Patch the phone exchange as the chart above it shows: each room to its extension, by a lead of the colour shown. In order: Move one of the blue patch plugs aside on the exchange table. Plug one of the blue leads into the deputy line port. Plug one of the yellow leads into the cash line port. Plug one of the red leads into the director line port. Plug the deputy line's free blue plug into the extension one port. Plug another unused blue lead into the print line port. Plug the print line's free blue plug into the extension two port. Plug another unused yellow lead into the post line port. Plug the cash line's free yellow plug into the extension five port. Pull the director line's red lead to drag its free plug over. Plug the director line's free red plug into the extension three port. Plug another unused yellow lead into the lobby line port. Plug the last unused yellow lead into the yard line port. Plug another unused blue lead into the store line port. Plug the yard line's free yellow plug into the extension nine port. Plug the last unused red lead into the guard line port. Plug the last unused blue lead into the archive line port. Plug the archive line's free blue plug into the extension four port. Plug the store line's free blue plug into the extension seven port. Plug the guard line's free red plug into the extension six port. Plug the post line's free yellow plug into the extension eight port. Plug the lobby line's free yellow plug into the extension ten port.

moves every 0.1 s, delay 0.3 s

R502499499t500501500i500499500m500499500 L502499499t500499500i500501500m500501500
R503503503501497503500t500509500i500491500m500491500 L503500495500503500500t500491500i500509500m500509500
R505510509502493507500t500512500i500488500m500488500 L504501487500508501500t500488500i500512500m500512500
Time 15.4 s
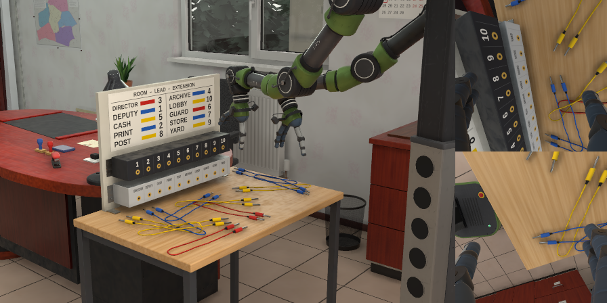C515 R561651814500600500447500585126t500425646i512574647m488574647e624571787 L506641831475588541546548425126t500575645i512426647m488426647e558578748

R511520519505486514500t500511500i500489500m500489500 L506504473499516501500t500489500i500511500m500511500
R518529529508478520500t500510499i500490499m500490499 L510506459497526502500t500489500i500511500m500511500
R527533534511471524500t500511500i500489500m500489500 L513508447495534502500t500489500i500511500m500511500
R534533535514464525500t500511500i500489500m500489500 L515510439493540502500t500489500i500511500m500511500
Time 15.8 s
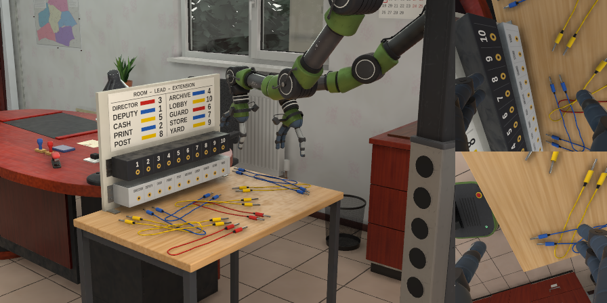C515 R561653816494600502442495582108t500436646i512562647m488562647e627574787 L506641828477588542541548422109t500564646i512438647m488438647e559581745

R543528530516461522500t500512500i500488500m500488500 L515511434491543503500t500489500i500511500m500511500
R549523524517459518500t500511500i500489500m500489500 L516512433489545503500t500489500i500511500m500511500
R554517517517459513500t500511500i500489500m500489500 L515512433487545504500t500489500i500511500m500511500
R557512511517459509500t500511500i500488500m500488500 L516512434486546505500t500489500i500511500m500511500
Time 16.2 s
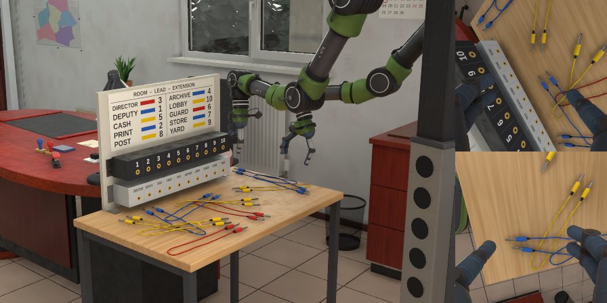C515 R569664827467594507423469556083t500449646i512549647m488549647e643587783 L510644811492590543507543410084t500551646i512450647m488450647e564590732

R561507506517460505500t500512500i500488500m500488500 L516512434485546506500t500489500i500512500m500512500
R564504502517461501500t500512500i500488500m500488500 L517512434486546507500t500488500i500512500m500512500
R569501498517461497500t500512500i500488500m500488500 L517511433487546509500t500488500i500512500m500512500
R573498495517460493500t500512500i500488500m500488500 L517511433490546510500t500487500i500513500m500513500
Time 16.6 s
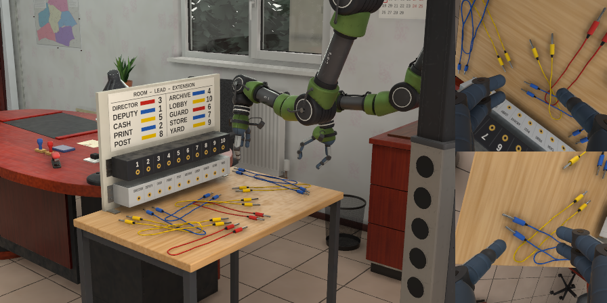C515 R586668832453588505413453512055t500463646i512536647m488536647e661597774 L515648791506595531460531413057t500538646i512463647m488463647e571597720

R577494492516461490500t500508498i500494499m500494499 L517512432492546511500t500495499i500504499m500504499
R580490490516462487500t500504500i500496500m500496500 L517512432494546511500t500486495i500511497m500511497
R581487489515464484500t500507498i500494499m500494499 L517512433496545511500t500496499i500503499m500503499
R580484488514465481500t500515495i500488496m500488496 L516511437498543511500t500488497i500509498m500509498
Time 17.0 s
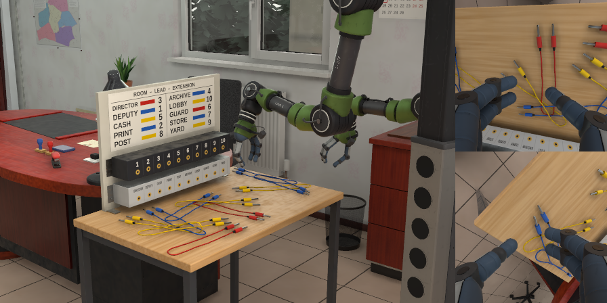C515 R611668830457590501417460461028t500478645i512522647m488522647e676602761 L520653767508599514417514446030t500524645i512477646m488477646e583602704

R577481488512468479500t500504499i500496499m500496499 L514509446499536510500t500503502i500499501m500499501
R572479488511471479500t500495502i500503501m500503501 L511507459500528508500t500497500i500504500m500504500
R561480490509477481500 L507504473500519506500t500506502i500497501m500497501
R548483492507483484500 Li500498501m500498501
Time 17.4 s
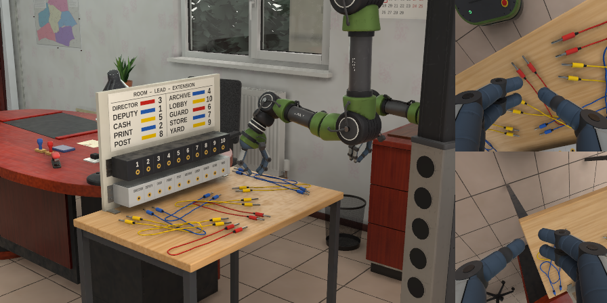C515 R636663827475597501432483429011t500486643i512515645m488515645e689602747 L524656748502600510401503487017t500516644i512482645m488482645e600602685

R532487495504489489500 Li500497501m500497501
hold
L500500499
hold
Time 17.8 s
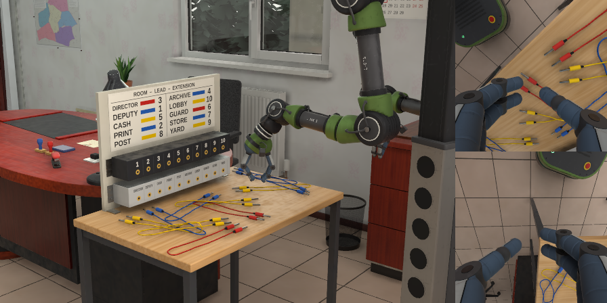C515 R650658824489599505444498417024t500479645i512520646m488520646e696601737 L526657743500600510400500499022t500520645i512481646m488481646e607600679

R501500499
hold
hold
hold
hold
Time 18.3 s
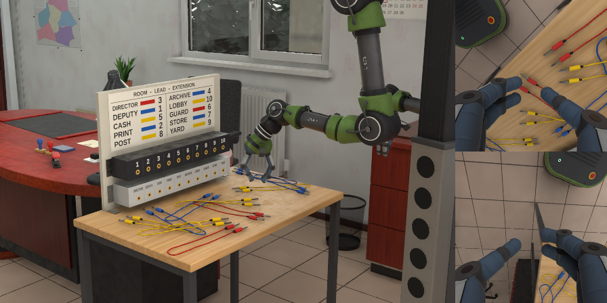C515 R652657824491600505446500416024t500479646i512520646m488520646e696600736 L526657743499600510400500499023t500521645i512480646m488480646e607600679

R501499499 L501500499
hold
hold
L501499499
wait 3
B501500500
B505502503
R500500499 B512506508
B521511514
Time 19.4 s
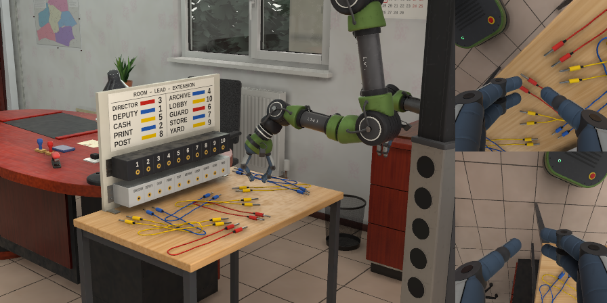C515 R652657824491599505446500416024t500479646i512520646m488520646e696600736 L526657743499600510400499499023t500521645i512480646m488480646e607600679

L497502501500500499500 B530516519
B538520523
B545524528
B551527532
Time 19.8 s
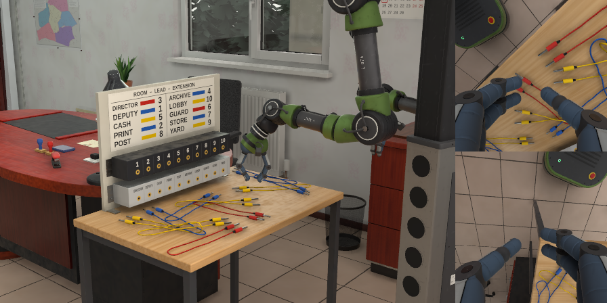C515 R641657828491599505449499414024t500479646i512520646m488520646e688600742 L518656742499600510400499496023t500521645i512480646m488480646e601600682

B555530535
B559532537
B561534539
B563535540
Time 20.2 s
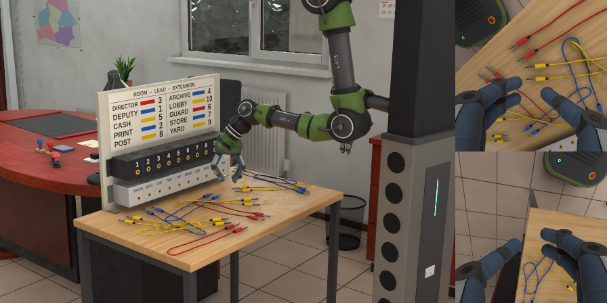C515 R609657839491599504457499410024t500479646i512520646m488520646e664600756 L494657743499600510401500487023t500521645i512480646m488480646e583600690

B564535541
B563534540
B561533539
B557531536
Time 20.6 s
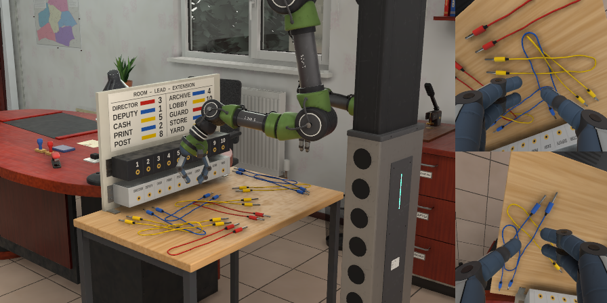C515 R568657847490600503468499405024t500479646i512520646m488520646e632600772 L465657739498600509403500476023t500521645i512480646m488480646e559600696

B553529534
B547526530
B541522526
B534518521
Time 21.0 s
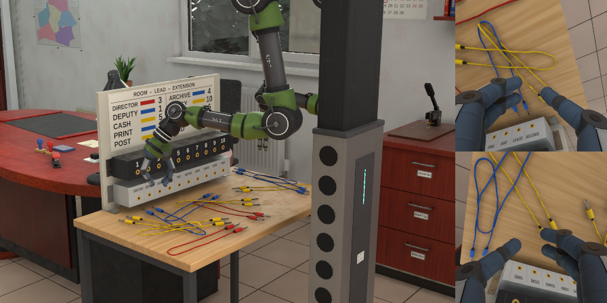C515 R529658851490600502478499402024t500479646i512520646m488520646e602600783 L438657732497600509406500466023t500521645i512480646m488480646e537600700

B526513516
L503498500 B518509511
B509504506
hold
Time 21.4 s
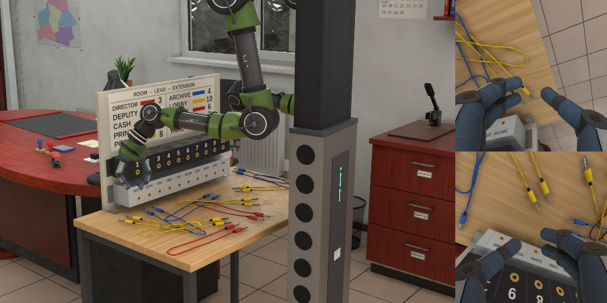C515 R505657851490600501484500401024t500479646i512520646m488520646e583600788 L422658726496600509409500460023t500521645i512480646m488480646e523600701

hold
hold
hold
hold
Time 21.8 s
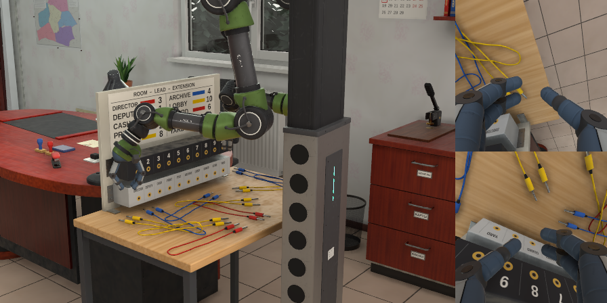C515 R503657851490600501485500401024t500479646i512520646m488520646e580600788 L421657725496600509409500459023t500521645i512480646m488480646e521600701

hold
hold
hold
hold
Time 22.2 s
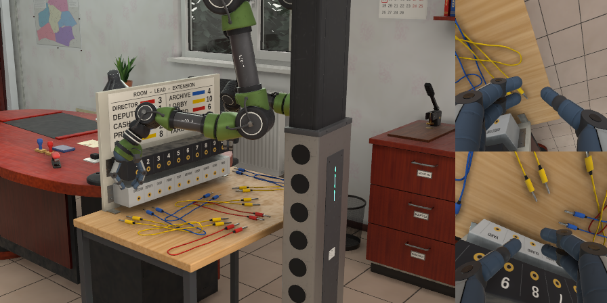C515 R502657851490600501485499401024t500479646i512520646m488520646e579600789 L420657725496600509409500459023t500521645i512480646m488480646e521600701

L504503508500499500500
L507509517499497500500
L512517533499494499500
L516524546498492499500
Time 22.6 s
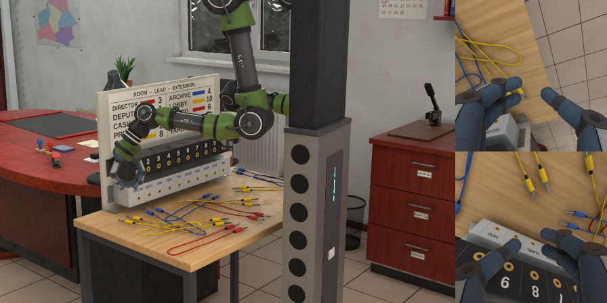C515 R503657851490599501485500401024t500479646i512520646m488520646e579600789 L421658726496600509409500458023t500521645i512480646m488480646e521600701

L520529557498490499500
L523533563497489499500
L524534567498489499500
L524534569498488498500
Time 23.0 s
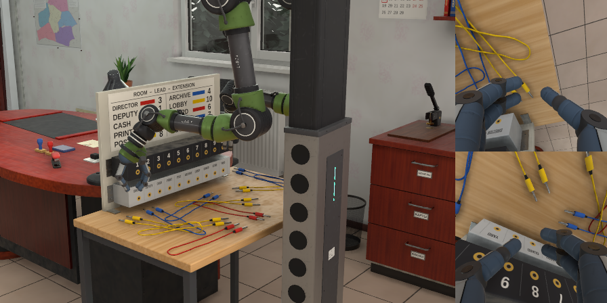C515 R502657851490600501485500401024t500479646i512520646m488520646e579600789 L426665740496600506413500451023t500521645i512480646m488480646e516601698

L521534570498488498500
L518533571498488498500
L514531569498488498500
L511528564498489498500
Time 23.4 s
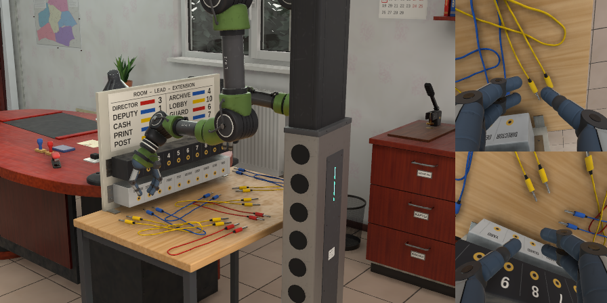C515 R502657851490600501485500401024t500479646i512520646m488520646e579600789 L432675759497600503419499441023t500521645i512480646m488480646e504602703

L508522552499491498500
L506516539499494498500
L504509523500496498500
hold
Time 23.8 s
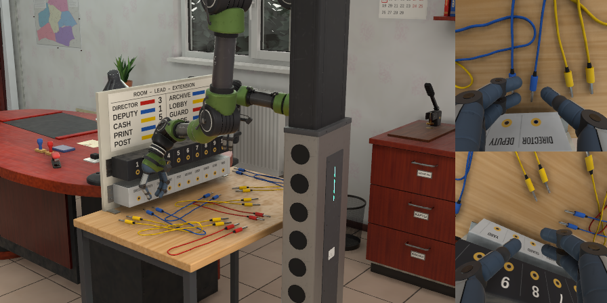C515 R502658851490600501485500401024t500479646i512520646m488520646e579600789 L436684779498600500427499432023t500521645i512480646m488480646e492601721

hold
hold
L500499500
hold
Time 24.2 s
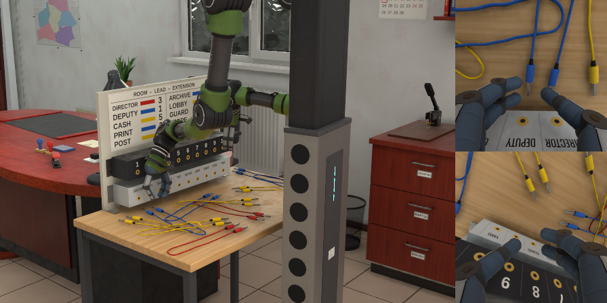C515 R503657851490600501485499401024t500479646i512520646m488520646e579600788 L437687785500600500429500429023t500521645i512480646m488480646e489600727

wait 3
L500499499
hold
hold
L503508497
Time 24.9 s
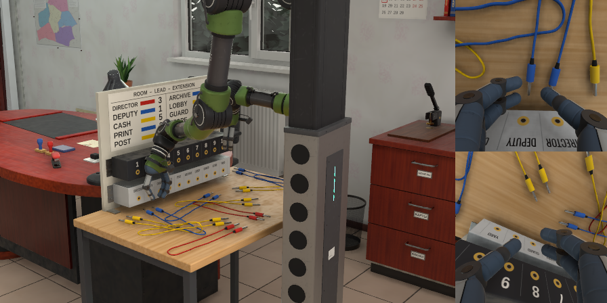C515 R503657851490600501485499401024t500479646i512520646m488520646e579600788 L437687785500600500429500429023t500521645i512480646m488480646e489600727

L507517494500501501500
L508525493
L508527493
L504525496
L502522498
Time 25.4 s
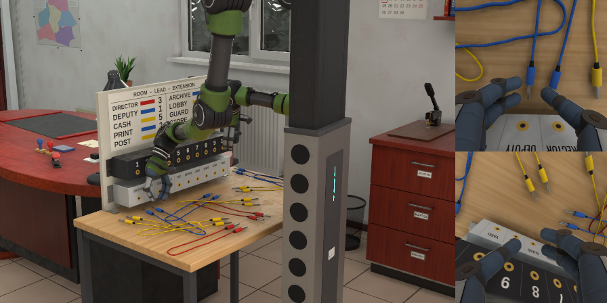C515 R502657851490600501485499401024t500479646i512520646m488520646e579600788 L438692784499600500429500430023t500521645i512480646m488480646e489600727

L501515499
hold
hold
hold
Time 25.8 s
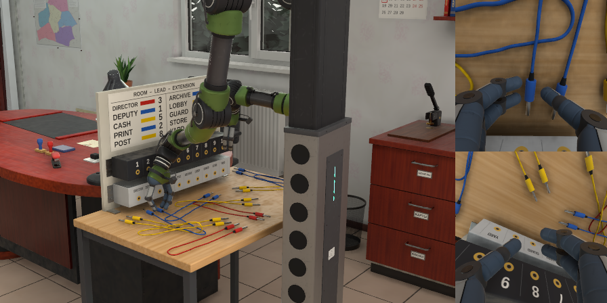C515 R502657851490600501485499401024t500479646i512520646m488520646e579600788 L439698783499600500429499430023t500521645i512480646m488480646e488599730

Lt500496500i500504500m500504500
hold
Lt500496500i500504500m500505500
Lt500496500i500504500m500505500
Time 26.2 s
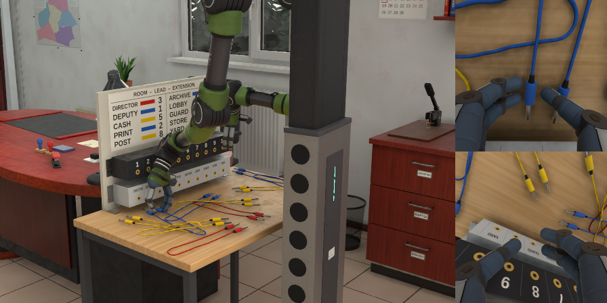C515 R503657851490599501485499401024t500479646i512520646m488520646e579600788 L439699784499600500428499430020t500519645i512482646m488482646e488599730

Lt500496500i500504500m500504500
Lt500496500i500504500m500505500
Lt500496500i500504500m500505500
Lt500499500i500501500m500501500
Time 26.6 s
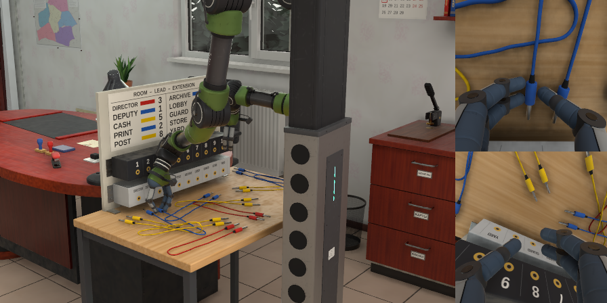C515 R503657851490600501485499401024t500479646i512520646m488520646e579600788 L439699784499600500429499430013t500516645i512486646m488486646e488599731

Lt500490496i500507497m500507497
Lt500480490i500514493m500514493
Lt500474485i500520490m500520490
Li500519491
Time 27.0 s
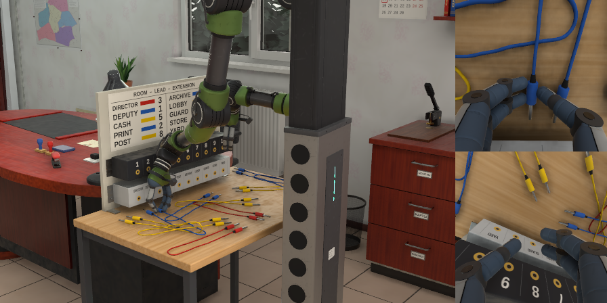C515 R503657851490600501485499401024t500479646i512520646m488520646e579600788 L439698783499600500428499430010t500515646i512487647m488488647e488599731

Lt500476487
Lt500477488i500520491
Lm500520490
hold
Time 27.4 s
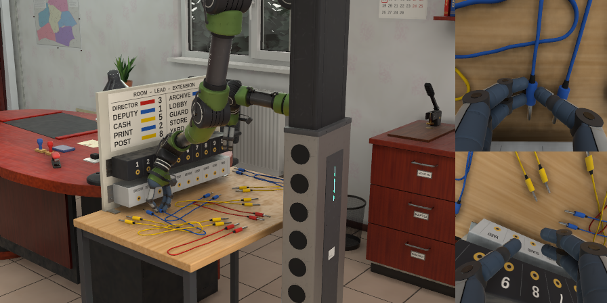C515 R503657851490600501485499401024t500479646i512520646m488520646e579600788 L439699784499600500428499430007t500512644i512488646m488489646e488599730

hold
L501490498
L503479498500502500500
L511465497500508500500
L523458495500516500500
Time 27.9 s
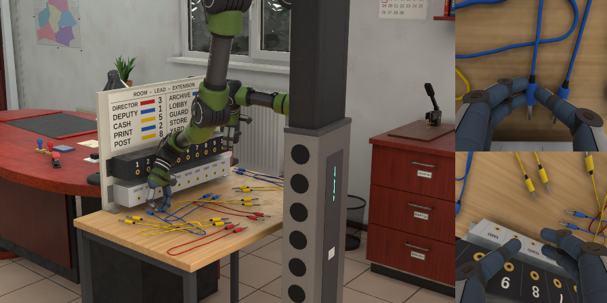C515 R502658851490600501485499401024t500479646i512520646m488520646e579600788 L439698783499600500428499430007t500512644i512488646m488489646e488599730

L539461492500528500500
L553469489500538500500
L562481486499546500500
L566492485499549500500
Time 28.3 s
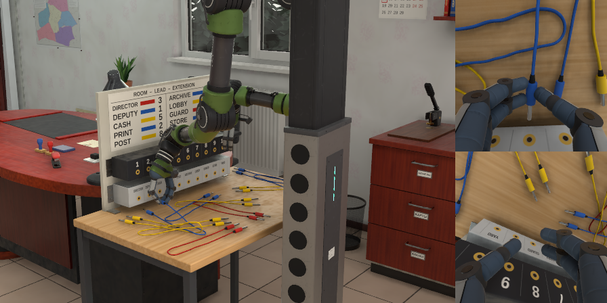C515 R502657851490600501485499401024t500479646i512520646m488520646e579600788 L444687782499600500420500440007t500512644i512488646m488489646e494602720

L567504485500550500500
L565514486500549499500
L555526488500542499500
L542535491500532499500
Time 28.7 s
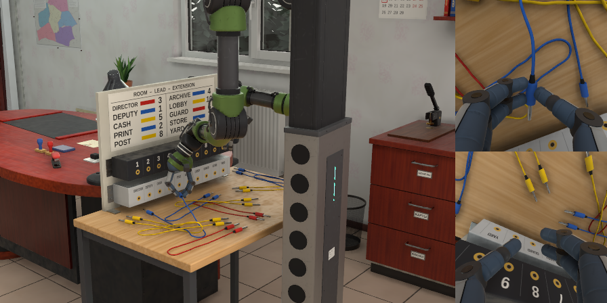C515 R503657851490599501485499401024t500479646i512520646m488520646e579600788 L463683778499600499401499486007t500512644i512488646m488489646e502602701

L526538494501520499500
L514534497
L506523499
L502512499
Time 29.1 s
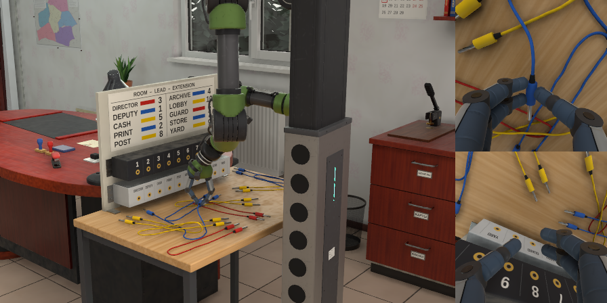C515 R503657851490600501485500401024t500479646i512520646m488520646e579600789 L479694775499600499403499526007t500512644i512488646m488489646e501601693

hold
hold
Lt500478489i500521490m500521490
hold
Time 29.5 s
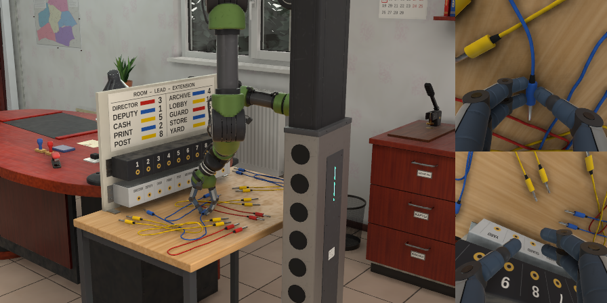C515 R502657851490600501485499401024t500479646i512520646m488520646e579600789 L479698775500600500404500528007t500512644i512488646m488489646e501602694

hold
Lt500480490i500519491m500519491
Lt500491496i500509496m500509496
Lt500501500i500499500m500499500
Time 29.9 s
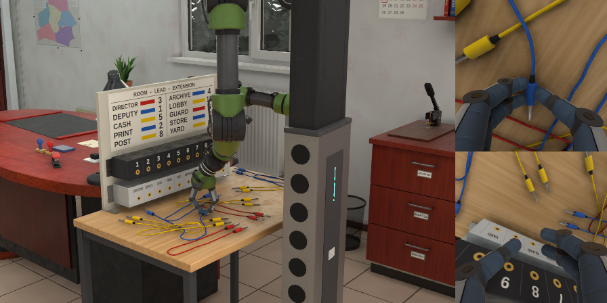C515 R503657851490600501485499401024t500479646i512520646m488520646e579600789 L479698775500600500404500528007t500512644i512488646m488489646e501602694

Lt500502500i500498500m500498500
Lt500502500i500497500m500497500
Lt500503500i500497500m500497500
Lt500505500i500495500m500494500
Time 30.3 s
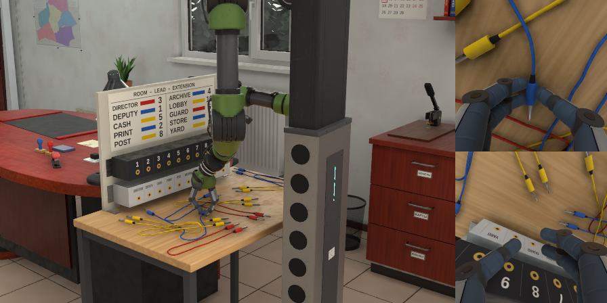C515 R503657851490600501485499401024t500479646i512520646m488520646e579600789 L479698775500600500404500528011t500514644i512486646m488487647e501602694

Lt500505501
hold
Li500498500
hold
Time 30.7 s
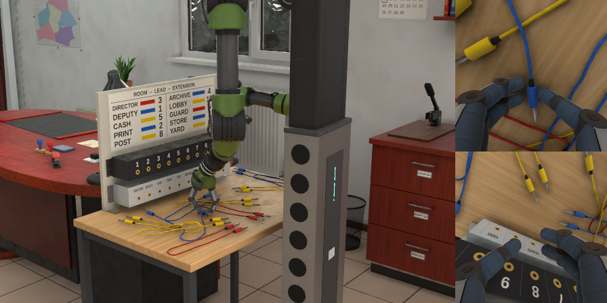C515 R503657851490600501485499401024t500479646i512520646m488520646e579600789 L479698775500600500404500528020t500519644i512482646m488482646e501602694

hold
hold
L500492500t500501500
L500482500
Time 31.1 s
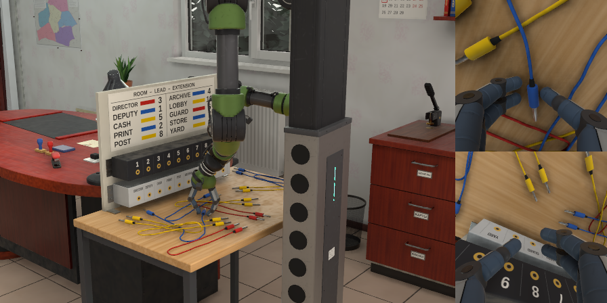C515 R503657851490600501485499401024t500479646i512520646m488520646e579600789 L479698775500600500404500528023t500520645i512480646m488480646e501602694

L488470500500492500500
L472463501500482500500
L452463503500470500500
L435468505500460500500
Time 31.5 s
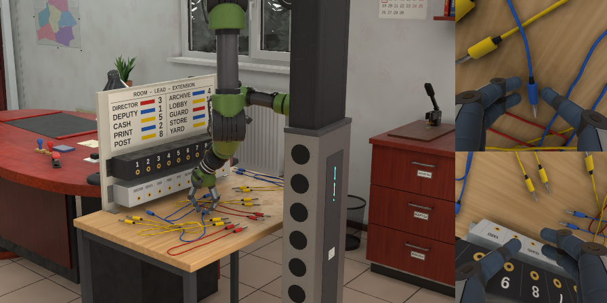C515 R503657851490600501485499401024t500479646i512520646m488520646e579600789 L478693775500600500403500525024t500521645i512480646m488480646e501601692

L424478505499454500500
L418489505499451501500
L418499505499451501500
L421507504499453501500
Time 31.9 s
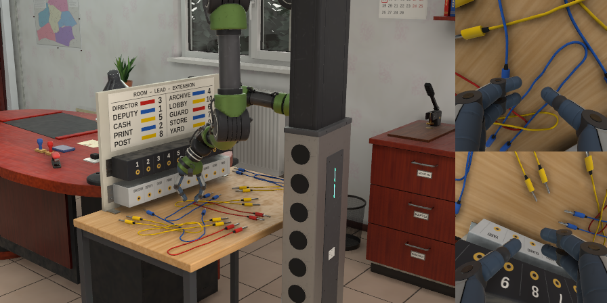C515 R503657851490599501485500401024t500479646i512520646m488520646e579600788 L462684776501600501400501490024t500521645i512480646m488480646e503602699

L433510503500460501500
L447510502499469501500
L466507501499479501500
L482503500
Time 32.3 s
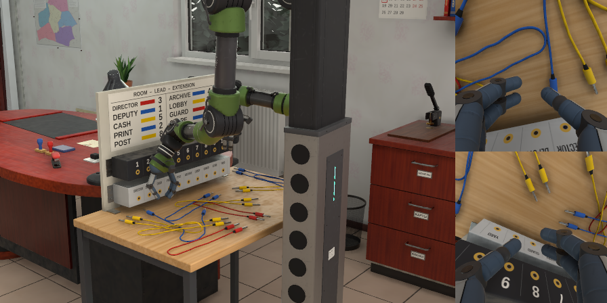C515 R502658851490600501485499401024t500479646i512520646m488520646e579600789 L435685778501600500420501440024t500521645i512480646m488480646e494602718

L493501499500495501500
hold
hold
hold
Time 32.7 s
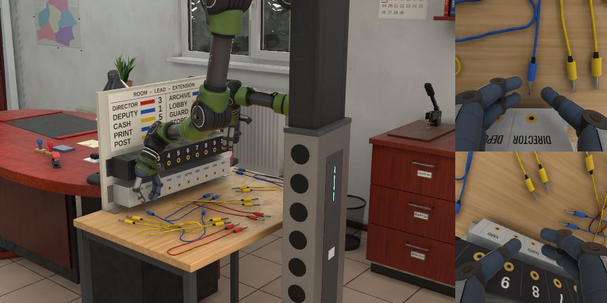C515 R502657851490600501485499401024t500479646i512520646m488520646e579600788 L429687779500600500429500430024t500521645i512480646m488480646e488600725

L505508496500502500500
L509516492500503500500
L511524490500504500500
L509527491
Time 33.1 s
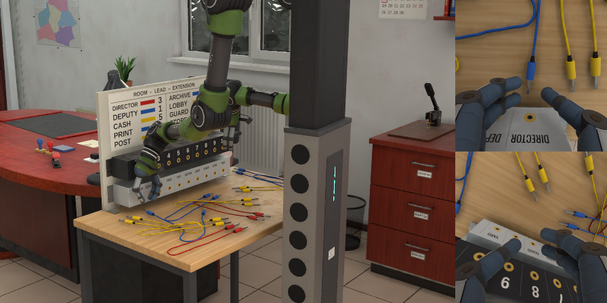C515 R502657851490600501485499401024t500479646i512520646m488520646e579600788 L429688778500600500429500430024t500521645i512480646m488480646e488600725

L506525494
L503522497
L502514499
L501508499
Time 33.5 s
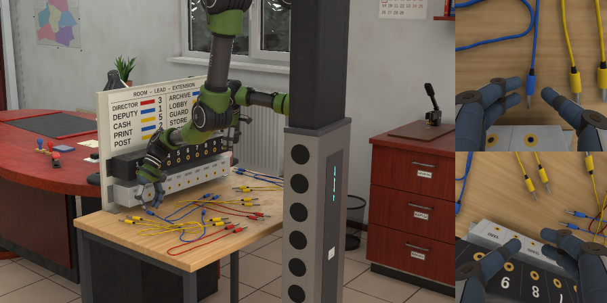C515 R503657851490599501485500401024t500479646i512520646m488520646e579600788 L432696776500600500427500432024t500521645i512480646m488480646e488600725

hold
hold
Lt500496500i500504500m500504500
hold
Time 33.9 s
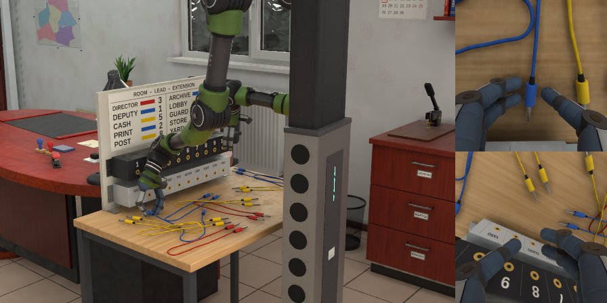C515 R502657851490600501485499401024t500479646i512520646m488520646e579600788 L432699776500600500426500432024t500521645i512480646m488481646e487600726

Lm500504500
Lt500496500i500504500m500504500
Lt500496500i500504500m500504500
Li500504500m500504500
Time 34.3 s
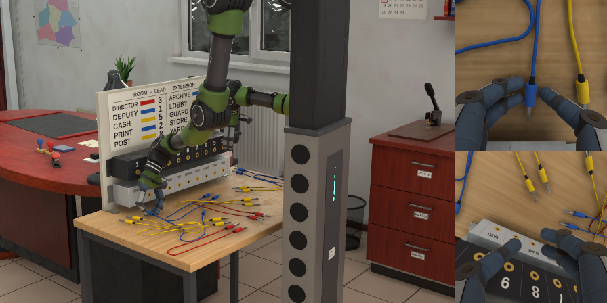C515 R503657851490600501485499401024t500479646i512520646m488520646e579600788 L432699776500600500426500432017t500518645i512484646m488484646e487600726

Lt500496500i500504500m500504500
Lt500501500i500504500m500505500
Lt500496499i500503499m500503499
Lt500486494i500510496m500510496
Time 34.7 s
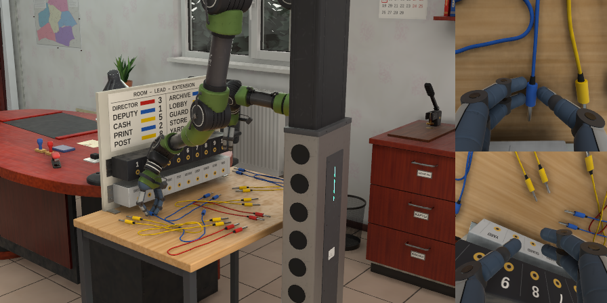C515 R503657851490600501485499401024t500479646i512520646m488520646e579600788 L432699776499600500426500432011t500515645i512487647m488487647e487600726

Lt500476488i500516492m500517492
Lt500475486i500519491m500519491
Lt500476487i500520491m500520491
hold
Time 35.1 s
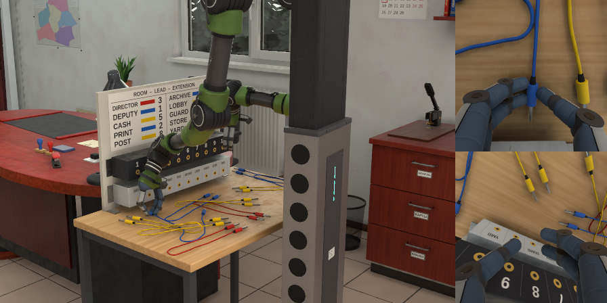C515 R503657851490600501485499401024t500479646i512520646m488520646e579600788 L432699776500600500426500432007t500513644i512488646m488489646e487600726

Li500520490m500520490
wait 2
L501492499
L502482499
L507467498500499500500
L515457497500498500500
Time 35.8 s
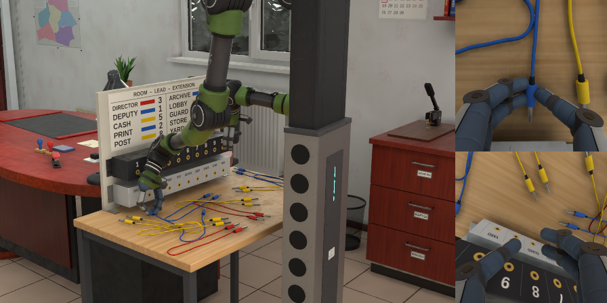C515 R503657851490600501485499401024t500479646i512520646m488520646e579600788 L432699776500600500426500432006t500512644i512488646m488489646e487600726

L530458502500495500500
L541466509500492500500
L532484521500491500500
L514501529500493499500
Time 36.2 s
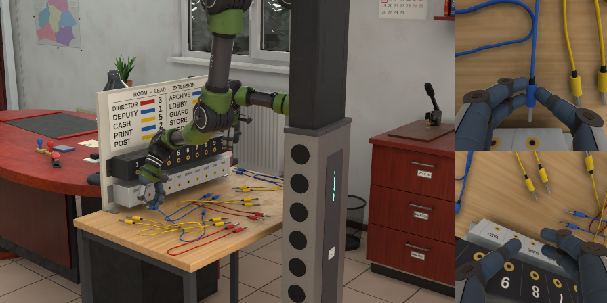C515 R502657851490600501485499401024t500479646i512520646m488520646e579600788 L434689775499600500427500431006t500512644i512488646m488489646e492602720

L497512530
L489515524500498499500
L490510514
L494505506t500478489
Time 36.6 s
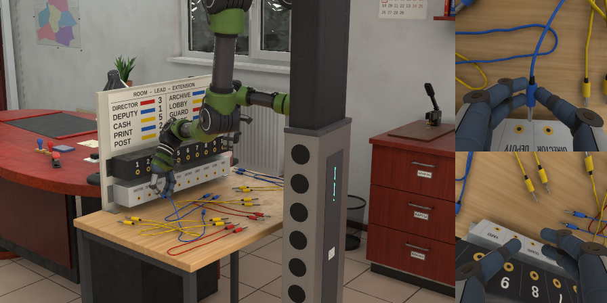C515 R503657851490599501485500401024t500479646i512520646m488520646e579600789 L442685783499600500433500425006t500512644i512488646m488489646e492601724

hold
hold
hold
hold
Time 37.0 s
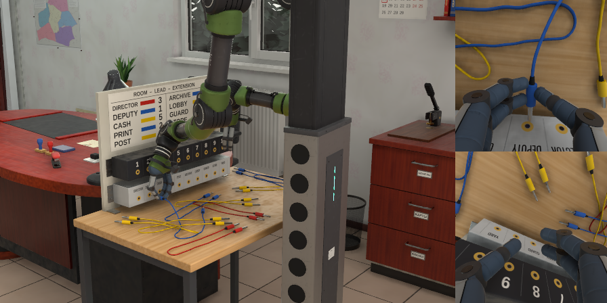C515 R502658851490600501485499401024t500479646i512520646m488520646e579600788 L439688786500600500434500425006t500512644i512488646m488489646e489600729

L500499500499502499500
L500499501498504498500
L499498502
L498499503
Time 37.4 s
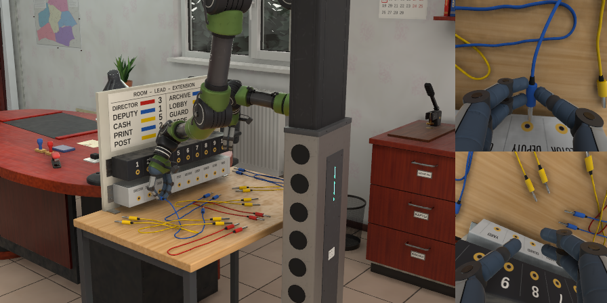C515 R503657851490599501485499401024t500479646i512520646m488520646e579600788 L440688786500600500434500425006t500512644i512488646m488489646e489599729

L496499504
L494499505
L492499506
L492499506
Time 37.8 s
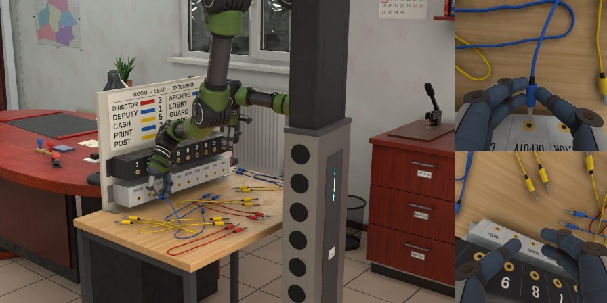C515 R502657851490600501485499401024t500479646i512520646m488520646e579600788 L439688787502600498431500427006t500512644i512488646m488489646e488599731

L491500506501500501500
L491499507502500503500
L491500507504500505500
L491500508506500507500
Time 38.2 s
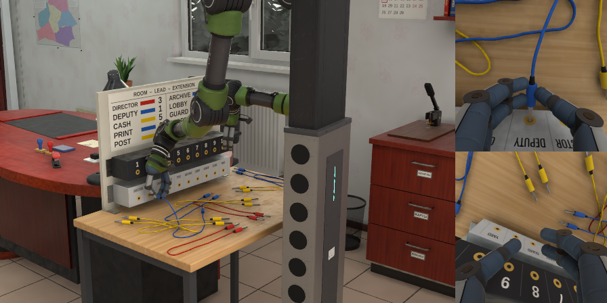C515 R502657851490600501485499401024t500479646i512520646m488520646e579600788 L436688789502600498431500427006t500512644i512488646m488489646e486598733

L489500510508500508500
L489500509507500507500
L488499511506500506500
L486499513t500477488i500520491
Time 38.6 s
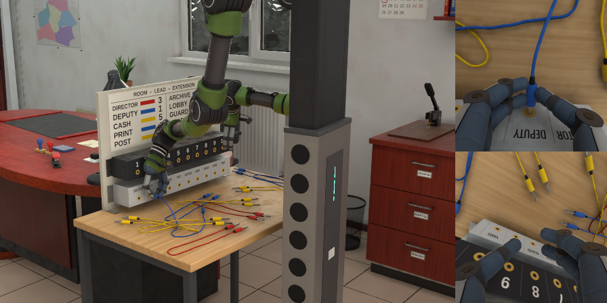C515 R503657851490599501485499401024t500479646i512520646m488520646e579600788 L434688791496600503431499427006t500512644i512488646m488489646e486598733

L486499513
hold
L492502507t500481491i500518492m500516493
L495504504t500486493i500515493m500509496
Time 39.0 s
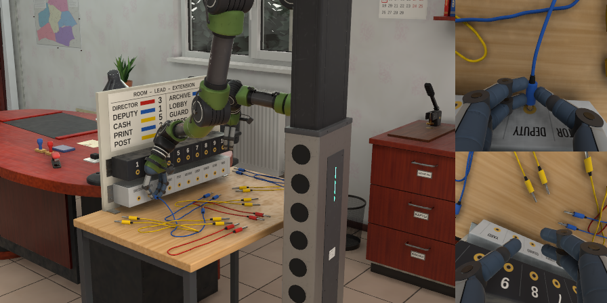C515 R503657850490599501485500401024t500479646i512520646m488520646e579600788 L433688792492599506431499427005t500511643i512488646m488490646e486598733

L499504501t500490496i500512495m500506498
L502504498t500494498i500509497m500503499
L503504497t500498500i500505498m500500501
Lt500502502i500502500m500496502
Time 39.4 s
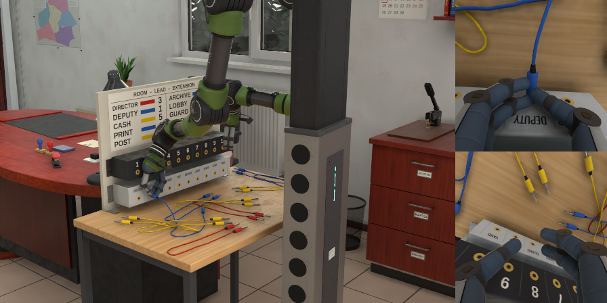C515 R503657851490599501485500401024t500479646i512520646m488520646e579600788 L432687793492599507431499427000t500507641i512490646m488495643e486598733

hold
hold
L502504498i500503499
hold
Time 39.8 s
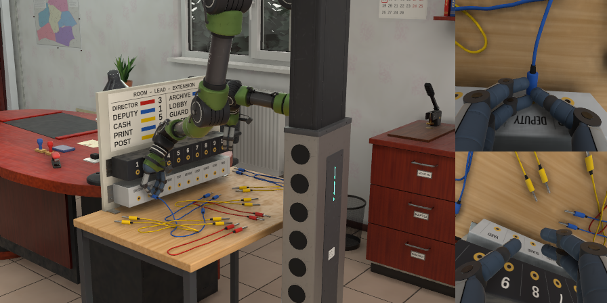C515 R502657851490600501485499401024t500479646i512520646m488520646e579600789 L432687793491599508431500427000t500508642i512489646m488495644e487599732

Li500502499m500499500
Lt500501500i500501500m500501500
Li500499500m500500499
Lt500502500i500498500m500498500
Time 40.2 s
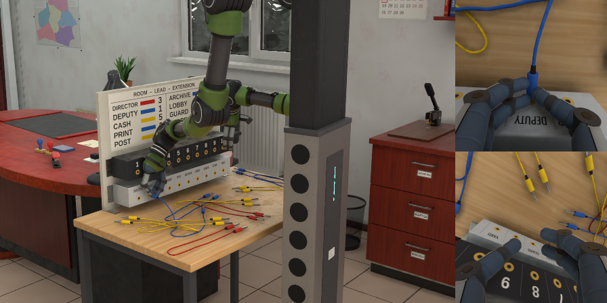C515 R503657851490599501485499401024t500479646i512520646m488520646e579600789 L432687793491599508431500427001t500509643i512489646m488493645e487599731

Lt500504501i500496500m500496500
hold
Lt500504501i500497500
Lt500503501m500498500
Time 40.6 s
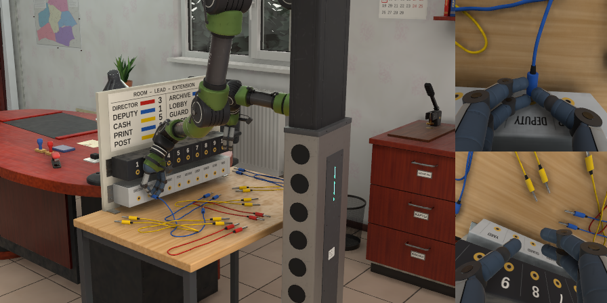C515 R503657851490600501485499401024t500479646i512520646m488520646e579600789 L432687793491599508431500427002t500509642i512487646m488493644e487599731

Lm500498500
L504501497500499500500
L506501495500498500500t500501500
L507501494500497500500m500500501
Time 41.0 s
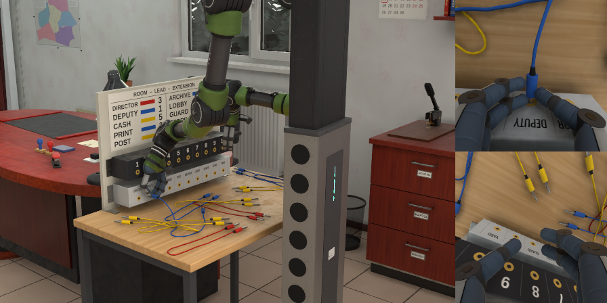C515 R502657851490600501485499401024t500479646i512520646m488520646e579600788 L432688793491599508431500427010t500514643i512484646m488489644e487599731

L507500494500497500500
L505500495t500499500
L503499497500498500500t500498500m500502500
Lm500502499
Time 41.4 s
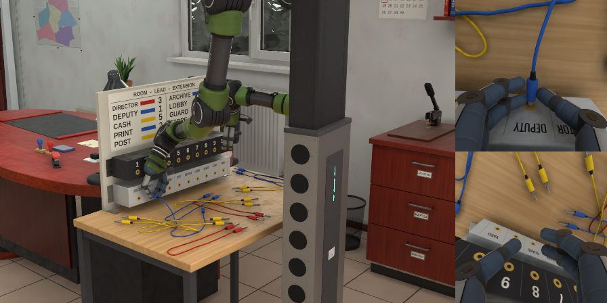C515 R503657851490600501485499401024t500479646i512520646m488520646e579600788 L434688792491599507433500426013t500515643i512484646m488487645e488599730

Lt500505502i500503500m500498501
hold
Li500504501m500498501
Li500504501
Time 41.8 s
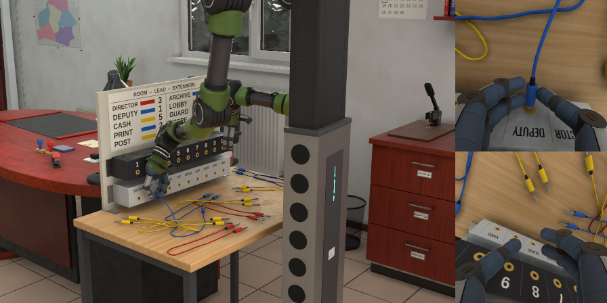C515 R503657851490600501485499401024t500479646i512520646m488520646e579600788 L434688791491599507434499425013t500515644i512484646m488487646e488599730

Li500504500
Lt500496499i500503498m500503499
Lt500486495i500511495m500511496
L500500499t500477489i500517491m500518492
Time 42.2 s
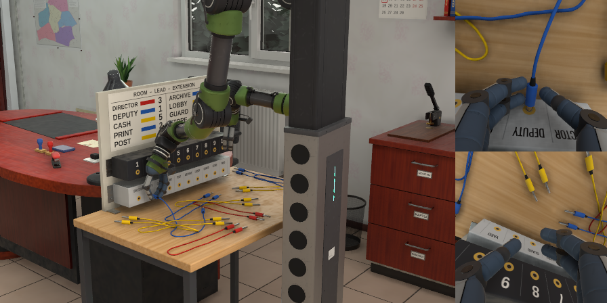C515 R503657851490600501485499401024t500479646i512520646m488520646e579600788 L434688791491599507434499424016t500519645i512487647m488485646e488599730

Lt500480490i500518492m500516493
Lt500486494i500514494m500512495
hold
L498499502
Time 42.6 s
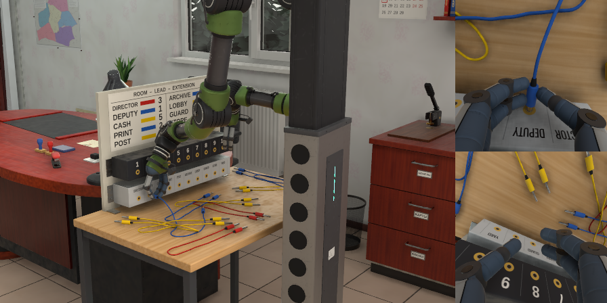C515 R503657851490600501485499401024t500479646i512520646m488520646e579600788 L434688791491599507434500425008t500514643i512489646m488489645e488599730

L495500504
L492499506
L490499508t500484493i500517493m500514494
L488499510t500482491i500519491m500516493
L486499511t500479490i500521490m500518492
L486499511502500501500t500479489i500520491
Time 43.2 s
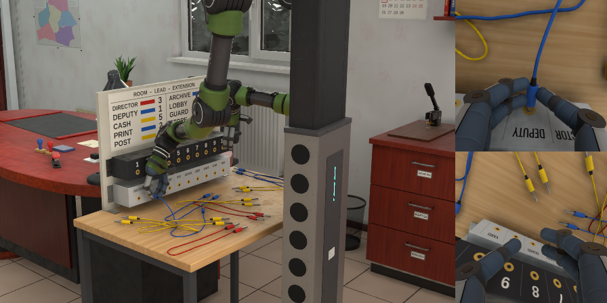C515 R503657851490599501485500401024t500479646i512520646m488520646e579600788 L434688791492599506434499425008t500514643i512489646m488489645e487599731

hold
hold
L494499504
L497499502
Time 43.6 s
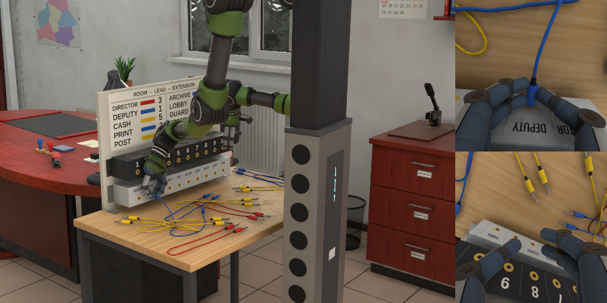C515 R503657851490599501485500401024t500479646i512520646m488520646e579600788 L432688793492599507434500425007t500513643i512489646m488489645e486598734

L501499499
L501499498
hold
hold
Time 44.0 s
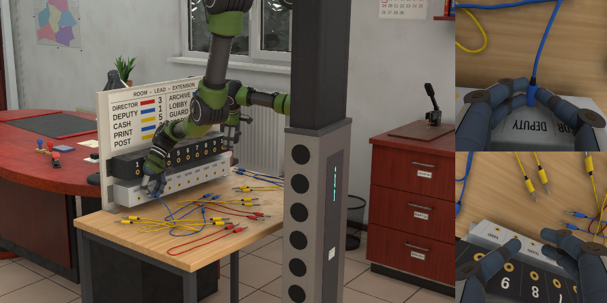C515 R503657851490599501485500401024t500479646i512520646m488520646e579600788 L432688793491599507434500425007t500513643i512489646m488489645e486598733

hold
hold
Lt500489496i500510496m500509497
Lt500501500i500501500m500501500
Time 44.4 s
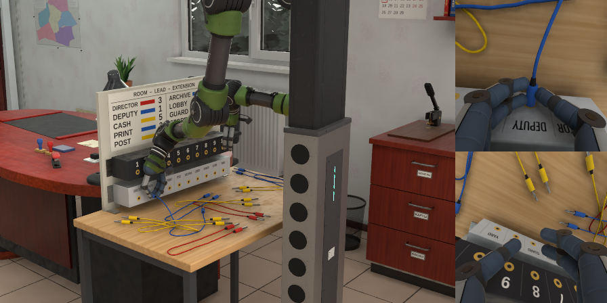C515 R502657851490600501485499401024t500479646i512520646m488520646e579600789 L432688793491599508434500425007t500513643i512489646m488489645e487598732

Lt500501500i500499500m500499500
Lt500502500i500498500m500498500
Lt500503500i500497500m500497500
hold
Lt500501500
Lt500498499m500499499
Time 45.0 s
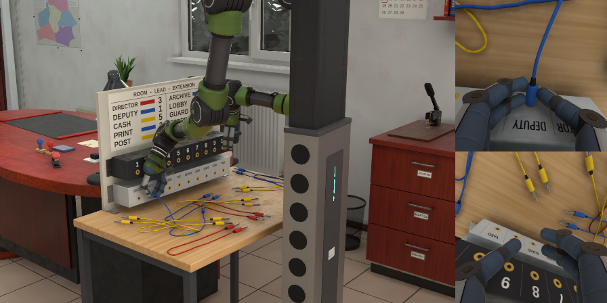C515 R503657851490600501485499401024t500479646i512520646m488520646e579600788 L432688793491599508434500425013t500516643i512486647m488486646e487598732

hold
Lt500498500
L504497497t500502502i500496500m500497501
L509492493t500504502m500496501
L515486485500499500500t500504502i500496500
L520481475500497499500t500503501m500498501
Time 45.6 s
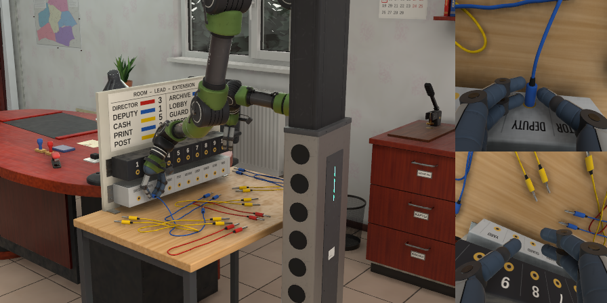C515 R503657851490600501485499401024t500479646i512520646m488520646e579600788 L432688793491599508434500425014t500515643i512485647m488484645e487598732

L519482461500493498500t500502501
L514488446499487496500
L499496438499482494500
L480502440499478493500t500501500
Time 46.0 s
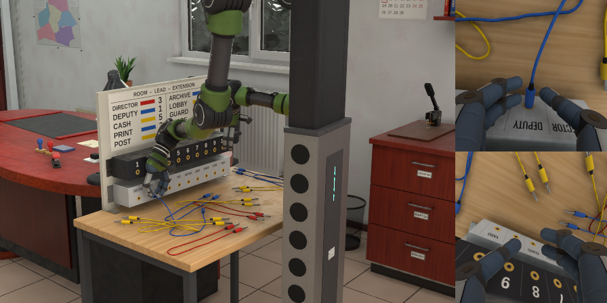C515 R502658851490600501485499401024t500479646i512520646m488520646e579600788 L436684788491599508436500424022t500520645i512481647m488481646e492601723

L463507452499477493500
L452512467500478493500
L452513481500482494500
L459512490500486496500m500499500
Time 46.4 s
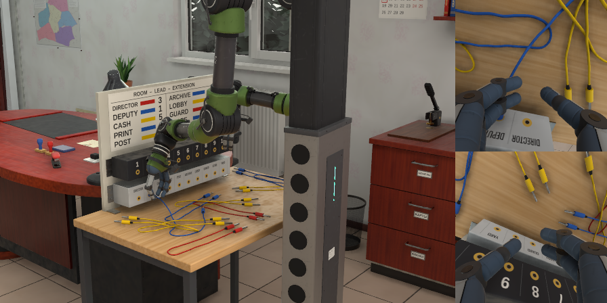C515 R503657851490599501485499401024t500479646i512520646m488520646e579600789 L435683770496600506451503413023t500521645i512480647m488480647e494602716

L472508495500491498500
L485504497
L494501498
hold
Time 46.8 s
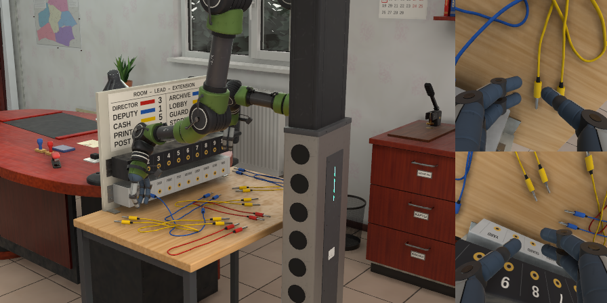C515 R502658851490600501485499401024t500479646i512520646m488520646e579600788 L420687764502600506470506405024t500521645i512480647m488480647e484600722

hold
hold
hold
L501509500
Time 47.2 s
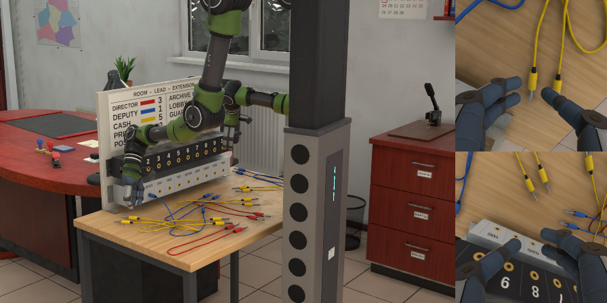C515 R503657851490599501485500401024t500479646i512520646m488520646e580600788 L418688764501600506472506404024t500521645i512480647m488480647e482600723

L501517500
L501524499
L501525499
L500523499500500500500
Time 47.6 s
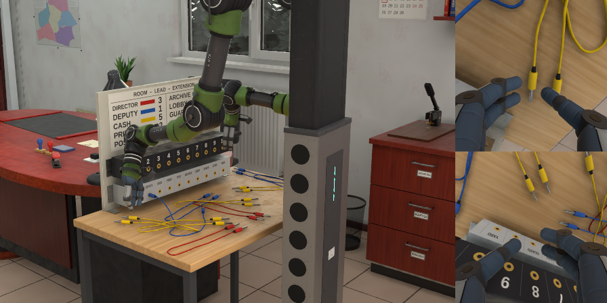C515 R502657851490600501485499401024t500479646i512520646m488520646e579600788 L418690764501600506472506404024t500521645i512480647m488480647e482599724

L501519499
L501513499
hold
hold
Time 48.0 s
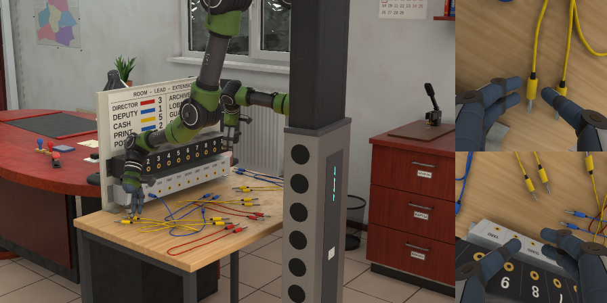C515 R502657851490600501485500401024t500479646i512520646m488520646e579600788 L418697764502600506472506404024t500521645i512480647m488480647e478598727

hold
L501502500
Lt500497501i500505500m500504500
Lm500505500
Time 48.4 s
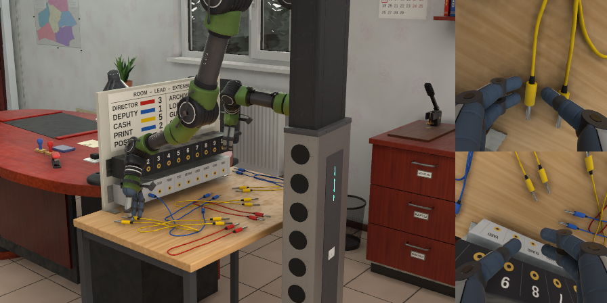C515 R503657851490599501485500401024t500479646i512520646m488520646e579600788 L418698764501600505472505404024t500521645i512480647m488480647e478598728

Lt500496501i500505500m500505500
Lt500495500i500506500m500505500
Lt500494500i500505500m500505500
Lt500494500i500506500m500505500
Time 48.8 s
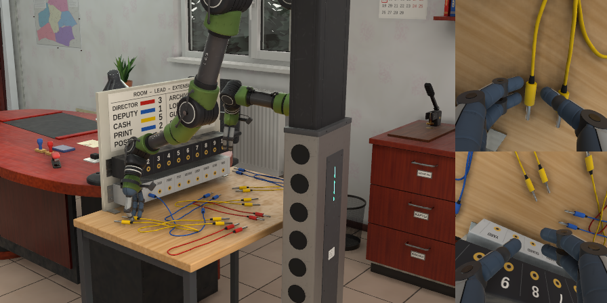C515 R502657851490600501485499401024t500479646i512520646m488520646e579600789 L418698764501600505472505404019t500520646i512484647m488483647e477598728

Lt500495500i500506500m500505500
Lt500500499i500501500m500503500
Lt500489495i500508496m500508496
Lt500479490i500516492m500515493
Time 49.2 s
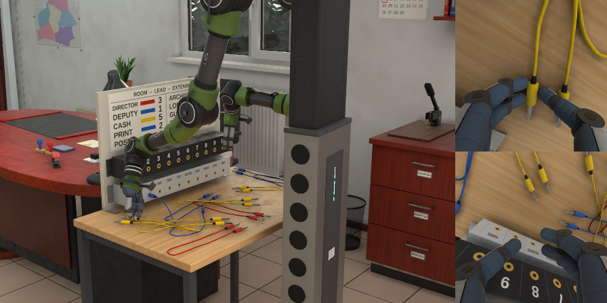C515 R502657851490600501485499401024t500479646i512520646m488520646e579600789 L418698764501600505472505404010t500516646i512489648m488488647e477598728

Lt500473486i500521489m500520490
hold
hold
L501491500
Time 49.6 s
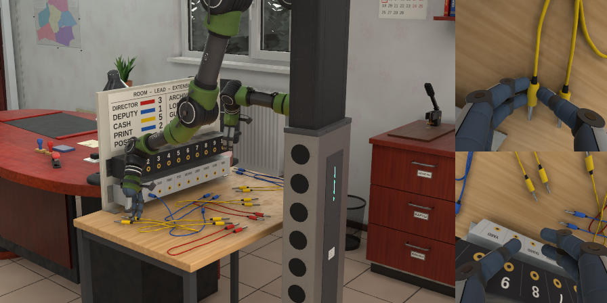C515 R502657851490600501485499401024t500479646i512520646m488520646e579600788 L418699764501600505472505404007t500514644i512490647m488490646e477598728

L502480500
L508464499500502500500
L518454497499503500500
L539456494499507500500
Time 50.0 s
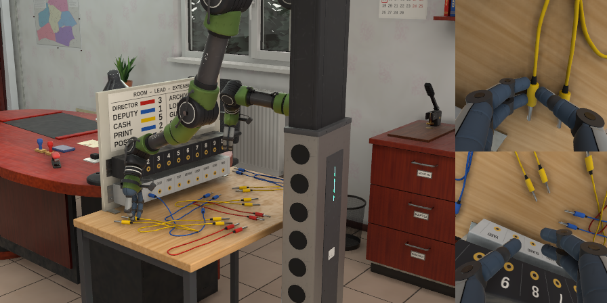C515 R502657851490600501485499401024t500479646i512520646m488520646e579600788 L418698764502600506472506404006t500513644i512490647m488490646e479598727

L558463493498511500500
L573473495498514500500
L577479502498516501500
L570487521498517501500
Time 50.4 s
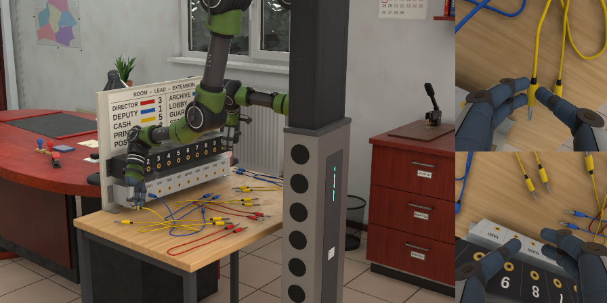C515 R502657851490600501485499401024t500479646i512520646m488520646e580600788 L424685763501600505468505405006t500513644i512490647m488490646e490602718

L557495541498518501500
L538503561498518500500
L521510571498517500500
L503515571499514500500
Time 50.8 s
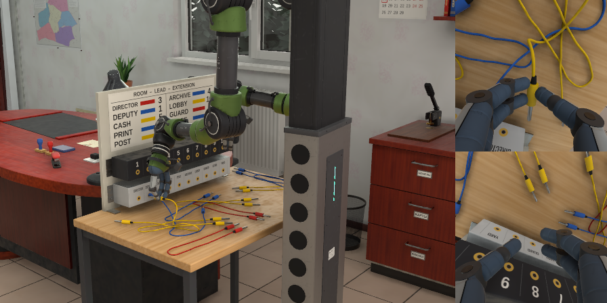C515 R503657851490599501485500401024t500479646i512520646m488520646e579600789 L447679765500600502452502412006t500513644i512490647m488490646e499603709

L491519562499511500500
L485520546t500476488i500521489m500520490
L484518530
L488512516
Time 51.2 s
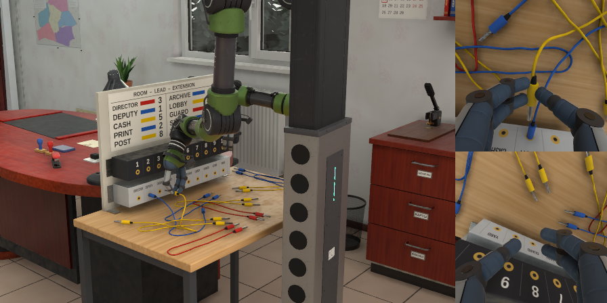C515 R502657851490600501485500401024t500479646i512520646m488520646e579600789 L453682786500600500438500422006t500513644i512490647m488490646e493601725

hold
hold
hold
hold
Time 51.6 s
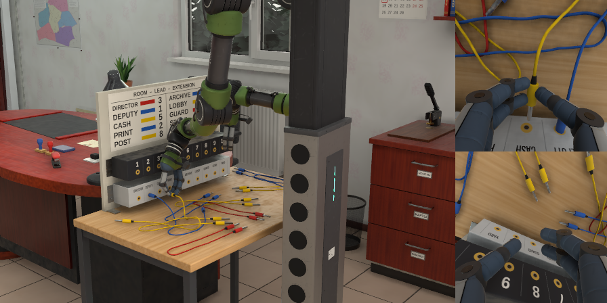C515 R503657851490600501485499401024t500479646i512520646m488520646e579600788 L448688796500600499435499424006t500513644i512490647m488490646e489597736

hold
L499499502
L498499504501501501500
L496499506
L494499506
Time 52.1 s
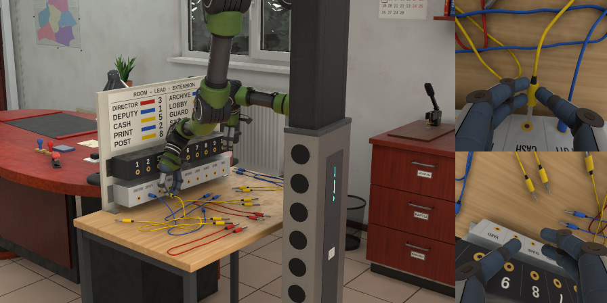C515 R503657851490600501485499401024t500479646i512520646m488520646e579600788 L448688797500600499435499424006t500513644i512490647m488490646e489597737

L493499507
L492499507
L491500507501500501500
L491499508502500502500
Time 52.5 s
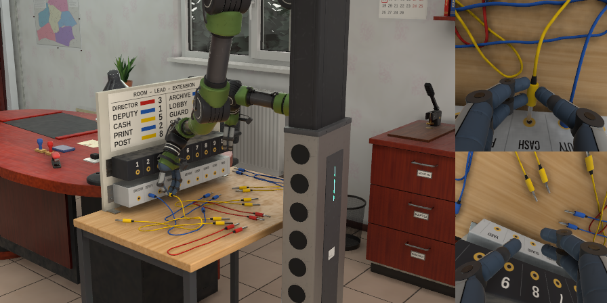C515 R503657851490600501485499401024t500479646i512520646m488520646e579600788 L446688799499600500434499425006t500513644i512490647m488490646e488596739

L491500507503500504500
L490499509505500505500
L488499511506500507500
L488500510506500506500
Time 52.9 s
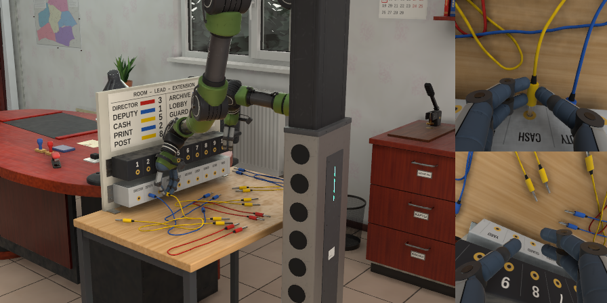C515 R503657851490599501485499401024t500479646i512520646m488520646e579600788 L444688800498600501434499425006t500513644i512490646m488490646e486595741

L486500512505500506500
L485500514504500504500
L485500514
hold
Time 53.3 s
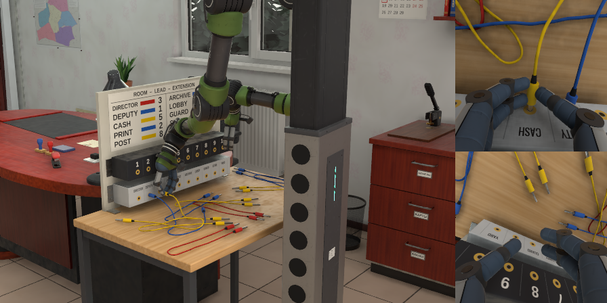C515 R503657851490599501485500401024t500479646i512520646m488520646e579600788 L443688801493600505434499425006t500513644i512490646m488490646e487596740

Lt500482491i500518492m500511495
Lt500486494i500515494m500508497
L497504503t500490496i500512495m500505498
L501504500t500494499i500509497m500502500
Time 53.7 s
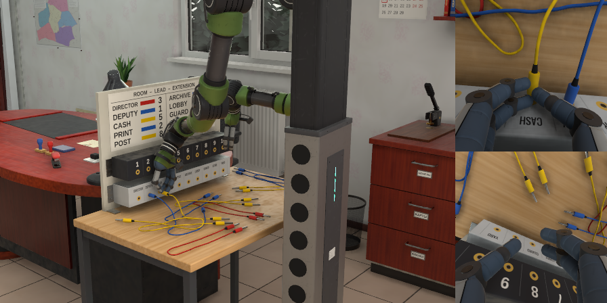C515 R503657851490599501485500401024t500479646i512520646m488520646e579600788 L441687803491599506434499425000t500509642i512491646m488496644e486595741

L502504499t500498500i500505498m500499501
Lt500500501i500504499m500497502
hold
Lm500497501
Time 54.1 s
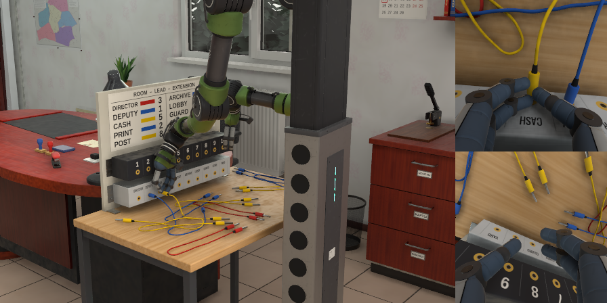C515 R503657851490599501485500401024t500479646i512520646m488520646e579600789 L441687803490599507434499424001t500511643i512490646m488496644e487596740

hold
hold
hold
Li500503499m500499500
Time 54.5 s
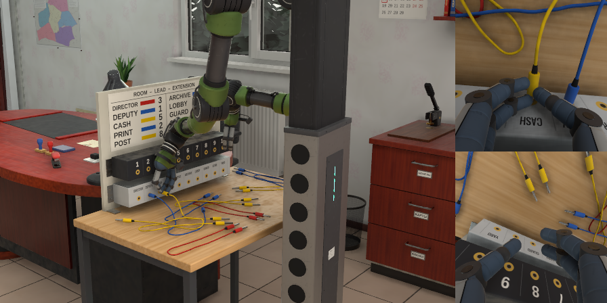C515 R503657851490599501485500401024t500479646i512520646m488520646e579600789 L441687803490599507434499424002t500511643i512490646m488494645e487596740

Li500501500m500501500
Lt500501500i500499500m500499500
Lt500503500i500498500m500498500
Lt500504500i500496500m500496500
Lt500504501m500495501
Lt500504501i500497500
Lm500496501
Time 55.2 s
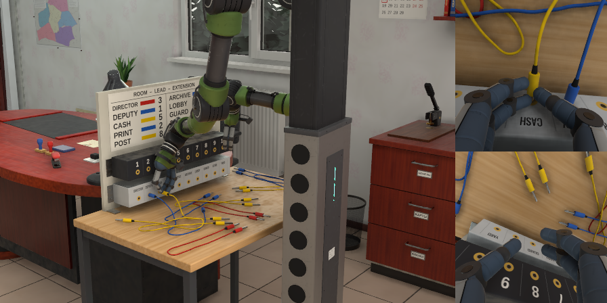C515 R503657851490599501485499401024t500479646i512520646m488520646e579600789 L441687803490599508434499425004t500512643i512488647m488494644e487596740

hold
L503500497m500497501
L505499494
L507499492
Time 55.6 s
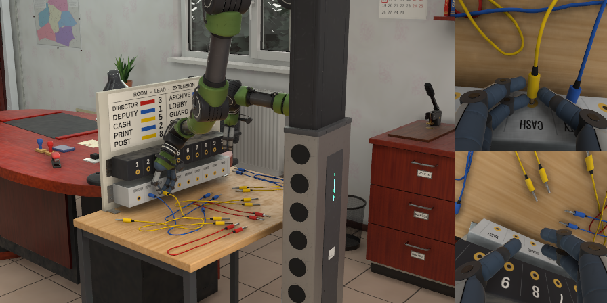C515 R502657851490600501485499401024t500479646i512520646m488520646e579600788 L441688803490599508434499425012t500517644i512485647m488490645e487596740

L507499491m500501500
L506500493t500499500
hold
Lt500497500m500502499
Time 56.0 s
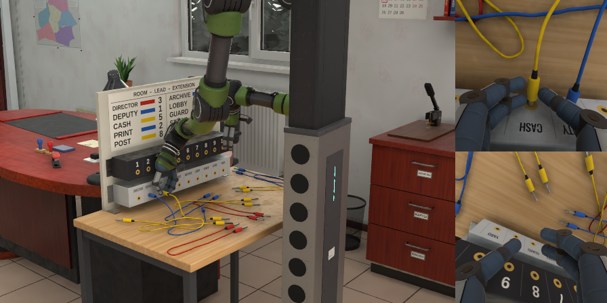C515 R503657851490600501485499401024t500479646i512520646m488520646e579600788 L442688802490599508434499425014t500517644i512485647m488488645e488597737

Lt500500502i500504500m500498501
Lt500504502i500505500
Li500505500
Li500505500
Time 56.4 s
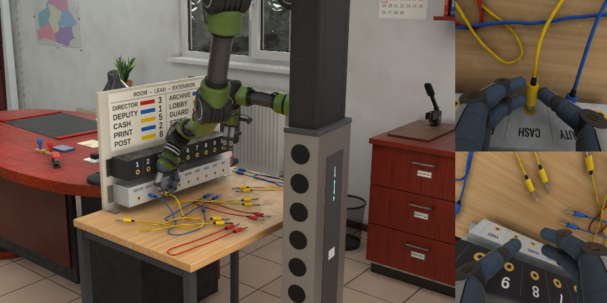C515 R503657851490600501485499401024t500479646i512520646m488520646e579600788 L443688801490599508434499425012t500516644i512485647m488488646e489597736

Lt500489497i500507497m500507498
Lt500479491i500514493m500514494
Lt500473486i500520490m500520491
Lt500480490i500517492m500515493
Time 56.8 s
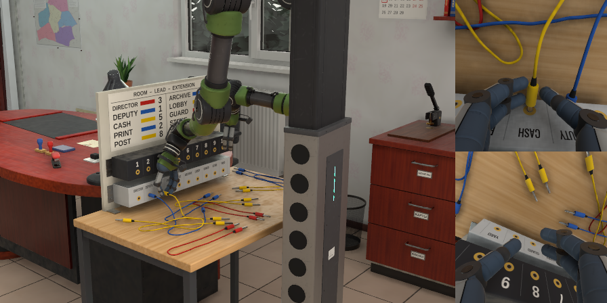C515 R503657851490600501485499401024t500479646i512520646m488520646e579600788 L443688801491599508434500425015t500519646i512489647m488486646e489597736

Lt500480491i500518492m500516493
L497499501t500480491i500519491
L495499504t500480490m500517492
L492499506
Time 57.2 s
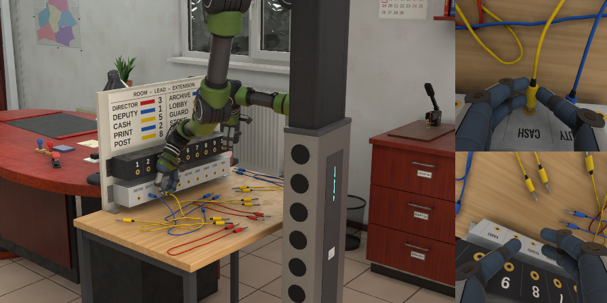C515 R503657851490600501485499401024t500479646i512520646m488520646e579600788 L443688801491599508434500425007t500514644i512489646m488489646e489597736

L490499508t500477488i500521489m500519491
L488499510
L486498512
Li500520490
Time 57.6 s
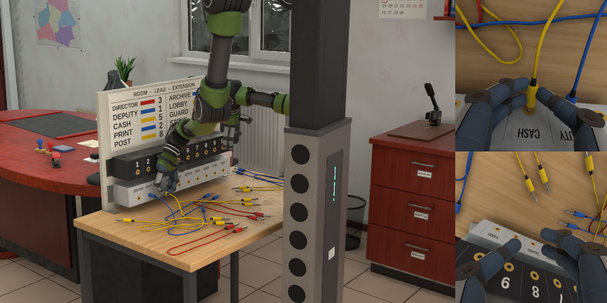C515 R503657851490599501485499401024t500479646i512520646m488520646e579600788 L443688801491599507434499425007t500514644i512489646m488489645e488597738

L490499508
hold
hold
L497498502
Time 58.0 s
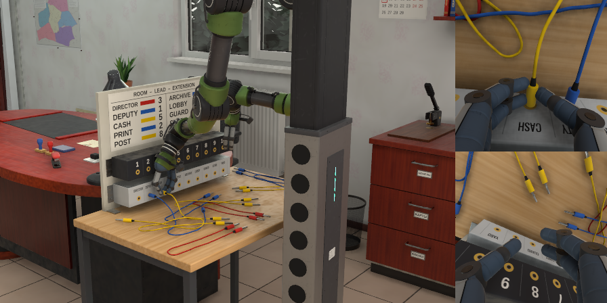C515 R503657851490599501485499401024t500479646i512520646m488520646e579600788 L441688803491599507434499425007t500513643i512489646m488489645e486595741

L501498499
L501499498
hold
hold
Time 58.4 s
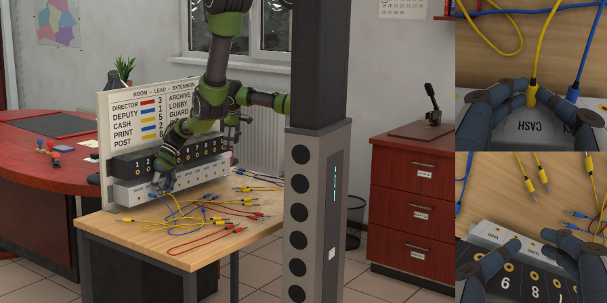C515 R503657851490599501485500401024t500479646i512520646m488520646e579600788 L441688803491599507434499425007t500513644i512489646m488489646e487596740

hold
hold
Lt500488495i500511496m500510496
Lt500499500i500501500m500501500
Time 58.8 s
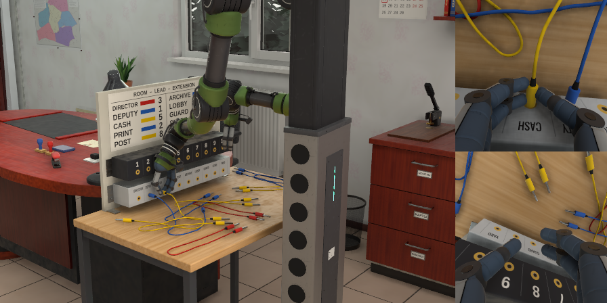C515 R502658851490600501485499401024t500479646i512520646m488520646e579600789 L441688803491599508434500425007t500513644i512489646m488489646e487596739

Lt500501500i500499500m500499500
L500499499t500503500i500498500m500498500
Lt500503499i500497499m500497499
Lt500503500i500497500m500497500
Lt500501500i500497500m500497500
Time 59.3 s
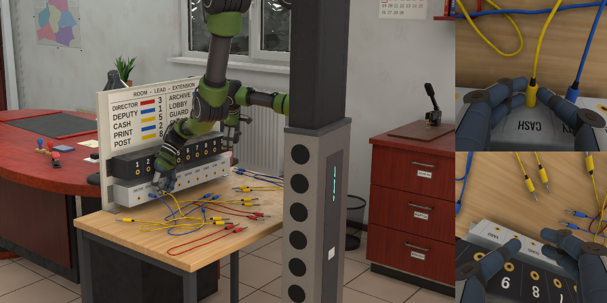C515 R503657851490600501485499401024t500479646i512520646m488520646e579600788 L441688803491599508434499425012t500516644i512486647m488486646e487596739

Li500495500m500497500
hold
hold
L504497497
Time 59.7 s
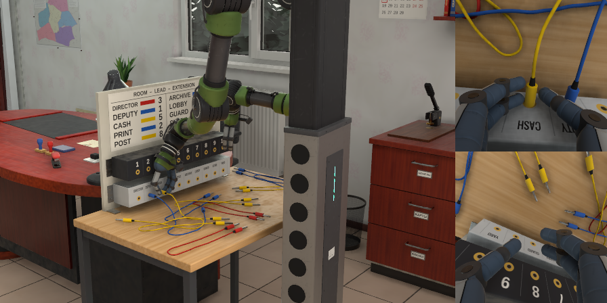C515 R502657851490600501485499401024t500479646i512520646m488520646e579600788 L441688803491599508434499425017t500518644i512483647m488483646e487596739

L509491492t500501501
L518485484500503500500t500502501m500499501
L527481476500507500500t500503501m500498501
L538483467500516499500
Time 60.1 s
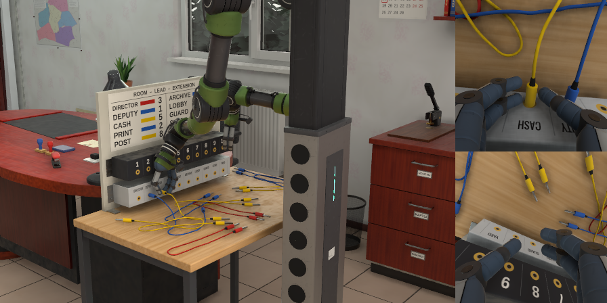C515 R502658851490600501485499401024t500479646i512520646m488520646e579600788 L442687802490599508434499425020t500518644i512480647m488482646e488597738

L548488458499527499500t500502501
L555494452498538498500
L559498448497544498500
L560500447497547498500
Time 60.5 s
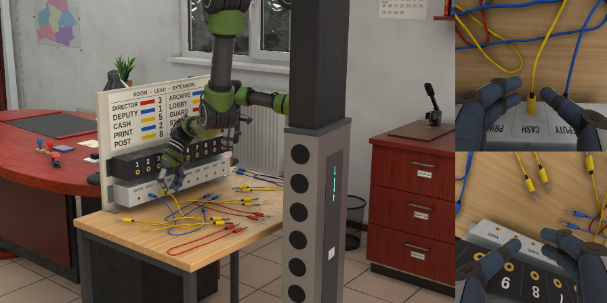C515 R503657851490600501485499401024t500479646i512520646m488520646e579600788 L454682792493599509422500438023t500521645i512480647m488481647e495601722

L561501447497548499500
L560501447497548499500
L561500448497548500500
L560502448497548500500
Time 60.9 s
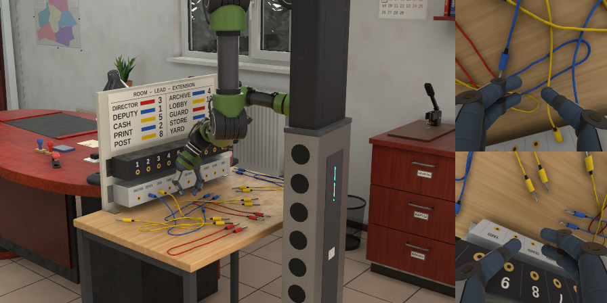C515 R503657851490599501485499401024t500479646i512520646m488520646e579600789 L470682778498600507403499476024t500521646i512480647m488480647e502602696

L560504449497548500500
L557507451497547500500
L553510455497544500500
L545511461497538500500
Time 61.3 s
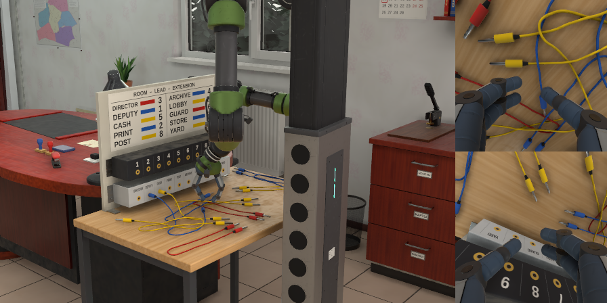C515 R503657851490599501485499401024t500479646i512520646m488520646e579600789 L489683762500600504404499527024t500521646i512480647m488480647e496597675

L535510470498530500500
L524508479498521500500
hold
hold
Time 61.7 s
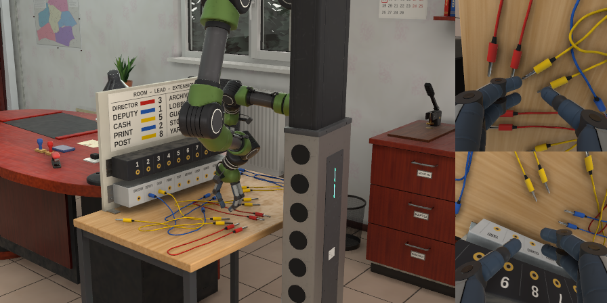C515 R502657851490600501485500401024t500479646i512520646m488520646e579600789 L503685749499600501424499565024t500521646i512480647m488480647e478592670

hold
hold
hold
hold
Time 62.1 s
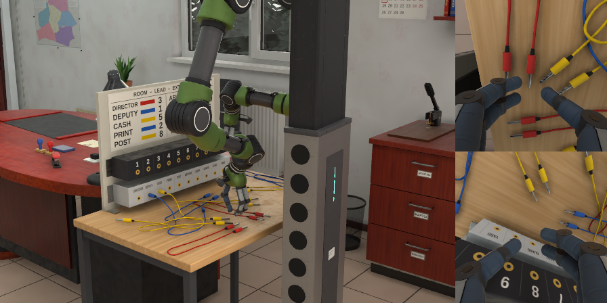C515 R502657851490600501485500401024t500479646i512520646m488520646e579600789 L506687746500600500431500573024t500521646i512480647m488480647e473591672

hold
hold
L502500500
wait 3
L494507494500501500500
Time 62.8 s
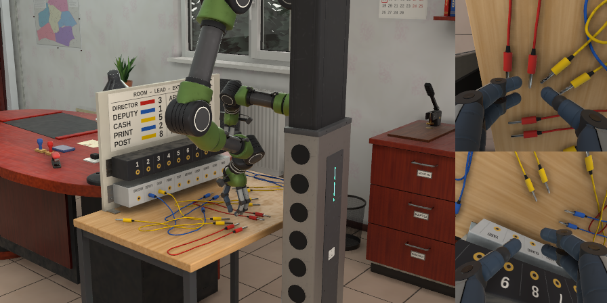C515 R502657851490600501485500401024t500479646i512520646m488520646e579600789 L507687746500600500431500573024t500521646i512480647m488480647e473591672

L488515489
L485523485500501500500
L486527486
L491527490
L495524495
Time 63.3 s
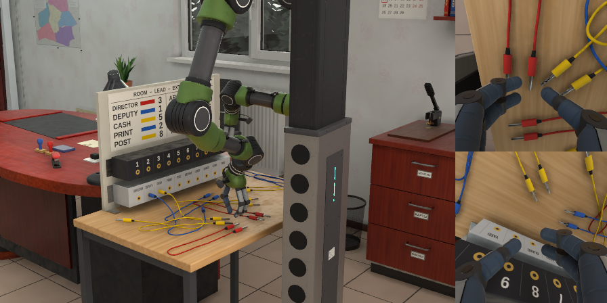C515 R502657851490600501485500401024t500479646i512520646m488520646e579600789 L505689744500600500432500573024t500521646i512480647m488480647e473591670

L499516498
hold
hold
L500501500500501500500
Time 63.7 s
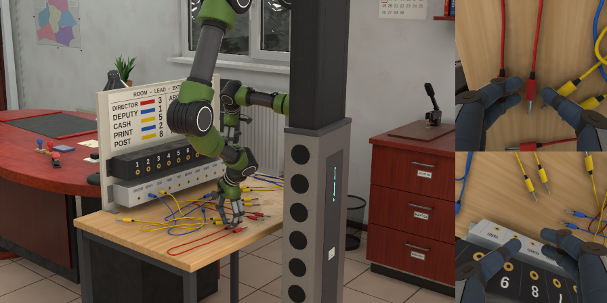C515 R502657851490600501485500401024t500479646i512520646m488520646e579600789 L501697741500600500432500573024t500521646i512480647m488480647e475591670

hold
Lt500496500i500504500m500504500
Lt500495500i500505500m500505500
hold
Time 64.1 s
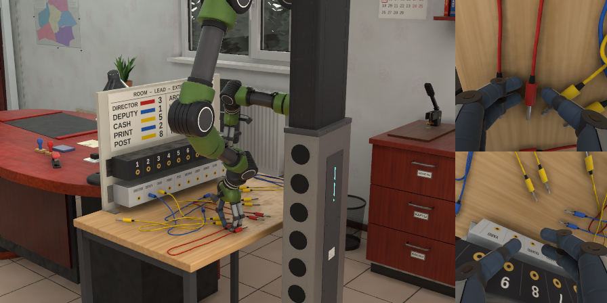C515 R502657851490600501485500401024t500479646i512520646m488520646e579600789 L501699741500600500432500574023t500521645i512480647m488480647e475591670

Lt500495500i500505500m500505500
Lt500495500i500505500m500505500
Lt500495500i500505500m500505500
Lt500499500i500505500m500505500
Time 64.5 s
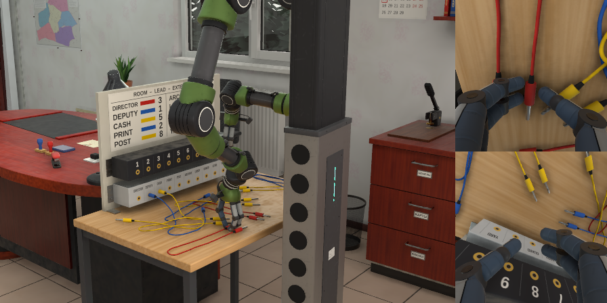C515 R502657851490600501485500401024t500479646i512520646m488520646e579600789 L501699741500600500433500574014t500517645i512485647m488485647e475591670

Lt500490496i500507497m500507497
Lt500480490i500514493m500514493
Lt500473485i500519490m500520490
hold
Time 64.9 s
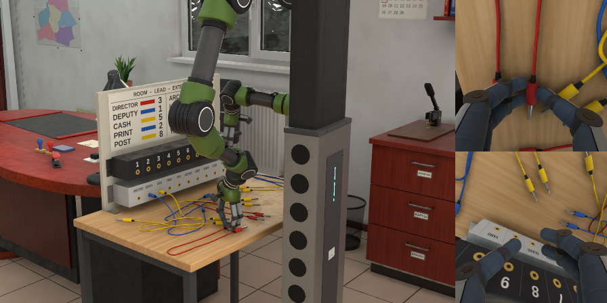C515 R502657851490600501485500401024t500479646i512520646m488520646e579600789 L501698741500600501433500574010t500515646i512488647m488488647e475591670

Li500519491
Lt500476487
Lm500520490
hold
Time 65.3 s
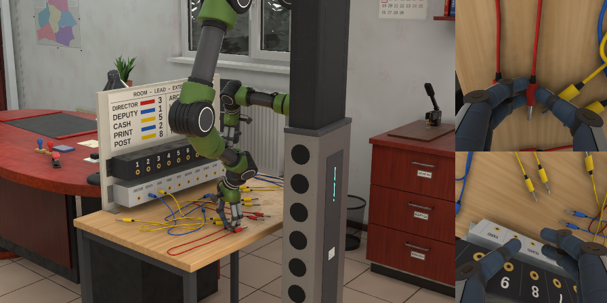C515 R502657851490600501485500401024t500479646i512520646m488520646e579600789 L501699741500600500433500574007t500513644i512489646m488489646e475591670

hold
L500490499
L499479500500498500500
L490466504500491500500
L479459510500481500500
L465463517500471500500
L455471521500463500500
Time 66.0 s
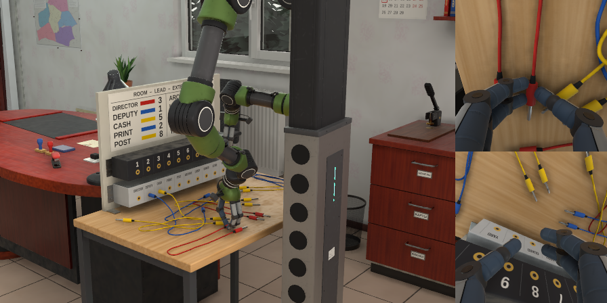C515 R502657851490600501485500401024t500479646i512520646m488520646e579600789 L501695741500600500432500573007t500513644i512489646m488489646e475590668

L446481526500457500500
L438487529500452501500
L433492532500450501500
L429496532499449501500
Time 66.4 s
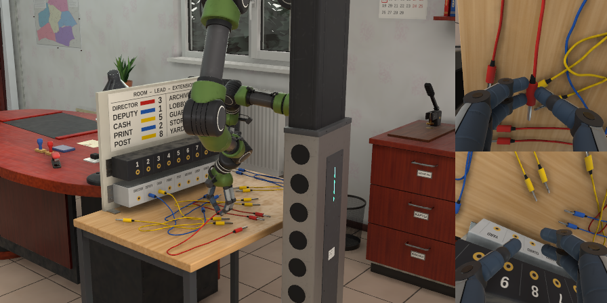C515 R502657851490600501485500401024t500479646i512520646m488520646e579600788 L491685746501600500413501550007t500513644i512489646m488489646e494591662

L428498533499448501500
L427499533499448501500t500476488i500520490
L427498533499448501500
L428499534499448501500
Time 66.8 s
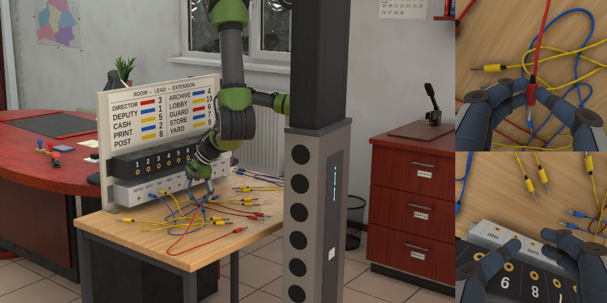C515 R503657851490599501485500401024t500479646i512520646m488520646e579600789 L471682756501600501400501499007t500513644i512489646m488489646e508598680

L432503534499454501500
L438509533499463501500
L450513529500475501500
L463515524
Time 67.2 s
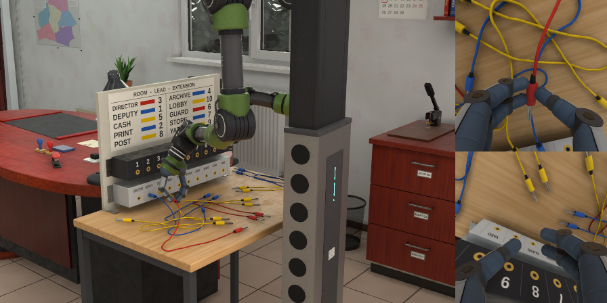C515 R503657851490600501485500401024t500479646i512520646m488520646e579600789 L448682766501600501416501446007t500513644i512489646m488489646e501603706

L478512515500494501500
L489507508
hold
hold
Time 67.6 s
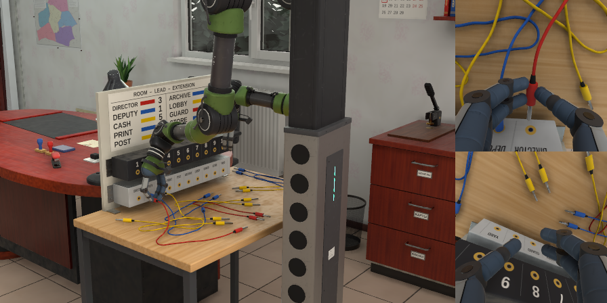C515 R502658851490600501485499401024t500479646i512520646m488520646e579600788 L432687776501600500433501425007t500513644i512489646m488489646e490601722

hold
hold
hold
L499499501499500499500
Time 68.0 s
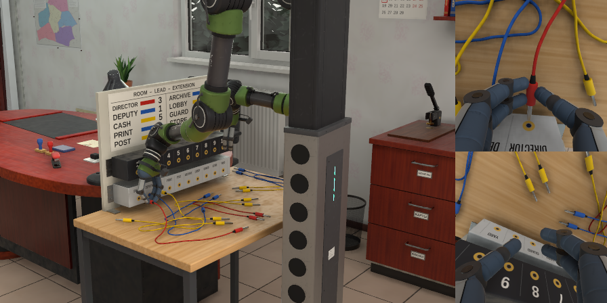C515 R503657851490599501485500401024t500479646i512520646m488520646e579600788 L431688777500600500434500425007t500513644i512489646m488489646e489600724

L496498502498500498500
L494498504
L493499505
L493499506
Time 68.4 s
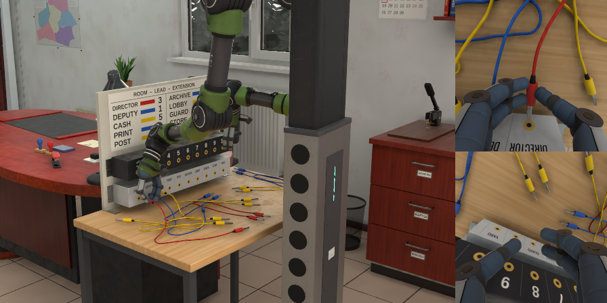C515 R502657851490600501485499401024t500479646i512520646m488520646e579600788 L431688778501600500434500425007t500513644i512489646m488489646e488600725

L493499506
L493499506501500501500
L494500505503500503500
L496501503506500507500
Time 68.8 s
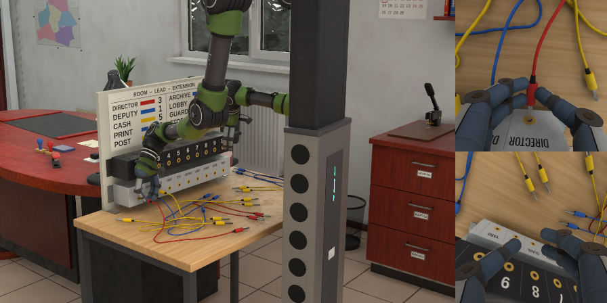C515 R502657851490600501485499401024t500479646i512520646m488520646e579600788 L428688779502600498434500425007t500513644i512489646m488489646e485599728

L499501501509501510500
L500501500510501511500
L500500500509500510500t500477489
L498499502505500505500
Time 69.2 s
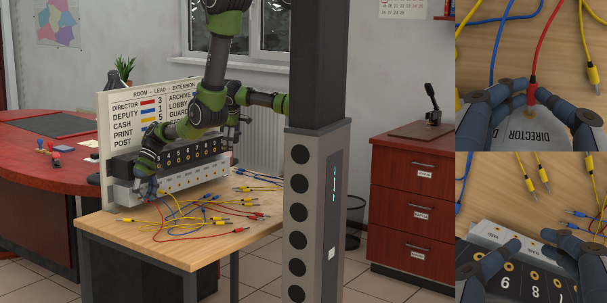C515 R503657851490600501485499401024t500479646i512520646m488520646e579600788 L427688781495600504434500425007t500513644i512489646m488489646e486600727

L496499504501500501500
L493498507499500499500
L490498510499500499500
L488498512
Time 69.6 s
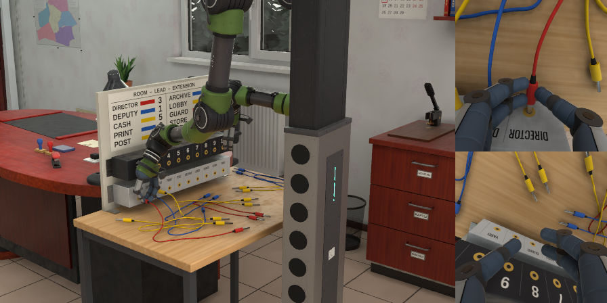C515 R503657851490599501485500401024t500479646i512520646m488520646e579600789 L427688780490599509434500425006t500513644i512489646m488489646e489601723

L486498513
L487499512t500475487i500519491
L485499514
hold
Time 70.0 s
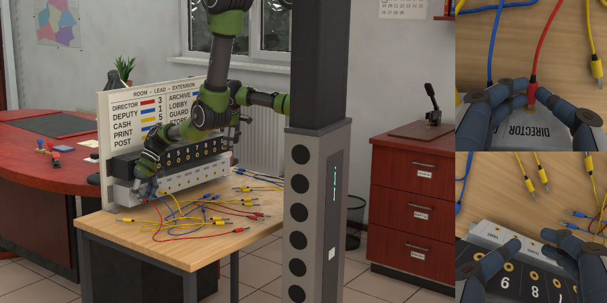C515 R503657851490599501485500401024t500479646i512520646m488520646e579600788 L425688782492599507434500425006t500513644i512489646m488489646e487600726

hold
hold
Lt500483491i500516492m500510495
L498503503t500487494i500513494m500507497
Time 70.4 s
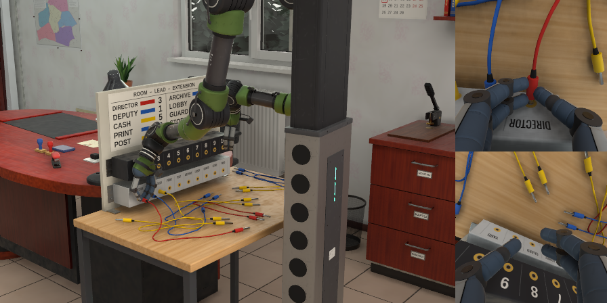C515 R503657851490599501485500401024t500479646i512520646m488520646e579600788 L423687784492599507434500425000t500509643i512489646m488495643e485599728

L502503499t500491496i500510496m500504499
L503503499t500495498i500507497m500501500
L503503499t500499500i500504499m500498501
hold
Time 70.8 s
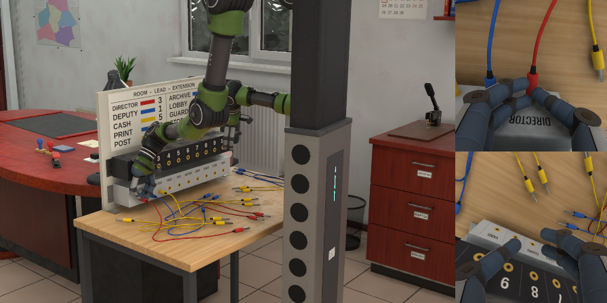C515 R503657851490599501485500401024t500479646i512520646m488520646e579600788 L423687784491599508434500425000t500509643i512489646m488495644e486599728

Lt500499501i500503500m500497502
Lt500498500i500503499
hold
Lt500498500i500502499m500498501
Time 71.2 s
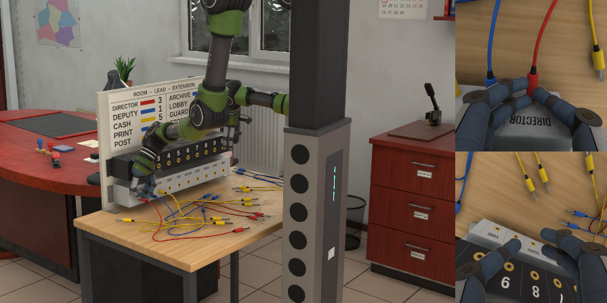C515 R502657851490600501485499401024t500479646i512520646m488520646e579600789 L423687784491599508434500425002t500511644i512488646m488494644e486600727

Lt500499500i500501500m500499500
Lt500501500i500499500
Lt500503500i500498500m500498500
Lt500504500i500496500m500496500
hold
Lt500503500m500495501
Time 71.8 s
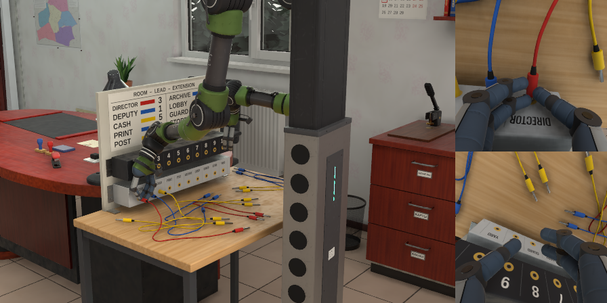C515 R503657851490600501485499401024t500479646i512520646m488520646e579600789 L423687784490599508434500425004t500511643i512487646m488494644e487600727

Lm500494502
Lt500501500
L503501497m500495502
L505500495m500497502
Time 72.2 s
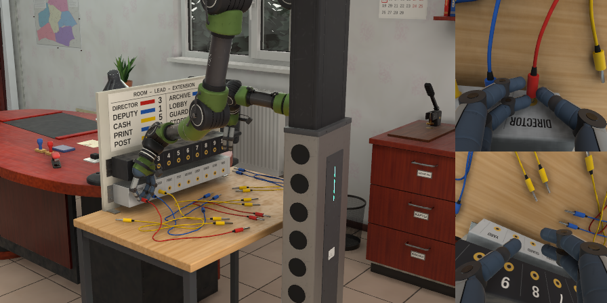C515 R502657851490600501485499401024t500479646i512520646m488520646e579600788 L423688784491599508434500425010t500516643i512484646m488492643e487600727

L506500494t500499500m500499501
L507500493500499500500m500501500
Lm500502499
hold
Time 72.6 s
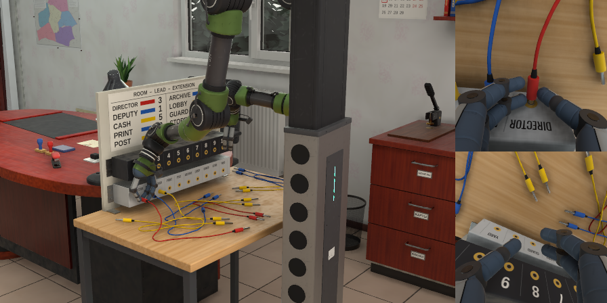C515 R502657851490600501485499401024t500479646i512520646m488520646e579600788 L424688783491599508434500425013t500516644i512484646m488487645e487600726

Lm500503499
Lt500504502i500504500m500497501
hold
Li500505500
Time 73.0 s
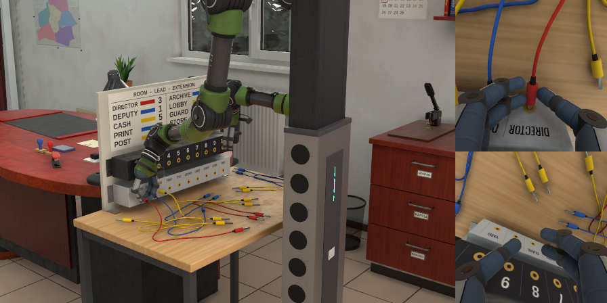C515 R503657851490600501485499401024t500479646i512520646m488520646e579600788 L426688782491599508434500425013t500515644i512484646m488488645e488600725

Li500505500m500498501
Lt500499500i500501500
Lt500490496i500507497m500506498
Lt500480491i500514493m500515494
Lt500475487i500520490m500520491
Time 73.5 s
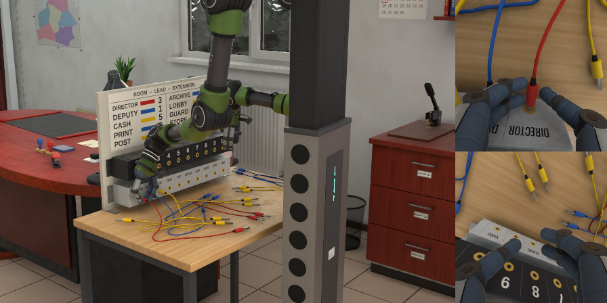C515 R503657851490600501485499401024t500479646i512520646m488520646e579600788 L426688781491599508434500425016t500519645i512488647m488484646e488600725

Lt500478489m500516493
L498499501i500520490
L496499504m500516493
L493499506
L491499508
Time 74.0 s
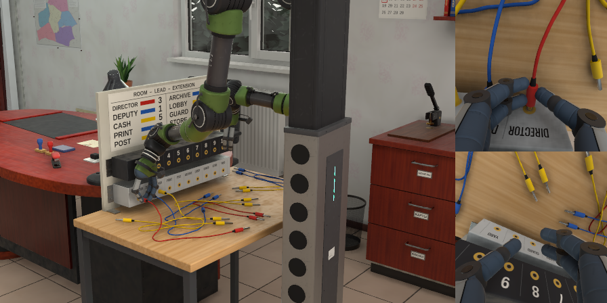C515 R502657851490600501485499401024t500479646i512520646m488520646e579600788 L426688781491599508434500425007t500513643i512489646m488489645e488600725

L488499510
L487498511
L487498511
hold
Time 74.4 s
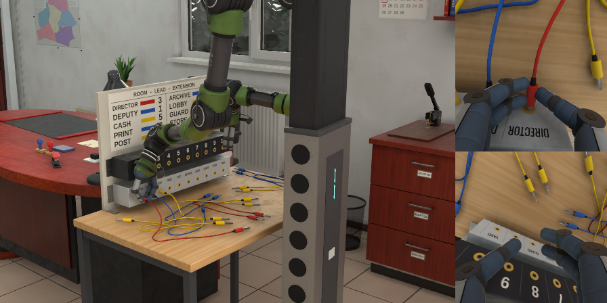C515 R503657851490599501485500401024t500479646i512520646m488520646e579600788 L425688782492599507434500425007t500513643i512489646m488489645e487600726

hold
hold
L498499502
L501498499
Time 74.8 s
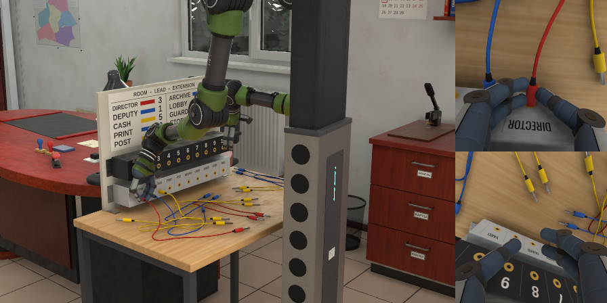C515 R503657851490599501485500401024t500479646i512520646m488520646e579600788 L423688783492599507434500425007t500513643i512489646m488489645e485599728

L502499498
hold
L501499499
hold
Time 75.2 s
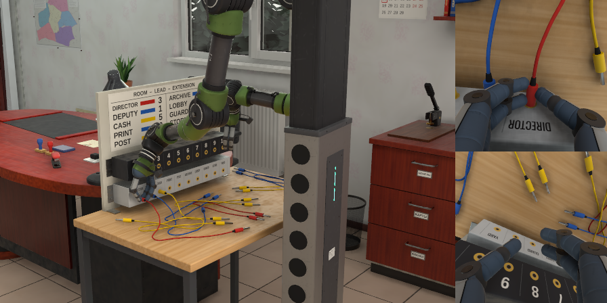C515 R503657851490599501485500401024t500479646i512520646m488520646e579600789 L424688783491599508434500425007t500513643i512489646m488489645e486600727

hold
hold
hold
hold
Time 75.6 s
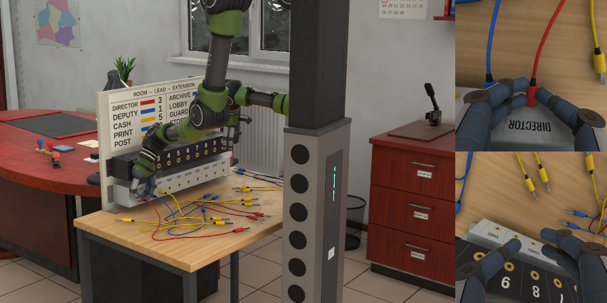C515 R502657851490600501485499401024t500479646i512520646m488520646e579600788 L424688783491599508434500425007t500513643i512489646m488489645e486600727

L501499498
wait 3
Lt500489495i500510496m500508497
Lt500501500i500501500m500501500
Lt500501500i500499500m500499500
L501499498t500503500i500498500m500498500
Lt500503500i500497500m500497500
L500499499t500502500
Lt500499500
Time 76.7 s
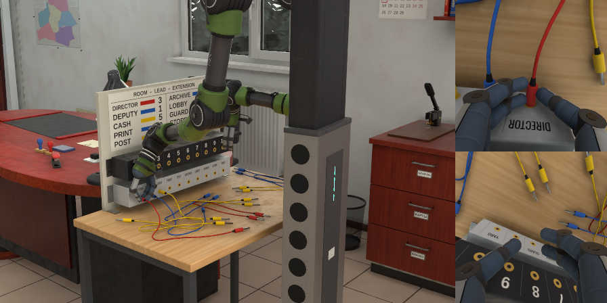C515 R503657851490600501485499401024t500479646i512520646m488520646e580600788 L424688783491599508434500425011t500515643i512487647m488487645e487600726

Lt500500501i500496500m500497500
Lt500502502i500496500m500497501
Lt500504502i500496500m500496501
L504496497
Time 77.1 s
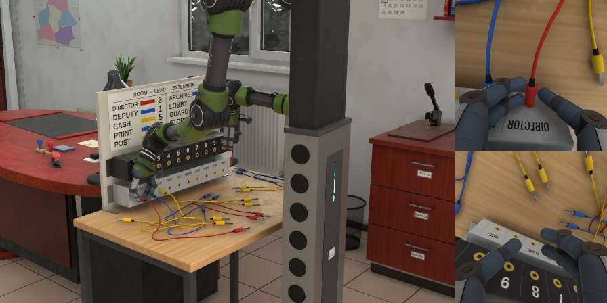C515 R502657851490600501485499401024t500479646i512520646m488520646e579600788 L424688783491599508434500425016t500517644i512483647m488484645e487600726

L510490491
L522485488500503499500t500501500
L537481487500508499500t500501500
L553483494499516497500
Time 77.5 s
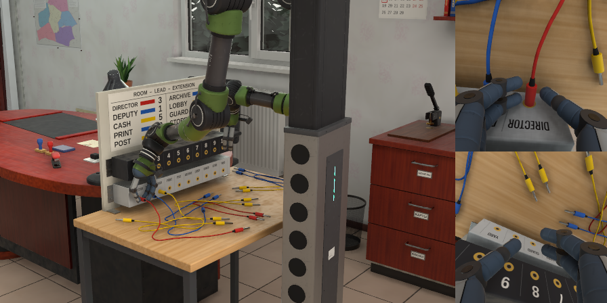C515 R502658851490600501485499401024t500479646i512520646m488520646e579600788 L425686782491599508434500425022t500520645i512480647m488481646e488600725

L567489504498525496500
L576496513497532495500
L581502518497536495500
L581507520496538494500
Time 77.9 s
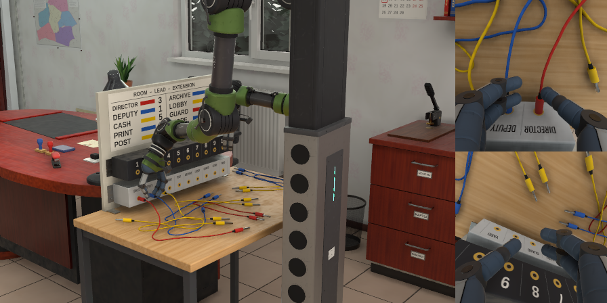C515 R503657851490600501485499401024t500479646i512520646m488520646e579600788 L438682780494599508425501434023t500521645i512480647m488481646e496602715

L578511520496537494500
L568513517496533495500
L554512513497527496500
L537510509498519497500
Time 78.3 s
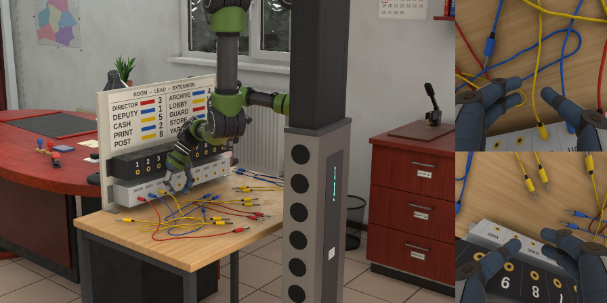C515 R502657851490600501485499401024t500479646i512520646m488520646e579600789 L466684786503600504404503472023t500521645i512480647m488481646e500603709

L521506505
hold
hold
hold
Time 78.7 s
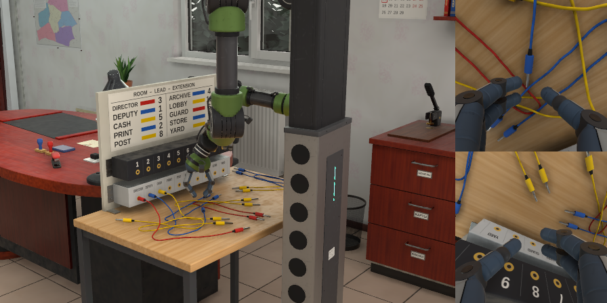C515 R503657851490600501485499401024t500479646i512520646m488520646e579600789 L477687789505600500401505491023t500521645i512480647m488481646e500603709

hold
L501504494500499500500
L502510488
L502517481500498500500
L503522478500498500500
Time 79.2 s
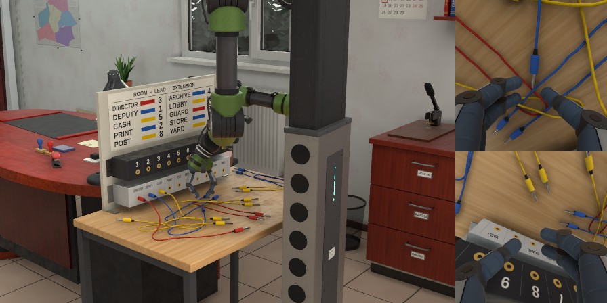C515 R502657851490600501485499401024t500479646i512520646m488520646e579600789 L478687789506600500400506492023t500521645i512480647m488481646e500603709

L502523482
L502522488
L501520494
L501517497
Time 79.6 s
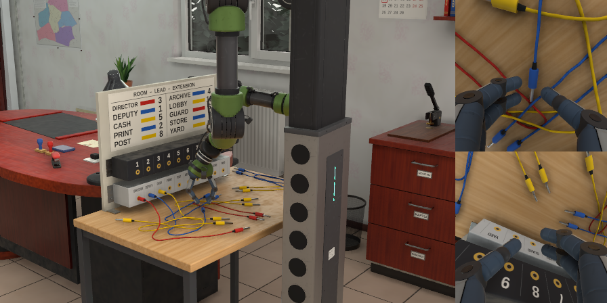C515 R503657851490600501485499401024t500479646i512520646m488520646e579600789 L478694783506600500401506490023t500521645i512480647m488481646e500603706

L500511499
hold
L501504499501500500500t500497501i500504500m500504500
Lt500497501i500505500
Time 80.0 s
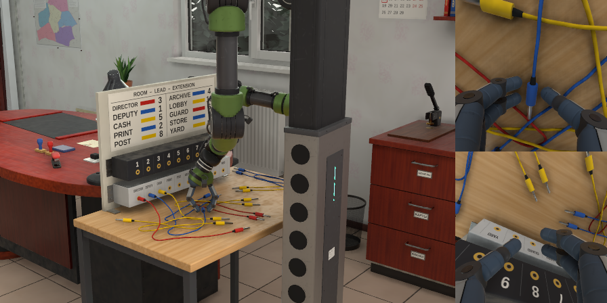C515 R503657851490600501485499401024t500479646i512520646m488520646e579600789 L478698782506600500401506490022t500520645i512480647m488481646e500603707

Lt500497501i500505500m500505500
Lt500496500i500505500m500505500
Lt500496500i500505500m500505500
Lt500496500i500505500m500505500
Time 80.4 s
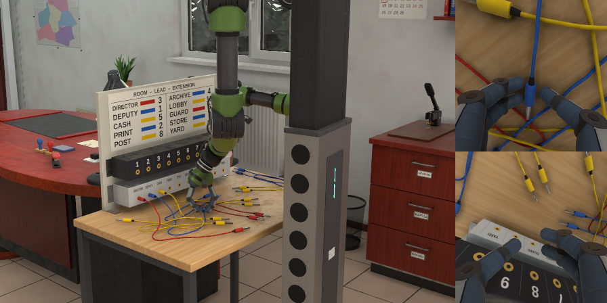C515 R502657851490600501485500401024t500479646i512520646m488520646e579600788 L478698782505600501401505490016t500518645i512485647m488485646e500603707

Lt500496500i500505500m500505500
Lt500501500i500506500m500499500
Lt500491497i500507497m500507497
Lt500481491i500514493m500514493
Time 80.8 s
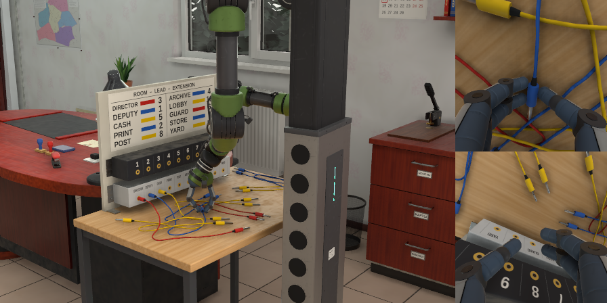C515 R503657851490600501485500401024t500479646i512520646m488520646e579600789 L478698782505600501401505490011t500517645i512489647m488489647e500603707

Lt500473486i500519489m500520490
Lt500475487m500518491
Lt500476488
Lt500477489
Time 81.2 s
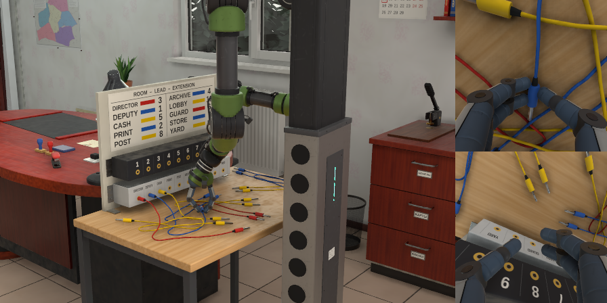C515 R503657851490600501485499401024t500479646i512520646m488520646e579600789 L478699782505600501401505490007t500515644i512491646m488491646e500603707

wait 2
L501492499
L501481498500499500500
L498464495500497500500
L495451488500494500500
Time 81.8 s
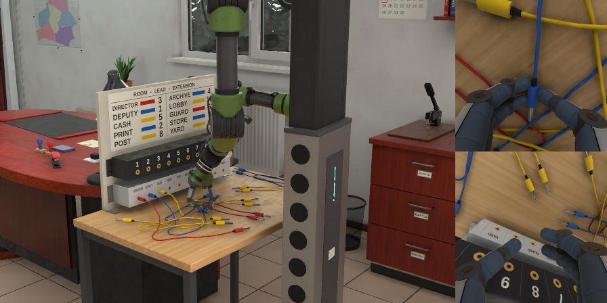C515 R503657851490600501485499401024t500479646i512520646m488520646e579600789 L478699782506600501401506490007t500515643i512491646m488491645e500603707

L487445474500487501500t500479491i500518491m500516493
L479444461499480501500t500478490m500517492
L470446455499474502500t500477489i500520490m500518492
L461447457499471502500m500518491
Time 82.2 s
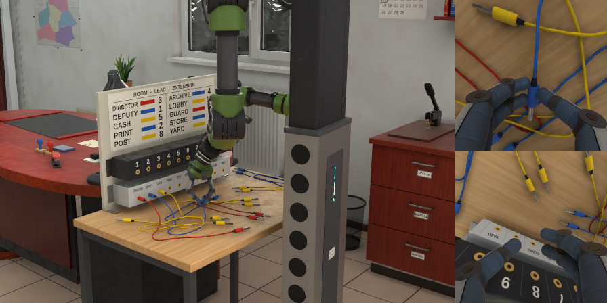C515 R503657851490600501485499401024t500479646i512520646m488520646e579600789 L476684778505600502402505482007t500515644i512491646m488491646e501602700

L450452471498469503500
L439458487498469502500
L431464503498470502500
L428470514498472502500
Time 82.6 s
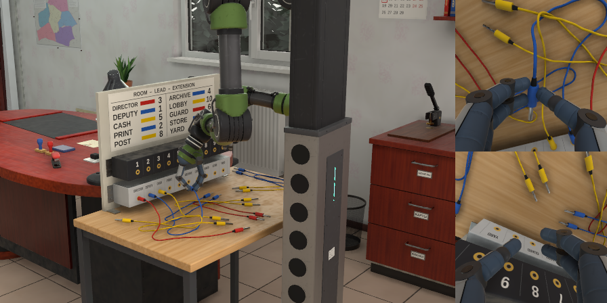C515 R503657851490599501485500401024t500479646i512520646m488520646e579600789 L466670767503600503410504457007t500514644i512491646m488490646e505601692

L431481520498476502500
L439493523498482502500
L453504521498488501500
L467510518499494501500
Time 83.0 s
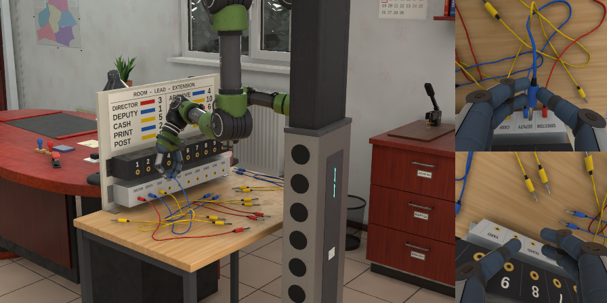C515 R503657851490599501485499401024t500479646i512520646m488520646e579600788 L445660770501600502427502432007t500514644i512491646m488491646e501603706

L482509511
L492505506
Lt500482493i500516492m500514494
Lt500485494i500514493m500512495
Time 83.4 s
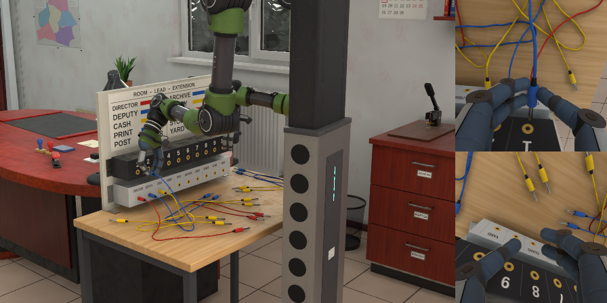C515 R502657851490600501485499401024t500479646i512520646m488520646e579600788 L431662776500600500434500425007t500514644i512491646m488491646e493602718

hold
hold
hold
L501500500503500503500
L501500501505501506500
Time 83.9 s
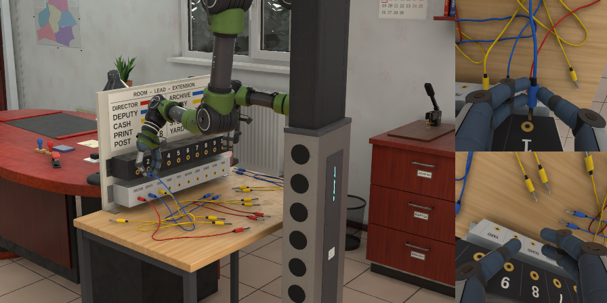C515 R502657851490600501485499401024t500479646i512520646m488520646e579600788 L431663777500600500434500425007t500515644i512490646m488490646e492602719

L500501502
L499500503
L496500504
L494499505
L493500506
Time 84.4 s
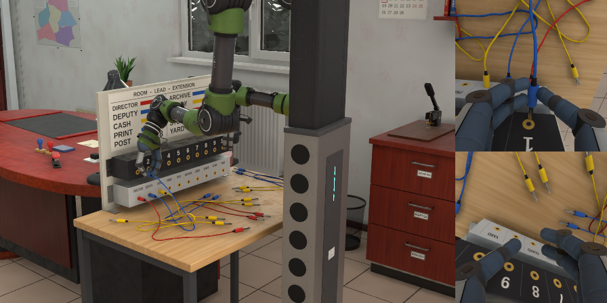C515 R503657851490600501485499401024t500479646i512520646m488520646e579600788 L431663777496600504434500425007t500515644i512490646m488490646e494602717

L492499506
L493499505501500501500
L494499505
L496500503502500503500
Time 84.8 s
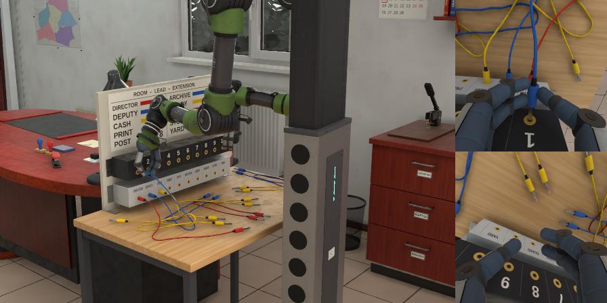C515 R502657851490600501485499401024t500479646i512520646m488520646e579600788 L429663779495600504433500425007t500515644i512490646m488490646e492602719

L498500502503500504500
L499500501504500505500t500482492i500517492m500515494
L498500501504500504500t500479490i500519490m500517492
L497499503t500477489i500521489m500519491
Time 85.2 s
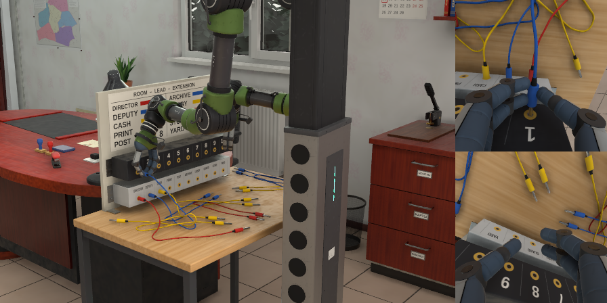C515 R503657851490599501485499401024t500479646i512520646m488520646e579600788 L427663780494600505433500425007t500515644i512490646m488490646e492601719

L495499504501500500500
L492498507
L491499508
L490499508
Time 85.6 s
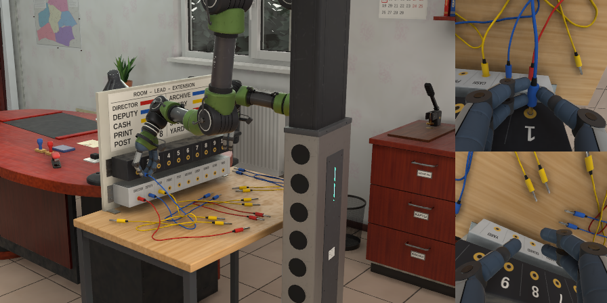C515 R503657851490599501485500401024t500479646i512520646m488520646e579600789 L427663781490599509433500425007t500514644i512490646m488490646e493602718

L488499510
L487499511
L485499513t500477488i500520491
hold
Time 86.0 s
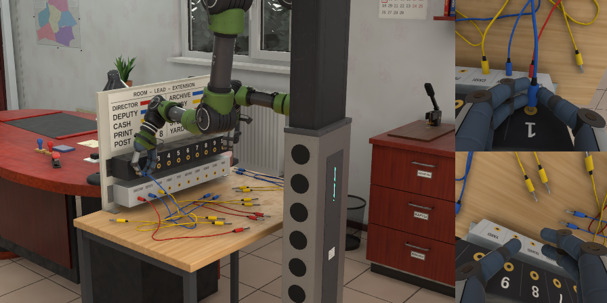C515 R503657851490599501485500401024t500479646i512520646m488520646e579600788 L426663782492599508434500425007t500514644i512490646m488490646e491601721

hold
hold
L493499506
L497499503
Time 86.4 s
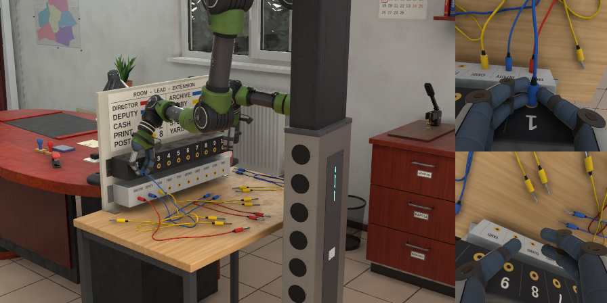C515 R503657851490599501485500401024t500479646i512520646m488520646e579600788 L424663784492599507434500425007t500514644i512490646m488490646e489601723

L501499499
hold
L501499499
hold
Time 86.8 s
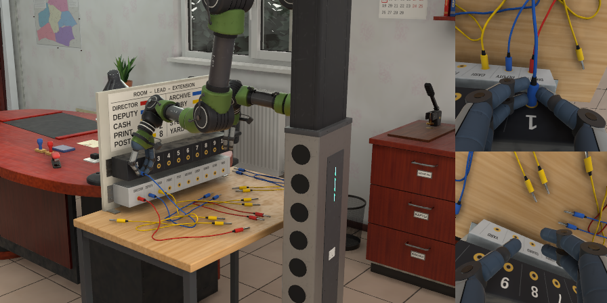C515 R503657851490599501485500401024t500479646i512520646m488520646e579600788 L424663784492599508434500425007t500514644i512490646m488490646e490601722

hold
hold
R508499501500499500500 Lt500488495i500510496m500510496
R516499503500498500500 Lt500501500i500501500m500501500
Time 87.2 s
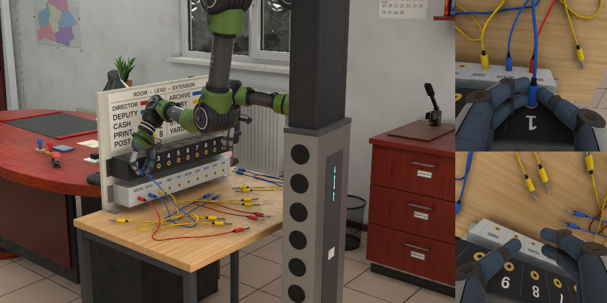C515 R502657851490600501485499401024t500479646i512520646m488520646e579600789 L424663783491599508433500425007t500514644i512490646m488490646e490601721

R529499509500496500500 Lt500502500i500499500m500499500
R537499516501495500500 L501499499t500502500i500497500m500497500
R535499527501494500500 L506494494t500503500i500496500m500496500
R527498535501494500500 L514489490500501500500t500505500i500491499m500492499
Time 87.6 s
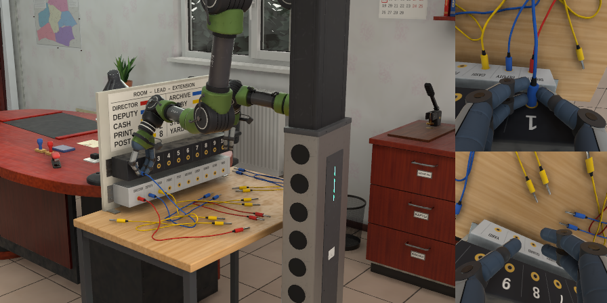C515 R506657852490600501487499401024t500479646i512520646m488520646e581600786 L424663784491599508433500425010t500516644i512489647m488489647e490601721

R516499535501495500500 L527486487499505500500t500505501i500493500m500493500
R509499530 L539488489499511499500t500502501
R505499519501498500500 L552499498499521498500t500500501
L562511510499530497500
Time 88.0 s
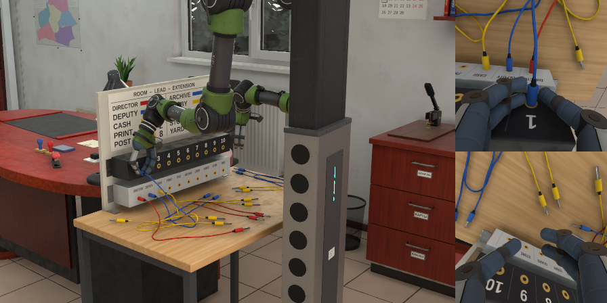C515 R515657861490599500493499400024t500479646i512520646m488520646e579599781 L427661781491599509433500426021t500521644i512482646m488483646e493602718

R502499503 L565521524498536497500
L564526534498539497500
L559529544498540497500
L554530550498540497500
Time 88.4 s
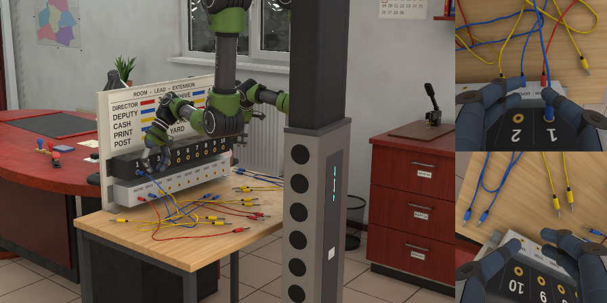C515 R516657866490599500495500400024t500479646i512520646m488520646e576600782 L442661782495599509418501442023t500521645i512481647m488481646e499603710

L551530555498540497500
L549531557497539497500
L548530559497539498500
L545530560497539498500
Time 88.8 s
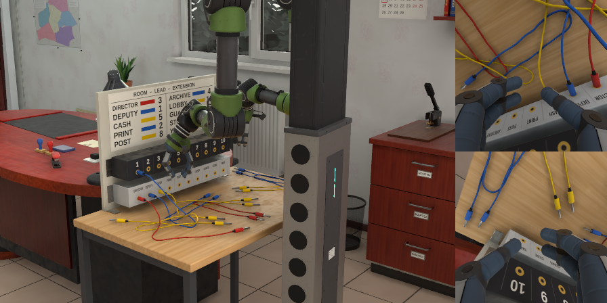C515 R516657866490600501495500400024t500479646i512520646m488520646e576600782 L462671797501600506401502486023t500521645i512480647m488481646e499602713

L541528560498538498500
L535526557498536499500
L527520547498530499500
L519514536499523500500
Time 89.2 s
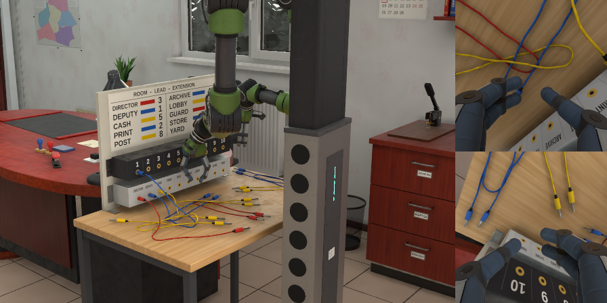C515 R516657866490600501495500400024t500479646i512520646m488520646e576600782 L475680813504600501403504523023t500521645i512480647m488481646e498600728

L511508522
L506504511501507500500
hold
hold
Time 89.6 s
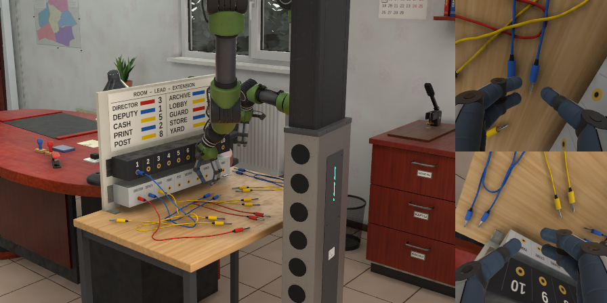C515 R517657867490599501495500400024t500479646i512520646m488520646e576600782 L484687828504600497415505553023t500521645i512480647m488481646e499596741

hold
L500499499
hold
hold
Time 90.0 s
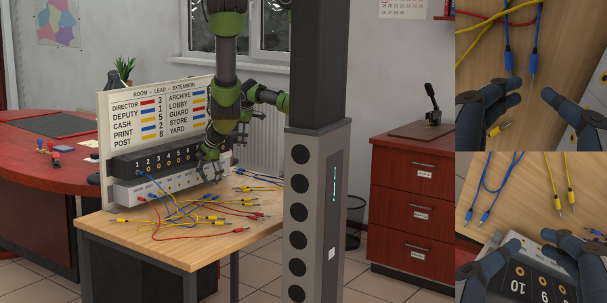C515 R517657866490599501495500400024t500479646i512520646m488520646e576600782 L484687829504600497417505555023t500521645i512480647m488481646e499596742

hold
R499499498
hold
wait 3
L497504494
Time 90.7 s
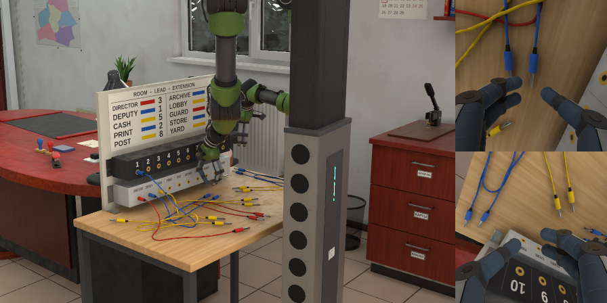C515 R516657866490599501495500400024t500479646i512520646m488520646e576600782 L484687829504600497417505555023t500521645i512480647m488481646e499596742

L494510489499500499500
L490517482
L489521480
L491522483
L494521488
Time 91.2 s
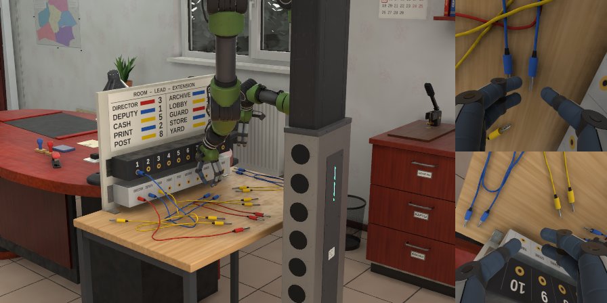C515 R516657866490599501495500400024t500479646i512520646m488520646e576600782 L483690827505600496417506555023t500521645i512480647m488481646e498597741

R501499499 L497520493
R501499499 L499517497
L500512498
hold
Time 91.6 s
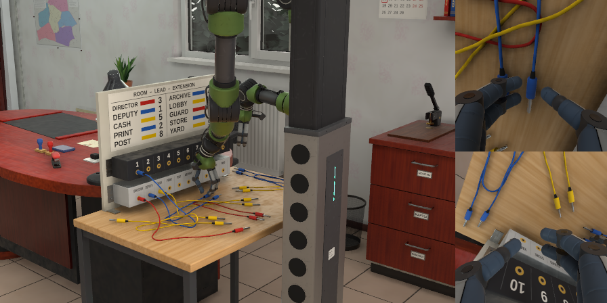C515 R516657866490599501495500400024t500479646i512520646m488520646e576600782 L480696823505600496417507555023t500521645i512480647m488481646e498597741

Lt500502501
Lt500498501i500505500m500505500
hold
Lt500498501i500505500
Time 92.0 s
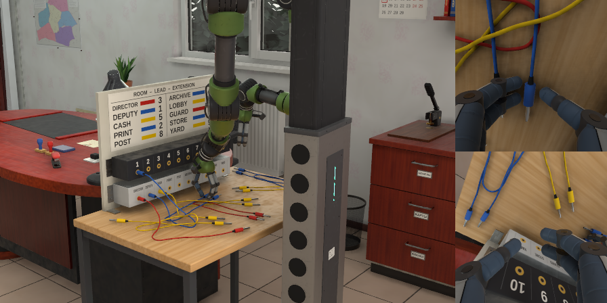C515 R516657866490599501495500400024t500479646i512520646m488520646e576600782 L480699823505600497417506555021t500519644i512481647m488481646e497596742

Lt500497501i500506500m500505500
Lt500497501i500505500m500505500
Lt500497501i500506500m500505500
Lt500496501i500506500m500505500
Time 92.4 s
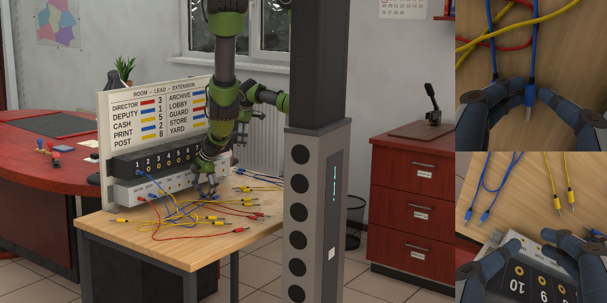C515 R516657866490599501495500400024t500479646i512520646m488520646e576600782 L479698823504600497417505555014t500517645i512486647m488486647e497596742

Lt500496498i500504498m500503498
Lt500486493i500511494m500510495
Lt500476487i500518490m500517491
Lt500475487i500520490m500519491
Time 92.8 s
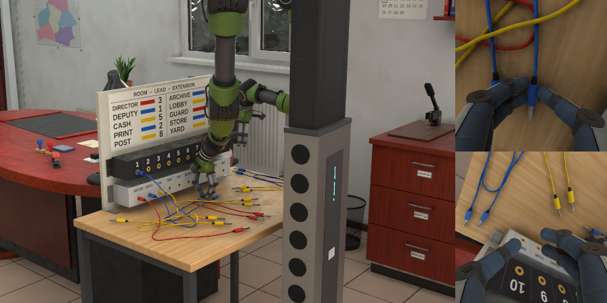C515 R516657866490599501495500400024t500479646i512520646m488520646e576600782 L480698823504600497417505555009t500516645i512490647m488489646e497596742

hold
Lt500477489
hold
Li500520490
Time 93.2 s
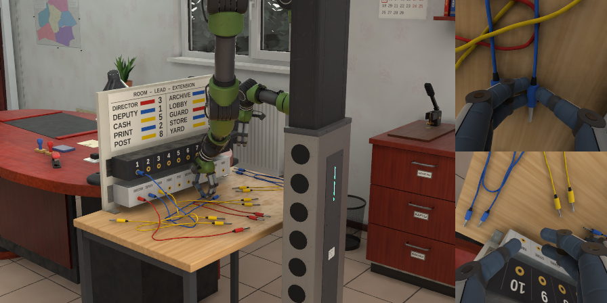C515 R516657866490599501495500400024t500479646i512520646m488520646e576600782 L480699823505600497417506555006t500514643i512490646m488490646e497596742

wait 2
L502493497
L502482496500498500500
L501467491500492500500
L501456484500483500500t500483492i500516492m500515493
L500459473500471501500t500484494i500516493
L499467464500461501500t500481492i500518492m500516493
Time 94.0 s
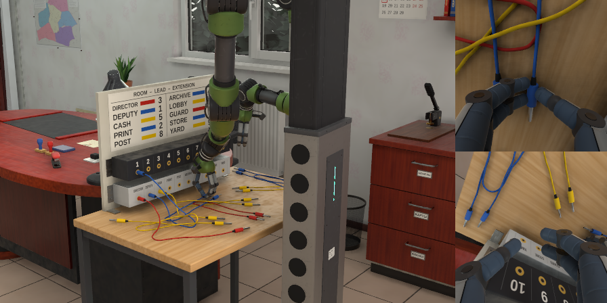C515 R516657866490599501495500400024t500479646i512520646m488520646e576600782 L480695822505600497415506553006t500513643i512490646m488490646e498597739

L495475460500454502500t500479490i500520490m500518491
L490479461500451502500t500477488i500521489m500519490
L482480467499450503500
L474480474499449503500t500478489
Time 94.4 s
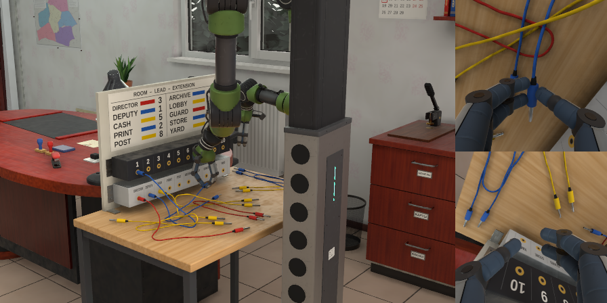C515 R516657866490599501495500400024t500479646i512520646m488520646e576600782 L480684813505600499402505521006t500514644i512490646m488490646e499600728

L467481482498449503500
L462483489498450502500
L459492495498453502500
L460503500498459502500
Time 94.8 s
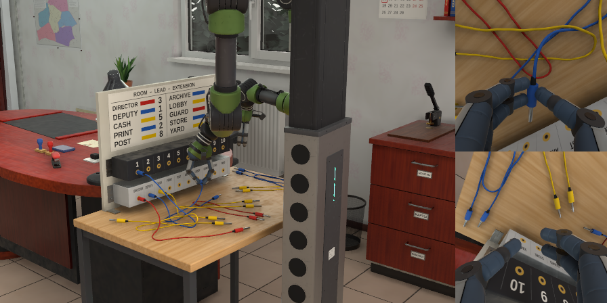C515 R516657866490599501495500400024t500479646i512520646m488520646e576600782 L474678805503600501403503474006t500513644i512490646m488490646e498601726

L468518502498471501500t500480491i500519490m500518492
L478528504499483501500t500486494i500515493m500513494
L487532504t500483493i500517492m500515493
L492529504t500480490i500519490m500517491
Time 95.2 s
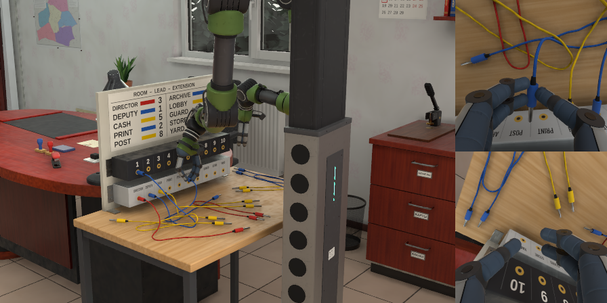C515 R516657866490599501495500400024t500479646i512520646m488520646e576600782 L460677804501600500429501429006t500513644i512490646m488490646e493598736

L496520502t500478489i500521489m500519490
L498511501
hold
Lt500483492i500517491m500515493
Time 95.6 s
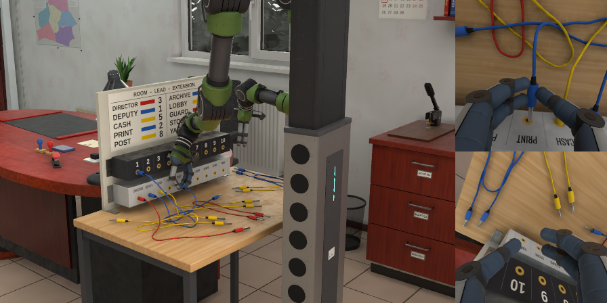C515 R516657866490599501495500400024t500479646i512520646m488520646e576600782 L457686806500600500434500425006t500514644i512490646m488490646e490595744

Lt500485494i500515493m500513494
hold
Lt500485494
L500499500499502499500
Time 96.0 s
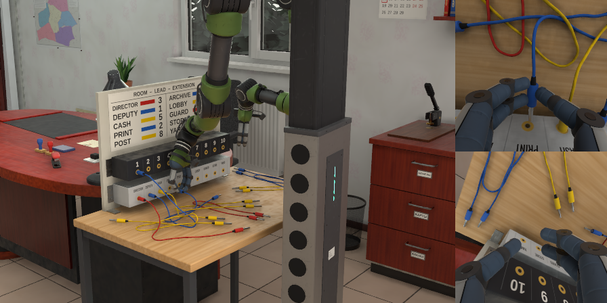C515 R516657866490599501495500400024t500479646i512520646m488520646e576600782 L457688806500600500434500425007t500514644i512490646m488490646e489594745

L498499502499503498500
L496498504
L494499506499502499500
L493499507
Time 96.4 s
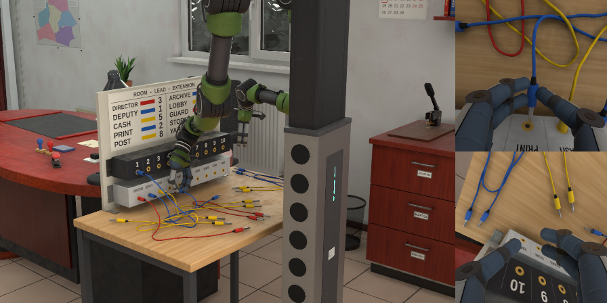C515 R516657866490599501495500400024t500479646i512520646m488520646e576600782 L457688806501600499433500425007t500514644i512490646m488490646e489594745

L493499506
L493499505501500501500
L494499504503500503500
L496501502506500507500
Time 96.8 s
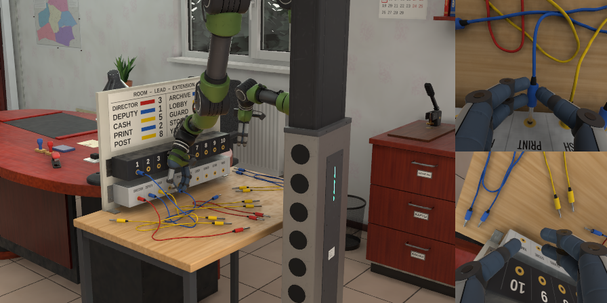C515 R516657866490599501495500400024t500479646i512520646m488520646e576600782 L454688808502600498432500427007t500514644i512490646m488490646e488592749

L499501500509500510500
L500501499510500511500t500484493i500516492m500514494
L500500500509500510500t500481491i500518491m500516492
L498500502505500505500t500479489i500520489m500518491
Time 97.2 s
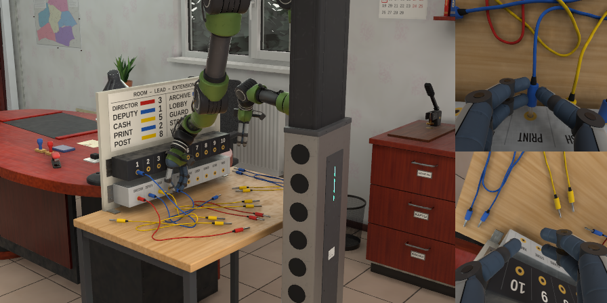C515 R516657866490599501495500400024t500479646i512520646m488520646e576600782 L453688810498600501432500427007t500514644i512490646m488490646e488593747

L495499504501500501500t500478489i500521489m500519491
L492499506499500498500
L490498509
L487498511
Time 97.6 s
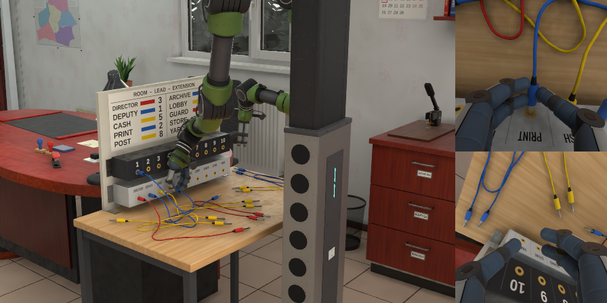C515 R516657866490599501495500400024t500479646i512520646m488520646e576600782 L453688810490599509432500427006t500514644i512490646m488491646e491595743

L485498513t500477488i500520490
L483498515
L485499512
L485499512
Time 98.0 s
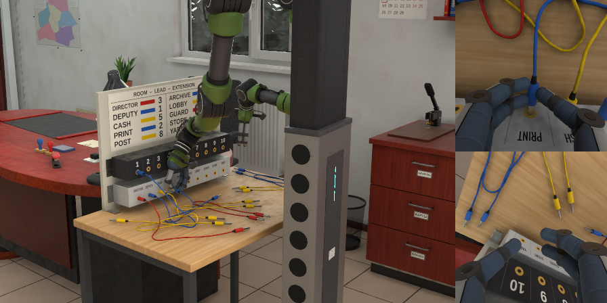C515 R517657866490599501495500400024t500479646i512520646m488520646e576600782 L452688811492599507432500427006t500514644i512490646m488491646e489593746

L489501509
Lt500487494i500516493m500509496
L495504504t500491496i500512495m500506497
L499504501t500494499i500509497m500503499
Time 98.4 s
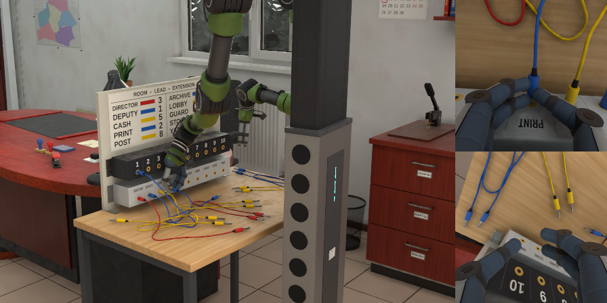C515 R517657866490599501495500400024t500479646i512520646m488520646e576600782 L449687813492599507432500426000t500508641i512491645m488496643e487592749

L502504498t500498500i500506498m500499500
L503504497t500502502i500503499m500496501
Lt500503502m500496502
hold
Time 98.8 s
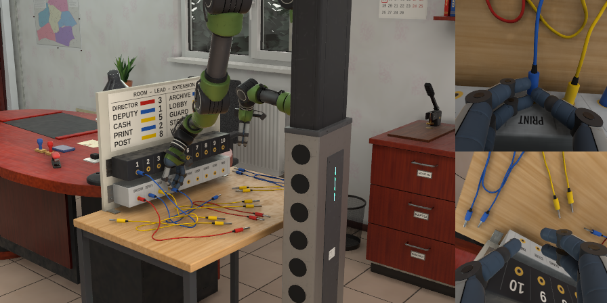C515 R517657866490599501495500400024t500479646i512520646m488520646e576600782 L449687813491599508432500426000t500509642i512491645m488496643e488592748

Li500502499m500498501
Li500502500
hold
Lt500501501i500501500m500501500
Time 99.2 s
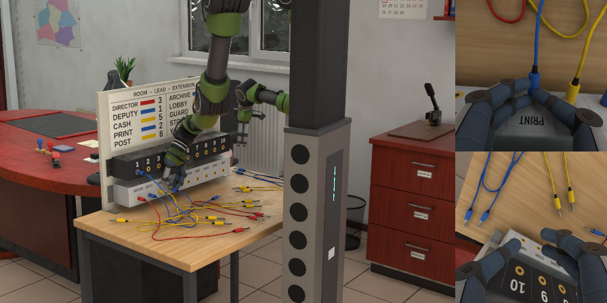C515 R516657866490599501495500400024t500479646i512520646m488520646e576600782 L449687813491599508432500426000t500510642i512491645m488494645e488593747

Lm500501500
Lt500501500i500499500m500499500
Lt500502500i500498500m500497500
Lt500504500i500496500m500496500
Lt500504501i500497500
hold
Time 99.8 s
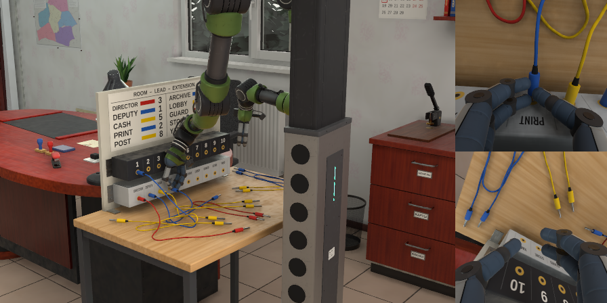C515 R516657866490599501495500400024t500479646i512520646m488520646e576600782 L449687813491599508432500427001t500510642i512490646m488493645e488593747

Lt500504502
hold
L503501496500499500500
L505501494
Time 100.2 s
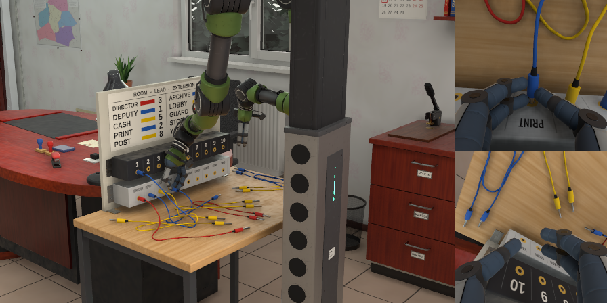C515 R516657866490599501495500400024t500479646i512520646m488520646e576600782 L449688813491599508432500427008t500513642i512487646m488490645e488593747

L506500492500498500500
L507500492500498500500t500499500
hold
Lt500498500
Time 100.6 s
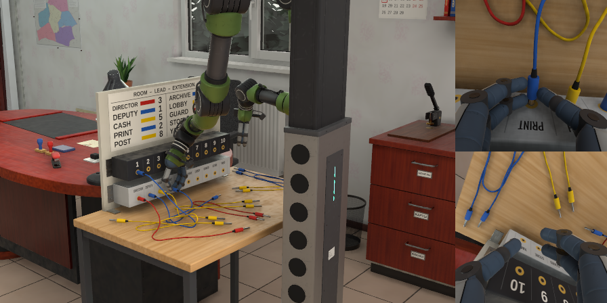C515 R516657866490599501495500400024t500479646i512520646m488520646e576600782 L451688812491599508433500426011t500516643i512487646m488489645e489594746

L501500497
Lt500505502i500502501m500497501
Li500503501
hold
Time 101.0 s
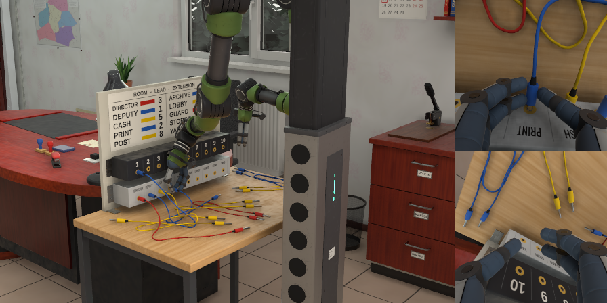C515 R516657866490599501495500400024t500479646i512520646m488520646e576600782 L452688811491599508434500425010t500515643i512487646m488488645e490594745

Lt500492497i500506497m500506498
Lt500481492i500513494m500514495
Lt500474487i500519490m500519491
Lt500481491i500516492m500516493
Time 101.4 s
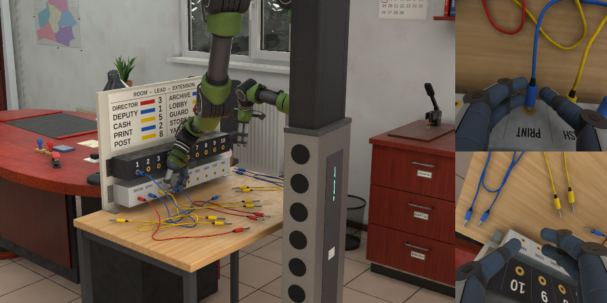C515 R516657866490599501495500400024t500479646i512520646m488520646e576600782 L452688810491599508434500425014t500518645i512488647m488487646e490594745

L500499499t500483492
Lt500482492i500517492m500517493
L498499501t500480490i500519491m500518492
L495499503
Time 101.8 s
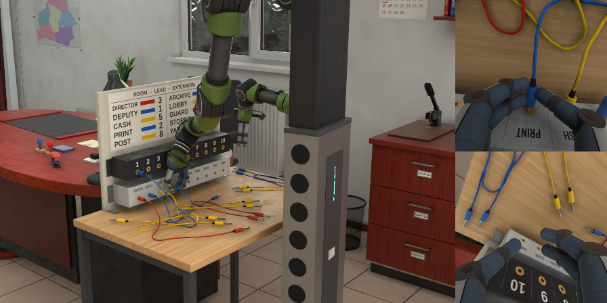C515 R516657866490599501495500400024t500479646i512520646m488520646e576600782 L452688810491599508434500425007t500513643i512489646m488489645e490594745

L492499506
L490499508
L488499510
L486499511
L487499511
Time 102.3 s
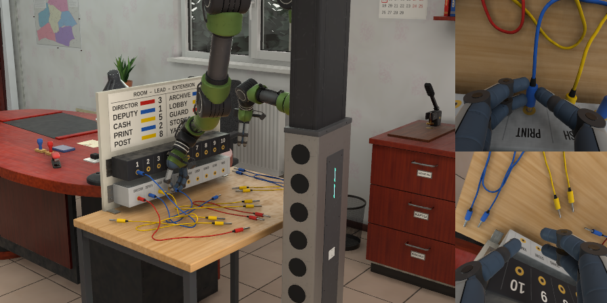C515 R517657866490599501495500400024t500479646i512520646m488520646e576600782 L451688811491599507434500425007t500513643i512489646m488489645e489593746

hold
hold
L494499504
L497499501
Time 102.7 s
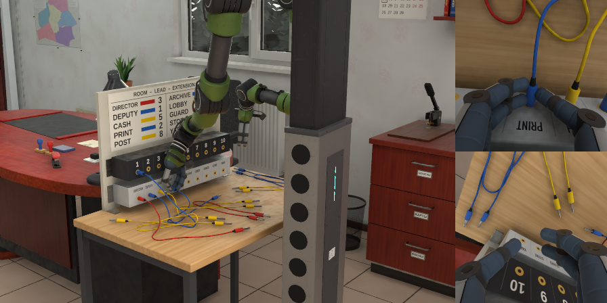C515 R517657866490599501495500400024t500479646i512520646m488520646e576600782 L449688813492599507434500425007t500513643i512489646m488489645e487592749

L500499498
L501499498
hold
hold
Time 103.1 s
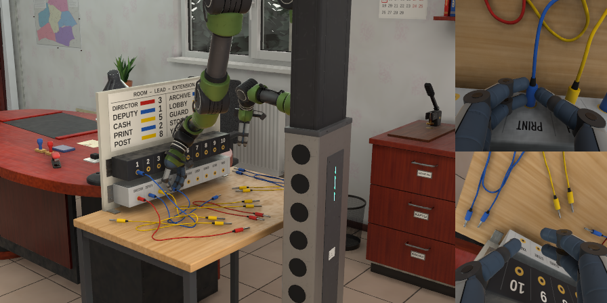C515 R517657866490599501495500400024t500479646i512520646m488520646e576600782 L449688812491599508434500425006t500513643i512489646m488489645e488592749

hold
hold
Lt500489495i500509496m500509496
Lt500499500i500500501m500501500
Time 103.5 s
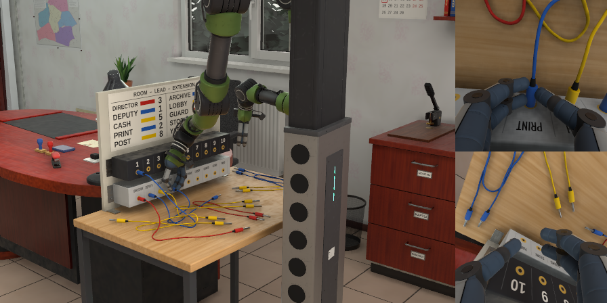C515 R516657866490599501495500400024t500479646i512520646m488520646e576600782 L450688812491599508434500425006t500513643i512489646m488489645e488593748

L500499499t500501500i500499500m500499500
Lt500503500i500498500m500498500
Lt500503500i500498499m500497500
hold
Lt500501500i500498500
Lt500498500i500499500
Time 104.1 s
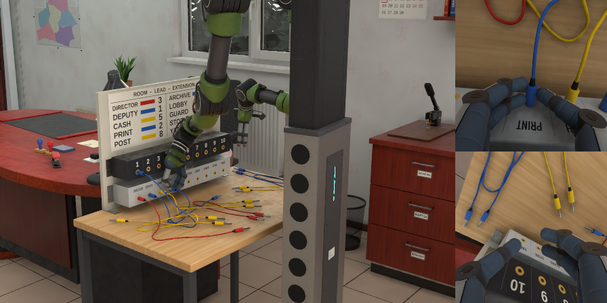C515 R516657866490599501495500400024t500479646i512520646m488520646e576600782 L449688812491599508434500425013t500516643i512486646m488486646e488593747

Lt500501501i500495500m500497500
Lt500503502m500496501
L503496496t500504502
L509491491i500498501
L515481486t500502501
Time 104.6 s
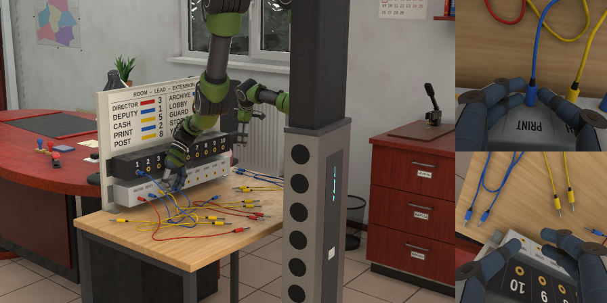C515 R516657866490599501495500400024t500479646i512520646m488520646e576600782 L449688812491599508434500425018t500517644i512482646m488483646e488593748

L520468482m500499500
L525463485500507500500
L533467491500519499500t500501500
L540480498500532498500
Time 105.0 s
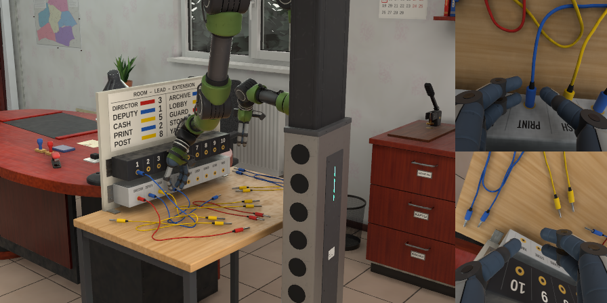C515 R516657866490599501495500400024t500479646i512520646m488520646e576600782 L453684809491599508434500425023t500520645i512480647m488481647e491596741

L545495504500541498500
L547506510500546498500
L547513515500549498500
L546516520500549498500
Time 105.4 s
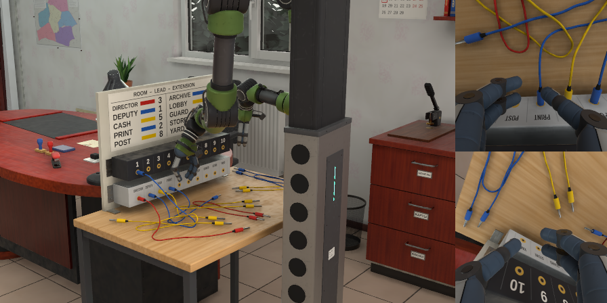C515 R516657866490599501495500400024t500479646i512520646m488520646e576600782 L464676808495599510417501445024t500521646i512480647m488480647e496600729

L544518525500549498500
L542518527500548498500
L539518528500546498500
L534515525500540498500
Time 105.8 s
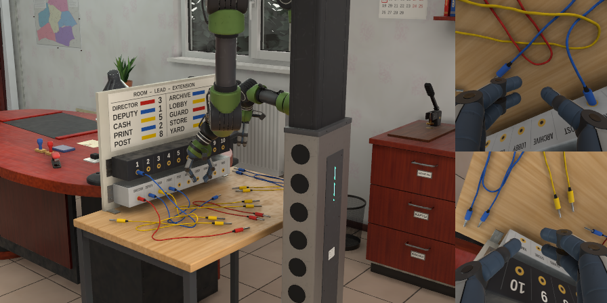C515 R516657866490599501495500400024t500479646i512520646m488520646e576600782 L478680814502599510400503494024t500521646i512480647m488480647e499601726

L527512520500531499500
L518508513500521499500
hold
L505501502
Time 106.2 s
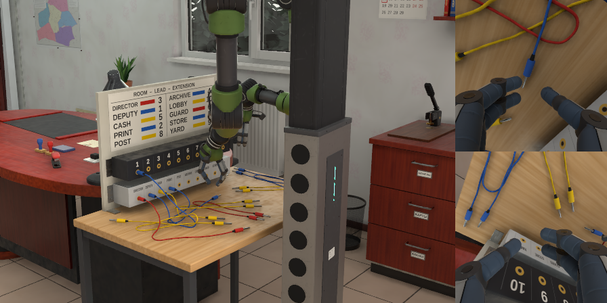C515 R516657866490599501495500400024t500479646i512520646m488520646e576600782 L490686822507600506408504538024t500521646i512480647m488480647e500600730

L502500500501502500500
hold
hold
hold
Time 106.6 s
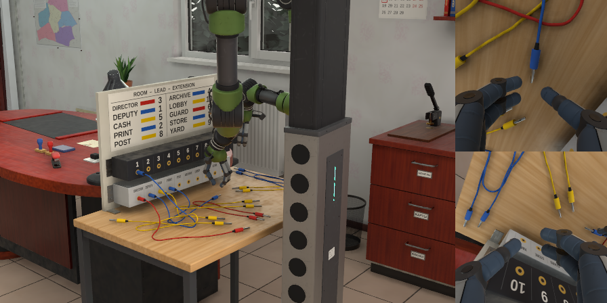C515 R516657866490599501495500400024t500479646i512520646m488520646e576600782 L492687824509599506412505547024t500521646i512480647m488480647e501600731

L497504494
L494509488500501500500
L490516480500502499500
L488520477
L490522480500502500500
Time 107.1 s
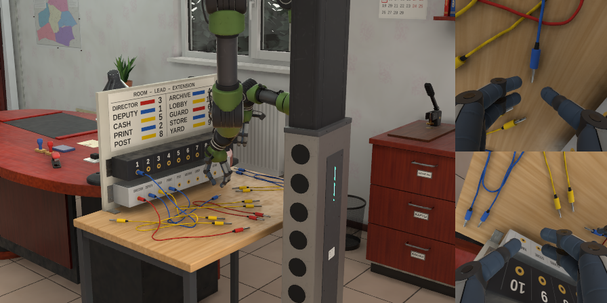C515 R516657866490599501495500400024t500479646i512520646m488520646e576600782 L492687823508599506412505548024t500521646i512480647m488480647e501600730

L493522486
L497520493
L499517497
L500511499
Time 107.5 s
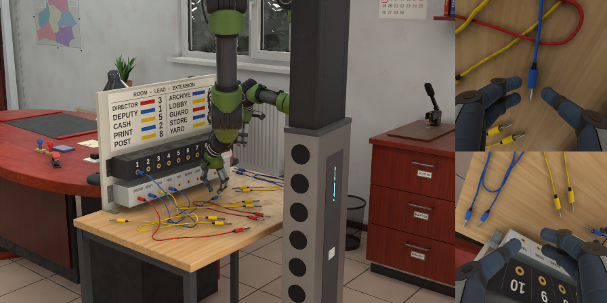C515 R516657866490599501495500400024t500479646i512520646m488520646e576600782 L488694817509599506413505549024t500521646i512480647m488480647e500601727

L501506499
hold
hold
L501503498500500499500t500496501i500506500m500505500
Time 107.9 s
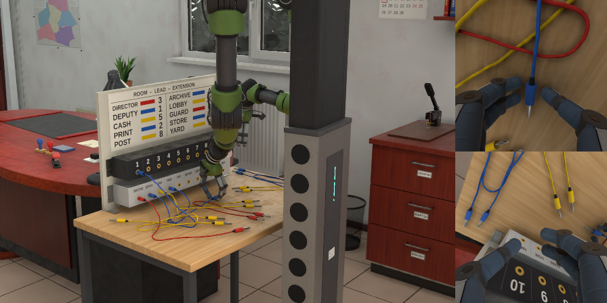C515 R516657866490599501495500400024t500479646i512520646m488520646e576600782 L488698816509599506413505550023t500520645i512480647m488480647e500600729

hold
Lm500505500
Lt500495500i500506500m500505500
Lt500495500i500506500m500505500
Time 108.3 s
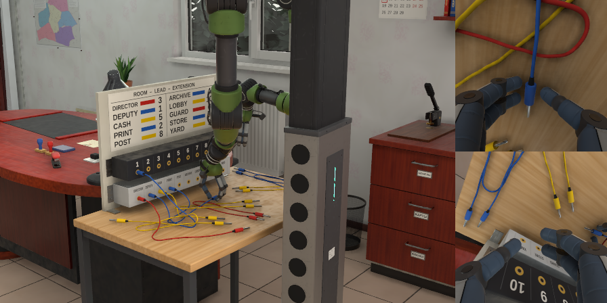C515 R516657866490599501495500400024t500479646i512520646m488520646e576600782 L488698816508599506413504550020t500519645i512482647m488482647e500600729

Lt500495500i500506500m500505500
Lt500499500i500501500m500506500
Lt500494498i500505498m500504498
Lt500484492i500513494m500511494
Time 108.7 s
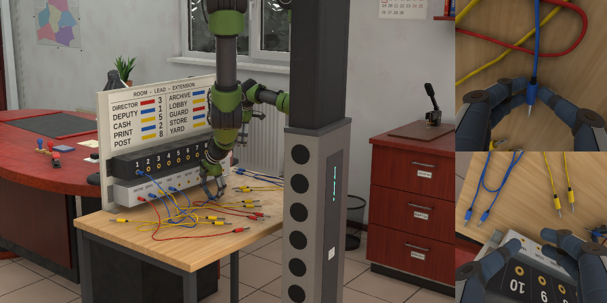C515 R516657866490599501495500400024t500479646i512520646m488520646e576600782 L488698817509599506413504550010t500516646i512488647m488488647e500600729

Lt500475487i500520491m500517491
Lt500473485i500521489m500519490
Lt500475487i500521490
Lm500519491
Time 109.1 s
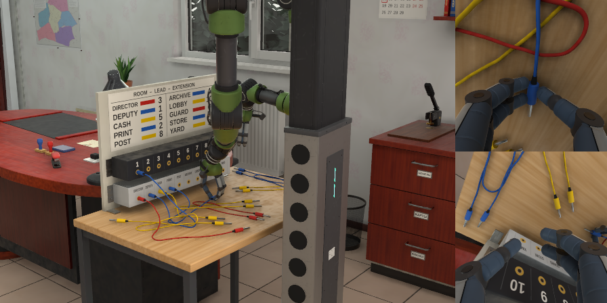C515 R516657866490599501495500400024t500479646i512520646m488520646e576600782 L488698816509599506413505550007t500514644i512490646m488490646e500600729

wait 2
L501492497
L501480496500499500500
L501464488500495500500
L502453477500489501500
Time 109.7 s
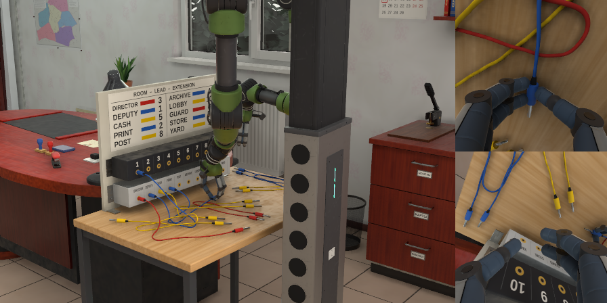C515 R516657866490599501495500400024t500479646i512520646m488520646e576600782 L488698816509599506413505550006t500513644i512490646m488490646e500600729

L505454455500478501500
L506458438500469501500
L499462427500462501500
L489463425500458501500
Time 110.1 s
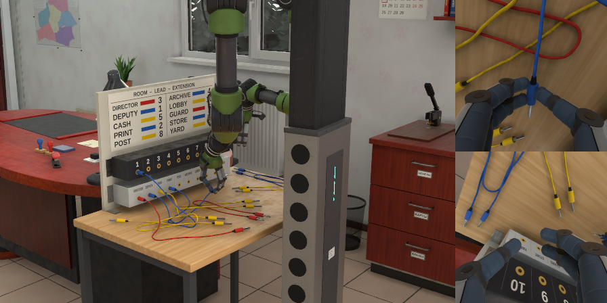C515 R516657866490599501495500400024t500479646i512520646m488520646e576600782 L488686811508599507409505541006t500513644i512490646m488490646e500602718

L474462431500456502500
L459461440499455502500
L444462457499455502500
L433465474498455501500
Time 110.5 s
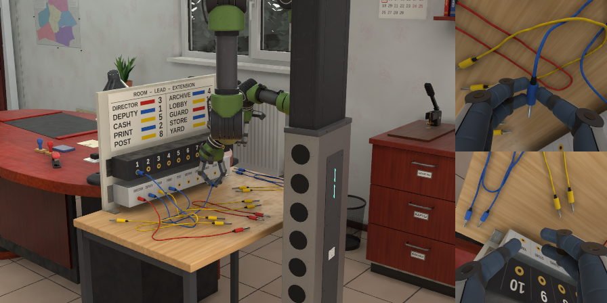C515 R516657866490599501495500400024t500479646i512520646m488520646e576600782 L486675789504599510400504501006t500513644i512489646m488490646e500602699

L425469491498456502500
L422474502498458502500
L424484511498464502500
L431494516499471501500
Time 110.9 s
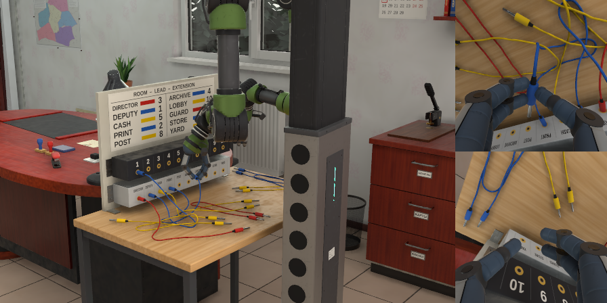C515 R516657866490599501495500400024t500479646i512520646m488520646e576600782 L467664779498599510411503455006t500513644i512489646m488490646e502602697

L446504518499481501500
L462510516
L479509511
hold
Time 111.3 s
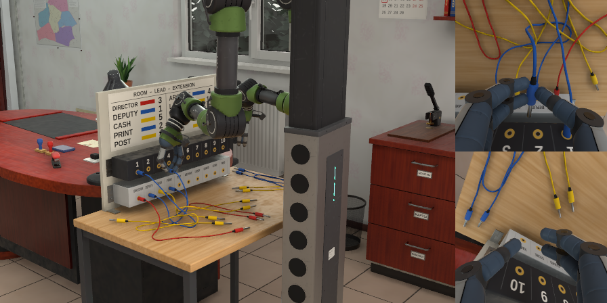C515 R516657866490599501495500400024t500479646i512520646m488520646e576600782 L445661783494600507431501428006t500513644i512489646m488490646e497602714

L497502502500499501500
hold
hold
hold
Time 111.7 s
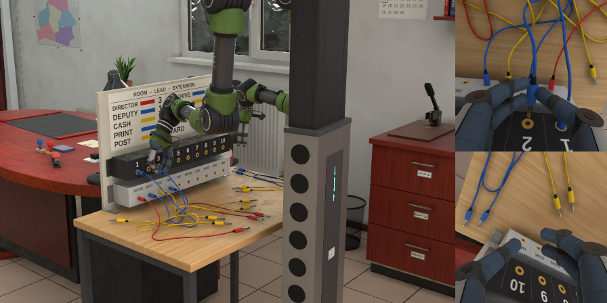C515 R516657866490599501495500400024t500479646i512520646m488520646e576600782 L440663786493600506434500425006t500513644i512489646m488490646e494602719

hold
hold
L500498500501500501500t500476488i500522489
L500498501502500502500
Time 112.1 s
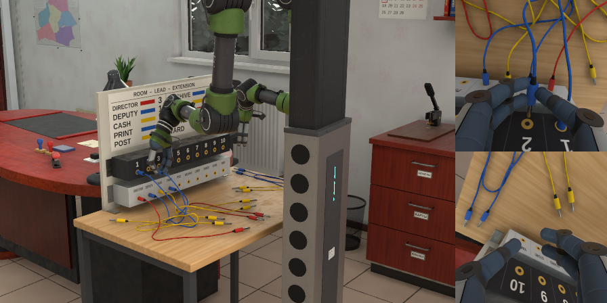C515 R516657866490599501495500400024t500479646i512520646m488520646e576600782 L440663786493600506434500425006t500513644i512489646m488490646e494602719

L499498502
L498499503
L496499504501499501500
L494499505
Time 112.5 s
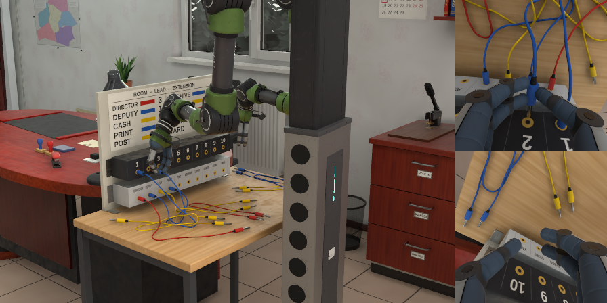C515 R516657866490599501495500400024t500479646i512520646m488520646e576600782 L439663787491599508434500425006t500513644i512489646m488490646e494602719

L492499506
L492499507
L491499507
L491499508
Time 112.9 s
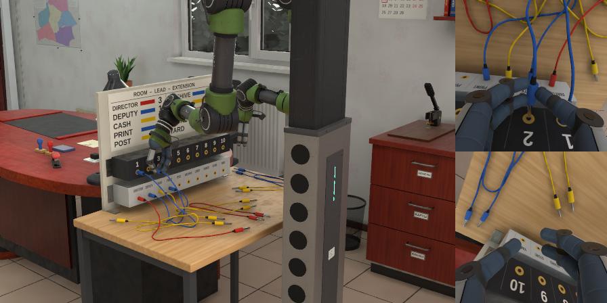C515 R516657866490599501495500400024t500479646i512520646m488520646e576600782 L438663788491599508435500424006t500513644i512489646m488490646e493602720

L490500508
L489499509
L488499510
L488499510
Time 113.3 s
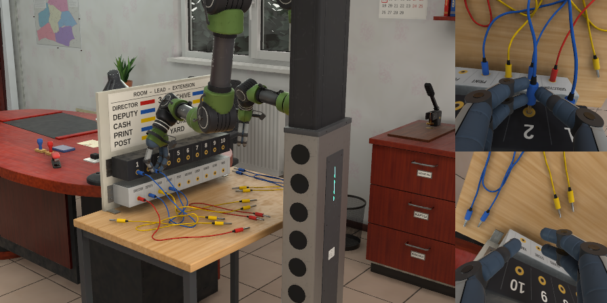C515 R516657866490599501495500400024t500479646i512520646m488520646e576600782 L435663791491599508435500424006t500513644i512489646m488490646e492601723

L487499512
L486499512
L489500509t500475487i500521490
hold
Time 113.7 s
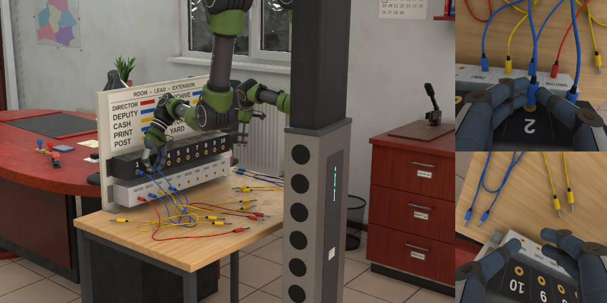C515 R517657866490599501495500400024t500479646i512520646m488520646e576600782 L433663793491599508435500424006t500513644i512489646m488490646e490600727

hold
L493499506
L497499502501500501500
L501499499
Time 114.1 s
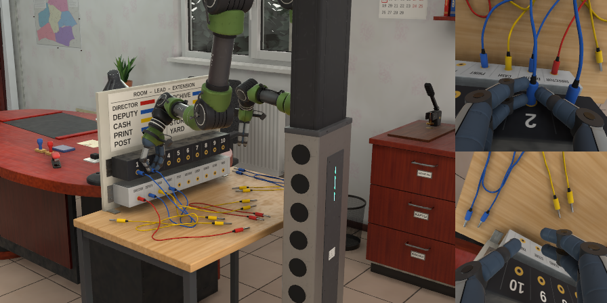C515 R517657866490599501495500400024t500479646i512520646m488520646e576600782 L432663793492599507435500424006t500513644i512489647m488490646e489600728

L502499498
hold
hold
hold
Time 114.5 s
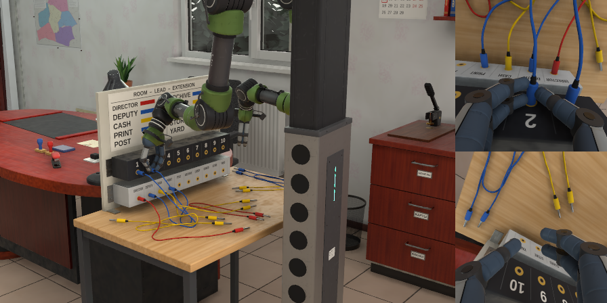C515 R516657866490599501495500400024t500479646i512520646m488520646e576600782 L432663793491599508434500424006t500513644i512489647m488490646e490600727

hold
R499501491500506500500 Lt500487495i500511496m500510496
R497504483499514500500 Lt500501500i500501500m500501500
R494508469499525500500 Lt500501500i500499500m500499500
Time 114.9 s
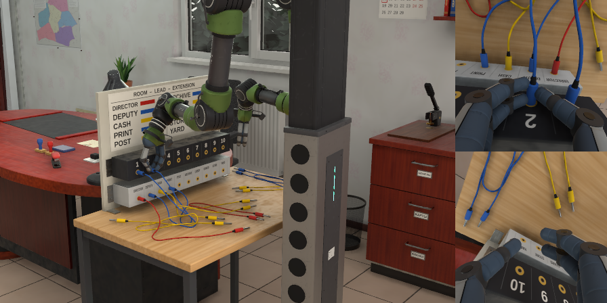C515 R516657866490599501495500400024t500479646i512520646m488520646e576600782 L432663793491599508435500424006t500513644i512489647m488490646e490600726

R492511458499535501500 L501499498t500502500i500497500m500497500
R491514449497543502500 L506494494t500503499i500496499m500496499
R490515445495548505500 L512488488t500506500i500492499m500492500
R490515444493550508500 L518483476500502500500
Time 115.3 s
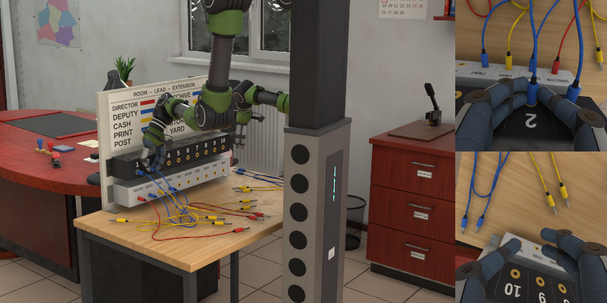C515 R514660857490599502469499405024t500479646i512520646m488520646e580600783 L432663793491599508435500424012t500516645i512487647m488487646e490600726

R490515443491550511500 L519481462500505500500t500503501i500495500
R491515443490550513500 L514486445500509500500i500498500
R491515442490549514500 L505492431499513499500
R490516441491549514500 L495497423499515499500
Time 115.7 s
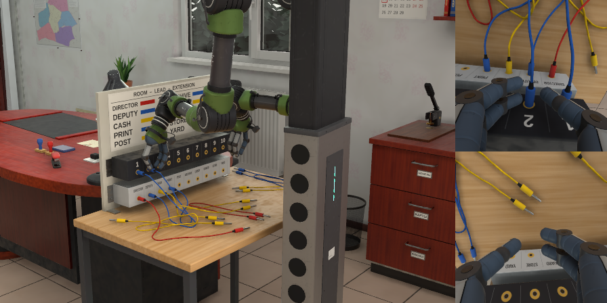C515 R510665840482598503426488434024t500479646i512520646m488520646e584599787 L437658786491599509433500426024t500521645i512480646m488480646e494602719

R490516440492549513500 L488499421499517499500
R489516440493550510500 L483500425499516500500
R489516439493550507500 L482500431499515500500
R489517439492550503500 L484500444499512501500
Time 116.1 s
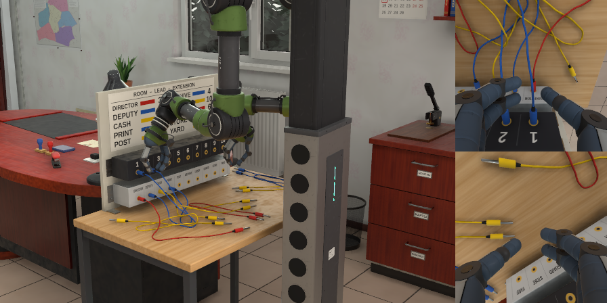C515 R506669822469595508406471481024t500479646i512520646m488520646e589598791 L435657763494599509422501438024t500521645i512480646m488480646e504602702

R488517439492550500500 L487500458499509501500
R488517439491550496500 L492500474499506501500
R488516439490551492500
R487515440489551490500
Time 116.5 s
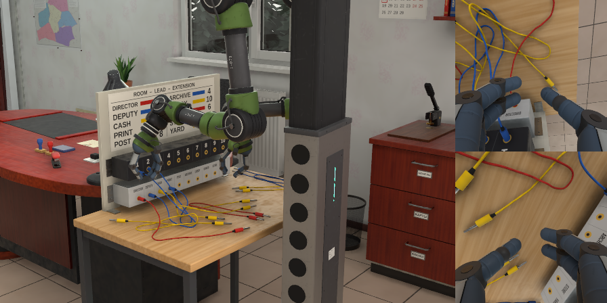C515 R503675804473594519411468533024t500479646i512520646m488520646e587599798 L430657746495599509414501449024t500521645i512480646m488480646e515601695

R486515441488551488500
R486515441487550489500
R486515441487550490500
R487514443489549493500
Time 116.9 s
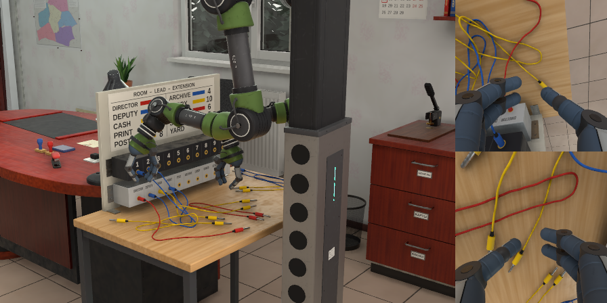C515 R499680786493598519439481577024t500479646i512520646m488520646e576601801 L429657743495599509413500450024t500521645i512480646m488480646e516600695

R488514446491547496500
R490511455494539499500
R492508465496530500500
R495504478497519501500
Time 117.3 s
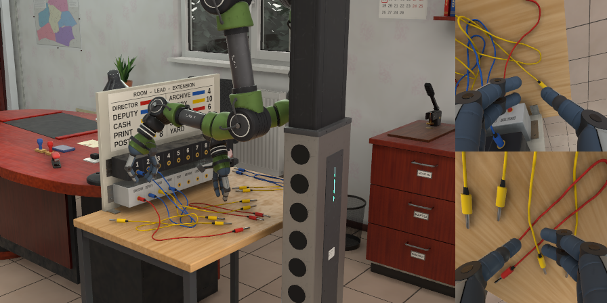C515 R496684771508599510478491597024t500479646i512520646m488520646e568602800 L429657743495599509413500450024t500521645i512480646m488480646e516600695

hold
hold
hold
hold
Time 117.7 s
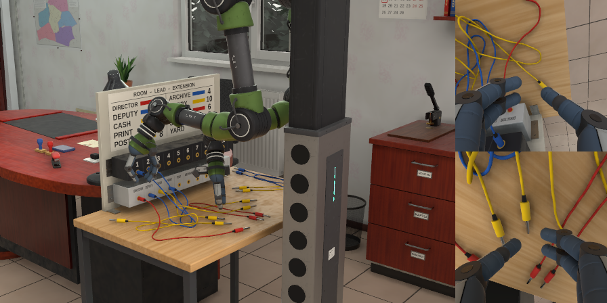C515 R494686762510599505504494600024t500479646i512520646m488520646e567602801 L429657743495599509413500450024t500521645i512480646m488480646e516600695

R500500500
R499501500
R495505500500499500500
R488510501500498500500
R482517501500497500500
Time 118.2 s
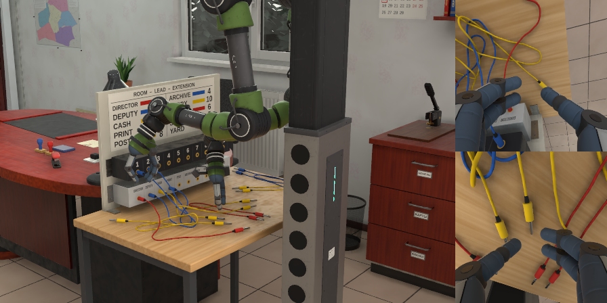C515 R494687762510599504506495600024t500479646i512520646m488520646e567602801 L429657743495599509413500450024t500521645i512480646m488480646e516600695

R478521501500496501500
R482523501
R488522501
R494520500
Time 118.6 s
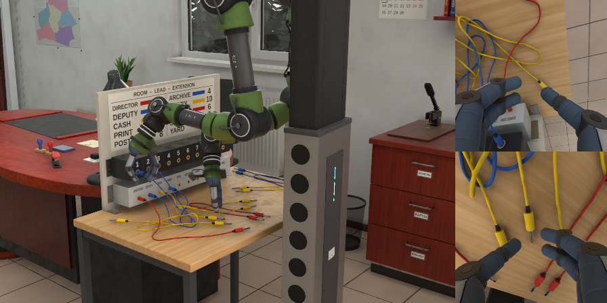C515 R488692762509599505503495600024t500479646i512520646m488520646e561603799 L429657743495599509413500450024t500521645i512480646m488480646e516600695

R498518500
R500512500
hold
Rt500503500i500496500m500496500
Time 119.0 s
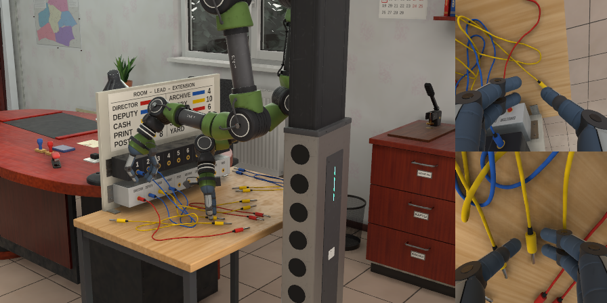C515 R485698762509599505502495600024t500479645i512520646m488520646e555602797 L429657743495599509413500450024t500521645i512480646m488480646e516600695

R501504501501500500500t500504500i500495500m500495500
hold
Ri500495500m500495500
Rt500503501i500495500m500495500
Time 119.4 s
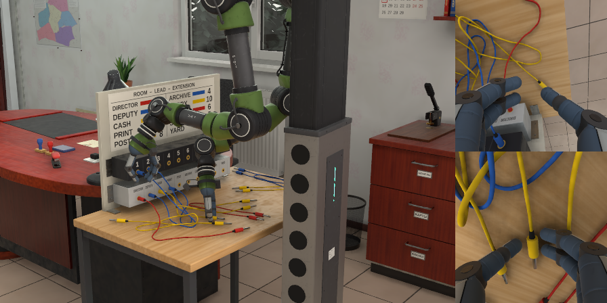C515 R485698762509600504501496600018t500481645i512517647m488517647e555602797 L430657743495599509413500450024t500521645i512480646m488480646e516600695

Rt500503501i500495500m500495500
Rt500503501i500495500m500495500
Rt500504500i500495500m500495500
Rt500499500i500495500m500500499
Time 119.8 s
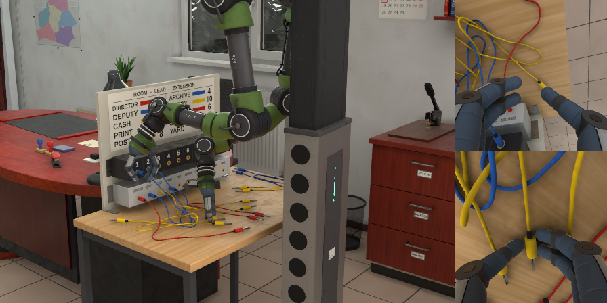C515 R485698762509600504501496600012t500483645i512512647m488512647e554602797 L430657743495599509413500450024t500521645i512480646m488480646e516600695

R502504503t500506498i500496498m500496498
Rt500516493i500489495m500488495
Rt500526487i500483491m500481491
Rt500525487i500482491m500480491
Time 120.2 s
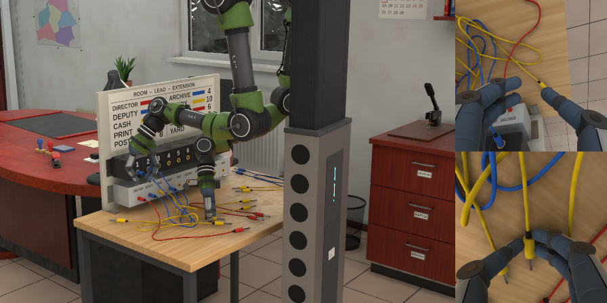C515 R485698762508600504501496600010t500483645i512509647m488510646e555602797 L430657743495599509413500450024t500521645i512480646m488480646e516600695

Rm500481490
Ri500482491
hold
hold
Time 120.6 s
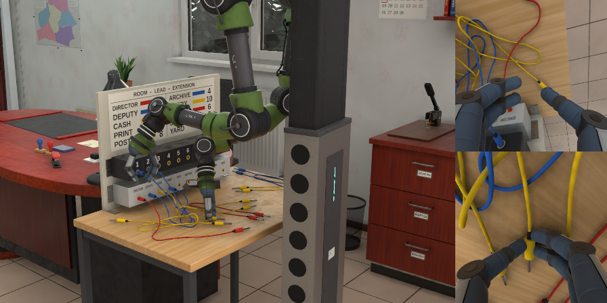C515 R485699762509600505502495600005t500486644i512508646m488509646e555602797 L429657743495599509413500450024t500521645i512480646m488480646e516600695

hold
R502492501
R502482502500498499500
R502468507500490500500
R502460515500479500500
R502463524501467501500
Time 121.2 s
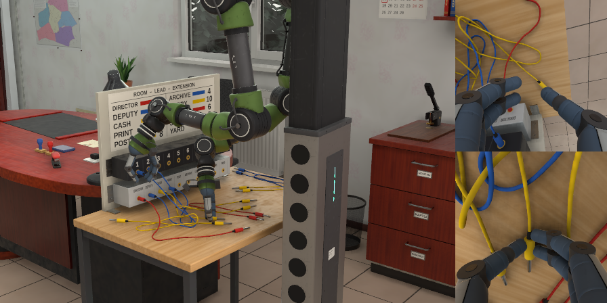C515 R485697762509599505501495600005t500486644i512508646m488509646e555602797 L429657743495599509413500450024t500521645i512480646m488480646e516600695

R501471530503458502500
R502478534507454504500
R502482535509452507500
R502483535510451510500
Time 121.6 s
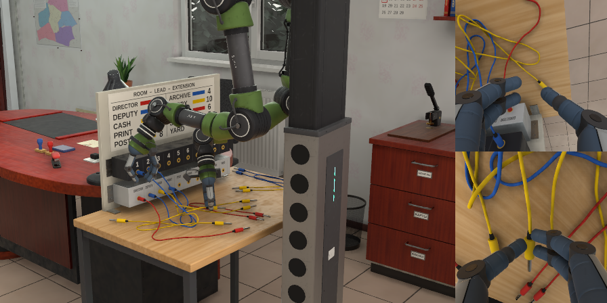C515 R486686768506600508473494596005t500486644i512508646m488509646e558603798 L429657743495599509413500450024t500521645i512480646m488480646e516600695

R502484535510451512500
R499485535510451513500
R496487535509451512500
R490489535508451510500
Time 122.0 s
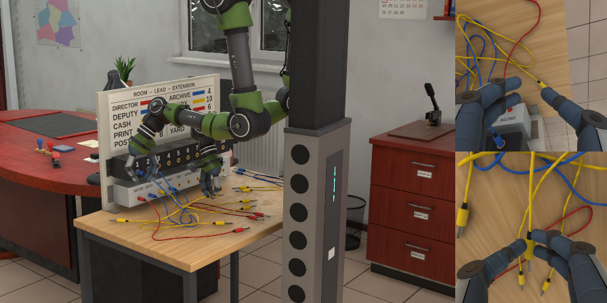C515 R485681779490598516431481570005t500486644i512508646m488509646e562603799 L429657743495599509413500450024t500521645i512480646m488480646e516600695

R486491535508451508500
R482492536507452505500
R481492536507452502500
R479492536507452498500
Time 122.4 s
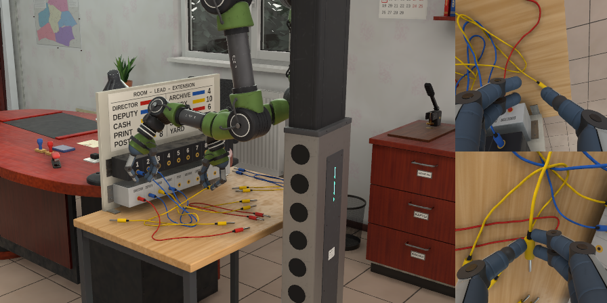C515 R482677790469594513409467524005t500486644i512508646m488509646e567602800 L430657743495599509413500450024t500521645i512480646m488480646e516600695

R479492535508452495500
R478493535509452492500
R478495534510453490500
R478506531510459489500
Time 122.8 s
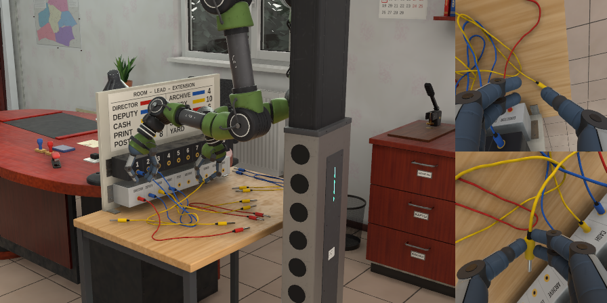C515 R477675800464593503408466480005t500486644i512508646m488509646e565603799 L429657743495599509413500450024t500521645i512480646m488480646e516600695

R480519527510467488500
R483530520509479489500
R487535514508489490500
R491532508508495490500
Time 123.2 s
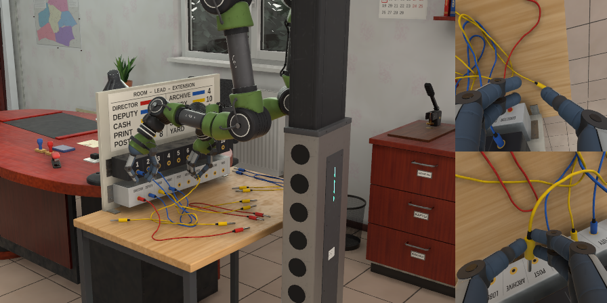C515 R469676811476597497429480433005t500486644i512508646m488509646e555602799 L429657743495599509413500450024t500521645i512480646m488480646e516600695

R494526504508498490500
R496515502506499492500
R498507500504500495500
R500502500
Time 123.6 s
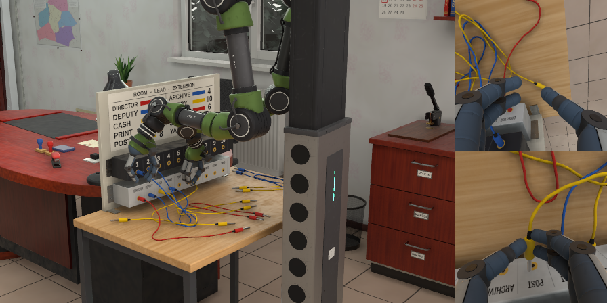C515 R466685815487599502434493425005t500486644i512508646m488509646e542601799 L429657743495599509413500450024t500521645i512480646m488480646e516600695

hold
hold
hold
hold
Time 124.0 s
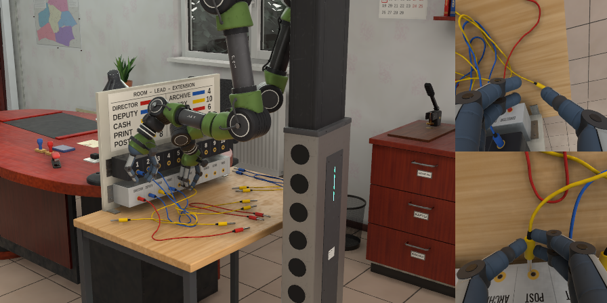C515 R465688815493600507434500425005t500486644i512508646m488509646e538599799 L429657743495599509413500450024t500521645i512480646m488480646e516600695

hold
hold
R502500501
hold
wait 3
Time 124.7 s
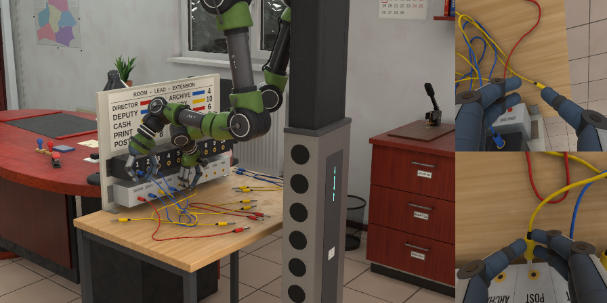C515 R465688815493600507434500425005t500486644i512508646m488509646e538599799 L429657743495599509413500450024t500521645i512480646m488480646e516600695

R501499499501496501500
R500499498501492502500
R499500499501492502500
R498500501
R496500503
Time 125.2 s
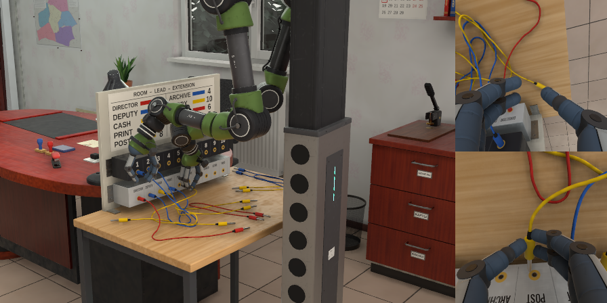C515 R465688815492599507436500423005t500486644i512508646m488509646e539600799 L429657743495599509413500450024t500521645i512480646m488480646e516600695

R495499505
R493499506
R494499506
R494499506
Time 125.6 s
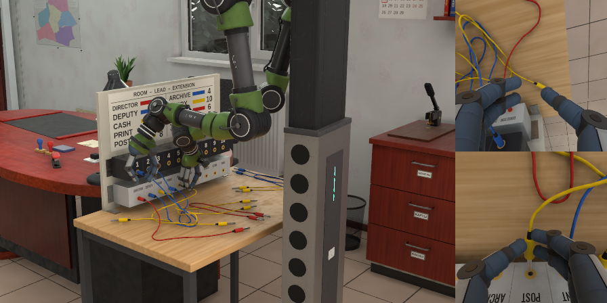C515 R464688816490599507440500420005t500486644i512508646m488509646e539600799 L429657743495599509413500450024t500521645i512480646m488480646e516600695

R496500505
hold
hold
hold
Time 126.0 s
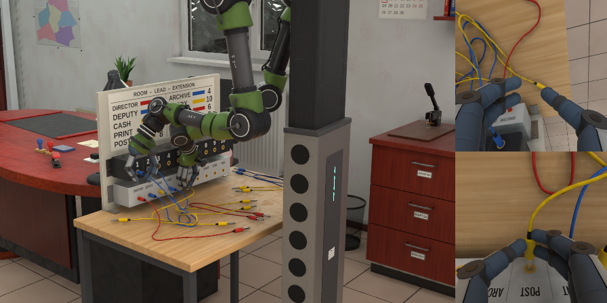C515 R462688818490599507440500420005t500487643i512508646m488509646e537599799 L429657743495599509413500450024t500521645i512480646m488480646e516600695

R497499504
R494499506
R492499508
R490499509
R490500510
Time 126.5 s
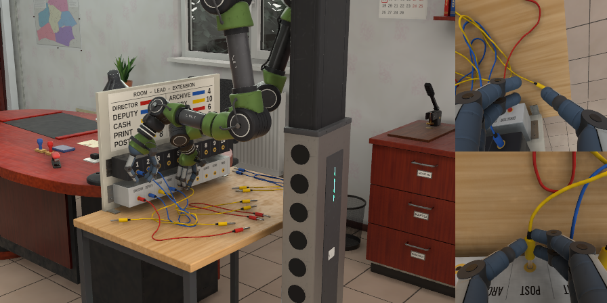C515 R462688818491599507440500420005t500487643i512508646m488509646e536599799 L429657743495599509413500450024t500521645i512480646m488480646e516600695

R487499511
R485499513
R484499513
hold
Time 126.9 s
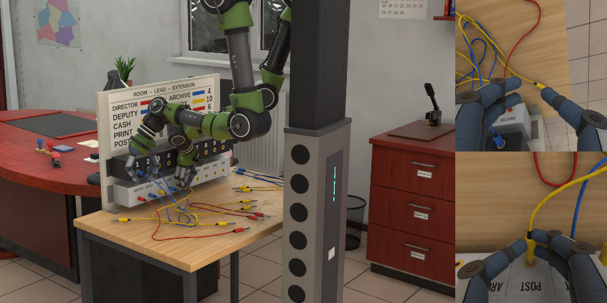C515 R460688820491599506440500420005t500487643i512509646m488510646e533598800 L430657743495599509413500450024t500521645i512480646m488480646e516600695

hold
hold
hold
R496499503
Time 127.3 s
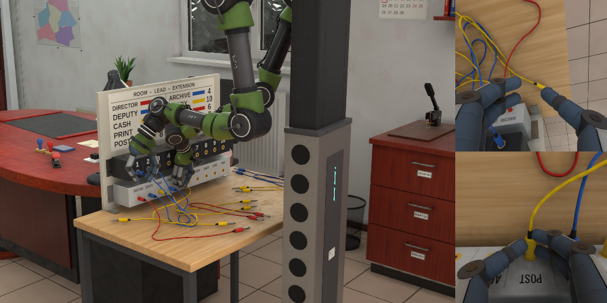C515 R458688822492599506440500420005t500487643i512509646m488510646e530597800 L430657743495599509413500450024t500521645i512480646m488480646e516600695

R500499500
R501500499
hold
R500500500
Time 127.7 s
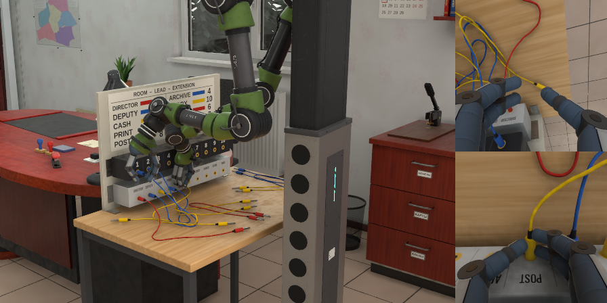C515 R458688822491599507440500420005t500487643i512509646m488510646e531597800 L430657743495599509413500450024t500521645i512480646m488480646e516600695

hold
hold
hold
Rt500520491i500484492m500483492 L496503501500494500500
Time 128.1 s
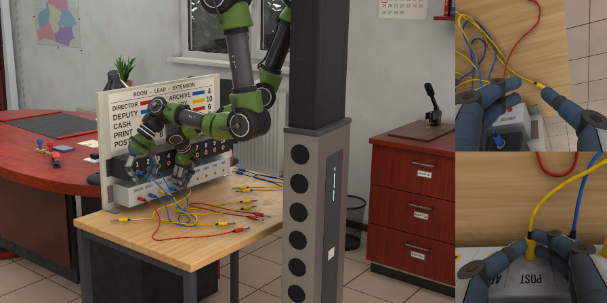C515 R458688821491599507440500420005t500487643i512509646m488510646e532598800 L429657744495599509413500450024t500521645i512480646m488480646e516600695

Rt500509496i500494496m500493496 L491507502500487499500
Rt500496501i500507500m500506500 L483512504501477498500
R501499499t500492503i500511501m500510501 L477517505502468498500t500505500i500495500m500495500
R506494495t500491503i500511501m500510501 L470519508502461498500t500513500i500487500m500487500
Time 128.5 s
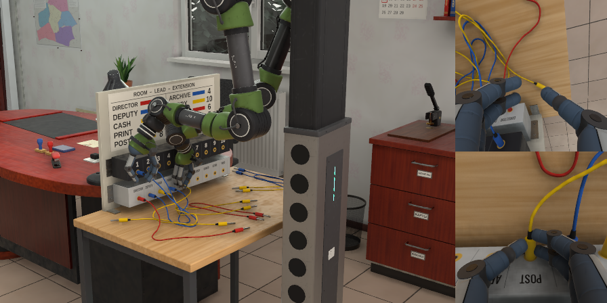C515 R458688821490599507440500420005t500487643i512509646m488510646e532598800 L429657744495599509415500448024t500521645i512480646m488480646e515601696

R512487489t500493502 L466520510503456498500t500514500i500486500m500486500
R519473485t500498500i500503500m500503500 L464518513503453498500
R523462484500499500500 L464516516503452498500t500505500i500495500
R535456493500496500500i500499500m500499500 L464518518503452498500
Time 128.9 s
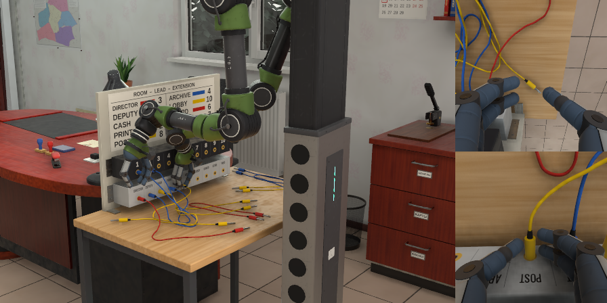C515 R459687820490599507440500420024t500479646i512520646m488520647e534598800 L420664746494599509441504419044t500531645i512470646m488470647e504602705

R546457505500491500500 L465523519503455499500
R559464519500487499500 L472535516503465499500
R566473529500484499500 L482545511502476500500
R568479540500482499500 L492546505
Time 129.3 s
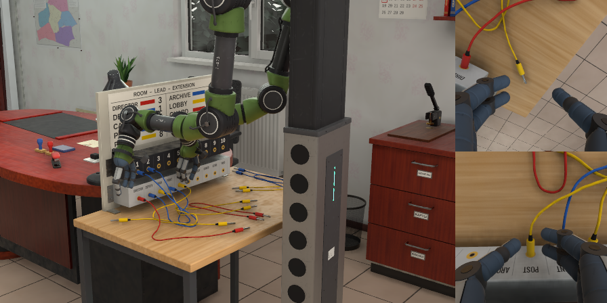C515 R468675817490599507443500418024t500479646i512520646m488520647e548602799 L408670751491599509489508401053t500536645i512465646m488465647e487601716

R565481547500482499500 L498538501
R561482554500482500500 L500523500
R557482558501482500500
R553483561501482499500 L500504500
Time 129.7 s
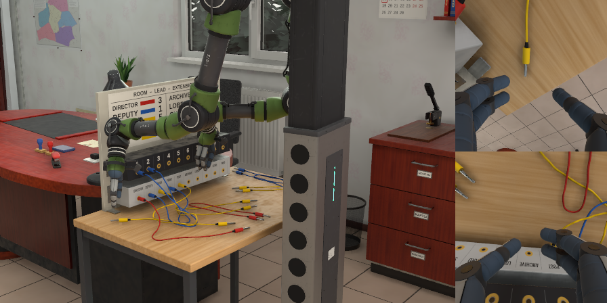C515 R488667828490599504459499409024t500479646i512520646m488520647e571602798 L403684754490599509509510401053t500536645i512465646m488465647e477598723

R549483564502482499500
R544483564502482499500
R538484562502484500500
R530487552502487500500
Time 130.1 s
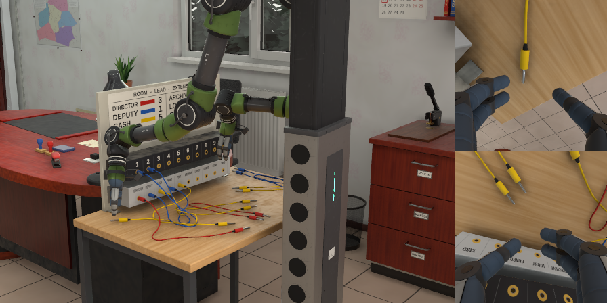C515 R503663843489599501474498403024t500479646i512520646m488520647e582600788 L404687754490599509510510401053t500536645i512465646m488465647e475598723

R521490541502490500500
R513494525
R507497513
hold
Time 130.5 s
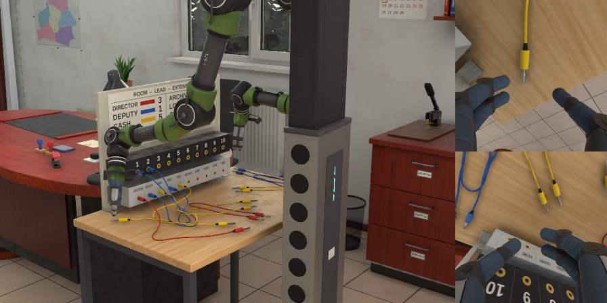C515 R515658863489599500492499400024t500479646i512520646m488520647e578600782 L403687754490599509509510401053t500536645i512465646m488465647e475598723

hold
hold
hold
L506504500
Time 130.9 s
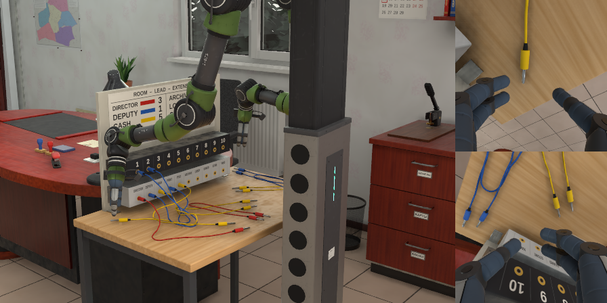C515 R516657866490599500495500400024t500479646i512520646m488520647e576600782 L403687754490599509509510401053t500536645i512465646m488465647e475598723

L512509501
L520517502
L523521502500499500500
L520523502
L514522501
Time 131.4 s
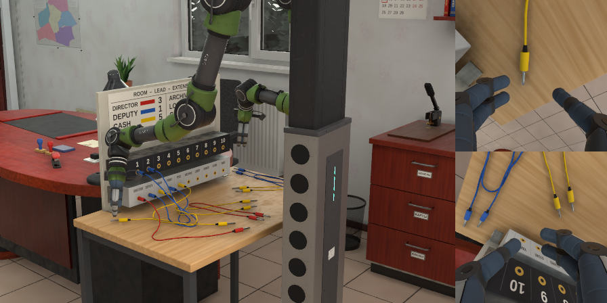C515 R516657866490599501495500400024t500479646i512520646m488520647e576600782 L405688754490599509509510401053t500536645i512465646m488465647e477598723

L507520500
L503517500
L501511499
hold
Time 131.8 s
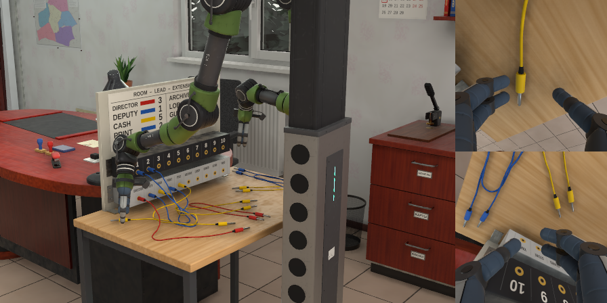C515 R516657866490599501495500400024t500479646i512520646m488520647e576600782 L411695755489599509510510401053t500536645i512465646m488465647e477598724

Lt500496501i500505500m500505500
L501505500t500496501
Lt500496501i500505500m500505500
Lt500496500i500505500m500505500
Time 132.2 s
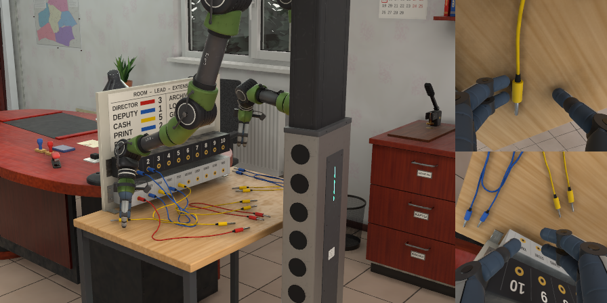C515 R516657866490599501495500400024t500479646i512520646m488520647e576600782 L411698755489599508510509401053t500535645i512465646m488465647e476598725

Li500505500m500505500
Lt500496500i500505500m500505500
Li500505500m500505500
Li500505500m500505500
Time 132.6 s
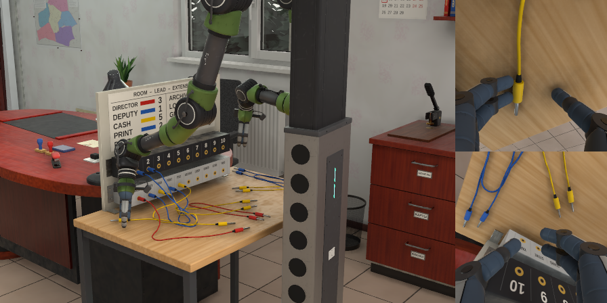C515 R516657866490599501495500400024t500479646i512520646m488520647e576600782 L411698755490599507511508401046t500534645i512471646m488471647e476598725

Li500505500m500505500
Lt500501501i500505500m500505500
Li500505500m500505500
Li500505500m500505500
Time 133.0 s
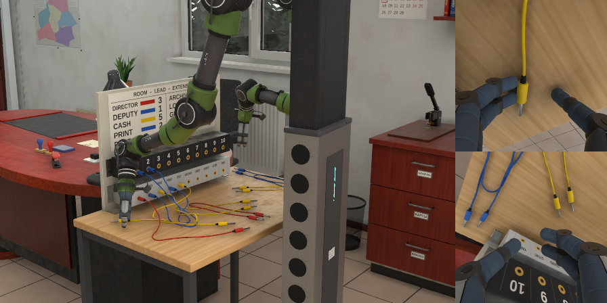C515 R516657866490599501495500400024t500479646i512520646m488520647e576600782 L411698755490599507510508401040t500534645i512477646m488477647e476598725

Li500505500m500505500
Li500505500m500505500
Li500505500m500505500
Li500505500m500505500
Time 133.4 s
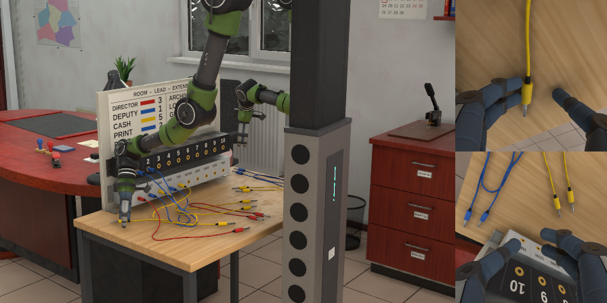C515 R516657866490599501495500400024t500479646i512520646m488520647e576600782 L411698755490599507510508401036t500536645i512482647m488482647e476598725

Li500505500m500505500
Li500505500m500505500
Li500505500m500505500
Li500505500m500505500
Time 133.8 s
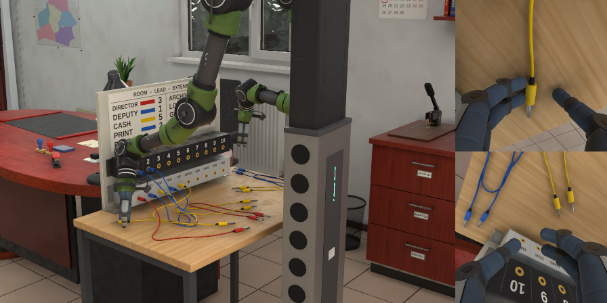C515 R516657866490599501495500400024t500479646i512520646m488520647e576600782 L411698755490599507510508401031t500536645i512488647m488488647e476598725

Li500501499m500501499
Lt500492499i500505498m500505498
Lt500482496i500512494m500511494
Lt500472492i500518491m500518491
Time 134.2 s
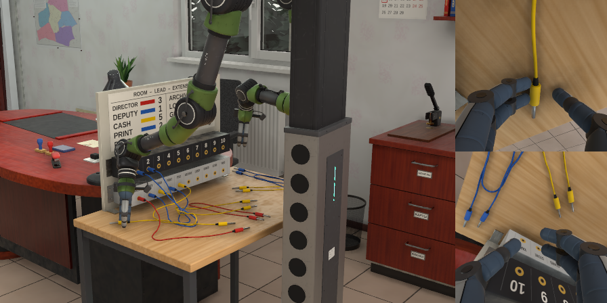C515 R516657866490599501495500400024t500479646i512520646m488520647e576600782 L411698755490599507510508401025t500536645i512493647m488493647e476598725

Lt500473491i500517491m500517491
Lt500482494i500513494m500513494
Lt500487496i500509496m500510496
Lt500491498i500506498m500507498
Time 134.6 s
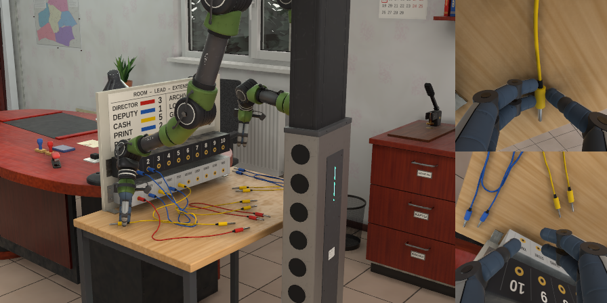C515 R516657866490599501495500400024t500479646i512520646m488520647e576600782 L411699755490599508510509401004t500523642i512501643m488502643e476598725

Lt500494500i500504499m500504499
Lt500498501i500501501m500501500
Lt500501501i500499501m500500501
hold
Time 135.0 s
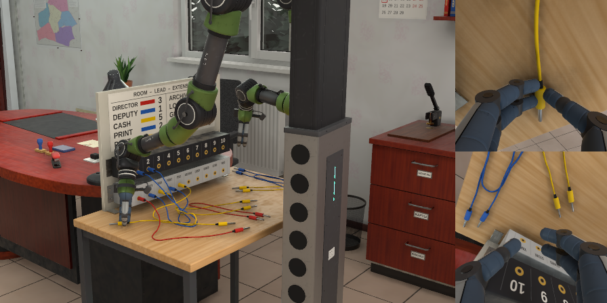C515 R516657866490599501495500400024t500479646i512520646m488520647e576600782 L411698755489599508510510401005t500524643i512502643m488502644e476598725

Lt500500501i500500501
Lt500499501i500501500m500502500
Lt500498500i500502499m500503499
Lt500497500i500503499
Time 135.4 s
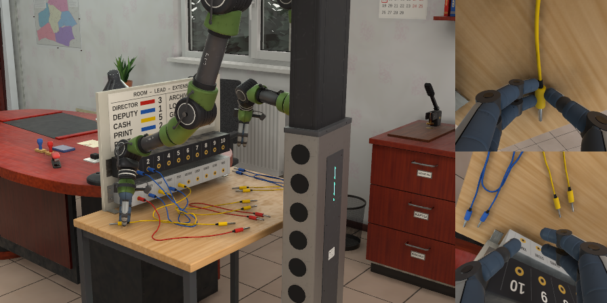C515 R516657866490599501495500400024t500479646i512520646m488520647e576600782 L411698755489599508510510401008t500525643i512500645m488500645e476598725

hold
hold
L501493499
L501481499
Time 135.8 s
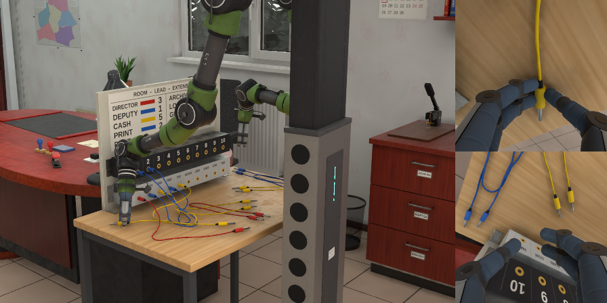C515 R516657866490599501495500400024t500479646i512520646m488520647e576600782 L411698755489599508510509401007t500525644i512500645m488501645e476598725

L500464499
L500450499t500496499i500501499m500501499
L501443499t500496499
L503440499500501500500t500501502i500494502m500493502
L512442497500503500500t500500502
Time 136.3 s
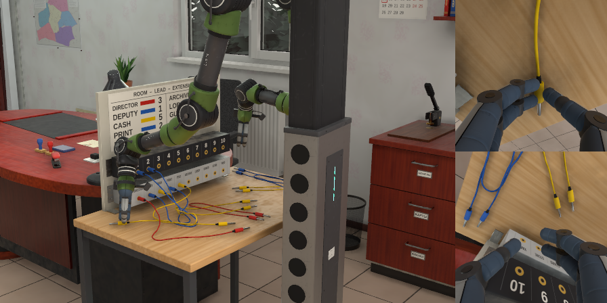C515 R516657866490599501495500400024t500479646i512520646m488520647e576600782 L411690755489599509510510401002t500522644i512502644m488503644e480599722

L526447493500505500500t500499502i500495502
L546461487500509500500t500496501
L564475482500513500500t500496500
L578486480500516500500t500495500
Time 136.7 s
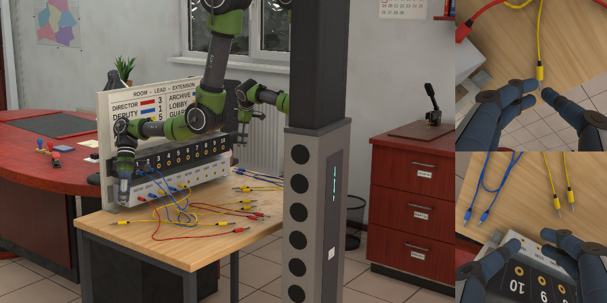C515 R516657866490599501495500400024t500479646i512520646m488520647e576600782 L412674755489599509509510401007t500521645i512498646m488497646e487601717

L572492483501515500500t500495500
L549495488t500495500
Lt500495500
Lt500495500
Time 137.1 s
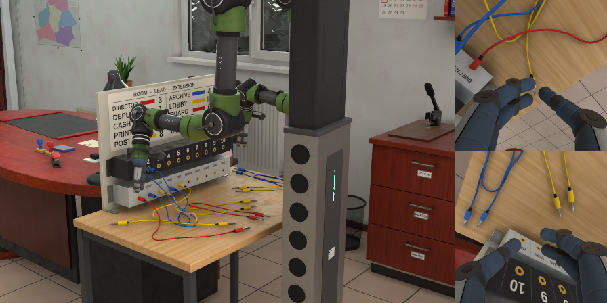C515 R516657866490599501495500400024t500479646i512520646m488520647e576600782 L434666749490599511494510401002t500516646i512497646m488496646e505602703

Lt500495500
Lt500495500
Lt500495498i500503499m500503499
Lt500486493i500511495m500511495
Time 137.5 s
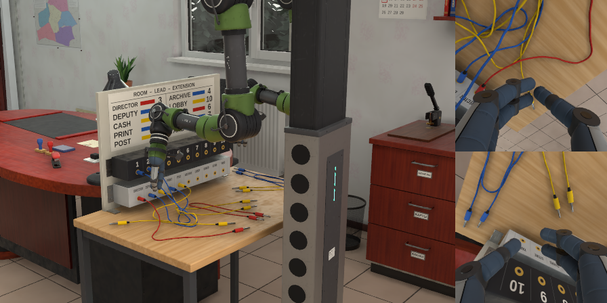C515 R516657866490599501495500400024t500479646i512520646m488520647e576600782 L440665748491599512489511401000t500510646i512497646m488496646e509602699

Lt500485491i500512494m500513494
Lt500495496i500502497m500503497
Lt500509500i500489500m500489500
Lt500516502i500485501m500482501
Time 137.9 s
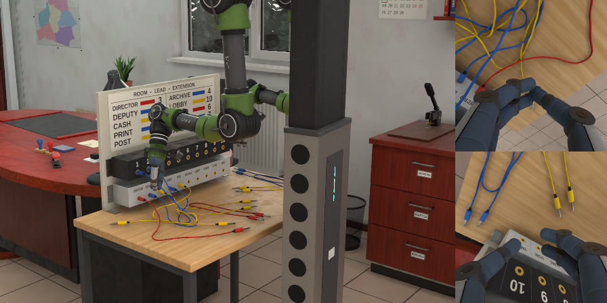C515 R516657866490599501495500400024t500479646i512520646m488520647e576600782 L440665748491599512489511401000t500505644i512499646m488499645e509602699

Lt500515503i500483502m500483502
hold
hold
hold
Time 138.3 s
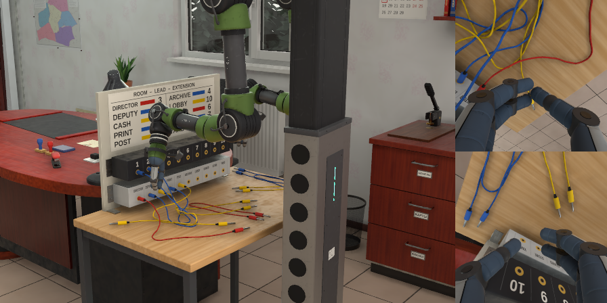C515 R516657866490599501495500400024t500479646i512520646m488520647e576600782 L440665748491599512489511401015t500517645i512486646m488485646e509602699

hold
hold
L490502499500497500500
L477504499499494500500
L456508499498488500500
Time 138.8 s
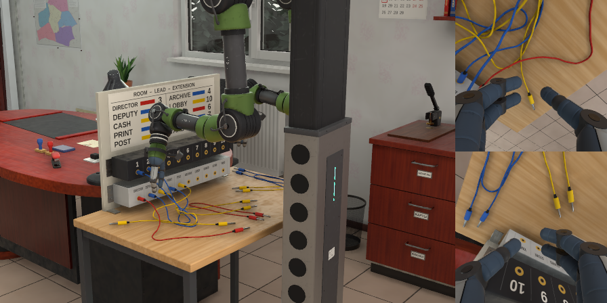C515 R516657866490599501495500400024t500479646i512520646m488520647e576600782 L440665748491599512489511401023t500521646i512480647m488480646e509602699

L440511500497484500500
L426512504497480500500
L421515507497478500500
L431527508497481500500
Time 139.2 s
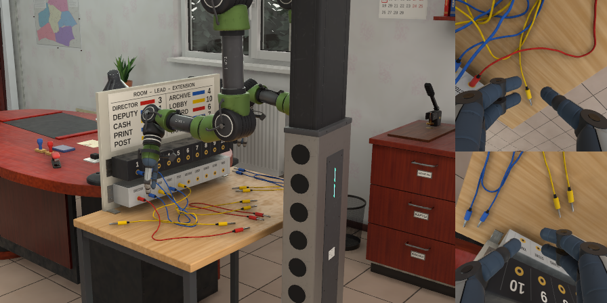C515 R516657866490599501495500400024t500479646i512520646m488520647e576600782 L430668748490599510499510400023t500521646i512480647m488480646e502603706

L448541507498485500500
L470545504499491500500
L486540502
L496526500
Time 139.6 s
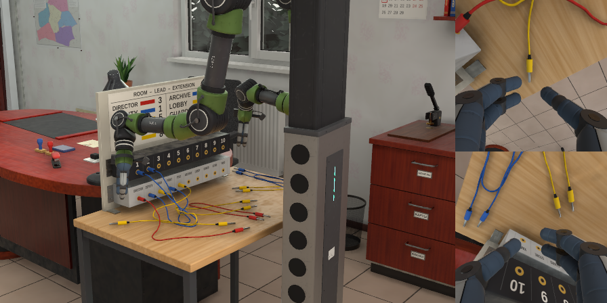C515 R516657866490599501495500400024t500479646i512520646m488520647e576600782 L405678751490599504521506403023t500521646i512480647m488480646e481600720

hold
hold
L501501500
hold
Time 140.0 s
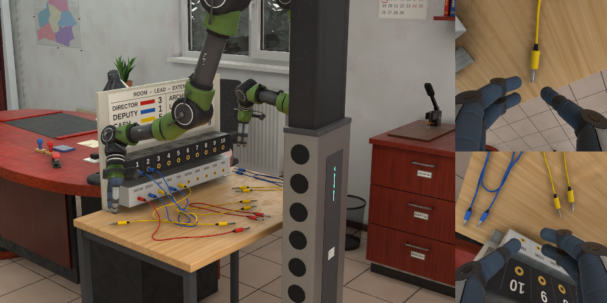C515 R516657866490599501495500400024t500479646i512520646m488520647e576600782 L403686751489599504524506403023t500521646i512480647m488480646e473597724

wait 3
L506504501
L512510503
L519517504
L522521505
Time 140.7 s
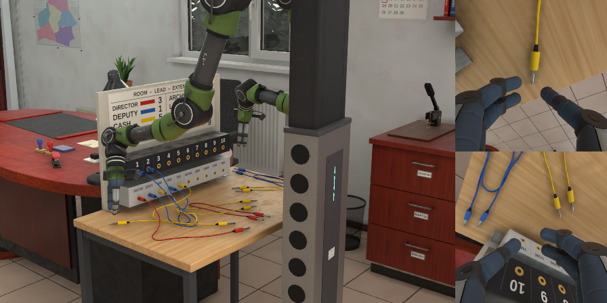C515 R516657866490599501495500400024t500479646i512520646m488520647e576600782 L403686751489599504524506403023t500521646i512480647m488480646e473597724

L519522504
L513522503500499500500
L507520501
L503517500
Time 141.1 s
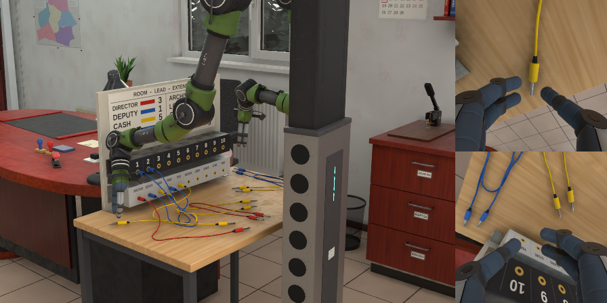C515 R516657866490599501495500400024t500479646i512520646m488520647e576600782 L409692753489599504524506403023t500521646i512480647m488480646e475598724

L501511500500500500500
hold
hold
L501502499
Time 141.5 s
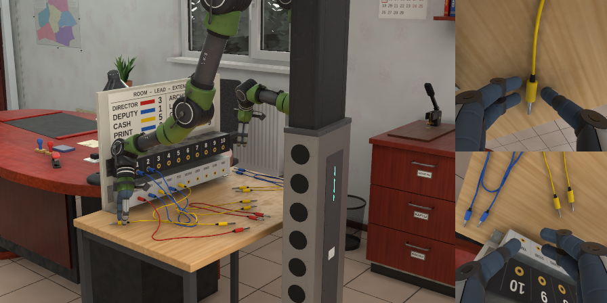C515 R516657866490599501495500400024t500479646i512520646m488520647e576600782 L411698753489599503525506403023t500520646i512480647m488480646e473597726

Lt500501500
Lt500496500i500504500m500504500
Lt500495500i500505500
Li500505500m500505500
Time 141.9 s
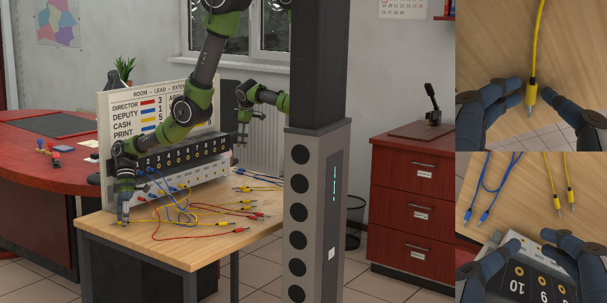C515 R516657866490599501495500400024t500479646i512520646m488520647e576600782 L411698753489599503524506403023t500521645i512480647m488480646e473597727

L501502500t500495500i500505500m500505500
Lt500495500i500505500m500505500
Li500505500m500505500
Lt500496500i500505500m500505500
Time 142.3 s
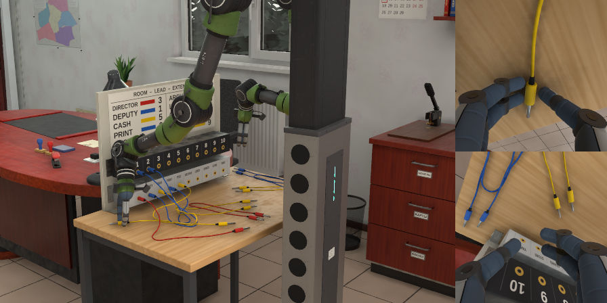C515 R516657866490599501495500400024t500479646i512520646m488520647e576600782 L411698753489599503524505403014t500517645i512485647m488485646e473597726

Lt500495498i500504498m500503498
Lt500485493i500511495m500510495
Lt500476487i500518491m500517491
Lt500475486i500520490m500519491
hold
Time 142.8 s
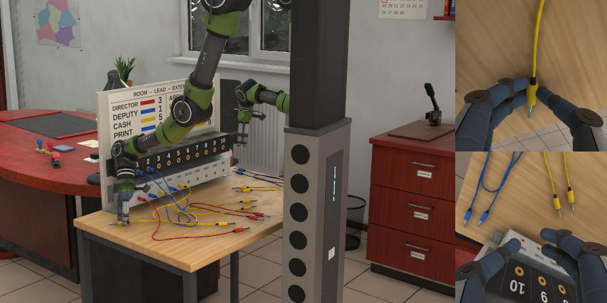C515 R516657866490599501495500400024t500479646i512520646m488520647e576600782 L411698753489599503524506403008t500514645i512488647m488489646e473597727

Lt500477488i500520490
hold
hold
L501491499
L501479499501500501500
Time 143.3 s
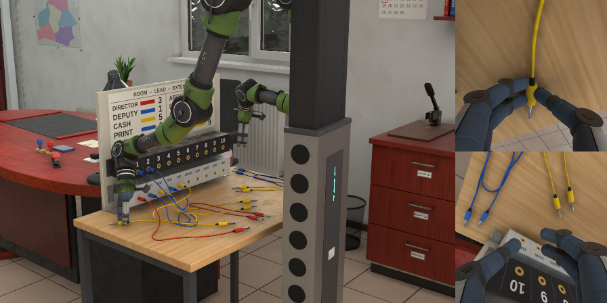C515 R516657866490599501495500400024t500479646i512520646m488520647e576600782 L411698753489599503524506403006t500512644i512489646m488489646e473597726

L501463499
L501450499502500502500t500480490i500519491m500517492
L502443499502500503500t500479489
L504440498503500503500t500478488i500520490m500518491
L517444495503503503500
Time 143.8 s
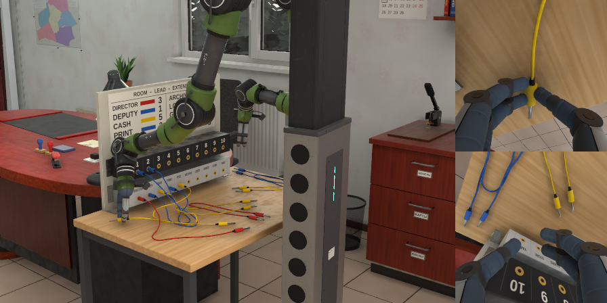C515 R516657866490599500495500400024t500479646i512520646m488520647e576600782 L411692753489599504524507403006t500512644i512489646m488489646e478599723

L532451491503507502500
L553465486501512501500
L568478483500516500500
L579487483500519499500
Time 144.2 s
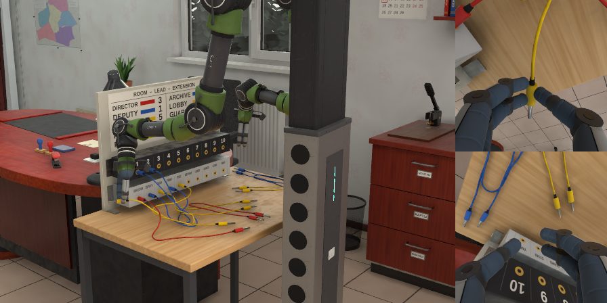C515 R516657866490599501495500400024t500479646i512520646m488520647e576600782 L414673752485599508522511403006t500512644i512489646m488490645e488602716

L583491487501521499500
L582492501504522500500
L578491517507522501500
L571490536510521502500
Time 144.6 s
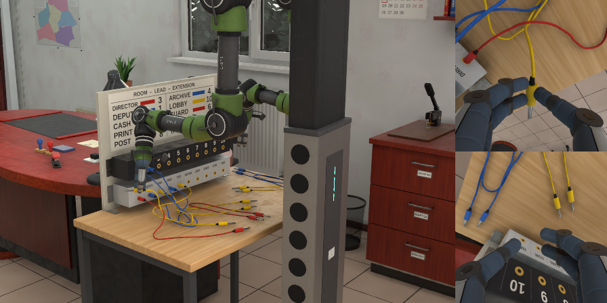C515 R516657866490599501495500400024t500479646i512520646m488520647e576600782 L433667748486599510507511401006t500512644i512489646m488490645e507602702

L564489549512520501500
L559489558512520501500
L555489564511520500500
L547489569509520500500
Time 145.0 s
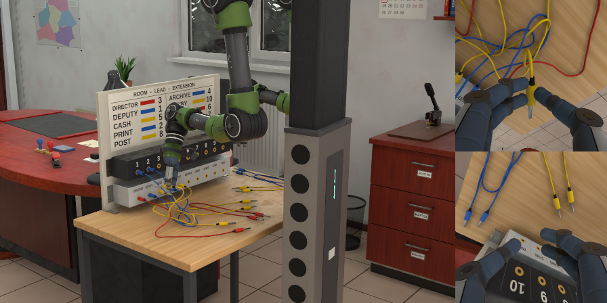C515 R516657866490599501495500400024t500479646i512520646m488520647e576600782 L459664756488597521481519404006t500512644i512489646m488490645e512599687

L536489575506521500500
L519490580503521501500
L503491583500521501500
L489494582496520502500t500480491i500519491m500517493
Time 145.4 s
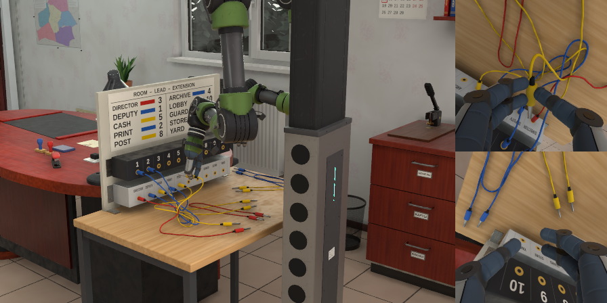C515 R516657866490599501495500400024t500479646i512520646m488520647e576600782 L474661776493594533461527412006t500512644i512489646m488490645e504601689

L480498578493519503500t500479490i500520490m500518492
L475505565490514504500t500478489i500521489m500519491
L475511549488510504500m500518491
L479512532486505503500
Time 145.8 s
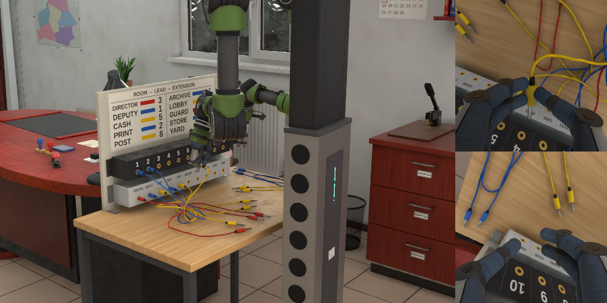C515 R516657866490599501495500400024t500479646i512520646m488520647e576600782 L474659801498595531442524422006t500512644i512489646m488490646e499602713

L485510519485503501500
L491505509489501501500
L496502503
hold
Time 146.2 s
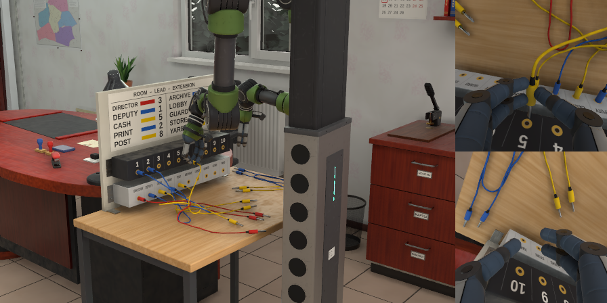C515 R516657866490599501495500400024t500479646i512520646m488520647e576600782 L467662814497598519435513425006t500512644i512489646m488490646e495599733

L500500499499500500500
hold
hold
hold
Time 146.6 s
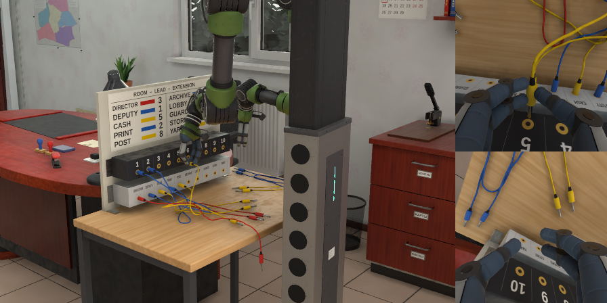C515 R516657866490599500495500400024t500479646i512520646m488520647e576600782 L466663816497599511434507425006t500512644i512489646m488490646e494597738

hold
hold
hold
L500498499501502501500
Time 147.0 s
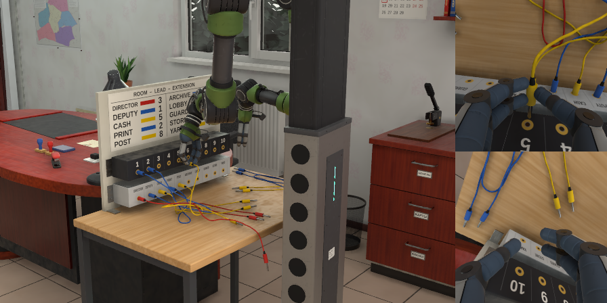C515 R516657866490599500495500400024t500479646i512520646m488520647e576600782 L465664816497599511434506425006t500512644i512489646m488490646e494597738

L500496500501503501500
L498496501501503501500
L497497502
L495499503
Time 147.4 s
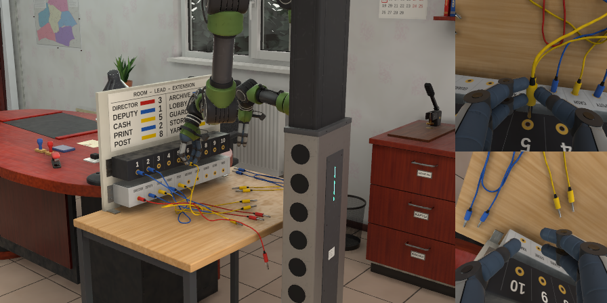C515 R516657866490599500495500400024t500479646i512520646m488520647e576600782 L465663816497599511434506425006t500512644i512489646m488490646e494597738

L494499504
L493499505
L492499506501500501500
L491499507
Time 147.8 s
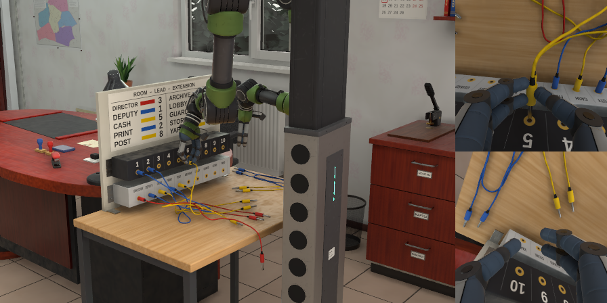C515 R516657866490599500495500400024t500479646i512520646m488520647e576600782 L464663817497599512432506427006t500512644i512489646m488490646e494597739

L491500507
L490500508
L489499509501500501500
L488499510
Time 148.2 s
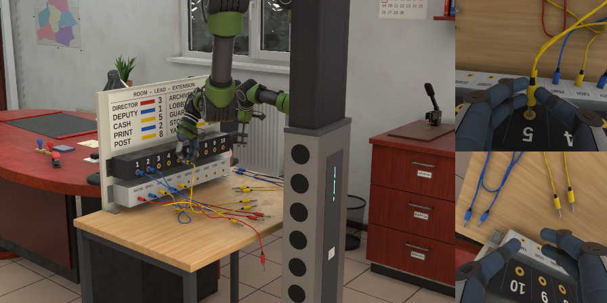C515 R516657866490599500495500400024t500479646i512520646m488520647e576600782 L461663819496599512432506427006t500512644i512489646m488490646e493596741

L488499510
L486499512
L485499512t500477487i500520490
L489499509501500500500
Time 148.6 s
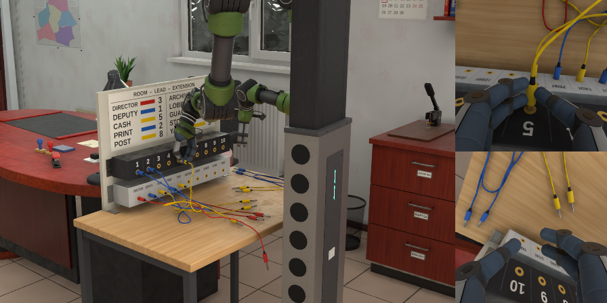C515 R517657866490599501495500400024t500479646i512520646m488520647e576600782 L460663821496599512432506427006t500512644i512489646m488490646e492595744

hold
L493499506
L494499506
L498499502
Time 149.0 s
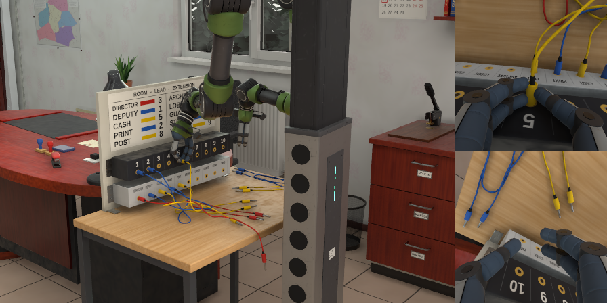C515 R517657866489599501495500400024t500479646i512520646m488520647e576600782 L458663822496599512432506427005t500512643i512488646m488490646e491594746

L501499499
L502499498
hold
hold
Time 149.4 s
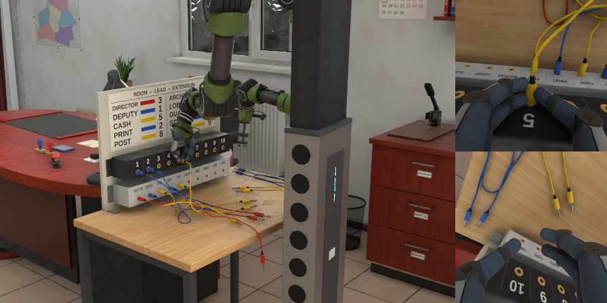C515 R517657866489599501495500400024t500479646i512520646m488520647e576600782 L458663822496599512432506427005t500511643i512488646m488490646e491594745

hold
hold
hold
hold
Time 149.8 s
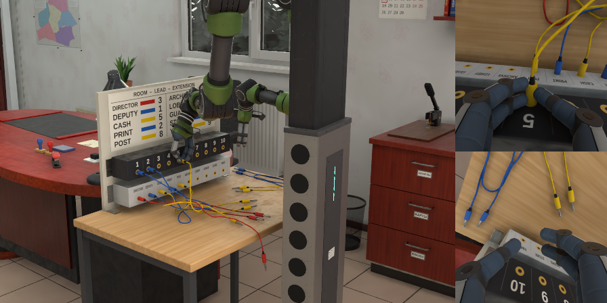C515 R516657866490599500495500400024t500479646i512520646m488520647e576600782 L458663822496599513432507427005t500511643i512488646m488490646e492595744

hold
hold
hold
hold
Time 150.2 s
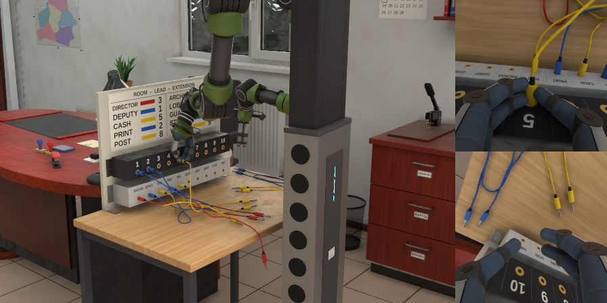C515 R516657866490599500495500400024t500479646i512520646m488520647e576600782 L458663822496599513432507427005t500511643i512489646m488490646e492595744

Lt500480490i500518492m500517493
Lt500491496i500508497m500508497
Lt500501500i500499500m500499500
L501500499t500502500i500498500m500498500
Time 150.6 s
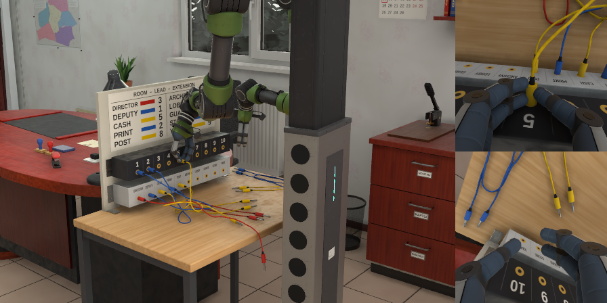C515 R516657866490599500495500400024t500479646i512520646m488520647e576600782 L458663822496599513432507427005t500511643i512488646m488490646e492595744

Lt500502500i500497500m500497500
Lt500503500i500497500m500496500
Lt500506501i500494500m500494500
Lt500508501m500494500
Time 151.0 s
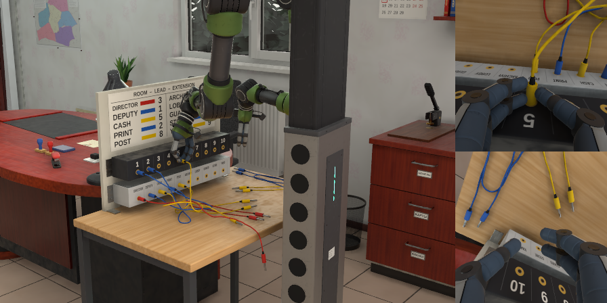C515 R516657866490599500495500400024t500479646i512520646m488520647e576600782 L458662822496599513432507427010t500514644i512486646m488488646e492595744

Lt500505501
Lt500502501
hold
hold
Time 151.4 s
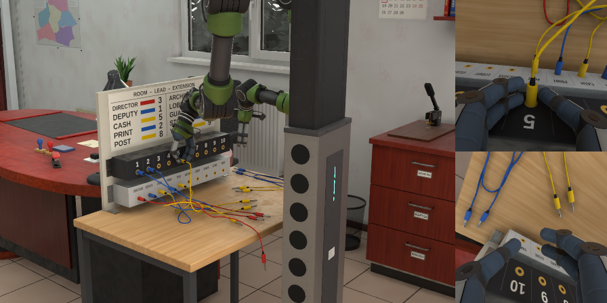C515 R516657866490599500495500400024t500479646i512520646m488520647e576600782 L458663822496599513432507427022t500520645i512481646m488482646e492595744

hold
L504495495501500500500
L510489490502500500500
L520486479503500500500
L528486468503500499500
L535495454
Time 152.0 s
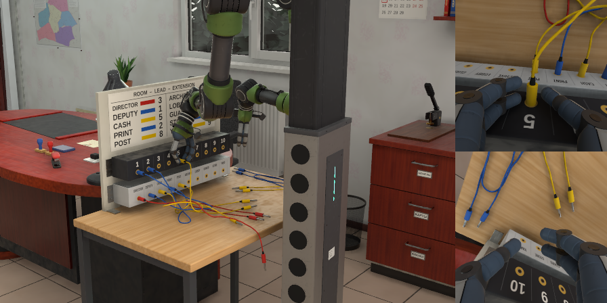C515 R516657866490599500495500400024t500479646i512520646m488520647e576600782 L458662822496599513432507427024t500521645i512480646m488481646e492595743

L539507443501499498500
L541518436501499497500
L541523433500499497500
L541525432499500497500
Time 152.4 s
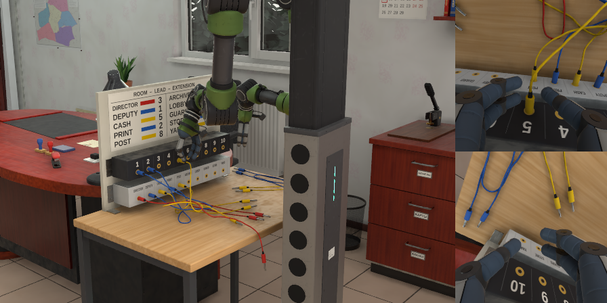C515 R516657866490599500495500400024t500479646i512520646m488520647e576600782 L468659810496599516432510427024t500521645i512480646m488481646e497600728

L541525431498500497500
L542526431497500496500
L542526431496499496500
L542526432496499496500
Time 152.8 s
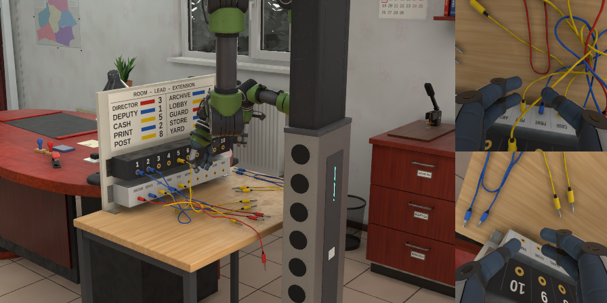C515 R516657866490599500495500400024t500479646i512520646m488520647e576600782 L479666792499599516433511427024t500521645i512480646m488481646e500603707

L541526432495500497500
L539525434495500497500
L537524437495500498500
L531520447495500499500
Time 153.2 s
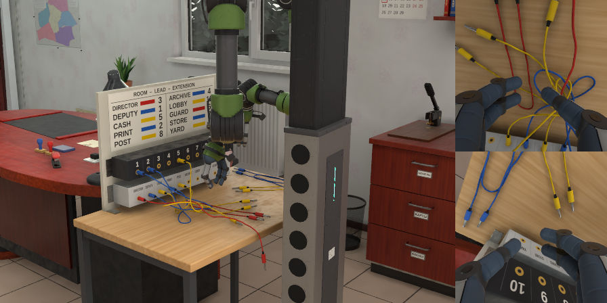C515 R516657866490599500495500400024t500479646i512520646m488520647e576600782 L492674770502599513434511426024t500521645i512480646m488481646e499601690

L524516459494500500500
L516510474
hold
hold
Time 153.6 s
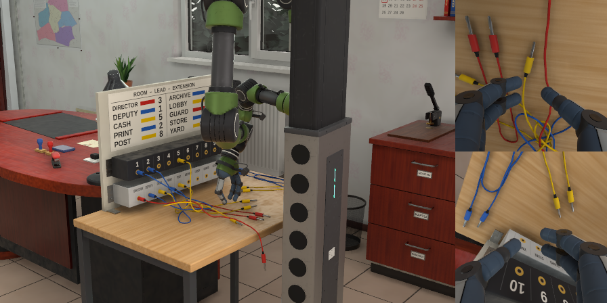C515 R516657866490599501495500400024t500479646i512520646m488520647e576600782 L504682750503600507434507425024t500521645i512480646m488481646e492598680

hold
hold
hold
hold
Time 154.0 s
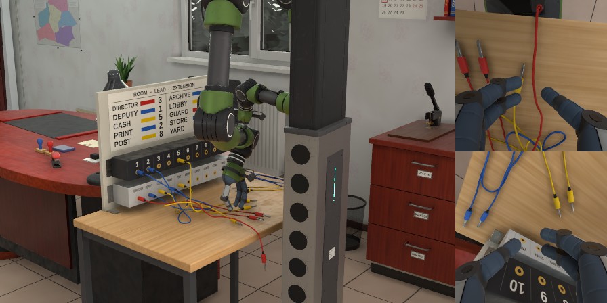C515 R516657866490599501495500400024t500479646i512520646m488520647e576600782 L506683747503600504434505425024t500521645i512480646m488481646e491598680

hold
hold
L501500501
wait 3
L505508495501498503500
L509515491502497505500
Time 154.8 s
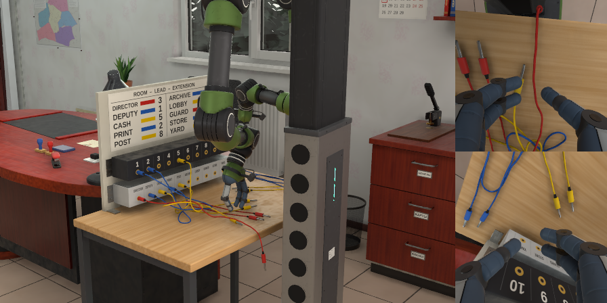C515 R516657866490599501495500400024t500479646i512520646m488520647e576600782 L506683747503600504434505425024t500521645i512480646m488481646e491598680

L511522489502496507500
L511525489502497507500
L508525493500498506500
L505522496499499504500
L503515499
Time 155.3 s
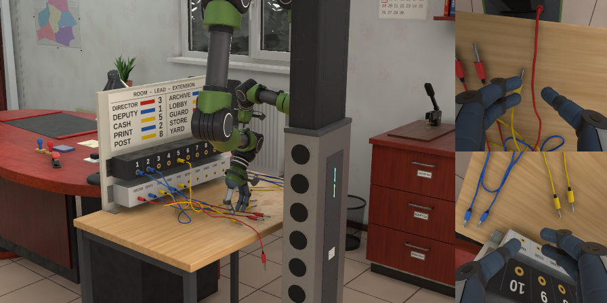C515 R516657866490599501495500400024t500479646i512520646m488520647e576600782 L509689744497600506436503423024t500521645i512480646m488481646e488599683

L501508499
hold
hold
hold
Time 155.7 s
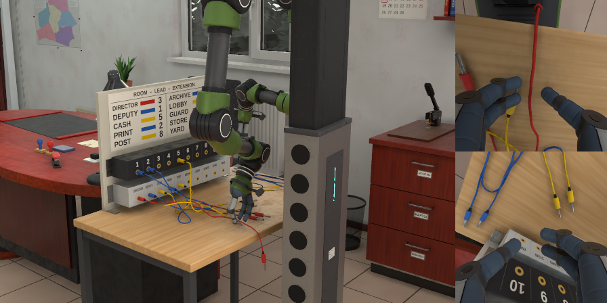C515 R516657866490599501495500400024t500479646i512520646m488520647e576600782 L510694743493600505437500422024t500521645i512480646m488481646e489600687

Lt500495500i500505500m500504500
hold
Lt500495500
Lt500495500i500505500m500504500
Lt500495500i500505500m500504500
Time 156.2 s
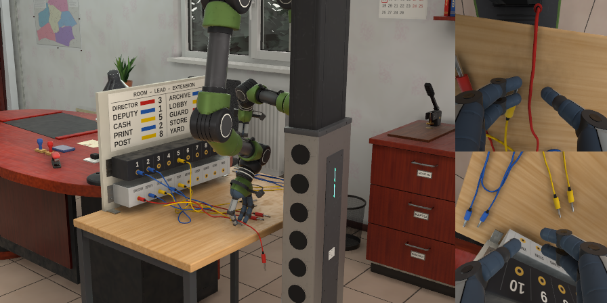C515 R516657866490599501495500400024t500479646i512520646m488520647e576600782 L510695743493600505437500422018t500518645i512483647m488483646e489600687

Lt500495500i500505500m500504500
Lt500495500i500505500m500504500
Lt500495500i500505500m500504500
Lt500495500i500505500m500504500
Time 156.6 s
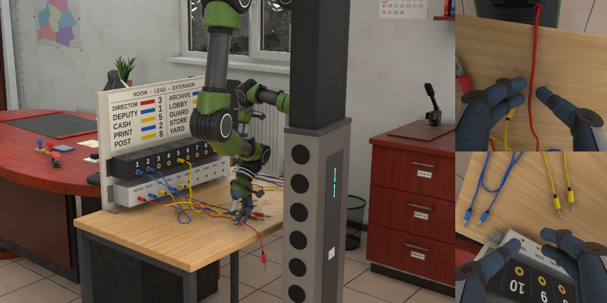C515 R516657866490599501495500400024t500479646i512520646m488520647e576600782 L510695743493600505437500422009t500513645i512488647m488487646e489600687

Lt500495500i500505500m500504500
Lt500494499i500506499m500505500
Lt500493499i500507499m500505500
Lt500498499i500508499m500506500
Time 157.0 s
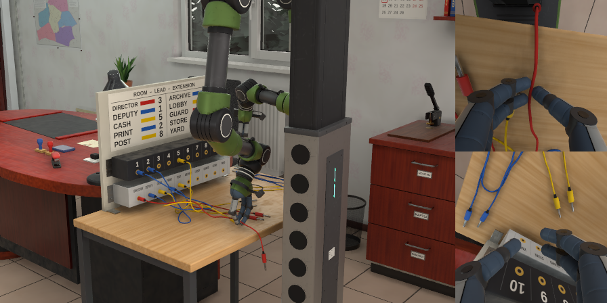C515 R516657866490599501495500400024t500479646i512520646m488520647e576600782 L510695743493600505437500422001t500509646i512492648m488490647e489600687

Li500503498m500507499
Lm500508499
Lt500485494i500511495m500509496
Lt500475487i500519491m500516491
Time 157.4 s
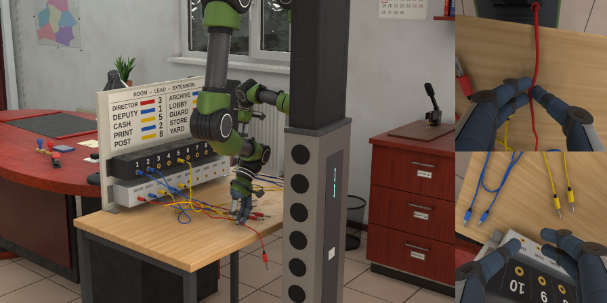C515 R516657866490599501495500400024t500479646i512520646m488520647e576600782 L510695743493600505437500422000t500509647i512493649m488492648e489600687

Lt500469481i500525487m500522487
hold
Lm500520488
Lt500473483
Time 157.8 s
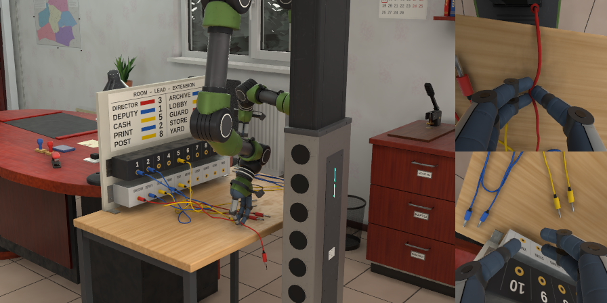C515 R516657866490599501495500400024t500479646i512520646m488520647e576600782 L510695743493600505437500422000t500506646i512494647m488495647e489600687

hold
hold
hold
hold
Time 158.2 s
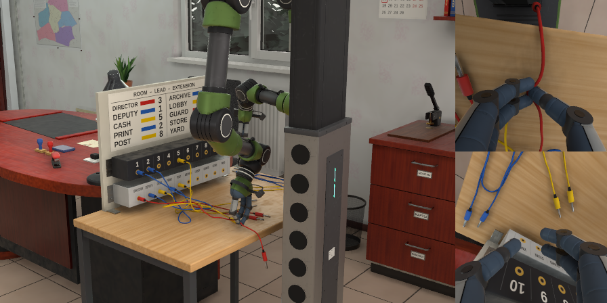C515 R516657866490599501495500400024t500479646i512520646m488520647e576600782 L510695743493600505437500422000t500505645i512496647m488496646e489600687

hold
hold
hold
hold
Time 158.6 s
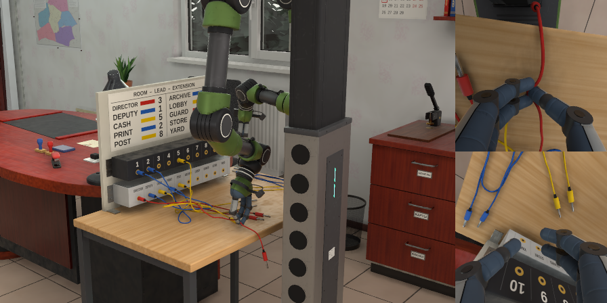C515 R516657866490599501495500400024t500479646i512520646m488520647e576600782 L510695743493600505437500422000t500505645i512496647m488496646e489600687

hold
hold
hold
hold
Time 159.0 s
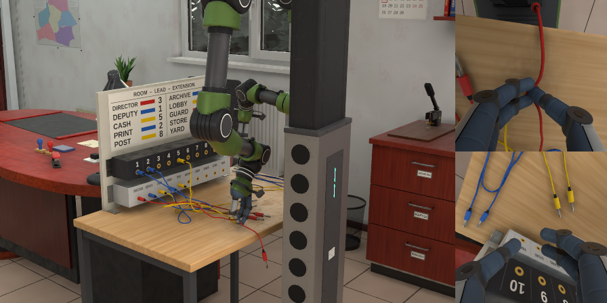C515 R516657866490599501495500400024t500479646i512520646m488520647e576600782 L510695743493600505437500422000t500505645i512496647m488496646e489600687

hold
L493495500500498500500
L485489500500497500500
L476483500500495500500
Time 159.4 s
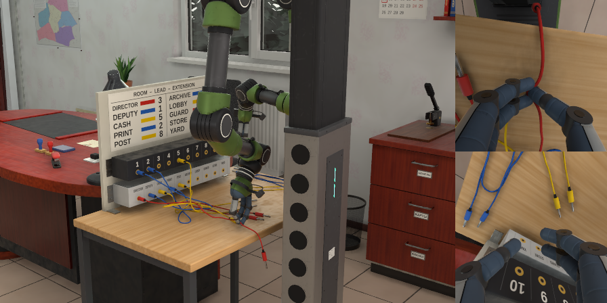C515 R516657866490599501495500400024t500479646i512520646m488520647e576600782 L510695743493600505437500422000t500505645i512496647m488496646e489600687

L472480501500494500500
L468480500500493501500
L466481500500492501500
L462485498500491501500
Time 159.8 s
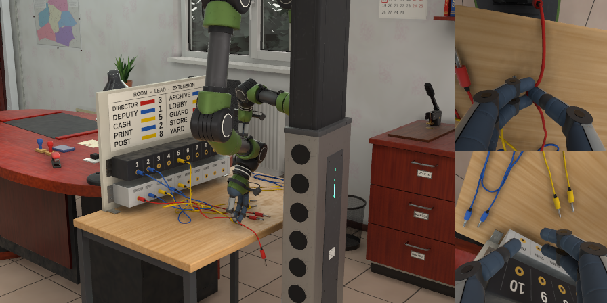C515 R516657866490599501495500400024t500479646i512520646m488520647e576600782 L505691744493600505440500420000t500504645i512496647m488497646e490599682

L459489497500490501500
L456493496501489501500
L454496494500488501500
L453498493500488501500
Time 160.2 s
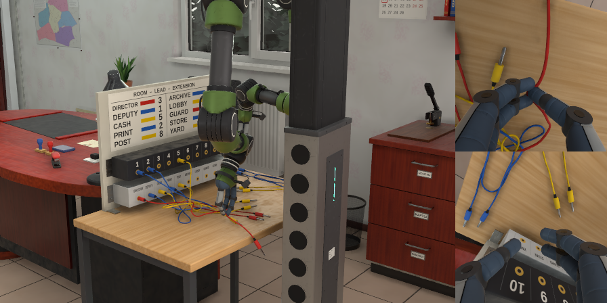C515 R516657866490599501495500400024t500479646i512520646m488520647e576600782 L495686744493600504447500415000t500504645i512496647m488497646e496598677

L452499493500488501500
L452500493500488501500
L452501494500488501500
L452503494500488501500
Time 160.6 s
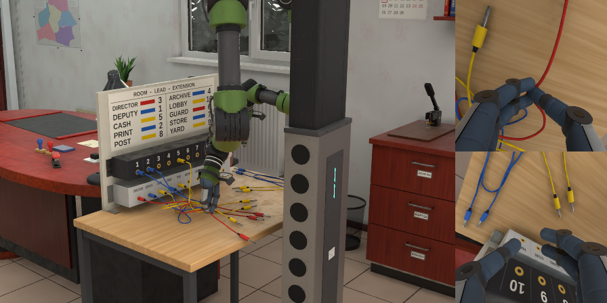C515 R516657866490599501495500400024t500479646i512520646m488520647e576600782 L478685742493600503459500409000t500504645i512496647m488497646e506598678

L453506494500488501500
L453509495500488502500
L453511496500488501500
L453513496499488501500
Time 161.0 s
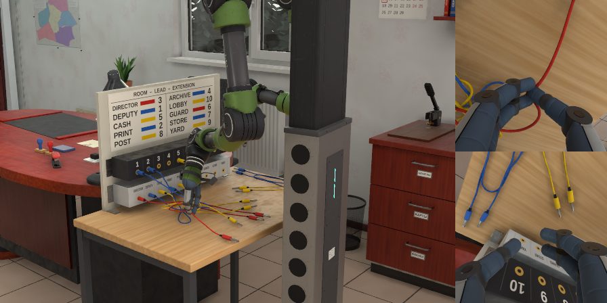C515 R516657866490599501495500400024t500479646i512520646m488520647e576600782 L463685740493600503471500404000t500504645i512496647m488497646e512599686

L454514496499488501500
L455514496499488501500
L455514496500489501500
L459513496500490501500
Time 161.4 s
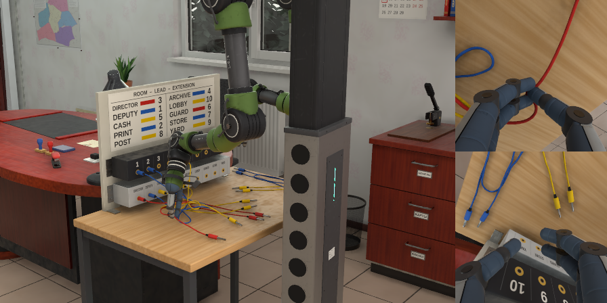C515 R516657866490599501495500400024t500479646i512520646m488520647e576600782 L449689739492600501484500401000t500504645i512496647m488497646e510601697

L465511496500491501500
L477507498
hold
hold
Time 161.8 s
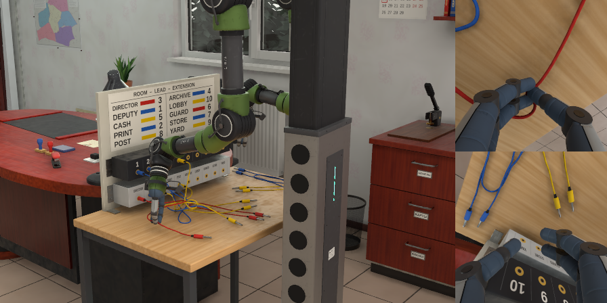C515 R516657866490599501495500400024t500479646i512520646m488520647e576600782 L436694738491600500495500400000t500504645i512496647m488497646e502603706

hold
hold
hold
hold
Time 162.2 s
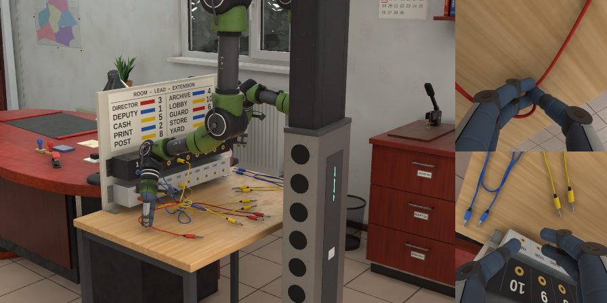C515 R516657866490599501495500400024t500479646i512520646m488520647e576600782 L432695738491600500498500400000t500504645i512496647m488497646e500603708

hold
hold
hold
R498501490500506500500 Lt500477485i500519489m500517490
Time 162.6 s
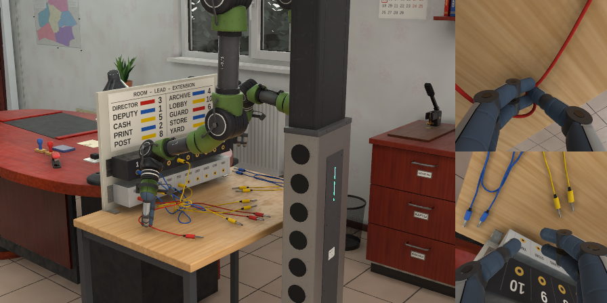C515 R516657866490599501495500400024t500479646i512520646m488520647e576600782 L432695738491600500498500400000t500504645i512496647m488497646e500603708

R495504478499514500500 Lt500491494i500507495m500505496
R490507461498525501500 Lt500509499i500491499m500490499
R487510447496534502500 L501498499t500517501i500485500m500484501
R485512437493542505500 L501489499t500519502i500482501m500482502
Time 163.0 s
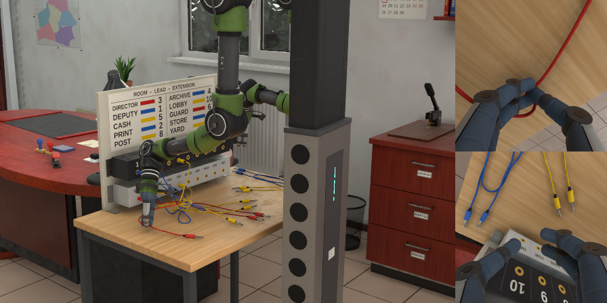C515 R516657865490599501492500400024t500479646i512520646m488520647e577600782 L432695738491600500498500400000t500504645i512496646m488497646e500603708

R483513432490546508500 L501478499t500514502i500484501m500484502
R483514430488548512500 L500464499t500505501i500489501m500489501
R483514428486548514500 L499454499500502500500t500500501i500493500
R484514427486548515500 L496450494500513500500t500499500m500497500
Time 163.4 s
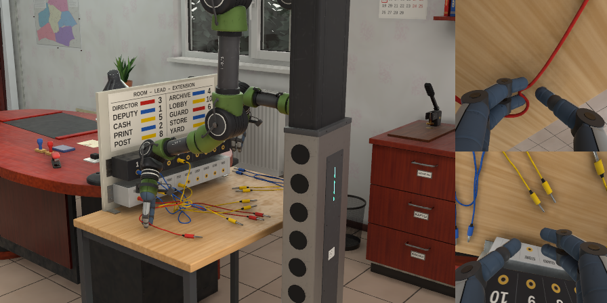C515 R510661846485599500452493412024t500479646i512520646m488520647e583599786 L433692738491600500498500400025t500521645i512480646m488480647e501603707

R483514426487548514500 L492451489500525500500i500499500m500501500
R483514425488548513500 L487456483500538500500i500501500m500502500
R482515423489548510500 L484461480500545500500i500503501m500504500
R482515422490548507500 L483465478500549501500i500504501m500504500
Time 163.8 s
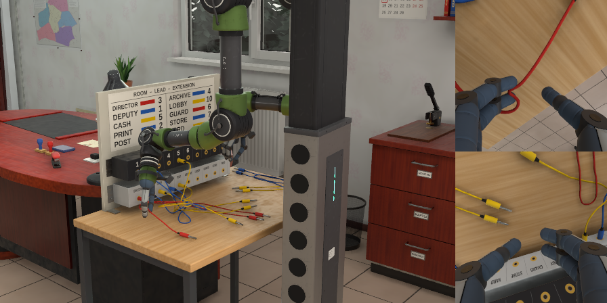C515 R504666824469595499418473449024t500479646i512520646m488520647e589598791 L431678737491600501488500401031t500522646i512474646m488473647e506602703

R481515421490548503500 L482467478499550501500i500504500m500505500
R481515421491549499500 L483468479499549502500i500504500
R480515421491549495500 L483470480499546502500i500503499m500504499
R479514421490549491500 L486475483500538502500
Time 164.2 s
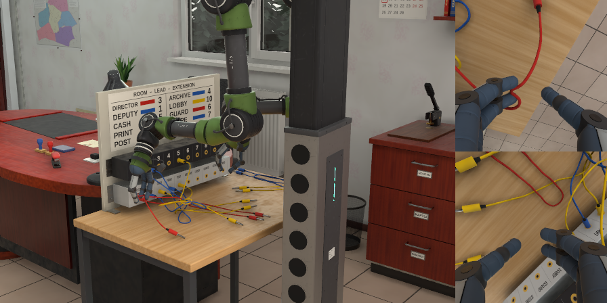C515 R497670801461592510408461498024t500479646i512520646m488520647e587599800 L426667731493600506442501419027t500522646i512477647m488477647e514601699

R479514422490549488500 L489481487500529501500m500503499
R479513424488549486500 L493488492500518501500i500501500
R479513425487549484500
R478513426486549485500
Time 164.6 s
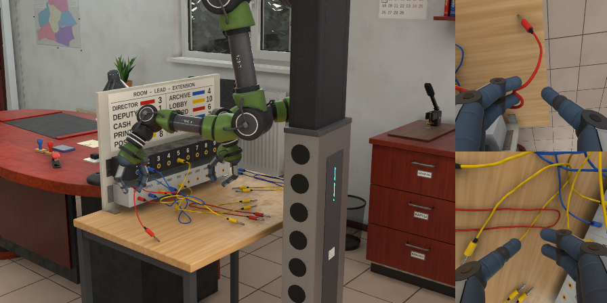C515 R492675781472594519416467542024t500479646i512520646m488520647e571602802 L422659726496600508414501448024t500522646i512480646m488480646e520600700

R478513425486549486500
R478513424488550491500
R478513424490551494500 Li500499500
R479513426493550498500 Lm500501500
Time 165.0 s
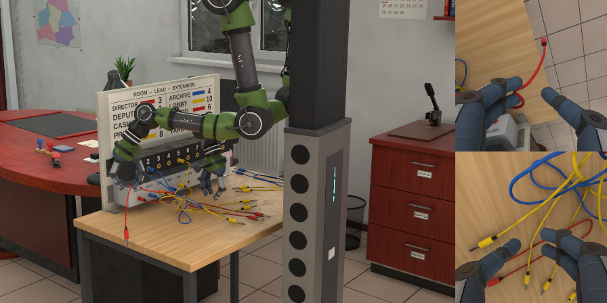C515 R485679758497599516445485582024t500479646i512520646m488520647e553602795 L420657725496600509409500459024t500522646i512481646m488481646e521600701

R481512430495547500500
R484509441497539501500
R488506455498530501500
R492503472498518502500 Lm500501500
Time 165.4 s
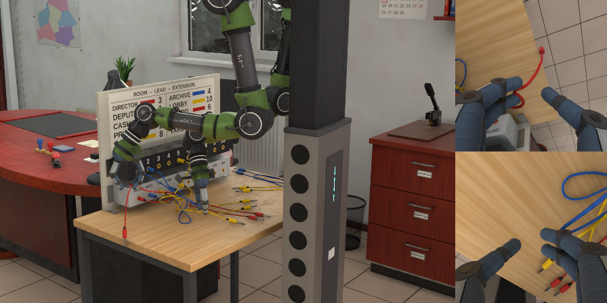C515 R478685733510599505500495600024t500479646i512520646m488520647e543600788 L420657725496600509409500459024t500522646i512481646m488480647e521600701

Li500499501
R498500495
hold
Li500499500
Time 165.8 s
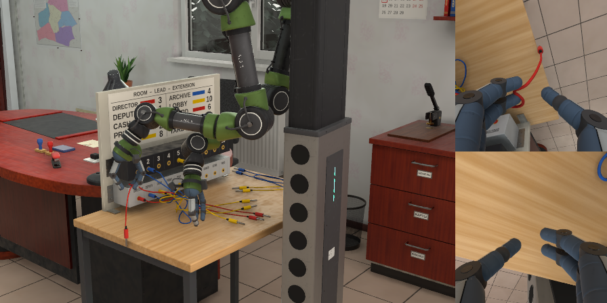C515 R475686721510599501525496597024t500479646i512520646m488520647e540599784 L420657725496600509409500459024t500522646i512480647m488480647e521600701

hold
hold
hold
L502499500m500501499
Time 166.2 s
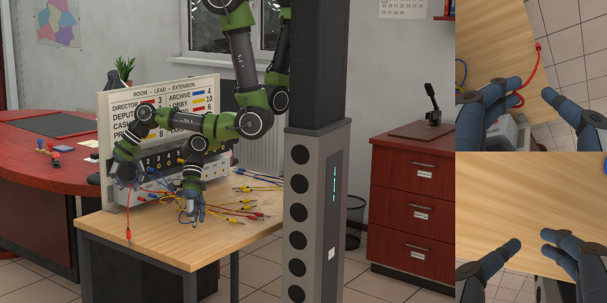C515 R475686721509600500526497596024t500479646i512520646m488520647e540599783 L420657725496600509409500459024t500522646i512480647m488480647e521600701

L503499501
hold
hold
hold
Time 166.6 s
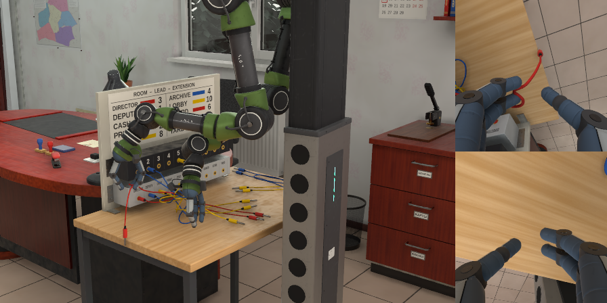C515 R474686721509600500526497596024t500479646i512520646m488520647e540599784 L420657725496600509409500459024t500522646i512480647m488480646e521600701

Li500500499
L501499500
hold
Li500499500
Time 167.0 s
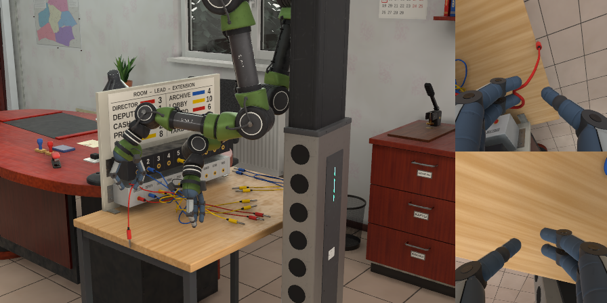C515 R475686721509600500526497596024t500479646i512520646m488520647e540599784 L421657725496600509409500459024t500522646i512480647m488480646e521600701

hold
Lm500501500
hold
Li500499501
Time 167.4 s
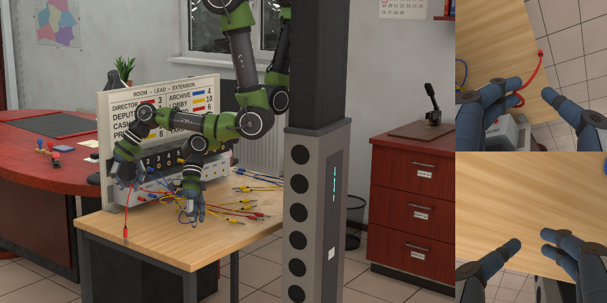C515 R475686721509600500526497596024t500479646i512520646m488520647e540599784 L421657725496600509409500459024t500522646i512480646m488480646e521600701

Lm500501500
hold
hold
hold
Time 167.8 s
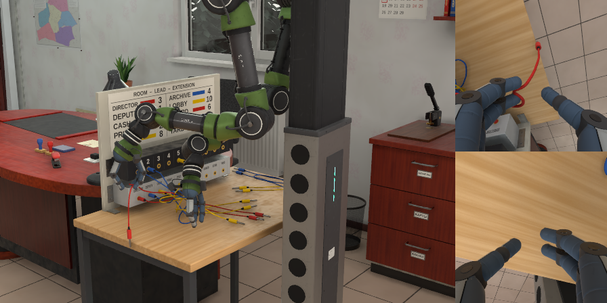C515 R475686721509600500526497596024t500479646i512520646m488520647e540599784 L421657725496600509409500459025t500522646i512480646m488480647e521600701

hold
hold
Li500501500
hold
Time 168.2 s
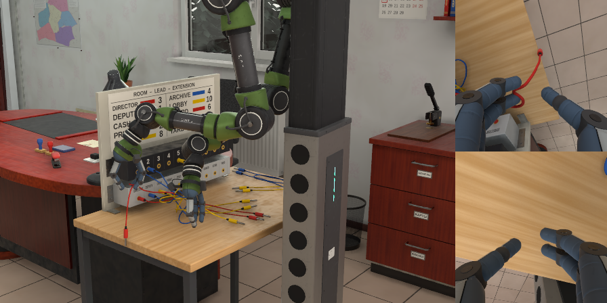C515 R475686721509600500526497596024t500479646i512520646m488520647e540599784 L421657725496600509409500459025t500522646i512479647m488480647e521600701

hold
hold
hold
hold
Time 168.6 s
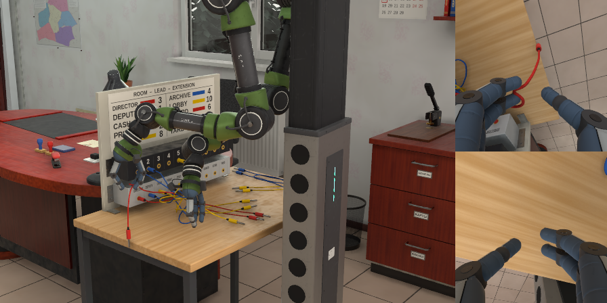C515 R475686721509600500526497596024t500479646i512520646m488520647e540599784 L421657725496600509409500459024t500522646i512480647m488480647e521600701

hold
hold
hold
hold
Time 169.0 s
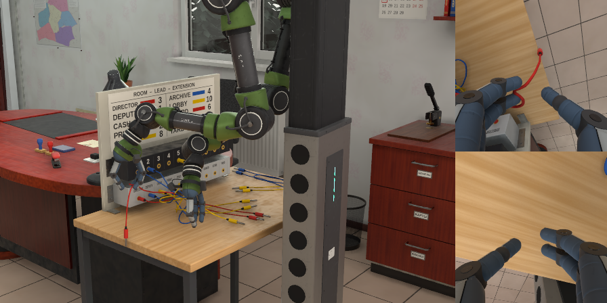C515 R475686721509600500526497596024t500479646i512520646m488520647e540599784 L421657725496600509409500459024t500522646i512480647m488480647e521600701

Li500499500
hold
hold
hold
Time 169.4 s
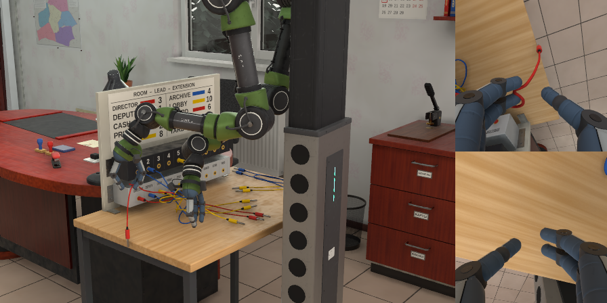C515 R475686721509600500526497596024t500479646i512520646m488520647e540599784 L421657725496600509409500459024t500522646i512480647m488480647e521600701

hold
hold
hold
R503498508500495500500 Lt500498500i500502500m500502500
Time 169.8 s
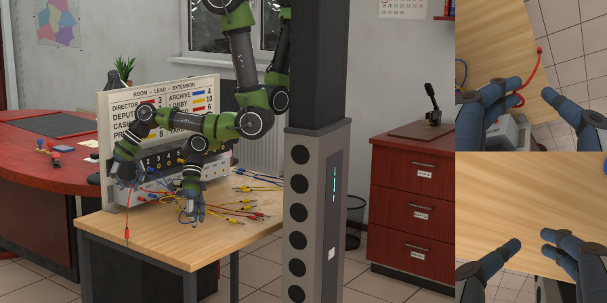C515 R475686721509600500526497596024t500479646i512520646m488520647e540599784 L421657725496600509409500459024t500522646i512480647m488480647e521600701

R505496518500487500500 Lt500495500i500505500m500505500
R509492534500476500500 Lt500495500i500505500
R511489547500466500500 Lt500495500i500505500m500506500
R514486558501458500500 Lt500495500i500505500m500506500
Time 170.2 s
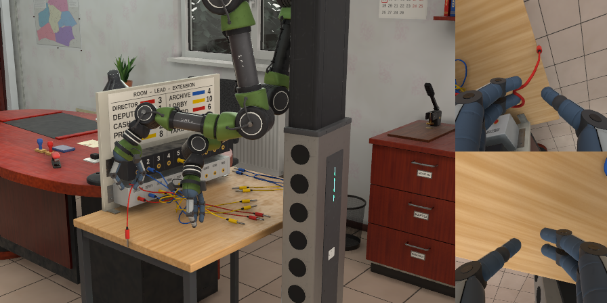C515 R475686721509600501524497597024t500479646i512520646m488520647e540599784 L421657725496600509409500459023t500521646i512481647m488481647e521600701

R515485564503453501500 Lt500495500i500505500m500506500
R516484566506451504500 Lt500495500i500505500m500506499
R516484566510451507500 L502498500t500495500i500506500m500507499
R518485565512452511500 L503492502t500495500i500506500m500507499
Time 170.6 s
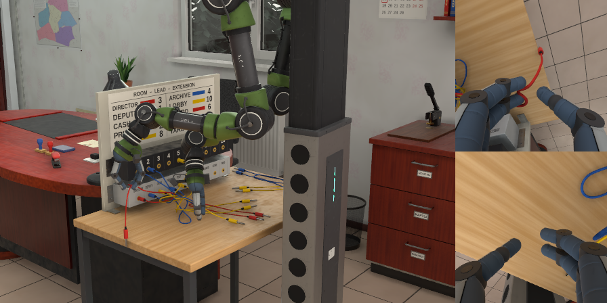C515 R479682738507600505483496598024t500479646i512520646m488520647e545601790 L421657725496600509409500459009t500513646i512487647m488487647e521600701

R518485564513452514500 L505484505t500495500i500506500
R518485565512453515500 L509479509t500494500i500506500m500506500
R518485566512453516500 L514478513t500494499i500507499
R517485567511453514500 L520485518500499500500t500493499m500506500
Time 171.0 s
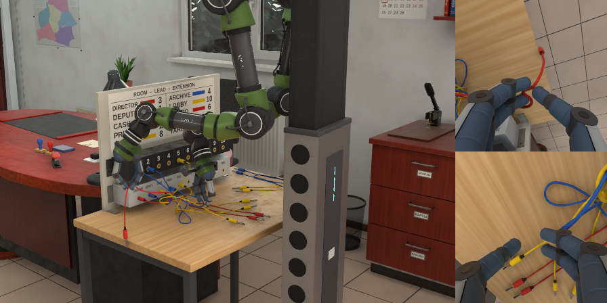C515 R482678756494599514442485580024t500479646i512520646m488520647e555602796 L421656725496600509409500459000t500509646i512492647m488493647e521600700

R517485568510452513500 L525492522500498500500t500487494i500511495m500510496
R517484569509452509500 L529500525500497500500t500477487i500519490m500518491
R517484570509452506500 L532506524500496500500t500470480i500526485m500524485
R517484570509453502500 L535513519500495500500i500525486m500523486
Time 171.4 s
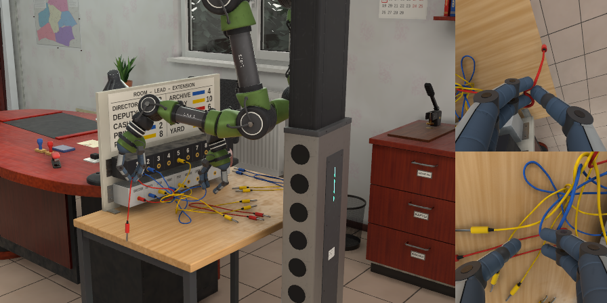C515 R487674777470594516415466540024t500479646i512520646m488520647e572602802 L425650729496600509409500458000t500507647i512494648m488495648e523599697

R516484570510453499500 L538519514500495500500t500473482m500522487
R516484569510454495500 L540525507500494500500t500473483i500523487m500521488
R515484568511453492500 L540529502501494500500
R514484568513453489500 L540532499501494499500
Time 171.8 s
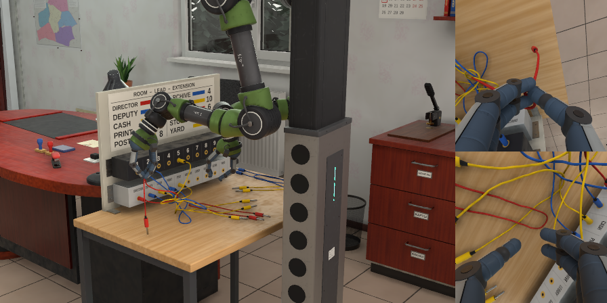C515 R492668801458591502410459485024t500479646i512520646m488520647e585600800 L436653737495600508411499454000t500504645i512498647m488497646e524598690

R514484567514453487500 L540533498500494499500
R514484567516453485500 L540534497500494499500
R513485566516454485500 L540534496499494499500
R513486563516455487500 L539534494499495499500
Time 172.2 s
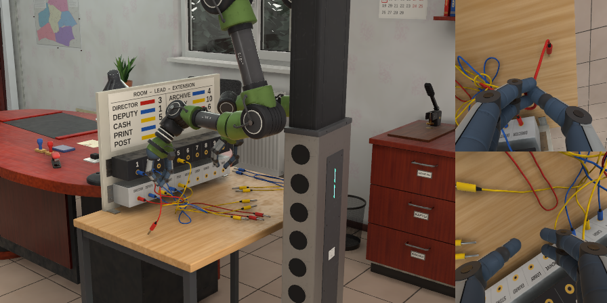C515 R497663821468595493427471439024t500479646i512520646m488520647e585600793 L449663738495600508415500448000t500504645i512498647m488497646e526595681

R512486559515458489500 L539534493499495499500
R510488549513465492500 L539534492499496499500
R507490538510473495500 L539534492499496499500
R504494524507484497500 L539534491498496498500
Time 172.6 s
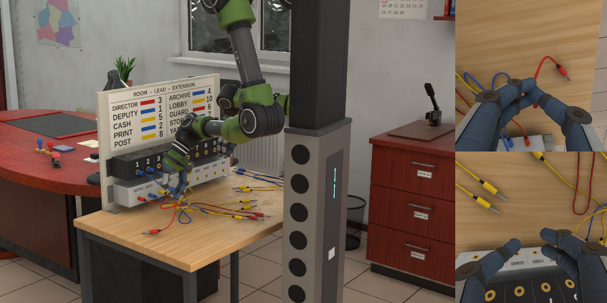C515 R502659840485599495462490408024t500479646i512520646m488520647e581600790 L461674736495600507418500443000t500504645i512498647m488497646e522593672

L537533491498496498500
L533529492498496498500
L527524493
L518516495
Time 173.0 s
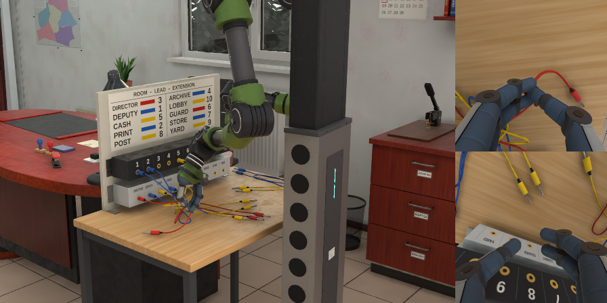C515 R504657849490600500483499401024t500479646i512520646m488520647e580600788 L472683734495600505420499440000t500504645i512498647m488497646e513592667

hold
hold
hold
hold
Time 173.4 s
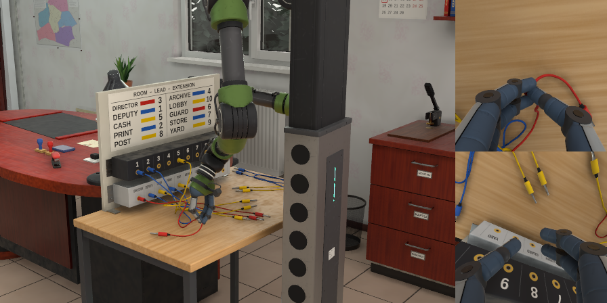C515 R504657850491600502484500401024t500479646i512520646m488520647e580600788 L479690732496600504422499437000t500504645i512498647m488498646e505593666

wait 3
L500500500
hold
hold
Lt500474484i500521488m500520489
Lt500488492i500508495m500507495
Lt500516500i500482500m500482500
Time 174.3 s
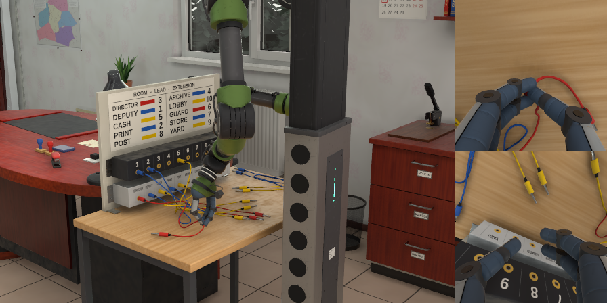C515 R504657850491600502484500401024t500479646i512520646m488520647e580600788 L480691731497600504422500437000t500504645i512498647m488498646e506593666

Lt500534501i500467501m500467501
Lt500536502i500466501m500466502
Lt500529500i500467499m500466499
Lt500512499i500476496m500475497
Li500482497m500482497
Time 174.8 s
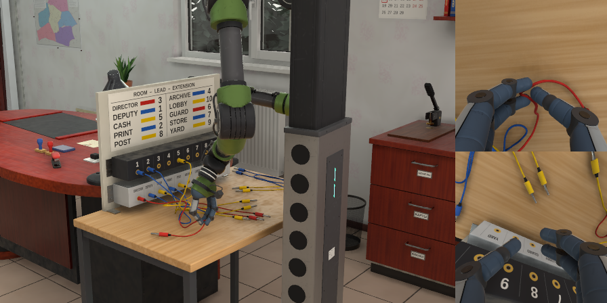C515 R504657850491600502484500401024t500479646i512520646m488520647e580600788 L480691731497600504422500437028t500524646i512479647m488479647e506593666

hold
Li500496499m500497499
Li500501500m500501500
Li500504501m500505501
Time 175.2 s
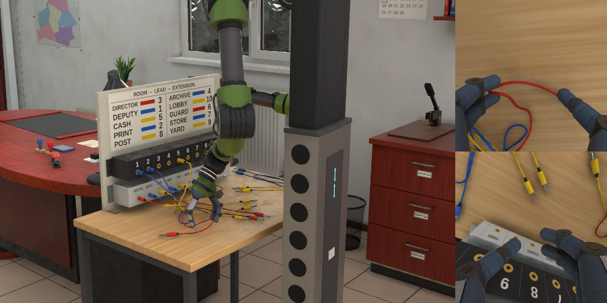C515 R504657850491600502484500401024t500479646i512520646m488520647e580600788 L480691731497600504422500437076t500542645i512449644m488448644e505593666

L500499500i500506501m500507501
L500492500i500507502m500508502
L500485500500499500500i500507501m500507501
L498477501500498500500i500506501m500506501
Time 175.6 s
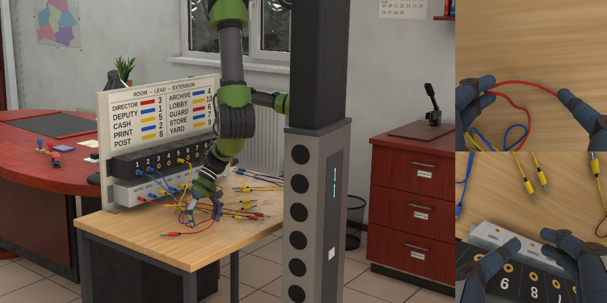C515 R504657850491600502484500401024t500479646i512520646m488520647e580600788 L480691731497600504422500437074t500542645i512451645m488451645e506593666

L495474501500496500500i500505501m500505501
L490475502500494500500m500504501
L486479502500492500500i500502501m500503501
L488486501
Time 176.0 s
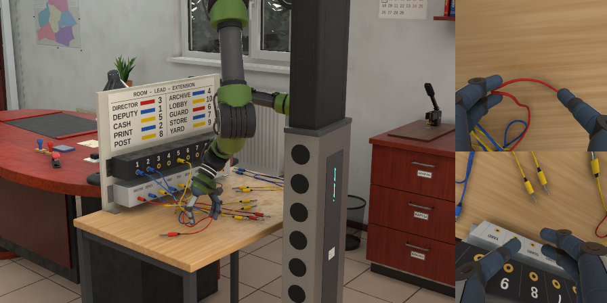C515 R504657850491600502484500401024t500479646i512520646m488520647e580600788 L479685732497600504423500436066t500542645i512459646m488459646e507592664

L493492501500496500500
hold
hold
Lm500499500
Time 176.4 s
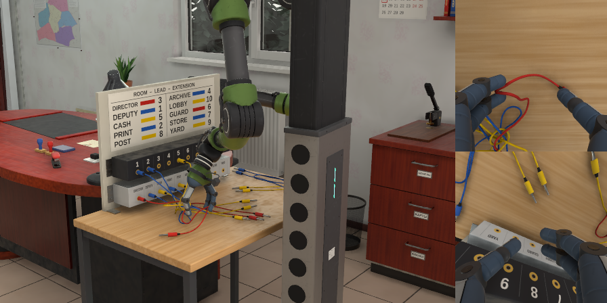C515 R504657850491600502484500401024t500479646i512520646m488520647e580600788 L476680732497600504428500431064t500542645i512461647m488461647e512592665

Li500499499
Lt500503500i500495499m500495500
L502501499500505500500t500511500i500485499m500485499
L504502497499510500500t500519501i500474499m500475499
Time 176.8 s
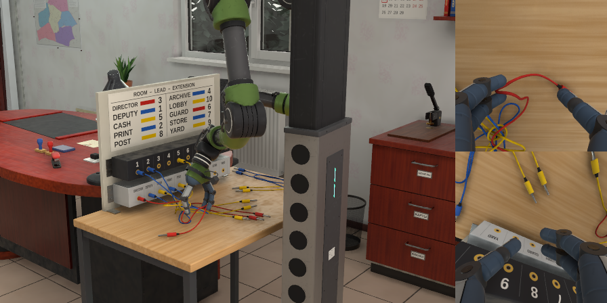C515 R504657850491600502484500401024t500479646i512520646m488520647e580600788 L475680732497600504428500431064t500542645i512461647m488461647e512592666

L506503496499514500500t500519500i500471497m500472497
L508504495499517499500i500476497m500478497
L508504495499518499500i500485497m500487497
L508504495499519499500
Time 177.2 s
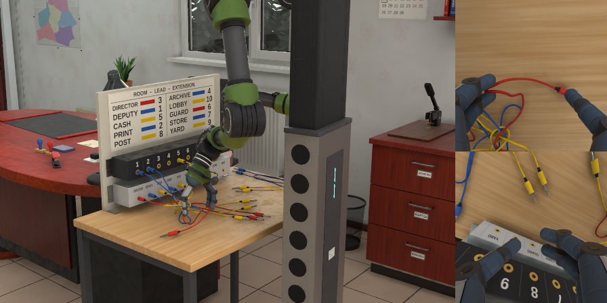C515 R504657850491600502484500401024t500479646i512520646m488520647e580600788 L476680732497600503423500436104t500559646i512438646m488438647e511591664

L508504495499518499500i500499500m500499500
L508504495499518500500i500503501m500503501
L508504495499518500500i500506501m500506501
L508504495499519500500i500508502m500507502
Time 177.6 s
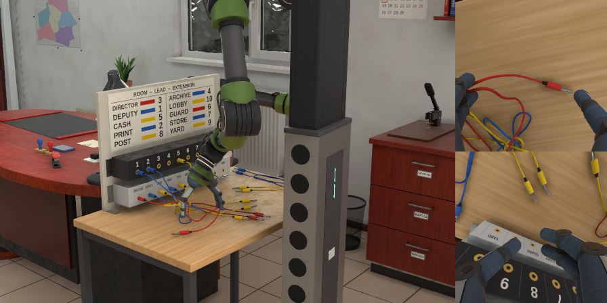C515 R504657850491600502484500401024t500479646i512520646m488520647e580600788 L479682730499600502411500455122t500564645i512424644m488425644e508589660

L508505495499519499500i500508502m500507502
L508505495499519499500i500507502m500507502
L508505495499518500500i500506501m500506501
L508504495499518500500i500505501m500505501
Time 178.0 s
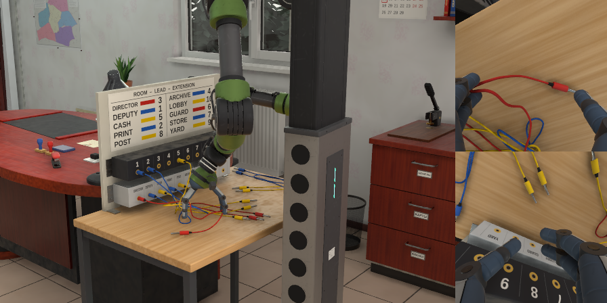C515 R504657850491600502484500401024t500479646i512520646m488520647e580600788 L481683728499600501404499471115t500564645i512432646m488432646e503588657

L508504494499519500500
L508504495499519500500i500502500
L507504495500519500500
L507504495500518500500
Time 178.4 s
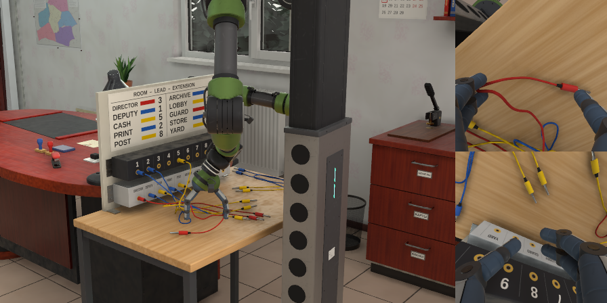C515 R504657850491600502484500401024t500479646i512520646m488520647e580600788 L483684727499600500400499491109t500564645i512438647m488438647e497586654

L507504494500518500500i500499499m500499499
L507504494500518500500
L507504494500519500500i500498499
L507504494500519499500i500498500m500498500
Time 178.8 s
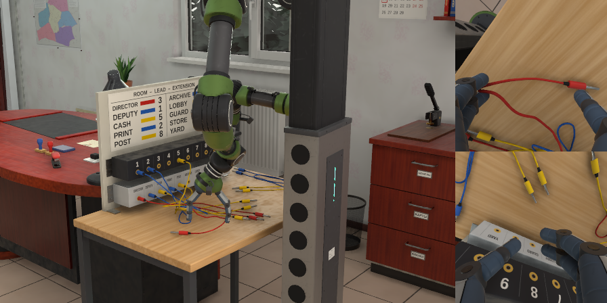C515 R503657850491600502484500401024t500479646i512520646m488520647e580600788 L485686725499600500401499511108t500564645i512440647m488439647e488584653

L507504494500519499500i500497500
L507503495500518499500m500498500
L507503495500518500500m500497500
L506503495500516500500
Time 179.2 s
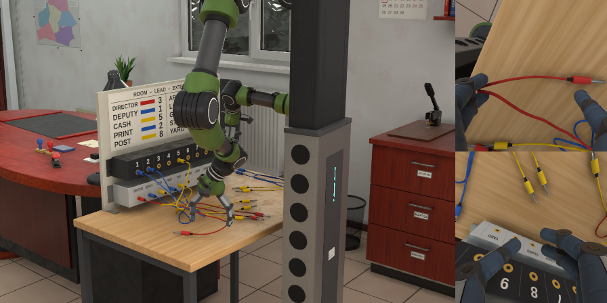C515 R503657850491600502484500401024t500479646i512520646m488520647e580600788 L487687723500600500405500531108t500564645i512439647m488439647e477582653

L504502497500511500500m500499500
L503501498500506500500i500501500
L502500499m500501500
hold
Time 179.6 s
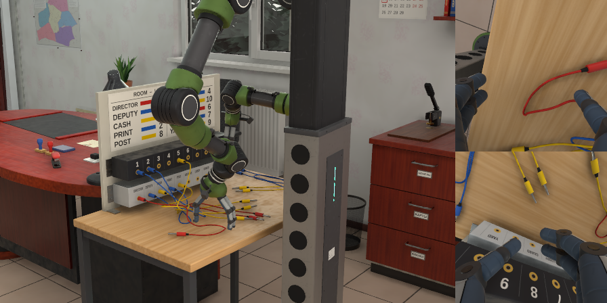C515 R503657850491600502484500401024t500479646i512520646m488520647e580600788 L489688722500600500412500548111t500564645i512437646m488436647e462580660

hold
hold
hold
hold
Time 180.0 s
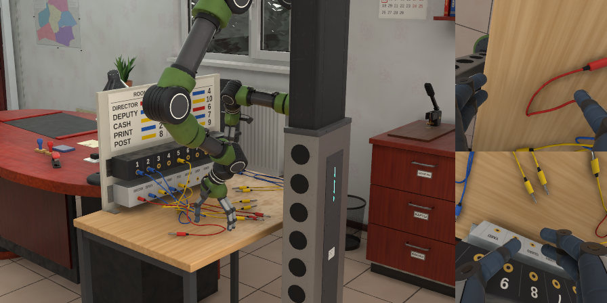C515 R503657850491600502484500401024t500479646i512520646m488520647e580600788 L489688722500600500413500549110t500564645i512437646m488437647e459580662

L497498501500494500500t500491500i500509500m500508500
L494496501501488500500t500488500i500513500m500512500
L490494502501481499500t500488500i500512500m500512500
L488493502501477499500t500488500i500512500m500512500
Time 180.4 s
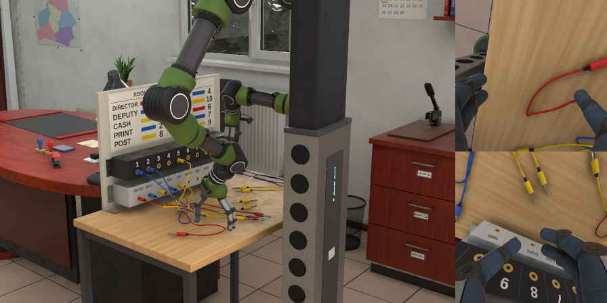C515 R503657850491600502484500401024t500479646i512520646m488520647e580600788 L489688722500600500411500546101t500560646i512442646m488441647e460580661

L486492502501474499500t500488500i500513500m500512500
L483490503502469500500t500488500i500512500m500512500
L480489504502464500500t500488500i500512500m500512500
L476489504502459500500t500488500i500512500m500512500
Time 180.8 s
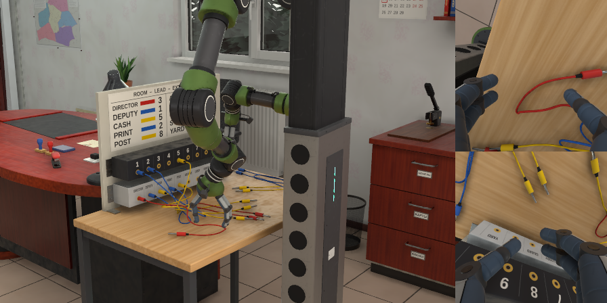C515 R503657850491600502484500401024t500479646i512520646m488520647e580600788 L486687722501600501404501527075t500547646i512455646m488454647e486581649

R500500501500499500500 L473491504502455500500t500488500i500512500m500512500
L471493504502452500500t500488500i500512500m500512500
L470495504502451500500t500489500i500511500m500512500
L470498504502450501500t500493498i500505499m500506499
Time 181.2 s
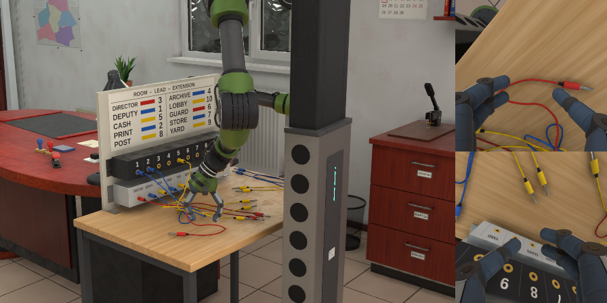C515 R504657850491600502485500401024t500479646i512520646m488520647e580600788 L478683724501600504402501481043t500531646i512471647m488470647e513583652

L470501504502451501500t500497500i500502500m500503500
L470504504502450501500t500494499i500504499m500505499
L470506504501450501500t500486496i500511497m500511497
L471507505501452502500t500498500i500502500m500502500
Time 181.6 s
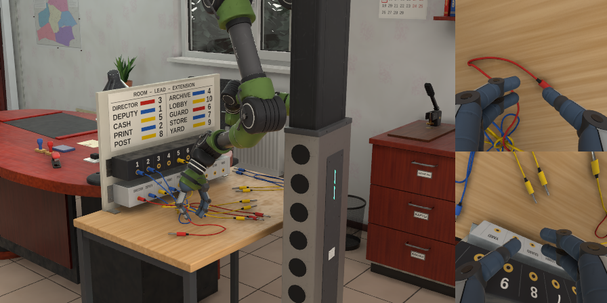C515 R504657850490600502485500401024t500479646i512520646m488520647e580600788 L469683725498600506426502433027t500522645i512478646m488478646e525589666

L473508505501454502500t500504501i500498501m500498501
L477508504501460502500
L482506503500468501500
L488504501500479501500t500502501
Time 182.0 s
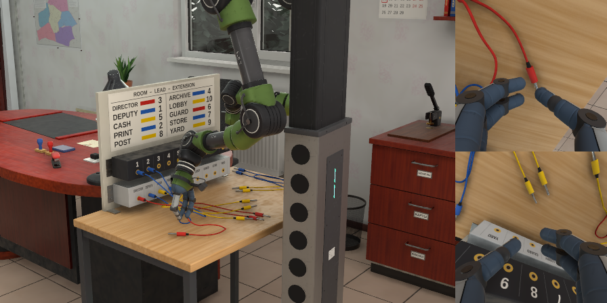C515 R504657850491600502485500401024t500479646i512520646m488520647e580600788 L460685727493600506468503405020t500518644i512482646m488482646e524595681

hold
L497501500500495500500
hold
hold
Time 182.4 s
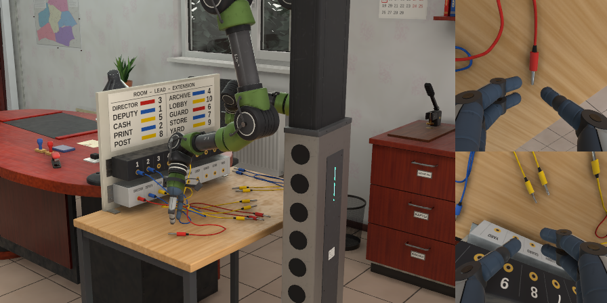C515 R503657850491600502485500401024t500479646i512520646m488520647e580600788 L456686727491599504491503400024t500521646i512480646m488480647e521598688

hold
L507504499
L513510498
L521517497
L524521497
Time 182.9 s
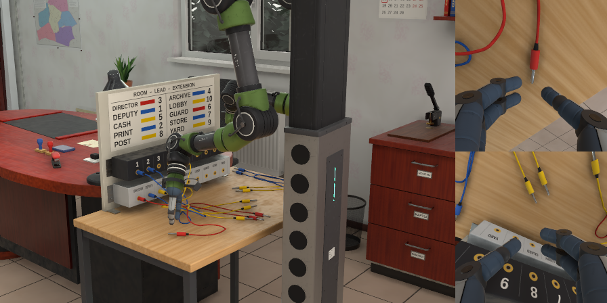C515 R504657850491600502485500401024t500479646i512520646m488520647e580600788 L455687728491600504492503400024t500521646i512480646m488480647e521598688

L520523497
L513522498
L507520499
L503517500
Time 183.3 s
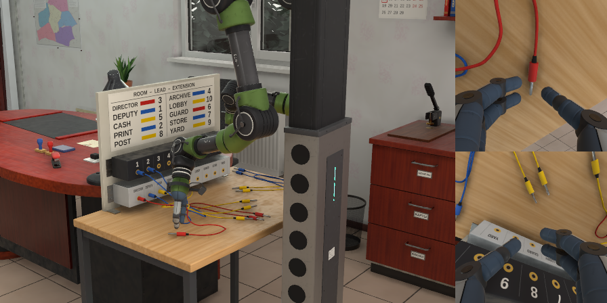C515 R504657850491600502485500401024t500479646i512520646m488520647e580600788 L461691727491600504492503400024t500521646i512480646m488480647e520598685

L501512500
hold
hold
Lt500495500i500504500m500505500
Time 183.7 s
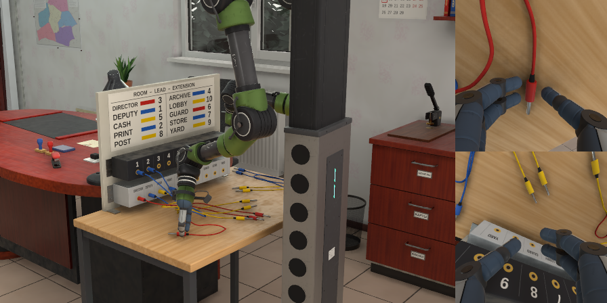C515 R504657850491600502485500401024t500479646i512520646m488520647e580600788 L463698727491600504492503400024t500521646i512480646m488480647e519598686

hold
Li500504500m500505500
Lt500495500i500504500m500505500
Lt500495500i500504500m500505500
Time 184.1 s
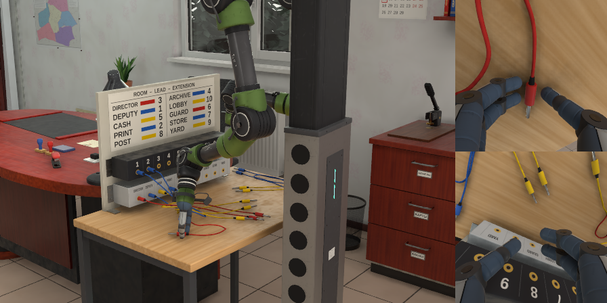C515 R504657850490600502485500401024t500479646i512520646m488520647e580600788 L463698726491600503492502400019t500519645i512482646m488483647e519598686

Lt500495500i500504500m500505500
Lt500495500i500504500m500505500
Lt500499500i500504500m500501500
Li500501500m500502499
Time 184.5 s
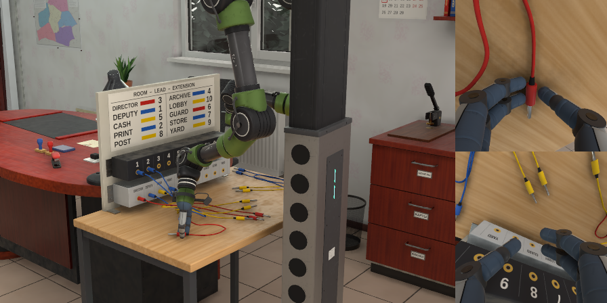C515 R504657850490600502485500401024t500479646i512520646m488520647e580600788 L463698726491600503492502400011t500516646i512487646m488488647e518598686

Lt500489495i500507497m500509496
Lt500479490i500514494m500516493
Lt500473485i500519490m500521489
Lt500475486i500519491m500520490
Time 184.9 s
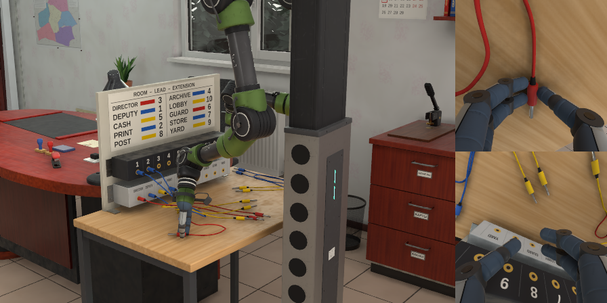C515 R504657850490600502485500401024t500479646i512520646m488520647e580600788 L463698726491600503492503400010t500516646i512488647m488489647e519598686

Lt500476487
Lt500477488m500520490
hold
hold
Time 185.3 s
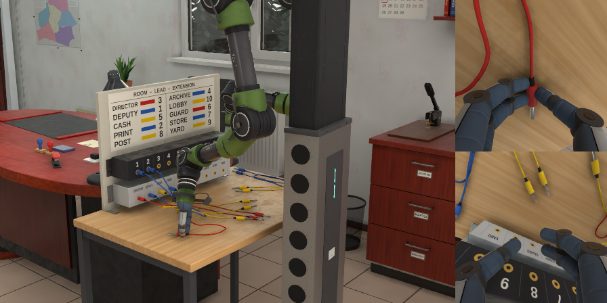C515 R504657850490600502485500401024t500479646i512520646m488520647e580600788 L463699727491600504492503400005t500512644i512489646m488491646e519598686

L500491500
L500480501500501501500
L501465509500503501500t500479490i500517492m500519491
L503455520500506501500t500484493i500513494m500514493
L504451538501511500500
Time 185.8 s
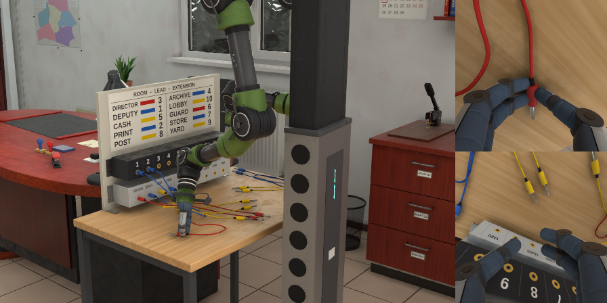C515 R504657850491600502485500401024t500479646i512520646m488520647e580600788 L463697727491600504492503400005t500512644i512489646m488491646e519598686

L506453553502515500500t500482492i500515493m500516492
L506456564503518501500t500479490i500517492m500518491
L506458568505519501500t500477488i500519491m500520490
L503460570505520501500
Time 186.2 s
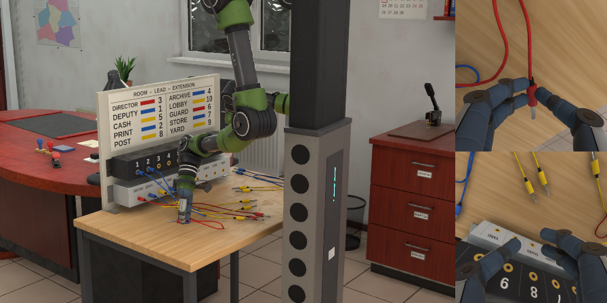C515 R504657850490600502485500401024t500479646i512520646m488520647e580600788 L464683736490599505483504402006t500513644i512489646m488491646e516598682

L500461571505521501500
L492464571503521501500t500479490i500518492m500519491
L484468572502521501500t500485494i500514494m500514494
L476472571499520501500
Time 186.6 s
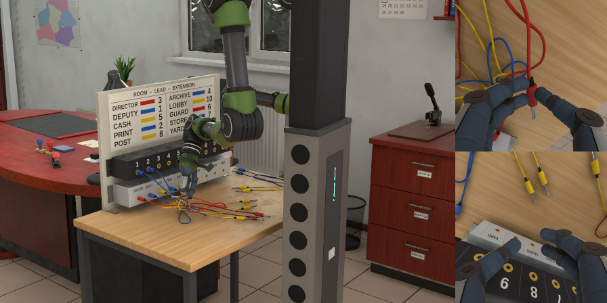C515 R503657850491600502485500401024t500479646i512520646m488520647e580600788 L465671755491599511465507407005t500512644i512489646m488491646e508600688

L470477570497520502500t500484493
L467488563496516502500
L467499553495512501500
L472508538494507501500
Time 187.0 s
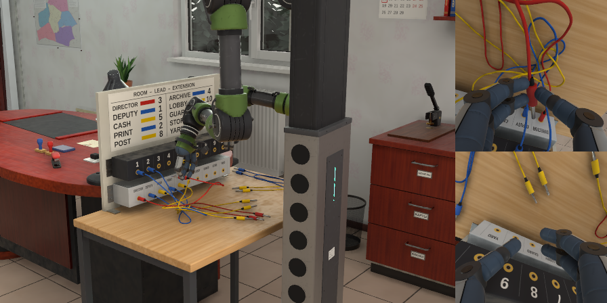C515 R504657850491600502485500401024t500479646i512520646m488520647e580600788 L461662777492599514445508417006t500513644i512489646m488491646e501603705

L478511525494504501500t500481491i500516492m500517492
L487508513t500479490i500518492m500519491
L494504506498500500500t500480490i500517492m500518491
L498501501t500484493i500514494m500514493
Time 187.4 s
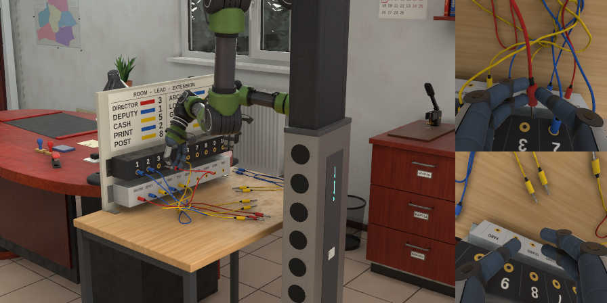C515 R503657851491600502485500401024t500479646i512520646m488520647e581600788 L451661794493599509435502424006t500513644i512489646m488491646e495601722

hold
hold
hold
hold
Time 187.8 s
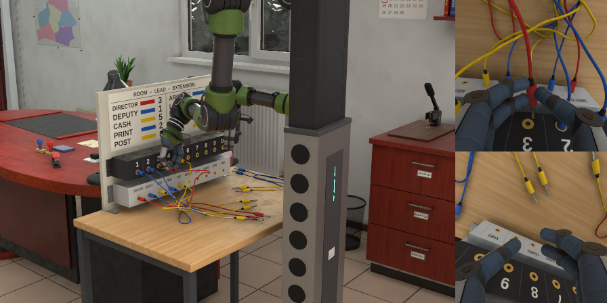C515 R504657850491600502485500401024t500479646i512520646m488520647e581600788 L449663796493600506434500425005t500513644i512489646m488491646e494601725

hold
hold
L501500498
hold
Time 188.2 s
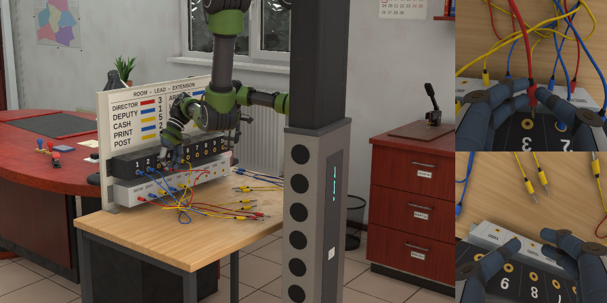C515 R504657850491600502485500401024t500479646i512520646m488520647e581600788 L448663796493600506434500425005t500513644i512489646m488492646e494601725

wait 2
L500499499500505501500
L500498500501510501500
L500497500501514502500
L500497500502515502500
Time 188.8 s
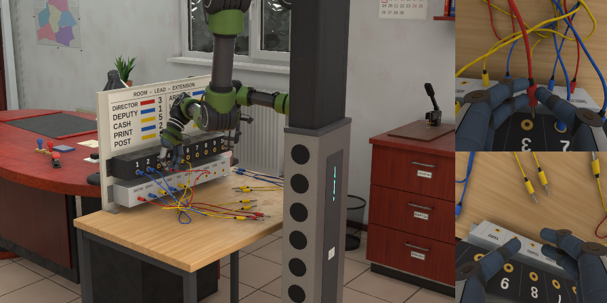C515 R504657850491600502485500401024t500479646i512520646m488520647e581600788 L448663796493600506434500425005t500513644i512489646m488492646e494601725

L499498501
L498499501501506501500
L496499503
L494499505
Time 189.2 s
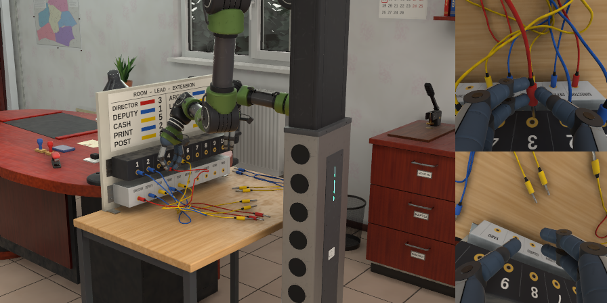C515 R504657850491600502485500401024t500479646i512520646m488520647e581600788 L448663796492599509424500435005t500513644i512489646m488492646e495601721

L493499506
L493499506
L494499505
L495499504
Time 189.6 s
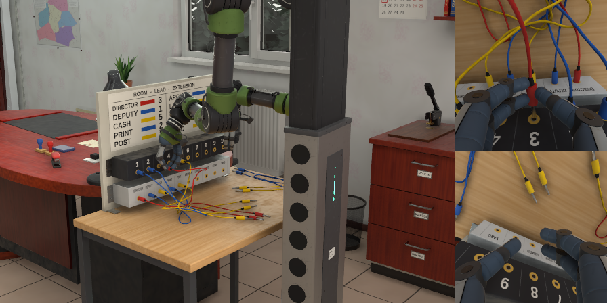C515 R503657850491600502485500401024t500479646i512520646m488520647e580600788 L447663798492599509422500437005t500513644i512489646m488492646e494601723

hold
hold
hold
Lt500482492i500517492m500515493
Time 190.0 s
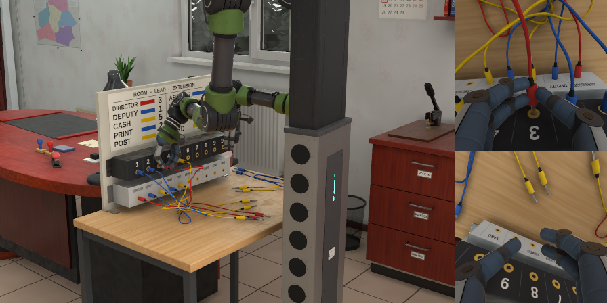C515 R504657850491600502485500401024t500479646i512520646m488520647e581600788 L445663799492599509422500437005t500513644i512489646m488491646e494601725

L499500500t500478489i500520490m500518491
L497500502t500477488i500520489m500519490
L495500504
L493499506t500478489
L490499508
L489499509
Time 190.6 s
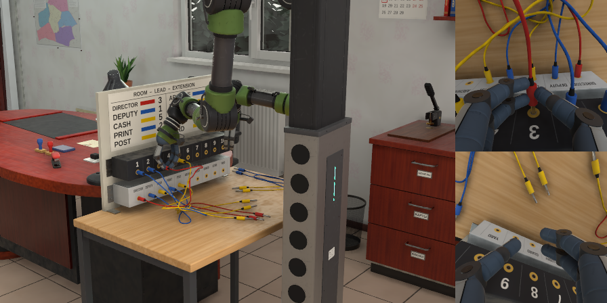C515 R504657850490600502485500401024t500479646i512520646m488520647e580600788 L444663800492599509422500437005t500512644i512490645m488492646e493601725

L488499510
L487499511
L487500510
L490499508
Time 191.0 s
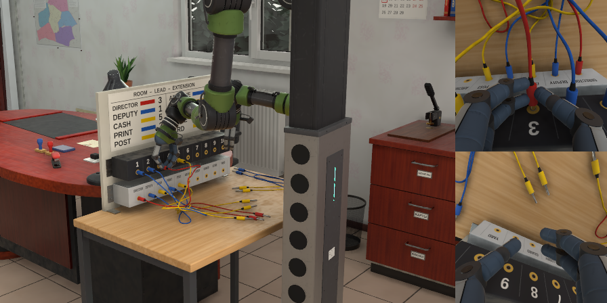C515 R504657850490600502485500401024t500479646i512520646m488520647e580600788 L442662801492599509422500437005t500512644i512490645m488492646e492600728

L492499506t500476487i500518492
hold
L493499506
L497499503
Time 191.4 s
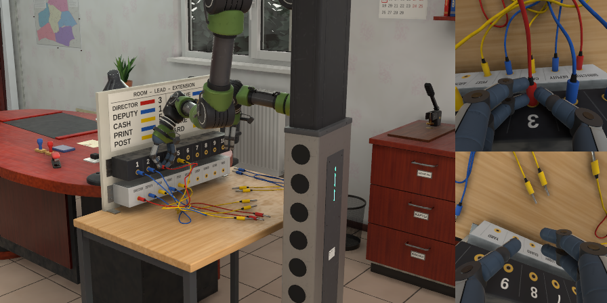C515 R504657850490600502485500401024t500479646i512520646m488520647e581600788 L441663803493599508422500437005t500512644i512489645m488491646e491599730

L501499499
L502500499
hold
L501499499
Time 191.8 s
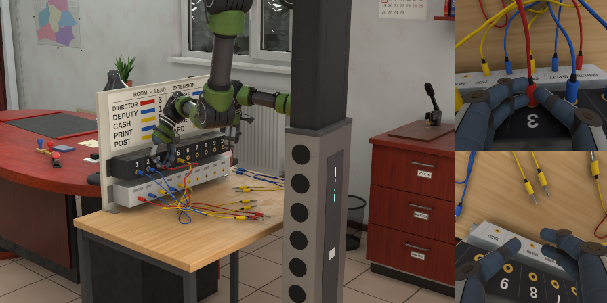C515 R504657850490600502485500401024t500479646i512520646m488520647e580600788 L441663803493599508422500437004t500511644i512489646m488491646e491600730

hold
hold
Lt500479489i500517492m500518492
R501500498500501500500 Lt500486494i500511496m500512495
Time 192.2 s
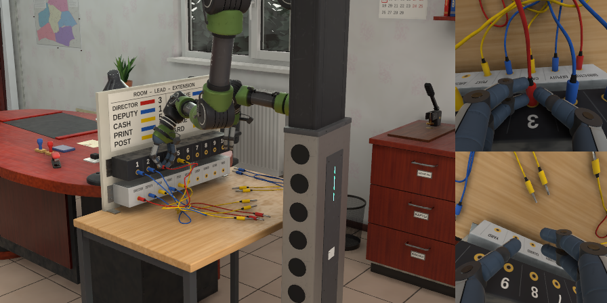C515 R503657850491600502485500401024t500479646i512520646m488520647e580600788 L441663802492599509422500437004t500511644i512489646m488491646e491600729

R502502494500506500500 Lt500495498i500504498m500504498
R504505488500513500500 Lt500501500i500499500m500499500
R508509480500523501500 Lt500502500i500498500m500498500
R511513472499532501500 L502499499t500503500i500497500m500497500
R513516466497539502500 L506495495t500504500i500496500m500496500
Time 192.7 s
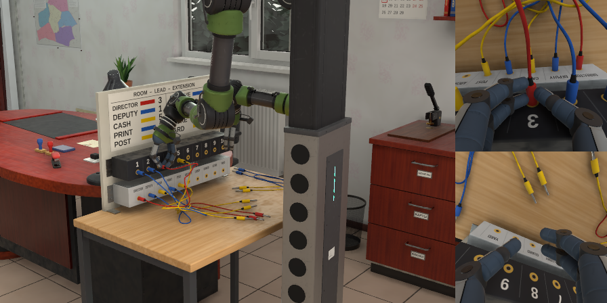C515 R504658849491600502480500402024t500479646i512520646m488520647e581600788 L441662802492599509422500437007t500513644i512488646m488490646e492600729

R515518462496544504500 L512489488t500507500i500494500m500492500
R516519461494546507500 L517483476500501500500t500505501
R517519460493547509500 L518481462500502500500
R517519460493548510500 L510485447500503500500
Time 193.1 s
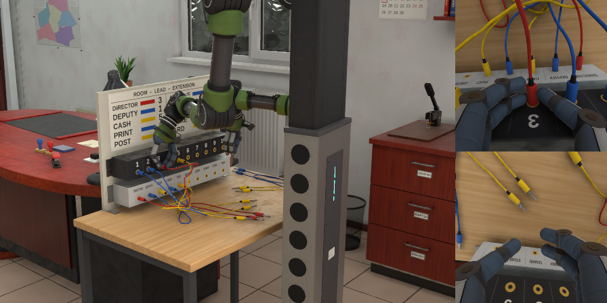C515 R508663838488599504441496420024t500479646i512520646m488520647e583600790 L443661801492599509422499437018t500519644i512482646m488484646e492600727

R516519459494548510500 L500492433499505499500
R516520459495548509500 L489497426499506499500m500499500
R516520459495548508500 L481500423499506499500
R516520458496548506500 L476500424499506500500t500501500
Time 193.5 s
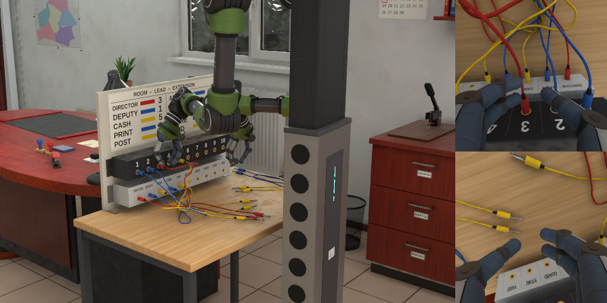C515 R512669826479598506410483459024t500479646i512520646m488520647e588598791 L445656785493599509420500440023t500521645i512480646m488481646e498602714

R516520458496548504500 L473501425499506500500
R516520458496548501500 L472500429499506500500
R515520459495548498500 L473501435499506501500
R514520459494548496500 L478500447499505501500
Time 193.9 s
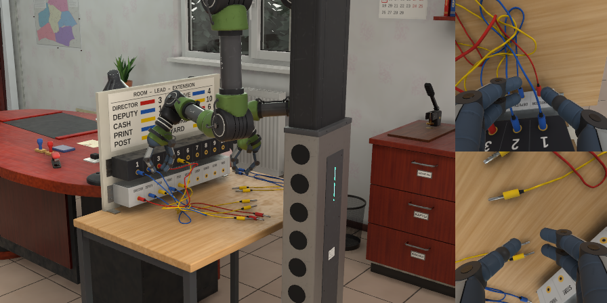C515 R517675813478597514403477509024t500479646i512520646m488520647e594597793 L438657761495599509416501445024t500521645i512480646m488480646e506602698

R513520459493547494500 L483500461
R512519461493545493500 L489500476
R511517465492542492500
R508513473492533492500
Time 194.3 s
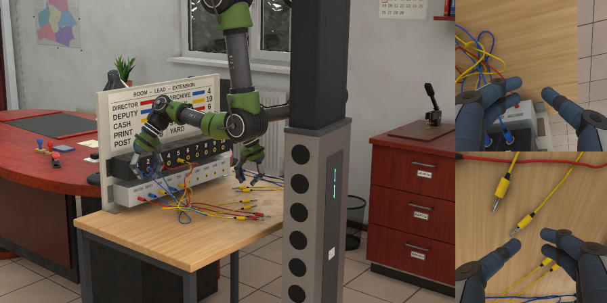C515 R521681802488598518416481551024t500479646i512520646m488520647e594597797 L431657746495599509414500450024t500521645i512480646m488480646e515601695

R505509482491523492500
R502504490493513494500
hold
hold
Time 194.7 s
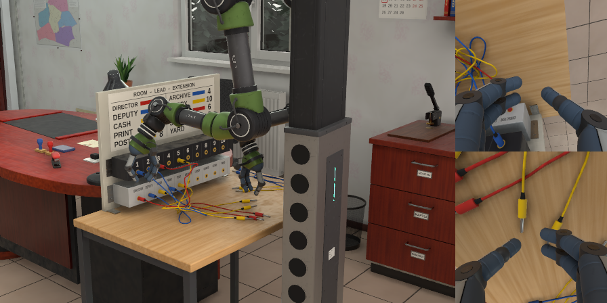C515 R524686793503599512441492580024t500479646i512520646m488520647e592598798 L430657743495599509413500450024t500521645i512480646m488480646e516600695

hold
hold
hold
hold
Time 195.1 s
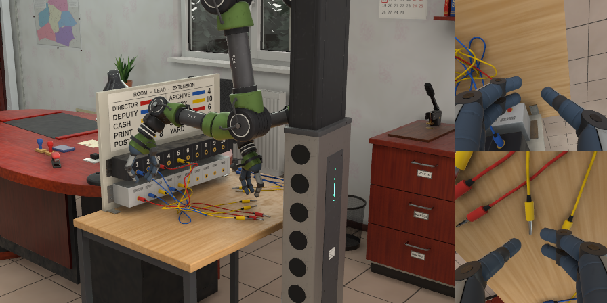C515 R524686792507599508445497584024t500479646i512520646m488520647e591598797 L430657743495599509413500450024t500521645i512480646m488480646e516600695

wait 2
R496505497500501500500
R490511494500502500500
R484518490500503500500
R481522489500504501500
R484523491 L500500501
R489522494499503501500
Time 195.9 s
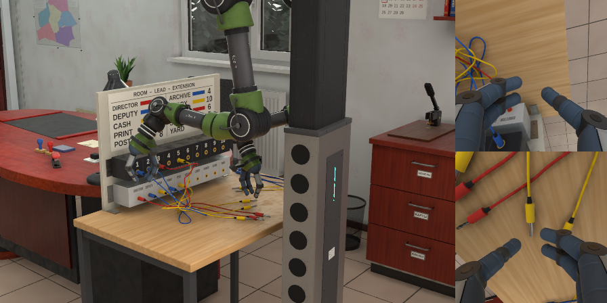C515 R523688791507599508446497584024t500479646i512520646m488520647e588599798 L430657743495599509414500450024t500521645i512480646m488480646e516600695

R495520497
R498517498
R501512499500500500500
hold
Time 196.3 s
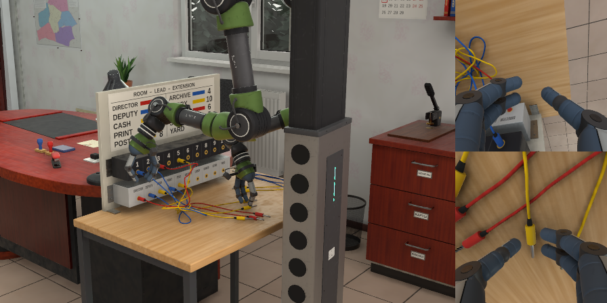C515 R517696788506600507449497586024t500479646i512520646m488520647e582601799 L429657744495599509413500450024t500521645i512480646m488480646e516600695

L501499499
hold
Rt500504500i500495500m500495500
hold
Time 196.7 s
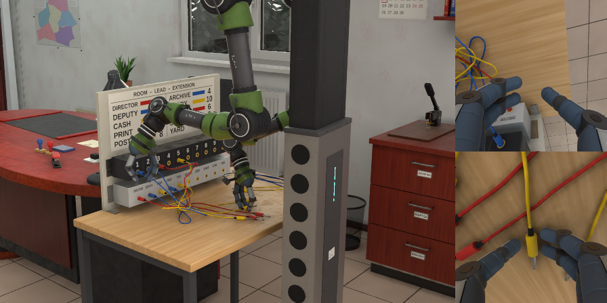C515 R518698788507600507449497586023t500479645i512520646m488520647e580601799 L430657744495599509413500450024t500521645i512480646m488480646e516600695

Rm500495500
Rt500504500i500495500m500494500
Rt500504500m500495500
Rt500504500i500495500m500494499
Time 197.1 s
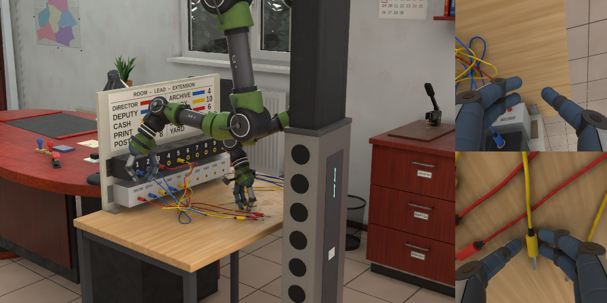C515 R517698788506600507449497586017t500482645i512517646m488515647e580601799 L430657743495599509414500450024t500521645i512480646m488480646e516600695

Rt500504500i500495500m500494499
Rt500499500i500495500m500499499
Ri500495500
Rt500506498i500496498m500495498
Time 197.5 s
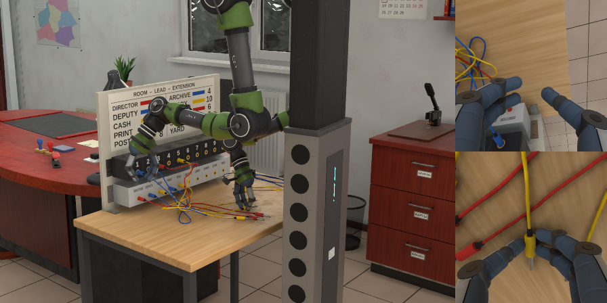C515 R517698788506600507449497586010t500485645i512513647m488511647e580601799 L430657744495599509414500450024t500521645i512480646m488480646e516600695

Rt500516493i500490495m500487495
Rt500525487i500483491m500481491
Rt500526486i500481491m500480490
Rt500524488m500479490
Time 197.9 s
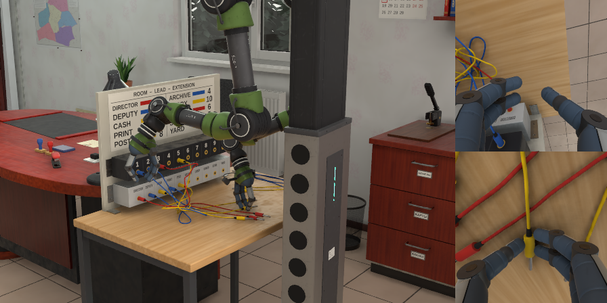C515 R517699788506600507449497586007t500486644i512511646m488509646e580601799 L430657744495599509414500450024t500521645i512480646m488480646e516600695

hold
hold
R501492500501500501500
R501481501503498503500
R496467506505491505500t500520490i500483492m500481491
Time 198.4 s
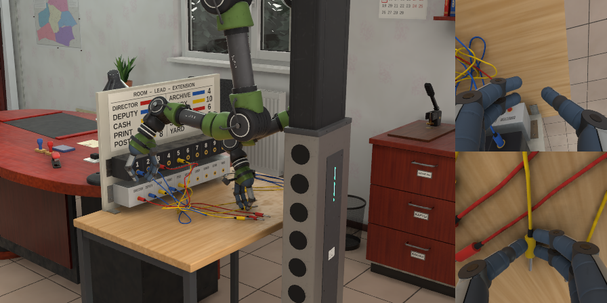C515 R517699788506600507449497586005t500487644i512511645m488509646e580601799 L430657744495599509414500450024t500521645i512480646m488480646e516600695

R492460513506482507500t500509496i500491496m500490495
R485462522507471509500t500505498i500494498m500492497
R480469530508462510500t500491506i500505504m500503503
R480478530508463509500t500494506i500502504m500502503
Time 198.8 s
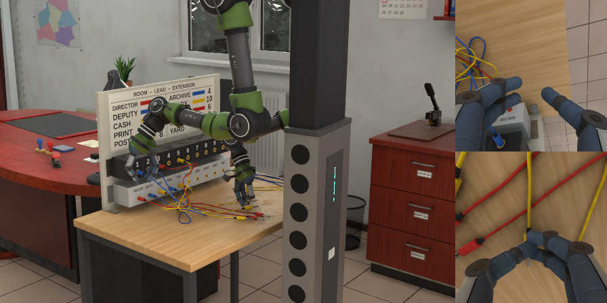C515 R516691790501599511443491582000t500498639i512503643m488501643e585600799 L430657744495599509413500450024t500521645i512480646m488480646e516600695

R486487521506474505500i500501503
R493493510t500500502i500498501
Rt500504499i500496499m500496499
Rt500514493i500488495m500489495
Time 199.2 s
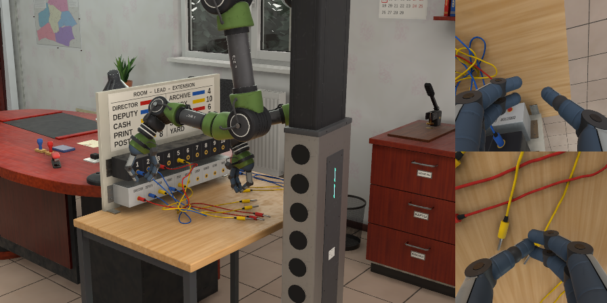C515 R511683798487598516421480558000t500492644i512506646m488504646e586599799 L430657744495599509414500450024t500521645i512480646m488480646e516600695

Rt500522486i500482490m500482490
Rt500521487i500483490m500483490
Rt500515491i500489493m500489493
Rt500498499i500504499m500504499
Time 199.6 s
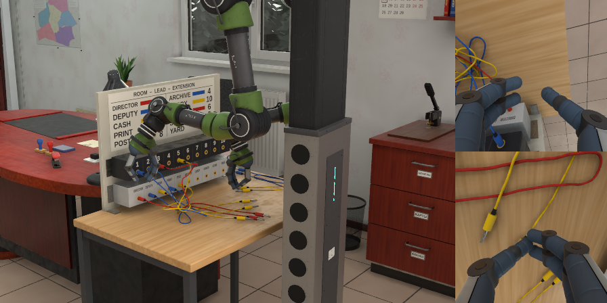C515 R510682799486597517417479551000t500496644i512502646m488502646e586600799 L430657744495599509414500450024t500521645i512480646m488480646e516600695

Rt500484503i500517502m500517502
Rt500481503i500518502m500518502
Ri500516502m500516502
Ri500508501
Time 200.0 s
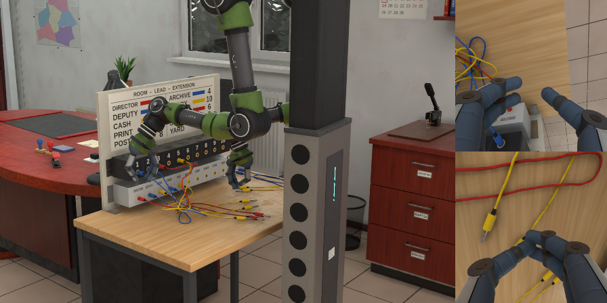C515 R510682799486597517417479551000t500494642i512505645m488505645e586600799 L430657744495599509414500450024t500521645i512480646m488480646e516600695

hold
Rm500501500
Rt500501500
Rt500501500m500499500
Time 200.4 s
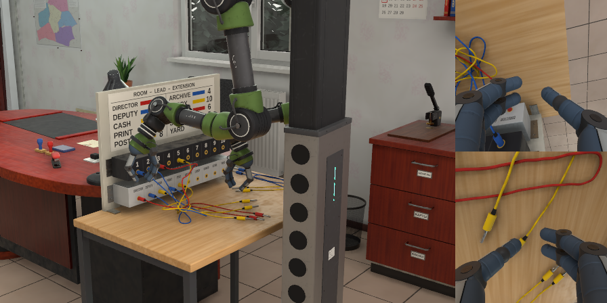C515 R510682799486597517417479551024t500479645i512520647m488520647e586600799 L430657744495599509414500450024t500521645i512480646m488480646e516600695

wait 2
R505501497499505499500
R511502494498511497500
R519505490496520494500
R526507486495527492500
R530509484493532491500
R532509483492533492500
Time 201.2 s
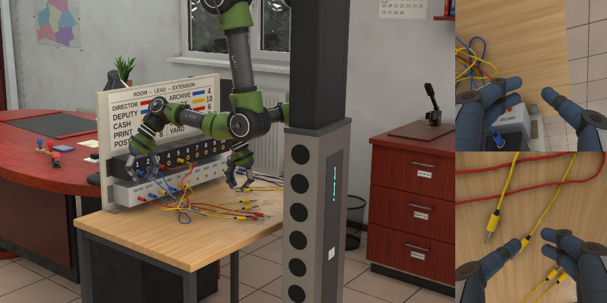C515 R512683798490598517422481559024t500479645i512520647m488520647e586599799 L429657744495599509414500450024t500521645i512480646m488480646e516600695

R528507486493529493500
R522505489494522495500
R513503493496514497500
hold
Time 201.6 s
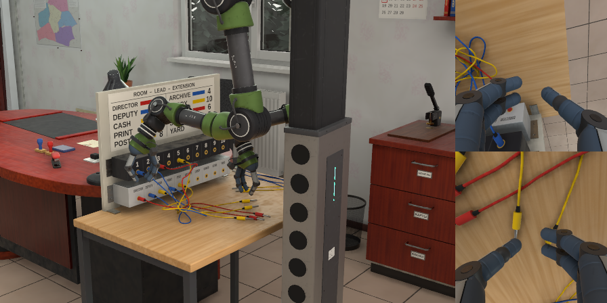C515 R522686792504599510447494585024t500479645i512520647m488520647e590598798 L430657744495599509413500450024t500521645i512480646m488480646e516600695

hold
hold
hold
R493508497500501500500
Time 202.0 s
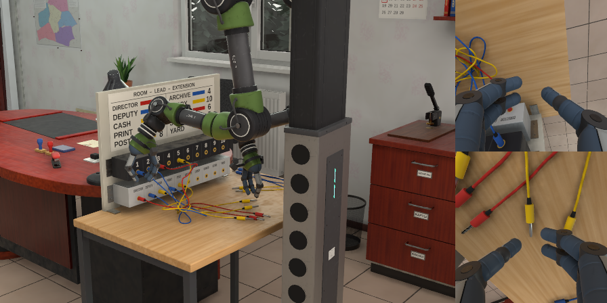C515 R525686791507600507455497589024t500479645i512520647m488520647e592598797 L430657744495599509414500450024t500521645i512480646m488480646e516600695

R486516494500503500500
R482524492500504500500
R483528492500504500500
R488527494
R494524497
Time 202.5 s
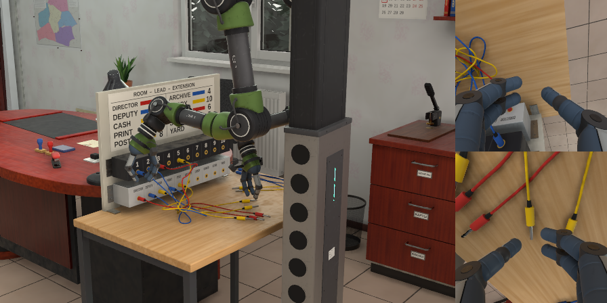C515 R522690790507600507457497590024t500479645i512520647m488520647e588599797 L430657744495599509414500450024t500521645i512480646m488480646e516600695

R498516498
R500509499
hold
Rt500503500i500496500m500496500
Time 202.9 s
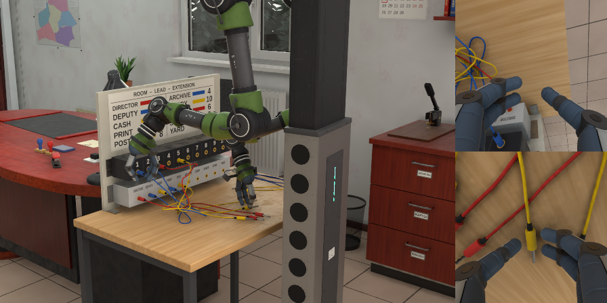C515 R518698788508599506459497591024t500479645i512520647m488520647e582600798 L429657744495599509413500450024t500521645i512480646m488480646e516600695

R501502500t500504500i500495500m500495500
Rm500495500
Rt500504500i500495500m500495500
Rt500504500i500495500m500495500
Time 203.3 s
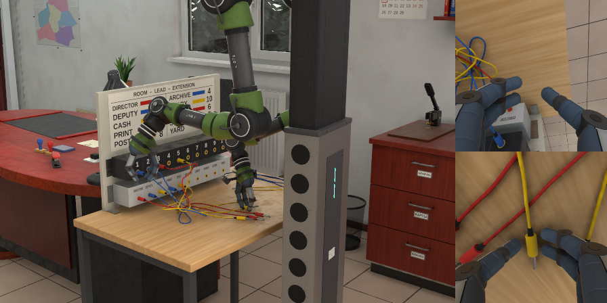C515 R518698788507600506459497591022t500480645i512520647m488518647e582600798 L430657744495599509414500450024t500521645i512480646m488480646e516600695

Rt500504500i500495500m500495500
Rt500504500i500495500m500495500
Rt500499500i500495500m500500499
Ri500495500m500500499
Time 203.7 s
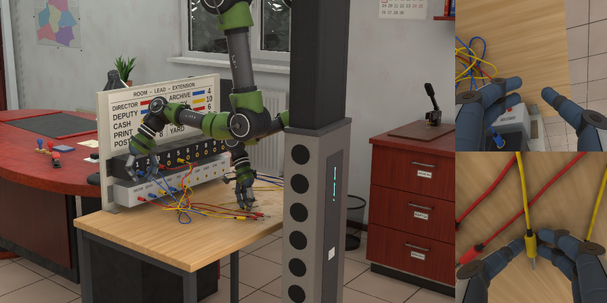C515 R518698788507600506459497591012t500485645i512517647m488513647e582600798 L430657744495599509414500450024t500521645i512480646m488480646e516600695

Ri500495500
Ri500495500
Ri500494500
hold
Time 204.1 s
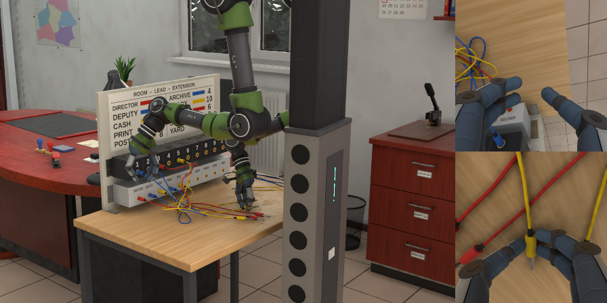C515 R518698788507600506459497591011t500485645i512514647m488513647e582600798 L430657744495599509414500450024t500521645i512480646m488480646e516600695

Ri500498499
Rt500511496i500491496m500492497
Rt500520490i500484492m500485493
Rt500526486i500479490m500480491
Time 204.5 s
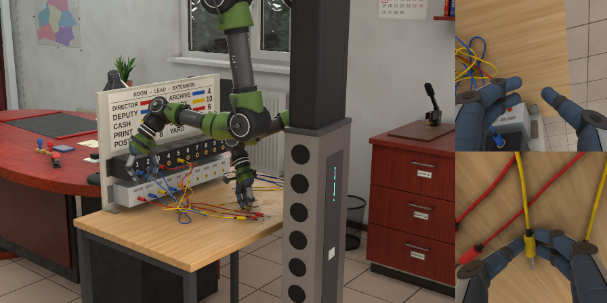C515 R518698789507600507459497591011t500484645i512512647m488512646e582600798 L430657744495599509413500450024t500521645i512480646m488480646e516600695

Rt500523487
Rt500522488
hold
Rt500519491i500481492m500484493
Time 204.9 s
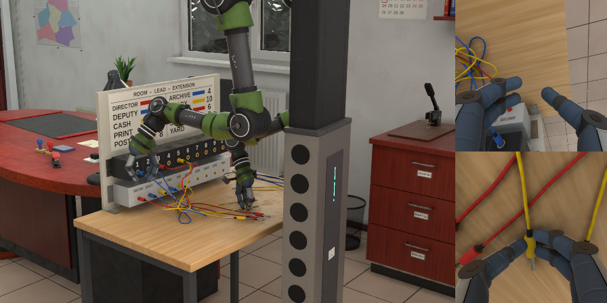C515 R518699788507600506459497591006t500488643i512511646m488510645e582600798 L430657744495599509414500450024t500521645i512480646m488480646e516600695

Rt500515493i500484493m500487494
Rt500511496i500488495m500490496
R502500500t500508498i500490497m500493497
R502491500501500500500
R501480501502498501500
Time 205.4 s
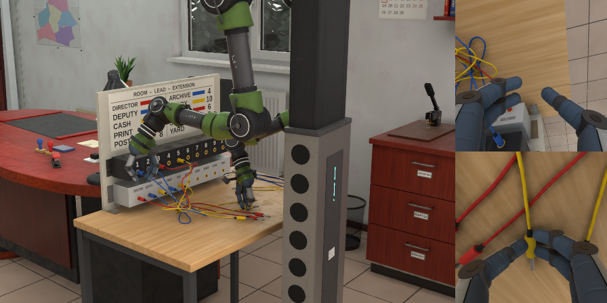C515 R518698788507600506459497591006t500487644i512511646m488510646e582600798 L430657744495599509414500450024t500521645i512480646m488480646e516600695

R496467506504490504500t500511496i500490496m500492497
R490459514506480506500t500512495i500489495m500491497
R484462523508468508500
R479469530510460509500
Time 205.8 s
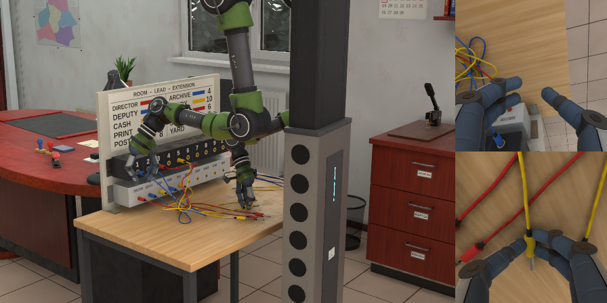C515 R518694789506599508457495590007t500486645i512511647m488510645e585600798 L429657744495599509413500450024t500521645i512480646m488480646e516600695

R476476534510454510500
R474479536509452510500
R473480537508451509500
R473480538508450507500
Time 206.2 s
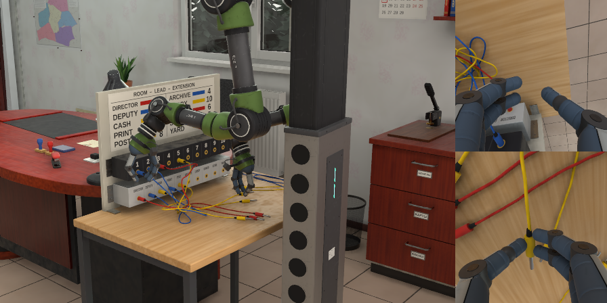C515 R512683797491598517428482567006t500486645i512510646m488509646e586599799 L430657744495599509414500450024t500521645i512480646m488480646e516600695

R473480538507450505500
R473480539507450502500
R472480539506450498500
R472480539507450495500
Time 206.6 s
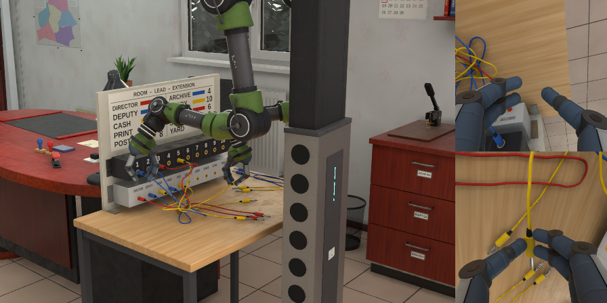C515 R504678807475596515408472527006t500486645i512510646m488509646e585600797 L430657744495599509414500450024t500521645i512480646m488480646e516600695

R471479539507450492500
R472481539508451490500
R472490537508454488500
R474502533508460487500
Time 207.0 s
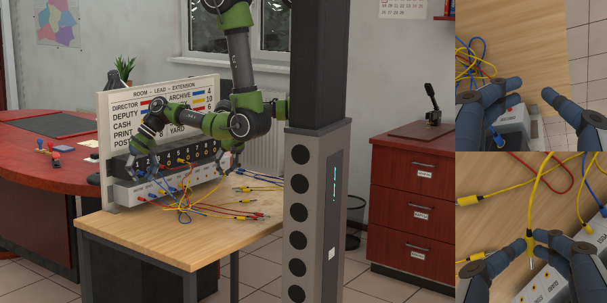C515 R494671821471596505409474468006t500486645i512510646m488509646e578601796 L430657744495599509414500450024t500521645i512480646m488480646e516600695

R480518525507472488500
R486530516506484490500
R491538510505493492500
R493540506505497494500
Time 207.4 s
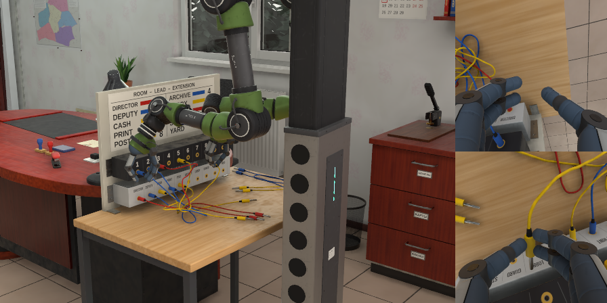C515 R486670831483598501430488429006t500486645i512510646m488509646e567602798 L429657744495599509414500450024t500521645i512480646m488480646e516600695

R494538504504499495500
R496533503
R497522502502500498500
R499512501501500499500
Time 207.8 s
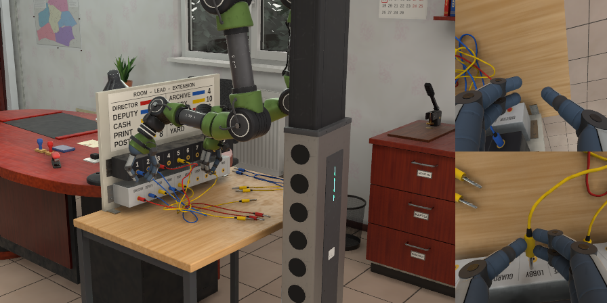C515 R484681834490599504434497425006t500486645i512510646m488509646e558603800 L429657744495599509414500450024t500521645i512480646m488480646e516600695

hold
hold
hold
hold
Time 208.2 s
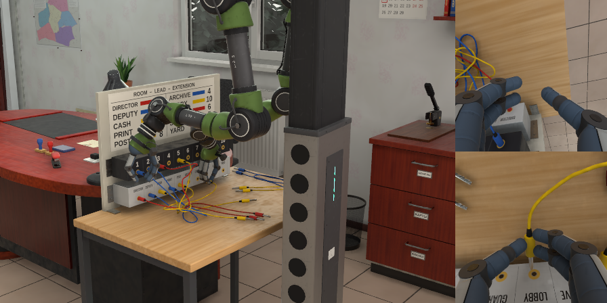C515 R483688835493600506434500425006t500486645i512510646m488509646e554602801 L429657744495599509414500450024t500521645i512480646m488480646e516600695

R500498500500497501500
R499497500501495501500
R498497501
R497498502501497501500
R495499504
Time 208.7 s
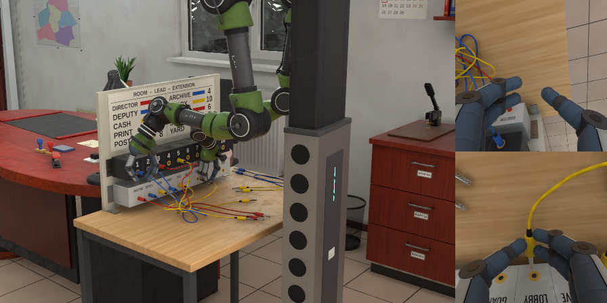C515 R483688835492600506435500424006t500486645i512510646m488509646e555602801 L429657744495599509414500450024t500521645i512480646m488480646e516600695

R494499506
R493499507
R492499507
R492499507
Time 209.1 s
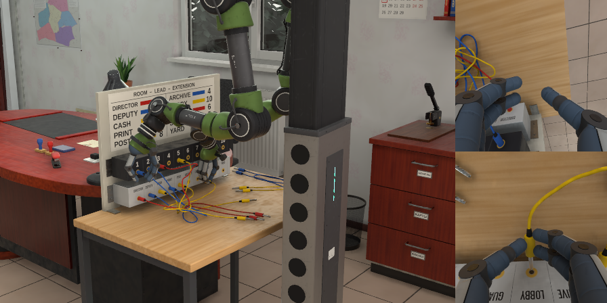C515 R481688836491599507438500422006t500486645i512510646m488509646e554602801 L429657744495599509414500450024t500521645i512480646m488480646e516600695

R491499508
R491499509501500501500
R489499510
R488499510
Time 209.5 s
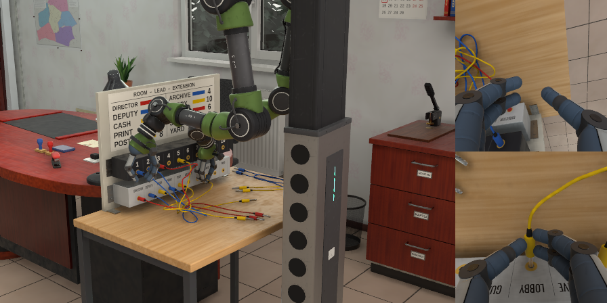C515 R479688838492599507438500422006t500486645i512510646m488509646e551602802 L429657744495599509414500450024t500521645i512480646m488480646e516600695

R488499511t500512495
R486499512t500513495i500487495m500491496
R487500511m500491496
R491502508t500505498i500491496m500496498
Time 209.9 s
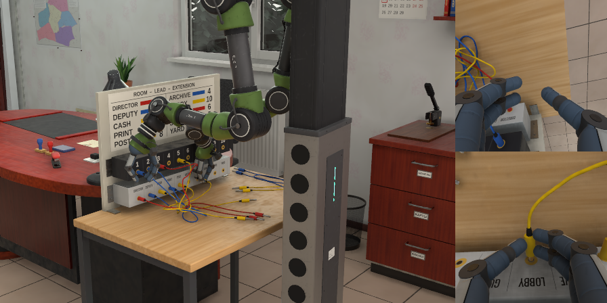C515 R476687840491599507438500422005t500487644i512511646m488509646e548601803 L430657743495599509413500450024t500521645i512480646m488480646e516600695

Rt500500501i500496499m500502501
Rt500498501i500497499m500504502
R495503504
R498503501
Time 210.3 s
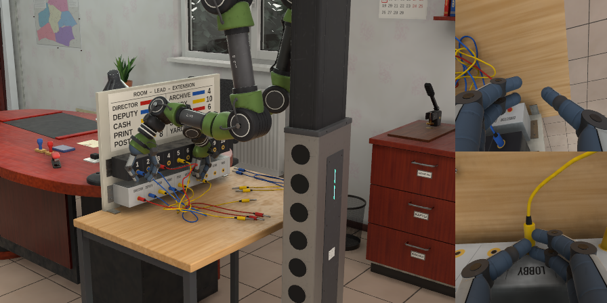C515 R474687842492599507438500422000t500492642i512510646m488504643e545601803 L430657743494599509413500450024t500521645i512480646m488480646e516600695

R502502498
R503502497
hold
Rm500502501
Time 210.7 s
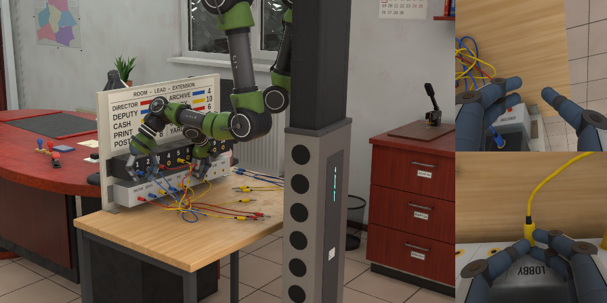C515 R474687842491599508438500422000t500490643i512510646m488504644e546601803 L430657743494599509413500450024t500521645i512480646m488480646e516600695

hold
hold
Ri500499500m500501500
Ri500501500m500499500
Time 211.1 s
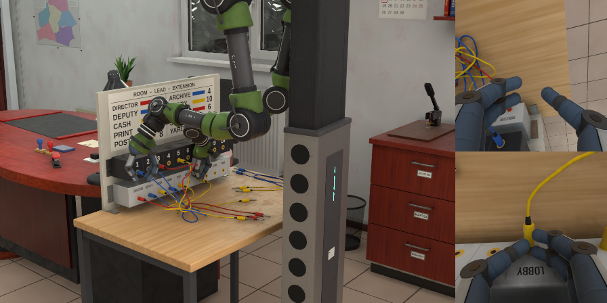C515 R474687842490599508438500422001t500490643i512509646m488506645e547601803 L429657744495599509414500450024t500521645i512480646m488480646e516600695

Rt500499500i500502500m500501500
Rt500497500i500503500m500503500
Rt500495500i500504500m500505500
hold
R502501499
hold
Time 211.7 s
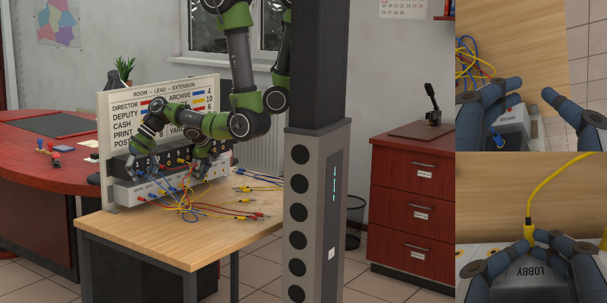C515 R475687842490599508438500422004t500489643i512512646m488507644e547601803 L429657744495599509414500450024t500521645i512480646m488480646e516600695

R503500499
R505501497500502500500
R507501496500503500500t500501500
R508501495500504500500t500502500
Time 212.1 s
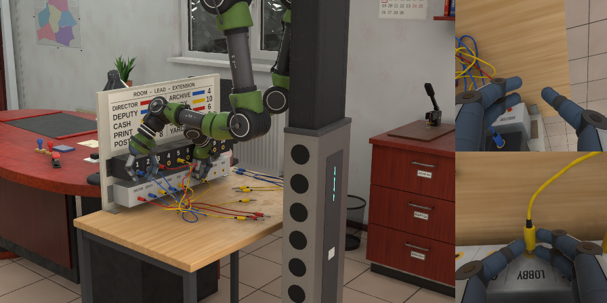C515 R475687841491599508438500422010t500485643i512514646m488511645e547601803 L429657744495599509414500450024t500521645i512480646m488480646e516600695

R507501496500504500500
Rm500499500
Rt500501500
Rt500501500
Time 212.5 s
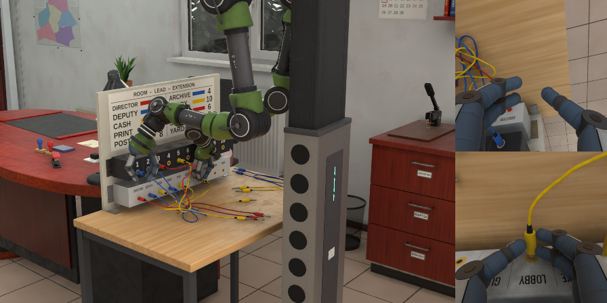C515 R477688840491599508435500424010t500486643i512514646m488512645e549602802 L429657744495599509414500450024t500521645i512480646m488480646e516600695

Rt500495503i500497501m500503502
hold
Rt500495502i500496501m500503501
Rt500504499i500497499m500497499
R501499500t500515493i500489495m500488495
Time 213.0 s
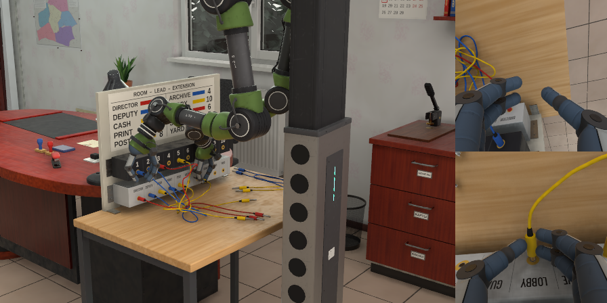C515 R477688840491599508434500425014t500483645i512513647m488514647e549602802 L429657744495599509414500450024t500521645i512480646m488480646e516600695

Rt500524488i500482491m500481492
Rt500521489
Rt500518491
R500500501t500517492
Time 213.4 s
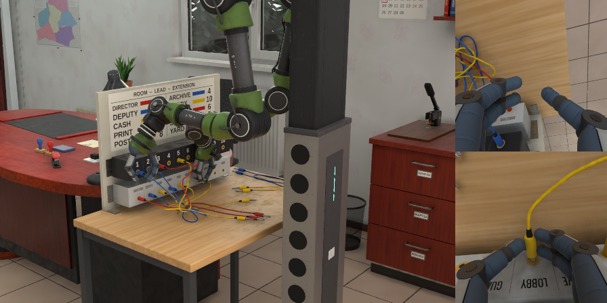C515 R477688840491599508434500425007t500487643i512511646m488512646e549602802 L429657744495599509414500450024t500521645i512480646m488480646e516600695

R497500503
R495499506t500518492i500483492
R492499508t500520490i500481490m500482491
R489499510t500521490i500480490m500481491
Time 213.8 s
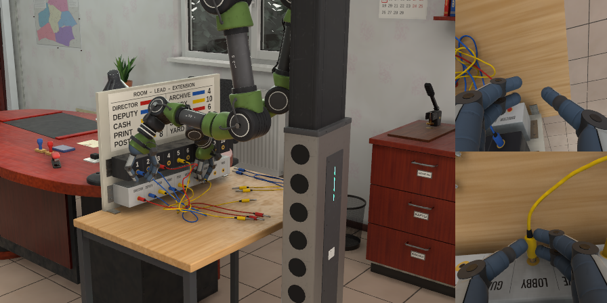C515 R477688840491599508434500425007t500487643i512511646m488512645e549602802 L429657744495599509414500450024t500521645i512480646m488480646e516600695

R487499511500500501500
R487499512t500521489i500481491
R490499509
hold
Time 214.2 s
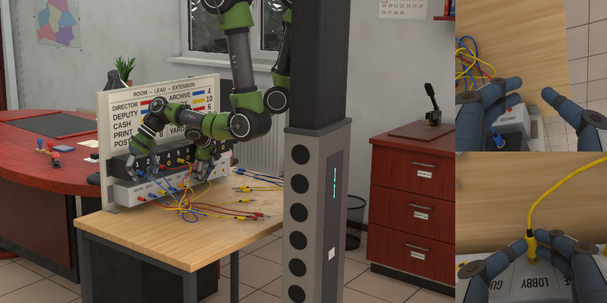C515 R476688841492599508434500425006t500488643i512512646m488512645e546601803 L430657743495599509413500450024t500521645i512480646m488480646e516600695

hold
R496499504
R500499501
R502499499
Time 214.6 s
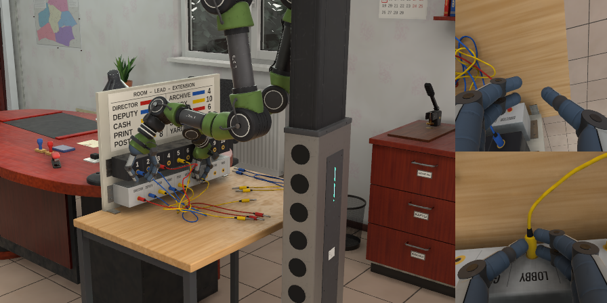C515 R475688842492599507434500425006t500488643i512512646m488512645e545601804 L430657743495599509413500450024t500521645i512480646m488480646e516600695

hold
hold
hold
hold
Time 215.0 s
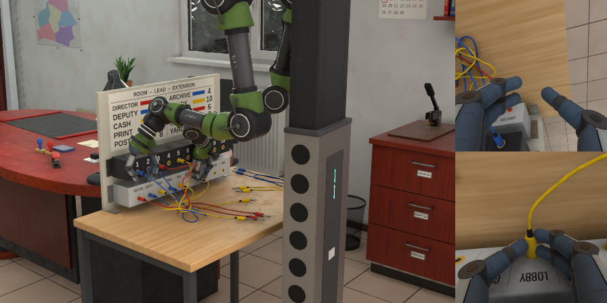C515 R475688842491599507434500425006t500488643i512512646m488512645e546601803 L429657744495599509414500450024t500521645i512480646m488480646e516600695

Rt500516492i500485493m500486494
R501499500t500506498i500495498m500495498
Rt500499500i500501500m500501500
Rt500498500i500502500m500502500
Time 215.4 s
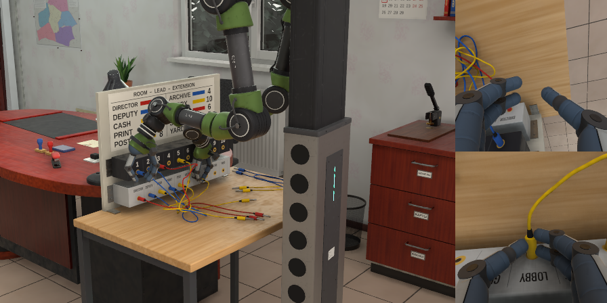C515 R475688842491599508434500425006t500488643i512512646m488512645e546601803 L429657744495599509414500450024t500521645i512480646m488480646e516600695

Rt500497500i500503500m500503500
Rt500497500i500503500m500503500
hold
Rt500498501i500504500m500503500
Rt500497502m500503501
Rt500497502i500503500
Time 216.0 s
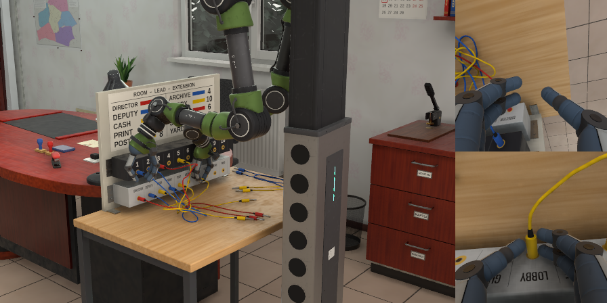C515 R475688842491599508434500425016t500484643i512517647m488516646e546601803 L429657744495599509413500450024t500521645i512480646m488480646e516600695

R502499499t500497501m500502500
R507493494
R513486489m500501500
R518472485t500499500
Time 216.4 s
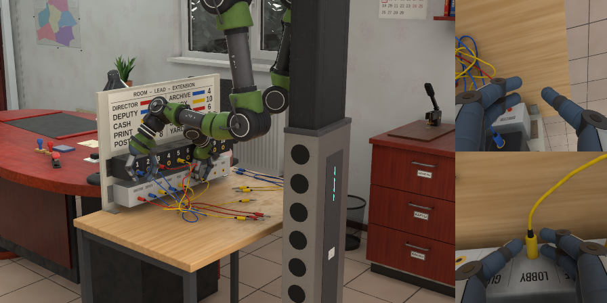C515 R475688842491599508434500425022t500480645i512520647m488519646e547601803 L429657744495599509413500450024t500521645i512480646m488480646e516600695

R521459483500499500500
R524450487500493500500
R529450493499485500500
R539471499499473500500
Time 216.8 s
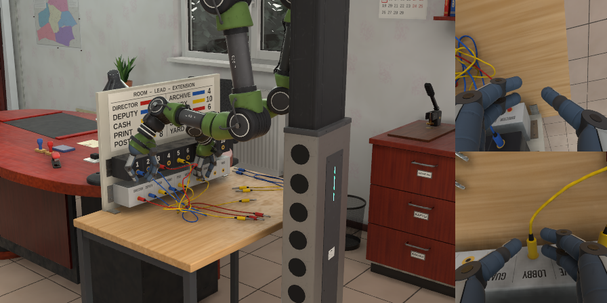C515 R479681838491599508434500425023t500479645i512520647m488520647e554602801 L429657744495599509414500450024t500521645i512480646m488480646e516600695

R549496505498462499500
R555517512499454499500
R555526520499451499500
R551528525499451500500
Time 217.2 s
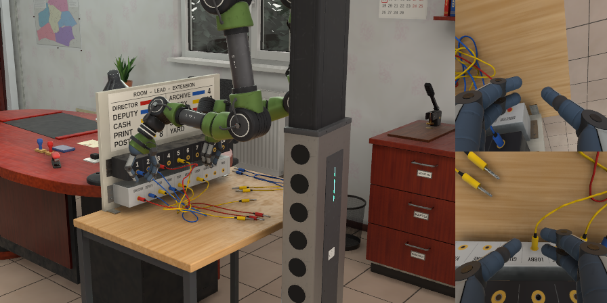C515 R490671836489599504453499412024t500479645i512520647m488520647e570602797 L429657744495599509413500450024t500521645i512480646m488480646e516600695

R545528527499455500500
R532528521500467500500
R519527514501480500500
R509520507
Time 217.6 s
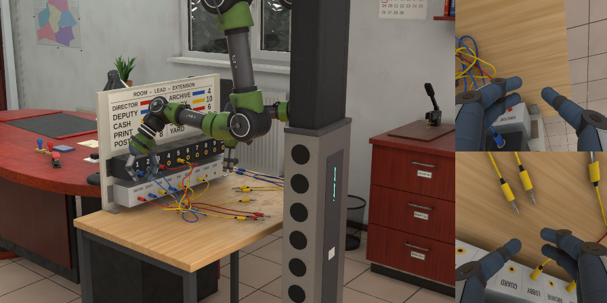C515 R507680844491599494509495400024t500479645i512520647m488520647e584599787 L430657744495599509414500450024t500521645i512480646m488480646e516600695

hold
hold
R501501500501500501500
hold
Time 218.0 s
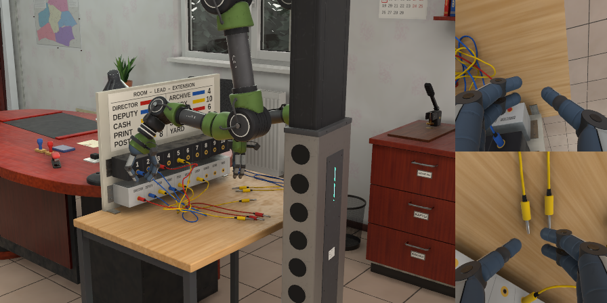C515 R511686846492599494520496402024t500479645i512520647m488520647e583599783 L429657744495599509414500450024t500521645i512480646m488480646e516600695

hold
hold
R506505501
R512510503
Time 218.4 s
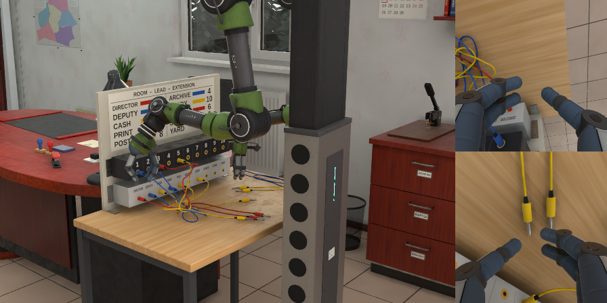C515 R511686846491599495521497402024t500479645i512520647m488520647e583599783 L430657744495599509413500450024t500521645i512480646m488480646e516600695

R518518505500501500500
R521522506
R517523505
R512522503
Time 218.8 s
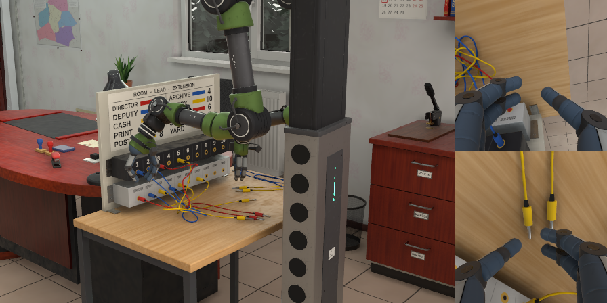C515 R514690847491599495520497402024t500479645i512520647m488520647e583599782 L430657744495599509413500450024t500521645i512480646m488480646e516600695

R506520501
R503517500
R501512500
hold
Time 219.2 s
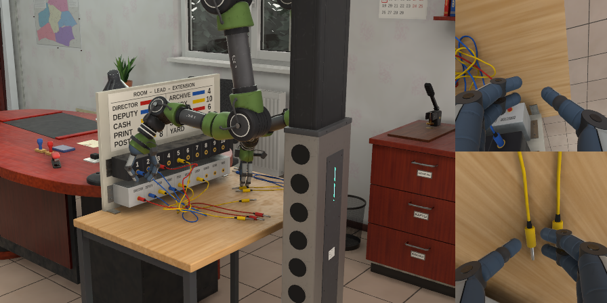C515 R518696848491599495520497402024t500479645i512520647m488520647e581599781 L430657744495599509414500450024t500521645i512480646m488480646e516600695

hold
hold
Rt500499501
Rt500503501i500496500m500496500
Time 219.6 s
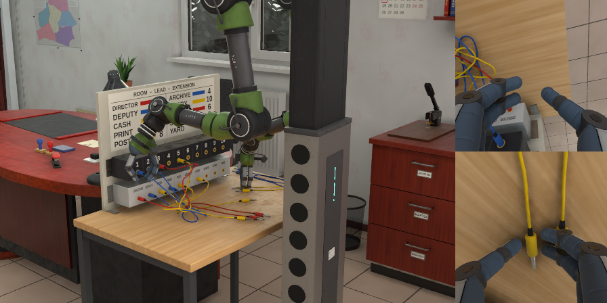C515 R518698848491599495520497402023t500479645i512520646m488520647e580599782 L430657743495599509414500450024t500521645i512480646m488480646e516600695

Rt500504500i500495500m500495500
R501502499t500505500m500495500
Rt500505500i500495500m500495500
Rt500505500i500495500m500495500
Rt500505500m500495500
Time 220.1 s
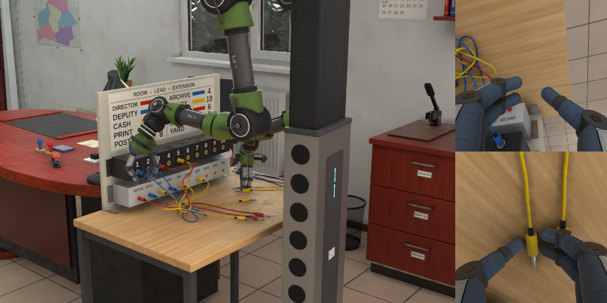C515 R518698849491599496520498402017t500482645i512517646m488516647e580599782 L430657744495599509413500450024t500521645i512480646m488480646e516600695

Rt500505500i500495500m500495500
Rt500499500i500498500m500500499
Rt500510495i500493497m500492496
Rt500519490i500485493m500484492
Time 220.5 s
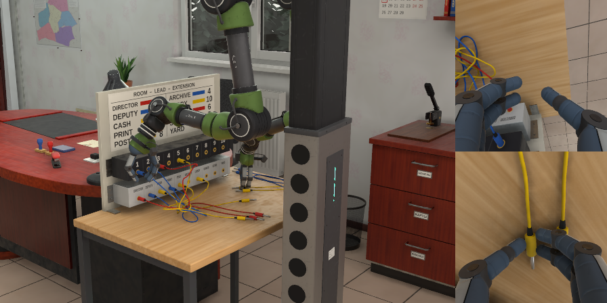C515 R518698848491599496520497402010t500486646i512513647m488512647e580599782 L430657743495599509414500450024t500521645i512480646m488480646e516600695

Rt500527485i500480490m500479490
Rt500525486
R501501500500501500500t500524487
Rt500523488i500480491
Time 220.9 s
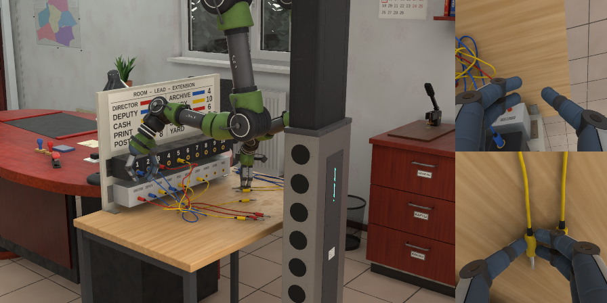C515 R518698848491599495520497402007t500488644i512512646m488511646e580599782 L430657743495599509414500450024t500521645i512480646m488480646e516600695

Rm500479490
hold
hold
R501491500
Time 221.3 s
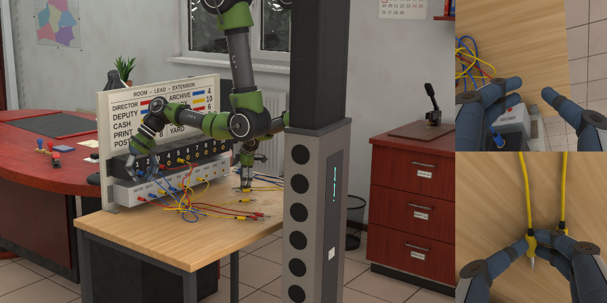C515 R518699848491599495519497402006t500488644i512512646m488511646e580599782 L430657743495599509414500450024t500521645i512480646m488480646e516600695

R501480500
R500465500t500521490i500482492m500481492
R500455500500502500500t500515493i500486494m500486494
R499455504500512500500
R497461509501523500500t500517492i500485493m500484493
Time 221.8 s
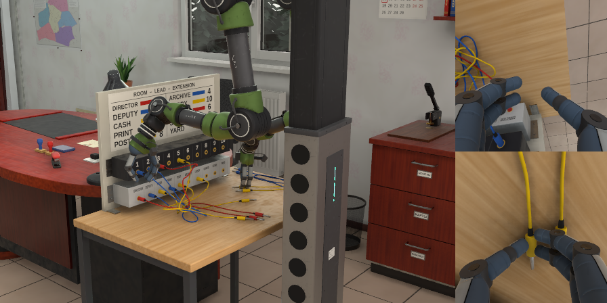C515 R518694848491600495519497402006t500488644i512512646m488511646e581599780 L429657744495599509413500450024t500521645i512480646m488480646e516600695

R495476514501535500500t500520490i500483492m500482491
R494489518502543500500t500522489i500481491m500480491
R493498520502548499500t500523488i500480490m500479490
R492503521502548499500
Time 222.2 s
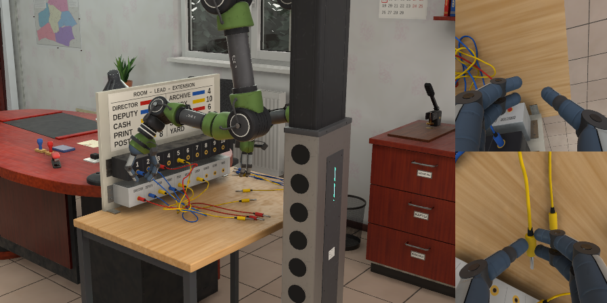C515 R517682850490599497500497400006t500488644i512512646m488511646e583598780 L430657743495599509414500450024t500521645i512480646m488480646e516600695

R487509524502544499500
R483515526501536499500
R480518524501524499500
R481517520
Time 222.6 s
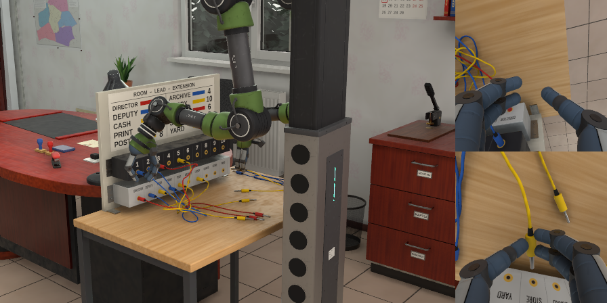C515 R515682857491600504452499412006t500488644i512512646m488510646e576601788 L430657744495599509414500450024t500521645i512480646m488480646e516600695

R487512512500506500500
R493506506500502500500
hold
hold
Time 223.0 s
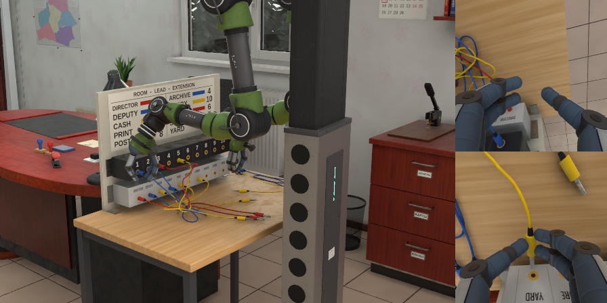C515 R509687863493600506435500424006t500488644i512512646m488510646e565603797 L429657744495599509413500450024t500521645i512480646m488480646e516600695

hold
hold
hold
R501499500500499499500
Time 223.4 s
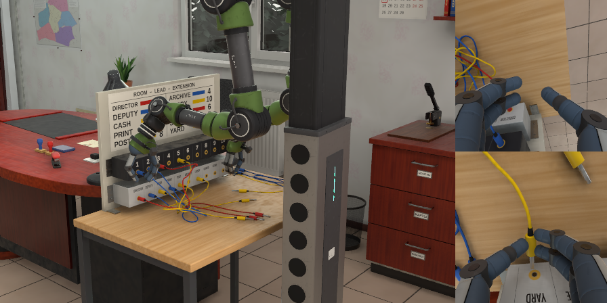C515 R508688864493600506434500425006t500488644i512512646m488510646e564603797 L430657744495599509414500450024t500521645i512480646m488480646e516600695

R501498500499498499500
R501497500499497499500
R500497500499496499500
R499497501
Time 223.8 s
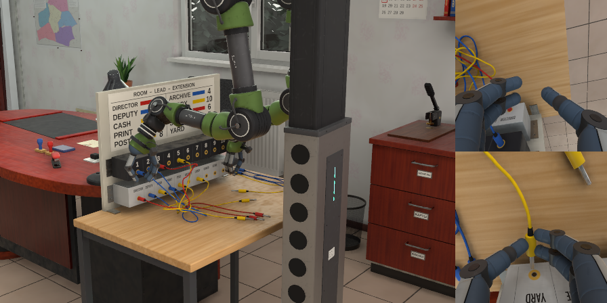C515 R508688865493600506435500424006t500488644i512512646m488510646e564603797 L429657744495599509414500450024t500521645i512480646m488480646e516600695

R498498502
R496499504
R494500505
R493499505
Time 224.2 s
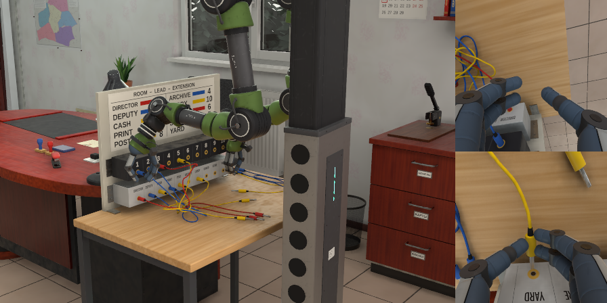C515 R508687865494600505437500422006t500488644i512512646m488510646e564603798 L429657744495599509414500450024t500521645i512480646m488480646e516600695

R493499506
R494499505
R496500504
hold
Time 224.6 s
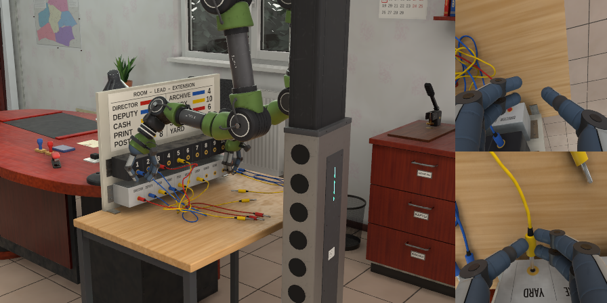C515 R506687867494600505438500422006t500488644i512512646m488510646e561603799 L429657744495599509414500450024t500521645i512480646m488480646e516600695

R499499501
hold
R500499500
Rt500522489i500479490m500479489
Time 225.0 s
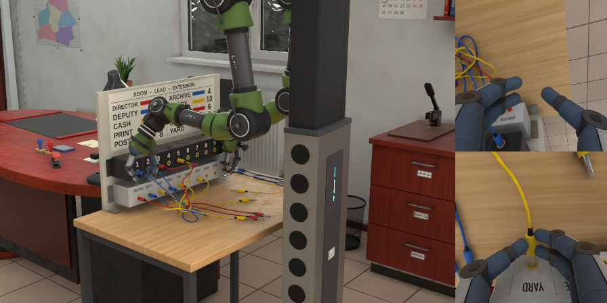C515 R505687868494600505438500422006t500488644i512512646m488511646e560603800 L429657744495599509414500450024t500521645i512480646m488480646e516600695

hold
R500500500
R498500502
R495500504501500501500
R493499506
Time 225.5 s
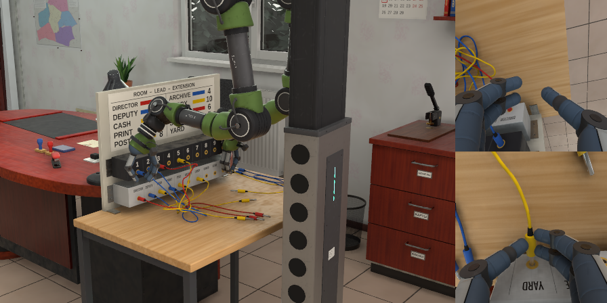C515 R504687868494600505438500422006t500488644i512512646m488510646e560603800 L429657744495599509413500450024t500521645i512480646m488480646e516600695

R491499508502500502500
R490499509502500503500
R489500510502500503500
R488499511502500503500
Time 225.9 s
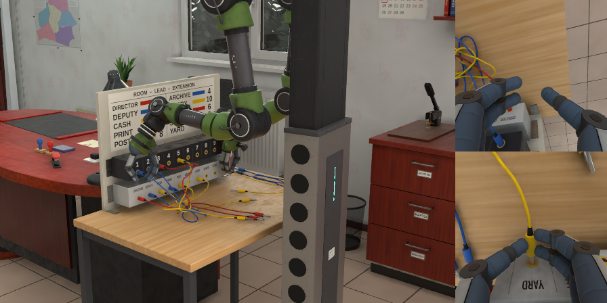C515 R503687869494600506438500422006t500488644i512512646m488510646e559603802 L430657744495599509413500450024t500521645i512480646m488480646e516600695

R487499512
R489499510t500524487i500481491m500480490
hold
hold
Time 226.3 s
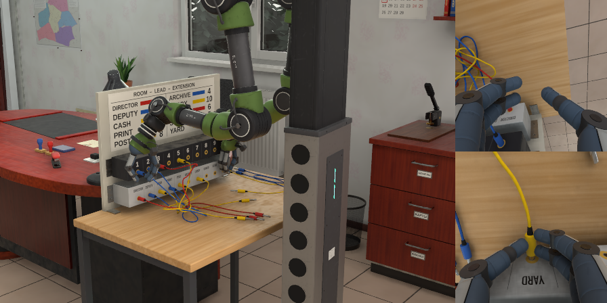C515 R501688871492599507438500422006t500488644i512512646m488510646e557602803 L430657743494599509413500450024t500521645i512480646m488480646e516600695

hold
R498499502
R502499498
R503499498
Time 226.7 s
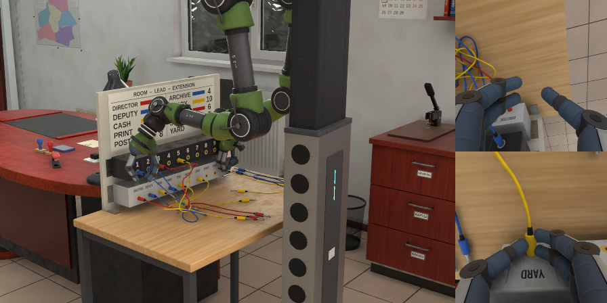C515 R500688871492599507438500422006t500488644i512512646m488510646e557602803 L430657743495599509413500450024t500521645i512480646m488480646e516600695

hold
hold
hold
hold
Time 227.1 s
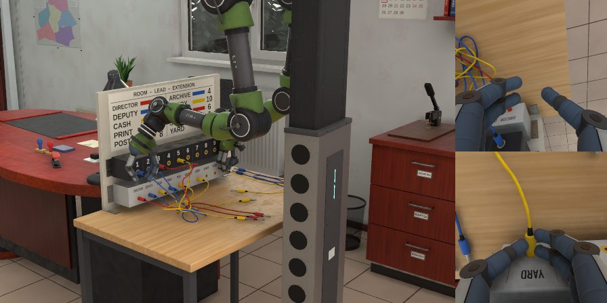C515 R501688871491599507438500422006t500488644i512512646m488510646e558602802 L429657744495599509414500450024t500521645i512480646m488480646e516600695

hold
Rt500518491i500485493m500485493
Rt500506497i500495498m500495498
Rt500499500i500501500m500501500
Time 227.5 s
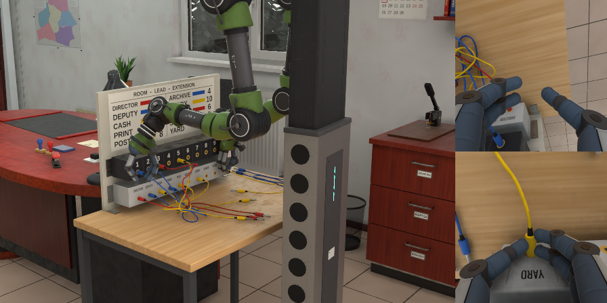C515 R501688871491599508438500422006t500488644i512512646m488510646e558602802 L429657744495599509414500450024t500521645i512480646m488480646e516600695

Rt500498500i500502500m500502500
Rt500497500i500503500m500503500
Rt500496500i500504500m500504500
Rt500494501i500505500m500507500
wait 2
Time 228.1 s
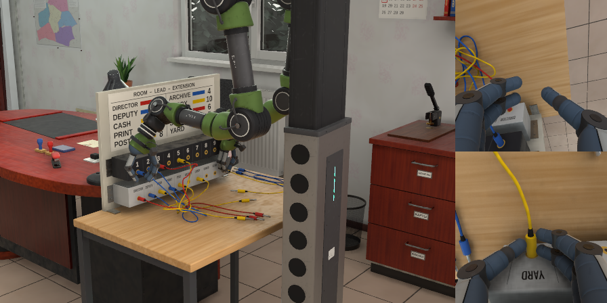C515 R501688871491599508438500422015t500484644i512516646m488515646e558602802 L430657744495599509413500450024t500521645i512480646m488480646e516600695

R500499499
Rt500499500
hold
R502498499
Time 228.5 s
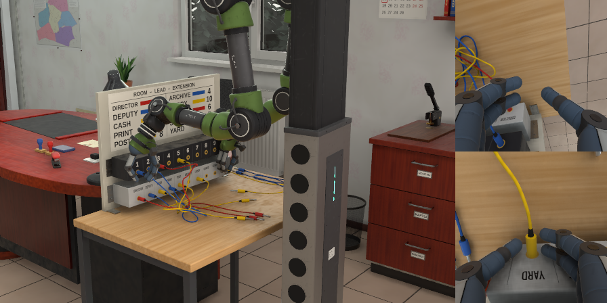C515 R501688871491599508438500422022t500480645i512519646m488520646e558602802 L429657744495599509413500450024t500521645i512480646m488480646e516600695

R507493494
R514487489500501500500
R523483482500508500500
R531483479500517500500
R534489479500530500500
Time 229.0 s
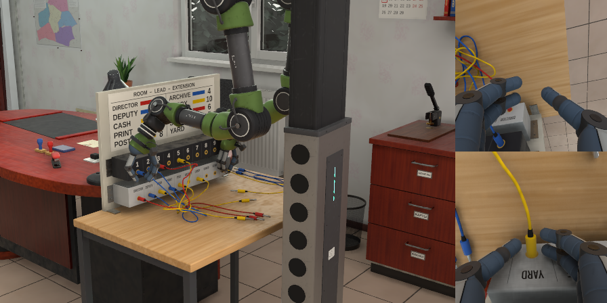C515 R503685869491599508437500422023t500479645i512519646m488520646e560603800 L429657744495599509414500450024t500521645i512480646m488480646e516600695

R535497482499540500500
R534502485499547500500
R534505487499550500500
R534506487499551501500
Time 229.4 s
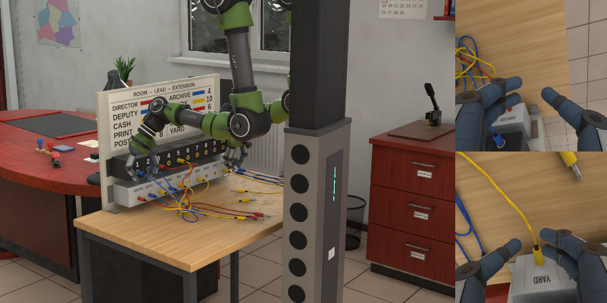C515 R512682864492599510420500440023t500479645i512519646m488520646e566602796 L430657743495599509414500450024t500521645i512480646m488480646e516600695

R535506486499551501500
R537505485500551503500
R539505485500551504500
R539505485501551505500
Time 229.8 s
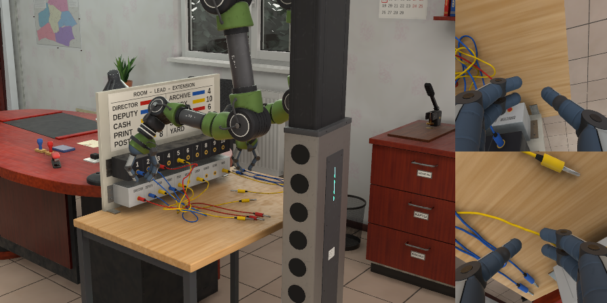C515 R524684859497599512400498497023t500479645i512519646m488520646e566602795 L429657744495599509414500450024t500521645i512480646m488480646e516600695

R540505484502551505500
R540505484502551504500
R540505484502551504500
R539505485501551503500
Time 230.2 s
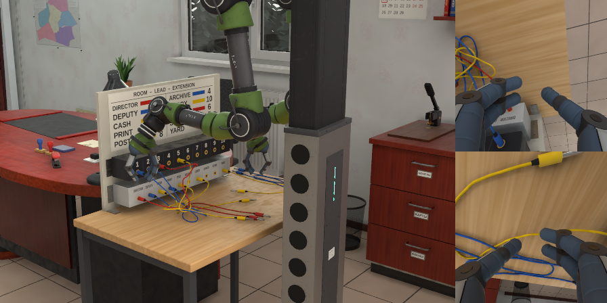C515 R536686854499599514414492550023t500479645i512519646m488520646e569602790 L430657744495599509413500450024t500521645i512480646m488480646e516600695

R539505484501551502500
R539505485500551501500
R540505484499551501500
R539504485498551501500
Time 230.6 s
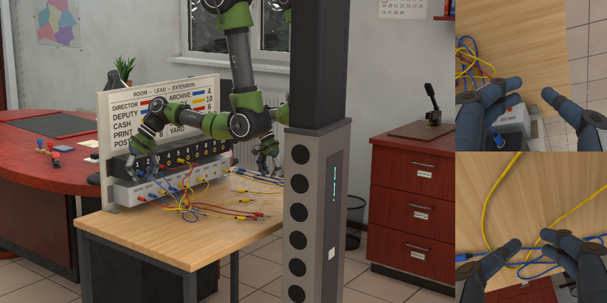C515 R548687850504599515453489587023t500479645i512519646m488520646e569601783 L430657744495599509414500450024t500521645i512480646m488480646e516600695

R539503485498551501500
R538502486497551501500
R538500486497552501500
R537497486498552501500
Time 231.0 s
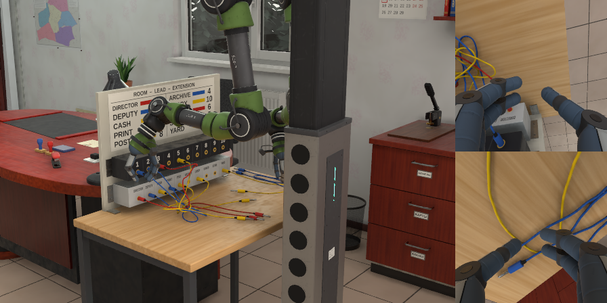C515 R559689845509599510499490599023t500479645i512519646m488520646e565600778 L430657744495599509414500450024t500521645i512480646m488480646e516600695

R537495486498551500500
R535494487499549500500
R533494488499545500500
R527495490498536501500
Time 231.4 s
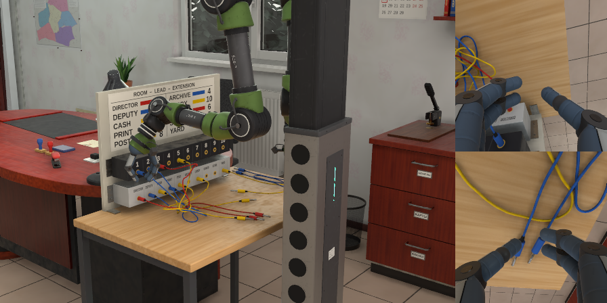C515 R572688840511599501558493581023t500479645i512519646m488520646e557600777 L430657744495599509414500450024t500521645i512480646m488480646e516600695

R520496493497527502500
R512497496
R506499498498508502500
hold
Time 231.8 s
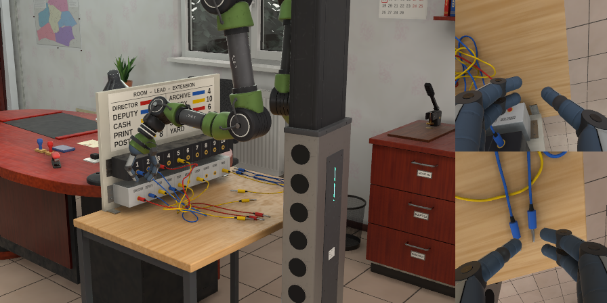C515 R579687837509599495583495555023t500479645i512519646m488520646e551600779 L430657744495599509414500450024t500521645i512480646m488480646e516600695

hold
hold
hold
R497504504501497498500
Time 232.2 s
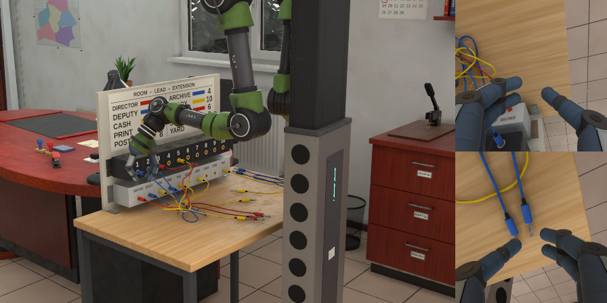C515 R580686837507600493587498549023t500479645i512519646m488520646e551600780 L430657744495599509414500450024t500521645i512480646m488480646e516600695

R494509508502495498500
R490516514502492498500
R489521516502490499500
R491523514501492500500
R494523509500494500500
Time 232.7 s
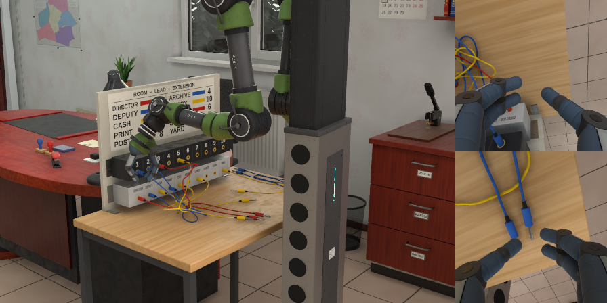C515 R578690840509599495584495554023t500479645i512519646m488520646e552600780 L430657744495599509413500450024t500521645i512480646m488480646e516600695

R498520505499497501500
R499517501
R500511500499500501500
hold
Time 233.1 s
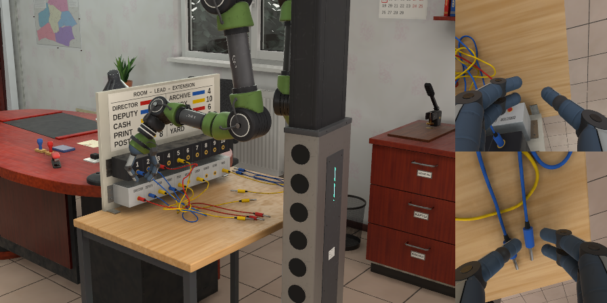C515 R576697843509599495580495559023t500479645i512519646m488520646e556601784 L430657744495599509413500450024t500521645i512480646m488480646e516600695

hold
Rt500499501
hold
Rt500503501i500496500m500495500
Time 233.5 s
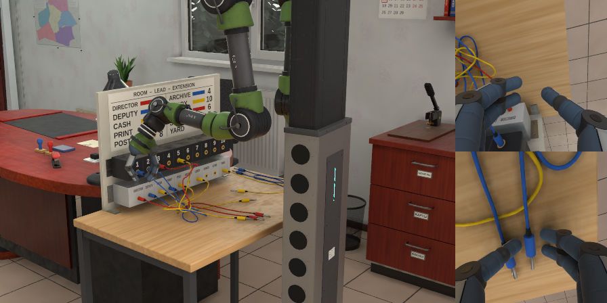C515 R576698843509599494580496559023t500480645i512519646m488520646e557602786 L430657744495599509414500450024t500521645i512480646m488480646e516600695

hold
Rt500504500
R501502500500500500500t500505500i500496500m500495500
Rt500505500i500496500m500495500
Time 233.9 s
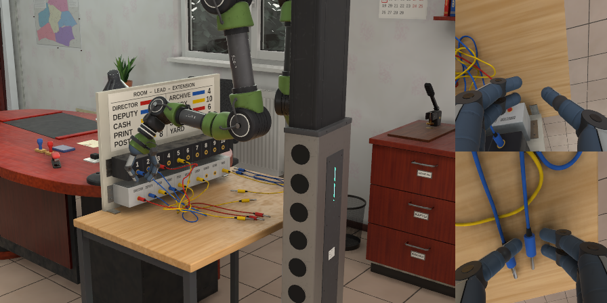C515 R576698843508599494580497559018t500481646i512516646m488516646e557602786 L429657743495599509414500450024t500521645i512480646m488480646e516600695

Rt500505500i500496500
Rt500505500i500496500m500495500
Rt500501500i500496500m500501500
Rt500510496i500494497m500493497
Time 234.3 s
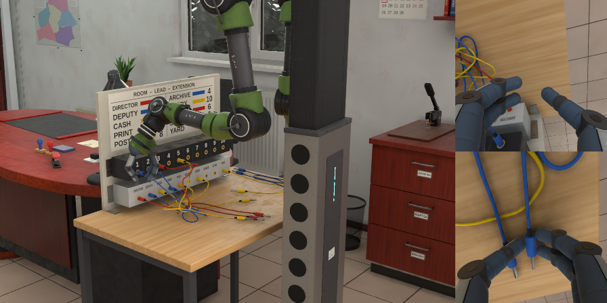C515 R576698843508600494580497560011t500485646i512513646m488512647e557602787 L429657743495599509414500450024t500521645i512480646m488480646e516600695

R502502500t500519490i500487494m500485493
Rt500527485i500481490m500479490
hold
Rt500523488i500481491
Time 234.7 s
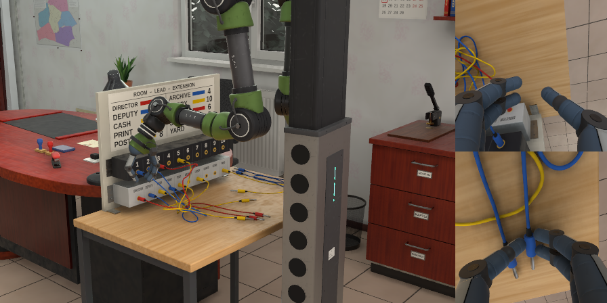C515 R576698843508599494580497559007t500487645i512512646m488511646e557602787 L429657744495599509413500450024t500521645i512480646m488480646e516600695

Rt500523488
hold
hold
hold
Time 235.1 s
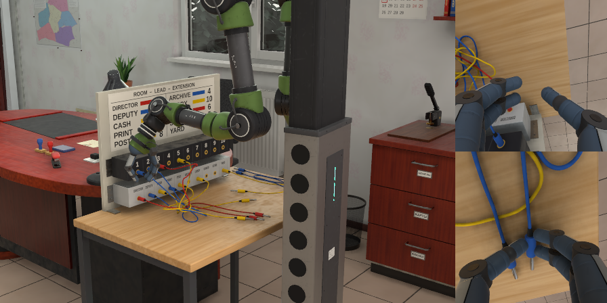C515 R576698843508599494580497559006t500488644i512511646m488510646e557602787 L429657744495599509414500450024t500521645i512480646m488480646e516600695

R500491499501500499500
R498481498502498499500
R491471499502489498500t500521490i500482492m500483492
R483469499502478498500t500515493i500486494m500487494
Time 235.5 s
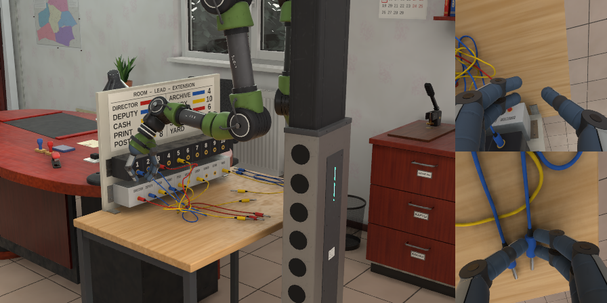C515 R576698843509599495580496559006t500488644i512511646m488510646e557602786 L430657744495599509414500450024t500521645i512480646m488480646e516600695

R474477501502466499500
R468488501502457499500t500517492i500485493m500486493
R465497502502452499500t500519490i500483492m500484492
R464501502502450499500t500522489i500481491m500482491
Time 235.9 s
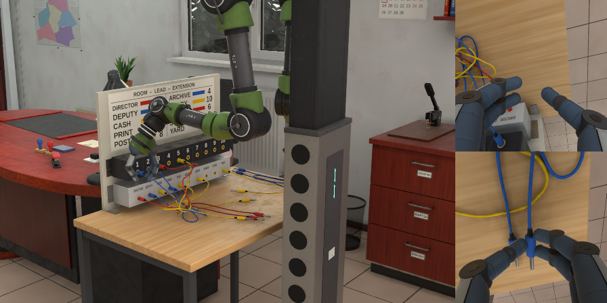C515 R571689843511599499564493577006t500488644i512511646m488510646e557600780 L430657744495599509414500450024t500521645i512480646m488480646e516600695

R463501502502449500500t500523488i500480490m500481490
R463499502502449500500
R462497502502449500500
R462495502502449500500
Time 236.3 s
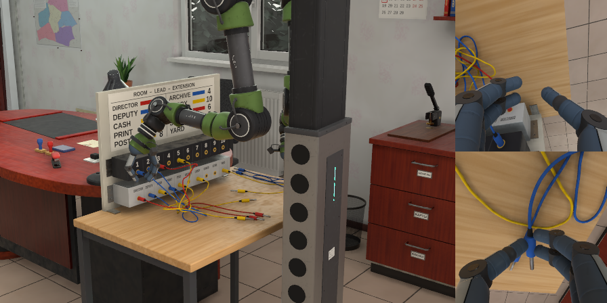C515 R561689844511599507522491597006t500488644i512511646m488510646e563600777 L430657744495599509413500450024t500521645i512480646m488480646e516600695

R461494502501449500500
R461494502500449500500
R461494502500449500500
R461494503499449499500
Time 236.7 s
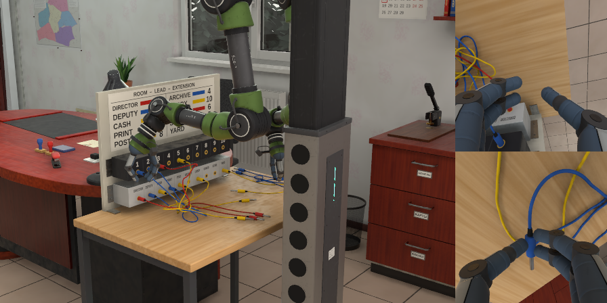C515 R549688845506599514468489594006t500488644i512511646m488510646e570600779 L430657744495599509414500450024t500521645i512480646m488480646e516600695

R461494503499449498500
R461493503498449497500t500517492i500484492m500485493
R461493503498449496500t500515493i500486493m500487494
R462493502498449495500
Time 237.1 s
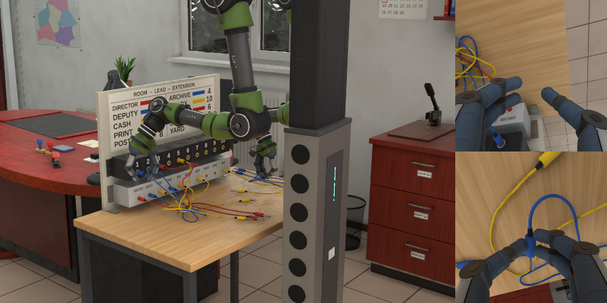C515 R537686846499599515423490563006t500488644i512511646m488510646e573601784 L430657744495599509414500450024t500521645i512480646m488480646e516600695

R463493502498449495500
R464493502499449495500
R465492503499449496500
R467491503500449497500
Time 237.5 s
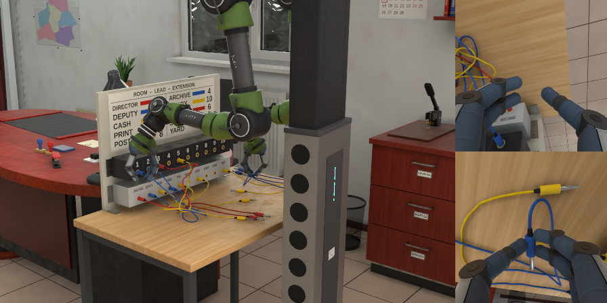C515 R523684847497599511400496507006t500487644i512511646m488510646e572602791 L429657744495599509414500450024t500521645i512480646m488480646e516600695

R468491502501449498500
R468493503501450499500
R467503508501457499500
R467513513501467500500t500516493i500484493m500486494
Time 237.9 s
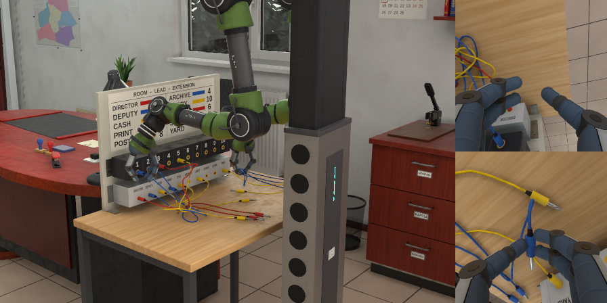C515 R514682848496600508408499460006t500487644i512511646m488510646e571602794 L429657744495599509414500450024t500521645i512480646m488480646e516600695

R470520515500480500500t500519492i500482492m500484493
R477521514t500521489i500480490m500482491
R486515510500496501500t500523489m500481491
Ri500480490
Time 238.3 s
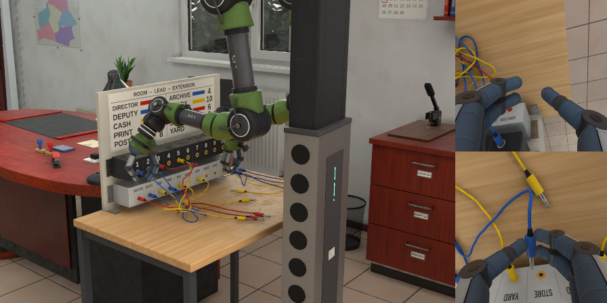C515 R502685852494600506433500426006t500487644i512511646m488510646e567602796 L430657744495599509414500450024t500521645i512480646m488480646e516600695

Rt500517492i500484492m500485493
Rt500515493i500485493m500487494
hold
hold
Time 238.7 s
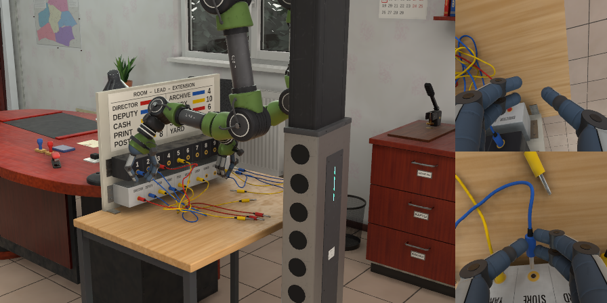C515 R500688854493600506434500425006t500488644i512511646m488510646e563603798 L429657744495599509413500450024t500521645i512480646m488480646e516600695

R500499501501498500500
R500498501501497501500
R500498501502495501500
R500497501501495502500
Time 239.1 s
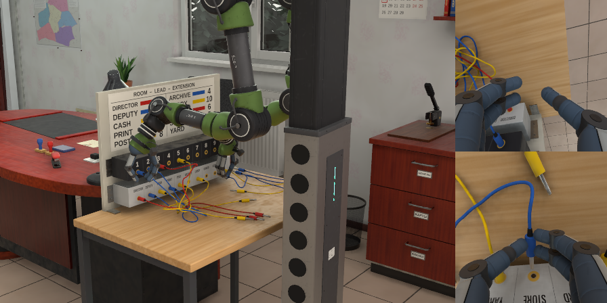C515 R500688854493600506434500424006t500487644i512511646m488510646e563603798 L429657744495599509414500450024t500521645i512480646m488480646e516600695

R500498501
R498499502501498501500
R496500504
R494499505
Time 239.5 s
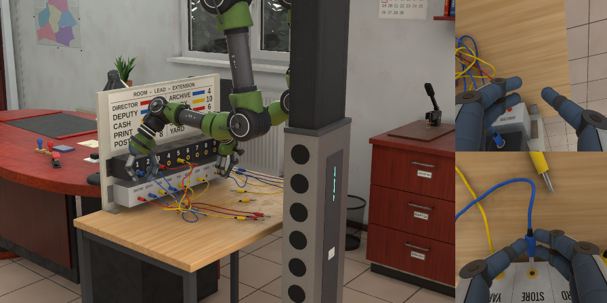C515 R499688855491599507438500421006t500487644i512511646m488510646e564603798 L429657744495599509414500450024t500521645i512480646m488480646e516600695

R493499506
R492499507
R491499508
R491499508
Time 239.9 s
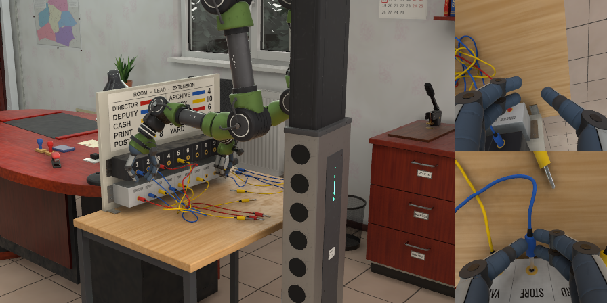C515 R497688856491599508439501421006t500487644i512511646m488510646e563603798 L429657744495599509414500450024t500521645i512480646m488480646e516600695

R491499508
R489499509t500516493i500484493m500486494
R487499511t500519491i500482491m500484492
R488500511t500521489i500480490m500482491
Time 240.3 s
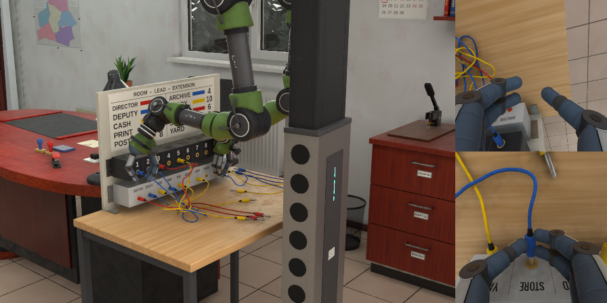C515 R495688859491599508439501421006t500487644i512511646m488510646e560603800 L430657744495599509413500450024t500521645i512480646m488480646e516600695

R486499512t500522489i500479490m500481491
R485499513t500524487i500481491
hold
hold
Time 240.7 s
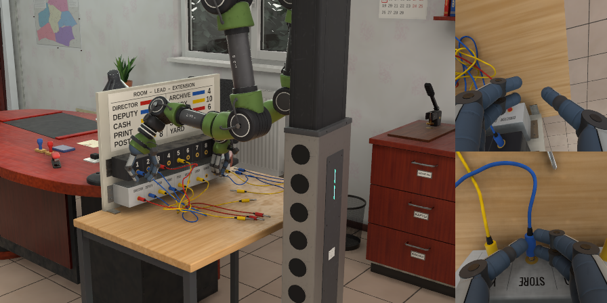C515 R493688861492599507439501421006t500488644i512511646m488510645e557602802 L430657743494599509413500450024t500521645i512480646m488480646e516600695

hold
hold
R497499502
R501499499
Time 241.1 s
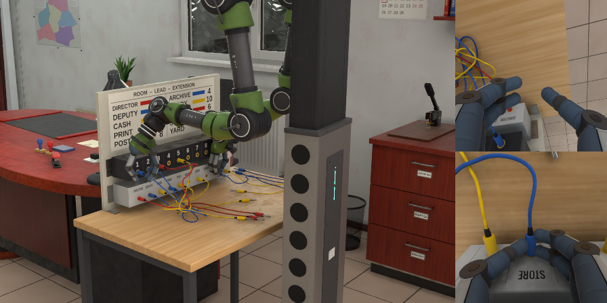C515 R492688861492599507439501421005t500488644i512512646m488510646e555602803 L430657743494599509413500450024t500521645i512480646m488480646e516600695

R502499498
hold
hold
hold
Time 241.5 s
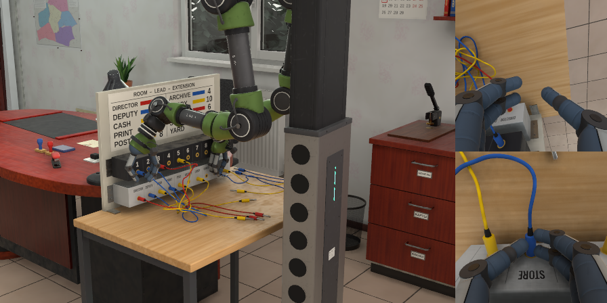C515 R492688861491599508439501421005t500488644i512512646m488510646e556602802 L430657744495599509414500450024t500521645i512480646m488480646e516600695

hold
Rt500512494i500490496m500490496
Rt500499500i500499500m500499500
Rt500499500i500501500m500501500
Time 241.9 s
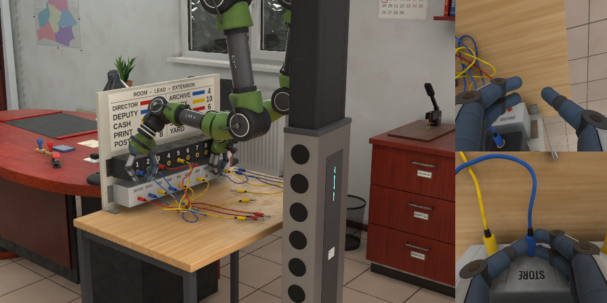C515 R492688861491599508439501421006t500488644i512512646m488510646e556602802 L429657744495599509414500450024t500521645i512480646m488480646e516600695

Rt500498500i500503500m500503500
Rt500497500i500504500m500504500
Rt500495500i500505500m500507500
Rt500494501i500505500m500507500
Rt500496501
hold
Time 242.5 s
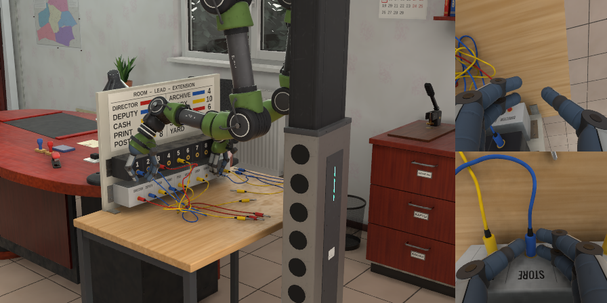C515 R492688861491599508439501421015t500483644i512516646m488515646e557602802 L429657744495599509414500450024t500521645i512480646m488480646e516600695

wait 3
R504496497
R510490491
R521484481499496500500
R531479469499490500500
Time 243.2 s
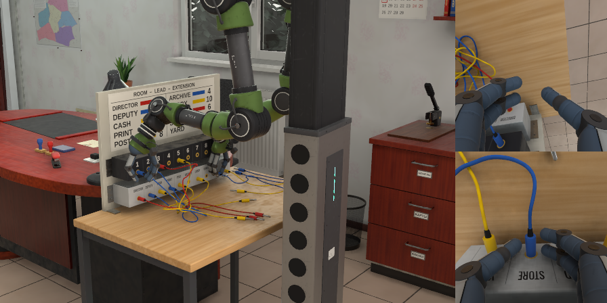C515 R492687861491599508439501421023t500480645i512520646m488520646e557602802 L429657744495599509414500450024t500521645i512480646m488480646e516600695

R539482456498480499500
R541489445497470499500
R535501447497468499500
R524514461497475499500t500499500
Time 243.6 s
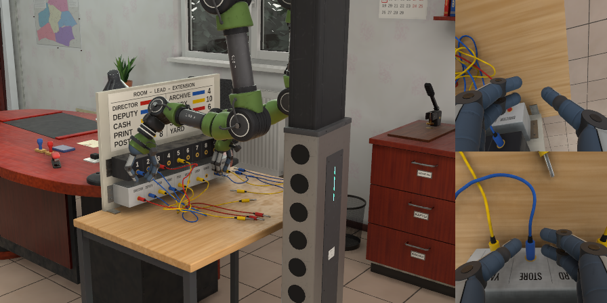C515 R498683855491599507443500418023t500480645i512520646m488520646e568602795 L429657744495599509413500450024t500521645i512480646m488480646e516600695

R513519478498485500500
hold
R502508496
hold
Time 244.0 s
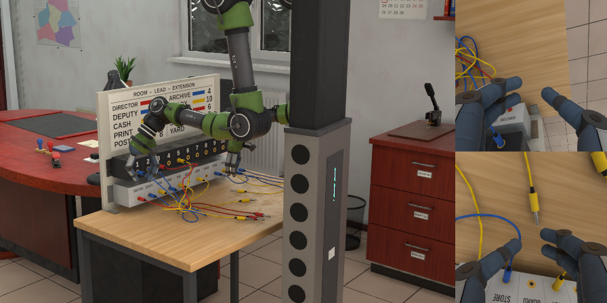C515 R509684839491600501472498404023t500479645i512520646m488520646e583600790 L430657743495599509414500450024t500521645i512480646m488480646e516600695

hold
hold
R506505498
R512510497500501500500
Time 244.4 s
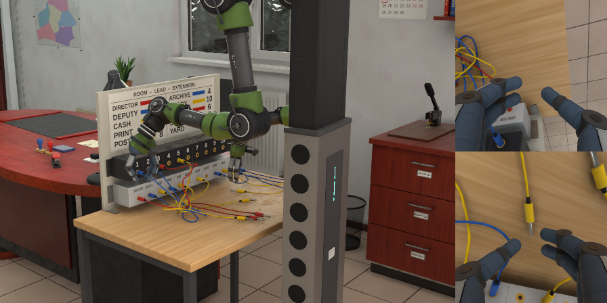C515 R509686838490600500474497404024t500479645i512520646m488520646e584600790 L429657744495599509414500450024t500521645i512480646m488480646e516600695

R518517495
R520521494500502500500
R517523495
R512522496
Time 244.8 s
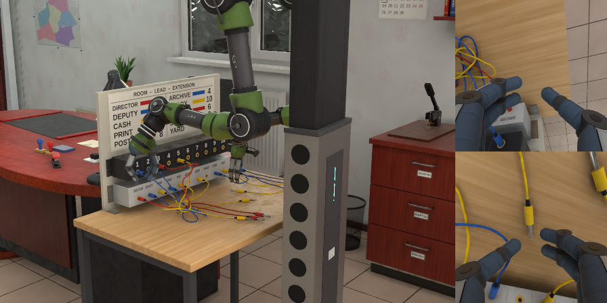C515 R511689838490600500473497404024t500479645i512520646m488520646e585599789 L429657744495599509413500450024t500521645i512480646m488480646e516600695

R506520498
R503517499
R501511500
hold
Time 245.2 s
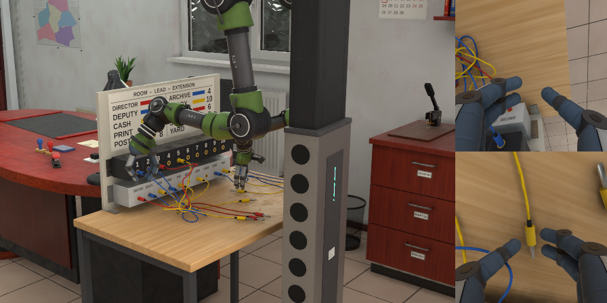C515 R516695836490600500472497404024t500479645i512520646m488520646e585599788 L430657744495599509414500450024t500521645i512480646m488480646e516600695

hold
Rt500500501
Rt500503500i500498500m500498500
Rt500511496i500491497m500491497
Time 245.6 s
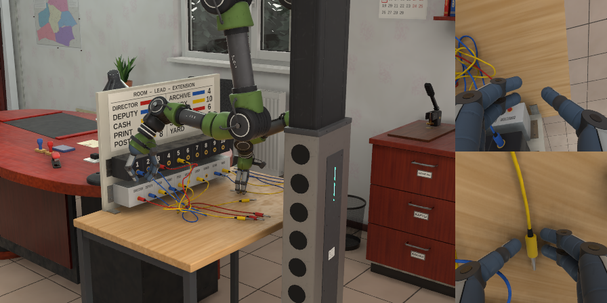C515 R516698836491600500472497404023t500479645i512520646m488520646e584599789 L430657744495599509413500450024t500521645i512480646m488480646e516600695

Rt500521491i500484494m500484494
Rt500524488i500481492m500481492
Rt500515493i500487495m500487495
Rt500508497i500490497m500491497
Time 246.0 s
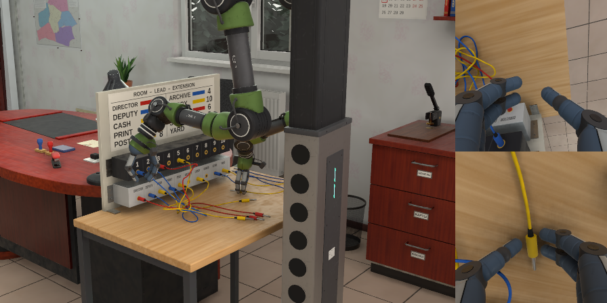C515 R516699836491600500472497404008t500488642i512513644m488513644e584599789 L430657744495599509414500450024t500521645i512480646m488480646e516600695

Rt500505499i500493499m500494499
Rt500502501i500496500m500497500
Rt500499501i500499500m500500501
Rt500497502i500501501m500501501
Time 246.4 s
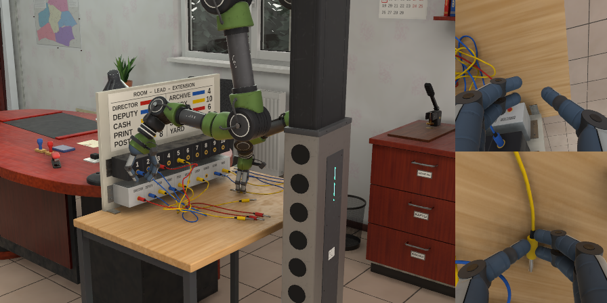C515 R516699836490600500472497404005t500490642i512512644m488512644e584599789 L430657744495599509414500450024t500521645i512480646m488480646e516600695

Rt500498501i500501500
Rt500500501i500499500m500499500
Rt500503500i500498500m500498500
R500499500t500504499i500497500
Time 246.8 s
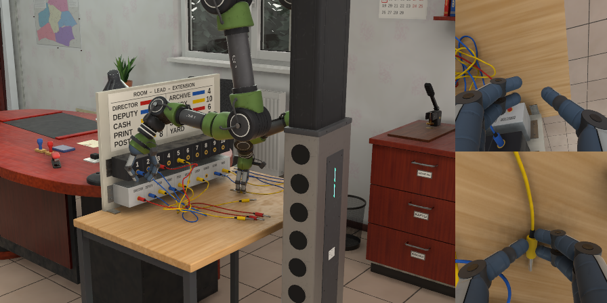C515 R516698836490600500472497404009t500487644i512513645m488513645e584599789 L430657744495599509413500450024t500521645i512480646m488480646e516600695

R500490499t500505498i500496499m500496499
R500479499t500506498i500495499m500495499
R500464499t500506498i500494498m500494498
R500452501500501500500t500507497
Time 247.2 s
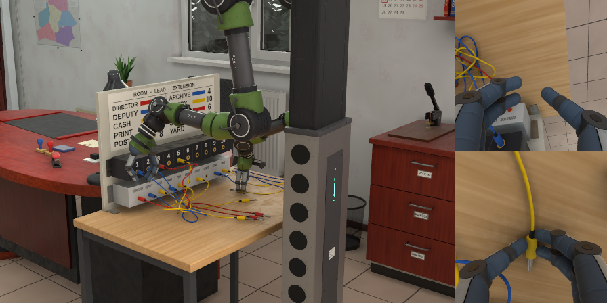C515 R516698836490600500472497404008t500488644i512513646m488513646e585599789 L430657744495599509413500450024t500521645i512480646m488480646e516600695

R497442504500504500500t500508497i500493498m500493498
R493437510501510500500t500509496i500492497m500493497
R485434520501520500500t500509496m500492497
R477436530502529499500t500510496i500491497m500491497
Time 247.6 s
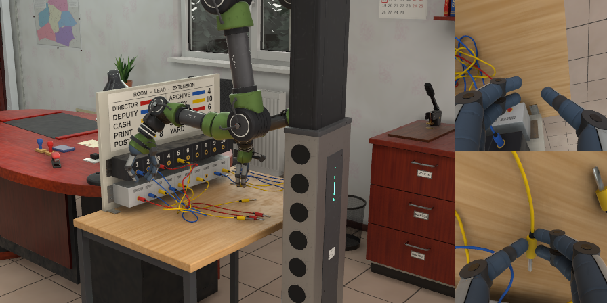C515 R515685837490600500471497404006t500488644i512512646m488512646e589598787 L430657744495599509414500450024t500521645i512480646m488480646e516600695

R469447537502531499500t500511495i500490496m500491496
R465463539501529499500
R468484534501520499500t500510496i500491496
R474499526t500504499i500496499m500496499
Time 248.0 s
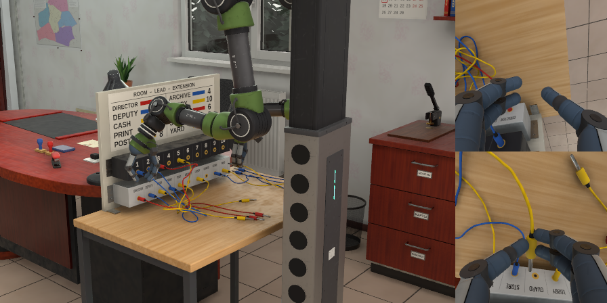C515 R510666844491599504448499414005t500489644i512511646m488511646e582600789 L430657744495599509414500450024t500521645i512480646m488480646e516600695

R484505515t500500501i500499500m500498500
Rt500494505i500503503m500503503
R498501502t500496505i500500503m500501503
Rt500498503m500500502
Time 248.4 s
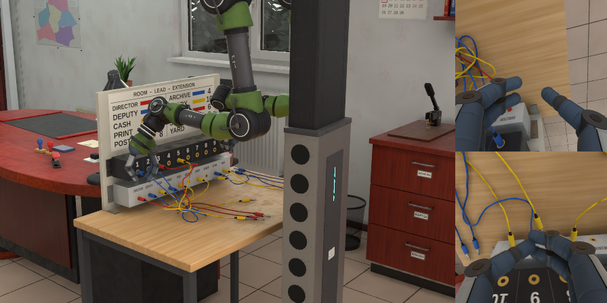C515 R501662853493600506435500424000t500496641i512506644m488506644e569602795 L429657744495599509413500450024t500521645i512480646m488480646e516600695

Rt500503501i500497501m500497501
Rt500510496i500493497m500493497
Rt500519490i500485492m500485493
Rt500514491i500489493m500489494
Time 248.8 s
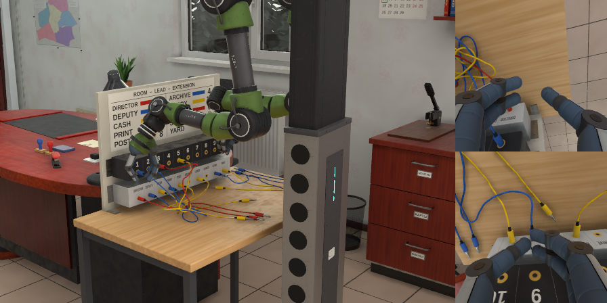C515 R500663854493600507434500425000t500492646i512506647m488507647e568602796 L430657744495599509413500450024t500521645i512480646m488480646e516600695

Rt500500497i500500498m500501498
Rt500486502i500513501m500513501
Rt500482503i500517502m500517502
hold
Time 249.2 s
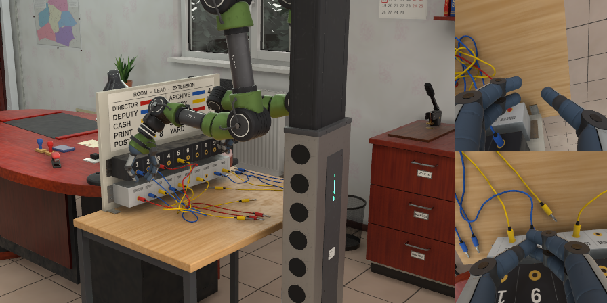C515 R500663855493600507434500425000t500497643i512503645m488503645e568602796 L429657744495599509414500450024t500521645i512480646m488480646e516600695

hold
hold
hold
Rt500499500
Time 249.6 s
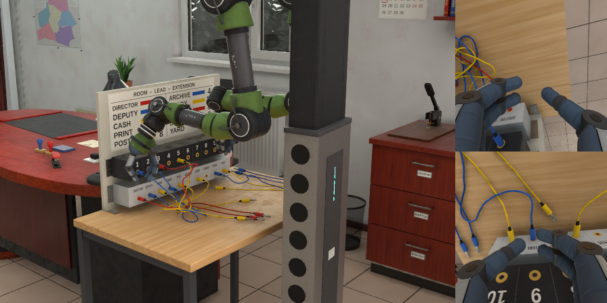C515 R500663855493600507434500425022t500480645i512519647m488519647e568602796 L429657744495599509414500450024t500521645i512480646m488480646e516600695

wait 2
R498506495499497501500
R495512491499493501500
R490522485498487502500
R487528481497484502500
R487528481497484502500
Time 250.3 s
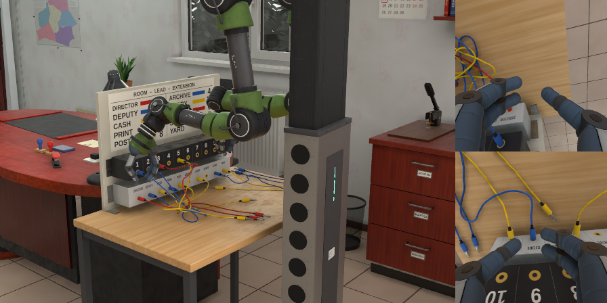C515 R499664854492600506436499423024t500479646i512520647m488520647e568602796 L429657744495599509414500450024t500521645i512480646m488480646e516600695

R490523484497487502500
R494515490498491501500
hold
hold
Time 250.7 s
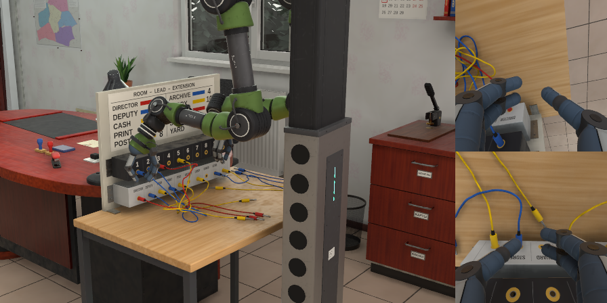C515 R495672849490599502448497415024t500479646i512520647m488520647e569602796 L429657744495599509414500450024t500521645i512480646m488480646e516600695

R500500499
hold
hold
R501507500t500497500i500503500m500503500
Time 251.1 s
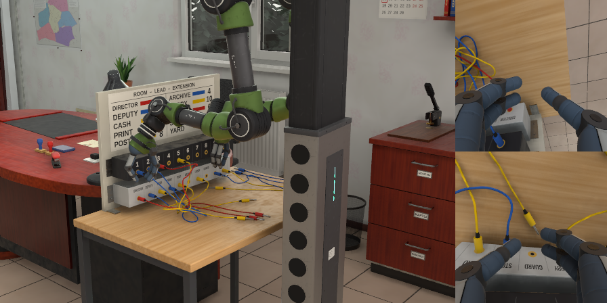C515 R494675847490599500453495412024t500479646i512520647m488520647e569602796 L429657744495599509414500450024t500521645i512480646m488480646e516600695

R501517500
R501528500500500501500
R500535500
R500539499
R500540499
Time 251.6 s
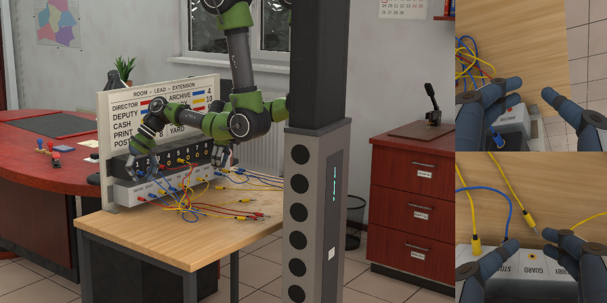C515 R494679847490599500453495412029t500476646i512523647m488523647e568602796 L429657744495599509414500450024t500521645i512480646m488480646e516600695

R501536499
R500530500
R501524500
R502521499
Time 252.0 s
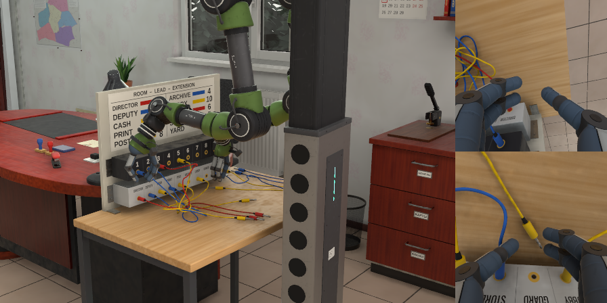C515 R494692847489599500453495412030t500476646i512523647m488523647e564603798 L429657744495599509414500450024t500521645i512480646m488480646e516600695

R502516499
hold
R501505500
hold
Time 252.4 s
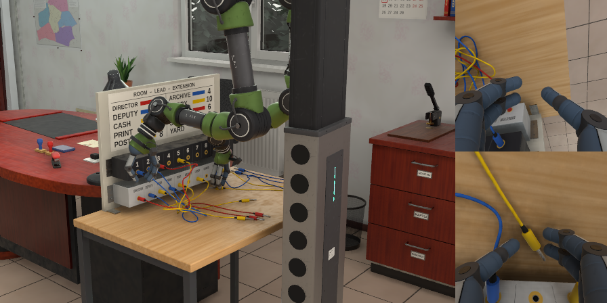C515 R494697847489599501453496412029t500477645i512523647m488523647e562603799 L430657743495599509414500450024t500521645i512480646m488480646e516600695

Rt500498501
hold
hold
R502502500499499500500
Rt500503500i500495500m500495500
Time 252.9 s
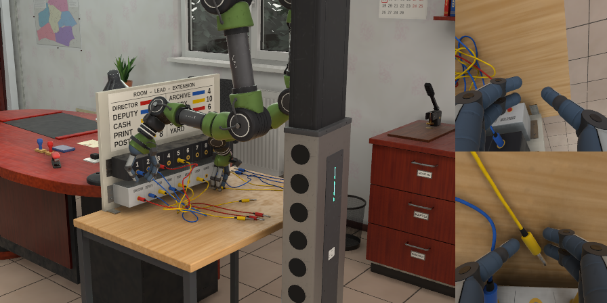C515 R494698847489599501453496412029t500477645i512523647m488523647e562603799 L430657743495599509413500450024t500521645i512480646m488480646e516600695

Rt500505500m500494500
Rt500505500i500494500
Rt500505500i500494500m500494500
Rt500504500i500494500m500494500
Rt500504501i500494500m500494500
Rt500504500i500494499m500494499
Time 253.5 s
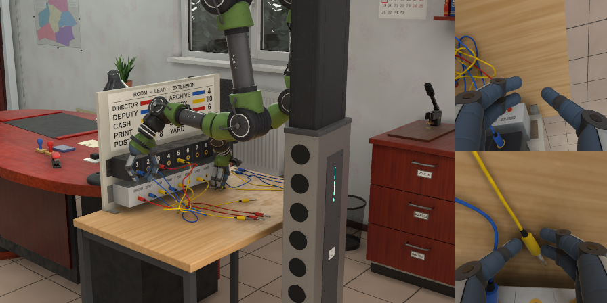C515 R494698847489599501454496411018t500481645i512517647m488517647e562603799 L430657744495599509413500450024t500521645i512480646m488480646e516600695

Rt500499500i500494500m500499499
Ri500495500
Rt500501500i500499500m500498500
Rt500512496i500493497m500491497
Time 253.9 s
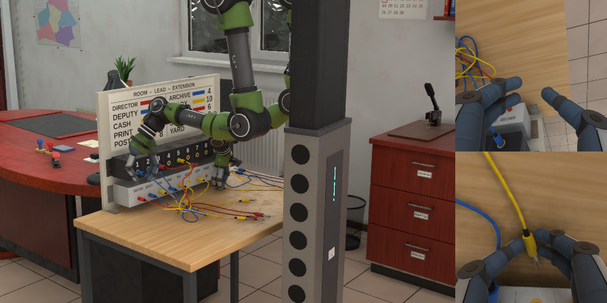C515 R494698847489599501454496411011t500484646i512510647m488513647e562603799 L430657744495599509413500450024t500521645i512480646m488480646e516600695

Rt500522490i500486492m500483493
Rt500528485i500481489m500479489
Rt500526486i500481490m500479490
hold
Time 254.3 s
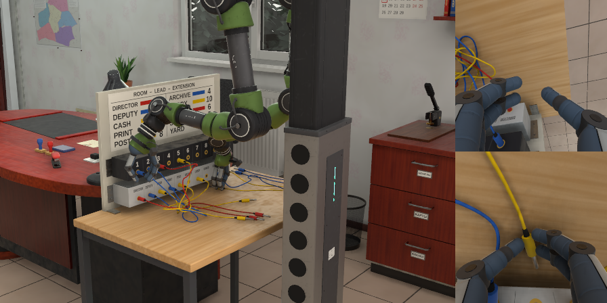C515 R494698847489599501454495411008t500485645i512509647m488511647e562603799 L430657743495599509414500450024t500521645i512480646m488480646e516600695

hold
R501490500
R501477500
R500461500
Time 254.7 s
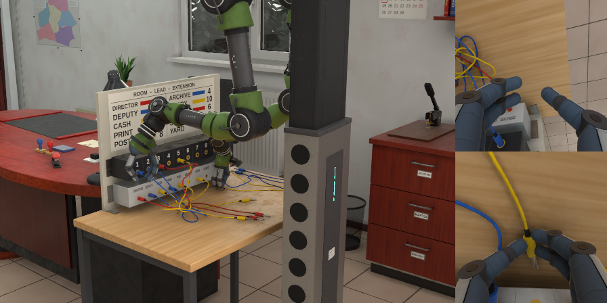C515 R494698847489599500454495411006t500487644i512509646m488511646e562603799 L430657744495599509414500450024t500521645i512480646m488480646e516600695

R500448500t500521490i500483492m500483492
R503440498t500517493i500486494m500486494
R508436497500502500500t500513495i500489495m500489496
R523437494501509499500t500509497i500492497m500493497
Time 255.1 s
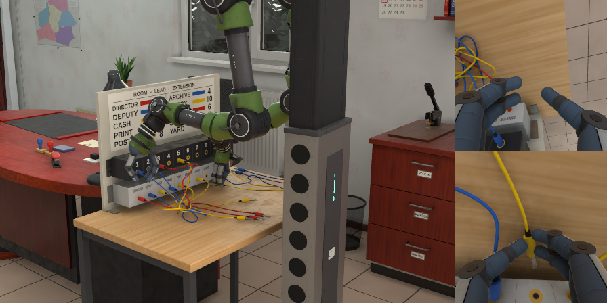C515 R494691847489599500454495411005t500487644i512509646m488510646e565603797 L429657744495599509414500450024t500521645i512480646m488480646e516600695

R536441494502516498500t500508497i500493497
R532450505503519497500
R517462520503519497500m500493497
R499481527
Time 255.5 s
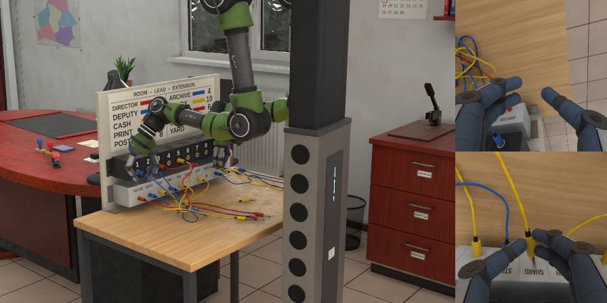C515 R497672846489599501450496413007t500486644i512510647m488510646e573602794 L429657744495599509414500450024t500521645i512480646m488480646e516600695

R489498525501508499500
R489506516
R493505508
hold
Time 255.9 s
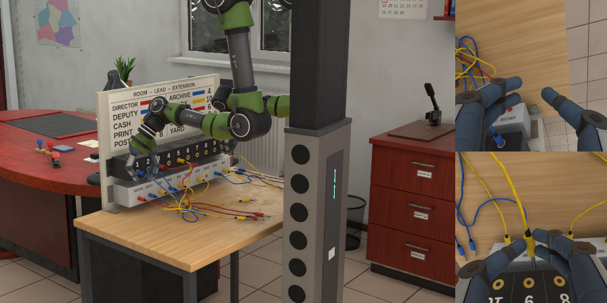C515 R502662852492600506435499424007t500486644i512510647m488510646e570602794 L430657744495599509414500450024t500521645i512480646m488480646e516600695

hold
hold
hold
R499499500502502501500
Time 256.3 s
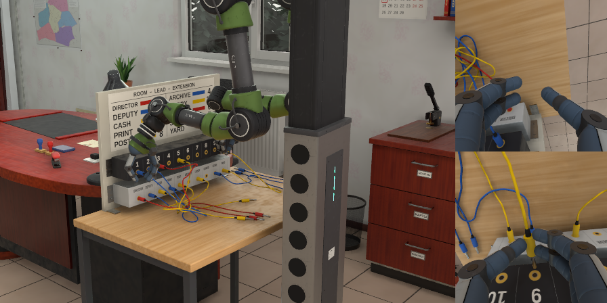C515 R500663854492600506434499425007t500486644i512510647m488510646e568602796 L429657744495599509413500450024t500521645i512480646m488480646e516600695

R498499501503504502500
R497499501503504503500
R497499502
R496499503
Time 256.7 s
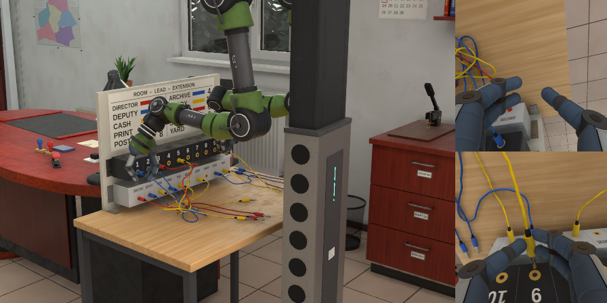C515 R500663855492599507433500426007t500486644i512510647m488510646e568602796 L429657744495599509414500450024t500521645i512480646m488480646e516600695

R494499505
R493499507
R492499507
R492500508
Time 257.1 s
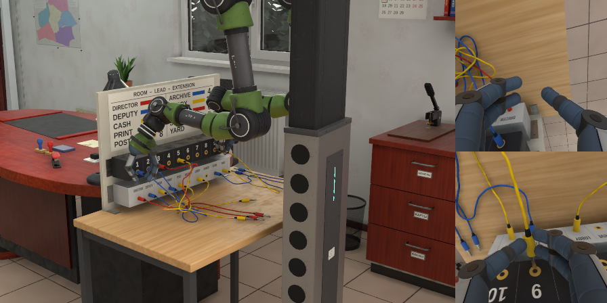C515 R498663855490599509431500428007t500486644i512510647m488510646e567602796 L429657744495599509414500450024t500521645i512480646m488480646e516600695

R491499508
R490499508
R489499510
R488500511500500500500
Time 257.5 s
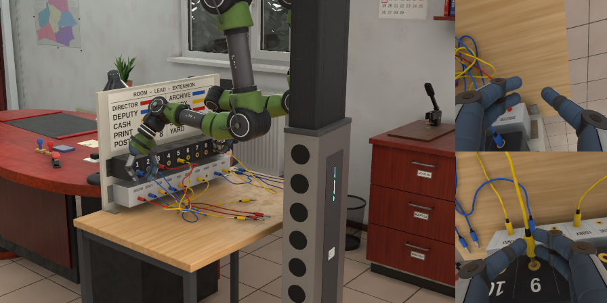C515 R496663858490599509431500428007t500486644i512510647m488510646e564603798 L429657744495599509413500450024t500521645i512480646m488480646e516600695

R488501511t500502500i500497499m500499500
R489502510
R490502509
hold
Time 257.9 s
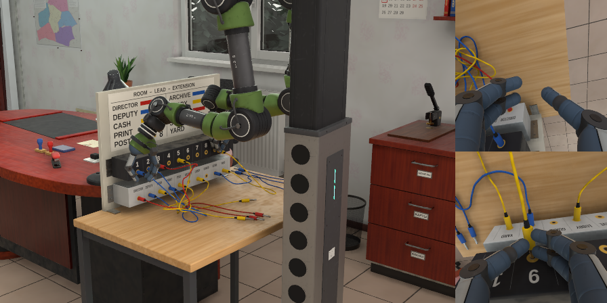C515 R492662861490599509431500428000t500491642i512508645m488506644e560603800 L430657743495599509413500450024t500521645i512480646m488480646e516600695

hold
R493503506
R494503506
R498503502
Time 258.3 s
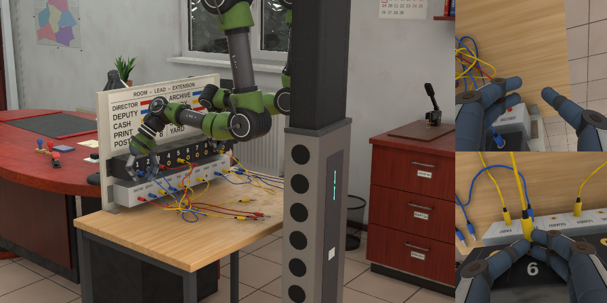C515 R492662861491599509431500427000t500490643i512508646m488506644e558602801 L430657743494599509413500450024t500521645i512480646m488480646e516600695

R502503499
R503503498
hold
hold
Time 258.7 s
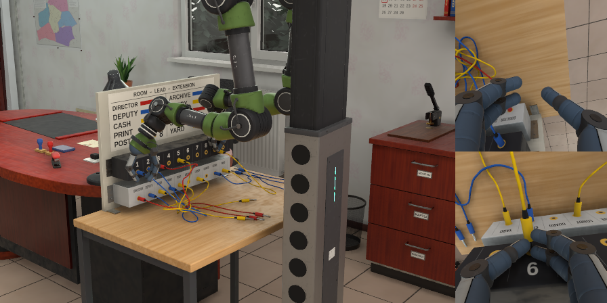C515 R492662861490599509431500427000t500490643i512508646m488506644e559603801 L430657743495599509414500450024t500521645i512480646m488480646e516600695

hold
hold
Ri500499500
Ri500499500m500500499
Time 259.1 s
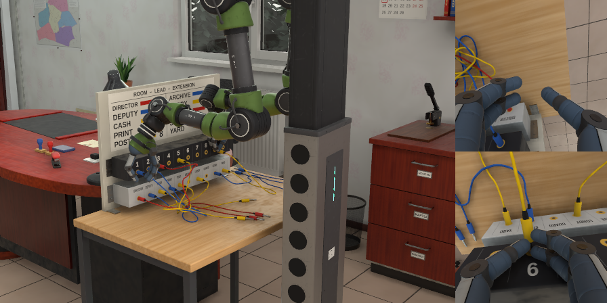C515 R492662861490599509431500427000t500490643i512508646m488506644e560603800 L429657744495599509414500450024t500521645i512480646m488480646e516600695

Rt500498500i500502500m500502500
Rt500497500i500503500m500503500
Rt500495500i500504500m500505501
Ri500504500
Rt500496501m500504501
Rm500503500
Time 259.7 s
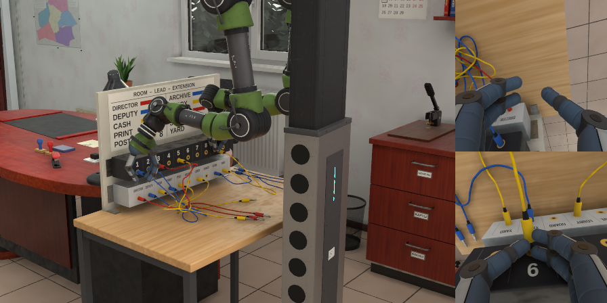C515 R492662861490599509431500428005t500488643i512511646m488508644e560603800 L429657744495599509413500450024t500521645i512480646m488480646e516600695

R503500498m500503500
R506500495500499500500
R510500493499497499500t500501500m500501500
R512500492499496499500m500499500
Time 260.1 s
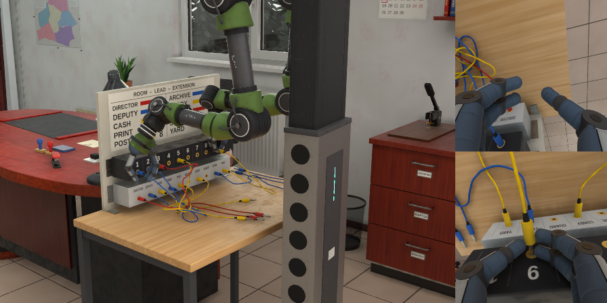C515 R492663861490599509431500427011t500484644i512514646m488511645e560603800 L429657744495599509413500450024t500521645i512480646m488480646e516600695

R511500493
R508500495
R504500497500499500500
Rt500502500m500498500
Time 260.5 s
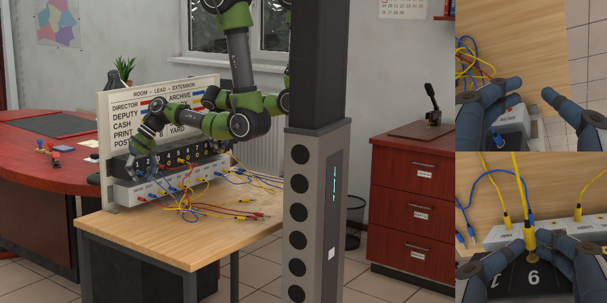C515 R495663859491599508433500425011t500485644i512514646m488513645e563603798 L429657744495599509414500450024t500521645i512480646m488480646e516600695

Rt500501502i500497501m500504502
hold
Rt500496501i500496500
Rt500503498i500497498m500497499
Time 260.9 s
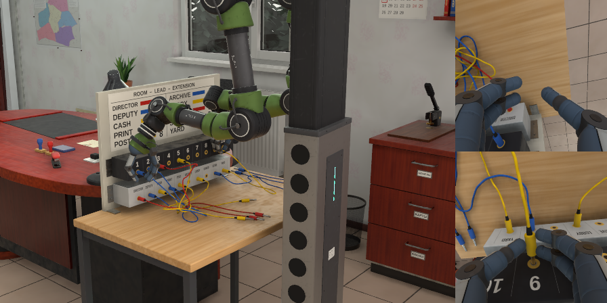C515 R496663858491599508434500425011t500486644i512514646m488513645e564603798 L429657744495599509414500450024t500521645i512480646m488480646e516600695

Rt500514493i500490495m500488495
Rt500524488i500483492m500481492
R500500501t500523488i500480491m500482492
R497499503i500480490
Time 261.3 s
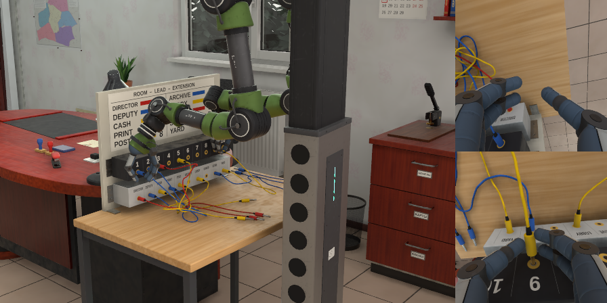C515 R496663858491599508434500425011t500485644i512512646m488514646e564603798 L429657744495599509414500450024t500521645i512480646m488480646e516600695

R495499505
R492499507i500480490
R490499509
R488499510
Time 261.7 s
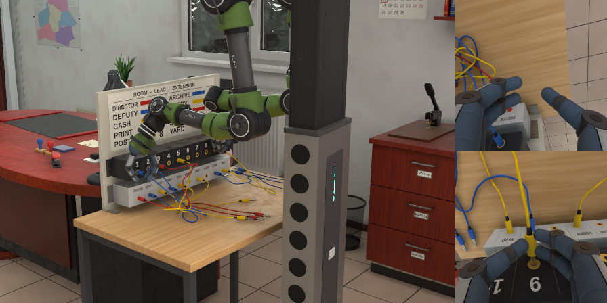C515 R496663858491599507434500425005t500489643i512511646m488511645e563603798 L430657744495599509413500450024t500521645i512480646m488480646e516600695

R488500511
R487500511
R487500512i500481491
hold
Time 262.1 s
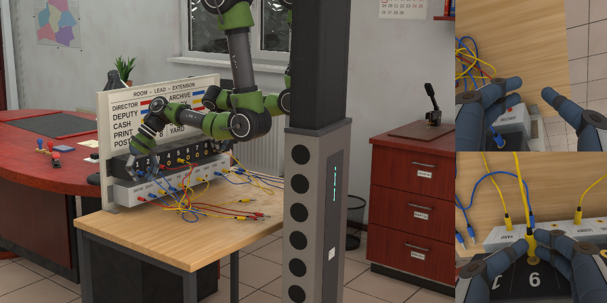C515 R494663860492599507434500425005t500489643i512511646m488511645e561603800 L430657743495599509413500450024t500521645i512480646m488480646e516600695

hold
Rt500515493i500484493m500487494
R496504504
R500504500t500516492i500483492m500485493
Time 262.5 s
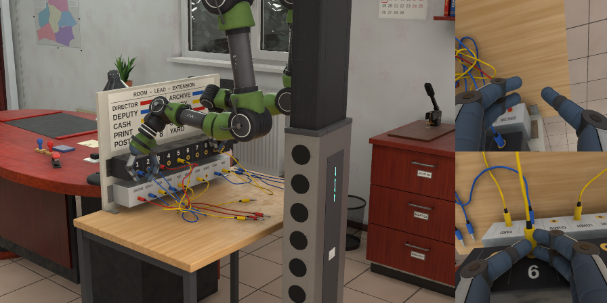C515 R492662861492599507434500425000t500493641i512510645m488509644e559602801 L430657743494599509413500450024t500521645i512480646m488480646e516600695

R502504499
R502504499
R502504499
hold
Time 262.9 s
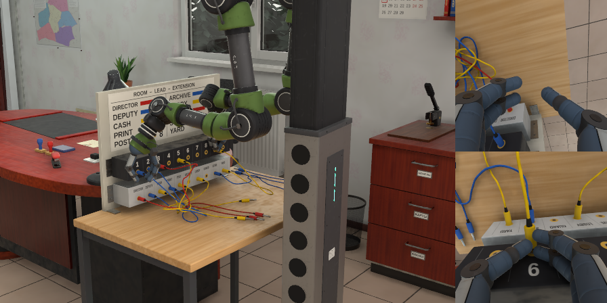C515 R492662862491599508434500425000t500493641i512510645m488509644e559603800 L430657743494599509414500450024t500521645i512480646m488480646e516600695

hold
Rm500486493
Rt500510495i500489495m500491496
Rt500498501i500499499m500501500
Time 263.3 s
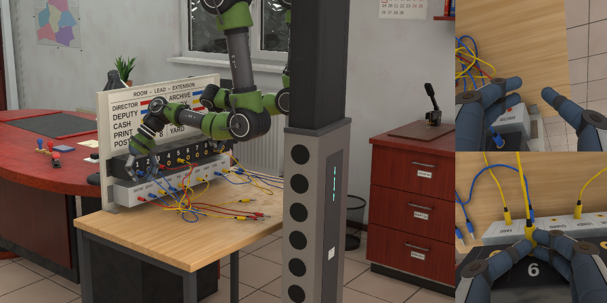C515 R492662861491599508434500425000t500493641i512510645m488509644e560603800 L429657744495599509414500450024t500521645i512480646m488480646e516600695

Rt500490504i500507501m500508502
Rt500488505i500508502m500509502
Rt500487505i500508502m500509502
Rt500492502
R502499498t500498500i500501500m500501500
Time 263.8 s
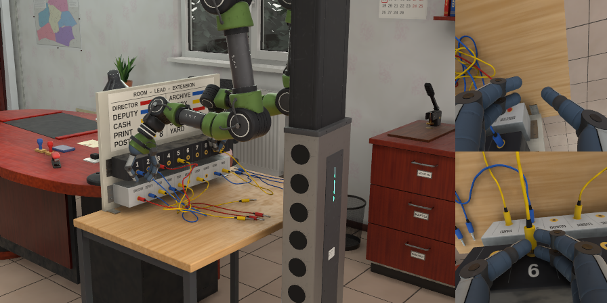C515 R492663861491599508434500425015t500484645i512516646m488516646e560603800 L429657744495599509413500450024t500521645i512480646m488480646e516600695

R504499496t500501499i500499500
R506499494m500499500
R506499494t500502500
R505500496
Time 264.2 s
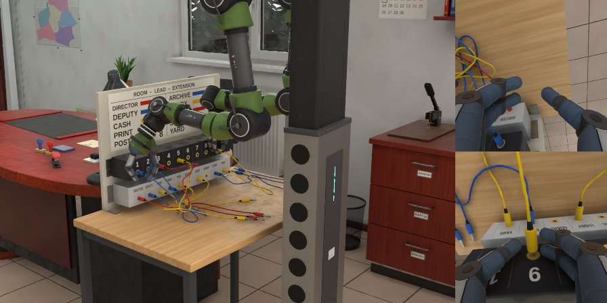C515 R493663861491599508434500425021t500480645i512518647m488518646e561603800 L429657744495599509413500450024t500521645i512480646m488480646e516600695

hold
R502500499
Rt500504500i500496500m500496500
Rt500505500i500495500
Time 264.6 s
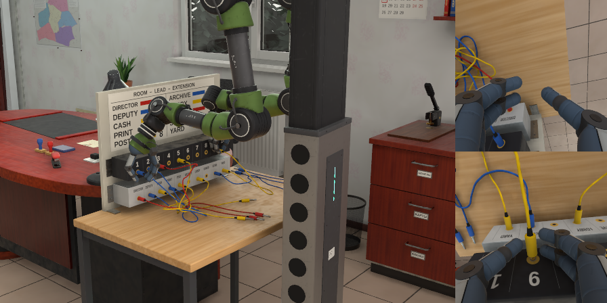C515 R494663860491599508434500425019t500481646i512518647m488518646e562603799 L429657744495599509414500450024t500521645i512480646m488480646e516600695

Rt500505500i500495500m500496500
Rt500505500i500495500m500496500
Rt500501500i500499500m500495500
Rt500505498i500496498m500497499
Rt500515493i500488495m500490496
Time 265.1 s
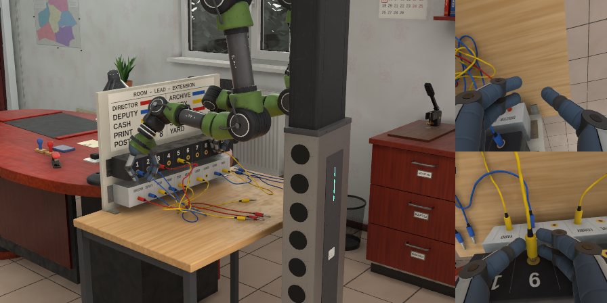C515 R494663860491599508434500425011t500486646i512514647m488513647e562603799 L429657744495599509414500450024t500521645i512480646m488480646e516600695

Rt500524486i500481491m500483491
Rt500526485i500479490m500480490
R498499502i500479490
R496499504t500524487
R493499506
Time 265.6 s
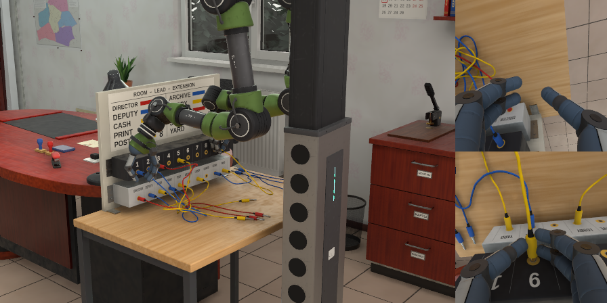C515 R494663860491599508434500425007t500489644i512513646m488513646e562603799 L429657744495599509413500450024t500521645i512480646m488480646e516600695

R491499508i500478490
R489499510
R487499511
R489499509
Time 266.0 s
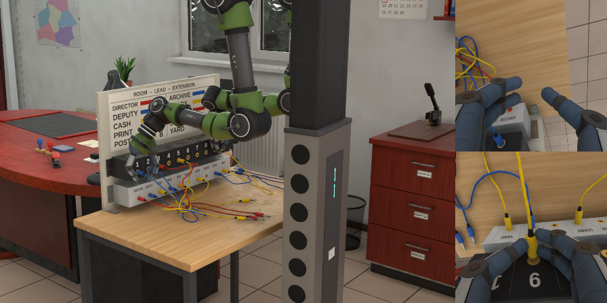C515 R494663860491599507434500425007t500489644i512513646m488513646e561603800 L430657743494599509413500450024t500521645i512480646m488480646e516600695

hold
hold
R495499504
R498499502
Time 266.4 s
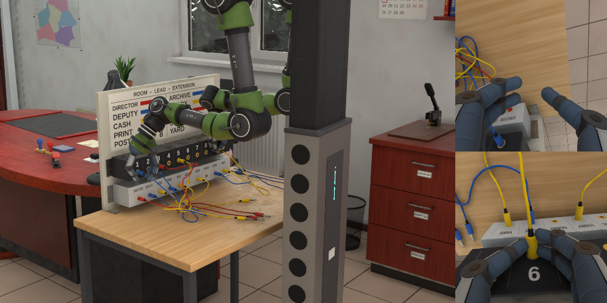C515 R492663862492599507434500425007t500489644i512513646m488513646e559603801 L430657743495599509413500450024t500521645i512480646m488480646e516600695

R501499499
R502499498
hold
R501499499
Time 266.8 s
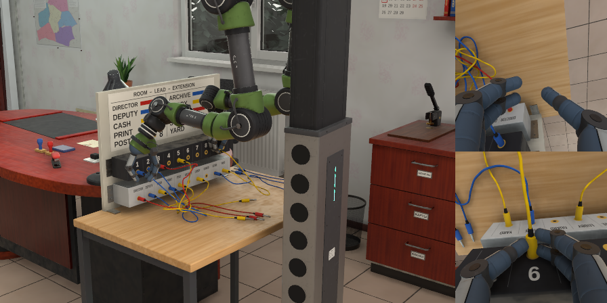C515 R492663862491599507434500425007t500489644i512513646m488513646e559603800 L430657743495599509414500450024t500521645i512480646m488480646e516600695

hold
hold
Rt500513494i500489496m500490496
Rt500499500i500499500m500499500
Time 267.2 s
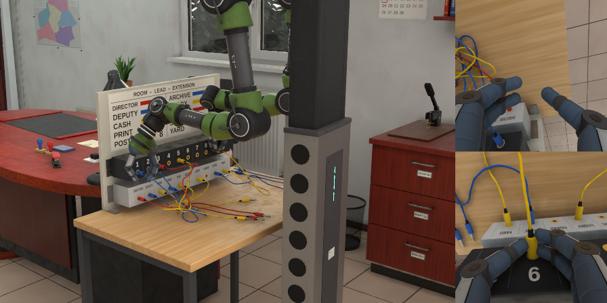C515 R492663861491599508434500425007t500489644i512513646m488513646e560603800 L429657744495599509414500450024t500521645i512480646m488480646e516600695

Rt500498500i500501500m500501500
Rt500498500i500503500m500503500
Rt500497500i500504500m500504500
Rt500495500i500505500m500505500
Rt500494501
hold
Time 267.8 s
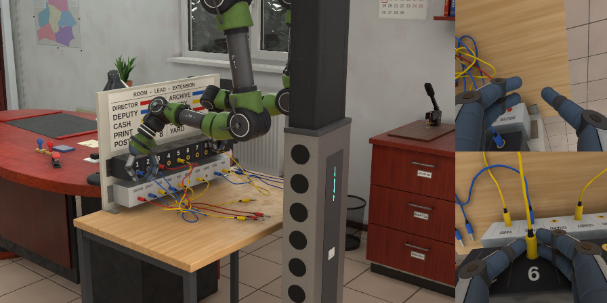C515 R492663861491599508434500425012t500486645i512515647m488515647e560603800 L429657744495599509414500450024t500521645i512480646m488480646e516600695

hold
hold
hold
hold
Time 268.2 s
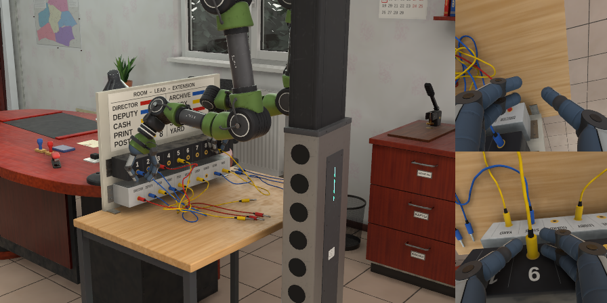C515 R492663861491599508434500425023t500480645i512520647m488520647e560603800 L429657744495599509414500450024t500521645i512480646m488480646e516600695

R504496497500500501500
R509491493499500503500
R517487484497503506500
R524484475496508508500
R527488466495518511500
R526498460494529514500
R523507456494539515500
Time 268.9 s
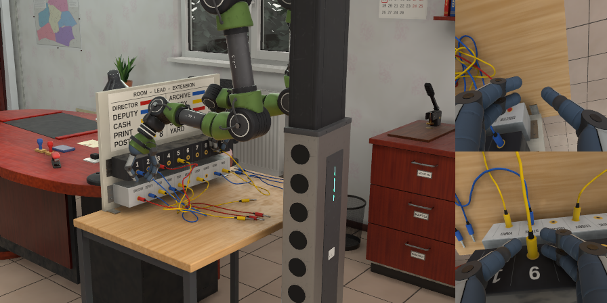C515 R496660858486599506432495427023t500479645i512520647m488520647e566602797 L429657744495599509413500450024t500521645i512480646m488480646e516600695

R521513454493544516500
R521515453493546515500
R521517452494546513500
R521517451494547511500
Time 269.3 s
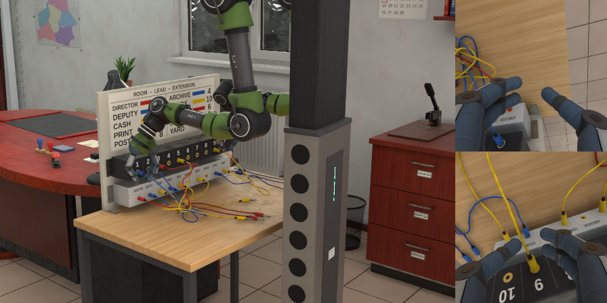C515 R503660845473596508413479455023t500479645i512520647m488520647e578601790 L430657744495599509414500450024t500521645i512480646m488480646e516600695

R520517451494547508500
R520517451494547506500
R520517451493546502500
R520517450492546500500
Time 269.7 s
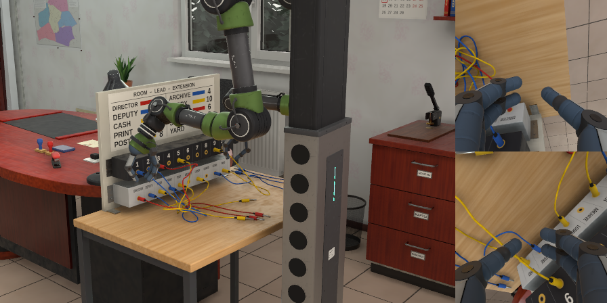C515 R508666830467592518406465503023t500479645i512520647m488520647e590598788 L430657744495599509414500450024t500521645i512480646m488480646e516600695

R519517451491547497500
R519517451489547495500
R518517452488547493500
R517517453487547492500
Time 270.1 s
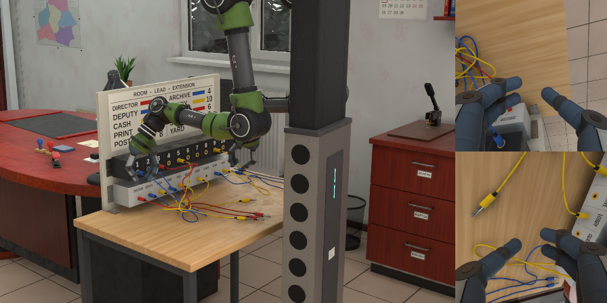C515 R514670817474593526418465544023t500479645i512520647m488520647e596596792 L430657744495599509414500450024t500521645i512480646m488480646e516600695

R517516453486547491500
R517516454485548492500
R517516453485548494500
R517517453488549496500
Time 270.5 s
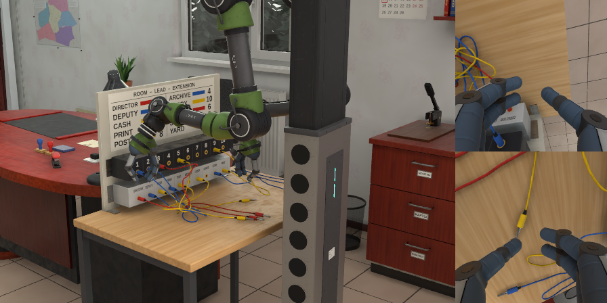C515 R520676800496597522453479586023t500479645i512520647m488520647e597596796 L430657744495599509414500450024t500521645i512480646m488480646e516600695

R518517452491549498500
R518517453495548500500
R518516455497546501500
R516514461499540502500
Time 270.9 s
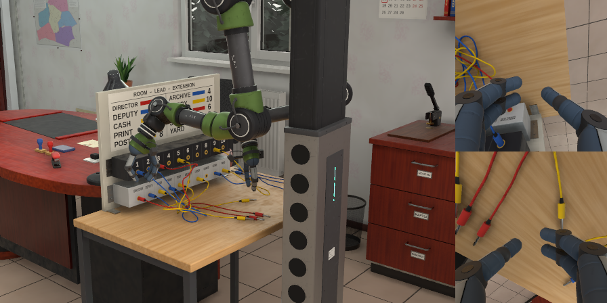C515 R525681787509599509495491600023t500479645i512520647m488520647e601594799 L430657744495599509414500450024t500521645i512480646m488480646e516600695

R512511469499532502500
R507507478498522502500
R503504486
R502502493499506501500
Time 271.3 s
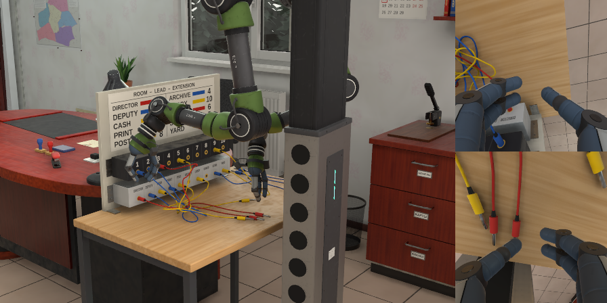C515 R531686773512599502545493589023t500479645i512520647m488520647e604591815 L430657744495599509414500450024t500521645i512480646m488480646e516600695

hold
hold
R500500499
hold
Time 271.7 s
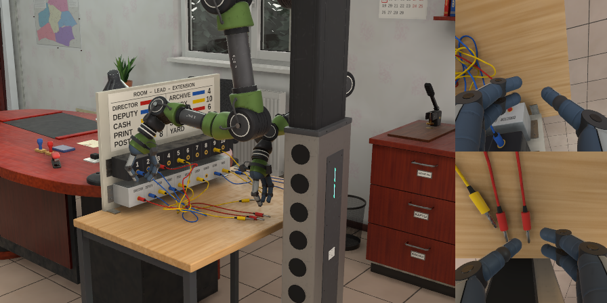C515 R532687770511599499554494584023t500479645i512520647m488520647e602591821 L430657744495599509413500450024t500521645i512480646m488480646e516600695

hold
R494507502
R489515504499499501500
R487523505
R489526505
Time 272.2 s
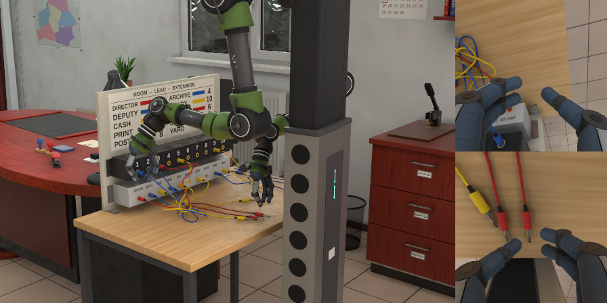C515 R532687770511599499555494583023t500479645i512520647m488520647e602591821 L430657744495599509414500450024t500521645i512480646m488480646e516600695

R493525503500499500500
R496522502
R498515501
hold
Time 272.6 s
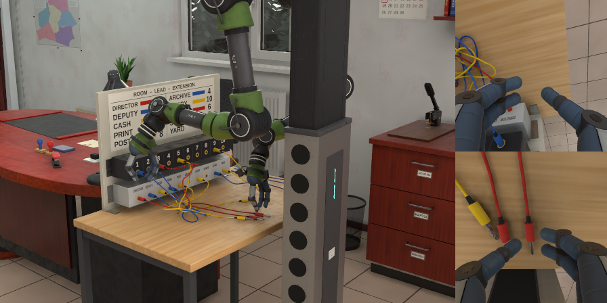C515 R528695771510599499554495584023t500479645i512520647m488520647e600593814 L430657744495599509414500450024t500521645i512480646m488480646e516600695

hold
R501502500t500499500
hold
Rt500503501i500495500m500496500
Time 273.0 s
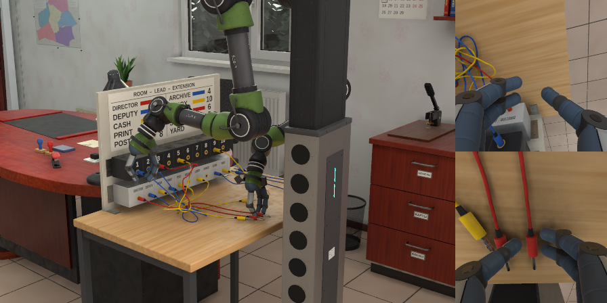C515 R527698771510599499554496584022t500480645i512520647m488520647e598594813 L430657744495599509414500450024t500521645i512480646m488480646e516600695

Rm500495500
Rt500504501i500494500m500495500
Rt500505500i500494500m500495500
Rt500506500i500494500m500495500
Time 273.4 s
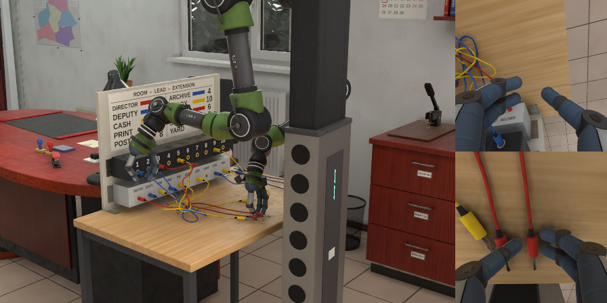C515 R527698771510599498554496584019t500481646i512517647m488517647e598594813 L430657744495599509414500450024t500521645i512480646m488480646e516600695

Rt500506500i500494500m500495500
Rt500501500i500499500m500495500
Rt500510496i500492497m500493497
Rt500520490i500484492m500486493
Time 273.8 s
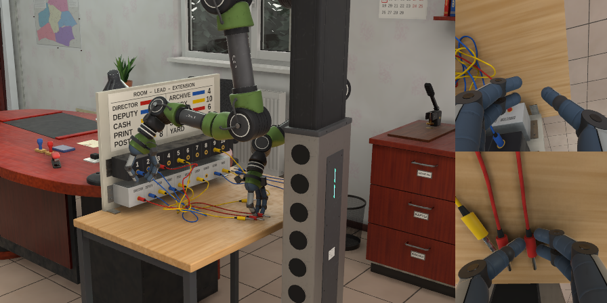C515 R527698771510599498554496584010t500485646i512512647m488512647e598594813 L430657743495599509414500450024t500521645i512480646m488480646e516600695

Rt500527484i500479488m500480489
Rt500526485i500479489m500481490
hold
Rt500523488
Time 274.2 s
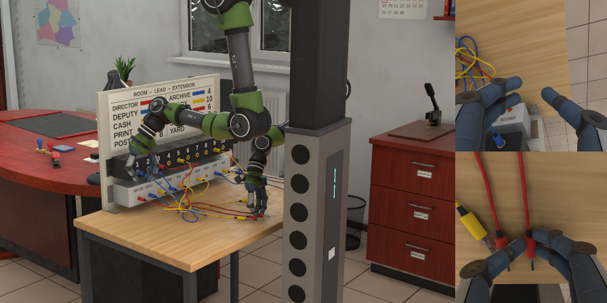C515 R527698771510599499554496584006t500487645i512510646m488510646e598594813 L430657744495599509413500450024t500521645i512480646m488480646e516600695

Rm500481491
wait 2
R501490500
R501479501500498500500
R497466508500489500500t500521489i500482491m500483492
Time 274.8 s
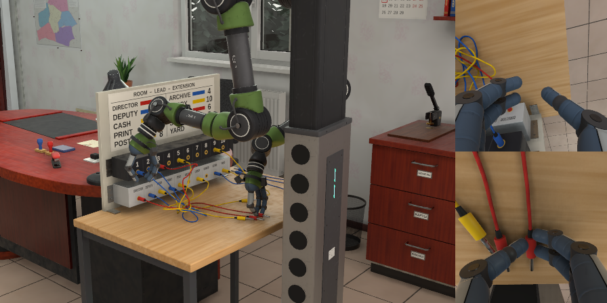C515 R527698771510599499554495584005t500488644i512510646m488510646e598594813 L430657744495599509414500450024t500521645i512480646m488480646e516600695

R493460517499478501500t500510496i500491497m500491496
R486461527499466501500t500509496i500490496m500491496
R483468534501457501500t500492506i500504504m500504504
R481474538505452501500t500495505i500502503m500501503
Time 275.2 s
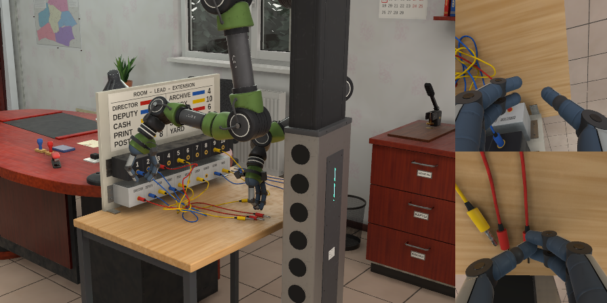C515 R527691774510599500546495589000t500498640i512502643m488503643e602593811 L430657744495599509413500450024t500521645i512480646m488480646e516600695

R480478538510451502500t500497504
R486485529509463502500t500499501i500499500m500499500
R492491517507478501500t500511494i500490495m500490495
Rt500520488i500482491m500482491
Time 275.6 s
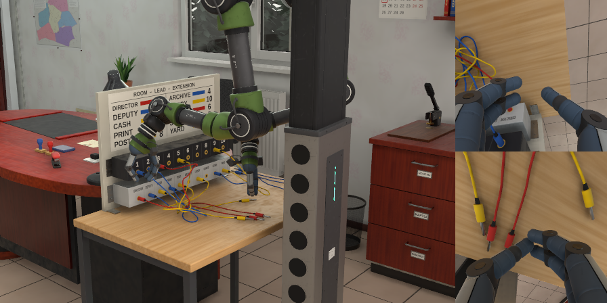C515 R521681784506600507501493600000t500494645i512505647m488505647e599595800 L430657743495599509414500450024t500521645i512480646m488480646e516600695

hold
Rt500511494i500490495m500490495
Rt500505498i500495498m500496498
Rt500502499i500498499m500499499
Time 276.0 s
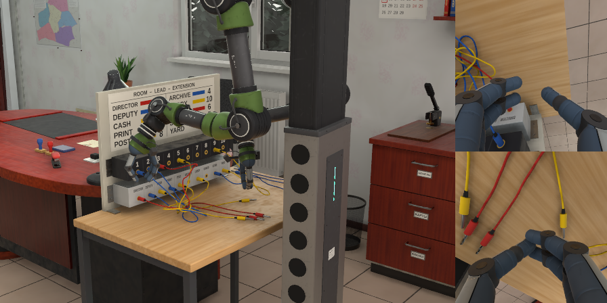C515 R519679789503599514482487597000t500498643i512501645m488501645e596596799 L430657744495599509413500450024t500521645i512480646m488480646e516600695

Rt500496500i500505500m500505500
Rt500487501i500514501m500513501
Rt500482502i500517501m500517501
Ri500515501m500515501
Rt500492501m500509501
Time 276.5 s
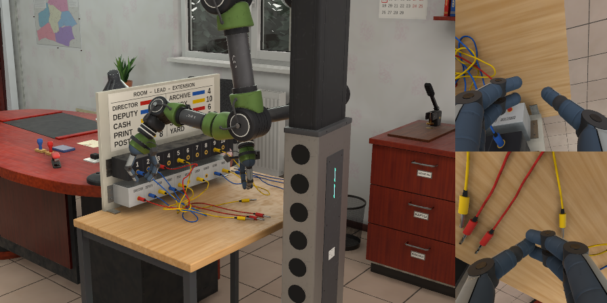C515 R519679789504599514482487597000t500493643i512506645m488506645e596596800 L430657744495599509414500450024t500521645i512480646m488480646e516600695

hold
Rt500500501i500501500m500501500
Rt500501500
hold
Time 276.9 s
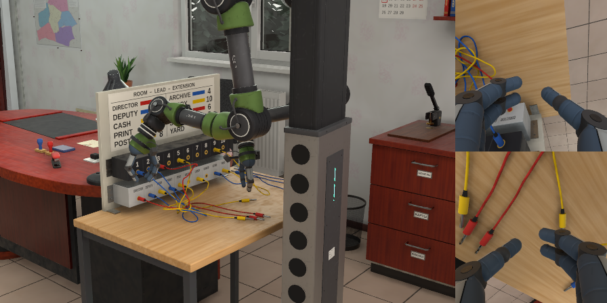C515 R519679789504599514482487597025t500478646i512520646m488520647e596596800 L430657744495599509414500450024t500521645i512480646m488480646e516600695

hold
R503501495499505500500
R506503490498511500500
R512507482497520501500
R516510475496527501500
R520512469495534502500
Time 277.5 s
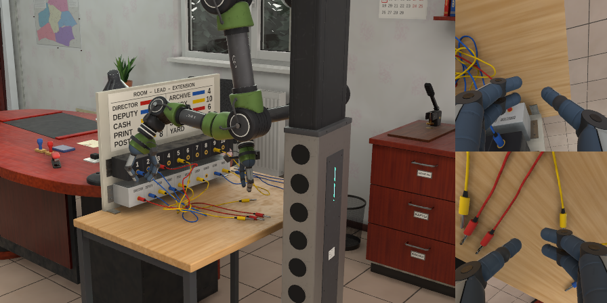C515 R520680787505599513488488599024t500479645i512520646m488520646e597596800 L430657744495599509414500450024t500521645i512480646m488480646e516600695

R522513465495539503500
R523513465495540503500
R521513467495537504500
R518510473495530503500
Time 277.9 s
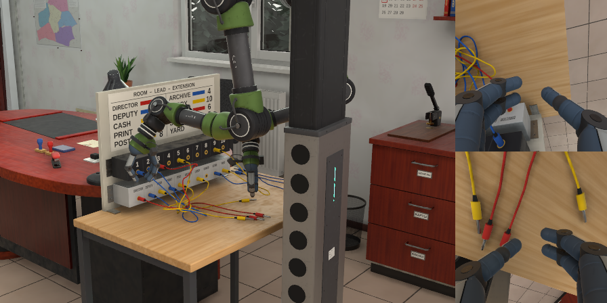C515 R526683778506600507524491597024t500479645i512520646m488520646e603593807 L430657744495599509413500450024t500521645i512480646m488480646e516600695

R513507479496522503500
R507504486497514502500
hold
R502501496
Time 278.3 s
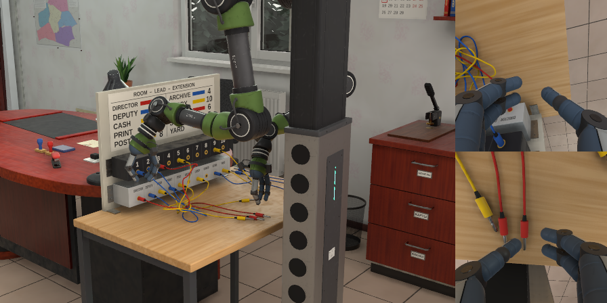C515 R531686770505600502551495586024t500479645i512520646m488520646e602590823 L430657744495599509414500450024t500521645i512480646m488480646e516600695

hold
hold
hold
R496508502
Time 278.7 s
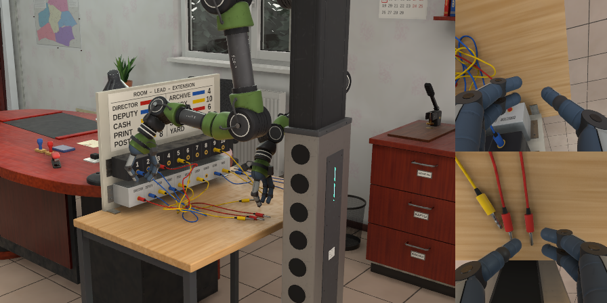C515 R531687768504600500557497582024t500479645i512520646m488520646e601590827 L430657744495599509413500450024t500521645i512480646m488480646e516600695

R492516505
R490524506500500501500
R491526505
R494525503
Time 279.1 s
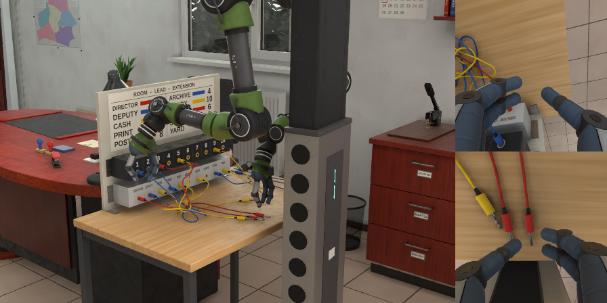C515 R531689769504600500557497582024t500479645i512520646m488520646e601590825 L430657744495599509414500450024t500521645i512480646m488480646e516600695

R497522502
R499515500
hold
hold
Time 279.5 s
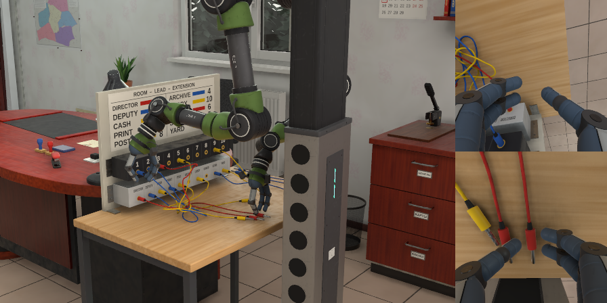C515 R528697770504600500557498582024t500479645i512520646m488520646e599593820 L430657744495599509414500450024t500521645i512480646m488480646e516600695

hold
Rt500499501
Rt500502501i500496500m500496500
Rt500503501i500495500m500495500
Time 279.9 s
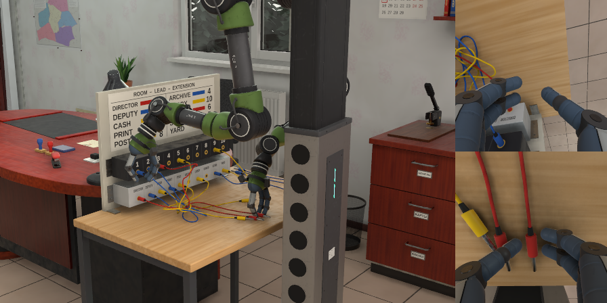C515 R528699770503600500557498582023t500480645i512520646m488520646e598593819 L430657744495599509414500450024t500521645i512480646m488480646e516600695

Rt500504500
Rt500505500i500495500m500495500
Rt500505500i500495500m500495500
Rt500505500i500495500m500495500
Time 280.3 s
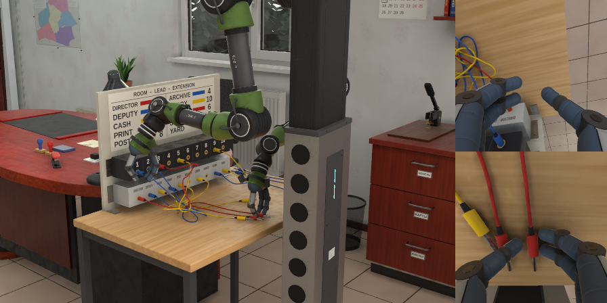C515 R528698770503600500557498582017t500482646i512516646m488516646e598593819 L430657744495599509414500450024t500521645i512480646m488480646e516600695

Rt500505500i500495500m500495500
Rt500505498i500497499m500497499
Rt500515493i500489495m500489495
Rt500524487i500482491m500482491
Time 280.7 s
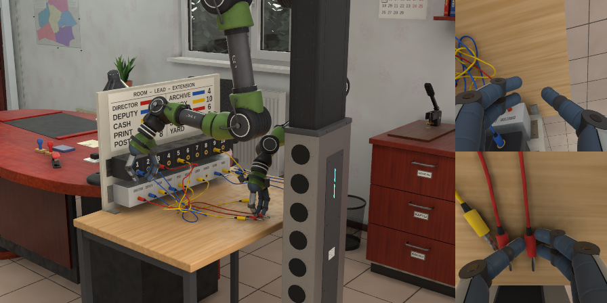C515 R528698770503600500557498582010t500485646i512512647m488512647e598593819 L430657744495599509414500450024t500521645i512480646m488480646e516600695

Rt500525486i500480490m500480490
R501501501t500525486i500480490m500480490
Rt500524487
Ri500479490
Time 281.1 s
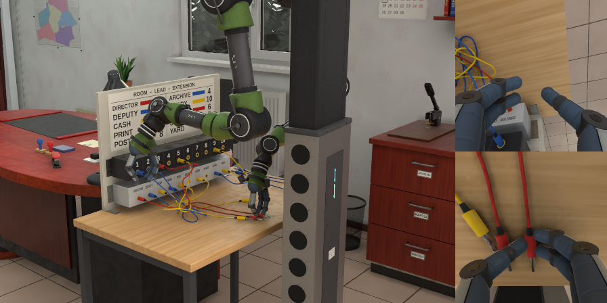C515 R528699770503600500557498582007t500488644i512512646m488511646e598593819 L430657744495599509414500450024t500521645i512480646m488480646e516600695

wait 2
R501491500
R501480502501498500500
R497467508500491500500
R493459516500481500500
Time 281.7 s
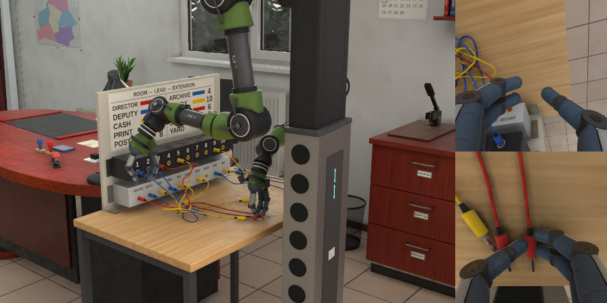C515 R528698770503600500557498582006t500488644i512512646m488511646e598593819 L430657744495599509414500450024t500521645i512480646m488480646e516600695

R488462525499469500500
R484468531500459501500
R481474535503453501500
R480478537507451501500
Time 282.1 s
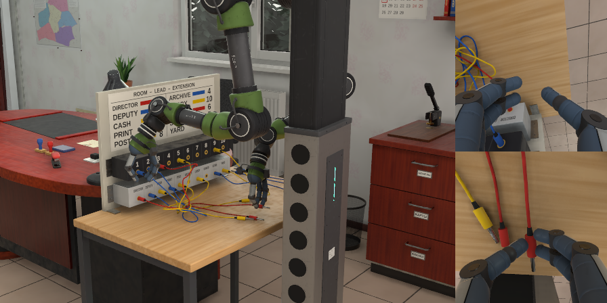C515 R526686776503600502538497592006t500488644i512512646m488511646e605591813 L430657744495599509413500450024t500521645i512480646m488480646e516600695

R480480538512451502500
R482481538517452503500
R483481537519453506500
R484482536521454507500
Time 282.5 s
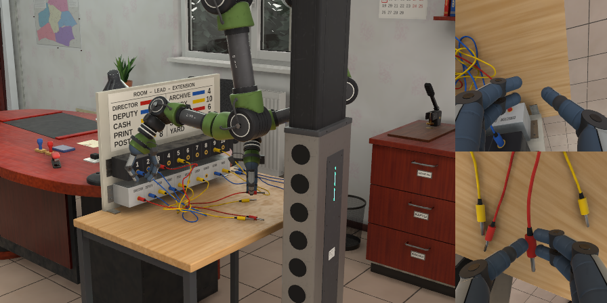C515 R521680785499600507494493600006t500488644i512512646m488511646e601594799 L430657743495599509414500450024t500521645i512480646m488480646e516600695

R484482536520455509500
R484482536520455509500t500523488m500479489
R483482537518456509500
R483481538517456508500
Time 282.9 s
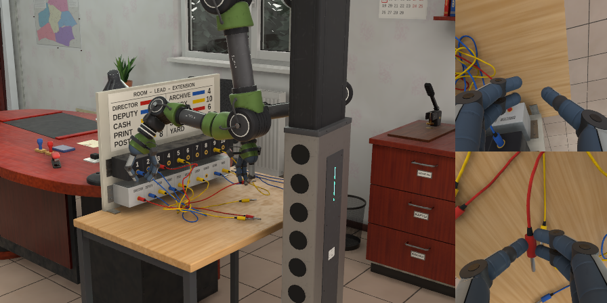C515 R515675797484596523449472582006t500488644i512512646m488511646e599595799 L430657744495599509413500450024t500521645i512480646m488480646e516600695

R483481539516456506500
R482481540515456505500
R482481541513456502500
R482480541512457500500
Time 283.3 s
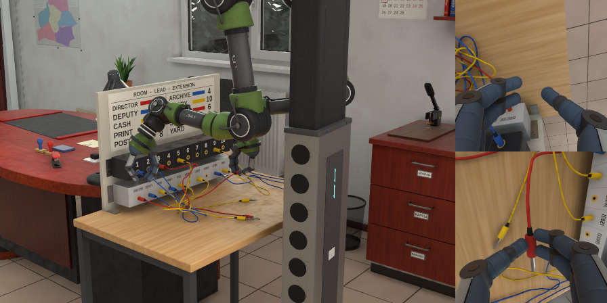C515 R510669809463589527423454544006t500488644i512511646m488511646e601594796 L430657744495599509414500450024t500521645i512480646m488480646e516600695

R481480541511456497500
R480480542511456494500
R480482542511455490500
R481486541511454487500
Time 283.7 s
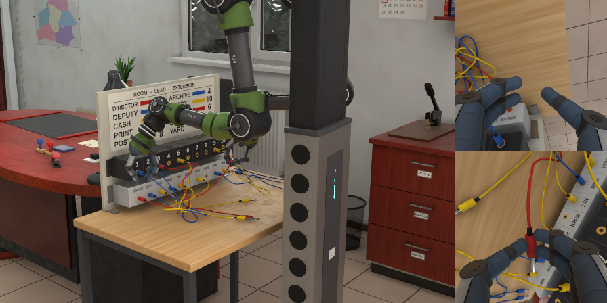C515 R504663821451586516413450499006t500488644i512511646m488511646e598595789 L430657744495599509414500450024t500521645i512480646m488480646e516600695

R481492540512454484500
R482501537512457482500
R483515529511466482500
R487530520510477482500
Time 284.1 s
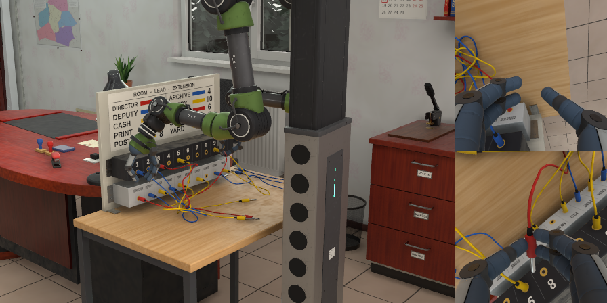C515 R497658835458591501423465447006t500488644i512511646m488511646e586599788 L430657744495599509414500450024t500521645i512480646m488480646e516600695

R490539512509487483500
R492542507508494484500
R493542504508498485500
R494541503507499486500t500522489i500478489
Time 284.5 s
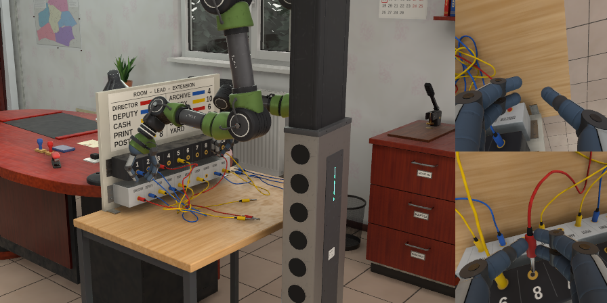C515 R493667842477597502435486426006t500488644i512512646m488511646e575602793 L429657744495599509413500450024t500521645i512480646m488480646e516600695

R494540502508500486500
R495537502508500485500t500524487i500480491m500480491
R496530502507501484500
R497522501505501485500
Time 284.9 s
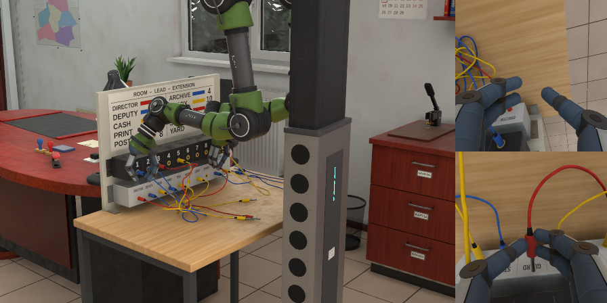C515 R491680844492599510435502424006t500488644i512511646m488511646e565603798 L429657744495599509414500450024t500521645i512480646m488480646e516600695

R498512501503501489500
hold
R500501500501500497500
R501500499
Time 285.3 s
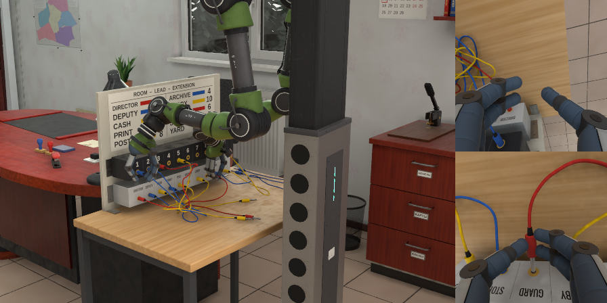C515 R490687844506599515435515425006t500488644i512512647m488511646e553602801 L429657744495599509414500450024t500521645i512480646m488480646e516600695

hold
hold
R500499500498501498500
R500498501497501497500
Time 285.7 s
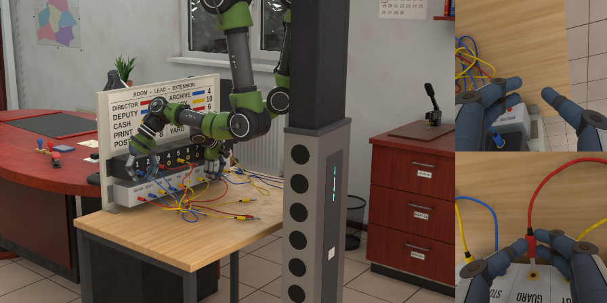C515 R491688844509598516436518426006t500488644i512512647m488511646e551602802 L430657744495599509414500450024t500521645i512480646m488480646e516600695

R500498501495502495500
R500498502495501495500
R499498502496501496500
R498498503
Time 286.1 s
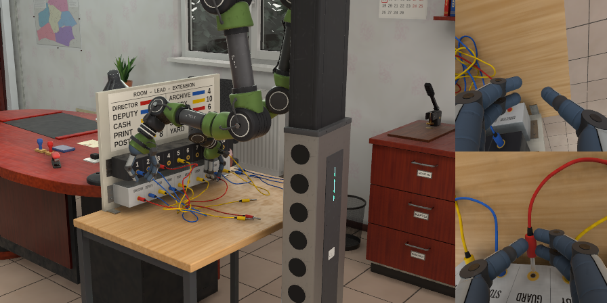C515 R490687844513598512435517426006t500488644i512512647m488511646e549602803 L429657744495599509414500450024t500521645i512480646m488480646e516600695

R497499504
R495499505
R493499506
R492500507t500518491i500484493m500485493
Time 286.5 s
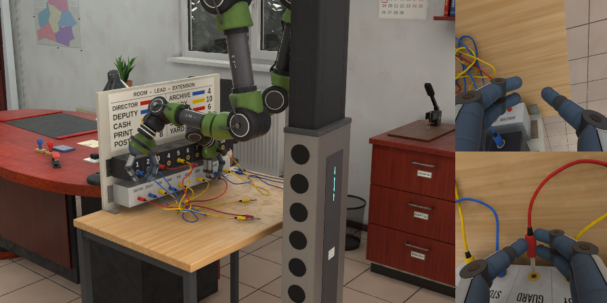C515 R490687845515598509435517426006t500488644i512512647m488511646e546601804 L429657744495599509414500450024t500521645i512480646m488480646e516600695

R492500507t500506497i500494498m500495498
R492500507501500500500t500499500i500501500m500501500
R495500505503500502500t500498500i500502500m500502500
R498501503505499505500i500502500m500502500
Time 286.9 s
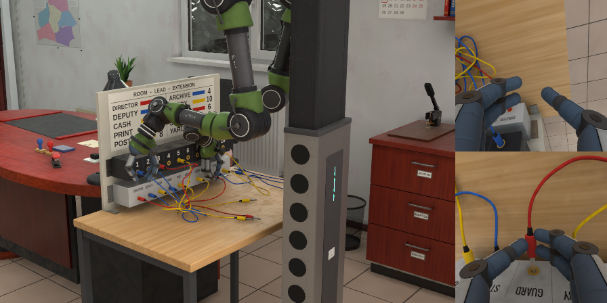C515 R487687847515598509435517426007t500488644i512512647m488512646e543600805 L429657744495599509414500450024t500521645i512480646m488480646e516600695

R500501501506498507500
R502502500506498508500i500502500m500502500
R503502499506498508500t500499501i500502500
R502502499506499508500t500498501
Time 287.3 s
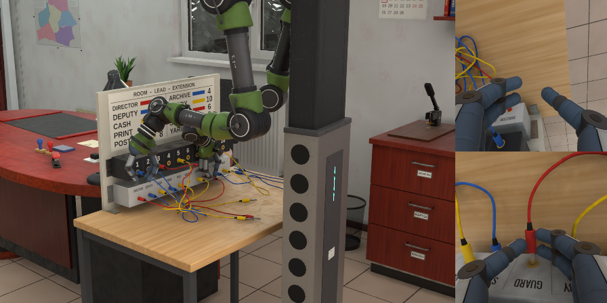C515 R486687849512598513435518426011t500486644i512514647m488514647e543601805 L429657744495599509413500450024t500521645i512480646m488480646e516600695

R502501499505499506500t500498501m500501500
hold
R501500500
Rt500503500i500495500m500496500
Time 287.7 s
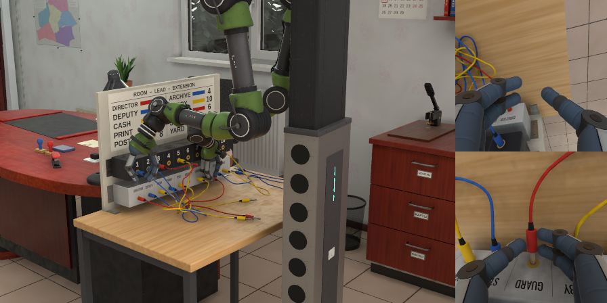C515 R486688849503598520435517426014t500484645i512516647m488515647e548602803 L430657744495599509414500450024t500521645i512480646m488480646e516600695

Rt500504500i500494500m500495500
Rt500504500m500495500
Rt500499500i500499499m500498500
Rt500509496i500492496m500493497
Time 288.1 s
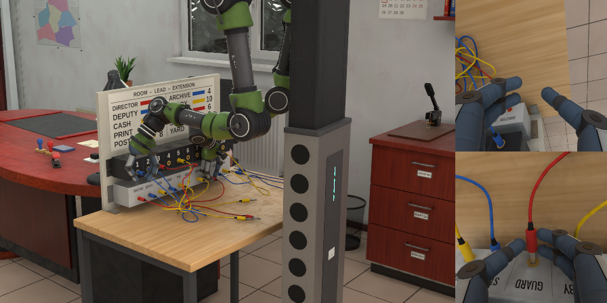C515 R486688849502598521435517426011t500486645i512513647m488513647e549602803 L429657744495599509414500450024t500521645i512480646m488480646e516600695

Rt500519490i500484492m500485493
Rt500526485i500479490m500480490
R498500502t500524486
R495500505t500522488
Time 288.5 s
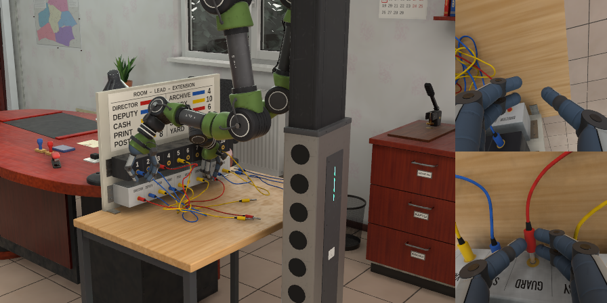C515 R486688849502598521435517426007t500488644i512512646m488512646e549602803 L429657744495599509414500450024t500521645i512480646m488480646e516600695

R492499507t500517492i500482492m500483492
R490499509t500513495i500485494m500486494
R487499511
R486500512t500512496i500487495m500488495
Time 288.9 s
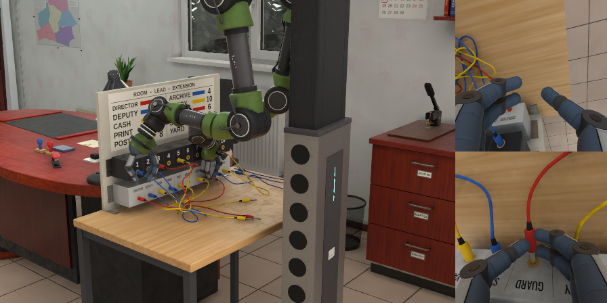C515 R486688849503598521435518426005t500490643i512512646m488512646e548601803 L430657743495599509413500450024t500521645i512480646m488480646e516600695

Rt500505499i500491497m500498500
Rt500501500i500495498m500502501
R496504505t500499501i500499500m500504502
R497504505m500503501
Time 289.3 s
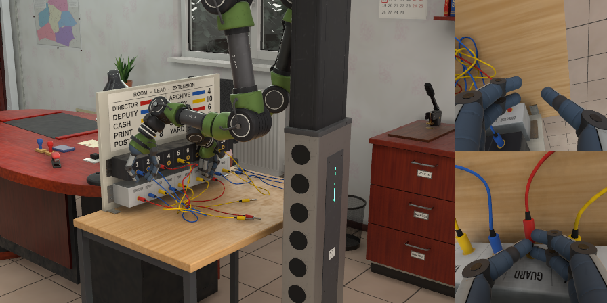C515 R483687851503598521435518426000t500492643i512508645m488505644e545601804 L430657743495599509414500450024t500521645i512480646m488480646e516600695

R501503502
R504503499m500504502
hold
R504503499
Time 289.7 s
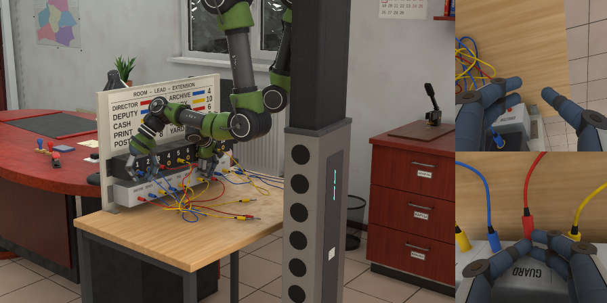C515 R483687851503598521435517426000t500492643i512509645m488505643e545601804 L430657743495599509414500450024t500521645i512480646m488480646e516600695

hold
hold
hold
Ri500499500m500501500
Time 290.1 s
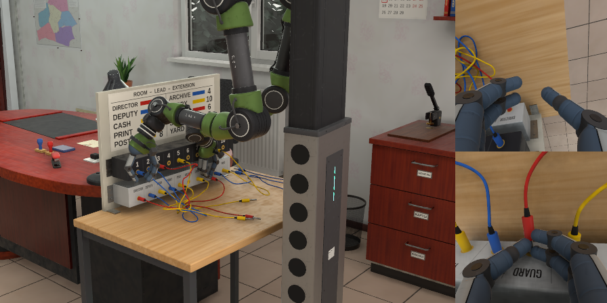C515 R483687851502598521435517426000t500492643i512509645m488506644e546601804 L429657744495599509414500450024t500521645i512480646m488480646e516600695

Ri500499500m500499500
Rt500498500i500502500m500501500
Rt500497500i500503500m500503500
Rt500495500i500505500m500505500
Rt500492501i500506501m500509501
Rt500490502i500507501m500511502
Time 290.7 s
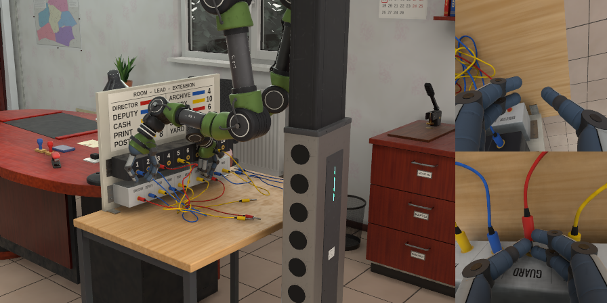C515 R483687851502598521435517426000t500491643i512510645m488506644e546601804 L429657744495599509414500450024t500521645i512480646m488480646e516600695

Rt500492503i500506502m500507502
R502500498t500497502i500503501
R505501496502498501500
R508502495502497503500
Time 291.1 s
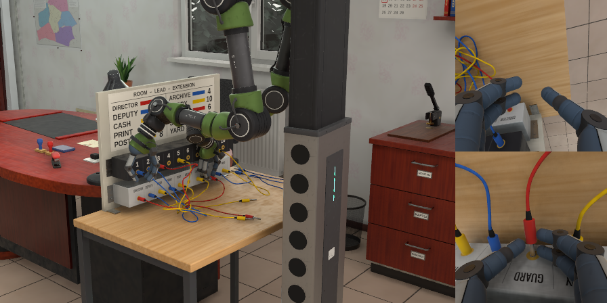C515 R484688851502598521435517426020t500480645i512518646m488517646e546601804 L429657744495599509413500450024t500521645i512480646m488480646e516600695

R510503494503497504500m500501500
R510504494503497504500
R510504493503497504500
R508503494503497503500
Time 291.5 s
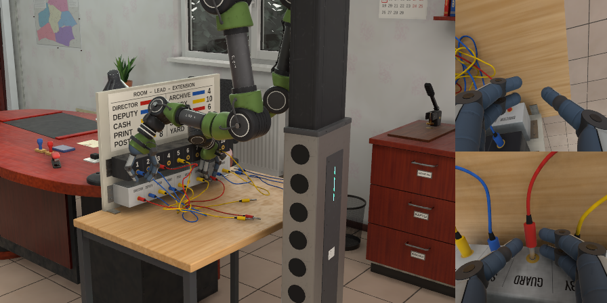C515 R485689850499597523436517425020t500481646i512518647m488518646e550602802 L429657744495599509413500450024t500521645i512480646m488480646e516600695

hold
R503501498
hold
hold
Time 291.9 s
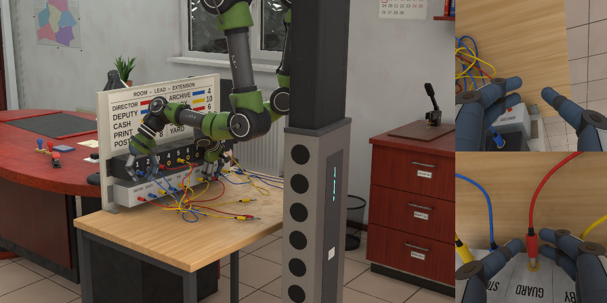C515 R488690848496597526438518424020t500481646i512518647m488518646e554602801 L429657744495599509414500450024t500521645i512480646m488480646e516600695

hold
R501499499501501502500
R501498499502501503500t500505500i500496500m500497500
Ri500495500m500496500
Rt500506500i500495500m500496500
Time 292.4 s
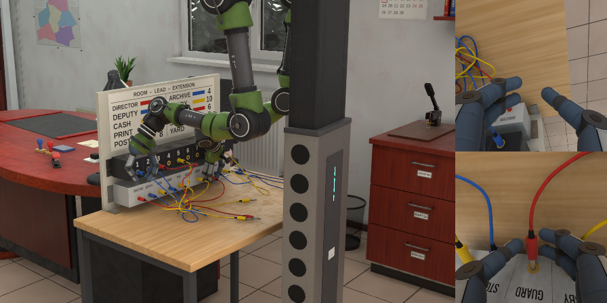C515 R488690848495596526438518424020t500481646i512518647m488518646e555602801 L429657744495599509414500450024t500521645i512480646m488480646e516600695

Rt500506500i500495500m500496500
R501500500500501500500t500501500i500499500m500496501
Rt500502499i500498499m500499500
Rt500511495i500490496m500493497
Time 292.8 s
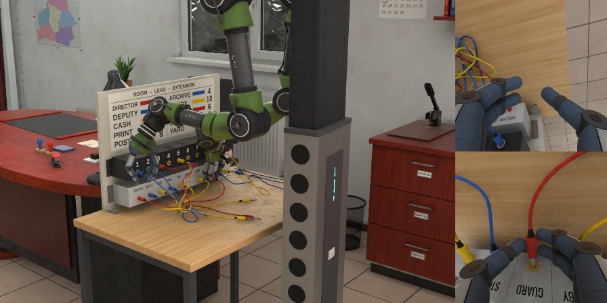C515 R488690848493596528437518424011t500486646i512514647m488515646e556602800 L429657744495599509414500450024t500521645i512480646m488480646e516600695

Rt500522489i500483493m500485493
Rt500527485i500478490m500480490
R501498499498501498500
R500496499496502495500m500480490
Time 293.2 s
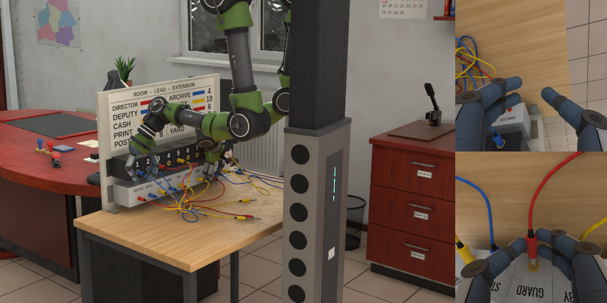C515 R488690848494596528436518425008t500488645i512513647m488513646e556602801 L429657744495599509414500450024t500521645i512480646m488480646e516600695

R499495500494503493500
R499494500494503493500
R499495500495502495500
R499497500
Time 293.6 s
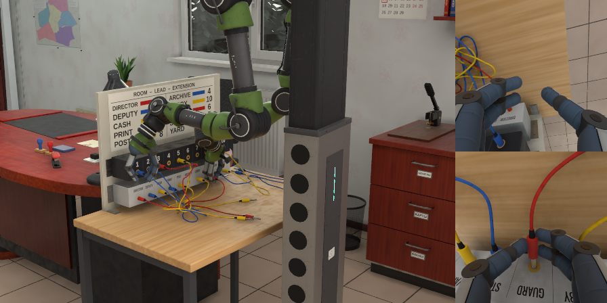C515 R488689848499597524436518425007t500489644i512513647m488513646e553602801 L429657744495599509414500450024t500521645i512480646m488480646e516600695

R498498502
R496499504
R494499505
R491499507
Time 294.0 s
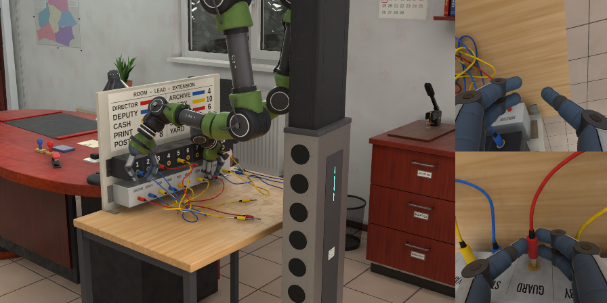C515 R487688848503598520435517426007t500489644i512513647m488513646e550602802 L429657744495599509413500450024t500521645i512480646m488480646e516600695

R489498509
R487498510t500524487i500478489m500479490
R487498510
R486497510501500501500
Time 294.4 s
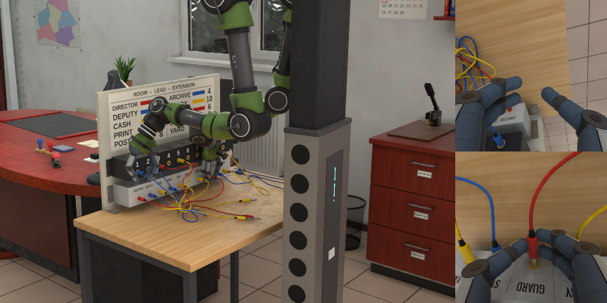C515 R486689849503598520435517426007t500489644i512513647m488514646e548601803 L430657743495599509413500450024t500521645i512480646m488480646e516600695

R487497510
Rt500525486i500479490m500480491
hold
R494497504
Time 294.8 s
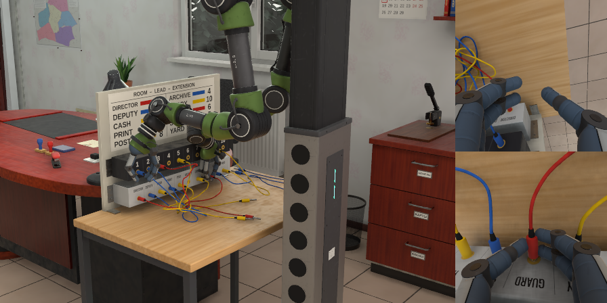C515 R484689851504598520436518426007t500489644i512513647m488514646e545601804 L430657743494599509413500450024t500521645i512480646m488480646e516600695

R498497500
R502497497
hold
R502497497
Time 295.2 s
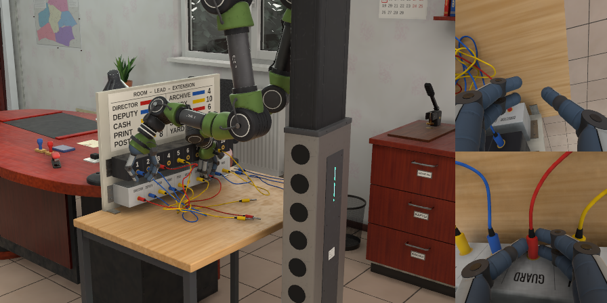C515 R483689852504598520436518426007t500489644i512513647m488514646e544601804 L430657743495599509413500450024t500521645i512480646m488480646e516600695

hold
hold
hold
Rt500513494i500489496m500490496
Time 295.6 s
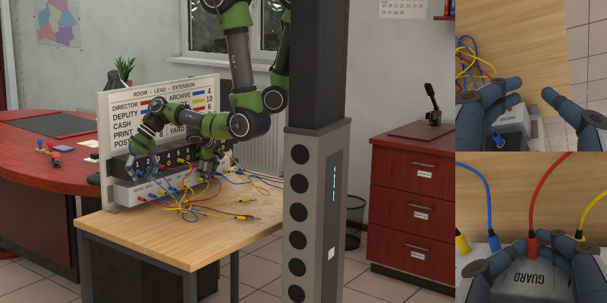C515 R484689852503598520436518426007t500489644i512513647m488514646e546601804 L429657744495600508414500450024t500521645i512480646m488480646e516600695

Rt500500499i500499500m500499500
Rt500499500i500501500m500501500
Rt500498500i500503500m500503500
Rt500497500i500504500m500504500
Rt500494500i500505500m500505500
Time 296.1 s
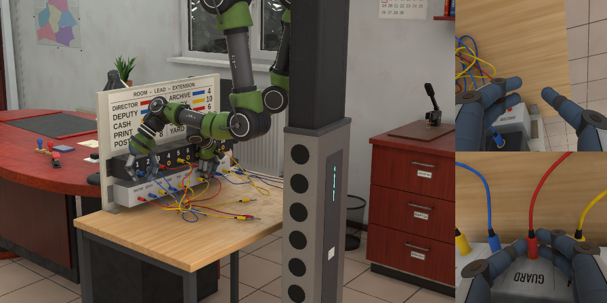C515 R484688851503598521435517426011t500487645i512515647m488515647e546601804 L429657744495599509414500450024t500521645i512480646m488480646e516600695

Rt500493500m500503500
hold
hold
hold
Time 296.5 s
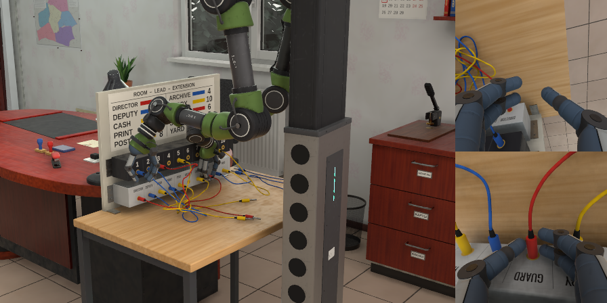C515 R484688851503598521435518426019t500483645i512519647m488519647e546601804 L430657743495599509414500450024t500521645i512480646m488480646e516600695

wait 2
R504497497
R510491492
R516479487
R520465483
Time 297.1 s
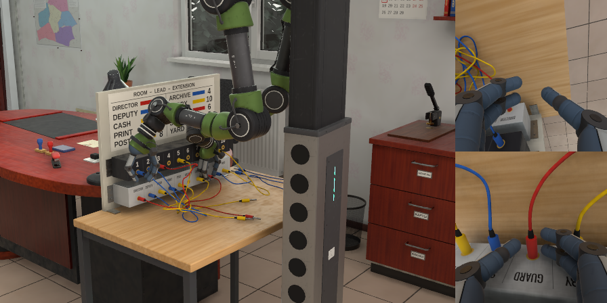C515 R484688851503598521435518426024t500479645i512520647m488519647e546601804 L429657744495599509414500450024t500521645i512480646m488480646e516600695

R519449485
R514434490
R519434499499500500500
R534447508497500500500
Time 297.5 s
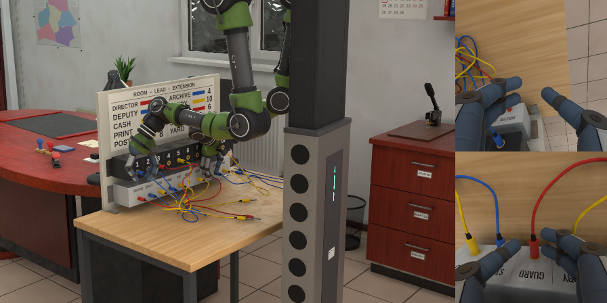C515 R488681847503598521435517426024t500479645i512520647m488519647e556602801 L429657744495599509413500450024t500521645i512480646m488480646e516600695

R553470518496500501500
R566492528495501501500
R569508537495500502500
R566519545495500502500
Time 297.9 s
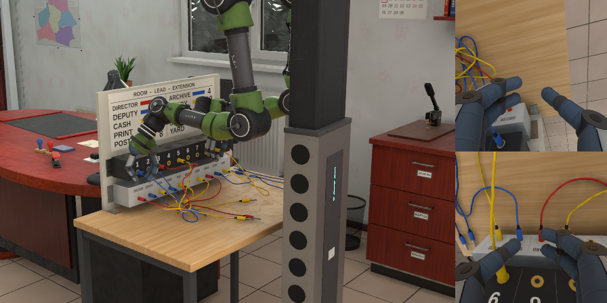C515 R495663847502598519436516425024t500479645i512520647m488519647e566602798 L429657744495599509413500450024t500521645i512480646m488480646e516600695

R559525553495500502500
R552528559495500502500
R541528566496500501500
R528527572496500501500
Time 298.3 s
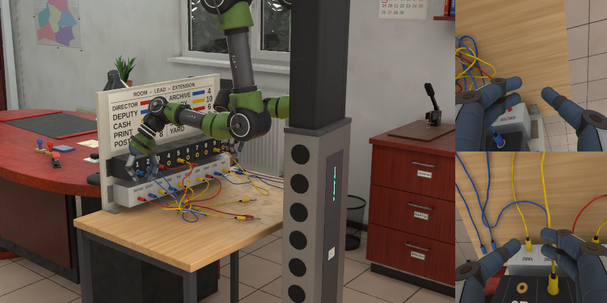C515 R515665858500599512435509424024t500479645i512520647m488519647e575601790 L430657744495599509413500450024t500521645i512480646m488480646e516600695

R512525577496500501500
R496521580495500502500
R486522578495499502500
R481525571496499502500
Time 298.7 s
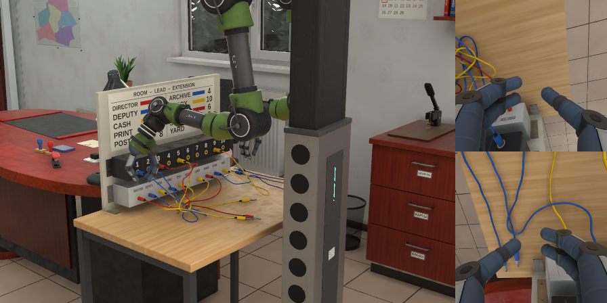C515 R528675881498600506435503424024t500479645i512520647m488519647e565602795 L429657744495599509414500450024t500521645i512480646m488480646e516600695

R483528556
R488528536499500501500
R494523518
R498514507
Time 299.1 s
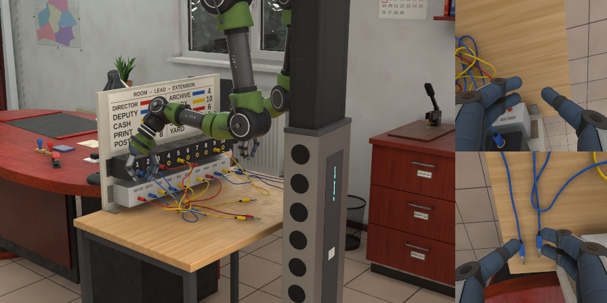C515 R524682901496600500436498423024t500479645i512520647m488519647e552600817 L429657744495599509413500450024t500521645i512480646m488480646e516600695

hold
hold
R500500499500500500500
R500500499
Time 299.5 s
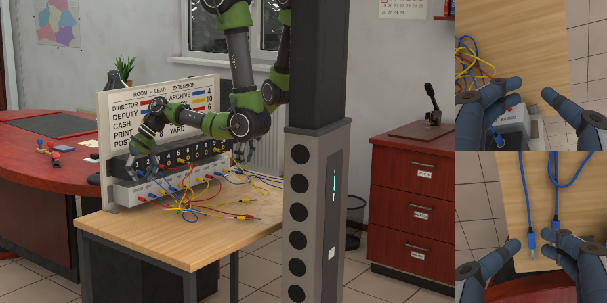C515 R521689908496600499436497424024t500479645i512520647m488519647e549598825 L430657744495599509413500450024t500521645i512480646m488480646e516600695

hold
hold
R496505502
R492512505
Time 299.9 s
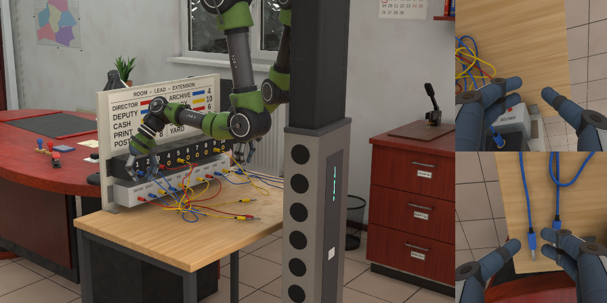C515 R521689908495600499436497424024t500479645i512520647m488519647e549598825 L430657744495599509413500450024t500521645i512480646m488480646e516600695

R490518506
R492521505
R496521503
R498519501
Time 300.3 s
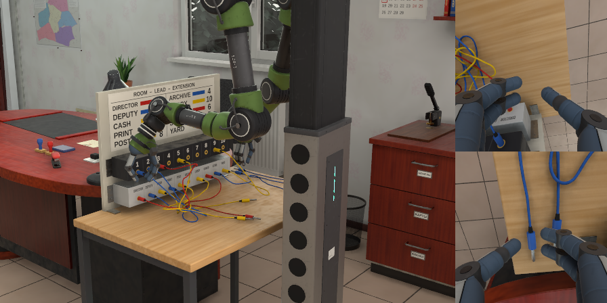C515 R520691909495600499436497424024t500479645i512520647m488519647e546596829 L430657744495599509414500450024t500521645i512480646m488480646e516600695

R500512500
hold
Rt500500501
Ri500500499
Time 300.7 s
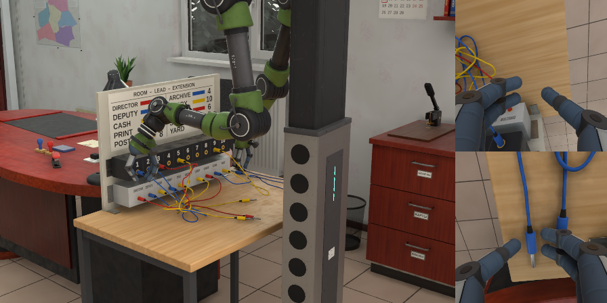C515 R518698911496600499436497424024t500479645i512520647m488519647e543594834 L429657744495599509413500450024t500521645i512480646m488480646e516600695

hold
Rt500503501i500495500m500496500
Rt500504500m500495500
R500502498t500505500m500495500
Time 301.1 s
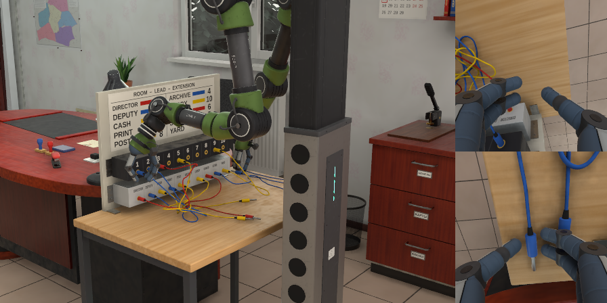C515 R518698911496600500436497424023t500479645i512520646m488519647e543593835 L430657744495599509413500450024t500521645i512480646m488480646e516600695

Rt500506500i500495500m500495500
Ri500494500m500495500
Rt500505500i500494500m500495500
Rt500501500i500497500m500495500
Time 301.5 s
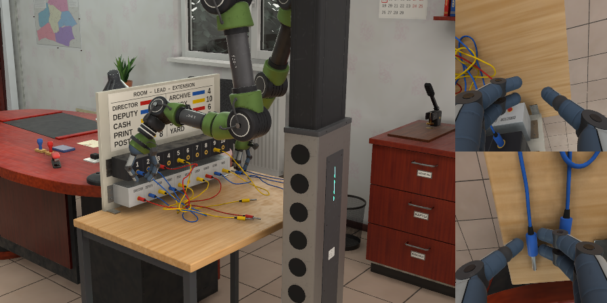C515 R518698911496600500436497424013t500484646i512514647m488514647e543593835 L430657744495599509413500450024t500521645i512480646m488480646e516600695

Rt500510496i500493497m500493497
Rt500520490i500485493m500486493
Rt500527484i500479489m500480489
Rt500526486i500480490m500481490
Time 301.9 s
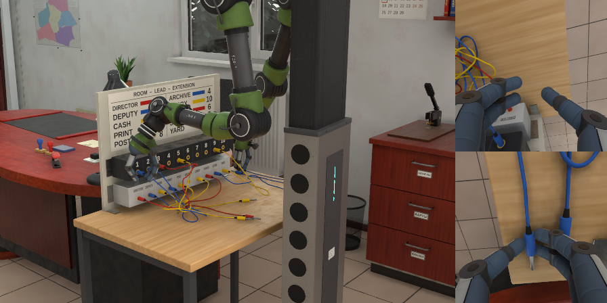C515 R518698911496600500436497424009t500485645i512511647m488511647e543593835 L430657744495599509414500450024t500521645i512480646m488480646e516600695

hold
Rt500524488m500480490
hold
hold
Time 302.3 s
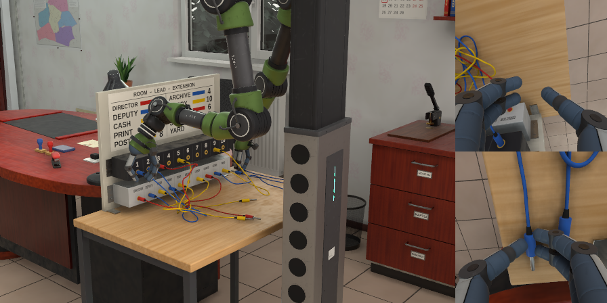C515 R518699911495600500436497424006t500487644i512511646m488511646e543593835 L430657744495599509414500450024t500521645i512480646m488480646e516600695

R501491498
R501479498
R502462497
R504451494
R512451478
R521456461499500501500
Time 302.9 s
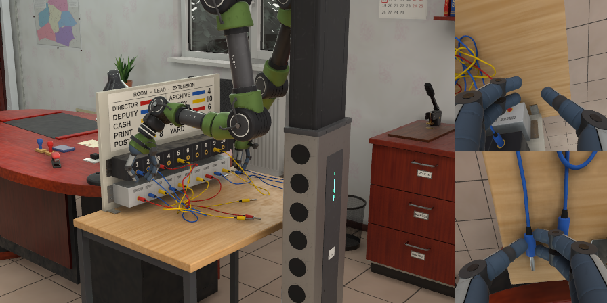C515 R518696911496600499436497424006t500487644i512511646m488511646e545595831 L429657744495599508414500450024t500521645i512480646m488480646e516600695

R530467443498500501500
R536475433498500502500
R538481426497500502500
R537483424
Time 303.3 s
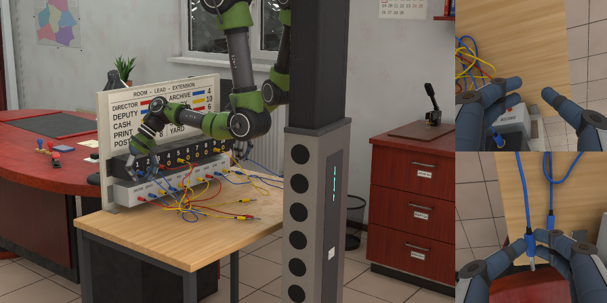C515 R522681904495600500436497424006t500487644i512511646m488511646e553601815 L430657744495599508414500450024t500521645i512480646m488480646e516600695

R526480422497501502500
R512475422
R491470426497500502500
R474467430497500502500
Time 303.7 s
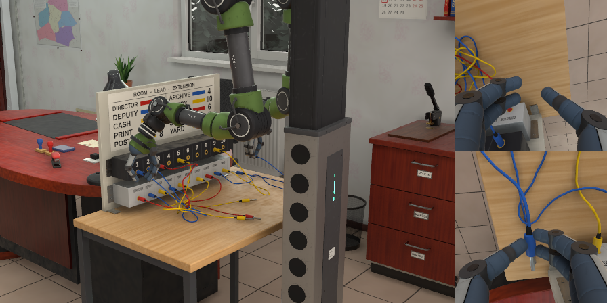C515 R533674879493600497435493424006t500487644i512511646m488511646e566602792 L430657744495599509414500450024t500521645i512480646m488480646e516600695

R461469434497500502500
R453473436497500502500
R449482436496500502500
R446490436
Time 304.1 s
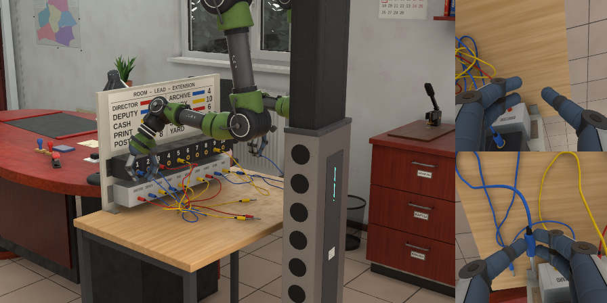C515 R528665857491599495435491424006t500487644i512511646m488511646e577600781 L430657743495599509414500450024t500521645i512480646m488480646e516600695

R442498438496501502500
R438501443496501502500
R432500452496501503500
R427497462
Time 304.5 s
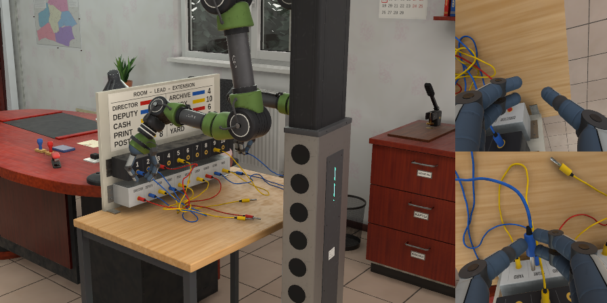C515 R513660840490599493435488425006t500487644i512511646m488511646e582600789 L430657744495599509413500450024t500521645i512480646m488480646e516600695

R427501474497500502500
R433508484497500502500t500523488i500479489m500479489
R451521493
R470532499
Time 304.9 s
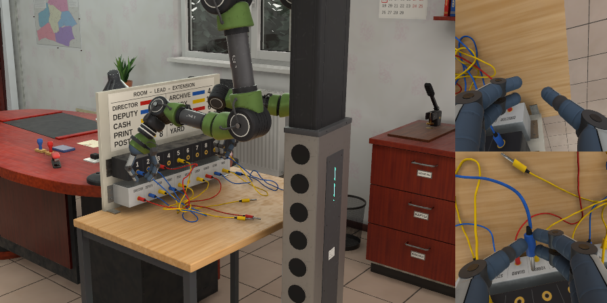C515 R493660826487599491435485426006t500487644i512511646m488511646e569602797 L430657744495599509414500450024t500521645i512480646m488480646e516600695

R485539502
R493542503
R495542504
R497542504
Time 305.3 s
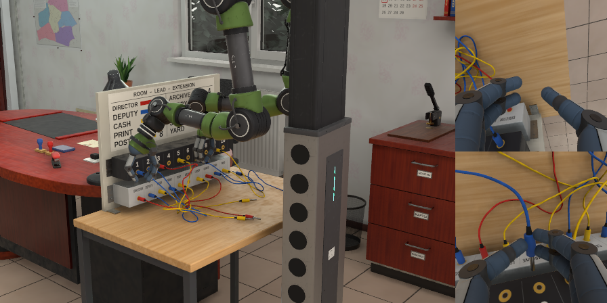C515 R477667824487598489435483426006t500487644i512511646m488510646e557602800 L429657744495599509413500450024t500521645i512480646m488480646e516600695

R497539503
R497533503
R499522502
R500511501
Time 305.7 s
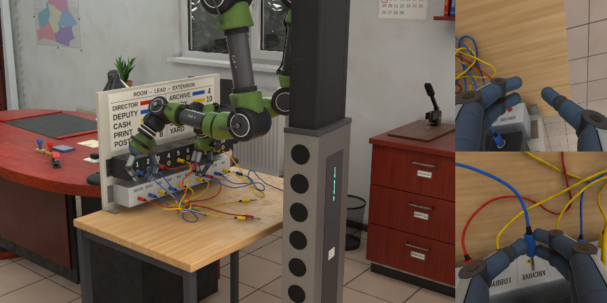C515 R475681825486598488435482426006t500487644i512511646m488510646e553602801 L430657744495599509414500450024t500521645i512480646m488480646e516600695

hold
hold
hold
R498500502
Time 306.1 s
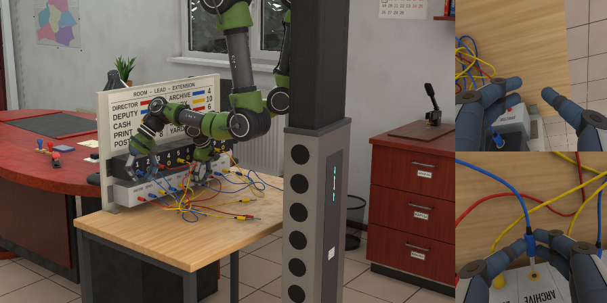C515 R474688826486598488435482426006t500487644i512511646m488510646e551602801 L429657744495599509414500450024t500521645i512480646m488480646e516600695

R495499504499500499500
R493499506
R492499506
R492500506
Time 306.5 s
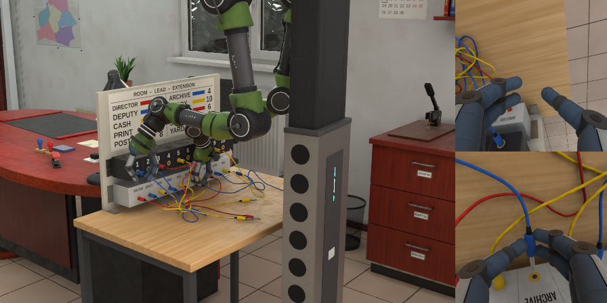C515 R474688826486598488435482426006t500487644i512511646m488510646e550602802 L429657744495599509414500450024t500521645i512480646m488480646e516600695

R492499507
R493499507
R493499507t500523489
R493499507
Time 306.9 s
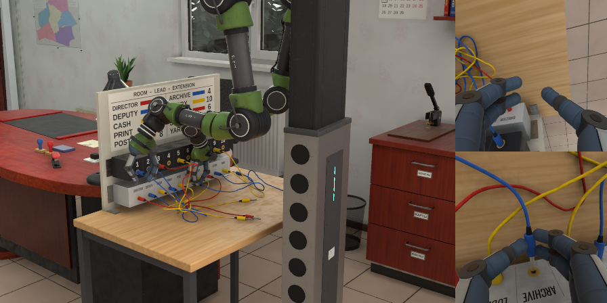C515 R471688828487598488435482426006t500487644i512511646m488510646e546601803 L429657744495599509414500450024t500521645i512480646m488480646e516600695

R494500506
hold
Rt500517492i500484492m500484492
R499500501502501502500t500506498i500494498m500494498
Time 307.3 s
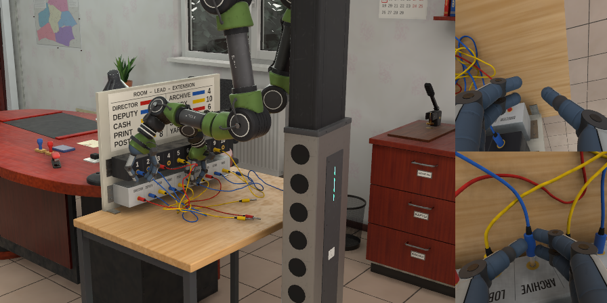C515 R469688830487598487435482426006t500487644i512511646m488511646e544601804 L430657743495599509414500450024t500521645i512480646m488480646e516600695

R501500499504501505500t500499500i500501500m500501500
R503501498506501507500t500498500i500502500m500502500
R504502498506501507500t500498500
R504502498504501505500
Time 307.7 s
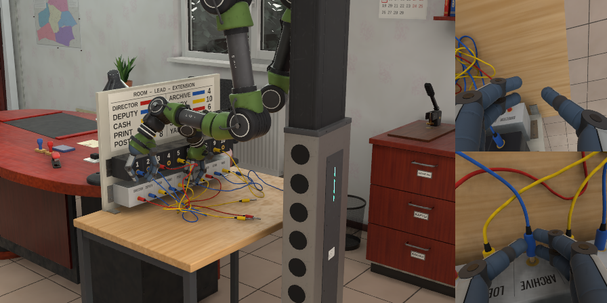C515 R468688831486598489435482426009t500486645i512512647m488512647e544601804 L429657744495599509414500450024t500521645i512480646m488480646e516600695

hold
hold
hold
hold
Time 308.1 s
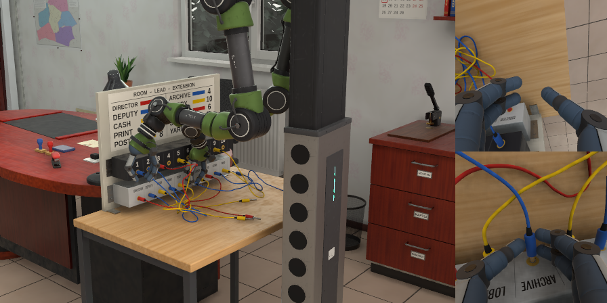C515 R469688830480598494435482426012t500484645i512514647m488514646e548602802 L429657744495599509414500450024t500521645i512480646m488480646e516600695

Rt500502501i500495500
Rt500503501
Ri500499500
Rt500508496i500492496m500493497
Rt500517491i500484492m500485494
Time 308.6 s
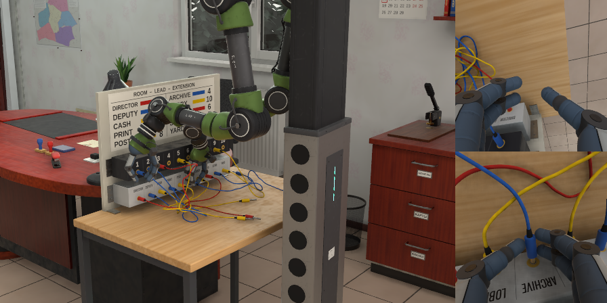C515 R469688830479598494435482426011t500485645i512512647m488514647e549602802 L429657744495599509414500450024t500521645i512480646m488480646e516600695

Rt500524486i500478489m500479491
R500499500
R498499502m500480491
R496499504
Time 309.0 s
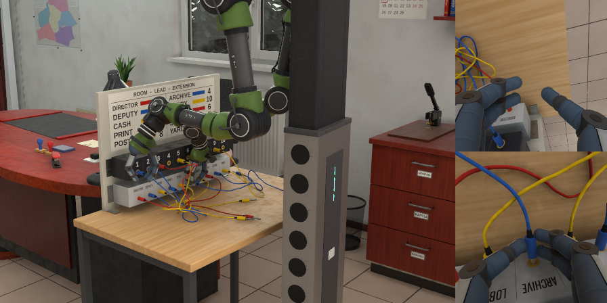C515 R469689830479598494435482426007t500488644i512512646m488512646e549602802 L429657744495599509413500450024t500521645i512480646m488480646e516600695

R493499507
R490499509
R488499510
R487499511
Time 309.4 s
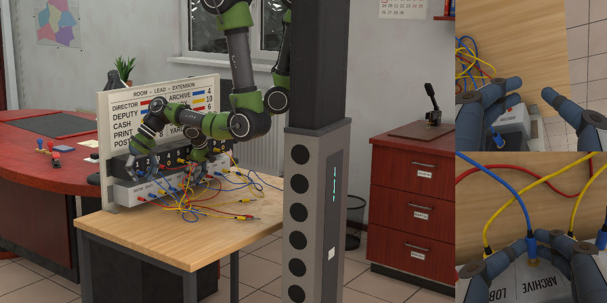C515 R469689830480598494435482426007t500488643i512512646m488512646e548601802 L430657743495599509413500450024t500521645i512480646m488480646e516600695

R488499510
hold
hold
R495498504
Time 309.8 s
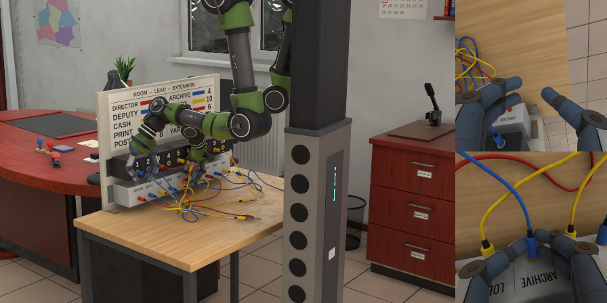C515 R467689832480598494435482426007t500488643i512512646m488512646e544601803 L430657743495599509414500450024t500521645i512480646m488480646e516600695

R499499502
R502499499
R502499498
hold
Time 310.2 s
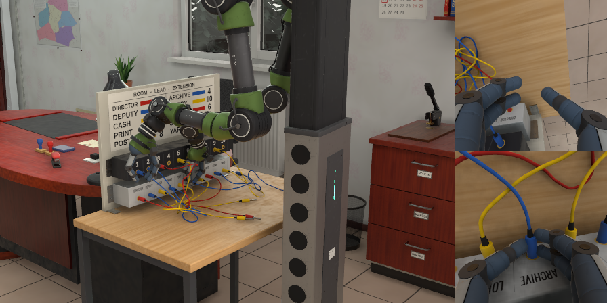C515 R467689832480598494435482426007t500488643i512512647m488512646e544601803 L430657743495599509414500450024t500521645i512480646m488480646e516600695

R502499499
hold
hold
hold
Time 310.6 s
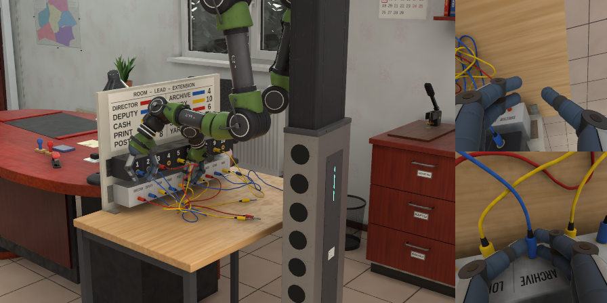C515 R467689832479598494435482426007t500488643i512512646m488512646e546601803 L429657744495599509414500450024t500521645i512480646m488480646e516600695

Rt500517492i500484493m500485494
Rt500506498i500494498m500495498
Rt500499500i500501500m500501500
Rt500498500i500502500m500502500
Rt500497500i500503500m500503500
Rt500496500i500503500m500503500
Rm500503500
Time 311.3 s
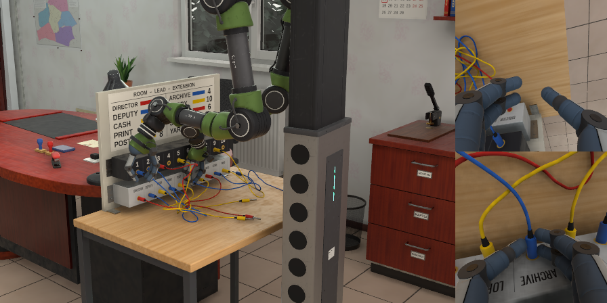C515 R467688832479598494435482426012t500485644i512514647m488515646e546601803 L429657744495599509414500450024t500521645i512480646m488480646e516600695

Ri500505500m500503500
R500499500t500498501m500503500
Rt500498501
Rt500498501
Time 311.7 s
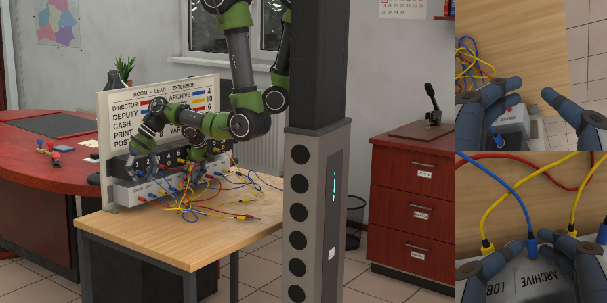C515 R467689832479598494435482426019t500482644i512518647m488518646e546601803 L429657744495599509413500450024t500521645i512480646m488480646e516600695

Rt500498501
R502498499
R507493494
R513486489
R518472485
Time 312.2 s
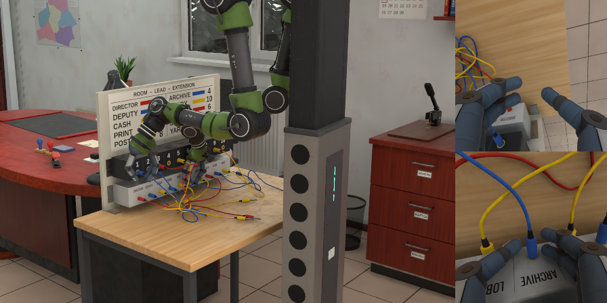C515 R467688832479598494435482426023t500479645i512520647m488520647e546601803 L429657744495599509414500450024t500521645i512480646m488480646e516600695

R520458483
R516441487
R514432493
R526440504500498499500
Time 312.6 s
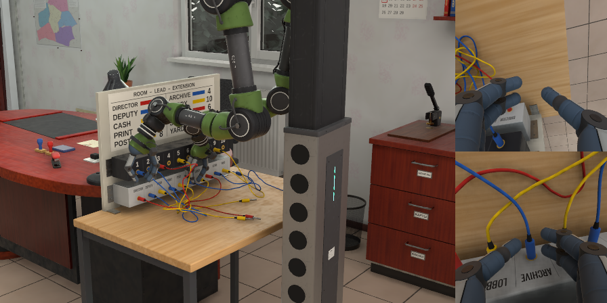C515 R472679828479598495435482426024t500479645i512520647m488520647e553602801 L429657744495599509414500450024t500521645i512480646m488480646e516600695

R544457513501495499500
R561478524501493498500
R570492534501492498500
R570498544502491497500
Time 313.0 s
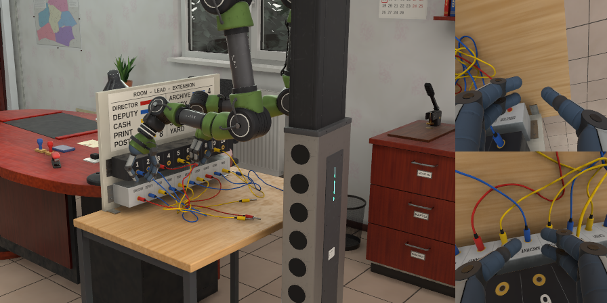C515 R478663828480598494437482425024t500479645i512520647m488520647e562603799 L429657744495599509413500450024t500521645i512480646m488480646e516600695

R566500552502491497500
R561502558503491497500
R557506561503491497500
R554513563503492497500
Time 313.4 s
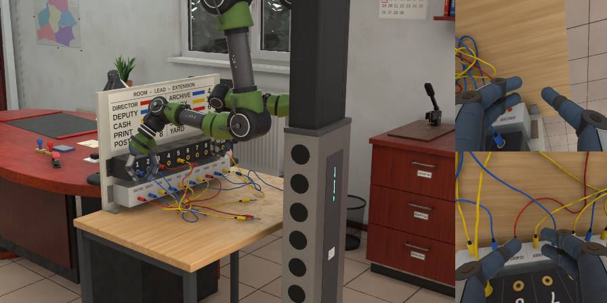C515 R501661842483598493445484418024t500479645i512520647m488520647e577601792 L430657744495599509413500450024t500521645i512480646m488480646e516600695

R548520565503492497500
R536524569503492497500
R522525575503491497500
R507524579503491497500
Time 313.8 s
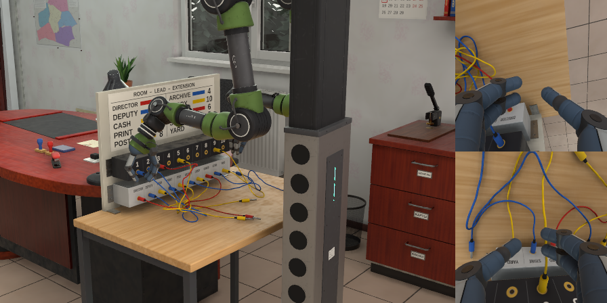C515 R517665861486599493452487413024t500479645i512520647m488520647e575601785 L429657744495599509414500450024t500521645i512480646m488480646e516600695

R497526578503491498500
R492535566503493498500
R492545550503495499500
R495546529
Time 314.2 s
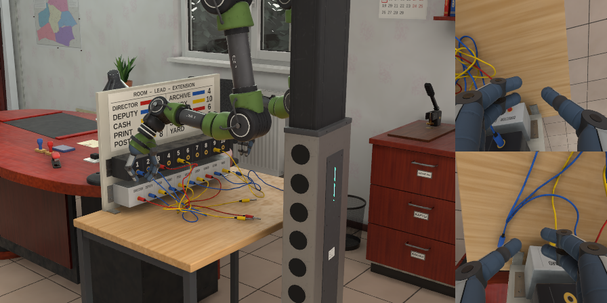C515 R520673885489599494460490409024t500479645i512520647m488520647e564603796 L430657744495599509414500450024t500521645i512480646m488480646e516600695

R498539514
R499525505
R500513501
hold
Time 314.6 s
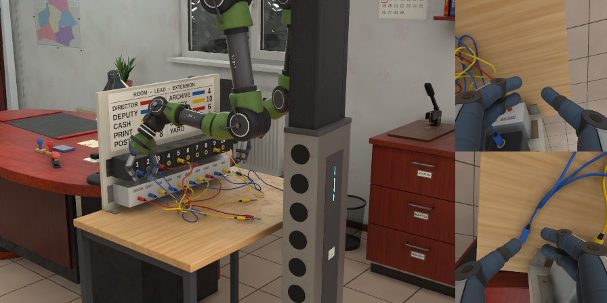C515 R519686894490599495463491408024t500479646i512520647m488520647e557602808 L429657744495599509413500450024t500521645i512480646m488480646e516600695

hold
hold
hold
R494505502t500497500i500503500m500503500
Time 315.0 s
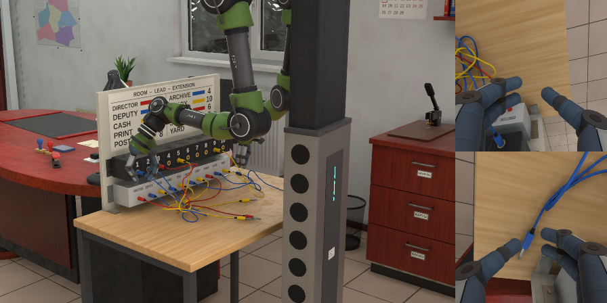C515 R519689895490599496463492407024t500479645i512520647m488520647e556602810 L430657744495599509413500450024t500521645i512480646m488480646e516600695

R489511505
R487518506t500497500m500503500
R490521505
R494522503
R497519501500500500500
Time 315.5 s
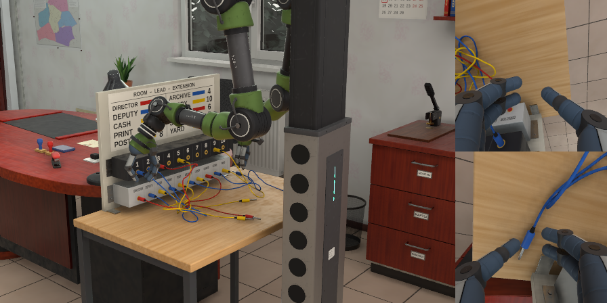C515 R516692896490599496463492407029t500477646i512523647m488522647e554601813 L430657744495599509414500450024t500521645i512480646m488480646e516600695

R500513499
hold
R501503498
hold
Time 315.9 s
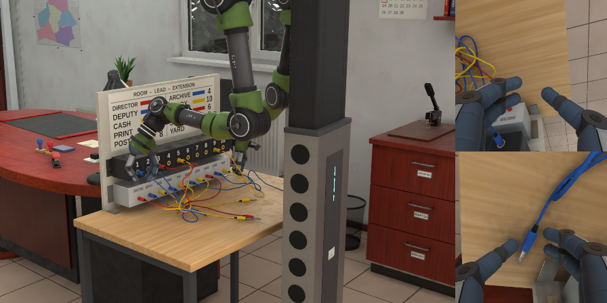C515 R515698897490599495463492407030t500476646i512523647m488523647e552600817 L429657744495599509414500450024t500521645i512480646m488480646e516600695

hold
Rt500503500i500495499m500496500
Rt500504500i500494499m500495500
Ri500494500m500495500
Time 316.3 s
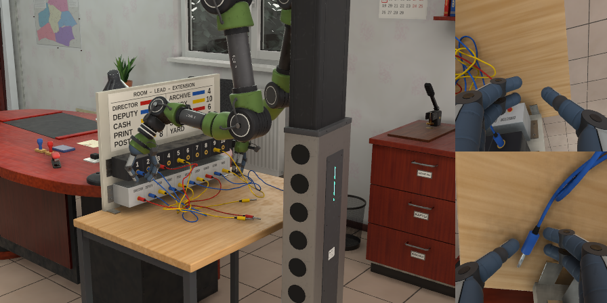C515 R515698897490599496463493407029t500477645i512523647m488523647e551600817 L430657744495599509413500450024t500521645i512480646m488480646e516600695

Rt500504501i500495500m500495500
Ri500495500m500495500
Rt500504501i500495500m500495500
Rt500505500i500500499m500495500
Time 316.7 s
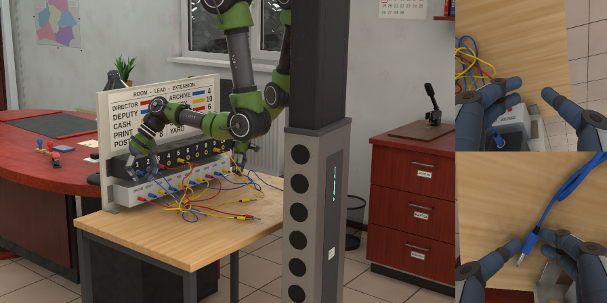C515 R515698898490599496463493407021t500479645i512517647m488518647e551600818 L430657744495599509413500450024t500521645i512480646m488480646e516600695

Rt500501500i500501500m500495500
Rm500495500
Rm500495500
Rm500495500
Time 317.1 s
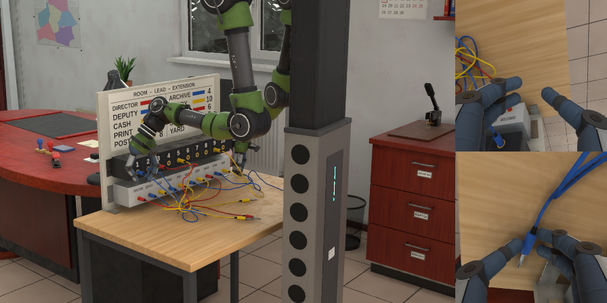C515 R514698898490599496463493407015t500482646i512516647m488511647e551600817 L430657744495599509414500450024t500521645i512480646m488480646e516600695

Rm500495500
Rt500510496i500492497m500493497
Rt500520491i500484494m500487493
Rt500527486i500479491m500482489
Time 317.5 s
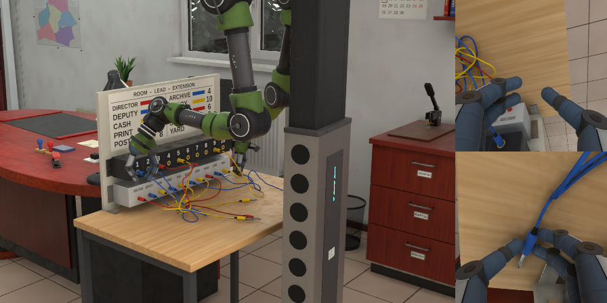C515 R514698897490599496463493407013t500481645i512516647m488507647e551600817 L430657744495599509414500450024t500521645i512480646m488480646e516600695

Rt500524488
hold
hold
R506501501
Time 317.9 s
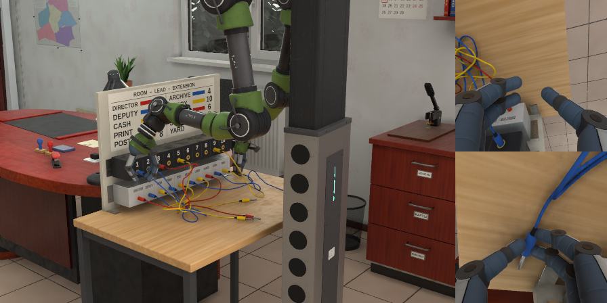C515 R514699897490599496463492407007t500485643i512513646m488505646e551600818 L429657744495599509414500450024t500521645i512480646m488480646e516600695

R510501504
R514501507
R516501508
R516501508
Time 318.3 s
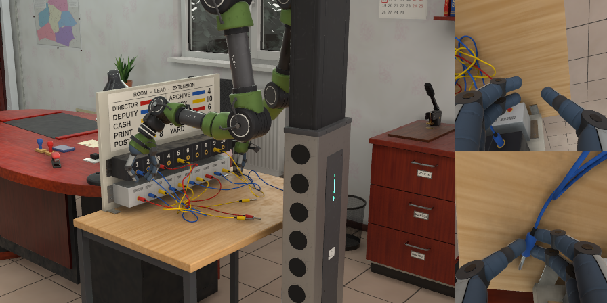C515 R516699898490599496463492407006t500486643i512513646m488506646e551600818 L429657744495599509414500450024t500521645i512480646m488480646e516600695

R516501507i500482492
R512501505t500516493i500487495m500489494
Rt500504499i500498499m500502499
Rt500495502i500505501m500512501
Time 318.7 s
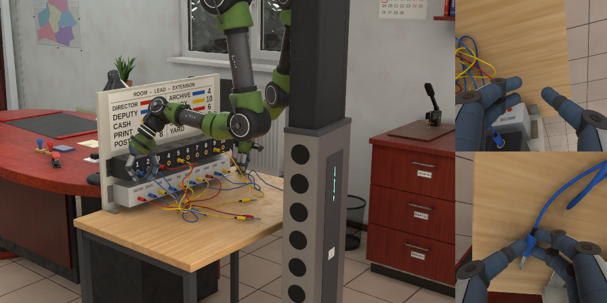C515 R520699900490599495463492407006t500486643i512513646m488506646e552600819 L430657744495599509414500450024t500521645i512480646m488480646e516600695

Rt500493502i500506501m500513501
Rt500493503i500505501m500512501
Rt500492502m500505500
Rt500492503i500501500m500501500
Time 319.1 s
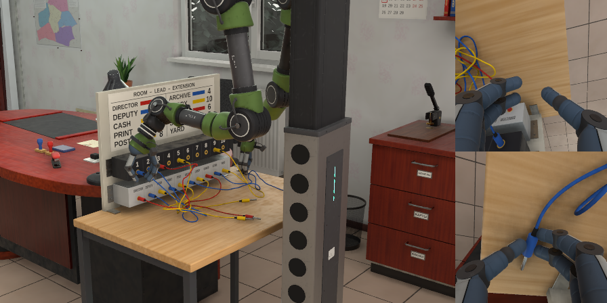C515 R521699901490599496463492407016t500485644i512518647m488517646e553600819 L429657744495599509414500450024t500521645i512480646m488480646e516600695

Rt500491503m500499500
Ri500499500
Rt500491503
Rt500491502
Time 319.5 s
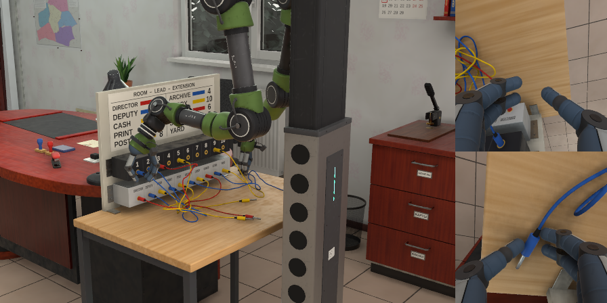C515 R521698901490599496463492407020t500482645i512520647m488520647e553600819 L429657744495599509413500450024t500521645i512480646m488480646e516600695

Rt500491502
Rt500491502
Rt500491502
hold
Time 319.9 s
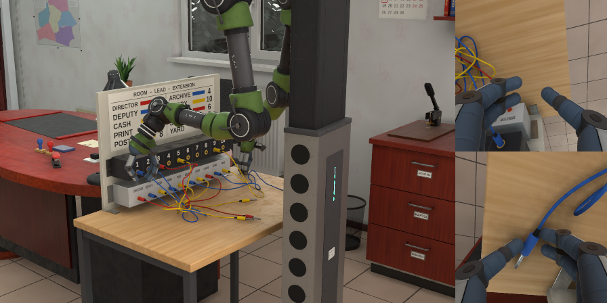C515 R521698901490599496463492407021t500481645i512519647m488519647e553600819 L429657743495599509414500450024t500521645i512480646m488480646e516600695

R501503500499503499500
R501503500499506499500
R501503500499509499500
R502503499500510499500
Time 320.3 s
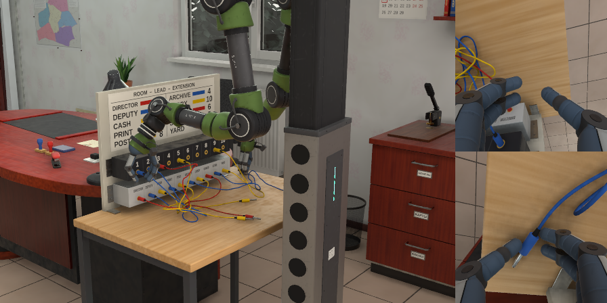C515 R521698901490599496463493408022t500480645i512519647m488519647e553600819 L429657743495599509414500450024t500521645i512480646m488480646e516600695

R502503499500511499500
R502503499500511499500t500493502
R502503498499512499500
R502503498499512500500
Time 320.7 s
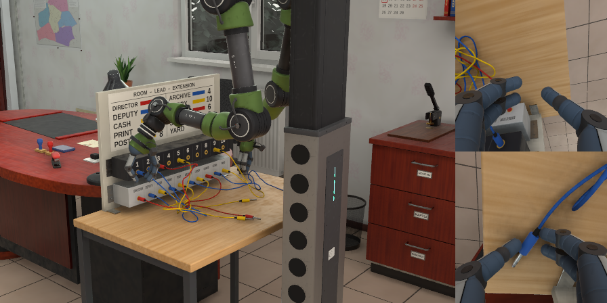C515 R521698901491600497454493412023t500479645i512519647m488519647e552600820 L429657744495599509414500450024t500521645i512480646m488480646e516600695

R503503498499512499500t500494502
R503503498499511499500t500495502
R503503498499511499500t500496502
R502503497499511499500
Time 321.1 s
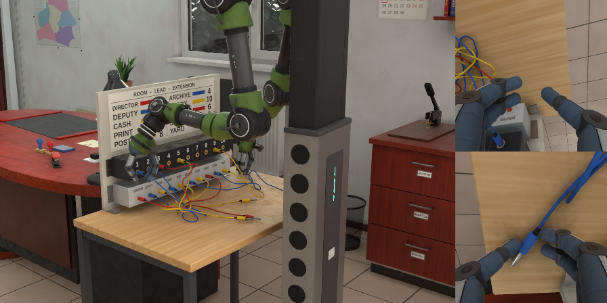C515 R521698902491600499442494419024t500478646i512519647m488519647e550599821 L429657744495599509414500450024t500521645i512480646m488480646e516600695

R502503497498512499500t500497502
R503504497498512499500t500497501
R503504497498512499500t500498501
R503504496498512499500
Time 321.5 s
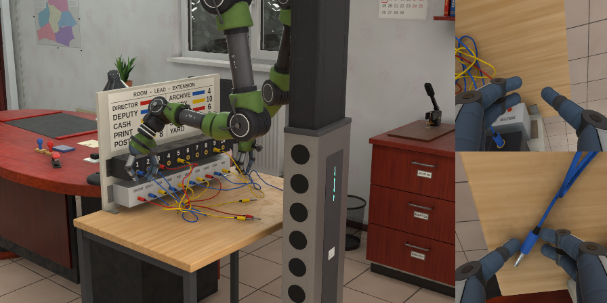C515 R520698902492600499433494426025t500477647i512519647m488519647e549599823 L429657744495599509413500450024t500521645i512480646m488480646e516600695

R502504496499512499500t500499501
R502504496499512500500t500499500
R502504496498511500500
R502504496498510500500t500506500i500495500m500496500
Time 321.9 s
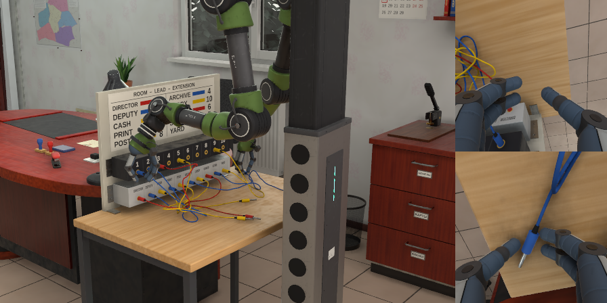C515 R521698902493600500424495435024t500478647i512519647m488519647e547598825 L429657744495599509413500450024t500521645i512480646m488480646e516600695

R502503496498508500500t500506500i500494500m500495500
R502503496t500507499m500495500
Rt500507499i500494499m500495500
Rt500506499i500499499m500495500
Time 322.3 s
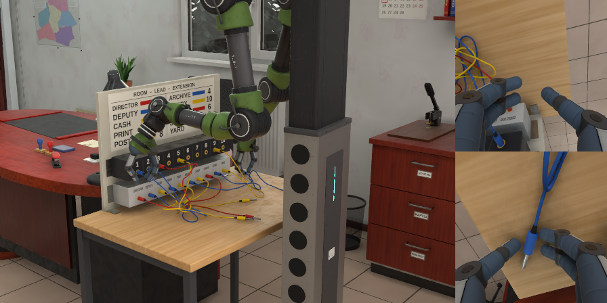C515 R521698902494600500418495442018t500481646i512516647m488517647e546597827 L430657744495599509413500450024t500521645i512480646m488480646e516600695

Rt500501500m500495500
Rt500499500m500495500
Rt500504499i500496499m500497499
Rt500515494i500488496m500490496
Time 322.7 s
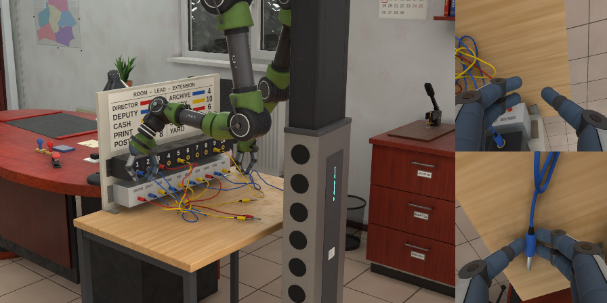C515 R521698902494600500417495444011t500485645i512514647m488512647e546597828 L430657744495599509413500450024t500521645i512480646m488480646e516600695

Rt500524487i500482492m500484491
Rt500526486i500480491m500481490
hold
Rt500523488i500480491
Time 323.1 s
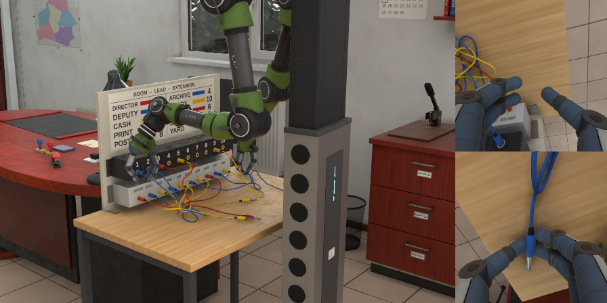C515 R521699901494600499417494444006t500488644i512513646m488510646e546597828 L430657744495599509414500450024t500521645i512480646m488480646e516600695

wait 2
R501491498
R501479498
R501463499t500521490i500481492m500482492
R501452497t500516493i500485494m500486494
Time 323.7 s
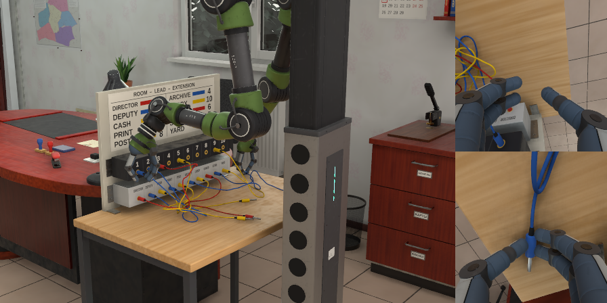C515 R521698901493600499417494444006t500488644i512513646m488510646e546597827 L430657744495599509414500450024t500521645i512480646m488480646e516600695

R506447486500499500500t500517492i500484493m500485493
R512449473500498500500t500520491i500482492m500483492
R520459453499497501500t500522489i500480491m500481491
R526470438499496501500t500523488i500479490m500480490
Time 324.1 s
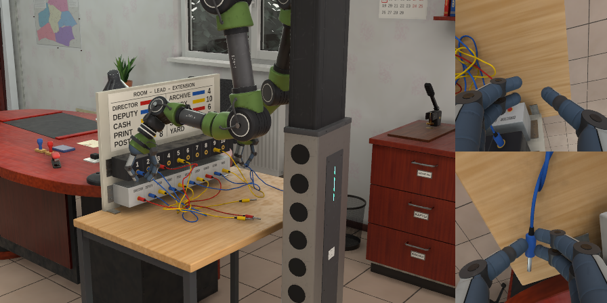C515 R521686901493600499417494444006t500488644i512513646m488510646e550599820 L430657744495599508414500450024t500521645i512480646m488480646e516600695

R528478427499496501500
R526481422499496501500
R514479421499495501500
R499475422498495501500
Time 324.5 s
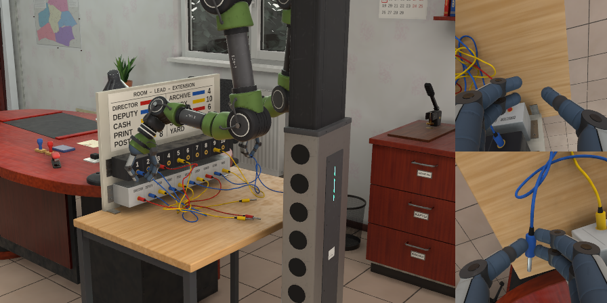C515 R528675885493600499419493441006t500488644i512512646m488510646e560603801 L430657744495599508414500450024t500521645i512480646m488480646e516600695

R480471427498495501500
R466470432498496502500
R456472435498496502500
R452476436498496503500
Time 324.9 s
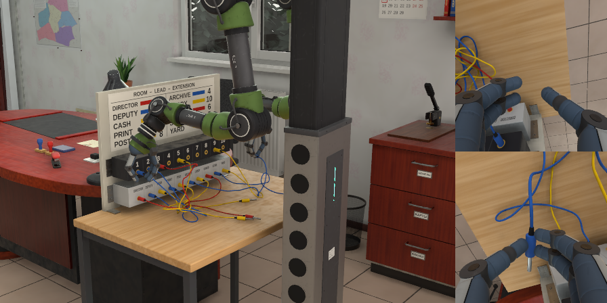C515 R529668861492600498422492437006t500488644i512512646m488510646e574601785 L430657744495599509414500450024t500521645i512480646m488480646e516600695

R449482436497495505500
R448489435497496507500
R446495435496496509500
R446499435496496510500
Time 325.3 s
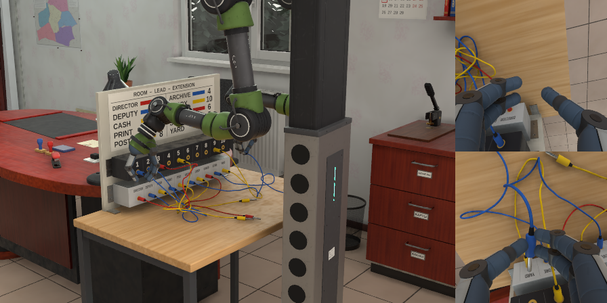C515 R512659839489599496426489434006t500488644i512512646m488510646e581600788 L430657744495599509414500450024t500521645i512480646m488480646e516600695

R445501436495496510500
R443501437495496510500
R438500443495496509500
R434499450496496508500
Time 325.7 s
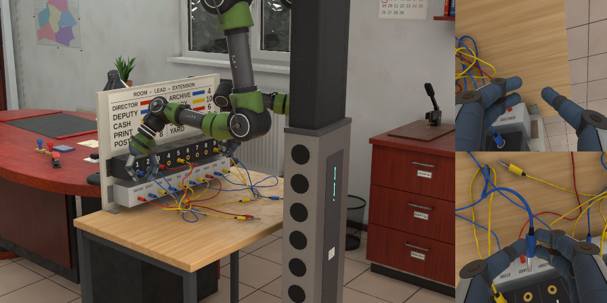C515 R497659822481598493430481431006t500488644i512512646m488510646e580601795 L430657744495599509414500450024t500521645i512480646m488480646e516600695

R429498462497496505500
R428499474498496503500
R437505489501496498500
R451510501503497493500
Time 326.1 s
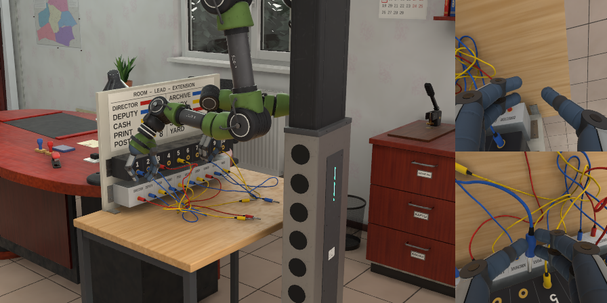C515 R474659805473596489435473429006t500488644i512512646m488510646e567602799 L430657744495599509414500450024t500521645i512480646m488480646e516600695

R467512508504498488500
R480510508503498486500
R490506506502499489500
R496503503501499493500t500520491i500481491m500482491
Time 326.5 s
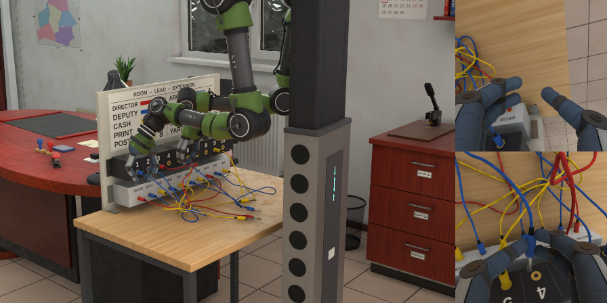C515 R459662805481598490435480426006t500488644i512512646m488510646e547601799 L429657744495599509414500450024t500521645i512480646m488480646e516600695

Rt500515494i500485493m500486493
hold
hold
hold
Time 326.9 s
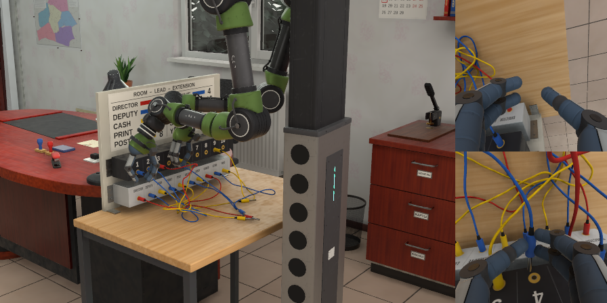C515 R457663806489599491435486425006t500487644i512512646m488510646e538600799 L429657744495599509414500450024t500521645i512480646m488480646e516600695

R501499501500496500500
R500498501500493500500
R500498502500490500500
R500498502500489500500
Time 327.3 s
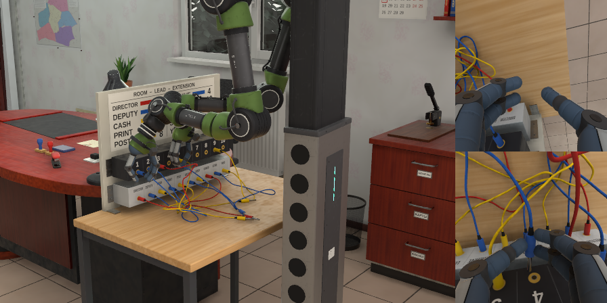C515 R457663806489599491436486424007t500487645i512512646m488509646e538600799 L429657744495599509414500450024t500521645i512480646m488480646e516600695

R499499503
R498499503500495500500
R496499504
R495499505
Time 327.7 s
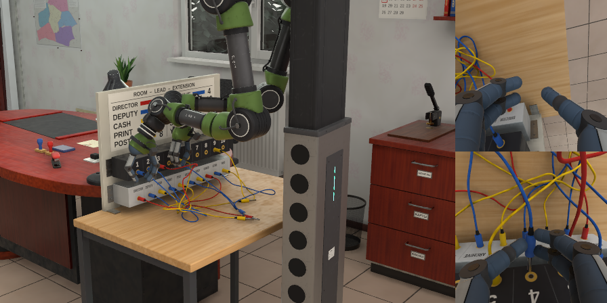C515 R457663806490599490444486419007t500487645i512512646m488509646e539600799 L429657744495599509414500450024t500521645i512480646m488480646e516600695

R493499507
R492499507
R492499507
R492499507
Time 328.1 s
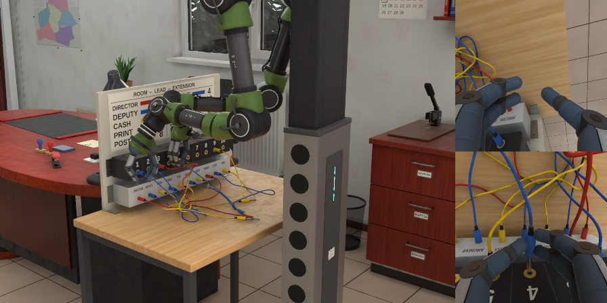C515 R455663808491599490445486418007t500487645i512512646m488509646e537599799 L429657744495599509414500450024t500521645i512480646m488480646e516600695

R494500507
R494499506
Rt500519491i500483492m500485492
R497499503501501501500t500515493i500487494m500487494
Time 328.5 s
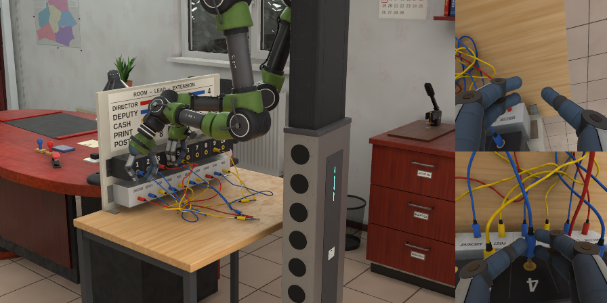C515 R453663810491599490445486417007t500487645i512512646m488510646e534598799 L429657743495599509414500450024t500521645i512480646m488480646e516600695

R500500501502504503500t500505498i500495498m500496498
R502501500503508505500t500499500i500501500m500501500
R503501499504511507500t500498500i500502500m500502500
R504501499505512507500t500498500i500502500
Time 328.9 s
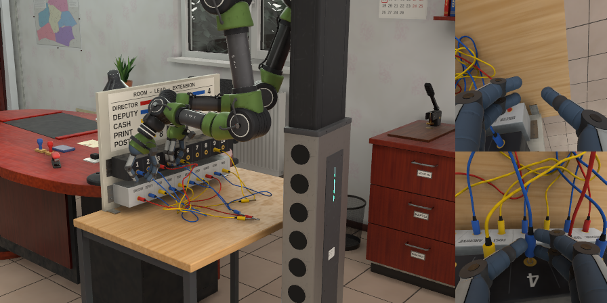C515 R451663811489599491444486418008t500486645i512513646m488511646e533598800 L429657744495599509414500450024t500521645i512480646m488480646e516600695

R504501499504510505500
hold
hold
hold
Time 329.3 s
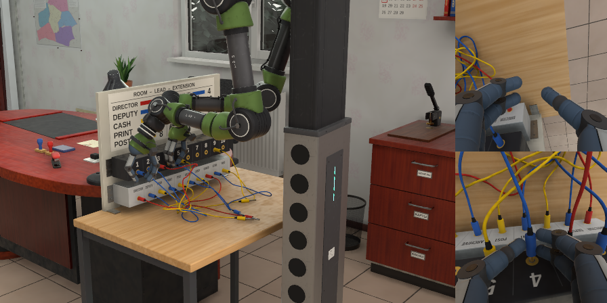C515 R452663811482598497436486424012t500484645i512515646m488513646e537599799 L429657744495599509414500450024t500521645i512480646m488480646e516600695

hold
Rt500503501i500497501m500501500
Ri500496500
Rt500504500i500496500
Rt500504498i500496498m500496499
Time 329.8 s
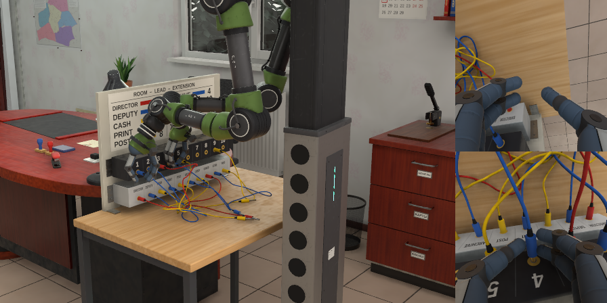C515 R452663811482598498435486426012t500485645i512515646m488514646e537599799 L429657744495599509414500450024t500521645i512480646m488480646e516600695

Rt500514493i500489495m500488495
Rt500522488i500481491m500481492
Rt500524486i500479490m500479490
R498500502t500523487m500480491
R496500504
R493499507t500522488
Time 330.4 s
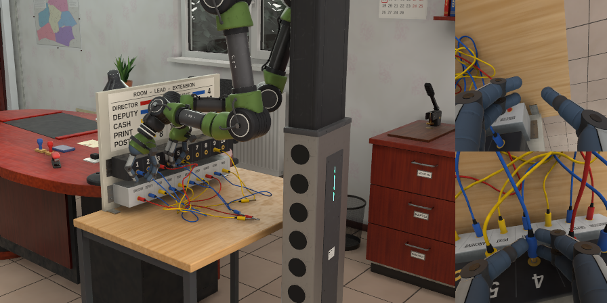C515 R452663811482598498435486426007t500489644i512513646m488513646e537599799 L429657744495599509414500450024t500521645i512480646m488480646e516600695

R490499509
R488499510
R487499511
hold
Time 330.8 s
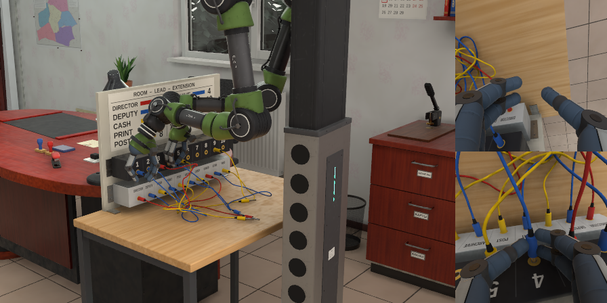C515 R452663811482598497435486425007t500489644i512513646m488513646e536599799 L430657743495599509414500450024t500521645i512480646m488480646e516600695

R493499507
hold
hold
R499499502
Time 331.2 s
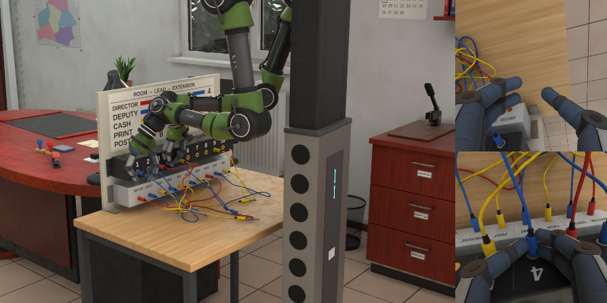C515 R450663813483598497435486425007t500489644i512513646m488513646e533598800 L430657743495599509414500450024t500521645i512480646m488480646e516600695

R502499499
hold
R502499499
hold
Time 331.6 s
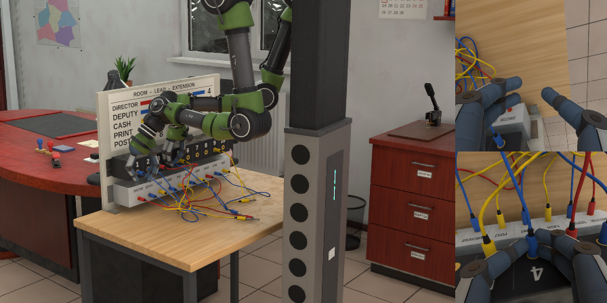C515 R450663813482598498435486425007t500489644i512513646m488513646e534598800 L430657743495599509413500450024t500521645i512480646m488480646e516600695

hold
hold
hold
hold
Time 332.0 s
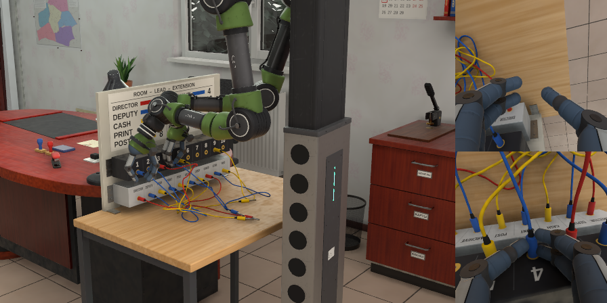C515 R450663813482598498435486426007t500489644i512513646m488513646e535599799 L429657744495599509413500450024t500521645i512480646m488480646e516600695

R502500499
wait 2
Rt500512494i500490496m500490496 L506501502500494500500
Rt500501500i500499500m500499500 L512503504500487500500
Rt500499500i500501500m500501500 L522507508502476498500
R503499499t500498500i500503500m500503500 L530510510504467497500
R507495496499500503500t500497500i500504500m500504500 L536512512508459496500
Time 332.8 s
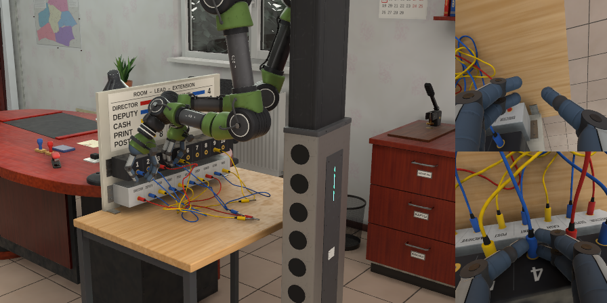C515 R450663813481598498435486426007t500488644i512513646m488513646e535599799 L430657744495599508415500448024t500521645i512480646m488480646e516600695

R513490492498500506500t500495500i500505500m500505500 L539514513512455495500
R525483488498499506500t500494501 L541514513515453495500
R537480488499497504500 L542514513516453495500
R553483498500493501500t500497501 L542514513517453496500
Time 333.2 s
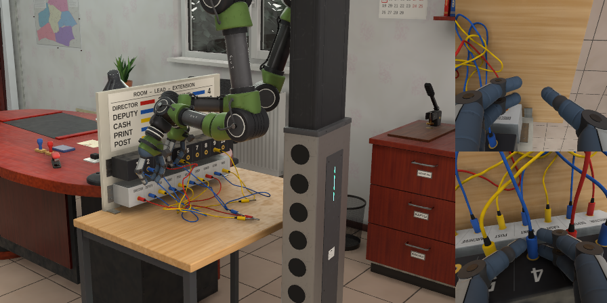C515 R451663812481598497435485426014t500485644i512517646m488516646e538599799 L439660747494599512438505422024t500521645i512480646m488480646e514600693

R564490512500488499500 L543515513516453496500
R570496528501485497500 L543515514514452496500
R569498540501483496500t500499500 L544515515512452496500
R565499550502483496500 L544515516510452495500
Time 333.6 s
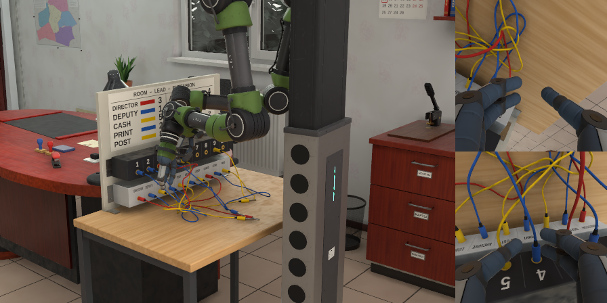C515 R465657810477597495440482422023t500480645i512520647m488519646e553602799 L453665752487596526489525404024t500522645i512480646m488480646e516599688

R560499556501484496500 L544515516507453494500
R558500560501485497500 L544515515504453492500
R555500562501485498500 L544515516501453491500
R555500563501485499500 L543515517499452489500
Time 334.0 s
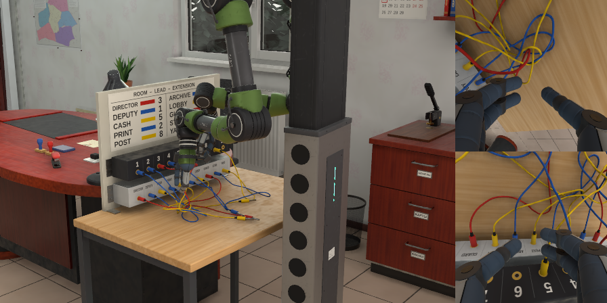C515 R483657821481598492453484413023t500479645i512520647m488519646e572602797 L464669757477593529533535412024t500522645i512480646m488480646e514598683

R554500563502484500500 L543515517497452487500
R555500564502484500500 L542515517496452485500
R555500564502485500500 L541515517495452484500
R554500564501485499500 L540514517496452483500
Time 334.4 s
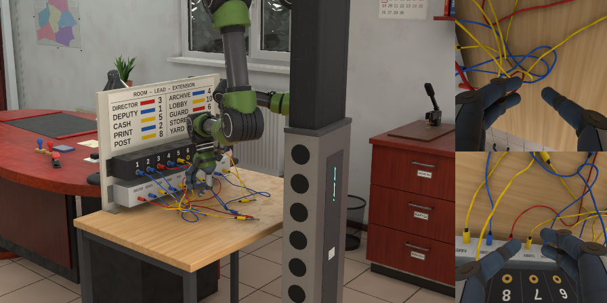C515 R502657843485598488469484406024t500479645i512520647m488519646e579600788 L479675762474595515578530445024t500522645i512480646m488480646e509599684

R554500564501485499500 L540514517497452483500
R552500562501485499500 L541514517499451485500
R549500558502486500500 L542515517500451488500
R540500548502489500500 L541515516502452493500
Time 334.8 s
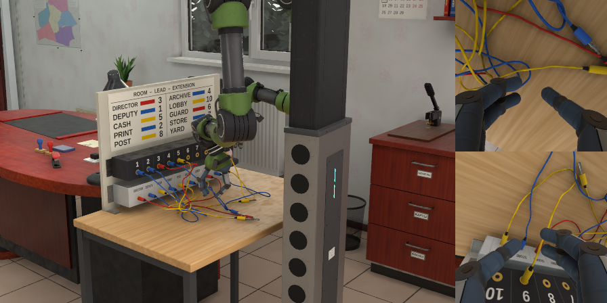C515 R517657859487598486483484403024t500479645i512520647m488520646e574600782 L490679766484599500597516484024t500522645i512480646m488480646e506600689

R531500536502492500500 L538514515502455496500
R519499522501495499500 L532511512503462498500
L524508509503471499500
L515504506502482500500
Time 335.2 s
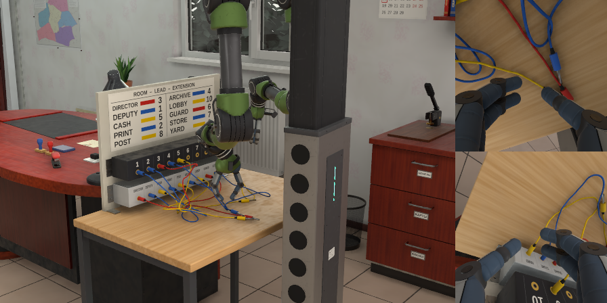C515 R533657878489598485498485401024t500479645i512520647m488520646e566602787 L504684771497600494591505540024t500522645i512480646m488480646e504600687

L508502503502491500500
hold
hold
hold
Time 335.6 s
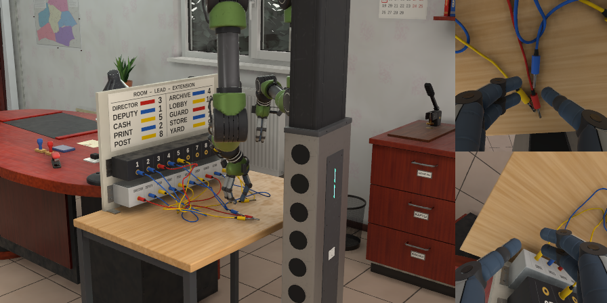C515 R535657881490598485501485401024t500479645i512520647m488520646e565602789 L510686773499600495579504561024t500522645i512480646m488480646e501600685

hold
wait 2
R499500499
hold
hold
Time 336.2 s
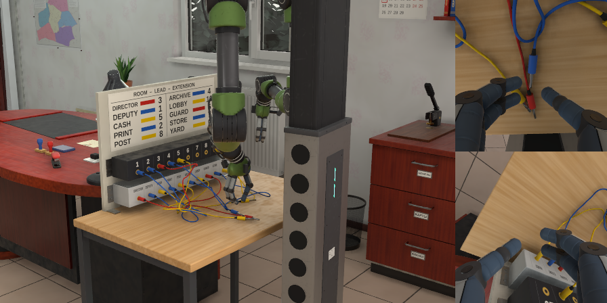C515 R535657881490598485501485401024t500479645i512520647m488520646e565602789 L511687774499600496578503562024t500522645i512480646m488480646e501600684

hold
L496505502t500503500i500497500m500497500
L491510505
L486517509500499500500t500502500
L484522511
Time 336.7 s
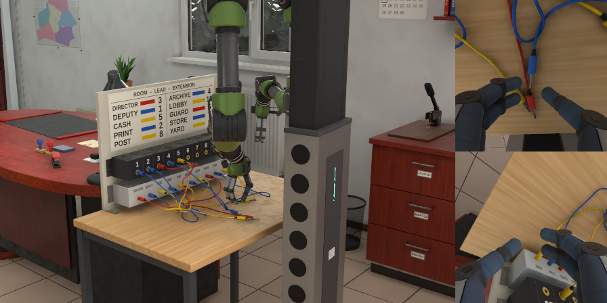C515 R535657881490598485501485401024t500479645i512520647m488520646e565602789 L510687774499600496578503562025t500522645i512480646m488479646e501600684

L487523510
L491522506
L496519502500500500500
L499517500
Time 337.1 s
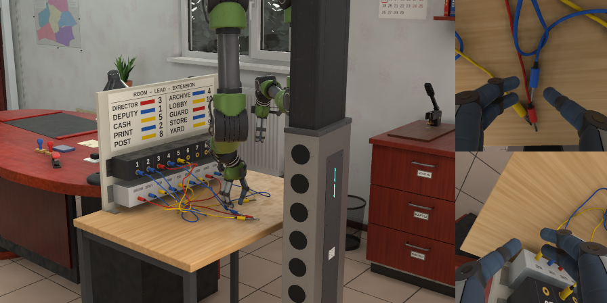C515 R535657881490598485501485401024t500479645i512520647m488520646e565602789 L506693777499600496578503563030t500524645i512477646m488477646e502601690

L500511499
L500506500t500496500i500504500m500504500
L502502501t500496500
L504502502t500496500i500504500m500504500
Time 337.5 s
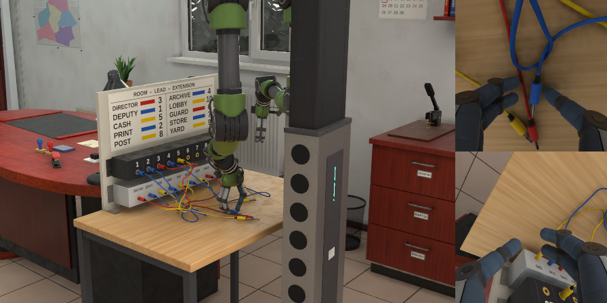C515 R535657881490598485501485401024t500479645i512520647m488520646e565602789 L505698778500600496578503563029t500524645i512477646m488477646e502602694

Lt500494498i500504499m500504499
L503502500t500487495i500511497m500511497
Lt500482493i500514495m500514495
Lt500483493i500515495m500514495
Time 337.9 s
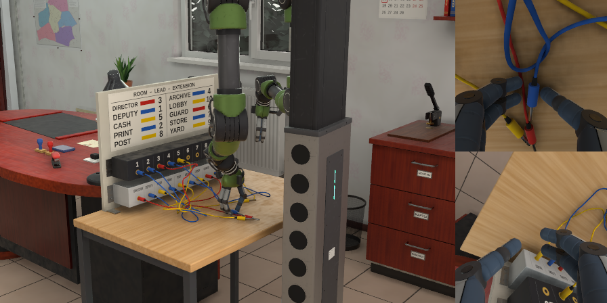C515 R535657881490598485501485401024t500479645i512520647m488520646e565602789 L506699779499600496578503563019t500518644i512482646m488482646e502602694

Lt500481491i500517493m500517493
hold
Li500518493
Lt500482491
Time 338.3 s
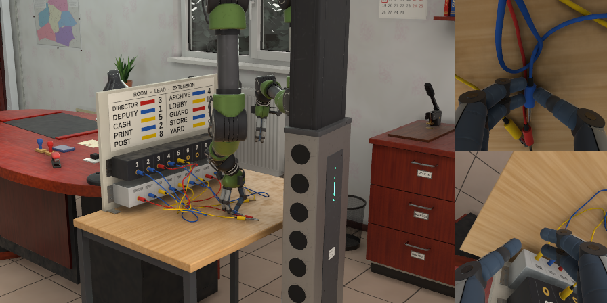C515 R535657881490598485501485401024t500479645i512520647m488520646e565602789 L506699779499600496578503563006t500510642i512487645m488487645e502602694

hold
Lm500517493
hold
hold
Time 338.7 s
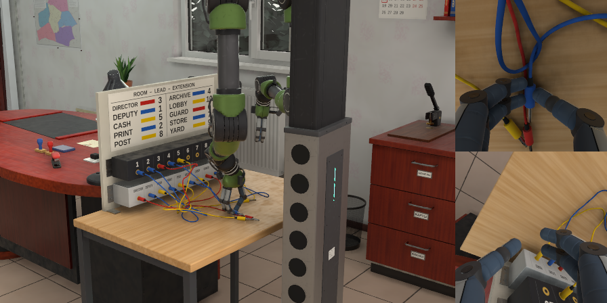C515 R535657881490598485501485401024t500479645i512520647m488520646e565602789 L506699779499600496578503563006t500510642i512487645m488487645e502602694

L500490500
L500479501500502500500
L499465505500510500500
L499458511500520500500
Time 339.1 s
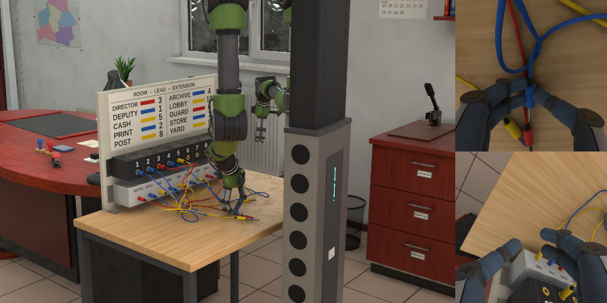C515 R535657881490598485501485401024t500479645i512520647m488520646e565602789 L506698779499600496578503563006t500510642i512487645m488488645e502602694

L498459519500532499500
L498465525500541500500
L497472528500547502500
L498475529501549505500
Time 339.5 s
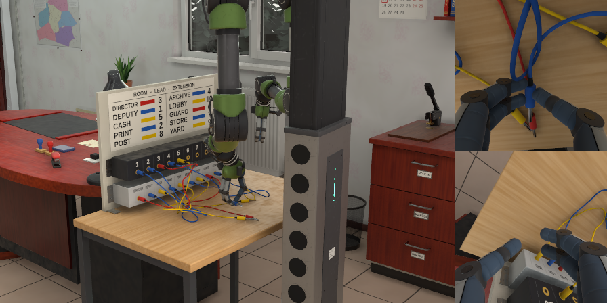C515 R535657881490598485501485401024t500479645i512520647m488520646e565602789 L506687781499600496587503549006t500510642i512487645m488488645e502602694

L498476528502549509500
L499477527505549513500
L499478525508548515500t500486494i500514494m500513495
L499478524511548516500t500489495i500512495m500511495
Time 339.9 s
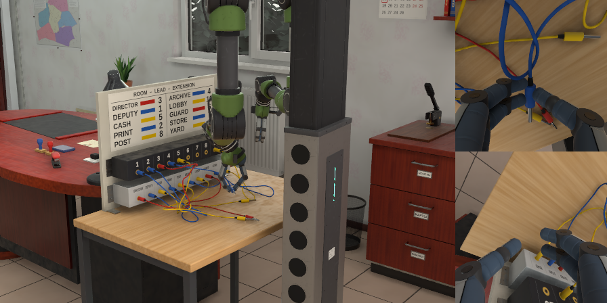C515 R535657881490598485501485401024t500479645i512520647m488520646e565602789 L505678791491600501599509494006t500510642i512487645m488488645e500603707

L498478524513548515500t500488495
L496479525513548513500
R500499499 L494480525512548511500
L491482526510548510500
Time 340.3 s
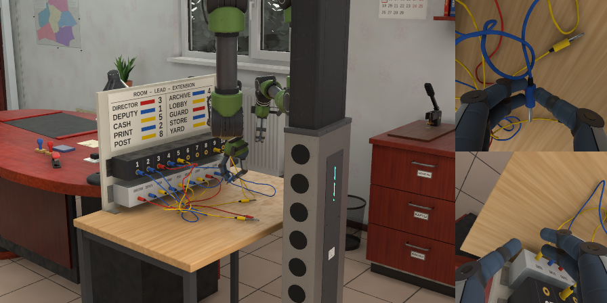C515 R535657881490598485501485401024t500479645i512520647m488520646e565602789 L504671800480596520581528448006t500511642i512487646m488488645e500602712

L488484527507548509500
L485485528504547509500
L483486528500546509500
L482487529497545509500
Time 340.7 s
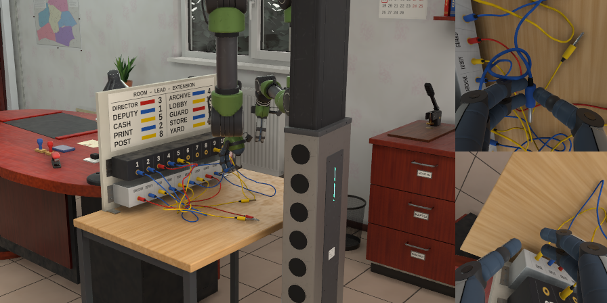C515 R535657881490598485501485401024t500479645i512520647m488520646e565602789 L501666809486591540542542419006t500511642i512487646m488488645e500602714

L482487529496545510500t500486494i500513495m500512495
L482487529496545510500t500484492i500515493m500514494
L482487528496546510500t500481491i500517493m500516493
L481488528495545510500t500480490i500518492m500517492
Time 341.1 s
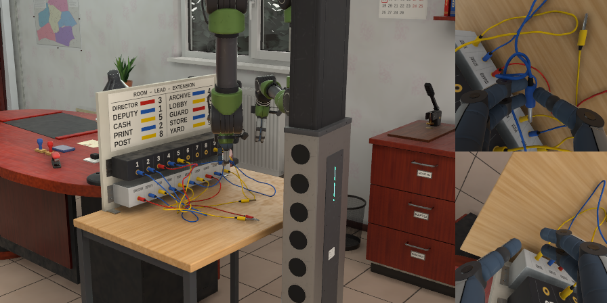C515 R535657881490598485501485401024t500479645i512520647m488520646e565602789 L495662819498591542495542409006t500511642i512487646m488488645e500601724

L480492529490541512500
L479498528484534514500i500519492
L481505526479523514500
L483509521477514512500
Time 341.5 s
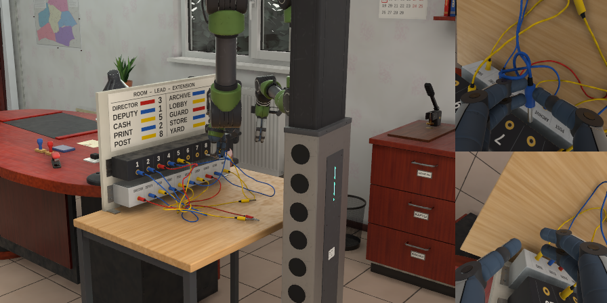C515 R535657881490598485501485401024t500479645i512520647m488520646e565602789 L489659828506594534450533420006t500510642i512487646m488488645e499599734

L486510516478507508500
L489508511481503504500
L493504506487501501500
hold
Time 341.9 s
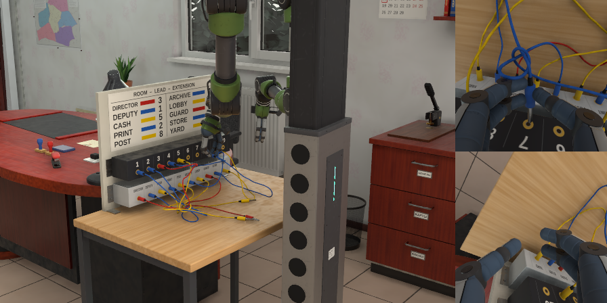C515 R535657881490598485501485401024t500479645i512520647m488520646e565602789 L484662834498599511434507425006t500510642i512487646m488488645e499590754

L499500499497500500500
Lt500486494i500515494m500514495
L500499498t500488495i500513495m500512496
hold
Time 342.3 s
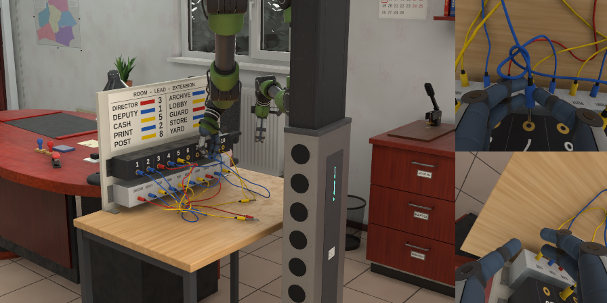C515 R535657881490598485501485401024t500479645i512520647m488520646e565602789 L483663835498600502434500425006t500510642i512487646m488488645e498584764

Lm500512495
L499499499500502500500
L499499498499504499500
L498499498499506498500
L498499498498507498500
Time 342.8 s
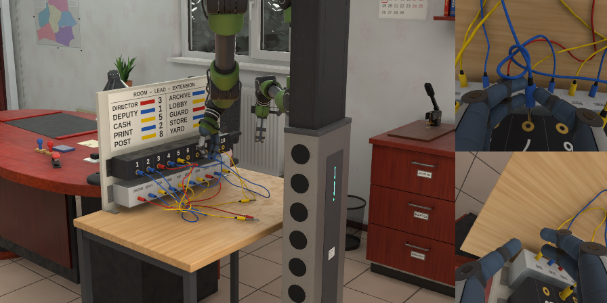C515 R535657881490598485501485401024t500479645i512520647m488520646e565602789 L483663835498600502434500425006t500511643i512487646m488488646e498583765

L497499499
L497499501
L495499503
L494499504
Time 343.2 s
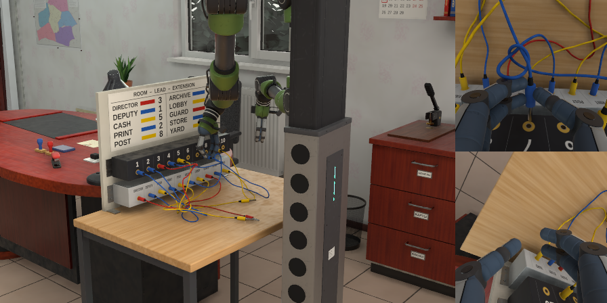C515 R535657881490598485501485401024t500479645i512520647m488520646e565602789 L482663835500600500430500429006t500511643i512487646m488488646e498583765

L493499505
L492499505
L492499506
L491499506
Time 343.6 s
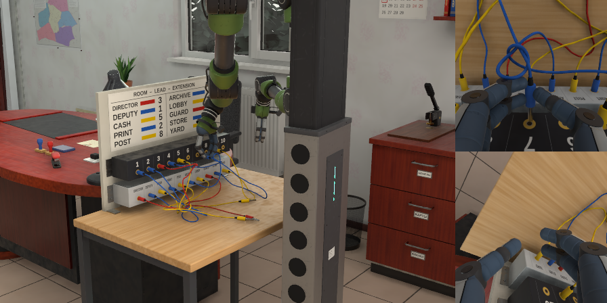C515 R535657881490598485501485401024t500479645i512520647m488520646e565602789 L480663836500600499429499430006t500511643i512487646m488488646e497582767

L492500505
L493499505t500485493i500514494m500514494
L494499504t500483492i500517493m500516493
Lt500482491i500517492
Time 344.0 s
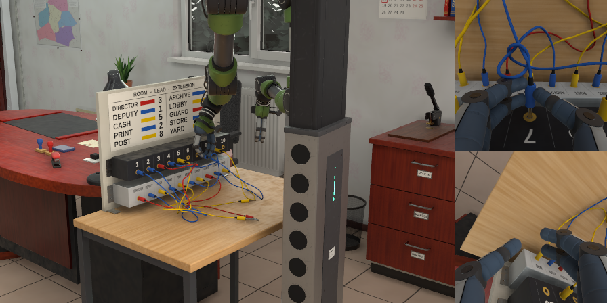C515 R535657881490598485501485401024t500479645i512520647m488520646e565602789 L478663838500600499428499430006t500511643i512487646m488488646e496579770

L499500500503498503500t500488495i500513495m500512495
L500500499506496505500t500498500i500504498m500503499
L501500499508494507500t500506502i500498500m500497500
L501500498508493508500t500507503i500497501m500496501
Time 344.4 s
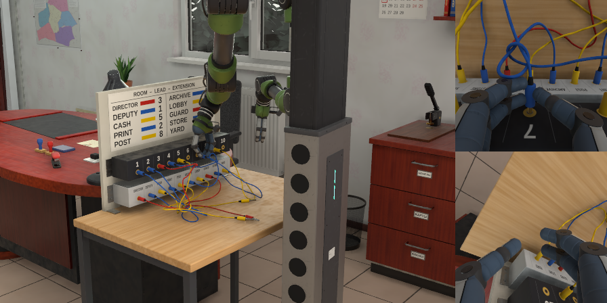C515 R535657881490598485501485401024t500479645i512520647m488520646e565602789 L477663840500600499428499430006t500510643i512487646m488488646e496578771

Lt500506503
Lt500504502i500498501
Lt500501500i500499500
Lt500499500
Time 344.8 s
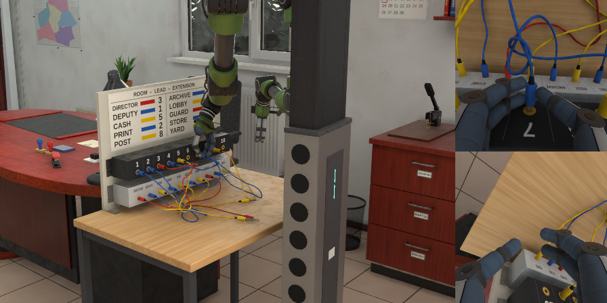C515 R535657881490598485501485401024t500479645i512520647m488520646e565602789 L477663840492599507433500426016t500517646i512484647m488484647e497582766

Lt500499499i500500499
Lt500495500i500505500m500505500
Lt500494500m500506500
Li500505500
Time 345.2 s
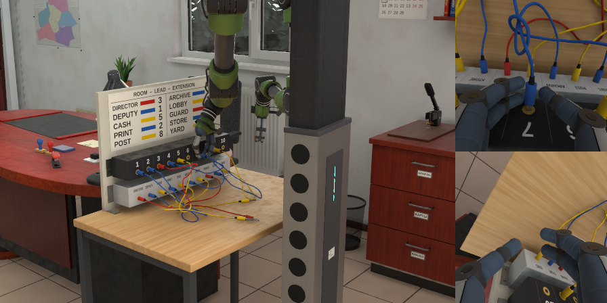C515 R535657881490598485501485401024t500479645i512520647m488520646e565602789 L477663840491599508434500425017t500518646i512484647m488484647e497582766

Lt500498499i500502499m500502499
Lt500489495i500509496m500509496
Lt500479489i500516492m500517492
L500499499t500473484i500522489m500522489
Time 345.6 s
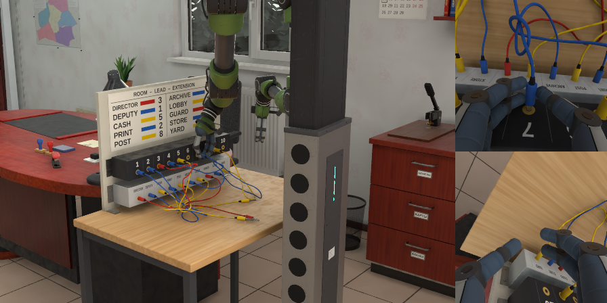C515 R535657881490598485501485401024t500479645i512520647m488520646e565602789 L477663840491599508434500425010t500514646i512487647m488487647e498582766

L498499501t500475485i500521490
L495499503t500476486
L492499505t500476487
L490499508
L488498509501499501500
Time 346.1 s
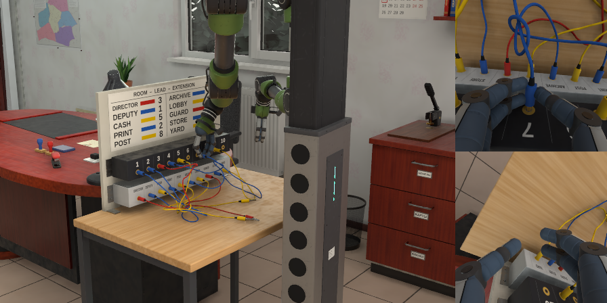C515 R535657881490598485501485401024t500479645i512520647m488520646e565602789 L477663840491599507434500425007t500512644i512487646m488487646e497582766

L487498510
L489499508
L492498506
hold
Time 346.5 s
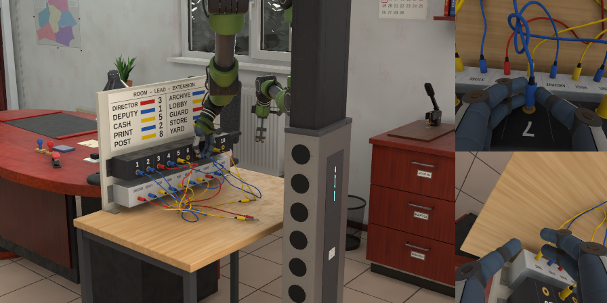C515 R535657880490598485501485401024t500479645i512520647m488520646e565602789 L475663841491599507434499425007t500512644i512487646m488487646e496579770

hold
L498499501
L501499498
L502499497
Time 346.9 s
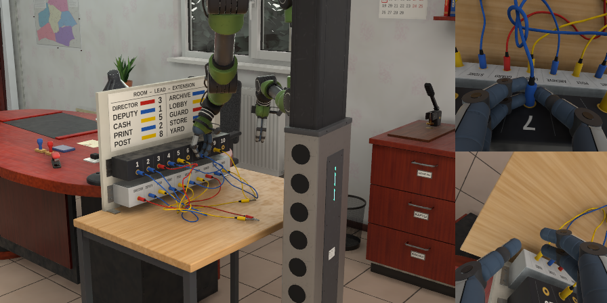C515 R535657881490598485501485401024t500479645i512520647m488520646e565602789 L475663842491599507434499425007t500512644i512487646m488487646e496578770

hold
hold
hold
hold
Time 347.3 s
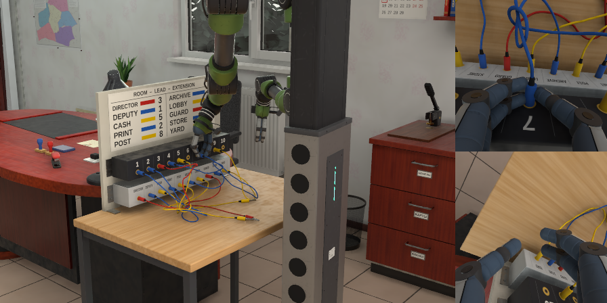C515 R535657881490598485501485401024t500479645i512520647m488520646e565602789 L475663842491599508434500425007t500512644i512487646m488487646e496580769

hold
Lt500481491i500516493m500516493
Lt500493497i500506498m500506498
Lt500501500i500499500m500499500
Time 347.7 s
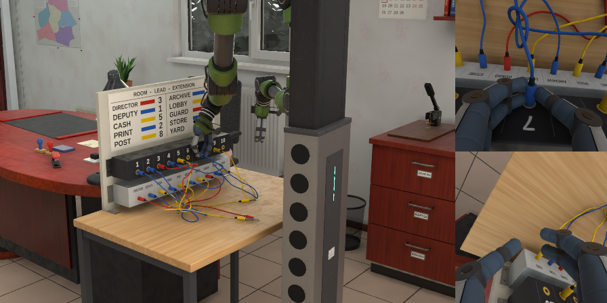C515 R535657881490598485501485401024t500479645i512520647m488520646e565602789 L475663842490599508434500425009t500513644i512486647m488486647e497580769

L501499498t500502500i500498500m500498500
Lt500503500i500497500m500497500
Lt500504500i500496500m500496500
Lt500506500i500495500m500495500
Lt500505501
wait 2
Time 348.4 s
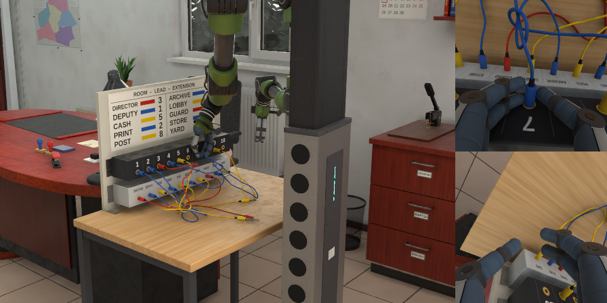C515 R535657881490598485501485401024t500479645i512520647m488520646e565602789 L475663841490599508434500425018t500517645i512482647m488482647e497580768

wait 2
L501498498501500500500
L504496495505500499500
L508492490509500499500
L514485480510500499500
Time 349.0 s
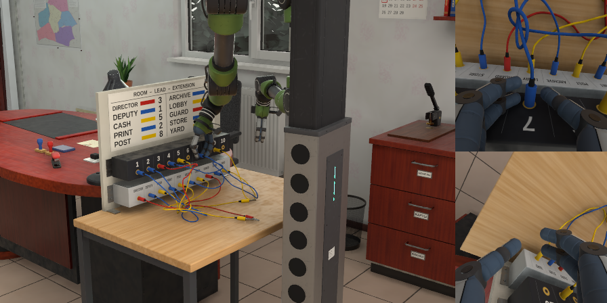C515 R535657881490598485501485401024t500479645i512520647m488520646e565602789 L475663842490599508434500425024t500521645i512480647m488480647e497580768

R500499497500501500500 L518479468509501499500
R498500490501506500500 L512482451507503500500
R494502481501514500500 L502488436505505500500
R488505467501525500500 L489494426503506500500
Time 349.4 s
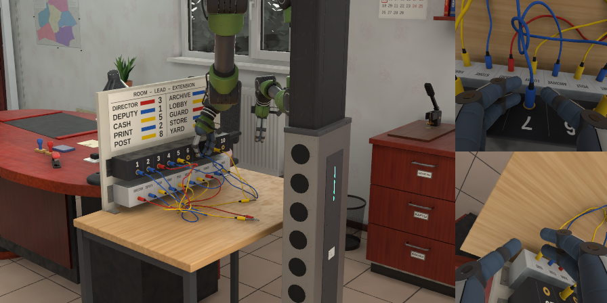C515 R535657881490598485500485401024t500479645i512520647m488520646e565602789 L478660838492598517434507425024t500521645i512480647m488480647e498589756

R483506455501535499500 L479497422500507500500
R479508446501543499500 L470499423497508501500
R478509441501548499500 L463500426494508501500
R478509440500551501500 L459500429491508502500
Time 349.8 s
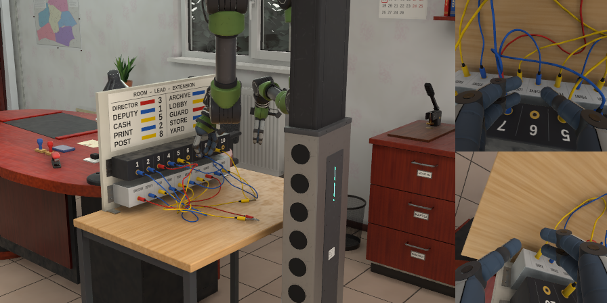C515 R532658873487598488479485403024t500479645i512520647m488520646e569601783 L477657818493597522430511429024t500521645i512480647m488480647e499599732

R478510440498552503500 L457499431490507502500
R479510440496552506500 L456499431491507502500
R479510440494552509500 L456500431493507501500
R479510439493551512500 L455500430495507501500
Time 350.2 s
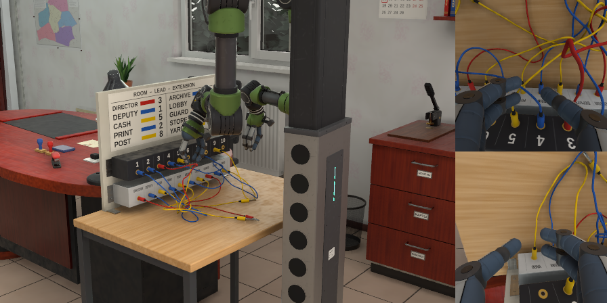C515 R524661855483598496434485426024t500479645i512520647m488520646e579599779 L464657795494599515424505435024t500521645i512480647m488480647e499602714

R478510438493551513500 L455500430497507501500
R478510437493550512500 L455499430498507501500
R478510437493550510500 L456499431499507501500
R478510437493550507500 L458499434499506501500
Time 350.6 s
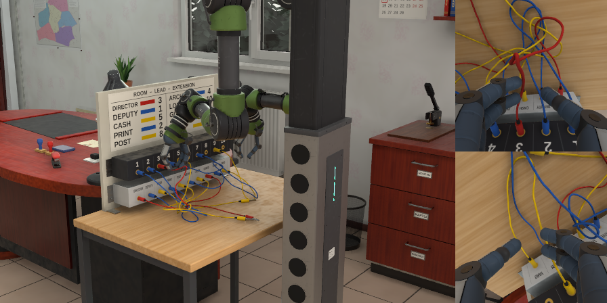C515 R516665834470595505407472479024t500479645i512520647m488520646e588597782 L448657771495599510419501442024t500521645i512480647m488480647e503602701

R477510436492550504500 L461500439499506501500
R476511436491550500500 L467500450499505501500
R477511436490550497500 L475500462
R481511438489550494500 L484500477
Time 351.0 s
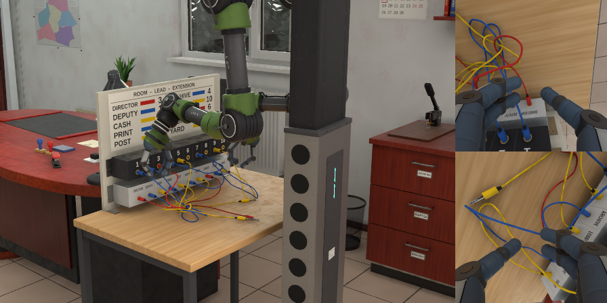C515 R509668818468593516410464524024t500479645i512520647m488520646e593597790 L437657753496599509415501447024t500521645i512480647m488480647e512601694

R488512440487550492500
R500514443485550491500 L497500496500501501500
R512516446484550490500
R523518449484550492500
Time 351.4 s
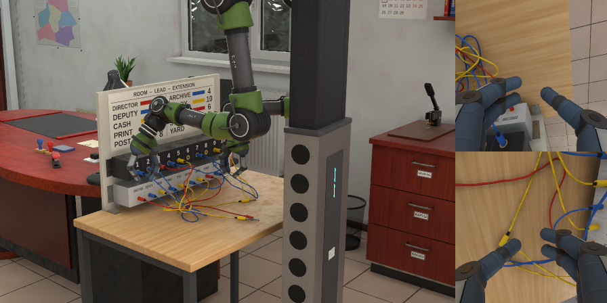C515 R503672797485596521439474574024t500479645i512520647m488520646e587599799 L430657744495599509414501449024t500521645i512480647m488480647e516600695

R530519450485551494500
R534521450488552497500
R535521450491552500500
R534520452494550501500
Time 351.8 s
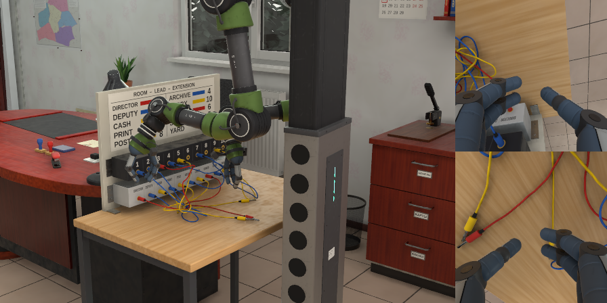C515 R508677783500599512478488597024t500479645i512520647m488520646e588599801 L430657744495599509413500450024t500521645i512480647m488480647e516600695

R532519456496547502500
R527515463497539503500
R520511470497530503500
R512506479496519503500
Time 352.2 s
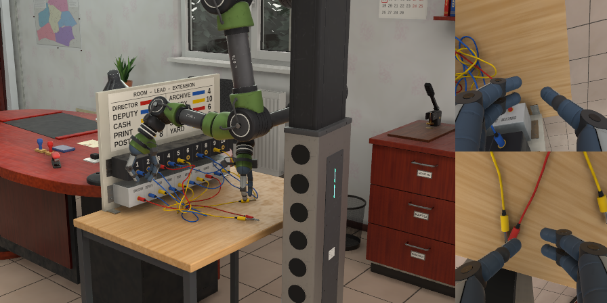C515 R520684767506600505536493593024t500479645i512520647m488520646e595595813 L430657744495599509413500450024t500521645i512480647m488480647e516600695

hold
hold
hold
R501500499500501500500
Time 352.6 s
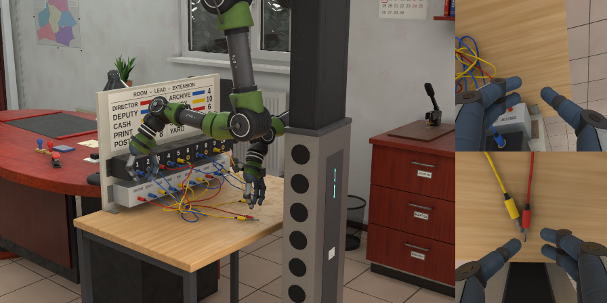C515 R524687761504600502554496584024t500479645i512520647m488520646e593594823 L430657744495599509413500450024t500521645i512480647m488480647e516600695

hold
hold
hold
R493504506500503500500m500501500
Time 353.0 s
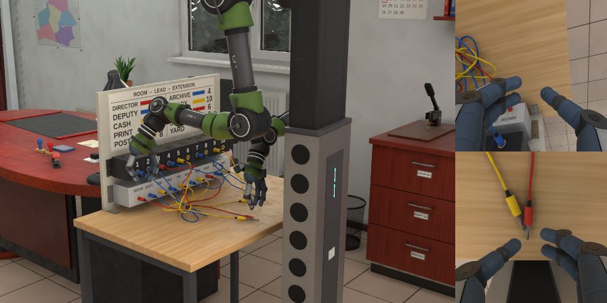C515 R524687761504600501556497583024t500479645i512520647m488520646e592594824 L430657744495599509413500450024t500521645i512480647m488480647e516600695

R485509513500506500500t500501500m500500501
R476514521499510500500
R471518525499511500500
R475522522500510500500
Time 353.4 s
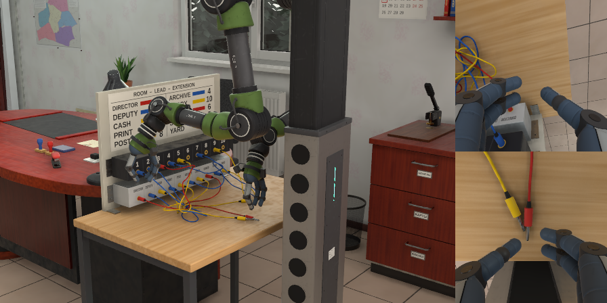C515 R523688762504600501558497582024t500479645i512520647m488520646e593594822 L430657744495599509413500450024t500521645i512480647m488480647e516600695

R483524515
R495521504501504501500
R505516495
R513510489
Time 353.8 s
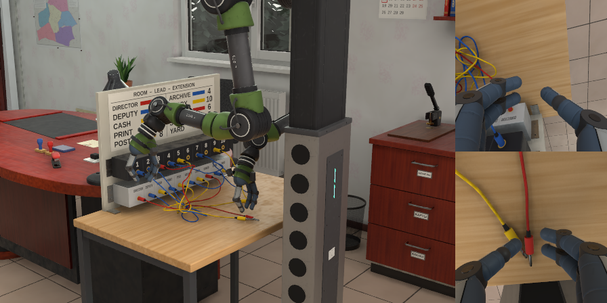C515 R515695769505600500566497575023t500480645i512520647m488520647e593596813 L430657744495599509413500450024t500521645i512480647m488480647e516600695

R516505486
R514502489
hold
R504500497499500500500
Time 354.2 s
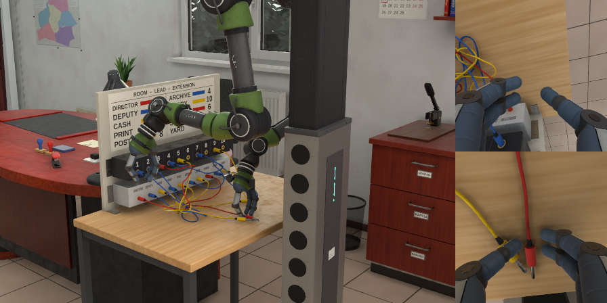C515 R518698766504600500567497574023t500480645i512520647m488520647e591597815 L430657744495599509413500450024t500521645i512480647m488480647e516600695

hold
hold
hold
R499501498
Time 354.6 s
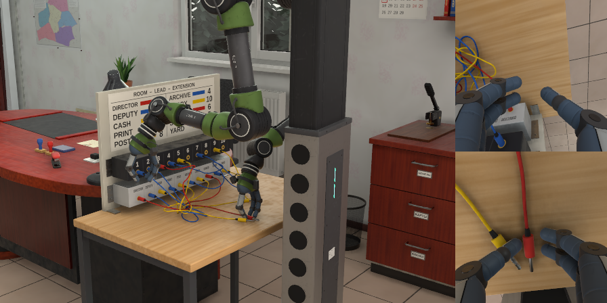C515 R519698765504600500567498574023t500480645i512520647m488520647e591596817 L430657744495599509413500450024t500521645i512480647m488480647e516600695

R498502497
R498502497t500504500i500495500m500494499
hold
Rt500503501i500495500m500494500
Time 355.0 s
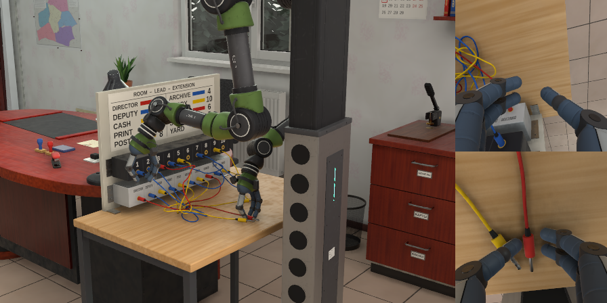C515 R519698765504600500567498574022t500481645i512520647m488520647e590596817 L430657744495599509413500450024t500521645i512480647m488480647e516600695

Rt500504501i500495500m500495500
Rt500504500i500495500m500495500
Rt500505500i500495500m500494500
Rt500505498i500497498m500496498
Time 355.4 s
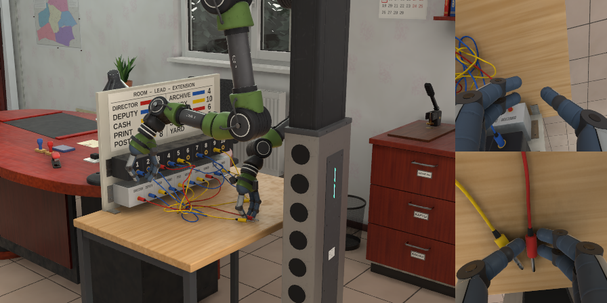C515 R518698764503600499567498574011t500485646i512514647m488513647e590597817 L430657744495599509413500450024t500521645i512480647m488480647e516600695

R502502501501501499500t500515493i500489495m500489495
Rt500524487i500482491m500482491
Rt500526486i500480491m500480490
Rt500524487
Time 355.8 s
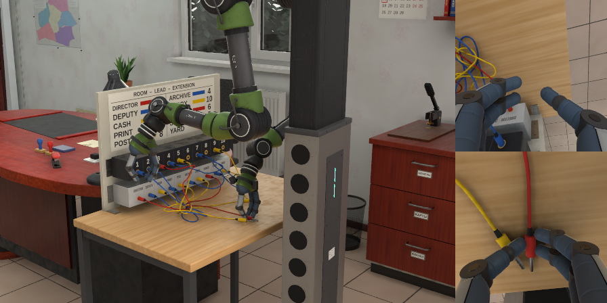C515 R519699764504600500567498574007t500487645i512512646m488511647e590597817 L430657744495599509413500450024t500521645i512480647m488480647e516600695

Ri500480490m500480490
hold
hold
R501491500
R500480502500498500500
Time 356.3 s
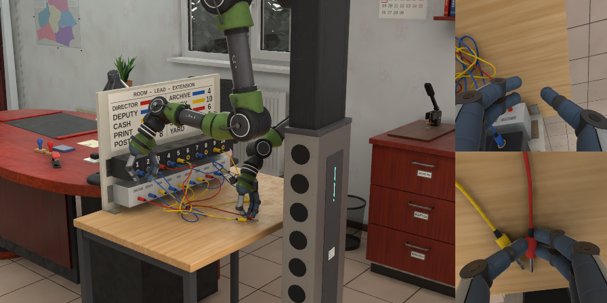C515 R519699764504600500568497574006t500488644i512512646m488511646e590597817 L430657744495599509413500450024t500521645i512480647m488480647e516600695

R496467506500490500500t500521489i500482492m500482491
R492460513501480500500t500516493i500486494m500486494
R486463519501467499500
R482470524501458499500t500519491i500484493m500484492
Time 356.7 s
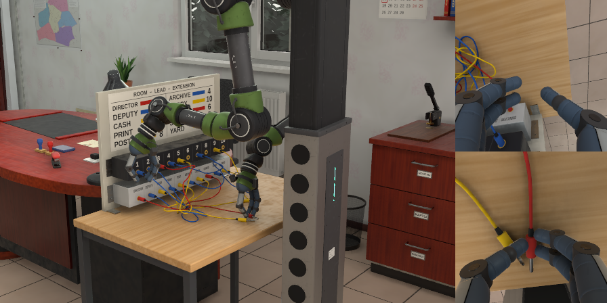C515 R518694765504600500566497575006t500488644i512512646m488511646e592596817 L430657744495599509413500450024t500521645i512480647m488480647e516600695

R479477527501452500500t500521489i500482492m500482491
R477480528501449500500t500524487i500480490m500480490
R477482529502448500500
R477482530504448501500t500523488
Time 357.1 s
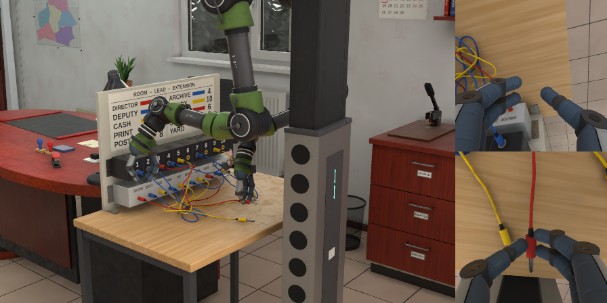C515 R514684772504600504533495594006t500488644i512512646m488511646e595596808 L430657744495599509413500450024t500521645i512480647m488480647e516600695

R479483530507449502500
R480483530509450505500
R481483529512450508500
R482483529513451510500
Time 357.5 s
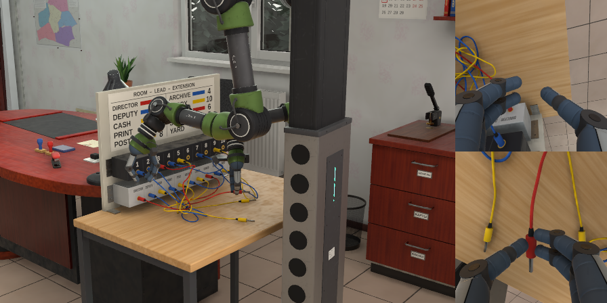C515 R507678781499600508479492597006t500488644i512512646m488511646e587599801 L430657744495599509413500450024t500521645i512480647m488480647e516600695

R482484529513451512500
R482484529512452512500
R482484529511452512500
R482483529511452511500
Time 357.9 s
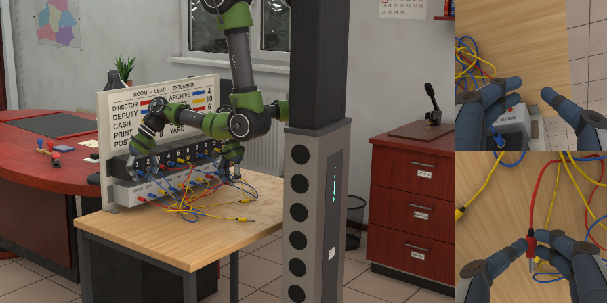C515 R500673792480597515430475567006t500488644i512512646m488511646e583600800 L430657744495599509413500450024t500521645i512480647m488480647e516600695

R481483530510452509500
R481483531509452507500
R480483532508453504500
R479483532508453502500
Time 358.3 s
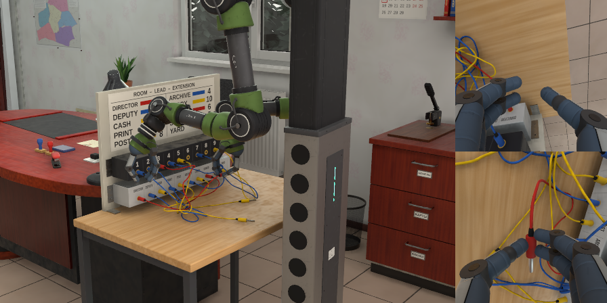C515 R494668800463592511412461527006t500488644i512512646m488511646e585600799 L430657744495599509413500450024t500521645i512480647m488480647e516600695

R479483532508452499500
R478483532508452497500
R477485532508452494500
R475488533508454492500
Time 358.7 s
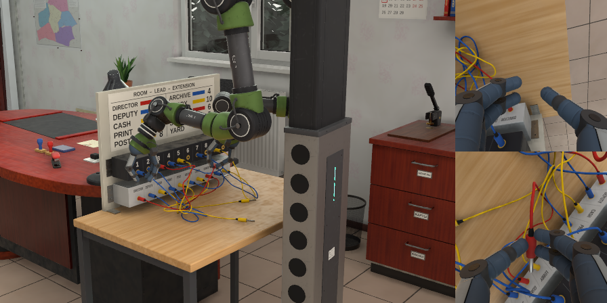C515 R487662811458591496413459472006t500488644i512512646m488511646e581601797 L430657744495599509413500450024t500521645i512480647m488480647e516600695

R474497531509464488500
R474506527510476486500
R478511520509487484500
R483511513507493484500
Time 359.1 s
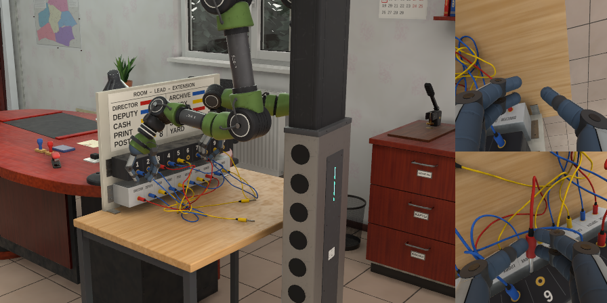C515 R479660820471595486432470433006t500488644i512512646m488511646e570602797 L430657744495599509413500450024t500521645i512480647m488480647e516600695

R490506507t500520490i500481491m500481491
R496502503502499493500t500515493i500485493m500485493
R500500501
hold
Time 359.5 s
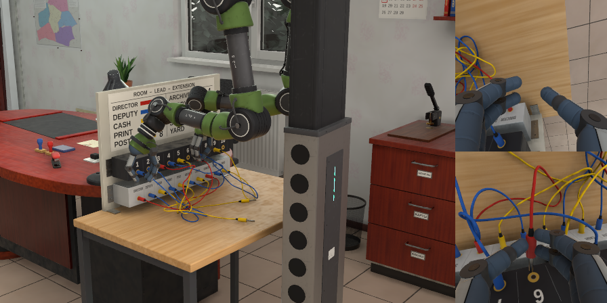C515 R474663825487599491435485425006t500488644i512512646m488511646e555602800 L430657744495599509413500450024t500521645i512480647m488480647e516600695

hold
hold
hold
hold
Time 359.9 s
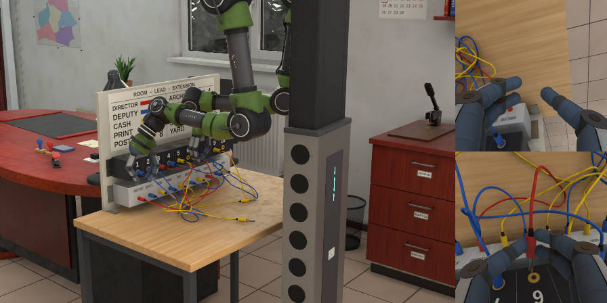C515 R474663825489599491435486425007t500488644i512512646m488511646e554602801 L430657744495599509413500450024t500521645i512480647m488480647e516600695

R500499500500497500500
R501499501499495499500
R501498501499493499500
R501498501498492499500
R499498502499494499500
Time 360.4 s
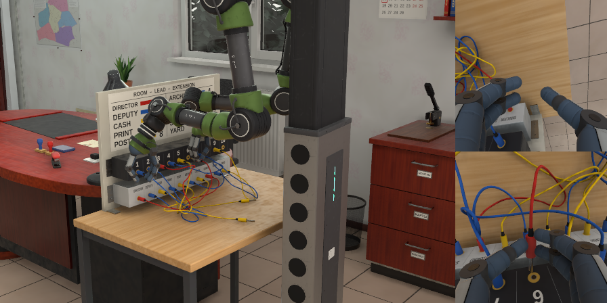C515 R474663825489599491436486425007t500488644i512512646m488511646e553602801 L430657744495599509413500450024t500521645i512480647m488480647e516600695

R498499503
R496499504
R495500505
R493499506
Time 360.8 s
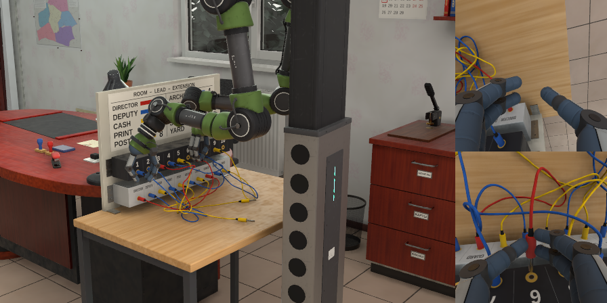C515 R474662826491599489441486420007t500488644i512512646m488511646e553602801 L430657744495599509413500450024t500521645i512480647m488480647e516600695

R492499507
R492499507
R493499507
R494500506
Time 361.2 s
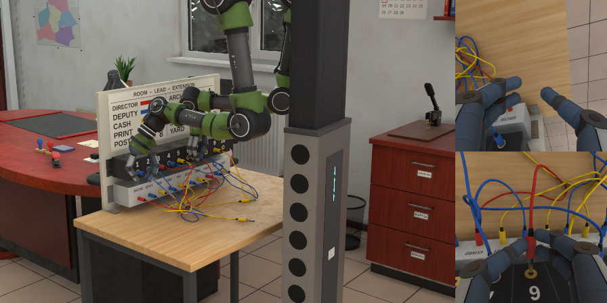C515 R472663827491599489442486420007t500488644i512512646m488511646e550602801 L430657744495599509413500450024t500521645i512480647m488480647e516600695

R494499505
R495499504t500518492i500483492m500483492
Rt500514494i500486494m500486494
R499500502502503503500t500505498i500495498m500495498
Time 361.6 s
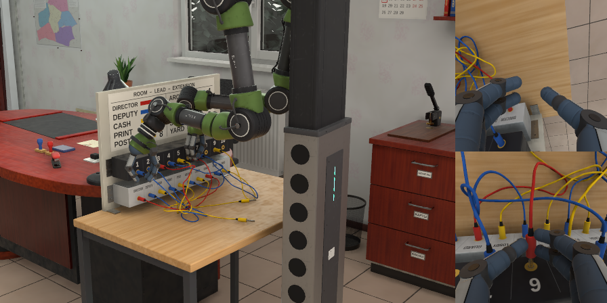C515 R470663830492599489442486420007t500488644i512512646m488511646e548601802 L430657744495599509413500450024t500521645i512480647m488480647e516600695

R500501500504506506500t500499500i500501500m500501500
R502502499506508508500t500498500i500502500m500502500
R502502499506509508500i500502500
R502501499505507506500m500501500
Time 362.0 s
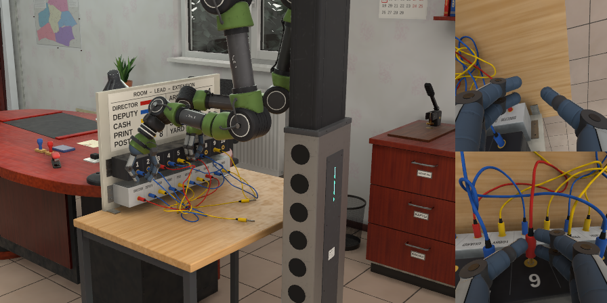C515 R469663830491599490441486421008t500487644i512512646m488511646e548602802 L430657744495599509413500450024t500521645i512480647m488480647e516600695

hold
hold
hold
hold
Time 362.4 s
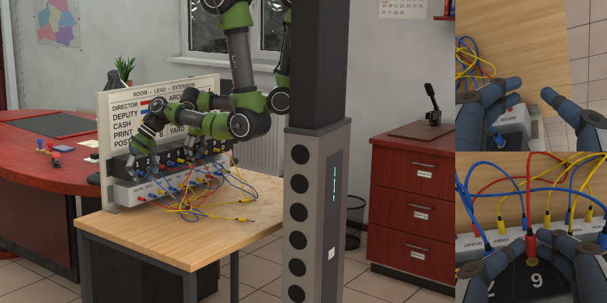C515 R469663830482598497435486425012t500485645i512515646m488514647e552602801 L430657744495599509413500450024t500521645i512480647m488480647e516600695

Rt500498501i500497500
Ri500496500
Ri500496500
Rt500501500i500500499m500499500
Rt500510496i500493497m500492497
Rt500520490i500486493m500484493
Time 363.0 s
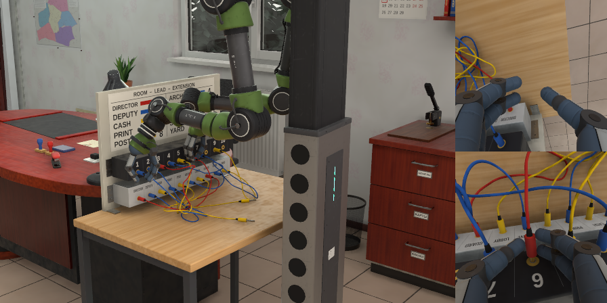C515 R469663830482598498435486425013t500483645i512513647m488514647e552602801 L430657744495599509413500450024t500521645i512480647m488480647e516600695

Rt500525487i500480491m500480491
R499500502t500523488
R496500504m500481491
R493499506
R490499508
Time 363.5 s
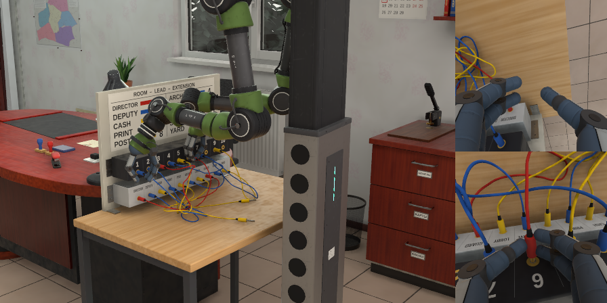C515 R469663830482598497435486425007t500487644i512512646m488512646e552602801 L430657744495599509413500450024t500521645i512480647m488480647e516600695

R488499510t500521489
R487499511
R489499510
hold
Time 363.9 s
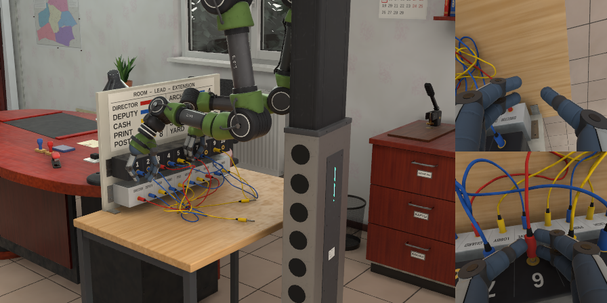C515 R468663831482598497435486425007t500487643i512512646m488512646e550602802 L430657743495599509413500450024t500521645i512480647m488480647e516600695

hold
R496499504
R499499501
R502499499 L500500501
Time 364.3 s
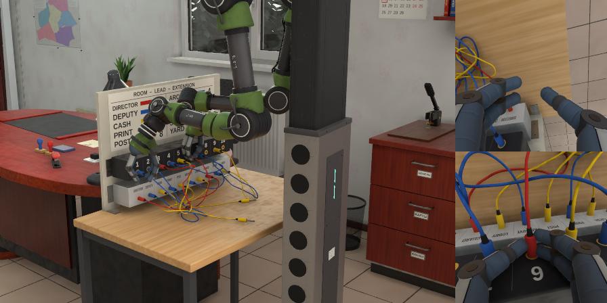C515 R466663832483598497435486425007t500487643i512512646m488512646e548602802 L430657743495599509413500450024t500521645i512480647m488480647e516600695

R502499498
hold
R502499499
hold
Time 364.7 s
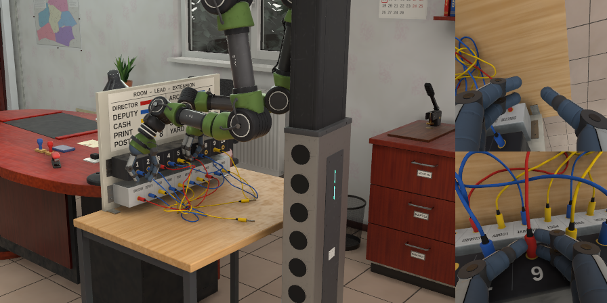C515 R466663832482598497435486425007t500487643i512512646m488512646e549602802 L430657744495599509413500450024t500521645i512480647m488480647e516600695

hold
hold
Rt500517492i500486494m500485494
Rt500506497i500495498m500495498
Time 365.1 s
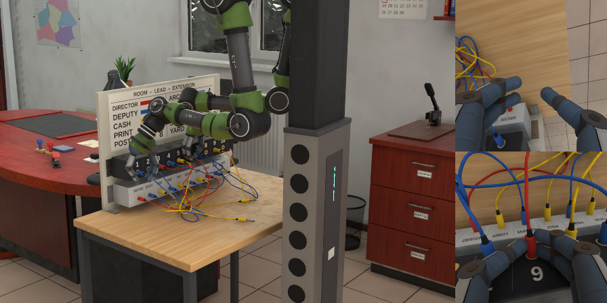C515 R467663832482598498435486425007t500487643i512512646m488512646e550602802 L430657744495599509413500450024t500521645i512480647m488480647e516600695

Rt500499500i500501500m500501500
Rt500498500i500502500m500502500
Rt500497500i500503500m500503500
Rt500497500i500503500m500503500
hold
Ri500503500m500503500
Rt500498501i500503500m500503500
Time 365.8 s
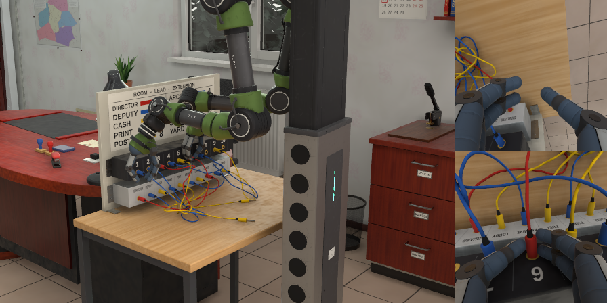C515 R467663832482598497435486425014t500484644i512515646m488515646e550602802 L430657744495599509413500450024t500521645i512480647m488480647e516600695

Rt500497501m500503500
R501499499500500501500i500502500
R505496497498500506500t500498501
R510492493495501510500
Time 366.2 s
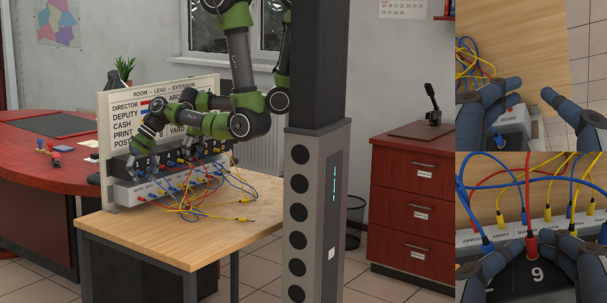C515 R467663832482598497435486425021t500481644i512519646m488519646e550602802 L430657744495599509413500450024t500521645i512480647m488480647e516600695

R520485485493504512500
R527480476493509512500
R532484467493520512500
R533492461492532512500
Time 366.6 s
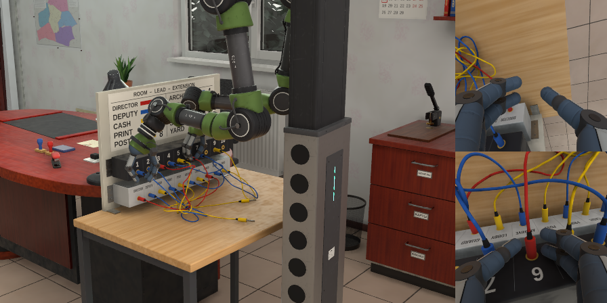C515 R469662830474596494435478427023t500479645i512520646m488520646e556602800 L430657744495599509413500450024t500521645i512480647m488480647e516600695

R532501457491541510500
R531506456491545508500
R531510456491547505500
R531514456491547503500
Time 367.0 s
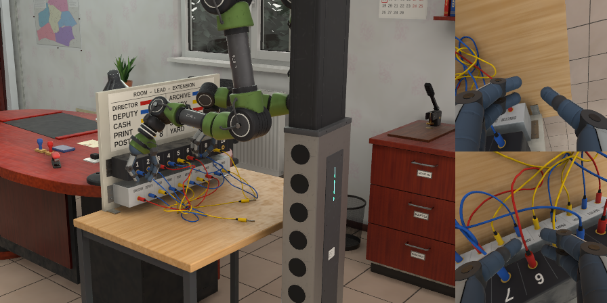C515 R478658819460592496422464449023t500479645i512520646m488520646e571602797 L430657744495599509413500450024t500521645i512480647m488480647e516600695

R531517456491546500500
R530520455491546498500
R529522455490546494500
R529524456490547492500
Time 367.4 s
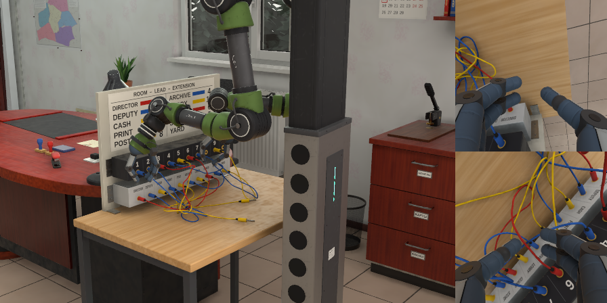C515 R487661806457590510410457496023t500479645i512520646m488520646e581601799 L430657744495599509413500450024t500521645i512480647m488480647e516600695

R528524457489547489500
R527524457488547487500
R527524458487547486500
R527524458486547486500
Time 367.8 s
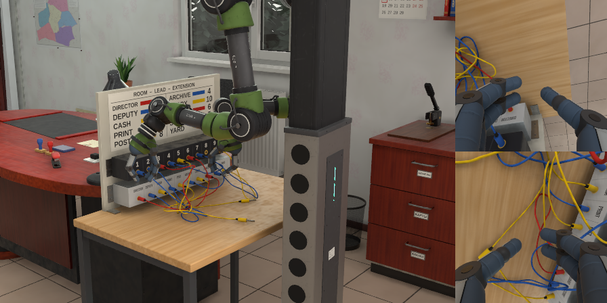C515 R496668792470593519417465544023t500479645i512520646m488520646e582600802 L430657744495599509413500450024t500521645i512480647m488480647e516600695

R527524458486548488500
R527523458486549491500
R528522457488550494500
R529521457490550498500
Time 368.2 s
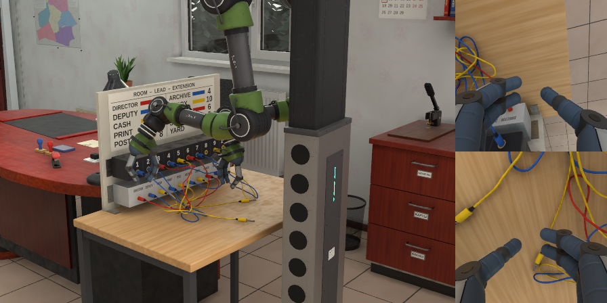C515 R505677778495599515452485586023t500479645i512520646m488520646e581601803 L430657744495599509413500450024t500521645i512480647m488480647e516600695

R528519458493548500500
R527517460495545502500
R522514467496537502500
R517511475497528502500
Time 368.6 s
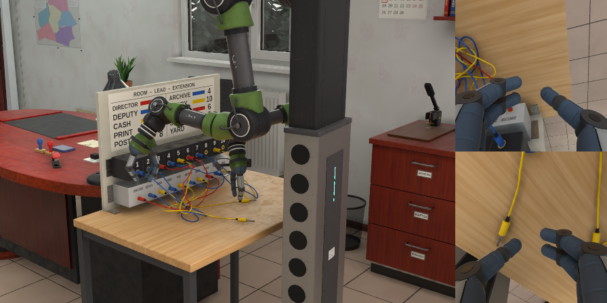C515 R513683766504600506496494600023t500479645i512520646m488520646e587599808 L430657744495599509413500450024t500521645i512480647m488480647e516600695

R510506484497517502500
R505503491
hold
hold
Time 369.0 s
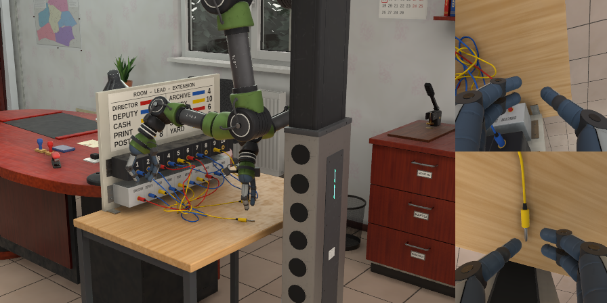C515 R519687757504600502531497595023t500479645i512520646m488520646e588597816 L430657744495599509413500450024t500521645i512480647m488480647e516600695

hold
hold
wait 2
R500501501
R501501501501501500500
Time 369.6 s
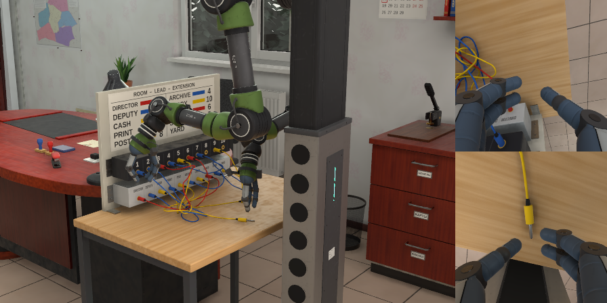C515 R519687756503600501532498595023t500479645i512520646m488520646e588597817 L430657744495599509413500450024t500521645i512480647m488480647e516600695

hold
hold
R500500500500500500500
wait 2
R492506502
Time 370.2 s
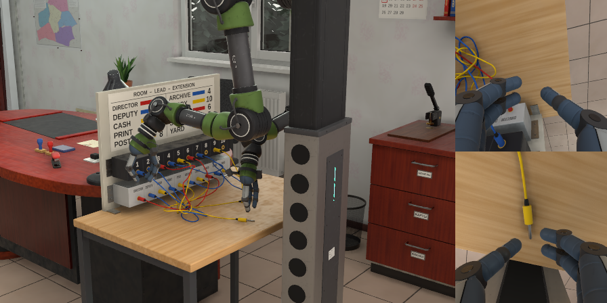C515 R519687757503600502533497594023t500479645i512520646m488520646e588597817 L430657744495599509413500450024t500521645i512480647m488480647e516600695

R484514505
R479522506
R480527506
R486527503500499499500
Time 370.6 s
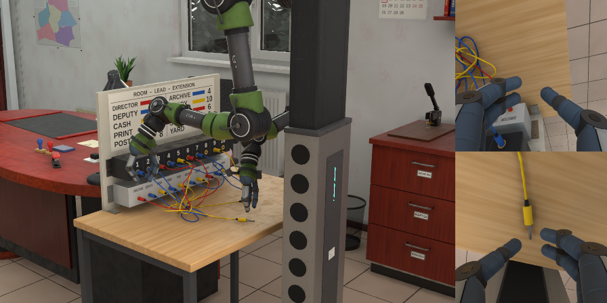C515 R518688757503600502533497594023t500479645i512520646m488520646e588598816 L430657744495599509413500450024t500521645i512480647m488480647e516600695

R493524502
R498516501
hold
hold
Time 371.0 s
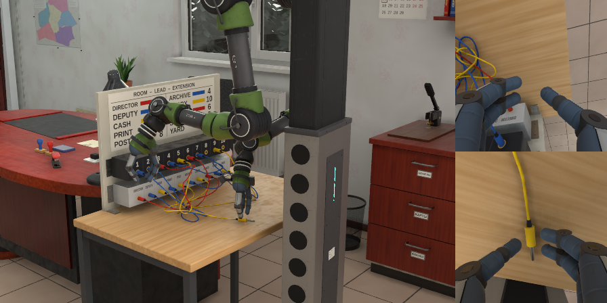C515 R512696759504600502533497595023t500479645i512520646m488520646e583600810 L430657744495599509413500450024t500521645i512480647m488480647e516600695

hold
Rt500499500
Rt500503500i500497500m500496500
Ri500496500
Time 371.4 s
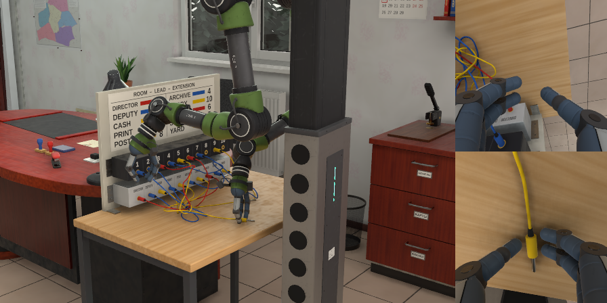C515 R512698759504600501532497595023t500480645i512520646m488520646e582600809 L430657744495599509413500450024t500521645i512480647m488480647e516600695

Rm500496500
Rt500504500i500496500m500496500
Ri500496500m500496500
Rt500504500i500496500m500496500
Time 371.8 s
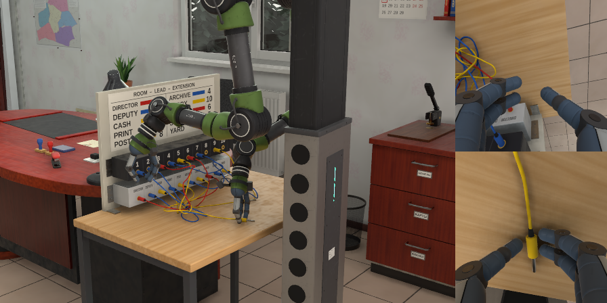C515 R512698758504600501532498595018t500482645i512517646m488516646e582600809 L430657744495599509413500450024t500521645i512480647m488480647e516600695

Rt500504500i500496500m500495500
Ri500496500m500495500
Rt500499500i500496500m500501500
Rt500509497i500494498m500493497
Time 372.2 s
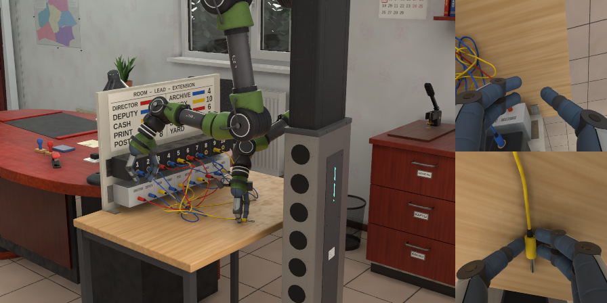C515 R512698758504600501532498595010t500485645i512512646m488512647e582600809 L430657744495599509413500450024t500521645i512480647m488480647e516600695

Rt500518491i500487494m500486493
Rt500526486i500481490m500479490
R501501500
Rt500523488i500481491
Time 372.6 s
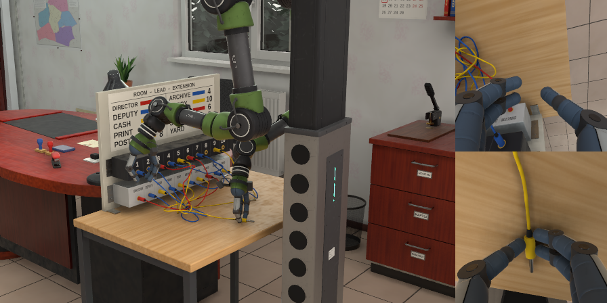C515 R512699759504600501532497595007t500486645i512511646m488511646e582600809 L430657744495599509413500450024t500521645i512480647m488480647e516600695

Rt500522489
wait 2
R501491500
R501480501500499500500
R500466509500492501500t500520491i500483492m500482492
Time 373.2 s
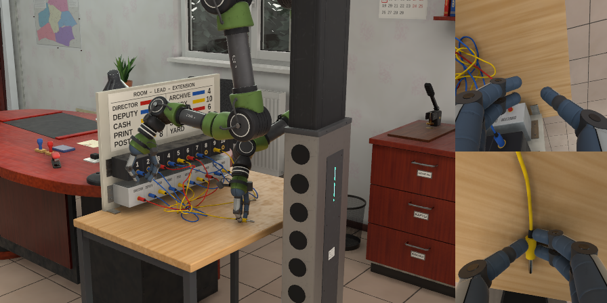C515 R512699759504600502532497595005t500488643i512510646m488510646e582600809 L430657744495599509413500450024t500521645i512480647m488480647e516600695

R500458519500482501500t500515494i500487494m500486494
R499459532500470500500
R499466541501460500500t500517492i500485493m500484493
R498472547504454501500t500520490i500483492m500482492
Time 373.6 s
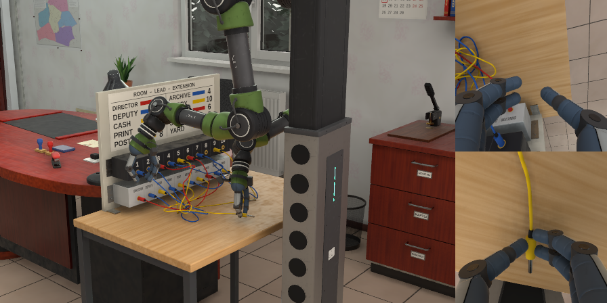C515 R512691761503600502526497597005t500488644i512510646m488510646e586599810 L430657744495599509413500450024t500521645i512480647m488480647e516600695

R499476549508452503500t500523488i500481490m500480490
R499477549512452506500
R500478548514452508500
R500478548515452510500i500482491
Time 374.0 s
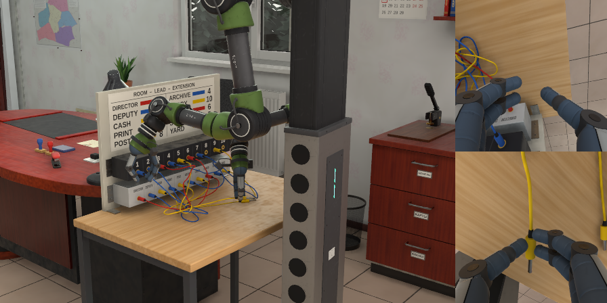C515 R511680776499600507476493597005t500488644i512510646m488510646e589598804 L430657744495599509413500450024t500521645i512480647m488480647e516600695

R501478549515453511500
R501478549515453511500
R500478550514453510500
R499478550513453508500
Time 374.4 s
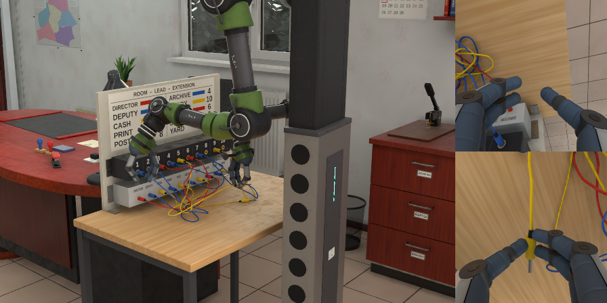C515 R511673792481597517434475571005t500488644i512510646m488510646e593597802 L430657744495599509413500450024t500521645i512480647m488480647e516600695

R498479551511454506500
R495480551510454504500
R491481551509454502500
R486483550509453498500
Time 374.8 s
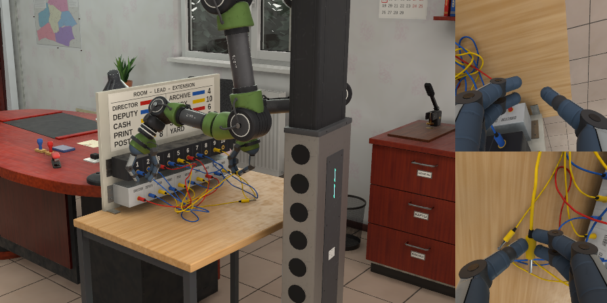C515 R510667805465593515414462533005t500488644i512510646m488510646e599595796 L430657744495599509413500450024t500521645i512480647m488480647e516600695

R481485550509453495500
R479487549509453491500
R477488549509453489500
R475491549510454486500
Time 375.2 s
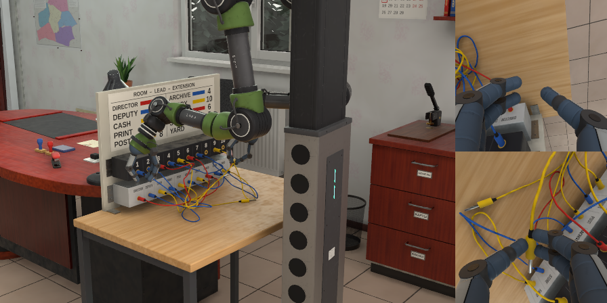C515 R506662820460591503409461485005t500488644i512510646m488510646e594596788 L430657744495599509413500450024t500521645i512480647m488480647e516600695

R473494547510457485500
R471502541511467483500
R473509532511479482500
R477512522510489482500
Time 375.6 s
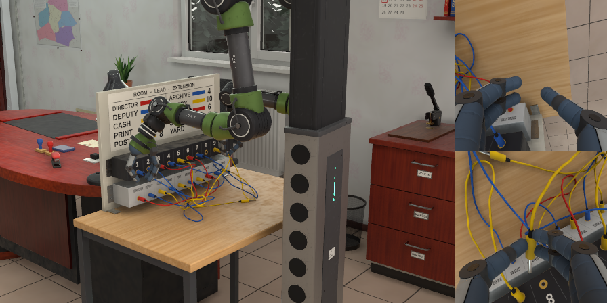C515 R498659837475597494427477436005t500488644i512510646m488510646e579601791 L430657744495599509413500450024t500521645i512480647m488480647e516600695

R484511514507495484500
R490506507504498488500t500518491i500486493m500485493
R496503503t500516493i500487495m500486494
hold
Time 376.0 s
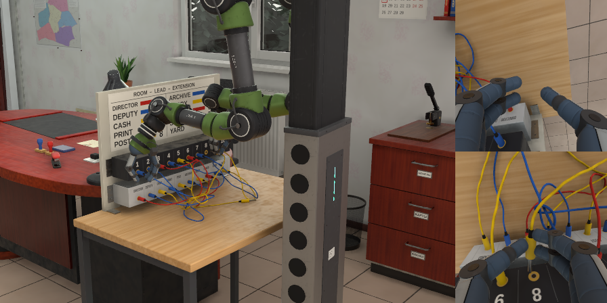C515 R492662844492600500434495425005t500488644i512510646m488510646e565603798 L430657744495599509413500450024t500521645i512480647m488480647e516600695

Ri500487494
hold
hold
R501499500500496500500
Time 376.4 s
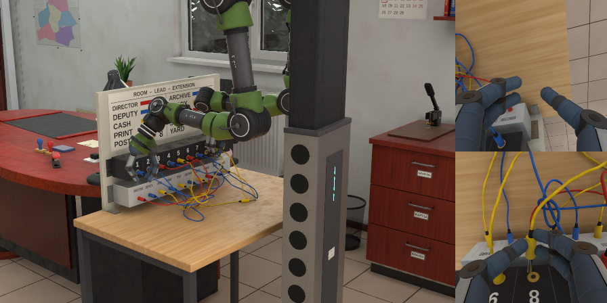C515 R491663845498600502434500425005t500488644i512511646m488510646e561603799 L430657744495599509413500450024t500521645i512480647m488480647e516600695

R501499501500493500500
R502499501500490500500
R502499501500489501500
R501499501
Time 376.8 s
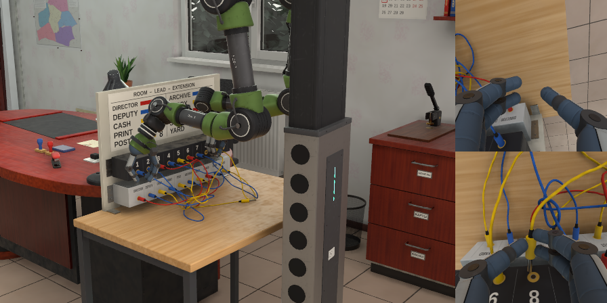C515 R491663845498600502437500422005t500488644i512510646m488510646e561603799 L430657744495599509413500450024t500521645i512480647m488480647e516600695

R499499502
R496500503
R494500505501499500500
R493500506
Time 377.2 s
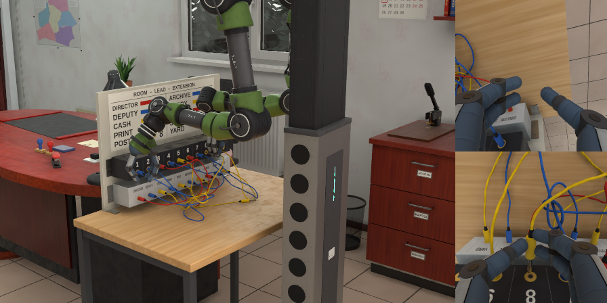C515 R491663845497600501444500417005t500488644i512510646m488510646e563603799 L430657744495599509413500450024t500521645i512480647m488480647e516600695

R494499506
R495499505500500500500
R496499504
R497499503
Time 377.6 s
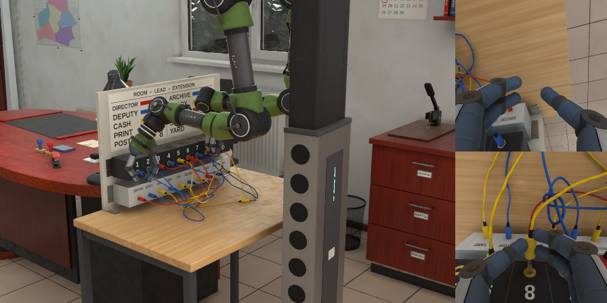C515 R489663847497600502445500417005t500488644i512510646m488510646e561603799 L430657744495599509413500450024t500521645i512480647m488480647e516600695

hold
hold
Rt500518491i500485493m500484493
Rt500521489i500483491m500482491
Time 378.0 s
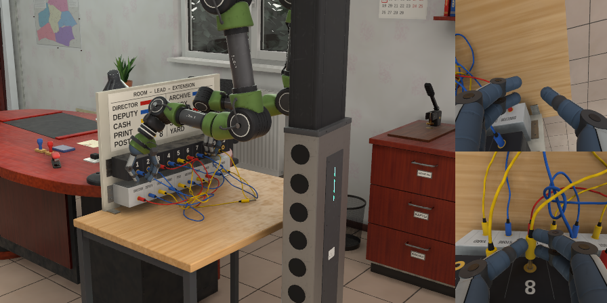C515 R488663848497600502444500417005t500488644i512510646m488510646e559603800 L430657744495599509413500450024t500521645i512480647m488480647e516600695

Rt500523487i500481490m500480490
Rt500523488
R498499502t500522488
R497499503
R495499505
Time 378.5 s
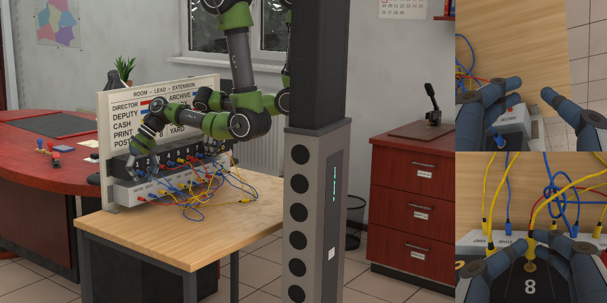C515 R488663848498600502444500417005t500488643i512510646m488510646e559603800 L430657744495599509413500450024t500521645i512480647m488480647e516600695

R495500505
R496500504
Rt500517492i500485493m500485493
R499499501502504502500t500506498i500495498m500495498
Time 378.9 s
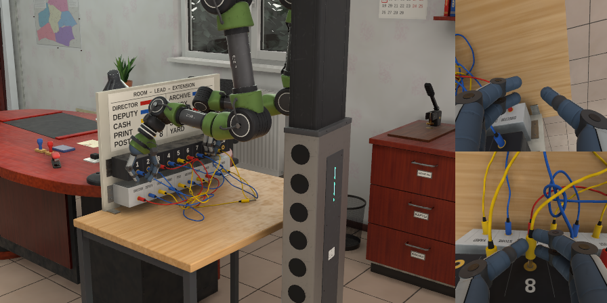C515 R486663849497600502444500417005t500488643i512510646m488510646e558602801 L430657744495599509413500450024t500521645i512480647m488480647e516600695

R500500501503507505500t500499500i500501500m500501500
R500500501504510506500t500498500i500502500m500502500
R501501501505511507500
R501501500504509505500
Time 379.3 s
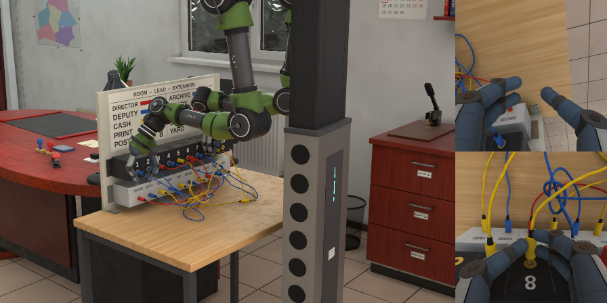C515 R486663849496600503442500418007t500488644i512512646m488512647e558602801 L430657744495599509413500450024t500521645i512480647m488480647e516600695

hold
R501500500
Ri500498499
hold
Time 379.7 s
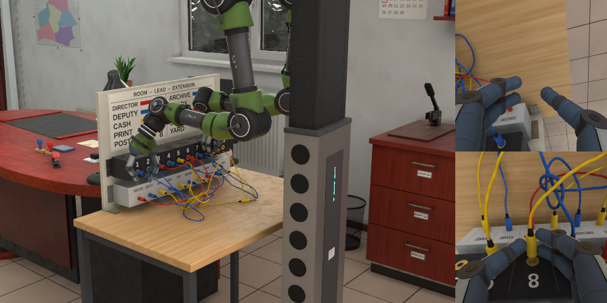C515 R486663850491599508435500424011t500486644i512514646m488514647e559603800 L430657744495599509413500450024t500521645i512480647m488480647e516600695

Ri500497499m500496498
Rt500510496i500490496m500489495
Rt500519491i500483493m500482492
Rt500522488i500481491m500480491
Rt500521489
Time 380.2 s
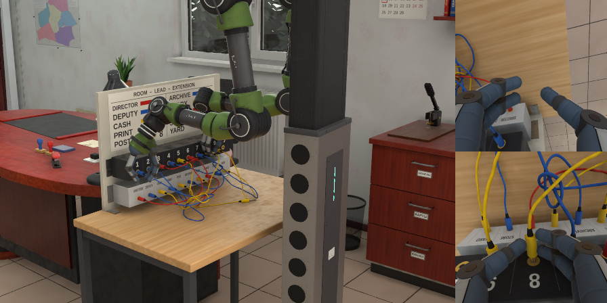C515 R486663850491599508434500425009t500486643i512513646m488513646e559603800 L430657744495599509413500450024t500521645i512480647m488480647e516600695

R499499502
R496499504
R493499507
R490499509
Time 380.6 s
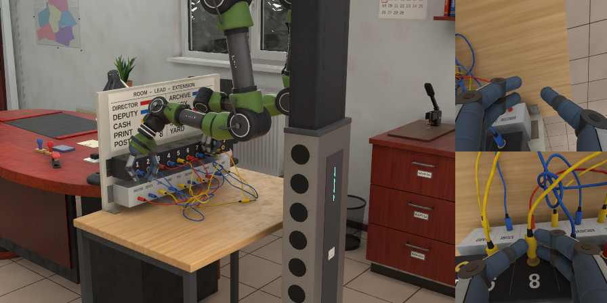C515 R486663850491599508434500425006t500488643i512512645m488512646e559603800 L430657744495599509413500450024t500521645i512480647m488480647e516600695

R489499511
R487499512
hold
hold
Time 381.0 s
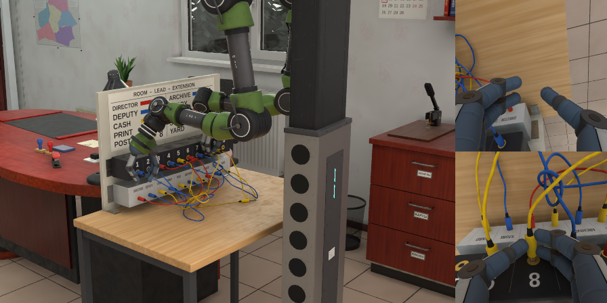C515 R485663850492599508434500425006t500489643i512512645m488512646e557602801 L430657743495599509413500450024t500521645i512480647m488480647e516600695

hold
hold
R499500502
R502500499
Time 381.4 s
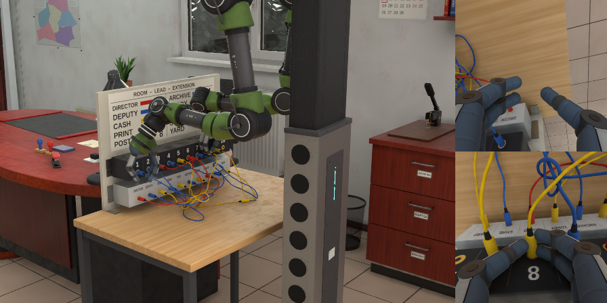C515 R483663852492599507434500425006t500489642i512512645m488512646e556602802 L430657743495599509413500450024t500521645i512480647m488480647e516600695

hold
R502500499
hold
hold
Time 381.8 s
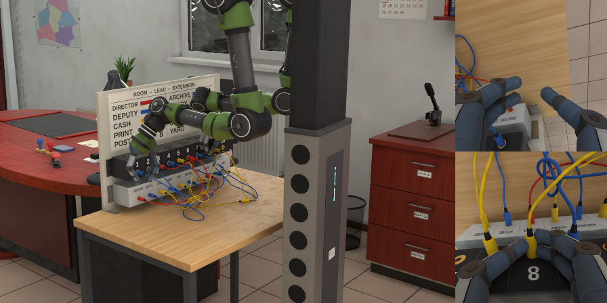C515 R484663852491599508434500425006t500489642i512512645m488512646e557602801 L430657744495599509413500450024t500521645i512480647m488480647e516600695

hold
Rt500510495i500490496m500490496
Rt500499500i500499500m500499500
Rt500499500i500501500m500501500
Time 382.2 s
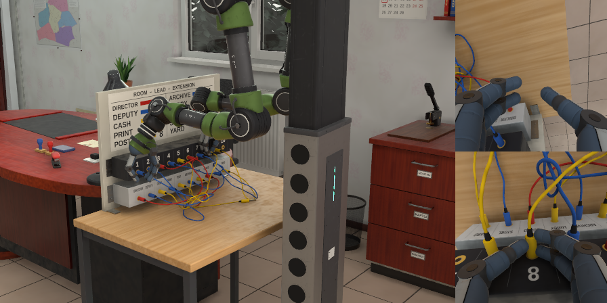C515 R484663852491599508434500425006t500489642i512512645m488512646e557602801 L430657744495599509413500450024t500521645i512480647m488480647e516600695

Rt500498500i500503500m500503500
Rt500498500i500503500m500503500
Rt500498500
hold
Rt500498501i500503500m500503500
Rt500497501m500503500
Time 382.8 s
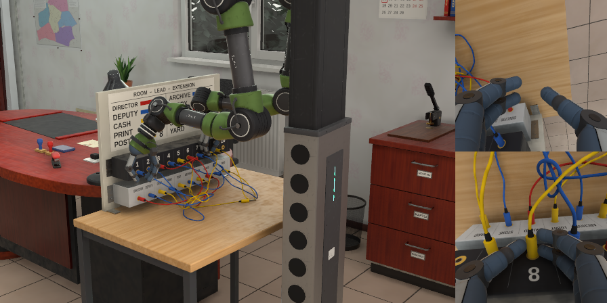C515 R484663852491599508434500425014t500485643i512516646m488516646e557602801 L430657744495599509413500450024t500521645i512480647m488480647e516600695

Rt500496502i500503500m500503500
R503497498499500503500t500496502
R508494495497500508500
R516488488495503512500i500501501
R525482480494507514500m500501500
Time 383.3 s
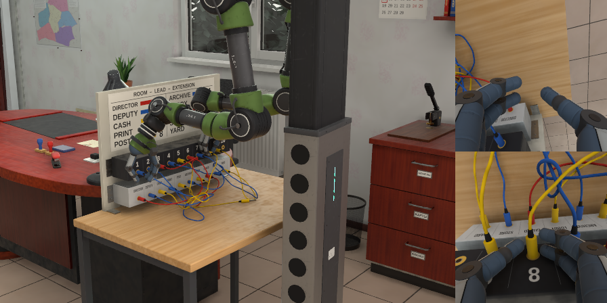C515 R484663852491599508434500425020t500481644i512519646m488519646e557602801 L430657744495599509413500450024t500521645i512480647m488480647e516600695

R529481473494516515500t500499500
R528488470493528516500
R526496469492539516500
R523503470492545516500
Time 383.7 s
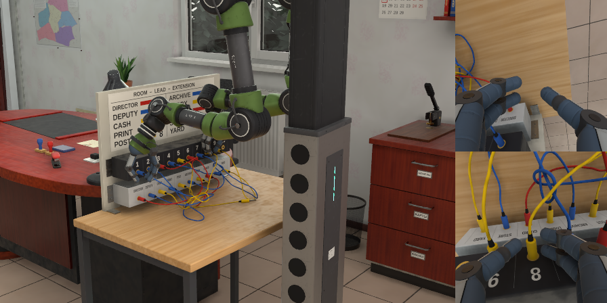C515 R488660848479598504432489428023t500480645i512520647m488520646e568602796 L430657744495599509413500450024t500521645i512480647m488480647e516600695

R522507470492548514500
R522511470492548512500
R522515469491548509500
R523519469491548506500
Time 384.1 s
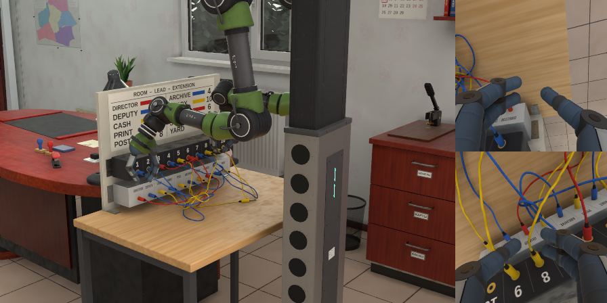C515 R496658837463593510411468467024t500479645i512520647m488520646e580601791 L430657744495599509413500450024t500521645i512480647m488480647e516600695

R522522469491548503500
R522524469490547501500
R521525470489547498500
R521526470488547496500
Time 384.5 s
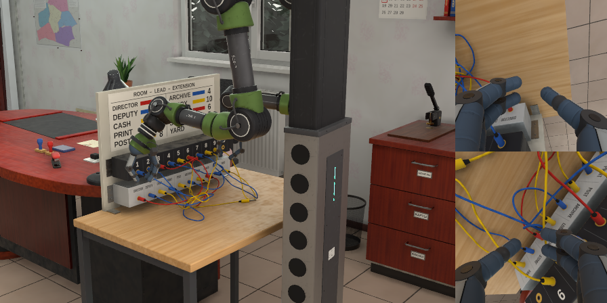C515 R502663829463591520409460511024t500479645i512520647m488520646e588599790 L430657744495599509413500450024t500521645i512480647m488480647e516600695

R520528470486548495500
R519529471485548494500
R519528472484547493500
R518527474483545493500
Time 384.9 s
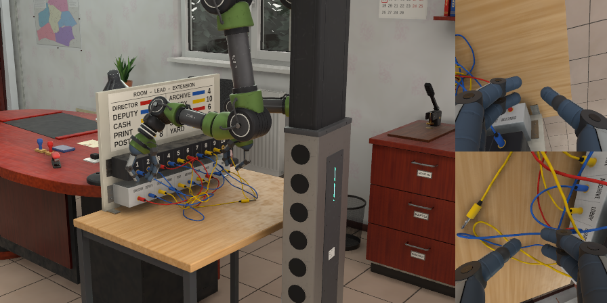C515 R508671820476594526427465558024t500479645i512520647m488520646e590598790 L430657744495599509413500450024t500521645i512480647m488480647e516600695

R515523479483537493500
R511517485484527493500
R507510491487517494500
hold
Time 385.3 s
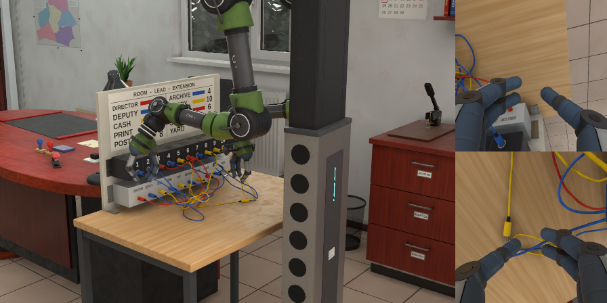C515 R515681810495599515467484593024t500479645i512520647m488520646e589598789 L430657744495599509413500450024t500521645i512480647m488480647e516600695

hold
hold
R500500500499500500500
hold
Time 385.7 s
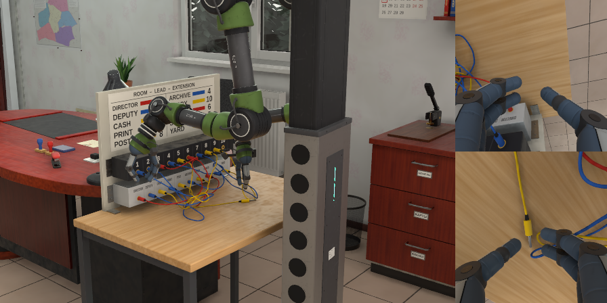C515 R517683808502600505481496598024t500479645i512520647m488520646e586599788 L430657744495599509413500450024t500521645i512480647m488480647e516600695

hold
hold
R501507499500499500500t500501500m500499500
R501515498
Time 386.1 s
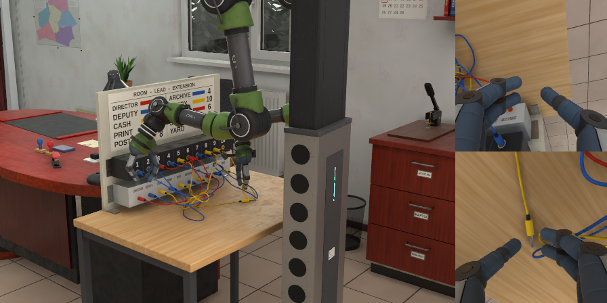C515 R516683808502600503481497598024t500479645i512520647m488520646e585599788 L430657744495599509413500450024t500521645i512480647m488480647e516600695

R500525498500498500500
R500531498500497500500
R500531498
R500527499
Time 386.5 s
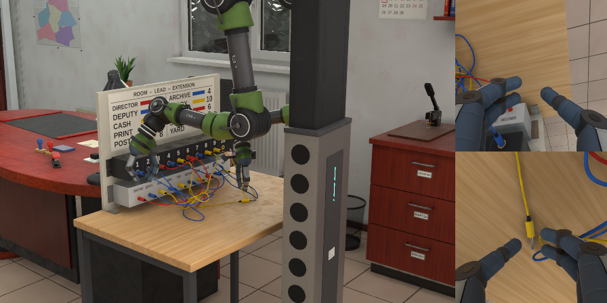C515 R516687807502600503480497598023t500480645i512520647m488519646e584599788 L430657744495599509413500450024t500521645i512480647m488480647e516600695

R500522499
R500517499
R501511499
R501506499
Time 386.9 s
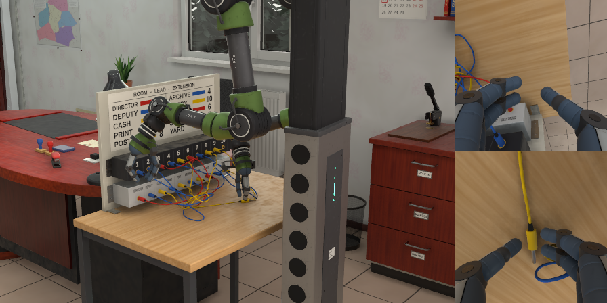C515 R516696807502600503478497598023t500480645i512520647m488519646e581600790 L430657744495599509413500450024t500521645i512480647m488480647e516600695

hold
R501502500
Rt500499501i500499500
hold
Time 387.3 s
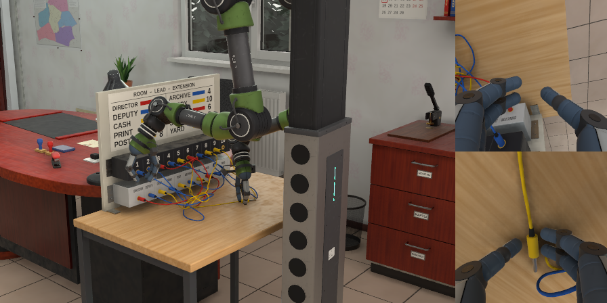C515 R516698807502600503478497598022t500480645i512520647m488519646e580600791 L430657744495599509413500450024t500521645i512480647m488480647e516600695

Rt500498501
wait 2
R501502501
R501502502501499500500t500503501i500495500m500497501
Rt500504501i500494500m500496501
Rt500505500i500494500m500495500
Rt500506500i500494500m500494500
Rt500506500i500494500m500494500
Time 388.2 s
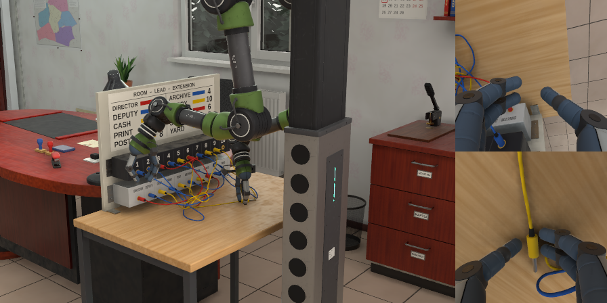C515 R516698807502600503477498597019t500481646i512516647m488518647e580601791 L430657743495599509413500450024t500521645i512480647m488480647e516600695

Rt500506500i500494500m500494500
Rt500501499i500499499m500494499
Rt500508497i500494498m500494498
Rt500519492i500486494m500487494
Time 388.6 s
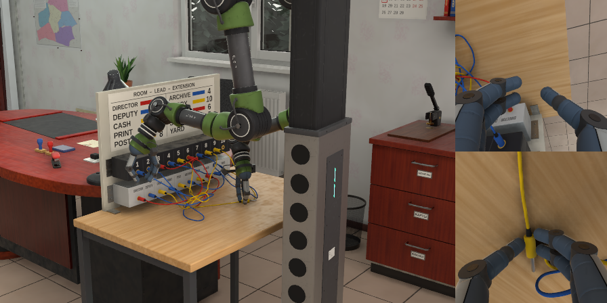C515 R516698807502600503477498597010t500484646i512511648m488511648e580601791 L430657743495599509413500450024t500521645i512480647m488480647e516600695

Rt500527486i500479490m500480490
Rt500529485i500477489m500478489
Ri500478489m500479489
Rt500527486
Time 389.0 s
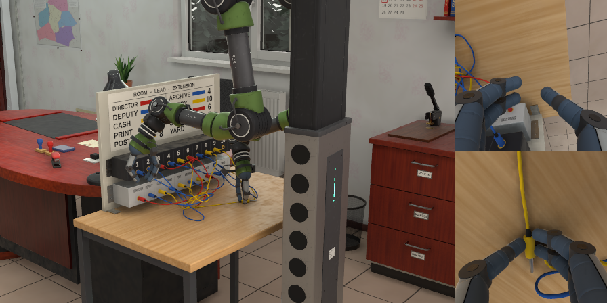C515 R516698807502600503477497597006t500486645i512510647m488510647e580601791 L430657744495599509413500450024t500521645i512480647m488480647e516600695

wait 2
R501492500502500501500
R501480501504500502500
R502463503507496503500t500524487i500480490m500481490
R503450508509489504500t500519491i500484493m500485493
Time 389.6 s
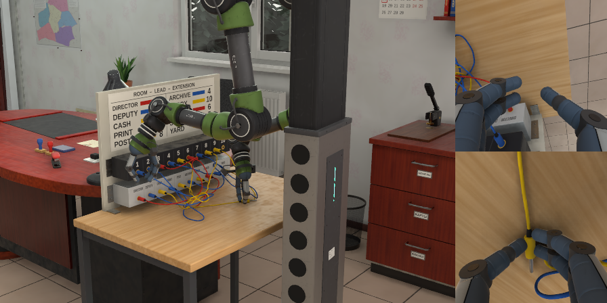C515 R516698807502600504477497597006t500487645i512510647m488510647e580601791 L430657744495599509413500450024t500521645i512480647m488480647e516600695

R505451518512477505500
R506458528513465507500t500522490i500482492m500483492
R508466536513456507500t500524488i500479490m500481491
R511470539512451506500t500526485i500477488m500479489
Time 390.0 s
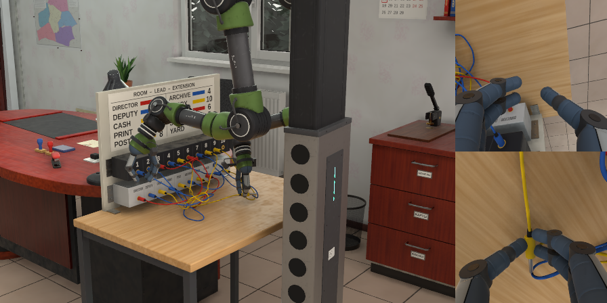C515 R516688809498599511471489595006t500487645i512510647m488510647e588598788 L430657744495599509413500450024t500521645i512480647m488480647e516600695

R515471538511450504500
R519471537509449502500t500526486
R519472536507449499500
R517473536506449497500t500513494i500488494m500488494
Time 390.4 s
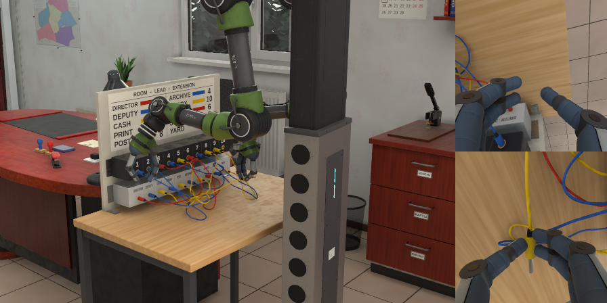C515 R518677820483597520435474571005t500487644i512510647m488510647e592596784 L430657744495599509413500450024t500521645i512480647m488480647e516600695

R508475539505449494500
R500478542504449491500t500493507i500503504m500502504
R490480545504449488500t500494506i500503503
R485483545504451486500t500496504m500501502
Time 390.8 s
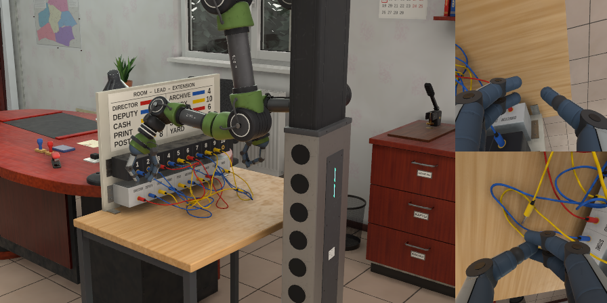C515 R524667832472595513406470518000t500500640i512501643m488502643e591595777 L430657744495599509413500450024t500521645i512480647m488480647e516600695

R487488533503464489500t500504498i500494497m500494497
Rt500502499i500496498m500496498
R498497507t500499500i500498499m500498499
Rt500499501
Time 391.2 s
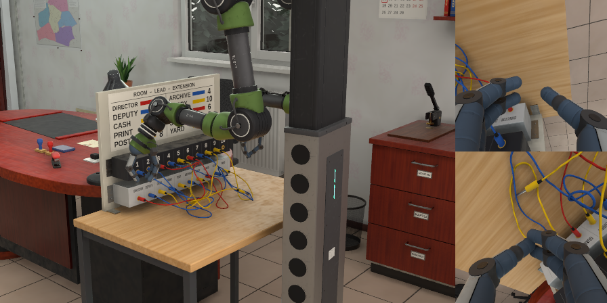C515 R521662844478598504406480472000t500496644i512504647m488504647e581599783 L430657744495599509413500450024t500521645i512480647m488480647e516600695

hold
hold
Rt500499500
Rt500496501i500502500m500502500
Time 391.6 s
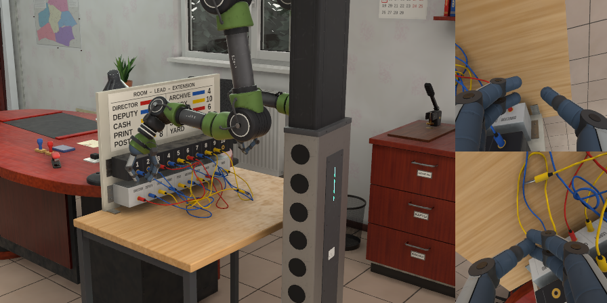C515 R520661847482598502409484461000t500496644i512503646m488503646e580600784 L430657744495599509413500450024t500521645i512480647m488480647e516600695

Rt500489501i500510500m500510500
Rt500484502i500516501m500516501
Rt500486501i500515501m500515501
Ri500509500m500509500
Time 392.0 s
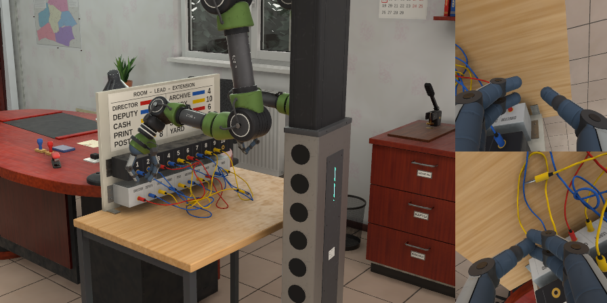C515 R520661847482598503409484461000t500493644i512506646m488506646e580600784 L430657744495599509413500450024t500521645i512480647m488480647e516600695

hold
hold
Ri500501500
hold
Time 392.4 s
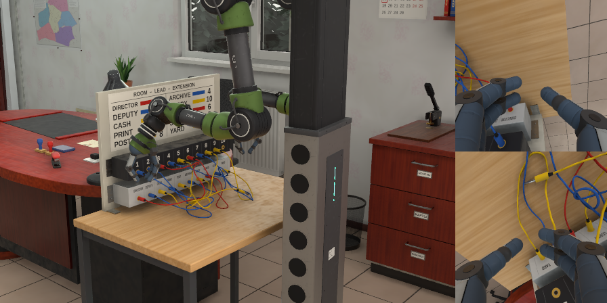C515 R520661847482598503409484461023t500479645i512519646m488519647e580600784 L430657744495599509413500450024t500521645i512480647m488480647e516600695

hold
hold
hold
R501499499
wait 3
R501502496499505503500
R501505491499511507500
R500510481499522509500
R499514472499533509500
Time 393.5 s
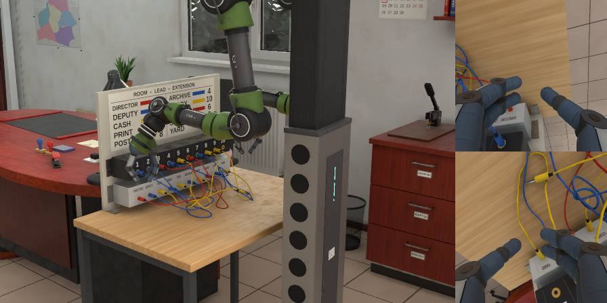C515 R520661847482598503409484462024t500479645i512520646m488520646e580600784 L430657744495599509413500450024t500521645i512480647m488480647e516600695

R499519464498542508500
R498521461497547507500
R499523459496550505500
R498522459495550503500
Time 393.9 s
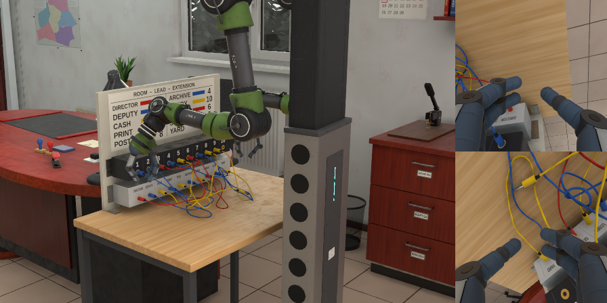C515 R519666838473596510404474496024t500479645i512520646m488520646e585598782 L430657744495599509413500450024t500521645i512480647m488480647e516600695

R498523458494551500500
R498523458492551498500
R497523458490551496500
R497522459489550495500
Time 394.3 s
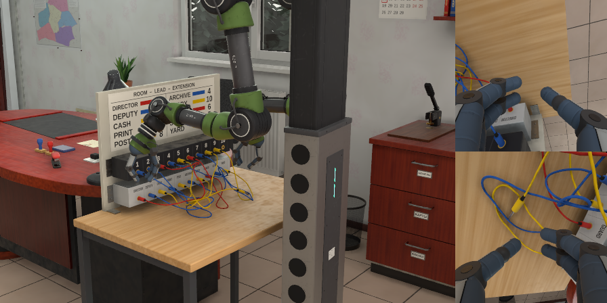C515 R518672828477595519414471541024t500479645i512520646m488520646e590597784 L430657744495599509413500450024t500521645i512480647m488480647e516600695

R496521462487548494500
R497519465487544494500
R497515473486535494500
R498510481487525495500
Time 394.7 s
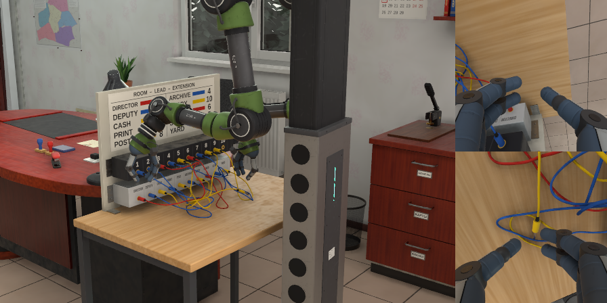C515 R517679815492598518447481582024t500479645i512520646m488520646e589598788 L430657744495599509413500450024t500521645i512480647m488480647e516600695

R498505490490515497500
hold
hold
R500500499
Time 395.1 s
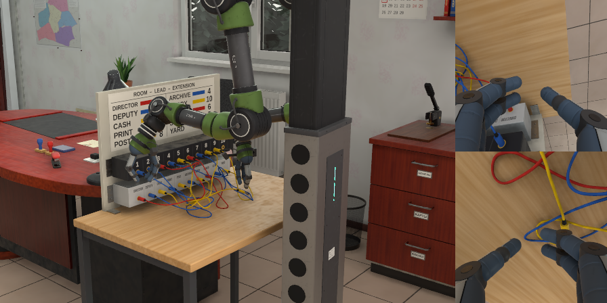C515 R517683807502600505476496597024t500479645i512520646m488520646e586599788 L430657744495599509413500450024t500521645i512480647m488480647e516600695

hold
hold
R500502505499496503500t500498500i500503500m500503500
R499504512498491507500
R498507519497486512500t500498500
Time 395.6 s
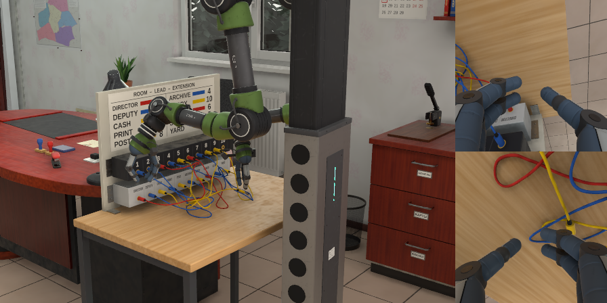C515 R516683807502600503478497597024t500479645i512520646m488520646e585599788 L430657744495599509413500450024t500521645i512480647m488480647e516600695

R496508524495483515500
R496509528494481516500
R495510529493480517500
R496510530492480517500
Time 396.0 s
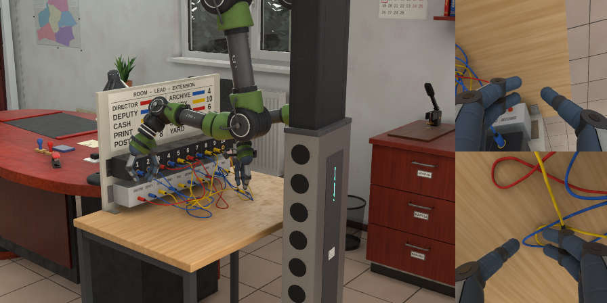C515 R516685812492600500467498594029t500477646i512523646m488522647e583599786 L430657744495599509413500450024t500521645i512480647m488480647e516600695

R496511529492481516500
R496514523493484512500
R497517516495489508500
R499519509497493504500
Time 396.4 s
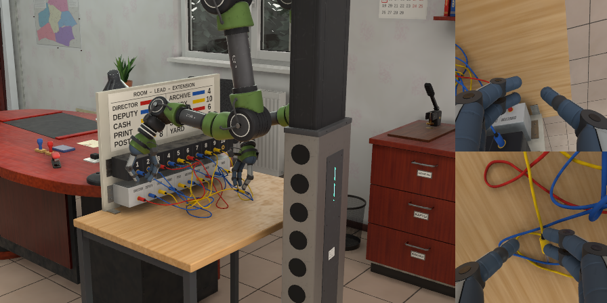C515 R513689822473595486446497584029t500477646i512523646m488523647e575601786 L430657744495599509413500450024t500521645i512480647m488480647e516600695

R500518504
R500513501
hold
hold
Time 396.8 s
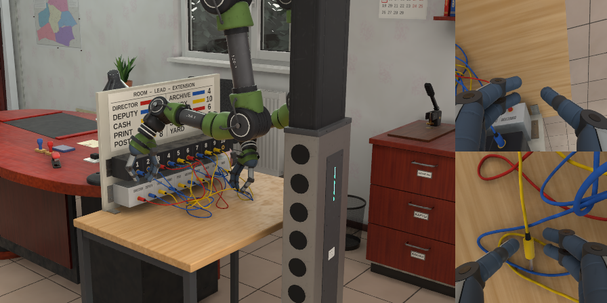C515 R513694825470593480440497580029t500477646i512523646m488523647e569602791 L430657744495599509413500450024t500521645i512480647m488480647e516600695

hold
hold
R503500498
R504500497500501500500t500504500i500496500m500496500
R505500497t500505500i500495500m500495500
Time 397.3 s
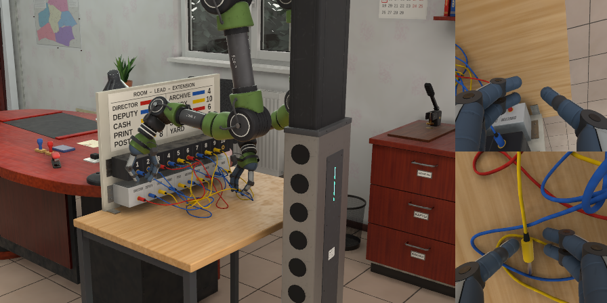C515 R512695825470593480439497580029t500477646i512523646m488523647e568602792 L430657744495599509413500450024t500521645i512480647m488480647e516600695

R503500498t500505500
Rt500505500i500495500m500495500
Rt500505500i500495500m500495500
Rt500505500i500495500m500495500
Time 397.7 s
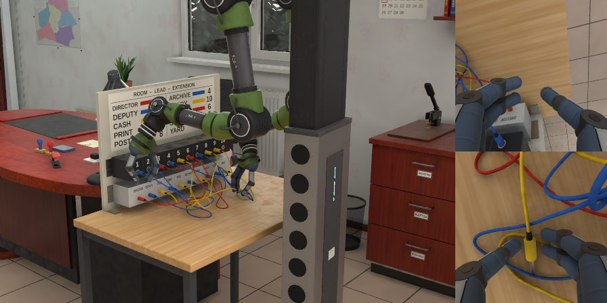C515 R513696824470593481440497580021t500481646i512519646m488519647e569602791 L430657744495599509413500450024t500521645i512480647m488480647e516600695

Rt500505500i500495500m500495500
Rt500505500i500495500m500495500
Rt500502500i500499500m500499500
Rt500512495i500491497m500490497
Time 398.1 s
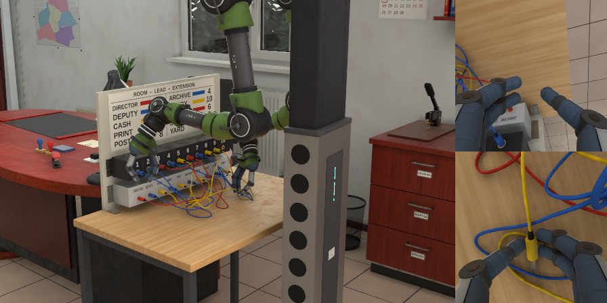C515 R513696824470593481440497580010t500486646i512514647m488514647e569602791 L430657744495599509413500450024t500521645i512480647m488480647e516600695

Rt500522488i500482492m500482492
Rt500528484i500477489m500477489
hold
Rt500525486
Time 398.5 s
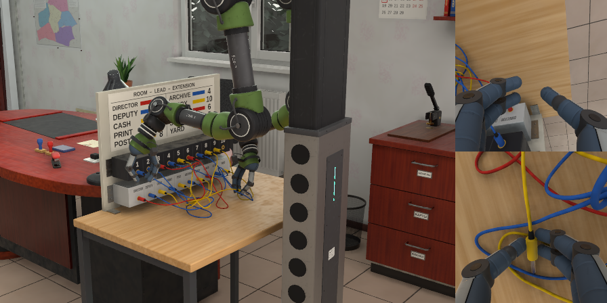C515 R514696824470593481440497580006t500489645i512513647m488513647e569602791 L430657744495599509413500450024t500521645i512480647m488480647e516600695

hold
hold
R501493499506499499500
R501486498511499498500
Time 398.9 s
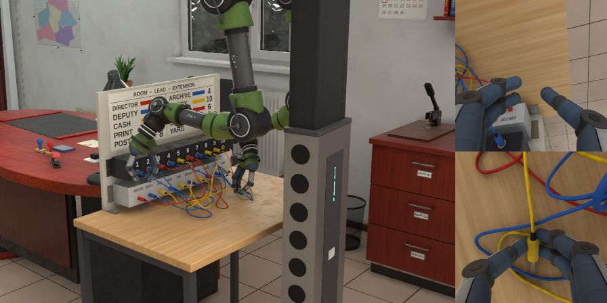C515 R513696824470593481440497580005t500490644i512512647m488513647e569602791 L430657744495599509413500450024t500521645i512480647m488480647e516600695

R501477497517498496500
R501470497521498494500
R502467497523498492500
R502466498523498492500
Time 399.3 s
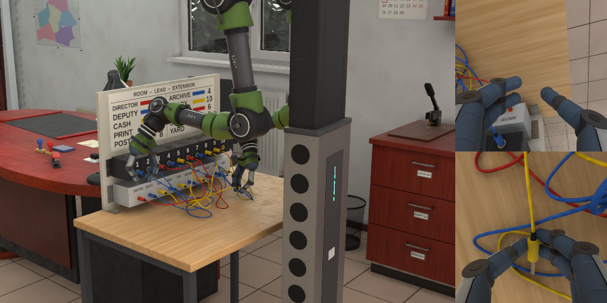C515 R514693824472595489439491579005t500490644i512513647m488513647e573601788 L430657744495599509413500450024t500521645i512480647m488480647e516600695

R504467504521495493500
R505470511518491495500
R508474518515486496500
R509477522512483497500t500519490i500482492m500482492
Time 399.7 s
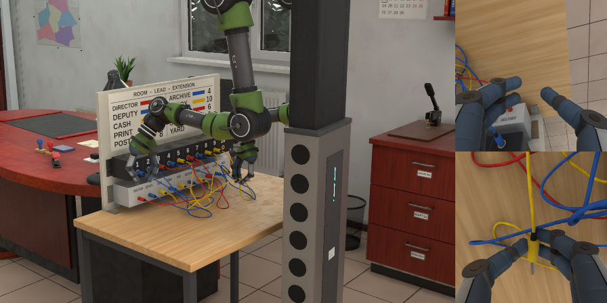C515 R514683824481597512436478573005t500490644i512513647m488513647e583599785 L430657744495599509413500450024t500521645i512480647m488480647e516600695

R510479525510481497500t500517492i500484493m500484493
R510480527508480497500
R511482528507481497500
R512483529506483497500t500519491i500483493m500483493
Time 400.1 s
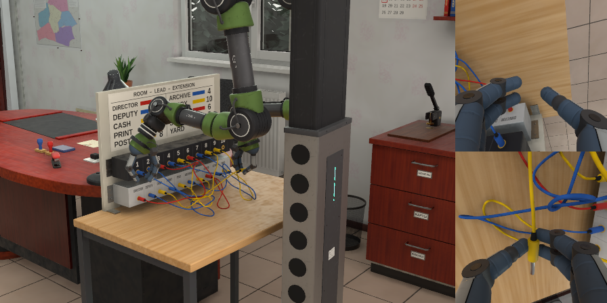C515 R517675831481596523424471558005t500490644i512513647m488513647e586598784 L430657744495599509413500450024t500521645i512480647m488480647e516600695

R513486529505486497500t500520490i500482492m500482492
R513487530504488497500
R513489529503491497500
R512491529502493497500
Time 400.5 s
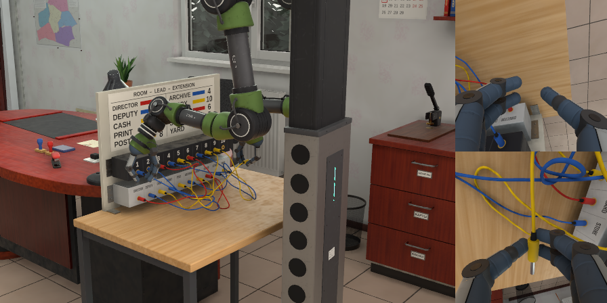C515 R520669840479595525413470540006t500490644i512513647m488513647e585598782 L430657744495599509413500450024t500521645i512480647m488480647e516600695

R512492528501494497500
R511492528500495497500
R512492528500495497500
R512492528500495497500
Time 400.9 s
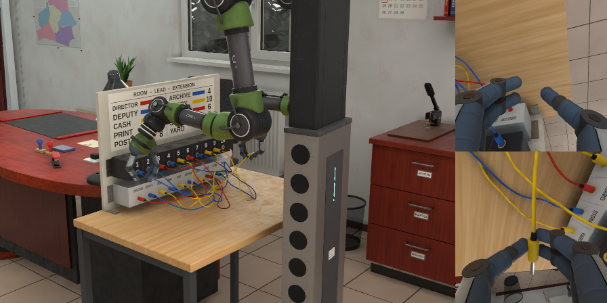C515 R524666849480595525409472532006t500490644i512513647m488513647e581599781 L430657744495599509413500450024t500521645i512480647m488480647e516600695

R512492528500495497500
R512492527500494497500
R508492523499491497500
R504492517498486496500
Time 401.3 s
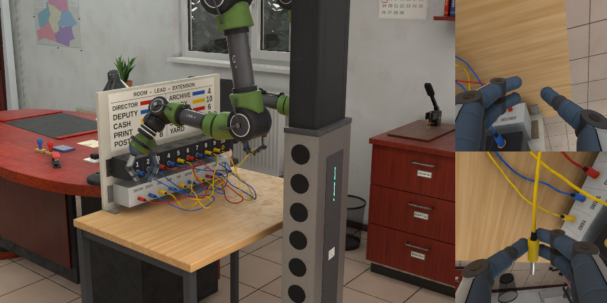C515 R528664858481595523407475526006t500490644i512513647m488513647e576600782 L430657744495599509413500450024t500521645i512480647m488480647e516600695

R499492509496482495500
R495492502496478494500
R492493497495477494500
R490493495496476494500
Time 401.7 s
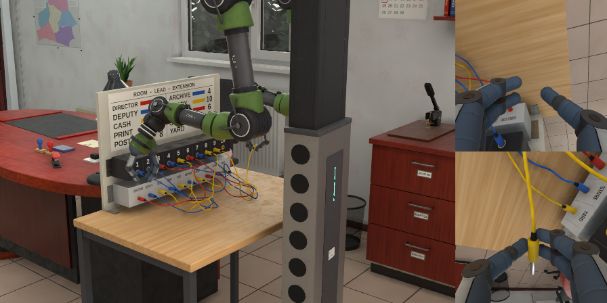C515 R529662864482596519403479515006t500490644i512513647m488513647e572601785 L430657744495599509413500450024t500521645i512480647m488480647e516600695

R489493494496476494500
R489494494496476494500
R489495494497476494500
R488496495498476494500
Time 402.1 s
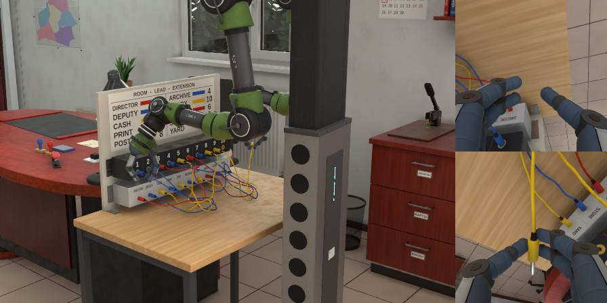C515 R526660863485598510401486491006t500490644i512513647m488513647e571601788 L430657744495599509413500450024t500521645i512480647m488480647e516600695

R487496495499476495500
R486497496500476495500
R486498496500476495500
R485498497501476495500
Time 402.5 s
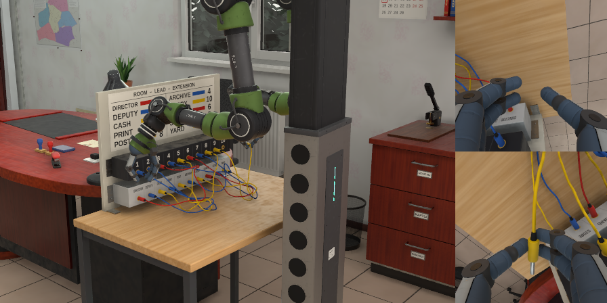C515 R523659861489599503406491466006t500490644i512513647m488513647e571602790 L430657744495599509413500450024t500521645i512480647m488480647e516600695

R485499497502476496500
R484500498502476496500
R482505502502479497500
R479509507501483498500
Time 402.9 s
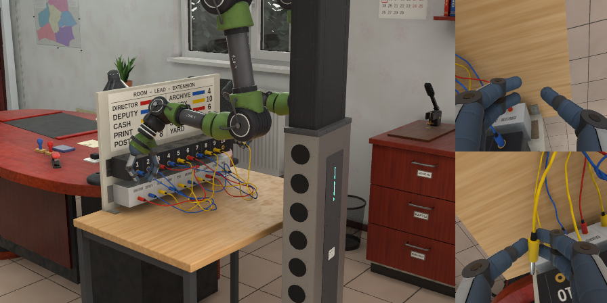C515 R517658860495600502420497440006t500490644i512513647m488513647e571602791 L430657744495599509413500450024t500521645i512480647m488480647e516600695

R478513511501488499500
R480513513500492499500
R486509510
R493505505500497500500
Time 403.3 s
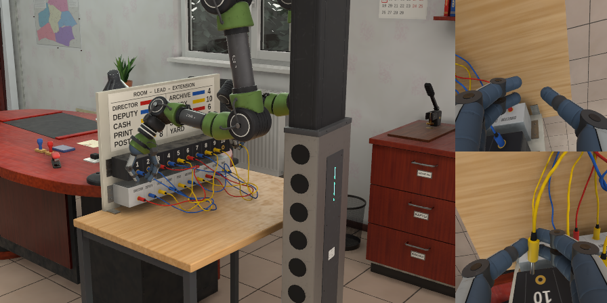C515 R511661862497600503432500427005t500490644i512513647m488513647e569602794 L430657744495599509413500450024t500521645i512480647m488480647e516600695

hold
hold
hold
hold
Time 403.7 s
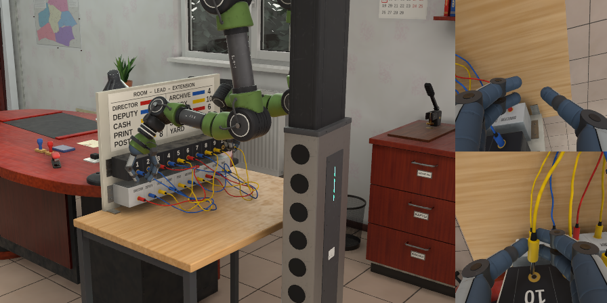C515 R508663864498600502435500424005t500490644i512513647m488513647e566602796 L430657744495599509413500450024t500521645i512480647m488480647e516600695

R501500501500497500500
R502501501501494501500
R503502501501491501500
R504502501501490502500
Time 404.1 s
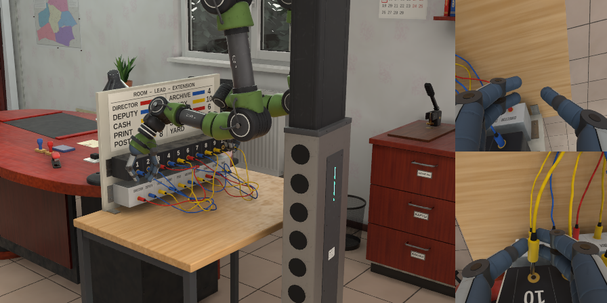C515 R508663864497600502435500424005t500490644i512513647m488513647e566602796 L430657744495599509413500450024t500521645i512480647m488480647e516600695

R502501502501492501500
R499500503
R496500504
R494500505
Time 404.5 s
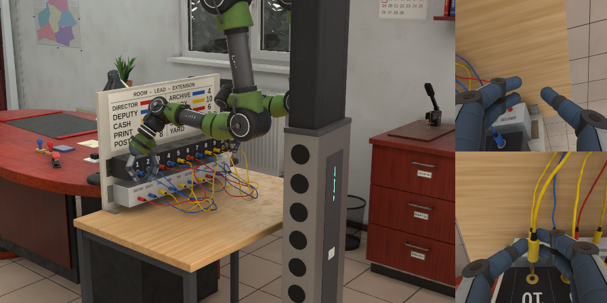C515 R509664865496600503443500418005t500490644i512513647m488513647e568602794 L430657744495599509413500450024t500521645i512480647m488480647e516600695

R493500506
R493499506
R495499505
R496499504
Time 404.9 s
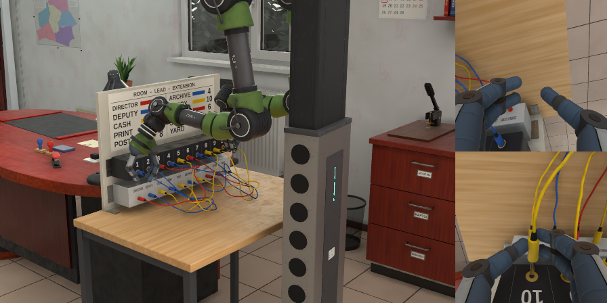C515 R507664867496600503444500417005t500490644i512513647m488513647e566602795 L430657744495599509413500450024t500521645i512480647m488480647e516600695

Rt500518492i500483493m500484493
hold
hold
hold
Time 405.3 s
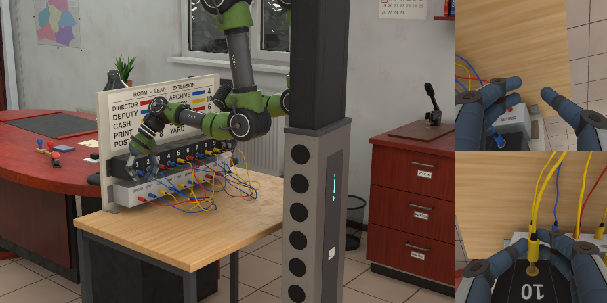C515 R505664868496600503444500417006t500490644i512513647m488513647e564603797 L430657744495599509413500450024t500521645i512480647m488480647e516600695

hold
R500499500
R498499502
R495499504
R493499506
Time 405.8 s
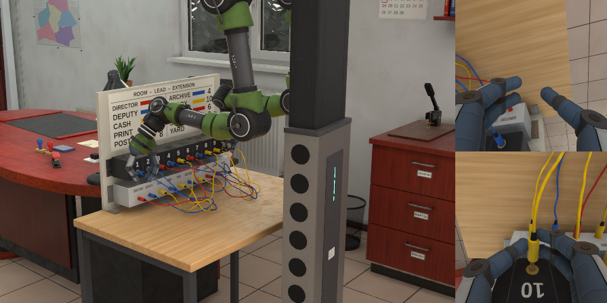C515 R505664868496600503444500417006t500490644i512513647m488513647e564603797 L430657744495599509413500450024t500521645i512480647m488480647e516600695

R490499508t500520489i500481491m500482492
R488499510t500522488i500479490m500480491
R486498512t500525486i500477489m500478490
R487498511t500524486
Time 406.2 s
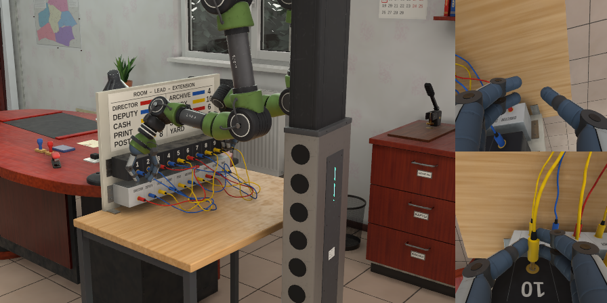C515 R504664869497600503444500417006t500490644i512513647m488513647e563603798 L430657744495599509413500450024t500521645i512480647m488480647e516600695

R486497512i500476488
Ri500477489
hold
hold
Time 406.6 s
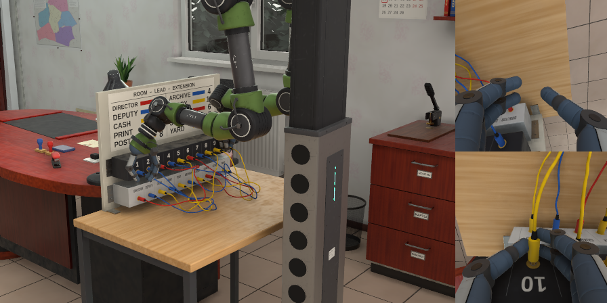C515 R502665871497600502444500417005t500491644i512513647m488513647e560603801 L430657743495599509413500450024t500521645i512480647m488480647e516600695

R495497504
R498497501
R502497497
R503497497
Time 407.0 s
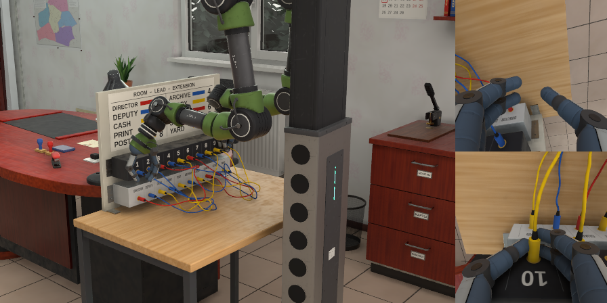C515 R501665872497600502444500417005t500491643i512514647m488513647e559603801 L430657743495599509413500450024t500521645i512480647m488480647e516600695

hold
Rt500523487m500477489
hold
hold
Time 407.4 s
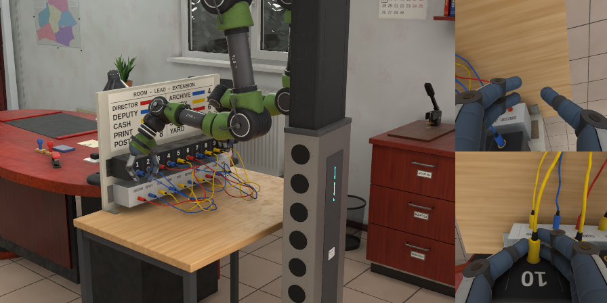C515 R501665872496600503444500417005t500491643i512513647m488513647e560603800 L430657744495599509413500450024t500521645i512480647m488480647e516600695

Rt500512494i500488495m500488495
Rt500501500i500500501m500499500
Rt500499500i500502500m500501500
Rt500498500i500503500m500502500
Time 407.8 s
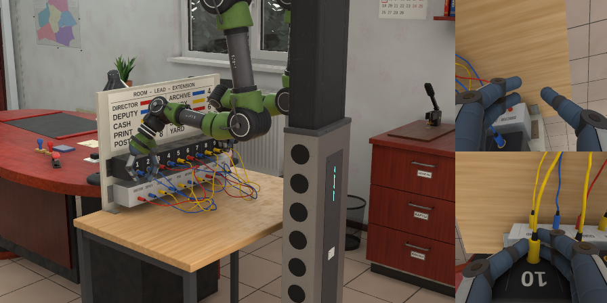C515 R501664872496600503444500417006t500491644i512513647m488514647e560603800 L430657744495599509413500450024t500521645i512480647m488480647e516600695

Rt500497499i500503499m500503499
Rt500493500i500506499m500506499
Rt500491501i500505499
Rt500493501i500503499m500503499
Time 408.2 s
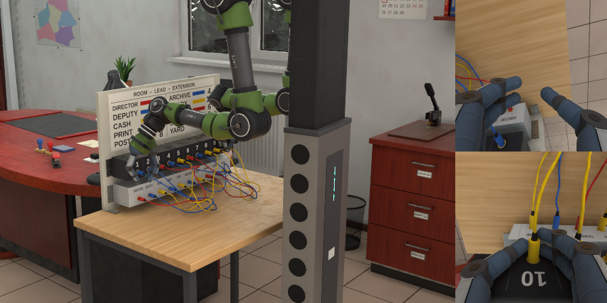C515 R502664871496600503444500417011t500488644i512516648m488516648e561603800 L430657744495599509413500450024t500521645i512480647m488480647e516600695

Rt500496501
Rm500499500
R501499499
hold
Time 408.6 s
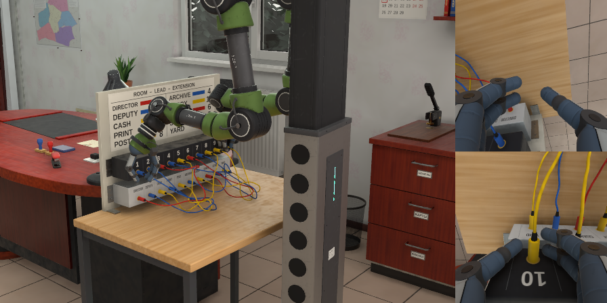C515 R502664871496600503444500417024t500479645i512521647m488520646e561603800 L430657744495599509413500450024t500521645i512480647m488480647e516600695

R503496497i500499500
R508492493
R516484487500498501500
R525477480499496501500
R534469476498489503500
R543463475495478504500
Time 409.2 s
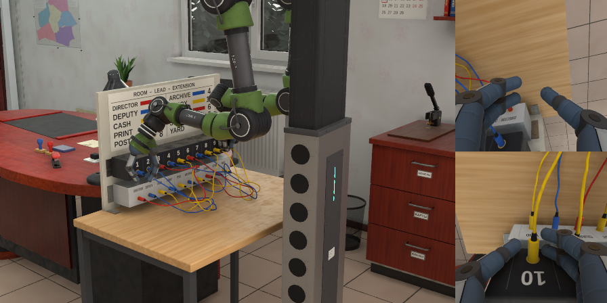C515 R503662870496600503444500417024t500479645i512520646m488520647e563603798 L430657744495599509413500450024t500521645i512480647m488480647e516600695

R543457481493469506500
R536452491491464506500
R526453500492467505500
R517460504494473504500
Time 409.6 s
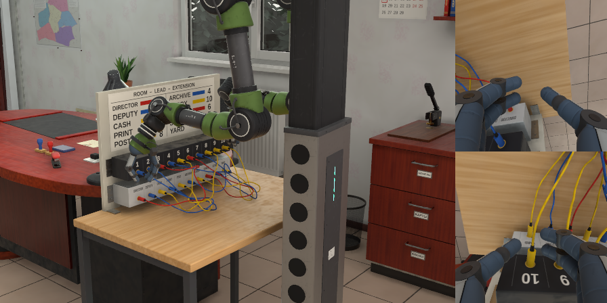C515 R515652862492600497460494408024t500479645i512520646m488520647e574601787 L430657744495599509413500450024t500521645i512480647m488480647e516600695

R511472504496481502500
hold
hold
R502497500
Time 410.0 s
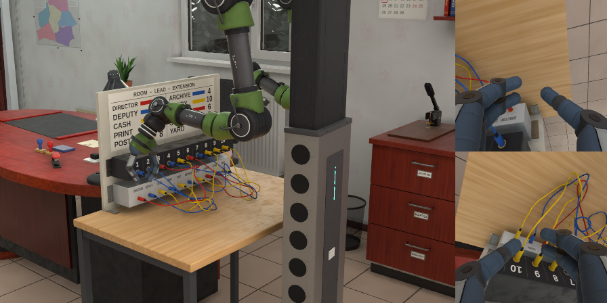C515 R521639862489598487491486401024t500479645i512520646m488520647e573601783 L430657744495599509413500450024t500521645i512480647m488480647e516600695

hold
hold
hold
hold
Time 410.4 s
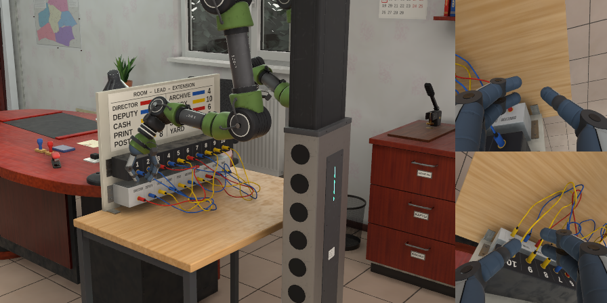C515 R522637863489598485495485401024t500479645i512520646m488520647e572601783 L430657744495599509413500450024t500521645i512480647m488480647e516600695

hold
hold
hold
hold
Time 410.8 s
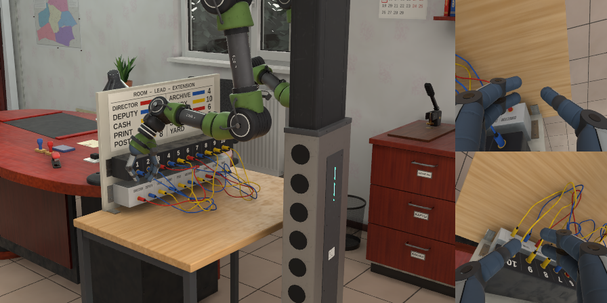C515 R522637863490598485495485401024t500479645i512520646m488520647e572601783 L430657744495599509413500450024t500521645i512480647m488480647e516600695

hold
hold
hold
hold
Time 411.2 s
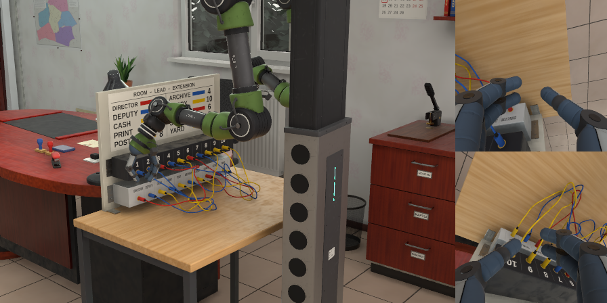C515 R522637863490598485495485401024t500479645i512520646m488520647e572601783 L430657744495599509413500450024t500521645i512480647m488480647e516600695

done
